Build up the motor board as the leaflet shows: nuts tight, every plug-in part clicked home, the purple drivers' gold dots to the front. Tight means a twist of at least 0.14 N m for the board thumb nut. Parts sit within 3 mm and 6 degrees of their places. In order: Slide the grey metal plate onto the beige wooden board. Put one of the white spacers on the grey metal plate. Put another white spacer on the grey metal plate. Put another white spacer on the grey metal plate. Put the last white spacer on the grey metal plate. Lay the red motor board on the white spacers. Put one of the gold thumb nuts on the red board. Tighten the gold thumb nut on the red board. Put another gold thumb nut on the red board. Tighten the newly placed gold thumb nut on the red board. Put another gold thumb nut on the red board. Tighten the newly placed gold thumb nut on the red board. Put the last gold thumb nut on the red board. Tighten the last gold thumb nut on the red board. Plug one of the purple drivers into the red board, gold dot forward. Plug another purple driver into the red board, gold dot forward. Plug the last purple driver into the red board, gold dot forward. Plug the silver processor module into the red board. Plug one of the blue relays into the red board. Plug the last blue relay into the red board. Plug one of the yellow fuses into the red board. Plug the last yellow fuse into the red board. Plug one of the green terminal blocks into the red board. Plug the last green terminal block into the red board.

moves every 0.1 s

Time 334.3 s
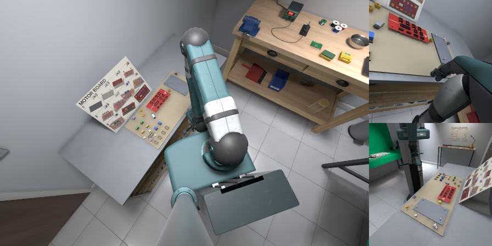C568 R510718342500600500472500596096t515488623i521606624m504606625e510588356

hold
B500500502
B500500506
B500500512
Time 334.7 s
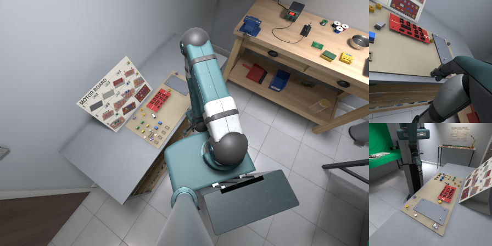C568 R510718342500600500472500596096t515488623i521606624m504606625e510588356

B499500518
B499500525
B499500531
B499500536
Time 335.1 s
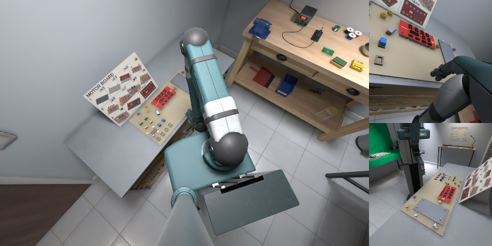C568 R510718342500600500472500596096t515488623i521606624m504606625e510588356

B499500541
B499500547
B499500553
R499500500 B498500558
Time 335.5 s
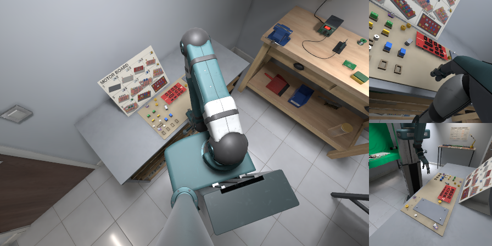C568 R510718342500600500472500596096t515488623i521606624m504606625e512588356

B498500562
B498500566
B498500570
B498500574
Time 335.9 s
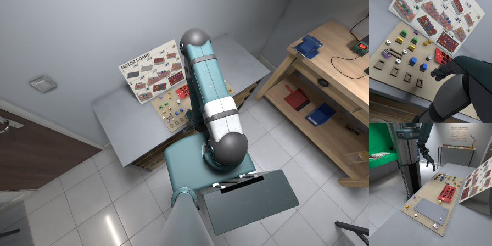C568 R510718342499600500472500596096t515488623i521606624m504606625e512588356

B498500578
B498500581
B498500583
R500500499 B498500585
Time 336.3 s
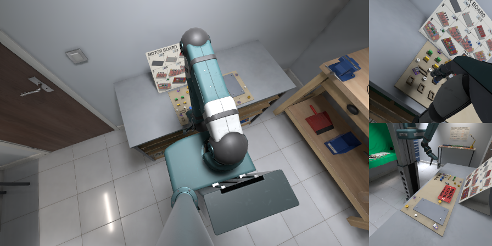C568 R510718342499600500472500596096t515488623i521606624m504606625e512588357

B497500587
B497500589
B497500590
B498500591
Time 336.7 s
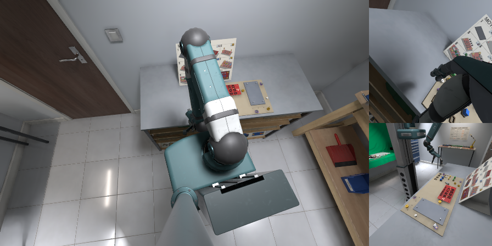C568 R510718342499600500472500596096t515488623i521606624m504606625e509588356

B498500591
B498500590
B497500589
B497500589
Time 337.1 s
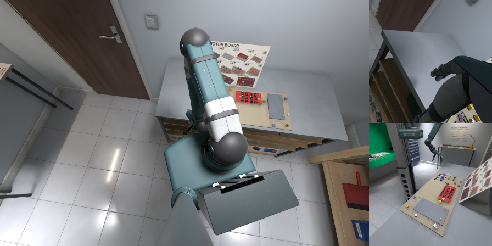C568 R510718341499600500472500596096t515488623i521606624m504606625e509588356

B497500588
B498500586
B498500583
B498500580
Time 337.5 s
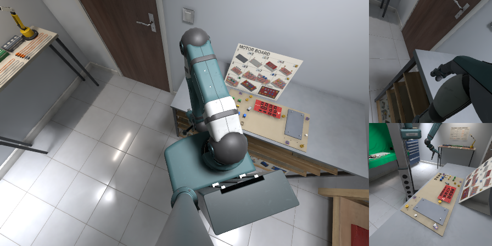C568 R510718341499600500472500596096t515488623i521606624m504606625e512588356

B497500576
B498500573
B498500569
B498500565
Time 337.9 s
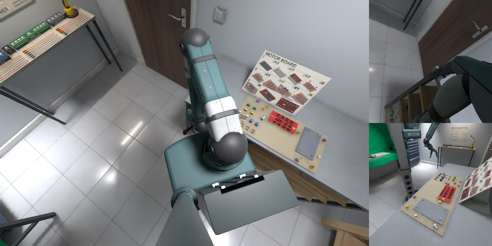C568 R510718342499600500472500596096t515488623i521606624m504606625e512588356

B498500560
B498500556
B498500551
B499500545
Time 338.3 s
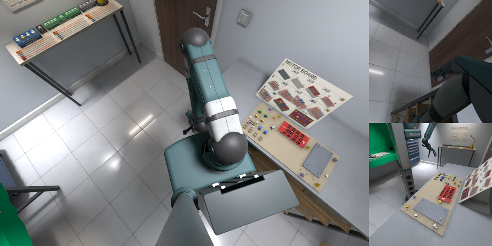C568 R510718342499600500472500596096t515488623i521606624m504606625e511588356

B499500540
B499500534
B499500528
B499500521
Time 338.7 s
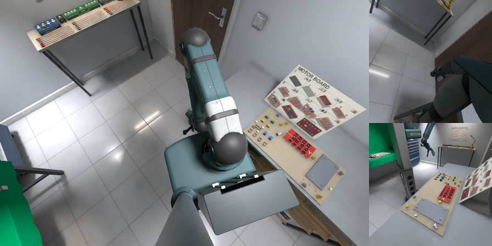C568 R510718342499600500472500596096t515488623i521606624m504606625e510588356

R501500501 B499500515
B500500510
B499500504
B493500501
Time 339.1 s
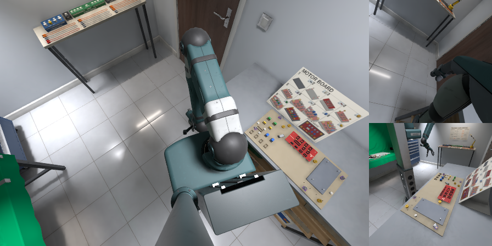C568 R510718342500600500472500596096t515488623i521606624m504606625e510588356

B483500500
B470500500
B459500501
B449500501
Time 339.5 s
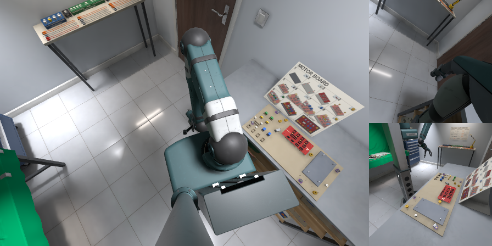C568 R510718342500600500472500596096t515488623i521606624m504606625e509588358

B441500501
B435500501
B432500501
B431500501
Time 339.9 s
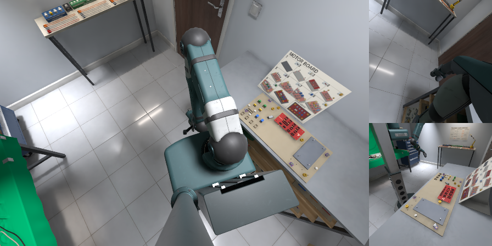C568 R510718342500600500472500596096t515488623i521606624m504606625e509588359

B433500500
B436500500
B442500500
B450500500
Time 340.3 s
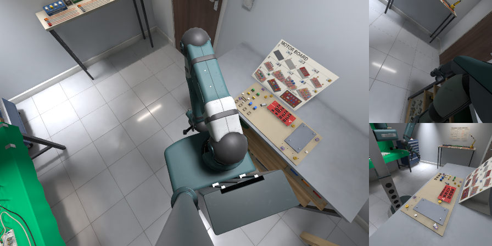C568 R510718342500600500472500596096t515488623i521606624m504606625e509588359

B460500500
B472500500
B484500500
B494500498
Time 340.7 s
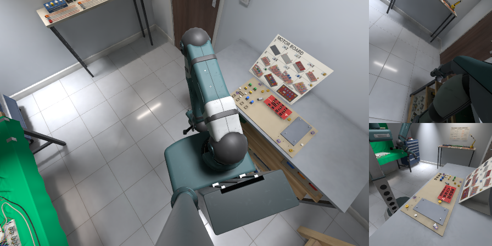C568 R510718342500600500472500596096t515488623i521606624m504606625e509588357

B500500492
B501500483
B500500472
B500500462
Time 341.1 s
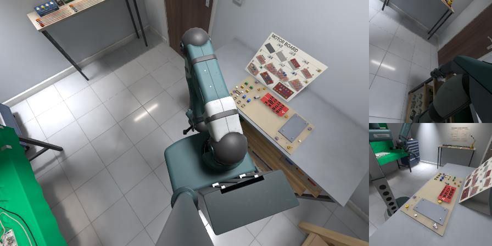C568 R510718342500600500472500596096t515488623i521606624m504606625e508588355

B500500453
B500500446
R501500501 B500500439
B501500432
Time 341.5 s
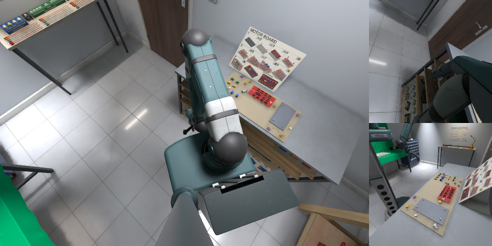C568 R510718342500600500472500596096t515488623i521606624m504606625e508588355

B500500426
B500500422
B500500418
B500500416
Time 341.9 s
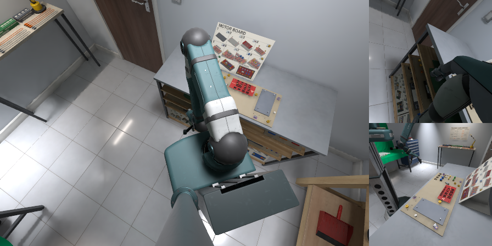C568 R510718342500600500472500596096t515488623i521606624m504606625e507588355

B500500414
B500500414
B500500415
B500500417
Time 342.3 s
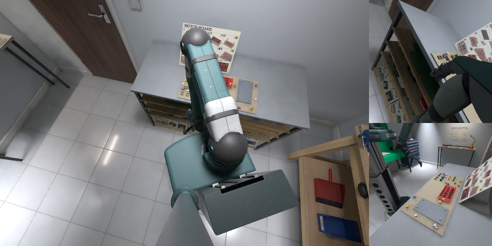C568 R510718342500600500472500596096t515488623i521606624m504606625e507588355

B500500420
B500500425
B500500430
B500500437
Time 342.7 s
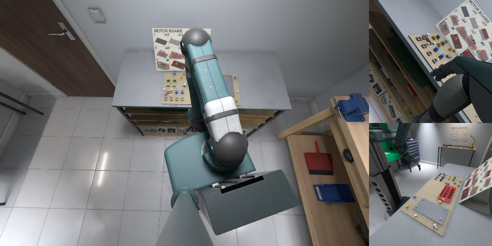C568 R510718342500600500472500596096t515488623i521606624m504606625e508588355

B500500444
B500500453
B501500461
B500500469
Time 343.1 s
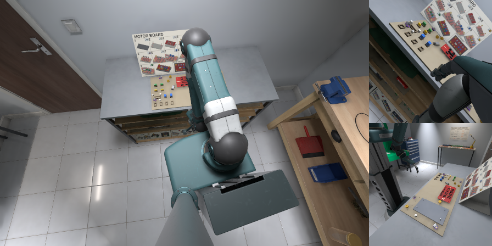C568 R510718342500600500472500596096t515488623i521606624m504606625e509588356

R500500500 B500500479
B500500489
R499500499
hold
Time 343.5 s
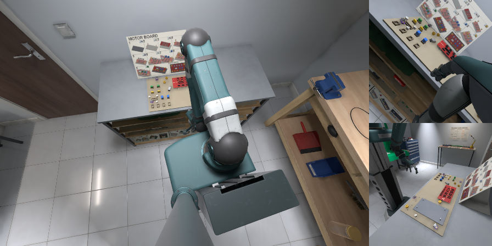C568 R510718342500600500472500596096t515488623i521606624m504606625e510588356

hold
hold
R503499509500502500500
R505498519500504500500
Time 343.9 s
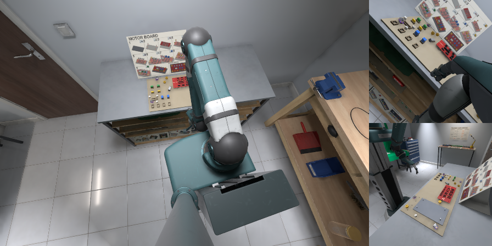C568 R510718344500600500473500596096t515488623i521606624m504606625e511587356

R509498530500506500500
R511497537500507500500
R514496546500508500500
R515495552500508500500
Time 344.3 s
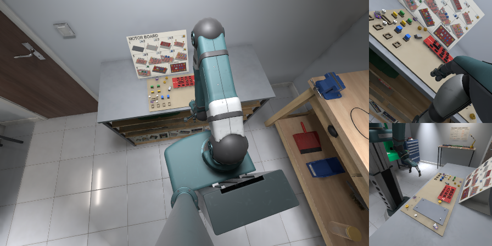C568 R515717360499600500484500599096t515488623i521606624m504606625e519580355

R517495555500507500500
R518495556500507500500
R518496555500506500500
R517495556500505500500
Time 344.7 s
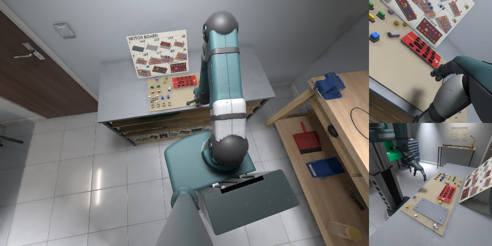C568 R521715383500600499493501600096t515488623i521606624m504606625e527574354

R517495555501505500500
R517495555501504500500
R517496554500504500500
R517496554500504500500
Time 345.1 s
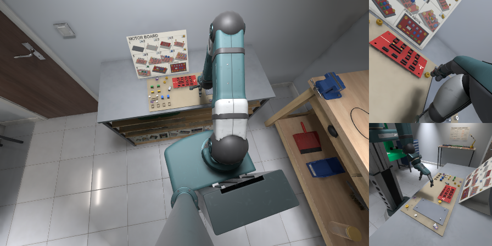C568 R527713403500600499499501600096t515488623i521606624m504606625e532575355

R515496548501503500500
R513496541501502500500
R510497530
R507497523501501500500
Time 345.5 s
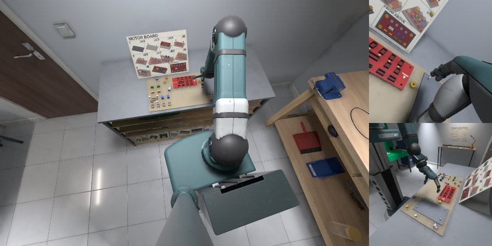C568 R533712422500600499502501600096t515488623i521606624m504606625e535579356

R505498515
R503499509
R502500504
R501500502500500500500
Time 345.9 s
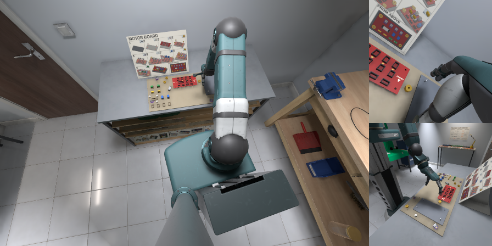C568 R534712425500600500503500600096t515488623i521606624m504606625e536580357

hold
hold
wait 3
R500499500e500500498
Re500500497
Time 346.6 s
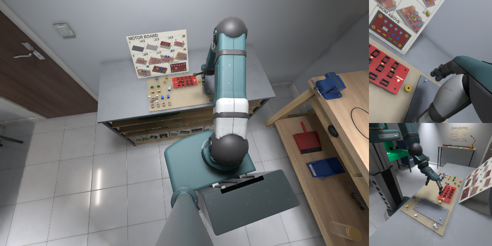C568 R534710425500600500503500600096t515488623i521606624m504606625e536579357

Re500501497
Re500501497
Re500502496
Re500502495
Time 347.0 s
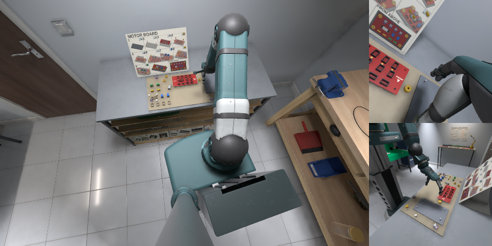C568 R534707425500600500503500600096t515488623i521606624m504606625e536576355

Re500503494
R500499500e500503493
Re500503493
Re500503492
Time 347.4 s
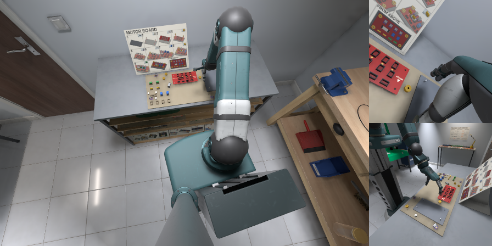C568 R534699425500600500503500600096t515488623i521606624m504606625e536570353

Re500504492
Re500505491
R500499500e500505490
Re500506490
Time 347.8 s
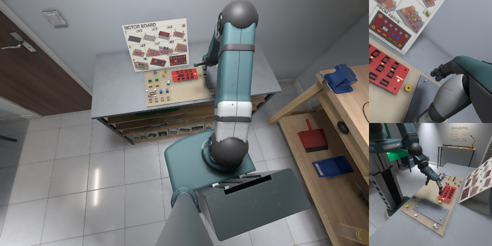C568 R534691425500600500503500600096t515488623i521606624m504606625e536564349

Re500506490
Re500506490
Re500507490
Re500507490
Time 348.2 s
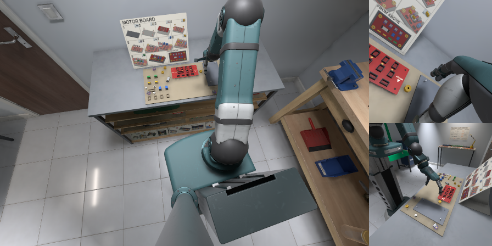C568 R534682425500600500503500600096t515488623i521606624m504606625e535558345

Re500508490
Re500508489
Re500509489
Re500509489
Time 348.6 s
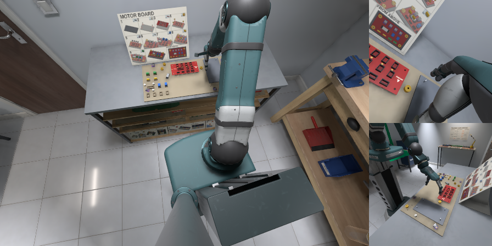C568 R534673425500600500503500600096t515488623i521606624m504606625e535552341

Re500509489
Re500510489
Re500511489
Re500511489
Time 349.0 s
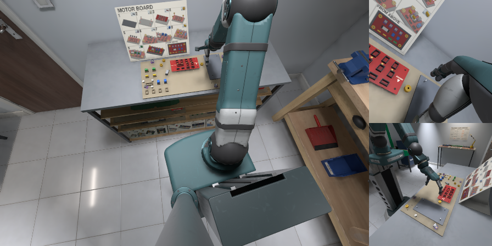C568 R534664425500600500503500600096t515488623i521606624m504606625e535548336

R500500500e500511489
Re500511489
Re500512489
Re500512489
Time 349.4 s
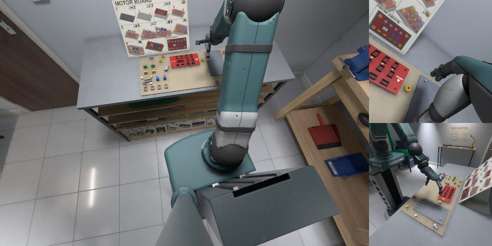C568 R534657425500600500503500600096t515488623i521606624m504606625e535545331

Re500513489
R500500500e500512490
Re500510493
Re500507494
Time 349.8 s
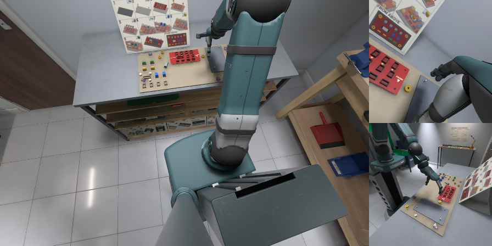C568 R534648425500600500503500600096t515488623i521606624m504606625e535541327

R500501500e500507496
Re500506496
hold
Re500503498
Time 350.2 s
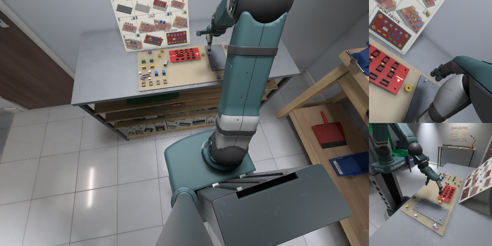C568 R534646425500600500503500600096t515488623i521606624m504606625e535540326

R500501500
hold
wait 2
Ri499500500m500493500
Ri497500500m500467494
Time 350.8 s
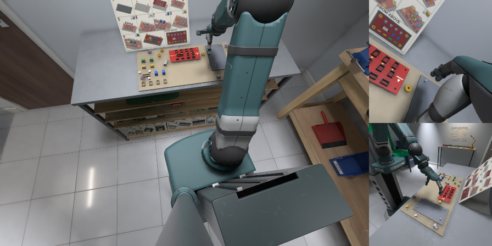C568 R534645425500600500503500600096t515488623i521606624m504605625e535540325

R500500500i495500500m501444473
Ri495500500m502447456
Rm502470459
Rm501490476
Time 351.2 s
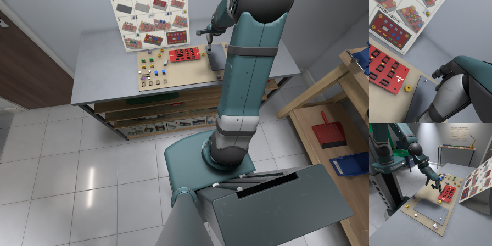C568 R534645425500600500503500600072t515488623i516605624m506545586e535540325

Rm500497491
Rm500499494
hold
hold
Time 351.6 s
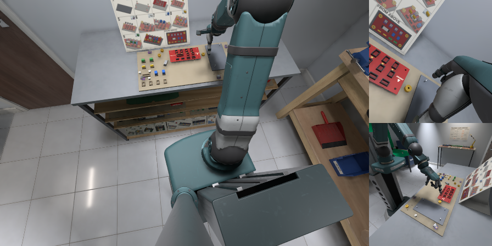C568 R534645425500600500503500600072t515488623i515605624m506543575e535540325

hold
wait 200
R499506505t500511502i500483502
R497514510
R496522516500499500500t500512501i500485501
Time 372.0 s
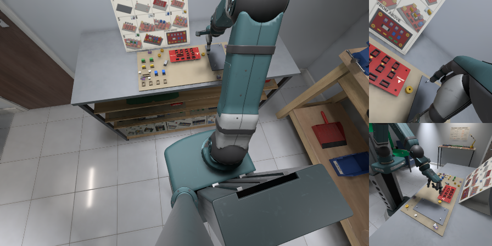C568 R533649428500600500503500600055t515497625i515590626m506543574e535542328

R495527519t500510500i500490500
R495529520501499500500t500509500i500489500
R495529520501499500500t500510500i500489500
R496523516t500510500i500489500
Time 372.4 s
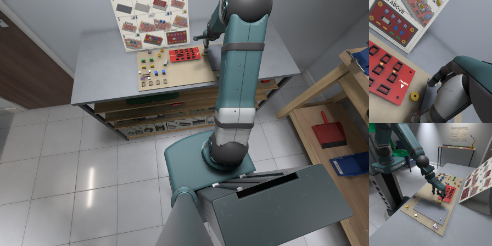C568 R531661436500600500501500600038t515508625i515578626m506543574e534551338

R497517510t500509500i500495500
R498512505t500509500i500495500
R499508503t500509500
R499504502t501507499i501488498m500500499
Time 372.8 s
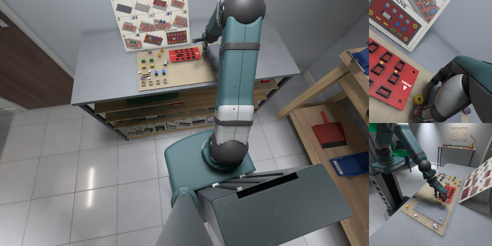C568 R530665438500600500501500600026t515518625i515573626m506543574e534555342

Rt500503500i500499500m500500501
Rt500502500
hold
hold
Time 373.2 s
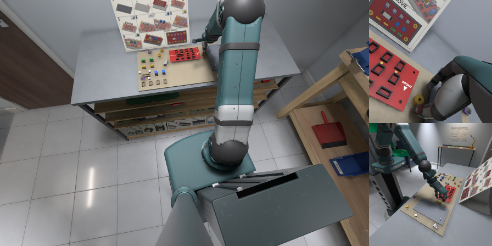C568 R530665438500600500501500600021t516522625i516571626m506543575e534556342

R500505500
R500510500
R500514500
R500514500
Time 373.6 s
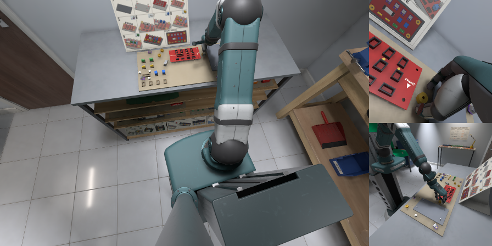C568 R530670438500600500501500600021t516522625i516572626m506543575e534557344

R500510500
R500506500
hold
hold
Rt500506500i500494500
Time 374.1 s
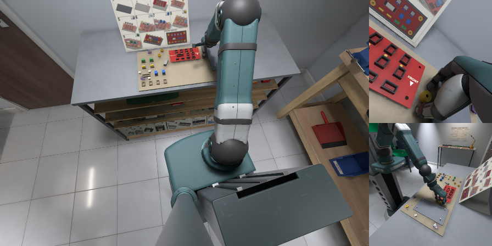C568 R530672438500600500501500600021t516522625i516572626m506543575e534559345

hold
Rt500506500i500494500
Rt500506500i500494500
Rt500505500i500494500
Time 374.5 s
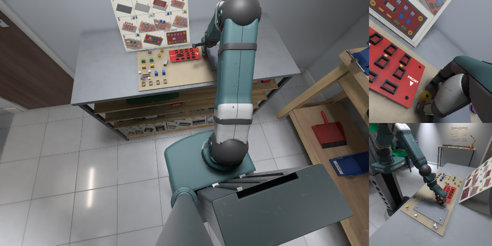C568 R530672438500600500501500600011t516528625i516565626m506543575e534559345

Rt499505500i500493500
Rt500502499i500497499
Rt500505498i501494498m500500498
Rt501509497i501491497m500500497
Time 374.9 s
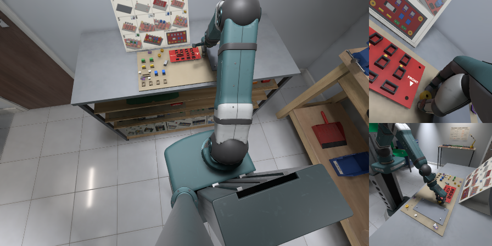C568 R530672438500600500501500600008t515530625i516562626m506543575e534559345

hold
Rm500500497
R500498500m500500497
R500495500m500500497
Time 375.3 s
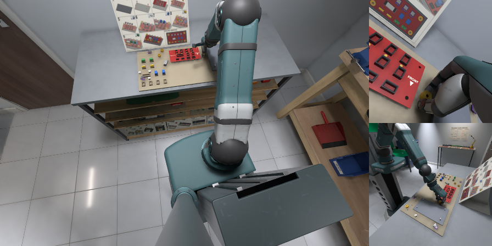C568 R530672438500600500501500600007t516531624i515561626m506544571e534559345

R500491500t500507498i501493498m500500497
R500489499t500505499i501496499m500500497
R500487500m500500497
R500487500
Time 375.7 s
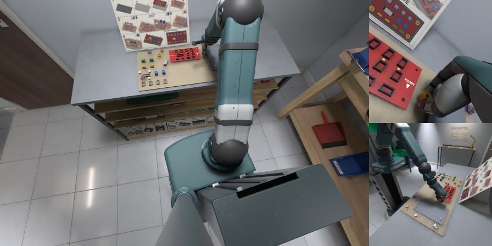C568 R530667438500600500501500600007t516531624i516562626m506544567e534556343

R500492500t500505499m501500500
hold
R500500500
hold
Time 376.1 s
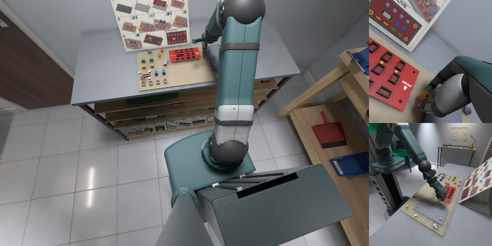C568 R530665438500600500501500600007t516531624i516562626m507544567e534555342

R500498501
R499494506500499500500
R497490514
R494491524500498499500
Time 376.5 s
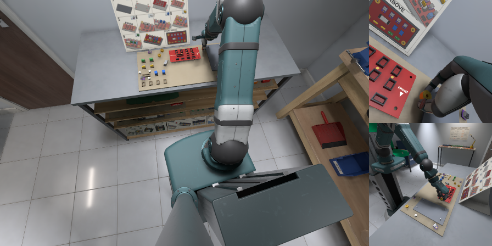C568 R530663442500600500500500600007t516531624i516562626m507544567e534556343

R492495533501497499500
R491502536
R491508533502498500500
R494512523
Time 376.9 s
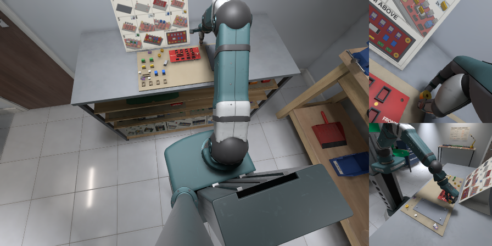C568 R526664456501600501497499600007t516531624i516562626m507544567e532566350

R497514512t500506498i500494498m499500500
R499512505t500507498i501493498
R499509502m499501499
R500505501
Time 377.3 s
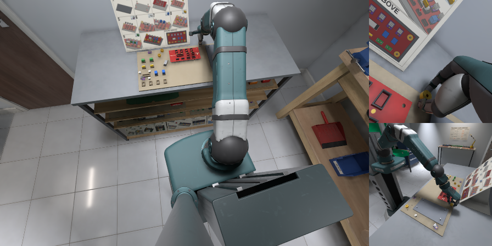C568 R526668458501600502496498600007t516531624i516562626m506544567e532571353

Rt499504499i500495499
Rt500504499m500500501
hold
R500500500
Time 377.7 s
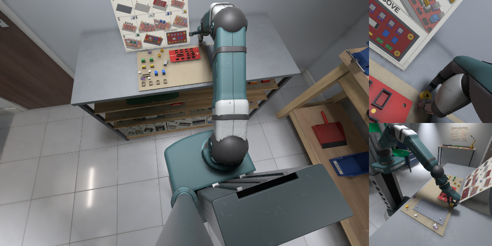C568 R526669458501600502496498600007t515531624i515562626m506544567e532571353

R500503500501499499500
R500506500
R500507500
R500505500
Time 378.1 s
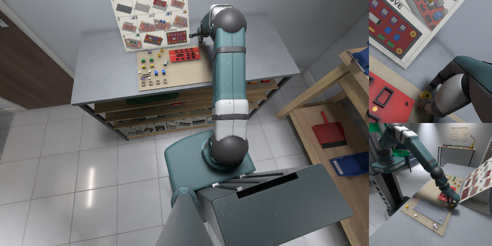C568 R526671458502600503495497600007t515531624i515562626m506544567e532572353

R500503500
R500502500t500503500i501496499
R500501500t500501500i500499500
Rt500499500i500501500
Rt500497500i499503500
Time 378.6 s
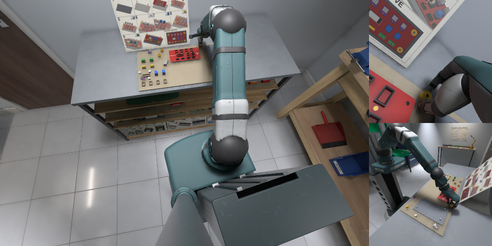C568 R526672458502600503495497600009t515530625i515563626m506544567e532573354

Rt500495500i499505500
Rt500492500i500508500m500500502
Rt500496500i500506500
Rm500500502
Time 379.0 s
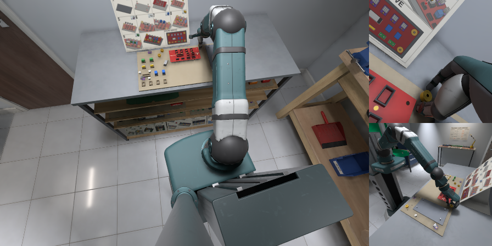C568 R526672458502600503495497600017t515524625i515569626m506544568e532573354

Ri500500499m500500502
Rm500500502
Rm500500502
Rm500500502
R500499500m500500502
R500493500m500500502
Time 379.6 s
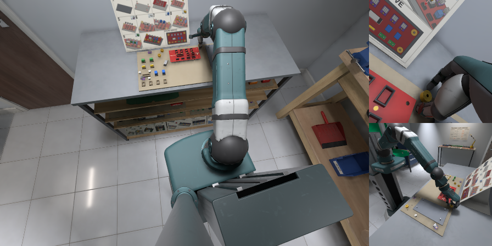C568 R526672458502600503495497600018t515524625i515570625m506544572e532573354

R499487499
R499489499m500500502
hold
hold
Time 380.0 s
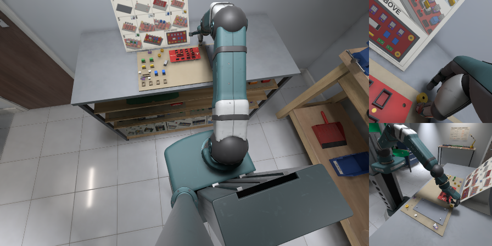C568 R525668458502600503495497600018t515524625i515570625m506544574e532570352

R501491500
R502483499
R507477493500501500500
R514480486500503500500
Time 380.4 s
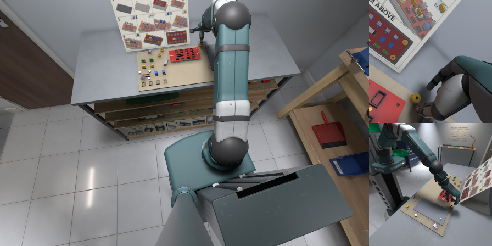C568 R527663457502600503496497600018t515524625i515570625m506544574e532567350

R525486477501505500500
R534496469501506500500
R537501466502507500500
R538502465502507500500
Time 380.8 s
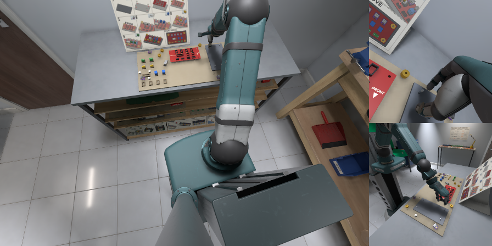C568 R540660444501600506505494600018t515524625i515570625m506544574e537556343

R539502465501508500500
R539502465501508500500
R539502466501508500500
R538502466501508500500
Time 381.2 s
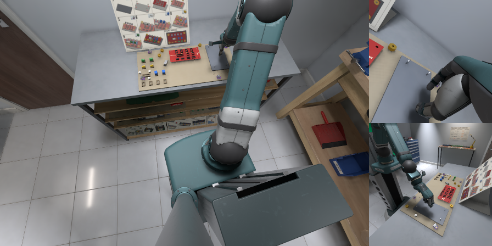C568 R554660431502600508515492599018t515524625i515570625m506544574e543549336

R537502467501508500500
R534502469501508500500
R529502475501507500500
R523501480500505500500
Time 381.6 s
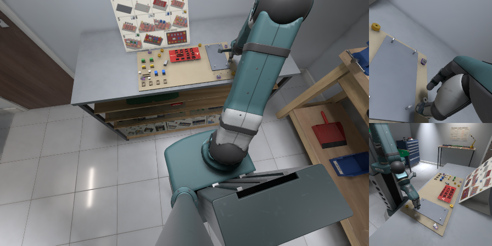C568 R568661418503599510527490596018t515524625i515570625m506544574e547545330

R517501485500504500500
R514501488500503500500
R508501493
hold
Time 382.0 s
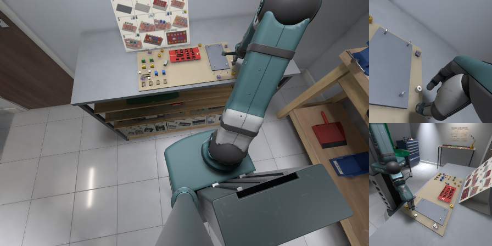C568 R573662414503599510530490595018t515524625i515570625m506544574e549544328

hold
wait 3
Rt515506500i500508501m500499504
Rt539524492i501534497m498509530
Rt551544477i504559484m496551551
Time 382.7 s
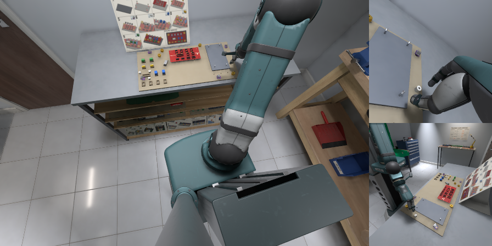C568 R573662414503599510530490595017t540535623i515589625m506545592e549544328

Rt538559461i510561474m498596533
Rt505562454i509538478m500597502
Rt487543468i508518485
Rt488519485i503503497
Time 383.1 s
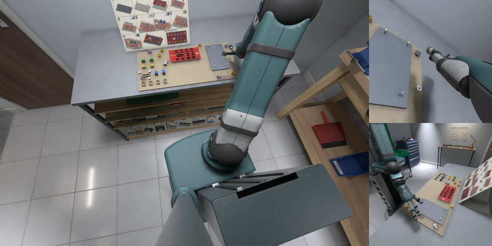C568 R573662414503599510530490595028t565598577i525639602m504643611e549544328

Rt497500502i499493507m500502498
Rt498486510i492461525m499459518
Rt489472513i490428526m500412504
Rt476460508i494420515m502404469
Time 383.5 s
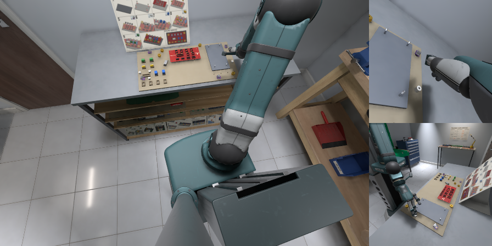C568 R573662414503599510530490595002t555591585i518607623m504607625e549544328

Rt468455496i499442501m503436450
Rt476468493i502472496
Ri501490497
Rt494494499i500497499m500499496
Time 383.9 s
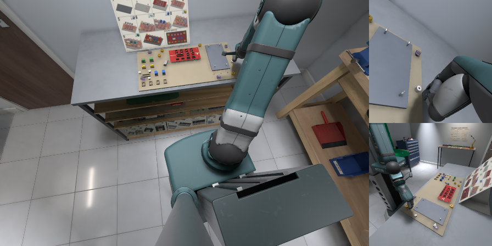C568 R573662414503599510530490595000t524547582i517549625m506544575e549544328

Rt499498499
R501505500t497497499i500497499
R501512500
R500519500
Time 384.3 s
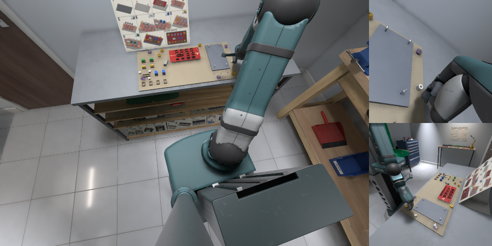C568 R573664414503599510530490595000t522545581i517546624m506543575e550545329

R500521500i500500501
R500518500
R500514500i500502501
R500509500
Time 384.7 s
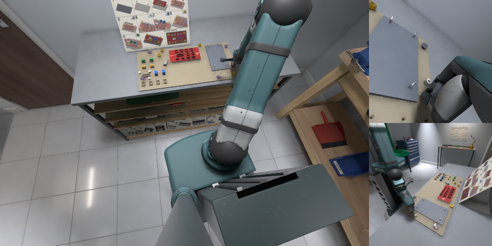C568 R573672414503599510530490595000t521544581i518547624m506543575e551549333

R500505500
R500502500
hold
hold
hold
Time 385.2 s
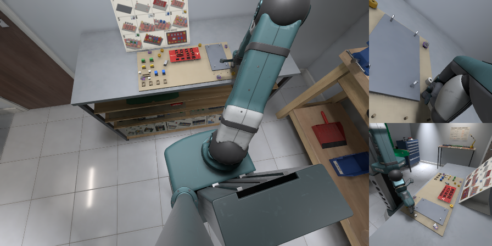C568 R573673414503599510530490595000t521544581i518548625m506543575e551550334

R497500499500499500500
R492500498
R487500496500498500500
R484500494500497500500
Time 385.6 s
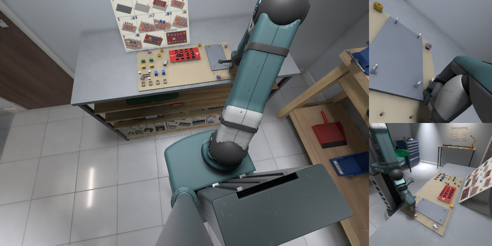C568 R569673413503599510528490595000t521544581i517551625m506543575e550549334

R480500493500496500500
R478500492500496500500i500496499
R478500492500496500500i501495498
R479500492500497500500i501494498
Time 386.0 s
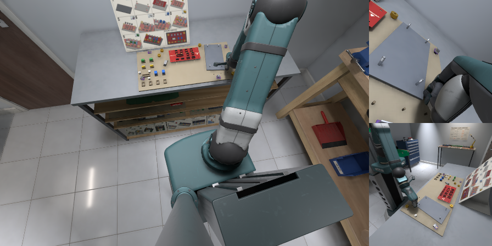C568 R562673410503599510523489597000t521544581i517551626m506543575e547547333

R479500493500497501500i501495498
R481500495500497500500i501494498
R485500497499497500500i501494498
R489500498i501494498
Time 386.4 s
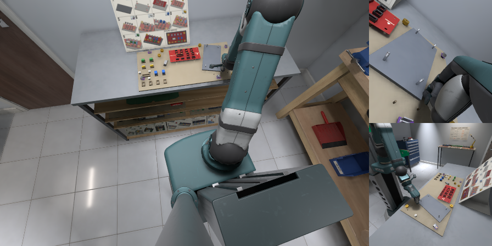C568 R556673408502599510519490598000t521544581i517548625m506543575e545546332

R493500499i500497499
Ri501496499
hold
R498500500500500500500i501494498
R497500500i501495498
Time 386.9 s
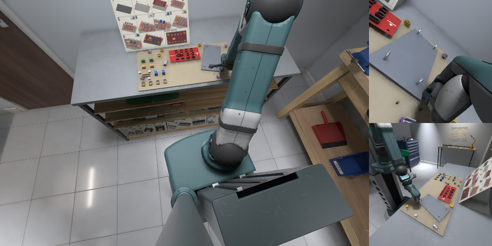C568 R556673408502599510519490598000t521544581i517547624m506543575e544546332

R494500498500499500500
R489500497500498500500
R482500496500497500500
R478500495500496500500
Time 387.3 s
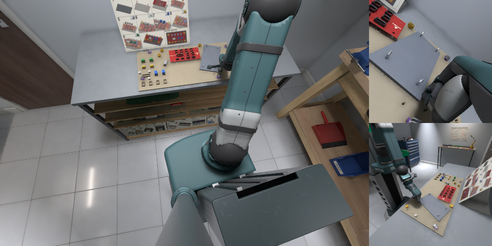C568 R552673407502599510517489598000t521543581i518545624m506543575e543546332

R477499496500495500500
R478499497500495500500
R483500498
R487500499500498500500
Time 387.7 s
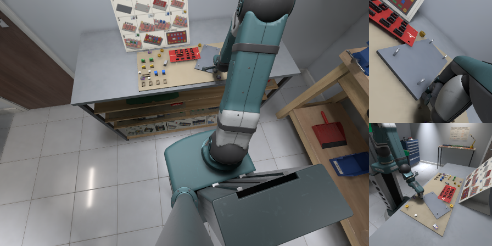C568 R545673406502599511511489599000t521543581i518544623m506543575e540545331

Ri499500500
hold
R497500500i499501500
R497500500i499502501
R498499500i499502501
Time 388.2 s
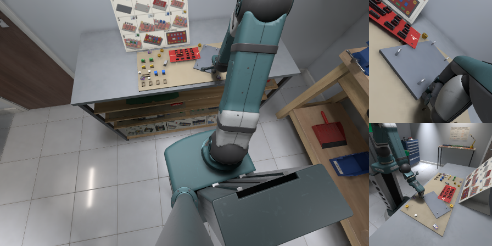C568 R543673406501599511510489599000t521543581i518545623m506543575e539545331

R501494497
R505488495500501500500i499503501
R506480501500502500500i499503501
R507475511i500502501
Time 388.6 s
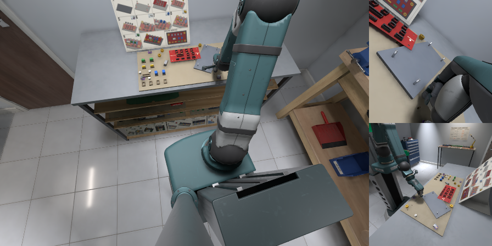C568 R545669404502599511511489599000t521544581i517547624m506543575e540542328

R509482529499501500500i500501500
R512493544499501500500i500499500
R513500552500502500500
R513500553
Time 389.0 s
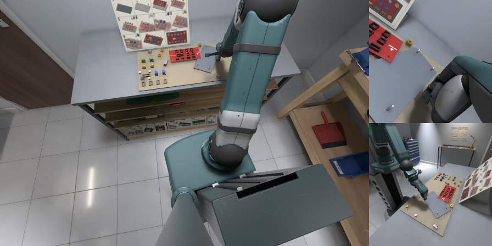C568 R548664418502600510513490599000t521544581i517548625m506543575e541545332

R513499552
R513499552501501500500
R513500552
R513502550501501500500
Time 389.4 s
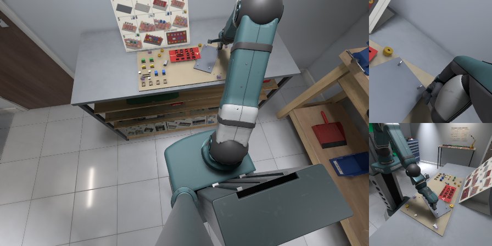C568 R554663442501600510515490598000t521544581i517548624m506543575e543556342

R510509539
R507516527
R503519514
R501517505
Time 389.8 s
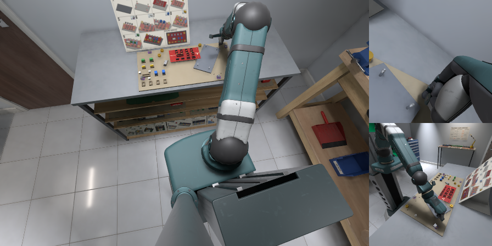C568 R557669454502600510515490598000t521544581i517548624m506543575e545567350

R500513500
R500508500
hold
hold
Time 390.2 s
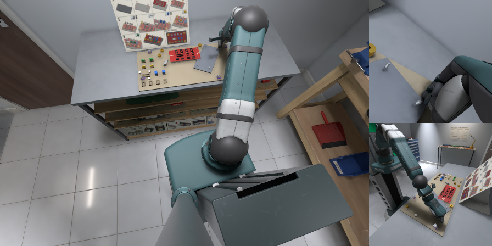C568 R557673455502599510515490598000t521544581i517548624m506543575e545570351

hold
R499500495
R498500491
R498500485
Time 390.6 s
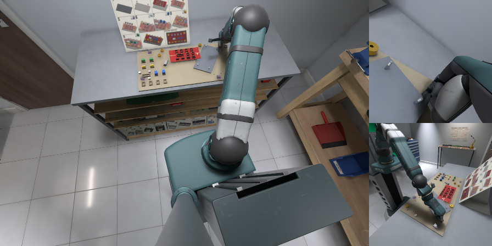C568 R557673453502599511515489598000t521544581i517549625m506543575e545568350

R499500482
R502501478499501500500i501497499
R505501476
R506501475499502500500i502488497
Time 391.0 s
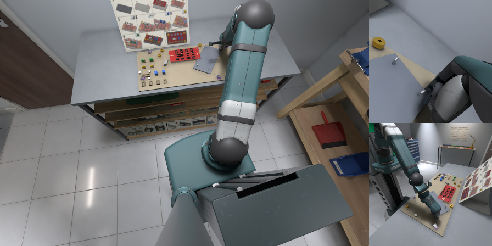C568 R557672446502599511516489598000t521544581i516563628m506543575e545563347

R506502475i502484496
R505502475499502500500i502481495
R504502475i502480495
R503502474i503478494
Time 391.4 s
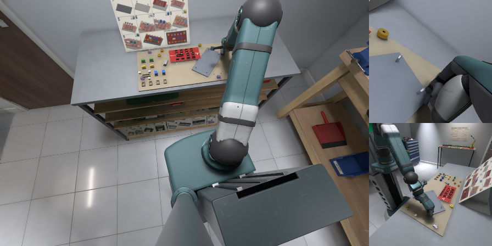C568 R560672437502599511518488598000t521544581i515561628m506543575e546558343

R501501474499501500500i504478494
R499501476i503480494
R499501478i503482494
R499501483i503482493
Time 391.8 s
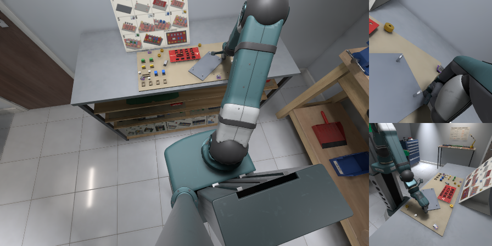C568 R560672429502599511519488597000t521544581i517551626m506543575e546554340

R499501487i503482492
R498501492499501501500i503484493
hold
R498500498499500500500
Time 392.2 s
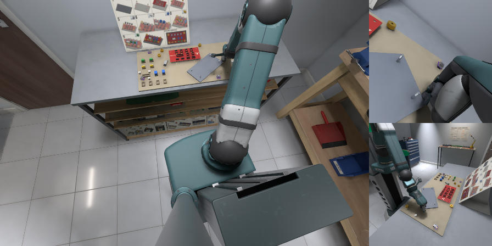C568 R560673426502599511520489597000t521544581i518545623m506543575e546553339

Ri502489495
hold
hold
R496500495
R492500492500499500500i502490495
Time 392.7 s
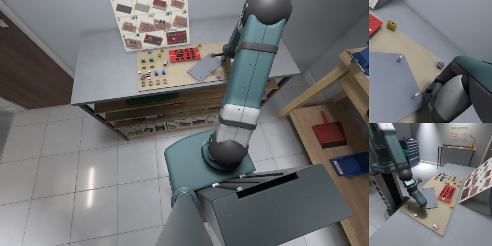C568 R560673425502599510520489597000t521544581i518545624m506543575e546553339

R487500489500498500500i502490496
R483500486500497500500i502491496
R481500485499497500500
R480500485499497500500i501490496
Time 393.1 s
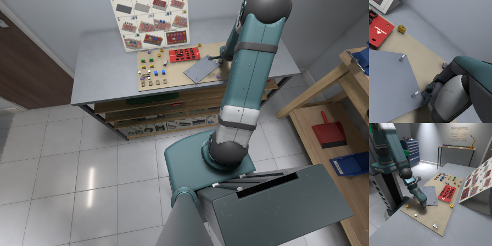C568 R554673421502599511517489598000t521544581i521546624m506543575e544551337

R480500486500497500500
R481499486500497500500i498494497
R481500486499497500500
R482501488499497500500
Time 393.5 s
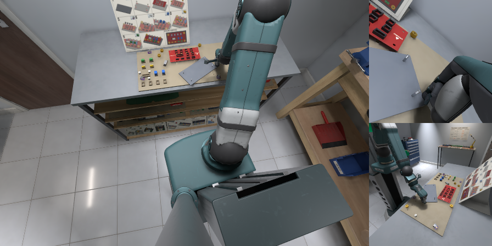C568 R548672416502599511513489599000t521544581i517546624m506543575e541548335

R485501490
R489502492499499501500i501491497
R492502495
Ri501493497
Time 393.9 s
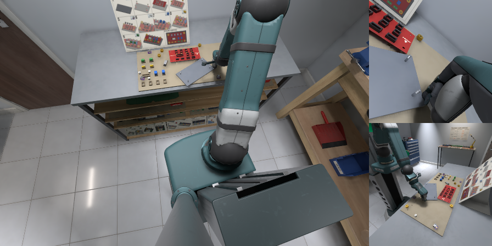C568 R545672414501599511511489599000t521544581i517547624m506543575e539548334

Ri501492497
R496501498
hold
R494501495500499500500
R492501491
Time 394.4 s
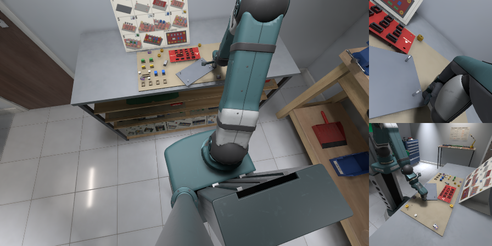C568 R544672413501599511511489599000t521544581i517549625m506543575e539547334

R489502485499498500500
R488502481499498500500
R488503477499498500500i502489496
R490503476i502487495
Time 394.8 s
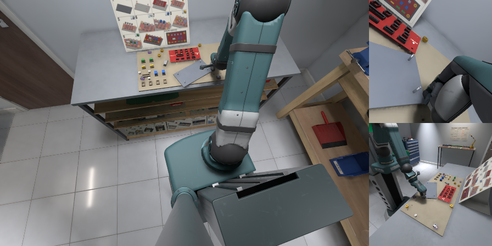C568 R541672407501599511509489599000t521544581i517551626m506543575e538545331

R491502476499499500500
R491502477499498500500i502486495
R490502478i503486494
R490502480i503485494
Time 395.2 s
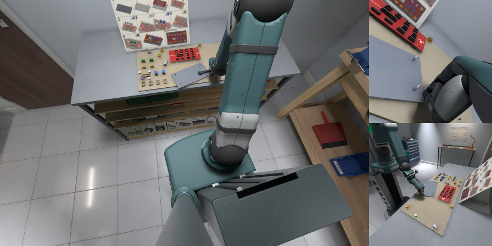C568 R539672401501599512507488599000t521544581i517551625m506543575e537543329

R491503484499499500500i503485494
R493502489499499500500i501486494
R495501493499499500500
Ri502489495
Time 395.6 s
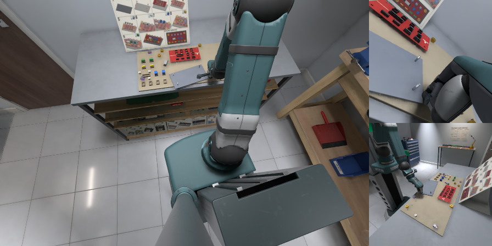C568 R537672396501599511506489599000t521544581i517547624m506543575e536542327

hold
hold
R502496498499501500500
R505490499i503487494
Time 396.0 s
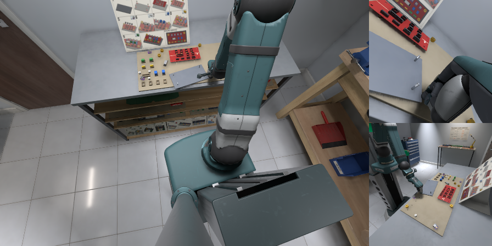C568 R537671395501599511506489599000t521544581i518541622m506543575e536541327

R499480497500500500500i502491496
R490475494502498500500i499504502
R474482486504494500500i498508504
R461493478506490500500i499506503
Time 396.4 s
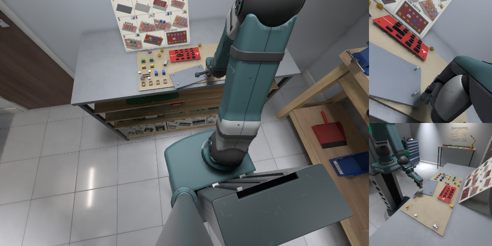C568 R533664393501599513503487599000t521544581i518542622m506543575e534536319

R453500474506488500500i499505502
R451501473506487501500i499503501
R454501477506488501500
R469501486504492501500i500502501
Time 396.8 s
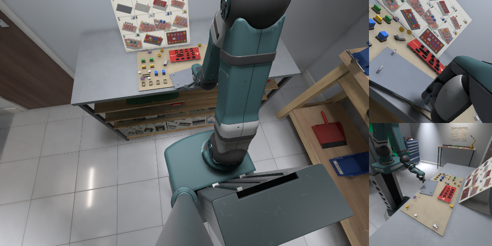C568 R513663382497597523484477596000t521544581i517547624m506543575e528535316

R486501495
R495500499
hold
hold
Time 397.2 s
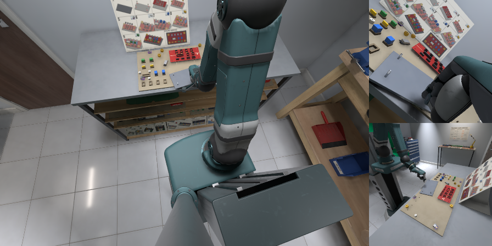C568 R511663382496597523483476596000t521544581i518548625m506543575e527535316

R499500500500500500500
hold
R497500499499499500500
R491500496498497500500
R484500492497495499500
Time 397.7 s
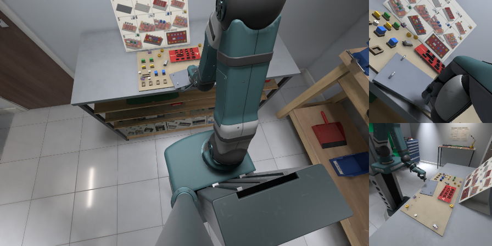C568 R509664381496597522481478596000t521544581i518548625m506543575e526535316

R477500487495493499500
R471500485493491498500
R465500483492490498500
R468505484493491498500
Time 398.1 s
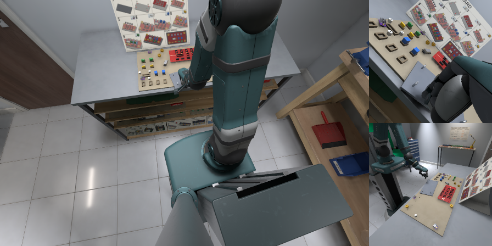C568 R497664374497599512468488594000t521544581i518548625m506543575e522533312

R477515488495494499500
R487520494497497500500
R494518498
R498512499
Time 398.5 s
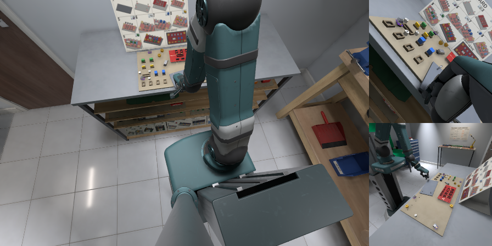C568 R493671371497600508464492593000t521544581i518548625m506543575e518536317

R499508499
R499505500
R500502500
hold
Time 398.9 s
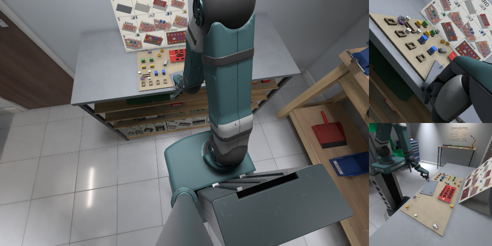C568 R492673371497600508464491593000t521544581i518548625m506543575e517538319

hold
hold
R498500504
R496500509
R491500514500499500500
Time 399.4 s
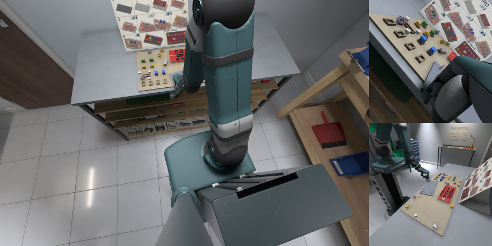C568 R492673373497600508464491593000t521544581i518547624m506543575e517538320

R487500517500498500500
R485499519i499505502
R487499519501499500500i498507503
R490499515501499500500
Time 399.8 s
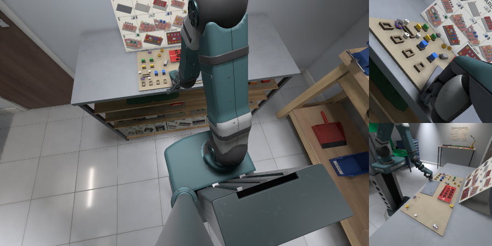C568 R487673379497600507462492592000t521544581i519541622m506543575e515540322

R493499511i498507503
R496499507i498510503
Ri498511503
R499499503i498510504
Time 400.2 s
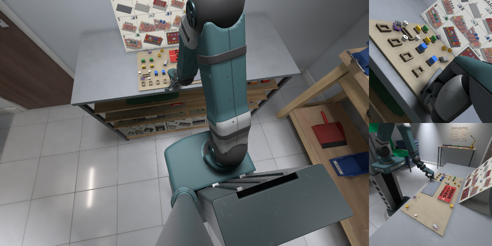C568 R485673382497600508461492592000t521543581i519541621m506543575e514541323

Ri497511504
Ri497511504
R498499505i497512504
R497499507i497513505
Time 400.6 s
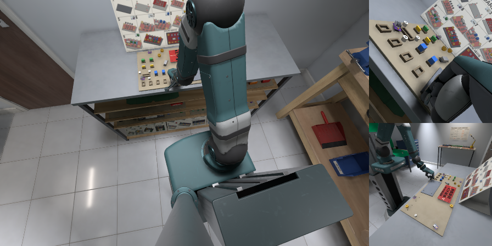C568 R485673382497600508461492592000t521544581i518542622m506543575e514541323

R497499509
R498499508i497513504
R499500505i497514503
Ri497514503
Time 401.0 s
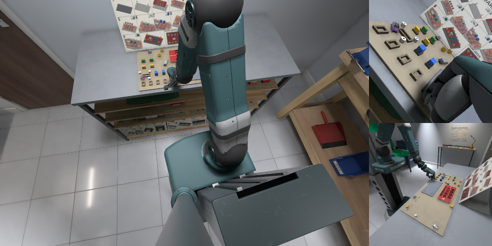C568 R484673384497600508461491592000t521544581i518546624m506543575e514541324

R500500503
hold
R500499502i497514503
R501496498
R501490493500499500500i497515503
R501478493i497514503
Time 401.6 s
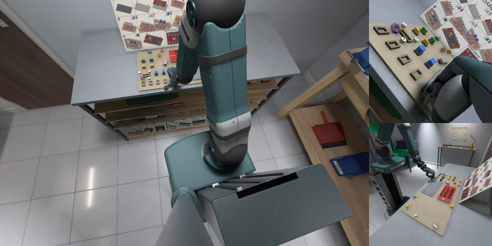C568 R484671382497600508461491592000t521544581i516552626m506543575e514540321

R501469496i498508502
R500468498i501496499
R500473499i501492498
R499478500i501493498
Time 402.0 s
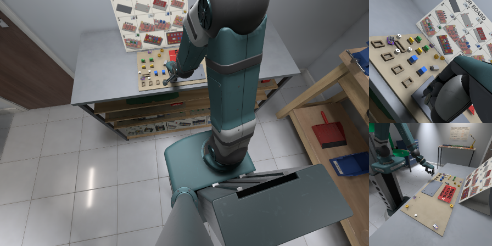C568 R484660382497600508461491591000t521544581i516555627m506543575e519533311

R500484500i501495498
R500491500
R500497500
Ri500502501
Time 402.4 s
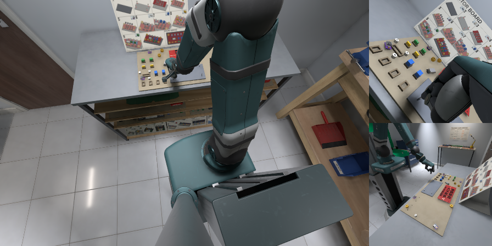C568 R484655381497600508461492592000t521544581i518546624m506543575e520532307

Ri500502501
R501500500
Rt500501508i498509503
Rt498492529i497528505
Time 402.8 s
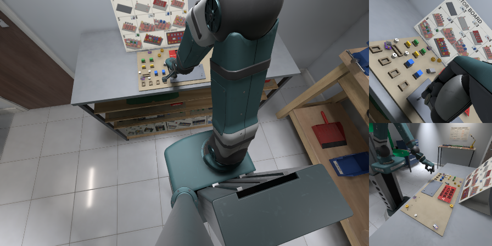C568 R484654381497600508461492592000t521544581i518547624m506543575e521532307

Rt496468542i497546502
Rt495449535i499550498
Rt496453517i500536495
Rt498470501
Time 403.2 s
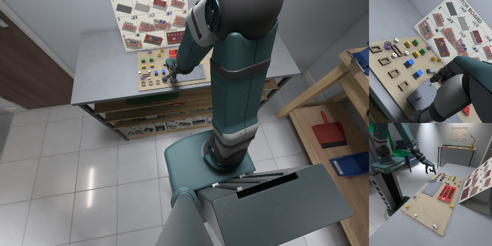C568 R484654381497600508461492592055t516501626i515598626m506543575e521532307

Rt499487497
hold
hold
hold
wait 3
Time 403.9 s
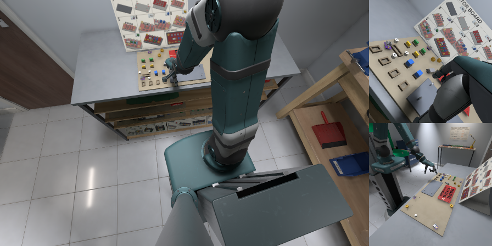C568 R484654381497600508461492592072t515488623i515605624m506543575e521532307

R493501504501497499500t500513502i500492502
R485502509501494497500t500517502i500488502
R477504514501491496500t500516501i500488501
R470506517502488494500t500511500i500489500
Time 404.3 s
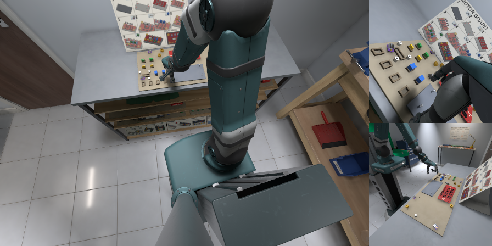C568 R481655384499600509455492589054t515500625i515596626m506543575e518533310

R463507520503485493500t500510500i500490500
R458507522503484492500t500513500i500489500
R454508524503483492500t500512500i500489500
R454508524504483492500t500510500i500489500
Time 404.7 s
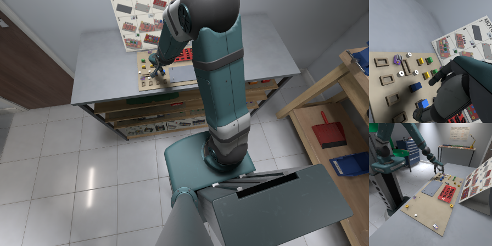C568 R463658394509599513434496575032t515516625i515581626m506543575e509540319

R458509522504485493500t500509500i500488500
R465509518504488494500t500508500i500489500
R475510512503491496500t500502499i500495499m500500499
R484511507502493497500t501503500i500496500
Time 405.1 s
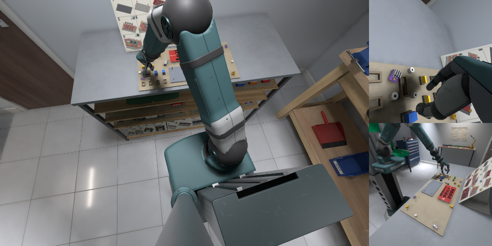C568 R450662402515597520421499562016t515525625i515569626m506543574e501548325

R491511503502496498500t500502499i500496499
R496509501501497499500t501507499i501492499m500500497
R499505500t500501500i500498500m500500501
Rt500504499i500496499m500500499
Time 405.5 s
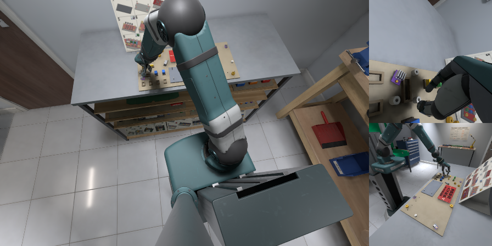C568 R447666403516596522419500558010t515529624i516563625m506543572e499551327

Rt500498501i499503501m500500502
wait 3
Ri500501500
hold
R500501500
R501505501
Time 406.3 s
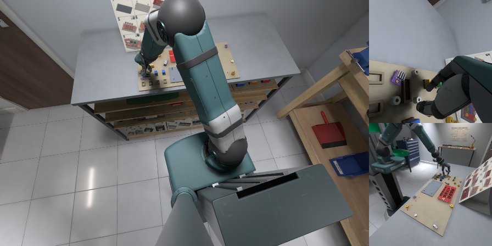C568 R447666403516596522419500558014t515527625i515567626m506543574e499551327

R502510502500501500500
R503513503
R503513502
R502509502
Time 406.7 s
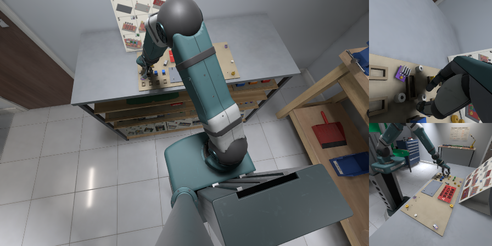C568 R448670404516596522419500559014t515527625i515567626m506543574e498553330

R501505501
hold
R500501500
Rt500506500i500494500
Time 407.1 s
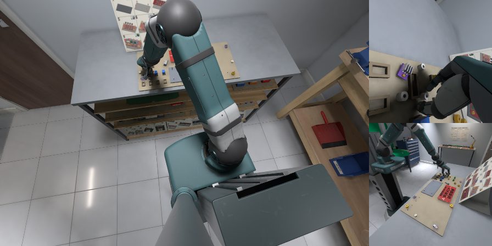C568 R448672404516596522419500559014t515527625i515567626m506543574e498554330

hold
Rt500506500i501493500
Rt500506500i501492500
Rt500505500i501493500
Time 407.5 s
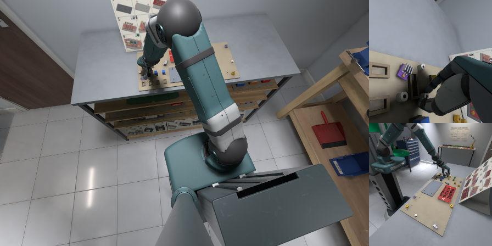C568 R448672405516596522419500559004t515533625i516561626m506543574e498554330

Rt500505499i501492499
Rt500502500
Rt500505498i501491497m500500499
Rt500506498m500500497
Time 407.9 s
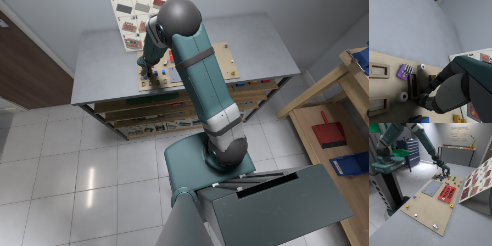C568 R448672404516596522419500559001t515535625i516558627m506543574e498554330

R501498500t501508498i502491498
R501495500i501492498m500500497
R500491501t501506498i501493498m500500497
R500489500m500500497
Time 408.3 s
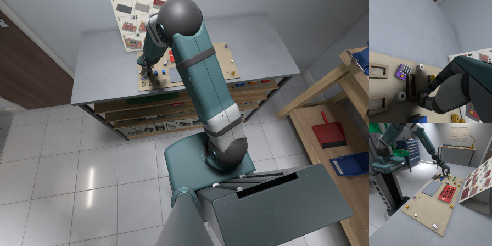C568 R448670404516596522419500559001t515535625i516557627m506543570e498553330

R500487500t501506498
R500487500i501494498
R500492500
hold
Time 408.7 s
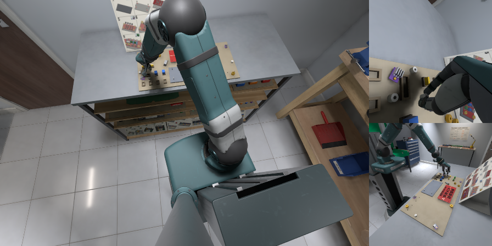C568 R448666405516596522419500559001t515534625i516557626m506543569e499551328

hold
R504492500500501500500
R511485499501502501500
R523484498501504501500
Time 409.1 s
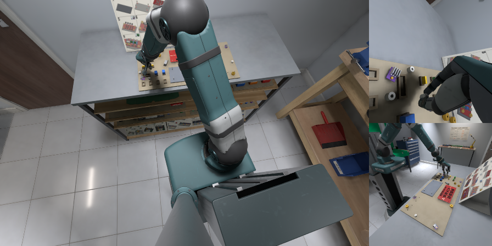C568 R450663404516596522420500560001t515534625i516557626m506543568e501549326

R535489497500506501500
R545494496500508501500
R552498495500509501500
R556500495500510500500
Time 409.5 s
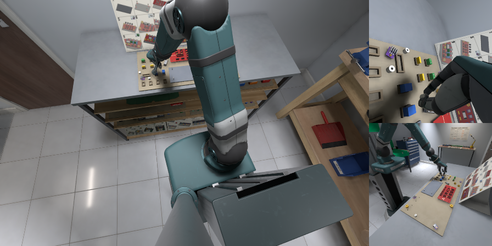C568 R467660402517596521427498568001t515534625i516557626m506543568e509543323

R558500495500510500500
R557500496500511500500
R557500496501511500500t501507498m500501499
R558501495501512500500t501508498i501493498
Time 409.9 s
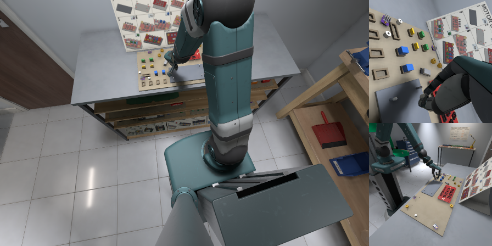C568 R487660400519596519437497577001t515534625i516557626m506543568e518538320

R559501495500513500500
R558500496500513500500m500500499
R557500496501513500500
R550501496501511500500
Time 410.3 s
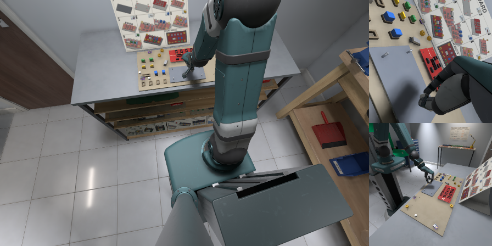C568 R512660397521596516453495588001t515535625i516557626m506544567e526536318

R541504497501509500500
R529507498500506500500
R518510499500504500500
R509508500t502506499i501494499
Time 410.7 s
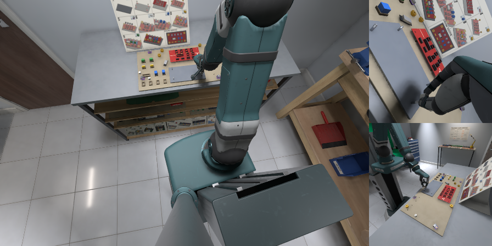C568 R524662396522596515462494592001t515535625i516557626m506544567e530536319

R505506500m500500501
Ri501494498
R501501500500500500500i501493498
hold
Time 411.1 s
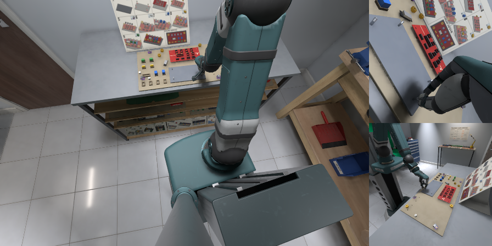C568 R525664396522596515463494593001t516535625i516557627m506544568e531537320

hold
R501501500501500500500
R501502500502500500500
R501503500
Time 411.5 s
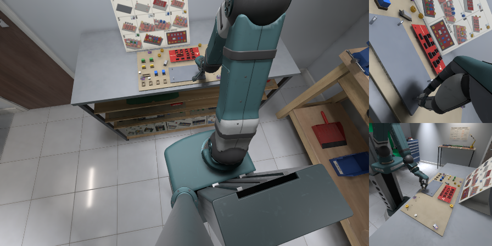C568 R526664396522596516463493593001t516535625i516557627m506544568e531537321

R500503500t500506498
R500504500
R500505500
R500506501
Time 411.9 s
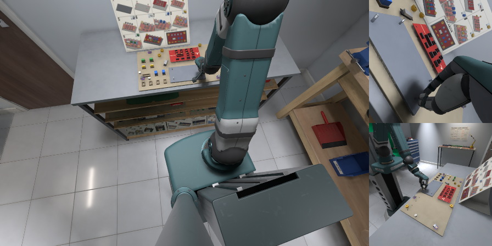C568 R526666396522596516463493593001t516535625i516557627m506544568e531538322

R500506500
R500507500
R500507500
R500506501
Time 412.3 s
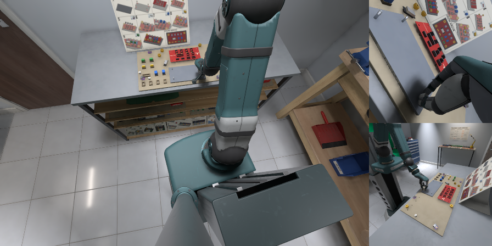C568 R526669396522596516463493593001t516534625i516557627m506544568e530540325

R500505500
hold
R500502500
hold
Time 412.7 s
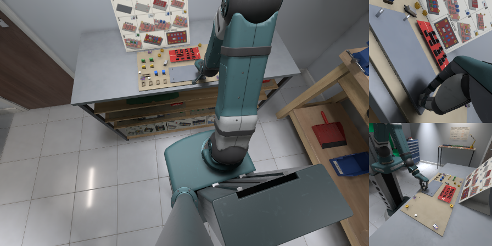C568 R526670396522596516463493593001t516534625i516557627m506544568e530540326

hold
R500500500
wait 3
Rt500504499i500496499
Rt500501500i500499500
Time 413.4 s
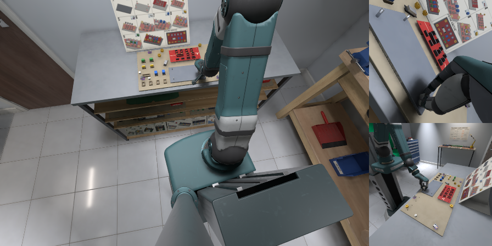C568 R526670396522596516463493593001t516535625i516558627m506544568e530540326

Rt500498500i500502500
Rt500496500i500503500
Rt500492500i499510499m500500501
Rt500490499i499510498m500499503
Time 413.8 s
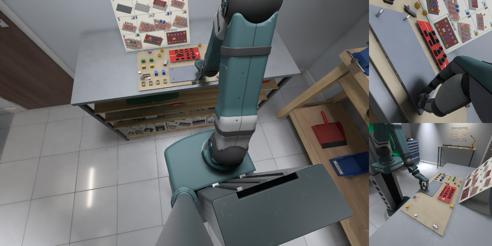C568 R526670396522596516463493593008t515530625i515563626m507544568e530540326

Rt500490500i500506499m500499504
Rt500492499
R500499500t500501500i500499500m500500502
R500496500t500505500m500500502
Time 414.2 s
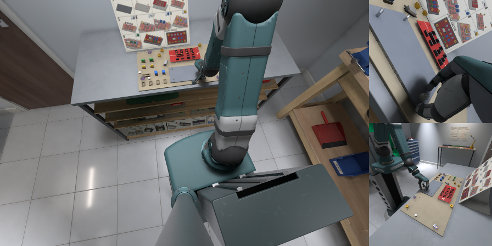C568 R526670396522596516463493593017t515523624i515567626m507543572e530540325

R500490500
R501483500m500500502
R501481500499502502500i500499500
R501488501498506505500
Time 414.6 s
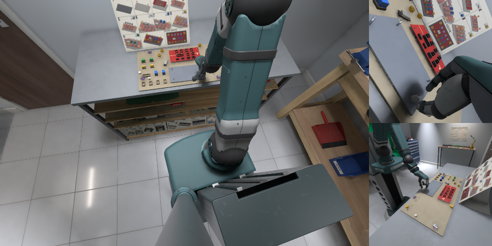C568 R526663396521597515465493593012t515528624i515566625m507543574e531537321

R501496502496510508500
R501500502495512509500
R502500501495512509500
R502500500496510508500
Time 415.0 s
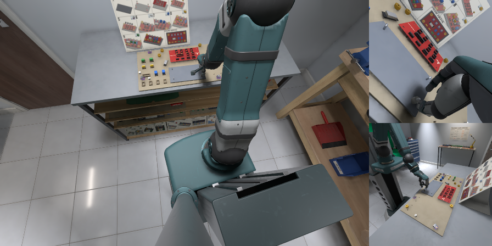C568 R526663396510599506481496598012t515528624i515566625m507543574e531536320

R501500501497508506500
R501500501498506505500
R501500501498505503500
R501500500499503502500
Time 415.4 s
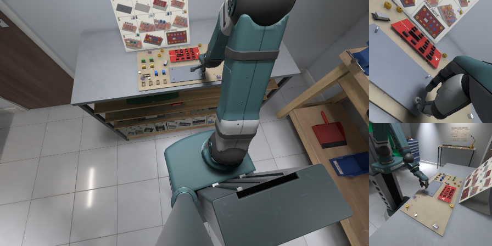C568 R526663397505600503489498599012t515528624i515566625m507543574e532537320

hold
hold
R506495503500501500500t500497500i500503500
R514492508500504500500
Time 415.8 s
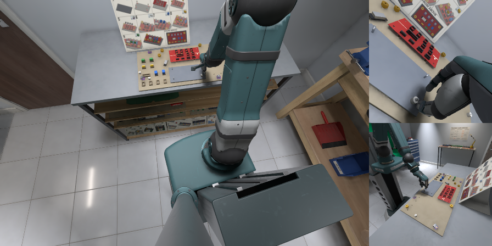C568 R527662397505600503492498600014t515527624i515567625m507543574e532536320

R524492513500507501500
R532496518499509501500
R540499522499510501500
R545500525500510501500
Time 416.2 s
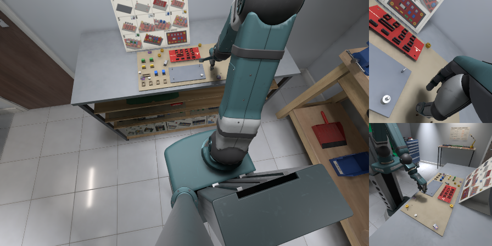C568 R539661404503600501503499600016t515525624i515569625m507543574e536538322

R548500526500511501500
R549500527500511501500
R550500527500510501500
R549500526500509501500
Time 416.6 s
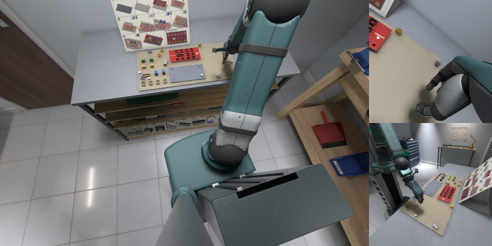C568 R558661415501600500518500598016t515525624i515569625m507543574e544543328

R543501522500508501500
R536503519501507500500
R526507513501505500500
R517511508500503500500
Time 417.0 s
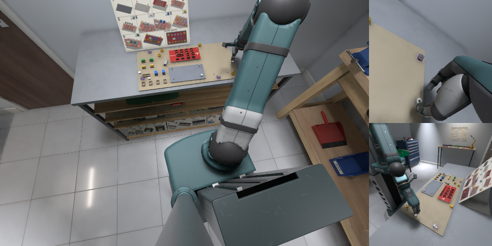C568 R573663423500600500528500596016t515525624i515569625m507543574e550548333

R509511503
R504508501501501500500
R502504500
hold
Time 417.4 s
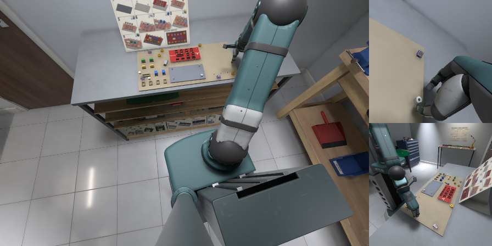C568 R574666424500600500530500596016t515525624i515569625m507543574e551551335

R500500500
hold
R500501500
R500505500
R500510501
R500513501
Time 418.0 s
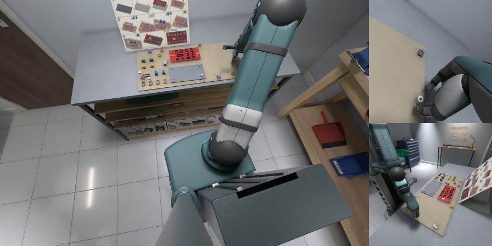C568 R574668424500600500530500596016t515525624i515569625m507543574e552552337

R500513500
R500510500
R500507500
hold
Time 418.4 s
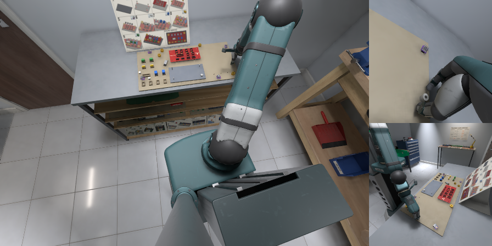C568 R574672424500600500530500596016t515525624i515569625m507543574e552554339

hold
hold
Rt500505500i500495500
R500500500499500500500
Rt500505500i500495500
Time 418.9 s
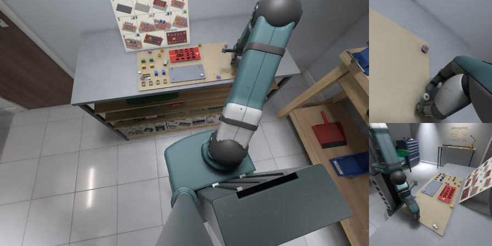C568 R574672424500600500529500596012t515528624i515566626m507543574e552555339

Rt500504500i500495500
R500500499t499504500i500494500
Rt500504500
Rt500504500i501493500
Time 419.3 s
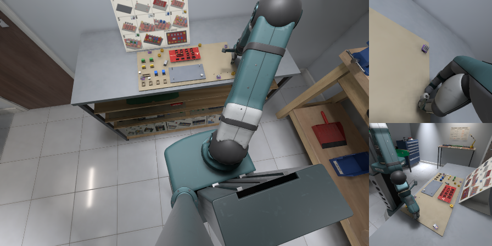C568 R574672424500600500529500596005t515532624i515561626m507543574e552554339

Rt500504500i501494500
Rt500504500i501493500
Rt500502499i501495498
R500501500t500505498i501493497m500500497
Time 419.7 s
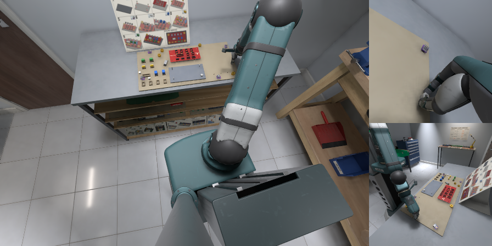C568 R575672424500600500529500596002t515534625i516558627m507543574e552554339

hold
R500499500t501509498i501492498m500500497
R500496500t501508498m500500497
R500493500t501507499m500500497
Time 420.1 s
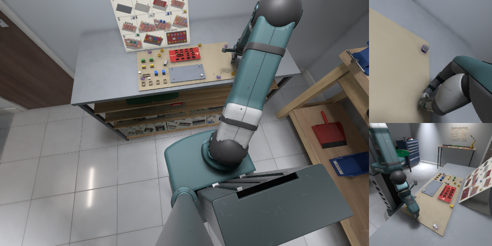C568 R575672424500600500529500596001t515535624i516557626m507543571e552554338

R500490500
R500488500m500500497
R500487500
R500490500
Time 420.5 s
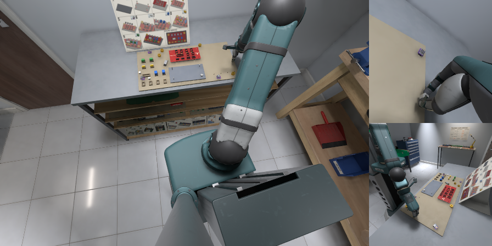C568 R575667424500600500529500596001t515534625i516557626m507543567e552552336

R500495500
hold
hold
hold
R495493499501499500500
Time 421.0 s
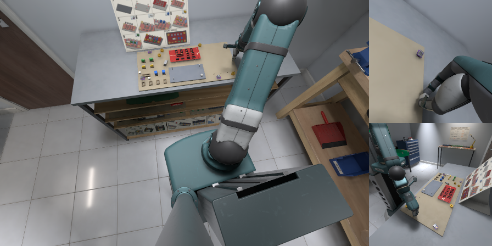C568 R575666424500600500529500596001t515534625i516557626m507543567e551551336

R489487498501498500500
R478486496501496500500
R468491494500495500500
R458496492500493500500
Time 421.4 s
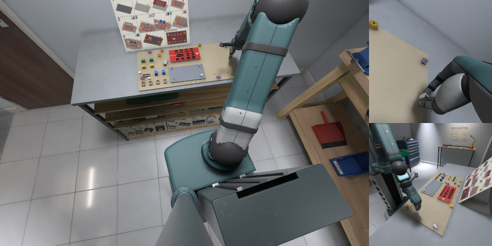C568 R567661423500600501525499597001t515534625i516557626m507543567e547547332

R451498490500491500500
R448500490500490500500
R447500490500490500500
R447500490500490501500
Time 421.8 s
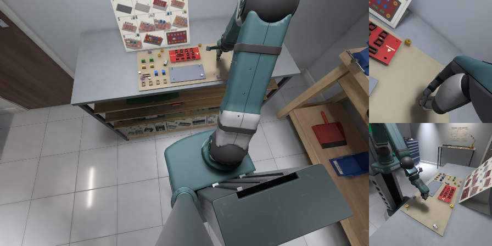C568 R547661418500600501512499599000t516538624i517552625m507543567e540544330

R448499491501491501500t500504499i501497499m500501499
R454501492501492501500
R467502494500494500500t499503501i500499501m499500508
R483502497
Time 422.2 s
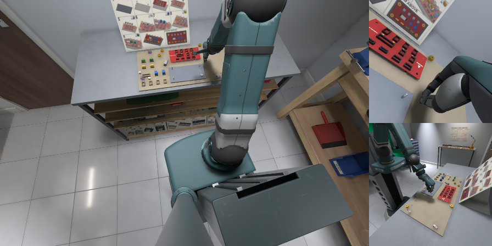C568 R529661415500600502500498600000t516539624i517552625m507544567e533542328

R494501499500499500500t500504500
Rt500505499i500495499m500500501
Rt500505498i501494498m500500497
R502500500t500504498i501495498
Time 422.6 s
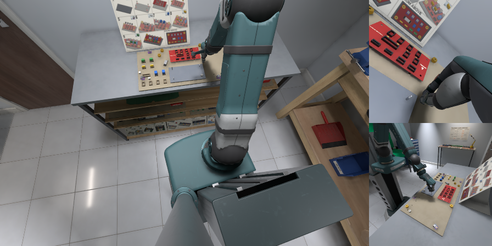C568 R528661415500600502499498600000t515540625i517551626m506543573e533542328

R508498502500502500500t500498499i500502500m500500499
R515497504500503500500t500491499i498514501m500500502
R523495506499505500500t500486499i498519501m500500503
R530495507499506500500t500488500i498519501
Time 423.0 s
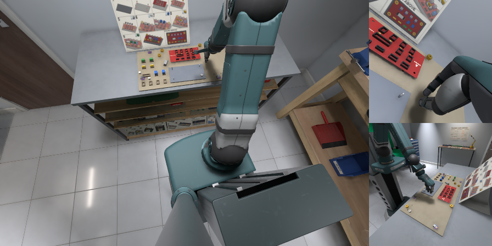C568 R533660416500600502503498600004t515532624i516559626m506543573e535542328

R536493509499507500500i499510499
R538493509499507500500
R537493509499507500500
R533494508500506500500
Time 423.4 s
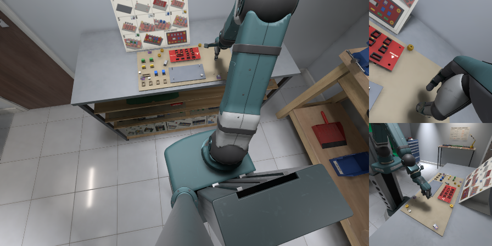C568 R547657420500600500513500599016t515525624i515568625m506543574e540543329

R526496506500504500500
R519496504500503499500
R513498503
R510498502500502500500
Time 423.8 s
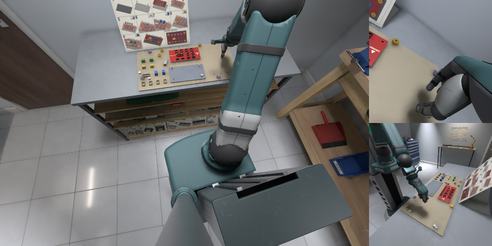C568 R556656422500600500518500598016t515525625i515568625m506543574e543544329

R506499501500501500500
hold
hold
R504502497500503501500t500502500i500498500
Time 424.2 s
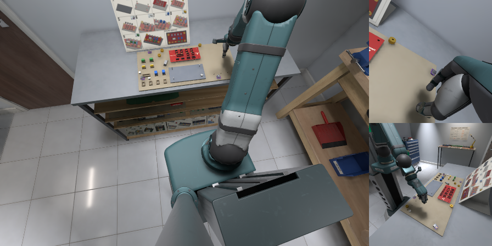C568 R557656422500600500519500598016t515525625i515568625m506543574e543544329

R508504495501506503500t500505499m500500499
R513506492502509504500t500502500i500501500m501500500
R516508490503512505500i500499500
R520510488503514507500m500500501
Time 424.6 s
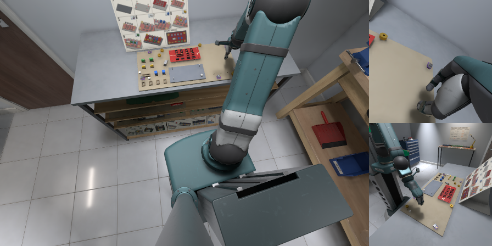C568 R562658420494600503530499595013t515527624i515568625m507543574e545544329

R523511486503516508500i500499500
R525512485503517508500
R524511485504517508500
R522510487504515507500
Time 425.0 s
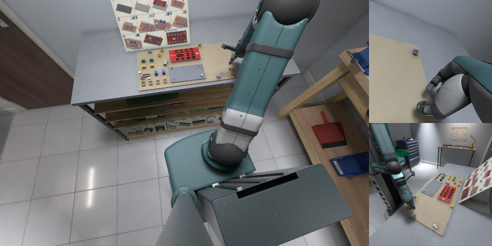C568 R570663414484598510552499585013t515527624i515567625m506543575e550544328

R519509489503512505500
R515507491502509504500
R511505493502507503500
R507504495502505502500
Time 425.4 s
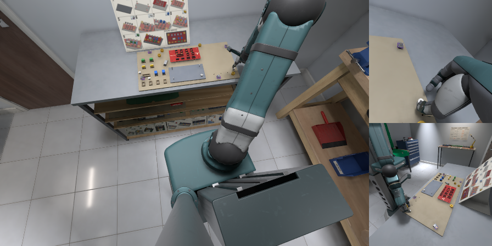C568 R576665411480597516563500578013t515527624i515567625m506543575e553545328

R505503497501503501500
hold
hold
hold
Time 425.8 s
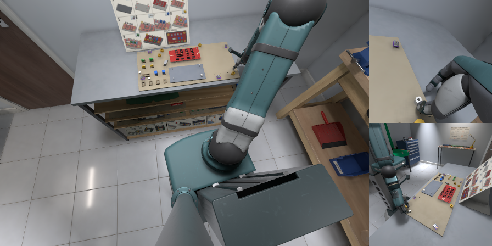C568 R577666410479596518566500575013t515527624i515567625m506543575e553545328

R499504501
R498509502
R497513502
R497513502500499500500
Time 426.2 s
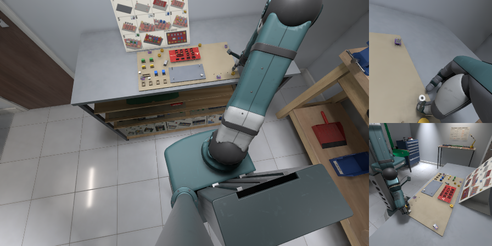C568 R576670411479596518565500576013t515527624i515567625m506543575e554547330

R498510502
R499506501
hold
hold
Rt500505500i500496500
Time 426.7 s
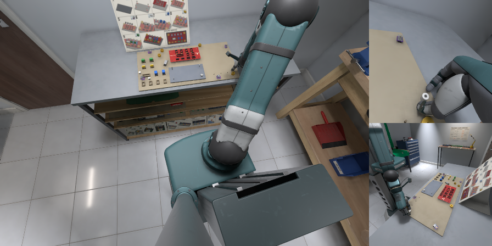C568 R576672411479596518565500576013t515527624i515567625m506543575e554549332

hold
Rt500505500i500496500
Rt500505500i500495500
Rt500505500
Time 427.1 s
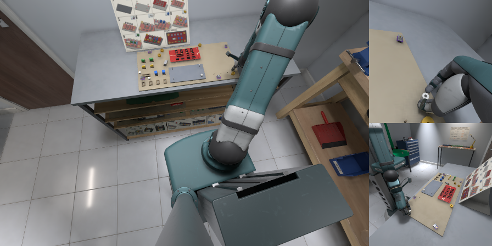C568 R576672411479596518565500576006t515532625i515563625m506543575e554549332

Rt500505500i500495500
Rt500506500i501495500
Rt500506499i501495500
Rt500505498i500497499m500500499
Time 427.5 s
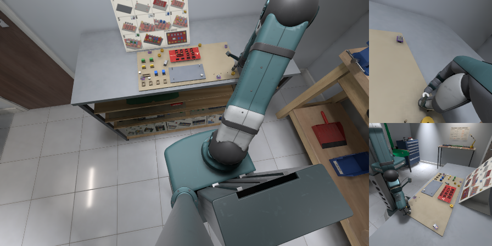C568 R576672411479596518565500576001t515535625i516559626m506543575e554549332

Rt500506498i500495498m500500497
Rt500505498
R500498500t501504499i501496499m500500497
R500495500m500500497
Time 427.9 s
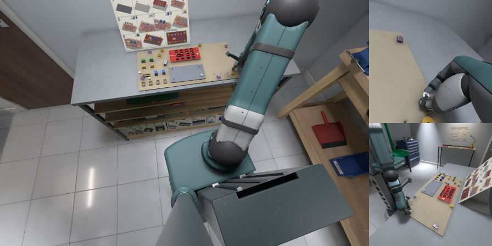C568 R576672411479596518565500576001t515536625i516559626m506544572e554549332

R500491500m500500497
R500489500t500504499m500500497
R500488500
R500488500
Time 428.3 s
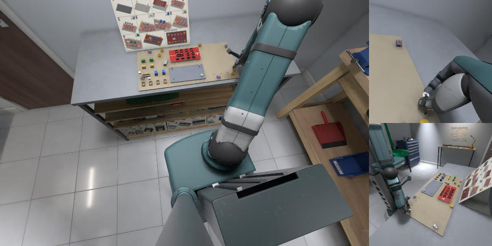C568 R576668411479596518565500576001t515535625i516559626m506544569e553546330

R500492500
hold
hold
hold
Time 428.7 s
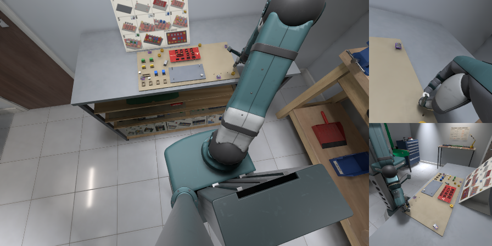C568 R576666411479596518565500576001t515535625i516559626m506544568e553545328

R495493500500499500500
R489487501500498500500
R478486501500495500500
R467490502500493500500
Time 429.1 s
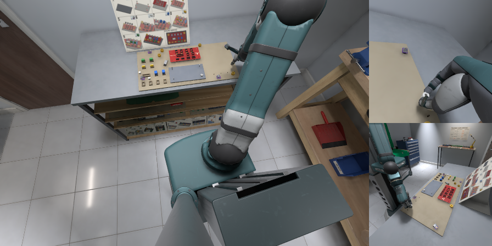C568 R572662411479596517563500578001t515535625i516559626m506544568e550543326

R456495503501491500500
R449498503501489500500
R447500503501489500500
R446501503501488500500
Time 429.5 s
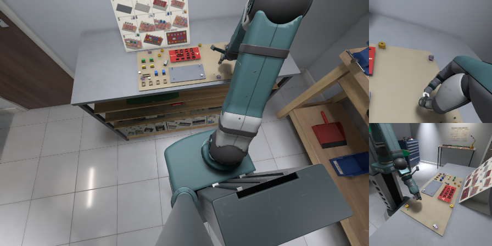C568 R553661412477596515551498586001t515535625i516559626m506544568e543541326

R446500504501488500500
R446500503501489500500t501504498i500496498
R452501502501490500500
R461503502500492500500t502505498i501495498m500500499
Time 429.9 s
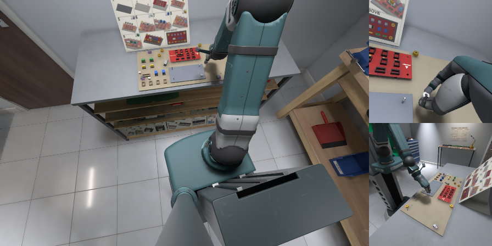C568 R531661413476596513535496593001t515535624i516558625m506544568e536541327

R473506502500495500500
R483508501500497500500t501505499i500496499
R491507500501498500500t500504499i500497499
R496504500
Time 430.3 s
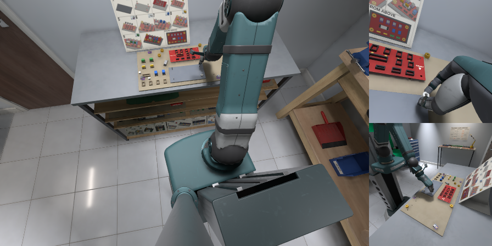C568 R524664414475596512531496595001t516535624i516559625m506544567e533543329

hold
R499501500
hold
hold
R500501500500499499500
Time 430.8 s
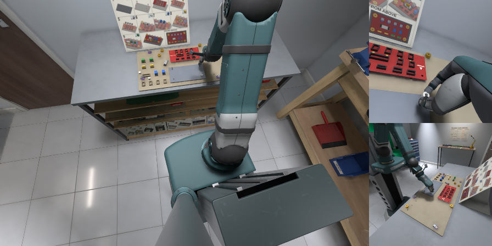C568 R524664414475596512531496595001t516535624i516559625m506544567e532543329

R499503500501498499500
R499504500
R500504500
R500504500500500500500
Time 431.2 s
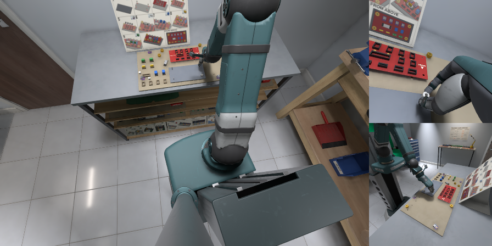C568 R524666414476596513529495595001t516535624i516559625m506544567e532544330

R500504500
R500505500
R500506500
R500507500
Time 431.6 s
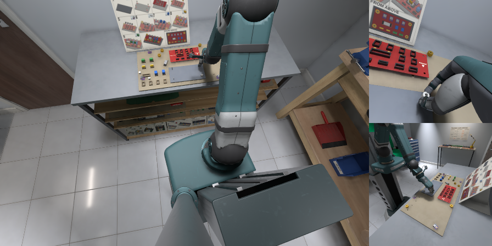C568 R524668414476596513529495595001t516535624i516559625m506544567e532545332

R500507500
R500506500
R500504500
R500503500
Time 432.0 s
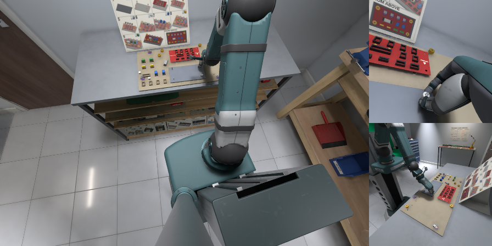C568 R524670414476596512529495595001t516535624i516559625m506544567e532546333

hold
hold
Rt500502500i500498500
Rt500499500i500499500
Rt500498500i500502500
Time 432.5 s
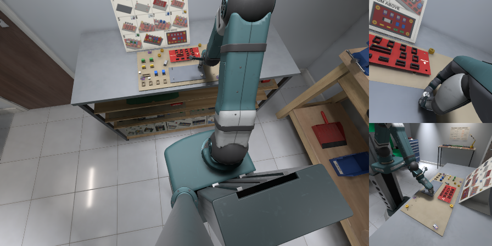C568 R524670414476596513529495595001t516536624i516559626m506544567e532546334

Rt500495500i500504500
Rt500493500i500506499m500500502
Rt499491501i499506500m500499503
Rt499491501i499503500m500499504
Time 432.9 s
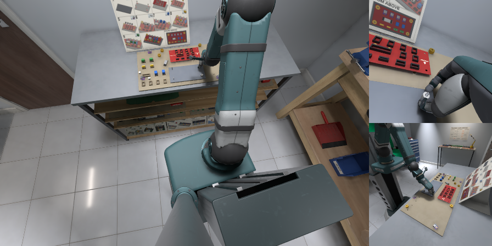C568 R524670414476596513529495595007t516532624i516565625m506543569e532546334

Rt499492501m500499503
R500499500t499492501m500500502
R500495500m500500502
R500489500t499494501
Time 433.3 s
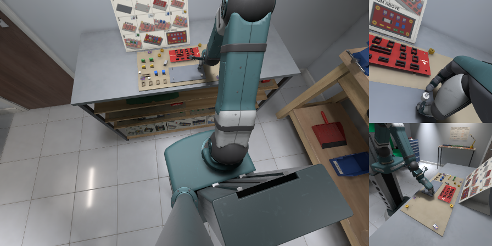C568 R524670414476596512529495595015t515525624i515566625m506543572e532546333

R500481500t500501500m500501502
R500482500500498498500t500504500
R499490500498493494500
R499497501497490491500
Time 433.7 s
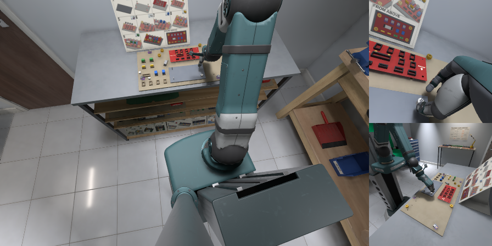C568 R524664414479597511525495597013t515526625i515566625m507543574e532543329

R499499501497488490500
R499500501497489491500
R498500501497491493500
R498500501498492494500
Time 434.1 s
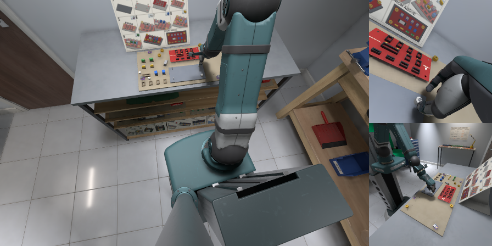C568 R524663414490599504510497599012t515527625i515566625m507543574e532543329

R499500500498493495500
R500500500499496497500
R500500500499498499500
hold
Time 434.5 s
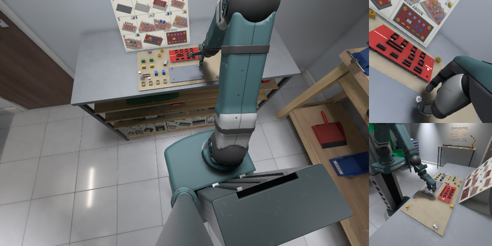C568 R524664414495600502503498600012t515527625i515566625m507543574e531543329

R500500500500500500500
hold
R500500500
R498497499501499499500t500497500i500503500
R494492498501496498500
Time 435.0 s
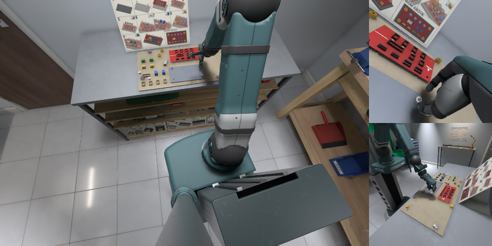C568 R523663414496600502501498600014t515526625i515567625m507543574e531543329

R486490495502493497500
R477491492503490497500
R467495489503488496500
R459497487503485496500
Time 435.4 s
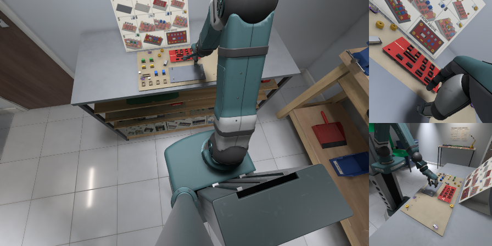C568 R513660410500600506486494599017t515525625i515569625m507544574e528540325

R453499485503484496500
R451500485504483496500
R451500484504483496500
R451500484504483496500
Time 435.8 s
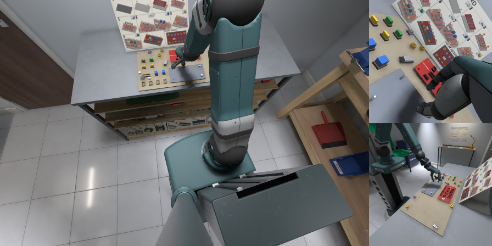C568 R494659404505599512463491592017t515525625i515569625m507544574e521539322

R450500483504483496500
R450500483505483497500
R450500483505483497500
R450500483505483497500
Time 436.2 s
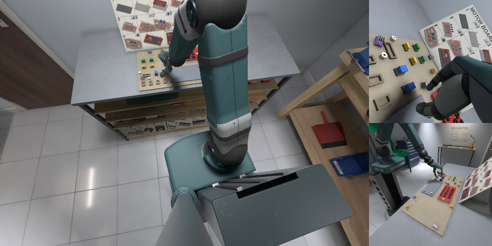C568 R477659399507598520443488581017t515525625i515569625m507544574e514539320

R449501483505483497500
R449501482505484497500
R453502483505485497500
R459504486505487498500
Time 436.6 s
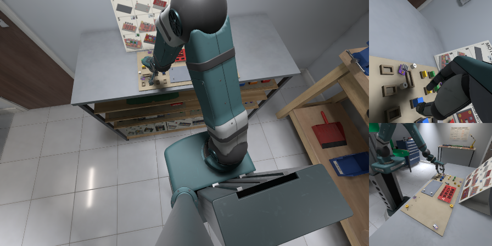C568 R458660393506596528426486565017t515525625i515569625m507544574e506541319

R470508489504490498500
R481512492504493498500
R490512496503495499500
R495511497502497499500
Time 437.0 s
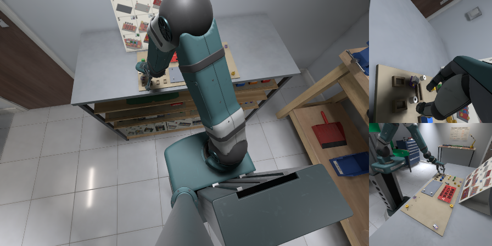C568 R449664390505594534418485555017t515525625i515569625m507544574e501544320

R498507499
R499503499501499500500
hold
hold
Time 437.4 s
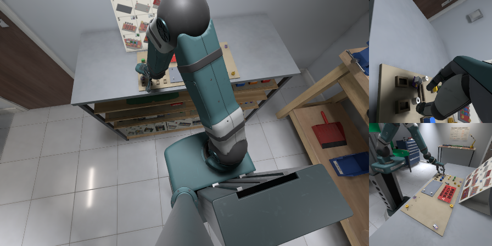C568 R448666390505593536417484554017t515525625i515569625m507544574e500545321

hold
R501505502
R501510503500501500500
R501513504
R501513504
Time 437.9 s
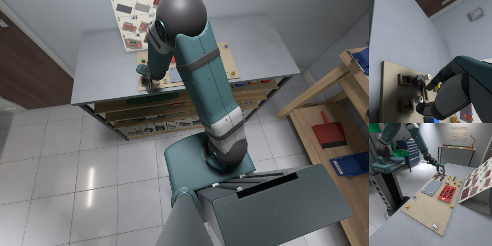C568 R449669391505593535417484554017t515525625i515569625m507544574e499548323

R501509503500501500500
R500506502
R500503501
Rt502499500
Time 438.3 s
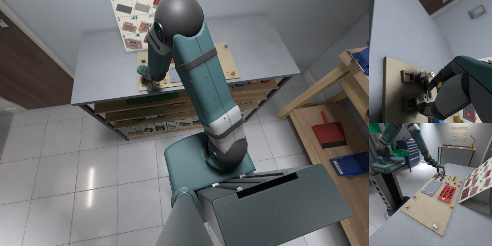C568 R449671392506593535418484555015t513526624i515569625m507544574e498549325

Rt502505500i500495500
hold
Ri500494500
Rt501504500i501493500
Rt500504500i501493500
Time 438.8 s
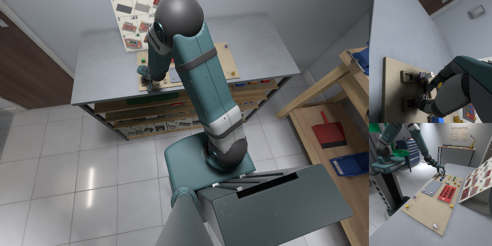C568 R448671392505593535418484555009t515531624i515565626m507543574e498549325

Ri501492499
Rt500504500i501493500
Rt500504500i501494500
Rt500501499i500498499
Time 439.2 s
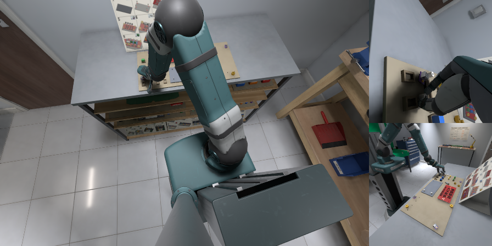C568 R449672392506593535418484555003t515533625i516558626m507543574e498549325

Rt501505498i501495497m500500499
Rm500500497
R500498500i501496499
R500495500i500497500m500500497
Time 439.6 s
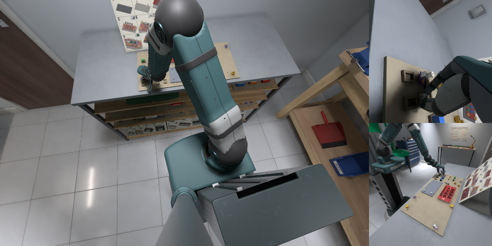C568 R449672392506593535418484555002t515533624i516557625m507544572e498549325

R500491500m500500497
R500489500i500496499m500500497
R500487500
R500488500
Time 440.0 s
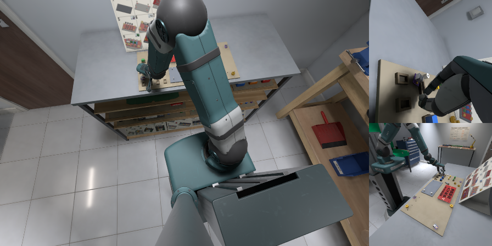C568 R449667392505593535418484555002t515534624i516557626m507544569e500547323

R500492500
R500497500
hold
hold
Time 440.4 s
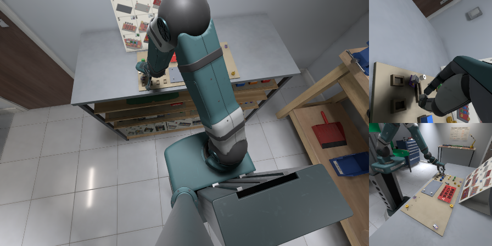C568 R449665392505593535418484555002t515534624i516557626m507544568e500546322

R505494500
R510490499500502500500
R520489499500503500500
R529493499500504500500
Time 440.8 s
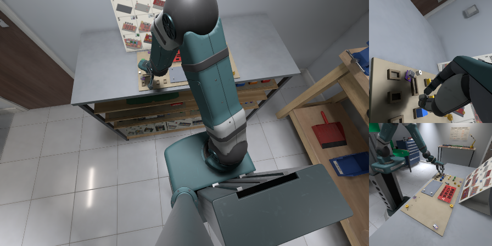C568 R454662392507593535420484557002t515534624i516557626m507544568e503543320

R537496499500506500500
R542499499500507500500
R545500499500508499500
R545500500500508499500
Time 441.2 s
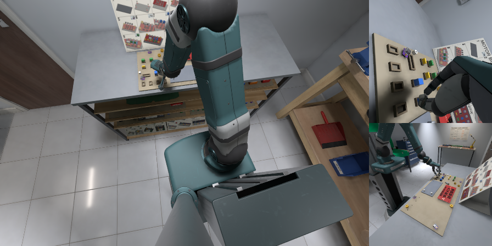C568 R471661391510593534426484565002t515534624i516557626m507544568e510539318

R540501500500507499500
R533502500500506499500
R523504500500504499500
R515505500500503500500
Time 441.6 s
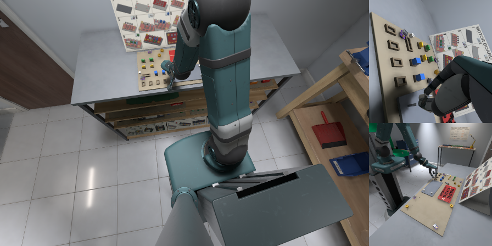C568 R483662390513593534431485570002t515534624i516557626m507544568e515538318

R509504501
R505503501
R502502500500500499500
hold
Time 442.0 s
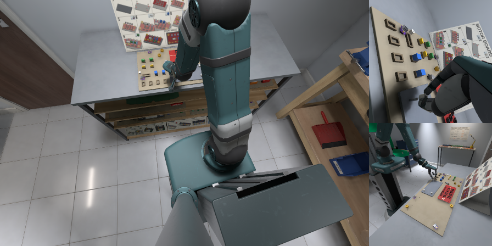C568 R484663390514593534431485571002t515534624i516557626m507544568e515538319

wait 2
R500501499
R500501497500500501500
R500501497
R500501499
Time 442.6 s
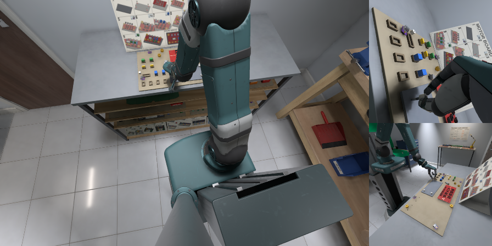C568 R484664390514593534431484571002t515534624i516557626m507544568e515538319

R500502500
R500503501
R500504500
R500504500t500504499i501495498
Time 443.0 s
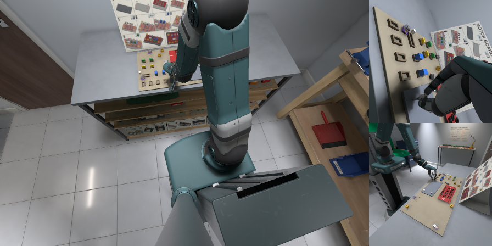C568 R484665390514593534431484571002t515534624i516557626m507544568e515539320

R500505500
R500507500
R501508500
R501507500
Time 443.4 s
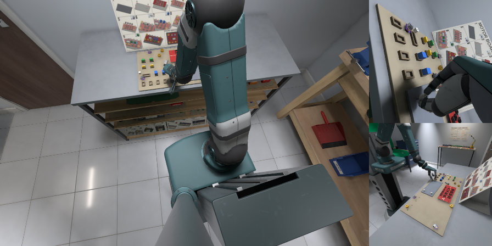C568 R484668390514593534431484571002t515534624i516557625m507544568e514541322

R501505500
R500505499500500500500
hold
R500502500
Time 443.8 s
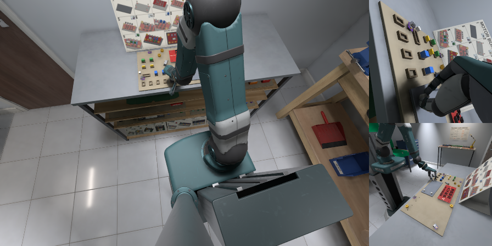C568 R484669390514593534431484571002t514534624i516557625m507544568e513542324

hold
hold
hold
Rt501502500i500498500
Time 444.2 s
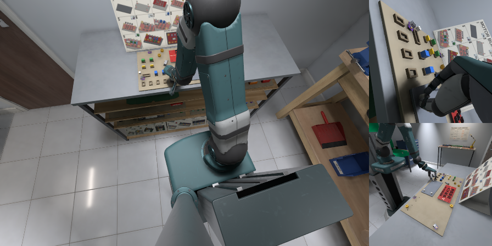C568 R484670390514593534431484571002t514534624i516557625m507544568e513542324

Rt500501500i500501500
Rt500498500i500502500
Rt500496500i500504500
Rt500494500i499507500m500500502
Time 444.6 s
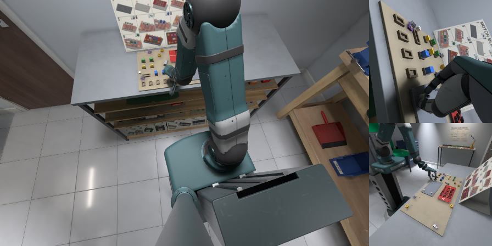C568 R484670390514593534431484571005t514531624i516560625m507544568e513542324

Rt500494500i499507500
Rt501495500
Rt501495500m500500502
R500498500m500500502
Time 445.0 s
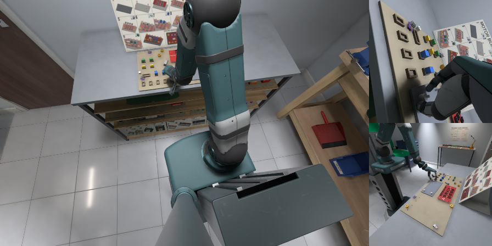C568 R484670390514593534431484571013t514527624i515566625m507544571e513542324

R500494500t502497501
R500488500t501501501m499500502
R500482499t500503500m499500502
R501482500498502501500
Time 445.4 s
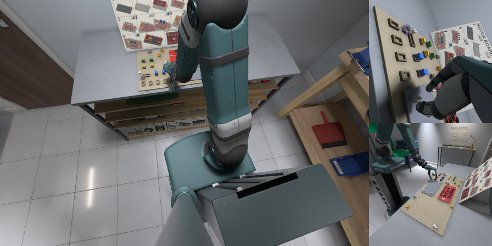C568 R484665390514593534431484571014t516526625i515566625m506543573e515539320

R501490501495505503500i500499500
R500497502492508505500m500500501
R500499502491510506500
R501499502491510506500
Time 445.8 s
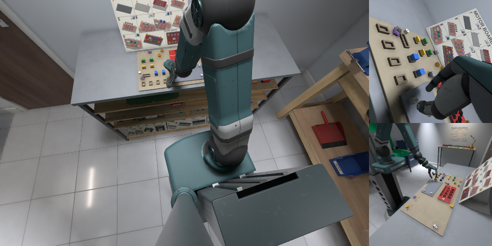C568 R484663390510597523440487579012t515528624i515566625m506543574e516537318

R501499502491510506500
R501500501492509505500
R501500501493508504500
R501500501495506503500
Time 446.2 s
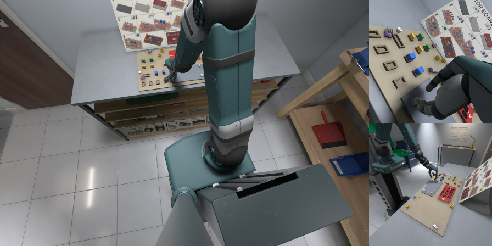C568 R485663390505599510452493588012t515528624i515566625m506543574e517537318

R501500501496505502500
R500500501497504502500
hold
hold
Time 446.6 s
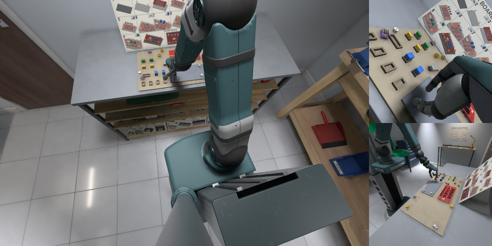C568 R484663390503600507456495590012t515528624i515566625m506543574e517537318

hold
R493500502499500501500t500499500i500501500
R485499505497501502500
R475499508496501503500
R468498510495502504500
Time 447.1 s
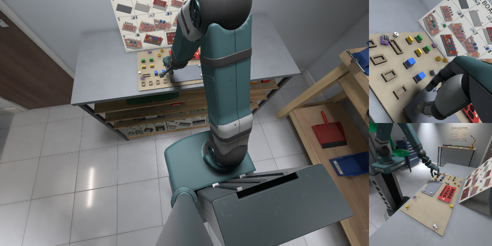C568 R479662392501600503457497590013t515527624i515567626m506543574e515538319

R461498512494503505500
R456498514493503505500
R454498515493504505500
R453498515493505505500
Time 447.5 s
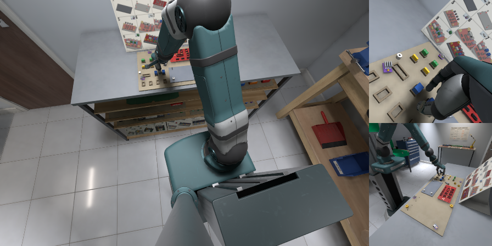C568 R464662396495600495461503592013t515527624i515567626m506543574e508543323

R453498514493505505500
R453499514493505504500
R458500512494505504500
R465503510495505504500
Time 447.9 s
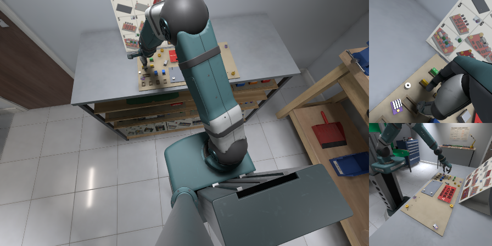C568 R445661402488598485467511594013t515527624i515567626m506543574e500551328

R476506507496505503500
R486510504497504502500
R493510502498503501500
R497508501499502501500
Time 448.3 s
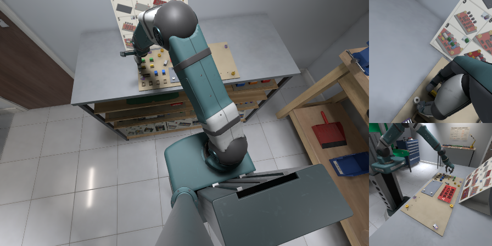C568 R436664405484597480473515595013t515527624i515567626m506543574e496556331

hold
R500501500
hold
hold
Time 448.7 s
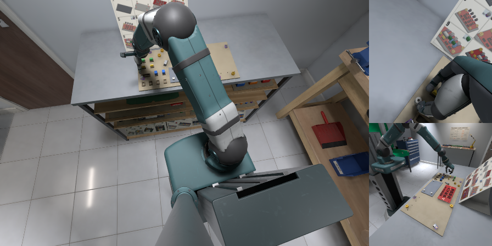C568 R435666405483596480474515595013t515527624i515567626m506543574e495557332

R500505499
R499510498
R498513497
R498513497
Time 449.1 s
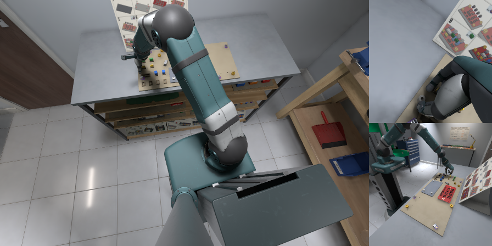C568 R435669404483596480474515595013t515527624i515567626m506543574e494558332

R499510497
R499506498500500500500
hold
hold
Rt500504500i500495500
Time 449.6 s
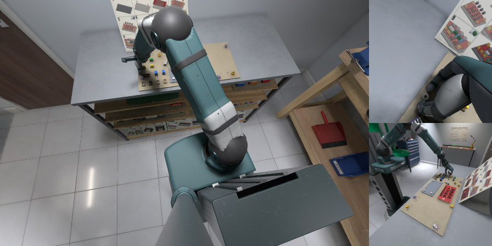C568 R434672403483596480474515595013t515527624i515567625m506543574e493560333

hold
Rt500504500i500495500
Rt500504500i500494499
Ri501494500
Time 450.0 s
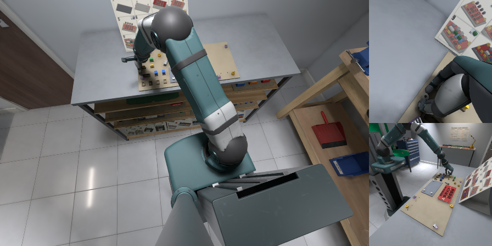C568 R434672403483596480474515595008t515531624i515563626m506543574e493560333

Rt500503500i501494500
Rt500503500i501495500
Rt500501500i500497500
Rt500503499i500496498m500500499
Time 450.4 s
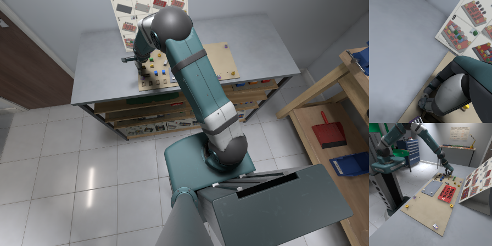C568 R434672403483596480474516595003t515533624i516558626m506543574e493560333

Rt500505499i500495498m500500497
Rt500507498i501493498
R500497500i501494499m500500497
R500494501t501505499i501495499m500500497
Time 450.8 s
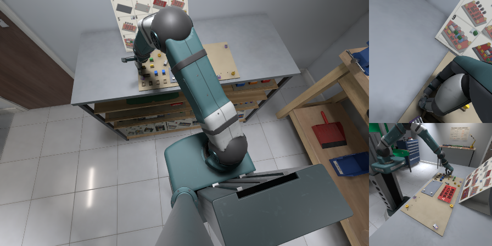C568 R434672403483596479474516595002t515533624i516557626m506544572e493560333

R500491501m500500497
R500489500m500500497
R500487500t500504499
R500488500
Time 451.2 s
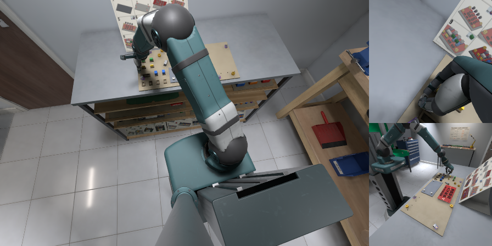C568 R434667403483596480474516595002t516533624i516557626m506544568e494558332

R500492500
hold
hold
hold
R505494500
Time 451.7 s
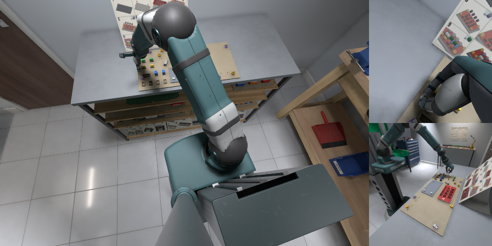C568 R434665403483596480474516595002t515533624i516557626m506544568e495557331

R511488501500501500500
R522487502501503500500
R531491504501505500500
R540496505501507500500
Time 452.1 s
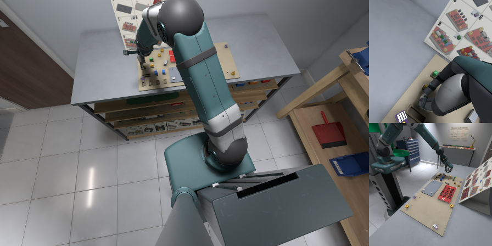C568 R442661404482597481477515596002t515533624i516557626m506544568e500552329

R547499506501508500500
R550500506501508500500
R550500505501508500500
R550500506500509500500
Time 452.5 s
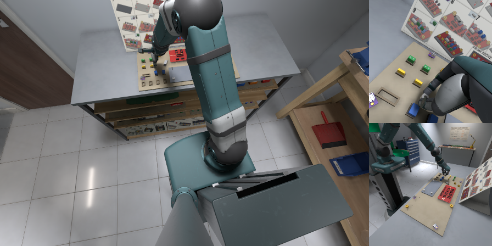C568 R461661406479597485489513598002t515533624i516557626m506544568e508547328

R549500506500509500500
R543502505501508500500
R535503504501506500500
R525505503500504500500
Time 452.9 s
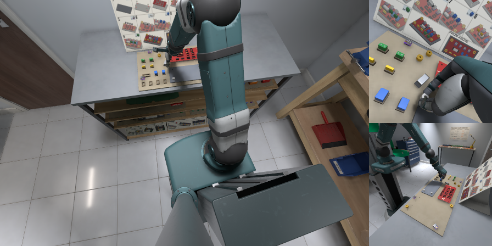C568 R478661408477597488500512599002t515533624i516557626m506544568e515544328

R516507503500503500500
R509506502
R505505501
R502502500
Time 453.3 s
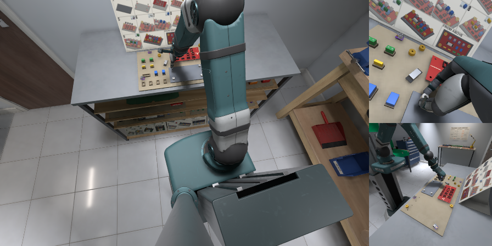C568 R483664409477597489503512599002t515533624i516557626m506544568e516545329

hold
hold
R501501499
R502502499501500500500
hold
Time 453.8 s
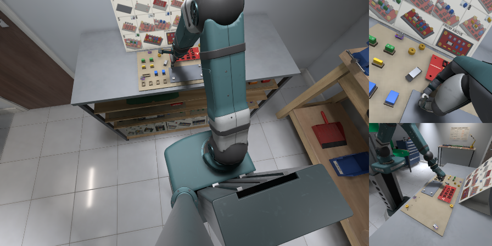C568 R483664409477597490503511599002t515533624i516557626m506544568e516545329

R500501500
R500502500
R500503500
R500503500
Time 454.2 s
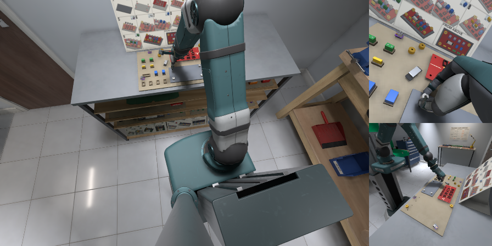C568 R483665409477597490503511599002t515533624i516556626m506544568e516545330

R500505500
R500507500
R500508500
R500507500
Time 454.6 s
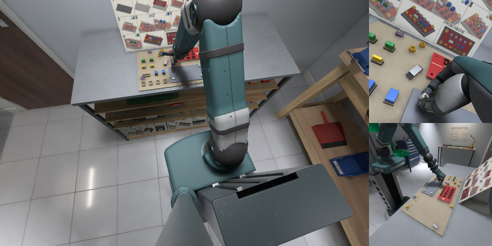C568 R483667409477597490503511599002t515533624i516556626m506544568e516547331

R500508500
R500507500
R500505500
hold
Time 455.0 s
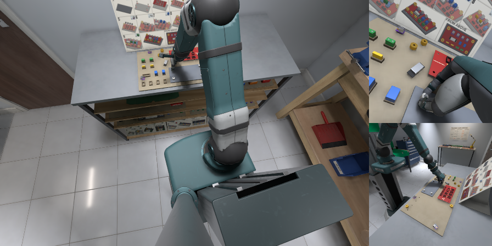C568 R483670409477597490503511599002t516533624i516556626m506544568e515548332

hold
R501501500t500505499i500497499
hold
hold
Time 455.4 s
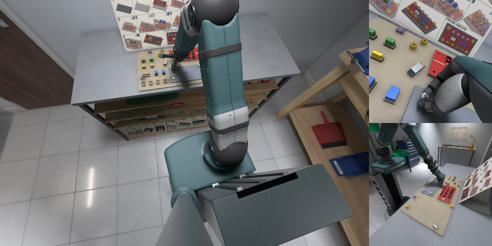C568 R483670409477597490503511599002t516533625i516556626m506544568e515548333

hold
Rt500503499i500498499
Rt500499500i501500500
Rt500498500i500502500
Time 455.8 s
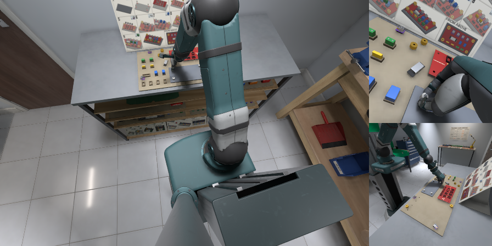C568 R483670409477597490503511599003t516532625i516556626m506544568e515548333

Rt500496500i500504500
Rt500493500i499510500m500500502
Rt499494500i498511500
Rt499499500i498511500m500500502
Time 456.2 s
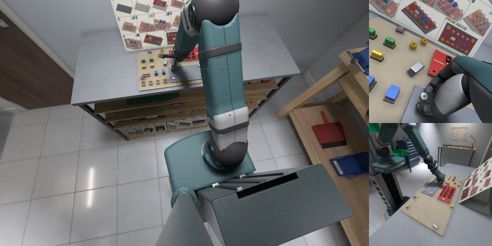C568 R483670409477597490503511599010t516527625i516560625m506544569e515548333

Ri498509500m500500502
R500498500m500500502
R500495500m500500502
R500489500i500499501m500500502
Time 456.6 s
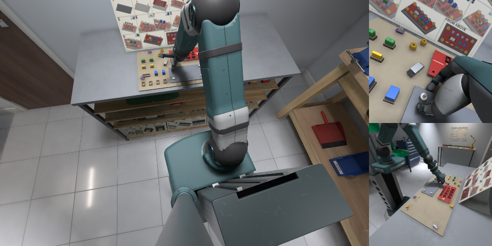C568 R483670409477597490503511599014t515528625i514570625m506544571e516548332

R500481500i501496501m500500502
R499481500501497499500i501495500m500500502
R499490500503492496500m500500502
R498498500504488493500
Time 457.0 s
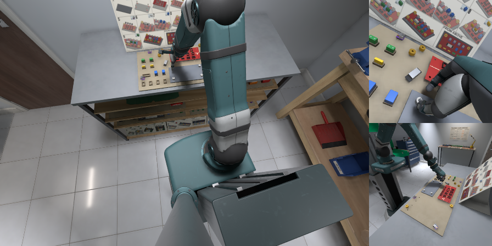C568 R483663409480598491498509600012t515528625i515567626m506543574e516545329

R498500500505486492500
R499500499505487493500
R499500499505489494500
R499500500504492495500
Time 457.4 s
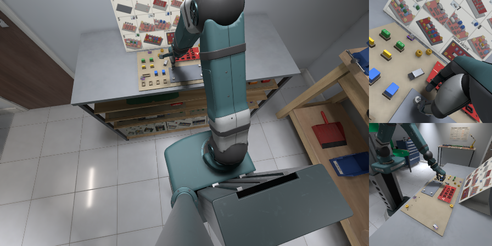C568 R483663409490599494482504598012t515528625i515566625m506543574e516544328

R499500500502493496500
R500500499501496497500
R500500499501498499500
hold
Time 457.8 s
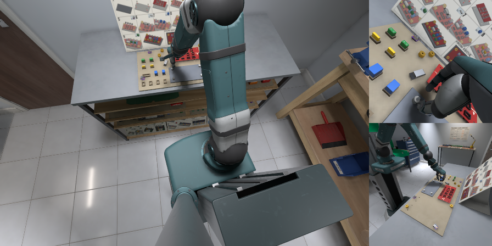C568 R483663409496600497474502597012t515528625i515566625m506543574e516544328

hold
hold
Rt500496500i499506501
Rt500484502i499519502
Rt500470501i500529501
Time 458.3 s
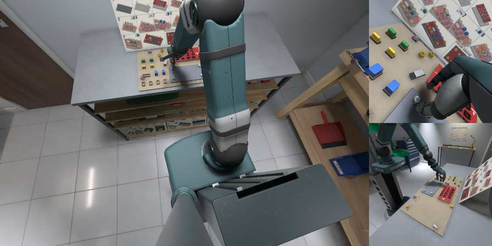C568 R483663409495600497474501597026t515519626i515578627m506543574e516544328

Rt500465498i500532497
Rt500474496i501522496
hold
hold
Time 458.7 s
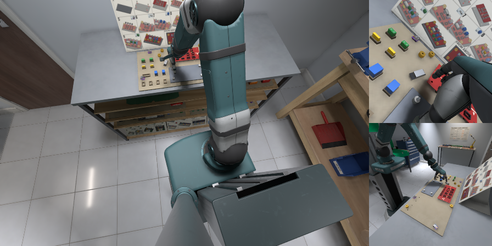C568 R483663409495600497474501597070t515489623i515604624m506543574e516544328

Ri500502500
hold
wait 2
R504499507500501500500t500513502i500488502
R508499516500502500500t501517500i500483500
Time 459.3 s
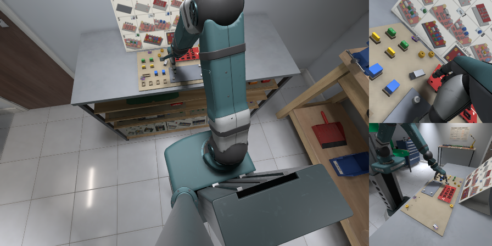C568 R484663410496600497474501597069t515490623i515604624m506543574e516545329

R513498525500503500500t500516497i500484497
R516498531501504499500t500512491i500488489
R521497537501504499500t500512484i500488484
R523498541501505499500t501510486i501489486
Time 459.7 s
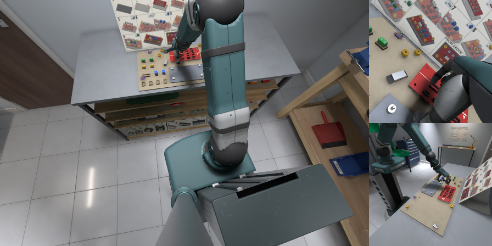C568 R490662422496600498479501598038t516510616i515582615m506543574e518549334

R522502539501504499500t501512490i501490492
R518507532501503499500t501511496i501490498
R512511520501502500500t501510499i501490500
R507513511t501509500i501495500
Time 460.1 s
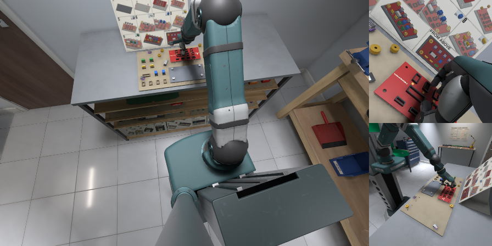C568 R497665435497600498484501599018t517523607i517569608m506543574e520556341

R504512504t500503500i500499500
R502509502501500500500t499496499i500498499m500500499
R501504501t500498500i500498500m500501500
Rt500501500m500500501
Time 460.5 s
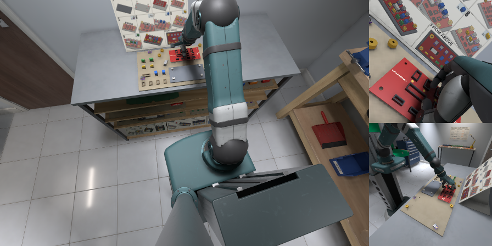C568 R498668436497600500485500599016t517524606i517566607m506544574e520558343

Rt501503500m500500501
Rt500500499i500499500
Rt500502499i500496499m500500498
Rt500501500i500499500m500500499
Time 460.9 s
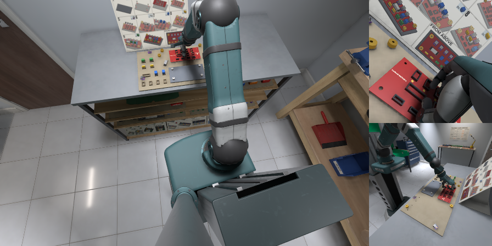C568 R498668436497600500485500599011t517527606i518564607m506543574e520558343

Rt500503500i500498499m500500498
Rt501501500i500502500m500500501
hold
Ri500501501
Rt500500501
hold
R500501500
R500504500
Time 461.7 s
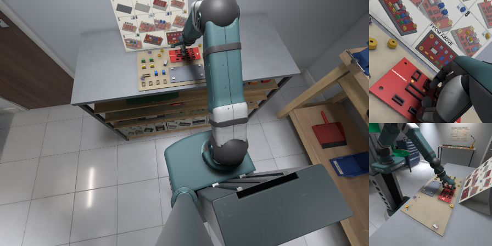C568 R498668436497600500485500599010t518529607i518565608m506543574e520558343

R500507500
R500508500
R500507500
R500505500
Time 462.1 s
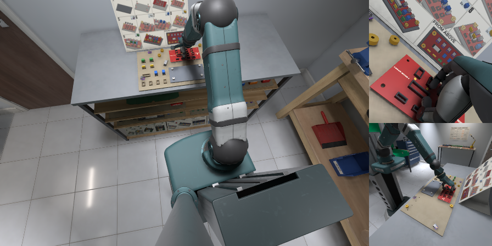C568 R498671436497600500485500599010t518529607i518565608m506543574e520560344

R500504500
R500503500
R500503500
Rt500505499i501495500
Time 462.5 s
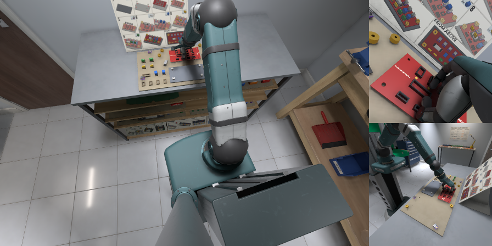C568 R498672436497600500485500599010t518529607i518565608m506543574e520560345

Ri500495500
hold
Rt500498500i500495500
hold
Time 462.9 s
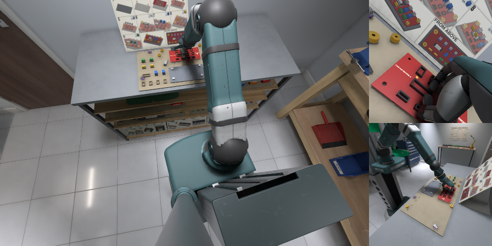C568 R498673436497600500485500599004t518532606i518559607m506543574e520560345

Rt500498500i500501500
Rt500505498i501497498m500500499
Rt501510495i502493495m500500497
Rt501514494i502488494
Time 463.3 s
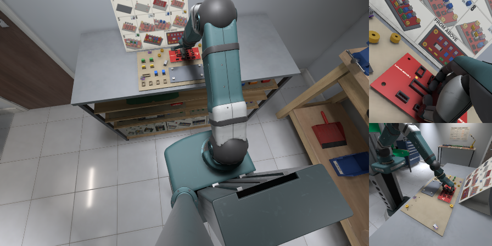C568 R498673436497600500485500599004t518532606i519559607m506543572e520560345

Rm500500497
Ri502487493m500500497
R501500500m500500497
R501498500m500500497
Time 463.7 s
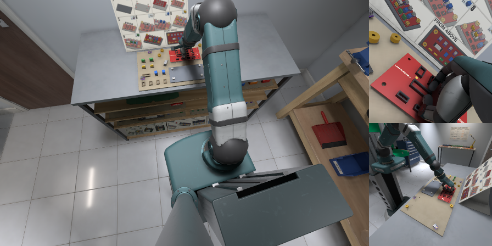C568 R498673436497600500485500599004t518533607i518558608m506544569e520560345

R500495500
R500492500t501513492m500500497
R500489500
R500488500
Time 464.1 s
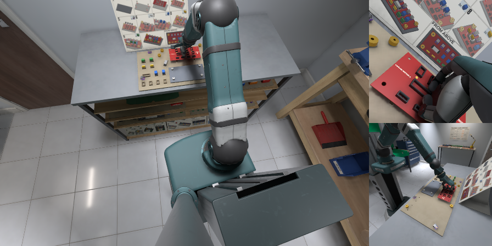C568 R498669436497600500485500599003t518533607i518558608m507544566e520559344

R500488500m500500497
R500490500
R500493500
Rm500501499
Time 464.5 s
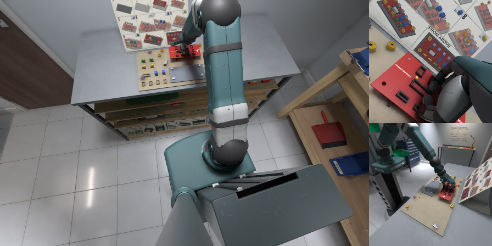C568 R498666436497600500485500599003t518533607i518558608m507544563e521557342

hold
hold
R501499495
R502498488
R503496479
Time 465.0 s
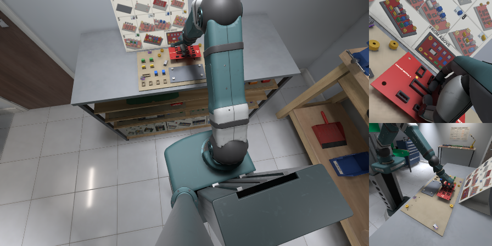C568 R498666433497600500485500599004t518533607i518558608m507545563e521555341

R503496472499501501500
R503496466
R504497463
R504498463
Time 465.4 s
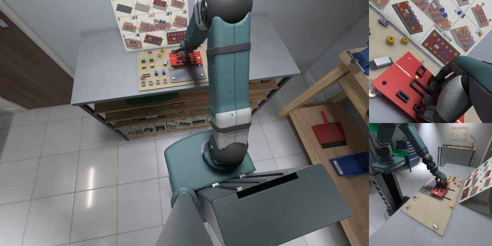C568 R500664421496600499485500599004t518533607i518558608m507545563e522548334

R504501463499500500500
R503503464
R503503467499500501500
R502502475
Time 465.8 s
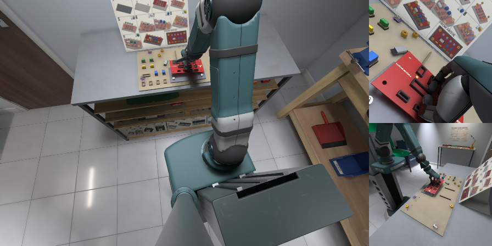C568 R501665404495600499486500599004t518533607i518558608m507545563e523542327

R502502483
R501502490
R500501495
hold
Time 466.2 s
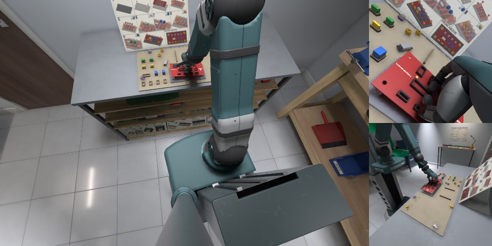C568 R501666401495600499485501599004t518533607i518558608m507545563e523541325

hold
hold
R500498499
R501498499
hold
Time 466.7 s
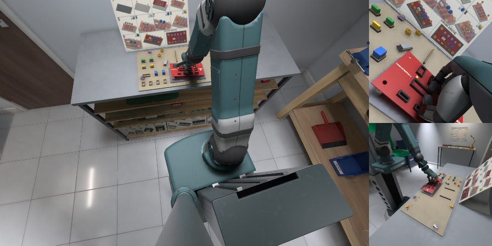C568 R501665400495600498485501599004t518533607i518558608m507545563e523540324

R500501500
R500503500
R500504500
R500503500
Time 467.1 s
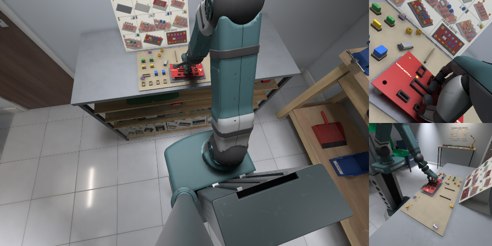C568 R501666400495600498485501599004t518533607i518558608m507545563e523541325

R500503500
R500504500
R500504500
R500504500
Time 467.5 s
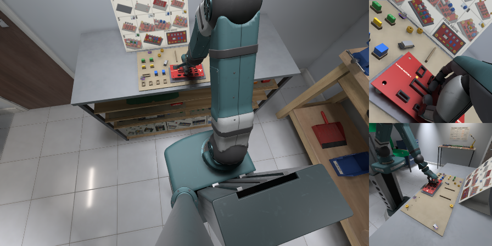C568 R501668401495600498485501599004t518533607i518558608m507545563e522542326

R500503500
R500503500
R500503500
R500503500
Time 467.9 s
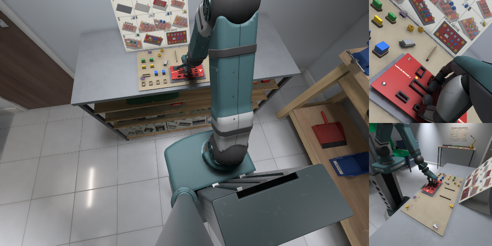C568 R501670401495600498485501599004t518533607i518558608m507545563e522542327

R500502500
hold
R500501499
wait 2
R500500499t501510495i502490494
R500499499t500503498i500496498
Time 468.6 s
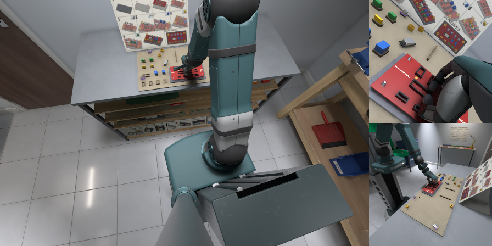C568 R501670400495600498485501599004t518533607i518559608m507545563e522543328

Rt500499500i500501500
R500498499t500497500i500503500
R500495499
R500491499t500499500i500503500m500499502
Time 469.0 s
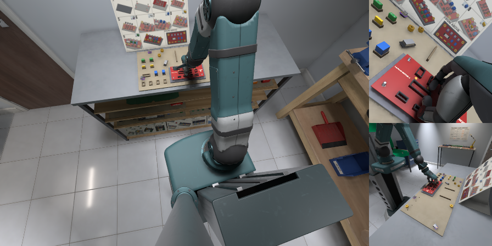C568 R501669400495600498485501599008t518530607i518561608m507545563e522542327

R500484500m500499506
R500479500m500499508
R500478500m500499507
R500482500m500500506
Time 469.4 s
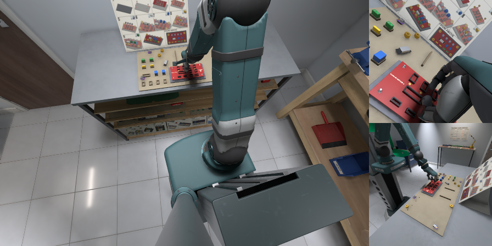C568 R501661400495600499485501599007t518531607i518562608m507543571e523538322

R500489501
hold
R500499500
hold
hold
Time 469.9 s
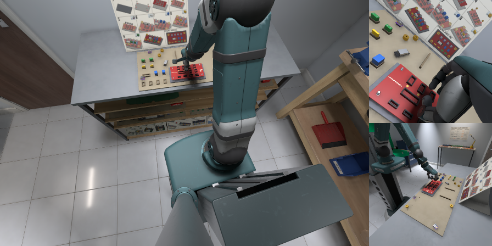C568 R501659400495600498485501599007t518531607i518562608m507543574e524537320

Rt500498504i498504506
Rt500486514i497517515
Rt500472518i497533517
Rt499462512i499537509
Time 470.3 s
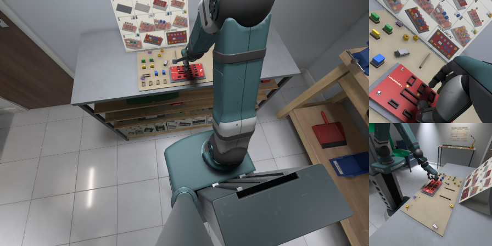C568 R501659400495600498485501599019t518524616i516573619m507543574e524537320

Rt499470504
Rt498482499i501511498
hold
hold
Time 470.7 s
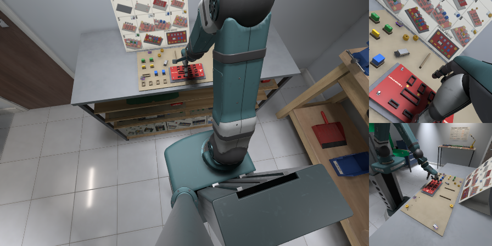C568 R501659400495600498485501599071t516488623i516605624m507543574e524537320

R494500506500499500500t499507501i499495501
R487501512501497500500t499515501i499488501
R479501519500495499500i500487501
R473501524500494499500t500510501
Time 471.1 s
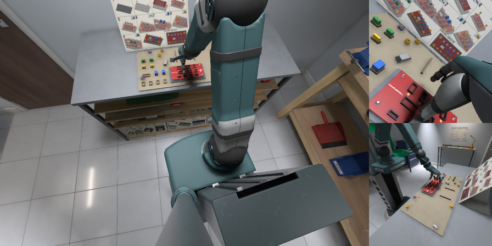C568 R498659403495600499483500598058t515496624i515596626m507543574e522539323

R467501529501494499500i500492499
R464501532501493499500t500502498i500489500
R461501534501493499500t500507499i500488500
R461501535501494499500t500510500i500488500
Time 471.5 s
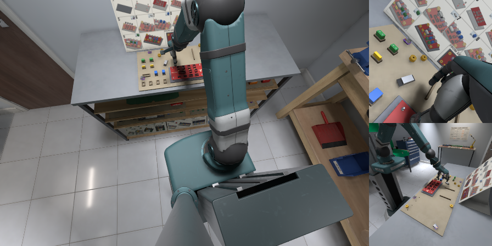C568 R483660418498600498472501596042t515506625i515581626m507543574e516546331

R461501534501494499500t500511500i500495500
R461501533501494499500t500511500i500495500
R465502530502495499500t500509500i500496500
R471505525502496500500t500502499i500492499
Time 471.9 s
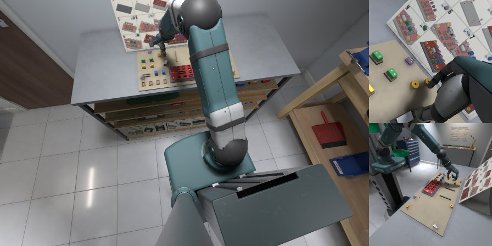C568 R469660430499600498465501594027t515517625i515575626m507543574e509557339

R480508517501497500500t500502500i500498500
R488510510501498500500t501506499i501493499
R494510505t501515497i502487497m500500497
R497508502t500501500i500502500m500500501
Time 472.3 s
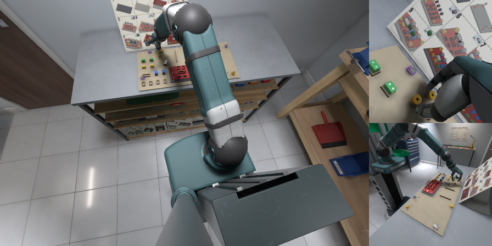C568 R462664436500600500461500592019t515522624i516568625m507543574e505564343

R499504501
R500502500
hold
hold
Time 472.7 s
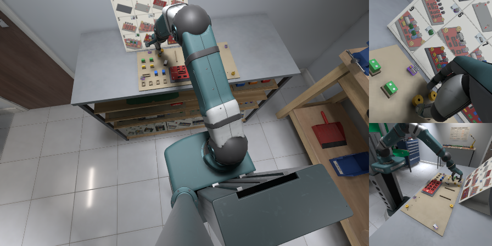C568 R461665437500600500461500592020t515522624i516572625m507543575e505565343

R500505499
R500510499
R500514499
R500513500
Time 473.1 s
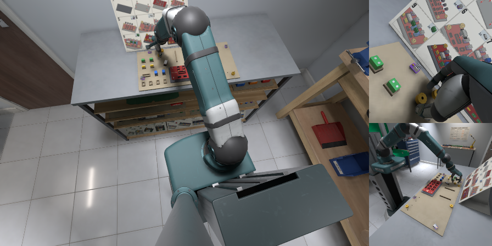C568 R461669436500600500461500592021t515522624i516572625m507543575e505566344

R500510500
R500506500
hold
hold
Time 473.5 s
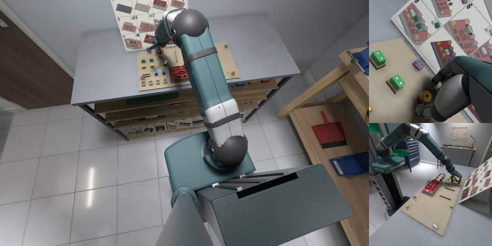C568 R461672436500600500461500592021t515522624i516572625m507543575e504568345

Rt500504500i499496500
hold
Rt500504500i500496500
Rt500504500i500495500
Ri500495500
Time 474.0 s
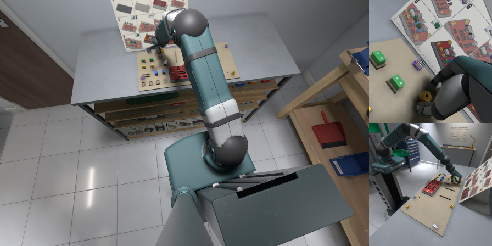C568 R461672436500600500461500592014t515526624i515568625m507543575e504568345

Rt500503500
Rt500504500i500495500
Ri501495500
Rt500504500i501495500
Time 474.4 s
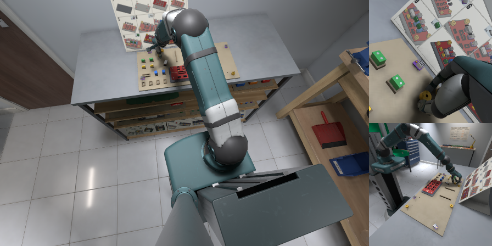C568 R461672436500600500461500592008t515530624i515562626m507543575e504568345

Rt500501500i500498500
Rt500504499i500495498m500500498
Rt501507498i501492497m500500497
hold
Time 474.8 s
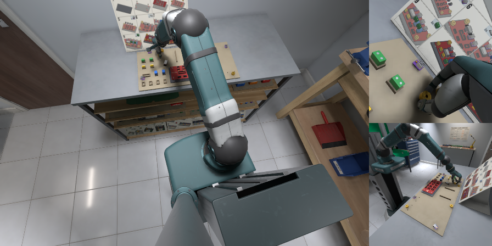C568 R461672436500600500461500592007t515530624i516560625m507543573e504568345

R500498500t500509498i501492498m500500497
R500495500t500509498m500500497
R500491500m500500497
R500488500m500500497
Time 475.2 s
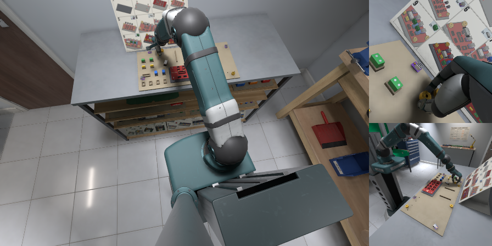C568 R461669436499600500461500592006t515531624i515561625m507544569e505567345

R500487500
R500488500t501508498m500500497
R500492500
Rm500500497
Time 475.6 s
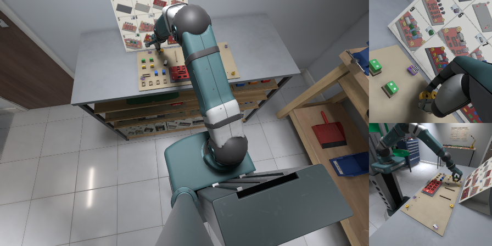C568 R461665436499600500461500592006t515531624i515561625m507544567e505565343

hold
Rm500500497
R501499499
R503493496
R505487491m500501499
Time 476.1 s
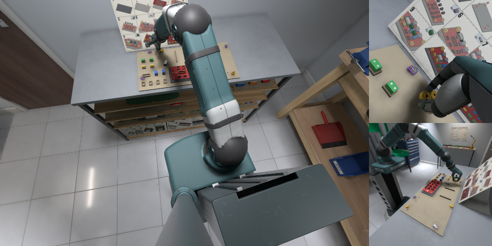C568 R462664436500600500461500592006t515531624i515561625m507544563e506564342

R510486481
R515490471
R520495462
R523498457
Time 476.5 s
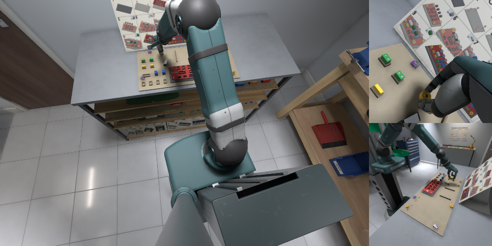C568 R466660427499600501461499592007t515531624i515561625m507545563e509553335

R525500454500500499500
R525500454
R524500454499501500500
R524500455
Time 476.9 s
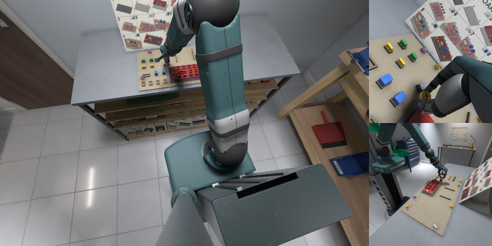C568 R476660408500600502461499592007t515531624i515561625m507545563e514543325

R521501461499501500500
R517503469
R511505479
R507507486500500500500
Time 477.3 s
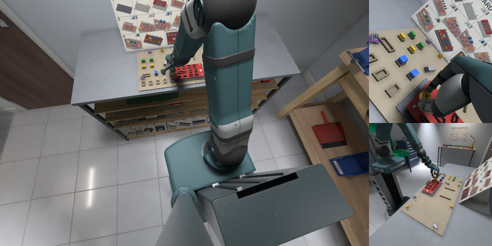C568 R484661393500600501463499593007t515531624i515561625m507545563e517537318

R504506493
R502505497
R501502500499500500500
hold
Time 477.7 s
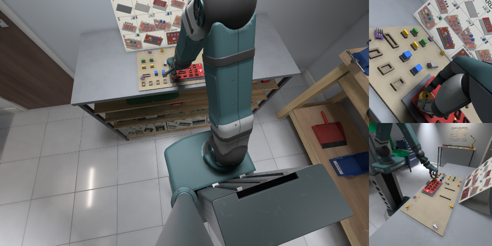C568 R485663390500600501463499593007t515531624i515561625m507545563e517538319

hold
R500500500
hold
R500502499
R500503499
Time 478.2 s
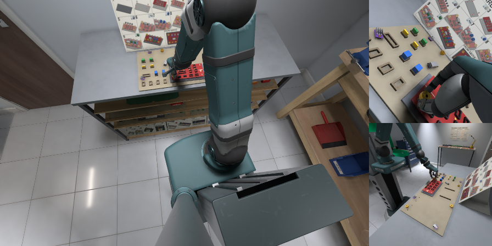C568 R485664390500600501463499593007t515531624i515561625m507545563e517538319

R500504500
R500503500
R500503500
R500503500
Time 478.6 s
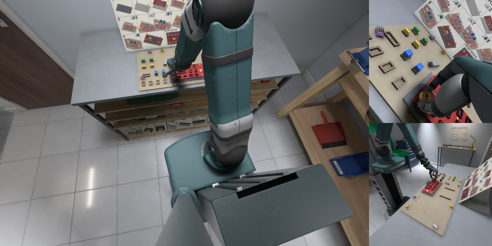C568 R485665390500600501463499593007t515531624i515561625m507545563e517538320

R500502500
R500502500
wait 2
Rt500506498i501494498
Rt500502500i500498500
Rt500499500i500501500
Rt500497500i500503500
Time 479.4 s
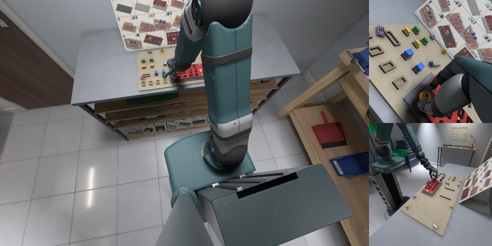C568 R485665390500600501463499593008t516530625i515562626m507545563e516539320

Rt500495500i500505500
Rt500492500i500509500m500499505
Rt500495500i500507500m500499504
Ri500504500m499498508
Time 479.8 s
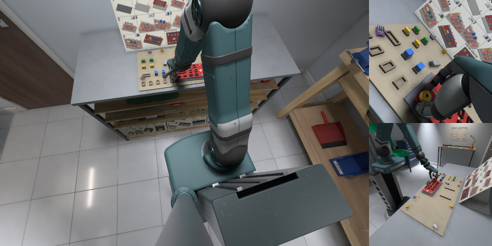C568 R485666390500600501463499593018t515523624i515569626m507544566e516539320

Rm499500506
Rm499500506
R500500500502500501500m500500502
R500499500507500503500m500500502
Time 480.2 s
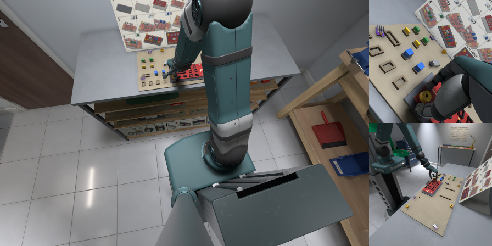C568 R485666390500600502463498593019t515523624i515571626m506543572e516539320

R500497499513500505500m500501502
R500496499517500507500m500501502
R499496499517500507500
R494498501510499505500
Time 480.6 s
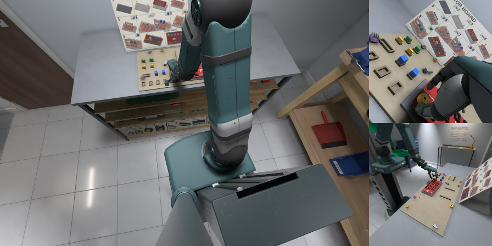C568 R484664391491597522464476590019t515523624i515571626m506544574e516539321

R489500504504498502500
R488501507t500501500
R489500510500499500500t500503500
R493500512t499505500
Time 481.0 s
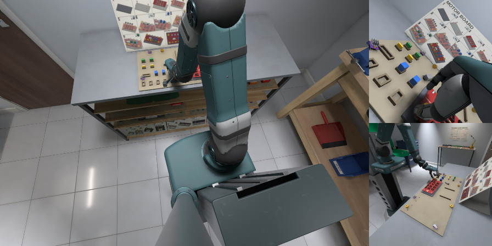C568 R480664393489596525463472589023t516519625i515571626m506544574e514541323

R497500514
R503500514500502500500t498507499
R508500512500503500500t496505499
R513500506500503500500t495503499
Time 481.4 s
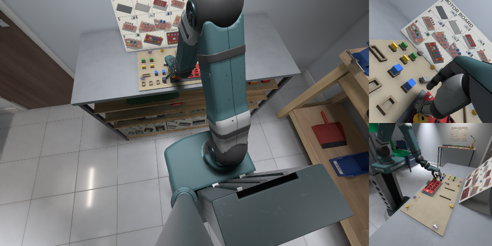C568 R481664399490596525465473590015t519527624i515571626m506544574e515542325

R515501501500503500500t494500499
R513501495t496497500
R510501490t497495500
R506500487t499494501
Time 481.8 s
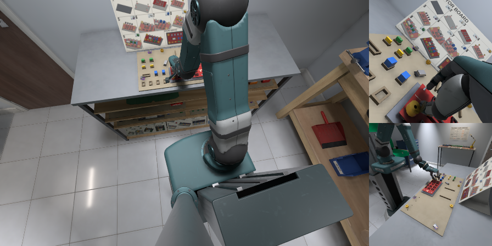C568 R486664397490596526468472590013t512529623i515571626m506544574e516541324

R502500487500499500500t501493501
R497501488500498500500t502492502
R492501490500497500500t504493501
R488500494500497500500t506495501
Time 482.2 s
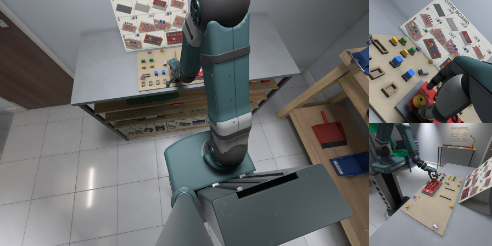C568 R485664393490596526466472590019t510523624i515571626m506544574e516540322

R487500499500497500500t507499501
R488500504
R490500508t503504500
R493499511t501505500
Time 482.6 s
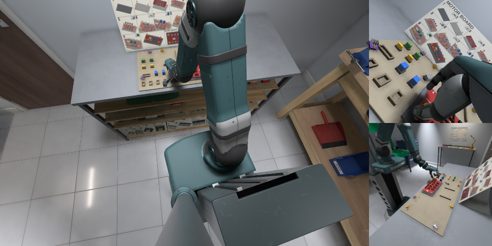C568 R480664394489596525463472589025t517518625i515571626m506544574e514541323

R497499513t500506499
R503500513500502500500t498505499
R508500512500503500500t497505499
R513500507500503500500t494504499
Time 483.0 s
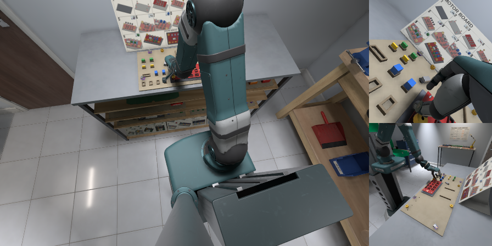C568 R481664399490596526465472589017t521525624i515571626m506544574e515542325

R515501501500503500500t493501500
R513501494t493498500
R510501489t495495500
R506501487
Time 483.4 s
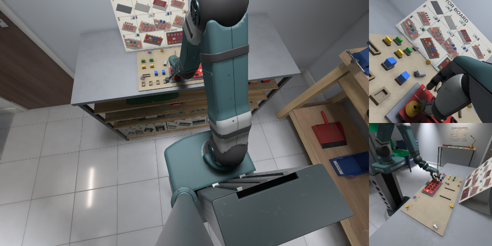C568 R485664398490596526468472590012t514530623i515571626m506544574e516541324

R502501487500499500500t500492501
R496501487500498500500t502492502
R492500489500497500500t503492502
R489500494500497500500t506494502
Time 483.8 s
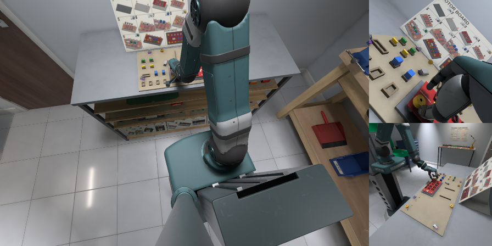C568 R485664393490596526465472590021t509522624i515571626m506544574e516540322

R487500499500497500500t507498501
R487500504t505501500
R490500508t504504500
R493500511t502505499
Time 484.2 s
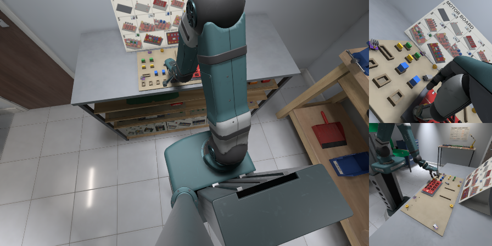C568 R480664394489596525463472589025t517517625i515571626m506544574e514541323

R497500513t500506499
R503500513500501500500t498506499
R508500511500502500500t497505499
R513500506500503500500t495504499
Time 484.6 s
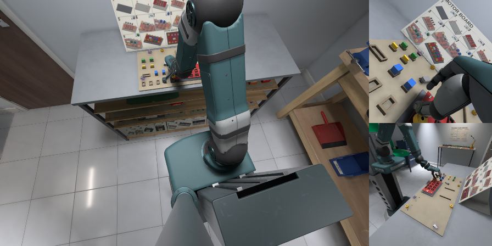C568 R481664399490596526465472589017t520525624i515571626m506544574e515542325

R515501501500503500500t494501500
R513501494500502500500t494498500
R510501490t494495501
R506500487t497493501
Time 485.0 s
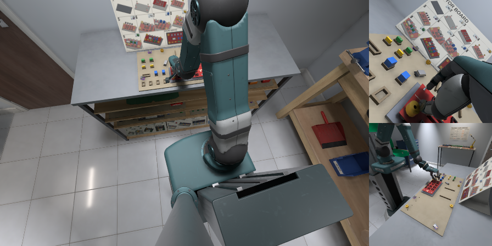C568 R485664398490596526467472590012t514530623i515571626m506544574e516541324

R502501486t499491502
R497501487500498500500t501491502
R492501490500497500500t503492502
R488500494500497500500t505495501
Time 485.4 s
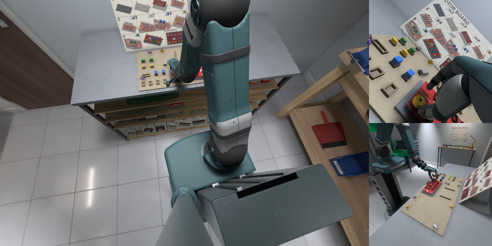C568 R485664393490596526466472590019t510523624i515571626m506544574e516540323

R487500498500497500500t506498500
R488500504t505501500
R490500508t504504499
R493500511t502505499
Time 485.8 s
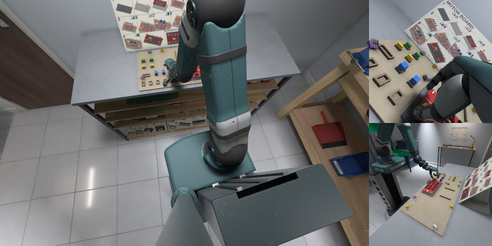C568 R480664394489596525463472589026t517517625i515571626m506544574e514541323

R496499513t501507499
R502500514500501500500t499508499
R508500512500503500500t497507499
R513500507500503500500t495506499
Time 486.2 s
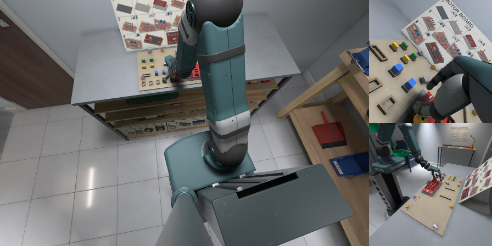C568 R481664399490596526465472589017t521525624i515571626m506544574e515542325

R515500501500503500500t493502500
R513501494t493499501
R510501490500501500500t495497501
R506501487t497495501
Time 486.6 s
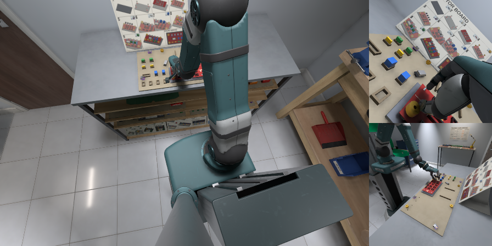C568 R486664397490596526467472590011t513531623i515571626m506544574e516541324

R502501487500499500500t499492501
R497501487500498500500t501491501
R492500489500497500500t503491502
R489500493500497500500t506492502
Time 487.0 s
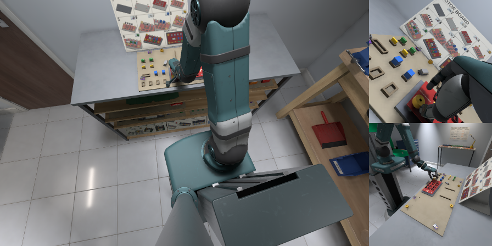C568 R485664393490596526466472590017t509525624i515571626m506544574e516540322

R487500499500497500500t508496501
R487500504t507500500
R489500508t505502500
R493500511t502505499
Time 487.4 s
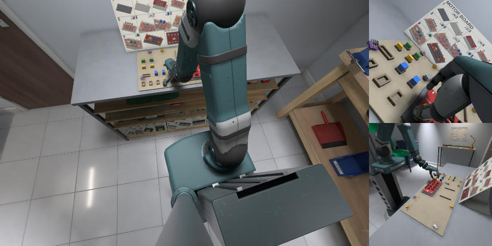C568 R480664394489596525463472589025t517518625i515571626m506544574e514541323

R497500513t501505499
R503500513500501500500t499506499
R507500512500502500500t497505499
R507500507500502500500t494504500
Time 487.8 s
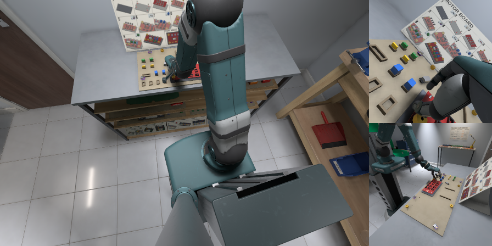C568 R481664399490596526465472589018t522524624i515571626m506544574e515542325

Rt493501500
Rt494499500
Rt496498500
R501501500t497498500
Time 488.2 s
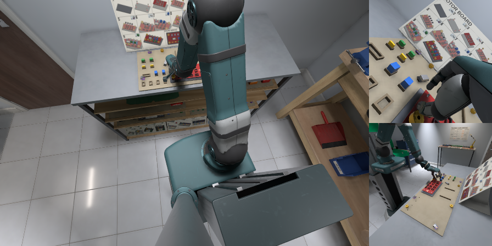C568 R481664399490596526465472590016t514527624i515571626m506544574e515542325

R506500499500501500500t498497501
R512500498500502500500t498496501
R513500494500502500500
R511501490t499494501
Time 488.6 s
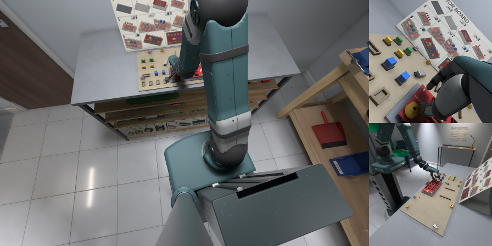C568 R485664398490596526467472590016t512526624i515571626m506544574e516542324

R505501487t501494501
R501501487500499500500t502494501
R496500488500498500500t503494501
R492500490500498500500t504496500
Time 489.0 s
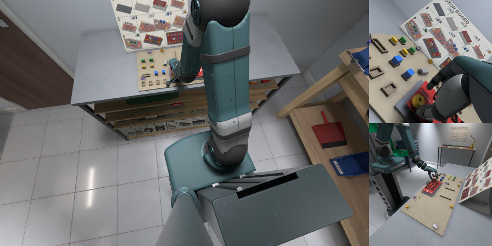C568 R485664393490596526466472590022t513520625i515571626m506544574e516540323

R489500495500498500500t504499500
R488500499500497500500t503501500
R488499504
R489499508t502503499
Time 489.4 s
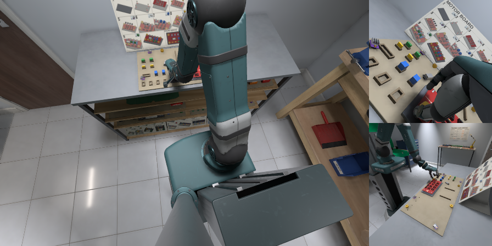C568 R481664393489596525463472589024t516518625i515571626m506544574e515541323

R493500511t501505499
R497500513t500506499
R503500513500502500500t498507499
R508500512500503500500
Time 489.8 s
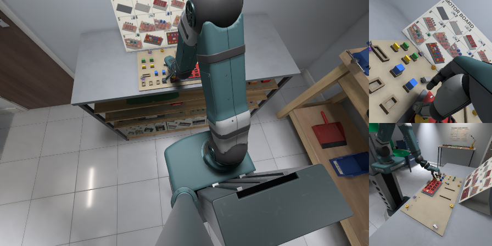C568 R480664398489596525464473589018t520524624i515571626m506544574e514542324

R513500507500503500500t495505499
R515501501500503500500t493501500
R513501495
R510501490t496496501
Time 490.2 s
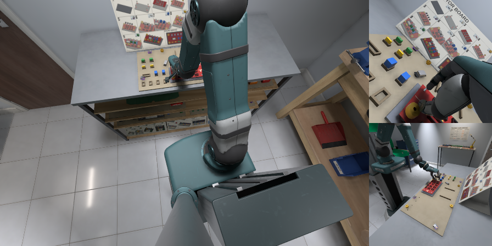C568 R485664398490596526468473591012t514530623i515571626m506544574e516542325

R506501487t497494501
R502500487t499493501
R497500488500498500500t501492502
R492500490500497500500t503493502
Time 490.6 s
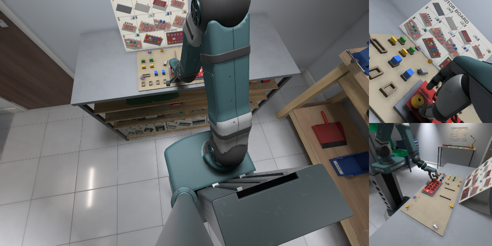C568 R485664393490596526466472590019t510523624i515571626m506544574e516540323

R489500494500497500500t505495501
R487500499500497500500t505498500
R487500504t505501500
R489500508t504503500
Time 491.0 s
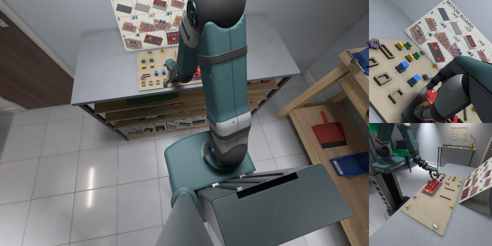C568 R481664393489596525463473589025t516518625i515571626m506544574e514541323

R493500511t502505499
R497500513t500506499
R503500513500501500500t498506499
R509500512501502500500t496505499
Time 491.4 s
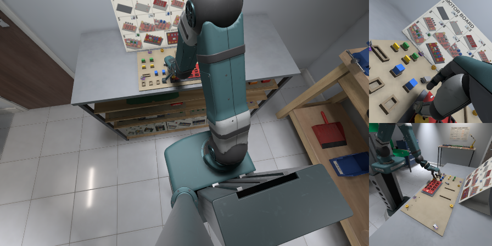C568 R480664397489596525464473589019t520523624i515571626m506544574e514542324

R514500507500503500500t495503500
R515500501500503500500t494500500
R513501494500502500500t494497500
R510501490t496496500
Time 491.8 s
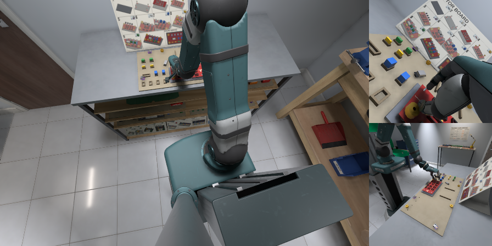C568 R485664398490596526467472590012t514530623i515571626m506544574e516542325

R506501487t497494501
R502501486t499492502
R496501487500498500500t501491502
R491500490500497500500t503493501
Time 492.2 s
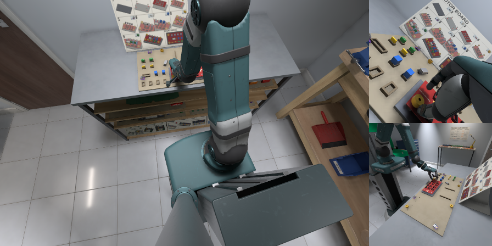C568 R485664393490596526466472590020t510522625i515571626m506544574e516541323

R489500495500497500500t504496500
R488500499500498500500
R488500503500498500500t504501500
R489500507t504504500
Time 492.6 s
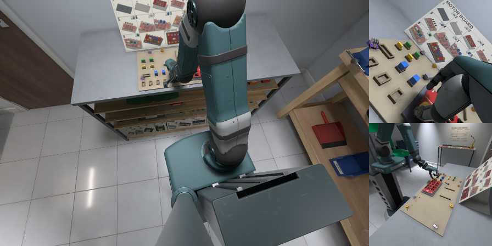C568 R481664393489596526463472589025t515517625i515571626m506544574e515541323

R493500511t502505500
R496500514t501507500
R503500513500502500500t499507499
R508500512500503500500t497506499
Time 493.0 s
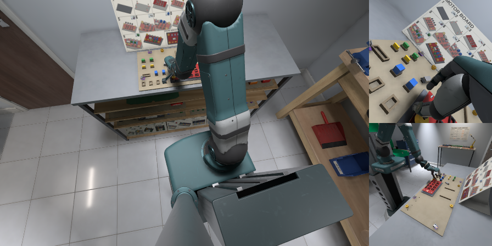C568 R480664397489596526464472589020t520522625i515571626m506544574e514542324

R513500507500503500500t495505499
R515500501500503500500t493501500
R514500494t494498500
R510500490t496497501
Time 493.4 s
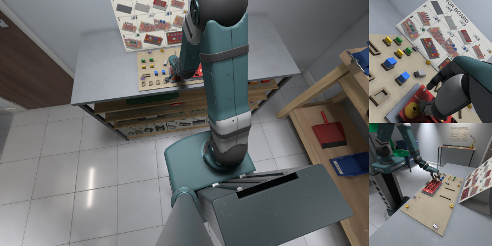C568 R485664398490596526467472590013t514529623i515571626m506544574e516542324

R505501487t498495501
R501501487t500494501
R497501488500498500500t501493501
R492501490500497500500t504493501
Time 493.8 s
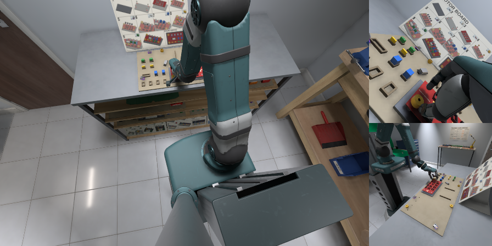C568 R485664393490596526466472590018t509524624i515571626m506544574e516540323

R488500494500497500500t505495501
R487500499500497500500t507497501
R487500504t507500500
R489500508t505503500
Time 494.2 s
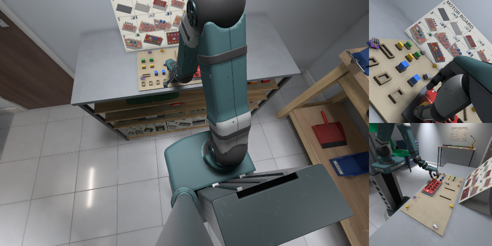C568 R481664393489596526463472589024t517518625i515571626m506544574e514541323

R493499511t503505500
R497500513t500505500
R503500513500502500500t498505499
R508500512500503500500t496504499
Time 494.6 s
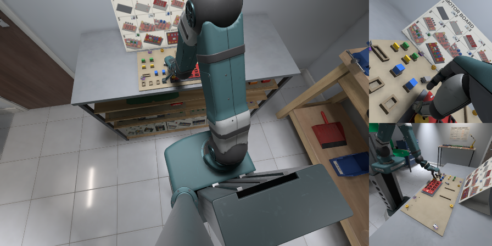C568 R480664398489596526464472589018t521524625i515571626m506544574e514542324

R513500507500503500500t494503499
R515500501500503500500t493500500
R513501494t493498500
R510501489t495495501
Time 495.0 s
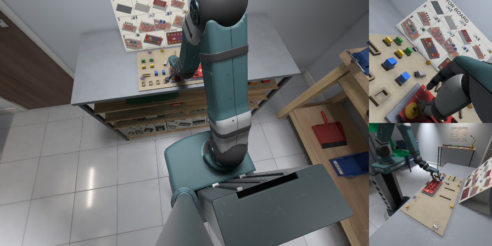C568 R485664398490596526468472590013t514529623i515571626m506544574e516542325

R506501487t497494501
R502501486t499492501
R498501485500498500500t502492501
R494500486499497499500t504494501
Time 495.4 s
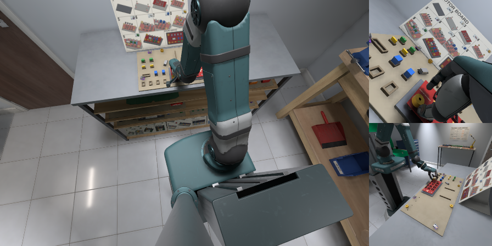C568 R486664392490596526466472590020t512522624i515571626m506544574e516540323

R495501492493498497500t504497501
R498503497487500495500t503501500
R500503500486500495500
R500502500488500495500t501503500
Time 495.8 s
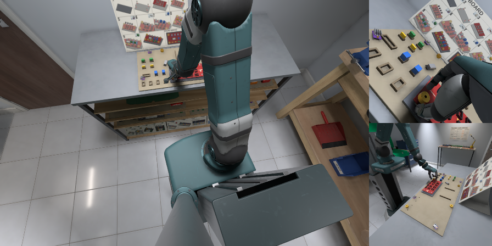C568 R485665390495599512464487592021t515522625i515571626m506544574e516539321

R500502501490500496500t500502500
R499502501491500497500
hold
R500500500498500499500
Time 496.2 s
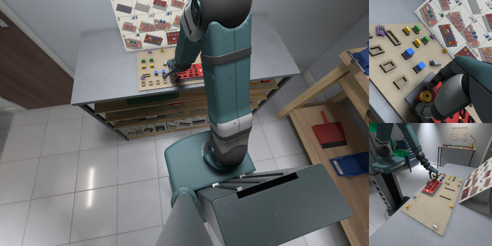C568 R485666390500600500464499593019t515523625i515571626m506544574e516539321

hold
hold
Ri500498500
R500500501t501508498i501491498m500500499
Rt500503500i500496500m500500501
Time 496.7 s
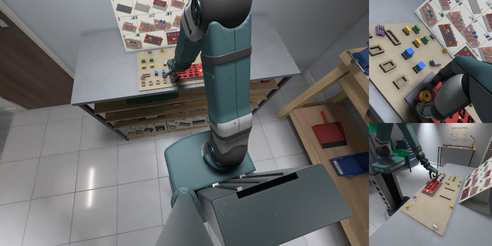C568 R485666390500600500464500593017t515524624i516568626m506544574e516539321

Rt501510498i501490498m500500499
Rt499499501i499502501m500500501
Ri499502500
Rt499499500i499501500
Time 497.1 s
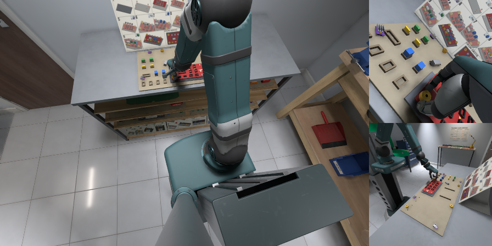C568 R485666390500600500464500593012t515528624i515566625m506544575e516539321

Rt501507498i501492498m500500498
Rt501514496i502486496m500500497
Rt500501501i500498501m500499500
Rt500502500i499500500m500500501
Rt501508498i501494498m500500499
R500500500t502515495i502488495m500500497
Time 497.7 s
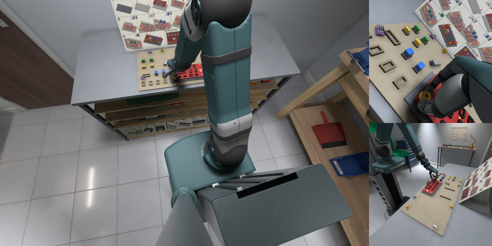C568 R485666391500600500464500593008t515530624i515562625m506543574e516539321

Rt502514496
Rt502514496i502487496m500500497
Rm500500497
Rm500500497
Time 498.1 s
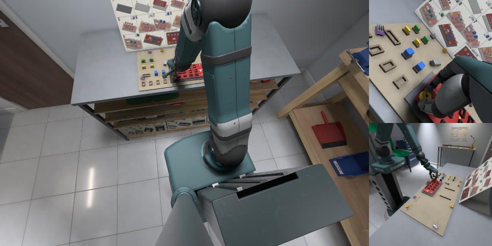C568 R485666390500600500464500593006t515531624i516561624m506543569e516539321

Rm500500497
hold
Rm500500497
hold
Rm500500497
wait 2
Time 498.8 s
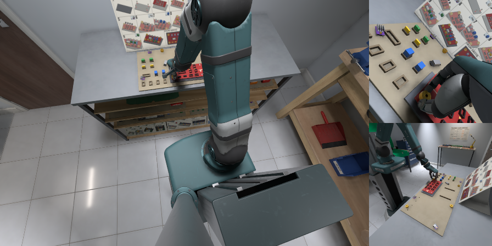C568 R485666390500600500464500593006t515531624i516561625m507544564e516539321

Rm500501499
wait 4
Rt501508497i501492497m500500501
Rt500496500i500504500m500500502
Rt498495500i501505500m500500503
Rt494497500i506503500m500500503
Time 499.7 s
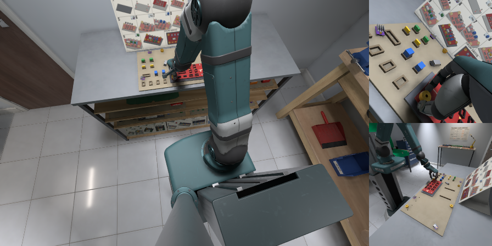C568 R485666390500600500464500593010t515528624i516563624m507544565e516539321

Rt489502500i511498500m500500503
Rt487506500i512494500
Rt491508500i508493500
Rt500510500i501491499m500500501
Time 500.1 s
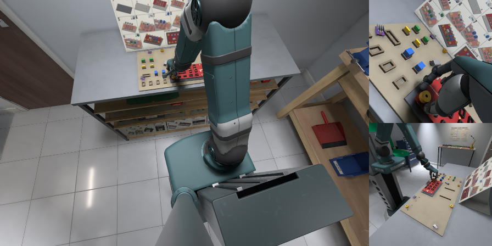C568 R485666390500600500464500593004t501533624i529559625m507544567e516539321

Rt509513498i495487496
Rt513515497i492484494m500500501
Rt514509499i494489496
Rt513509499i494490496m500500501
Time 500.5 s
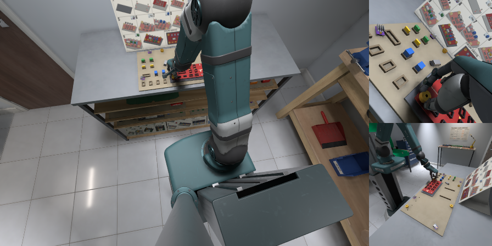C568 R485666390500600500464500593000t504537624i527554624m507544568e516539321

Rt513509498
Rt513511496i494489494
Rt513513495
Rt513514495i495487494m500500501
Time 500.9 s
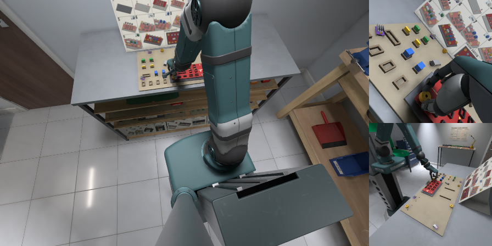C568 R485666390500600500464500593003t509533624i522558625m507544569e516539321

Rt512516494i496486494
Rt511517494
hold
Rt503499499i498502500
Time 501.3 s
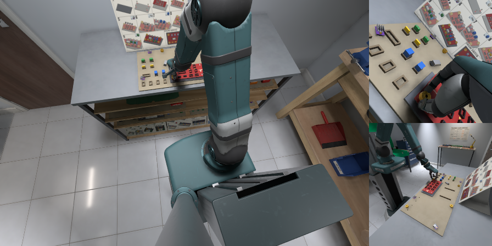C568 R485666390500600500464500593006t514531624i516560625m507544570e516539321

Rt503496499i499505500
Rt502496500i499505500
Rt497497500i503503500
Rt490500500i509500500
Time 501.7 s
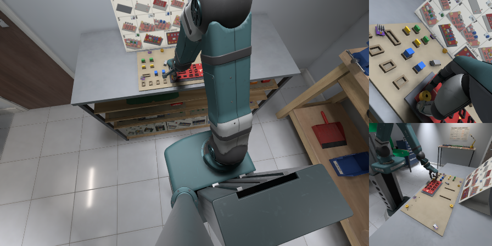C568 R485666390500600500464500593012t514527624i517565625m507544570e516539321

Rt486505500i513496500
Rt487507500i512493500
Rt495509500i505492499
Rt505512499i497488497
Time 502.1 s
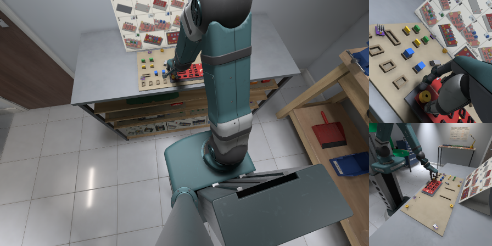C568 R485666390500600500464500593002t501534624i529557625m507544570e516539321

Rt512515498i492485495
Rt514510499
Rt513509498i494490496
Rt514510497
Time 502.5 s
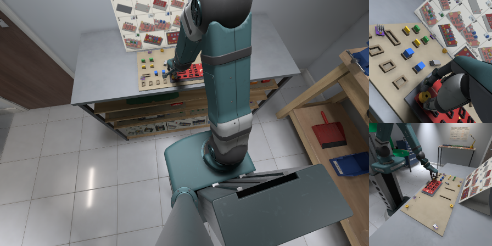C568 R485666391500600500464500593000t505535624i525556625m507544570e516539321

Ri495489494
Rt513513495i495488494
Rt513514495
Rt514515494i496487494
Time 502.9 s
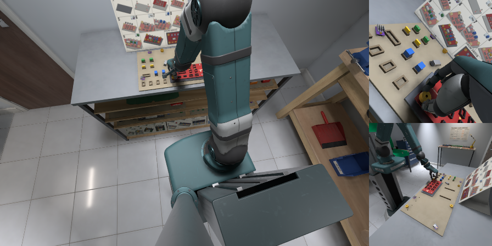C568 R485666390500600500464500593003t508533624i521558625m507544570e516539321

Ri497486494
hold
Rt506499500i496502500
Rt505497500i498504500
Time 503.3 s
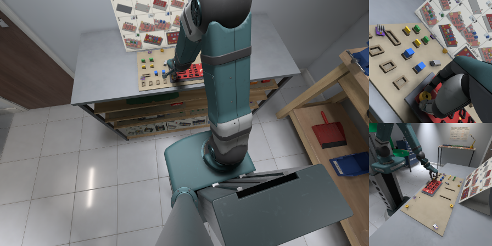C568 R485666390500600500464500593007t513530624i516561625m507544570e516539321

Rt504495500i498506500
Rt500497500i501504500
Rt493499500i507501500
Rt488503500i512497500
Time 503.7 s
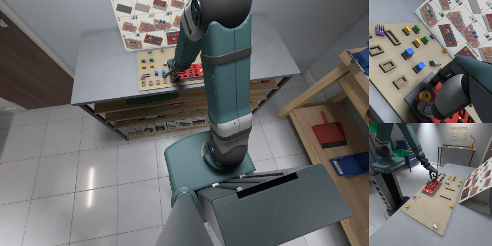C568 R485666390500600500464500593013t512527624i520565625m507544570e516539321

Rt486507500i513493500
Rt492508500i508492500
Rt501511499i500490498
Rt510514498i493486496
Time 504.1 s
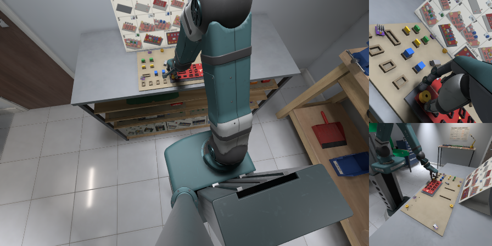C568 R485666390500600500464500593001t502535624i530557625m507544570e516539321

Rt513515497i492485494
Rt513509499i494490496
Rt513509498
Rt513510497i494490495
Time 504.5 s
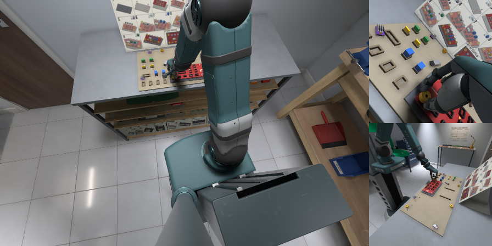C568 R485666390500600500464500593000t505536624i526555625m507544570e516539321

Rt514511496
Rt514512495i494488494
Rt515514495
Rt514515495
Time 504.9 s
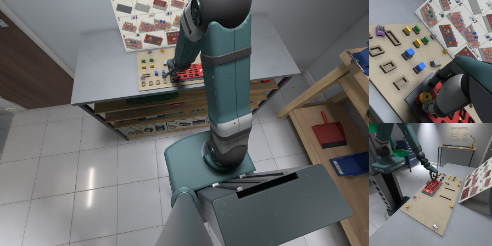C568 R485666390500600500463500593004t507533624i519558625m507544570e516539321

hold
Rt513517494i499486494
Rt509497500i497504500
Rt509495500i497506500
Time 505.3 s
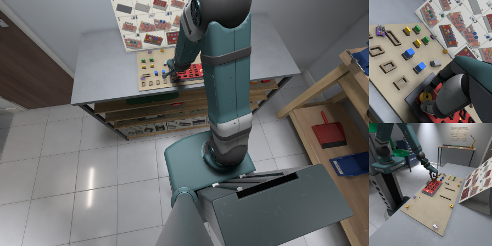C568 R485666390500600500463500593008t511530624i516561625m507544570e516539321

Rt506495500i499506500
Rt498498500i504503500
Rt489501500i510499500
Rt486506500i513495500
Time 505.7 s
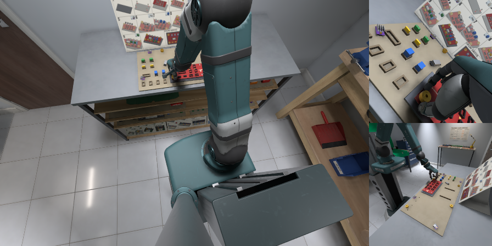C568 R485666390500600500464500593012t509527624i522564625m507544570e516539321

Rt489508500i510493500
Rt497510500i503491499
Rt507513499i496487497
Rt512515497i492484494
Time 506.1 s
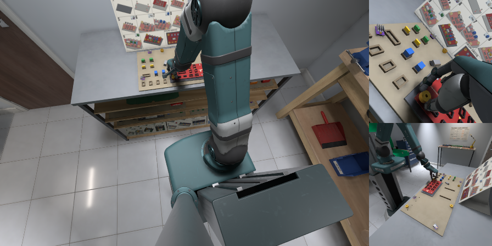C568 R485666390500600500464500593000t503537624i528555624m507544570e516539321

Rt515510499i494489496
Rt514509498
Ri495489495
Rt515511496i494489494
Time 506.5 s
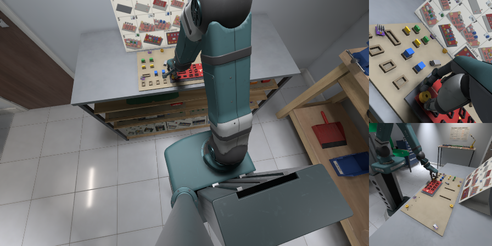C568 R485666390500600500464500593000t504535624i526556625m507544570e516539321

Ri494488494
Rt515514495i494488494
Rt515515495
Rt513516494
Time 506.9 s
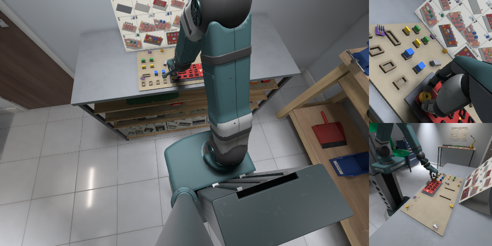C568 R485666390500600500464500593004t508533624i519559625m507544570e516539321

Ri499485494
Rt508498500i497502500
Rt508496500i497505500
Rt507495500i497506500
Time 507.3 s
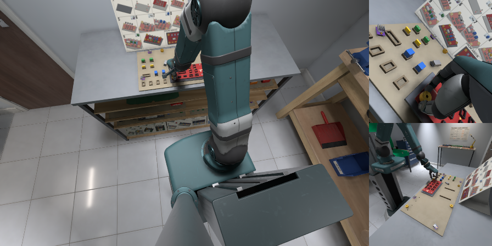C568 R485666390500600500463500593010t514529624i516562625m507544570e516539321

Rt500497500i501504500
Rt492500500i508501500
Rt487504500i513496500
Rt487507500i513493500
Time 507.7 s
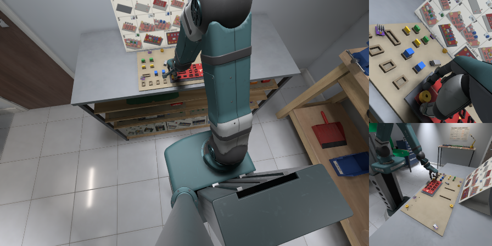C568 R485666390500600500464500593012t508528624i523564625m507544570e516539321

Rt493509500i506492499
Rt503512499i498489497
Rt511515498i492485495
Rt513515497i492485495
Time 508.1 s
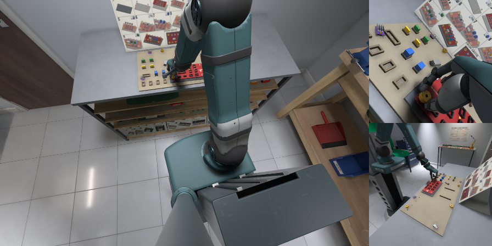C568 R485666390500600500464500593000t503537624i527555624m507544570e516539321

Rt514509498i494489496
hold
Rt515510497
Ri495489494
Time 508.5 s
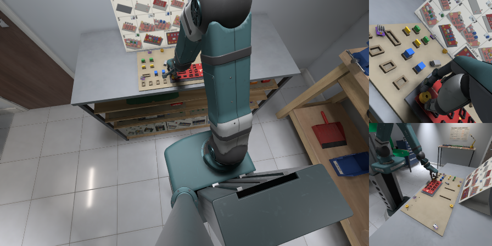C568 R485666390500600500463500593000t503536623i525555625m507544570e516539321

Rt516512496i494489494
Rt517513496
Rt517514495i495487494
hold
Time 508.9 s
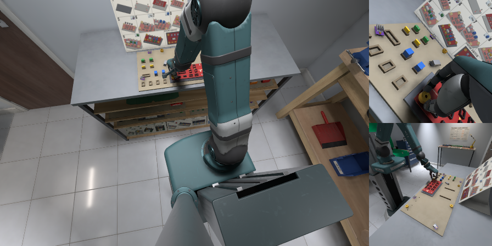C568 R485666391500600500463500593001t505535623i518558624m507544570e516539321

hold
Rt512494501i498504500
Rt512492501i498507500
Rt510493501i500507500
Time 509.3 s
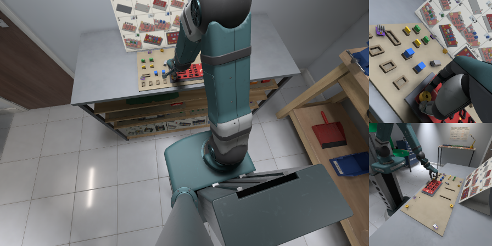C568 R485666390500600500463500593011t514528624i515563624m507544570e516539321

Rt498498500i505503500
Rt489502500i511498500
Rt486506500i513494500
Rt490508500i509493500
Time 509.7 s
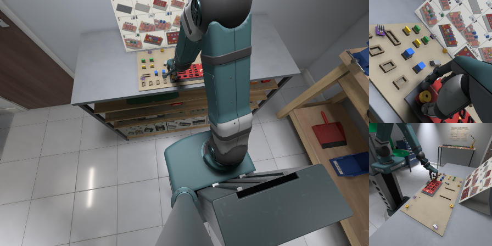C568 R485666390500600500464500593008t503530624i528561625m507544570e516539321

Rt500510500i502491499
Rt509514499i495487497
Rt513515497i492484494
Rt514509499i494489496
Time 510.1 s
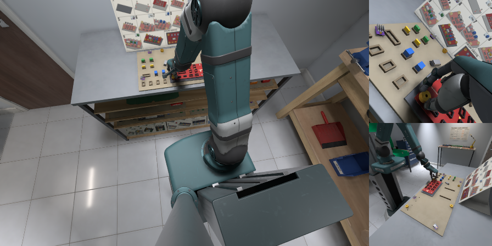C568 R485666390500600500464500593000t504537624i527555624m507544570e516539321

Rt513509498
Rt514510497i495489495
Rt514511496i494489494
Rt515512496
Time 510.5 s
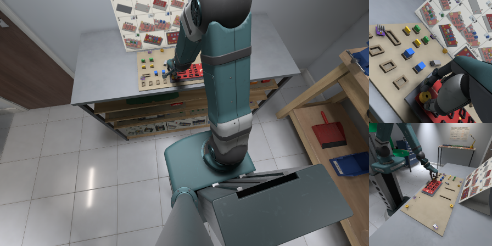C568 R485666390500600500463500593000t504535623i524556624m507544570e516539321

Rt515513495i494488494
Rt516514495
hold
Ri498487495
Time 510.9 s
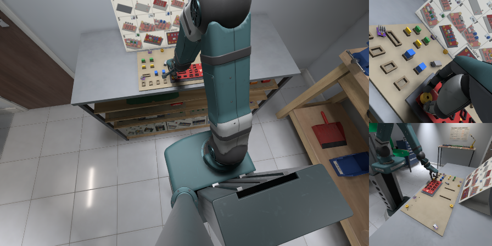C568 R484666390500600500463500593003t504533623i519557624m507544570e516539321

Rt513513497i499489496
Rt512504499i498498498
Rt512495501i498506500
Rt512494501i497507500
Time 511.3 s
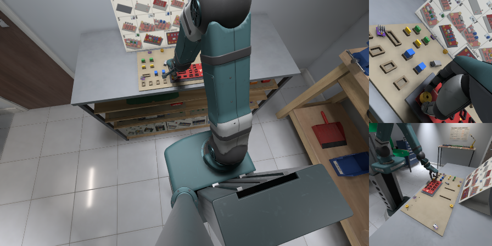C568 R484666390500600500463500593009t511529624i516562624m507544570e516539321

hold
Rt502498500i500503500
Rt499499500
Rt499500500i500501500
Rm500500501
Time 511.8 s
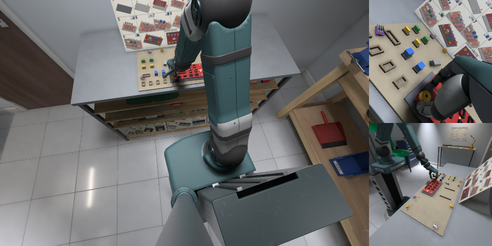C568 R485666390500600500464500593014t515526624i516566624m507544570e516539321

Rt500501501i499501501m500499504
hold
Rt500501500
R499500499
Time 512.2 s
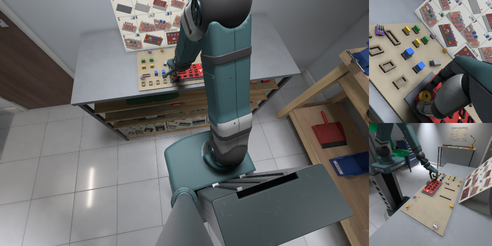C568 R485666390500600500464500593013t515527625i515567625m507543574e516539321

hold
Rt500499500
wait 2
Rt500504500i501495500
hold
Rt500504500i500495500
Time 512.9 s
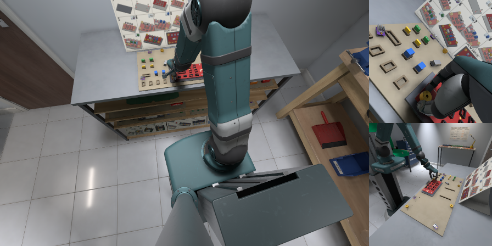C568 R485666390500600500464500593011t515528624i515565625m507543574e516539321

Rt500504500i500495500
Rt500499500i500499500
Rt500505499i501494498m500500499
Rt501511497i502488496m500500497
Rt501515495i502485494
Ri502486495m500500497
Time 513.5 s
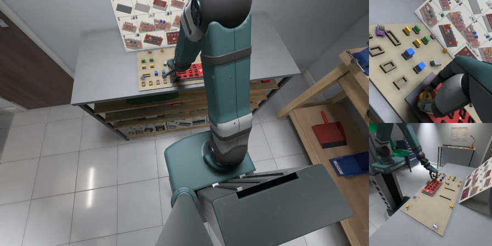C568 R485666390500600500464500593006t515532624i516561625m507544571e516539321

Rt501515495i503485495m500500497
Rm500500497
Rm500500497
Ri502485495m500500497
hold
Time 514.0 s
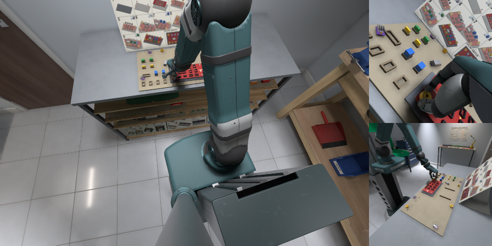C568 R485666390500600500464500593006t516532624i517561625m507544568e516539321

Rm500500497
hold
hold
Rm500501498
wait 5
Rt502514496i502487496m500500501
Rt500500499i500500499m500500502
Rt499495500i500505500m500500503
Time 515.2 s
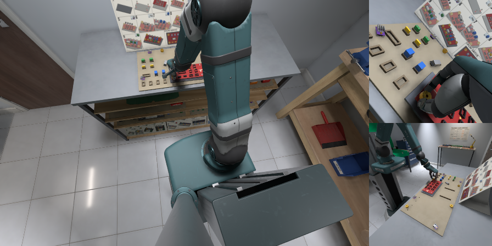C568 R485666390500600500464500593007t516531624i516561625m507545564e516539321

Rt496496500i504504500
Rt491499500i509501500m500500502
Rt487504500i512496500m500500502
Rt488507500i510494500
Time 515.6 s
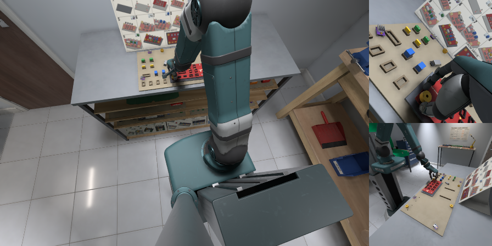C568 R485666390500600500464500593011t510528624i522564625m507545566e516539321

Rt496509500i504492499m500500502
Rt506512499i497488498
Rt512515497i492484495
Rt515510498i494488496m500500501
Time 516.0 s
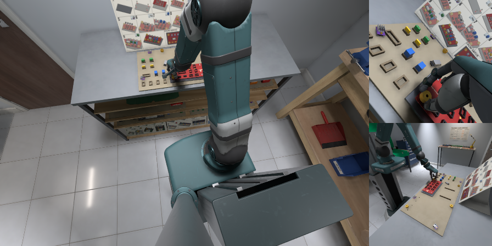C568 R485666390500600500464500593000t503536624i528555625m507545568e516539321

Rt514510498
Ri495489495
Rt513512497i494489495
Rt514513495i494488494
Ri495488494m500500501
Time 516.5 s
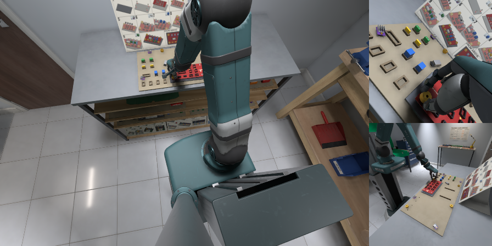C568 R485666390500600500463500593000t505535624i524556625m507545569e516539321

R501500500500500500500t515515494i495487494
hold
Rt516516495
Rt512499501i497503500
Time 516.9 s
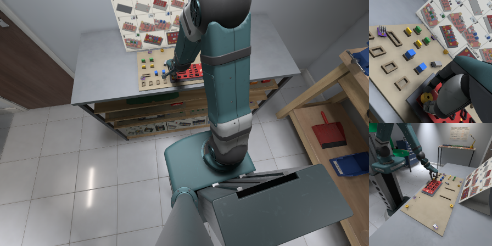C568 R484666390500600500463500593004t505533623i518558625m507545570e516539321

Rt512497501i497506501
Rt512495501i497507500
R502500501t504497500i501504500
Rt494499500i507501500
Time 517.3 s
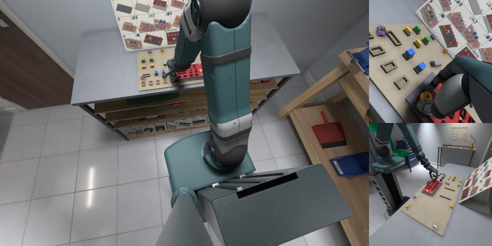C568 R485666390500600500463500593011t516528624i515564625m507545570e516539321

Rt488503500i512497500
Rt486506500i513494500
Rt492508499i508492499
Rt501511499i500490498
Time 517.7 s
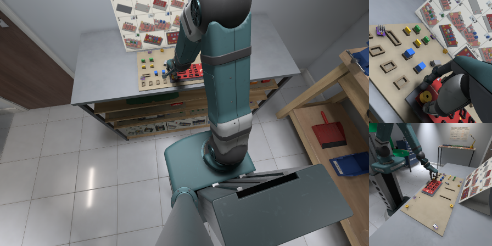C568 R485666390500600500463500593005t502532624i529560626m507545570e516539321

Rt509514498i493485496
Rt513516497i492484495
Rt514510498i494489496
hold
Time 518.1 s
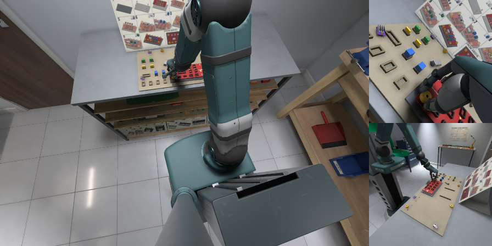C568 R485666390500600500463500593000t504536624i526554625m507545570e516539321

Rt514511497i494489495
Rt514513496i495489494
Rt515514495i495488494
hold
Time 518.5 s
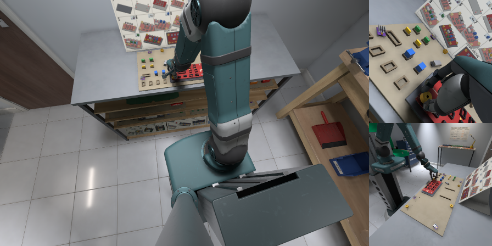C568 R484666390500600500463500593002t505534624i522556625m507545570e516539321

Rt516516494i496487494
hold
hold
Rt512512497i498490496
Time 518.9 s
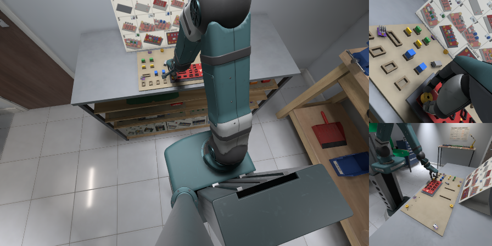C568 R484666390500600500463500593003t505533623i519557625m507545570e516539321

Rt512503499i497500499
Rt512495501i496507500
Rt512495501i498507500
hold
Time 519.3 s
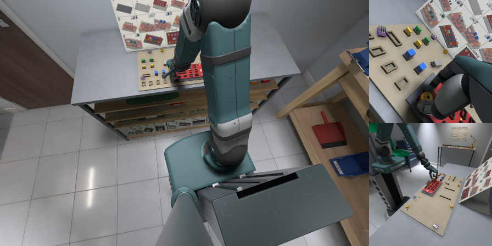C568 R484666390500600500463500593011t516528624i515564625m507545570e516539321

Rt501498500i501502500
Rt499499500
Rt500501500i499500500
Rt499500500i499501500m500500502
Rm499499504
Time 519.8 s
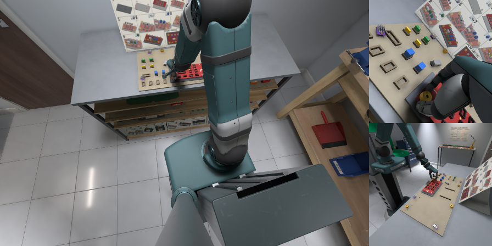C568 R485666390500600500463500593013t516527624i515565625m507545571e516539321

hold
Rt499496500i500504500
Rm500500501
R500498500
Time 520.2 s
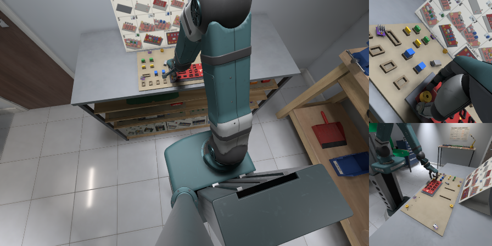C568 R485666390500600500463500593016t515525624i515568625m506544574e516539321

R500495500
R500490500
R500485500
R501485500
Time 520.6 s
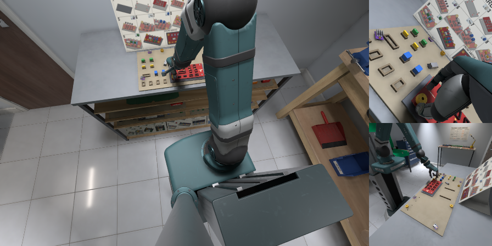C568 R485662390500600500463500593018t515524624i515570625m506544574e517537318

R500491500
hold
R500500500
hold
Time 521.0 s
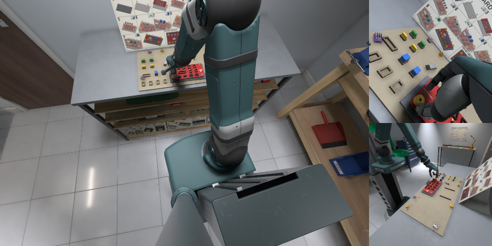C568 R485660390500600500463500593018t515524624i515570625m506544574e518536317

R500498502t500498500i500502500
R497495509
R494494517
R491495526
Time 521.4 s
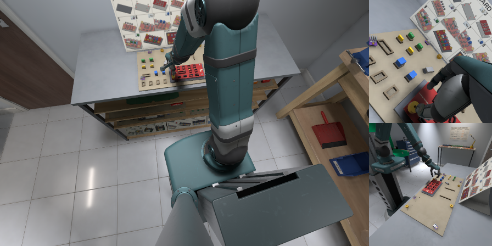C568 R483658395500600500464500593021t515522624i515571625m506544574e518537317

R488497534
R485499541
R484500545
R484500547
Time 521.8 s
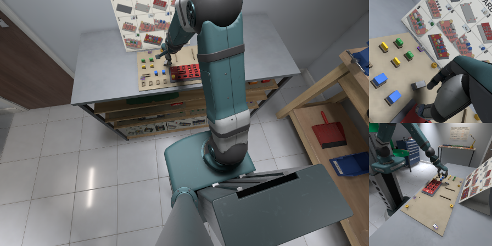C568 R477658412500600500464501593021t515522624i515571625m506544574e514543326

R484500547
R484500547
R484500547
R484500547501501501500
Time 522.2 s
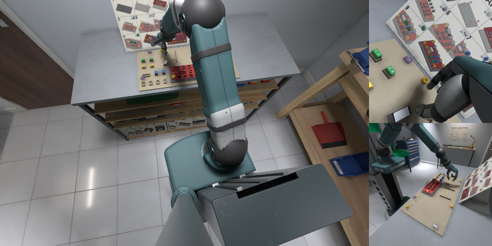C568 R470658431501600499464501593021t515522624i515571625m506544574e510554337

R485501544
R487506538
R490511529501500500500
R494514517
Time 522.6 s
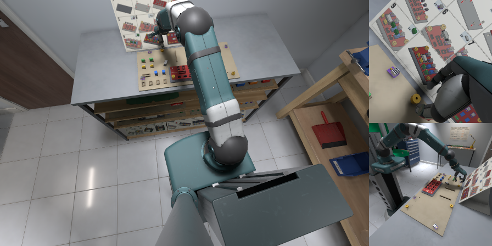C568 R465660445500600499464501593021t515522624i515571625m506544574e507567346

R497514508
R499511503
R500507501
R500504500500500500500
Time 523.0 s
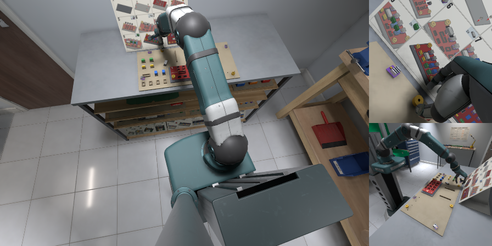C568 R465665447500600500464500593021t515522624i515572625m506544574e506572348

R500501500
hold
hold
R501505500
R501510500
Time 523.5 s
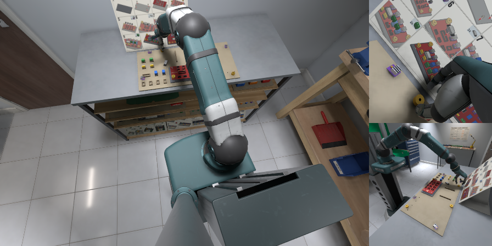C568 R465667447500600500464500593021t515522624i515572625m506544574e506572349

R500514500
R500513500
R500510499
R500506500
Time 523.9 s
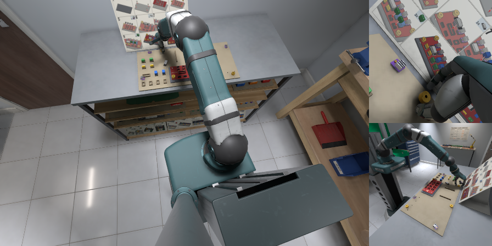C568 R465671447500600500464500593021t515522624i515572625m506544574e506575350

hold
hold
Rt500504500i500496500
hold
hold
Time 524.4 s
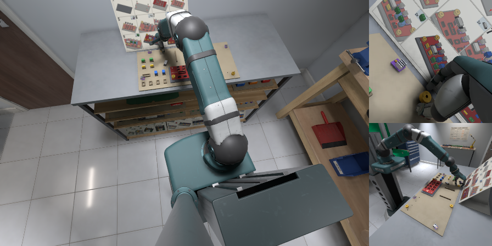C568 R465672447500600500464500593017t515524624i515569625m506544574e506575350

Rt500503500i500496500
Rt500503500i500496500
Ri500496500
Rt500503500i500496500
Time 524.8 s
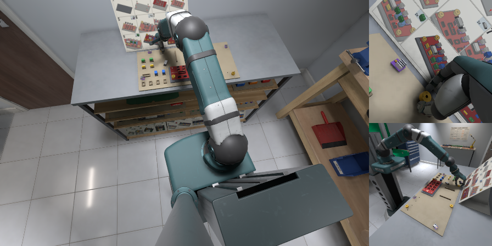C568 R465672447500600500464500593012t515527624i516565625m506544574e506575350

Rt500503500i500496500
Ri500496500
Rt500498500i500496500
Rt500501500i500498499
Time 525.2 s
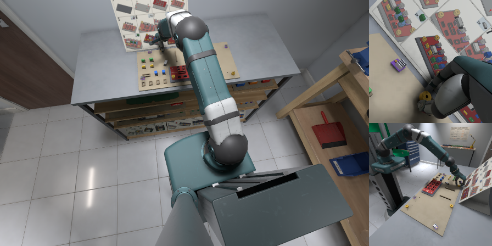C568 R465672447500600500464500593009t515529624i515562626m506544574e506575350

Rt501506499i501495498m500500498
Rt501509498i501495498m500500497
R500498500t501509498i501494498
R500495500m500500497
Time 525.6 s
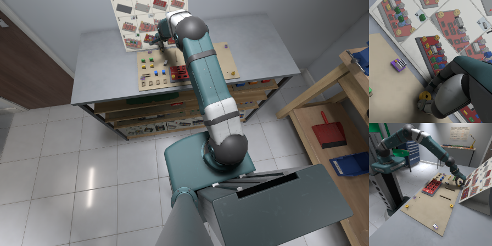C568 R465671447500600500464500593007t515530624i516561625m506544572e506575350

R500491500m500500497
R501489499m500500497
R501487499m500500497
R500488500
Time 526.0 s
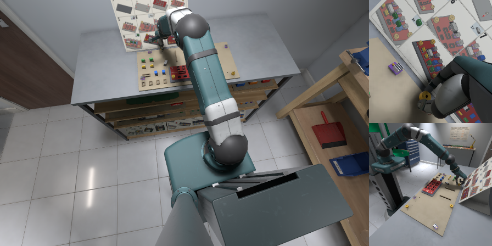C568 R465667447500600500464500593007t515530624i516561625m506544569e506573349

R500492501m500500497
R500497500
hold
Rm500500497
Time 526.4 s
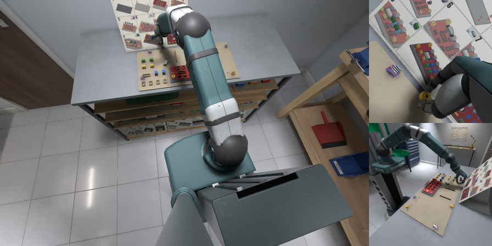C568 R465665447500600500464500593007t515530624i516561625m506544566e506572348

R500499499
R502493496
R505488490
R510487479
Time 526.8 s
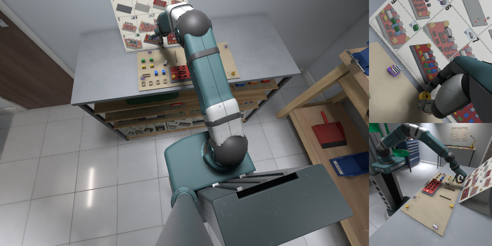C568 R466663445500600500464500593007t515530624i516561625m507544563e507569346

R514491469
R518496460500500499500
R521499455
R522500452499500499500
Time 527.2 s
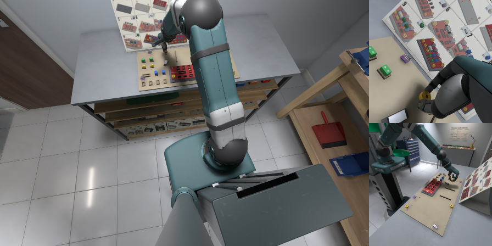C568 R471661432500600501464499593007t515530624i516561625m507544563e511555338

R522500453
R519501459499499499500
R515502467
R511504477499500499500
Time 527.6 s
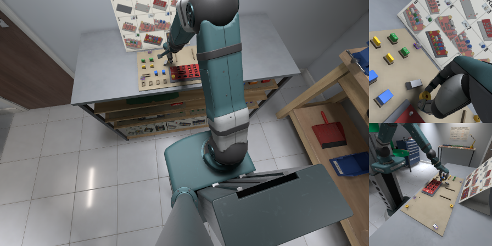C568 R480661413502600501464500593007t515530624i516561625m507544563e515545329

R507505485
R504505492
R501504497
hold
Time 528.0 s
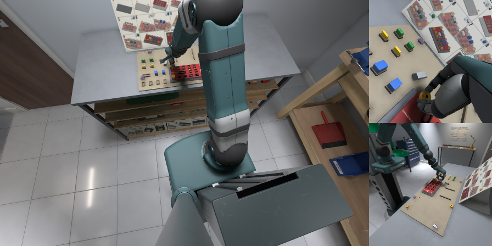C568 R482663408502600500464501593007t515530624i516561625m507544563e515544328

R500501500
hold
hold
R500502499
R501503499
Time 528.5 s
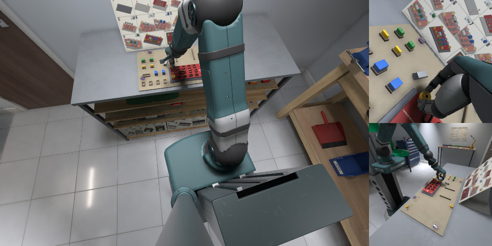C568 R482663408502600500464501593007t515530624i516561625m507544563e515544328

R501504499
R500503500
R500503500
R500502500
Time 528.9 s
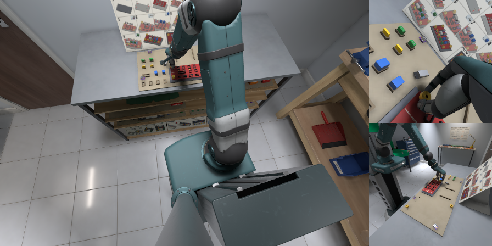C568 R482665408502600500464501593007t515530624i516561625m507544563e515545329

R500502499
R500503499
hold
hold
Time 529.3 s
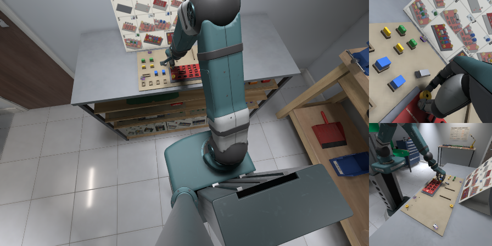C568 R482666408502600500464501593007t515531624i516562625m507544563e515545329

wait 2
Rt500503499i500497499
Rt501500500i500500501
Rt500498500i500502500
Rt500496500i500504500
Rt500495500i500504499
Rt500496500
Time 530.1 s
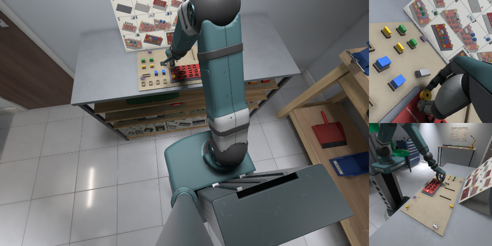C568 R483666408502600500464501593012t515528624i516566625m507544563e515545329

Rt500497500i500503500m500499504
Rt500498500m500500506
R500499500503500501500i500502501m500501507
R500498500507501503500t500498501m500500506
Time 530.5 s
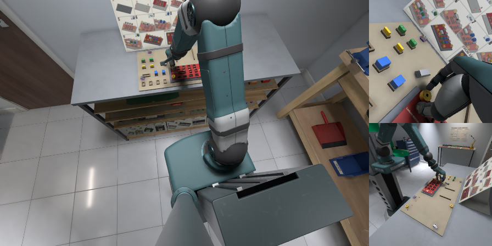C568 R482666408501600501464499593016t515525624i516569625m507544569e515545329

R500497499511501505500m500500505
R501497499512501505500
R501498499512501505500
R500498499512501506500m500500501
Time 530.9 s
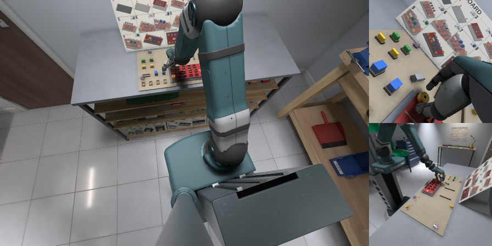C568 R482664408495598517466482592018t515524625i515570626m507544573e515544328

R496499500510500505500
R491500503505499502500
R488501506502498500500
R488500509
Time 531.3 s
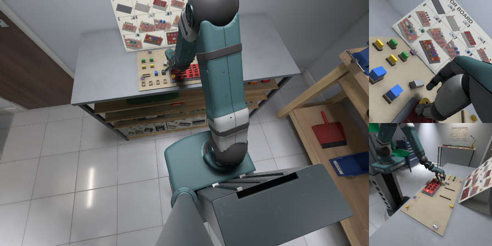C568 R480664409491596526466473590020t515522625i515570626m507543574e514546329

R491500511t500504499
R495500514t500505499
R500500514500501500500t499506499
R506499513500502500500t497506499
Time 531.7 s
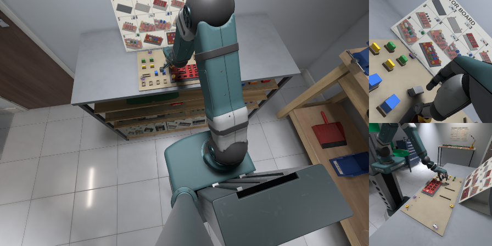C568 R477664414490596526466472590020t519522625i515570626m507543574e513548331

R511500510500503500500t495505499
R515501504500503500500t494503499
R515501497t494499500
R512501491500501500500t496496501
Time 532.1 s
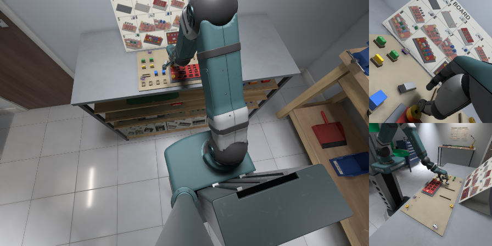C568 R482664416491596526469472591011t515531623i515570626m507543574e515548332

R507501488t497494501
R503500487t500493501
R498500488500499500500t502492501
R494500489500498500500t504493501
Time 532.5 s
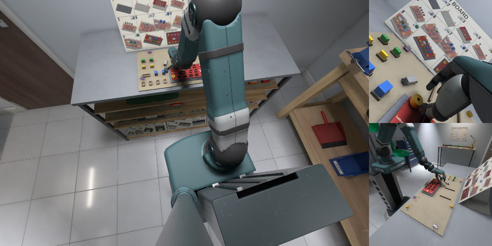C568 R484664412491596526469472591016t510526623i515570626m507543574e515546330

R490500493500498500500t504495501
R488500497500497500500t506497501
R488500502t504500501
R489500506
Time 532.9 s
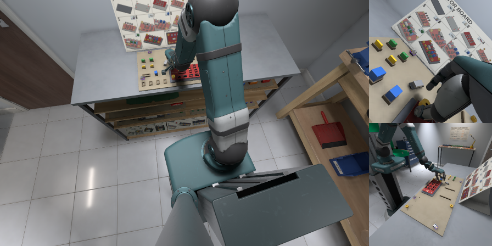C568 R480664410490596526466472590023t515519625i515570626m507543574e514546329

R492500510499499500500t502503500
R495500513500500500500t501505500
R500500513500501500500t499506499
R506500512500502500500t497506499
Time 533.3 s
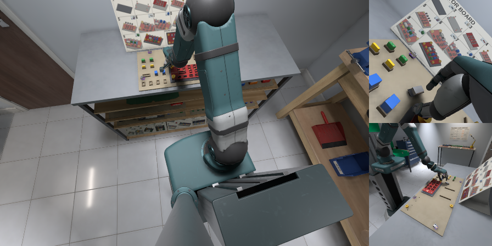C568 R477664414490596526466473590021t520521625i515570626m507543574e513548331

R511499509500502500500
R515500504500503500500t493503499
R515501497t492499500
R512502491t493496500
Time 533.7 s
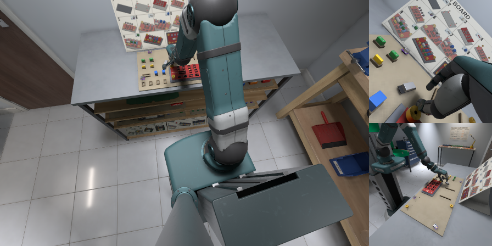C568 R482664417491596526469472591012t517530623i515570626m507543574e515548332

R507501487t495494501
R503501486t497492501
R499501487500499500500t500491501
R495502488500498500500t502491501
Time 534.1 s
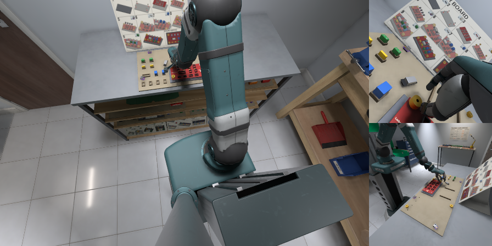C568 R484664412491596526469472591014t510528623i515570626m507543574e515546330

R490501491500498500500t504493501
R488500496500497500500t505496501
R488500501t504499501
R489500506t504502501
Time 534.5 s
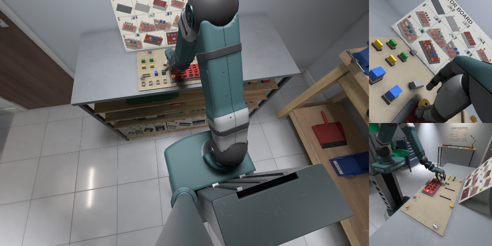C568 R480664410491596526466472590024t513518625i515570626m507543574e514546329

R492500510500499500500t503504500
R495500512500500500500t502506500
R500500513500501500500t500508499
R506499513500502500500t498508499
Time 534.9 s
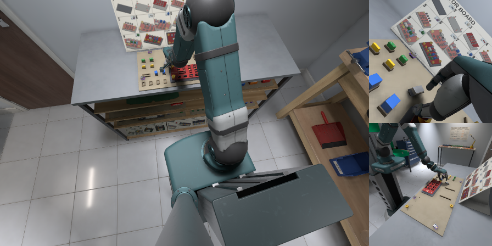C568 R477664414490596526466473590022t519520625i515570626m507543574e513548331

R511500510500502500500t496507499
R515501504500503500500t493505499
R515501497t493500500
R512501491500501500500t493497500
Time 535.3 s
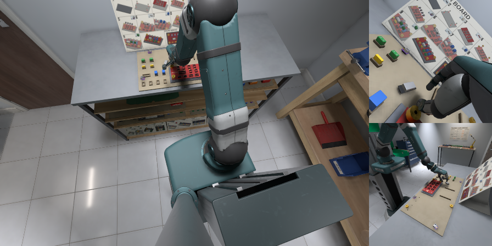C568 R482664416491596526469472591012t516530624i515570626m507543574e515548332

R507501488t496495500
R503501487t498493501
R498500487500499500500t500491501
R494501488500498500500t502491502
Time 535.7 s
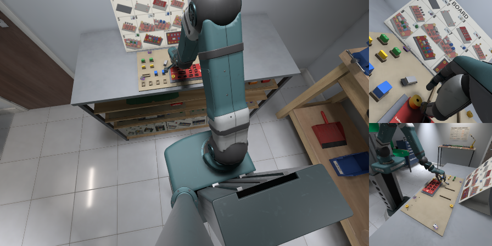C568 R483664412491596526469472591015t510527623i515570626m507543574e515546330

R490500492500498500500t504493501
R488500496500497500500t506496501
R488500502t505499500
R489500506500498500500t505502500
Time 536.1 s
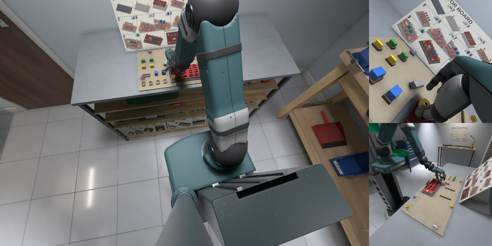C568 R480664410491596526466472590023t513519625i515570626m507543574e514546329

R491500510t503503500
R495500513500500500500t501505500
R500500513500501500500t499505500
R506499512500502500500t498505499
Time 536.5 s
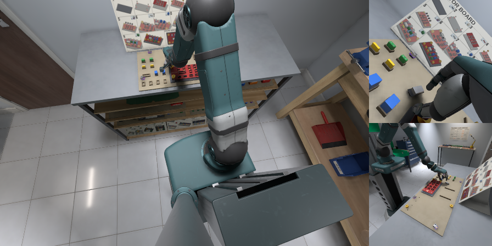C568 R477664414490596526465473590022t519520625i515570626m507543574e513548331

R511500509500503500500t496506499
R515501504500503500500t493504499
R515501497500502500500t492500500
R512501491t493497500
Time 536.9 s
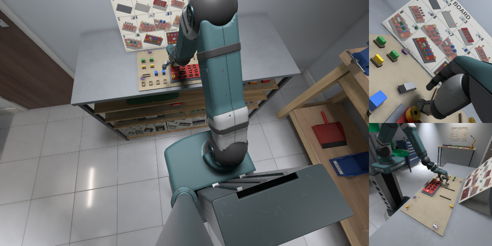C568 R482664417491596526469472591012t516530623i515570626m507543574e515548332

R508501487t495494501
R503501487t498493501
R499501487500499500500t500491502
R494501489500498500500t502493501
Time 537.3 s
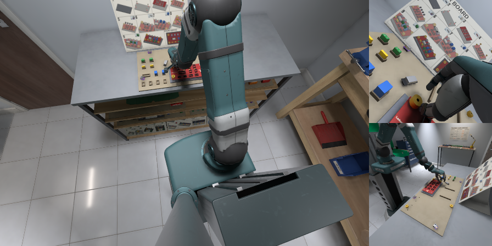C568 R484664412491596526469472591017t510525624i515570626m507543574e515546330

R490500493500498500500t504495501
R488500497500498500500
R488500501500498500500t504500500
R489500506500498500500t504503500
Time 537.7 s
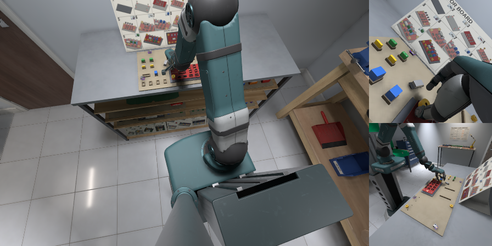C568 R480664410490596526466472590023t513518625i515570626m507543574e514546329

R491500510t503504500
R495499513t502506500
R500500514500501500500t500508499
R506500513500502500500t498508499
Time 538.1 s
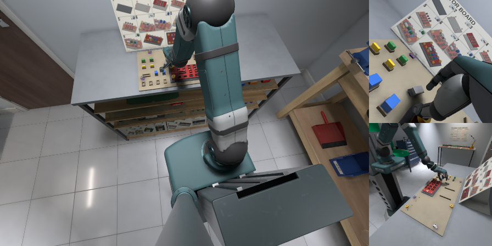C568 R477664414491596526466473590021t519520625i515570626m507543574e513548331

R508500510t496507499
R506500505500501500500t494504499
Rt494500499
Rt496498500
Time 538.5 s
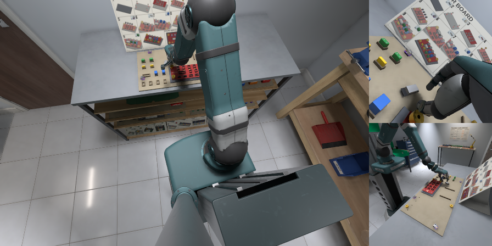C568 R479664417491596526467473591014t515528624i515570626m507543574e514548332

Rt497497500
R503500499500501500500
R510500499500502500500t499496501
R513500496t499495501
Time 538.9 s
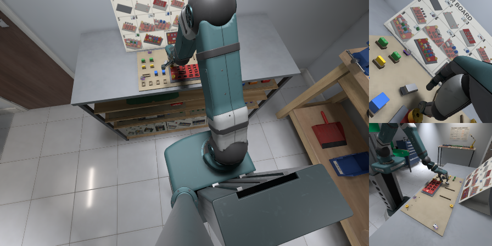C568 R481664417491596526468473591013t514528623i515570626m507543574e514548332

R512501492500501500500t500494501
R507501489t501493501
R503501487
R498500487500499500500t503493501
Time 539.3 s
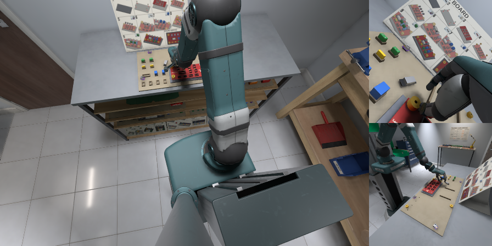C568 R484664414491596526469473591016t512526624i515570626m507543574e515546330

R494500489500498500500
R490500493500498500500t504497501
R488500497500498500500t503500500
R487500501500498500500
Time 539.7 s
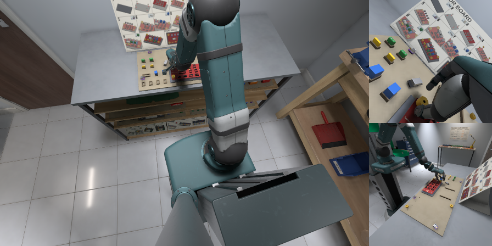C568 R481664410491596526467473590023t515519625i515570626m507543574e514546329

R489500506t501504500
R492500510t500505500
R495500512t499505500
R500499514t498507499
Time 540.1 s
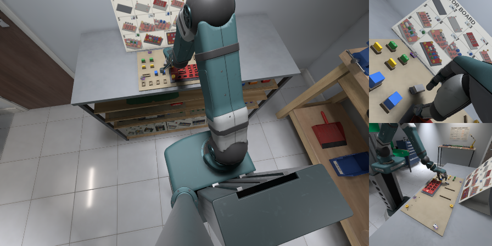C568 R477664412490596525466473590023t518519625i515570626m507543574e513547331

R506499514501502500500t497507499
R511500510t495506499
R515501503500503500500t494502499
R514501497t495499500
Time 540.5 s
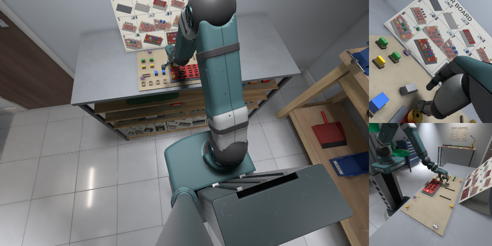C568 R481664417491596526468472591013t516529624i515570626m507543574e514548332

R511500491t496497500
R507500489t498496501
R503500487t500494501
R499500488t502494501
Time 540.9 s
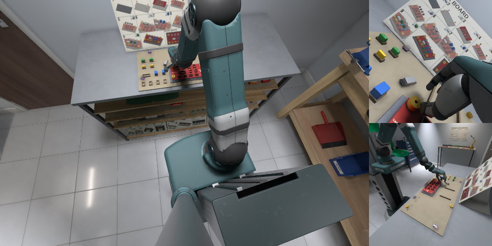C568 R484664413491596526469472591014t511527624i515570626m507543574e515546330

R494501489500498500500
R490500493500498500500t505495501
R487500497500498500500
R487500502500498500500t505500500
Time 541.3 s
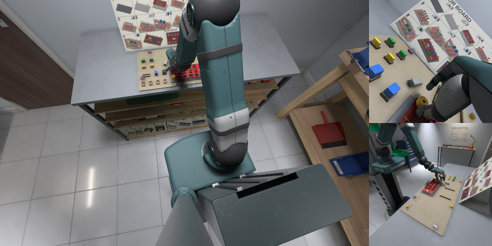C568 R481664410491596526467472590022t513519625i515570626m507543574e514546329

R489500506t504503500
R492499510t503504499
R495499513t501505499
R500500513500501500500t499505499
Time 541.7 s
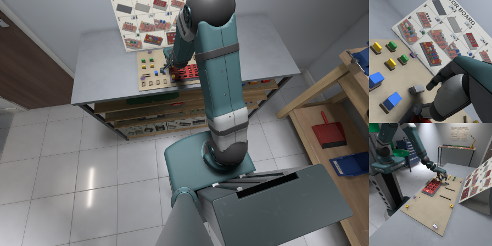C568 R477664413490596526466473590021t519521625i515570626m507543574e513547331

R506500513500502500500t497505499
R511501509500502500500t495503500
R515501504500502500500t494501500
R514501497500502500500t493499500
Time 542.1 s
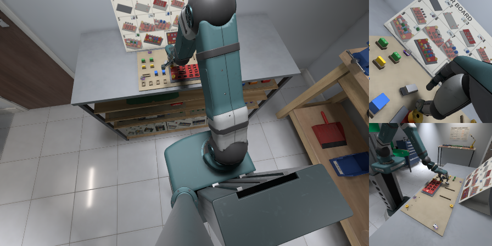C568 R481664417491596526468472591013t518528623i515570626m507543574e514548332

R512501491t494496501
R508501488t496495501
R504501487t498493502
R499501487500499500500t501492501
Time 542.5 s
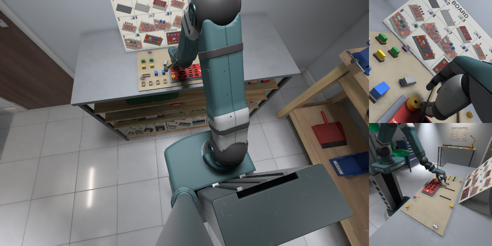C568 R484664413491596526470472591015t511527624i515570626m507543574e515546330

R494500489500498500500t503494501
R490499493500498500500t503496500
R488500497500498500500t504499500
R487500502500498500500
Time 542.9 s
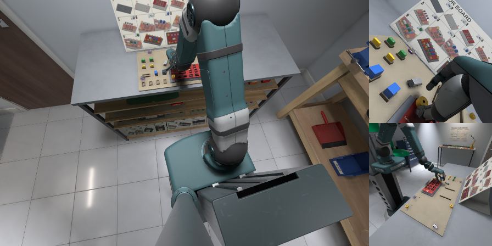C568 R481664410491596526467472590023t513519625i515570626m507543574e514546329

R488500506500498500500t503503500
R492500510t502504500
R495500513t502506500
R500500514500501500500t500508499
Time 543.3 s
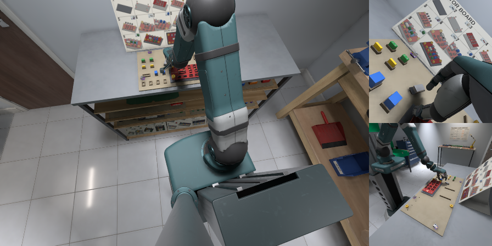C568 R477664412490596526465473590024t517517625i515570626m507543574e513547331

R506500514500502500500t498508499
R511500510501503500500t496507499
R515500504500503500500t494504499
R515501497500502500500t494500500
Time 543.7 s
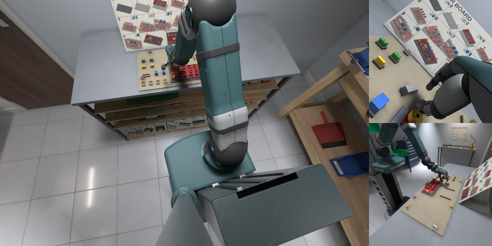C568 R481664417491596526469472591013t517528624i515570626m507543574e514548332

R512501491t496498500
R507501488t498496501
R503500487t500494501
R498500488500499500500t501493501
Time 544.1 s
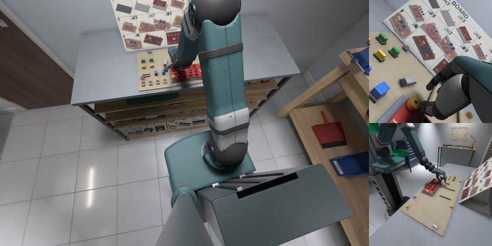C568 R484664414491596527469472591012t512530623i515570626m507543574e515546330

R494501489500498500500t503492501
R490501492500498500500t505493501
R487500496500498500500t506496501
R487499502500498500500t506499501
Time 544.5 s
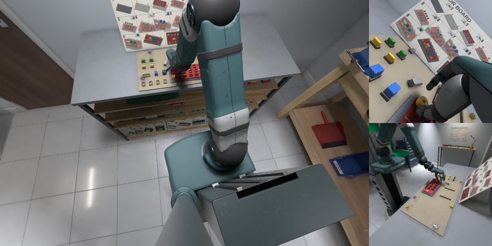C568 R481664410491596526467472590022t514520624i515570626m507543574e514546329

R489500507t504501501
R492500510t503503500
R495500512t501505500
R500500513500501500500t499506499
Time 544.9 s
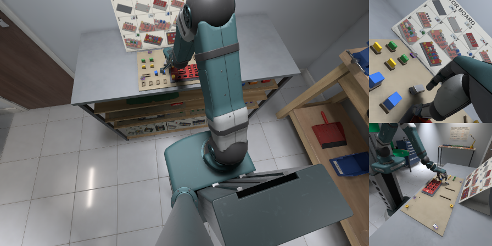C568 R477664413490596526466472590022t519520625i515570626m507543574e513547331

R506500513500502500500t497505499
R511500509500502500500t496504499
R514500504500502500500t494503499
R514501497500502500500t493500500
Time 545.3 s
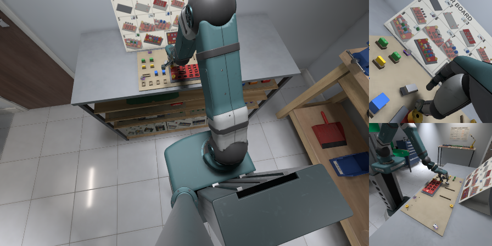C568 R481664417491596526468472591014t519528624i515570626m507543574e514548332

R512501491t494497500
R508501488t496495501
R503501487t498493501
R499501486500499500500t500492502
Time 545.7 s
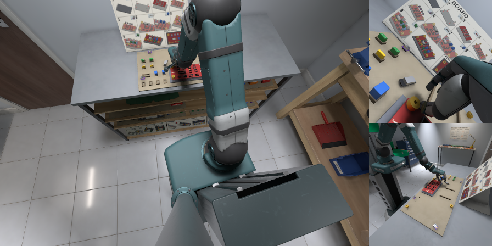C568 R484664413491596526470472591014t511528624i515570626m507543574e515546331

R495500485500498500500t502493501
R494500489497498499500t503495501
R497502495490499497500t503499500
R499503500486500495500t502502500
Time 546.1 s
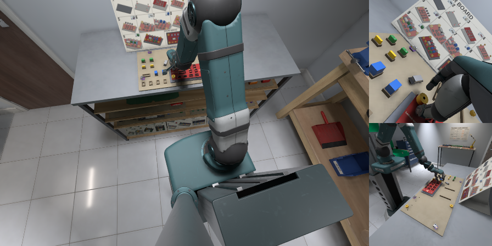C568 R482665409492597523467475591021t513521625i515570626m507543574e515545329

R500503500486500495500
R499502500488500496500
R500502500490500496500
R500501501493500497500
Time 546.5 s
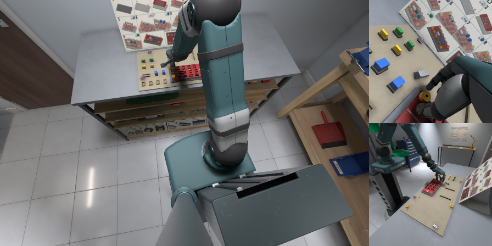C568 R483666408499600503466497594019t514523625i515570626m507543574e515545329

hold
R500500500
R500500500500500500500
R500500500
Rt501504499i500495499
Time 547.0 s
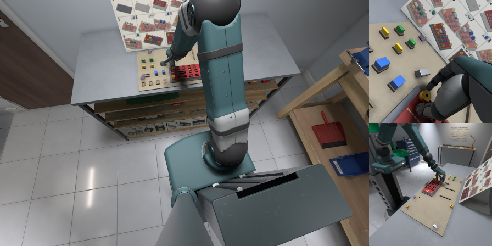C568 R483666408500600500466500594019t514523625i515570626m507543574e515546329

R499500500t501511498i501489498m500500498
Rt501505499i500495499m499500500
Rt501510498i501491498m500500498
Rt500497501i499504501m500500502
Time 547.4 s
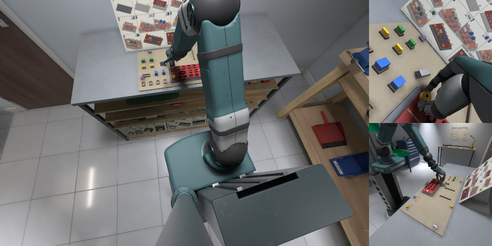C568 R482666408500600500466500594009t515530623i516563625m506543573e515546329

R500500500t500496501i499505501
Ri499506501
Rt500504499i500495499m499500500
Rt501512497i502487497m500500497
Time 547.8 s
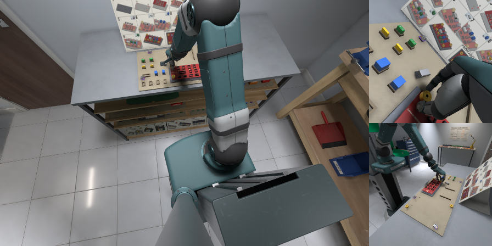C568 R482666408500600500466500594011t515529624i515565625m506543574e515546329

Rt500505500i500494500m499500500
Rt500499500i500501500m500500501
Rt500504499i500496499m500500501
Rt501511497i502489496m500500497
Rt501514496i502486495
Rm500500497
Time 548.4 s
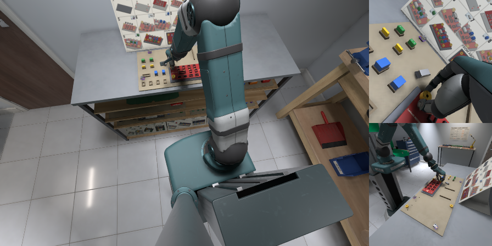C568 R482666408500600500466500594007t516531624i516561625m506543572e515546329

Rt501514496m500500497
Rt500511497i501490497m500500497
Rt500507499i500495499m500500497
Rt500506499m500500497
Rt500507498i501493498m500500497
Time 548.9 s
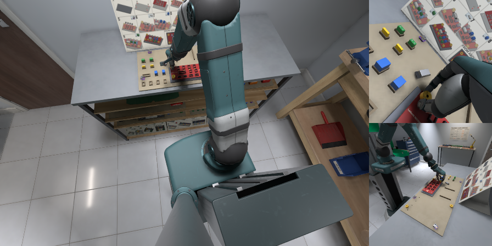C568 R482666408500600500466500594007t516531624i515562625m506544568e515546329

Rt500505499i501495499m500500497
Rm500500497
Rm500501498
hold
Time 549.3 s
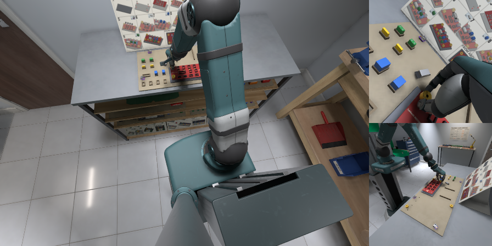C568 R482666408500600500466500594007t516531624i516562625m506544564e515546329

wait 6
Rt501508498i501492498m500500501
Rt500496500i500504500m500500502
Rt498495500i501505500m500500503
Rt493496500i506504500m500500503
Rt488501500i511499500m500500503
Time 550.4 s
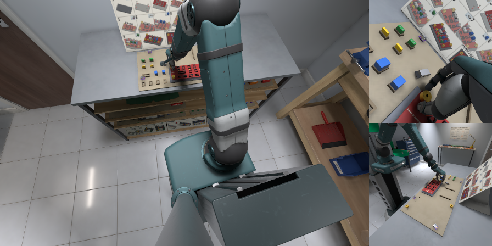C568 R482666408500600500466500594014t512527624i519566625m506544567e515546329

Rt486506500i513494500
Rt491508500i509493500m500500502
Rt500510500i502490499
Rt509514498i495486496
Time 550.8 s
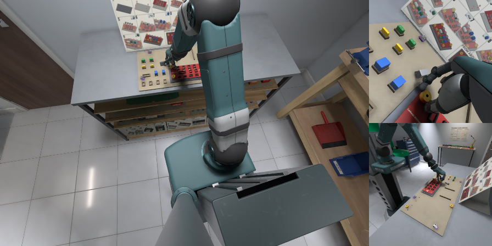C568 R482666408500600500466500594001t502535624i529557625m506544569e515546329

Rt513516497i492484494m500500501
Rt514510498i494490496
Ri494491496
Rt513510498
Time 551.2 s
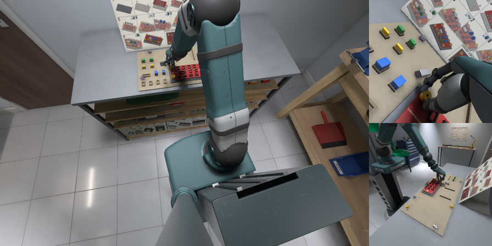C568 R482666408500600500466500594000t506535625i526555624m506544570e515546329

Rt512512496i494490495m500500501
Rt513514495
Ri495488494
Rt512516494i496487494
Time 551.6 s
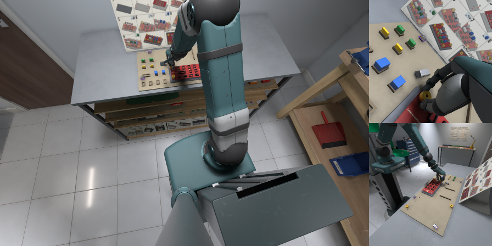C568 R482666408500600500466500594005t512532625i521559625m506544571e515546329

hold
Ri498485495
Rt502498499i497503500
Rt501495500i498506501
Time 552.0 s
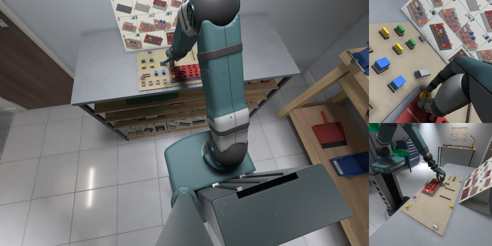C568 R482666408500600500466500594008t516530624i515562625m506544571e515546329

Rt500494500i499506500
Rt496496500i503504500
Rt490500500i510500500
Rt486505500i514496500
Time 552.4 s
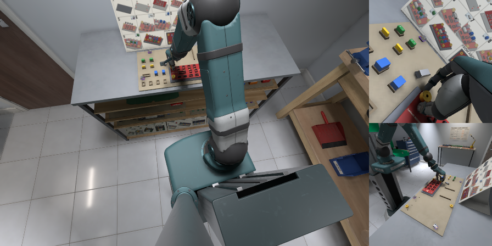C568 R482666408500600500466500594014t510527624i521566625m506544571e515546329

Rt487507500i513493500
Rt494509500i505492499
Rt504513499i497488497
Rt512516498i492484495
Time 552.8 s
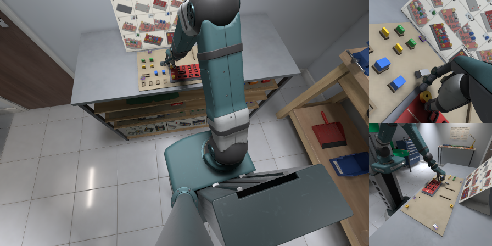C568 R482666408500600500466500594000t503536625i528555624m506544571e515546329

Rt514510498i493488496
Rt513509498
Rt513510498
Rt513511497i495490495
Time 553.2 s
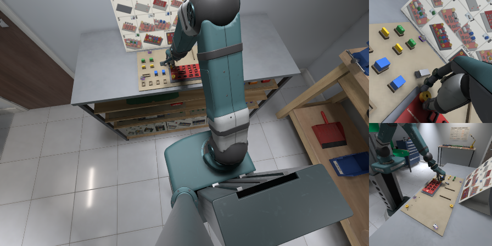C568 R482666408500600500466500594000t506535625i525556625m506544571e515546329

Rt513512496
Rt513513495i494489494
Rt513515494
Rt513516494i496487494
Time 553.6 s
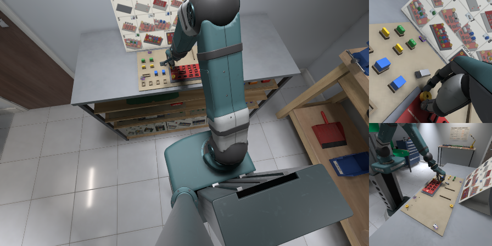C568 R482666408500600500466500594005t510532624i519559625m506544571e515546329

Ri498486495
Rt506499500i497502501
Rt505496500i498505501
Rt504494500i499506500
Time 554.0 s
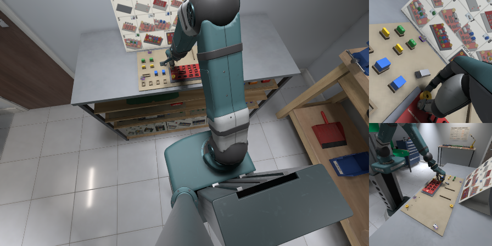C568 R482666408500600500466500594010t516529624i516563626m506544571e515546329

Rt500496500i501504500
Rt492498500i506502500
Rt486503500i512497500
Rt485507500i514494500
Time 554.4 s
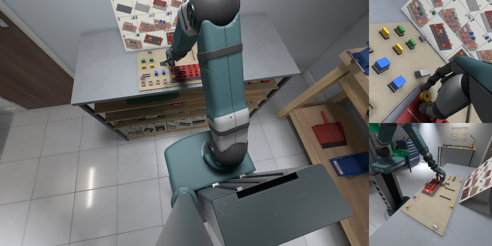C568 R482666408500600500466500594012t507528625i524565626m506544571e515546329

Rt491508500i509493500
Rt501511499i500490498
Rt510515498i493485496
Rt513516497i492484494
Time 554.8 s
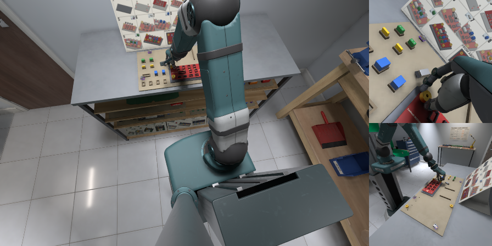C568 R482666408500600500466500594000t504537624i527555625m506544571e515546329

Rt514509499i495490497
Rt513509498i495490496
Rt513510497
Rt513511496i494489494
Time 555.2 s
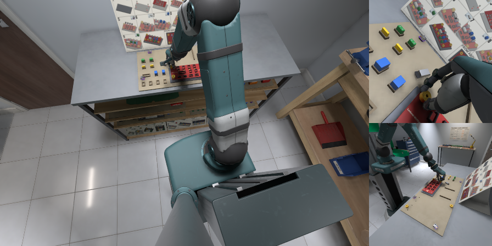C568 R482666408500600500466500594000t505535624i525556625m506544571e515546329

Rt514512495
Rt515513495i495489494
Rt515515495i496488495
hold
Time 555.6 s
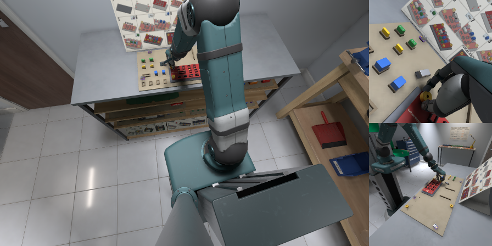C568 R482666408500600500466500594004t509533624i519559625m506544571e514546329

hold
Rt508497500i497504500
Rt508494500i497507500
Rt506494500
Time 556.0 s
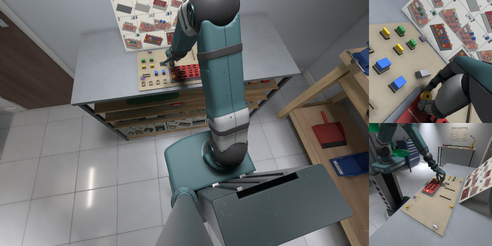C568 R482666408500600500466500594011t516529624i516564625m506544571e515546329

Rt497497500i503504500
Rt489501500i510499500
Rt485505500i514495500
Rt488508500i511493500
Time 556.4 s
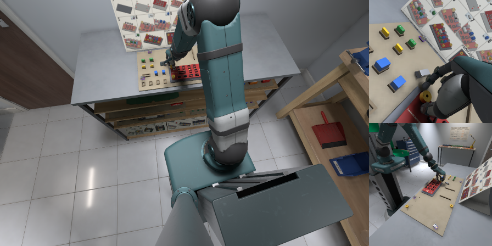C568 R482666408500600500466500594010t505529624i527563625m506544571e515546329

Rt497510500i504491499
Rt506514499i496487497
Rt512516498i492484495
Rt514510498i494489496
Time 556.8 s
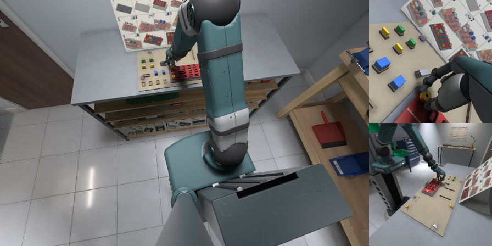C568 R482666408500600500466500594000t503537624i527554625m506544571e515546329

Ri495491496
Rt514510498i495491496
Rt513512496i494490495
Rt512513496i494490495
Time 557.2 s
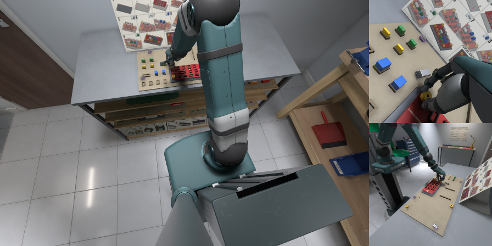C568 R482666408500600500466500594001t508534625i525555625m506544571e515546329

Rt512514495
Rt512515494i496489495
Rt512516494i497488495
Ri497488495
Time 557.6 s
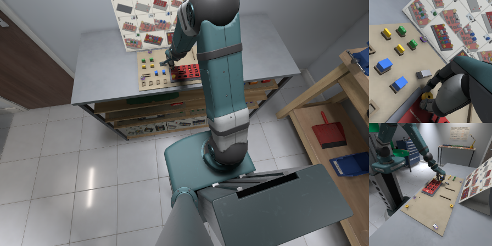C568 R482666408500600500466500594004t512532624i519557625m506544571e515546329

Rt505498500i495505501
Rt505495500i496508501
Rt504494500i497508500
Rt498496500i502505500
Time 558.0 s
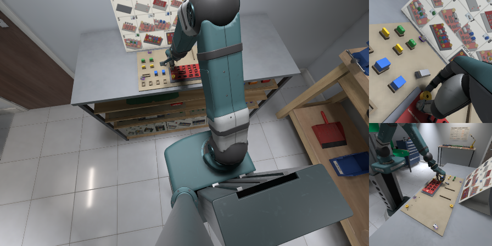C568 R482666408500600500466500594012t517527624i515565625m506544571e514546329

Rt491499500i508501500
Rt486504500i513497500
Rt486507500i513494500
Rt493509500i507492499
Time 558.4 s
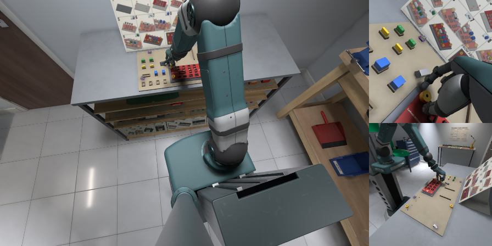C568 R482666408500600500466500594010t504529625i527563625m506544571e515546329

Rt503512499i499489498
Rt511515498i493485496
Rt512515497i492485495
Rt513509498i495490496
Rt513509498i495490496
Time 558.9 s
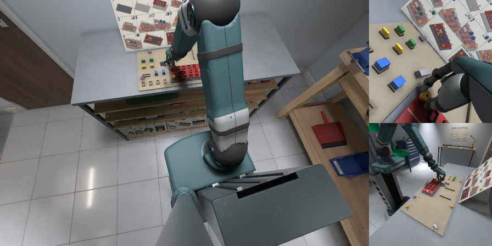C568 R482666408500600500466500594000t504537624i526555625m506544571e515546329

Rt514510497i495490495
Rt514511496
Rt515512496i495489495
Rt515513495
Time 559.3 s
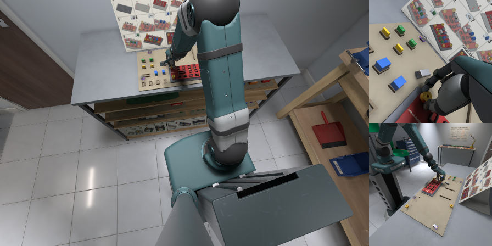C568 R482666408500600500466500594001t504535623i523556625m506544571e515546329

Rt516514495i495489495
hold
hold
Rt512496501i497506500
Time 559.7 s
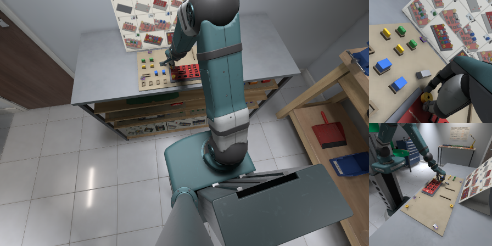C568 R482666408500600500466500594004t505533623i517558625m506544571e514546329

Rt512494501i498508500
Rt509494501i499508500
Rt496497500i505504500
Rt488502500i511499500
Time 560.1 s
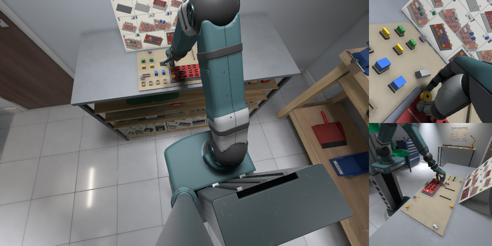C568 R482666408500600500466500594014t515527624i516566625m506544571e514546329

Rt486506500i514494500
Rt490508500i510492500
Rt499510500i502490499
Rt508514499i495486497
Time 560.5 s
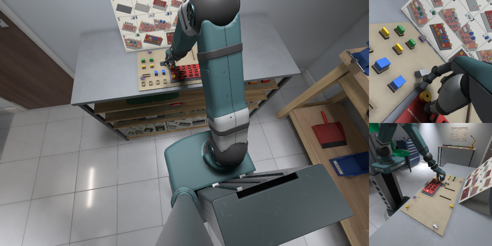C568 R482666408500600500466500594003t501534624i530559625m506544571e515546329

Rt512516497i492484495
Rt514510498i494490496
Ri494490496
Rt513510497
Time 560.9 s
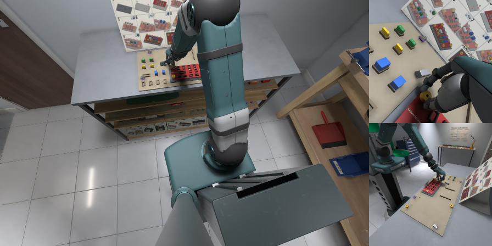C568 R482666408500600500466500594000t505536625i526555625m506544571e515546329

Rt514511497i495489495
Rt514513496i495489495
Rt514513495i494489494
Rt514514494i495488494
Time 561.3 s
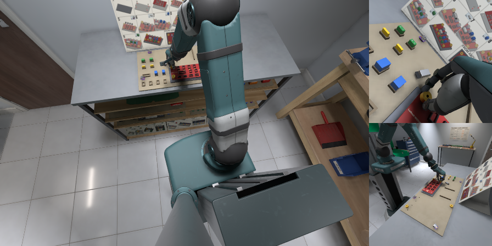C568 R482666408500600500466500594002t506534624i523557625m506544571e515546329

Rt515515495
Rt515516495i499486495
Rt511513496i500489496
Rt511504499i499498499
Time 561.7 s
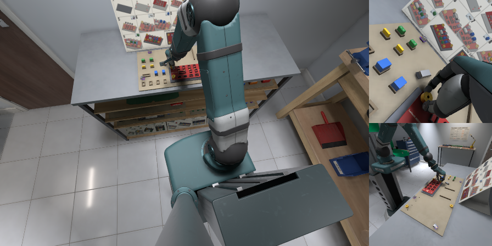C568 R482666408500600500466500594004t506533623i517559625m506544571e514546329

Rt511495501i498507500
Rt511494501i497508500
hold
Rt501497500i500503500
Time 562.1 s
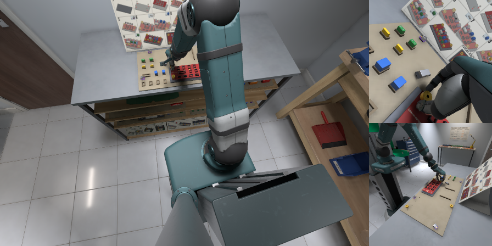C568 R482666408500600500466500594013t517527624i515566625m506544571e514546329

Rt499499500
Rt499500500i500501500
Rm500500501
Rt499500500m500500502
hold
Ri500501500m500499503
Rt500506499i501495499m500499501
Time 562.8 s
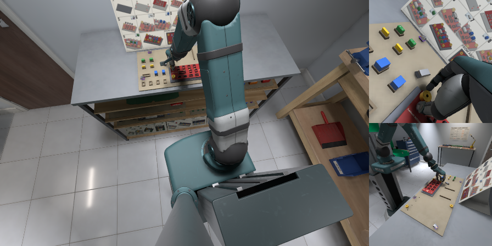C568 R482666408500600500466500594015t515526624i515568625m506544573e515546329

R500500501t500500501i500501500m500499502
Rt501508498i501493499m500500499
Rt500499500i500503501m500500501
Rt500507498i500494499m500500499
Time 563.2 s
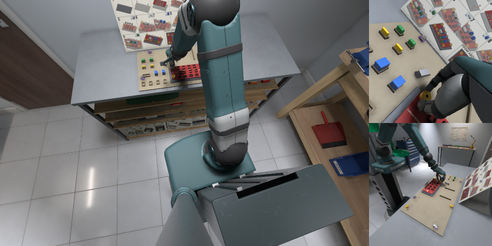C568 R482666408500600500466500594010t515529624i516565625m506543574e515546330

Rt499497501i499503501m500500501
Ri499498501
Rt500497501i500499501
Ri500496500
Ri500494500
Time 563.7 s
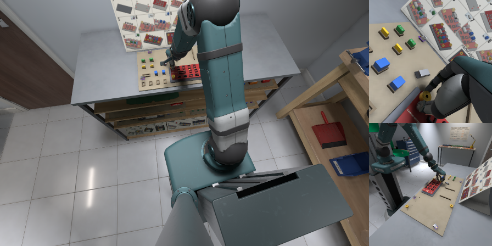C568 R482666408500600500466500594011t515527625i515563625m506543574e515546330

Ri500495500
Rt500502500i500498500
Rt500506499i501496498m500500499
Rt501511497i502490496m500500497
Rt501514496i502487495
Rm500500497
Ri502487496m500500497
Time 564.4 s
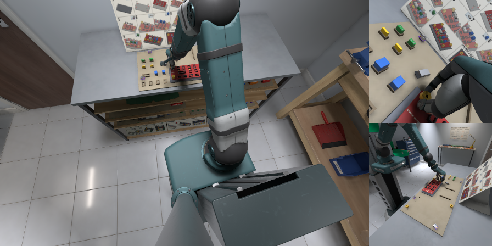C568 R482666408500600500466500594006t516531624i516560625m507544571e515546330

Rm500500497
Rt501513496i503486495m500500497
Rm500500497
Rt501514496m500500497
Ri502485495m500500497
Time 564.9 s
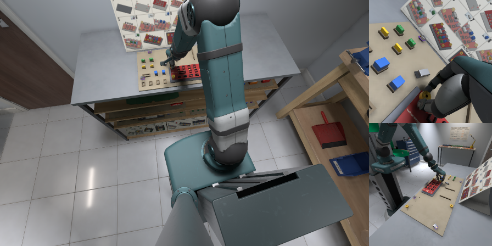C568 R482666408500600500466500594006t516531624i517560625m507544567e515546330

Rm500500497
hold
hold
Rm500501498
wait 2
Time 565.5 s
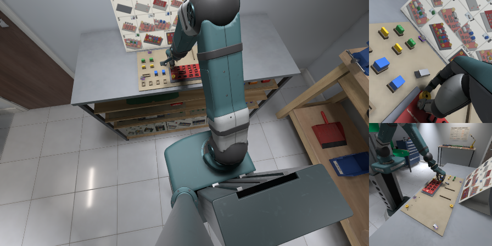C568 R482666408500600500466500594007t516531624i516560625m507545563e515546330

hold
Ri502487495m500500501
Rt500500499i500500499m500500502
Rt499495500i500505500m500500503
Rt496496500i504504500
Rt491499500i509500500m500500503
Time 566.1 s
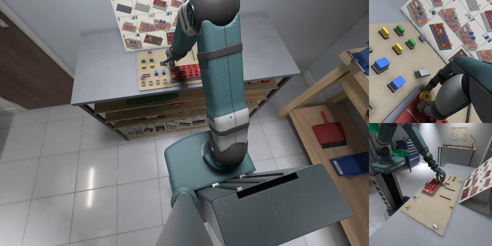C568 R482666408500600500466500594012t514527624i518564625m507545565e515546330

Rt487504500i512496500
Rt489506500i511494500
Rt496509500i504492500m500500501
Rt505512499i496488497m500499501
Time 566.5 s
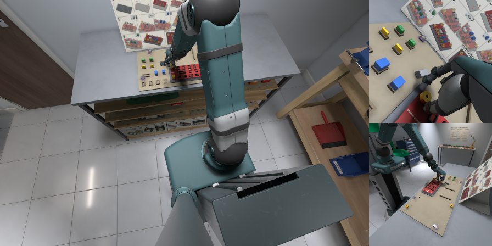C568 R482666408500600500466500594005t502532624i530559625m507545567e515546330

Rt512515498i492484495
Rt514511499m500500501
Ri494489496m500500501
Rt513511497i494489495
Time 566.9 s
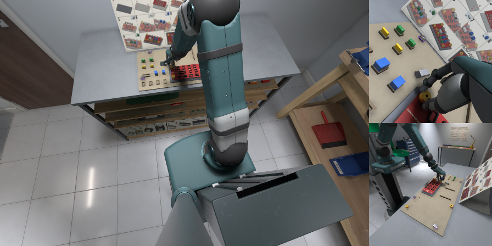C568 R482666408500600500466500594000t506534625i527555625m507544569e515546330

Rt513512496i493489494
Rt514513495
Rt514514495
Rt515515495i496487494
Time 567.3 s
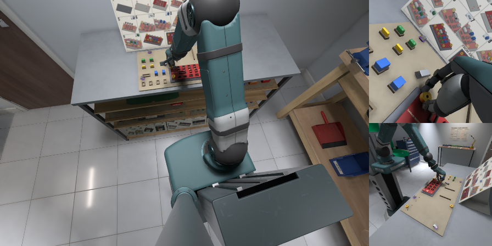C568 R482666408500600500466500594002t506533624i522556625m507544569e515546330

Rm500500501
Ri497486494
Rt511498500i496502500
Rt511496500i496505500
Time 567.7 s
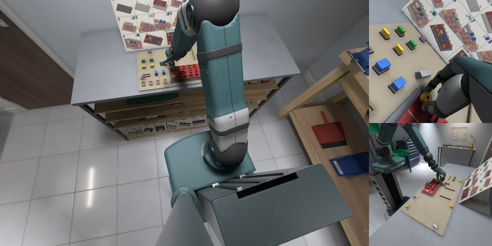C568 R482666408500600500466500594007t509530624i517559625m507544570e514546329

Rt511495500i498507500
Rt502497500i501504500
Rt493499500i507501500
Rt487503500i512497500
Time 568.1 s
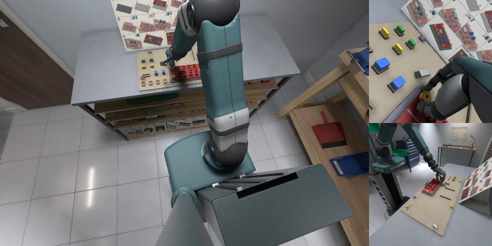C568 R482666408500600500466500594013t513527624i520564625m507544570e515546330

Rt486506500i513494500
Rt492508500i508493500
Rt502511499i500490498
Rt510515498i493485496
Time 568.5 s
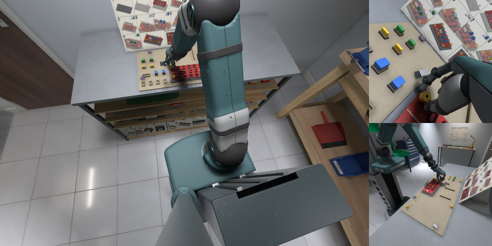C568 R482666408500600500466500594000t503535624i529555625m507544570e515546330

Rt513515497i492484494
Rt514510498i494489496
Ri494489495
Rt513511497
Rt514512496i494488494
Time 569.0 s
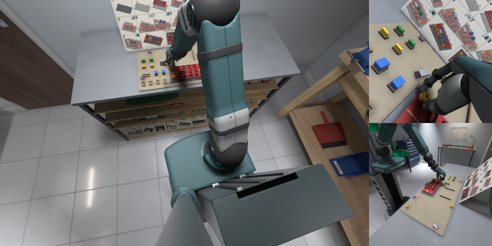C568 R482666408500600500466500594001t506534624i526555625m507544570e515546329

Rt514514495i494488494
Ri494487494
Rt514515495
Rt515516495i497486494
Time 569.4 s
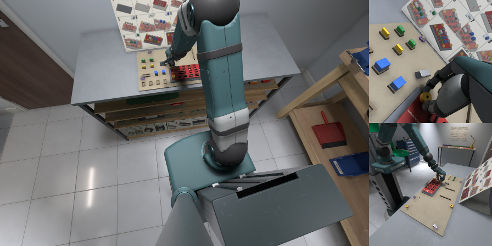C568 R482666408500600500466500594003t506532624i520557625m507544570e515546329

hold
Rt511513497i499489496
Rt511503499i499499499
Rt511495500i498507500
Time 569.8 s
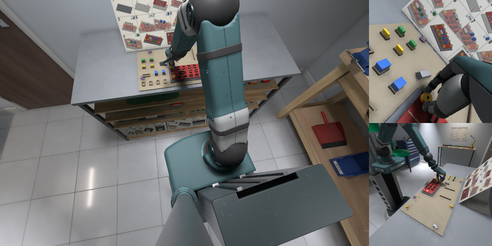C568 R482666408500600500466500594005t506531624i517558625m507544570e514546329

hold
Rt506497500i499505500
Rt501498500
Ri501501500
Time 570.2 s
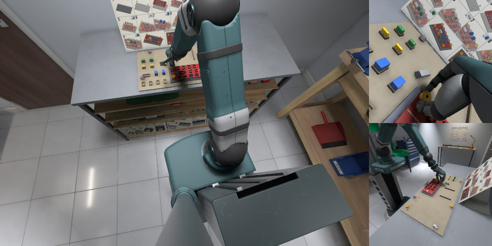C568 R482666408500600500466500594013t517526624i516565625m507544570e515546329

Ri500499500
Rt499501500i499501500m500500502
Rt498501501
hold
Rt499497500i500504500m499500502
Rt500497500i500504500
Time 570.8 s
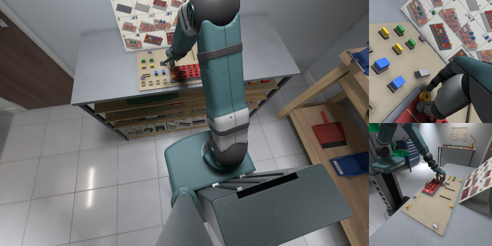C568 R482666408500600500466500594015t515526624i515567625m506544572e515546330

Rm500500502
hold
R500498500
R500495500
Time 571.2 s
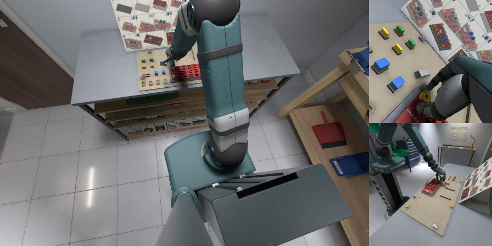C568 R482666408500600500466500594018t515524624i515570625m507544574e515546329

R500490500
R500485500
R500485500
R500491499
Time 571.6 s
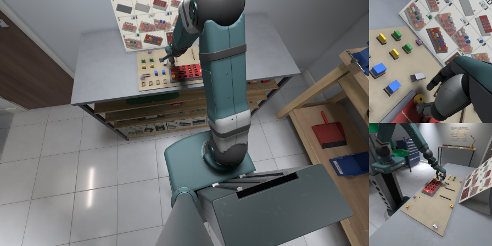C568 R482660408500600500466500594018t515524624i515570625m507544574e516543327

R500497500
hold
hold
R505496506500501500500t500497500i500502500
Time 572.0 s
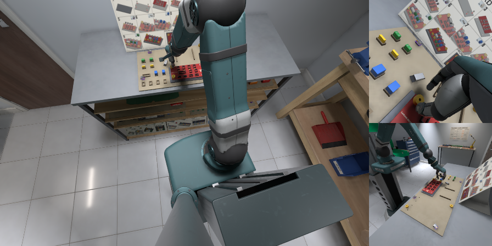C568 R482660408500600500466500594018t515524624i515570625m507544574e516543326

R511492512500503500500
R518493521500505500500
R524496528500506500500t500499500
R530499535500507500500
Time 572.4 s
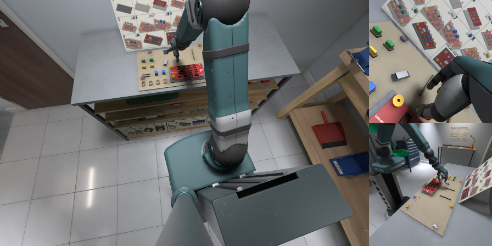C568 R490658418500600500473500596021t515522624i515572625m507544574e518544329

R535499540500508500500
R537500541500508500500
R538500541500508500500
R538500541500508500500
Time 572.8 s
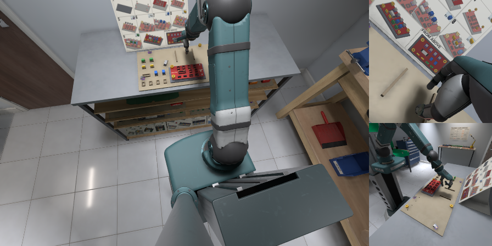C568 R505658435500600499485501599021t515522624i515572625m507544574e523550337

R538500541500507500500
R537500541501507500500
R536501540501506500500
R533504536501505500500
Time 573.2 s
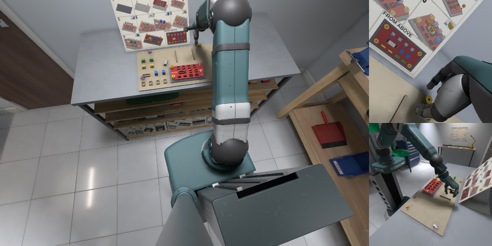C568 R517658449500600499493501600021t515522624i515572625m507544574e529560346

R527508529501504500500
R517513519501503500500
R510515510
R504513503
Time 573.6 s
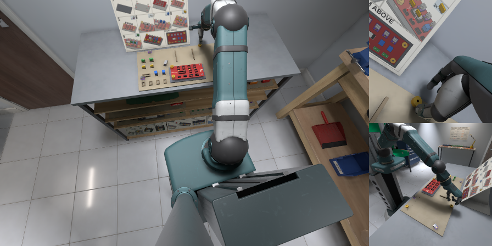C568 R525663458500600499498501600021t515522624i515572625m507544574e532569351

R502509501
R501505500
hold
hold
R500505500
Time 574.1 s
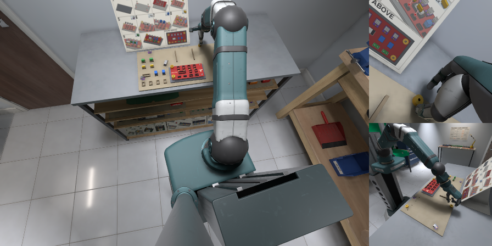C568 R526665458500600500498500600021t515522624i515572625m507544574e532570352

R500511500
R500515500
R500514500
R500510500
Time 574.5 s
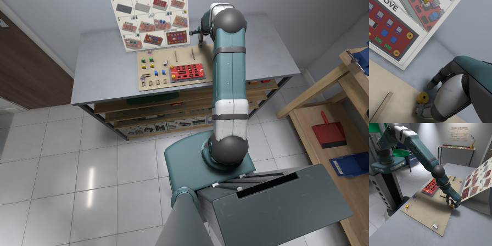C568 R526670458500600500498500600021t515522624i515572625m507544574e532573354

R500506500
hold
hold
Rt500505500i500495500
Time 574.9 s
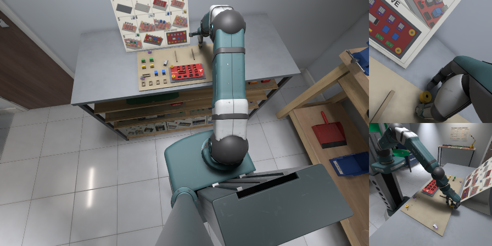C568 R526672458500600500498500600021t515522624i515572625m507544574e532574354

hold
Rt500505500i500495500
Rt500504500i500495500
Rt500504500i500495500
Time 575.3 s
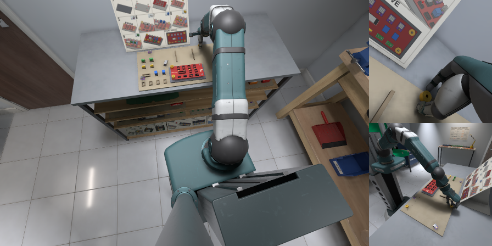C568 R526672458500600500498500600014t515526624i515567625m507544574e532574354

Rt500504500i500495500
Rt500504500i500495500
Rt500504500i501495500
Rt500502499i500497499
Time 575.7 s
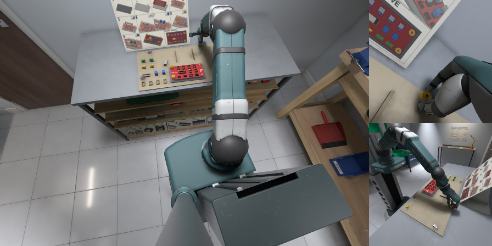C568 R526672458500600500498500600008t515530625i515562626m507544574e532574354

Rt501505498i501494498m500500498
Rt501507498i501492497m500500497
R500498500i501493498
R500495500t500508498i501493498m500500497
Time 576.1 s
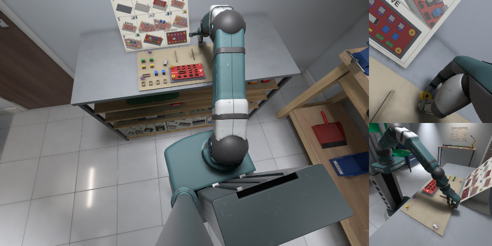C568 R526672458500600500498500600007t516530624i516561625m507544572e532574354

R500491500m500500497
R500488500m500500497
R500487500
R500487500m500500497
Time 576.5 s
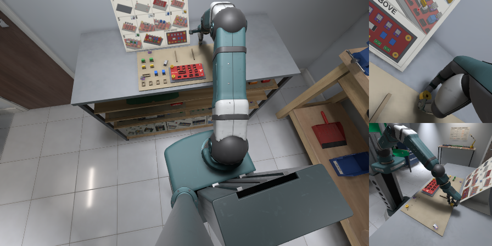C568 R526668458500600500498500600007t515531624i515561625m507544568e532571353

R500492500
hold
Rm500500497
hold
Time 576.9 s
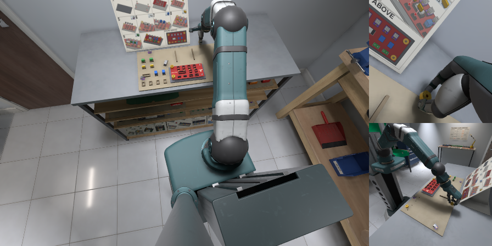C568 R526665458500600500498500600007t515531624i515561625m507544565e532570352

R500498499
R500493494m500501498
R500487488
R499488476
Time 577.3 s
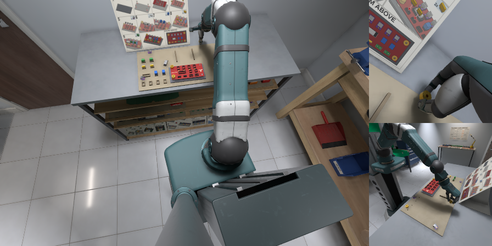C568 R526662455500600500498500600008t515531624i515561625m507545563e532567350

R498492464500499500500
R498496454
R498498448500499499500
R497499445500498499500
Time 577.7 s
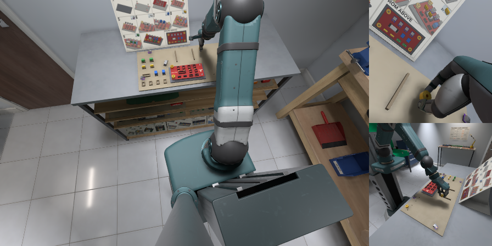C568 R525661436501600501496499600008t515531624i515561625m507545562e532553340

R497500446
R497501452
R498503461499499500500
R498504474
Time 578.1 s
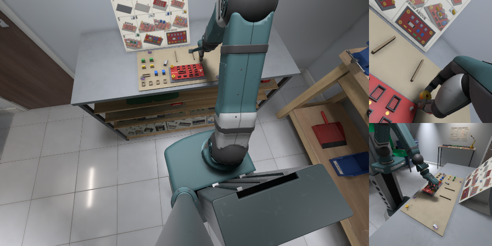C568 R524661418501600502495498600008t515531624i515561625m507545562e531544330

R499506484500499500500
R499506491
R500505496
R500502499499500500500
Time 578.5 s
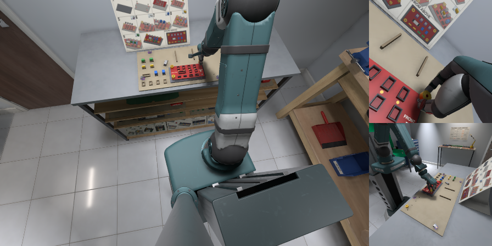C568 R524663414501600502494498600008t515531624i515561625m507545562e531543329

hold
R500500500
hold
hold
R500502500
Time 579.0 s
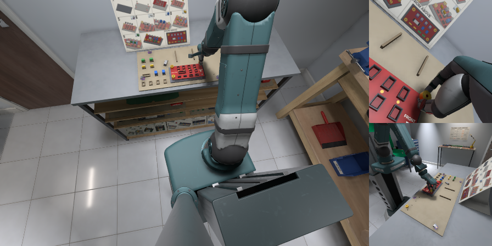C568 R524663414501600501494499600008t515531624i515561625m507545562e531543329

R500503500
R500504500
R500503500
R501502500501500500500
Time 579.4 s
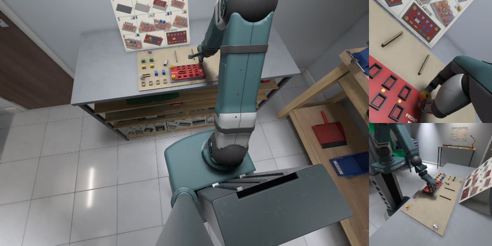C568 R524665414501600501494499600008t515531624i515561625m507545562e531544330

R501502500
R500502500
R500502500
R500501500
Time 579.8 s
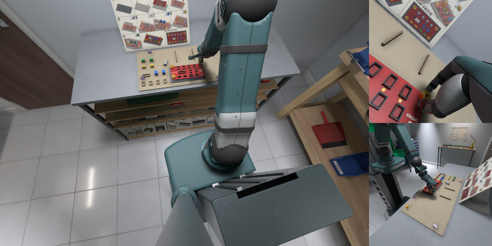C568 R524666414501600502494498600007t515531624i515561625m507545562e531544330

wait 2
Rt500503499i500496499
Rt501500500i500500501
Rt500498500i500502500
Rt500496500i500504500
Rt500493500i500508499m500500502
Rt500494500m500497504
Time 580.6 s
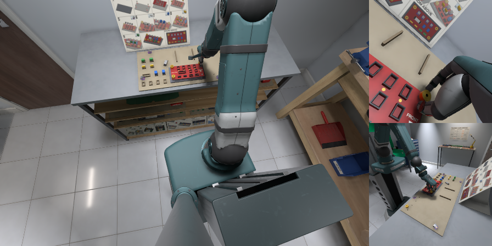C568 R524666414501600502494498600016t515526624i515567625m507545563e531544331

Rt500497501m499499506
Rt500499500m499500506
R500499500504500500500m500500506
R500498499511501501500m500500503
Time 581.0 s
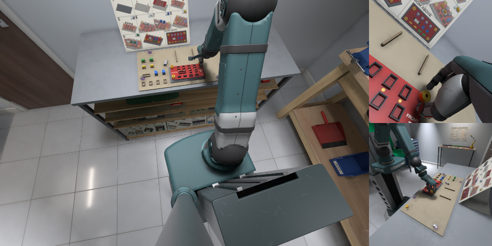C568 R524666414501600506494494600018t515524624i515571625m506544571e531544330

R500497499516501502500m500500502
R500496499518501502500i500499500m500500502
R497497502514500502500
R492499506507499501500m500500502
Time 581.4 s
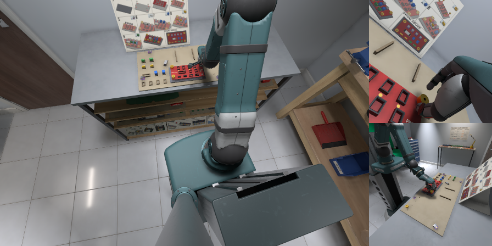C568 R523664415499596526495473596019t515523624i515570625m506543573e531544330

R490500510502498500500m500500502
R491500512
R494500513t501505500
R498500515t500507500
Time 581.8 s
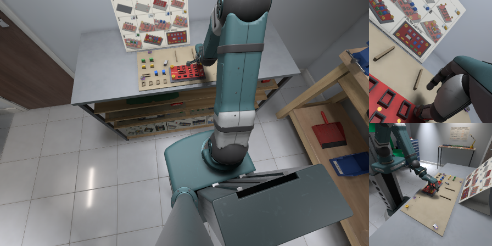C568 R520664420498596527494473596023t517519625i515570625m506543574e530545332

R504500514t499508500
R510501511501502500500t497507499
R513501505500503500500t495505499
R514501499500503500500t494501499
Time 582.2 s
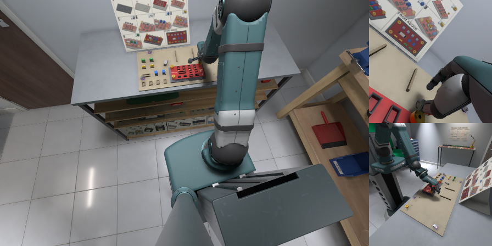C568 R524664423499596527497473596012t517529624i515570625m506543574e531547334

R513500493t494498500
R508500489t497496500
R503501487t498495501
R499501487t500495501
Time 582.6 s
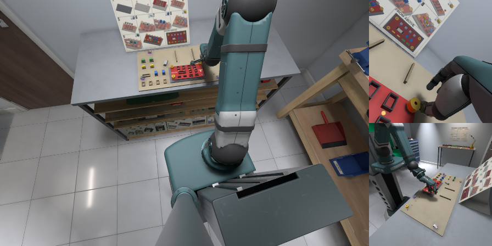C568 R526664419500596528498472596013t512529623i515570625m506543574e532546332

R495500489t501493501
R491500491500498500500t503493501
R488500495
R487500500500497500500t506497501
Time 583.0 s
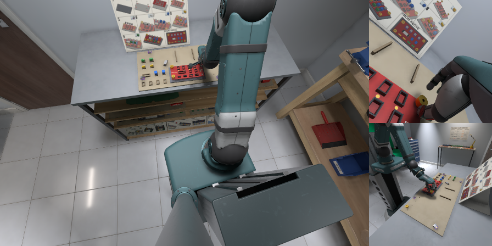C568 R524664416499596528496472596021t511521624i515570625m506543574e531544331

R488500506t505500501
R491500510t505502500
R495500513500499500500t503504500
R499500514500500500500t501506499
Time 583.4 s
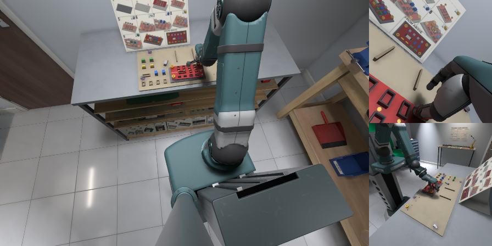C568 R520664420498596528493472596023t519519625i515570625m506543574e530546333

R504500513500501500500t499507499
R509500510500502500500t498506499
R513500505500502500500t496504499
R515500499500503500500t494502500
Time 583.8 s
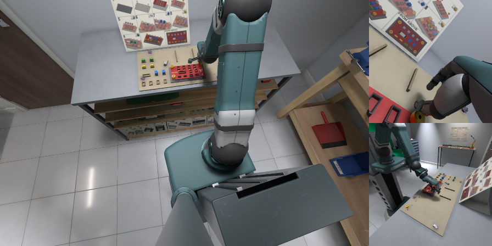C568 R524664423499596527496473596014t520528624i515570625m506543574e531547334

R513501493t493499500
R509501488500501500500t494496501
R503501486t495494501
R499501486t498493501
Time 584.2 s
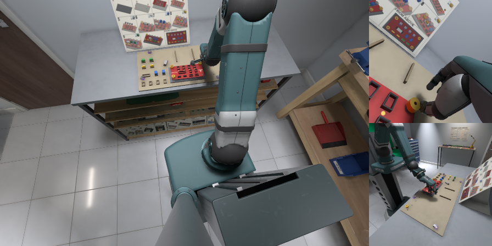C568 R526664419499596528498472596013t512529623i515570625m506543574e532546332

R495501488500499500500t500492501
R491500491500498500500t502492501
R488500495500497500500
R487500500500497500500t505497501
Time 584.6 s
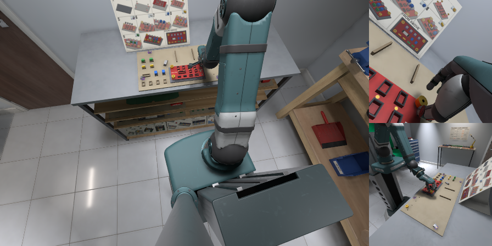C568 R523664416499596528495472596022t512519625i515570625m506543574e531544331

R489500506t505500500
R491500510500498500500t505502500
R494500512500499500500t503505500
R499500514t502507499
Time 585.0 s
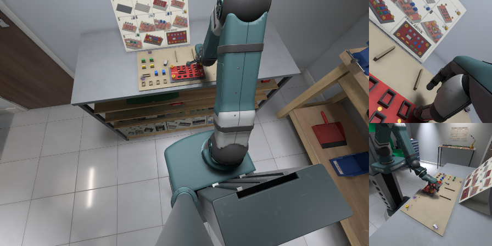C568 R520664420498596527493473596025t518517625i515570625m506543574e530546333

R504500513500501500500t500509499
R510500511500502500500t498508499
R513499505500503500500t496507499
R515500499500503500500t494504500
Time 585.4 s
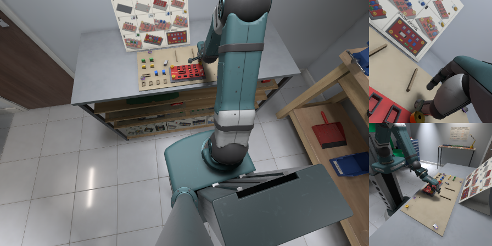C568 R524664423499596527496473596013t519528624i515570625m506543574e531547334

R513501493t493500500
R508501489501501500500t495497500
R503500487t496494501
R500500487500500500500t499493501
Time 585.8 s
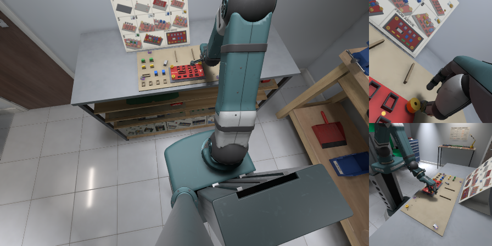C568 R526664419499596528498472596012t512530623i515570625m506543574e532546333

R495501488499499500500t501492501
R491501491500498500500t502492501
R488500495500498500500t504493501
R487500501500497500500t506496501
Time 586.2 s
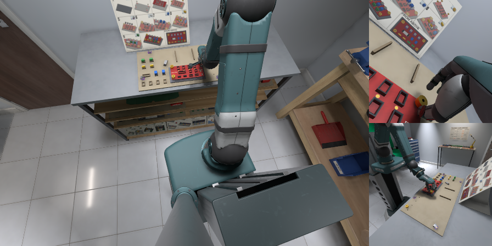C568 R524664416499596528496472596021t511521624i515570625m506543574e531545331

R488500506t506499501
R491500510500498500500t504502500
R495500512t503505500
R499499513500500500500t501506499
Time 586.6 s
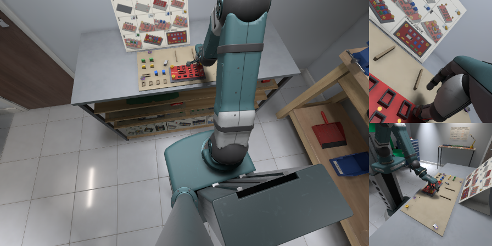C568 R520664420498596527493473596024t518518625i515570625m506543574e530546333

R504499513500501500500t500508499
R509500511500502500500t498508499
R513500506500503500500t496507499
R515500500501503500500t493503500
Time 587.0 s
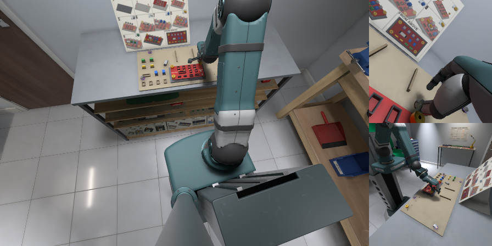C568 R524664423499596527496473596014t520528624i515570625m506543574e531547334

R514500493501503500500t493500500
R509501488t495497500
R503501487t496495501
R499501487
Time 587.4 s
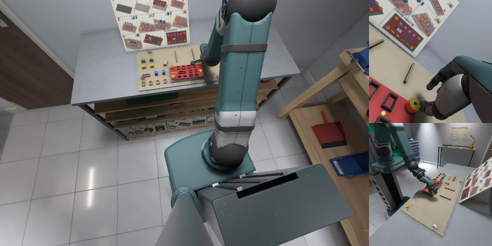C568 R527664419499596528498472596012t512529623i515570625m506543574e532546333

R495500488499499500500t500493501
R491500491499498500500t502493501
R488500496500497500500t504494501
R487500501500497500500t506496501
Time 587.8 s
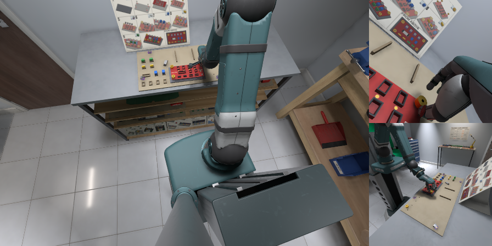C568 R524664416499596527496473596020t509522624i515570625m506543574e531545331

R488500506t507499500
R491500510500498500500t507502500
R494500512t506505500
R498500515t504507499
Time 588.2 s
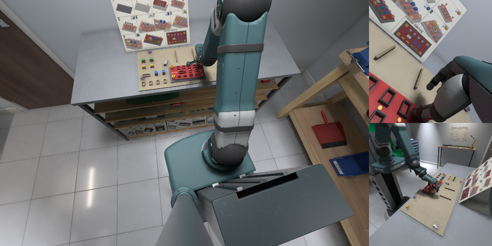C568 R520664420499596527493473596024t518517625i515570625m506543574e530546333

R504500514501501501500t501508499
R510500511500502501500t498507499
R510500507500502500500
Rt493502500
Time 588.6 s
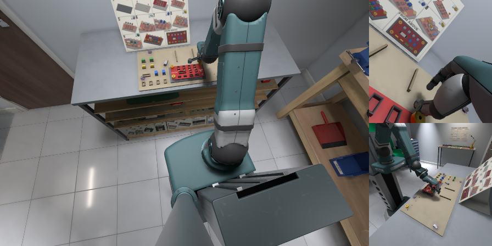C568 R523664424499596527496473596015t520527624i515570625m506543574e531547334

R502500501t493500500
Rt494498500
Rt496498500
R503500498500501500500t497497500
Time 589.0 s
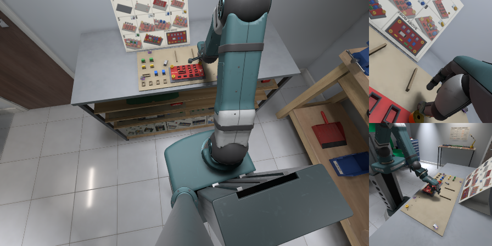C568 R523664424499596527496473596015t514527624i515570625m506543574e531547334

R509500496500502500500t498497501
R511500492500502500500t499496501
R508501489t499494501
R503500487
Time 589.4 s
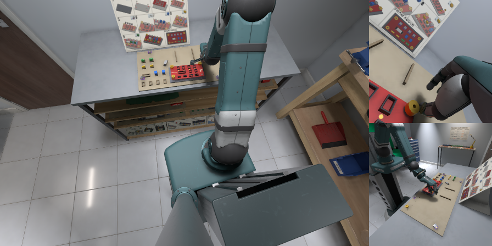C568 R527664420500596527498473596015t512527624i515570625m506543574e532546333

R499501487t501494501
R495500489500499500500t503494501
R491500492500498500500
R489500496500498500500t504498500
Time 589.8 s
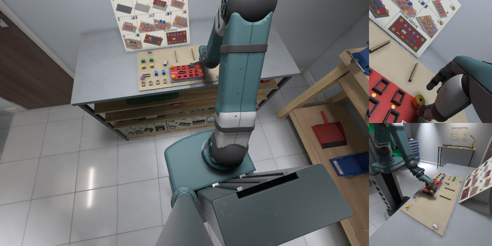C568 R524664416499596527496473596022t513520625i515570625m506543574e531545331

R487500501500498500500t504500500
R489500505500498500500t503502500
R491500509
R495500512t501505500
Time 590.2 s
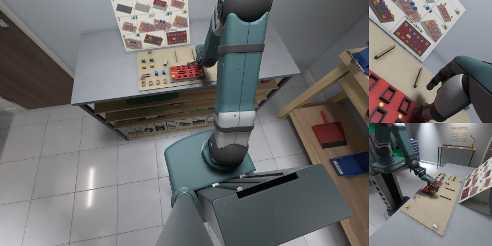C568 R520664418498596527494473596024t517518625i515570625m506543574e530545332

R499500514t501506499
R504500513t499508499
R509500511500502500500t497508499
R513500506500503500500t495507499
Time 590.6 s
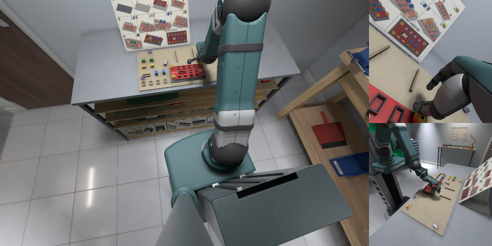C568 R522664423499596527496473596016t520526624i515570625m506543574e531547334

R515500500500503500500t493503499
R513500493t493500500
R508500489501501500500t496497500
R503500487t497496501
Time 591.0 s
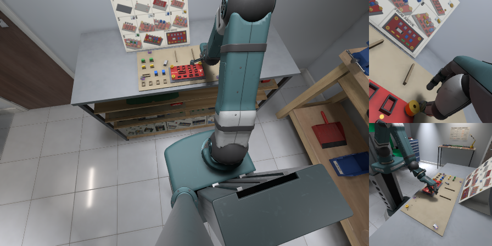C568 R527664420499596528498472596012t513530623i515570625m506543574e532546333

R500501487500500500500t499495501
R496501488499499500500t501493501
R491500491500498500500t503493501
R488500496500497500500t504495501
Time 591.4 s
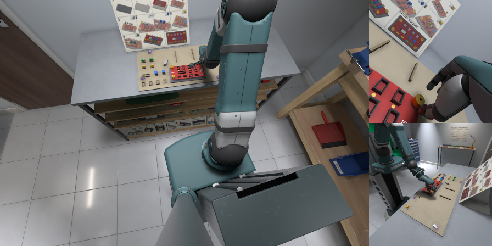C568 R524664416499596528496472596019t511522624i515570625m506543574e532545331

R487500501t505497501
R489500506500498500500t505500500
R491500510
R495500512500499500500t503505499
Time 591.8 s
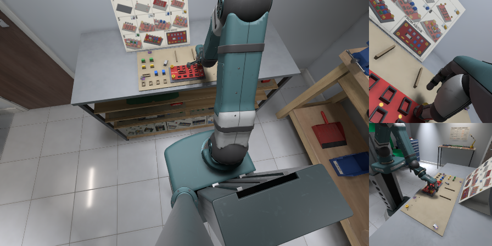C568 R520664419498596527494473596024t517517625i515570625m506543574e530545332

R499500514t501506499
R504499513500501500500t500508499
R509500511500502500500t497508499
R513500506500503500500t495507499
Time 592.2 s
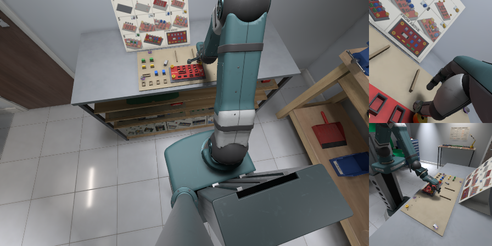C568 R522664423499596527495473596016t521526624i515570625m506543574e531547334

R515500500501503500500t493504500
R513500494t493500500
R509500489500501500500t495498501
R504501487t497496501
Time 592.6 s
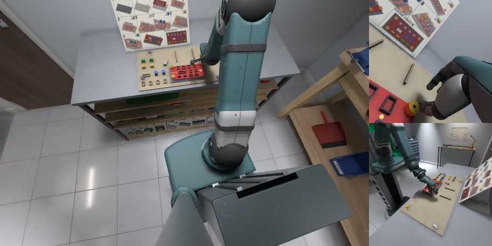C568 R526664421499596528498472596013t513529624i515570625m506543574e532546333

R500501487t499495501
R495500489500499500500t501494501
R491499492500498500500t503495501
R488500496500497500500t504496500
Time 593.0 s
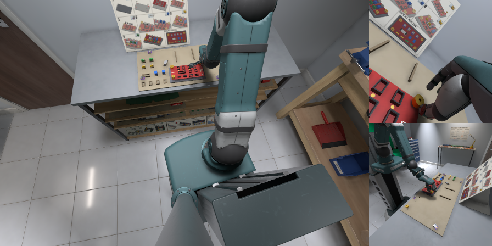C568 R524664416499596527496473596019t510523624i515570625m506543574e531545331

R487500500500497500500t505498500
R488500505t507500500
R491500510500499500500t506503500
R494500513500499500500t505505500
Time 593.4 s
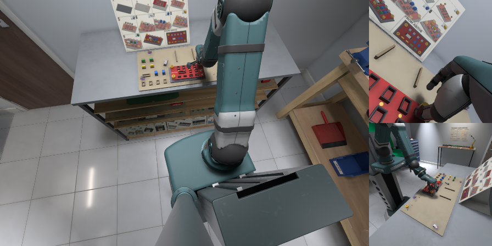C568 R520664418498596527494473596024t516518625i515570625m506543574e530545332

R498500515t503507499
R504500514500501500500t501508499
R510500511500502500500t498508499
R513500506500503500500t496505500
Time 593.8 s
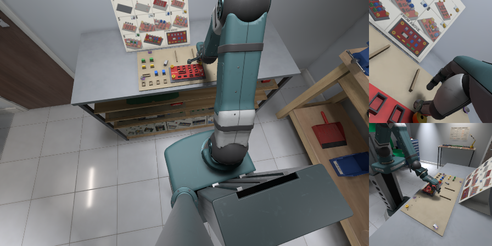C568 R523664423499596527495473596015t521527624i515570625m506543574e530547334

R515500500501503500500t494501500
R513501494t494499500
R508500489500501500500t495497500
R503500487t497495501
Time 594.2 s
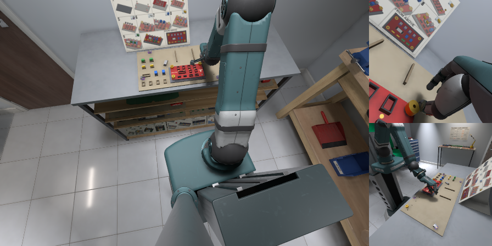C568 R527664420499596527498473596011t514530623i515570625m506543574e532546333

R499500487t498493501
R495501489500499500500t500491501
R491501491500498500500t502491501
R488501495500498500500t504492501
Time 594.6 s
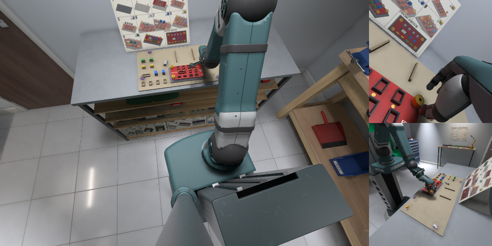C568 R524664416499596527496473596020t511522624i515570625m506543574e531545331

R487500501500498500500t506496501
R489500506500498500500t504499501
R491500510500498500500t504502501
R494500512t502504500
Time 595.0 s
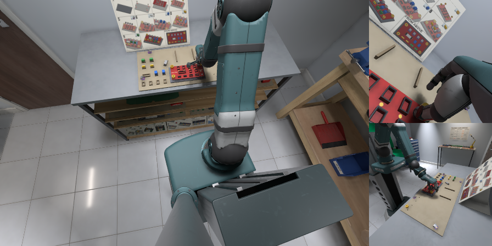C568 R520664419498596527494473596025t517517625i515570625m506543574e530545332

R499499514t501507500
R504500512500501500500t499507499
R510500510500502500500t497507499
R513501505500503500500t495505499
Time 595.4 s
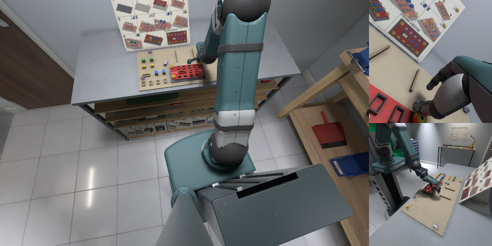C568 R522664423499596527495473596017t522524625i515570625m506543574e531547334

R515500500500503500500t493502499
R513501493500502500500t492499500
R509501489t494497500
R503500487t496496500
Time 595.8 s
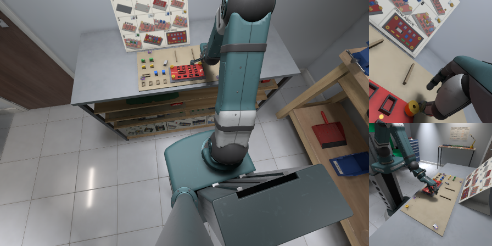C568 R527664420499596527498473596013t513529623i515570625m506543574e532546333

R499501487t498494501
R495500488t500495501
R492500488500498500500t502495501
R491501491496498500500t504497501
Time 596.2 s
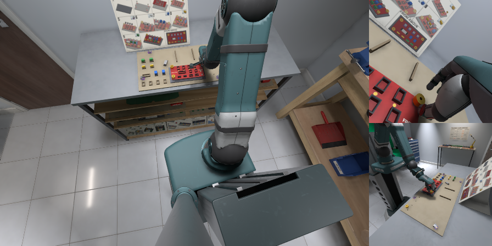C568 R524664415499596527496473596019t512522624i515570625m506543574e532544331

R495502496490499500500
R499503500486500499500t503501500
R500502501485500499500
R500502501487500499500
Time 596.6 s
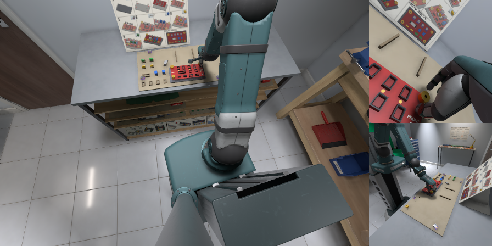C568 R524666414500599511496489599019t515522625i515570625m506543574e531544330

R500502501490500500500t500501500
R500501500493500500500t500501500
R500500500
hold
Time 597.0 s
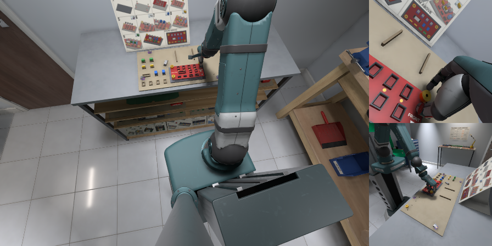C568 R524666414500600500496500600018t515523625i515570625m506543574e531544331

hold
Rt500503500i500497500
R500501501t501509498i501493498m500500499
Rt500503500i500497500m499500500
Rt501510498i501491498m500500499
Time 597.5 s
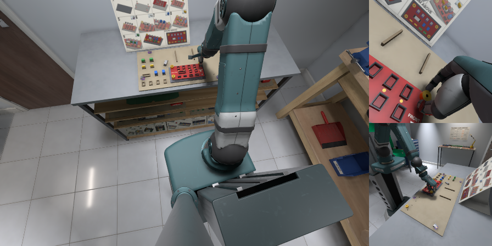C568 R524666414500600500496500600011t516529624i516566625m506543574e531545331

Rt499498501i499502501m500500501
Rt500508498i500494498m500500499
Rt499499500i499502501m500500501
Rt500506498i500496499m500500498
Rt501511497i502491498m500500497
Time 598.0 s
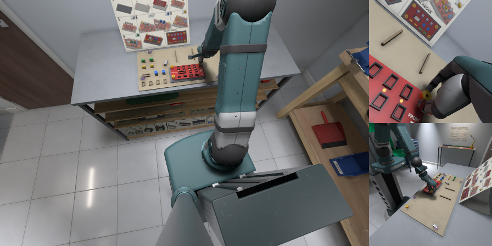C568 R524666414500600500496500600007t515531623i516563624m506543573e531544331

Rt501513496i502488496
Rt501513497m500500497
Rt501513496m500500497
Ri501490497m500500497
Rm500500497
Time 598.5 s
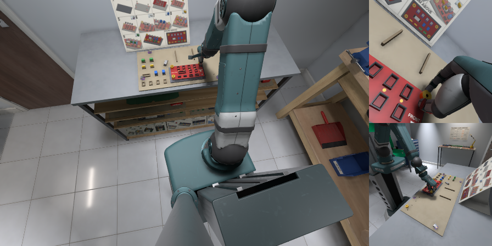C568 R524666414500600500496500600006t516532624i516561624m506543569e531545331

Rt501513496m500500497
hold
Rm500500497
hold
hold
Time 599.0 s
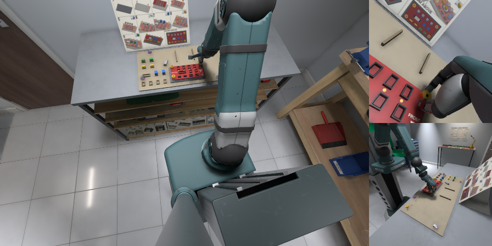C568 R524666414500600500496500600006t515532623i516561624m507543564e531544331

Rm500501498
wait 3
Rt501508497i501492497m500500501
Rt500496500i500504500m500500503
Rt498495500i501505500
Rt494497500i506504500m500500503
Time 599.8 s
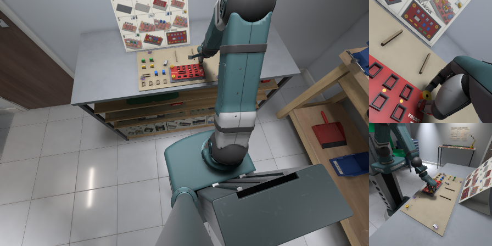C568 R524666414500600500496500600009t515530623i516562624m507544564e531545331

Rt489502500i510499500m500499502
Rt487506500i512495500m500499502
Rt491507500i508493500m500500502
Rt500510500i502491499
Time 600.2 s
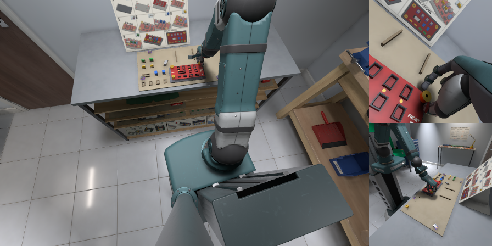C568 R524666414500600500496500600007t503531624i527562624m507543567e531545331

Rt508513498i495487496
Rt513516497i493484495m500500501
Rt514510498i495489496
Ri495490496m500500501
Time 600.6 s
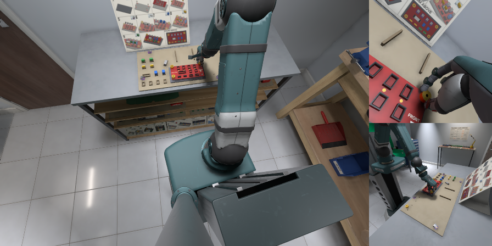C568 R524666414500600500496500600000t504537624i526555624m506544568e531544331

Rt513510497i494490495
R499500500t513512496i494489494
Rt514513495i495488494
Rt514515494i496488494
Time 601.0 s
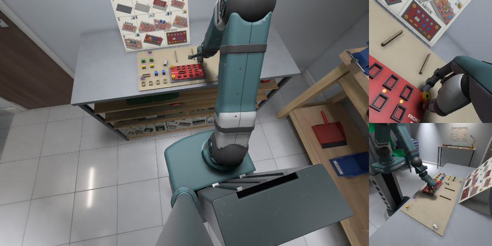C568 R523666414500600500496500600002t506534624i522558624m506544569e531545331

Ri497487494m500500501
Rt513517494
hold
Rt507499500i497503500
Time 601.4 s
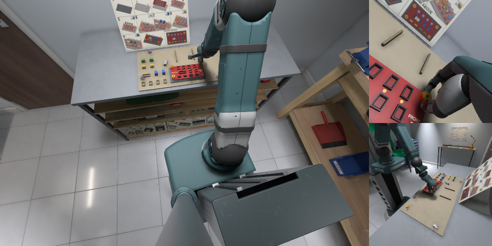C568 R523666414500600500496500600005t510532624i518559624m506544570e531545331

Rt506496500i497506500
Rt506496500i498506500
Rt499498499i503504500
Rt491501499i508500500
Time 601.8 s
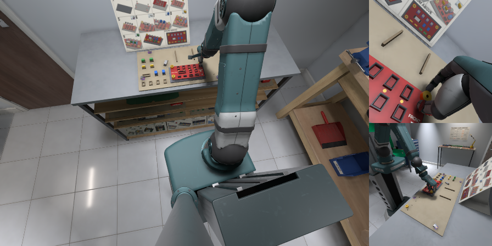C568 R523666414500600500496500600012t516528624i516565624m507544570e531544331

Rt486504500i512496500
Rt487506500i511493500
Rt495508500i505492499
Rt505512499i498488498
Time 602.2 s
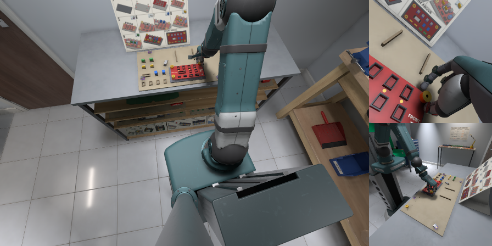C568 R523666414500600500496500600004t502533624i529559624m507544570e531544331

Rt512516497i493485495
Rt514511498
Ri495490496
Rt514510498i495490496
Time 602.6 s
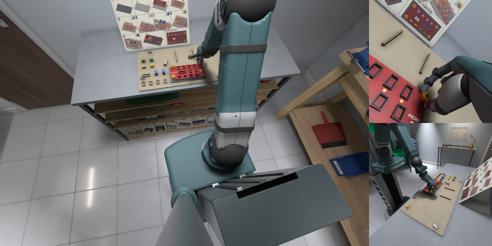C568 R523666414500600500496500600000t504536624i526555624m507544570e531544331

Rt514512497i495490495
Rt514513496
Rt515514495i496488494
R501500500t515515494i496488494
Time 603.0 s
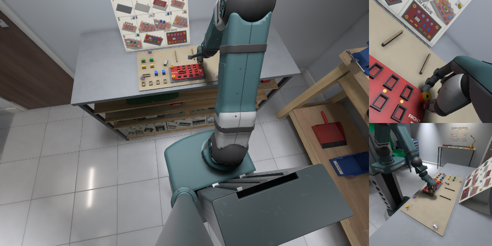C568 R523666414500600500496500600001t505534624i523557624m507544570e531544331

Ri496487494
Rt514517494
Rt509499500i496503500
Rt509497500i498505500
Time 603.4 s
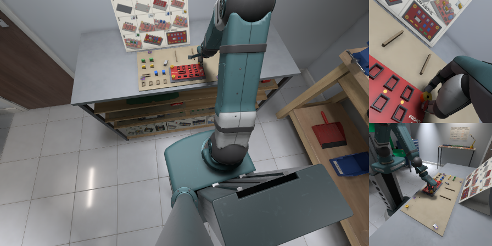C568 R523666414500600500495500600005t508532623i517559624m507544570e531545331

Rt509496500i498507500
Rt503498500i500504500
Rt494499500i506501500
Rt487503500i511497500
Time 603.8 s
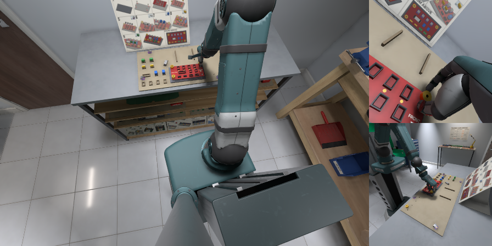C568 R523666414500600500496500600012t514528624i517566624m507544570e531544331

Rt486506500i513494500
Rt491508500i508493500
Rt501511499i500490498
Rt510514498i494486496
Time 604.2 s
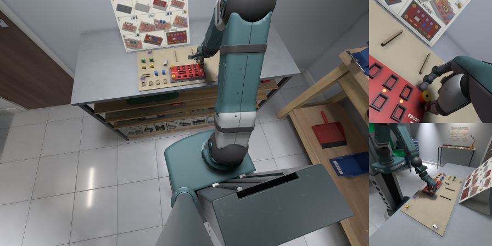C568 R523666414500600500496500600001t502535624i529558624m507544570e531544331

Rt513515497i493484495
Rt514510498i495489496
Ri495489495
Rt513512496i494489494
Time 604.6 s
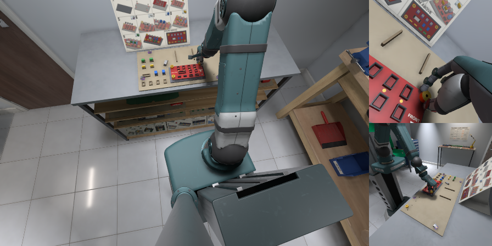C568 R524666414500600500496500600000t505535624i526556624m507544570e531544331

Rt513513496
Rt514514495i495488494
Rt514515494i496488494
Rt514516494i496487494
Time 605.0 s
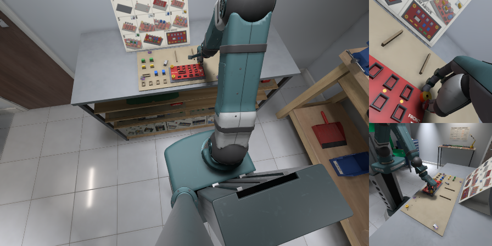C568 R523666414500600500496500600003t507534624i521558624m507544570e531544331

hold
hold
Rt509498500i497504500
Rt510495500i498507500
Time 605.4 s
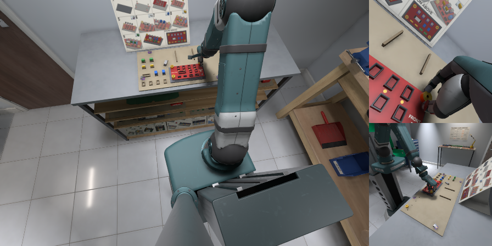C568 R523666414500600500495500600005t508532623i517559624m507544570e531545331

Rt508495500
Rt499498500i503503500
Rt490501500i509499500
Rt486505500i513495500
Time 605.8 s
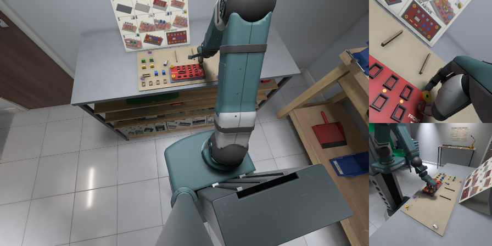C568 R523666414500600500496500600012t512528624i519565624m507544570e531544331

Rt489508500i511493500
Rt497510499i503491499
Rt507513498i496488497
Rt512515497i492485495
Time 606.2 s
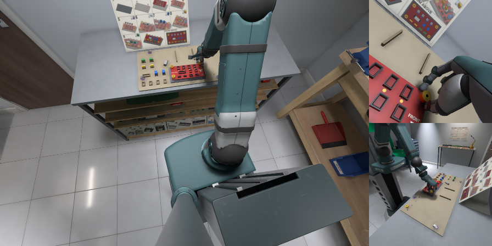C568 R523666414500600500496500600001t502535623i529557624m507544570e531544331

Rt514511498i494489496
hold
Rt513512497i495489495
Rt513513496
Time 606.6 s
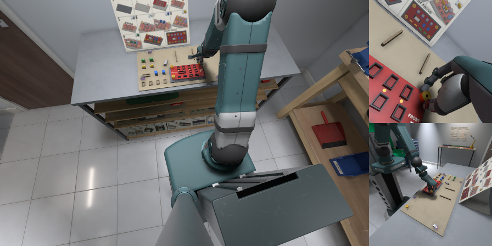C568 R523666414500600500496500600001t506534624i525557624m507544570e531544331

Rt513514495i495488494
Rt514515494i496488494
Ri496487494
Rt514516494
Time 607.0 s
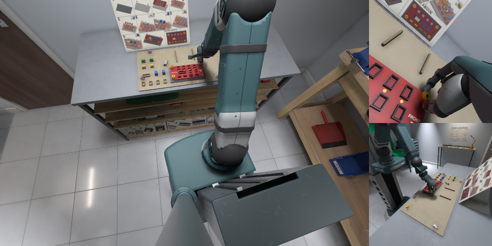C568 R523666414500600500496500600003t507533623i520559624m507544570e531544331

hold
Rt509499500i497503500
Rt509496500i497506500
Rt508495500i497507500
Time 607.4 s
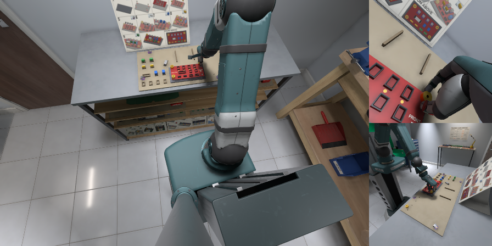C568 R523666414500600500495500600009t512530624i516562624m507544570e531544331

Rt501498500i501504500
Rt492500500i507501500
Rt487504500i512496500
Rt487507500i513493500
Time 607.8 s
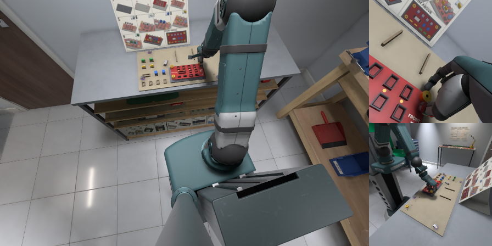C568 R523666414500600500496500600011t509528624i522565624m507544570e531544331

Rt494508500i507492500
Rt503511499i499489498
Rt511515498i493485496
Rt512516497i492485494
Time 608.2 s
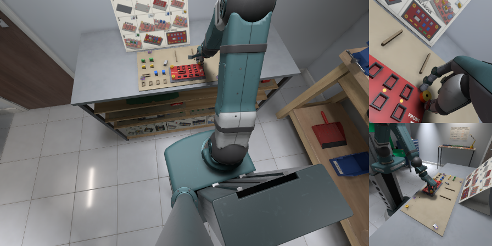C568 R524666414500600500496500600000t504536624i527555624m507544570e531544331

Rt513511498i494490496
Rt513511497i495490495
Ri495490495
Rt514513495i495489494
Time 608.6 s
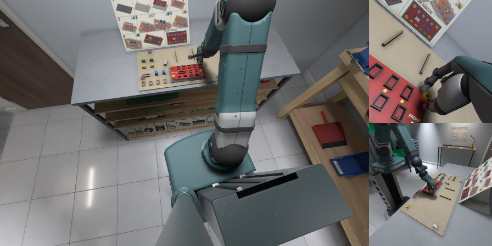C568 R523666414500600500496500600001t506534624i524557624m507544570e531544331

Rt513515495
Rt514516494i497487494
Ri497487494
hold
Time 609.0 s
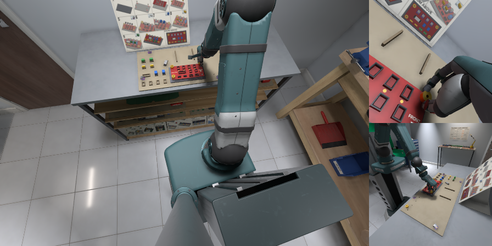C568 R523666414500600500496500600003t507533623i520559624m507544570e531544331

Rt513517494
Rt509497500i498504500
Rt509495500i498507500
Rt507495500i499506500
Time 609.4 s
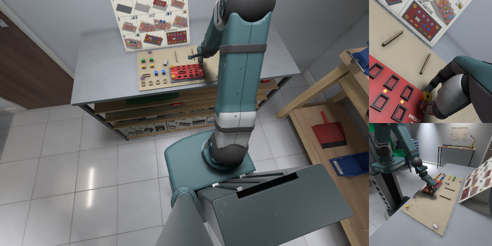C568 R523666414500600500495500600007t510530624i516561624m507544570e531544331

Rt497499500i504503500
Rt489502500i510498500
Rt486506500i513494500
Rt490508500i510493500
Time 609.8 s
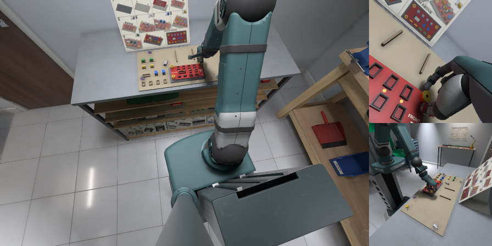C568 R523666414500600500496500600009t506529624i525563624m507544570e531544331

Rt499510499i502491499
Rt508514498i495487497
Rt512516497i492484495
Rt514511498i494489496
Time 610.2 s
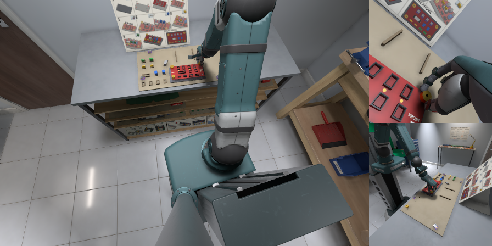C568 R523666414500600500496500600000t503536624i526556624m507544570e531544331

hold
Rt514512497
Rt513513495i495489494
Rt514514495i495488494
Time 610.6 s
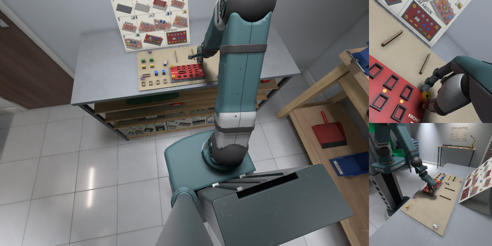C568 R523666414500600500496500600002t507534624i523558624m507544570e531544331

Rt513515494
Rt513516494i497487494
Rt513517494
Ri498486494
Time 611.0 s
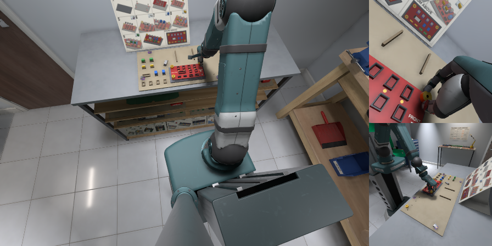C568 R523666414500600500496500600004t508533623i519559624m507544570e531545331

Rt509498500i497503500
Rt509495500i497506500
Ri498506500
Rt500498500i502504500
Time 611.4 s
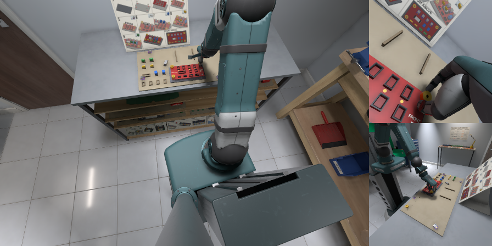C568 R523666414500600500496500600011t516528623i515565624m507544570e531544331

Rt491501500i509500500
Rt486504500i513496500
Rt487507500i512494500
Rt495509500i505492499
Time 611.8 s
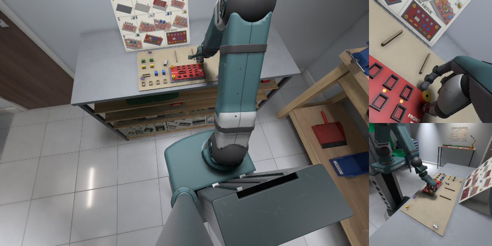C568 R523666414500600500496500600006t502532624i529561624m507544570e531544331

Rt505512499i497488498
Rt512515497i493484495
Rt514511498i493488496
hold
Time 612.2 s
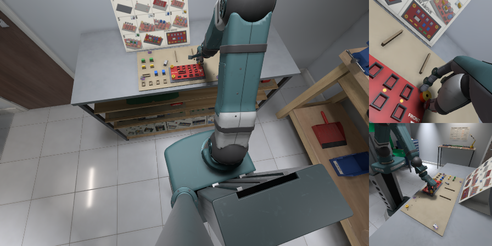C568 R523666414500600500496500600000t505535624i526556624m507544570e531544331

Rt513511497
Rt513513496i495489495
Rt513514495i495489494
Ri495488494
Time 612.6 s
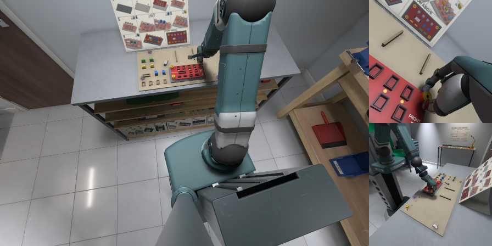C568 R523666414500600500496500600003t507533624i522558624m507544570e531544331

Rt513516494
Rt513517494i498486494
hold
Rt509499500i497503500
Rt509497500i497505500
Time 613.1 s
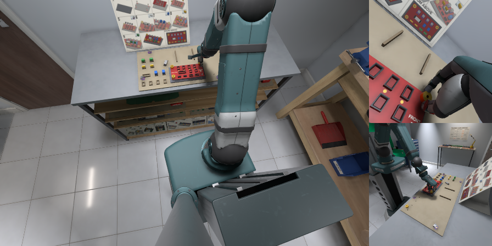C568 R523666414500600500495500600005t509532624i517559624m507544570e531545331

Rt508495500i497507500
Rt502497500i500504500
Rt493499500i506501500
Rt488503500i512497500
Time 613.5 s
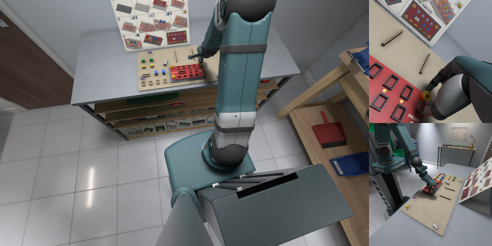C568 R523666414500600500496500600013t514527624i517565624m507544570e531544331

Rt486507500i513494500
Rt492508499i508493499
Rt501511499i500490498
Rt510514498i494486496
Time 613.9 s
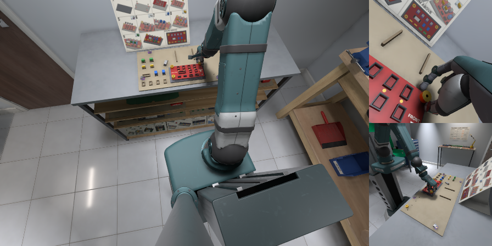C568 R523666414500600500496500600003t502534624i529559624m507544570e531544331

Rt513516497i493485495
Rt514511498i495489496
Ri495490496
Rt513512496i494490495
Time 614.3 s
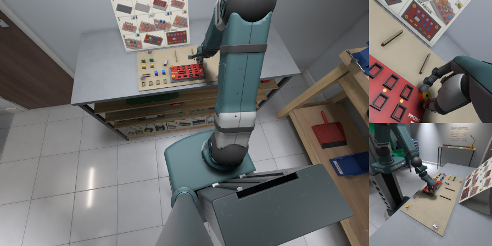C568 R523666414500600500496500600000t506535624i526555624m507544570e531544331

Rt513513495i494489494
Rt513514494
Rt513516494i496487494
hold
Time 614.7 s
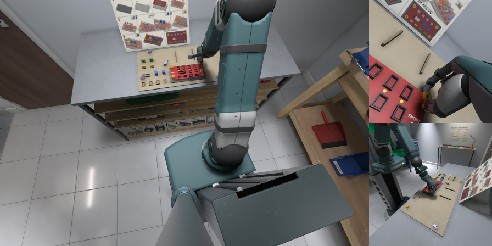C568 R523666414500600500496500600003t508533623i521558624m507544570e531545331

Rt512517494
Ri499486495
Rt509498500i497504500
Rt509495500i497507500
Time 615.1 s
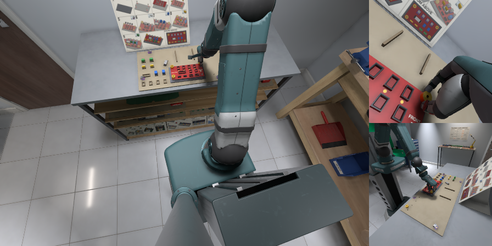C568 R523666414500600500495500600007t511530624i517561624m507544570e531545331

Rt507496500
Rt498498500i503503500
Rt490501500i510499500
Rt486505500i513495500
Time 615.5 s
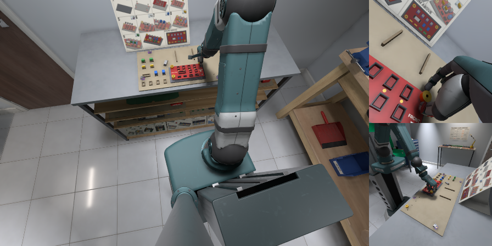C568 R523666414500600500496500600011t509528624i522565624m507544570e531544331

Rt489508500i510493500
Rt497510500i503492499
Rt506513499i496488497
Rt512515497i493485495
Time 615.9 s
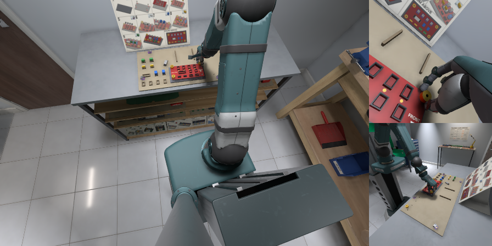C568 R524666414500600500496500600000t503536624i527556623m507544570e531544331

Rt514511498i494489496
hold
Rt514511497
Rt513513496i495489495
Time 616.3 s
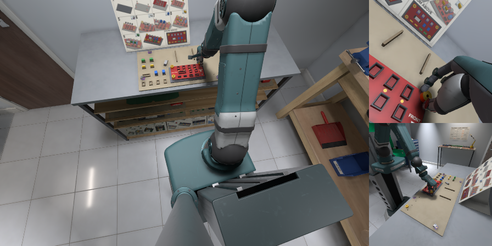C568 R523666414500600500496500600001t506534624i525556624m507544570e531544331

Rt513514494i495489494
Rt513515494i495488494
Rt513516494i496487494
Ri497486494
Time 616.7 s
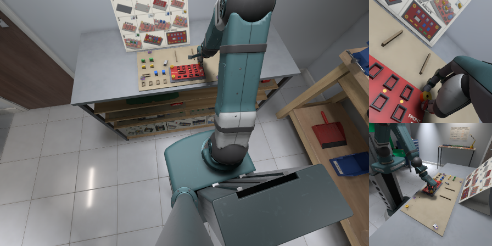C568 R523666414500600500496500600004t508532624i520558624m507544570e531544331

Rt512518494
Rt508499500i496503500
Rt508497500i497506500
Rt508495500i498507500
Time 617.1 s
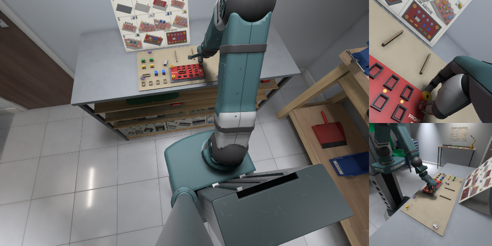C568 R523666414500600500496500600010t514529624i516563624m507544570e531544331

Rt501498500i501504500
Rt493500500i507501500
Rt487504500i512496500
Rt487507500i513494500
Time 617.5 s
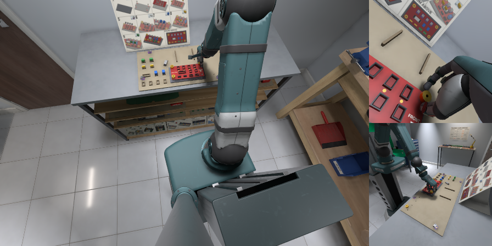C568 R523666414500600500496500600010t506529624i525564624m507544570e531544331

Rt493508500i507492500
Rt503511499i499489498
Rt511515497i493485495
Rt513516496i493485494
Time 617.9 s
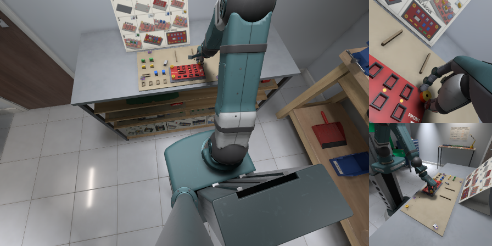C568 R524666414500600500496500600000t503536624i527555624m507544570e531544331

Rt514510498i494490496
hold
Rt514511496i494490495
Rt513513495
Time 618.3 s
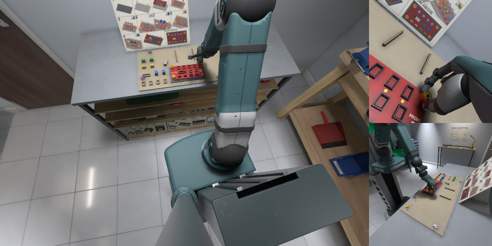C568 R523666414500600500496500600002t507534624i524556624m507544570e531544331

Rt512515494i495489494
Rt512516494
Rt512517494i496487494
Ri498486495
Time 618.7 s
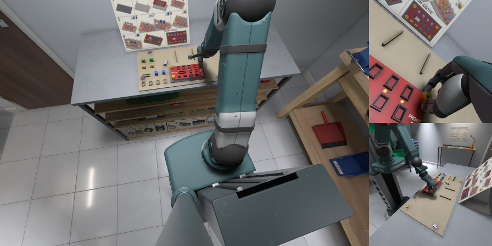C568 R523666414500600500496500600005t509532624i518559624m507544570e531545331

hold
Rt508498500i498504501
Rt508495500i498507500
Rt506496500i499506500
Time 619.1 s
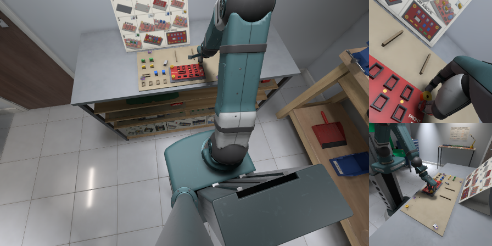C568 R523666414500600500496500600011t515528624i516564624m507544570e531544331

Rt497499499i505503499
Rt489502500i511498500
Rt486506500i513495500
Rt490507500i509493500
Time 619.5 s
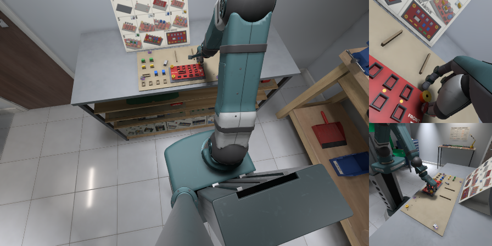C568 R523666414500600500496500600009t506529624i526563624m507544570e531544331

Rt499510499i502491498
Rt508514498i495487496
Rt512516497i492484495
Rt514511498i494489496
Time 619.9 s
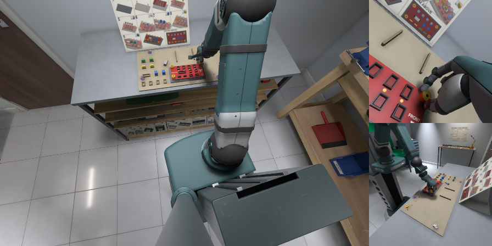C568 R523666414500600500496500600000t504536624i526555624m507544570e531544331

Ri495490496
hold
Rt512513496i495490495
Rt512513496
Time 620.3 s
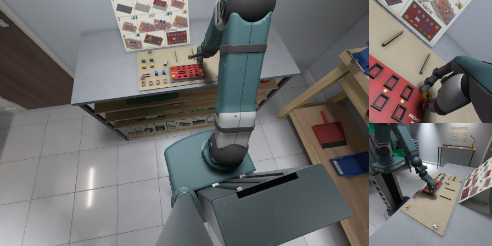C568 R523666414500600500496500600001t507534624i524556624m507544570e531544331

Rt513514495i495489494
hold
Rt512516494
Ri497488495
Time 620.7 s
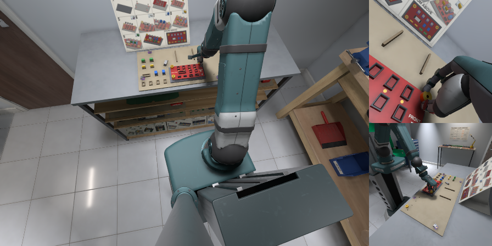C568 R523666414500600500496500600004t509532624i521558624m507544570e531544331

Rt504499499i498503500
Rt503496500i499506500
Rt502496500i501506500
Rt498498500i503503500
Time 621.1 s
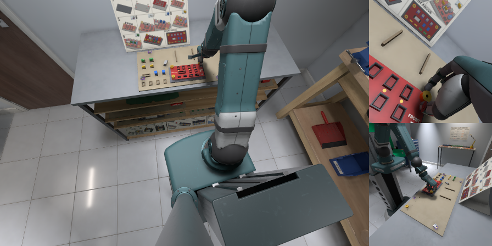C568 R523666414500600500496500600010t511529623i519564624m507544570e531544331

Rt494501500i507500500
Rt491504500i509496500
Rt491506500i508495500
Rt498508500i503493500
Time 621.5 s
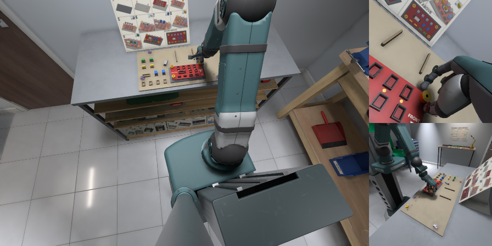C568 R523666414500600500496500600005t501532624i529561624m507544570e531544331

Rt506512499i497489498
Rt512515497i493484495
Rt515511499i494488496
Rt514510498
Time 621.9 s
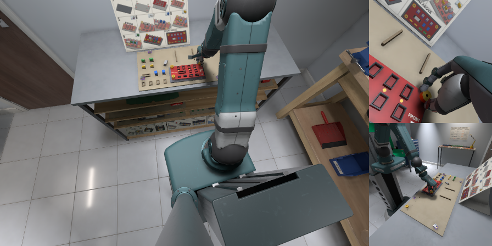C568 R524666414500600500496500600000t504536624i527555624m507544570e531544331

hold
Ri495490495
hold
Ri495490495
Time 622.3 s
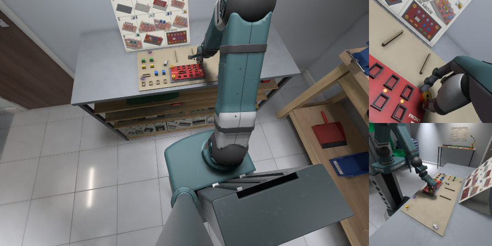C568 R523666414500600500496500600001t507534624i525556624m507544570e531544331

Rt511513496
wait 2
Rt508516495i497488494
Rt504510497i498494497
Rt499501499i501503500
Rt498497500i503507501
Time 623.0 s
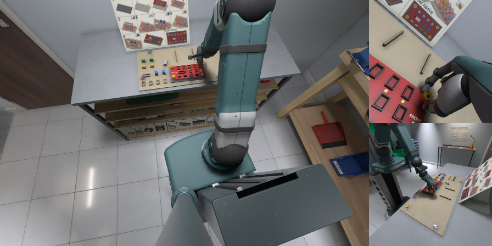C568 R523666414500600500496500600003t506533624i524558624m507544570e531544331

Rt500496500i501507501
Rt504496500i497506500
Rt508496500i492504500
Rt509497500i491503500
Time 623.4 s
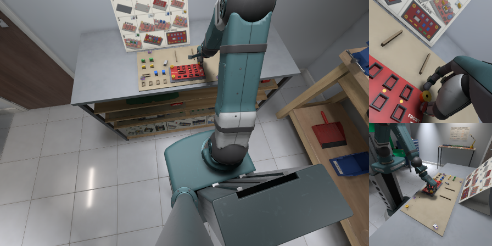C568 R523666414500600500496500600011t511528624i520565624m507544570e531544331

Rt499500500i501500500
Rt502500501i498501501m500500503
Rt502500501i497500501m500499504
Ri495506501
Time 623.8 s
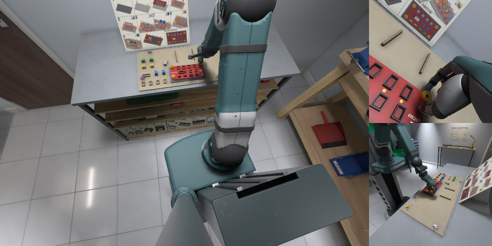C568 R524666414500600500496500600012t514528625i517566625m507543573e531544331

Rt502499500i497500500
R500500500499499500500
hold
Ri500499500
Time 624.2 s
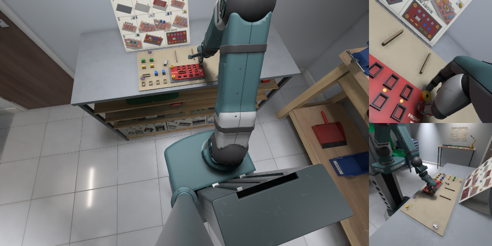C568 R523666414500600499495501600013t515527624i515567625m507543574e531545331

R500500500500500500500
hold
Rt501503500i500498500
Rt500505500i500495500
hold
Rt500502500i500495500
Ri500498500
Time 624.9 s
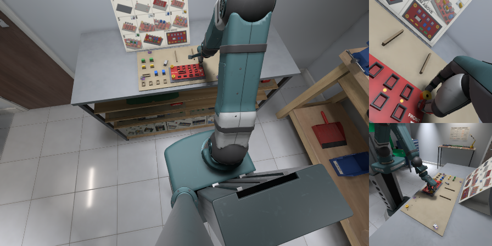C568 R523666414500600499495501600007t515530625i515562626m507543573e531545331

Rt501507498i501493498m500500499
Rt501513496i502488496m500500497
Rt502517495i503485495
Rm500500497
Rm500500497
R500499500t500510497i500491497m500500497
Rt500507498i500494498m500500497
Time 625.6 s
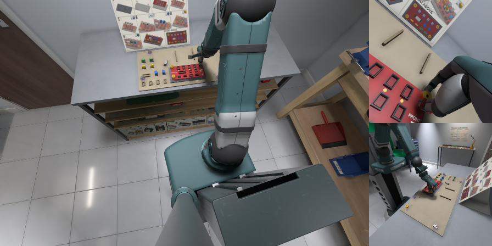C568 R523666414500600499495501600006t516531624i516562625m507543569e531544331

Rm500500497
Rm500500497
Rm500500497
hold
hold
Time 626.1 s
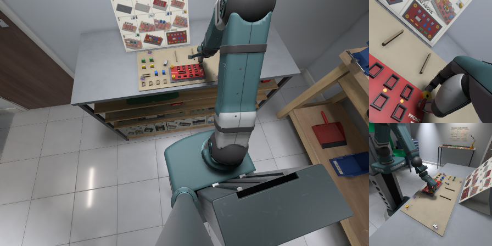C568 R523666414500600499495501600007t515531624i516562625m507543564e531544331

Rm500501499
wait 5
Rt501513496i502488496m500500501
Rt500499500i500501500m500500502
Rt499495500i500505500m500500503
Rt495496500i504504500m500500503
Rt490500500i510501500m500500503
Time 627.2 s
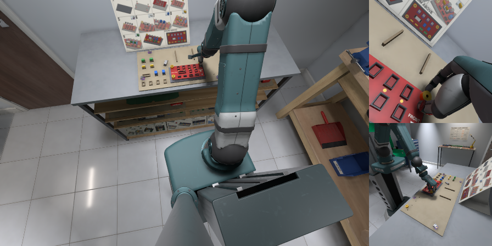C568 R523666414500600499495501600012t514528624i516565625m507544567e531544331

Rt487504500i513496500
Rt488506500i511494500m500500502
Rt497509500i504491499
Rt506513499i496487497
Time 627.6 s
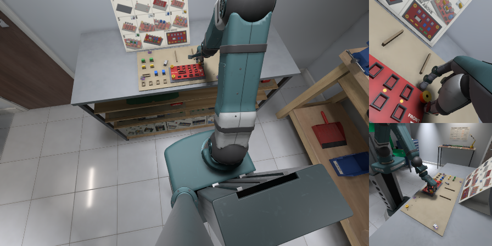C568 R523666414500600499495501600005t501533625i530560625m507544569e531544331

Rt512516498i492484495m500500501
Rt514511498i493489496
Rt514510498
hold
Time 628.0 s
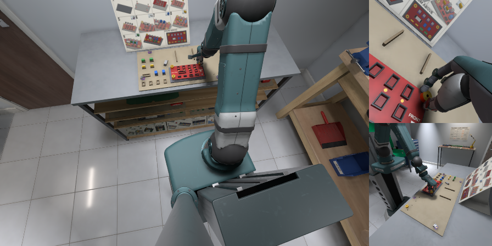C568 R523666414500600499495501600000t506535625i525555625m507544570e531544331

Rt513512496m500500501
Rt512513495i495490495
Rt513514495
Rt512515495i495489495
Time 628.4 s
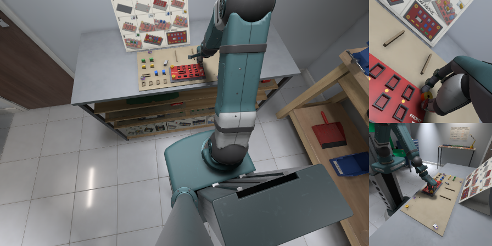C568 R523666414500600499495501600002t509533624i522557625m507544571e531544331

Rt512516494i496488495
Rt512517494
Rt507499500i496505501
Rt508497500i498508501
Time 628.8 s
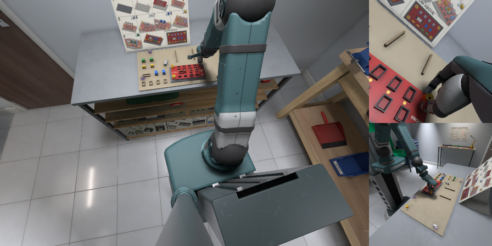C568 R523666414500600499495501600005t512531624i517557624m507544571e531544331

Rt505495500i498510501
Rt498495500i501506500
Rt491498500i507502500
Rt486503500i512497500
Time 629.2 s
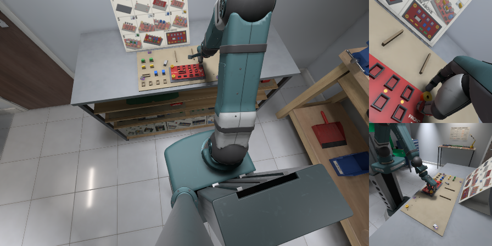C568 R523666414500600499495501600014t515527624i516566625m507544571e531544331

Rt486507500i514494500
Rt492509500i508492500
Rt502512499i500489498
Rt510515498i493485496
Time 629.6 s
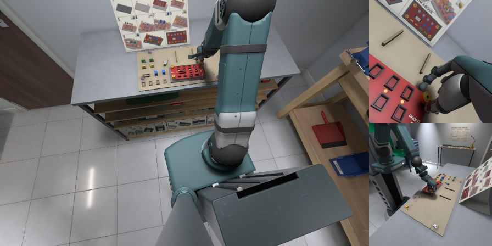C568 R523666414500600499495501600002t501534625i530558625m507544571e531544331

Rt513516497i492484494
Rt514511499i495491497
Rt514510498
Rt515511497i495492496
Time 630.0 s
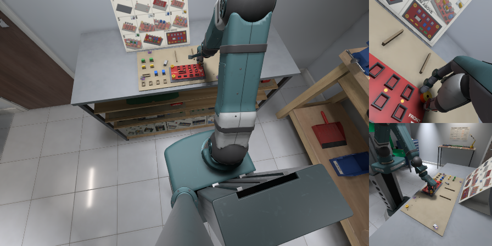C568 R523666414500600499495501600000t504535625i525554625m507544571e531544331

Rt515513496
Rt515514495i495491495
Rt511516494i496491495
Rt511516494i496490495
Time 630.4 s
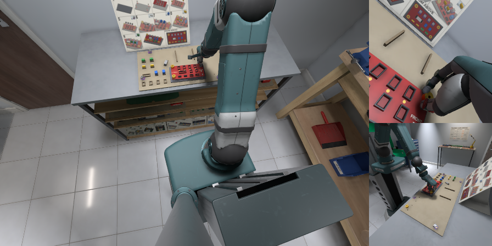C568 R523666414500600499495501600002t510533625i521555624m507544571e531544331

Rt510517494
Ri499490496
R504499501t498492501i497510502
Rt496483503i497515503
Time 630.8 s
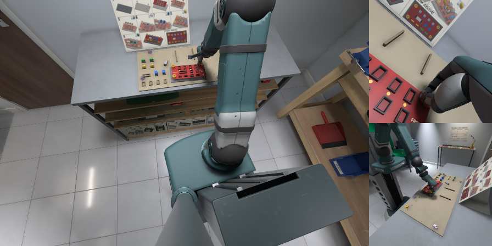C568 R523666414500600499495501600000t522542621i517556624m507544571e531545331

R502499499t494482504i498515503
Rt489488502i505507501
Rt485498501i511499500
Rt485505500i514494500
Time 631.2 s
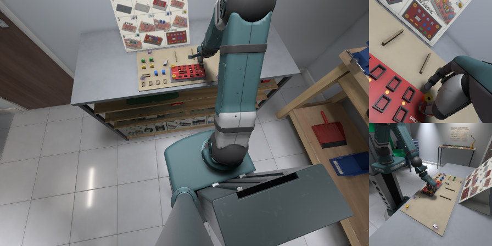C568 R523666414500600499495501600013t512527624i520566626m507544571e531544331

Rt488507500i510493500
Rt498510500i503491499
Rt507515498i495487496
Rt513519497i492484495
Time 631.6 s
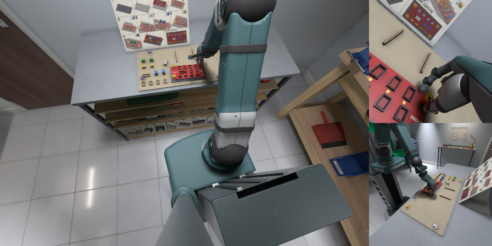C568 R524666414500600499495501600001t503533625i526553624m507544571e531544331

Rt515514498i494489496
Ri497495498
Rt512513497
Rt511514495i497496497
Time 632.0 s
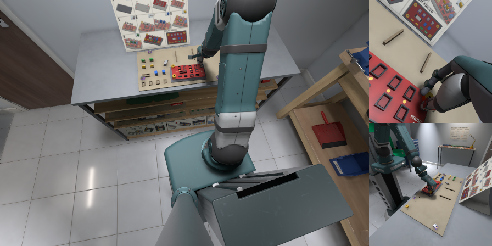C568 R524666414500600499495501600000t509532626i523550623m507544571e531544331

Rt511515494i497495497
Rt511516494i496495497
R500499503i496494497
Rt503513495
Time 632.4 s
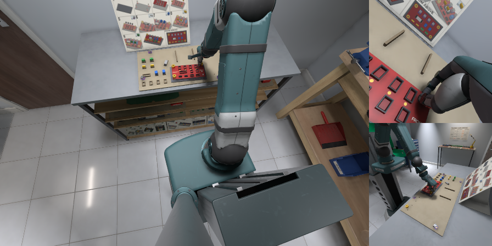C568 R523666414500600499495501600000t520540623i518551622m507544571e531544331

Rt501510496i499495498
R503499500t496491501i497512503
Rt496487501i497515503
Rt496486502i497515503
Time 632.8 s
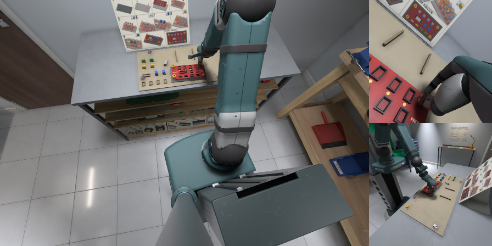C568 R523666414500600499495501600005t519533623i515561625m507544571e531544331

Rt492490501i502508501
R500500500t489498500i509502500
R499500500t485504500i513496500
Rt486507500i512494500
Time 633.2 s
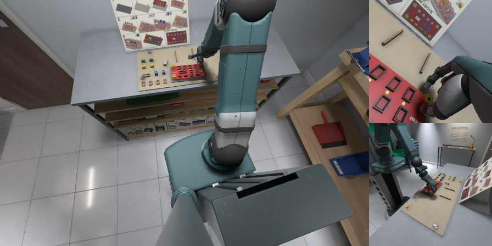C568 R523666414500600499495501600011t505528624i526564625m507544571e531544331

Rt494509500i506492499
Rt504513499i498488498
Rt511518498i493484496
Rt515514498i493488496
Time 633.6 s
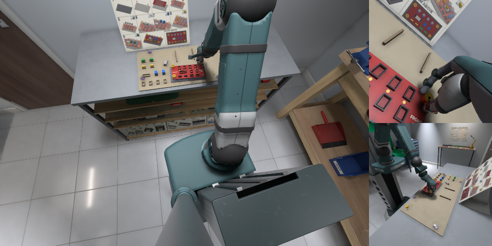C568 R524666414500600499495501600000t504533625i525550623m507544571e531544331

hold
Rt513513497
Rt511514496i498496498
Rt511515495i497496497
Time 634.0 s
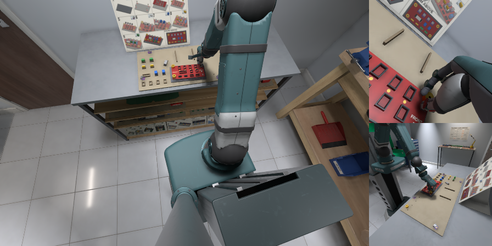C568 R524666414500600499495501600000t509532626i523550623m507544571e531544331

Rt510516494i496495497
Rt511517494
Ri497495497
Rt502511495i498495498
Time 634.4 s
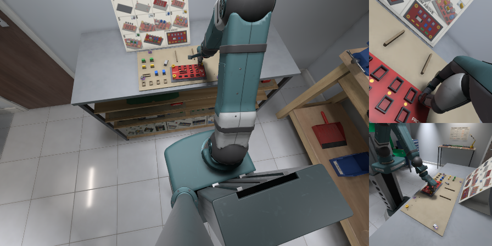C568 R523667414500600499495501600000t520540623i518551622m507544571e531544331

Rt497492501i497511503
R503499501t497488502i498514504
Rt497487502i498515503
R501500500t495490501i500509501
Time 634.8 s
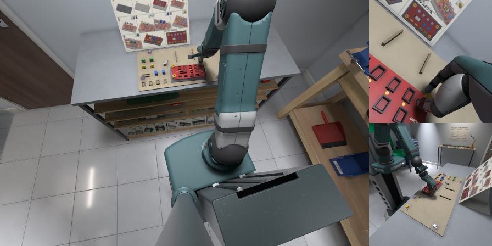C568 R524666414500600499495501600010t518529624i515564626m507544571e531544331

Rt490496500i506503500
Rt486502500i511498500
Rt485506500i514494500
Rt490508500i509493499
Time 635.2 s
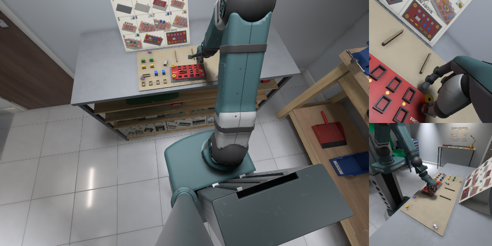C568 R523666414500600499495501600010t503529625i528563626m507544571e531544331

Rt500512499i501490498
Rt509517498i494486496
Rt513520497i492484495
Rt514514498i495491497
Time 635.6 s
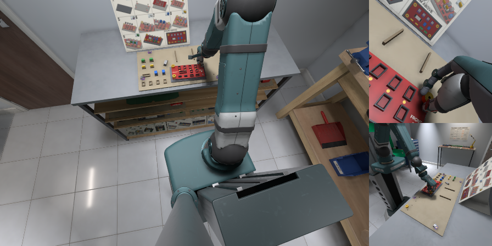C568 R524666414500600499495501600000t505533626i524549622m507544571e531544331

hold
Rt512514496i498497498
Rt511515495i497497497
Rt511516494i496496497
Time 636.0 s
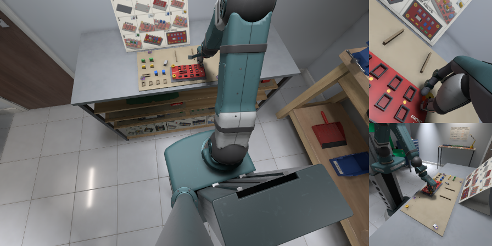C568 R524666414500600499495501600001t509532625i522550622m507544571e531544331

Rt511517494
Rt509517494i497495498
Rt503513495
Rt501510496
R502499500t497490501i497513503
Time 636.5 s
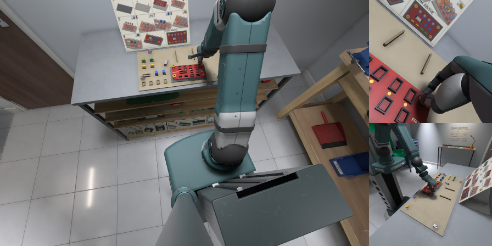C568 R523666414500600499495501600000t520540623i518551622m507544571e531544331

Rt497487502i497516504
Rt496487502i497515503
Rt492492501i503507501
Rt487499500i509500500
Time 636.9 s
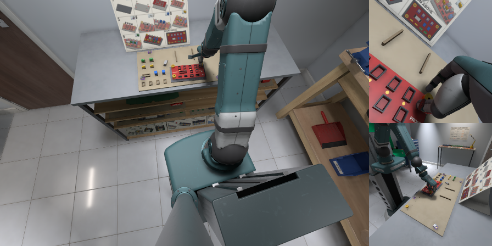C568 R523666414500600499495501600012t516528625i516566625m507544571e531544331

Rt485504500i514496500
Rt487507500i512494500
Rt496510500i505492499
Rt506514499i497487497
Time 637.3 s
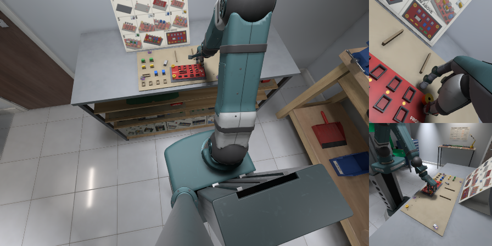C568 R524666414500600499495501600007t501530625i530560625m507544571e531544331

Rt512518497i492484495
Rt515514498i493488496
hold
Rt512513497i497496498
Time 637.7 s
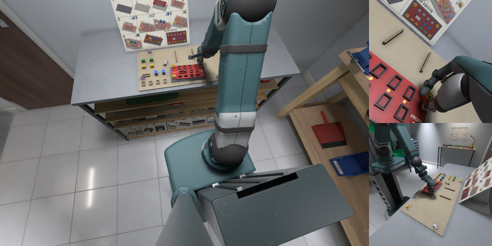C568 R524666414500600499495501600000t508533626i524549623m507544571e531544331

Rt510514496
Rt511515494i497496497
Rt511516494i497496497
Rt511517494i496496497
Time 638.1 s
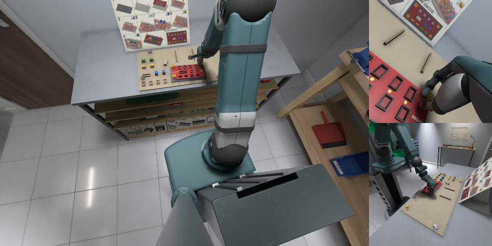C568 R523666414500600499495501600000t516536624i521550622m507544571e531544331

Ri497496498
Rt502511495
Rt497491501i497512503
Rt497488501i497515503
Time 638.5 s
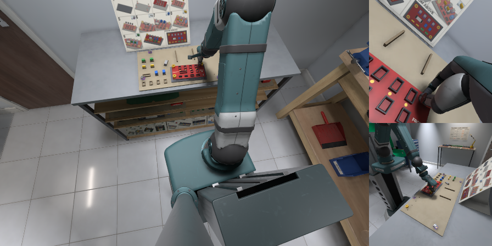C568 R523666414500600499495501600000t520540623i517551622m507544571e531544331

Rt497487502i497515503
R501500500t494491501i501509501
Rt490497501i507502501
Rt486503500i513497500
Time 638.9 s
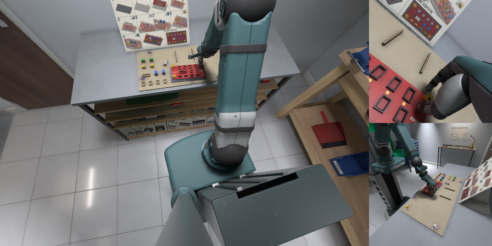C568 R523666414500600499495501600013t514527624i517567625m507544571e531544331

Rt485506500i513493500
Rt492509499i508492499
Rt502512499i500489498
Rt510517498i493485496
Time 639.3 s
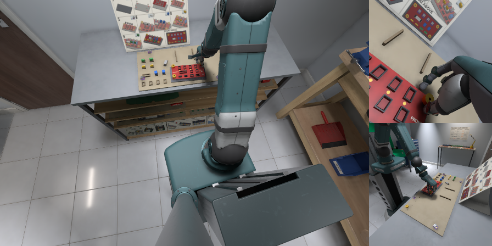C568 R523666414500600499495501600005t501531625i529558625m507544571e531544331

Rt513519497i492485495
Rt514514498i495492497
Ri498497499
Rt512513497
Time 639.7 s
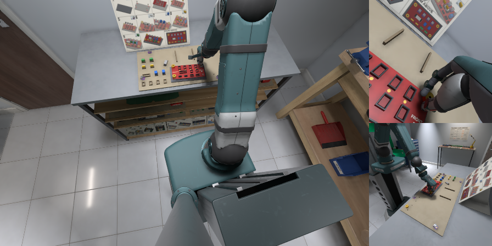C568 R524666414500600499495501600000t508533626i523548622m507544571e531544331

Rt510514496i498498499
Rt510514495i498498498
Rt510515495
Ri498498498
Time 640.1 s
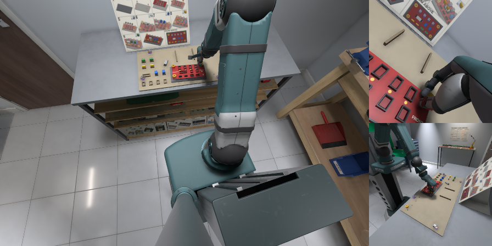C568 R523667414500600499495501600000t517536625i521548622m507544571e531544331

Rt503512496
Rt502511496i498498499
Rt493493500i500514504
Rt491490500i501517504
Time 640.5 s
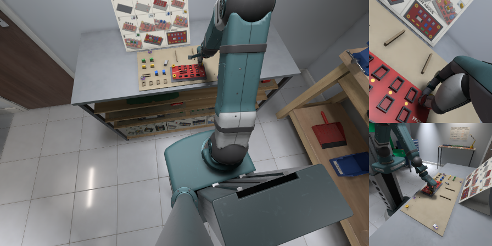C568 R523666414500600499495501600000t517535624i520554623m507544571e531544331

Ri502516503
Rt491496500i505507501
Rt490502500i507499500
Rt490506500i508495500
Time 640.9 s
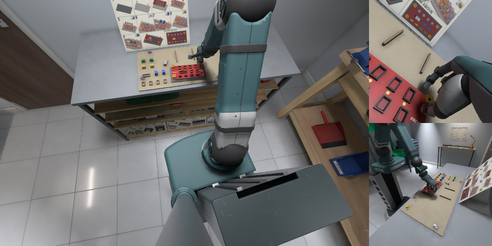C568 R523666414500600499495501600011t505528625i526564625m507544571e531544331

Rt494507500i506494500
Rt501510499i501492499
Rt509515498i495488497
Rt513519497i492484495
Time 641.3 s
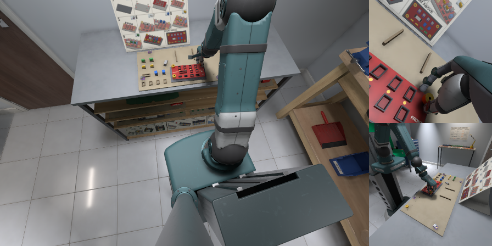C568 R524666414500600499495501600003t502532625i528555624m507544571e531544331

Rt514514498i494490496
Ri497495498
Ri499498499
hold
hold
Rt509513497
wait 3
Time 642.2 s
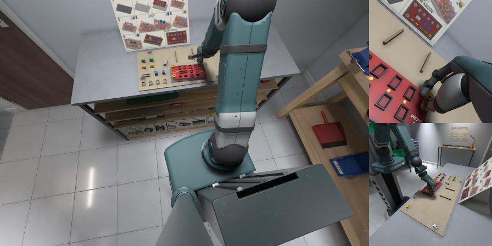C568 R524666414500600499495501600000t509532626i524548622m507544571e531544331

Rt505516496i499497498
Rt499509498i502504501
Rt493502499i506511503
Rt493500499i506513504
Rt498498499i502512503
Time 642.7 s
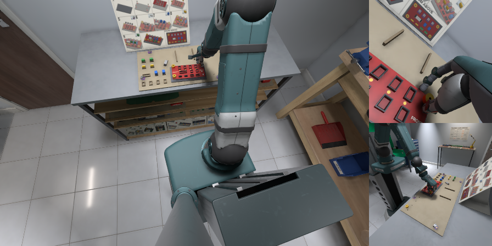C568 R524666414500600499495501600007t503530625i529559625m507544571e531544331

Rt504497499i494509501
Rt511497499i489507500
Rt512497499i489504499
Rt500501500i500500501m500500501
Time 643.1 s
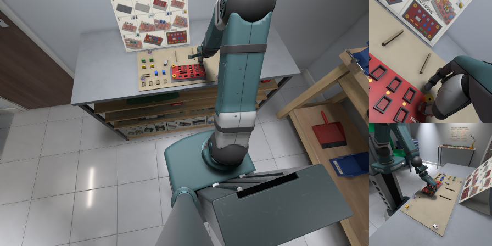C568 R523666414500600499495501600014t513527624i518567625m507544571e531544331

Rt503500500i497501500m499499503
Rt502500500i497500500
Rt505496499i496503499
Rt502497500i498503500m500500501
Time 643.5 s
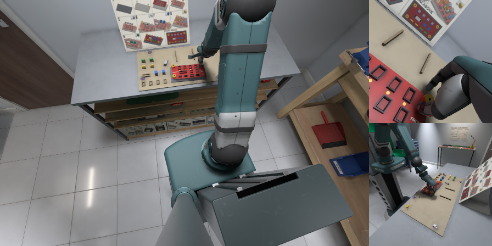C568 R523666414500600499495501600014t515526624i516567625m506543574e531544331

hold
Rt500499500i499501500
hold
R503500499500501500500
R505500499
R505499499501501500500
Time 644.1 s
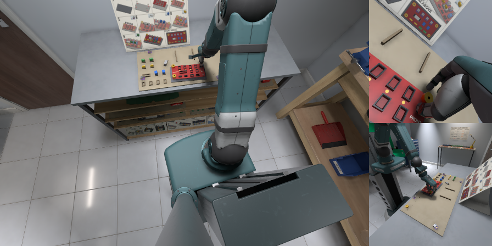C568 R524666414500600499496501600018t515524624i515569625m506543574e531544331

R504499499501501500500
hold
hold
hold
Rt501508499i501492499m500500499
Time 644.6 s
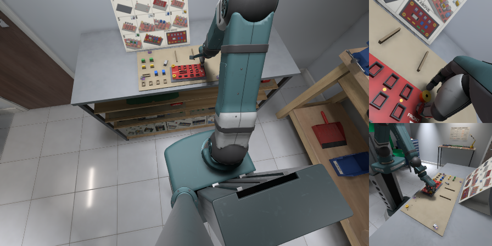C568 R525666414500600500497500600018t515524624i515569625m506543574e532544331

Rt500503500i500497500m500500501
Rt501511498i501489498m500500499
Rt499498500i499501500m500500501
Rt499498501
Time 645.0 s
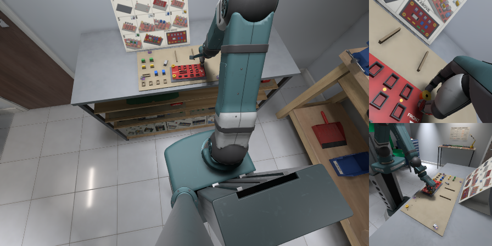C568 R525666414500600500497500600008t516530623i516563625m506543574e532544331

Rt499496501i499505501
Ri500503501
Ri500501500
Rt500506500i500495500
hold
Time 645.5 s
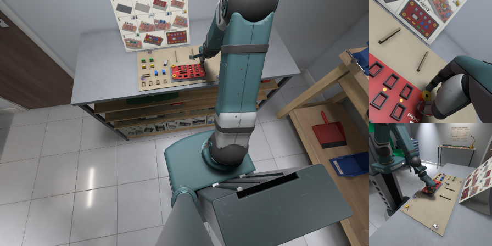C568 R525666414500600500497500600011t515529625i515565625m506543575e532544331

hold
Rt500501500i500495500
Rt501504499i501496499
Rt501510497i502490497m500500497
Rt502516495i503486495
Rt501516495i502485495m500500497
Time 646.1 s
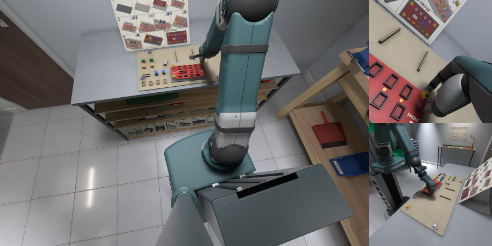C568 R525666414500600500497500600006t515532624i516561625m506543573e532544331

R500500500t502516495i502485495m500500497
Rm500500497
Rm500500497
Rm500500497
hold
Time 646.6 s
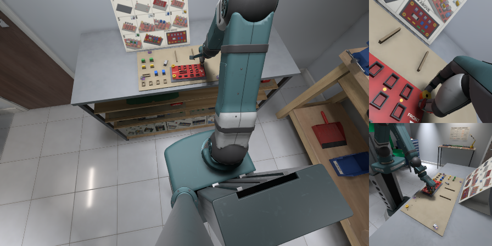C568 R525666414500600500497500600006t515532624i516561625m506544568e532544331

Rm500500497
hold
Rm500500497
hold
hold
Rt503516495m500501498
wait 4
Rt501508497i501492497m500500501
Rt500496500i500504500m500500502
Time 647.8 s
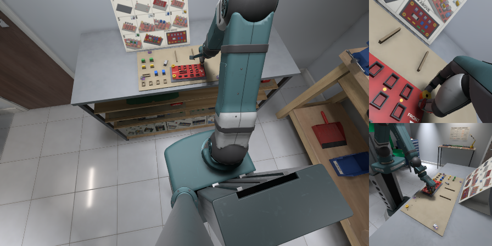C568 R525666414500600500497500600006t515532624i516561625m506545563e532544331

Rt498495500i501505500m500500503
Rt494497500i506503500m500500503
Rt489502500i510498500
Rt487506500i512494500m500500502
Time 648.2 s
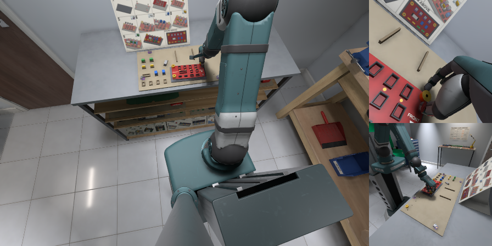C568 R525666414500600500497500600012t509528624i521565625m506545566e532544331

Rt491508500i508493500
Rt500510500i501491499m500500502
Rt509514499i495487497
Rt513515497i492484494
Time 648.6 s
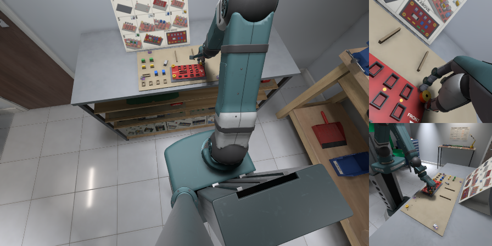C568 R525666414500600500497500600000t503537624i527556625m506545568e532544331

Rt514509499i494489496
Rt514509498m500500501
Ri496489495
Rt515511497i495489495
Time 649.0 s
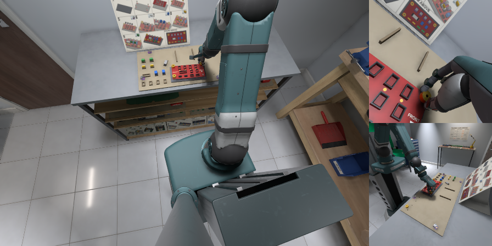C568 R525666414500600500497500600000t504537624i525556625m506545569e532544331

Rt516512496i495488494
Rt516513495i495488494
Rt517514495i496487494
hold
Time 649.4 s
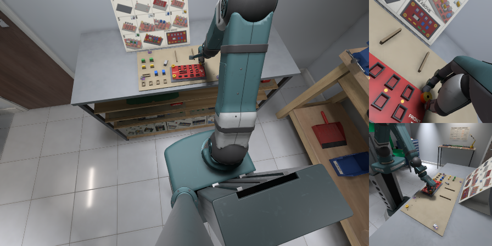C568 R525666414500600500496500600001t503535623i520557625m506545569e532544331

hold
Rt513497501i496504500
Rt514494501i497507500
Rt513494501i498508500
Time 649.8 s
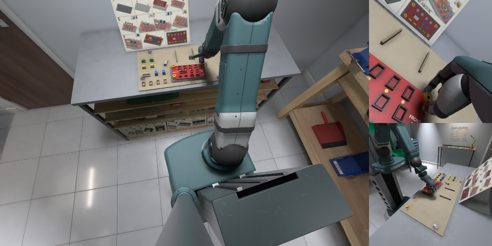C568 R525666414500600500496500600008t511530624i516562625m506545569e532544331

Rt501497500i503504500
Rt491501500i509500500
Rt486505500i512495500
Rt487507500i511493500
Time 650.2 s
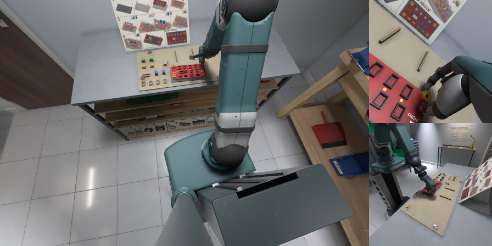C568 R525666414500600500497500600012t510528624i521565625m506545569e532544331

Rt496509500i505492500
Rt505513499i497488498
Rt513516498i493484496
Rt514510499i493488496
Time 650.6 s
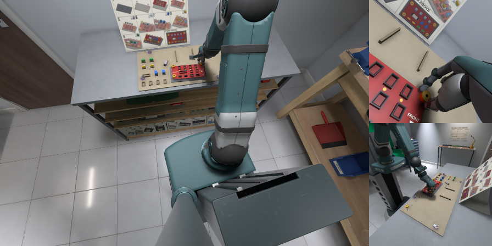C568 R525666414500600500497500600000t504537625i527555625m506545569e532544331

hold
Rt513510498
Rt514511496i495489494
Rt515512496
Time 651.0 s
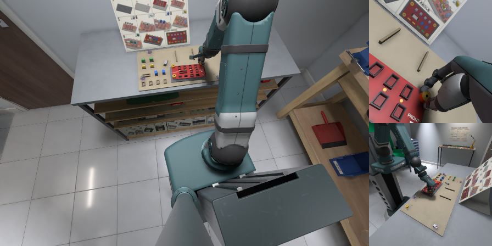C568 R525666414500600500497500600000t504536625i525556626m506545569e532544331

Rt515513495i495488494
Rt516514495
Ri496487495
hold
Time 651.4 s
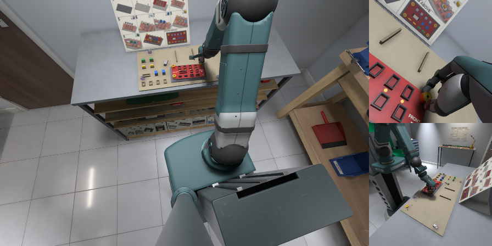C568 R525666414500600500496500600001t503535623i520557625m506545569e532544331

Rt513514496
Rt513508498i499493497
Rt513498501i498503500
Rt513494501i497508500
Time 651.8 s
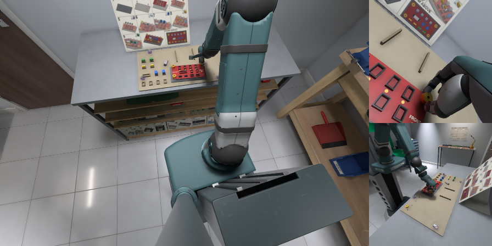C568 R525666414500600500496500600005t504532623i517559625m506545569e532544331

hold
Ri499504500
Rt500498500
Ri501500500
Rt500501500i499500500
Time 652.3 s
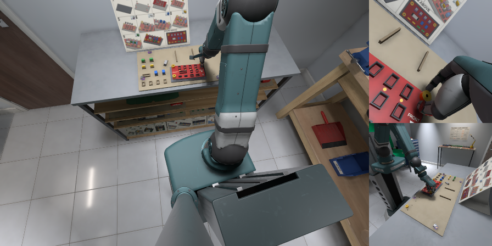C568 R525666414500600500497500600013t515527624i516566625m507545569e532544331

Rt500500501i499500500m500499504
hold
Rt500499500i500501500m500499504
hold
hold
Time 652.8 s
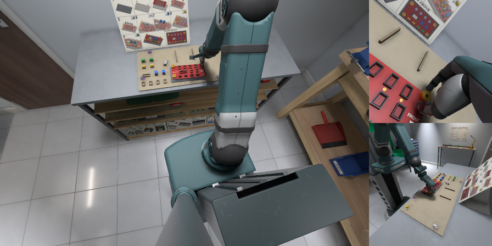C568 R525666414500600500497500600013t515527624i515567625m507543574e532544331

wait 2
Rt500505500i500495500
hold
Ri500495500
Rt500504500i501494500
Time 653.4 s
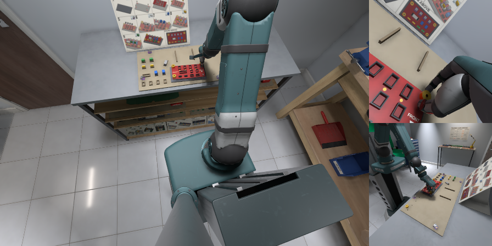C568 R525666414500600500497500600008t515530624i515563626m507543574e532544331

Rt500501500i500498500
Rt500506498i501493498m500500499
Rt501512496i502488495m500500497
Rt502516495i503485494
R500500500m500500497
Ri502485495m500500497
Rt501515495m500500497
Rm500500497
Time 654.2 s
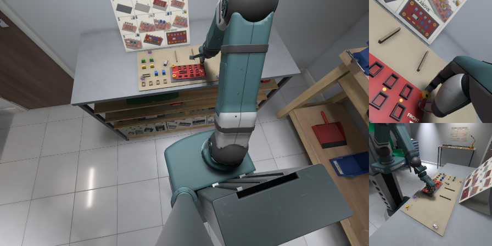C568 R525666414500600500497500600005t515532624i515561625m507544569e532544331

hold
Rm500500497
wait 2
Rm500500497
hold
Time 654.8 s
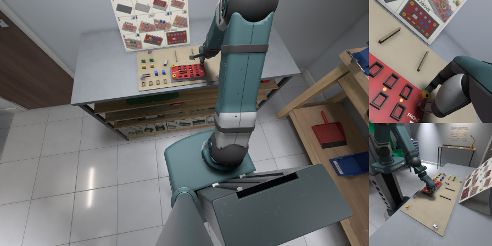C568 R525666414500600500497500600005t515532624i515561625m507544564e532544331

hold
Rm500501499
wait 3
Rt501512496i502488496m500500501
Rt500499500i500501500m500500502
Rt499495500i500505500m500499503
Rt495496500i504504500
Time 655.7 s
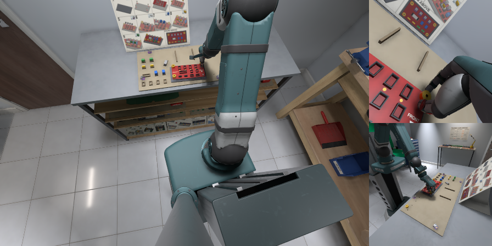C568 R525666414500600500497500600010t515529624i516564625m507544565e532544331

Rt490500500i509500500m500500503
Rt487504500i512496500
Rt489506500i510494500m500500502
Rt497509500i504492499
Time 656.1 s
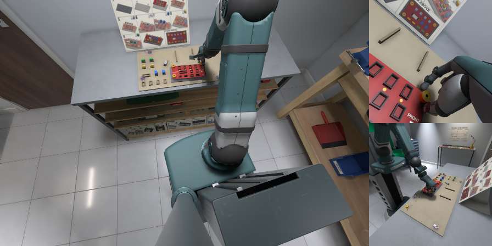C568 R525666414500600500497500600007t502531624i527561625m507544567e532544331

Rt507513499i497488497m500500501
Rt513516497i493484495m500500501
Rt515510498i494488496
Rm500500501
Rt513510497i495489495
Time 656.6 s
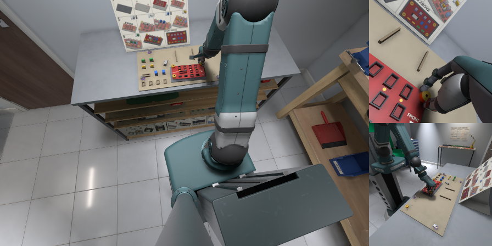C568 R525666414500600500497500600000t505536624i526556625m507544569e532544331

Rt513512496i494488494
Rt514513496
Rt515514495
R501500500499501500500i497487494
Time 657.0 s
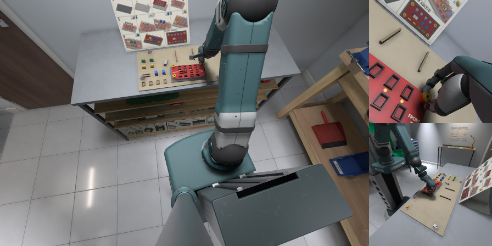C568 R525666414500600500497500600001t504535623i521557625m507544569e532544331

Rt516515495
hold
Rt513498501i496504501
Rt513496501i496507501m500500501
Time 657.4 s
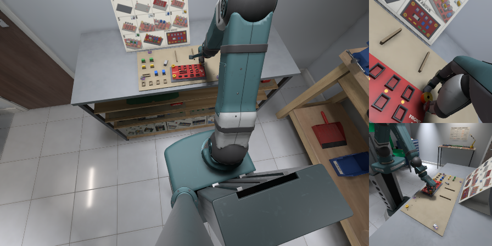C568 R525666414500600499497501600006t506531624i518560625m507544569e531544331

Rt513494501i496508501
Rt503497500i500504500
Rt493499500i506501500
Rt487503500i511497500
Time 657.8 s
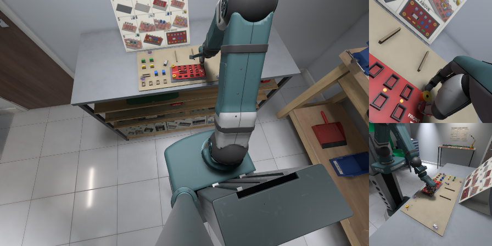C568 R525666414500600499497501600012t514527624i517565626m507544570e532544331

Rt487507500i513494500
Rt493508500i508492499
Rt502511499i500489498
Rt510515497i493485495
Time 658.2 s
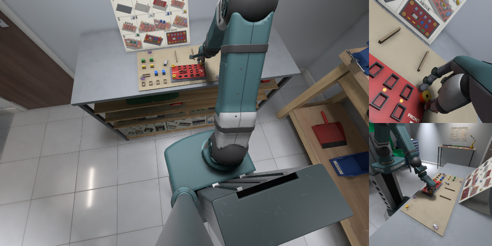C568 R525666414500600499497501600000t503536624i528556625m507544570e532544331

Rt512516496i492484494
Rt514510498i495489496
Rt514510498i496489496
Rt514511497i496489495
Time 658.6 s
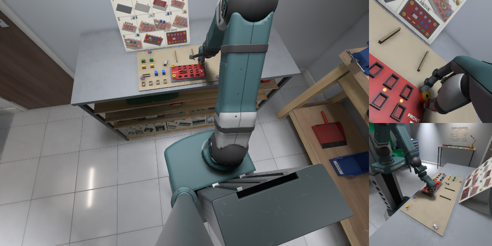C568 R525666414500600500497500600000t505536624i525556625m507544570e532544331

R500500500500500500500t514513496i495488494
Rt515514495i495488494
Ri495488494
Rt516515494
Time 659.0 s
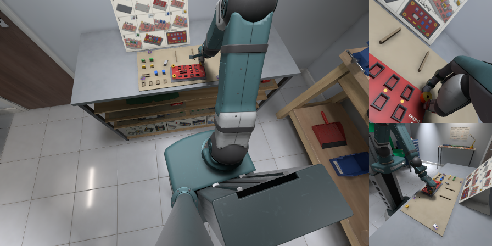C568 R525666414500600500497500600002t504534623i519558625m507544570e532544331

hold
Ri500486495
Rt513512497i500491497
Rt513502500i498501499
Rt513495501i497508500
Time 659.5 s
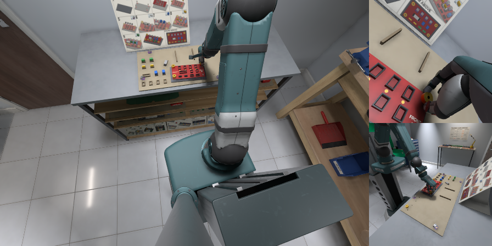C568 R525667414500600500497500600004t504532623i518559625m507544570e531544331

hold
Rt505497500
hold
Rt499499500
Rt500501500
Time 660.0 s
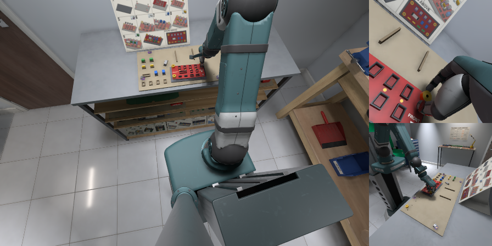C568 R525666414500600500497500600013t516527624i515566625m507544570e532544331

Rt499500500m500500502
Rt499500501m499499504
hold
Rt500496501i500504501m499500502
Rm500500501
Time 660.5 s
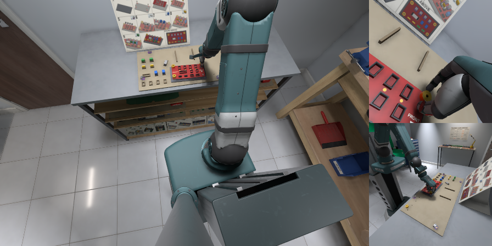C568 R525666414500600500497500600013t515527625i515567625m506543573e532544331

Rt500497500i500503500
Rm500500501
hold
hold
R500498500
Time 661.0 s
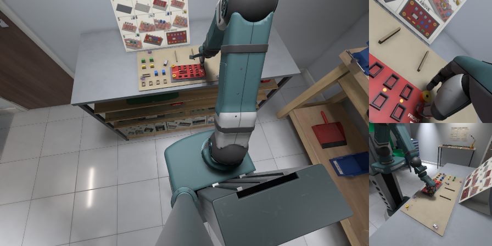C568 R525666414500600500497500600018t515524625i515570625m506543574e532544331

R500494500
R500489500
R500485500
R500486500
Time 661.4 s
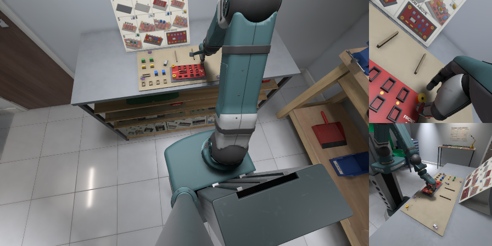C568 R525662414500600500497500600018t515524625i515570625m506543574e532542329

R500491500
hold
hold
hold
R509500497501499498500t500498500i500502500
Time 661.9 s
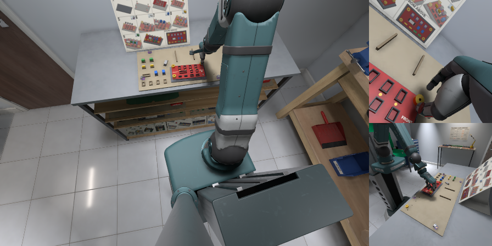C568 R525660414500600500497500600018t515524625i515570625m506543574e532541327

R518500494502497495500
R529499490502496493500t500498500
R536498488503495491500
R544498485503494488500
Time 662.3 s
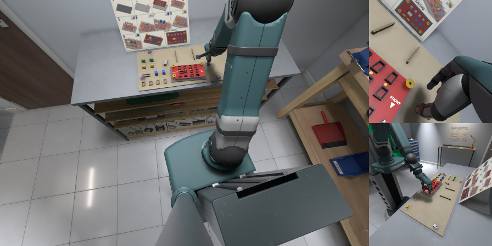C568 R536660410509600503492498600020t515522625i515571625m506543574e535540324

R550498483503494486500
R554498482502494486500
R553499482501495485500
R548503485501495486500
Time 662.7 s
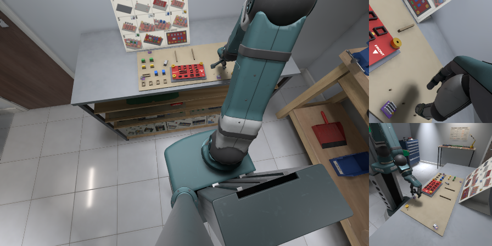C568 R554659404526596507484497599020t515522625i515572625m506543574e541537320

R539507487501495487500
R526513491500496491500
R515515495500497494500
R507514498500497496500
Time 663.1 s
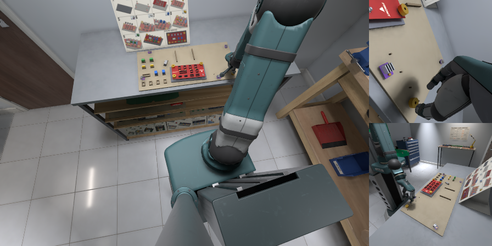C568 R568663400540591511477499597020t515522625i515572625m506543574e546539322

R504510499500498497500
R502505499
hold
R500500500
hold
R500501500
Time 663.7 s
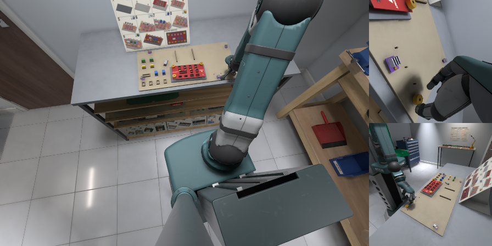C568 R569666399542590511475500597020t515522625i515572625m506543574e546541324

R502505501
R504509501500501500500
R506512502
R506512502500501500500
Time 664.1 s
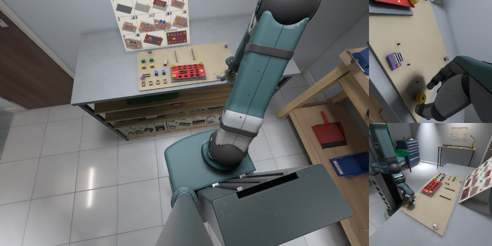C568 R571669400542590511476500597020t515522625i515572625m506543574e548543327

R504509501
R502505500
R501502500
hold
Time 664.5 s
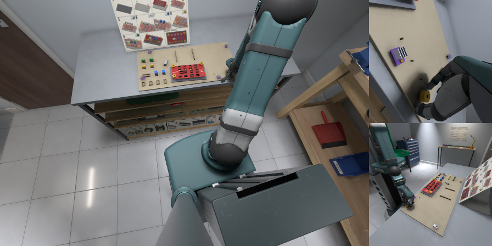C568 R572672400543590511476500597020t515522625i515572625m506543574e549545329

hold
Rt500506500i500496500
hold
Rt500506500i500496500
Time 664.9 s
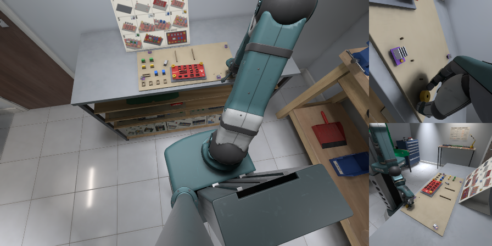C568 R572672400543590511476500597014t515527625i515569625m506543574e549545329

Rt500505500i500496500
Rt500505500i500496500
Ri500496500
Rt500505500i500496500
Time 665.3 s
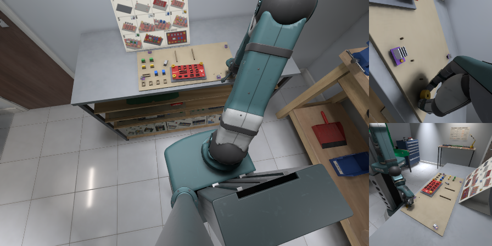C568 R572672400543590511476500597008t515531625i516565625m506543574e549545329

Rt500505500i500496500
Rt500502499i500499499
Rt500505498i500495498m500500498
Rt501508497i501492498m500500497
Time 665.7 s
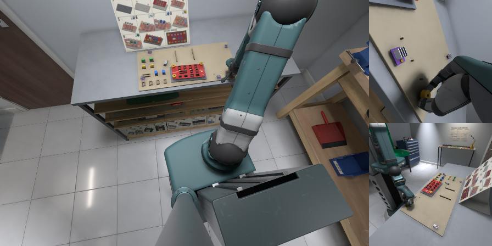C568 R572672400543590511476500597006t515532625i515564625m506543574e549545329

R500498500
R500495500t500507498m500500497
R500491500i501493498m500500497
R500488500m500500497
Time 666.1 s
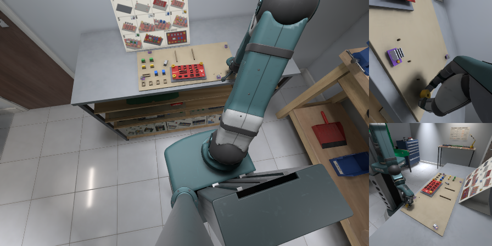C568 R572669400543590511476500597005t515533624i515563625m506544570e548543328

R500487500m500500497
R500488500
R500492500m500500497
hold
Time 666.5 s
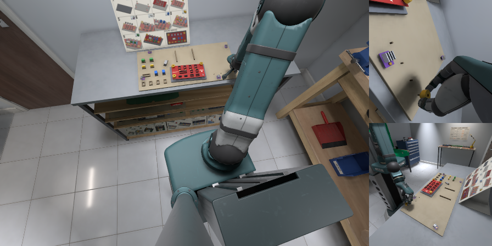C568 R572665400543590511476500597005t515533624i515563625m506544567e547541324

Rm500500497
hold
R499499500m500501497
R495493499
R488487498500498500500
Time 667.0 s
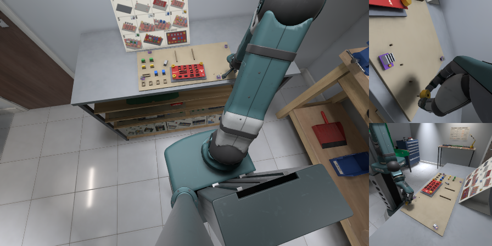C568 R571664400542590511476499597006t515533624i515563625m506545563e547540323

R476487497500495500500
R464492496501493500500
R454497494501490500500
R447499493501488500500
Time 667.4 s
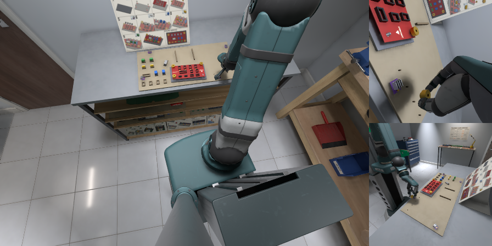C568 R558661399541590516467499594006t515533624i515563625m506545563e541537319

R443500492501487500500
R444500493501488501500
R451501494501489501500
R459502495501491501500
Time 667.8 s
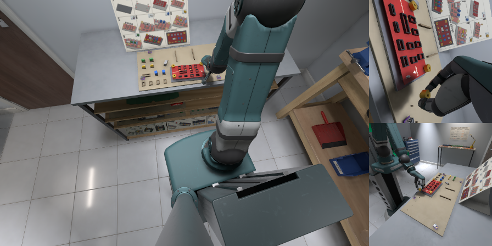C568 R535661396537589525450497586006t515533624i515563625m506545563e534535318

R470504497501493500500
R480505498500495500500
R488505499
R494504500500499501500
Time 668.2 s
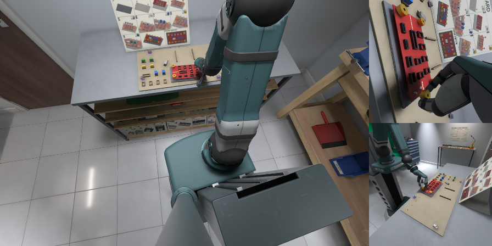C568 R528663395536589527445497583006t515533624i515563625m506545563e531536319

R497503500
hold
hold
hold
R499502499
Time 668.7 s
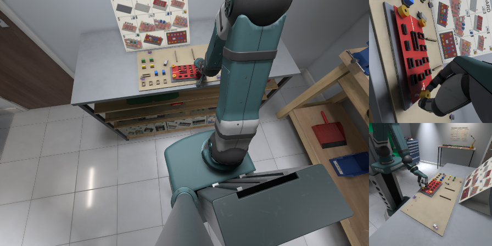C568 R527663395535589527445496583006t515533624i515563625m506545563e530537320

R499504499501499500500
R499504500
R500503500
R500502500
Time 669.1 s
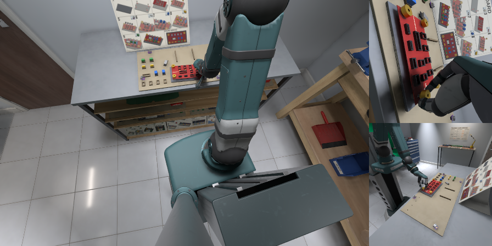C568 R527665395536589528444496583006t515533624i515563625m506545563e530537321

R500502500
R500502500
R500502500
hold
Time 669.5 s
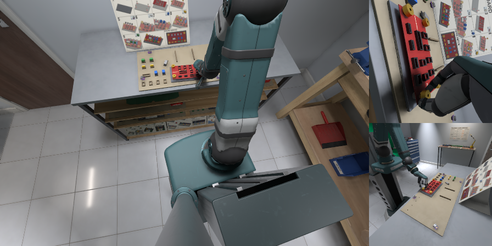C568 R527666395535589528444496583006t515533624i515563625m506545563e530538322

hold
Rt501505499i501495499
Rt500502500i500498500
Rt500499500i500501500
R500501500t500497500i500503500
Rt500495500i500505500
Rt500491500i500507500m500499505
Rt501493500i500504500m500499506
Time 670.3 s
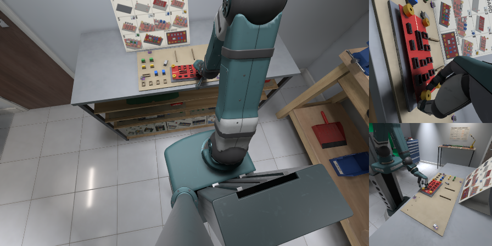C568 R527666395535589528444496583014t515528624i515568625m506544564e530538322

Rm500501507
Rm500500506
Rm500500502
R500498500m500500502
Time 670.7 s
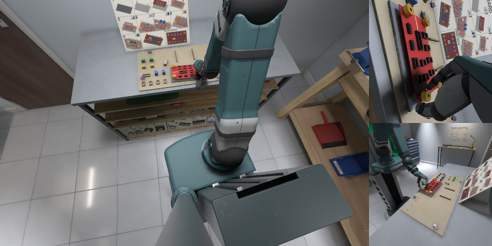C568 R527666395535589528444496583019t515524624i515570625m506544571e530538322

R498490498500502503500m500500502
R496483496501505506500
R497485497502508509500
R500493500501511511500m500500502
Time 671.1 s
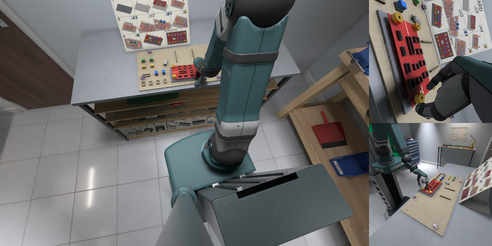C568 R526661394531591528450491586019t516523624i515570625m506544573e530535318

R502498503501512512500m500500501
R503498503502512512500
R503497502502512512500
R503498502502512512500
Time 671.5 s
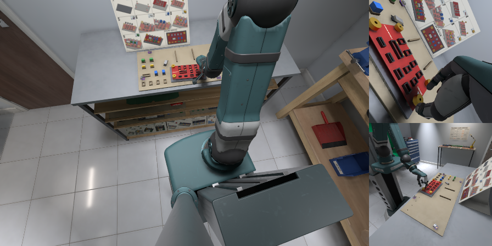C568 R526660395519595525468482593019t516523624i515570625m506544574e531535317

R503498502502512512500
R503498502503511512500
R503498502503511511500
R503499501502510510500
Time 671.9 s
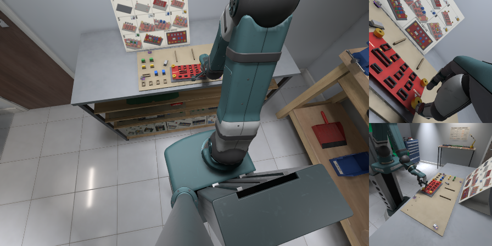C568 R527659396506596527487474596019t516523624i515570625m506544574e532536318

R503503501501508509500
R502507501501506506500
R501511501501503503500
R500512501
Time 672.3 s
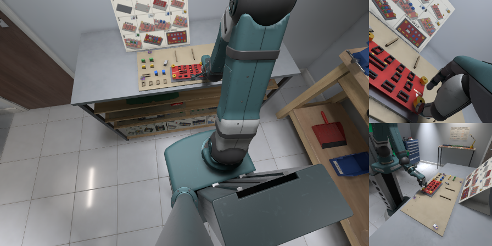C568 R527662396499596528498472596019t516523624i515570625m506544574e532537321

R495509504500499500500
R491504508500498500500
R491501511500498500500
R493499512t500502500
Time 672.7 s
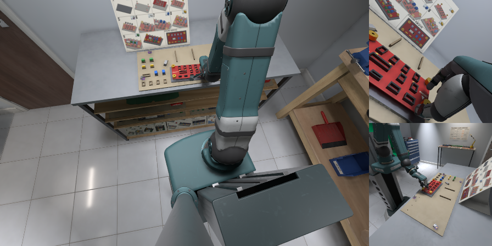C568 R525664398499596528497472596021t515521625i515570625m506544574e531540325

R497500513
R501500514t498504500
R507500512500502500500t498506499
R512500509500503500500
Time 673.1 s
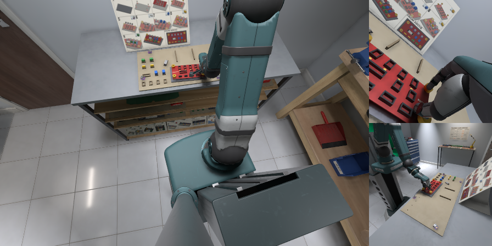C568 R524664403499596528496472596021t518521625i515570625m506544574e532541326

R515500502500503500500t494505499
R515500496500502499500t493501500
R511501490500502499500t493497500
R506501487t495494501
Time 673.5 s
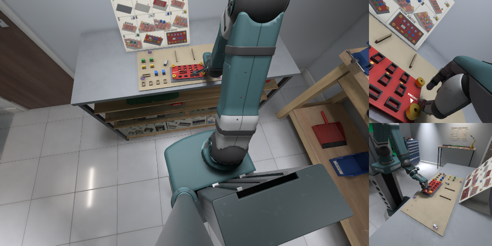C568 R530664403500596527501473596012t514530623i515570625m506544574e534540326

R500501486t498493501
R496501487500499500500t500492501
R492501489500498500500t502492501
R490500494500498500500t504495501
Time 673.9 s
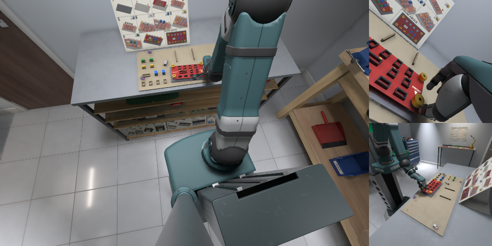C568 R529664398500596528500472596019t510523624i515570625m506544574e533539324

R488500499500497500500t505497501
R488499503500497500500t504499500
R490499507t504501500
R493500510500499500500t503503500
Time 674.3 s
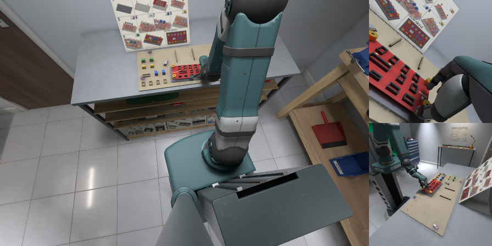C568 R525664399499596528496472596024t515519625i515570625m506544574e531539324

R497500513t502504500
R501500514t500505499
R507500512500502500500t499506499
R512501509500503500500t498507499
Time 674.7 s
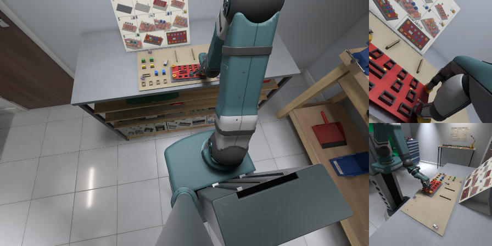C568 R525664404499596527497473596021t520521625i515570625m506544574e532541326

R515500502500503500500t495505499
R515500496500503500500t493502500
R511501490t493498500
R506502486500501500500t494495501
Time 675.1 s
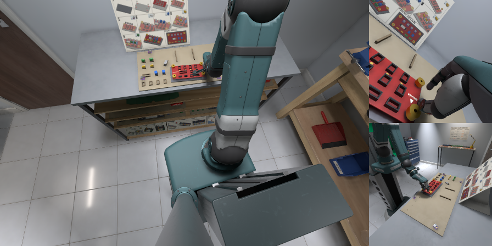C568 R530664403500596528501472596011t516531623i515570625m506544574e534540326

R501502485t496492501
R497501486500499500500t498490502
R492501488500498500500t500489502
R489501492500497500500t503490502
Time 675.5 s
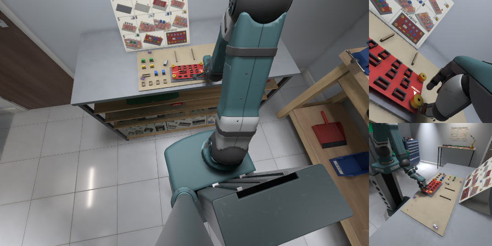C568 R529664398500596528500472596017t509525624i515570625m506544574e533539324

R487501498500497500500t505494501
R488500503500497500500t505497500
R490500507t503502500
R493500510500499500500t502505500
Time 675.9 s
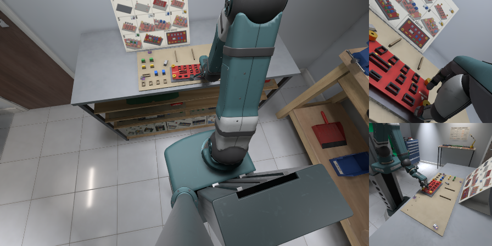C568 R525664399499596528496472596024t515518625i515570625m506544574e531540325

R497500512t501506500
R501500514t501507499
R507500512500502500500t500507499
R512500510500503500500t498508499
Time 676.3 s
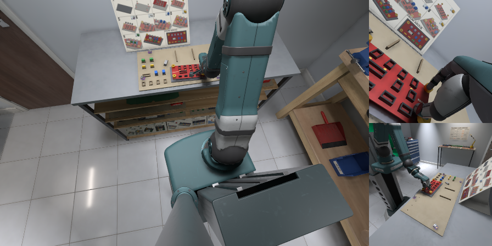C568 R524664403499596528496472596021t518521625i515570625m506544574e532541327

R515500502500503500500t495506499
R515500495500503500500t493503499
R511501490
R506501487500501500500t495495501
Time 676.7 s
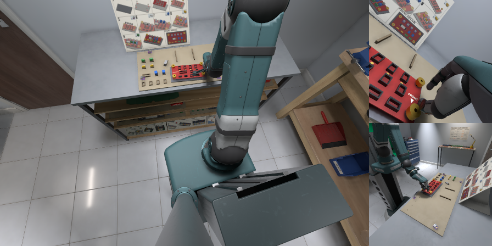C568 R530664404500596528501472596011t516531623i515570625m506544574e534540326

R501501486t497493501
R497501487500499500500t499491502
R492501489500498500500t501489502
R489501492500497500500t503489502
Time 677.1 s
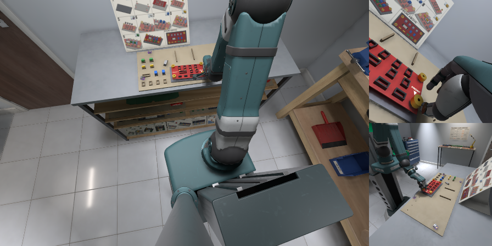C568 R529664398500596528500472596016t509526624i515570625m506544574e533539324

R487501497500497500500t506493501
R488500503500497500500t507497501
R490500508500498500500t503502500
R493500510t502504500
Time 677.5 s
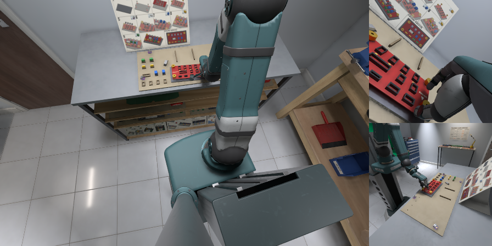C568 R525664399499596528496472596024t516518625i515570625m506544574e531540325

R497500512t501505499
R501499514t500506499
R507500512500502500500t499507499
R512501509500503500500t498506499
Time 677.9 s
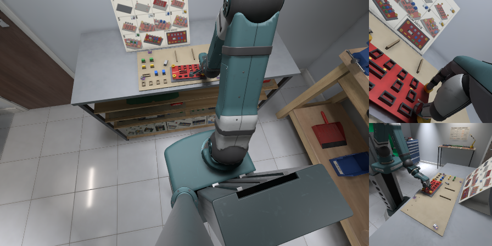C568 R524664403499596528496472596021t518521625i515570625m506544574e532541326

R515500502500503500500t495505499
R515500496500503500500t494502500
R511501490t494498500
R506501487t495495501
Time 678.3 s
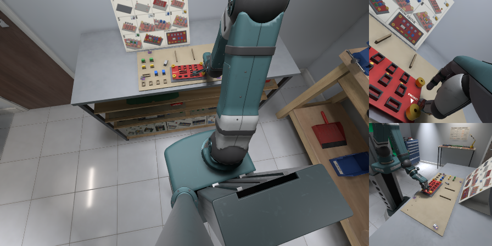C568 R530664403500596528501472596011t515531623i515570625m506544574e534540326

R501501486t497493501
R498501487t499491502
R497501490t501489502
R498501496t503490502
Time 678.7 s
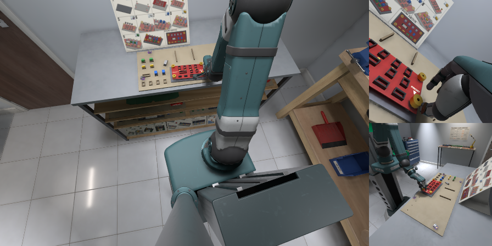C568 R530664399500596528501472596017t510525624i515570625m506544574e533539324

Rt505493501
hold
R500500499t503499500
R495500498500499500500t502502500
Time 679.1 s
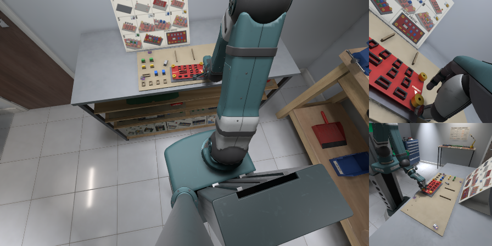C568 R530664398500596528501472596023t515519625i515570625m506544574e533539324

R491500497500497500500t501504500
R488500499500497500500t501505500
R488500503500497500500t500505499
R490500508t500505499
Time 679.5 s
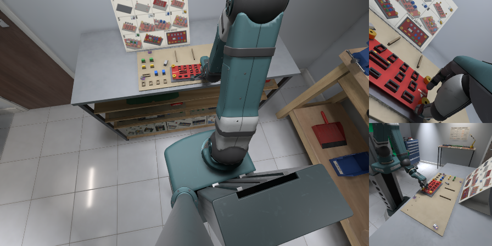C568 R525664398499596527497473596022t515521625i515570625m506544574e532539324

R493500511500498500500
R497500513t500507499
R502500514500500500500
R508500512501502500500t499507499
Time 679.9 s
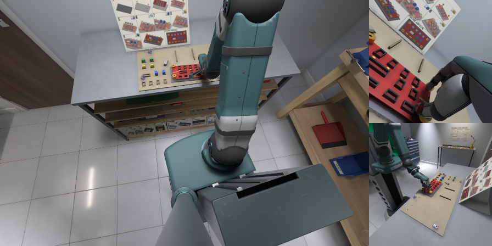C568 R524664403499596527496473596019t518523624i515570625m506544574e531541326

R511500510501503500500t497505499
R509500505
Rt495499500
Rt497497500
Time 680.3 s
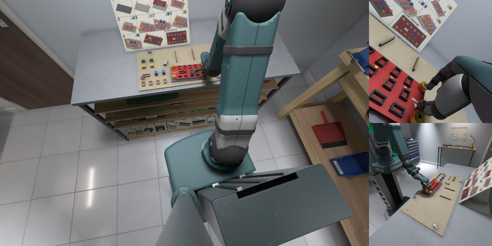C568 R527664405499596528498472596013t515529623i515570625m506544574e532541327

Rt498496501
R501500499t499495501
R506500498500501500500t499494501
R511500495500503500500t499494501
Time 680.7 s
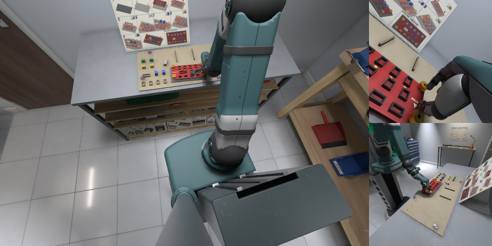C568 R528664405500596528499472596014t515528624i515570625m506544574e533541327

R511500491t499493501
R507501487t499492501
R501501486t499491501
R496501486t501490501
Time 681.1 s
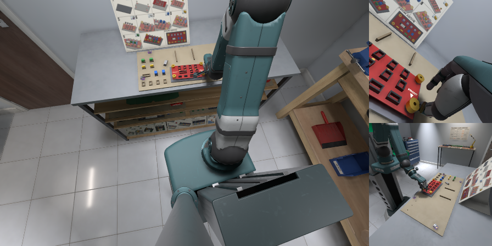C568 R531664401500596528501472596016t512526624i515570625m506544574e534540325

R492501489500498500500
R489500493500498500500t504495501
R488500498500497500500
R488500503500497500500t503501500
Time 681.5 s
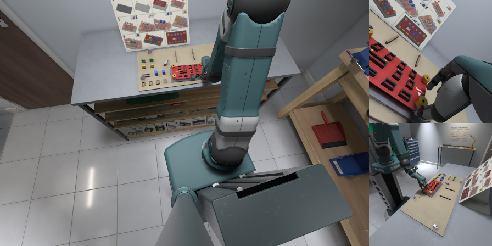C568 R527664398499596528498472596024t515518625i515570625m506544574e532539324

R490500508t501505500
R493500511t500506499
R497500513t499507499
R501500514t498508499
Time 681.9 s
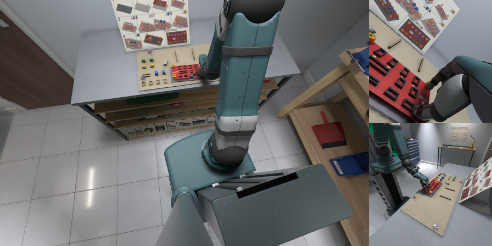C568 R524664402499596528496472596024t517518625i515570625m506544574e531540326

R507500512500502500500t498509499
R512500510500503500500t496510499
R515500503500503500500t494507499
R514500496500503499500t494502499
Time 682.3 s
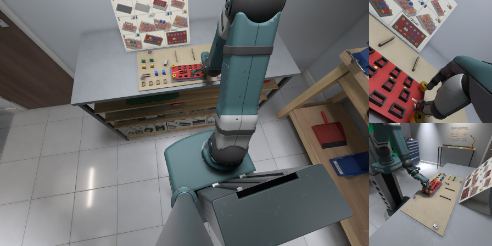C568 R528664405499596527499473596013t516529624i515570625m506544574e533541327

R510500490t498498500
R506500488t499495501
R501500487t501494501
R497501487t502492501
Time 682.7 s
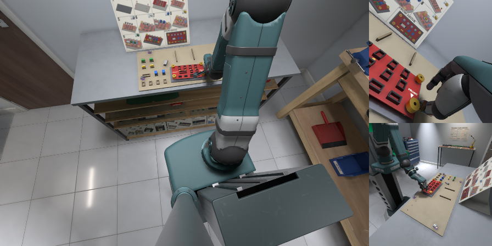C568 R531664401500596528501472596012t512530623i515570625m506544574e534540325

R492501489500499500500t503491501
R489501493500498500500t504492501
R487500498500497500500t506494501
R487500503500497500500t506498501
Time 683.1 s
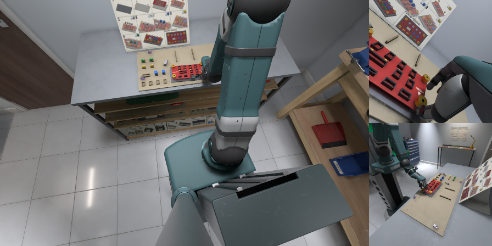C568 R527664398499596528498472596023t514520624i515570625m506544574e532539324

R490500508t504501501
R493500511t502503500
R497500513t501504500
R501500513t500505500
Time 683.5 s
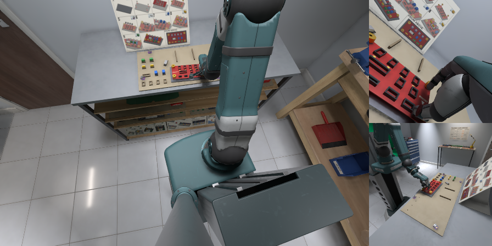C568 R524664402499596527496472596025t518517625i515570625m506544574e531540326

R507500512500502500500t499508499
R512501510500503500500t498509499
R515500503501503500500t495507499
R515500496500503500500t493503499
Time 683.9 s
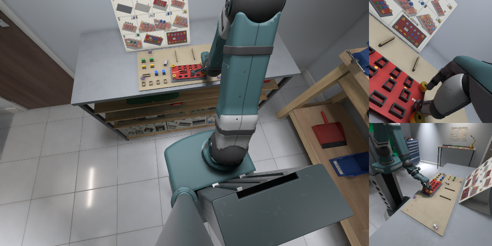C568 R528664405499596528499472596015t519527624i515570625m506544574e533541327

R511501490500502500500t494499500
R505501487t495496500
R500500487t497495501
R497500487500499500500t499493501
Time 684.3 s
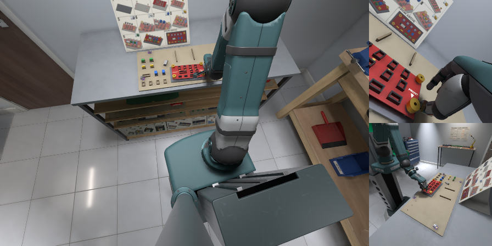C568 R531664401500596528501472596012t512530623i515570625m506544574e534540325

R493501489500498500500t501492501
R489501493500497500500t503491501
R487501498500497500500t506493501
R487500503500497500500t507496501
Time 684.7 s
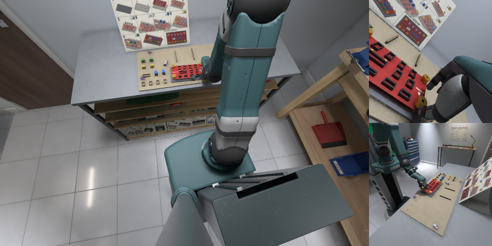C568 R527664398499596528498472596022t511520624i515570625m506544574e532539324

R490500508t507500501
R493500511500499500500t504502500
R497500513t503505500
R501500514t501506500
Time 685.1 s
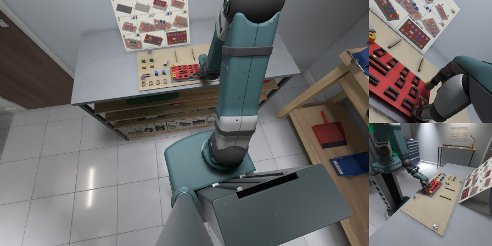C568 R524664402499596528496472596026t517516625i515570625m506544574e531540326

R507500512500502500500t500508500
R512500510500503500500t498510499
R515500503500503500500t495509499
R515500496500503500500t492506499
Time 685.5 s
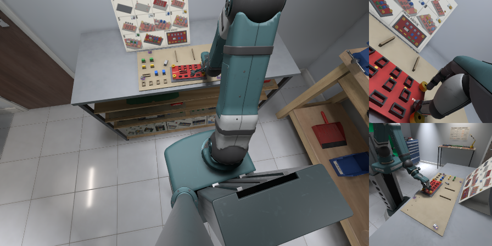C568 R528664405499596527499473596016t520527624i515570625m506544574e533541326

R511501490t493502499
R505501488500501500500t494498500
R500500487t497496500
R497500487500499500500t499493501
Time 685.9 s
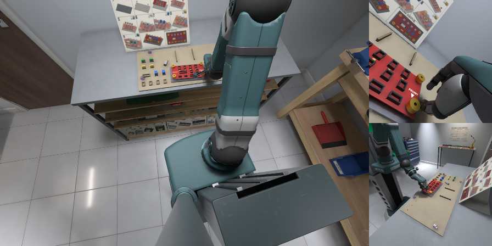C568 R530664401500596528501472596010t512532623i515570625m506544574e534540325

R493501489500498500500t501491501
R489501493500497500500t503490502
R487501498500497500500t505491502
R487501503500497500500t508494502
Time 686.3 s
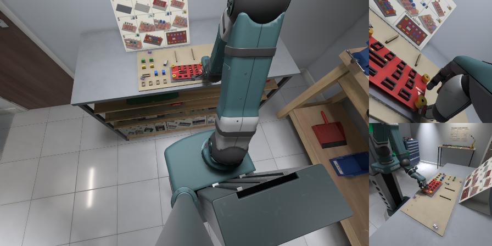C568 R527664398499596527498473596021t510521624i515570625m506544574e532539324

R489500509t508498501
R493500512500499500500t505501500
R497500513t503504500
R501500513t501505499
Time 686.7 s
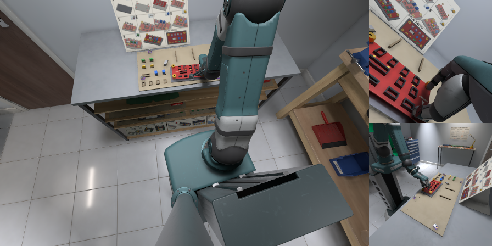C568 R524664402499596527496473596026t517516625i515570625m506544574e531540326

R507500512501502500500t500508499
R512500510501503500500t499511499
R515500504500503500500t495512499
R515500498500503500500t492510499
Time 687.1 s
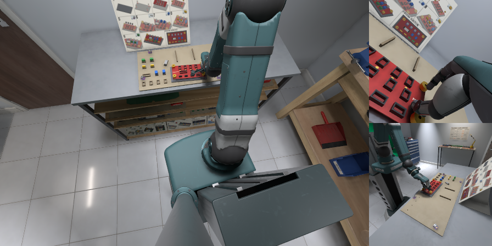C568 R528664405499596527499473596017t522525624i515570625m506544574e533541326

R511501491t491504499
R505501487501501500500t494499500
R500500486t495496500
R497500487500499500500t498494501
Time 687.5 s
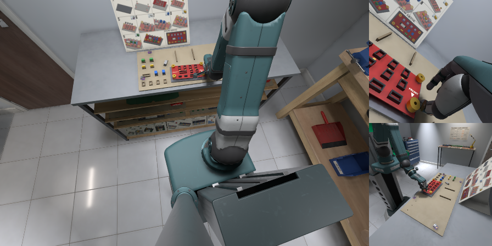C568 R531664401500596528501472596011t512531623i515570625m506544574e534540325

R493501488499498500500t500492501
R490502488498497500500t502490502
R492502493493498500500t504492502
R496503499487499500500t505496501
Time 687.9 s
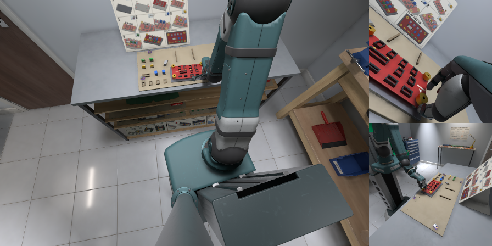C568 R528665396500597524499476597019t512523624i515570625m506544574e533539323

R500502501485500500500t503500500
R500502501487500500500
R500502501489500500500
R500502501491500500500t500501500
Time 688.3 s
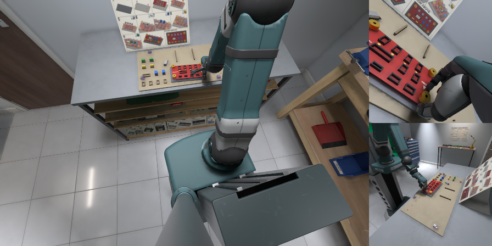C568 R527666396500600505499495600019t515523624i515570625m506544574e533538322

R500501500494500500500
R500500500
hold
hold
Ri500499500
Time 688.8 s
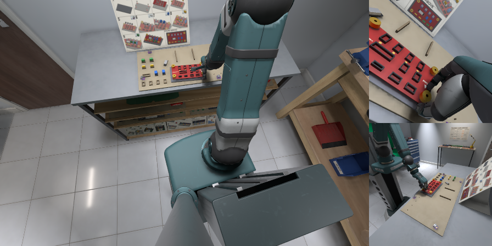C568 R527666396500600500499500600019t515523624i515570625m506544574e533538322

Rt501509498i501491498m500500499
R501500501t500503500i499496500m499500500
Rt501513497i501488497m500500499
R500500500t499498501i499502501m500500501
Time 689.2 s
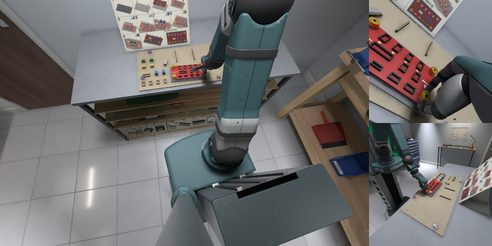C568 R528666396500600500499500600009t516530623i516562624m506544573e533538322

Rt500508498i501492498m500500499
Rt500498501i500502501m500500501
Rt501505499i501495499m500500499
Rt501510497i501491497m500500497
Rt501513496i501488496
Rt501514496i501487496m500500497
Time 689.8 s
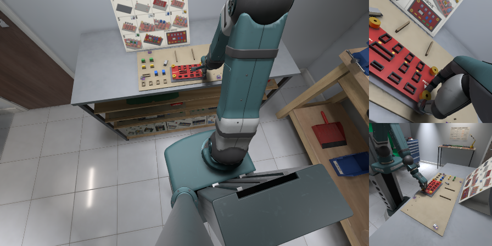C568 R527666396500600500499500600007t515531623i516562624m506544571e533538322

Rm500500497
Rm500500497
Ri502488496m500500497
Rm500500497
hold
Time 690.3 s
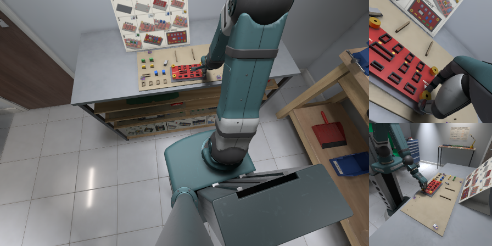C568 R527666396500600500499500600007t515531623i516561624m507544566e533538322

Rm500500497
hold
hold
Rm500501498
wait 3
Rt501508497i501492497m500500501
Rt500496500i500504500m500500503
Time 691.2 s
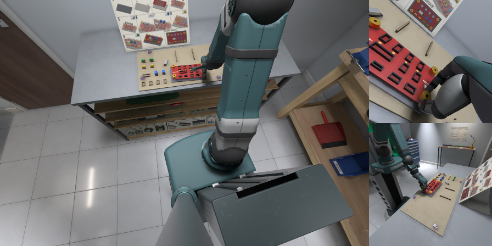C568 R527666396500600500499500600008t515531623i516561624m507545563e533538322

Rt498495500i501505500
Rt494497500i506503500m500499503
Rt489502500i511499500m500499502
Rt487506500i513494500m500500502
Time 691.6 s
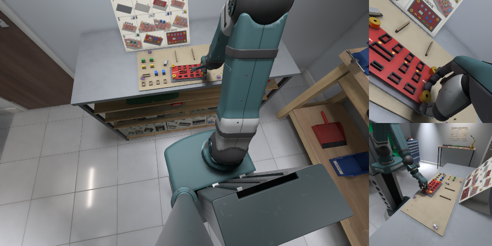C568 R527666396500600500499500600011t507528623i524564624m507544567e533538322

Rt491508500i509493500m500500502
Rt499510500i501490499
Rt508513498i494487496
Rt512515497i492484494m500500501
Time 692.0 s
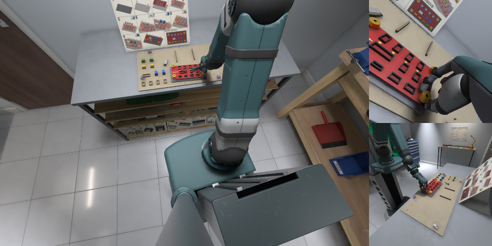C568 R527666396500600500499500600000t503537623i527556624m507544568e533538322

Rt513509499i494489496
Rt514509499i495490496
Rt514509498m500500501
Rt514511496i495489494
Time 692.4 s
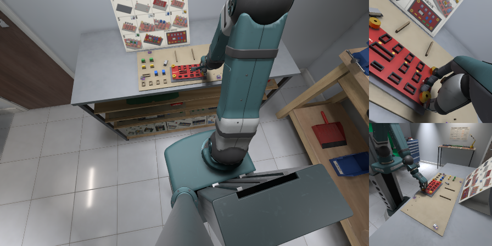C568 R527666396500600500498500600000t504536624i525556624m507544569e532538322

Rt514512495i494488494
Rt515513495
Rt515514495i496487494
hold
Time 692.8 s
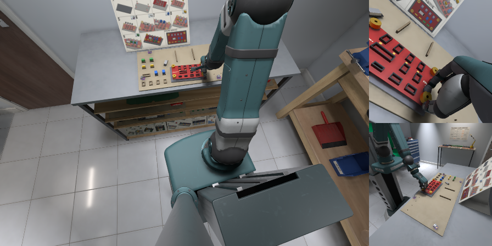C568 R527666396500600500498500600004t507533623i519559624m507544570e533538322

Ri499486495
Rt510498500i497503500
Rt509495500i497506500
Rt508494500i498506500
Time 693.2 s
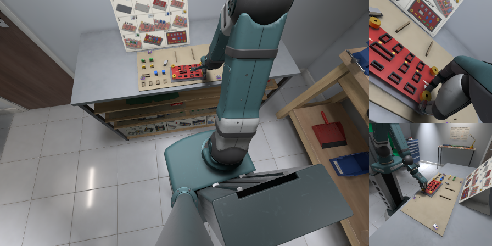C568 R527666396500600500498500600009t512530623i516562625m507544570e532538322

Rt500497500i503504500
Rt491500500i509500500
Rt486505500i513495500
Rt487507500i512493500
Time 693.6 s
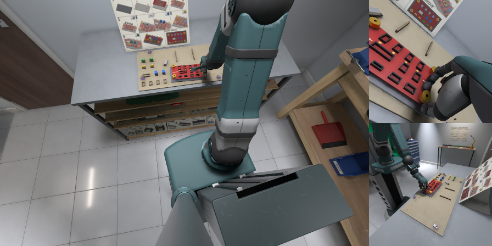C568 R527666396500600500499500600011t507528623i524564625m507544570e533538322

Rt495509500i505492499
Rt505512499i497488497
Rt511515498i492485495
Rt514510499
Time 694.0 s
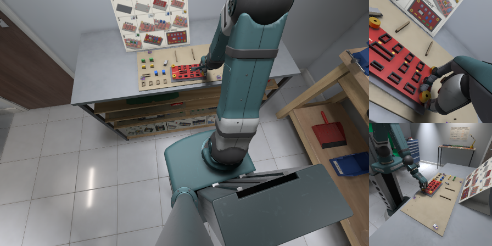C568 R527666396500600500499500600000t503536624i527555624m507544570e533538322

Ri495490496
Rt513510498
Rt513511496i495489495
hold
Rt514512495i494488494
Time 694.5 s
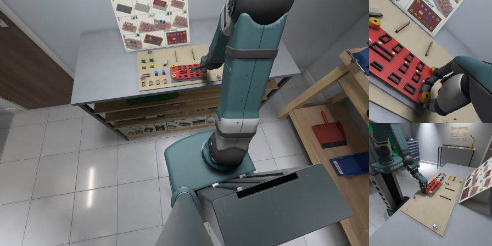C568 R527666396500600500498500600000t505535623i524557624m507544570e533538322

Rt514513495
Ri496487494
Rt515515495
Rt511497501i496503501
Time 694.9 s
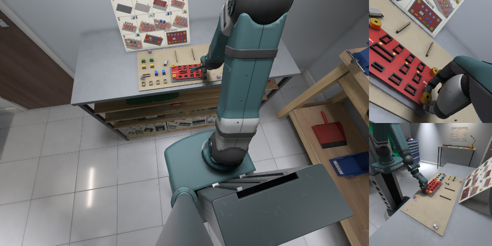C568 R527666396500600500498500600003t505533623i518558624m507544570e533538322

Rt511495501i497506501
Rt510494500i498507500
Rt503497499i501504499
Rt493499500i506501500
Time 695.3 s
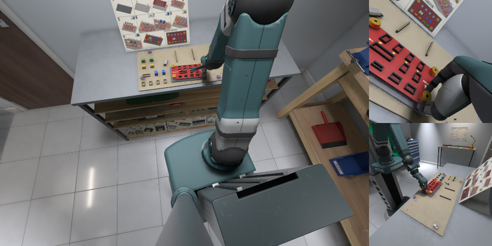C568 R527666396500600500498500600013t516527623i515565624m507544570e533538322

Rt487503500i512497500
Rt485507500i513494500
Rt491508500i508493499
Rt501511499i500490498
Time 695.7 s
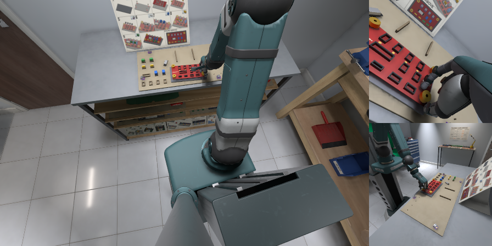C568 R527666396500600500499500600008t502530623i528561625m507544570e533538322

Rt510514498i494486496
Rt513515497i493484495
Rt513509499i494489496
Rt513509498
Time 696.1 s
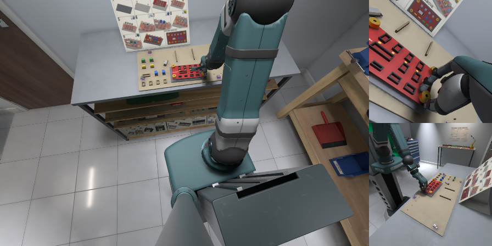C568 R528666396500600500499500600000t505536624i527556624m507544570e533538322

Rt513510497i494489495
Rt513512496i495489494
Rt513513495i495488494
Rt513514495i495488494
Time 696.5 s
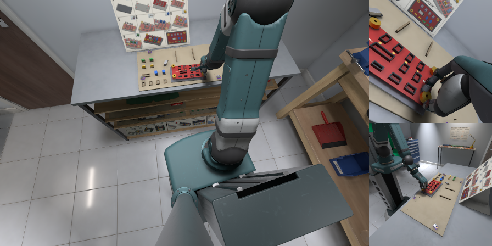C568 R527666396500600500499500600001t506534623i523557624m507544570e533538322

R501500500t514514494
Rt514515495
hold
Rt510511497i499490496
Rt510501500i498499499
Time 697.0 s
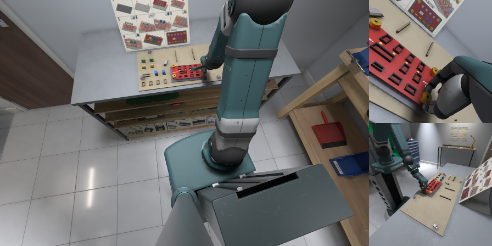C568 R527666396500600500498500600004t506533623i517559624m507544570e533538322

Rt510494501i497507500
Rt510494501
hold
Rt501498500i500502500
hold
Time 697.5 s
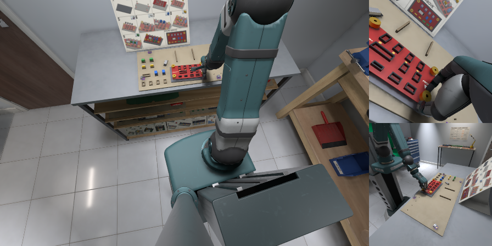C568 R527666396500600500499500600014t516526624i515566624m507544570e533538322

hold
Ri500501501m500500502
Rt500500501m500499504
hold
Rm499500502
Rm499500501
hold
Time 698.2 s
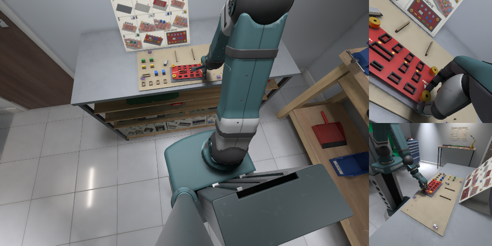C568 R528666396500600500499500600014t516526625i515567625m506543574e533538322

Rm500500501
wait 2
Rt500506500i500496500
hold
Ri500496500
Rt499500500i500495500
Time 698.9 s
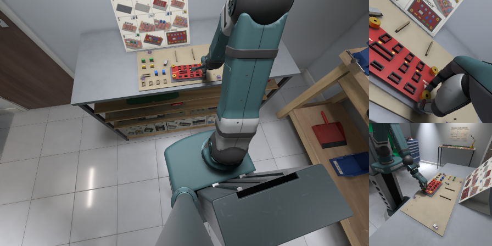C568 R528666396500600500499500600008t516530625i516563625m506543574e533538322

Ri500495500
Rt500502500i500499500
Rt501508498i501496498m500500499
Rt501515496i501491497m500500497
Rt501518494i502485495
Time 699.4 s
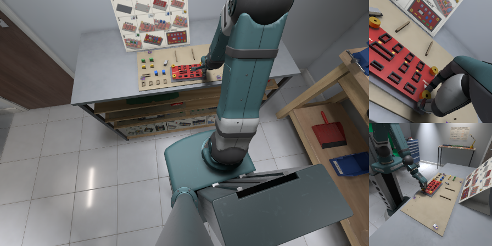C568 R528666396500600500499500600006t516531625i515561625m506543573e533538322

Rm500500497
Rm500500497
Rm500500497
Rm500500497
Rm500500497
hold
Rm500500497
hold
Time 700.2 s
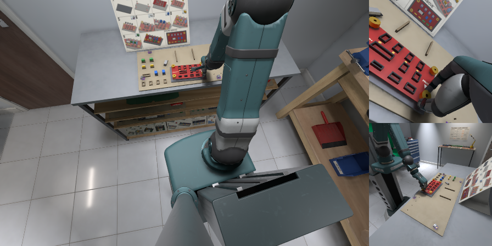C568 R528666396500600500499500600006t516532624i515561625m506544567e533538322

Rm500500497
hold
hold
Rm500501499
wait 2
Rt501511497i502489497m500499501
Rt500498500i500502500m500499502
Rt499495500i501505500m500499503
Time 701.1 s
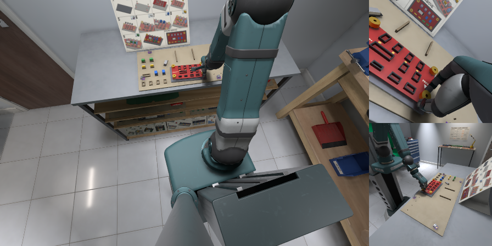C568 R528666396500600500499500600008t516530625i516562625m506544564e533538322

Rt495497500i505504500m500500503
Rt490500500i510500500m500500503
Rt487505500i512496500
Rt489507500i509494500m500500502
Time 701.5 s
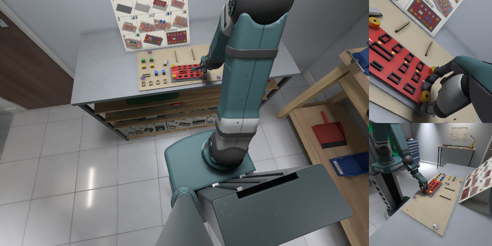C568 R528666396500600500499500600010t507529625i525563625m506544567e533538322

Rt497509500i502492499
Rt507513499i496487497m500500502
Rt513516497i493484495
Rt514511498i494488496
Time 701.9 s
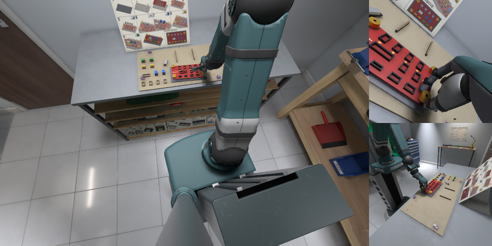C568 R528666396500600500499500600000t505536625i526556625m506544570e533538322

Rt514511497
R499500500i495488495
Rt513512496i495488494
Rt513514495i495487494
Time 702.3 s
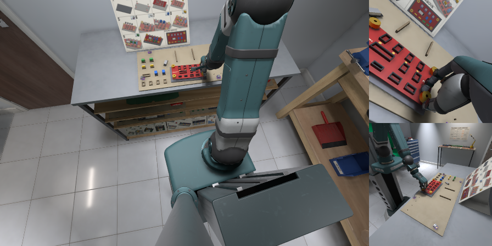C568 R527666396500600500498500600001t506534624i523557625m506544570e533538322

Rt514515495i495487494
Rt514516494m500500501
hold
Rt515517494
R502499499500500500500t511499500i497503500
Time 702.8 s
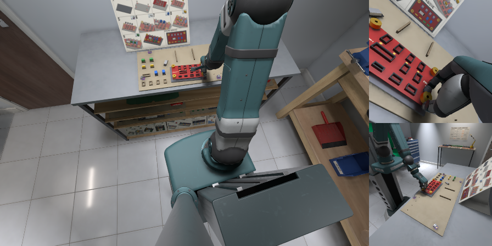C568 R527666396500600500498500600003t506533624i519558625m506544571e532538322

Rt511496501i496506500
Rt510495501i497507500
Rt502497500i501503500
Rt492499500i507501500
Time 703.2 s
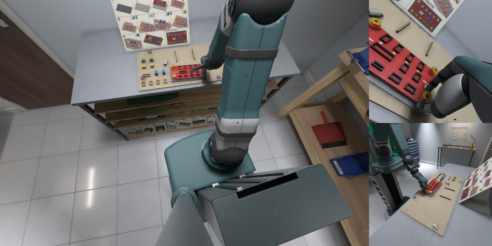C568 R527666396500600500498500600011t517528625i516565625m506544571e532538322

Rt487503500i512497500
Rt486506500i512494500
Rt493508500i507492500
Rt503512499i499489498
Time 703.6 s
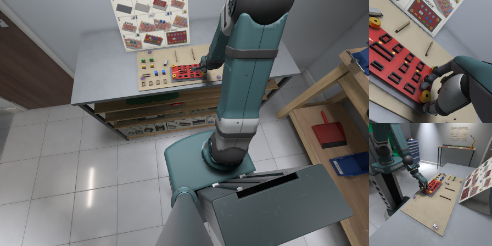C568 R527666396500600500498500600005t502532625i529560626m506544571e533538322

Rt510516497i493485495
Rt512516497i492484494
Rt513510498i494488495
Rt513511497i495488495
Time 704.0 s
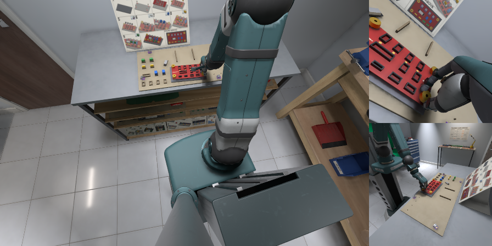C568 R527666396500600500498500600000t505536625i525557625m506544571e533538322

Rt514512497
Rt514513495i496488494
R500500500t514514495i495487494
hold
Rt514516494i496486494
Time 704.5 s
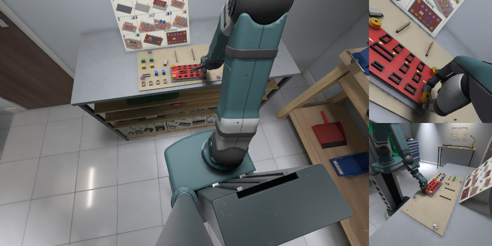C568 R527666396500600500498500600003t506534624i520559625m506544571e533538322

hold
hold
Rt511511497i501490497
Rt511501500i499501500
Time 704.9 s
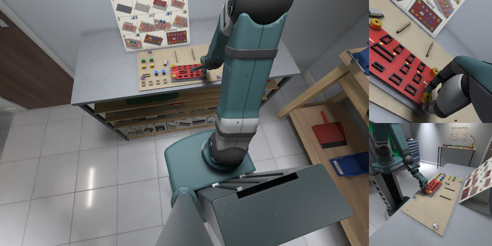C568 R527666396500600500498500600004t506532624i517559625m506544571e532538322

Rt511495501i498507501
Ri498506500
hold
Rt501498500
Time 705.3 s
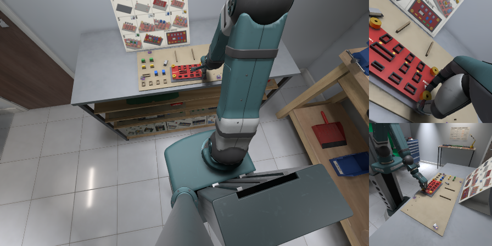C568 R527666396500600500498500600012t517527624i515565625m506544571e533538322

Rt499499500
Rt500501500
Rt499500500m500500502
Rt499500500i500501500
Rm500500502
Rt499496500i500504500m500500502
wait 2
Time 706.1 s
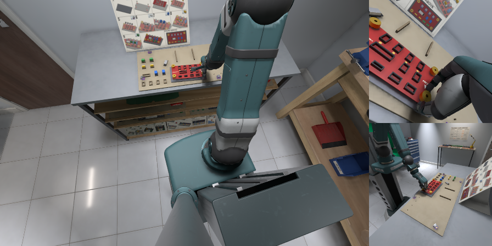C568 R527666396500600500498500600016t515525624i515568625m507543574e533538322

hold
R500498500
R500494500
R500489500
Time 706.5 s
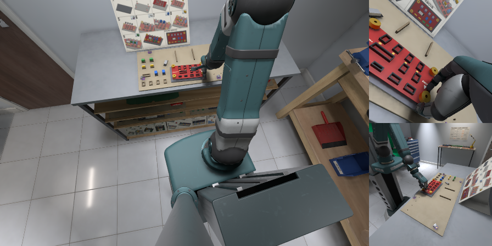C568 R527665396500600500498500600018t515524624i515569625m507543574e533537321

R500485500
R500486500
hold
hold
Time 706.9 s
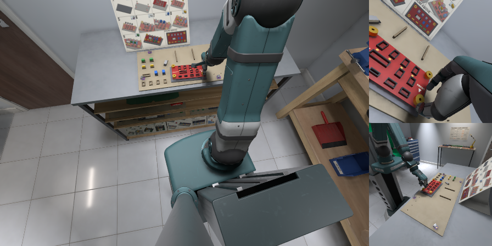C568 R527660396500600500498500600018t515524624i515569625m507543574e533535317

hold
hold
R508499500499500498500t500504500i500498500
R517499500497499497500t500508499i500494499m500500498
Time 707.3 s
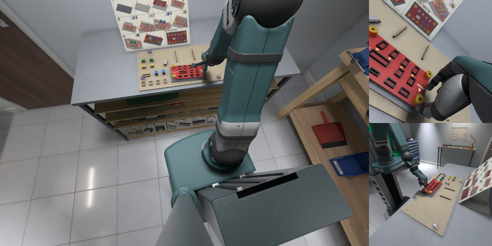C568 R528660396501600500498500600017t515524624i515569625m507543574e533535317

R526499501494499495500t500504500i500498500m499500500
R532499501493499494500t500499500i500501500m500500501
R535500501492498494500
R534502501492498495500m500500501
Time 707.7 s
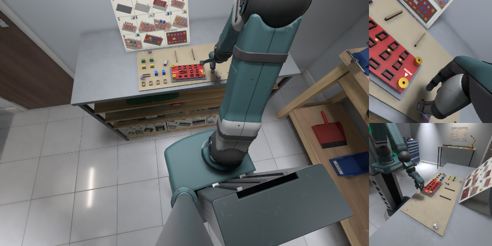C568 R539660396507599492497508600013t515528624i515568625m506543574e537536318

R527506501494498496500
R518508501496498497500t500499500
R510508500
R505507499499499499500
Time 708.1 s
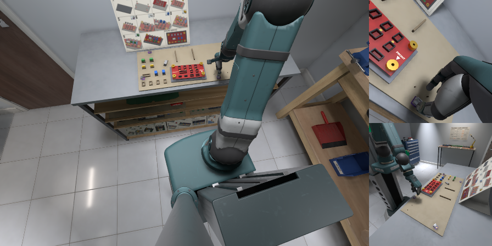C568 R548663396512598484495517598016t515525624i515569625m506543574e539538321

R503504500499500500500
hold
R501500500500500500500
hold
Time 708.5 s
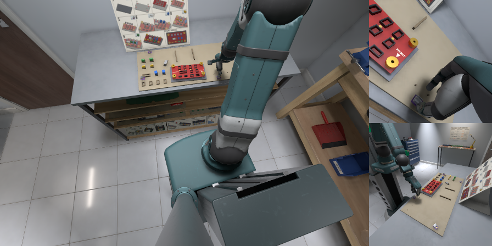C568 R549664396513598483494517598016t515525624i515569625m506543574e540538322

R500501500
R500505500
R501510499
R502513498
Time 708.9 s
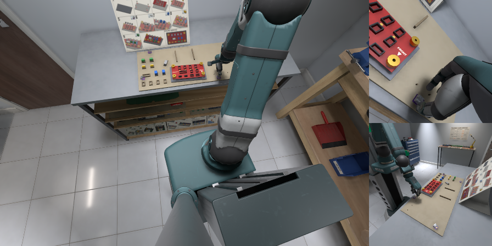C568 R549666396513598483494517598016t515525624i515569625m506543574e540539323

R502513498500501500500
R501510498
R501506499
hold
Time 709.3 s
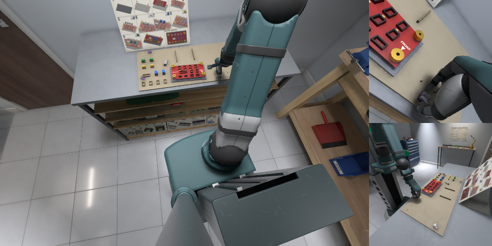C568 R550670395512598483495517598016t515525624i515569625m506543574e541541326

R500501500
Rt500505500i500496500
hold
Rt500505500
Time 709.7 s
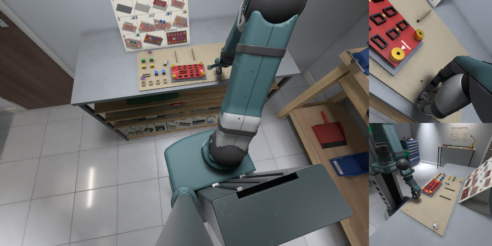C568 R550670395512598483495517598012t515528624i516566625m506543574e541541326

Rt500504500i500496500
Rt500504500i500496500
Rt500504500i500496500
Rt500504500i500496500
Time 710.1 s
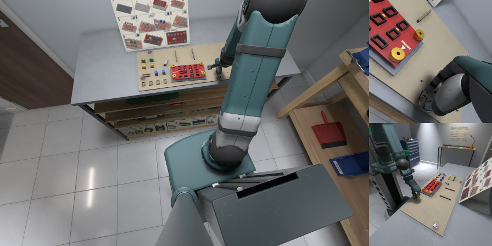C568 R550670395512598483495517598004t515533624i516562625m506543574e541541326

Rt500504500i500496500
Rt500500499i500499500
Rt500503499i500497499m500500498
Rm500500497
R500498500t500505499i501496499
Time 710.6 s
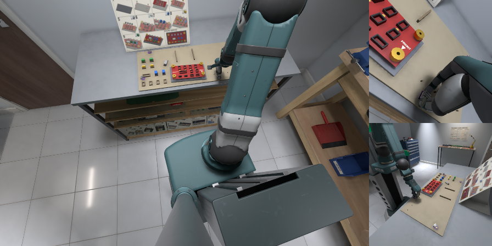C568 R550670395512598483495517598003t515534624i516560625m506544573e541541326

R500495500m500500497
R500491500m500500497
R500488500i500496499m500500497
R500487500
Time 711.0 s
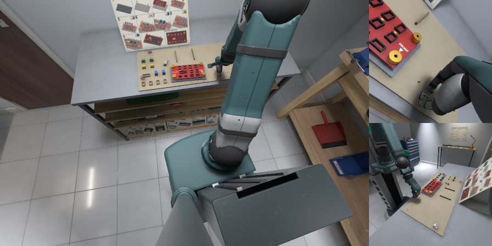C568 R550667395512598483495517598002t515535624i516560626m506544570e540539324

R500488500
R500492500
hold
R500500500
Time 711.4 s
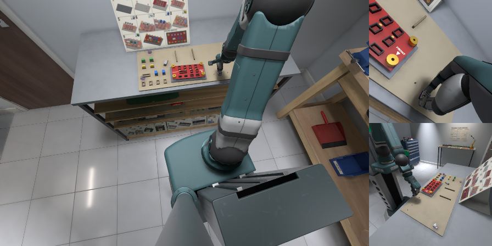C568 R550664395512598483495517598002t515535624i516560626m506544569e540538321

hold
R500500501
R499500506502500500500
R498501513504500500500
R496502520506500500500
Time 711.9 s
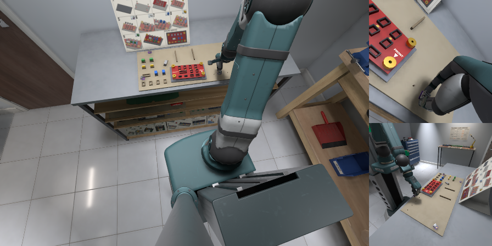C568 R549664398513598486495515599002t515535624i516560626m506544569e540539323

R495502525507499500500
R495502527508499500500
R495503527508500500500
R496504521506500500500
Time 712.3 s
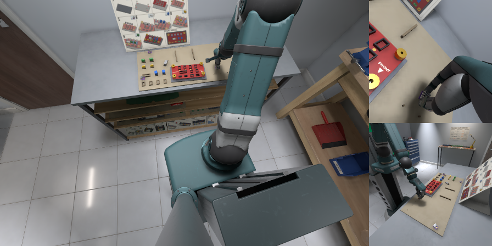C568 R548665409513599496495505600002t515535624i516560626m506544569e540542328

R497505514505500500500
R498506508
R499505504502500500500
R499503502
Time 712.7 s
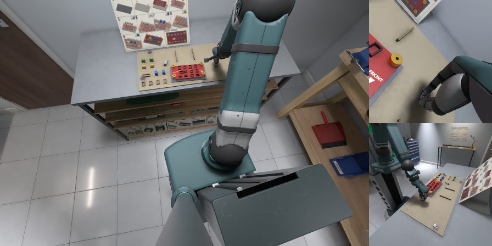C568 R547667413513599501495500600002t515535624i516560626m506544569e539545331

hold
hold
hold
R501504500
R501507500
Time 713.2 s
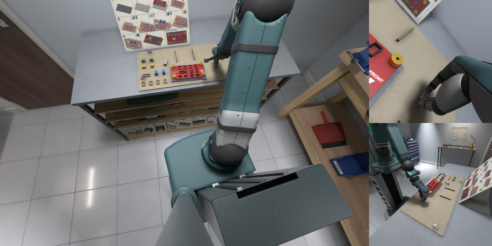C568 R547668413513599501494500600002t515535624i516560626m506544569e539545332

R500507500
R500505500
R500503499
R500502500t501503499i501497499
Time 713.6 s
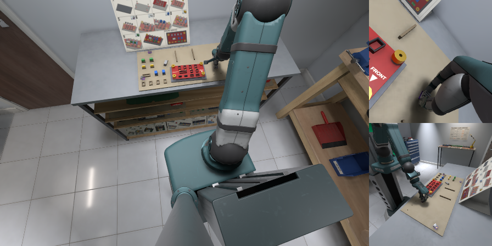C568 R547670413513599501495500600002t515535624i516560626m506544569e540546333

Rt500501500i500499500
R500501500t500499500i500501500
Rt500497500i499503500
Rt500495500i499505500
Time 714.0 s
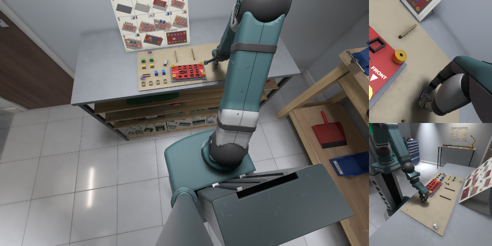C568 R547671413513599501495500600004t515534624i516561626m506544569e540546333

Rt500492500i499508500m500500502
Rt500494500i500506500m500499503
Ri500503500m500499503
Rm500500502
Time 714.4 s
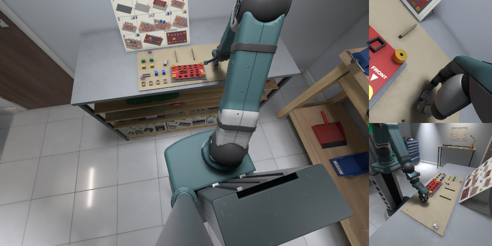C568 R547671413513599501495500600014t515526624i515568626m506543572e540547333

Rm500500502
hold
Rm500501502
R500498500
R499492500
R498487500
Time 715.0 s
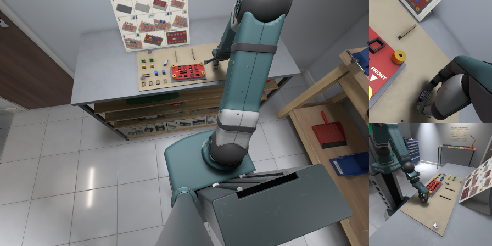C568 R547670413513599501494500600015t515526624i515568626m506544574e540546332

R498490500
R499496500
hold
hold
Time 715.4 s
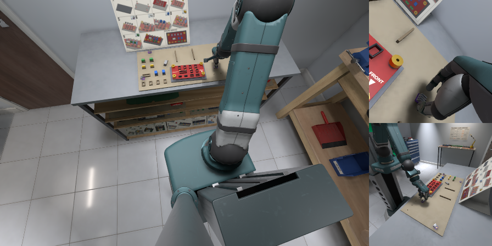C568 R546667413513599501494500600015t515526624i515568626m506544574e539544331

R500499500498500500500t500499500
R500499502495499500500
R500500504492499500500
R500500504490499500500
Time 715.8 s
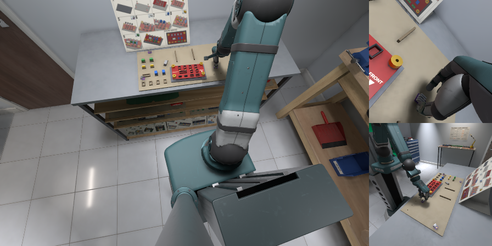C568 R546667414512599495493506600016t515525624i515568626m506544574e539545332

R500499504491499501500
R500499503494500501500
R500500502496500500500
R500500501497500500500
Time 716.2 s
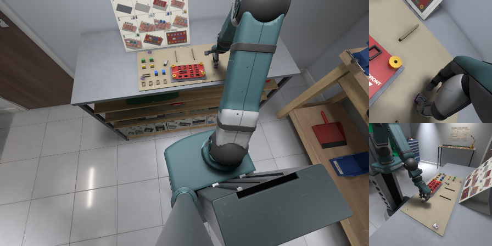C568 R546667414512598485493516598016t515525624i515568626m506544574e539547333

hold
hold
hold
R501505499
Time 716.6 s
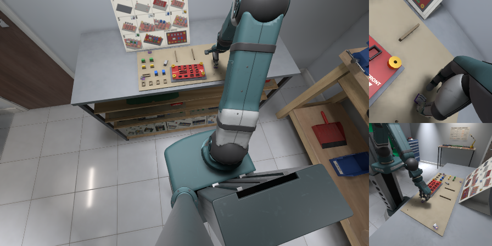C568 R546667415512598484493517598016t515525624i515568626m506544574e539547334

R502510498
R501510498
R501506499
R500503499
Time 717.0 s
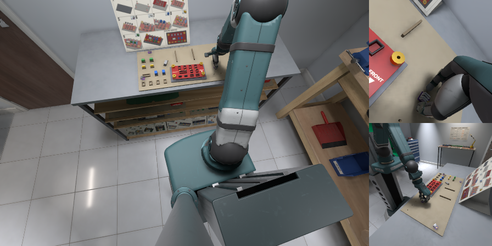C568 R547670414512598484493517598016t515525624i515568626m506544574e540548335

hold
hold
Rt500505500i500494500
hold
Ri500494500
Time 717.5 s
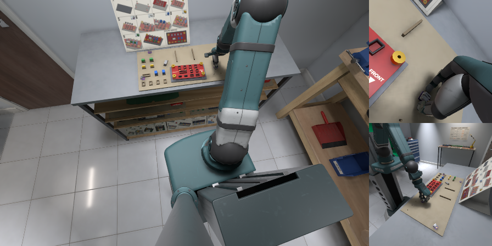C568 R547670414512598484493517598011t515528624i515564626m506544574e540548335

Rt500504500i501493500
Rt500504500i501494500
Rt500504500i501493500
Rt501500500i500497499
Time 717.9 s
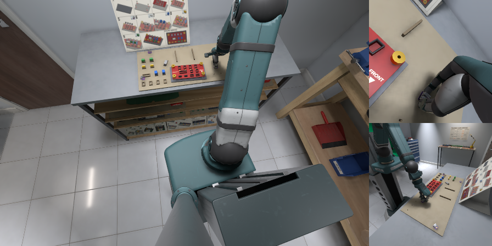C568 R547670414512598484493517598005t515532625i516559626m506544574e540548335

Rt500502499i500496498m500500499
Rm500500498
R500501500t500505499i501496499m500500497
R500501500500501501500
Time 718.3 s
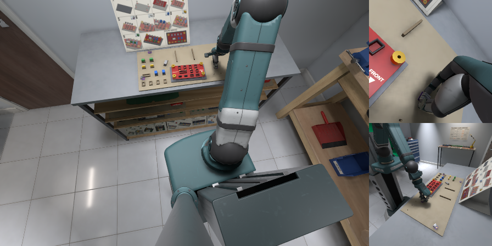C568 R547671414512598484493517598005t515531624i516558625m506544572e540548335

R501501501500507503500
R502501501500513506500
R503501500500516508500
R502501499501517508500
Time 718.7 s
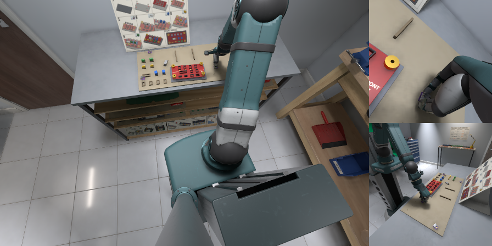C568 R547671414502598483507517598004t514531625i516557626m506544571e540549336

R502501499501517508500
R502501499501517508500
R502501500502517508500
R502501499503517508500
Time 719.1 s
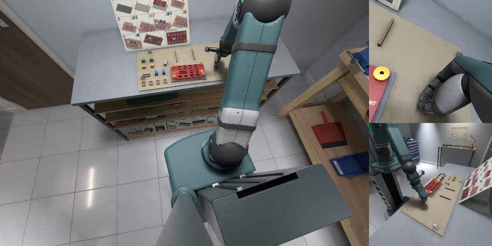C568 R547671414487598486528517594004t514531624i516557626m506544571e541548335

R503501499503517508500
R503502498503516508500
R502502499504516508500
R502501498505516508500
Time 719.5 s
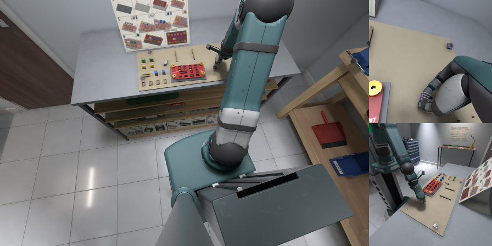C568 R547671414473596496548517586004t514531624i516557626m506544571e542548334

R502501498505516508500
R502502498506516508500
R501502497507516508500
R501502497507515508500
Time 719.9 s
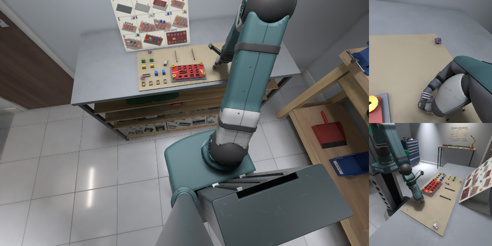C568 R547671414463592511564517575004t514531625i516557626m506544571e543547333

R501502497508514508500
R501502497509514509500
R501502497510514509500
R501503497510513509500
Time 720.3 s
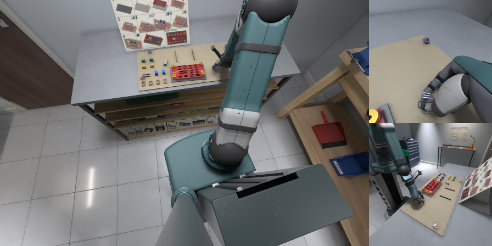C568 R547671413456584531576517563004t514531625i516557626m506544571e543547334

R500503497511512509500
R500504497512511508500
R500504497513510508500
R500504497513509508500t502503499i500498499m500500499
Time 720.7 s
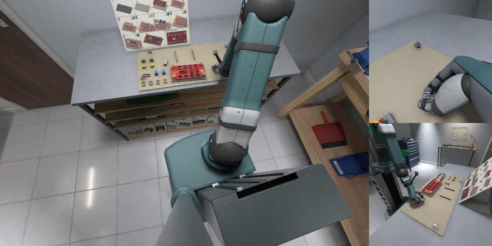C568 R548671413453574549583517554004t514531625i516557626m506544571e544550336

R500502498509506505500t500501500i500499500
Rt500499500i500501500m500500501
Rt500497500i500503500m500500501
R500500500500500500500t500495500i500505500
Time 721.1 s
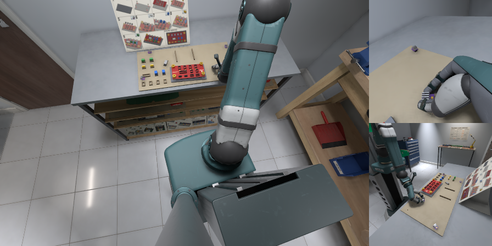C568 R548672413453565559585517550006t515530625i516558626m506544571e544551338

Rt500491500i499512500m500500501
R500500500t500496500i498513499m500500502
Ri499507500
Ri499501500
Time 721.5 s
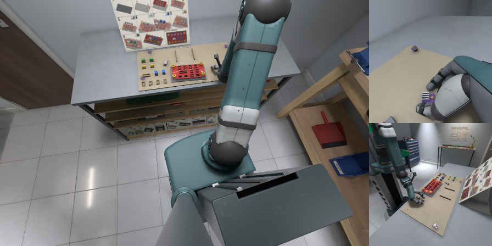C568 R548672413453565559585517550018t515524625i515570625m507544573e544551338

Ri500498500m500500501
Ri500498500
hold
R500499499
R503494496500501500500
R506489493500502500500
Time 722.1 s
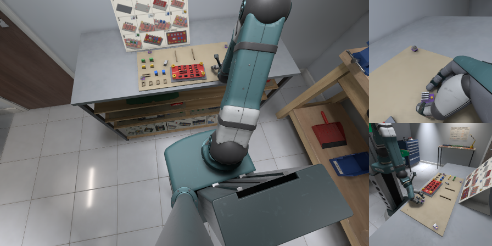C568 R548671412453565559585517549017t515525625i515569626m507544574e544551337

R505491493
hold
R500500500
hold
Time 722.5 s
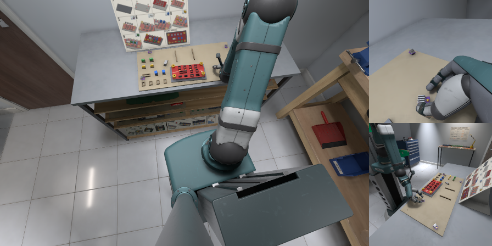C568 R549669410454565560586517548017t515525625i515569626m507544574e544549335

hold
R499498500499498498500
R499496501498496495500
R499494501498493492500
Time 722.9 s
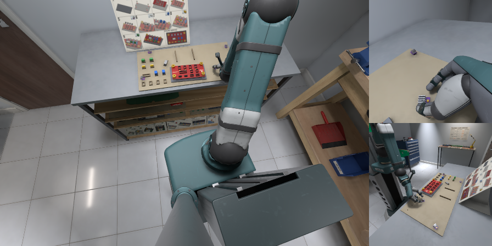C568 R549668410454568557585514551017t515525625i515569626m507544574e544548334

R498493501498491490500
R497493502497489488500
R497493502496488487500
R498495502496488486500
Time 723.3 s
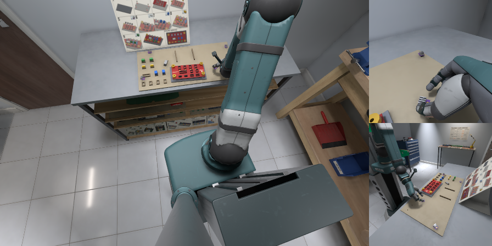C568 R548665411459578547577502564017t515525625i515569626m507544574e543545331

R498496502497487486500
R497498502497487486500
R497499501497487486500
R497499501497487486500
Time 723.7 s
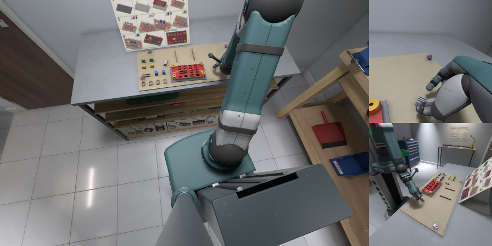C568 R548665411468588536563491577017t515525625i515569626m507544574e542544330

R497499502497487486500
R497499502496487486500
R497499501496487486500
R496499501497486486500
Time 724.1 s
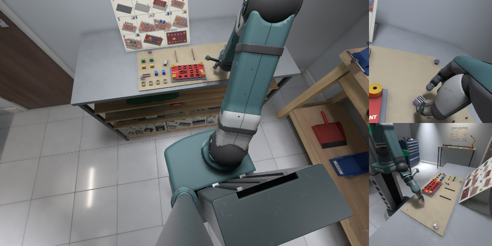C568 R547665411481594527545484588017t515525625i515569626m507544574e542543329

R496500501497486487500
R496500501497486487500
R497499501497487487500
R497499501498486487500
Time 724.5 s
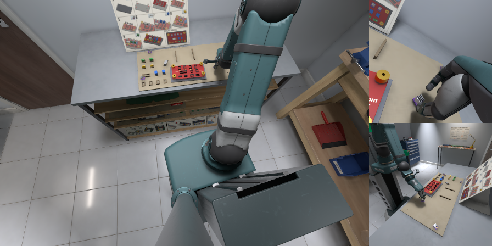C568 R547665411493598521526482595017t515525625i515569626m507544574e540543329

R497500501497486487500
R496500501497486487500
R496500501498486487500
R497500500498486487500
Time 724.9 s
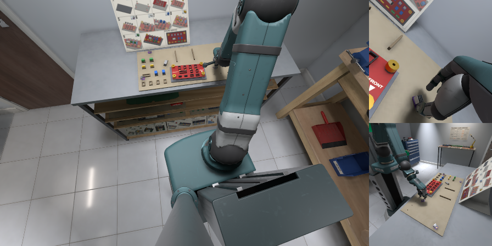C568 R546665411510598517500483598017t515525625i515569626m507544574e539543329

R497500500497486487500
R497500500498486487500
R496500500498486487500
R496501500498486487500
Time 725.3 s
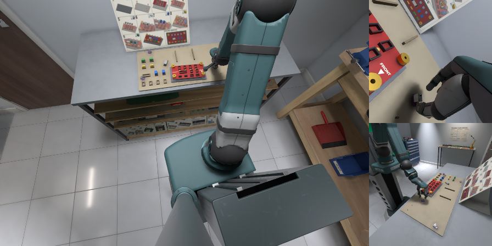C568 R545665411523596517480487597017t515525625i515569626m507544574e538542328

R497500500498486487500
R497501500498486487500
R497501500498486487500
R497501500498486487500
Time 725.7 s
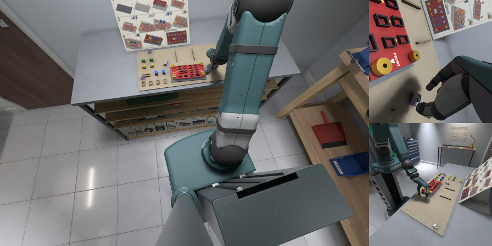C568 R545665412539590522456497590017t515525625i515569626m507544574e537543329

R497501499498485487500
R497503499498486487500
R497504499498486488500
R498505500499487489500
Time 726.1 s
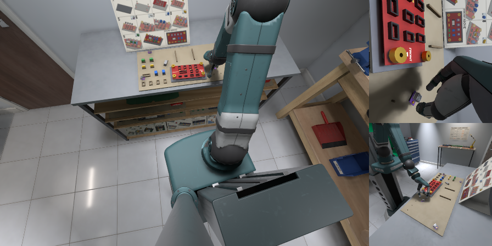C568 R544666412549582528440509579017t515525625i515569626m507544574e536543329

R499505500499489490500
R499505499499492493500
R499503500499494495500
R499502500500496497500
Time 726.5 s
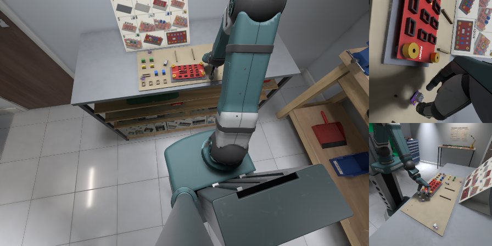C568 R544667412554577533432516572017t515525625i515569626m507544574e535544331

R499502500500497498500
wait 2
R500500500500500500500
hold
R501500500
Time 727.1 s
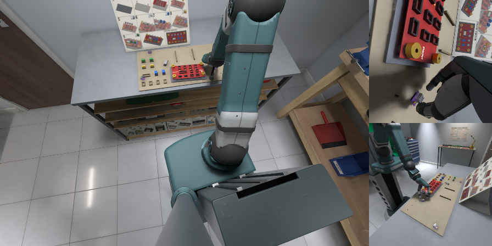C568 R543668412555577534431517571017t515525625i515569626m507544574e535544331

R503504501
R505508502500501500500
R505508503
R503504502
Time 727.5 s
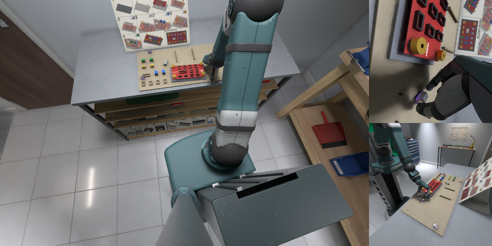C568 R545671413555576534432517571017t515525625i515569626m507544574e536546333

R502501501
hold
hold
Rt500506500i500494500
hold
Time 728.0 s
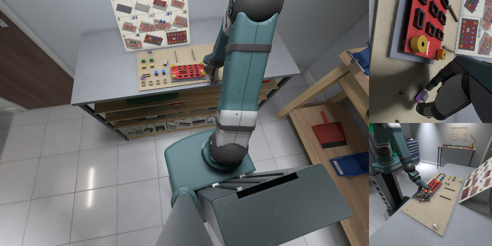C568 R545671413555576534432517571015t515525625i515568626m507544574e536546333

Ri500494500
Rt500505500i500494500
Rt500505500i500494500
Rt500505500i501494500
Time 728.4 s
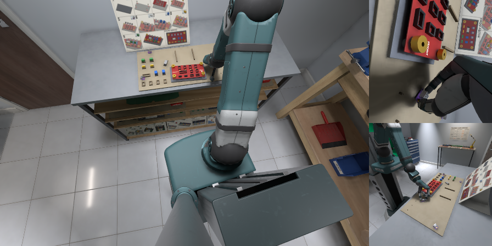C568 R545671413555576534432517571005t515532625i515560626m507544574e536546333

Rt500501500
Rt501503499i501496499m500500499
Rm500500498
R500501500m500500497
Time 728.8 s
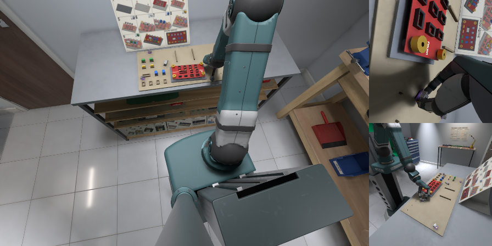C568 R545671413555576534432517571004t515532625i516559626m507544573e536546333

R500501500499501501500t500503499
R500500501496505505500
R501500502493509508500
R502500502492512510500
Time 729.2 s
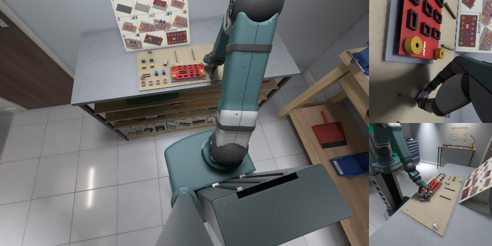C568 R545671413552581526436517575004t515532625i516558626m507544571e536546333

R502500502492513510500
R501499503492514510500
R501500503493514510500
R501500502494515510500
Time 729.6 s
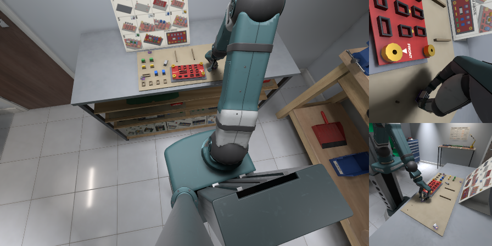C568 R546671413544589510447517583004t515532625i516558626m507544571e537547334

R502500501495515510500
R502500502496515509500
R502500502497516509500
R502501502497516509500
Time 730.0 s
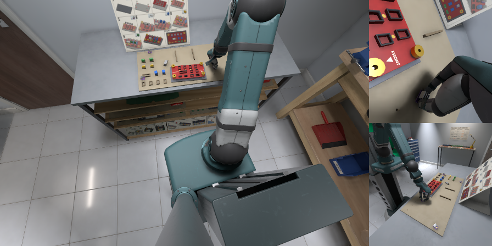C568 R546671413531595494467517593004t514532625i516558626m507544571e538548335

R502501501497516509500
R503501501498516508500
R503501501498516508500t502503499i500498499m500500499
R502501500499516508500
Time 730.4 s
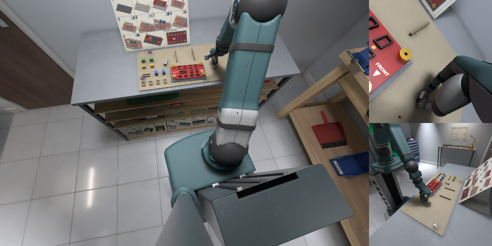C568 R546671414516598485487517598004t515532624i516559626m507544571e539548335

R502502500500516508500
R503501500500517508500
R503501500500517508500
R503502499501516508500
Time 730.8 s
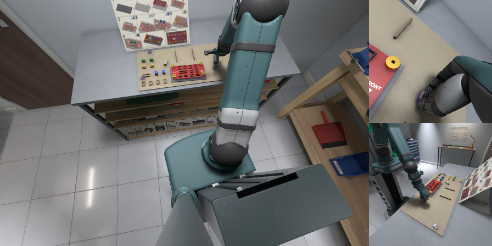C568 R546671414503598483506517598004t515532624i516559626m507544570e540549335

R502502499501516508500
R502502499502516508500
R502502499502516507500t500502500
R502501499501510505500t500501500i500499500
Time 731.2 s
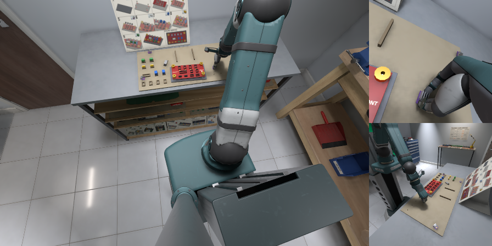C568 R547671414486598487529517594004t515532624i516559626m507544570e541548335

Rt500499500i500501500
Rt500497500i499504500
Rt500495500i499506500
Rt500491500i499511500m500500502
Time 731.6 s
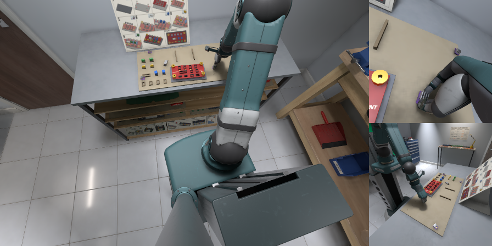C568 R547671413484598487532518593007t515531624i516560625m507544570e541548335

Rt500491500i500510500
Ri500505500
Rt500501500m500500502
Ri500498500
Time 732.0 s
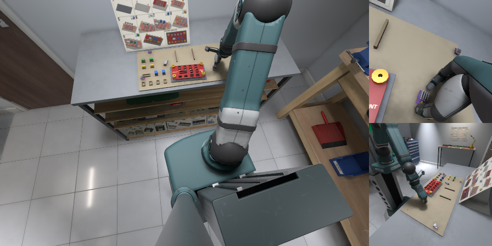C568 R547671413484598487532518593019t515523624i515570626m507544573e541548335

hold
hold
R500498500
R501491501
R502485501
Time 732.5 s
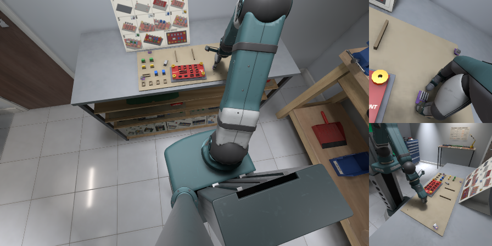C568 R547670413484598487532518593016t515525624i515568626m507544573e541548334

R502488501
hold
R500500500500500500500
R500500500
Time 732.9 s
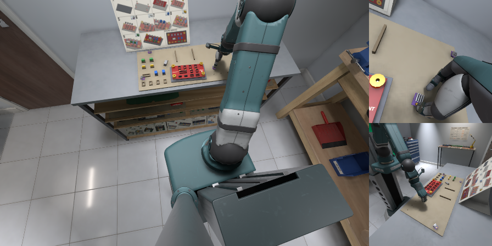C568 R547667414484598487532517593016t515525624i515568626m507544573e541546333

hold
R500500500501499499500
R499500501501497498500
R498500500502494497500
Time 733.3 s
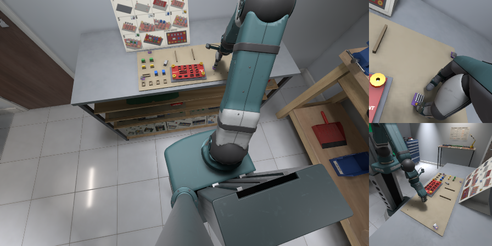C568 R547667414486598488530516594016t515525624i515568626m507544573e541546333

R497501500503493496500
R496501500503491495500
R496502500503491495500
R497505499503493496500
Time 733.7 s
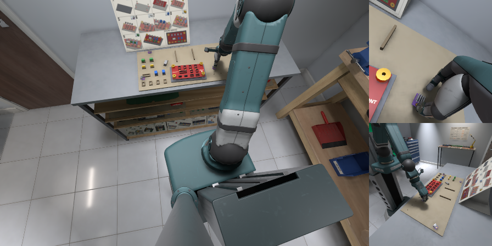C568 R546667414492599490521511597016t515525624i515568626m507544573e540546332

R498507499502496498500
R498507499
R499505499
R500503500500500500500
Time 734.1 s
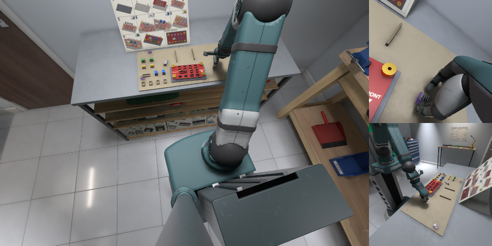C568 R546670413496600492516509598016t515525624i515568626m507544573e540547333

R500501500
hold
Rt500505500i500494500
hold
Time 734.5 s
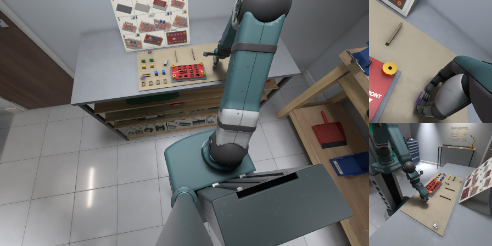C568 R546670413496600492516509598013t515527624i515566626m507544574e540547334

Ri500494500
Rt500504500i501494500
Rt500504500i501494500
Rt500504500i501494500
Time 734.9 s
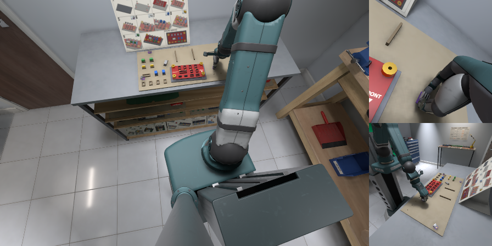C568 R546670413496600492516509598005t515531625i516559626m507544574e540547334

Rt500505500i501494500
Rt500503499i500496499
Rt501506498i501493497m500500498
Rt501508497i501492496m500500497
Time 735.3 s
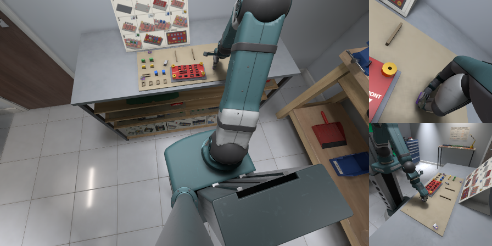C568 R546670414496600492516509598004t515532625i516557626m507544573e540547334

R500500500t500510497i501491497
R500497500m500500497
R500495500m500500497
R500492500t501509498m500500497
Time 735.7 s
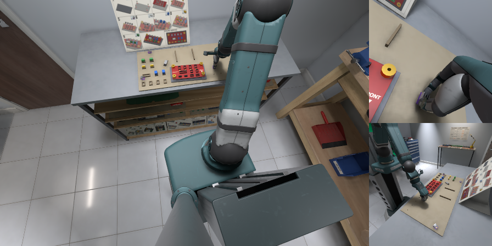C568 R546669414496600492516508598003t515533624i516557626m507544569e540546333

R500489500
R500487500m500500497
R500487500
hold
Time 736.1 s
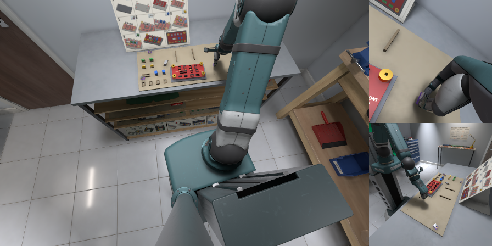C568 R546664414496600492516508598003t515533624i516557626m507544566e540544330

R500497500m500500497
hold
hold
R497493499500499500500
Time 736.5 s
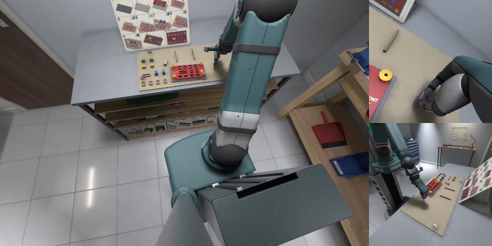C568 R546663413496600492516509598003t515533624i516557626m507544564e540544330

R492486499
R482484498501497500500
R472487497501496501500
R461492497502494501500
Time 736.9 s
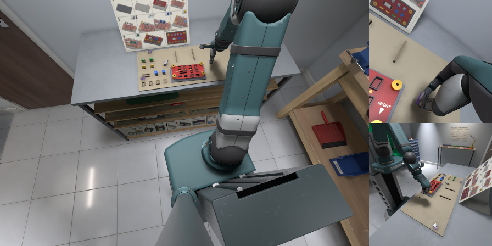C568 R539658413496600493512508599003t515533624i516557626m507544563e537541326

R454497497502492501500
R450500496502492501500
R451501496501492502500
R457502496501493502500
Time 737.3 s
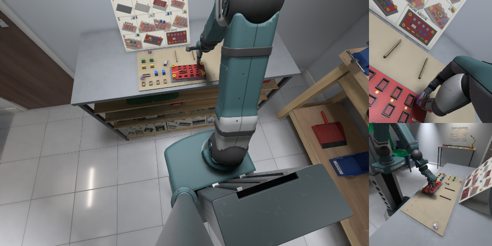C568 R518657411495600495500505600003t515533624i516557626m507544563e530540325

R465505497501494501500
R477508498501497501500
R487510499501499501500
R493508499
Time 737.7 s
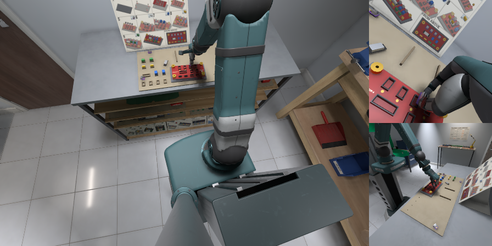C568 R510661411494600496495504600003t515533624i516557626m507544563e527541326

R496505499
R498503499500500500500
hold
R500500500
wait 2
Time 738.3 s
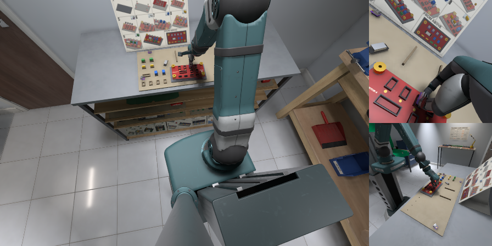C568 R509662411493600496495504600003t515533624i516557626m507544563e526542327

R500501500501500500500
R500502500502499500500
hold
R500501500
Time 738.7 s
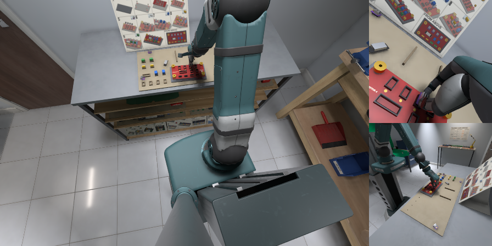C568 R509662411494600498495502600003t515533624i516557626m507544563e526542327

R500502500t502509498m500501499
R500502500
R500502500
R500503500
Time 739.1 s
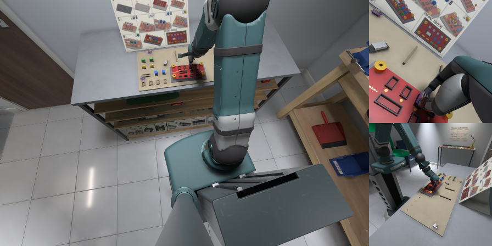C568 R509663411493600498495502600003t515533625i516557626m507545563e526542328

hold
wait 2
Rt501513496i502486495m500499501
R501502500t502519493i503481492
R501503500
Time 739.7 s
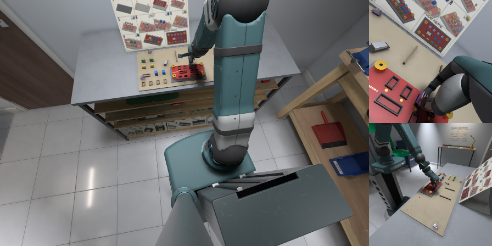C568 R509663411494600498495502600002t516533624i516557626m507545563e526542328

R501504499t502519493i504481492
R501506500m500501499
R501507500500500500500
R500509500
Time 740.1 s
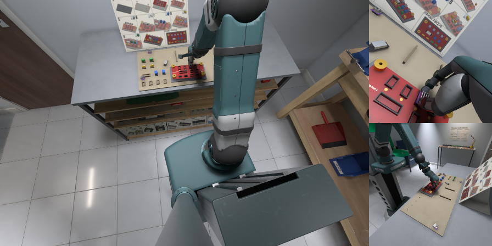C568 R509664411493600498495501600002t516534624i522556626m507545563e526543329

R500511500
hold
R500510500
hold
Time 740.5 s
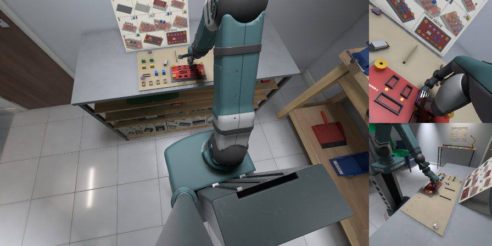C567 R509664411493600499495501600003t517533624i523555626m507545563e526543329

hold
R501507501
R502505501
R502503501
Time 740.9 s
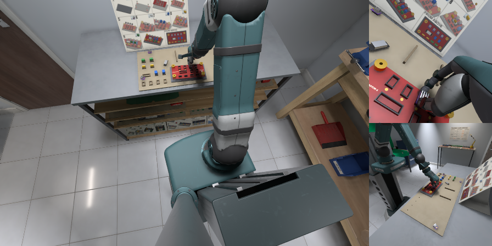C568 R509664411493600498495501600003t517533624i523555626m507545563e526543329

hold
R501503500500500500500
hold
hold
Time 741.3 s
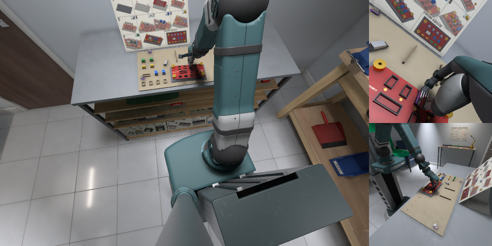C568 R510664411493600498495501600003t517533624i523555626m507545563e526543328

R501505500
R501506500
R501508500
R501511500
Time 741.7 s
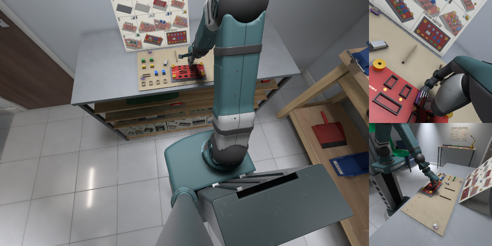C568 R510664411493600499495501600003t517533624i523555626m507545563e526543329

hold
hold
hold
R500506500
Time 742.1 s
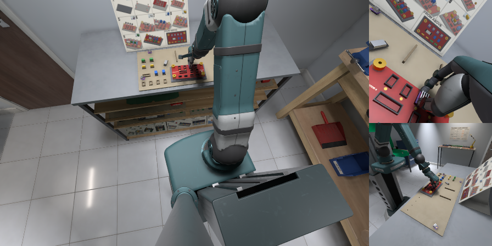C568 R510664411493600499495501600003t517532624i523555625m507545563e526543329

R498503500
R498503500
R499503500
hold
hold
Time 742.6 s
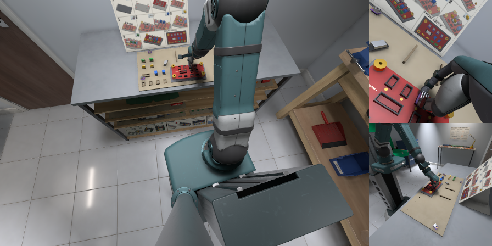C568 R509664411493600499495501600003t516532624i523555625m507545563e526543329

R499501500t501518495i496485494
R499498500t501517495i496486494
R499496500t501515496i496487495
R500494500t502514496
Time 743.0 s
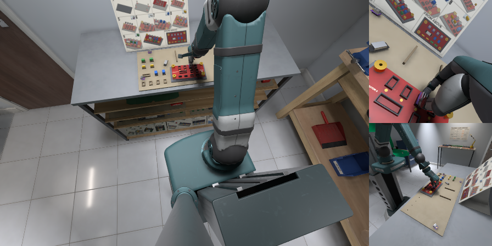C568 R509663410493600498495501600003t515533624i517556626m507545563e526542328

R500492500t502513496i501487495
R500492500
R500495500t501512496
Rt500512496
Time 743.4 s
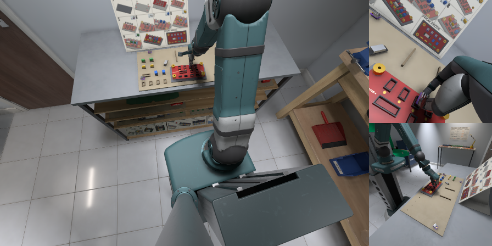C568 R509660411493600498495501600003t515532624i517556626m507545563e526541326

hold
Rt500512497
R500501500499500500500i502488496
R500503501498500500500t501511497i501489496
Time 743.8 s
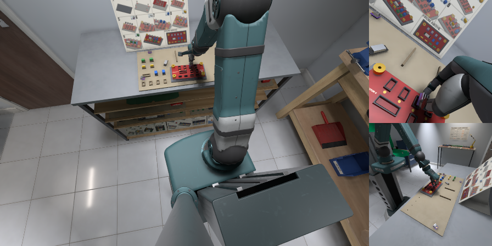C568 R509661410493600498495502600003t513532624i517556625m507545563e526541326

R500504502497500500500
R500504501t501510497i501490496
R500503500498500500500
Ri502490497
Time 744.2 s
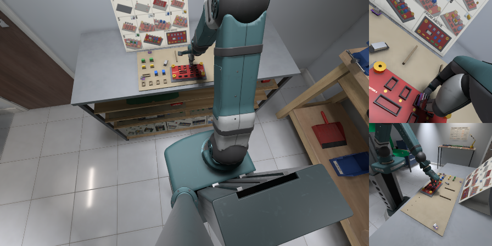C568 R509662411494600494495506600003t512532624i516556625m507545563e526542328

hold
hold
R500500501500502501500
R500500501499504502500
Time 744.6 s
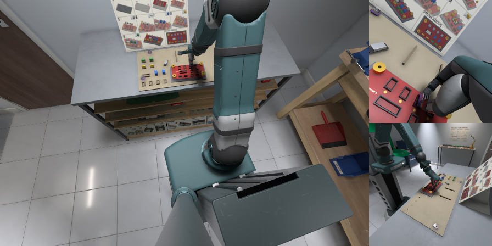C568 R509662411493600494497506600003t511533624i517556626m507545563e526542328

R500500500499505503500
R501499500498506504500
R501499500498506503500t502509498
R501500500499504503500
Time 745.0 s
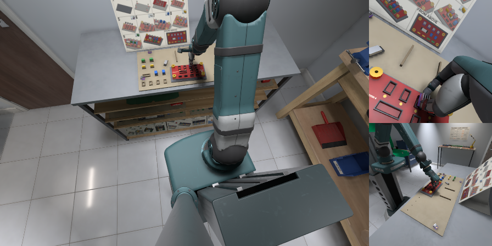C568 R509662411487599492504508600003t511532624i517556626m507545563e526542328

R500501500500503502500
R500500500
hold
hold
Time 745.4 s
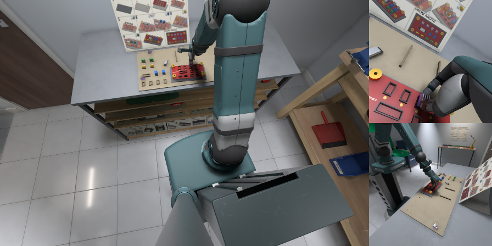C568 R509662411486599493506508599003t511532624i517556626m507545563e526542328

R501501500500504502500
R502501500500507504500
R502501500500505503500
R500501500
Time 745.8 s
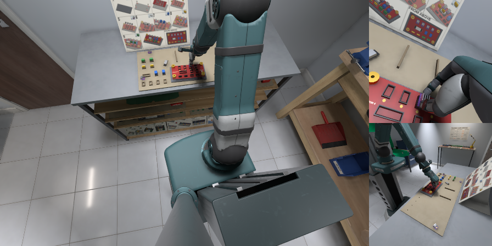C568 R509662411482598494512508599003t511532624i517556626m507545563e527542328

R500502500
R500503500
R499503500
hold
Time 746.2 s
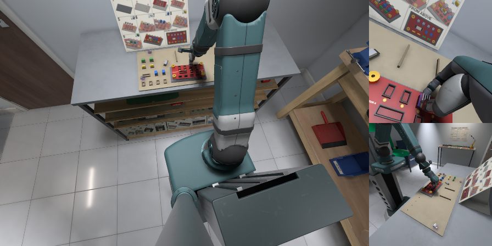C568 R509663411482598494512508599003t511532624i517555626m507545563e526543329

R499502500
hold
hold
Rt502511497i501489496
Rt504517495i503483493m500499501
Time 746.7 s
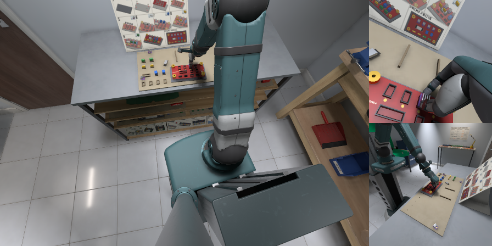C568 R509663411482598494512508599003t511532624i517555626m507545563e526543329

R500503500t504520494i503480491
R500504500
R499506499i500482492
R500507499t506520494m500501499
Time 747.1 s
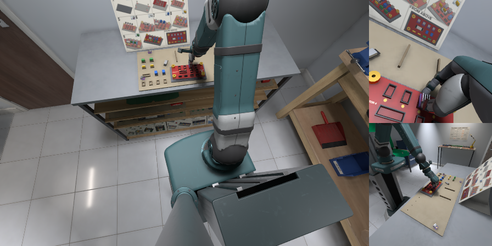C568 R509664411482598494512508599001t510533624i518554625m507544563e526543329

R500509499
R501511499
hold
hold
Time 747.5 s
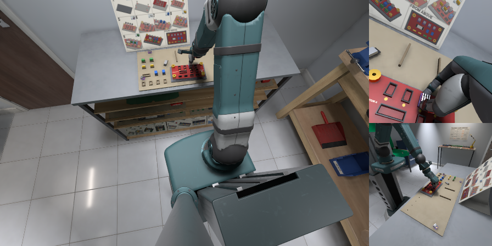C568 R509665411482598494512508599002t512531625i517551624m507545563e526544330

Rt505522493i503486494
hold
R499507500t504519494i501488495
R498503501t503515496i496491496
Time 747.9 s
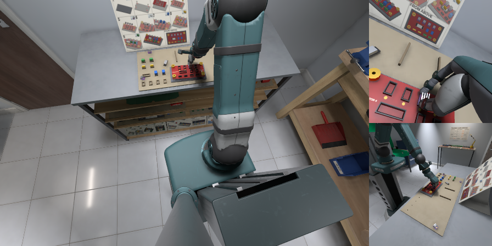C568 R509665411482598494512508599001t513532625i524552625m507545563e526544330

R499500502t502510498i496492497
R500499502t502503499i501497499
R501499501t502500500i505500500
R500498500t502498500i505502500
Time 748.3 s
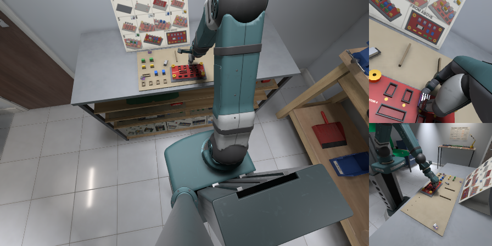C568 R509664411482598494512509599004t512530625i521553626m507545563e526543329

R500496500t501496500i503504500
R500493500t502493499i500512499m500499505
R500492500t502494499i495512500m500498507
R500490500t502500499i494509500m499499508
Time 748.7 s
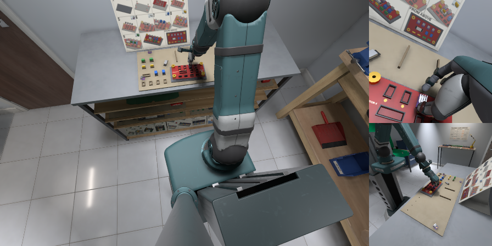C568 R509662411482598494512508599014t514525624i523563625m507544566e527542328

R500489500t501502500m499499507
R500492500i497500500
R500497500t500502500i497500500m500500503
Rt500501500
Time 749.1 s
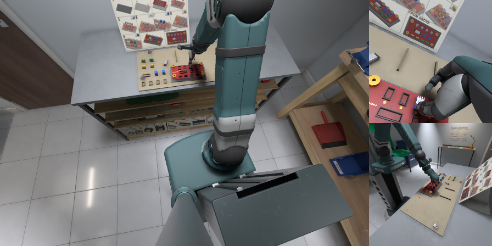C568 R509659411482598494512508599014t515526624i517566625m506543573e527541326

hold
Rt500499500i499501500
R500500500502498499500
R499500499503496498500
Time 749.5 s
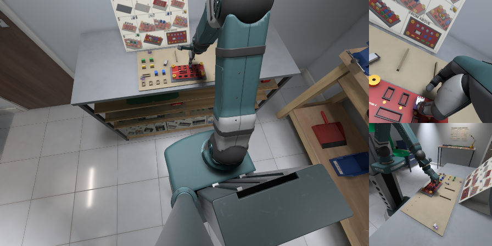C568 R509659411482598494511508599014t515526624i515567625m506544574e527541326

R499499498504494497500
R499500497506492495500
R498500497507490494500
R498500497508489494500
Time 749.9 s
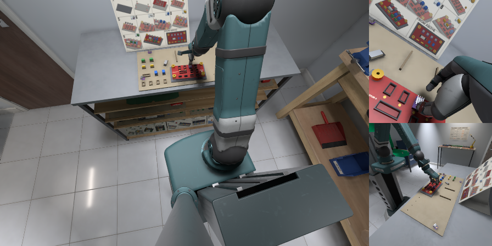C568 R509659410490599502498498600015t515526624i515568625m506544574e526540325

R498500497507490494500
R498500497506491494500
R498500498505493496500
R499500498504496497500
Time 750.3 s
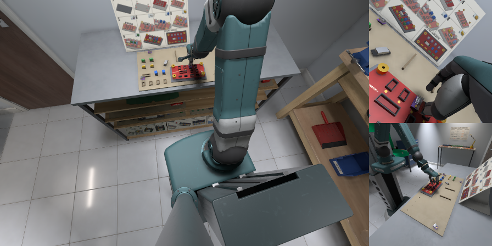C568 R508659409497599510486490599015t515526624i515568625m506544574e526539324

R499500499502497498500
R499500500502498499500
hold
hold
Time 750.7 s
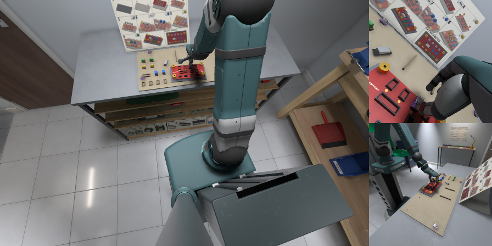C568 R508659409498599512484488598015t515526624i515568625m506544574e526539323

hold
R500504500
R500507500
R500509501
R500509501
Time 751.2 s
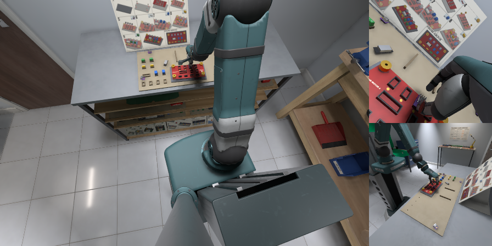C568 R508661409498599512484488598015t515526624i515568625m506544574e526540325

R500507501
R500504501
R500502500
hold
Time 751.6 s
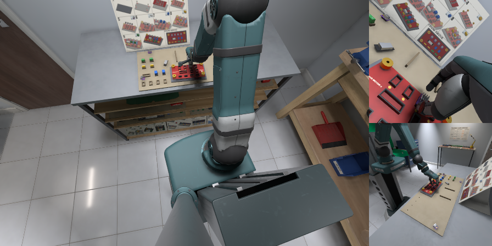C568 R508663410498599512484488598015t515526624i515568625m506544574e525542327

hold
Rt500505500i500495500
hold
Ri500495500
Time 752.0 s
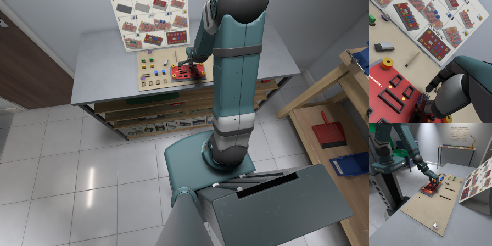C568 R508663410498599512484488598009t515530624i515564626m506544574e525542327

Rt500504500i500494500
Rt500503500i501495500
Rt500504500i501494500
Rt500504500i501494500
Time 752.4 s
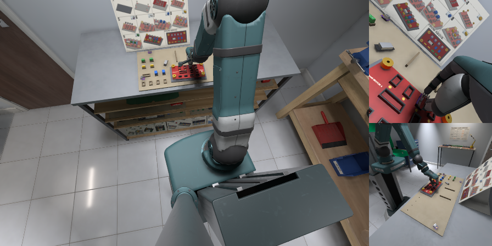C568 R508663410498599512484488598004t515532624i516559626m506544574e525542327

Rt500502500i500497499
Rt501505498i501493497m500500498
Rt501507497i501492496m500500497
Rt501509497i502491497
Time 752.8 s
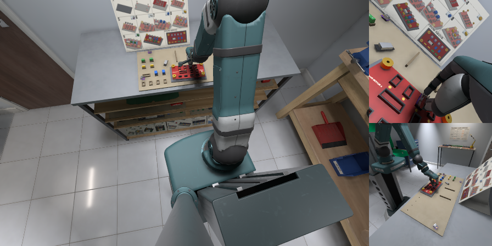C568 R508663410498599512484488598003t515533624i516557625m506544572e525542327

R500498500i501492498m500500497
R500495500m500500497
R500491500m500500497
R500489500t500506499i501494498m500500497
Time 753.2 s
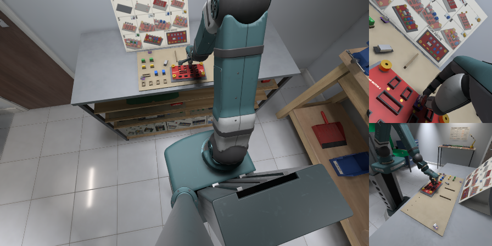C568 R508661410498599512484488598000t516539623i517552624m506544569e526541326

R500488500i501497499m500500497
R500488500t500502500m500500497
R500492500t499500502i499500502m500500507
Rt499501502
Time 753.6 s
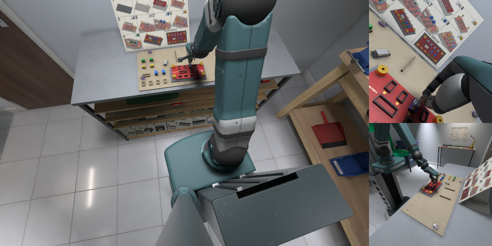C568 R508657410498599512484488598000t515538624i516552626m506543569e526538322

Rt500502501i500499501
Rt500502500i500500499
R500501500499500500500t500488500i499515500m500500501
R500502500497501500500
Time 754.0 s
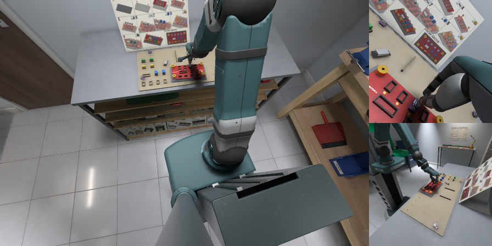C568 R508657410498599511484489598001t515535625i516558626m506544574e526539323

R500503501494502501500t500489499
R501505501492502501500
R501504501493502500500
R501503501495502500500t500499500
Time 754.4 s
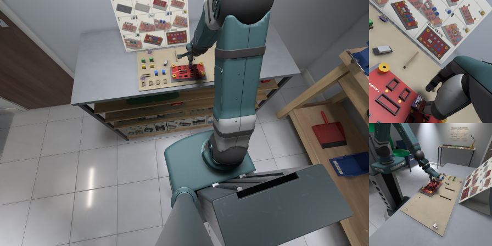C568 R508659410498600502487498599013t515527624i516566626m506544574e526540324

R501502501496501500500
R500502501497501500500
R500501500
R500500500
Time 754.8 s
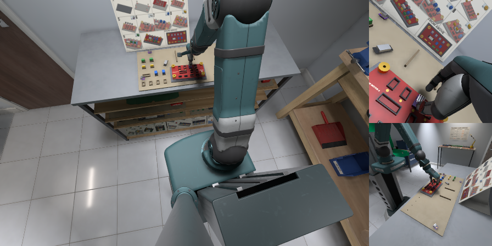C568 R508659410497600498488502599014t515526624i516567626m506544574e526540325

hold
hold
R500503500
R500506500
R500508500
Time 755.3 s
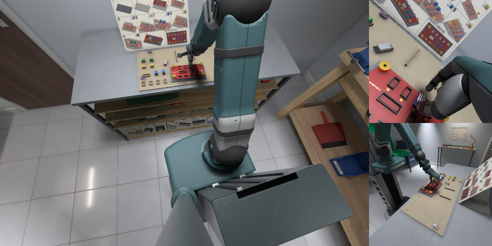C568 R508661410497600498488502599014t515526624i516567626m506544574e526541326

R500508500
R500507500
R500504500
hold
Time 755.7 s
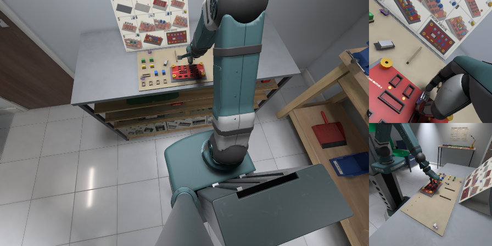C568 R508663410497600498488502599014t515526624i516567626m506544574e525542328

R500500500
Rt500505500i500494500
hold
Rt500505500i500494500
Rt500504500i501493500
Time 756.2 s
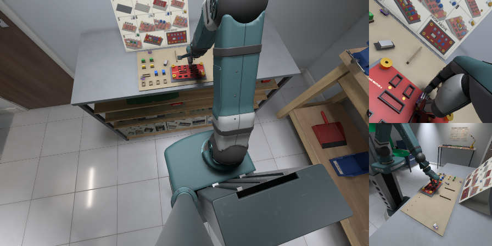C568 R508663410497600498488502599007t515531624i516561626m506544574e525542328

Rt500504500i501494500
Rt500504500i501493500
Rt500502499i500495498
Rt501506498i501492497m500500497
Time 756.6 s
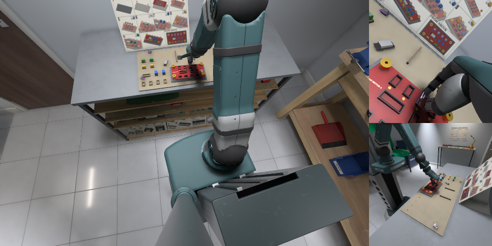C568 R508663410497600498488502599004t515532625i516558627m506544574e525542328

R501500500498500500500
R501500501496500499500t500510498i501491498m500500497
R502500502495500499500t500509498m500500497
R502500502494501499500m500500497
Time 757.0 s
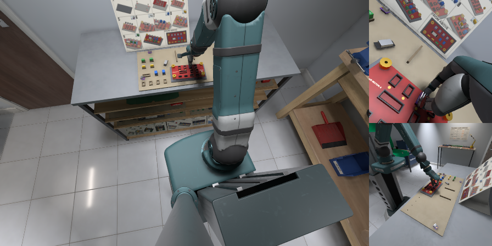C568 R509663410498600494488506599003t516533625i516557626m506544571e526542328

R502501502495501499500
Rt500508498m500500497
R501501500
hold
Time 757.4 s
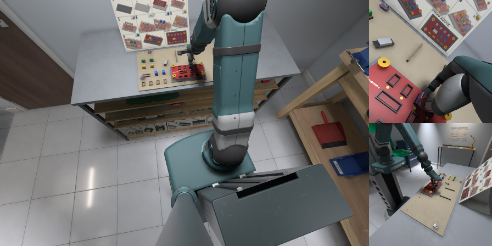C568 R509663411499599489489510599003t515533625i516557627m506544567e526543329

R501501499500500500500i502491497m500500497
hold
hold
R500502501495500499500t501513496i502489495
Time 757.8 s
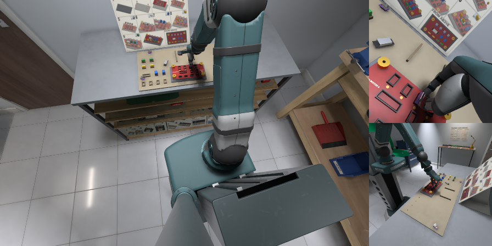C568 R509663411499599489489510599003t515532625i517556626m507544565e526543329

R500502503492500499500t501515495i502486494m500501499
R500503503494500499500i501487495
Rt500506499i500495499
R501504500499500500500m500500502
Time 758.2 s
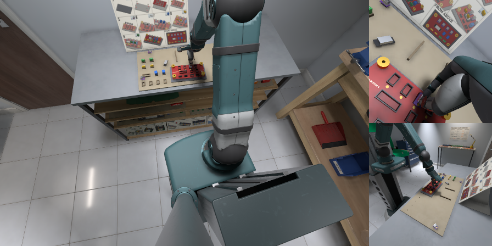C568 R509663411500598482489518598000t515536624i517551624m507545564e525544330

R500505500t501506498m500499502
hold
R500505500t501506498i501497499m500499502
hold
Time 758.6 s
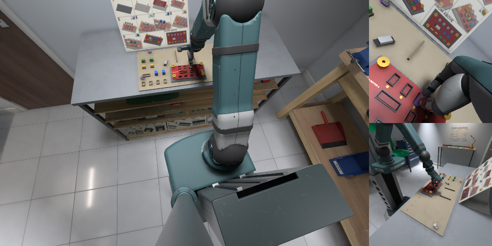C568 R509663411500598481490519598000t515535624i517551625m507544566e525544331

hold
R500502500t500503499i500498499
R500500500t500501500i499500500m500500499
R500499500t500498500i499502500
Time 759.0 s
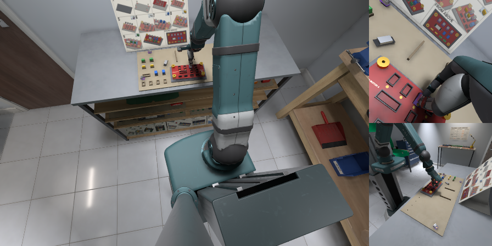C568 R509662411500598481490519598000t515534624i517552625m507544567e525544330

R500497500t500496500i499504500
R500495500t500490500i499514500m500500502
R500493500502500500500t500489500i498515500
R501492499507500501500t500494500i499511500
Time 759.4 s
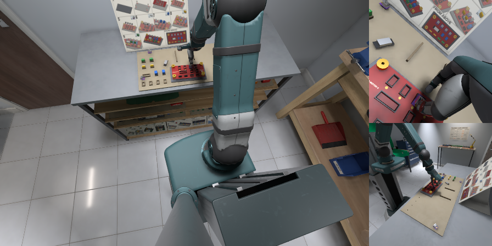C568 R509660411500599483489517598015t515525624i515564625m507544568e526543329

R501493498513500502500t500501500m500500502
R500496498510500502500m500500502
R500498499i500500501m500500502
R500500500501500500500m500500502
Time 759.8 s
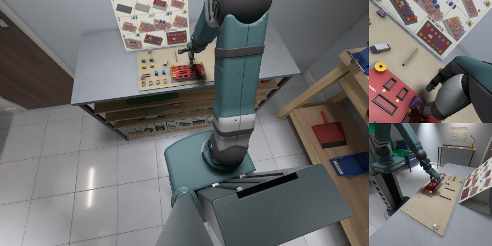C568 R509659411498600494489506599014t515527624i515567625m507543570e526541326

Rm500500502
Rm500500502
Rm500500502
R500500499502500500500m500500502
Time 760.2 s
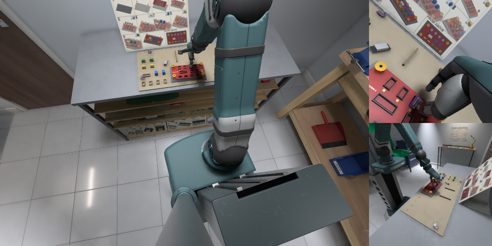C568 R509659411498600495489505599013t515527624i515567626m507543572e526541326

R500500498506500501500m499500502
R500500496510500501500
R501500494512500502500
R501501492514500502500
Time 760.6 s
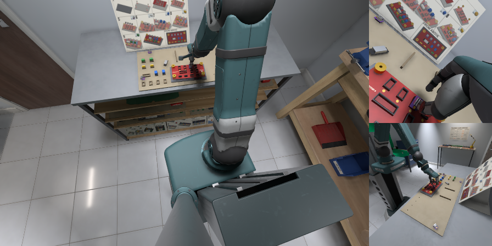C568 R509659410496599509489490599013t515527624i515567626m506543574e526539324

R501501491516500502500
R501501491517500503500
R501501491517500503500
R501501492516500502500
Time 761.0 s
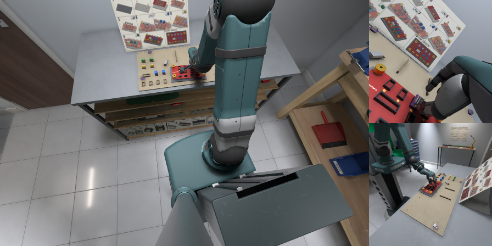C568 R510659407492594533490467594013t515527624i515567626m506543574e526540324

R501501493513500502500
R500501495510500501500
R500501497507500501500
R500501499504500501500
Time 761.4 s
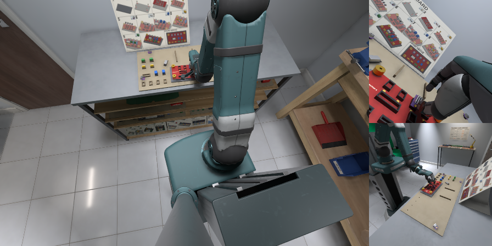C568 R510659405491589545490455589013t515527624i515567626m506543574e526542327

R500501499502500500500
hold
hold
hold
R500504502
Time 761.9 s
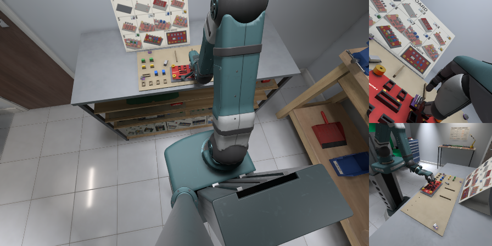C568 R510659405491588546490454588013t515527624i515567626m506543574e526542328

R499507503501500500500
R499509504
R499508504
R499506503
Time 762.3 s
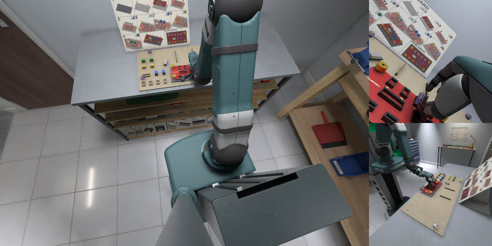C568 R510662407490588546490453588013t515527624i515567626m506543574e525545331

R500504502t500503500i500497499
Ri500495499
R500501499i500497500
Ri500497500
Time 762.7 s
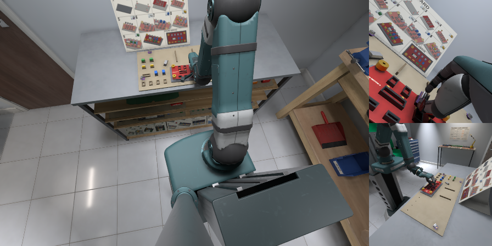C568 R509663407490588546490453588009t515530624i516563625m506543574e525546332

Rt500503500i500497500
Rt500503500i500495500
Rt500504500
Rt500504500i500496500
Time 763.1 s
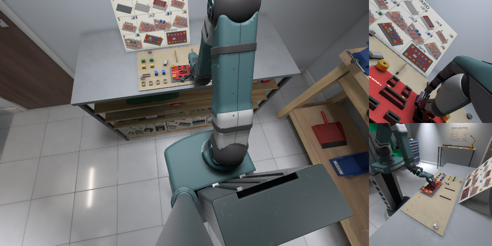C568 R509663407490588546490453588004t515532624i516560626m506543574e525546332

Rt500499500i500499500
Rt500503499i501495498
Rt501507498i502491497m501500497
R500500501499500500500t501510497i502490496
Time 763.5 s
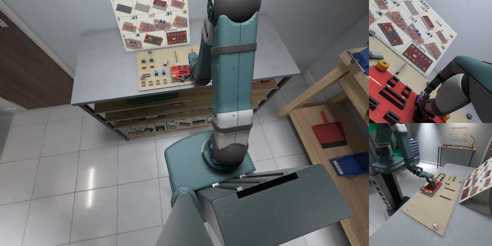C568 R509663407490588546490453588003t515533624i516558625m506543573e525546332

R500499502493500499500i501491497m500500497
R499498504487500498500t501510497m500500497
R499498505483500498500i501491497m500500497
R499499505483500498500m500500497
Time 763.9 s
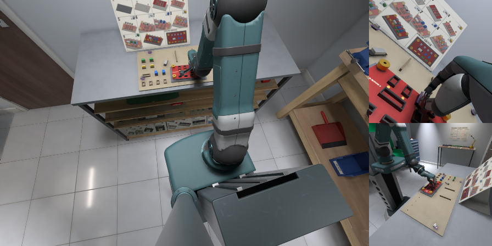C568 R509663408493595529489470595002t515534624i516558625m507544569e526543329

R500499505483500498500m500500497
R500499505483500498500
R500500504485500498500m500500497
R499500503487500498500
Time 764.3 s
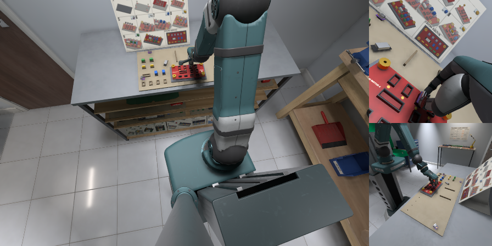C568 R509663409496600508489492599002t515534624i516558625m507544566e526541326

R499501503488500498500m500500497
R500501503490500498500
R500501502494500499500
Rm500501499
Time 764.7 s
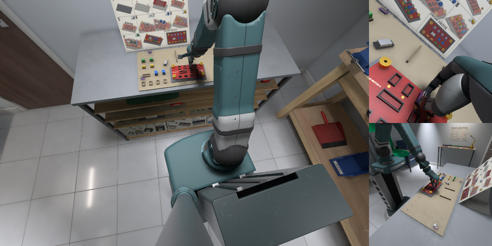C568 R509663410498600496489503599002t515534624i516558625m507544564e526542328

hold
hold
R501500501497503501500
R501499503494505502500
hold
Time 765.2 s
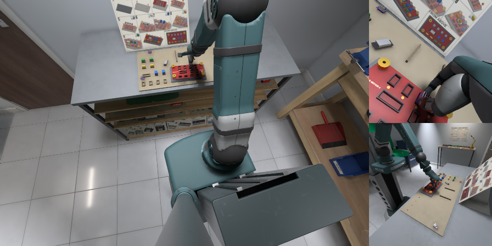C568 R509663410496600493491506599003t515534624i516558625m507545563e526543328

hold
R500501500
R500502500
R500503500
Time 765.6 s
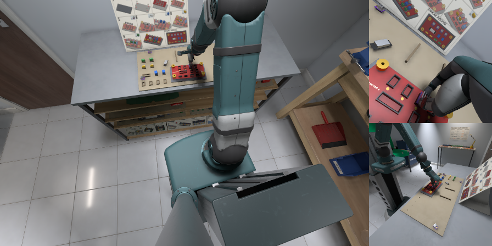C568 R509663410495599491493509599003t515534624i516558625m507545563e526543329

R501504500
hold
hold
hold
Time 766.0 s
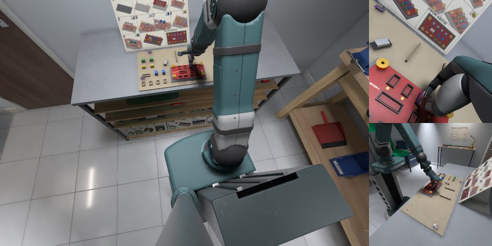C568 R509664410495599491493509599003t515534624i516558625m507545563e526543329

R500502501
R501502501
hold
hold
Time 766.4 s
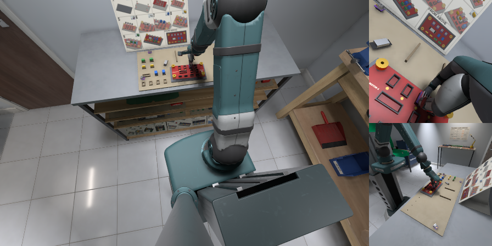C568 R509664411496599491493509599003t516534624i516558625m507545563e526543329

R500503501
hold
hold
R501502500t501511497i502489497
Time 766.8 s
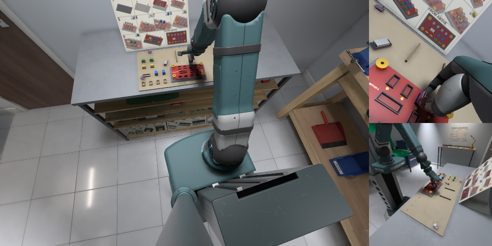C568 R509664411495599491493509599003t516533624i516558625m507545563e526543329

R501501501t502516495i503485495
Rt501517494i503484494
R500502500t501518494i502483493
R500504500i502483493
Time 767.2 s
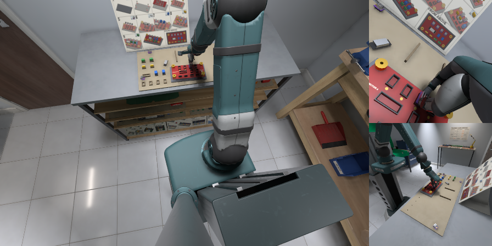C568 R509664411495599491493509599002t516534624i516557625m507545563e526543329

R500505500
R501506500
R501508500
hold
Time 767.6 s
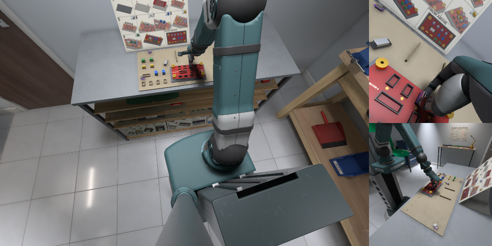C568 R509664411495600491493509599002t516534624i516557625m507545563e526544330

hold
hold
R500507500
R500508500
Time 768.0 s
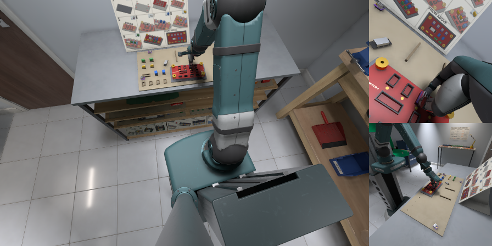C568 R509664411495600491493508599002t516534624i516557625m507545563e526544330

R500509500
R501508500
hold
hold
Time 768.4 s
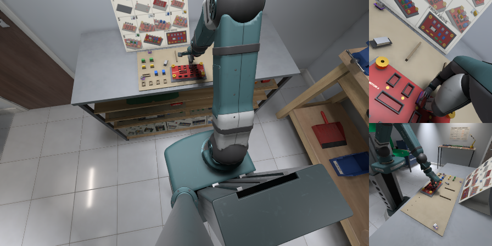C568 R509665411495600491493509599002t515534624i516557625m507545563e526544331

R500504500t501513496i502487495
R500501500t501509498i502491497
R500500500t500503499i500497499
R501499500t500499500i500501500
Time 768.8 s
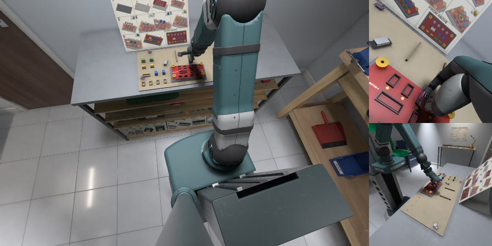C568 R509665411495599491493509599003t515533624i516557625m507545563e526544330

R501497500t500497500i499503500
R500495500t500495500i499504500
R500493500t500494500i499508500m500500502
R500492500t500497500m500499507
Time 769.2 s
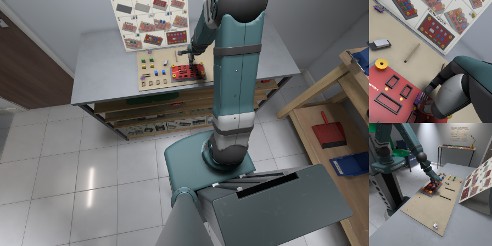C568 R509663411496599491493509599012t515527624i515564625m507545564e526543329

R500490500i500504500m500499505
R500489500m500497505
R500492500m500499504
hold
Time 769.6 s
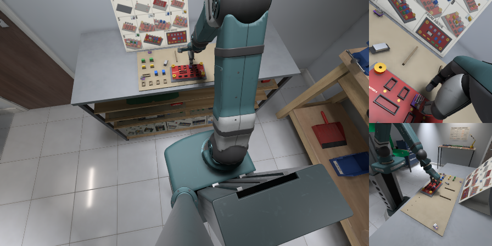C568 R509659411496599491493509599012t515527624i515566625m507542571e526541326

hold
Rm500500502
R501499501t500498500i500502500m499501502
R506495505499500499500
R512492509499501499500
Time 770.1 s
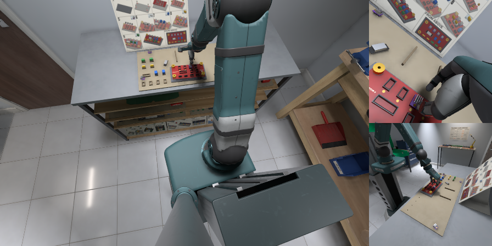C568 R510659411496599491493509599014t515527624i515567625m506543573e527541326

R520493516499502499500
R527496522499503498500m500500501
R535499528499504498500
R540500531499505498500
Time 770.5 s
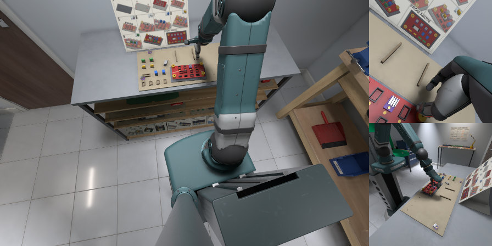C568 R521656420498599489498511599016t515525624i515568625m506543574e530544330

R543500533499505498500
R544500533499504498500
R543500533499504498500
R543500532499504498500
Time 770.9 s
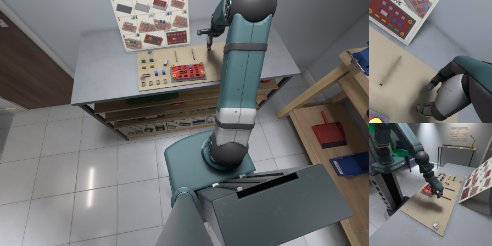C568 R538656433500599487504513599016t515525624i515569625m506543574e537551338

R543500533499503498500
R543500533499502498500
R542500533499502498500
R542501532499502498500
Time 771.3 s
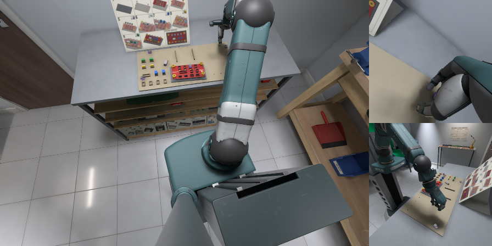C568 R555656447502599484509515598016t515525624i515569625m506543574e544563347

R537505528499502498500
R530510523
R519514514500500499500
R509516507500499499500
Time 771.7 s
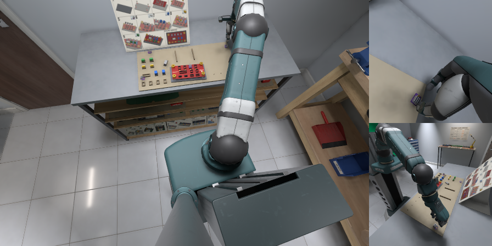C568 R567660456503598482511517598016t515525624i515569625m506543574e549577354

R504513502
R502509501
R501505501500500500500
hold
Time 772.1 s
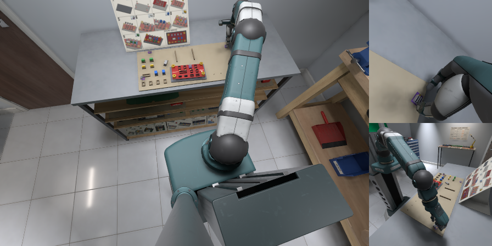C568 R568664457504598482510517598016t515525624i515569625m506543574e550580355

R500500500
hold
hold
R500505499
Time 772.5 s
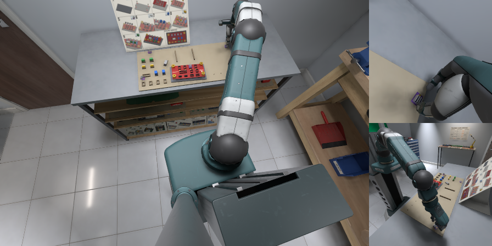C568 R568664457504598482510517598016t515525624i515569625m506543574e550581355

R501510498500501500500
R501513498
R501513498500501500500
R500510498
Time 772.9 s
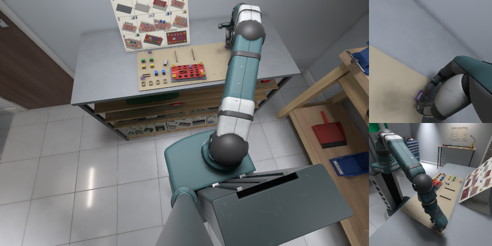C568 R568668457504598482511517598016t515525624i515569625m506543574e550582356

R500506499
hold
R500501500
Rt500504500i500495500
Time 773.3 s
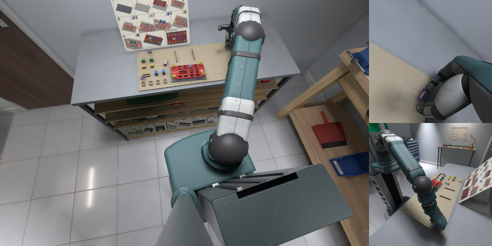C568 R569670456503598482511517598016t515525624i515569625m506543574e550582356

hold
Rt500504500i500495500
Rt500504500i500495500
Ri500495500
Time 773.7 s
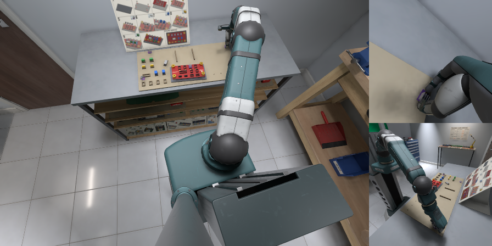C568 R569670456504598482511517598010t515529624i516564626m506543574e550582356

Rt500499500i500498499
Rt500502499i500496498m500500498
Rt500503499m500500497
Rt500505499i500497500
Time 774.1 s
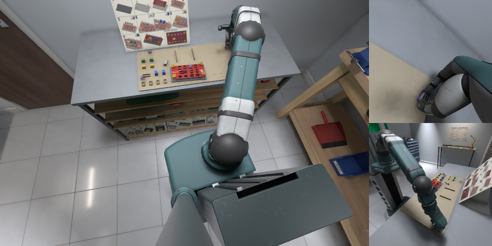C568 R569670456504598482511517598008t515529624i516561625m506543574e550582356

R500498500m500500497
R500495500m500500497
R500492500i501496499
R500489500m500500498
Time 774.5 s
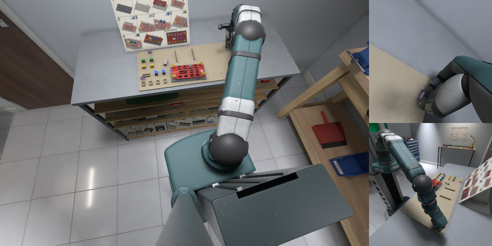C568 R569669456504598482511517598004t515532624i516559625m506544570e550581355

R500487500t500502500
R500488500
R500492500
Rt501503499
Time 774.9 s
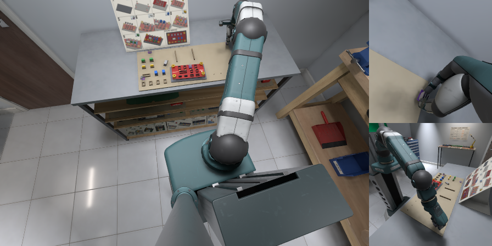C568 R569664456504598482511517598004t515532624i516559625m506544569e550579355

hold
hold
R495500493500500500500i500497500
R489500487500499500500
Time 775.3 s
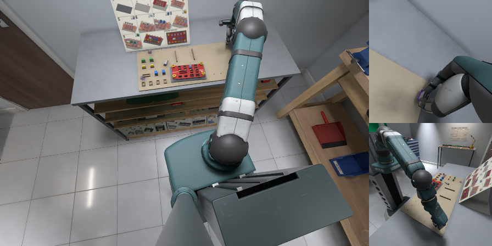C568 R568664455503598482511517598003t516533624i516559625m506544569e549578354

R483499480500498500500
R479500474500497500500
R474501468500497500500
R471501465499496500500
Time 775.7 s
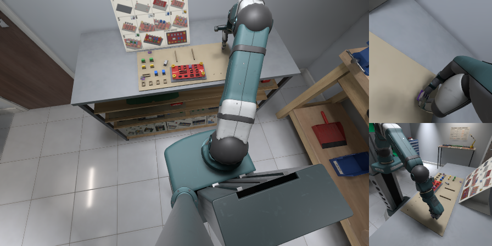C568 R560664445504598483508517598003t516533624i516559626m506543568e546566349

R474502468499496500500
R479505475
R485508484500498500500
R491510491
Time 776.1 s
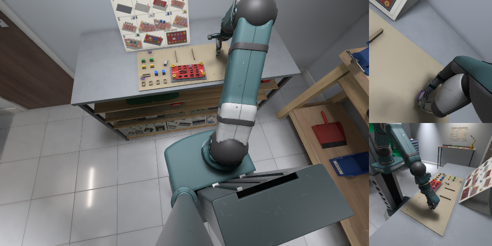C568 R551666435505598483504517599003t516533624i516559626m506543568e542558344

R496509496
R498506498499500500500
R499503500
hold
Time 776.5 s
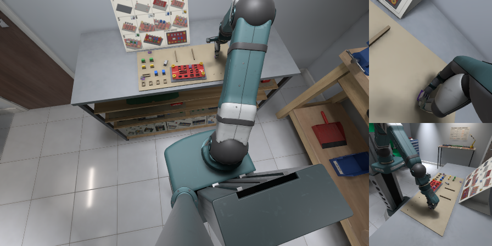C568 R550669433505598483503517598003t516533624i516559626m506543568e542558344

R500500500
hold
hold
R500502500i500497499
R500504500t500502500
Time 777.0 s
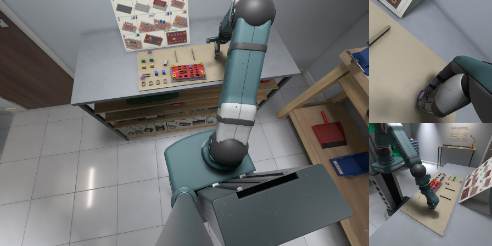C568 R550670433505598482503517598003t516533624i516559626m506543568e542559344

R500504500
Rm500500501
R500503500i500499500
R500503500500499500500
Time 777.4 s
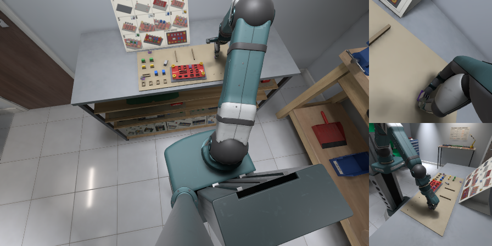C568 R550670433505598483503517598004t515532624i516558625m506543569e542559345

R499503500500493497500
R498503499500487494500
R498504499500484492500
R498504499501483492500
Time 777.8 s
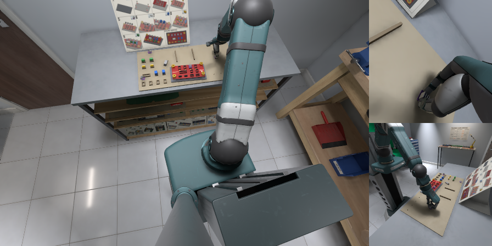C568 R550670434517598485487517598004t515532624i516558625m506543569e541559345

R497504499501483491500
R497504498501483491500
R498504498502484491500
R498504498503484491500
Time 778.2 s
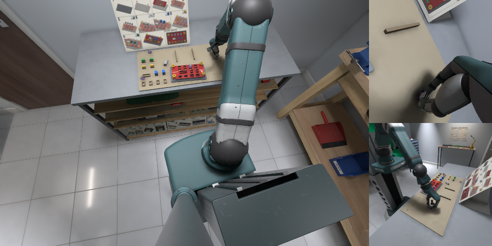C568 R549670434531595494467517593004t515532624i516558625m506543569e540558344

R498504497504484491500
R498504497504484490500
R498504497505484490500
R498504497505485490500
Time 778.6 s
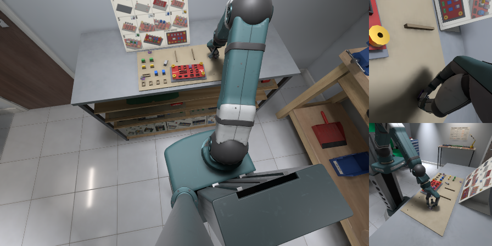C568 R549670433544589509449517584004t515532624i516558626m506543569e539556343

R498504497506486490500
R499505497507486489500
R499505497508487489500
R499504497508488490500t500502500
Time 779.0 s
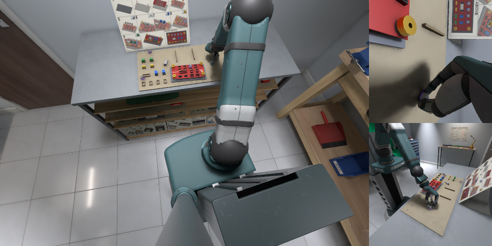C568 R549671433553580527436517575004t515532624i516558626m506543569e538555342

R499503498505492493500t500501500i500499500
Rt500499500i500501500
Rt500497500i499503500
R500500499t500495500i499506500
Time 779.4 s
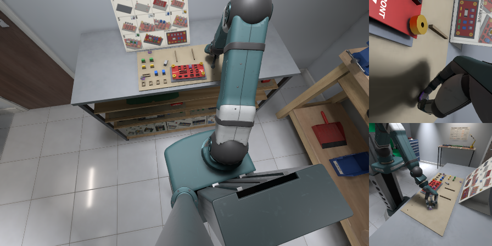C568 R549671433555577532434517573006t515530625i516558625m506543569e537555342

R496494497t500492500i499512500m500500502
R493489496500499500500t500496500i499512500
R494491496t501499500i500507500m500500502
Ri500501500m500500502
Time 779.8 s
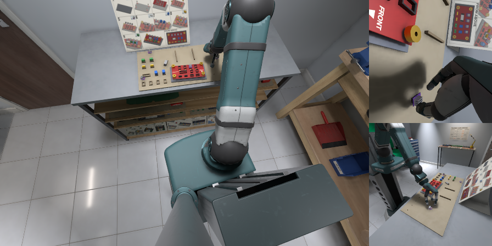C568 R547668431555577533433517572017t515525625i515570626m506543571e537552340

Ri500498500m500500502
Rm500500502
Rm500500502
R501498500500502502500
R501497500501505504500
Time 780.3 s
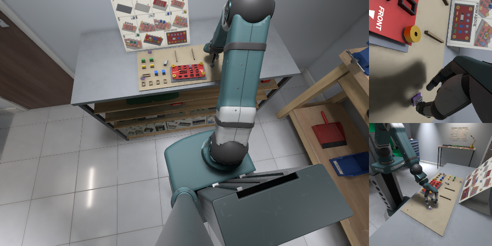C568 R547668431555577532433517573016t515525625i515569626m506543574e537552339

R502495500501508507500
R503495500501510509500
R503494501501512511500
R503494500502513512500
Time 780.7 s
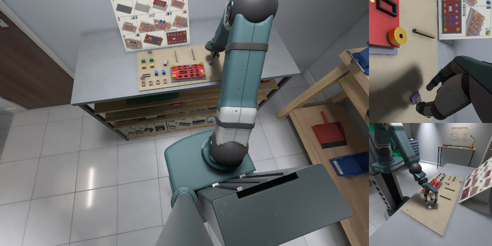C568 R548666431549583526442508581016t515525625i515569626m506543574e537551338

R503496500502514513500
R503498500502515513500
R504499500502514513500
R504499500502514513500
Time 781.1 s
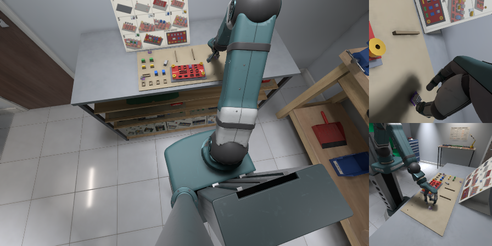C568 R548665431539590521458498591016t515525625i515569626m506543574e539550337

R503499499502514513500
R503499499502514513500
R503500499502514513500
R504500499503514513500
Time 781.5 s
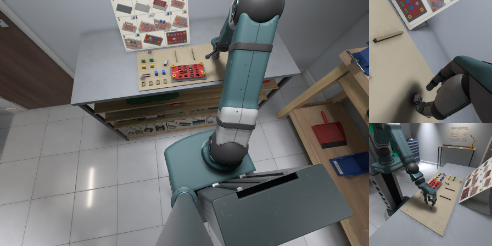C568 R549665430524596516481488597016t515525625i515569626m506543574e540550337

R504500499503514513500
R504500500502514513500
R504500499502514513500
R504500499503514513500
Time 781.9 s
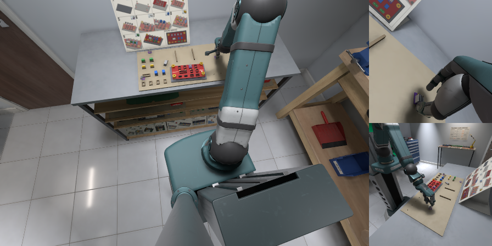C568 R550665430508598516504483598016t515525625i515569626m506543574e541550337

R503500499503514513500
R503500499503514513500
R504500498503514513500
R504500498503513513500
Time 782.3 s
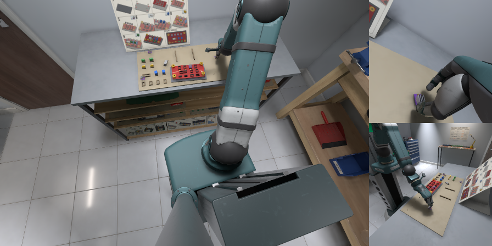C568 R551665430493598521527482595016t515525625i515569626m506543574e542550337

R504500499503513513500
R503501499503513513500
R503501498503514514500
R504501498503514514500
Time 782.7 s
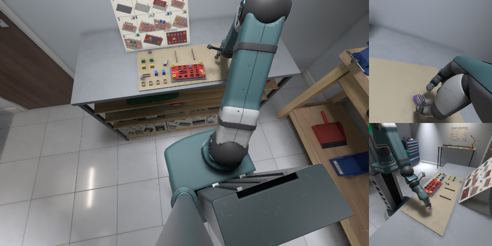C568 R551665429479594528548485587016t515525625i515569626m506543574e543550337

R504501498503513514500
R503501498503513513500
R503500498504513514500
R504501498504513514500
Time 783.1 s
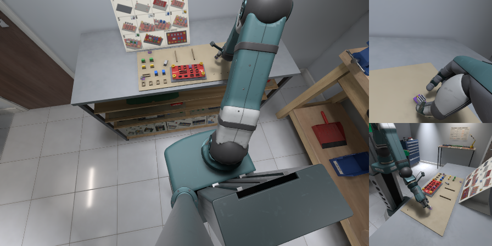C568 R552665429467587537566493575016t515525625i515569626m506543574e544550337

R504502498504513514500
R503502498503513514500
R502503498503513514500
R502505498504512514500
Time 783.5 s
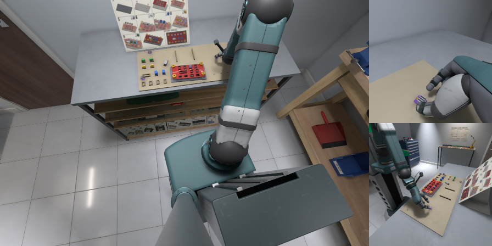C568 R553665429459577548579504561016t515525625i515569626m506543574e545551337

R502507498504511512500
R502507498503509510500
R502506499502507508500
R501504499501505506500
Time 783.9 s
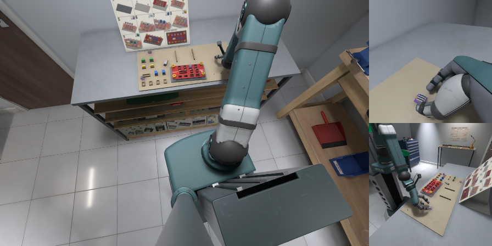C568 R553668428455568557585514551016t515525625i515569626m506543574e546553339

R501503499501504504500
R501502499501502503500
hold
R500501500
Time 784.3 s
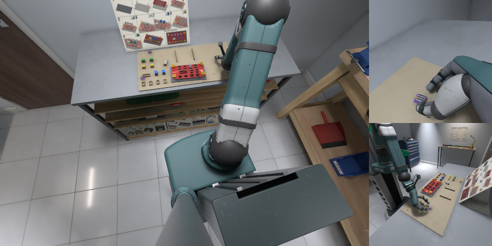C568 R554668428454565560586517547016t515525625i515569626m506543574e546554340

hold
R500500500500500500500
R500500501
R498503504
R496507506500499500500
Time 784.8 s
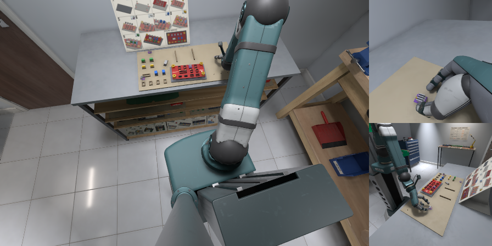C568 R553669429454565560586518548016t515525625i515569626m506543574e546555341

R496507506
R497504504500499500500
hold
hold
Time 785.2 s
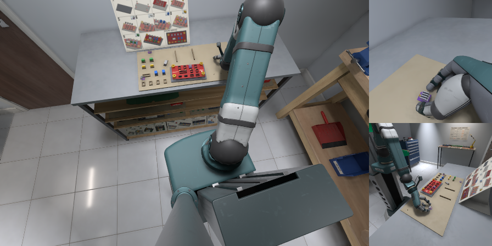C568 R552671431453565559586517549016t515525625i515569626m506543574e545557342

Rt500506500i500494500
hold
Ri500494500
Rt500505500i501494500
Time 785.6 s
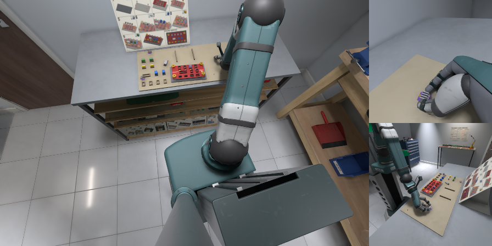C568 R552671431453565559586517549007t515531625i515563626m506543574e545557342

Rt500505500i501494500
Rt500505500i501494500
Rt500501499i500498499
Rt500503499i500496499m500500499
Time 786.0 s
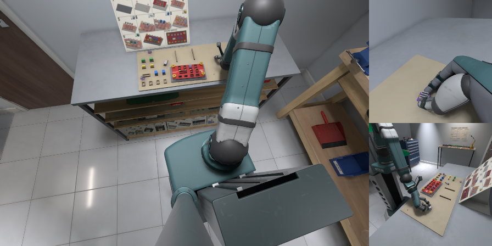C568 R552671431453565559586517549003t515533625i516560626m506543574e545557342

Rm500500497
R500501501t500504499
R500501501499499499500m500500497
R500500501494496496500
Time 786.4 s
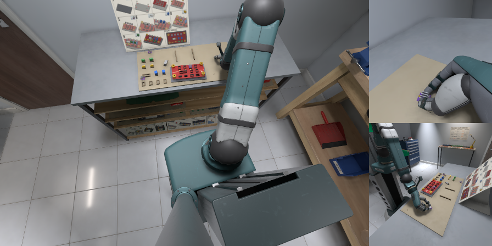C568 R552671431453567558585517549003t516533625i516559626m506543571e545557342

R500499502489493494500
R500499503487490492500
R499499503487489491500
R499499503488488491500
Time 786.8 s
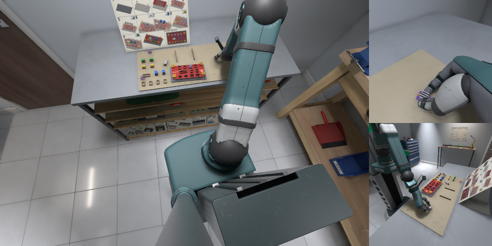C568 R552671431454579541581517557003t516533625i516559626m506543571e545555341

R499499503489488492500
R499499503489487492500
R499500503490486491500
R499500503491485491500
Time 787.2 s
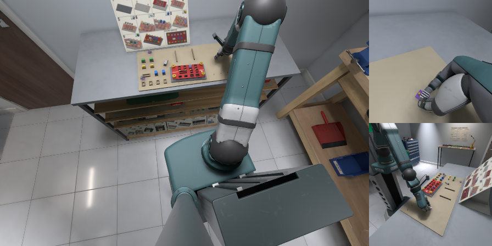C568 R552671431460590518570517570003t516533625i516559626m506543571e545555341

R499500502492485492500
R498500502493485492500
R498500502494484492500
R498501502494484492500
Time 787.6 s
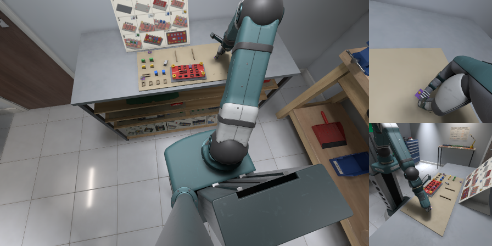C568 R552671432469595501555517582003t516533625i516559626m506543571e544556342

R498501502495484492500
R498501502496484492500
R497501502496483492500
R497501502496483492500
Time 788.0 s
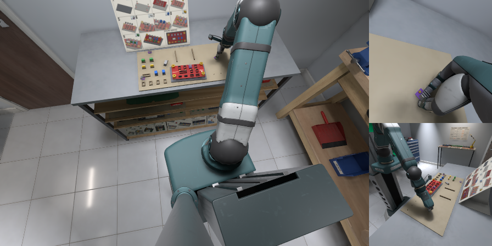C568 R552671432482598489536517592003t516533625i516559626m506543571e544558343

R497501501497483492500
R497501501498483492500
R497501501498483492500
R497502501499483492500
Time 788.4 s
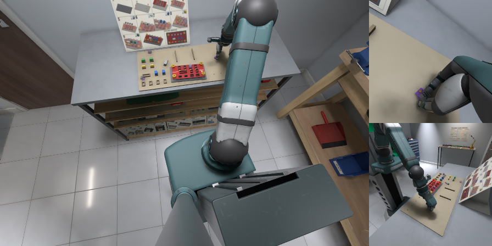C568 R552671432497598483515517597004t516533625i516559626m506543571e543559344

R497502500499483492500
R497501499500483492500
R497502499500483492500
R497502499500484492500
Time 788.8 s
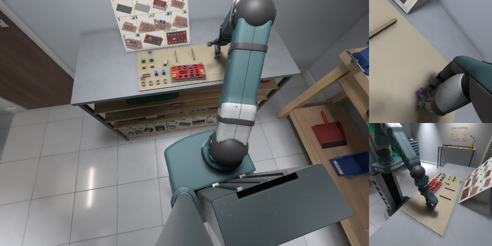C568 R551671432513598484493517598004t516533625i516559626m506543571e542559344

R497502499501483492500
R497502499501483491500
R497502498502483491500
R497502498503484491500
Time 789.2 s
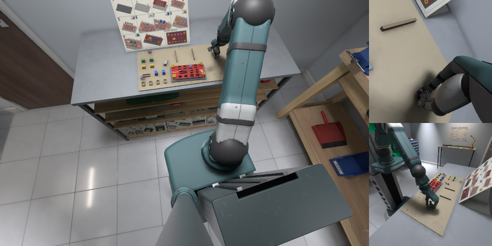C568 R551671432526596490474517595004t516533625i515560626m506543571e541558344

R497502498503484491500
R497503498503484491500t499503499i501495498
R497503497504485491500
R497503496505485490500
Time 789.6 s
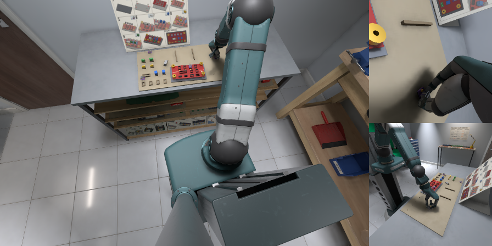C568 R551671432540592502456517588004t515533624i516559626m506543571e540557343

R498503496506485490500
R498502497507486490500
R498503497507486490500
R499503497508487489500
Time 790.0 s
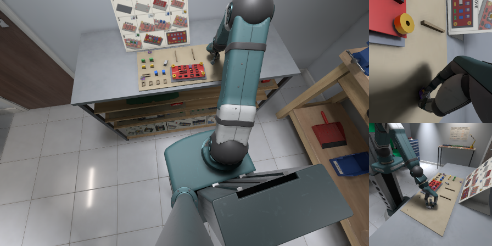C568 R550671432552583522440517578004t515533624i516559625m506543571e539555342

R499503497508488490500t500503500i500497500
R499502497506493493500t500501500i500499500
R500501498t500499500i500501500
Rt500496499i500503499
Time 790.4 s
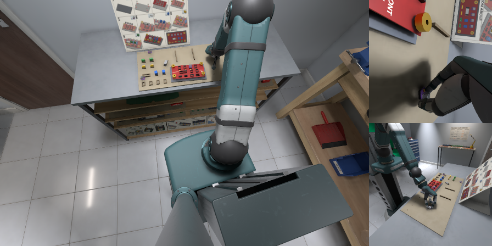C568 R550671431556577532434517573005t514532625i515561626m506543571e538555341

R500499499500500500500t500494500i500505500
R496493497t501492500i500509500m500500502
R493486496500499500500t501495500
R494489497i500504500m500500502
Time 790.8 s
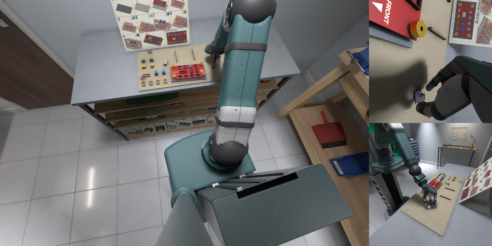C568 R549668430555577533434517573016t515525624i516569626m506543572e537553340

Rm500500502
R500500500
hold
hold
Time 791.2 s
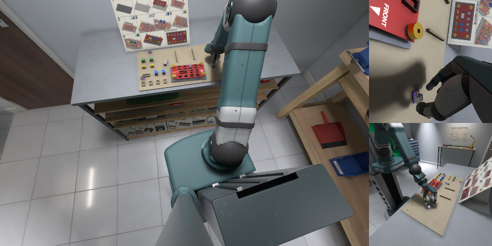C568 R548668430555577532433517573016t515525624i516569626m506543574e537552339

hold
R500499500500502502500
R501497500501505504500
R501495500501508507500
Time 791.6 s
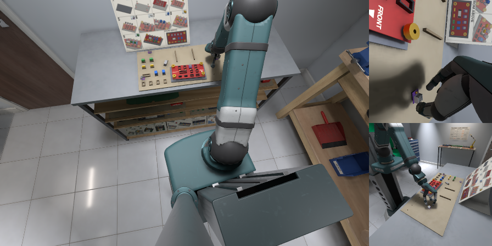C568 R548667430554579531436514576016t515525624i516569626m506543574e537551339

R502494500501510509500
R503494501502512511500
R503495501502514512500
R503496500502514513500
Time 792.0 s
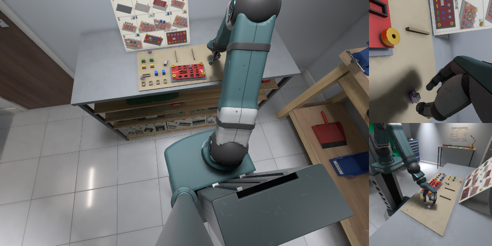C568 R549665430547585524447505585016t515525624i516569626m506543574e538550337

R503497500502514513500
R503499500502514513500
R503499500502514513500
R503499500502514513500
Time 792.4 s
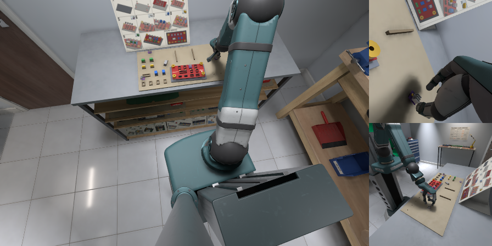C568 R550665430533593518468493595016t515525624i516569626m506543574e539550337

R503499499502514513500
R503500499503514513500
R504500500503514513500
R504500500503514513500
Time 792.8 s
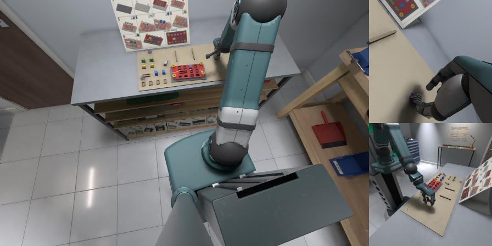C568 R550665429518597516490485598016t515525624i516569626m506543574e540550337

R503500499502514513500
R503500499502514513500
R503499499503514513500
R503500499503514513500
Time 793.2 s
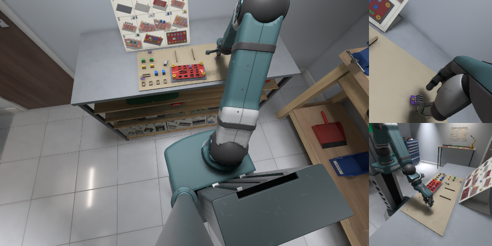C568 R551665429503598518513482597017t515525624i516569626m506543574e542550336

R503500499503513513500
R504500499503514513500
R504500499503514513500
R504501498503514513500
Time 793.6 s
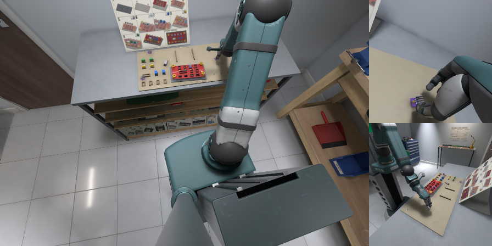C568 R552665429490597522533482593017t515525624i516569626m506543574e543550336

R503501498503513513500
R503501498503513513500
R503500499503513514500
R503501498503513514500
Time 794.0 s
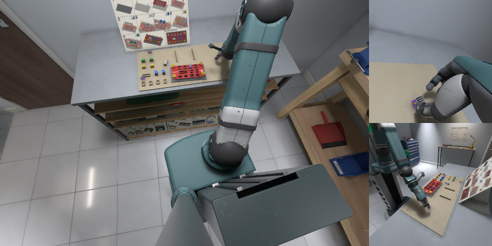C568 R552665429475592531555488582017t515525624i516569626m506543574e544550336

R503501498504513514500
R503501498504513514500
R503501498504513514500
R503501498503513514500
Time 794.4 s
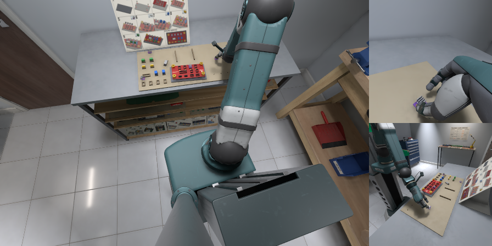C568 R553665428464583542572496570017t515525624i516569626m506543574e544550336

R503502498503513514500
R503504498504513514500
R502506498504512513500
R502506499503511512500
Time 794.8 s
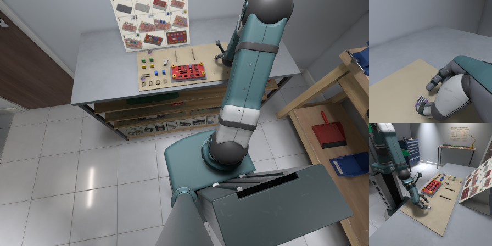C568 R553666428457573553582508556017t515525624i516569626m506543574e545552338

R502506499503509511500
R501506499502507508500
R501505499502505506500
R501503499501503504500
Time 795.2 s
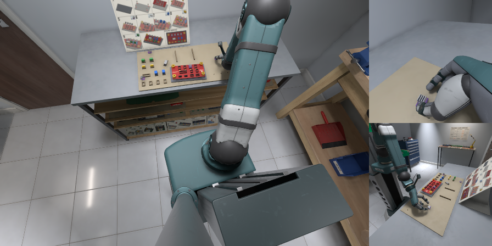C568 R554668428454566559586516548017t515525624i516569626m506543574e546553339

R501502499501502502500
R500501499500501501500
R500501500
hold
R500500500
R500500500
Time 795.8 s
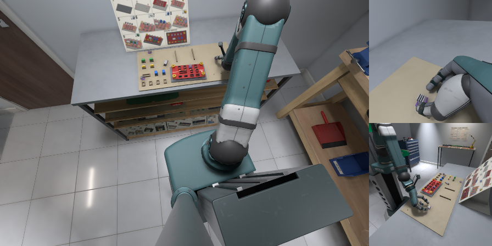C568 R554669428454566560586517547017t515525624i516569626m506543574e546554340

R498503504
R496507507500499500500
R496507507
R497504504
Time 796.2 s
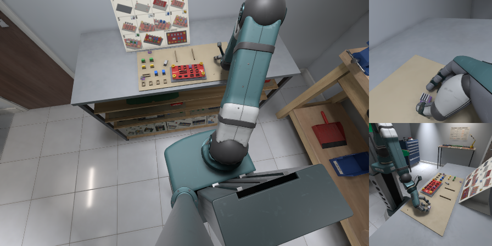C568 R553671430453566559586518548017t515525624i516569626m506543574e546556341

hold
hold
Rt500504500i500494499
hold
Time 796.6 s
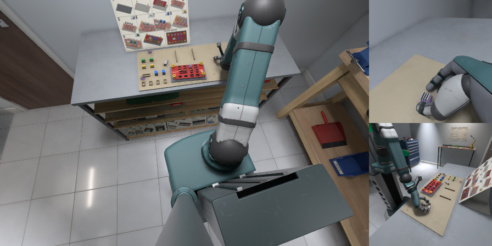C568 R552671430453566559586518548014t515526624i516567625m506543574e545556342

Rt500504500i500494500
Rt500504500i500496500
Ri500497500
Rt500503500i500495500
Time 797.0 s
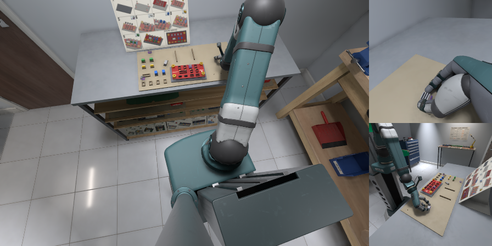C568 R552671430453565559586518548007t515531624i516561625m506543574e545556342

Rt500503500
Rt499504500i500496500
Rt499500500i500499500
Rt500501499i500497499m500500499
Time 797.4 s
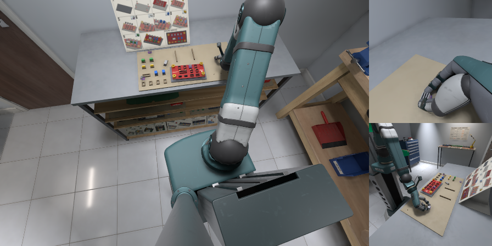C568 R552671430453565559586518548004t515532625i516559626m506543574e545556342

R500500500500500500500m500500498
Rt501504499i501496499m500500497
R500501501499499499500
R500500502495496497500
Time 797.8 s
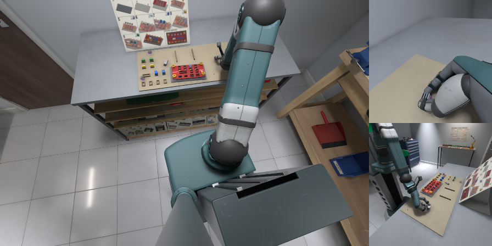C568 R552671430453567558585517549004t515532624i516558625m507543571e545556342

R500499502490493494500
R500498503488491492500
R500499503487490492500
R499499503488489492500
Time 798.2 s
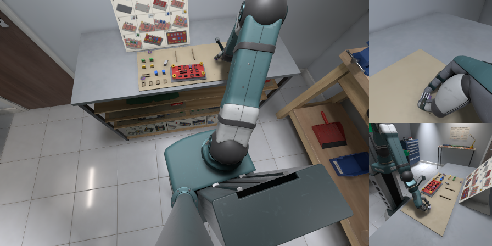C568 R552671431455580540580517557004t516532624i516558625m507543571e545555341

R499499503489488492500
R500499503490487492500
R500499502490487492500
R499500502491486492500
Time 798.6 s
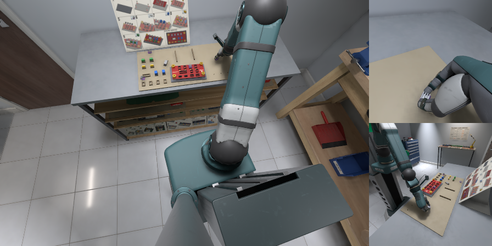C568 R552671431459589519571518568004t516532624i516558626m507543571e545555340

R499500503492486492500
R499500503493486492500
R499500502494485492500
R498500502494485492500
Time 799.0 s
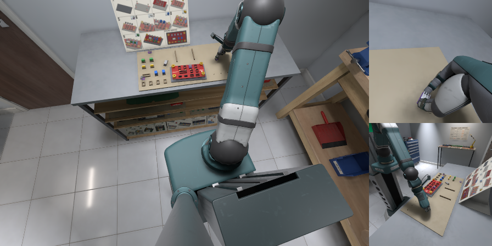C568 R552671431467594505559517579004t516532624i516558626m507543571e545556342

R498501502495485492500
R498501502496484492500
R498501501496484492500
R498501501496484493500
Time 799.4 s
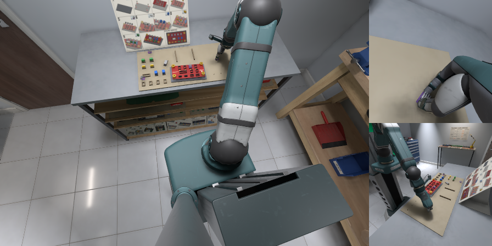C568 R552671431479597491540517590004t516532624i516558626m507543571e544557343

R498501501497484493500
R497501501497484492500
R497501501498484492500
R497502501498484492500
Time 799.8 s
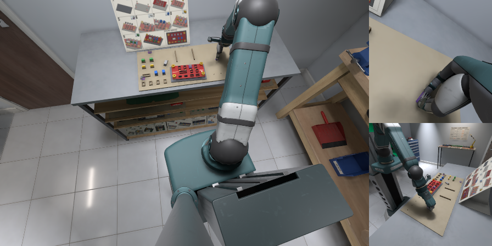C568 R552671431491598484523517596004t516532624i516558626m507543571e543558344

R498502500499484492500
R498502500499484492500
R497502500499484492500
R497502500500484492500
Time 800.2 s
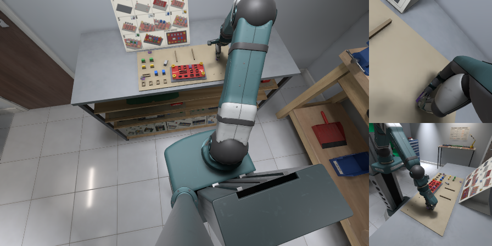C568 R552671432508598483499517598004t516532624i516558626m507543571e542559344

R498502499500485493500t500502500i500498500
R498502499500491495500t500501500i500499500
R499501500t500499500i500501500
Rt500497500i500503500
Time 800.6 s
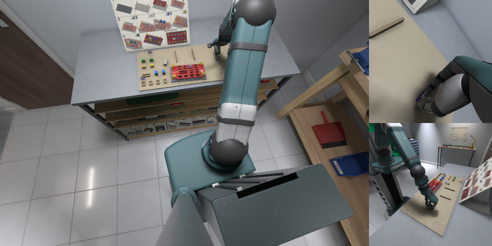C568 R551671432516597484489518598005t516531624i516559626m507543571e542558344

R500500500t500494500i500505500
R499493501500500500500t499491500i499511500m500500502
R498485502t499492500i499511499
R498487502t499498500i499506499m500500502
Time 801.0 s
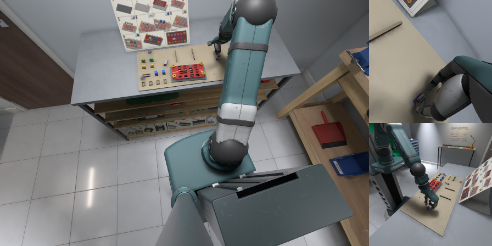C568 R551668432516597484489518598017t515524624i515568626m507543572e541557343

Rt500502500i500501500m500500502
hold
hold
R500500500501501501500i500499500
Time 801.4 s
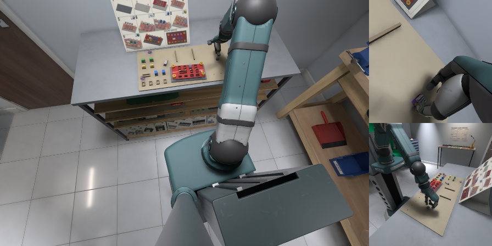C568 R551667432516597484489518598016t515525624i515569626m507543574e541557343

R500500500502503501500
R502500499502506502500
R503500499502508504500
R503501499503510505500
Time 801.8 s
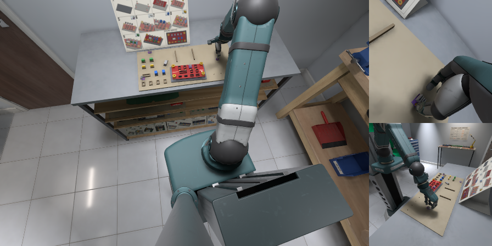C568 R551667432510599486497514599016t515525624i515569626m507543574e542556342

R503501498504512506500
R503501498504511505500
R503502499503509505500
R502505499502506503500
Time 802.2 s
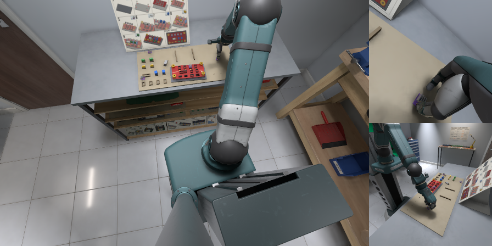C568 R552668432501600490511510599016t515525624i515569626m507543574e543555341

R502508499502504502500
R501507499
R500505499
hold
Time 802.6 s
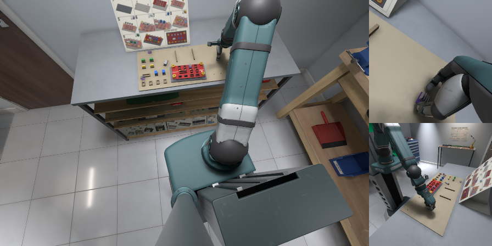C568 R552670431500600492513508599016t515525624i515569626m507543574e543556342

R500501500
Rt500505500i500495500
hold
Ri500494500
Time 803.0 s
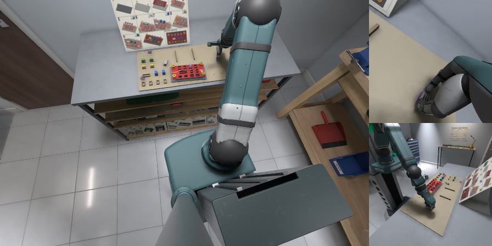C568 R552670431500600492513508599010t516529624i515565626m507543574e543556342

Rt499504500i500494500
Rt499504500i500494500
Rt500504500i501494500
Rt500505500i501494500
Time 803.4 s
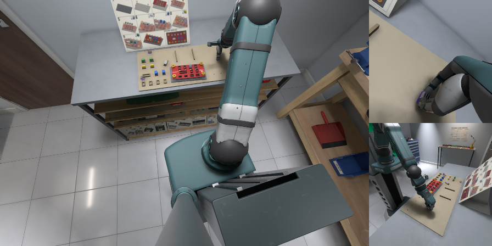C568 R552670431500600492513508599004t515532625i516559626m507543574e543556342

Rt500502499i500497499
Rt501505498i501494497m500500499
Rt501508497i501491496m500500497
Ri501492497
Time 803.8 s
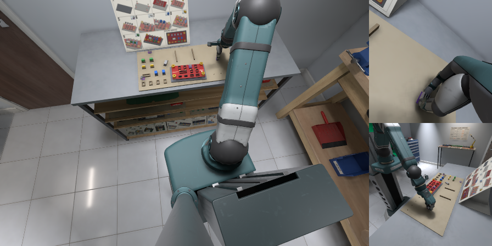C568 R552670431500600492513508599003t515533624i516558625m507543572e543556342

R500498500i501493498m500500497
R500495500m500500497
R500491500m500500497
R500489500m500500497
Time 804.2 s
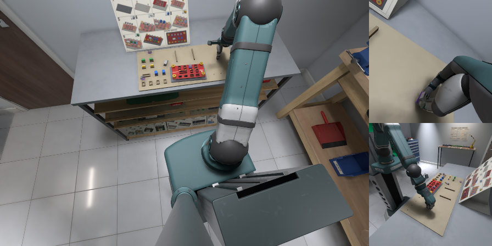C568 R552668431500600492513508599003t515533624i516558625m507544569e543555341

R500487500
R500487500m500500497
R500492500
hold
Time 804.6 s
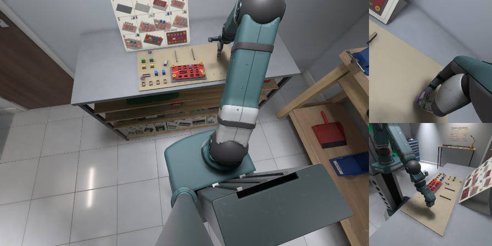C568 R552664431500600492513508599003t515533624i516558625m507544566e543553339

Rm500500497
hold
R500498499
R498491498m500501498
R494484496500499500500
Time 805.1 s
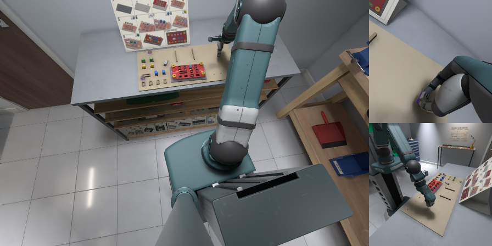C568 R552663431500600492513508599003t515533624i516558625m507544563e542552338

R483481490500497500500
R472483484501496500500
R461490479501494500500
R455496475501493501500
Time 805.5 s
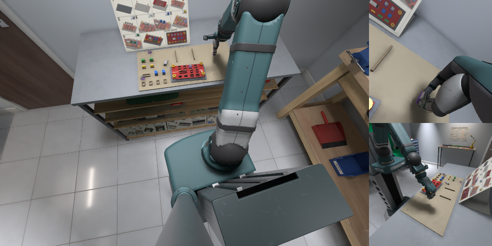C568 R542656425500600493507507600003t515533624i516558625m507545562e538545332

R451500473501492501500
R451501473501491501500
R457504476501492501500
R466508482501494501500
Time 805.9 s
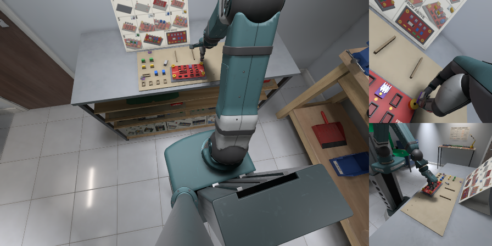C568 R523656415500600495496505600003t515533624i516558625m507545562e531541326

R478511489500496501500
R488513494
R494510498500499500500
R497506499
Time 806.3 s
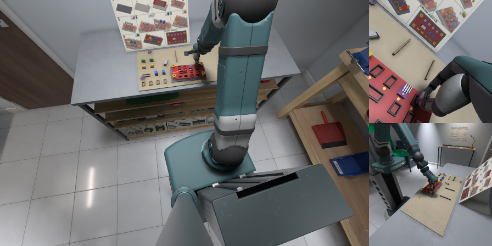C568 R517661411500600495492504600003t515533624i516558625m507545562e529541327

hold
R499501500
hold
hold
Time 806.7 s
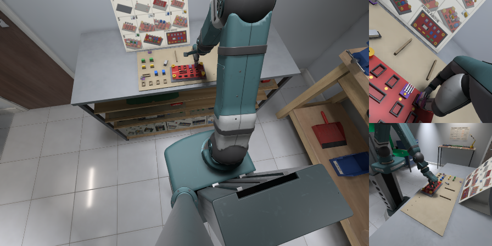C568 R517662411500600495491504600003t515533624i516558625m507545562e529542327

R500501500501500500500
R500503500502500500500
R500504499
R500504499
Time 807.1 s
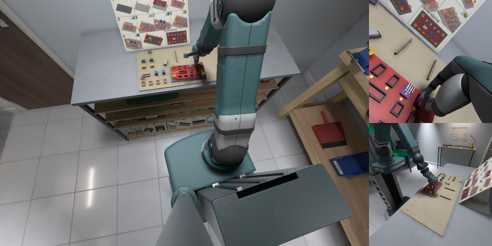C568 R517663411500600497491503600003t515533624i516558625m507545562e529542328

R500503500
R500503500
hold
hold
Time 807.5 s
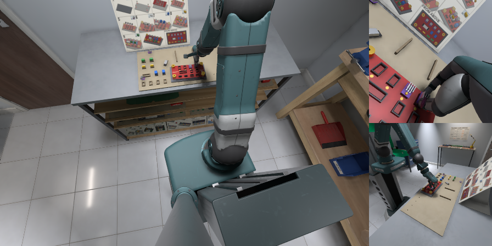C568 R517663411500600497491503600003t515533624i516558625m507545562e529542328

hold
Rt501512496i502488496m500500501
Rt502517494i503483493
R500503500t502518494
R500505500i503483493
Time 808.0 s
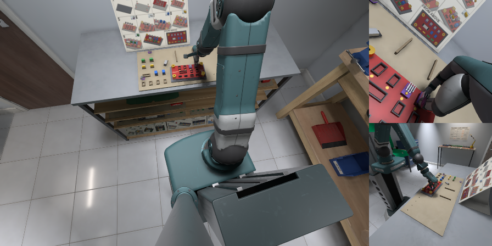C568 R517663412500600497491503600002t515534624i516557625m507545563e529542329

R500506500
R500507499
hold
hold
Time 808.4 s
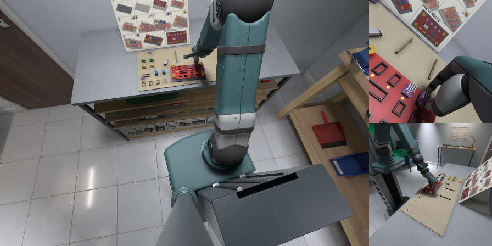C568 R517664412500600498491502600002t515534624i516557625m507545563e528543329

R500506500
hold
R500505500
R500501500
R500496500
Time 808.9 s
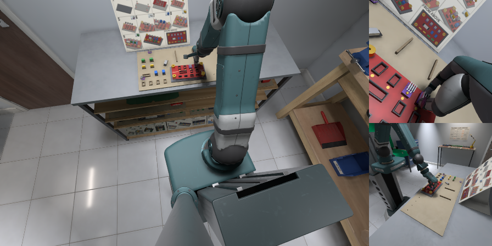C568 R517664411500600497491503600002t515534624i516557625m507545563e529543329

R501496500
R501497499
hold
hold
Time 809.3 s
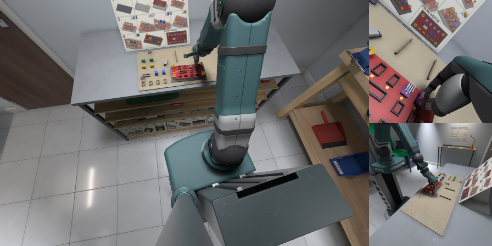C568 R517663411500600497491503600002t515534624i516557625m507545563e529542328

R500501500
R500503500
R500506500
R500509500
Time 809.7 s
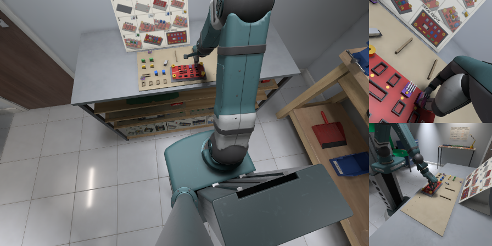C568 R517664411500600497491502600002t515534624i516557625m507545563e529542328

R500508500
hold
hold
hold
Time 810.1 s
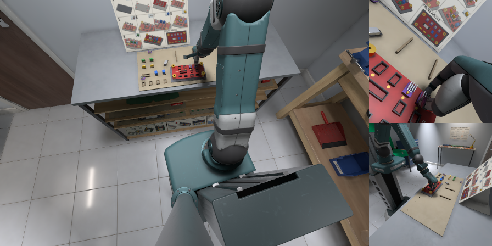C568 R517664411500600498491502600002t515534624i516557625m507545563e529543329

R500506501
R500508501
R500510501
hold
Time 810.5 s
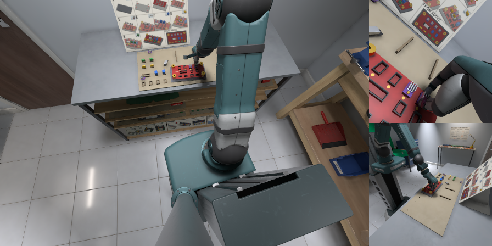C568 R517665412500600497491502600002t515534624i516557625m507545563e528543330

hold
hold
R501504500t501513496i502487496m500500499
R501501500t501509498i502492498
R500499500t500503499i500497499m499500500
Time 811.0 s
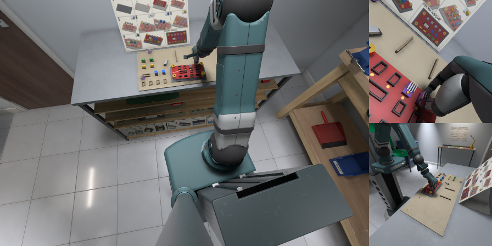C568 R517665412500600497491503600003t516534624i516557625m507545562e529543329

R500499500t500499500i500501499m500500501
R500497500t499497500i499503499
R500496500t500495500i500504500
R500493500t500495500i500507500m500498503
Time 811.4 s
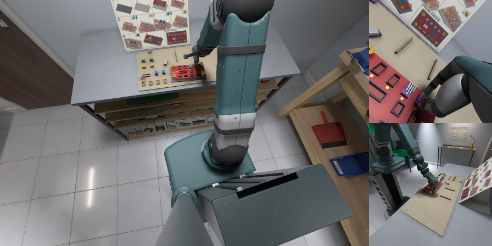C568 R517664411500600497491503600007t515530624i516560625m507545563e529542328

R500492500t500497500m500498505
R500489500i499504500m499499507
R500489500m499500506
R500492499m500500504
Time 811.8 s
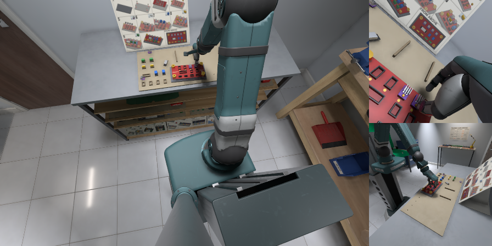C568 R517660411500600497491503600012t515527624i515566625m506543570e529541326

R500497500m500500502
Rm500500502
Rm500500502
R499499501t500498500i500502500
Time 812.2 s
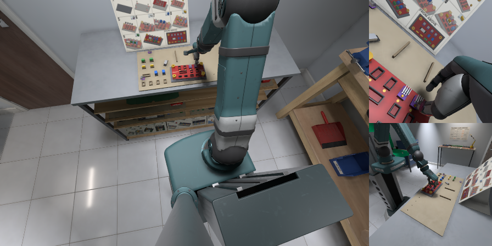C568 R517659411500600497491503600012t515527624i515566625m506543572e529540325

R494495503500500501500m500501502
R487492506501500502500
R477493511501499503500
R468496516501498503500
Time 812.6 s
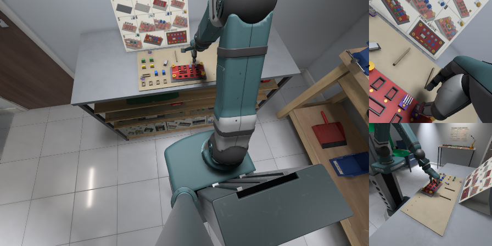C568 R513657413498600498491502600015t515525624i515568625m506543574e527540326

R459499520501496503500
R453500522501496503500
R450500522501496503500
R450500523501496503500
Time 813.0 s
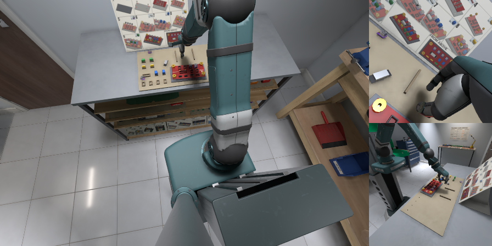C568 R494656423494600499485500599016t515525624i515568625m506543574e521546331

R450500523501496504500
R450500523501497504500
R450500522501497504500
R451500522501498504500
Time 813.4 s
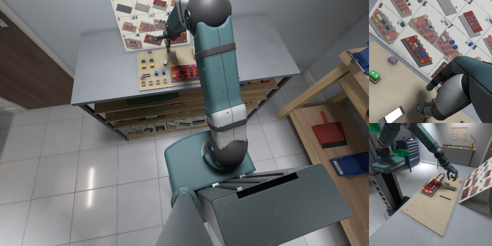C568 R474656433489599499481499598016t515525624i515568625m506543574e512554337

R451500523501498504500
R452500523501498504500
R457505520501499504500
R466509516
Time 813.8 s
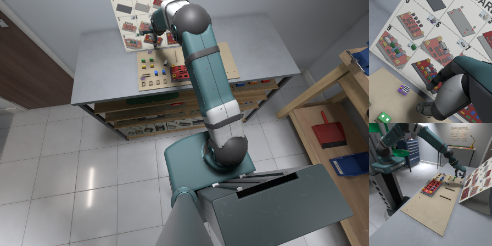C568 R454657442484599499478498598016t515525624i515568625m506543574e504565343

R478514510501500503500
R489515505501501502500
R496514501
R498510500501501501500
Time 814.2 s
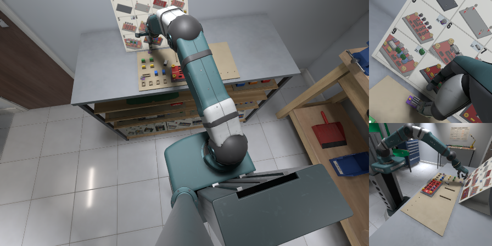C568 R448662445482598499479497598016t515525624i515568625m506543574e501573346

hold
R500501500
R501500500500500500500
hold
R500501500
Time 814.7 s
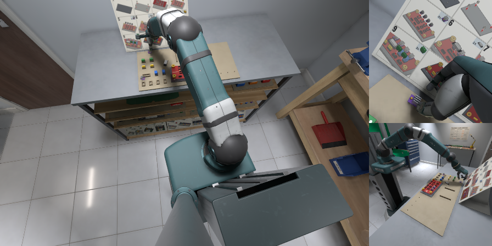C568 R448664445481598500479496598016t515525624i515568625m506543574e501573347

R499505500
R498509500500499499500
R498513500
R498513500
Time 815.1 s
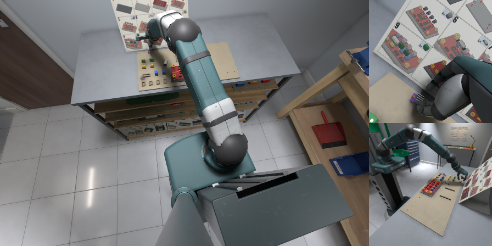C568 R447667445482598499478497598016t515525624i515568625m506543574e500575347

R498510500
R499506500
hold
hold
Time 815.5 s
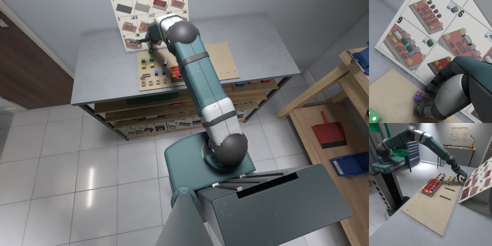C568 R447670445482598499478497598016t515525624i515568625m506543574e500577348

R500500500t500505500i500496500
hold
Rt500505500
Rt500504500i500496500
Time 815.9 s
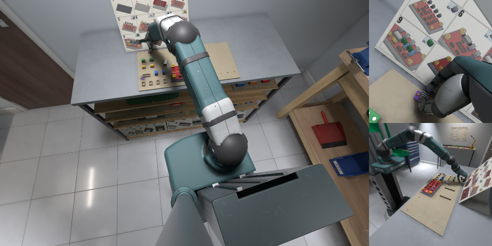C568 R447670445482598499478497598009t515530624i515565625m506543574e500577348

Rt500504500i500496500
Rt500504500
Rt500504500i500496500
Rt500504500i501496500
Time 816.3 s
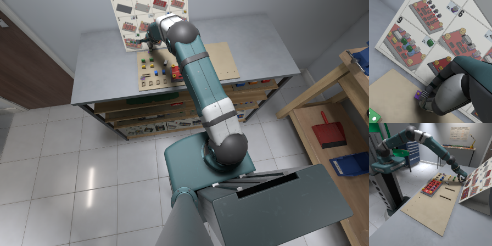C568 R447670445482598499478497598004t515534624i515561625m506544574e500577348

Rt500499500i500498500
Rt500503499i500497499m500500499
Rm500500497
R500498500t501506499i501497499
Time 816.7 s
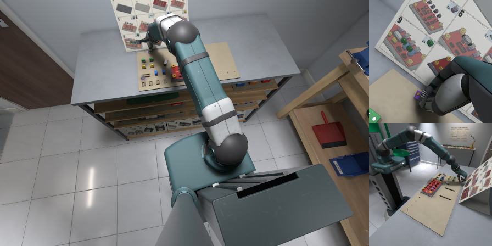C568 R447670445482598499478497598003t515534624i516560625m506544573e500577348

R500495500m500500497
R500491500m500500497
R500489499t500504499i500496499m500500497
R500487500
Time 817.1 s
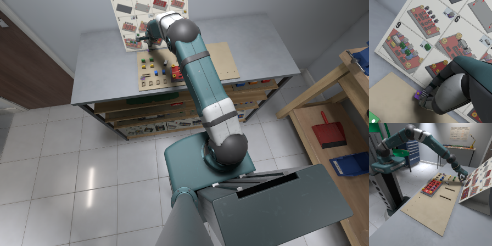C568 R447666445482598499478496598002t515535625i516560625m507544569e500575347

R500487500
R500492500
hold
R500500500
hold
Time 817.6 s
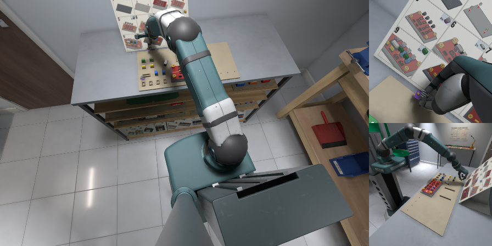C568 R447664445482598499478497598002t515535625i516560625m507544569e500574347

R501500500
R507500498
R513501496500501500500
R521501494500502500500
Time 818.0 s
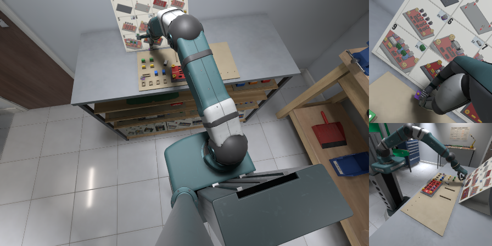C568 R450664444482598500479496598002t515535625i516560625m507544569e501572346

R526502493500503500500
R528504493500504500500
R526506493500504500500
R518508495
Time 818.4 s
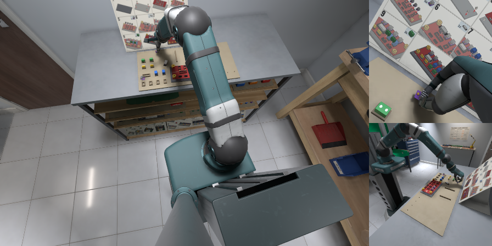C568 R460665441482598501484496599002t515535625i516560625m507544569e506567345

R511509497
R505508499
R502505500
R501502500
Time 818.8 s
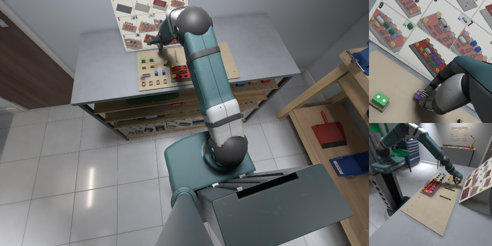C568 R463668440482598501484496599002t515535625i516560625m507544569e507567345

hold
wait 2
R500502500
R500504500t501504499i501497499
R500504500
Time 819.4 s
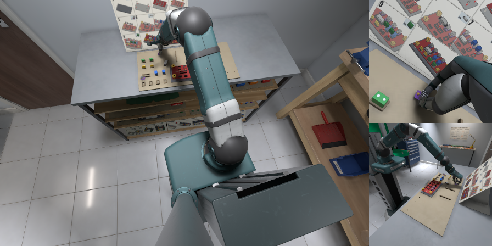C568 R463669440482598501484496599002t515535625i516560625m507544569e507567346

R500503500
R500502500t500503499i500498500m500500501
hold
R499501500501495496500
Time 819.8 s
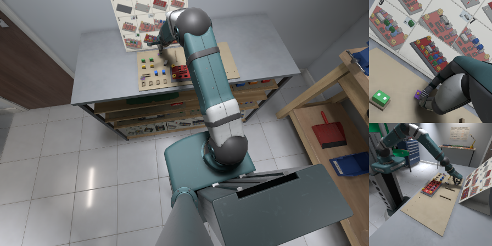C568 R463670440482598501484496599002t515535624i516561626m507544569e506568346

R498501500502489491500i500497499
R498501500503486489500
R498500500503485489500
R498500499504485489500
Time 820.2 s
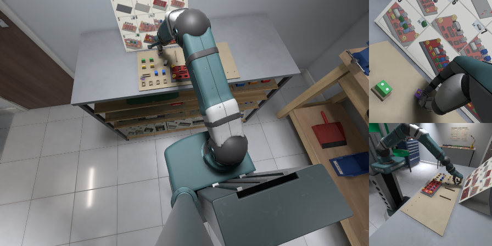C568 R463670440493600502469496595002t515535624i516561625m507544570e506569346

R498500499504485489500
R498501499505485490500
R498501499506486490500
R498501498506486491500
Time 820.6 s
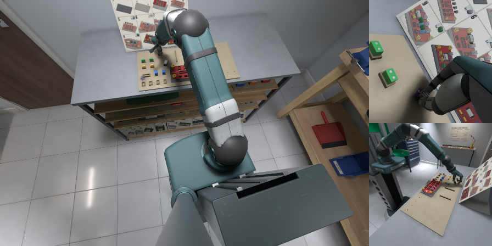C568 R462671440509599510447496585002t516535624i515561625m507544570e504569346

R498501498506486491500
R499501498507486491500
R499501498508486491500
R499501497509486491500
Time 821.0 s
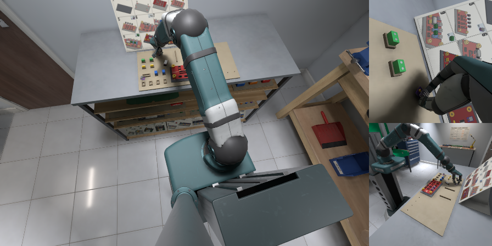C568 R462671440519595523430496572002t515535624i515561625m507544570e504568345

R499501498510486491500
R499502498510487492500
R500502497511488492500
R500502497511488492500
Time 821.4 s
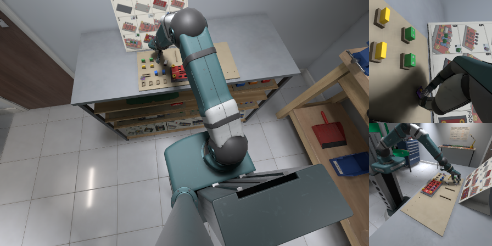C568 R462671440524588541418496557002t515535624i515561625m507544570e503567344

R500502497512489492500
R500502498513489493500
R500502497514490493500
R500503497515491494500
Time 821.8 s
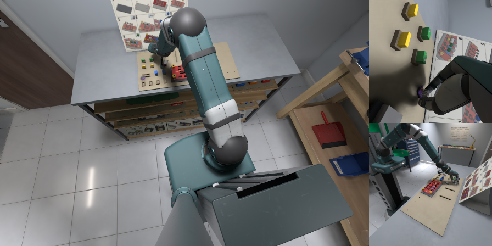C568 R462671439525578558410496544002t515535624i515561625m507544570e502566343

R500503498514492494500t500502500
R500501499509495496500t500501500i500499500
Rt500499500i500501500
Rt500497500i499503500
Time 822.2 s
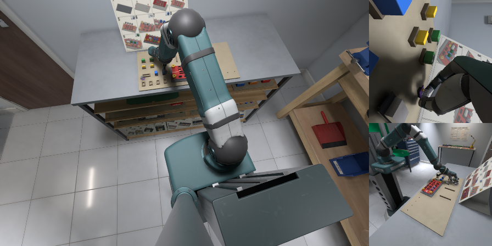C568 R462671439524566571406496535003t515535625i515561626m507544570e502567343

R500499499500500500500t500495500i500505500
R499494495t500491500i500508500m500500502
R497489491500499500500t500493500i500505500
R498491493m500500502
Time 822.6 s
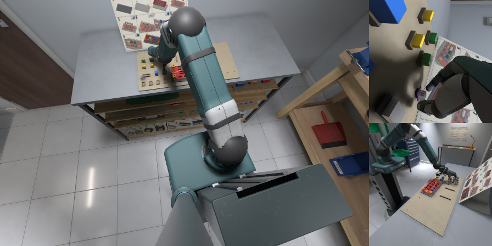C568 R461669437523566572406496534014t515527625i515568626m507544571e502564342

Rm500500502
R500500500
R500500500m500500502
hold
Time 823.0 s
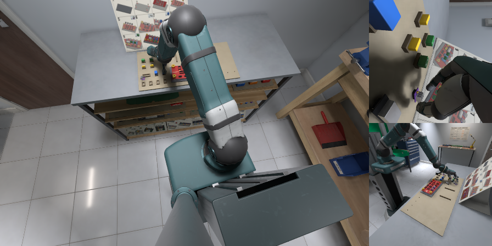C568 R461668436523566572406496534016t515526625i515568626m507544573e502564341

R501498500499502502500
R501497501498503505500
R501494501497505508500
R501493501495507510500
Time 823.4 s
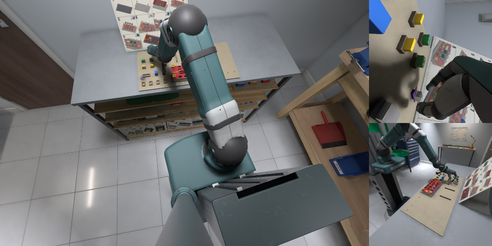C568 R461667437522569569408491538016t515525625i515568626m507544574e502563341

R502494501494509512500
R503495501494510513500
R502496502494510514500
R502497502494510514500
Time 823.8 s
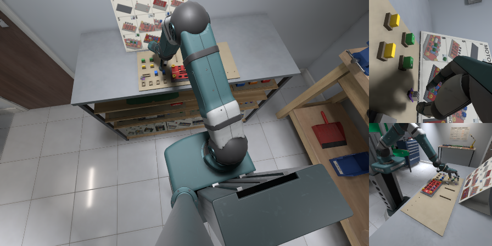C568 R462665437517578560417479551016t515525625i515568626m507544574e504561340

R502498502494510514500
R502499501493510514500
R502499501493510515500
R503499501494510515500
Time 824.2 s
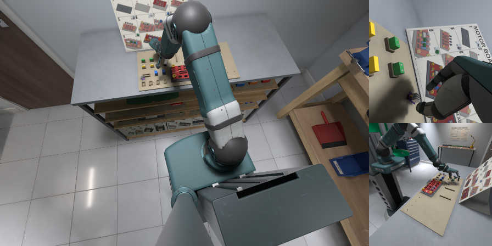C568 R462665437508586550431469565016t515525625i515568626m507544574e505561341

R503500502494510515500
R503500502494510514500
R503500501494510514500
R503499501494510515500
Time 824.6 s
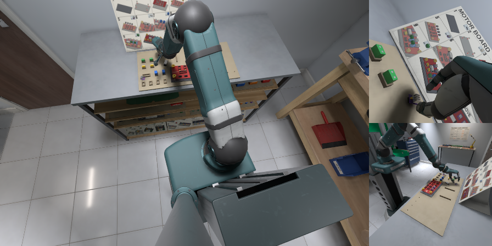C568 R463665437496591542448462577016t515525625i515568626m507544574e506561341

R503499501494510515500
R503500501494510515500
R503500501495510514500
R503500501495510514500
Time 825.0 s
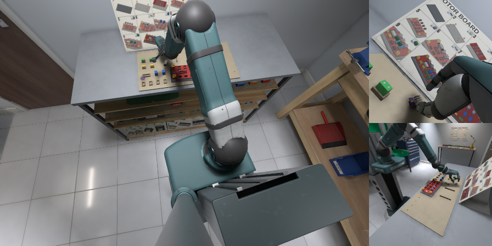C568 R464665437482592536469460586016t515525625i515568626m507544574e507561342

R503500501494510514500
R503501501494510515500
R503501501495510515500
R503501501495510515500
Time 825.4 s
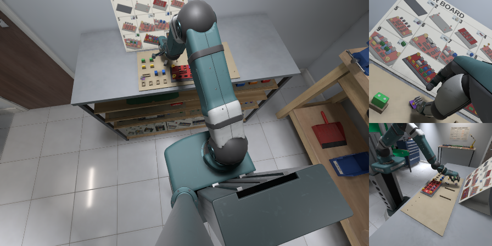C568 R464665437470590533487462592016t515525625i515568626m507544574e508562342

R503501500494510515500
R503501500494510515500
R503501501495509515500
R503501501495509515500
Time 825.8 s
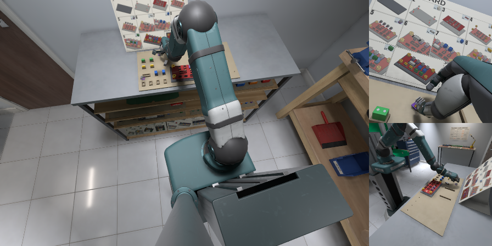C568 R465665438453583531510470595016t515525625i515568626m507544574e509563343

R504501500495509515500
R504501500495509515500
R503503500495509515500
R502505500494509515500
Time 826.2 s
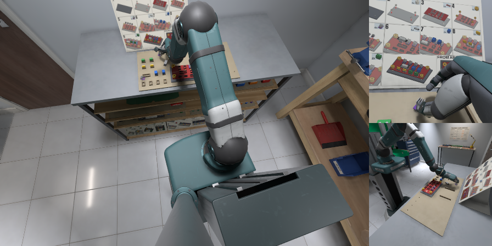C568 R465665438441574533529481594016t515525625i515568626m507544574e509563344

R502507500495508514500
R502507500496507512500
R502506500497505509500
R501505500498504506500
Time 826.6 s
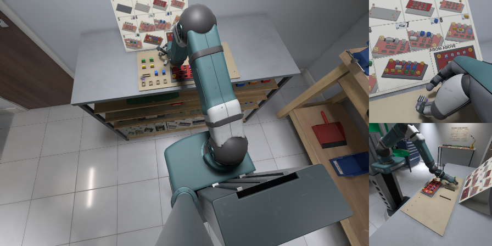C568 R465668438433565535540492591016t515525625i515568626m507544574e509566345

R501503500499502504500
R501502500499502502500
R501501500499501501500
hold
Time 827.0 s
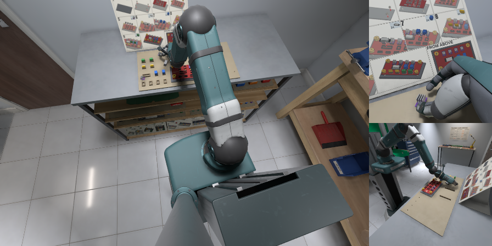C568 R466669438431563536543496590016t515525625i515568626m507544574e509567346

hold
R496503503
R493506505501500501500
R493506505
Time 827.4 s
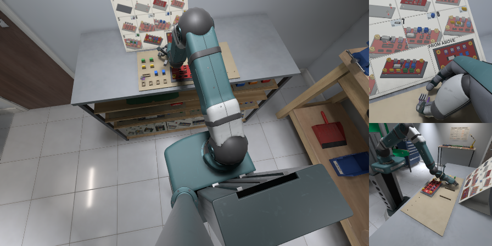C568 R464670439430562535543497590016t515525625i515568626m507544574e508568347

R496504503
R499501501500500500500
hold
hold
Rt500506500i500494500
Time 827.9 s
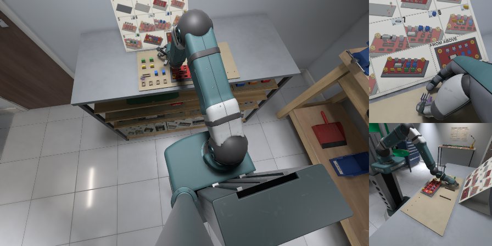C568 R463671440430561535543497590016t515525625i515568626m507544574e507570347

R500500500
Rt500506500i500494500
Rt500505500i500494500
Rt500505500i500494500
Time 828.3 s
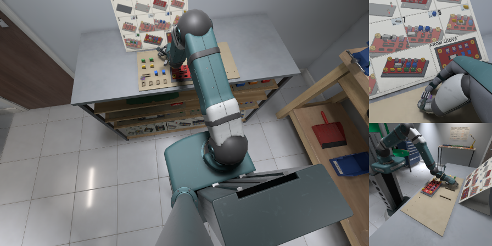C568 R463671440430561536543497590006t515532625i515562626m507544574e507570347

Rt500502499i500497499
Rt500502499i500497499m500500499
R500501500m500500498
R500502500500499499500t500504499i501496499m500500497
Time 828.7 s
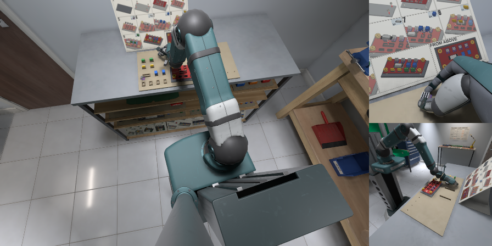C568 R463671440430561536543497590004t515533624i516560626m507544573e507570347

R499501501497497493500
R499499501495494488500
R498498501494492485500
R498498502494491484500
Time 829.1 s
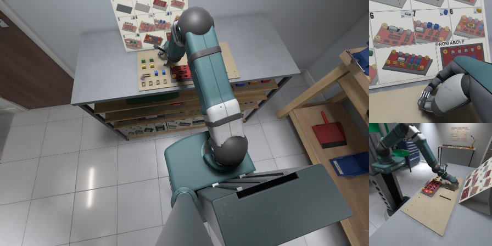C568 R463671440437573527536496593003t516533624i516560626m507544571e508567346

R498499502494490484500
R499499502495489484500
R499499502496489485500
R498500502497488485500
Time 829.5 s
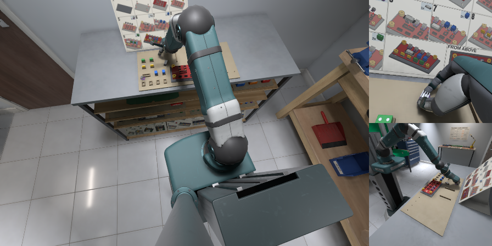C568 R463671440454588512518497598003t517533624i516560626m507544571e508566345

R498500501498487486500
R498500501499487486500
R499501501499487487500
R498501501500486487500
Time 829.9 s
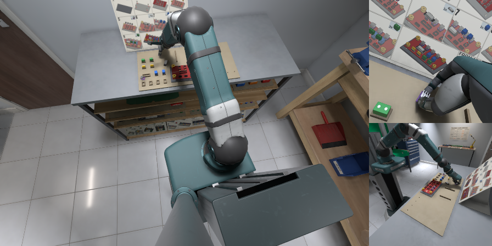C568 R463670440470595503499497600003t518534624i516560626m507544571e507567346

R498501501501486487500
R498502501501485488500
R498502500502485488500
R498502500503485488500
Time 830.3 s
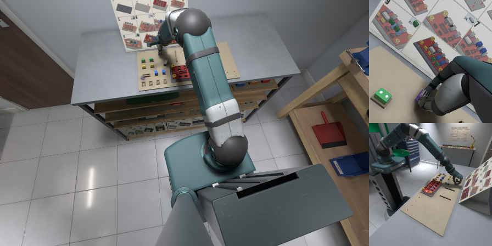C568 R462670440487599501477496597003t517534624i516560626m507544571e506568346

R498502500503485489500
R498503500503486490500t498501500i500498500m500500499
R499502500503491494500t500501500i500499500m500500499
Rt501499500i500501500m500500501
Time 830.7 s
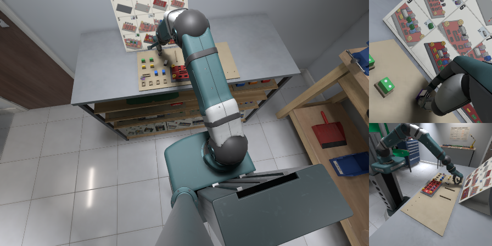C568 R462670440499600504462496592003t516534624i516561626m507544570e505569346

Rt501496500i500503499m500500501
R500500501500500500500t501494500i500505499
R500493500t499490500i500508499m500500501
R500486500t498490500i499507500m500500502
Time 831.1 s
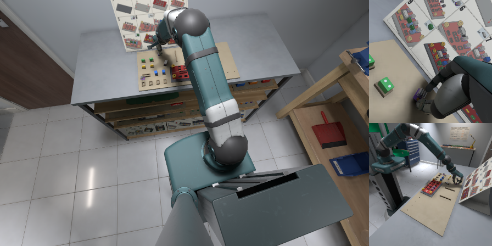C568 R462670440499600503461497592011t517529624i516565625m507544572e505568346

R500488500t498495500i499504500
R500495500t498500500
Ri500499500m499500501
hold
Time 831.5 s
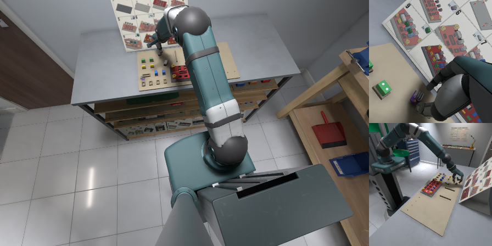C568 R462667440499600503461496592017t515525624i515569625m507544573e506567345

hold
R500500501499501500500
R499500501497502501500
R498500502495503501500
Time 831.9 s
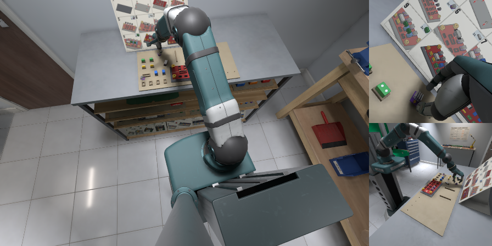C568 R462666440498600502463498593016t515525624i515568625m506544574e505567345

R497501501494504501500
R497502502493505501500
R497503502493505501500
R498506501495503501500
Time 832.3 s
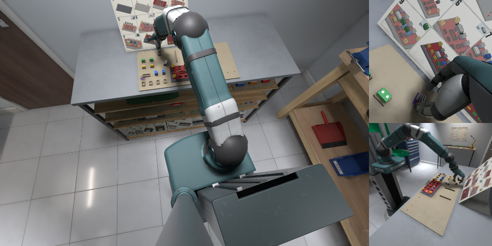C568 R461668440497600492470507595016t515525624i515568625m506544574e505571347

R498508500497502500500
R499507500
R499505500
R500502500
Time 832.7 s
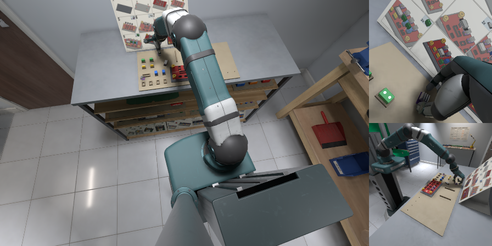C568 R460670440497599490470509595016t515525624i515568625m506544574e504573348

hold
hold
Rt500504500i499497500
hold
Ri500496500
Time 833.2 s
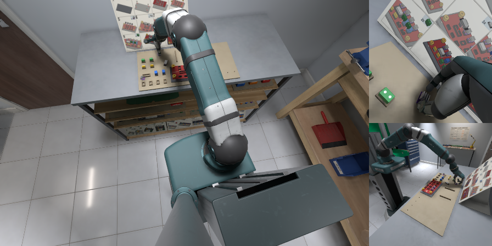C568 R460670440497599490470509595012t515528624i515566625m506544574e504573348

Rt500503500i500496500
Rt500503500i500496500
Rt500503500i500496500
Rt500503500i501496500
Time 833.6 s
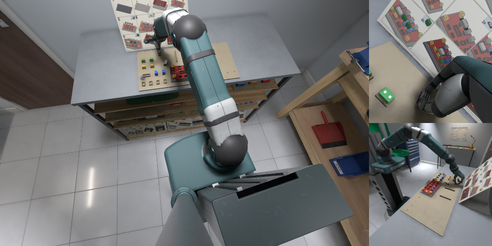C568 R460670440497599490470509595006t515532624i515562625m506544574e504573348

Rt500503500i501495500
Rt500503500
Rt500501500i500499500
Rt500503499i500497499
Rt501507498i501493498m500500497
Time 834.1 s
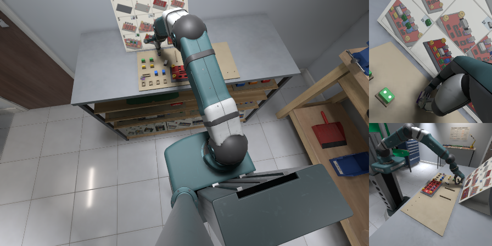C568 R460670440497599490470509595004t515533624i516560626m506544574e504573348

R500499500
R500496500t500507498i501492497
R500493500i501493498m500500497
R500490500t501508498m500500497
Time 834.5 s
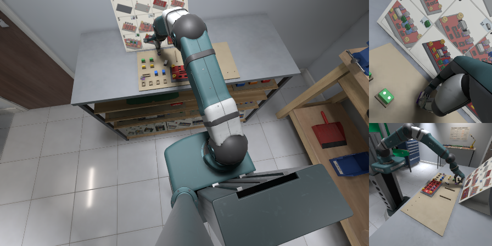C568 R460669440497599490470509595003t515533624i516558625m506544571e504572348

R500488500
R500487500m500500497
R500490500
R500494500m500500497
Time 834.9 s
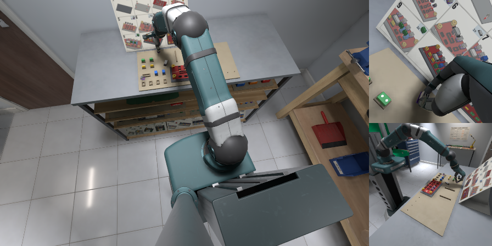C568 R460664440497599490470509595002t515534624i516559626m506544568e504570346

hold
Rm500500497
hold
R502496499
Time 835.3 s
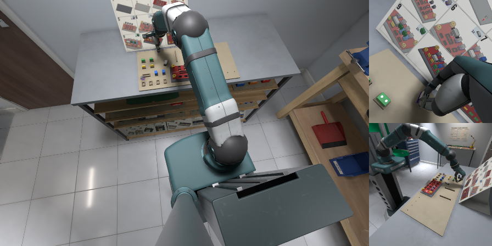C568 R460664440497599490470509595002t515534624i516559626m506544565e505570346

R504488497500501500500t501507498m500501498
R510481492501502501500
R520480485501503501500
R531485478501504501500
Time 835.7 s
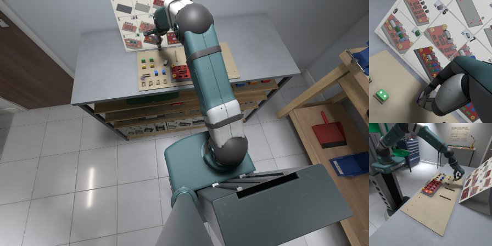C568 R464657437495599491473507596003t515534624i516559626m506545562e507562343

R539492471501505501500
R544498467501506501500
R546500466500507501500
R546500467500508501500
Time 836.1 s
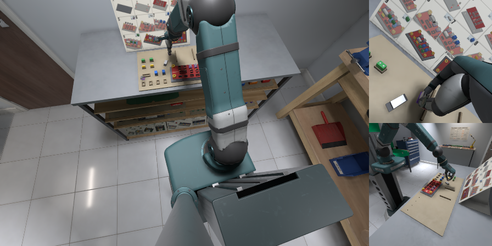C568 R479655426493600493480505598003t515534624i516559626m506545562e516549333

R546500467501508501500
R543503470501507501500
R536508475500506500500
R525512483500505500500
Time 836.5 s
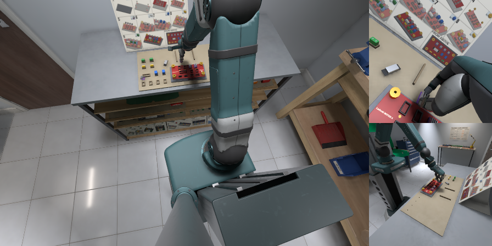C568 R496656413491599496490503599003t515534624i516559626m506545562e522541326

R514514491
R507512497500501500500
R503509499
hold
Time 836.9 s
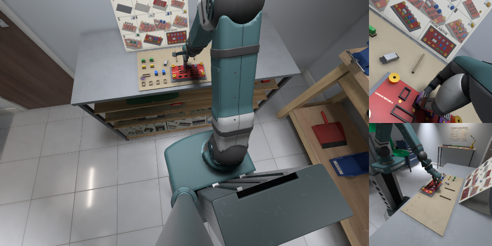C568 R501662410490599497494503600003t515534624i516559626m506545562e523542327

R501502500
hold
R500500500
hold
hold
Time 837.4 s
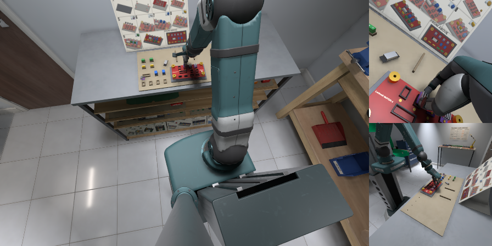C568 R502662410490599497494503600003t515534624i516559626m506545562e523542327

hold
R500501499501500500500
R500502499
hold
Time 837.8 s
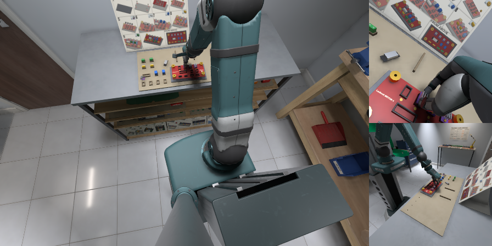C568 R502662409490599497494502600003t515534624i516559626m506545562e523542327

R500502501
R500502501
R500502500
R499503500
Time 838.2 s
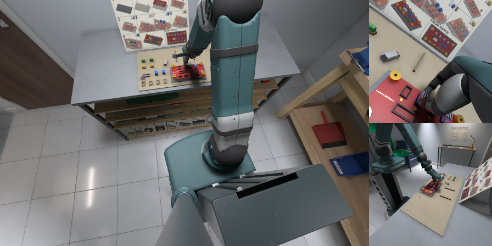C568 R502663409490599498494502600003t515534624i516559626m506545562e523542328

hold
R500502500
hold
hold
Rt501509498i501490497m500500501
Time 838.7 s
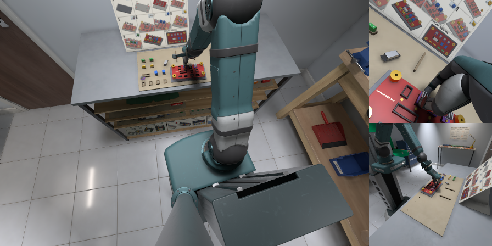C568 R501663409490599498494502600003t516534624i516559626m506545562e523542328

Rt501514495i502485494
R501503500t502517494i503483493
R501504500t502518494i503482493
R500506499
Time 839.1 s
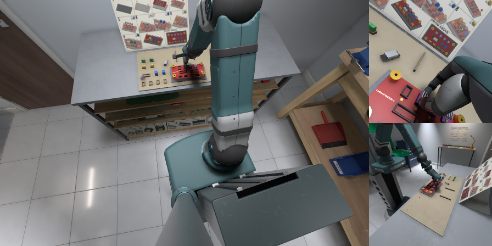C568 R502663410490599498494502600002t516534624i516557625m506545563e523543328

R500507499
hold
hold
hold
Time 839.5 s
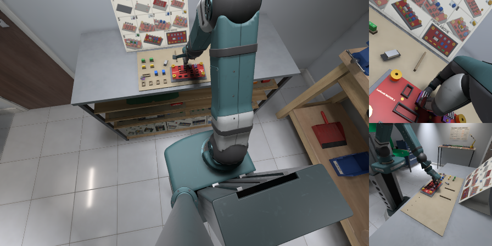C568 R501664410490599498494501600002t516534624i516557625m506545563e523543328

R500505500
R501506501
R501508501
R500510500
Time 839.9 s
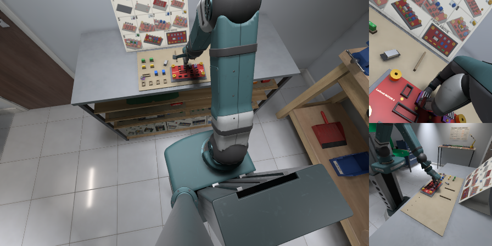C568 R502664410490599498494501600003t516533624i516556625m506545563e523543329

hold
R500509500
hold
hold
R501504500t501514495i502487495m500500499
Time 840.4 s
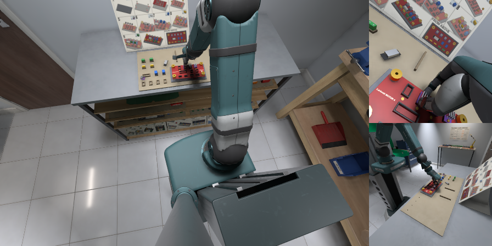C568 R501665410490599498494502600002t516534624i516557625m506545563e523543329

R501500500t500509497i501492497
R501499500t500503499i500497499m500500499
R501498499t500499500i500501500m500500501
R500497500t500497500i500503500m500500501
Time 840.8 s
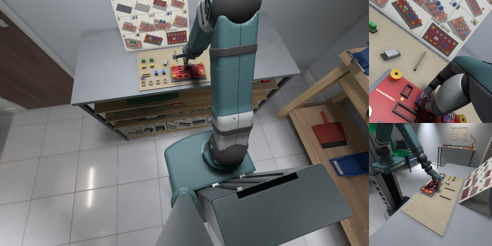C568 R502664409490599497494502600004t516533624i516559625m506545562e523543328

R500495500t500495500i500504500
R500493500t500493500i500507500m500500502
R501492500t500496500i499506500m500497505
R500490500m500499504
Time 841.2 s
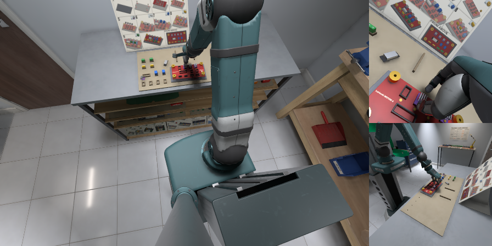C568 R502662409490599497494502600013t516527624i516565625m506545565e523542327

R500489500m500499507
R500492499
Rm500500505
hold
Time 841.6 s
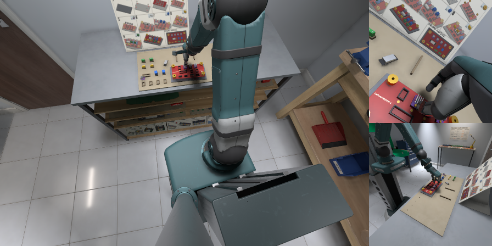C568 R502659409490599497494502600013t516527624i515567625m506543572e524540325

Rm500500502
R499500500t500498500i500502500m500500502
R497498500500497499500
R494496499500494497500
R487495497500490495500
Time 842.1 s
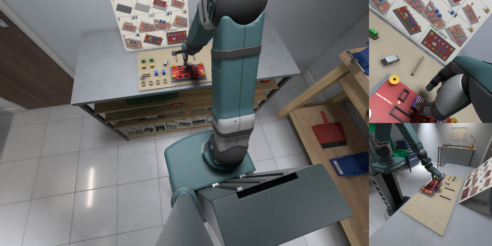C568 R501658409492600497490502599016t515525624i515568625m506543574e523540324

R480495494501488494500
R472497492501485494500
R466499490501483493500
R462500489501482493500
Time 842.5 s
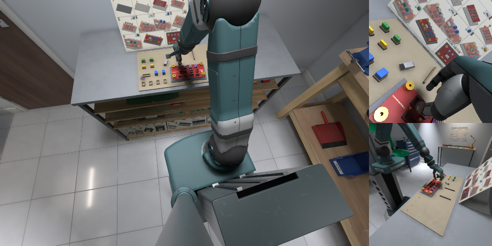C568 R491657406502600498470503595016t515525624i515568625m506543574e520540323

R460500488501482494500
R460500488502481494500
R460500488502481494500
R460500488502481494500
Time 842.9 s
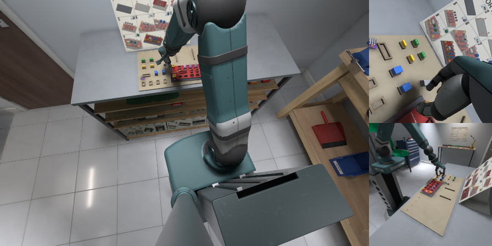C568 R477657403511599502448504586016t515525624i515568625m506543574e514540322

R460500487502482494500
R460500487502482494500
R460500487503481494500
R460500487503481494500
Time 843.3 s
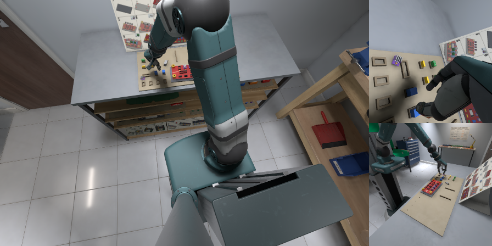C568 R462657398519598508428508569016t515525624i515568625m506543574e507542321

R459500486503482494500
R460501486503482494500
R461502487503482495500
R467505489503484495500
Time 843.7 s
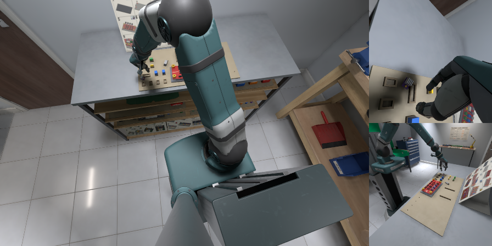C568 R444657393524595520412513546016t515525624i515568625m506543574e500545320

R474510491503486496500
R484514493503490497500
R491515496502493497500
R496513498501495498500
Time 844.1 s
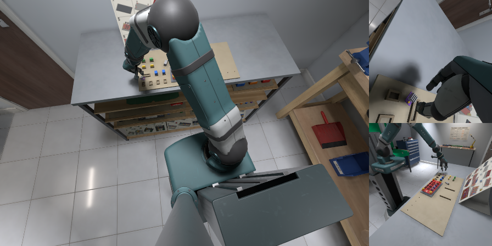C568 R437662391526593527407516532016t515525624i515569625m506543574e495548321

R497510498501497499500
hold
R500501499
R500500500500500500500
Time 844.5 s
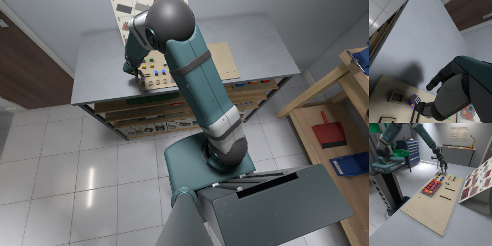C568 R436664390526592529406517529016t515525624i515569625m506543574e494550322

hold
R500501500
R502505501
R504509502
R505512503
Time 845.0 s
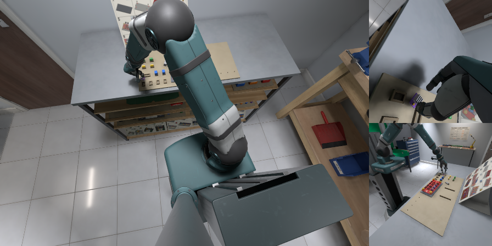C568 R437666391526592529406517530016t515525624i515569625m506543574e493550323

R504513503501500500500
R503510503
R502506502500500500500
hold
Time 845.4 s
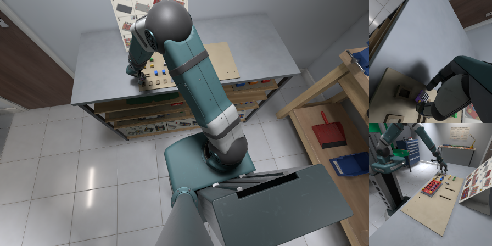C568 R438670392526592530406517530016t515525624i515569625m506543574e493553325

hold
Rt500505500i500495500
hold
Ri500495500
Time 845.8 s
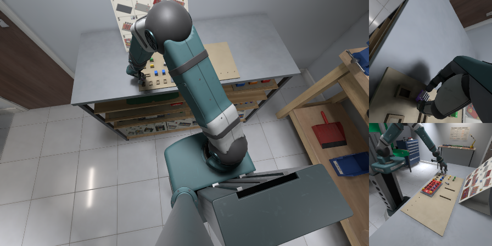C568 R438670392526592529406517530012t515528624i515565626m506543574e493553325

Rt499504500i500495500
Ri500495500
Rt500503500i501495500
Rt500504500i501494500
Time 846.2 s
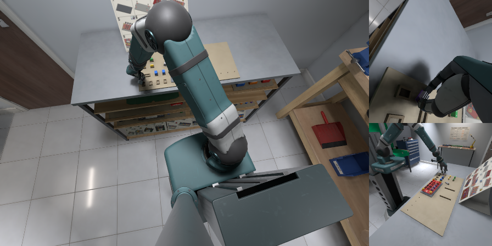C568 R438670392526592529406517530005t515532624i516560626m506543574e493553325

Ri501494500
Rt500502500i500497499m500500499
Rt500503499i500496498m500500497
hold
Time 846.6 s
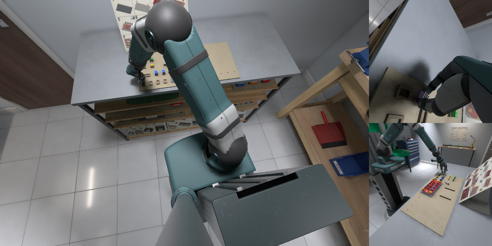C568 R438670392526592529406517530004t515532625i516558626m506543573e493553325

R501498500t501506499i501494499m500500497
R501495500t501506499i501495499m500500497
R500491500
R500489500
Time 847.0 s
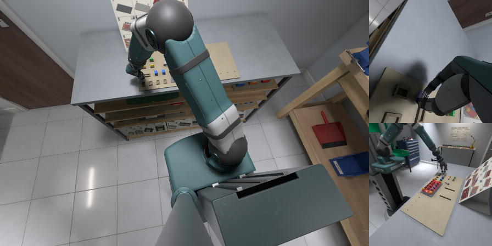C568 R438668392526592529406517530003t515533625i516558626m506544570e493552324

R500487500
R500487500
R500492500
hold
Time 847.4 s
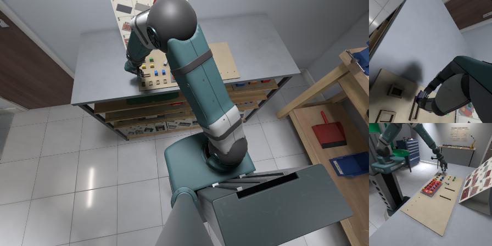C568 R438664392526592529406517530003t515533625i516558626m506544569e495549322

hold
R504495506500502500500
R507490513500503500500
R512490523500505500500
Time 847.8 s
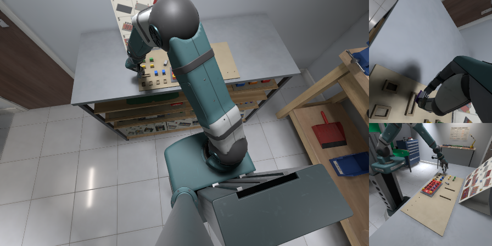C568 R440662394527592529407517532003t515533625i516558626m506544569e496549323

R516494532500506500500
R521498540500507500500
R524500545500508500500
R526500547500508500500
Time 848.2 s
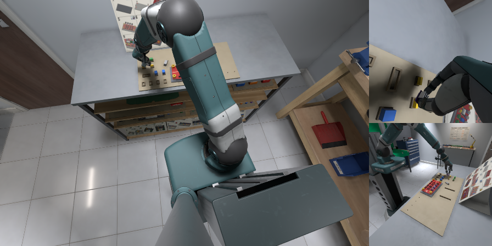C568 R449661412530592525411517542003t515533625i516558626m506544569e498553329

R526500548500508500500
R527500548501508500500
R526502546501508500500
R522508538501506500500
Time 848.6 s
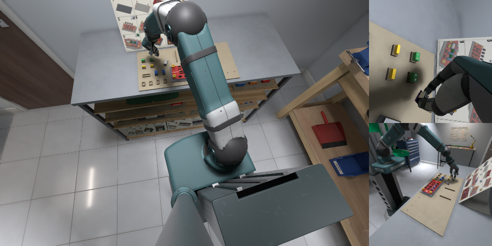C568 R459661431533592522416517552003t515533625i516558626m506544569e502560338

R516514528500504500500
R509517517501502500500
R505515508501501500500
R502511502
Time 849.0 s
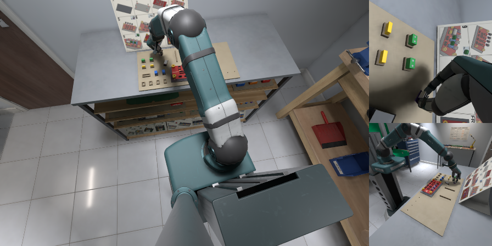C568 R462667436533592521418517554003t515533625i516558626m506544569e502567344

R501507501
hold
R500501500
hold
hold
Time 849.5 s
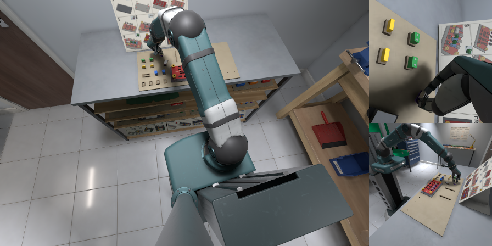C568 R462669437533592521418517554003t515533625i516558626m506544569e502569345

R500502500
R500503500m500500499
R500503500t501505499i500496499
R500503500
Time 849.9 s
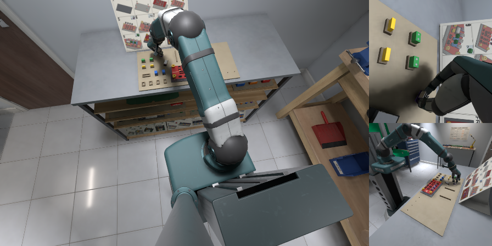C568 R462670437533592521418517554003t515533625i516558626m506544569e502569345

hold
R500502500499501501500t501504499m500500501
R500501501497506503500
R501501502494512505500
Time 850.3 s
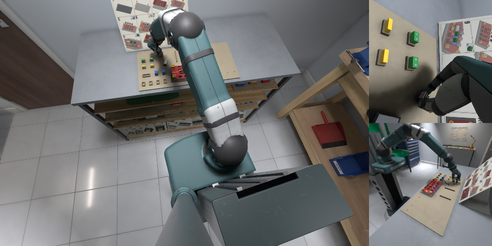C568 R462670437532593517421517559004t515532625i516558626m507544569e502570345

R501501502492515506500
R501500502492516506500
R501501502493516506500
R502501502494516507500
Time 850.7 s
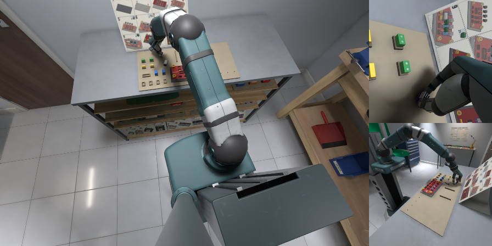C568 R463671437525597500434517573004t515532625i516558626m507544570e502572347

R502501502495517507500
R502501502495517507500
R502501502495516507500
R502501501496516507500
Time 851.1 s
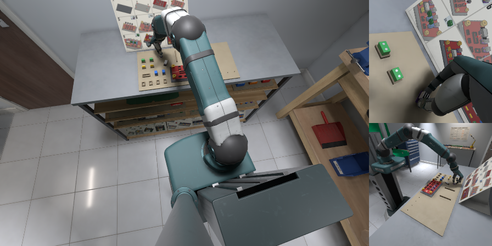C568 R463671437515598490449517585004t515532625i516558626m507544570e503574348

R502501501496516507500
R503501501496517507500
R503502501497517508500
R503502500498517508500
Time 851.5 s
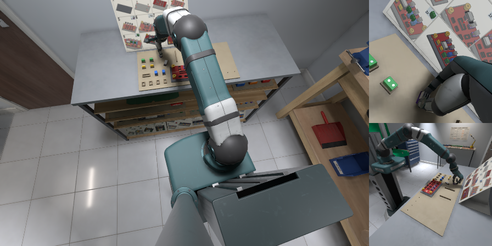C568 R463671437502598482469517594004t515532625i516558626m507544570e504573348

R503501500498516508500
R502502500498515507500t501504499i501498499
R502501500499510505500t500501500i500499500
Rt500499500i500501500
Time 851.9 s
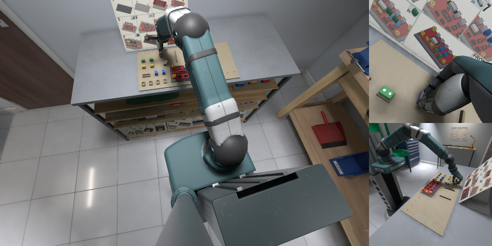C568 R463671437488598481487517598004t515532625i516558626m506544570e505572348

Rt500497500i499503500
R500500500t500495500i499505500
R501493501t500490499i499513499m500500502
R501486502
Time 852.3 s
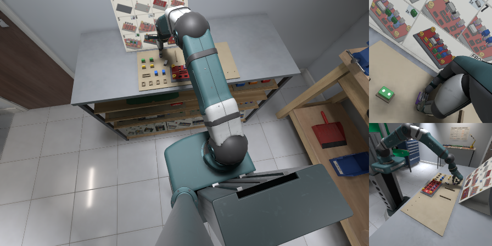C568 R464669438488598481487517598015t515525625i515566626m507544571e506571348

R501487502t500497499i500506499m500499503
Rt500502500m500500502
Ri500498500m500500502
hold
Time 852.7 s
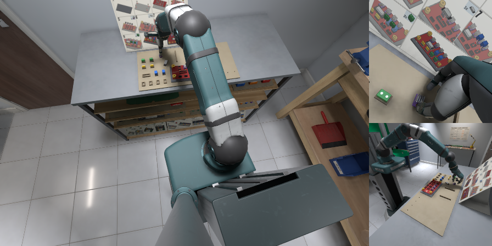C568 R464667438488598481487517598016t515525624i515569625m507543573e506570347

hold
R500500500501499500500m500500501
R499501499503497499500
R499501498505494499500
R498502497506493498500
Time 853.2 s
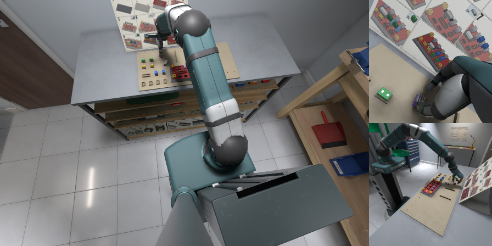C568 R464667438490598485483513598016t515525624i515569625m507543574e506569346

R498505497505494498500
R498508498503496499500
R499508499502498499500
R500505500
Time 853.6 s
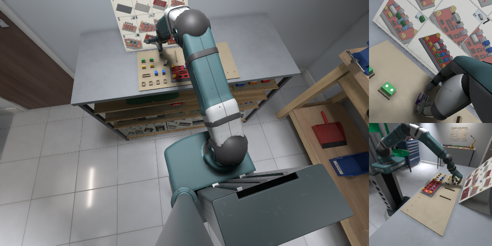C568 R463669437492599489477509597016t515525624i515569625m507543574e506569346

hold
R500501500500500500500
Rt500505500i500496500
hold
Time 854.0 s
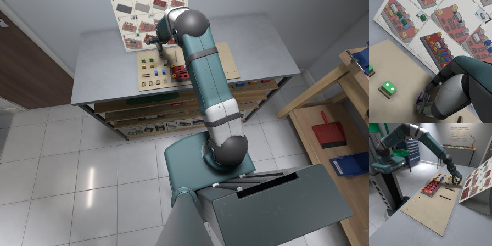C568 R463670437492599489477508597013t515527624i515567625m507543574e505569346

hold
Rt500504500i500496500
Rt500504500i500496500
Rt500504500i500496500
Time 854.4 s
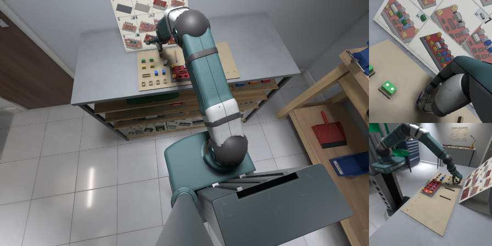C568 R463670437492599489477508597006t515532624i515562625m507543574e505569346

Rt500504500i500496500
Rt500504500i500496500
Rt500502500i500498500
Rt500503499i500497499
Rt501507497i501493497m500500497
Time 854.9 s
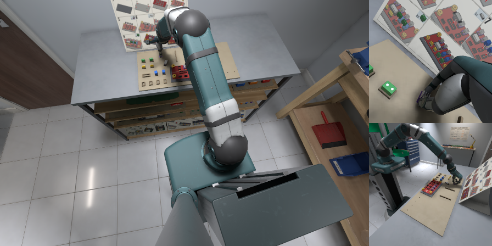C568 R463670437492599489477508597003t515534625i515560626m507543574e505569346

Rt501508497
Rt500509498i501492498m500500497
R500498500i501493498m500500497
R500495500m500500497
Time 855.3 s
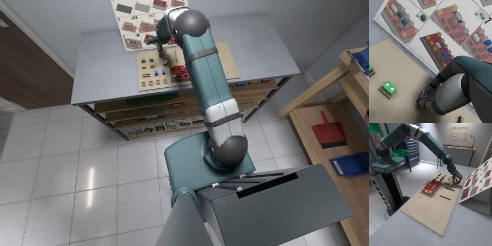C568 R463670437492599489477509597002t515535624i516560625m507544571e505569346

R500491500t501508498m500500497
R500488499
R500487499m500500497
R500488500
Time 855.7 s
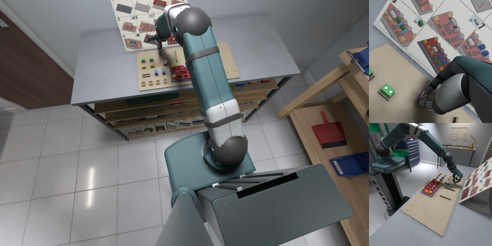C568 R463666437492599490477508597002t515535625i516559625m507544568e506567345

R500492500
Rm500500497
hold
hold
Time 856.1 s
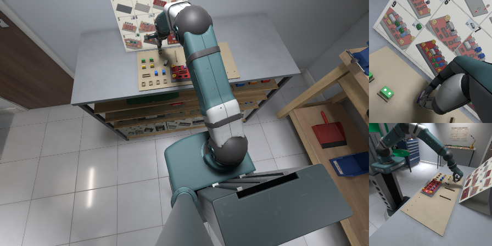C568 R463664437492599489477508597002t515535625i516559625m507544564e506566344

R503492498m500501498
R507483495500501500500
R515479487500503501500
R524483478500504501500
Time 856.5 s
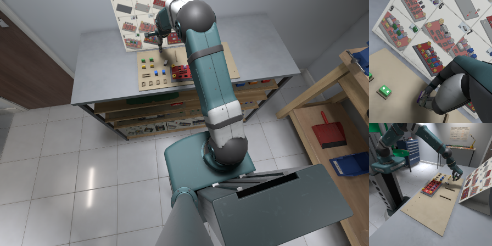C568 R466658435492599490478508597002t515535625i516560625m507545563e508560341

R533490469500505501500
R540496463500505501500
R543499461500506501500
R542501462499507501500
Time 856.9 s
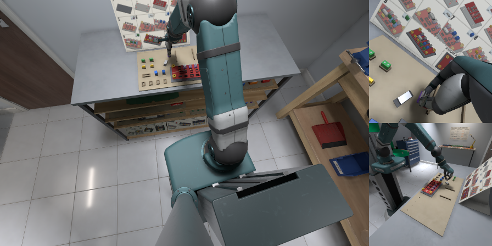C568 R481656420489599492486507599002t515535625i516559625m507545562e516547331

R537505467499506501500
R529508474500505500500
R518512484500503500500
R510513493499502500500
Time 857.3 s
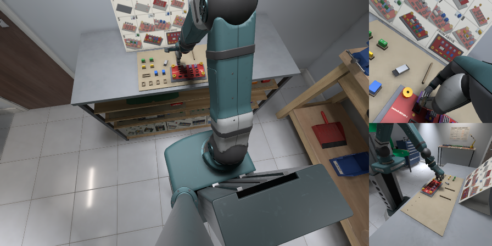C568 R492658410487599493493506600002t515535625i516559625m507545562e520542326

R505511498
R502507499
hold
hold
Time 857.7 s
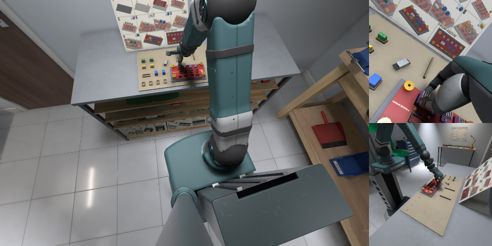C568 R494662408487599492494507600002t515535625i516559625m507545562e520543327

hold
R500501500
R500502499
R500502499
R500502499
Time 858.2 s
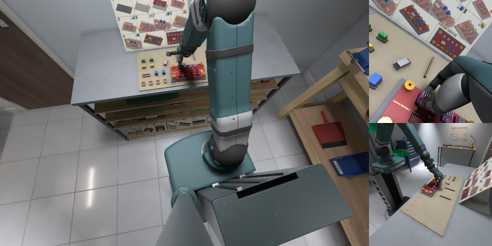C568 R494662408487599492494507600002t515535625i516559625m507545562e520543327

R500502499t502508497i501493498
R500502500
R500503500
R500503500
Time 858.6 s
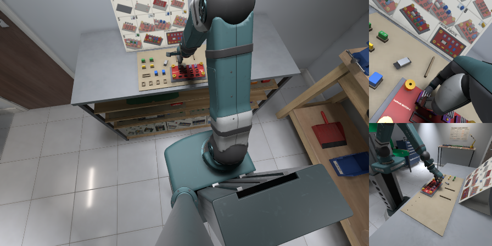C568 R493663408487599492494507600002t516535624i516560625m507545562e520543328

hold
hold
R500500500
R500499500
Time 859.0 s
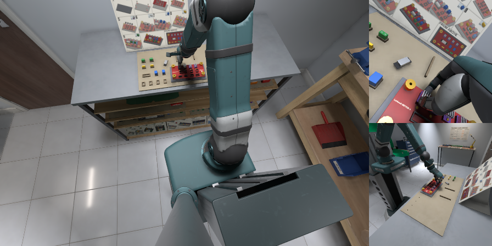C568 R493663408487599492494507600002t516535624i516560625m507545562e520543328

R500498500
hold
hold
hold
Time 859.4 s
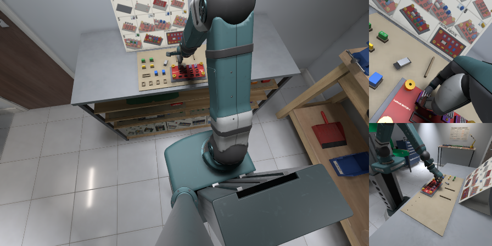C568 R493663408487599492494507600002t516535624i516560625m507545562e520543328

R500501500
R500502500
R500503500
R500503500
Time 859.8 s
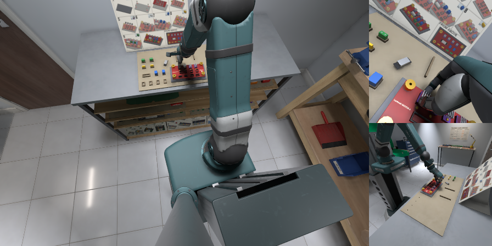C568 R493663408487599492494507600002t516535624i516560625m507545562e520543328

hold
hold
Rt500509497i502490497m500500501
R501502501t500515495i502485495
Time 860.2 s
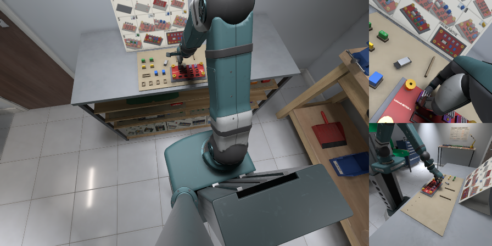C568 R493663408487599492494507600002t516535624i516560625m507545563e520543328

R501503501t501517494i503482493
R501504500
R500506500
R500507500m500500499
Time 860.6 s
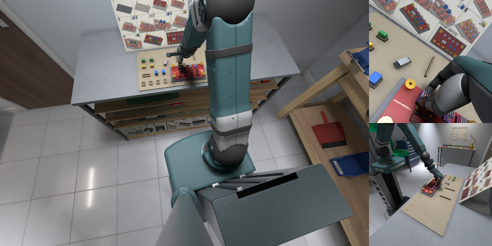C568 R494664409487599492494507600001t516535624i516559625m507545563e520544329

R500507500
hold
hold
hold
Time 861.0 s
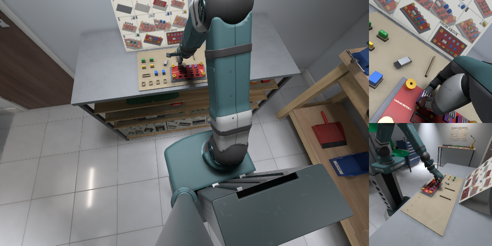C568 R493664409487599492494507600001t516535624i516558625m507545562e520544329

R501506501
R501508501
R501510500
hold
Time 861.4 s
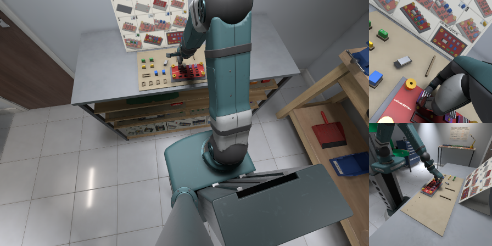C568 R493665409487599492494507600002t516535624i516558625m507545562e520544330

R501507500
hold
hold
R501504500t500514496i502488496
R501500500t500509498i501492498
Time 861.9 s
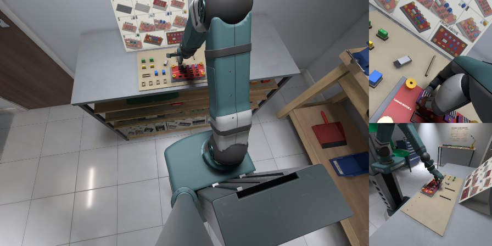C568 R494665409487599492494507600002t516535624i516559625m507545562e520544329

R501499500t500503499i500497499
R501499500t500499500i500501500
R500497500t500497500i500502500
R500495500t500495500i500504500
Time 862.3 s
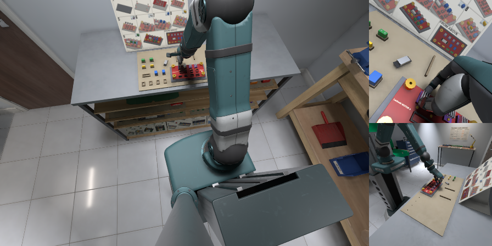C568 R494664408487599492494507600005t516533624i516561625m507545562e520544328

R500493500
R501492500t500496500m500500501
R500490500t500497500i500502500m500499505
R500489500m499500507
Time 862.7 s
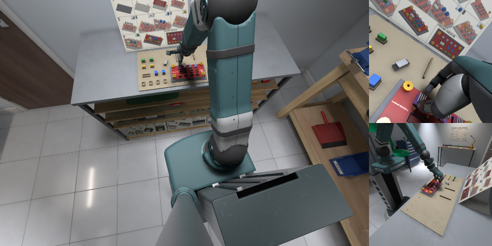C568 R494660408487599492494507600011t516529624i516565625m507544565e521542327

R500492500i500502500m499499508
Rm499500504
Rt499499500m500501503
R500500500m500500502
Rt499497500i499502500m500499503
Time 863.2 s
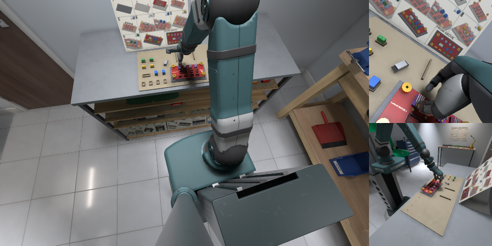C568 R494659408487599492494507600013t515528624i516566625m506544571e521541325

R498500501501497499500t500497500m500499503
R496500502502495497500m500500502
R493500502502491496500i500501500
R491499502503489494500
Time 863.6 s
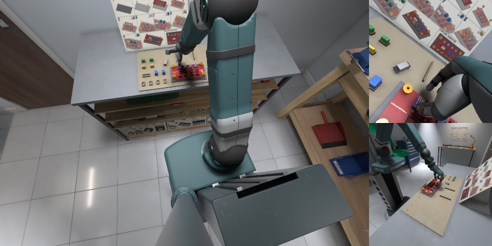C568 R492659409491599493487506599016t515525624i515568625m506543574e520542326

R490499503504487493500
R488500503505485492500
R487500503505484492500
R487499503505484492500
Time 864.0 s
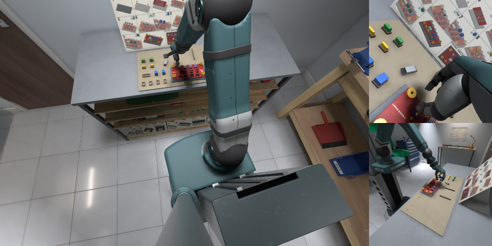C568 R488659410503600499467502594016t515525624i515569625m506543574e518542326

R488499503505485492500
R487500503505485492500
R487501502505484492500
R488500502506484492500
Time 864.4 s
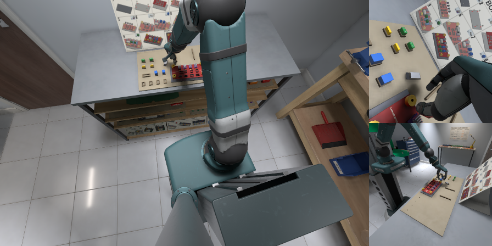C568 R484659412514599508447501585016t515525624i515569625m506543574e516543327

R488500502506485492500
R487500503506485492500
R487500503506485491500
R488500502506485491500
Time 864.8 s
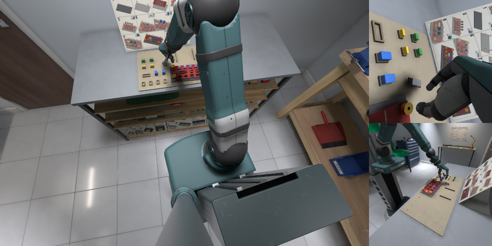C568 R479659414523595520430502571016t515525624i515569625m506543574e513544327

R488500502506485491500
R488500502506485491500
R488501502506485491500
R488501502507485491500
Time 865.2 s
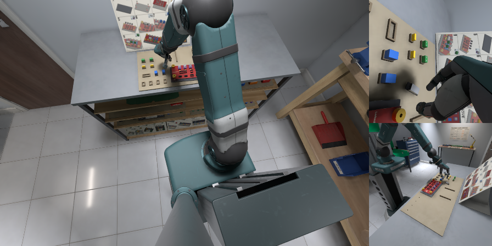C568 R475659415529589534417506555016t515525624i515569625m506543574e511546328

R488503502507485491500
R489506502507486492500
R491510501506488492500
R494512501505489493500
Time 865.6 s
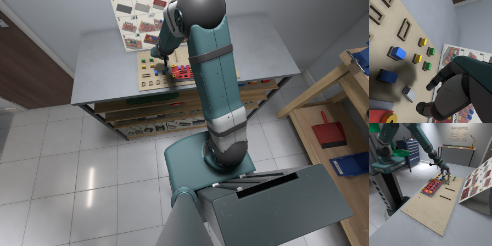C568 R471661417531582548408513538016t515525624i515569625m506543574e508548329

R496513500504492495500
R497513500503494497500
R498510500502496498500
R499506500502497498500
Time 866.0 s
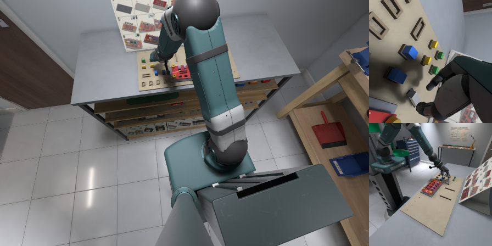C568 R469665417532577555406517531016t515525624i515569625m506543574e506551331

R499503499
hold
R500500500
hold
hold
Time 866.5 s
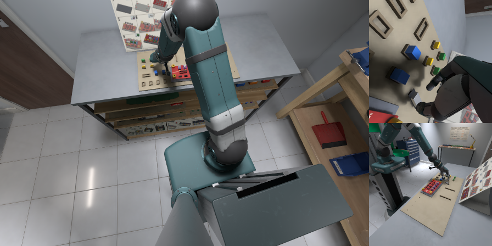C568 R469666417531576556406517529016t515525624i515569625m506543574e506551332

R502504502500501500500
R504508504
R505510506500502500500
R505510507
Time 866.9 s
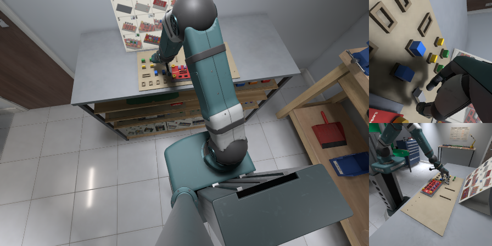C568 R471669419532577556406517531016t515525624i515569625m506543574e506553334

R503508506500501500500
R502505504
hold
hold
Rt500505500i500495500
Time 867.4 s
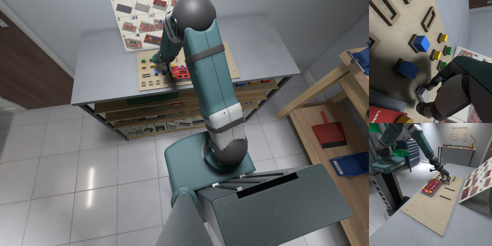C568 R471671420533576555407517531016t515525624i515569625m506543574e506555335

hold
Ri500495500
Rt500504500i500495500
Rt500503500i500495500
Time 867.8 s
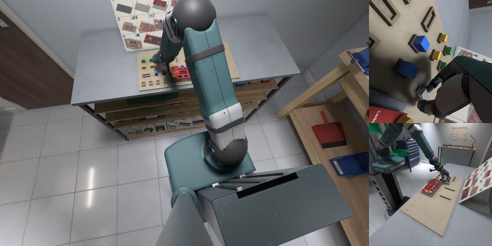C568 R471671420533576556407517531009t515530624i515564626m506543574e506555335

Rt500503500i501494500
Rt500504500i501494500
Rt500501500i500497499
Rt500502499m500500498
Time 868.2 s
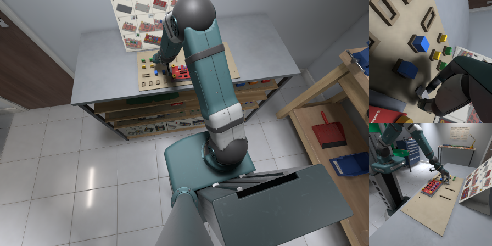C568 R471671420533576556407517531005t515531625i516560626m506543574e506555335

R500501500m500500497
R500501500499501501500
R500500501495505502500m500500498
R500500502490509504500
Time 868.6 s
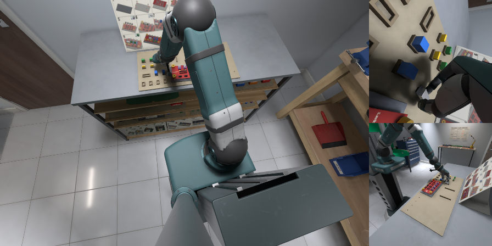C568 R471671420533578553407517533006t515531624i516560625m506544571e506555336

R500499503488512505500
R500499503487513505500
R500500503488514505500
R501500503489514506500
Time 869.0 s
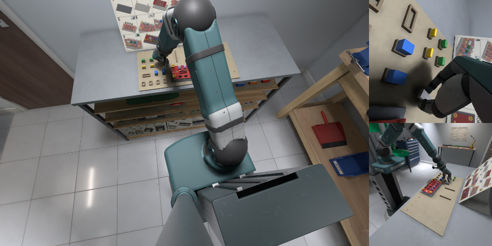C568 R471671421535588532413517547006t514531624i516559625m506544571e506556337

R501500503491514506500
R501500502491515506500
R501500503492515506500
R501500503493516506500
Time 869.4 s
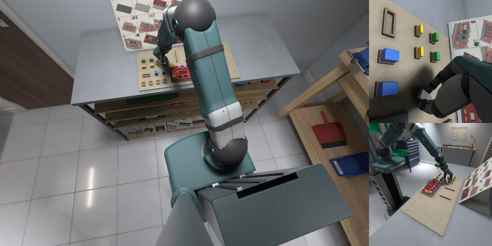C568 R471671421531594513423517562006t515531624i516559625m506544571e506558338

R501500502493516506500
R501501502494516506500
R502501502494516506500t502502500m500500499
R502500502495516507500
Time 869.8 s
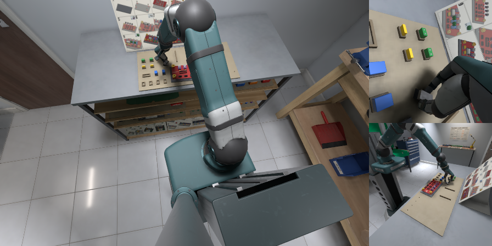C568 R471671421524597498438517576006t514530624i516559625m506544571e507559340

R502501502495516507500
R502501502496516507500
R502501501496517507500
R502501501496517507500
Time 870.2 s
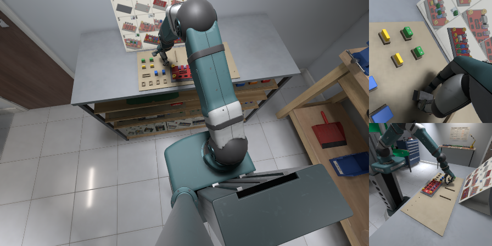C568 R472671421512598487455517588007t514530624i516559625m506544570e508560341

R503501501497516507500
R503501501498516507500
R503501500498517508500
R502501500498517508500
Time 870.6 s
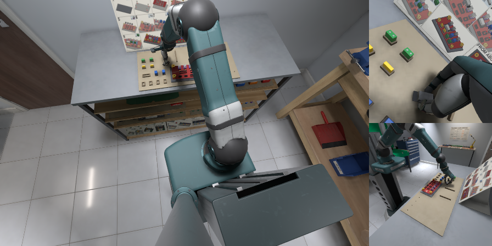C568 R472671421498598482476517595007t515530625i516559625m506544570e509559341

R502501500498516508500
R502501500499515508500i500499500
R502501500500510505500t500501500i500499500
Rt499499500i500501500
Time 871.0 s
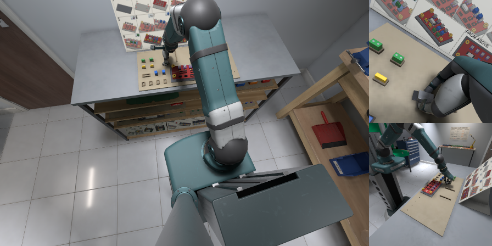C568 R472671421484597482493517598007t515530625i516559625m506544570e510558340

R501500501t499496500i500503500
R501499501t500494500i500506500
R502491501t500493500i499510500m500500502
R502485502t500498500i499507500
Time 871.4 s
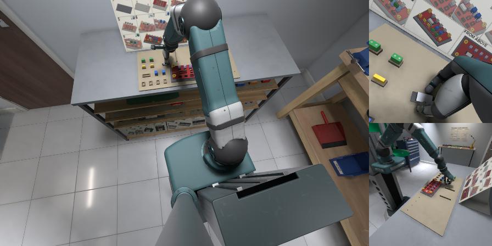C568 R472671421484597482494517598013t515525625i516563625m506544570e510558340

R502487502m500500502
Rm500500502
hold
Rm500500502
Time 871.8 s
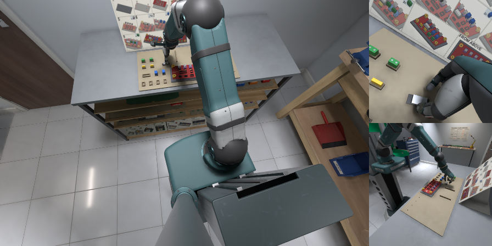C568 R473667422484597482494517598017t515524625i515569625m506544574e511556339

hold
R499500499
R499501499502498500500
R499501498504496499500
R500500498506494499500
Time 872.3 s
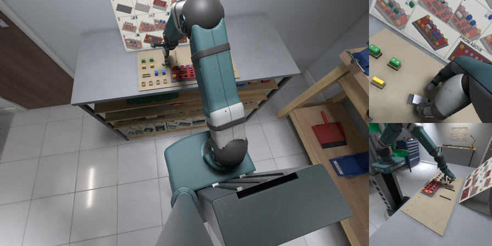C568 R473667422484597484492515599017t515524625i515569625m506544574e511556338

R499500497507492498500
R499501496508491498500
R499502496508492498500
R499503497507494498500
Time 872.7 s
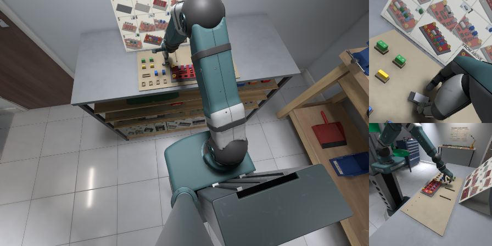C568 R473668421489599494480504598017t515524625i515569625m506544574e511554337

R499505498504496499500
R499507498502497499500
R499507499
R499505500
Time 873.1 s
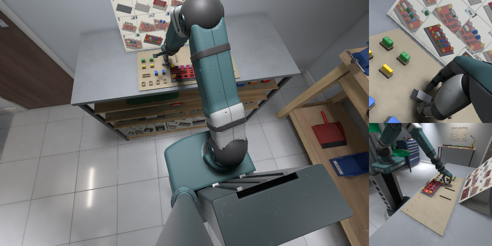C568 R472670420491600497476500597017t515524625i515569625m506544574e510555337

hold
hold
Rt500506500i500495500
hold
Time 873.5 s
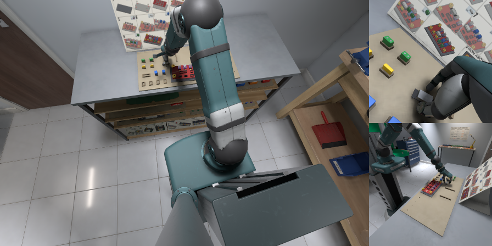C568 R472671420491600497476500597014t515527625i515567625m506544574e510555338

Rt500506500i500495500
Rt500505500i500495500
Rt500505500i500495500
Rt501505500i501495500
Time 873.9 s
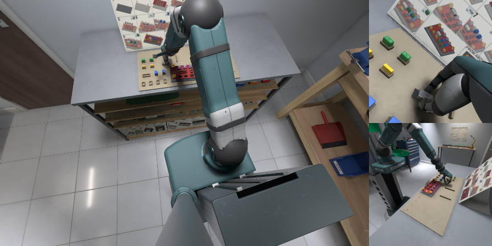C568 R472671420491600497476500597006t515532625i515562626m506544574e510555338

Rt500501500i500498500
Rt501505498i501495498m500500499
Rt501509497i501492497m500500497
hold
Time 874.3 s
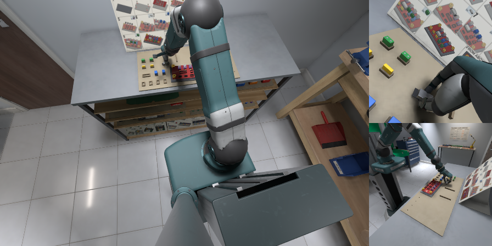C568 R472671420491600497476500597004t515533624i516560625m507544573e510555338

Ri501492498m500500497
R500498500m500500497
R500495500m500500497
R500491500m500500497
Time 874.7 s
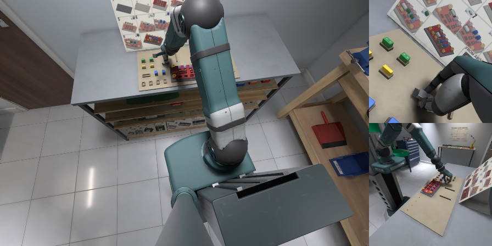C568 R472670420491600497476500597004t515533624i516560625m507544570e510555337

R501489499
R501488499m500500497
R500488500
R500491500
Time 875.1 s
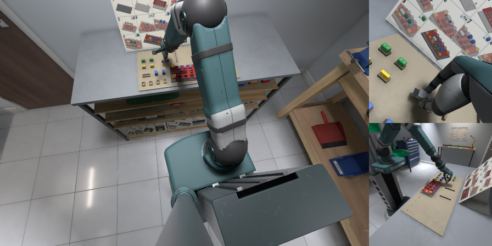C568 R472665420491600497476500597004t515533624i516560625m507544567e511552335

R500497500m500500497
hold
hold
R502493498501500500500m500501498
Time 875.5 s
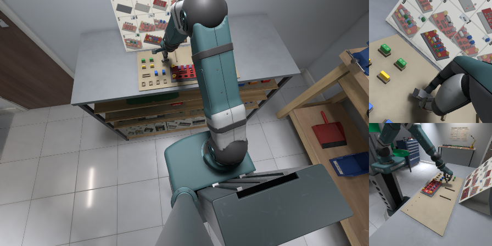C568 R472664420491600497476500597004t515533624i516560625m507544564e511552335

R505485496501501501500
R513481491501503502500
R521484485501505502500
R530490478502506502500
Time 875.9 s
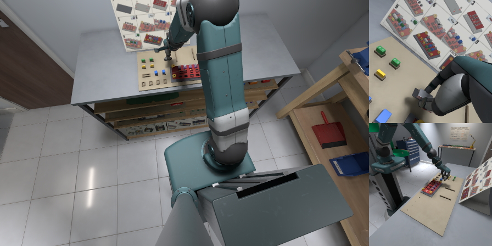C568 R477658417489599500480498598004t515533624i516560625m507545563e514546329

R536496473502507503500
R539499471502508503500
R538501472502508503500
R533504477502508502500
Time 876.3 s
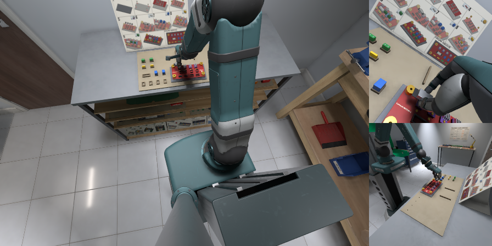C568 R493657404484599506492493599004t515533624i516560625m507545563e521539322

R526508482501506502500
R516511489501504501500
R508512495
R504509498500501500500
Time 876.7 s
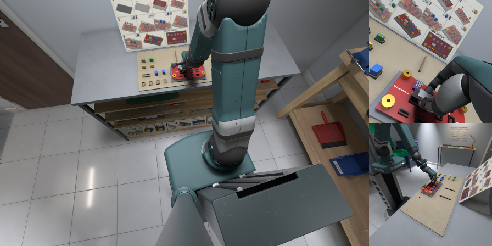C568 R499661400483598508497492600004t515533624i516560625m507545563e523538321

R502506500
hold
hold
hold
R500502500
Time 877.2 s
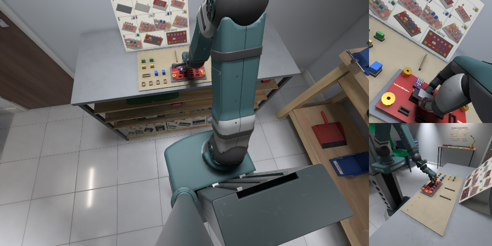C568 R499662400483598508498492600004t515533624i516560625m507545563e523539322

R500503500
R500504500
R501503500
R501503500
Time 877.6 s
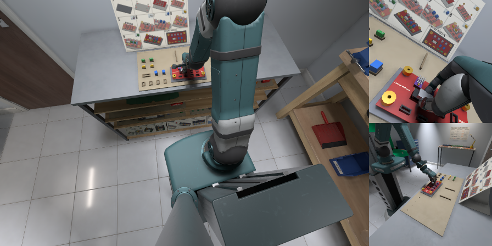C568 R499664400483598508498492600004t515533624i516560625m507545563e523539323

R500503500
R500502500499500500500
R500502500
hold
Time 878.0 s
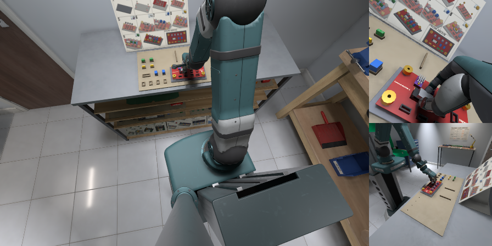C568 R499664400483598507498492600004t515533624i516560625m507545563e523540324

hold
Rt500510497i501490497m500500501
Rt501517494i503484494
R500503500t502521492i504480492
R500504500
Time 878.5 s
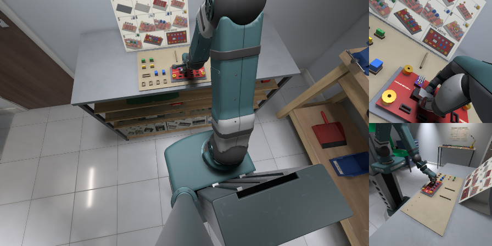C568 R499664400483598507498492600003t515535624i517560625m507545563e523540324

R500506500i503480492
R500507500t501520493m500500499
R500509500
R499510500
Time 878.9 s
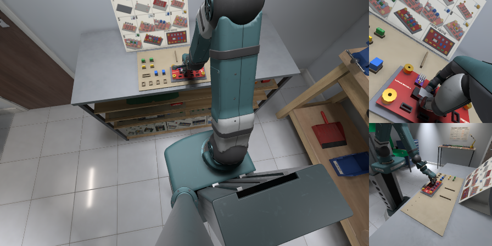C568 R499665400483598508498492600003t516535624i517559625m507545563e522540325

R499509500
hold
hold
R500503500t501518494i501482493
R500499500t501512496i501488496
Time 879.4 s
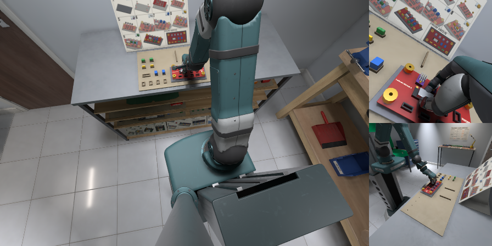C568 R499666400483598507498492600003t516534624i516559625m507545563e522541325

R500498500t500504499i501496499
R501498500t500499500i501501500
R501497500t501497500i501503500
R500495499t500496500i500505500
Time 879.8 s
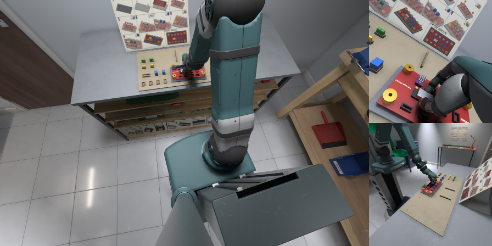C568 R499665400483598507498493600006t515533624i517561626m507545563e523540324

R500493498t500495500i499505500m500499505
R500492498m500498507
R500490499m499499508
R500488500m500498505
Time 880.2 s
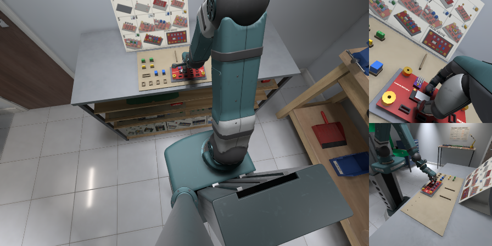C568 R499662399483598507498492600012t515528624i516566626m507543569e523538321

R500492500m500499504
Rm500500502
Rm500500502
Ri499500500m500501502
R499500500t500495500i499504500
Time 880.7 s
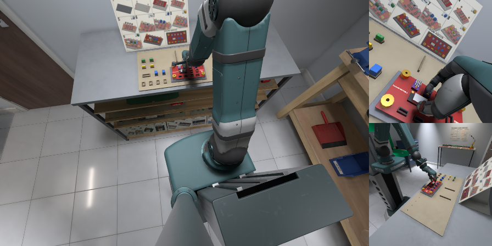C568 R499660399483598507498493600012t515527624i516567626m507543573e524537320

R493500501500498500500
R485499502499496499500t500496500
R476498503499493498500
R468497504498490497500
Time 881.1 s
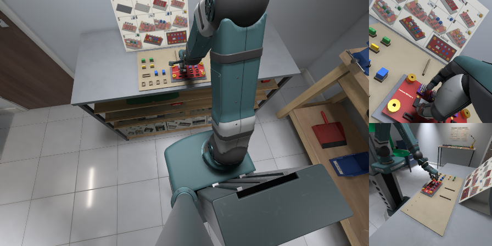C568 R495659400484599505494493600019t515523624i515570626m507543574e522538320

R461498505498488496500
R456498505498487496500
R458500505498488496500
R464502504498490497500
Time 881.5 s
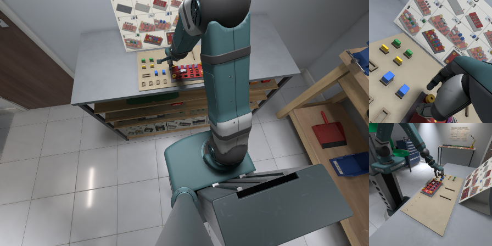C568 R478659402490600500475498597019t515523624i515570626m507543574e515540322

R475506502499494498500
R484509501499496499500
R491509500
R496507500500499500500
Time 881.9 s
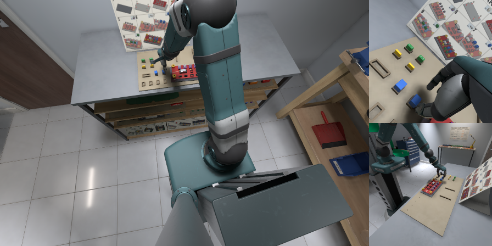C568 R471661403493600497468500595019t515523624i515570626m507543574e511543325

R499504500
hold
R500500500
hold
R500500500
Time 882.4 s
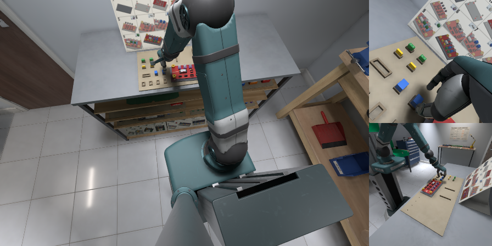C568 R470663403492600498468500595019t515523624i515570626m507543574e511544326

R499505500
R499510500
R499513500
R499513499
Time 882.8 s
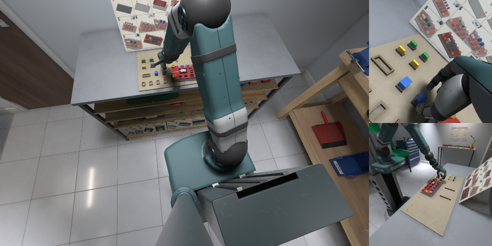C568 R470667403492600498468500595019t515523624i515570626m507543574e510546328

R499510499
R500506500
R500503500
hold
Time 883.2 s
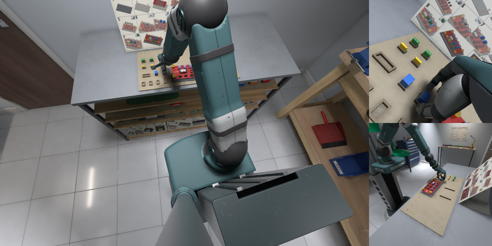C568 R470669403492600498468500595019t515523624i515570626m507543574e509547329

hold
Rt500506500i500494500
hold
Rt500506500i500493500
Rt500505500i501493500
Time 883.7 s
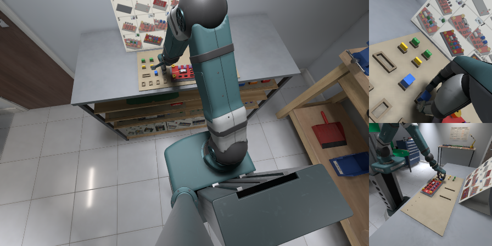C568 R470669403492600498468500595011t515528624i515565626m507543574e509547329

Rt500504500i501493500
Rt500504500i501493500
Rt500503499i500496498
Rt501507498i501493497m500500497
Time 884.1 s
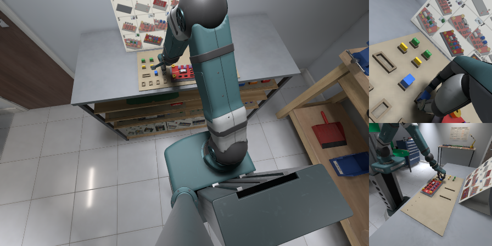C568 R470669403492600498468500595008t515529625i515561627m507543574e509547329

R500500500
R500497500t501510498i501492498m500500497
R500494500t501509498m500500497
R500491500m500500497
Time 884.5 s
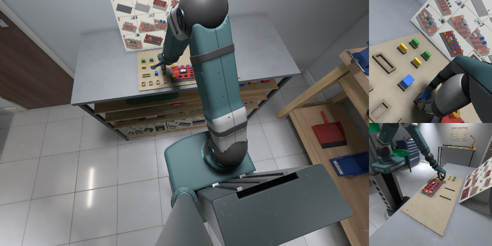C568 R470668403492600498468500595007t515530625i515561626m507544571e510547329

R500490500
R500488500i501491498m500500497
R500488500
R500492500m500500497
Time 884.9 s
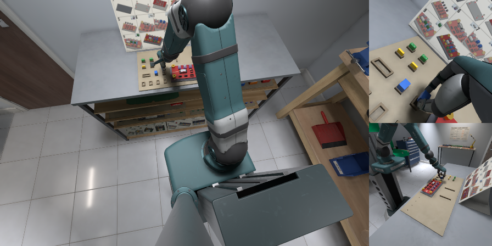C568 R470664403492600498468500595007t515530625i515561626m507544568e511544326

R500497500
hold
Rm500501498
R501498500
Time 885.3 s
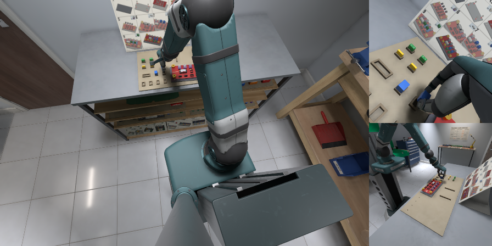C568 R470663403492600498468500595007t515530625i515561626m507544565e511544326

R503492500
R507485500500500499500
R518481499501500498500
R529483499501501497500
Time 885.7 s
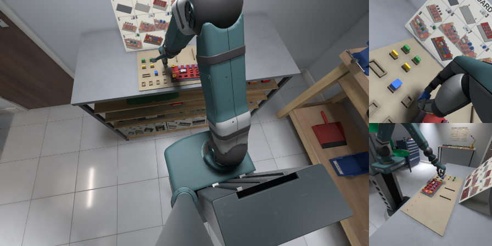C568 R475657403494600499468499595008t515530625i515561626m507545564e514541323

R540490500501503497500
R548496500501504496500
R553499500501505496500
R554500500501505496500
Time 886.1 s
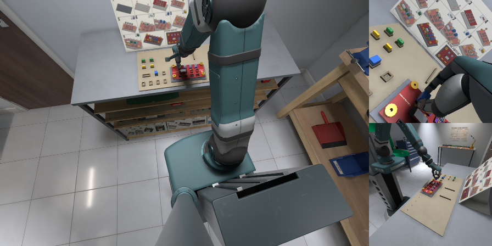C568 R494655402499600501474499597008t515530625i515561626m507545564e521537319

R554500501501505496500
R553502501500505495500
R546505501500504496500
R537509500500503496500
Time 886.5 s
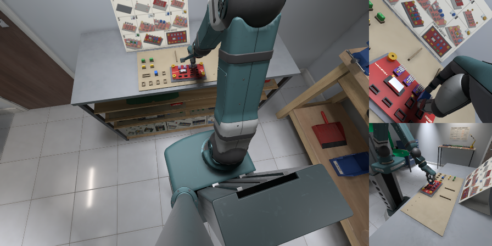C568 R513656403505600501480500598008t515530625i515561626m507545564e527536318

R523512500
R512512500
R506510501500500499500
R503506501
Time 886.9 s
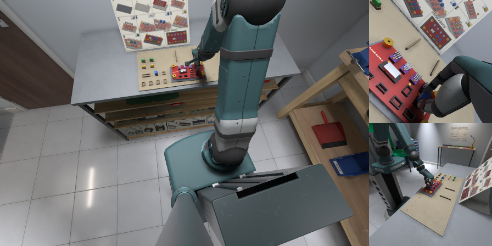C568 R518661403507600501481500598008t515530625i515561626m507545564e529538321

hold
hold
R500500500
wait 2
R500501500498500500500
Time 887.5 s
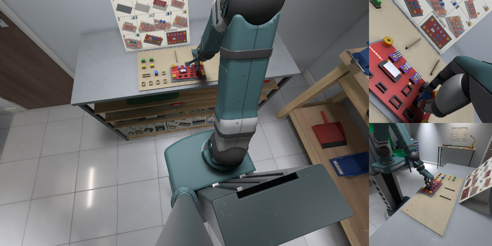C568 R518661403507600501481501598008t515530625i515561626m507545564e529538322

R501502500497501500500
R501502500497501500500
R500502500
R500502500
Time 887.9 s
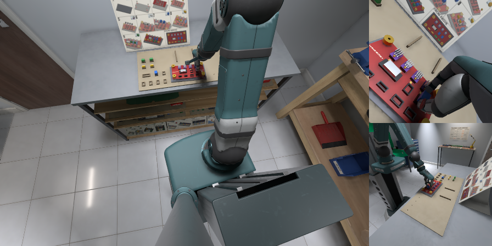C568 R518662403507600497482504598008t515530625i515561626m507545564e529538323

R500502500
R501503500
R501503500
R502503500
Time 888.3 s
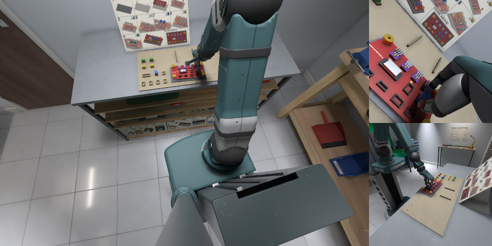C568 R518663403507600498482504598008t515530625i515561626m507545564e529539323

R502502500500501500500
hold
hold
Rt501510497i502489496m500500501
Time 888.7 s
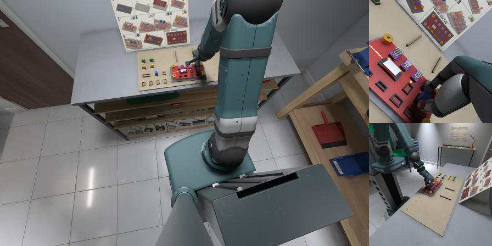C568 R519663403507600498482504598008t515530625i515561626m507545564e529539323

R501502500t502517495i503483494
R501503500t502523492i504477491
R501504499m500500499
R501506499
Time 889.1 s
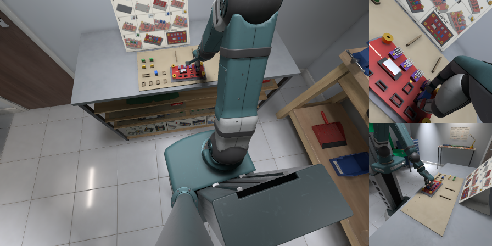C568 R519663403507600498483503598006t516531624i515560626m507545565e529539324

R501507500m500500498
hold
hold
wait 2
R501506499
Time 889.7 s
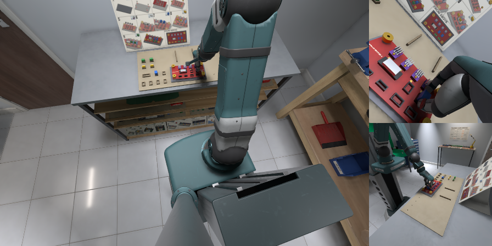C568 R519664403507600498483503598006t516531624i516560626m507545563e529539324

R501508499
R501510499
R501510500
R501509500
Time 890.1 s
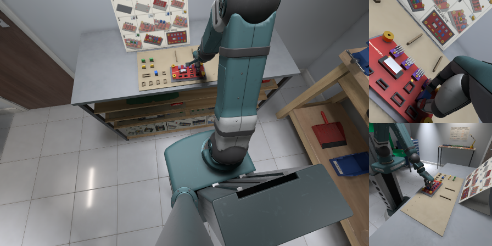C568 R519664403507600498483503598007t516531624i516559626m507545563e529540325

hold
hold
R501503500t501518495i503483494
R501500499t501512497i502488496
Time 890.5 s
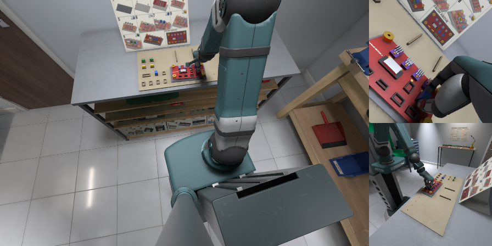C568 R519664403507600498483503598007t516530625i516559626m507545563e529540325

R501499500t500504499i500496499
R501498499t500499500i500501500
R501497499t500497500i500503500
R501495499t500495500i500504500
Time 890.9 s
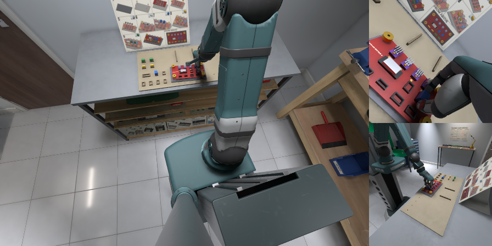C568 R519663403507600497483504598011t516528625i516563626m507545563e529539324

R500493500t499493500i499508499m500498503
R500491500t499497500m499499507
R500490500t499500500i499504500m499501507
R500489499t500502500m499500506
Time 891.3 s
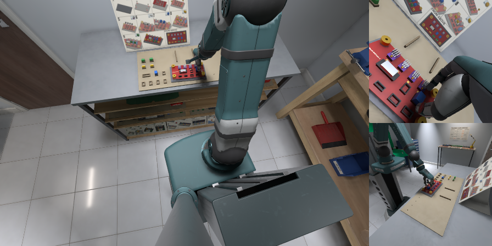C568 R519660402507600497483504598018t515524625i515569625m506544569e529538321

R500492500i500499500m500500502
Rm500500502
R500500500m500500502
hold
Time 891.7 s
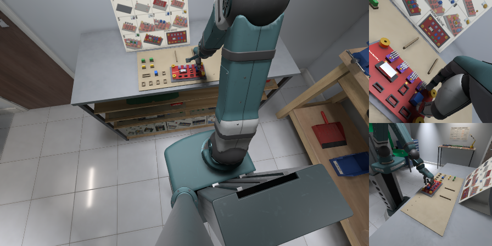C568 R519658402507600497483504598016t515525625i515569625m506544571e530537320

R499499500t500497500i500502500m500500502
R492497500500500501500m500500502
R482494500501500503500
R471495499501498503500
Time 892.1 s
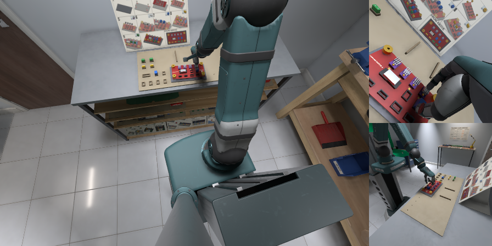C568 R514657402504600498482502598020t515523625i515571626m506543574e528536319

R461497499500497504500
R451499499500495504500
R444499499500494505500
R441500498500494505500
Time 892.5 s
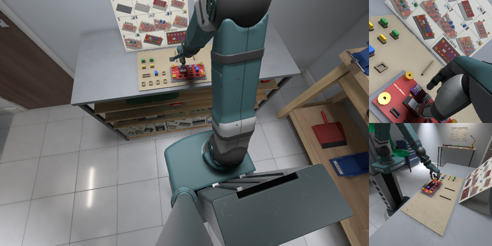C568 R497656402500600498476502597020t515522625i515571626m506543574e523537319

R441500498499495505500
R441500498499495505500
R442501498500495505500
R447503498500496505500
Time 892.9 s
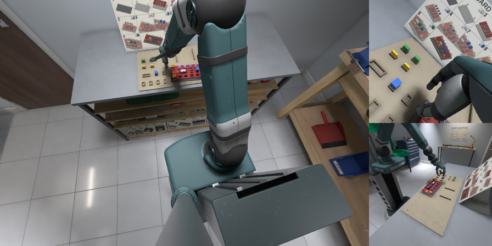C568 R471656402493600497468500595020t515522625i515571626m506543574e514540321

R456506498499498505500
R470511499
R483514499500500503500
R492513499500501502500
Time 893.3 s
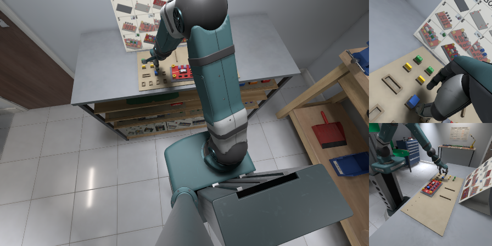C568 R460661402488599496467500595020t515522625i515571626m506543574e508544324

R496510499
hold
hold
R500500499
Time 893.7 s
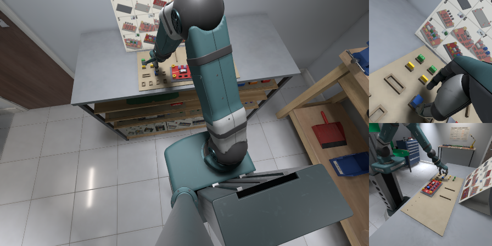C568 R460663401488599496468500595020t515522625i515571626m506543574e507546326

hold
R500501500
R500505500
R499510499
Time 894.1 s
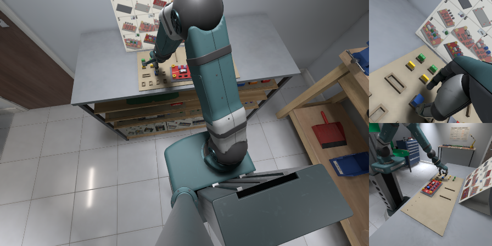C568 R459664401488599496468500595020t515522625i515571626m506543574e507546326

R499513499
R499513499
R499510500
R499506500
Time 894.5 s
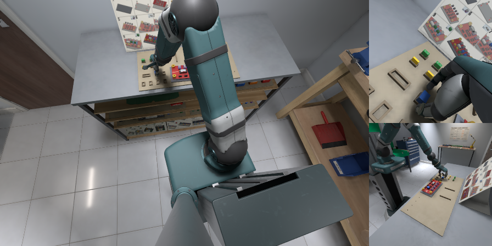C568 R459669401488599496468500595020t515522625i515571626m506543574e505548329

R499503500
hold
hold
R500500500500500500500t500507500i500495500
hold
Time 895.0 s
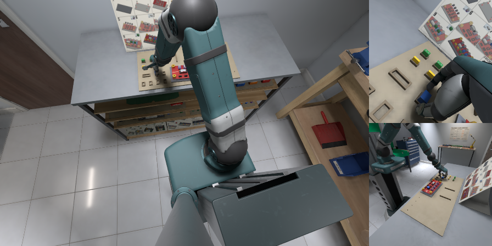C568 R459669401488599496468500595019t515523625i515570626m506543574e505549329

Ri500494500
Rt500506500i500494500
Rt500505500i500494500
Rt500505500i500494500
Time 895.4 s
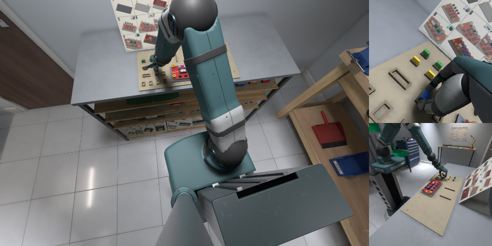C568 R459669401488599496468500595009t515530625i515564626m506543574e505549329

Rt500503499i500497499
Rt501507498i501494498m500500498
R500499500i501493497m500500497
R500497500t500509498i501492498
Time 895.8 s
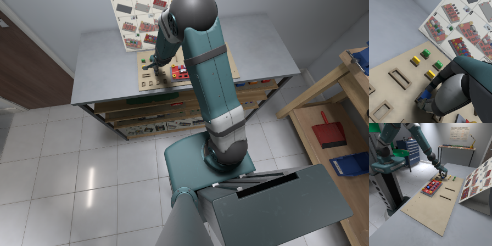C568 R459669401488599496468500595007t515531625i515562625m506544573e505549329

R500495500m500500497
R500492500m500500497
R500489500
R501487499t501508498m500500497
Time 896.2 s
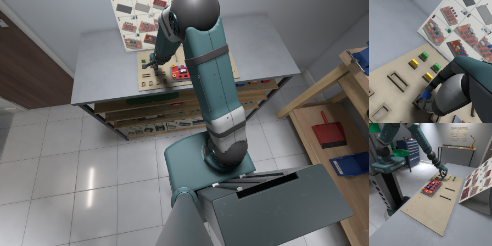C568 R459666401488599496468500595007t514532625i515562626m506544569e506547327

R501488499
R500492500t502508498m500500497
hold
Rm500500497
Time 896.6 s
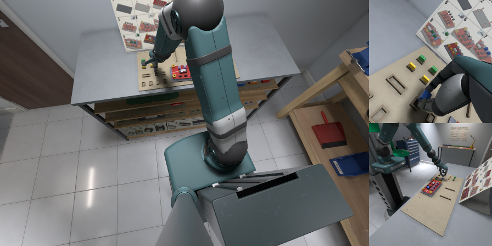C568 R459663401488599496468500595007t515531625i515562626m506544566e507546326

hold
R501498500
R503491500
R507483500501500499500
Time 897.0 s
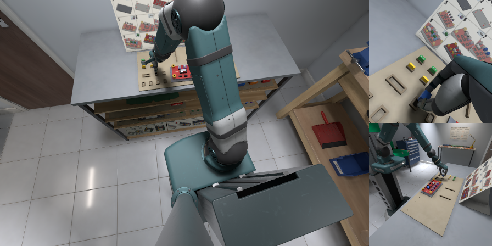C568 R459662401488599496468500595007t515531625i515562626m507544564e507545325

R518480500501500498500
R530482500501501497500
R543489501501503496500
R552495501501504496500
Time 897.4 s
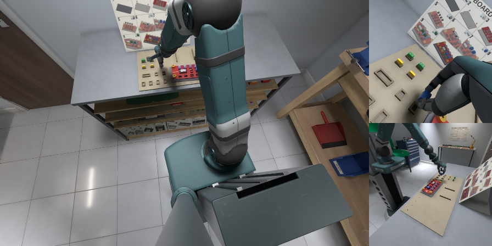C568 R471655401491600498469500595007t515531625i515562626m507544564e513540320

R557499501501505496500
R558500501501505496500
R558501501501506495500
R557502501501506495500
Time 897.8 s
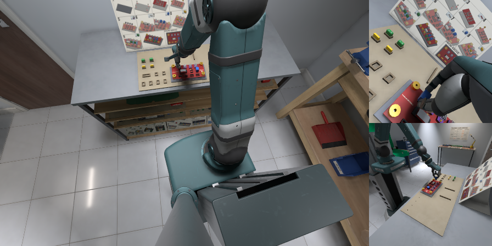C568 R493654401497600500477499597007t515531625i515562626m507544564e522536318

R549506501500505496500
R538510501500503496500
R524514501500501497500
R512514501500500498500
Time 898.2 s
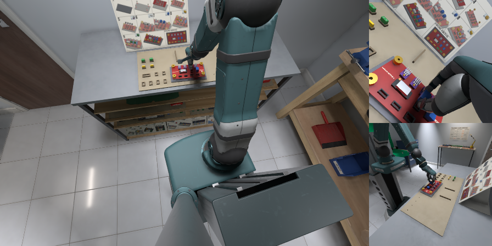C568 R509658401502600500481500598007t515531625i515562626m507544564e526537319

R505511501
R503507500
hold
hold
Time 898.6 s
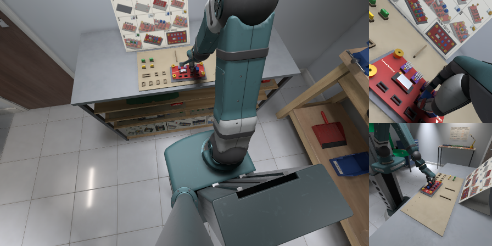C568 R510661401503600500481500598007t515532625i515562626m507544564e526538322

hold
R500501501500499499500
R500502500499498499500
R500503500499499499500
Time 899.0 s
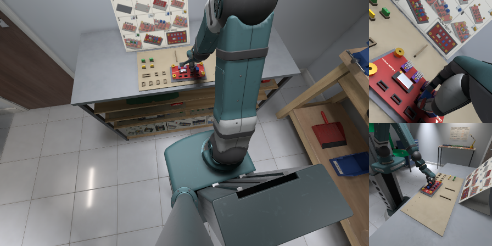C568 R510662401504600499480501598007t515532625i515562626m507544564e526538322

hold
R500502500
R501502500
R501503500
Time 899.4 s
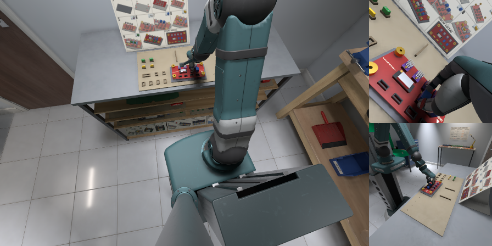C568 R511663401504600499480501598007t515532625i515562626m507544564e526539323

R502503500
R502503500
hold
hold
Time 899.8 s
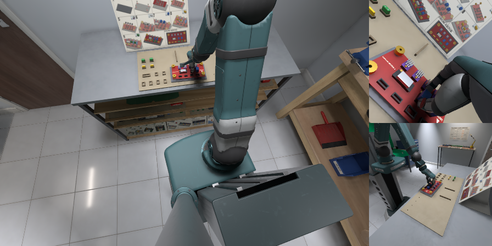C568 R511663402504600500480501598006t516532625i515562626m507544564e526539323

R502502500t500510497i502490497
R502502500499501500500t501517494i503483494m500500501
R502503500t501522492i504478492m500501500
R501505500500500500500t501522492m500501499
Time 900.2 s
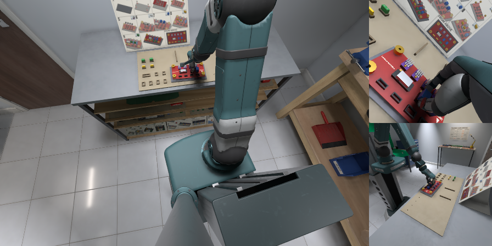C568 R511663402504600499481502598005t516533624i516562626m507544565e526539323

R501506500i503478491
R501507499
R501507500
hold
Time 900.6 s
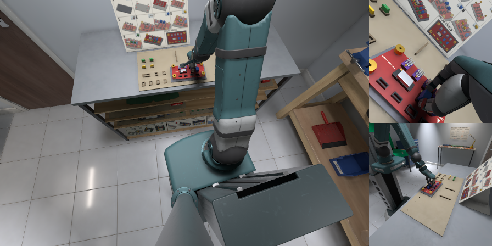C568 R511664402504600500480501598006t514532624i515561625m507545564e526539324

hold
R501505499
R500506499
R500508499
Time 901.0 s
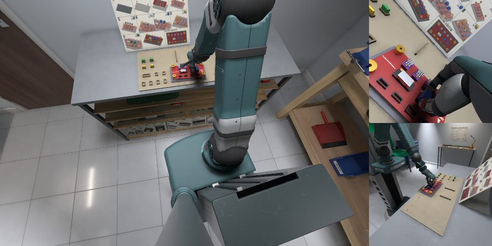C568 R511664402504600500480501598006t514532624i515561625m507545564e526539324

R501510499
R501511499
Rt504522492i504479492m500500499
hold
hold
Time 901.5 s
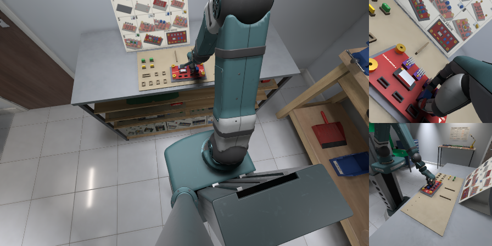C568 R511665402504600500480501598006t515532624i517561625m507545563e526540325

R501503499t502517495i502484495
R500500499t501512497i501489497
R500499499t500504499i500496499
R500498499t500499500i500501500
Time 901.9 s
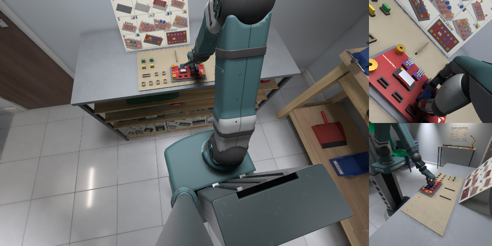C568 R511664401504600499480501598007t514532624i516562626m507545563e526539324

R500497499t500497500i500502500
R500495500t500495500i500504500
R501493500t501494500i500505499m500499505
R501491500t501496500m500499506
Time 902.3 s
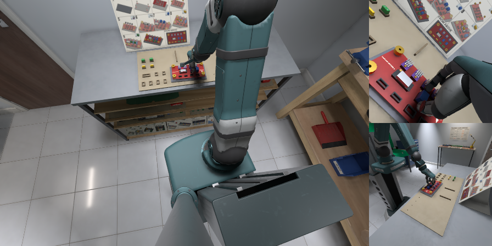C568 R511662401504600499480501598014t515526625i516567625m507544565e526538322

R500490499i499502500m500500506
R500489499m500500506
R500492500m500500506
Rm500499504
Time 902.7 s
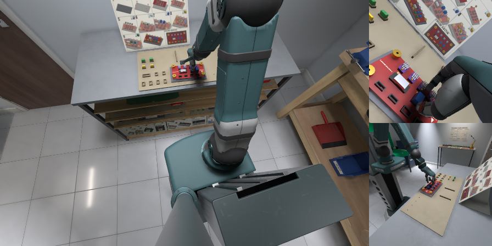C568 R511658401504600499480501598016t515525624i515569626m507544573e527537320

Rm500500502
Rm500500501
R499499500t500501500i500499500
R494496501500500501500t500503499i500497499m500500499
R486494503501500502500t500501500i500499500m499500501
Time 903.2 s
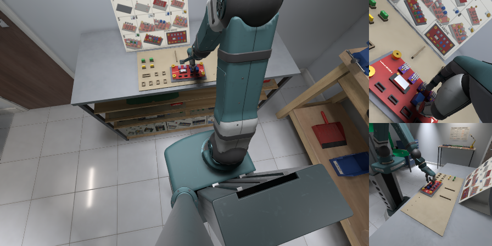C568 R510658401503600499480502598015t515526624i515568625m507544574e527536319

R476494505501499503500t500503499i500497499m500500499
R468496507501498503500t500502500i500498500m500500499
R460499509502496504500m500500497
R454500510502496504500
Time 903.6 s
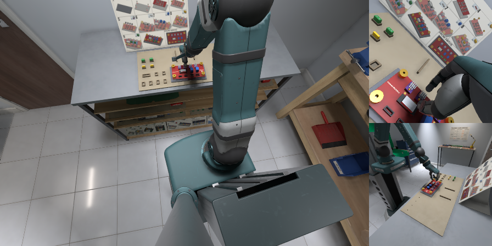C568 R498656404499600501477499597011t515529624i515565625m507543572e523538320

R451500510501496505500t500499500i500501500m500500502
R450500510501496505500m500500502
R450500510501496505500m500500502
R451500510501497505500m500500501
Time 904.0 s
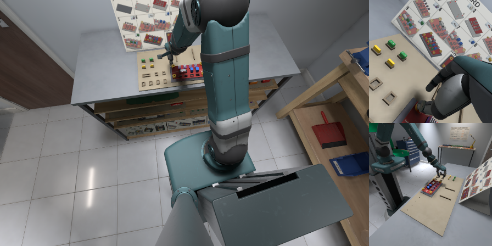C568 R478656409493600502472496596012t515528624i515566625m506543573e515542324

R451500510501497505500
R452501510501497505500
R458506508501498505500
R467511506501499505500
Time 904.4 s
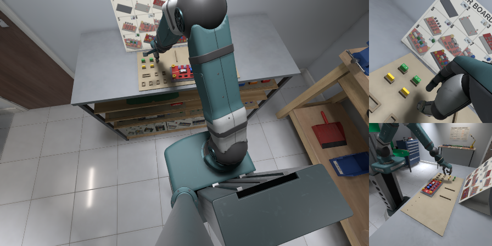C568 R459657413486599503469493595012t515528624i515566625m507543574e508547328

R479515503501500504500
R490516501
R496513500500501502500
R498508500
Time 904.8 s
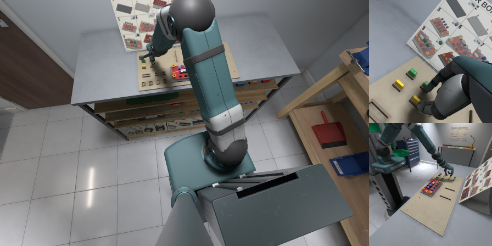C568 R453663414483598503470492595012t515528624i515566625m507543574e504552331

R499504500
R500502500
hold
hold
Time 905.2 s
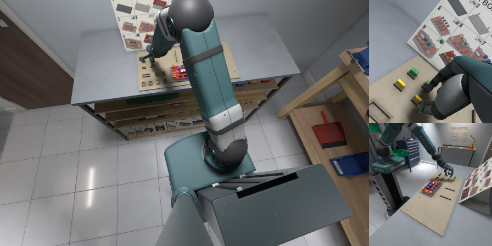C568 R453664414482598503470491595012t515528624i515566625m507543574e504552332

R500505501
R499510502
R498513502
R497512501
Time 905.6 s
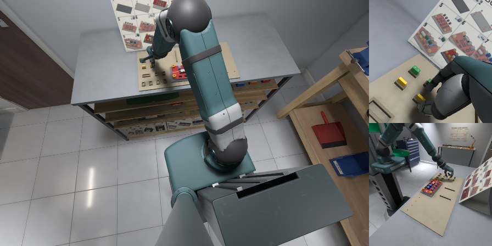C568 R453667415482598503470491595012t515528624i515566625m507543574e503555334

R498509501
R499506501
hold
hold
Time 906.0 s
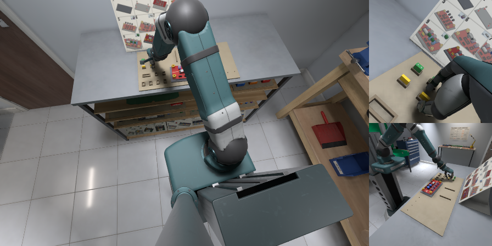C568 R452670415482598503470491595012t515528624i515566625m507543574e502556335

hold
Rt500504500i500496500
hold
hold
Rt500503500i500496500
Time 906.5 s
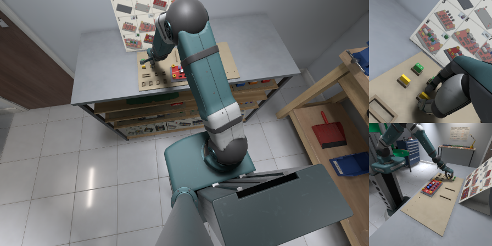C568 R452670415482598503470491595007t515531624i516563625m507543574e502556335

Ri500496500
Rt500503500i500496500
Rt500503500i501496500
Rt500503500i501496500
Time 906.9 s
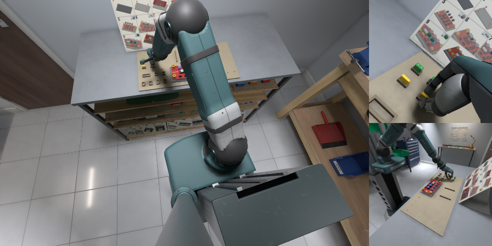C568 R452670415482598503470491595002t516534624i516559625m507543574e502556335

Rt500503500i501496500
Rt499498500i500496500
Ri500496500
Rt500499500i500498500
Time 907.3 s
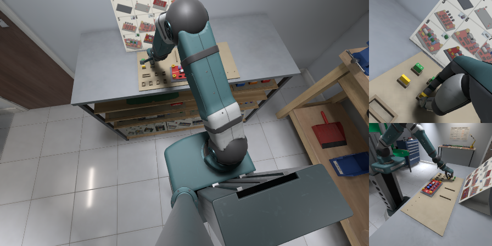C568 R452670415482598503470491595000t515534624i516555626m507543574e502556335

Rt500505499i500497498m500500499
Rt501508499i501495498m500500497
R500499500
R500496500m500500497
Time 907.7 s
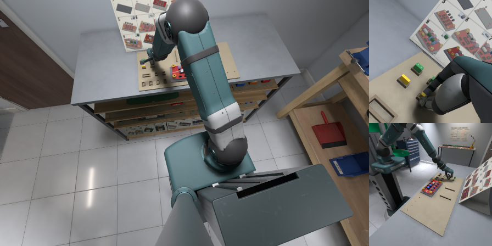C568 R452670415482598503470491595000t515536624i516554625m507543572e502556335

R500493500i501494498m500500497
R500490500i501493498m500500497
R500488500m500500497
R500487500
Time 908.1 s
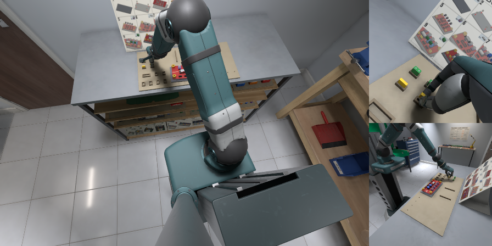C568 R452667415482598503470491595000t515536624i517553625m507543568e503554333

R500490499t500506498m500500497
R500495500
R500498500
Rm500501499
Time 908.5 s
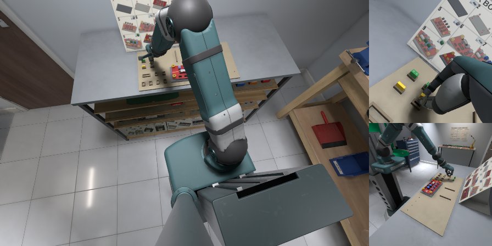C568 R452664415482598503470491595000t515537624i517553625m507543565e503553332

hold
R501496499t502510497i502490496
R503488499t502515495i502486494m500500499
R509482496500501500500i502485494
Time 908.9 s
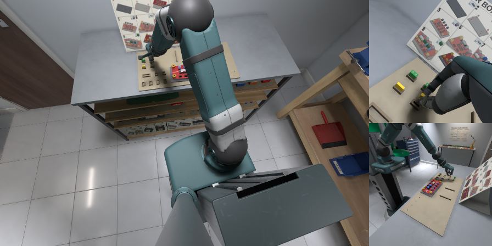C568 R452662415482598503470491595000t514537624i517553625m507544565e504551331

R518479492500502499500t503515495m500501498
R529483488499503499500
R539490484499505499500
R545497482498506499500
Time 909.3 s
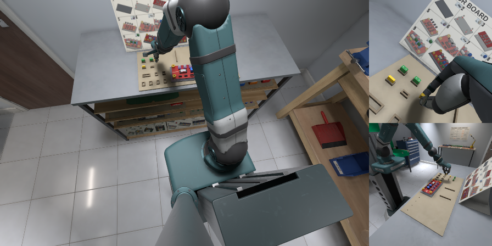C568 R461655411483598503473492596000t514537624i516552625m507545563e510544325

R548500481498507499500
R548501481498507499500
R548500481498507499500
R549500481498508499500
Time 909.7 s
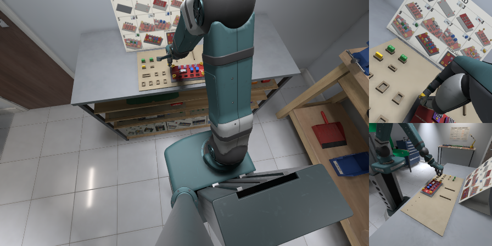C568 R480655403484599503483494598000t515537624i516552625m507545563e518538319

R549501481498508499500
R544505483498507499500
R535510487499506499500
R525514492499504499500
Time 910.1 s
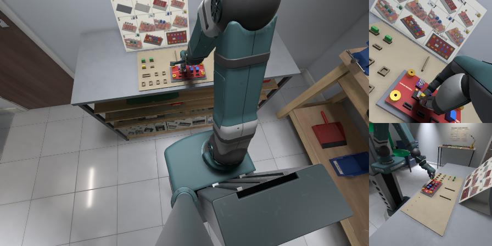C568 R499657395485599503494496600000t515537624i516552625m507545563e524535315

R513515496499502499500
R506512499
R503508500
R502504500
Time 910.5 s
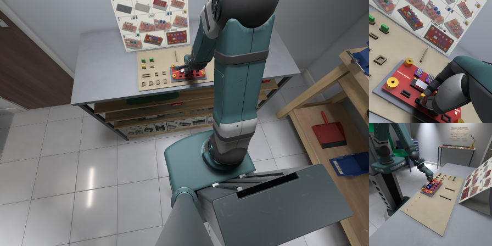C568 R503662393486599503496497600000t515537624i516552625m507545563e525536318

hold
hold
R501502501499503502500
R501503501498505503500
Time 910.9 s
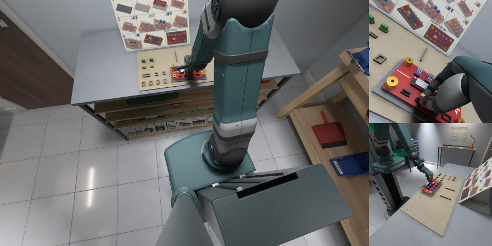C568 R503662394485599502498497600000t515537624i516552625m507545563e525536319

R501503500
hold
R500502500
R500503501
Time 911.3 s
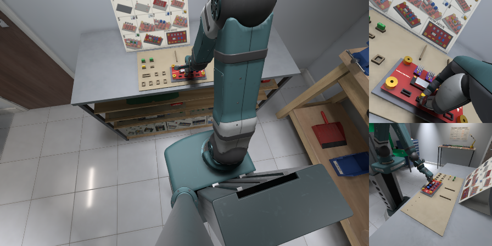C568 R503663394484599502501499600000t515537624i516552625m507545563e525537320

R500503500
R500503500
R500503500
hold
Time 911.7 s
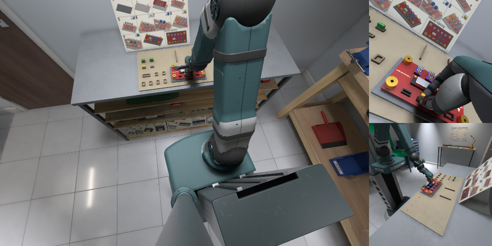C568 R503664394484599502501498600000t515537624i516552625m507545563e524537320

Rt504516494i503487494
hold
Rt504518493i503484493
Rt504519493i502481492
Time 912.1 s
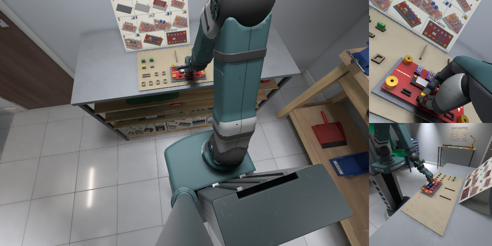C568 R503664394484599502501499600000t515538624i519553625m507545563e524537320

Ri501480491
R500503500
R500505499
R500506499
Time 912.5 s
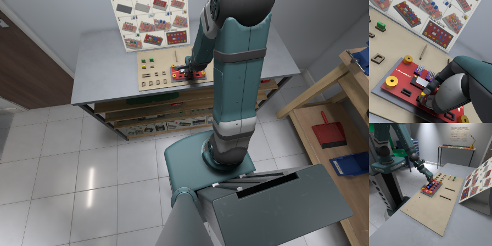C568 R503664394484599502501498600000t515539624i518553626m507545563e524537321

R500508499499500500500
R500509499
R500510499
hold
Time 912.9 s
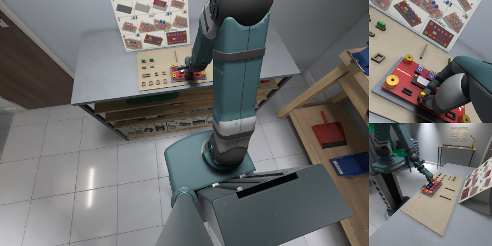C568 R503665394483599502501499600000t516539624i518553626m507545563e524538322

hold
hold
R500503500t504516494i502483492
R500500500t503510497i501489496
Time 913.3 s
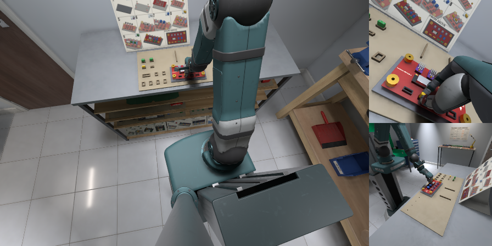C568 R503665394483599501501499600000t516538624i517553625m507545563e524538322

R500500499t501504499i501496499
R501499499t501500500i501501500
R500498499t501497500i501503500
R500496500t500495500i500505500
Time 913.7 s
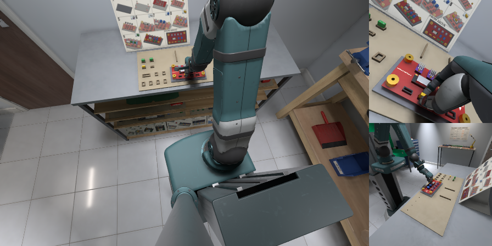C568 R503665393484599501501499600000t515536624i518555626m507545563e524538321

R500493499t500494500i499507500m500499505
R500491499t500496500m500498507
R500490499t500499500i498503499m500498507
R500489500i499501500
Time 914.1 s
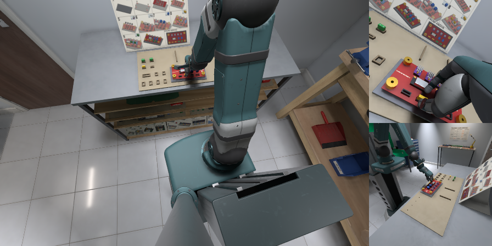C568 R503662393484599501501499600006t515531624i517562626m507543569e525536318

R500492500i499500500m500499503
Rm500500502
Rm500500502
Rm500500502
R500499500t500495500i500504500m500500502
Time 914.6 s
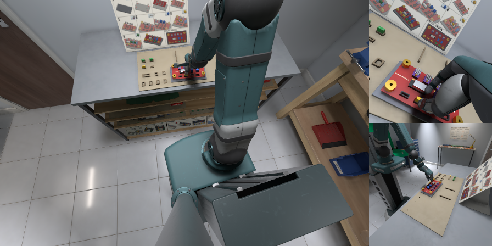C568 R503660393484599501501499600005t515532624i516562626m507543572e525535316

R495494502501499500500m499501502
R487490504501498501500
R475491507501496501500
R465494511501493501500i499501500
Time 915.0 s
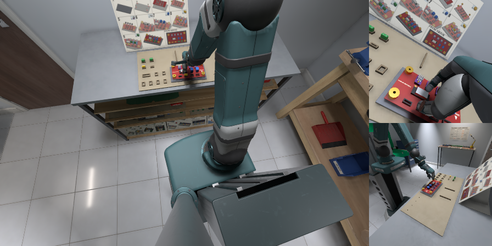C568 R498656395483598502498498600012t515527624i516565626m506544574e524535315

R456498514501492501500
R451499515502492501500
R447500515502491502500
R446500515502492502500
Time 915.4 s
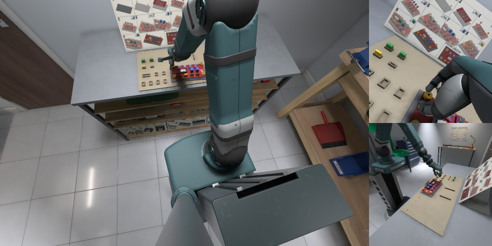C568 R482656400482598501487496599013t515527624i515566626m506544575e517538320

R446500515501492502500
R447500516501493502500
R447500516502493502500
R448501515502493502500
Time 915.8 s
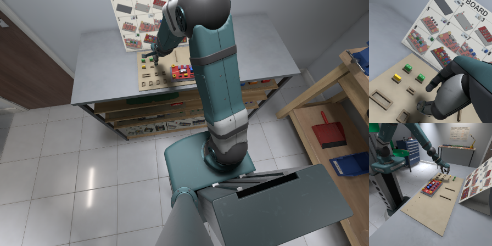C568 R457656408480598501476494597013t515527624i515566626m506544575e508545325

R454505512502495502500
R463511510501496502500
R477515506501498502500
R489516503
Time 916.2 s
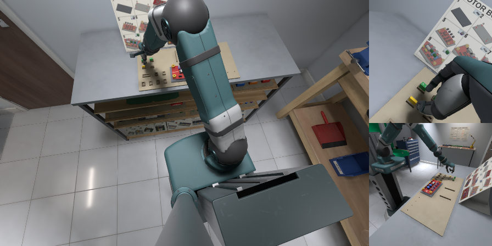C568 R442660412478598501470492595013t515527624i515566626m506544575e501552330

R496513501501500501500
R498510500
hold
hold
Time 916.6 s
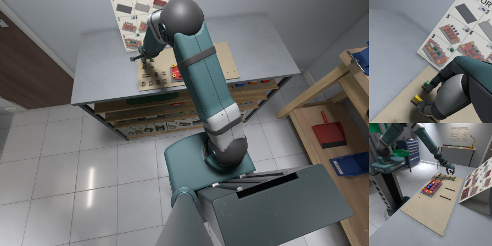C568 R441664412477597501470492595013t515527624i515566626m506544575e499555332

hold
R499505501
R498510502
R497514502
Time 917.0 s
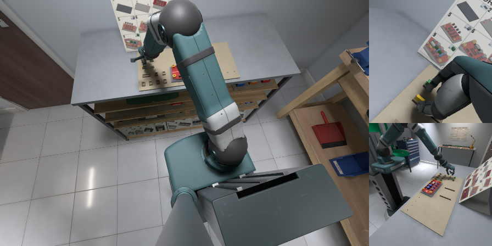C568 R441666413477597501470492595013t515527624i515566626m506544575e498556333

R497513501
R497509500501499500500
R498506500
hold
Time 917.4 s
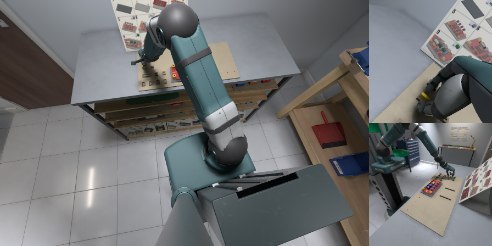C568 R439670413477597502469491595013t515527624i515566626m506544575e497559334

hold
Rt500504500i501494500
hold
Rt500504500i501494500
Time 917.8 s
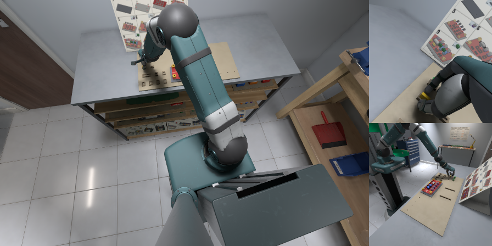C568 R439670413477597502469491595007t515530624i516561626m506544575e497559335

Rt500504500i500494500
Ri500494500
Rt499503500i500494500
Rt500504500i501493499
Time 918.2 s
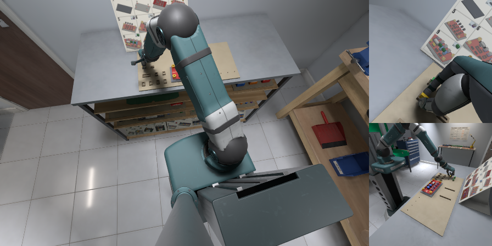C568 R439670413477597502469491595001t515533624i516556626m506544575e497559335

hold
Rt500502500i500498499
Rt500503499i500496499m500500499
Rt500506498i501493498m501500497
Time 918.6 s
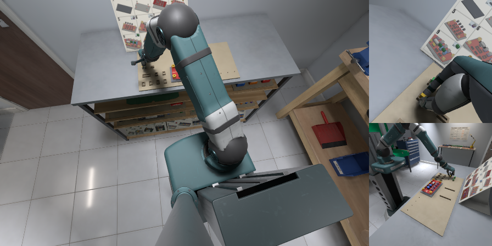C568 R439670413477597502469491595000t515535624i516553626m506544574e497559335

R500498500
R500495500t501506498i502491497m500500497
R500491500m500500497
R500489500m500500497
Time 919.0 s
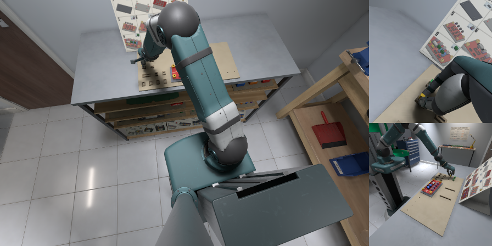C568 R439668413477597502469491595000t515535624i517552626m506544571e497558334

R500488500i501493498m500500497
R500488500
R501491499m500500497
hold
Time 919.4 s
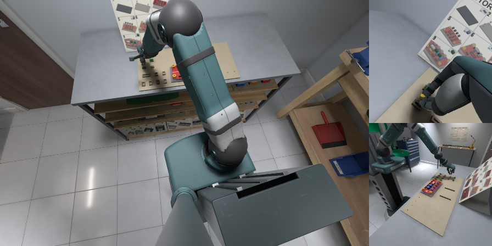C568 R440664413477597502469491595000t515535624i517551626m506544567e498555332

R500500500
Ri500494498m500501498
R500498500t502509498i501492497
R502491499500501500500t502514496i502487495
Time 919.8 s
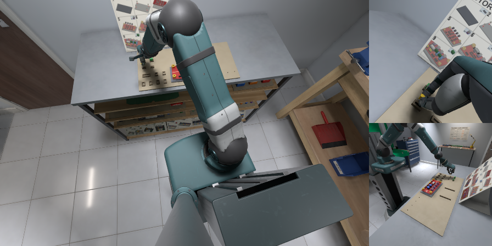C568 R440664413477597502469491595000t515535624i517551626m506545565e498555332

R506484498t503516495i503485494m500500499
R516481495500502500500t502516494i502484493m500500499
R527482490499503500500
R538488486499505500500t504514495i496484493m500500499
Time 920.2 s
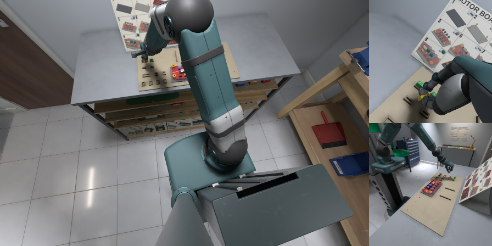C568 R446657411477597502472491595000t513539623i525549625m506545564e503549328

R546495484499506500500
R550500483499507500500t505512496i496486494
R551501483499507500500i501483493
R551500482499508499500
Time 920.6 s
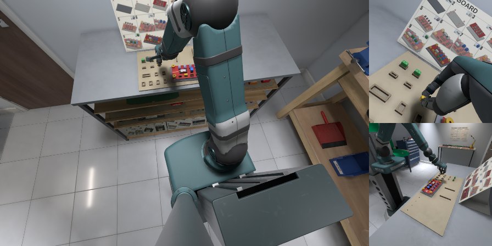C568 R467656403477597504482492598000t511537623i518550625m506545563e512541322

R551500482499508499500
R551501483499509499500t505514495i501485493
R550502483499509499500
R543506486499508500500
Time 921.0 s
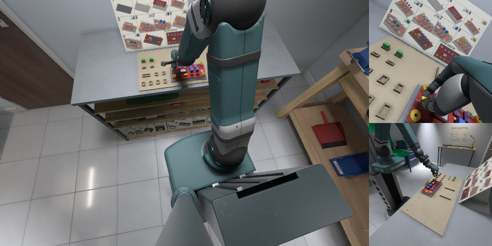C568 R487656395477597506494493600000t510536623i517550625m506545563e520536317

R533510489499506500500
R521514494499504499500t505515496
R511513498
R505510500
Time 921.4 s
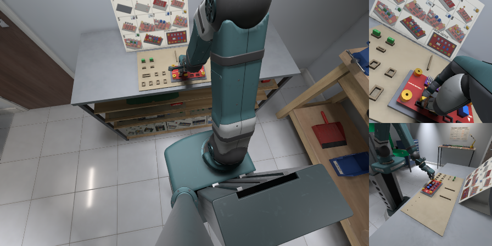C568 R494661393478597506499494600000t509536624i517549625m506545563e522536318

R502506500t504515495
R501503500
hold
hold
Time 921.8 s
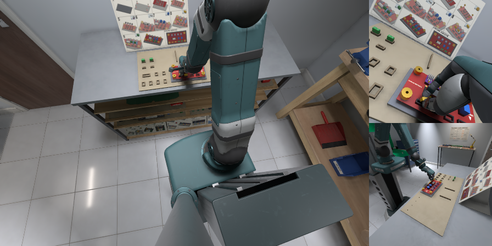C568 R495662393478597506499494600000t508537623i517549625m506545563e522537319

hold
Rt504511496i502488495
Rt504509497i502490496
Rt504508498i501492497
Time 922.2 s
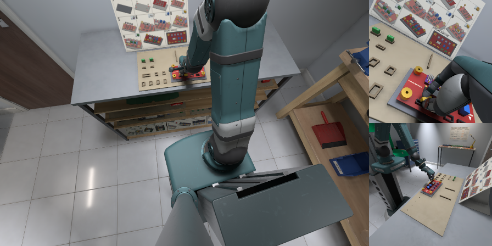C568 R495662393478597506499494600000t508536623i517549625m506545563e522537319

Rt505507499i501493498
Rt505506499i501494498
hold
R500499501t504506499i501494498m500500501
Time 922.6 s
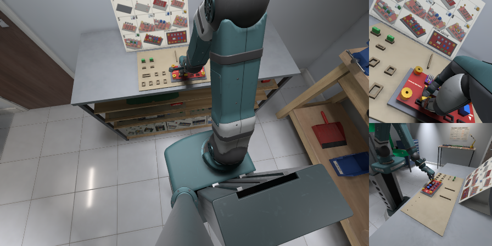C568 R495662393478597506499494600000t509536624i517550625m506545563e522537319

R498493503
R494487507498500500500t504505499i501494498
R486486514497499500500m500500501
R478489522496498500500i501495498m500500501
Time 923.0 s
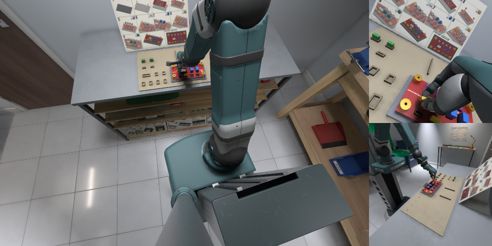C568 R491658397478598503498496600000t510535624i517550625m506545564e522536318

R471494529495497500500
R468497533495497500500m500500501
R466499535495497500500
R465500535495497499500
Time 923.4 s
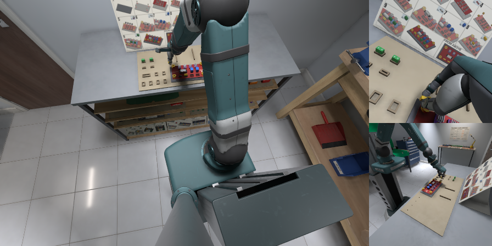C568 R478657410479598494494504600000t510535624i517551625m506545565e516542325

R466505534495498499500
R469511531496498500500
R478520522497499500500
R488525512498500500500
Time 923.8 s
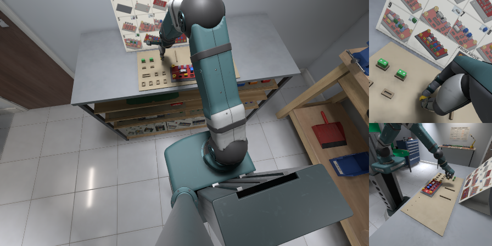C568 R467663421481597488492511599000t510535624i517551625m506545565e510552335

R496522504
R499516501500500500500
R499510500
R500506501
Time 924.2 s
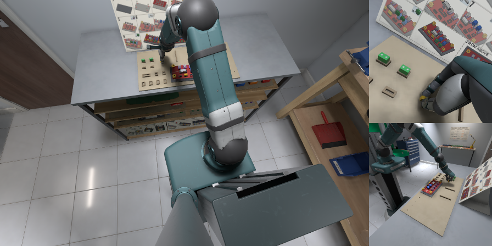C568 R466669422481597487492512599000t510535624i517551625m506545565e508557339

hold
R501500500
hold
hold
R500502500
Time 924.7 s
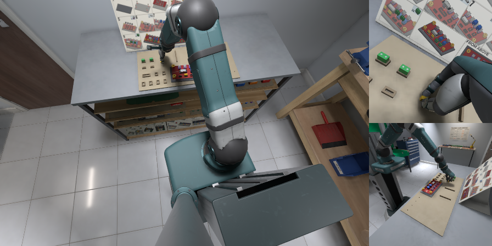C568 R466669422481597487492511599000t510535624i517551625m506545565e508557339

R500503500t503505499i500495499m500499501
R500504500
R500503500
R500502500t503504499m500500501
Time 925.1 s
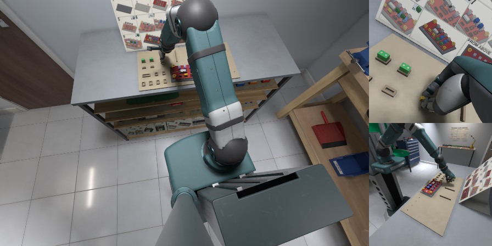C568 R466671422481597487492511599000t511535624i517550625m506544566e508558339

R500502500t502504499i500497499
Rt501502500i500499500
Rt500499500i500502501m500500499
Rt500498500i499504501m500500499
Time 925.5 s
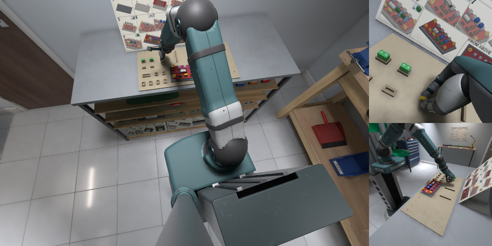C568 R466671422481597487492511599000t510533625i517551625m506544567e508558340

Rt500495500i499505501
R500500500t503492500i498517501m500500504
Rt504494500i499513500m500500506
Rt504500500i499508499m500500506
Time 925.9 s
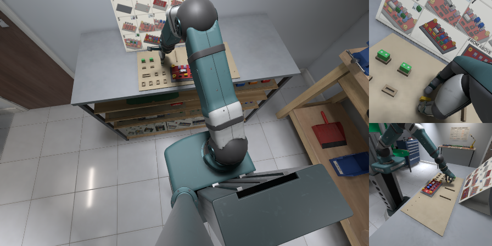C568 R466671422481597487492511599011t513527625i515561627m506544569e508558340

Rt502505500m500500502
Rt501505500m500500502
Rm500500502
R500499499502500501500
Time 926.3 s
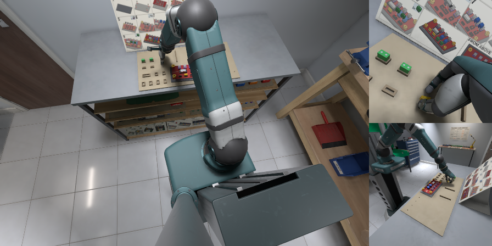C568 R466671422481597487492511599007t515531625i515563625m506544573e508558340

R501499498505499501500
R501499497508497501500
R502500496511496502500
R501500496511497502500
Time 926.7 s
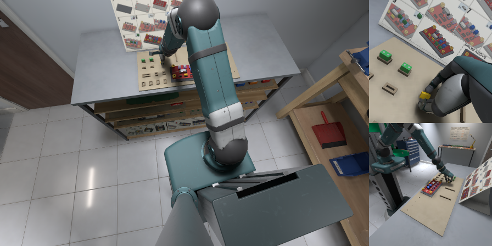C568 R467671421479598499488498599007t515531624i515563625m506544574e508556338

R501500497510497502500
hold
hold
R500500500
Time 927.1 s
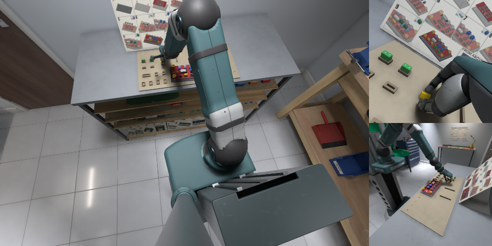C568 R467671421477597505486492599007t515531624i515563625m506544574e508556337

R500500499500500500500
hold
R500500500
hold
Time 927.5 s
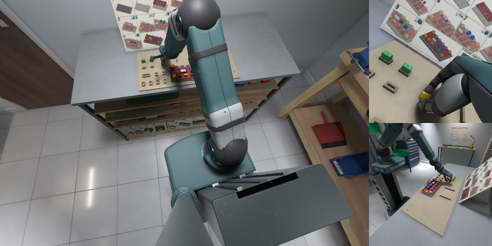C568 R467671421477597505486491599007t515531624i515563625m506544574e508556337

hold
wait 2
R500501500t501505500i501495500
hold
Rt500505500i500495500
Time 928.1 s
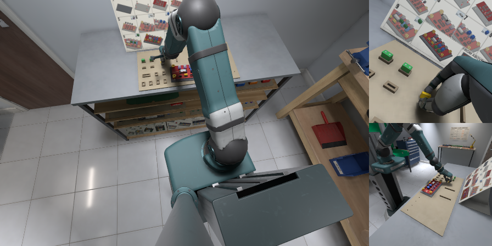C568 R467671421477597505486492599002t515534625i516560626m506544574e508556338

Rt500505500i500495500
Rt500505500i501495500
Rt500505500i501494500
Rt500502499i501496499
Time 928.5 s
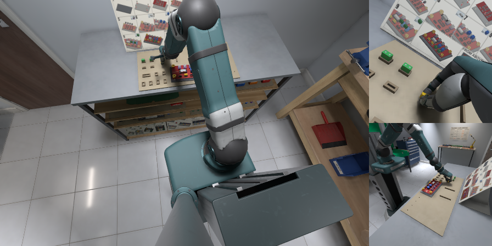C568 R467671421477597505486491599000t515538625i516556626m506544574e508556338

Rt500506497i501493497m500500498
R501500500t501507497i501492496m500500497
R501498500t501513497i501493498
R500494500t501512498m500500497
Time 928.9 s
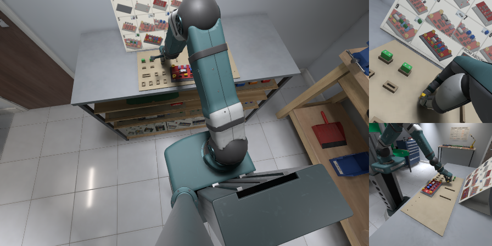C568 R467671421477597505486492599000t515537625i516554626m506544571e508556337

R500491500m500500497
R500489500t501509497i501490496m500500497
R500487500
R500488500m500500497
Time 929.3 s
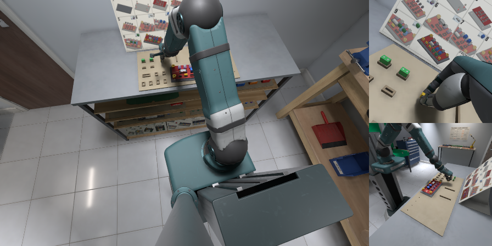C568 R467667421477597505486491599000t515539625i516555626m506544568e509553335

R500492500
hold
Rm500501498
hold
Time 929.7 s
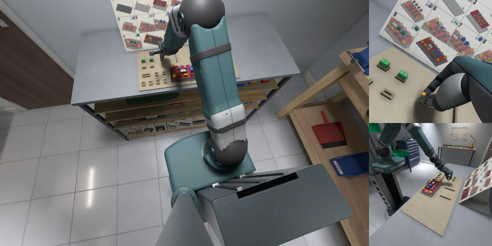C568 R467664421477597505486491599000t515539625i516555626m506545565e510552334

R501498499t502511497i502489497
R502492497t502515495i502485495m500500499
R506484494i503484495m500500499
R513481486500501500500i503484494m500500498
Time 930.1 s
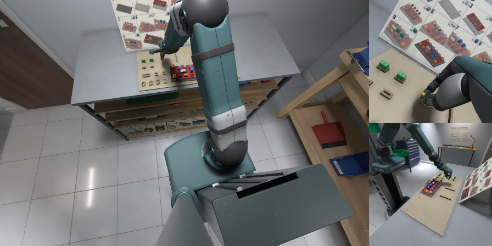C568 R469660419478597506486491599000t515539625i516555626m506545564e511550332

R522484478500502500500
R530491469500503500500
R535496464499504500500
R538499461499505500500
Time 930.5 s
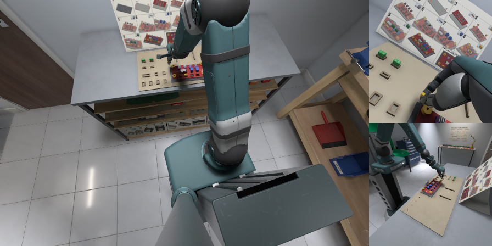C568 R479657408478597507491491599000t515539625i517554626m507545563e517541324

R538501462499505500500
R533505467499504499500
R525509474499503499500
R516512484499502500500
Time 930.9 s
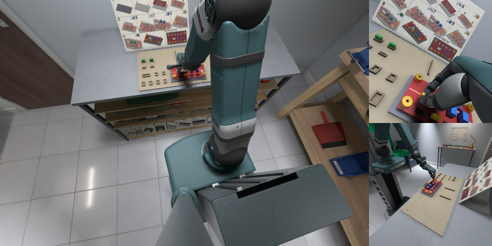C568 R493659393478597507497492600000t515539625i517554626m507545563e522536317

R509513492
R504510498
R502506500500500500500
R501503500
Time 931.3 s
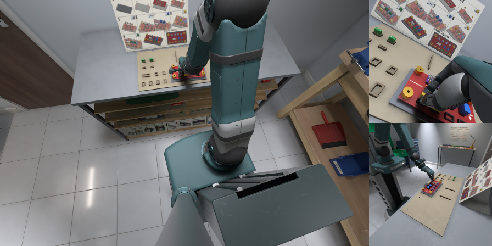C568 R495662392478597507498492600000t515539625i517554626m507545563e522537319

Rt503515495
hold
hold
R501501500500502501500
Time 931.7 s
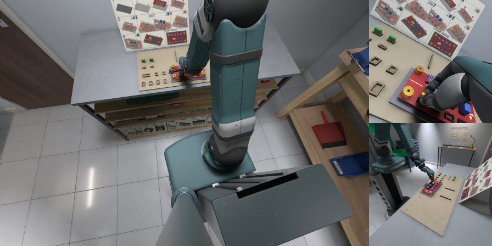C568 R495663392478597507498492600000t516539625i517554626m507545563e522537319

R502502500499503503500
R501502500499503502500
R500502500
R500502500
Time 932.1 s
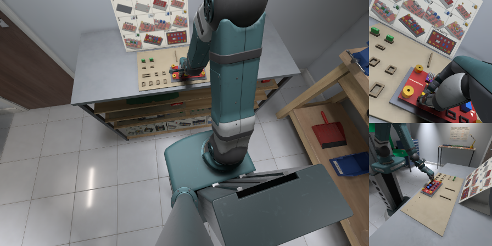C568 R495663392476597507501493600000t516539625i517554626m507545563e522538320

R500502500
R501503500
R500503500
R500503500
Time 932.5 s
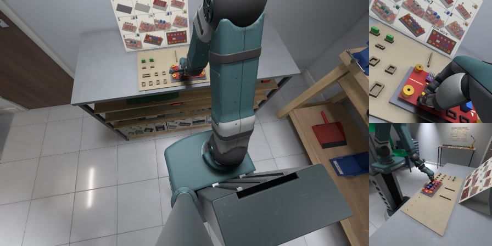C568 R495664392476597507501493600000t516539625i517554626m507545563e521538320

hold
hold
R500501500
R500499500
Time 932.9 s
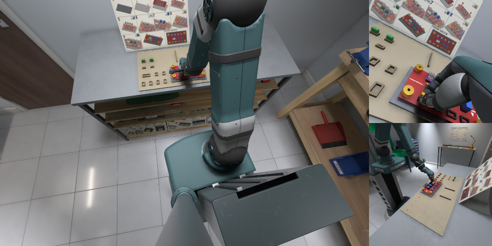C568 R495664392476597507501493600000t516539625i517554626m507545563e521538320

R501499500
R501499500
hold
hold
R500501500
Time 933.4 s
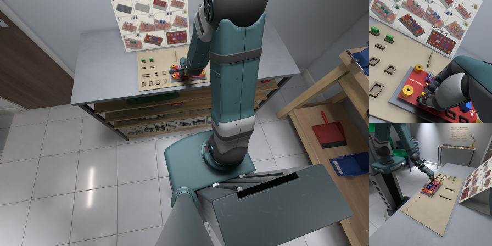C568 R495664392476597507501493600000t516539625i517554626m507545563e522538320

R500502500
R500503500
R500503500
hold
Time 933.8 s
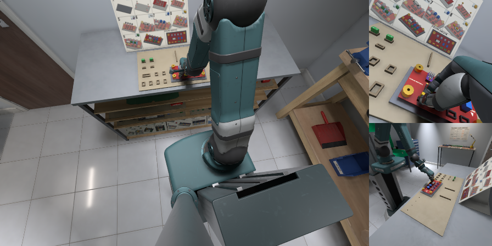C568 R495664392476597507501493600000t516539625i517554626m507545563e521538320

hold
Rt504521492i503481492
R501503500t504522491i503479491
R501504500
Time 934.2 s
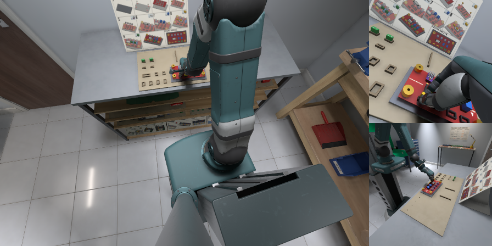C568 R495664392476597508501493600000t517539625i516554626m507545563e521538321

R501505500
R500507500
R500508500
R500509499
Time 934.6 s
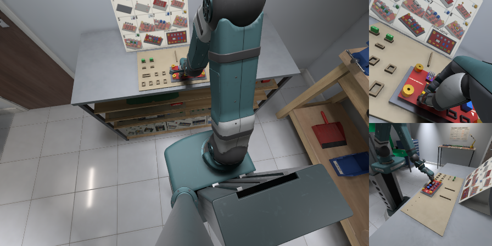C568 R495665393476597508501492600000t517540625i517554626m507545563e521538322

R500511499
Rt500520492i504478491
hold
hold
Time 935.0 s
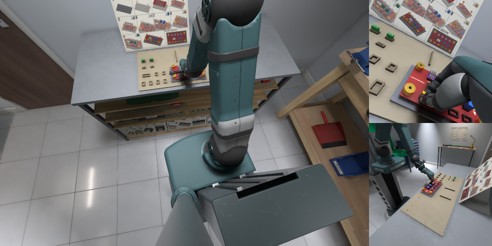C568 R495666392476597508501492600000t516540624i516555626m507545563e521539322

hold
R501503500t501518493i504480492
R501500500t500512496i502486495
R501500500t500504499i501495499
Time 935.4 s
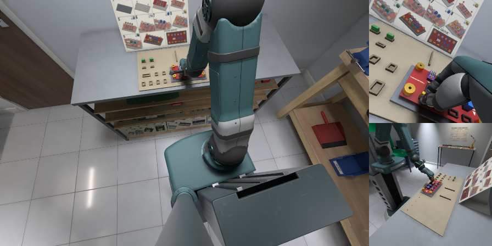C568 R495665392476597508501493600000t516540625i516555626m507545563e521539322

R501499500t500499500i500501500
R501497499t500497500i499503500
R501496499t500496500i499505500
R501494499t500493499i498513500m500499505
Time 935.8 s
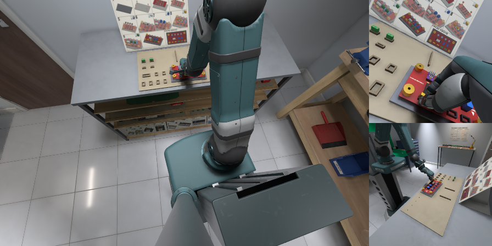C568 R495665392476597507501493600000t516536625i516556627m507545563e522538320

R500492499i499511497m500499506
R500489499t499497499i499507497m500499509
R500488500i500500499
R500492500i500497501m500500505
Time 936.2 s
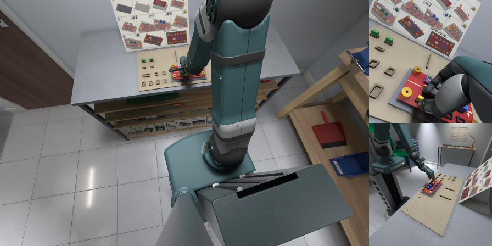C568 R495660391476597507501493600008t515532624i515565625m507543571e522536317

hold
hold
hold
R494496504501498500500t500494501i500506500
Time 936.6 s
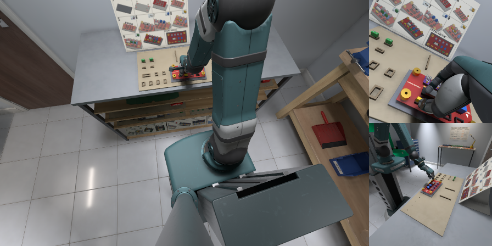C568 R495660391476597507501493600006t515532624i515562626m507544574e523535316

R487492510503496499500
R479492517503494499500t500495500m500500501
R471496522503493499500
R463499528504492499500
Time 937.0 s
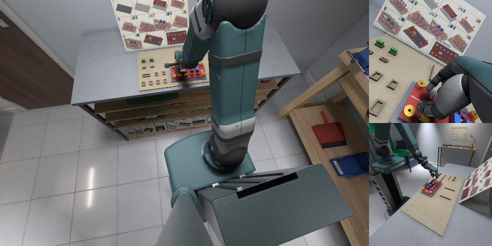C568 R489657397477597509495490599014t515526624i515568626m507544574e520537318

R458499532505492499500
R456499533505492499500
R456500533505492499500
R456500533505493500500
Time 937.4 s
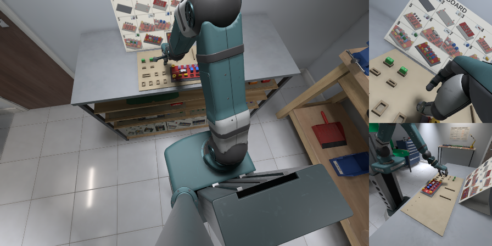C568 R470657412478597512482483597015t515526624i515568626m507544574e513544326

R457500532505493500500
R461502529505494500500
R468506524504495500500
R479510516503496500500
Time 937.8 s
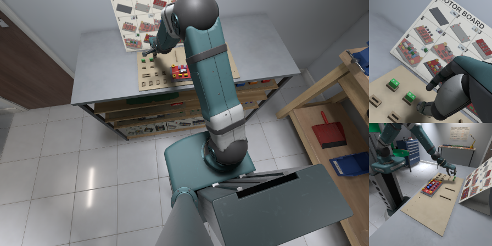C568 R456658423477596516474479594015t515526624i515568626m507544574e506553333

R488513508503498500500
R495512503502499500500
R498509501
R499505500501500500500
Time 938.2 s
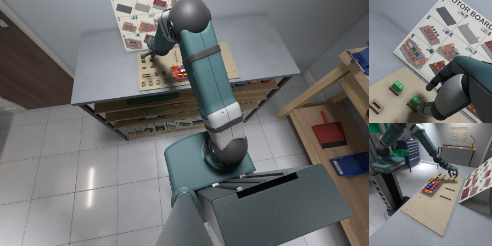C568 R451663426477596517471476593015t515526624i515568626m507544574e503557336

R500502500
hold
R500500500500500500500
hold
R499505501
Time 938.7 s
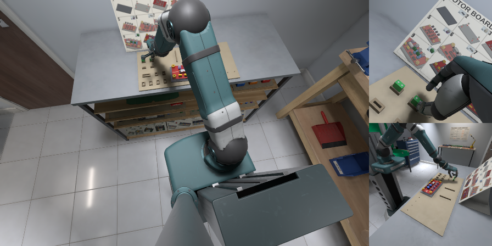C568 R451664426477596518471476592015t515526624i515568626m507544574e503557337

R498510502
R497513502
R497513502
R498510501
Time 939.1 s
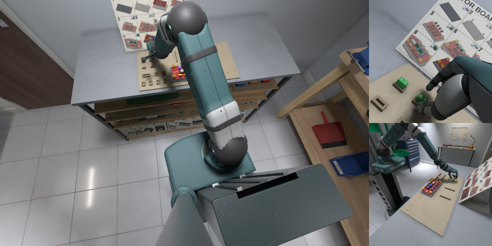C568 R450667427477596518471476592015t515526624i515568626m507544574e502561339

R499506501
hold
hold
Rt500505500i500494500
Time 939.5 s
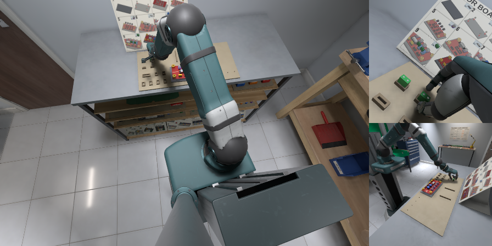C568 R450670427477596518471476592015t515526624i515568626m507544574e501562340

hold
Ri500494500
Rt500504500i500494500
Ri501494500
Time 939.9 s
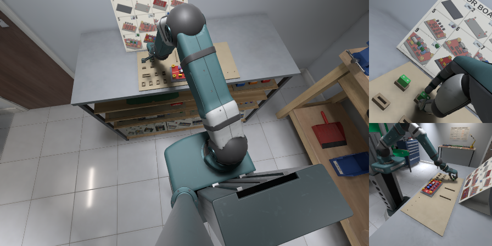C568 R450670427477596518471476592007t515531624i515561626m507544574e501562339

Rt500503501i501494500
Rt500503500i501493499
Rt500501500i500497499
Rt501506498i501494498m500500497
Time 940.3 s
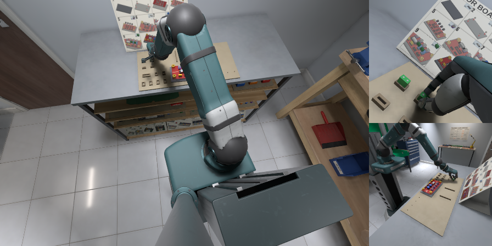C568 R450670427477596518471476592003t515532625i516557626m507544574e501562340

Ri501494498
Rt501508498i501492498m500500497
R500498500m500500497
R500495500m500500497
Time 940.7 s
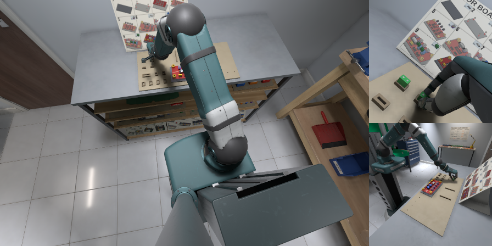C568 R450669427477596518471476592002t515533625i516556626m507544570e501562339

R500491500m500500497
R500488500
R500487500m500500497
R500488500
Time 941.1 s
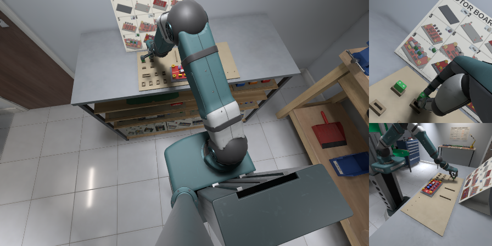C568 R450665427477596518471476592002t515533625i516556626m507544567e502559338

R500492500
Rm500501498
hold
hold
R502491499500499499500
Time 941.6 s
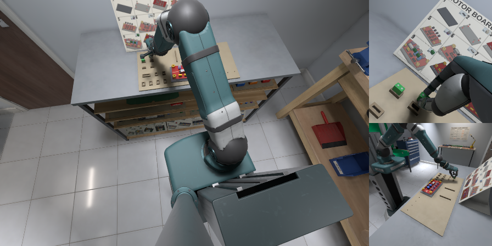C568 R450663427477596518471476592003t515533625i516556626m507545565e503558337

R506482497500499498500t501507498i501494498
R515477492500499497500
R526478487500500496500
R538486482500501495500i501495498m500499501
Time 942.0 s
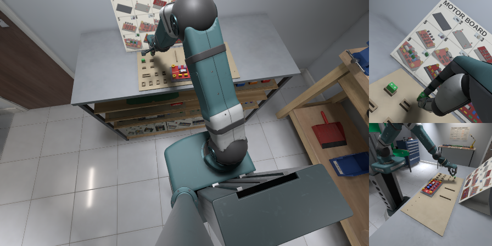C568 R456655424481596518469477592003t515533625i516556626m507545565e507551332

R547494478500501494500
R551499476500502494500
R552500476500503494500
R553501476499503494500
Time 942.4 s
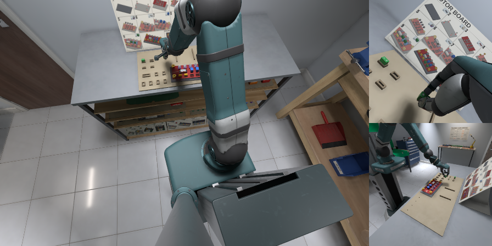C568 R476654415489597519470478593002t515533624i516556626m507544566e515542325

R552501477499504494500
R552500477499504494500
R553500476499505494500
R554500476499505494500
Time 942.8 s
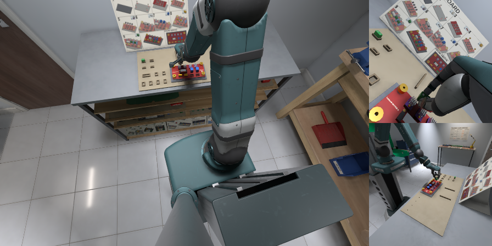C568 R497654404497598519473481595002t515533624i516556626m507544566e523536318

R553502477498505494500
R545507481498505495500
R534513486498503496500
R521515493499501496500
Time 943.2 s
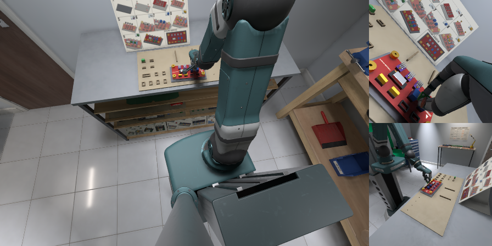C568 R514656396505598517478485596002t515533624i516556626m507544566e528534314

R511515497499500497500
R504511499
R502507500
R502503500500500499500
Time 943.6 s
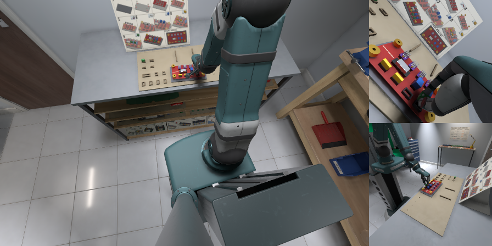C568 R517661395507598516477486596002t515533624i516556626m507544566e529536318

R501501500
hold
hold
R502502500496504503500
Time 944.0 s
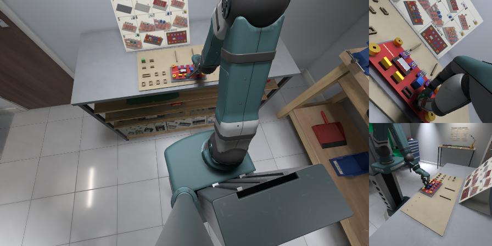C568 R518661395507598516477486596002t515533624i516556626m507544566e529536318

R503503500493508506500
R503504501
R503504501498503502500
R503504500
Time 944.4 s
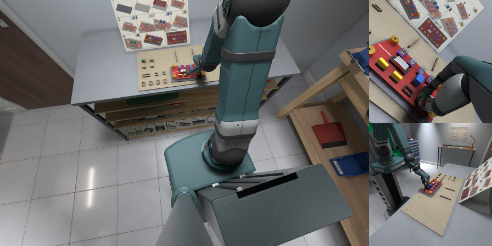C568 R519663395503600509486491599002t515533624i516556626m507544566e529536319

R503504500
hold
R501502500500500500500
R500499500
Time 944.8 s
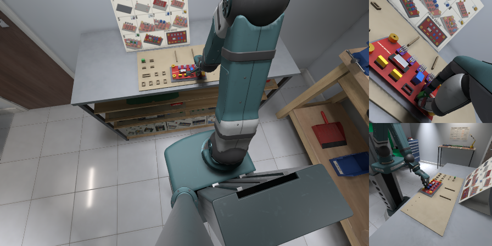C568 R519663395503600509486491599002t515534624i516556626m507544566e529537320

R500496500
R501495499505500500500
R503496497508500500500
R502498497507500500500
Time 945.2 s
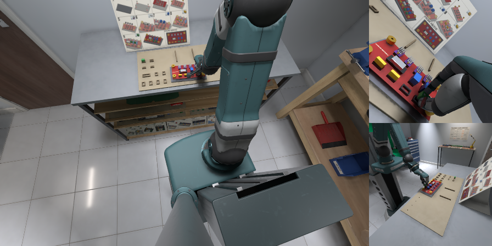C568 R520662395503599516486485598002t515534624i516556626m507544566e530536319

hold
hold
hold
R500501500500502501500t501508498i501493498
R500503500499503502500t501510497i501491497m500500499
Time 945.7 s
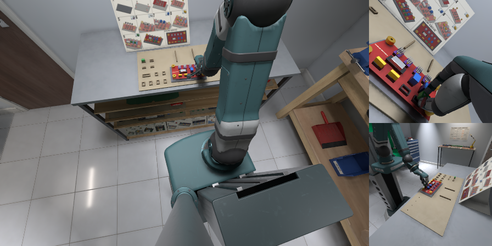C568 R520662395502598517487483598002t515534624i516556626m507544566e530536319

R500503500m500501498
R500502501500501501500
R500502500m500501498
R500503500
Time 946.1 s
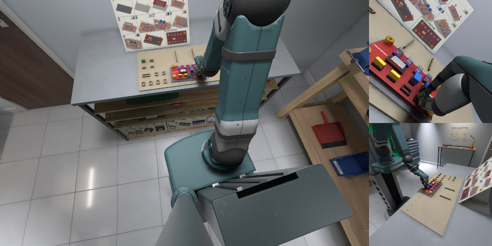C568 R520663395500599517489483598002t515534624i516556626m507545564e530537320

R500504501
R500505501
R500504501
hold
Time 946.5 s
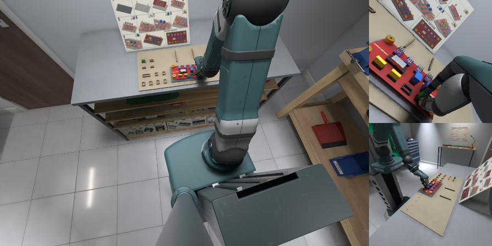C568 R520664395500599517489483598002t515534624i516556626m507545563e530537321

hold
R501504501t502514495i502486495
Rt503519494i504482493
R500506501t503519493i504481492
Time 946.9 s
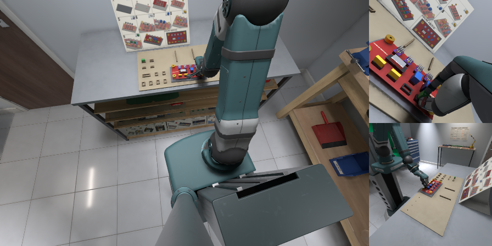C568 R520664395501599517489483598001t515535624i516556626m507545563e530537321

R500508501
R500509501i497481492
R498511500t500517494i492483492
hold
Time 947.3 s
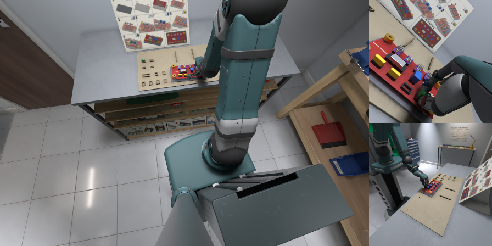C567 R520664396500598517490483598000t515536623i522556626m507545563e530538322

Ri498480492
R501508502
hold
Rt503515496i503483493m500500499
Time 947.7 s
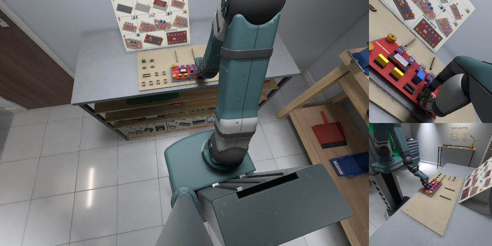C568 R520665396500599517489483598001t513535623i516555626m507545563e530538323

R501502501t503511497i503487495
R501500501t502508498i502491497
R501499500t500503499i500497499m500500501
R501498500t499500500i499501500m500500501
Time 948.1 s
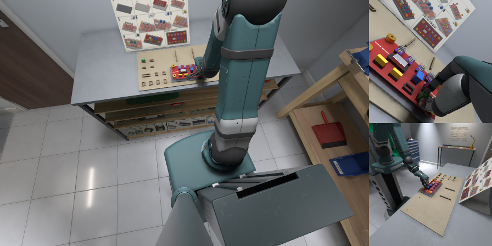C568 R520665395500599517489484598002t514534624i517556626m507545563e530538322

R501497500t500498500i499503500
R501495499t500500499i499500500
R501493498t500499500i500502500
R501492498t500495500i499507500m500500501
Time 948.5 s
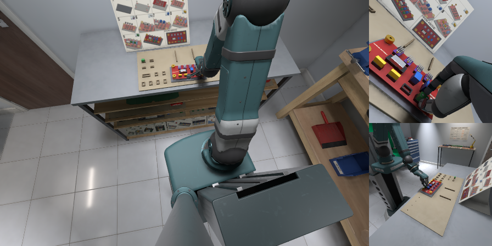C568 R520663395501599517489483598004t514532624i516558626m507545563e530537320

R500490499t500495501i499509499m500499505
R500488500t501498500i499507499m500498507
R500492499t501500500i500502499m499499505
Rm499501504
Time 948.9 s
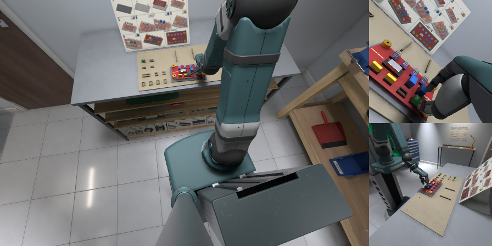C568 R520659394501599517489483598011t514528624i515566625m507544569e530534316

Ri500499500m500500502
Rm500500502
R499499501t501497500i500503500m500500502
R494495502501500501500m500500502
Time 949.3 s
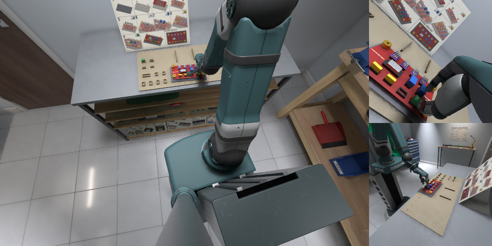C568 R520659395500599517489483598013t515528624i515566625m506544572e530534316

R488491505501499502500m500500502
R477491509501497503500
R467494513501496503500
R458498515501494504500m500500501
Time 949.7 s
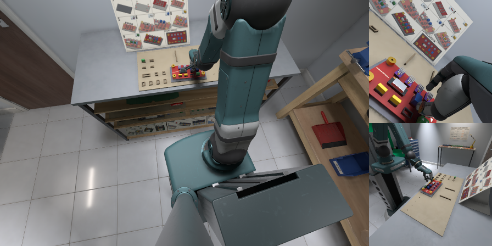C568 R509656399496598518486481597015t515526624i516568625m506544574e528534315

R452499517501494504500
R449500518501493504500
R449500518501494504500
R448500518500494504500
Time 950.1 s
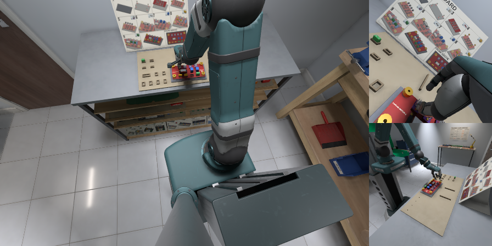C568 R489656406489598518478480595015t515526624i515568625m506544574e521538320

R448500518500495504500
R448500518501495504500
R449500518501495505500
R449499518501496505500
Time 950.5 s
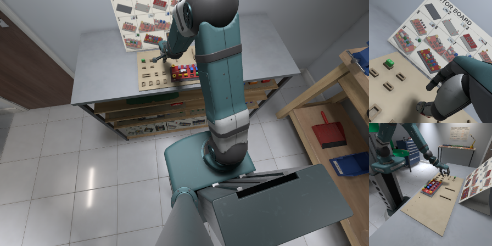C568 R471656413483597518473478594015t515526624i515568625m506544574e513544326

R449500518500496505500
R449500518500496504500
R450501517500497504500
R457505515500498504500
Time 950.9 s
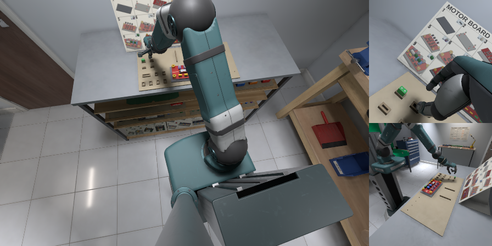C568 R448656421476596516469477592015t515526624i515568625m506544574e504551331

R466511512500499504500
R478515508500500504500
R489516504
R496513501501501502500
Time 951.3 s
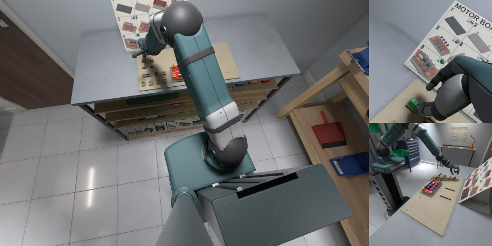C568 R440662424473595515470476592015t515526624i515568625m506544574e499559335

R498509500
R499505500
hold
hold
hold
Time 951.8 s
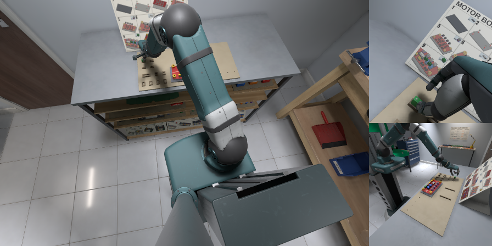C568 R439664425472595516470476592015t515526624i515568625m506544574e498560336

R499505500500500500500
R498510500
R497513501
R497512502
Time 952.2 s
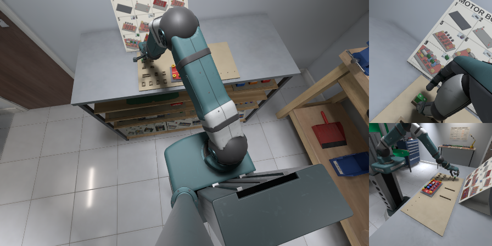C568 R438668425472595516470476592015t515526624i515568625m506544574e497562338

R497510501
R498505501
R499502500
R500501500500500500500
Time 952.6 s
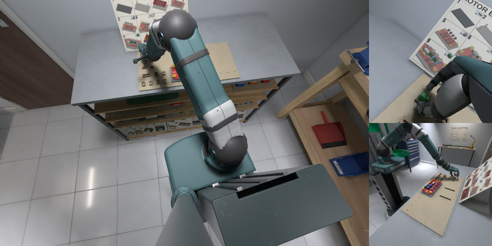C568 R438670425471595516470476592015t515526624i515568625m506544574e496565339

Rt500504500i500496500
hold
hold
Rt500503500i500496500
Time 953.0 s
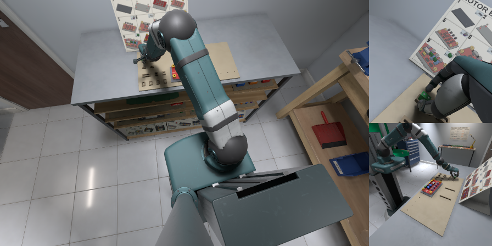C568 R437670425471595516470476592010t516530624i516565625m506544574e496565339

Rt500503500i500496500
Ri500496500
Rt499503500i500496500
Rt499503500i500496500
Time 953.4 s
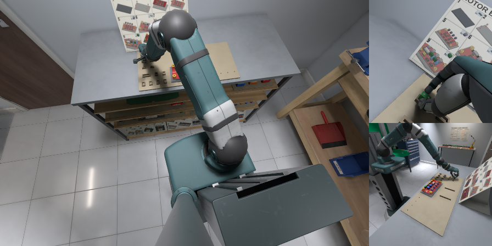C568 R438670425471595516470476592005t516532624i516560625m506544574e496565339

Ri500496500
Rt500501500
Rt501502499i501497499m500500499
Rt501506498i501494498m500500497
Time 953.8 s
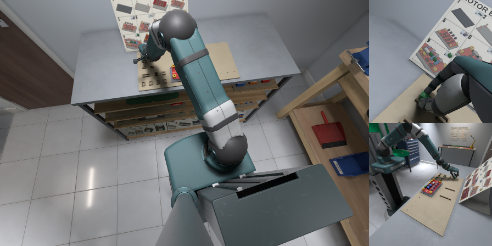C568 R438670425471595516470476592003t515533624i516558625m506544574e496565339

Ri501495498
R500497500t501507498i501494498m500500497
R500494500m500500497
R500491500m500500497
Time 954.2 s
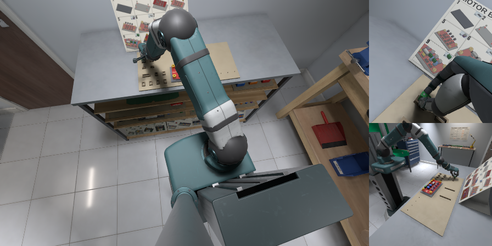C568 R438668425471595516470476592002t515534624i516557625m507544570e497564339

R500489500m500500497
R500487500
R500487500m500500497
R501492500
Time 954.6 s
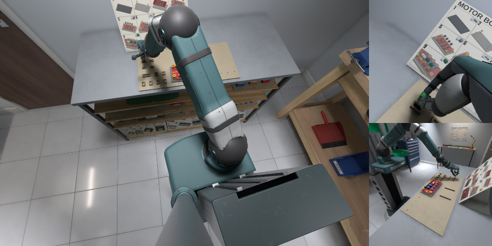C568 R438664425471595516470476592002t515534624i516557625m507544567e497561337

hold
Rm500500498
hold
R500499500
R501492499t500505499i500495499
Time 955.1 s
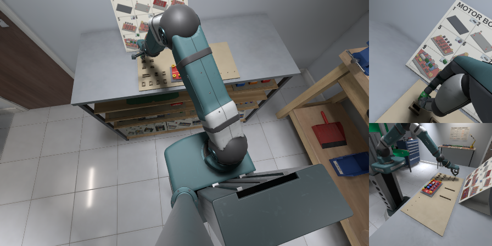C568 R438663425472595516470476592002t515534624i516557625m507544565e498561337

R505484498500500499500
R513478494500499497500t501505499
R523478490500499496500i501496499m500500501
R534485485501500496500
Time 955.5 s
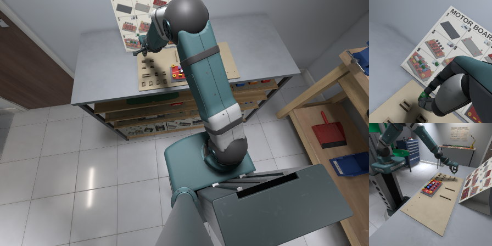C568 R445655422475595516469476592002t515534624i516557626m507544565e502554332

R543494481501502496500
R547499479500502495500
R548500479500502495500
R549500479500503495500
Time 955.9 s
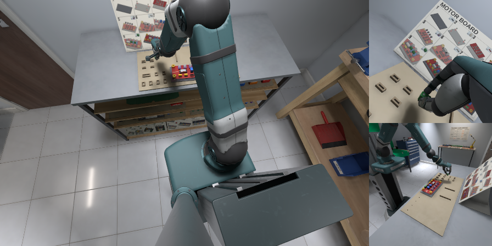C568 R464654413481597518470477593002t515534624i516557626m507544566e510545326

R549500480500503495500
R548500480499503495500
R548501480499504495500
R549500480499504495500
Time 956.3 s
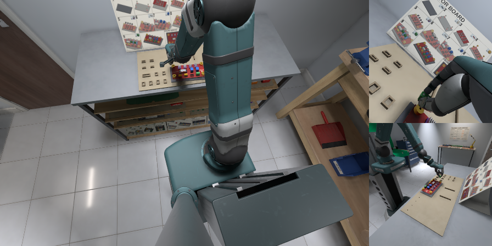C568 R481654406488597518473479594002t515534624i516557626m507544566e517539320

R550500480499505495500
R550501480499505495500
R548502480499505495500
R540508484499504495500
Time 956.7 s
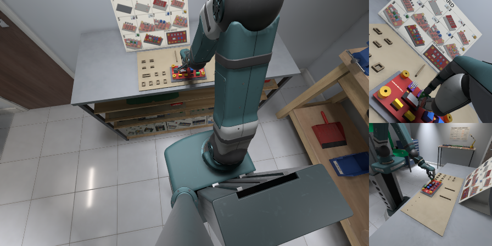C568 R503655396496598518478481596002t515534624i516557626m507544566e524534314

R530513489499503496500
R518516494499501497500
R509515497499500497500
R504511499
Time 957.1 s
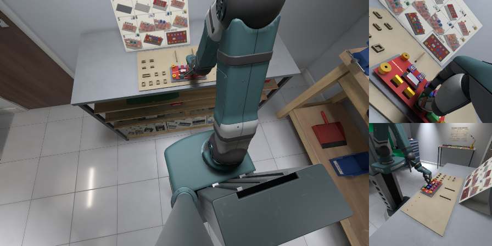C568 R509661394500599517479483596002t515534624i516557626m507544566e526535317

R502506501
hold
hold
hold
R501502500
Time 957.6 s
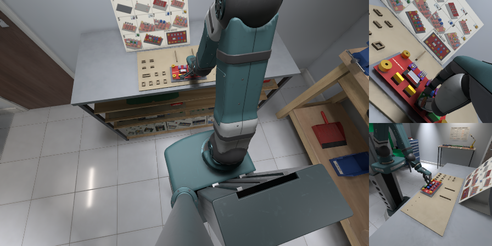C568 R509662394500599517479483596002t515534624i516557626m507544566e526536318

R501504500499501501500
R502505500
R502504501500501500500
R503504500500501500500
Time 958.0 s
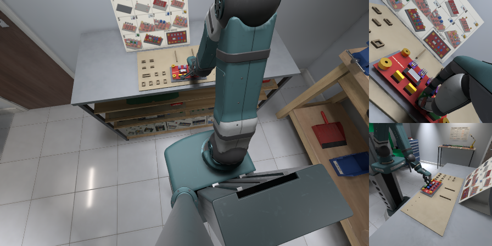C568 R510663394500599516480484597002t515534624i516557626m507544566e526537320

R503504500
R502503500
hold
R500499500
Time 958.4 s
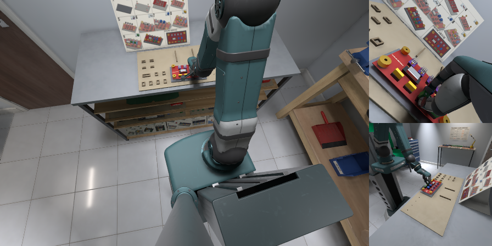C568 R511664394500599516481484597002t516534624i516558626m507544566e526537320

R500497501
R501496500
R503496500501501500500
hold
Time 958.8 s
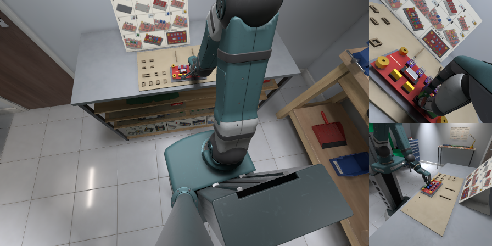C568 R511662394500599517481483597002t516534624i516558626m507544566e527536319

hold
R500499500
R500499500
hold
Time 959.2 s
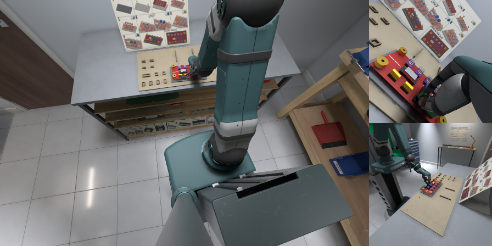C568 R512662394500599517481483597002t516534624i516558626m507544566e527536319

hold
R501501500500502502500t502507498i501492497
R502502499499504504500m500500499
R502502499499504503500t501509498i501491497m500501498
R501502500
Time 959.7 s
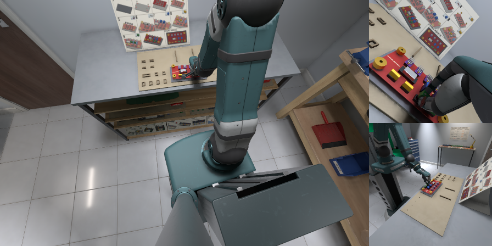C568 R512663394497599516486483598001t517534624i516557625m507544565e527537319

R500502500
R500503500m500500499
R500504500
R500505501
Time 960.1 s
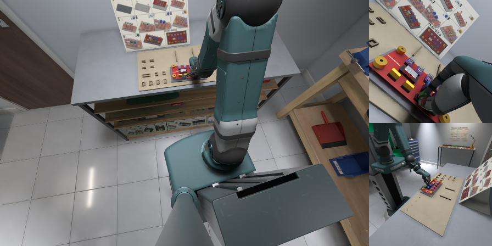C568 R512664394497599516486483598001t516535624i516557625m507545563e527537320

hold
hold
hold
R500503501t501511496i502490496
R500504501t502517494i503484493
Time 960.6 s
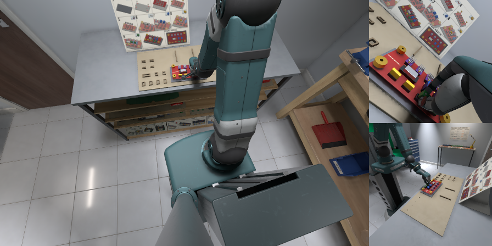C568 R512664394497599516486483598001t516535624i516557625m507545563e527537321

R500506501t501518494i503483493
R500507501
R500508501t501518494
R499509501
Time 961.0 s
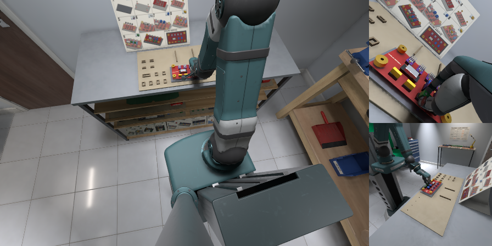C568 R512665394497599517486483598001t516535624i516556625m507545563e527538322

R499509501
hold
hold
hold
R500503501t500513495i502487495
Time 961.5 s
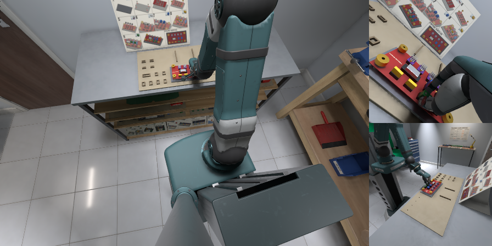C568 R512666394497599517486483598000t516535624i516556625m507545563e526538323

R500500501t500509497i501492497
R500499501t500503499i500497499
R500498500500500500500t500499500i500501500
R500496500t500497500i500503500
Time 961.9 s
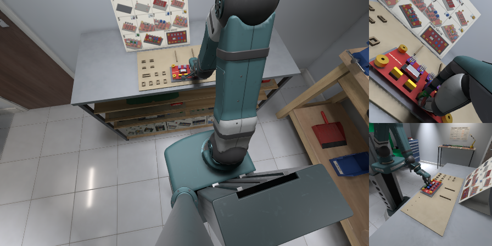C568 R512665394497599516486484598002t516534624i516557625m507545563e527538321

R500495499t501500500i500501500
R500493498t500499500i499503500
R500492498t500497500i499504500
R500490499t500498500
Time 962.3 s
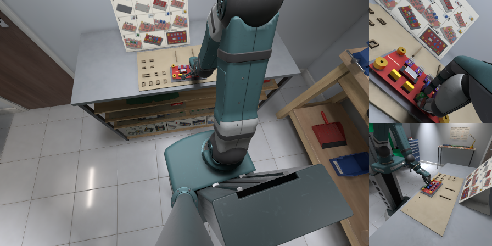C568 R512662393497599516486484598006t516532624i516560625m507545563e527536319

R501488499t500498500i500504500m500500503
R501492499t500499500m500499507
R500497500i500502500m500499504
Rt499499500m500498505
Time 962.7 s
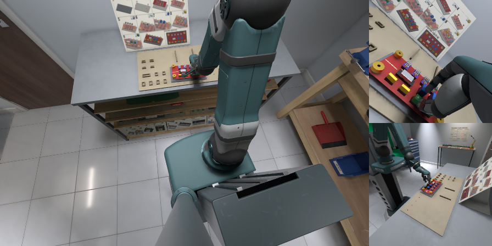C568 R512659393497599516486483598009t516530624i516564625m507544568e527535316

Rm500499504
R500499500t499494500i499506500
R501493499
R503485497499500500500t500493500i500506500m499500502
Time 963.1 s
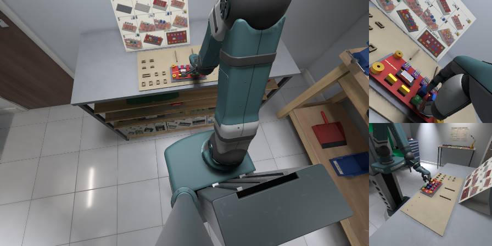C568 R512658393497599516486483598015t515526624i515568625m507543572e528534315

R509480491496502499500t500484500i500515500m499500502
R515478486494503499500t500479500i500521500
R519479483492504499500t500482500m500501501
R520481482492504499500i500510500
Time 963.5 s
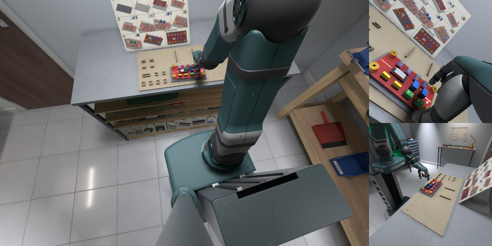C568 R517650388498600509490491599043t515507624i515588625m506543574e530529303

R517486485493503499500
R513490489494503499500
R509493493
R506495496498501499500
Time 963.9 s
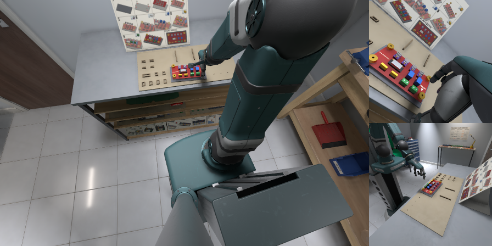C568 R522645383500600501494498600049t515503624i515591625m506544574e532527295

R504498498
R502499500499500500500
hold
R500500500
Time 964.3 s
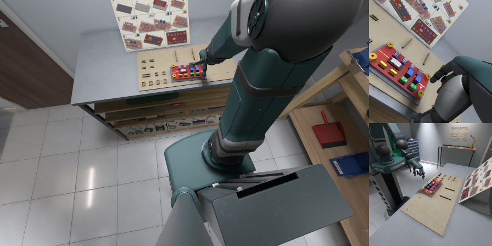C568 R523644382500600500494500600049t515503624i515591625m506544574e532527294

hold
hold
hold
hold
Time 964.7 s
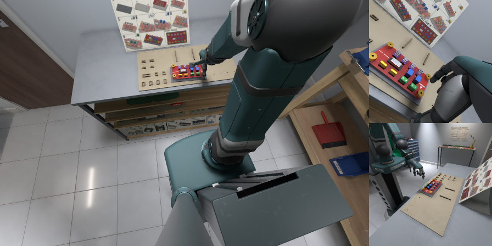C568 R523644382500600500494500600049t515503624i515591625m506544574e532527294

hold
hold
hold
hold
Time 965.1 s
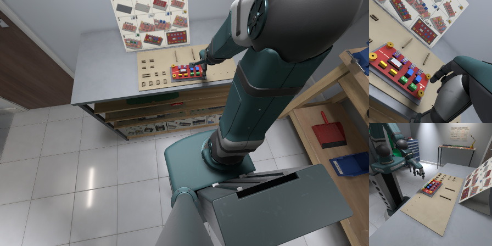C568 R523644382500600500494500600049t515503624i515591625m506544574e532527294

done
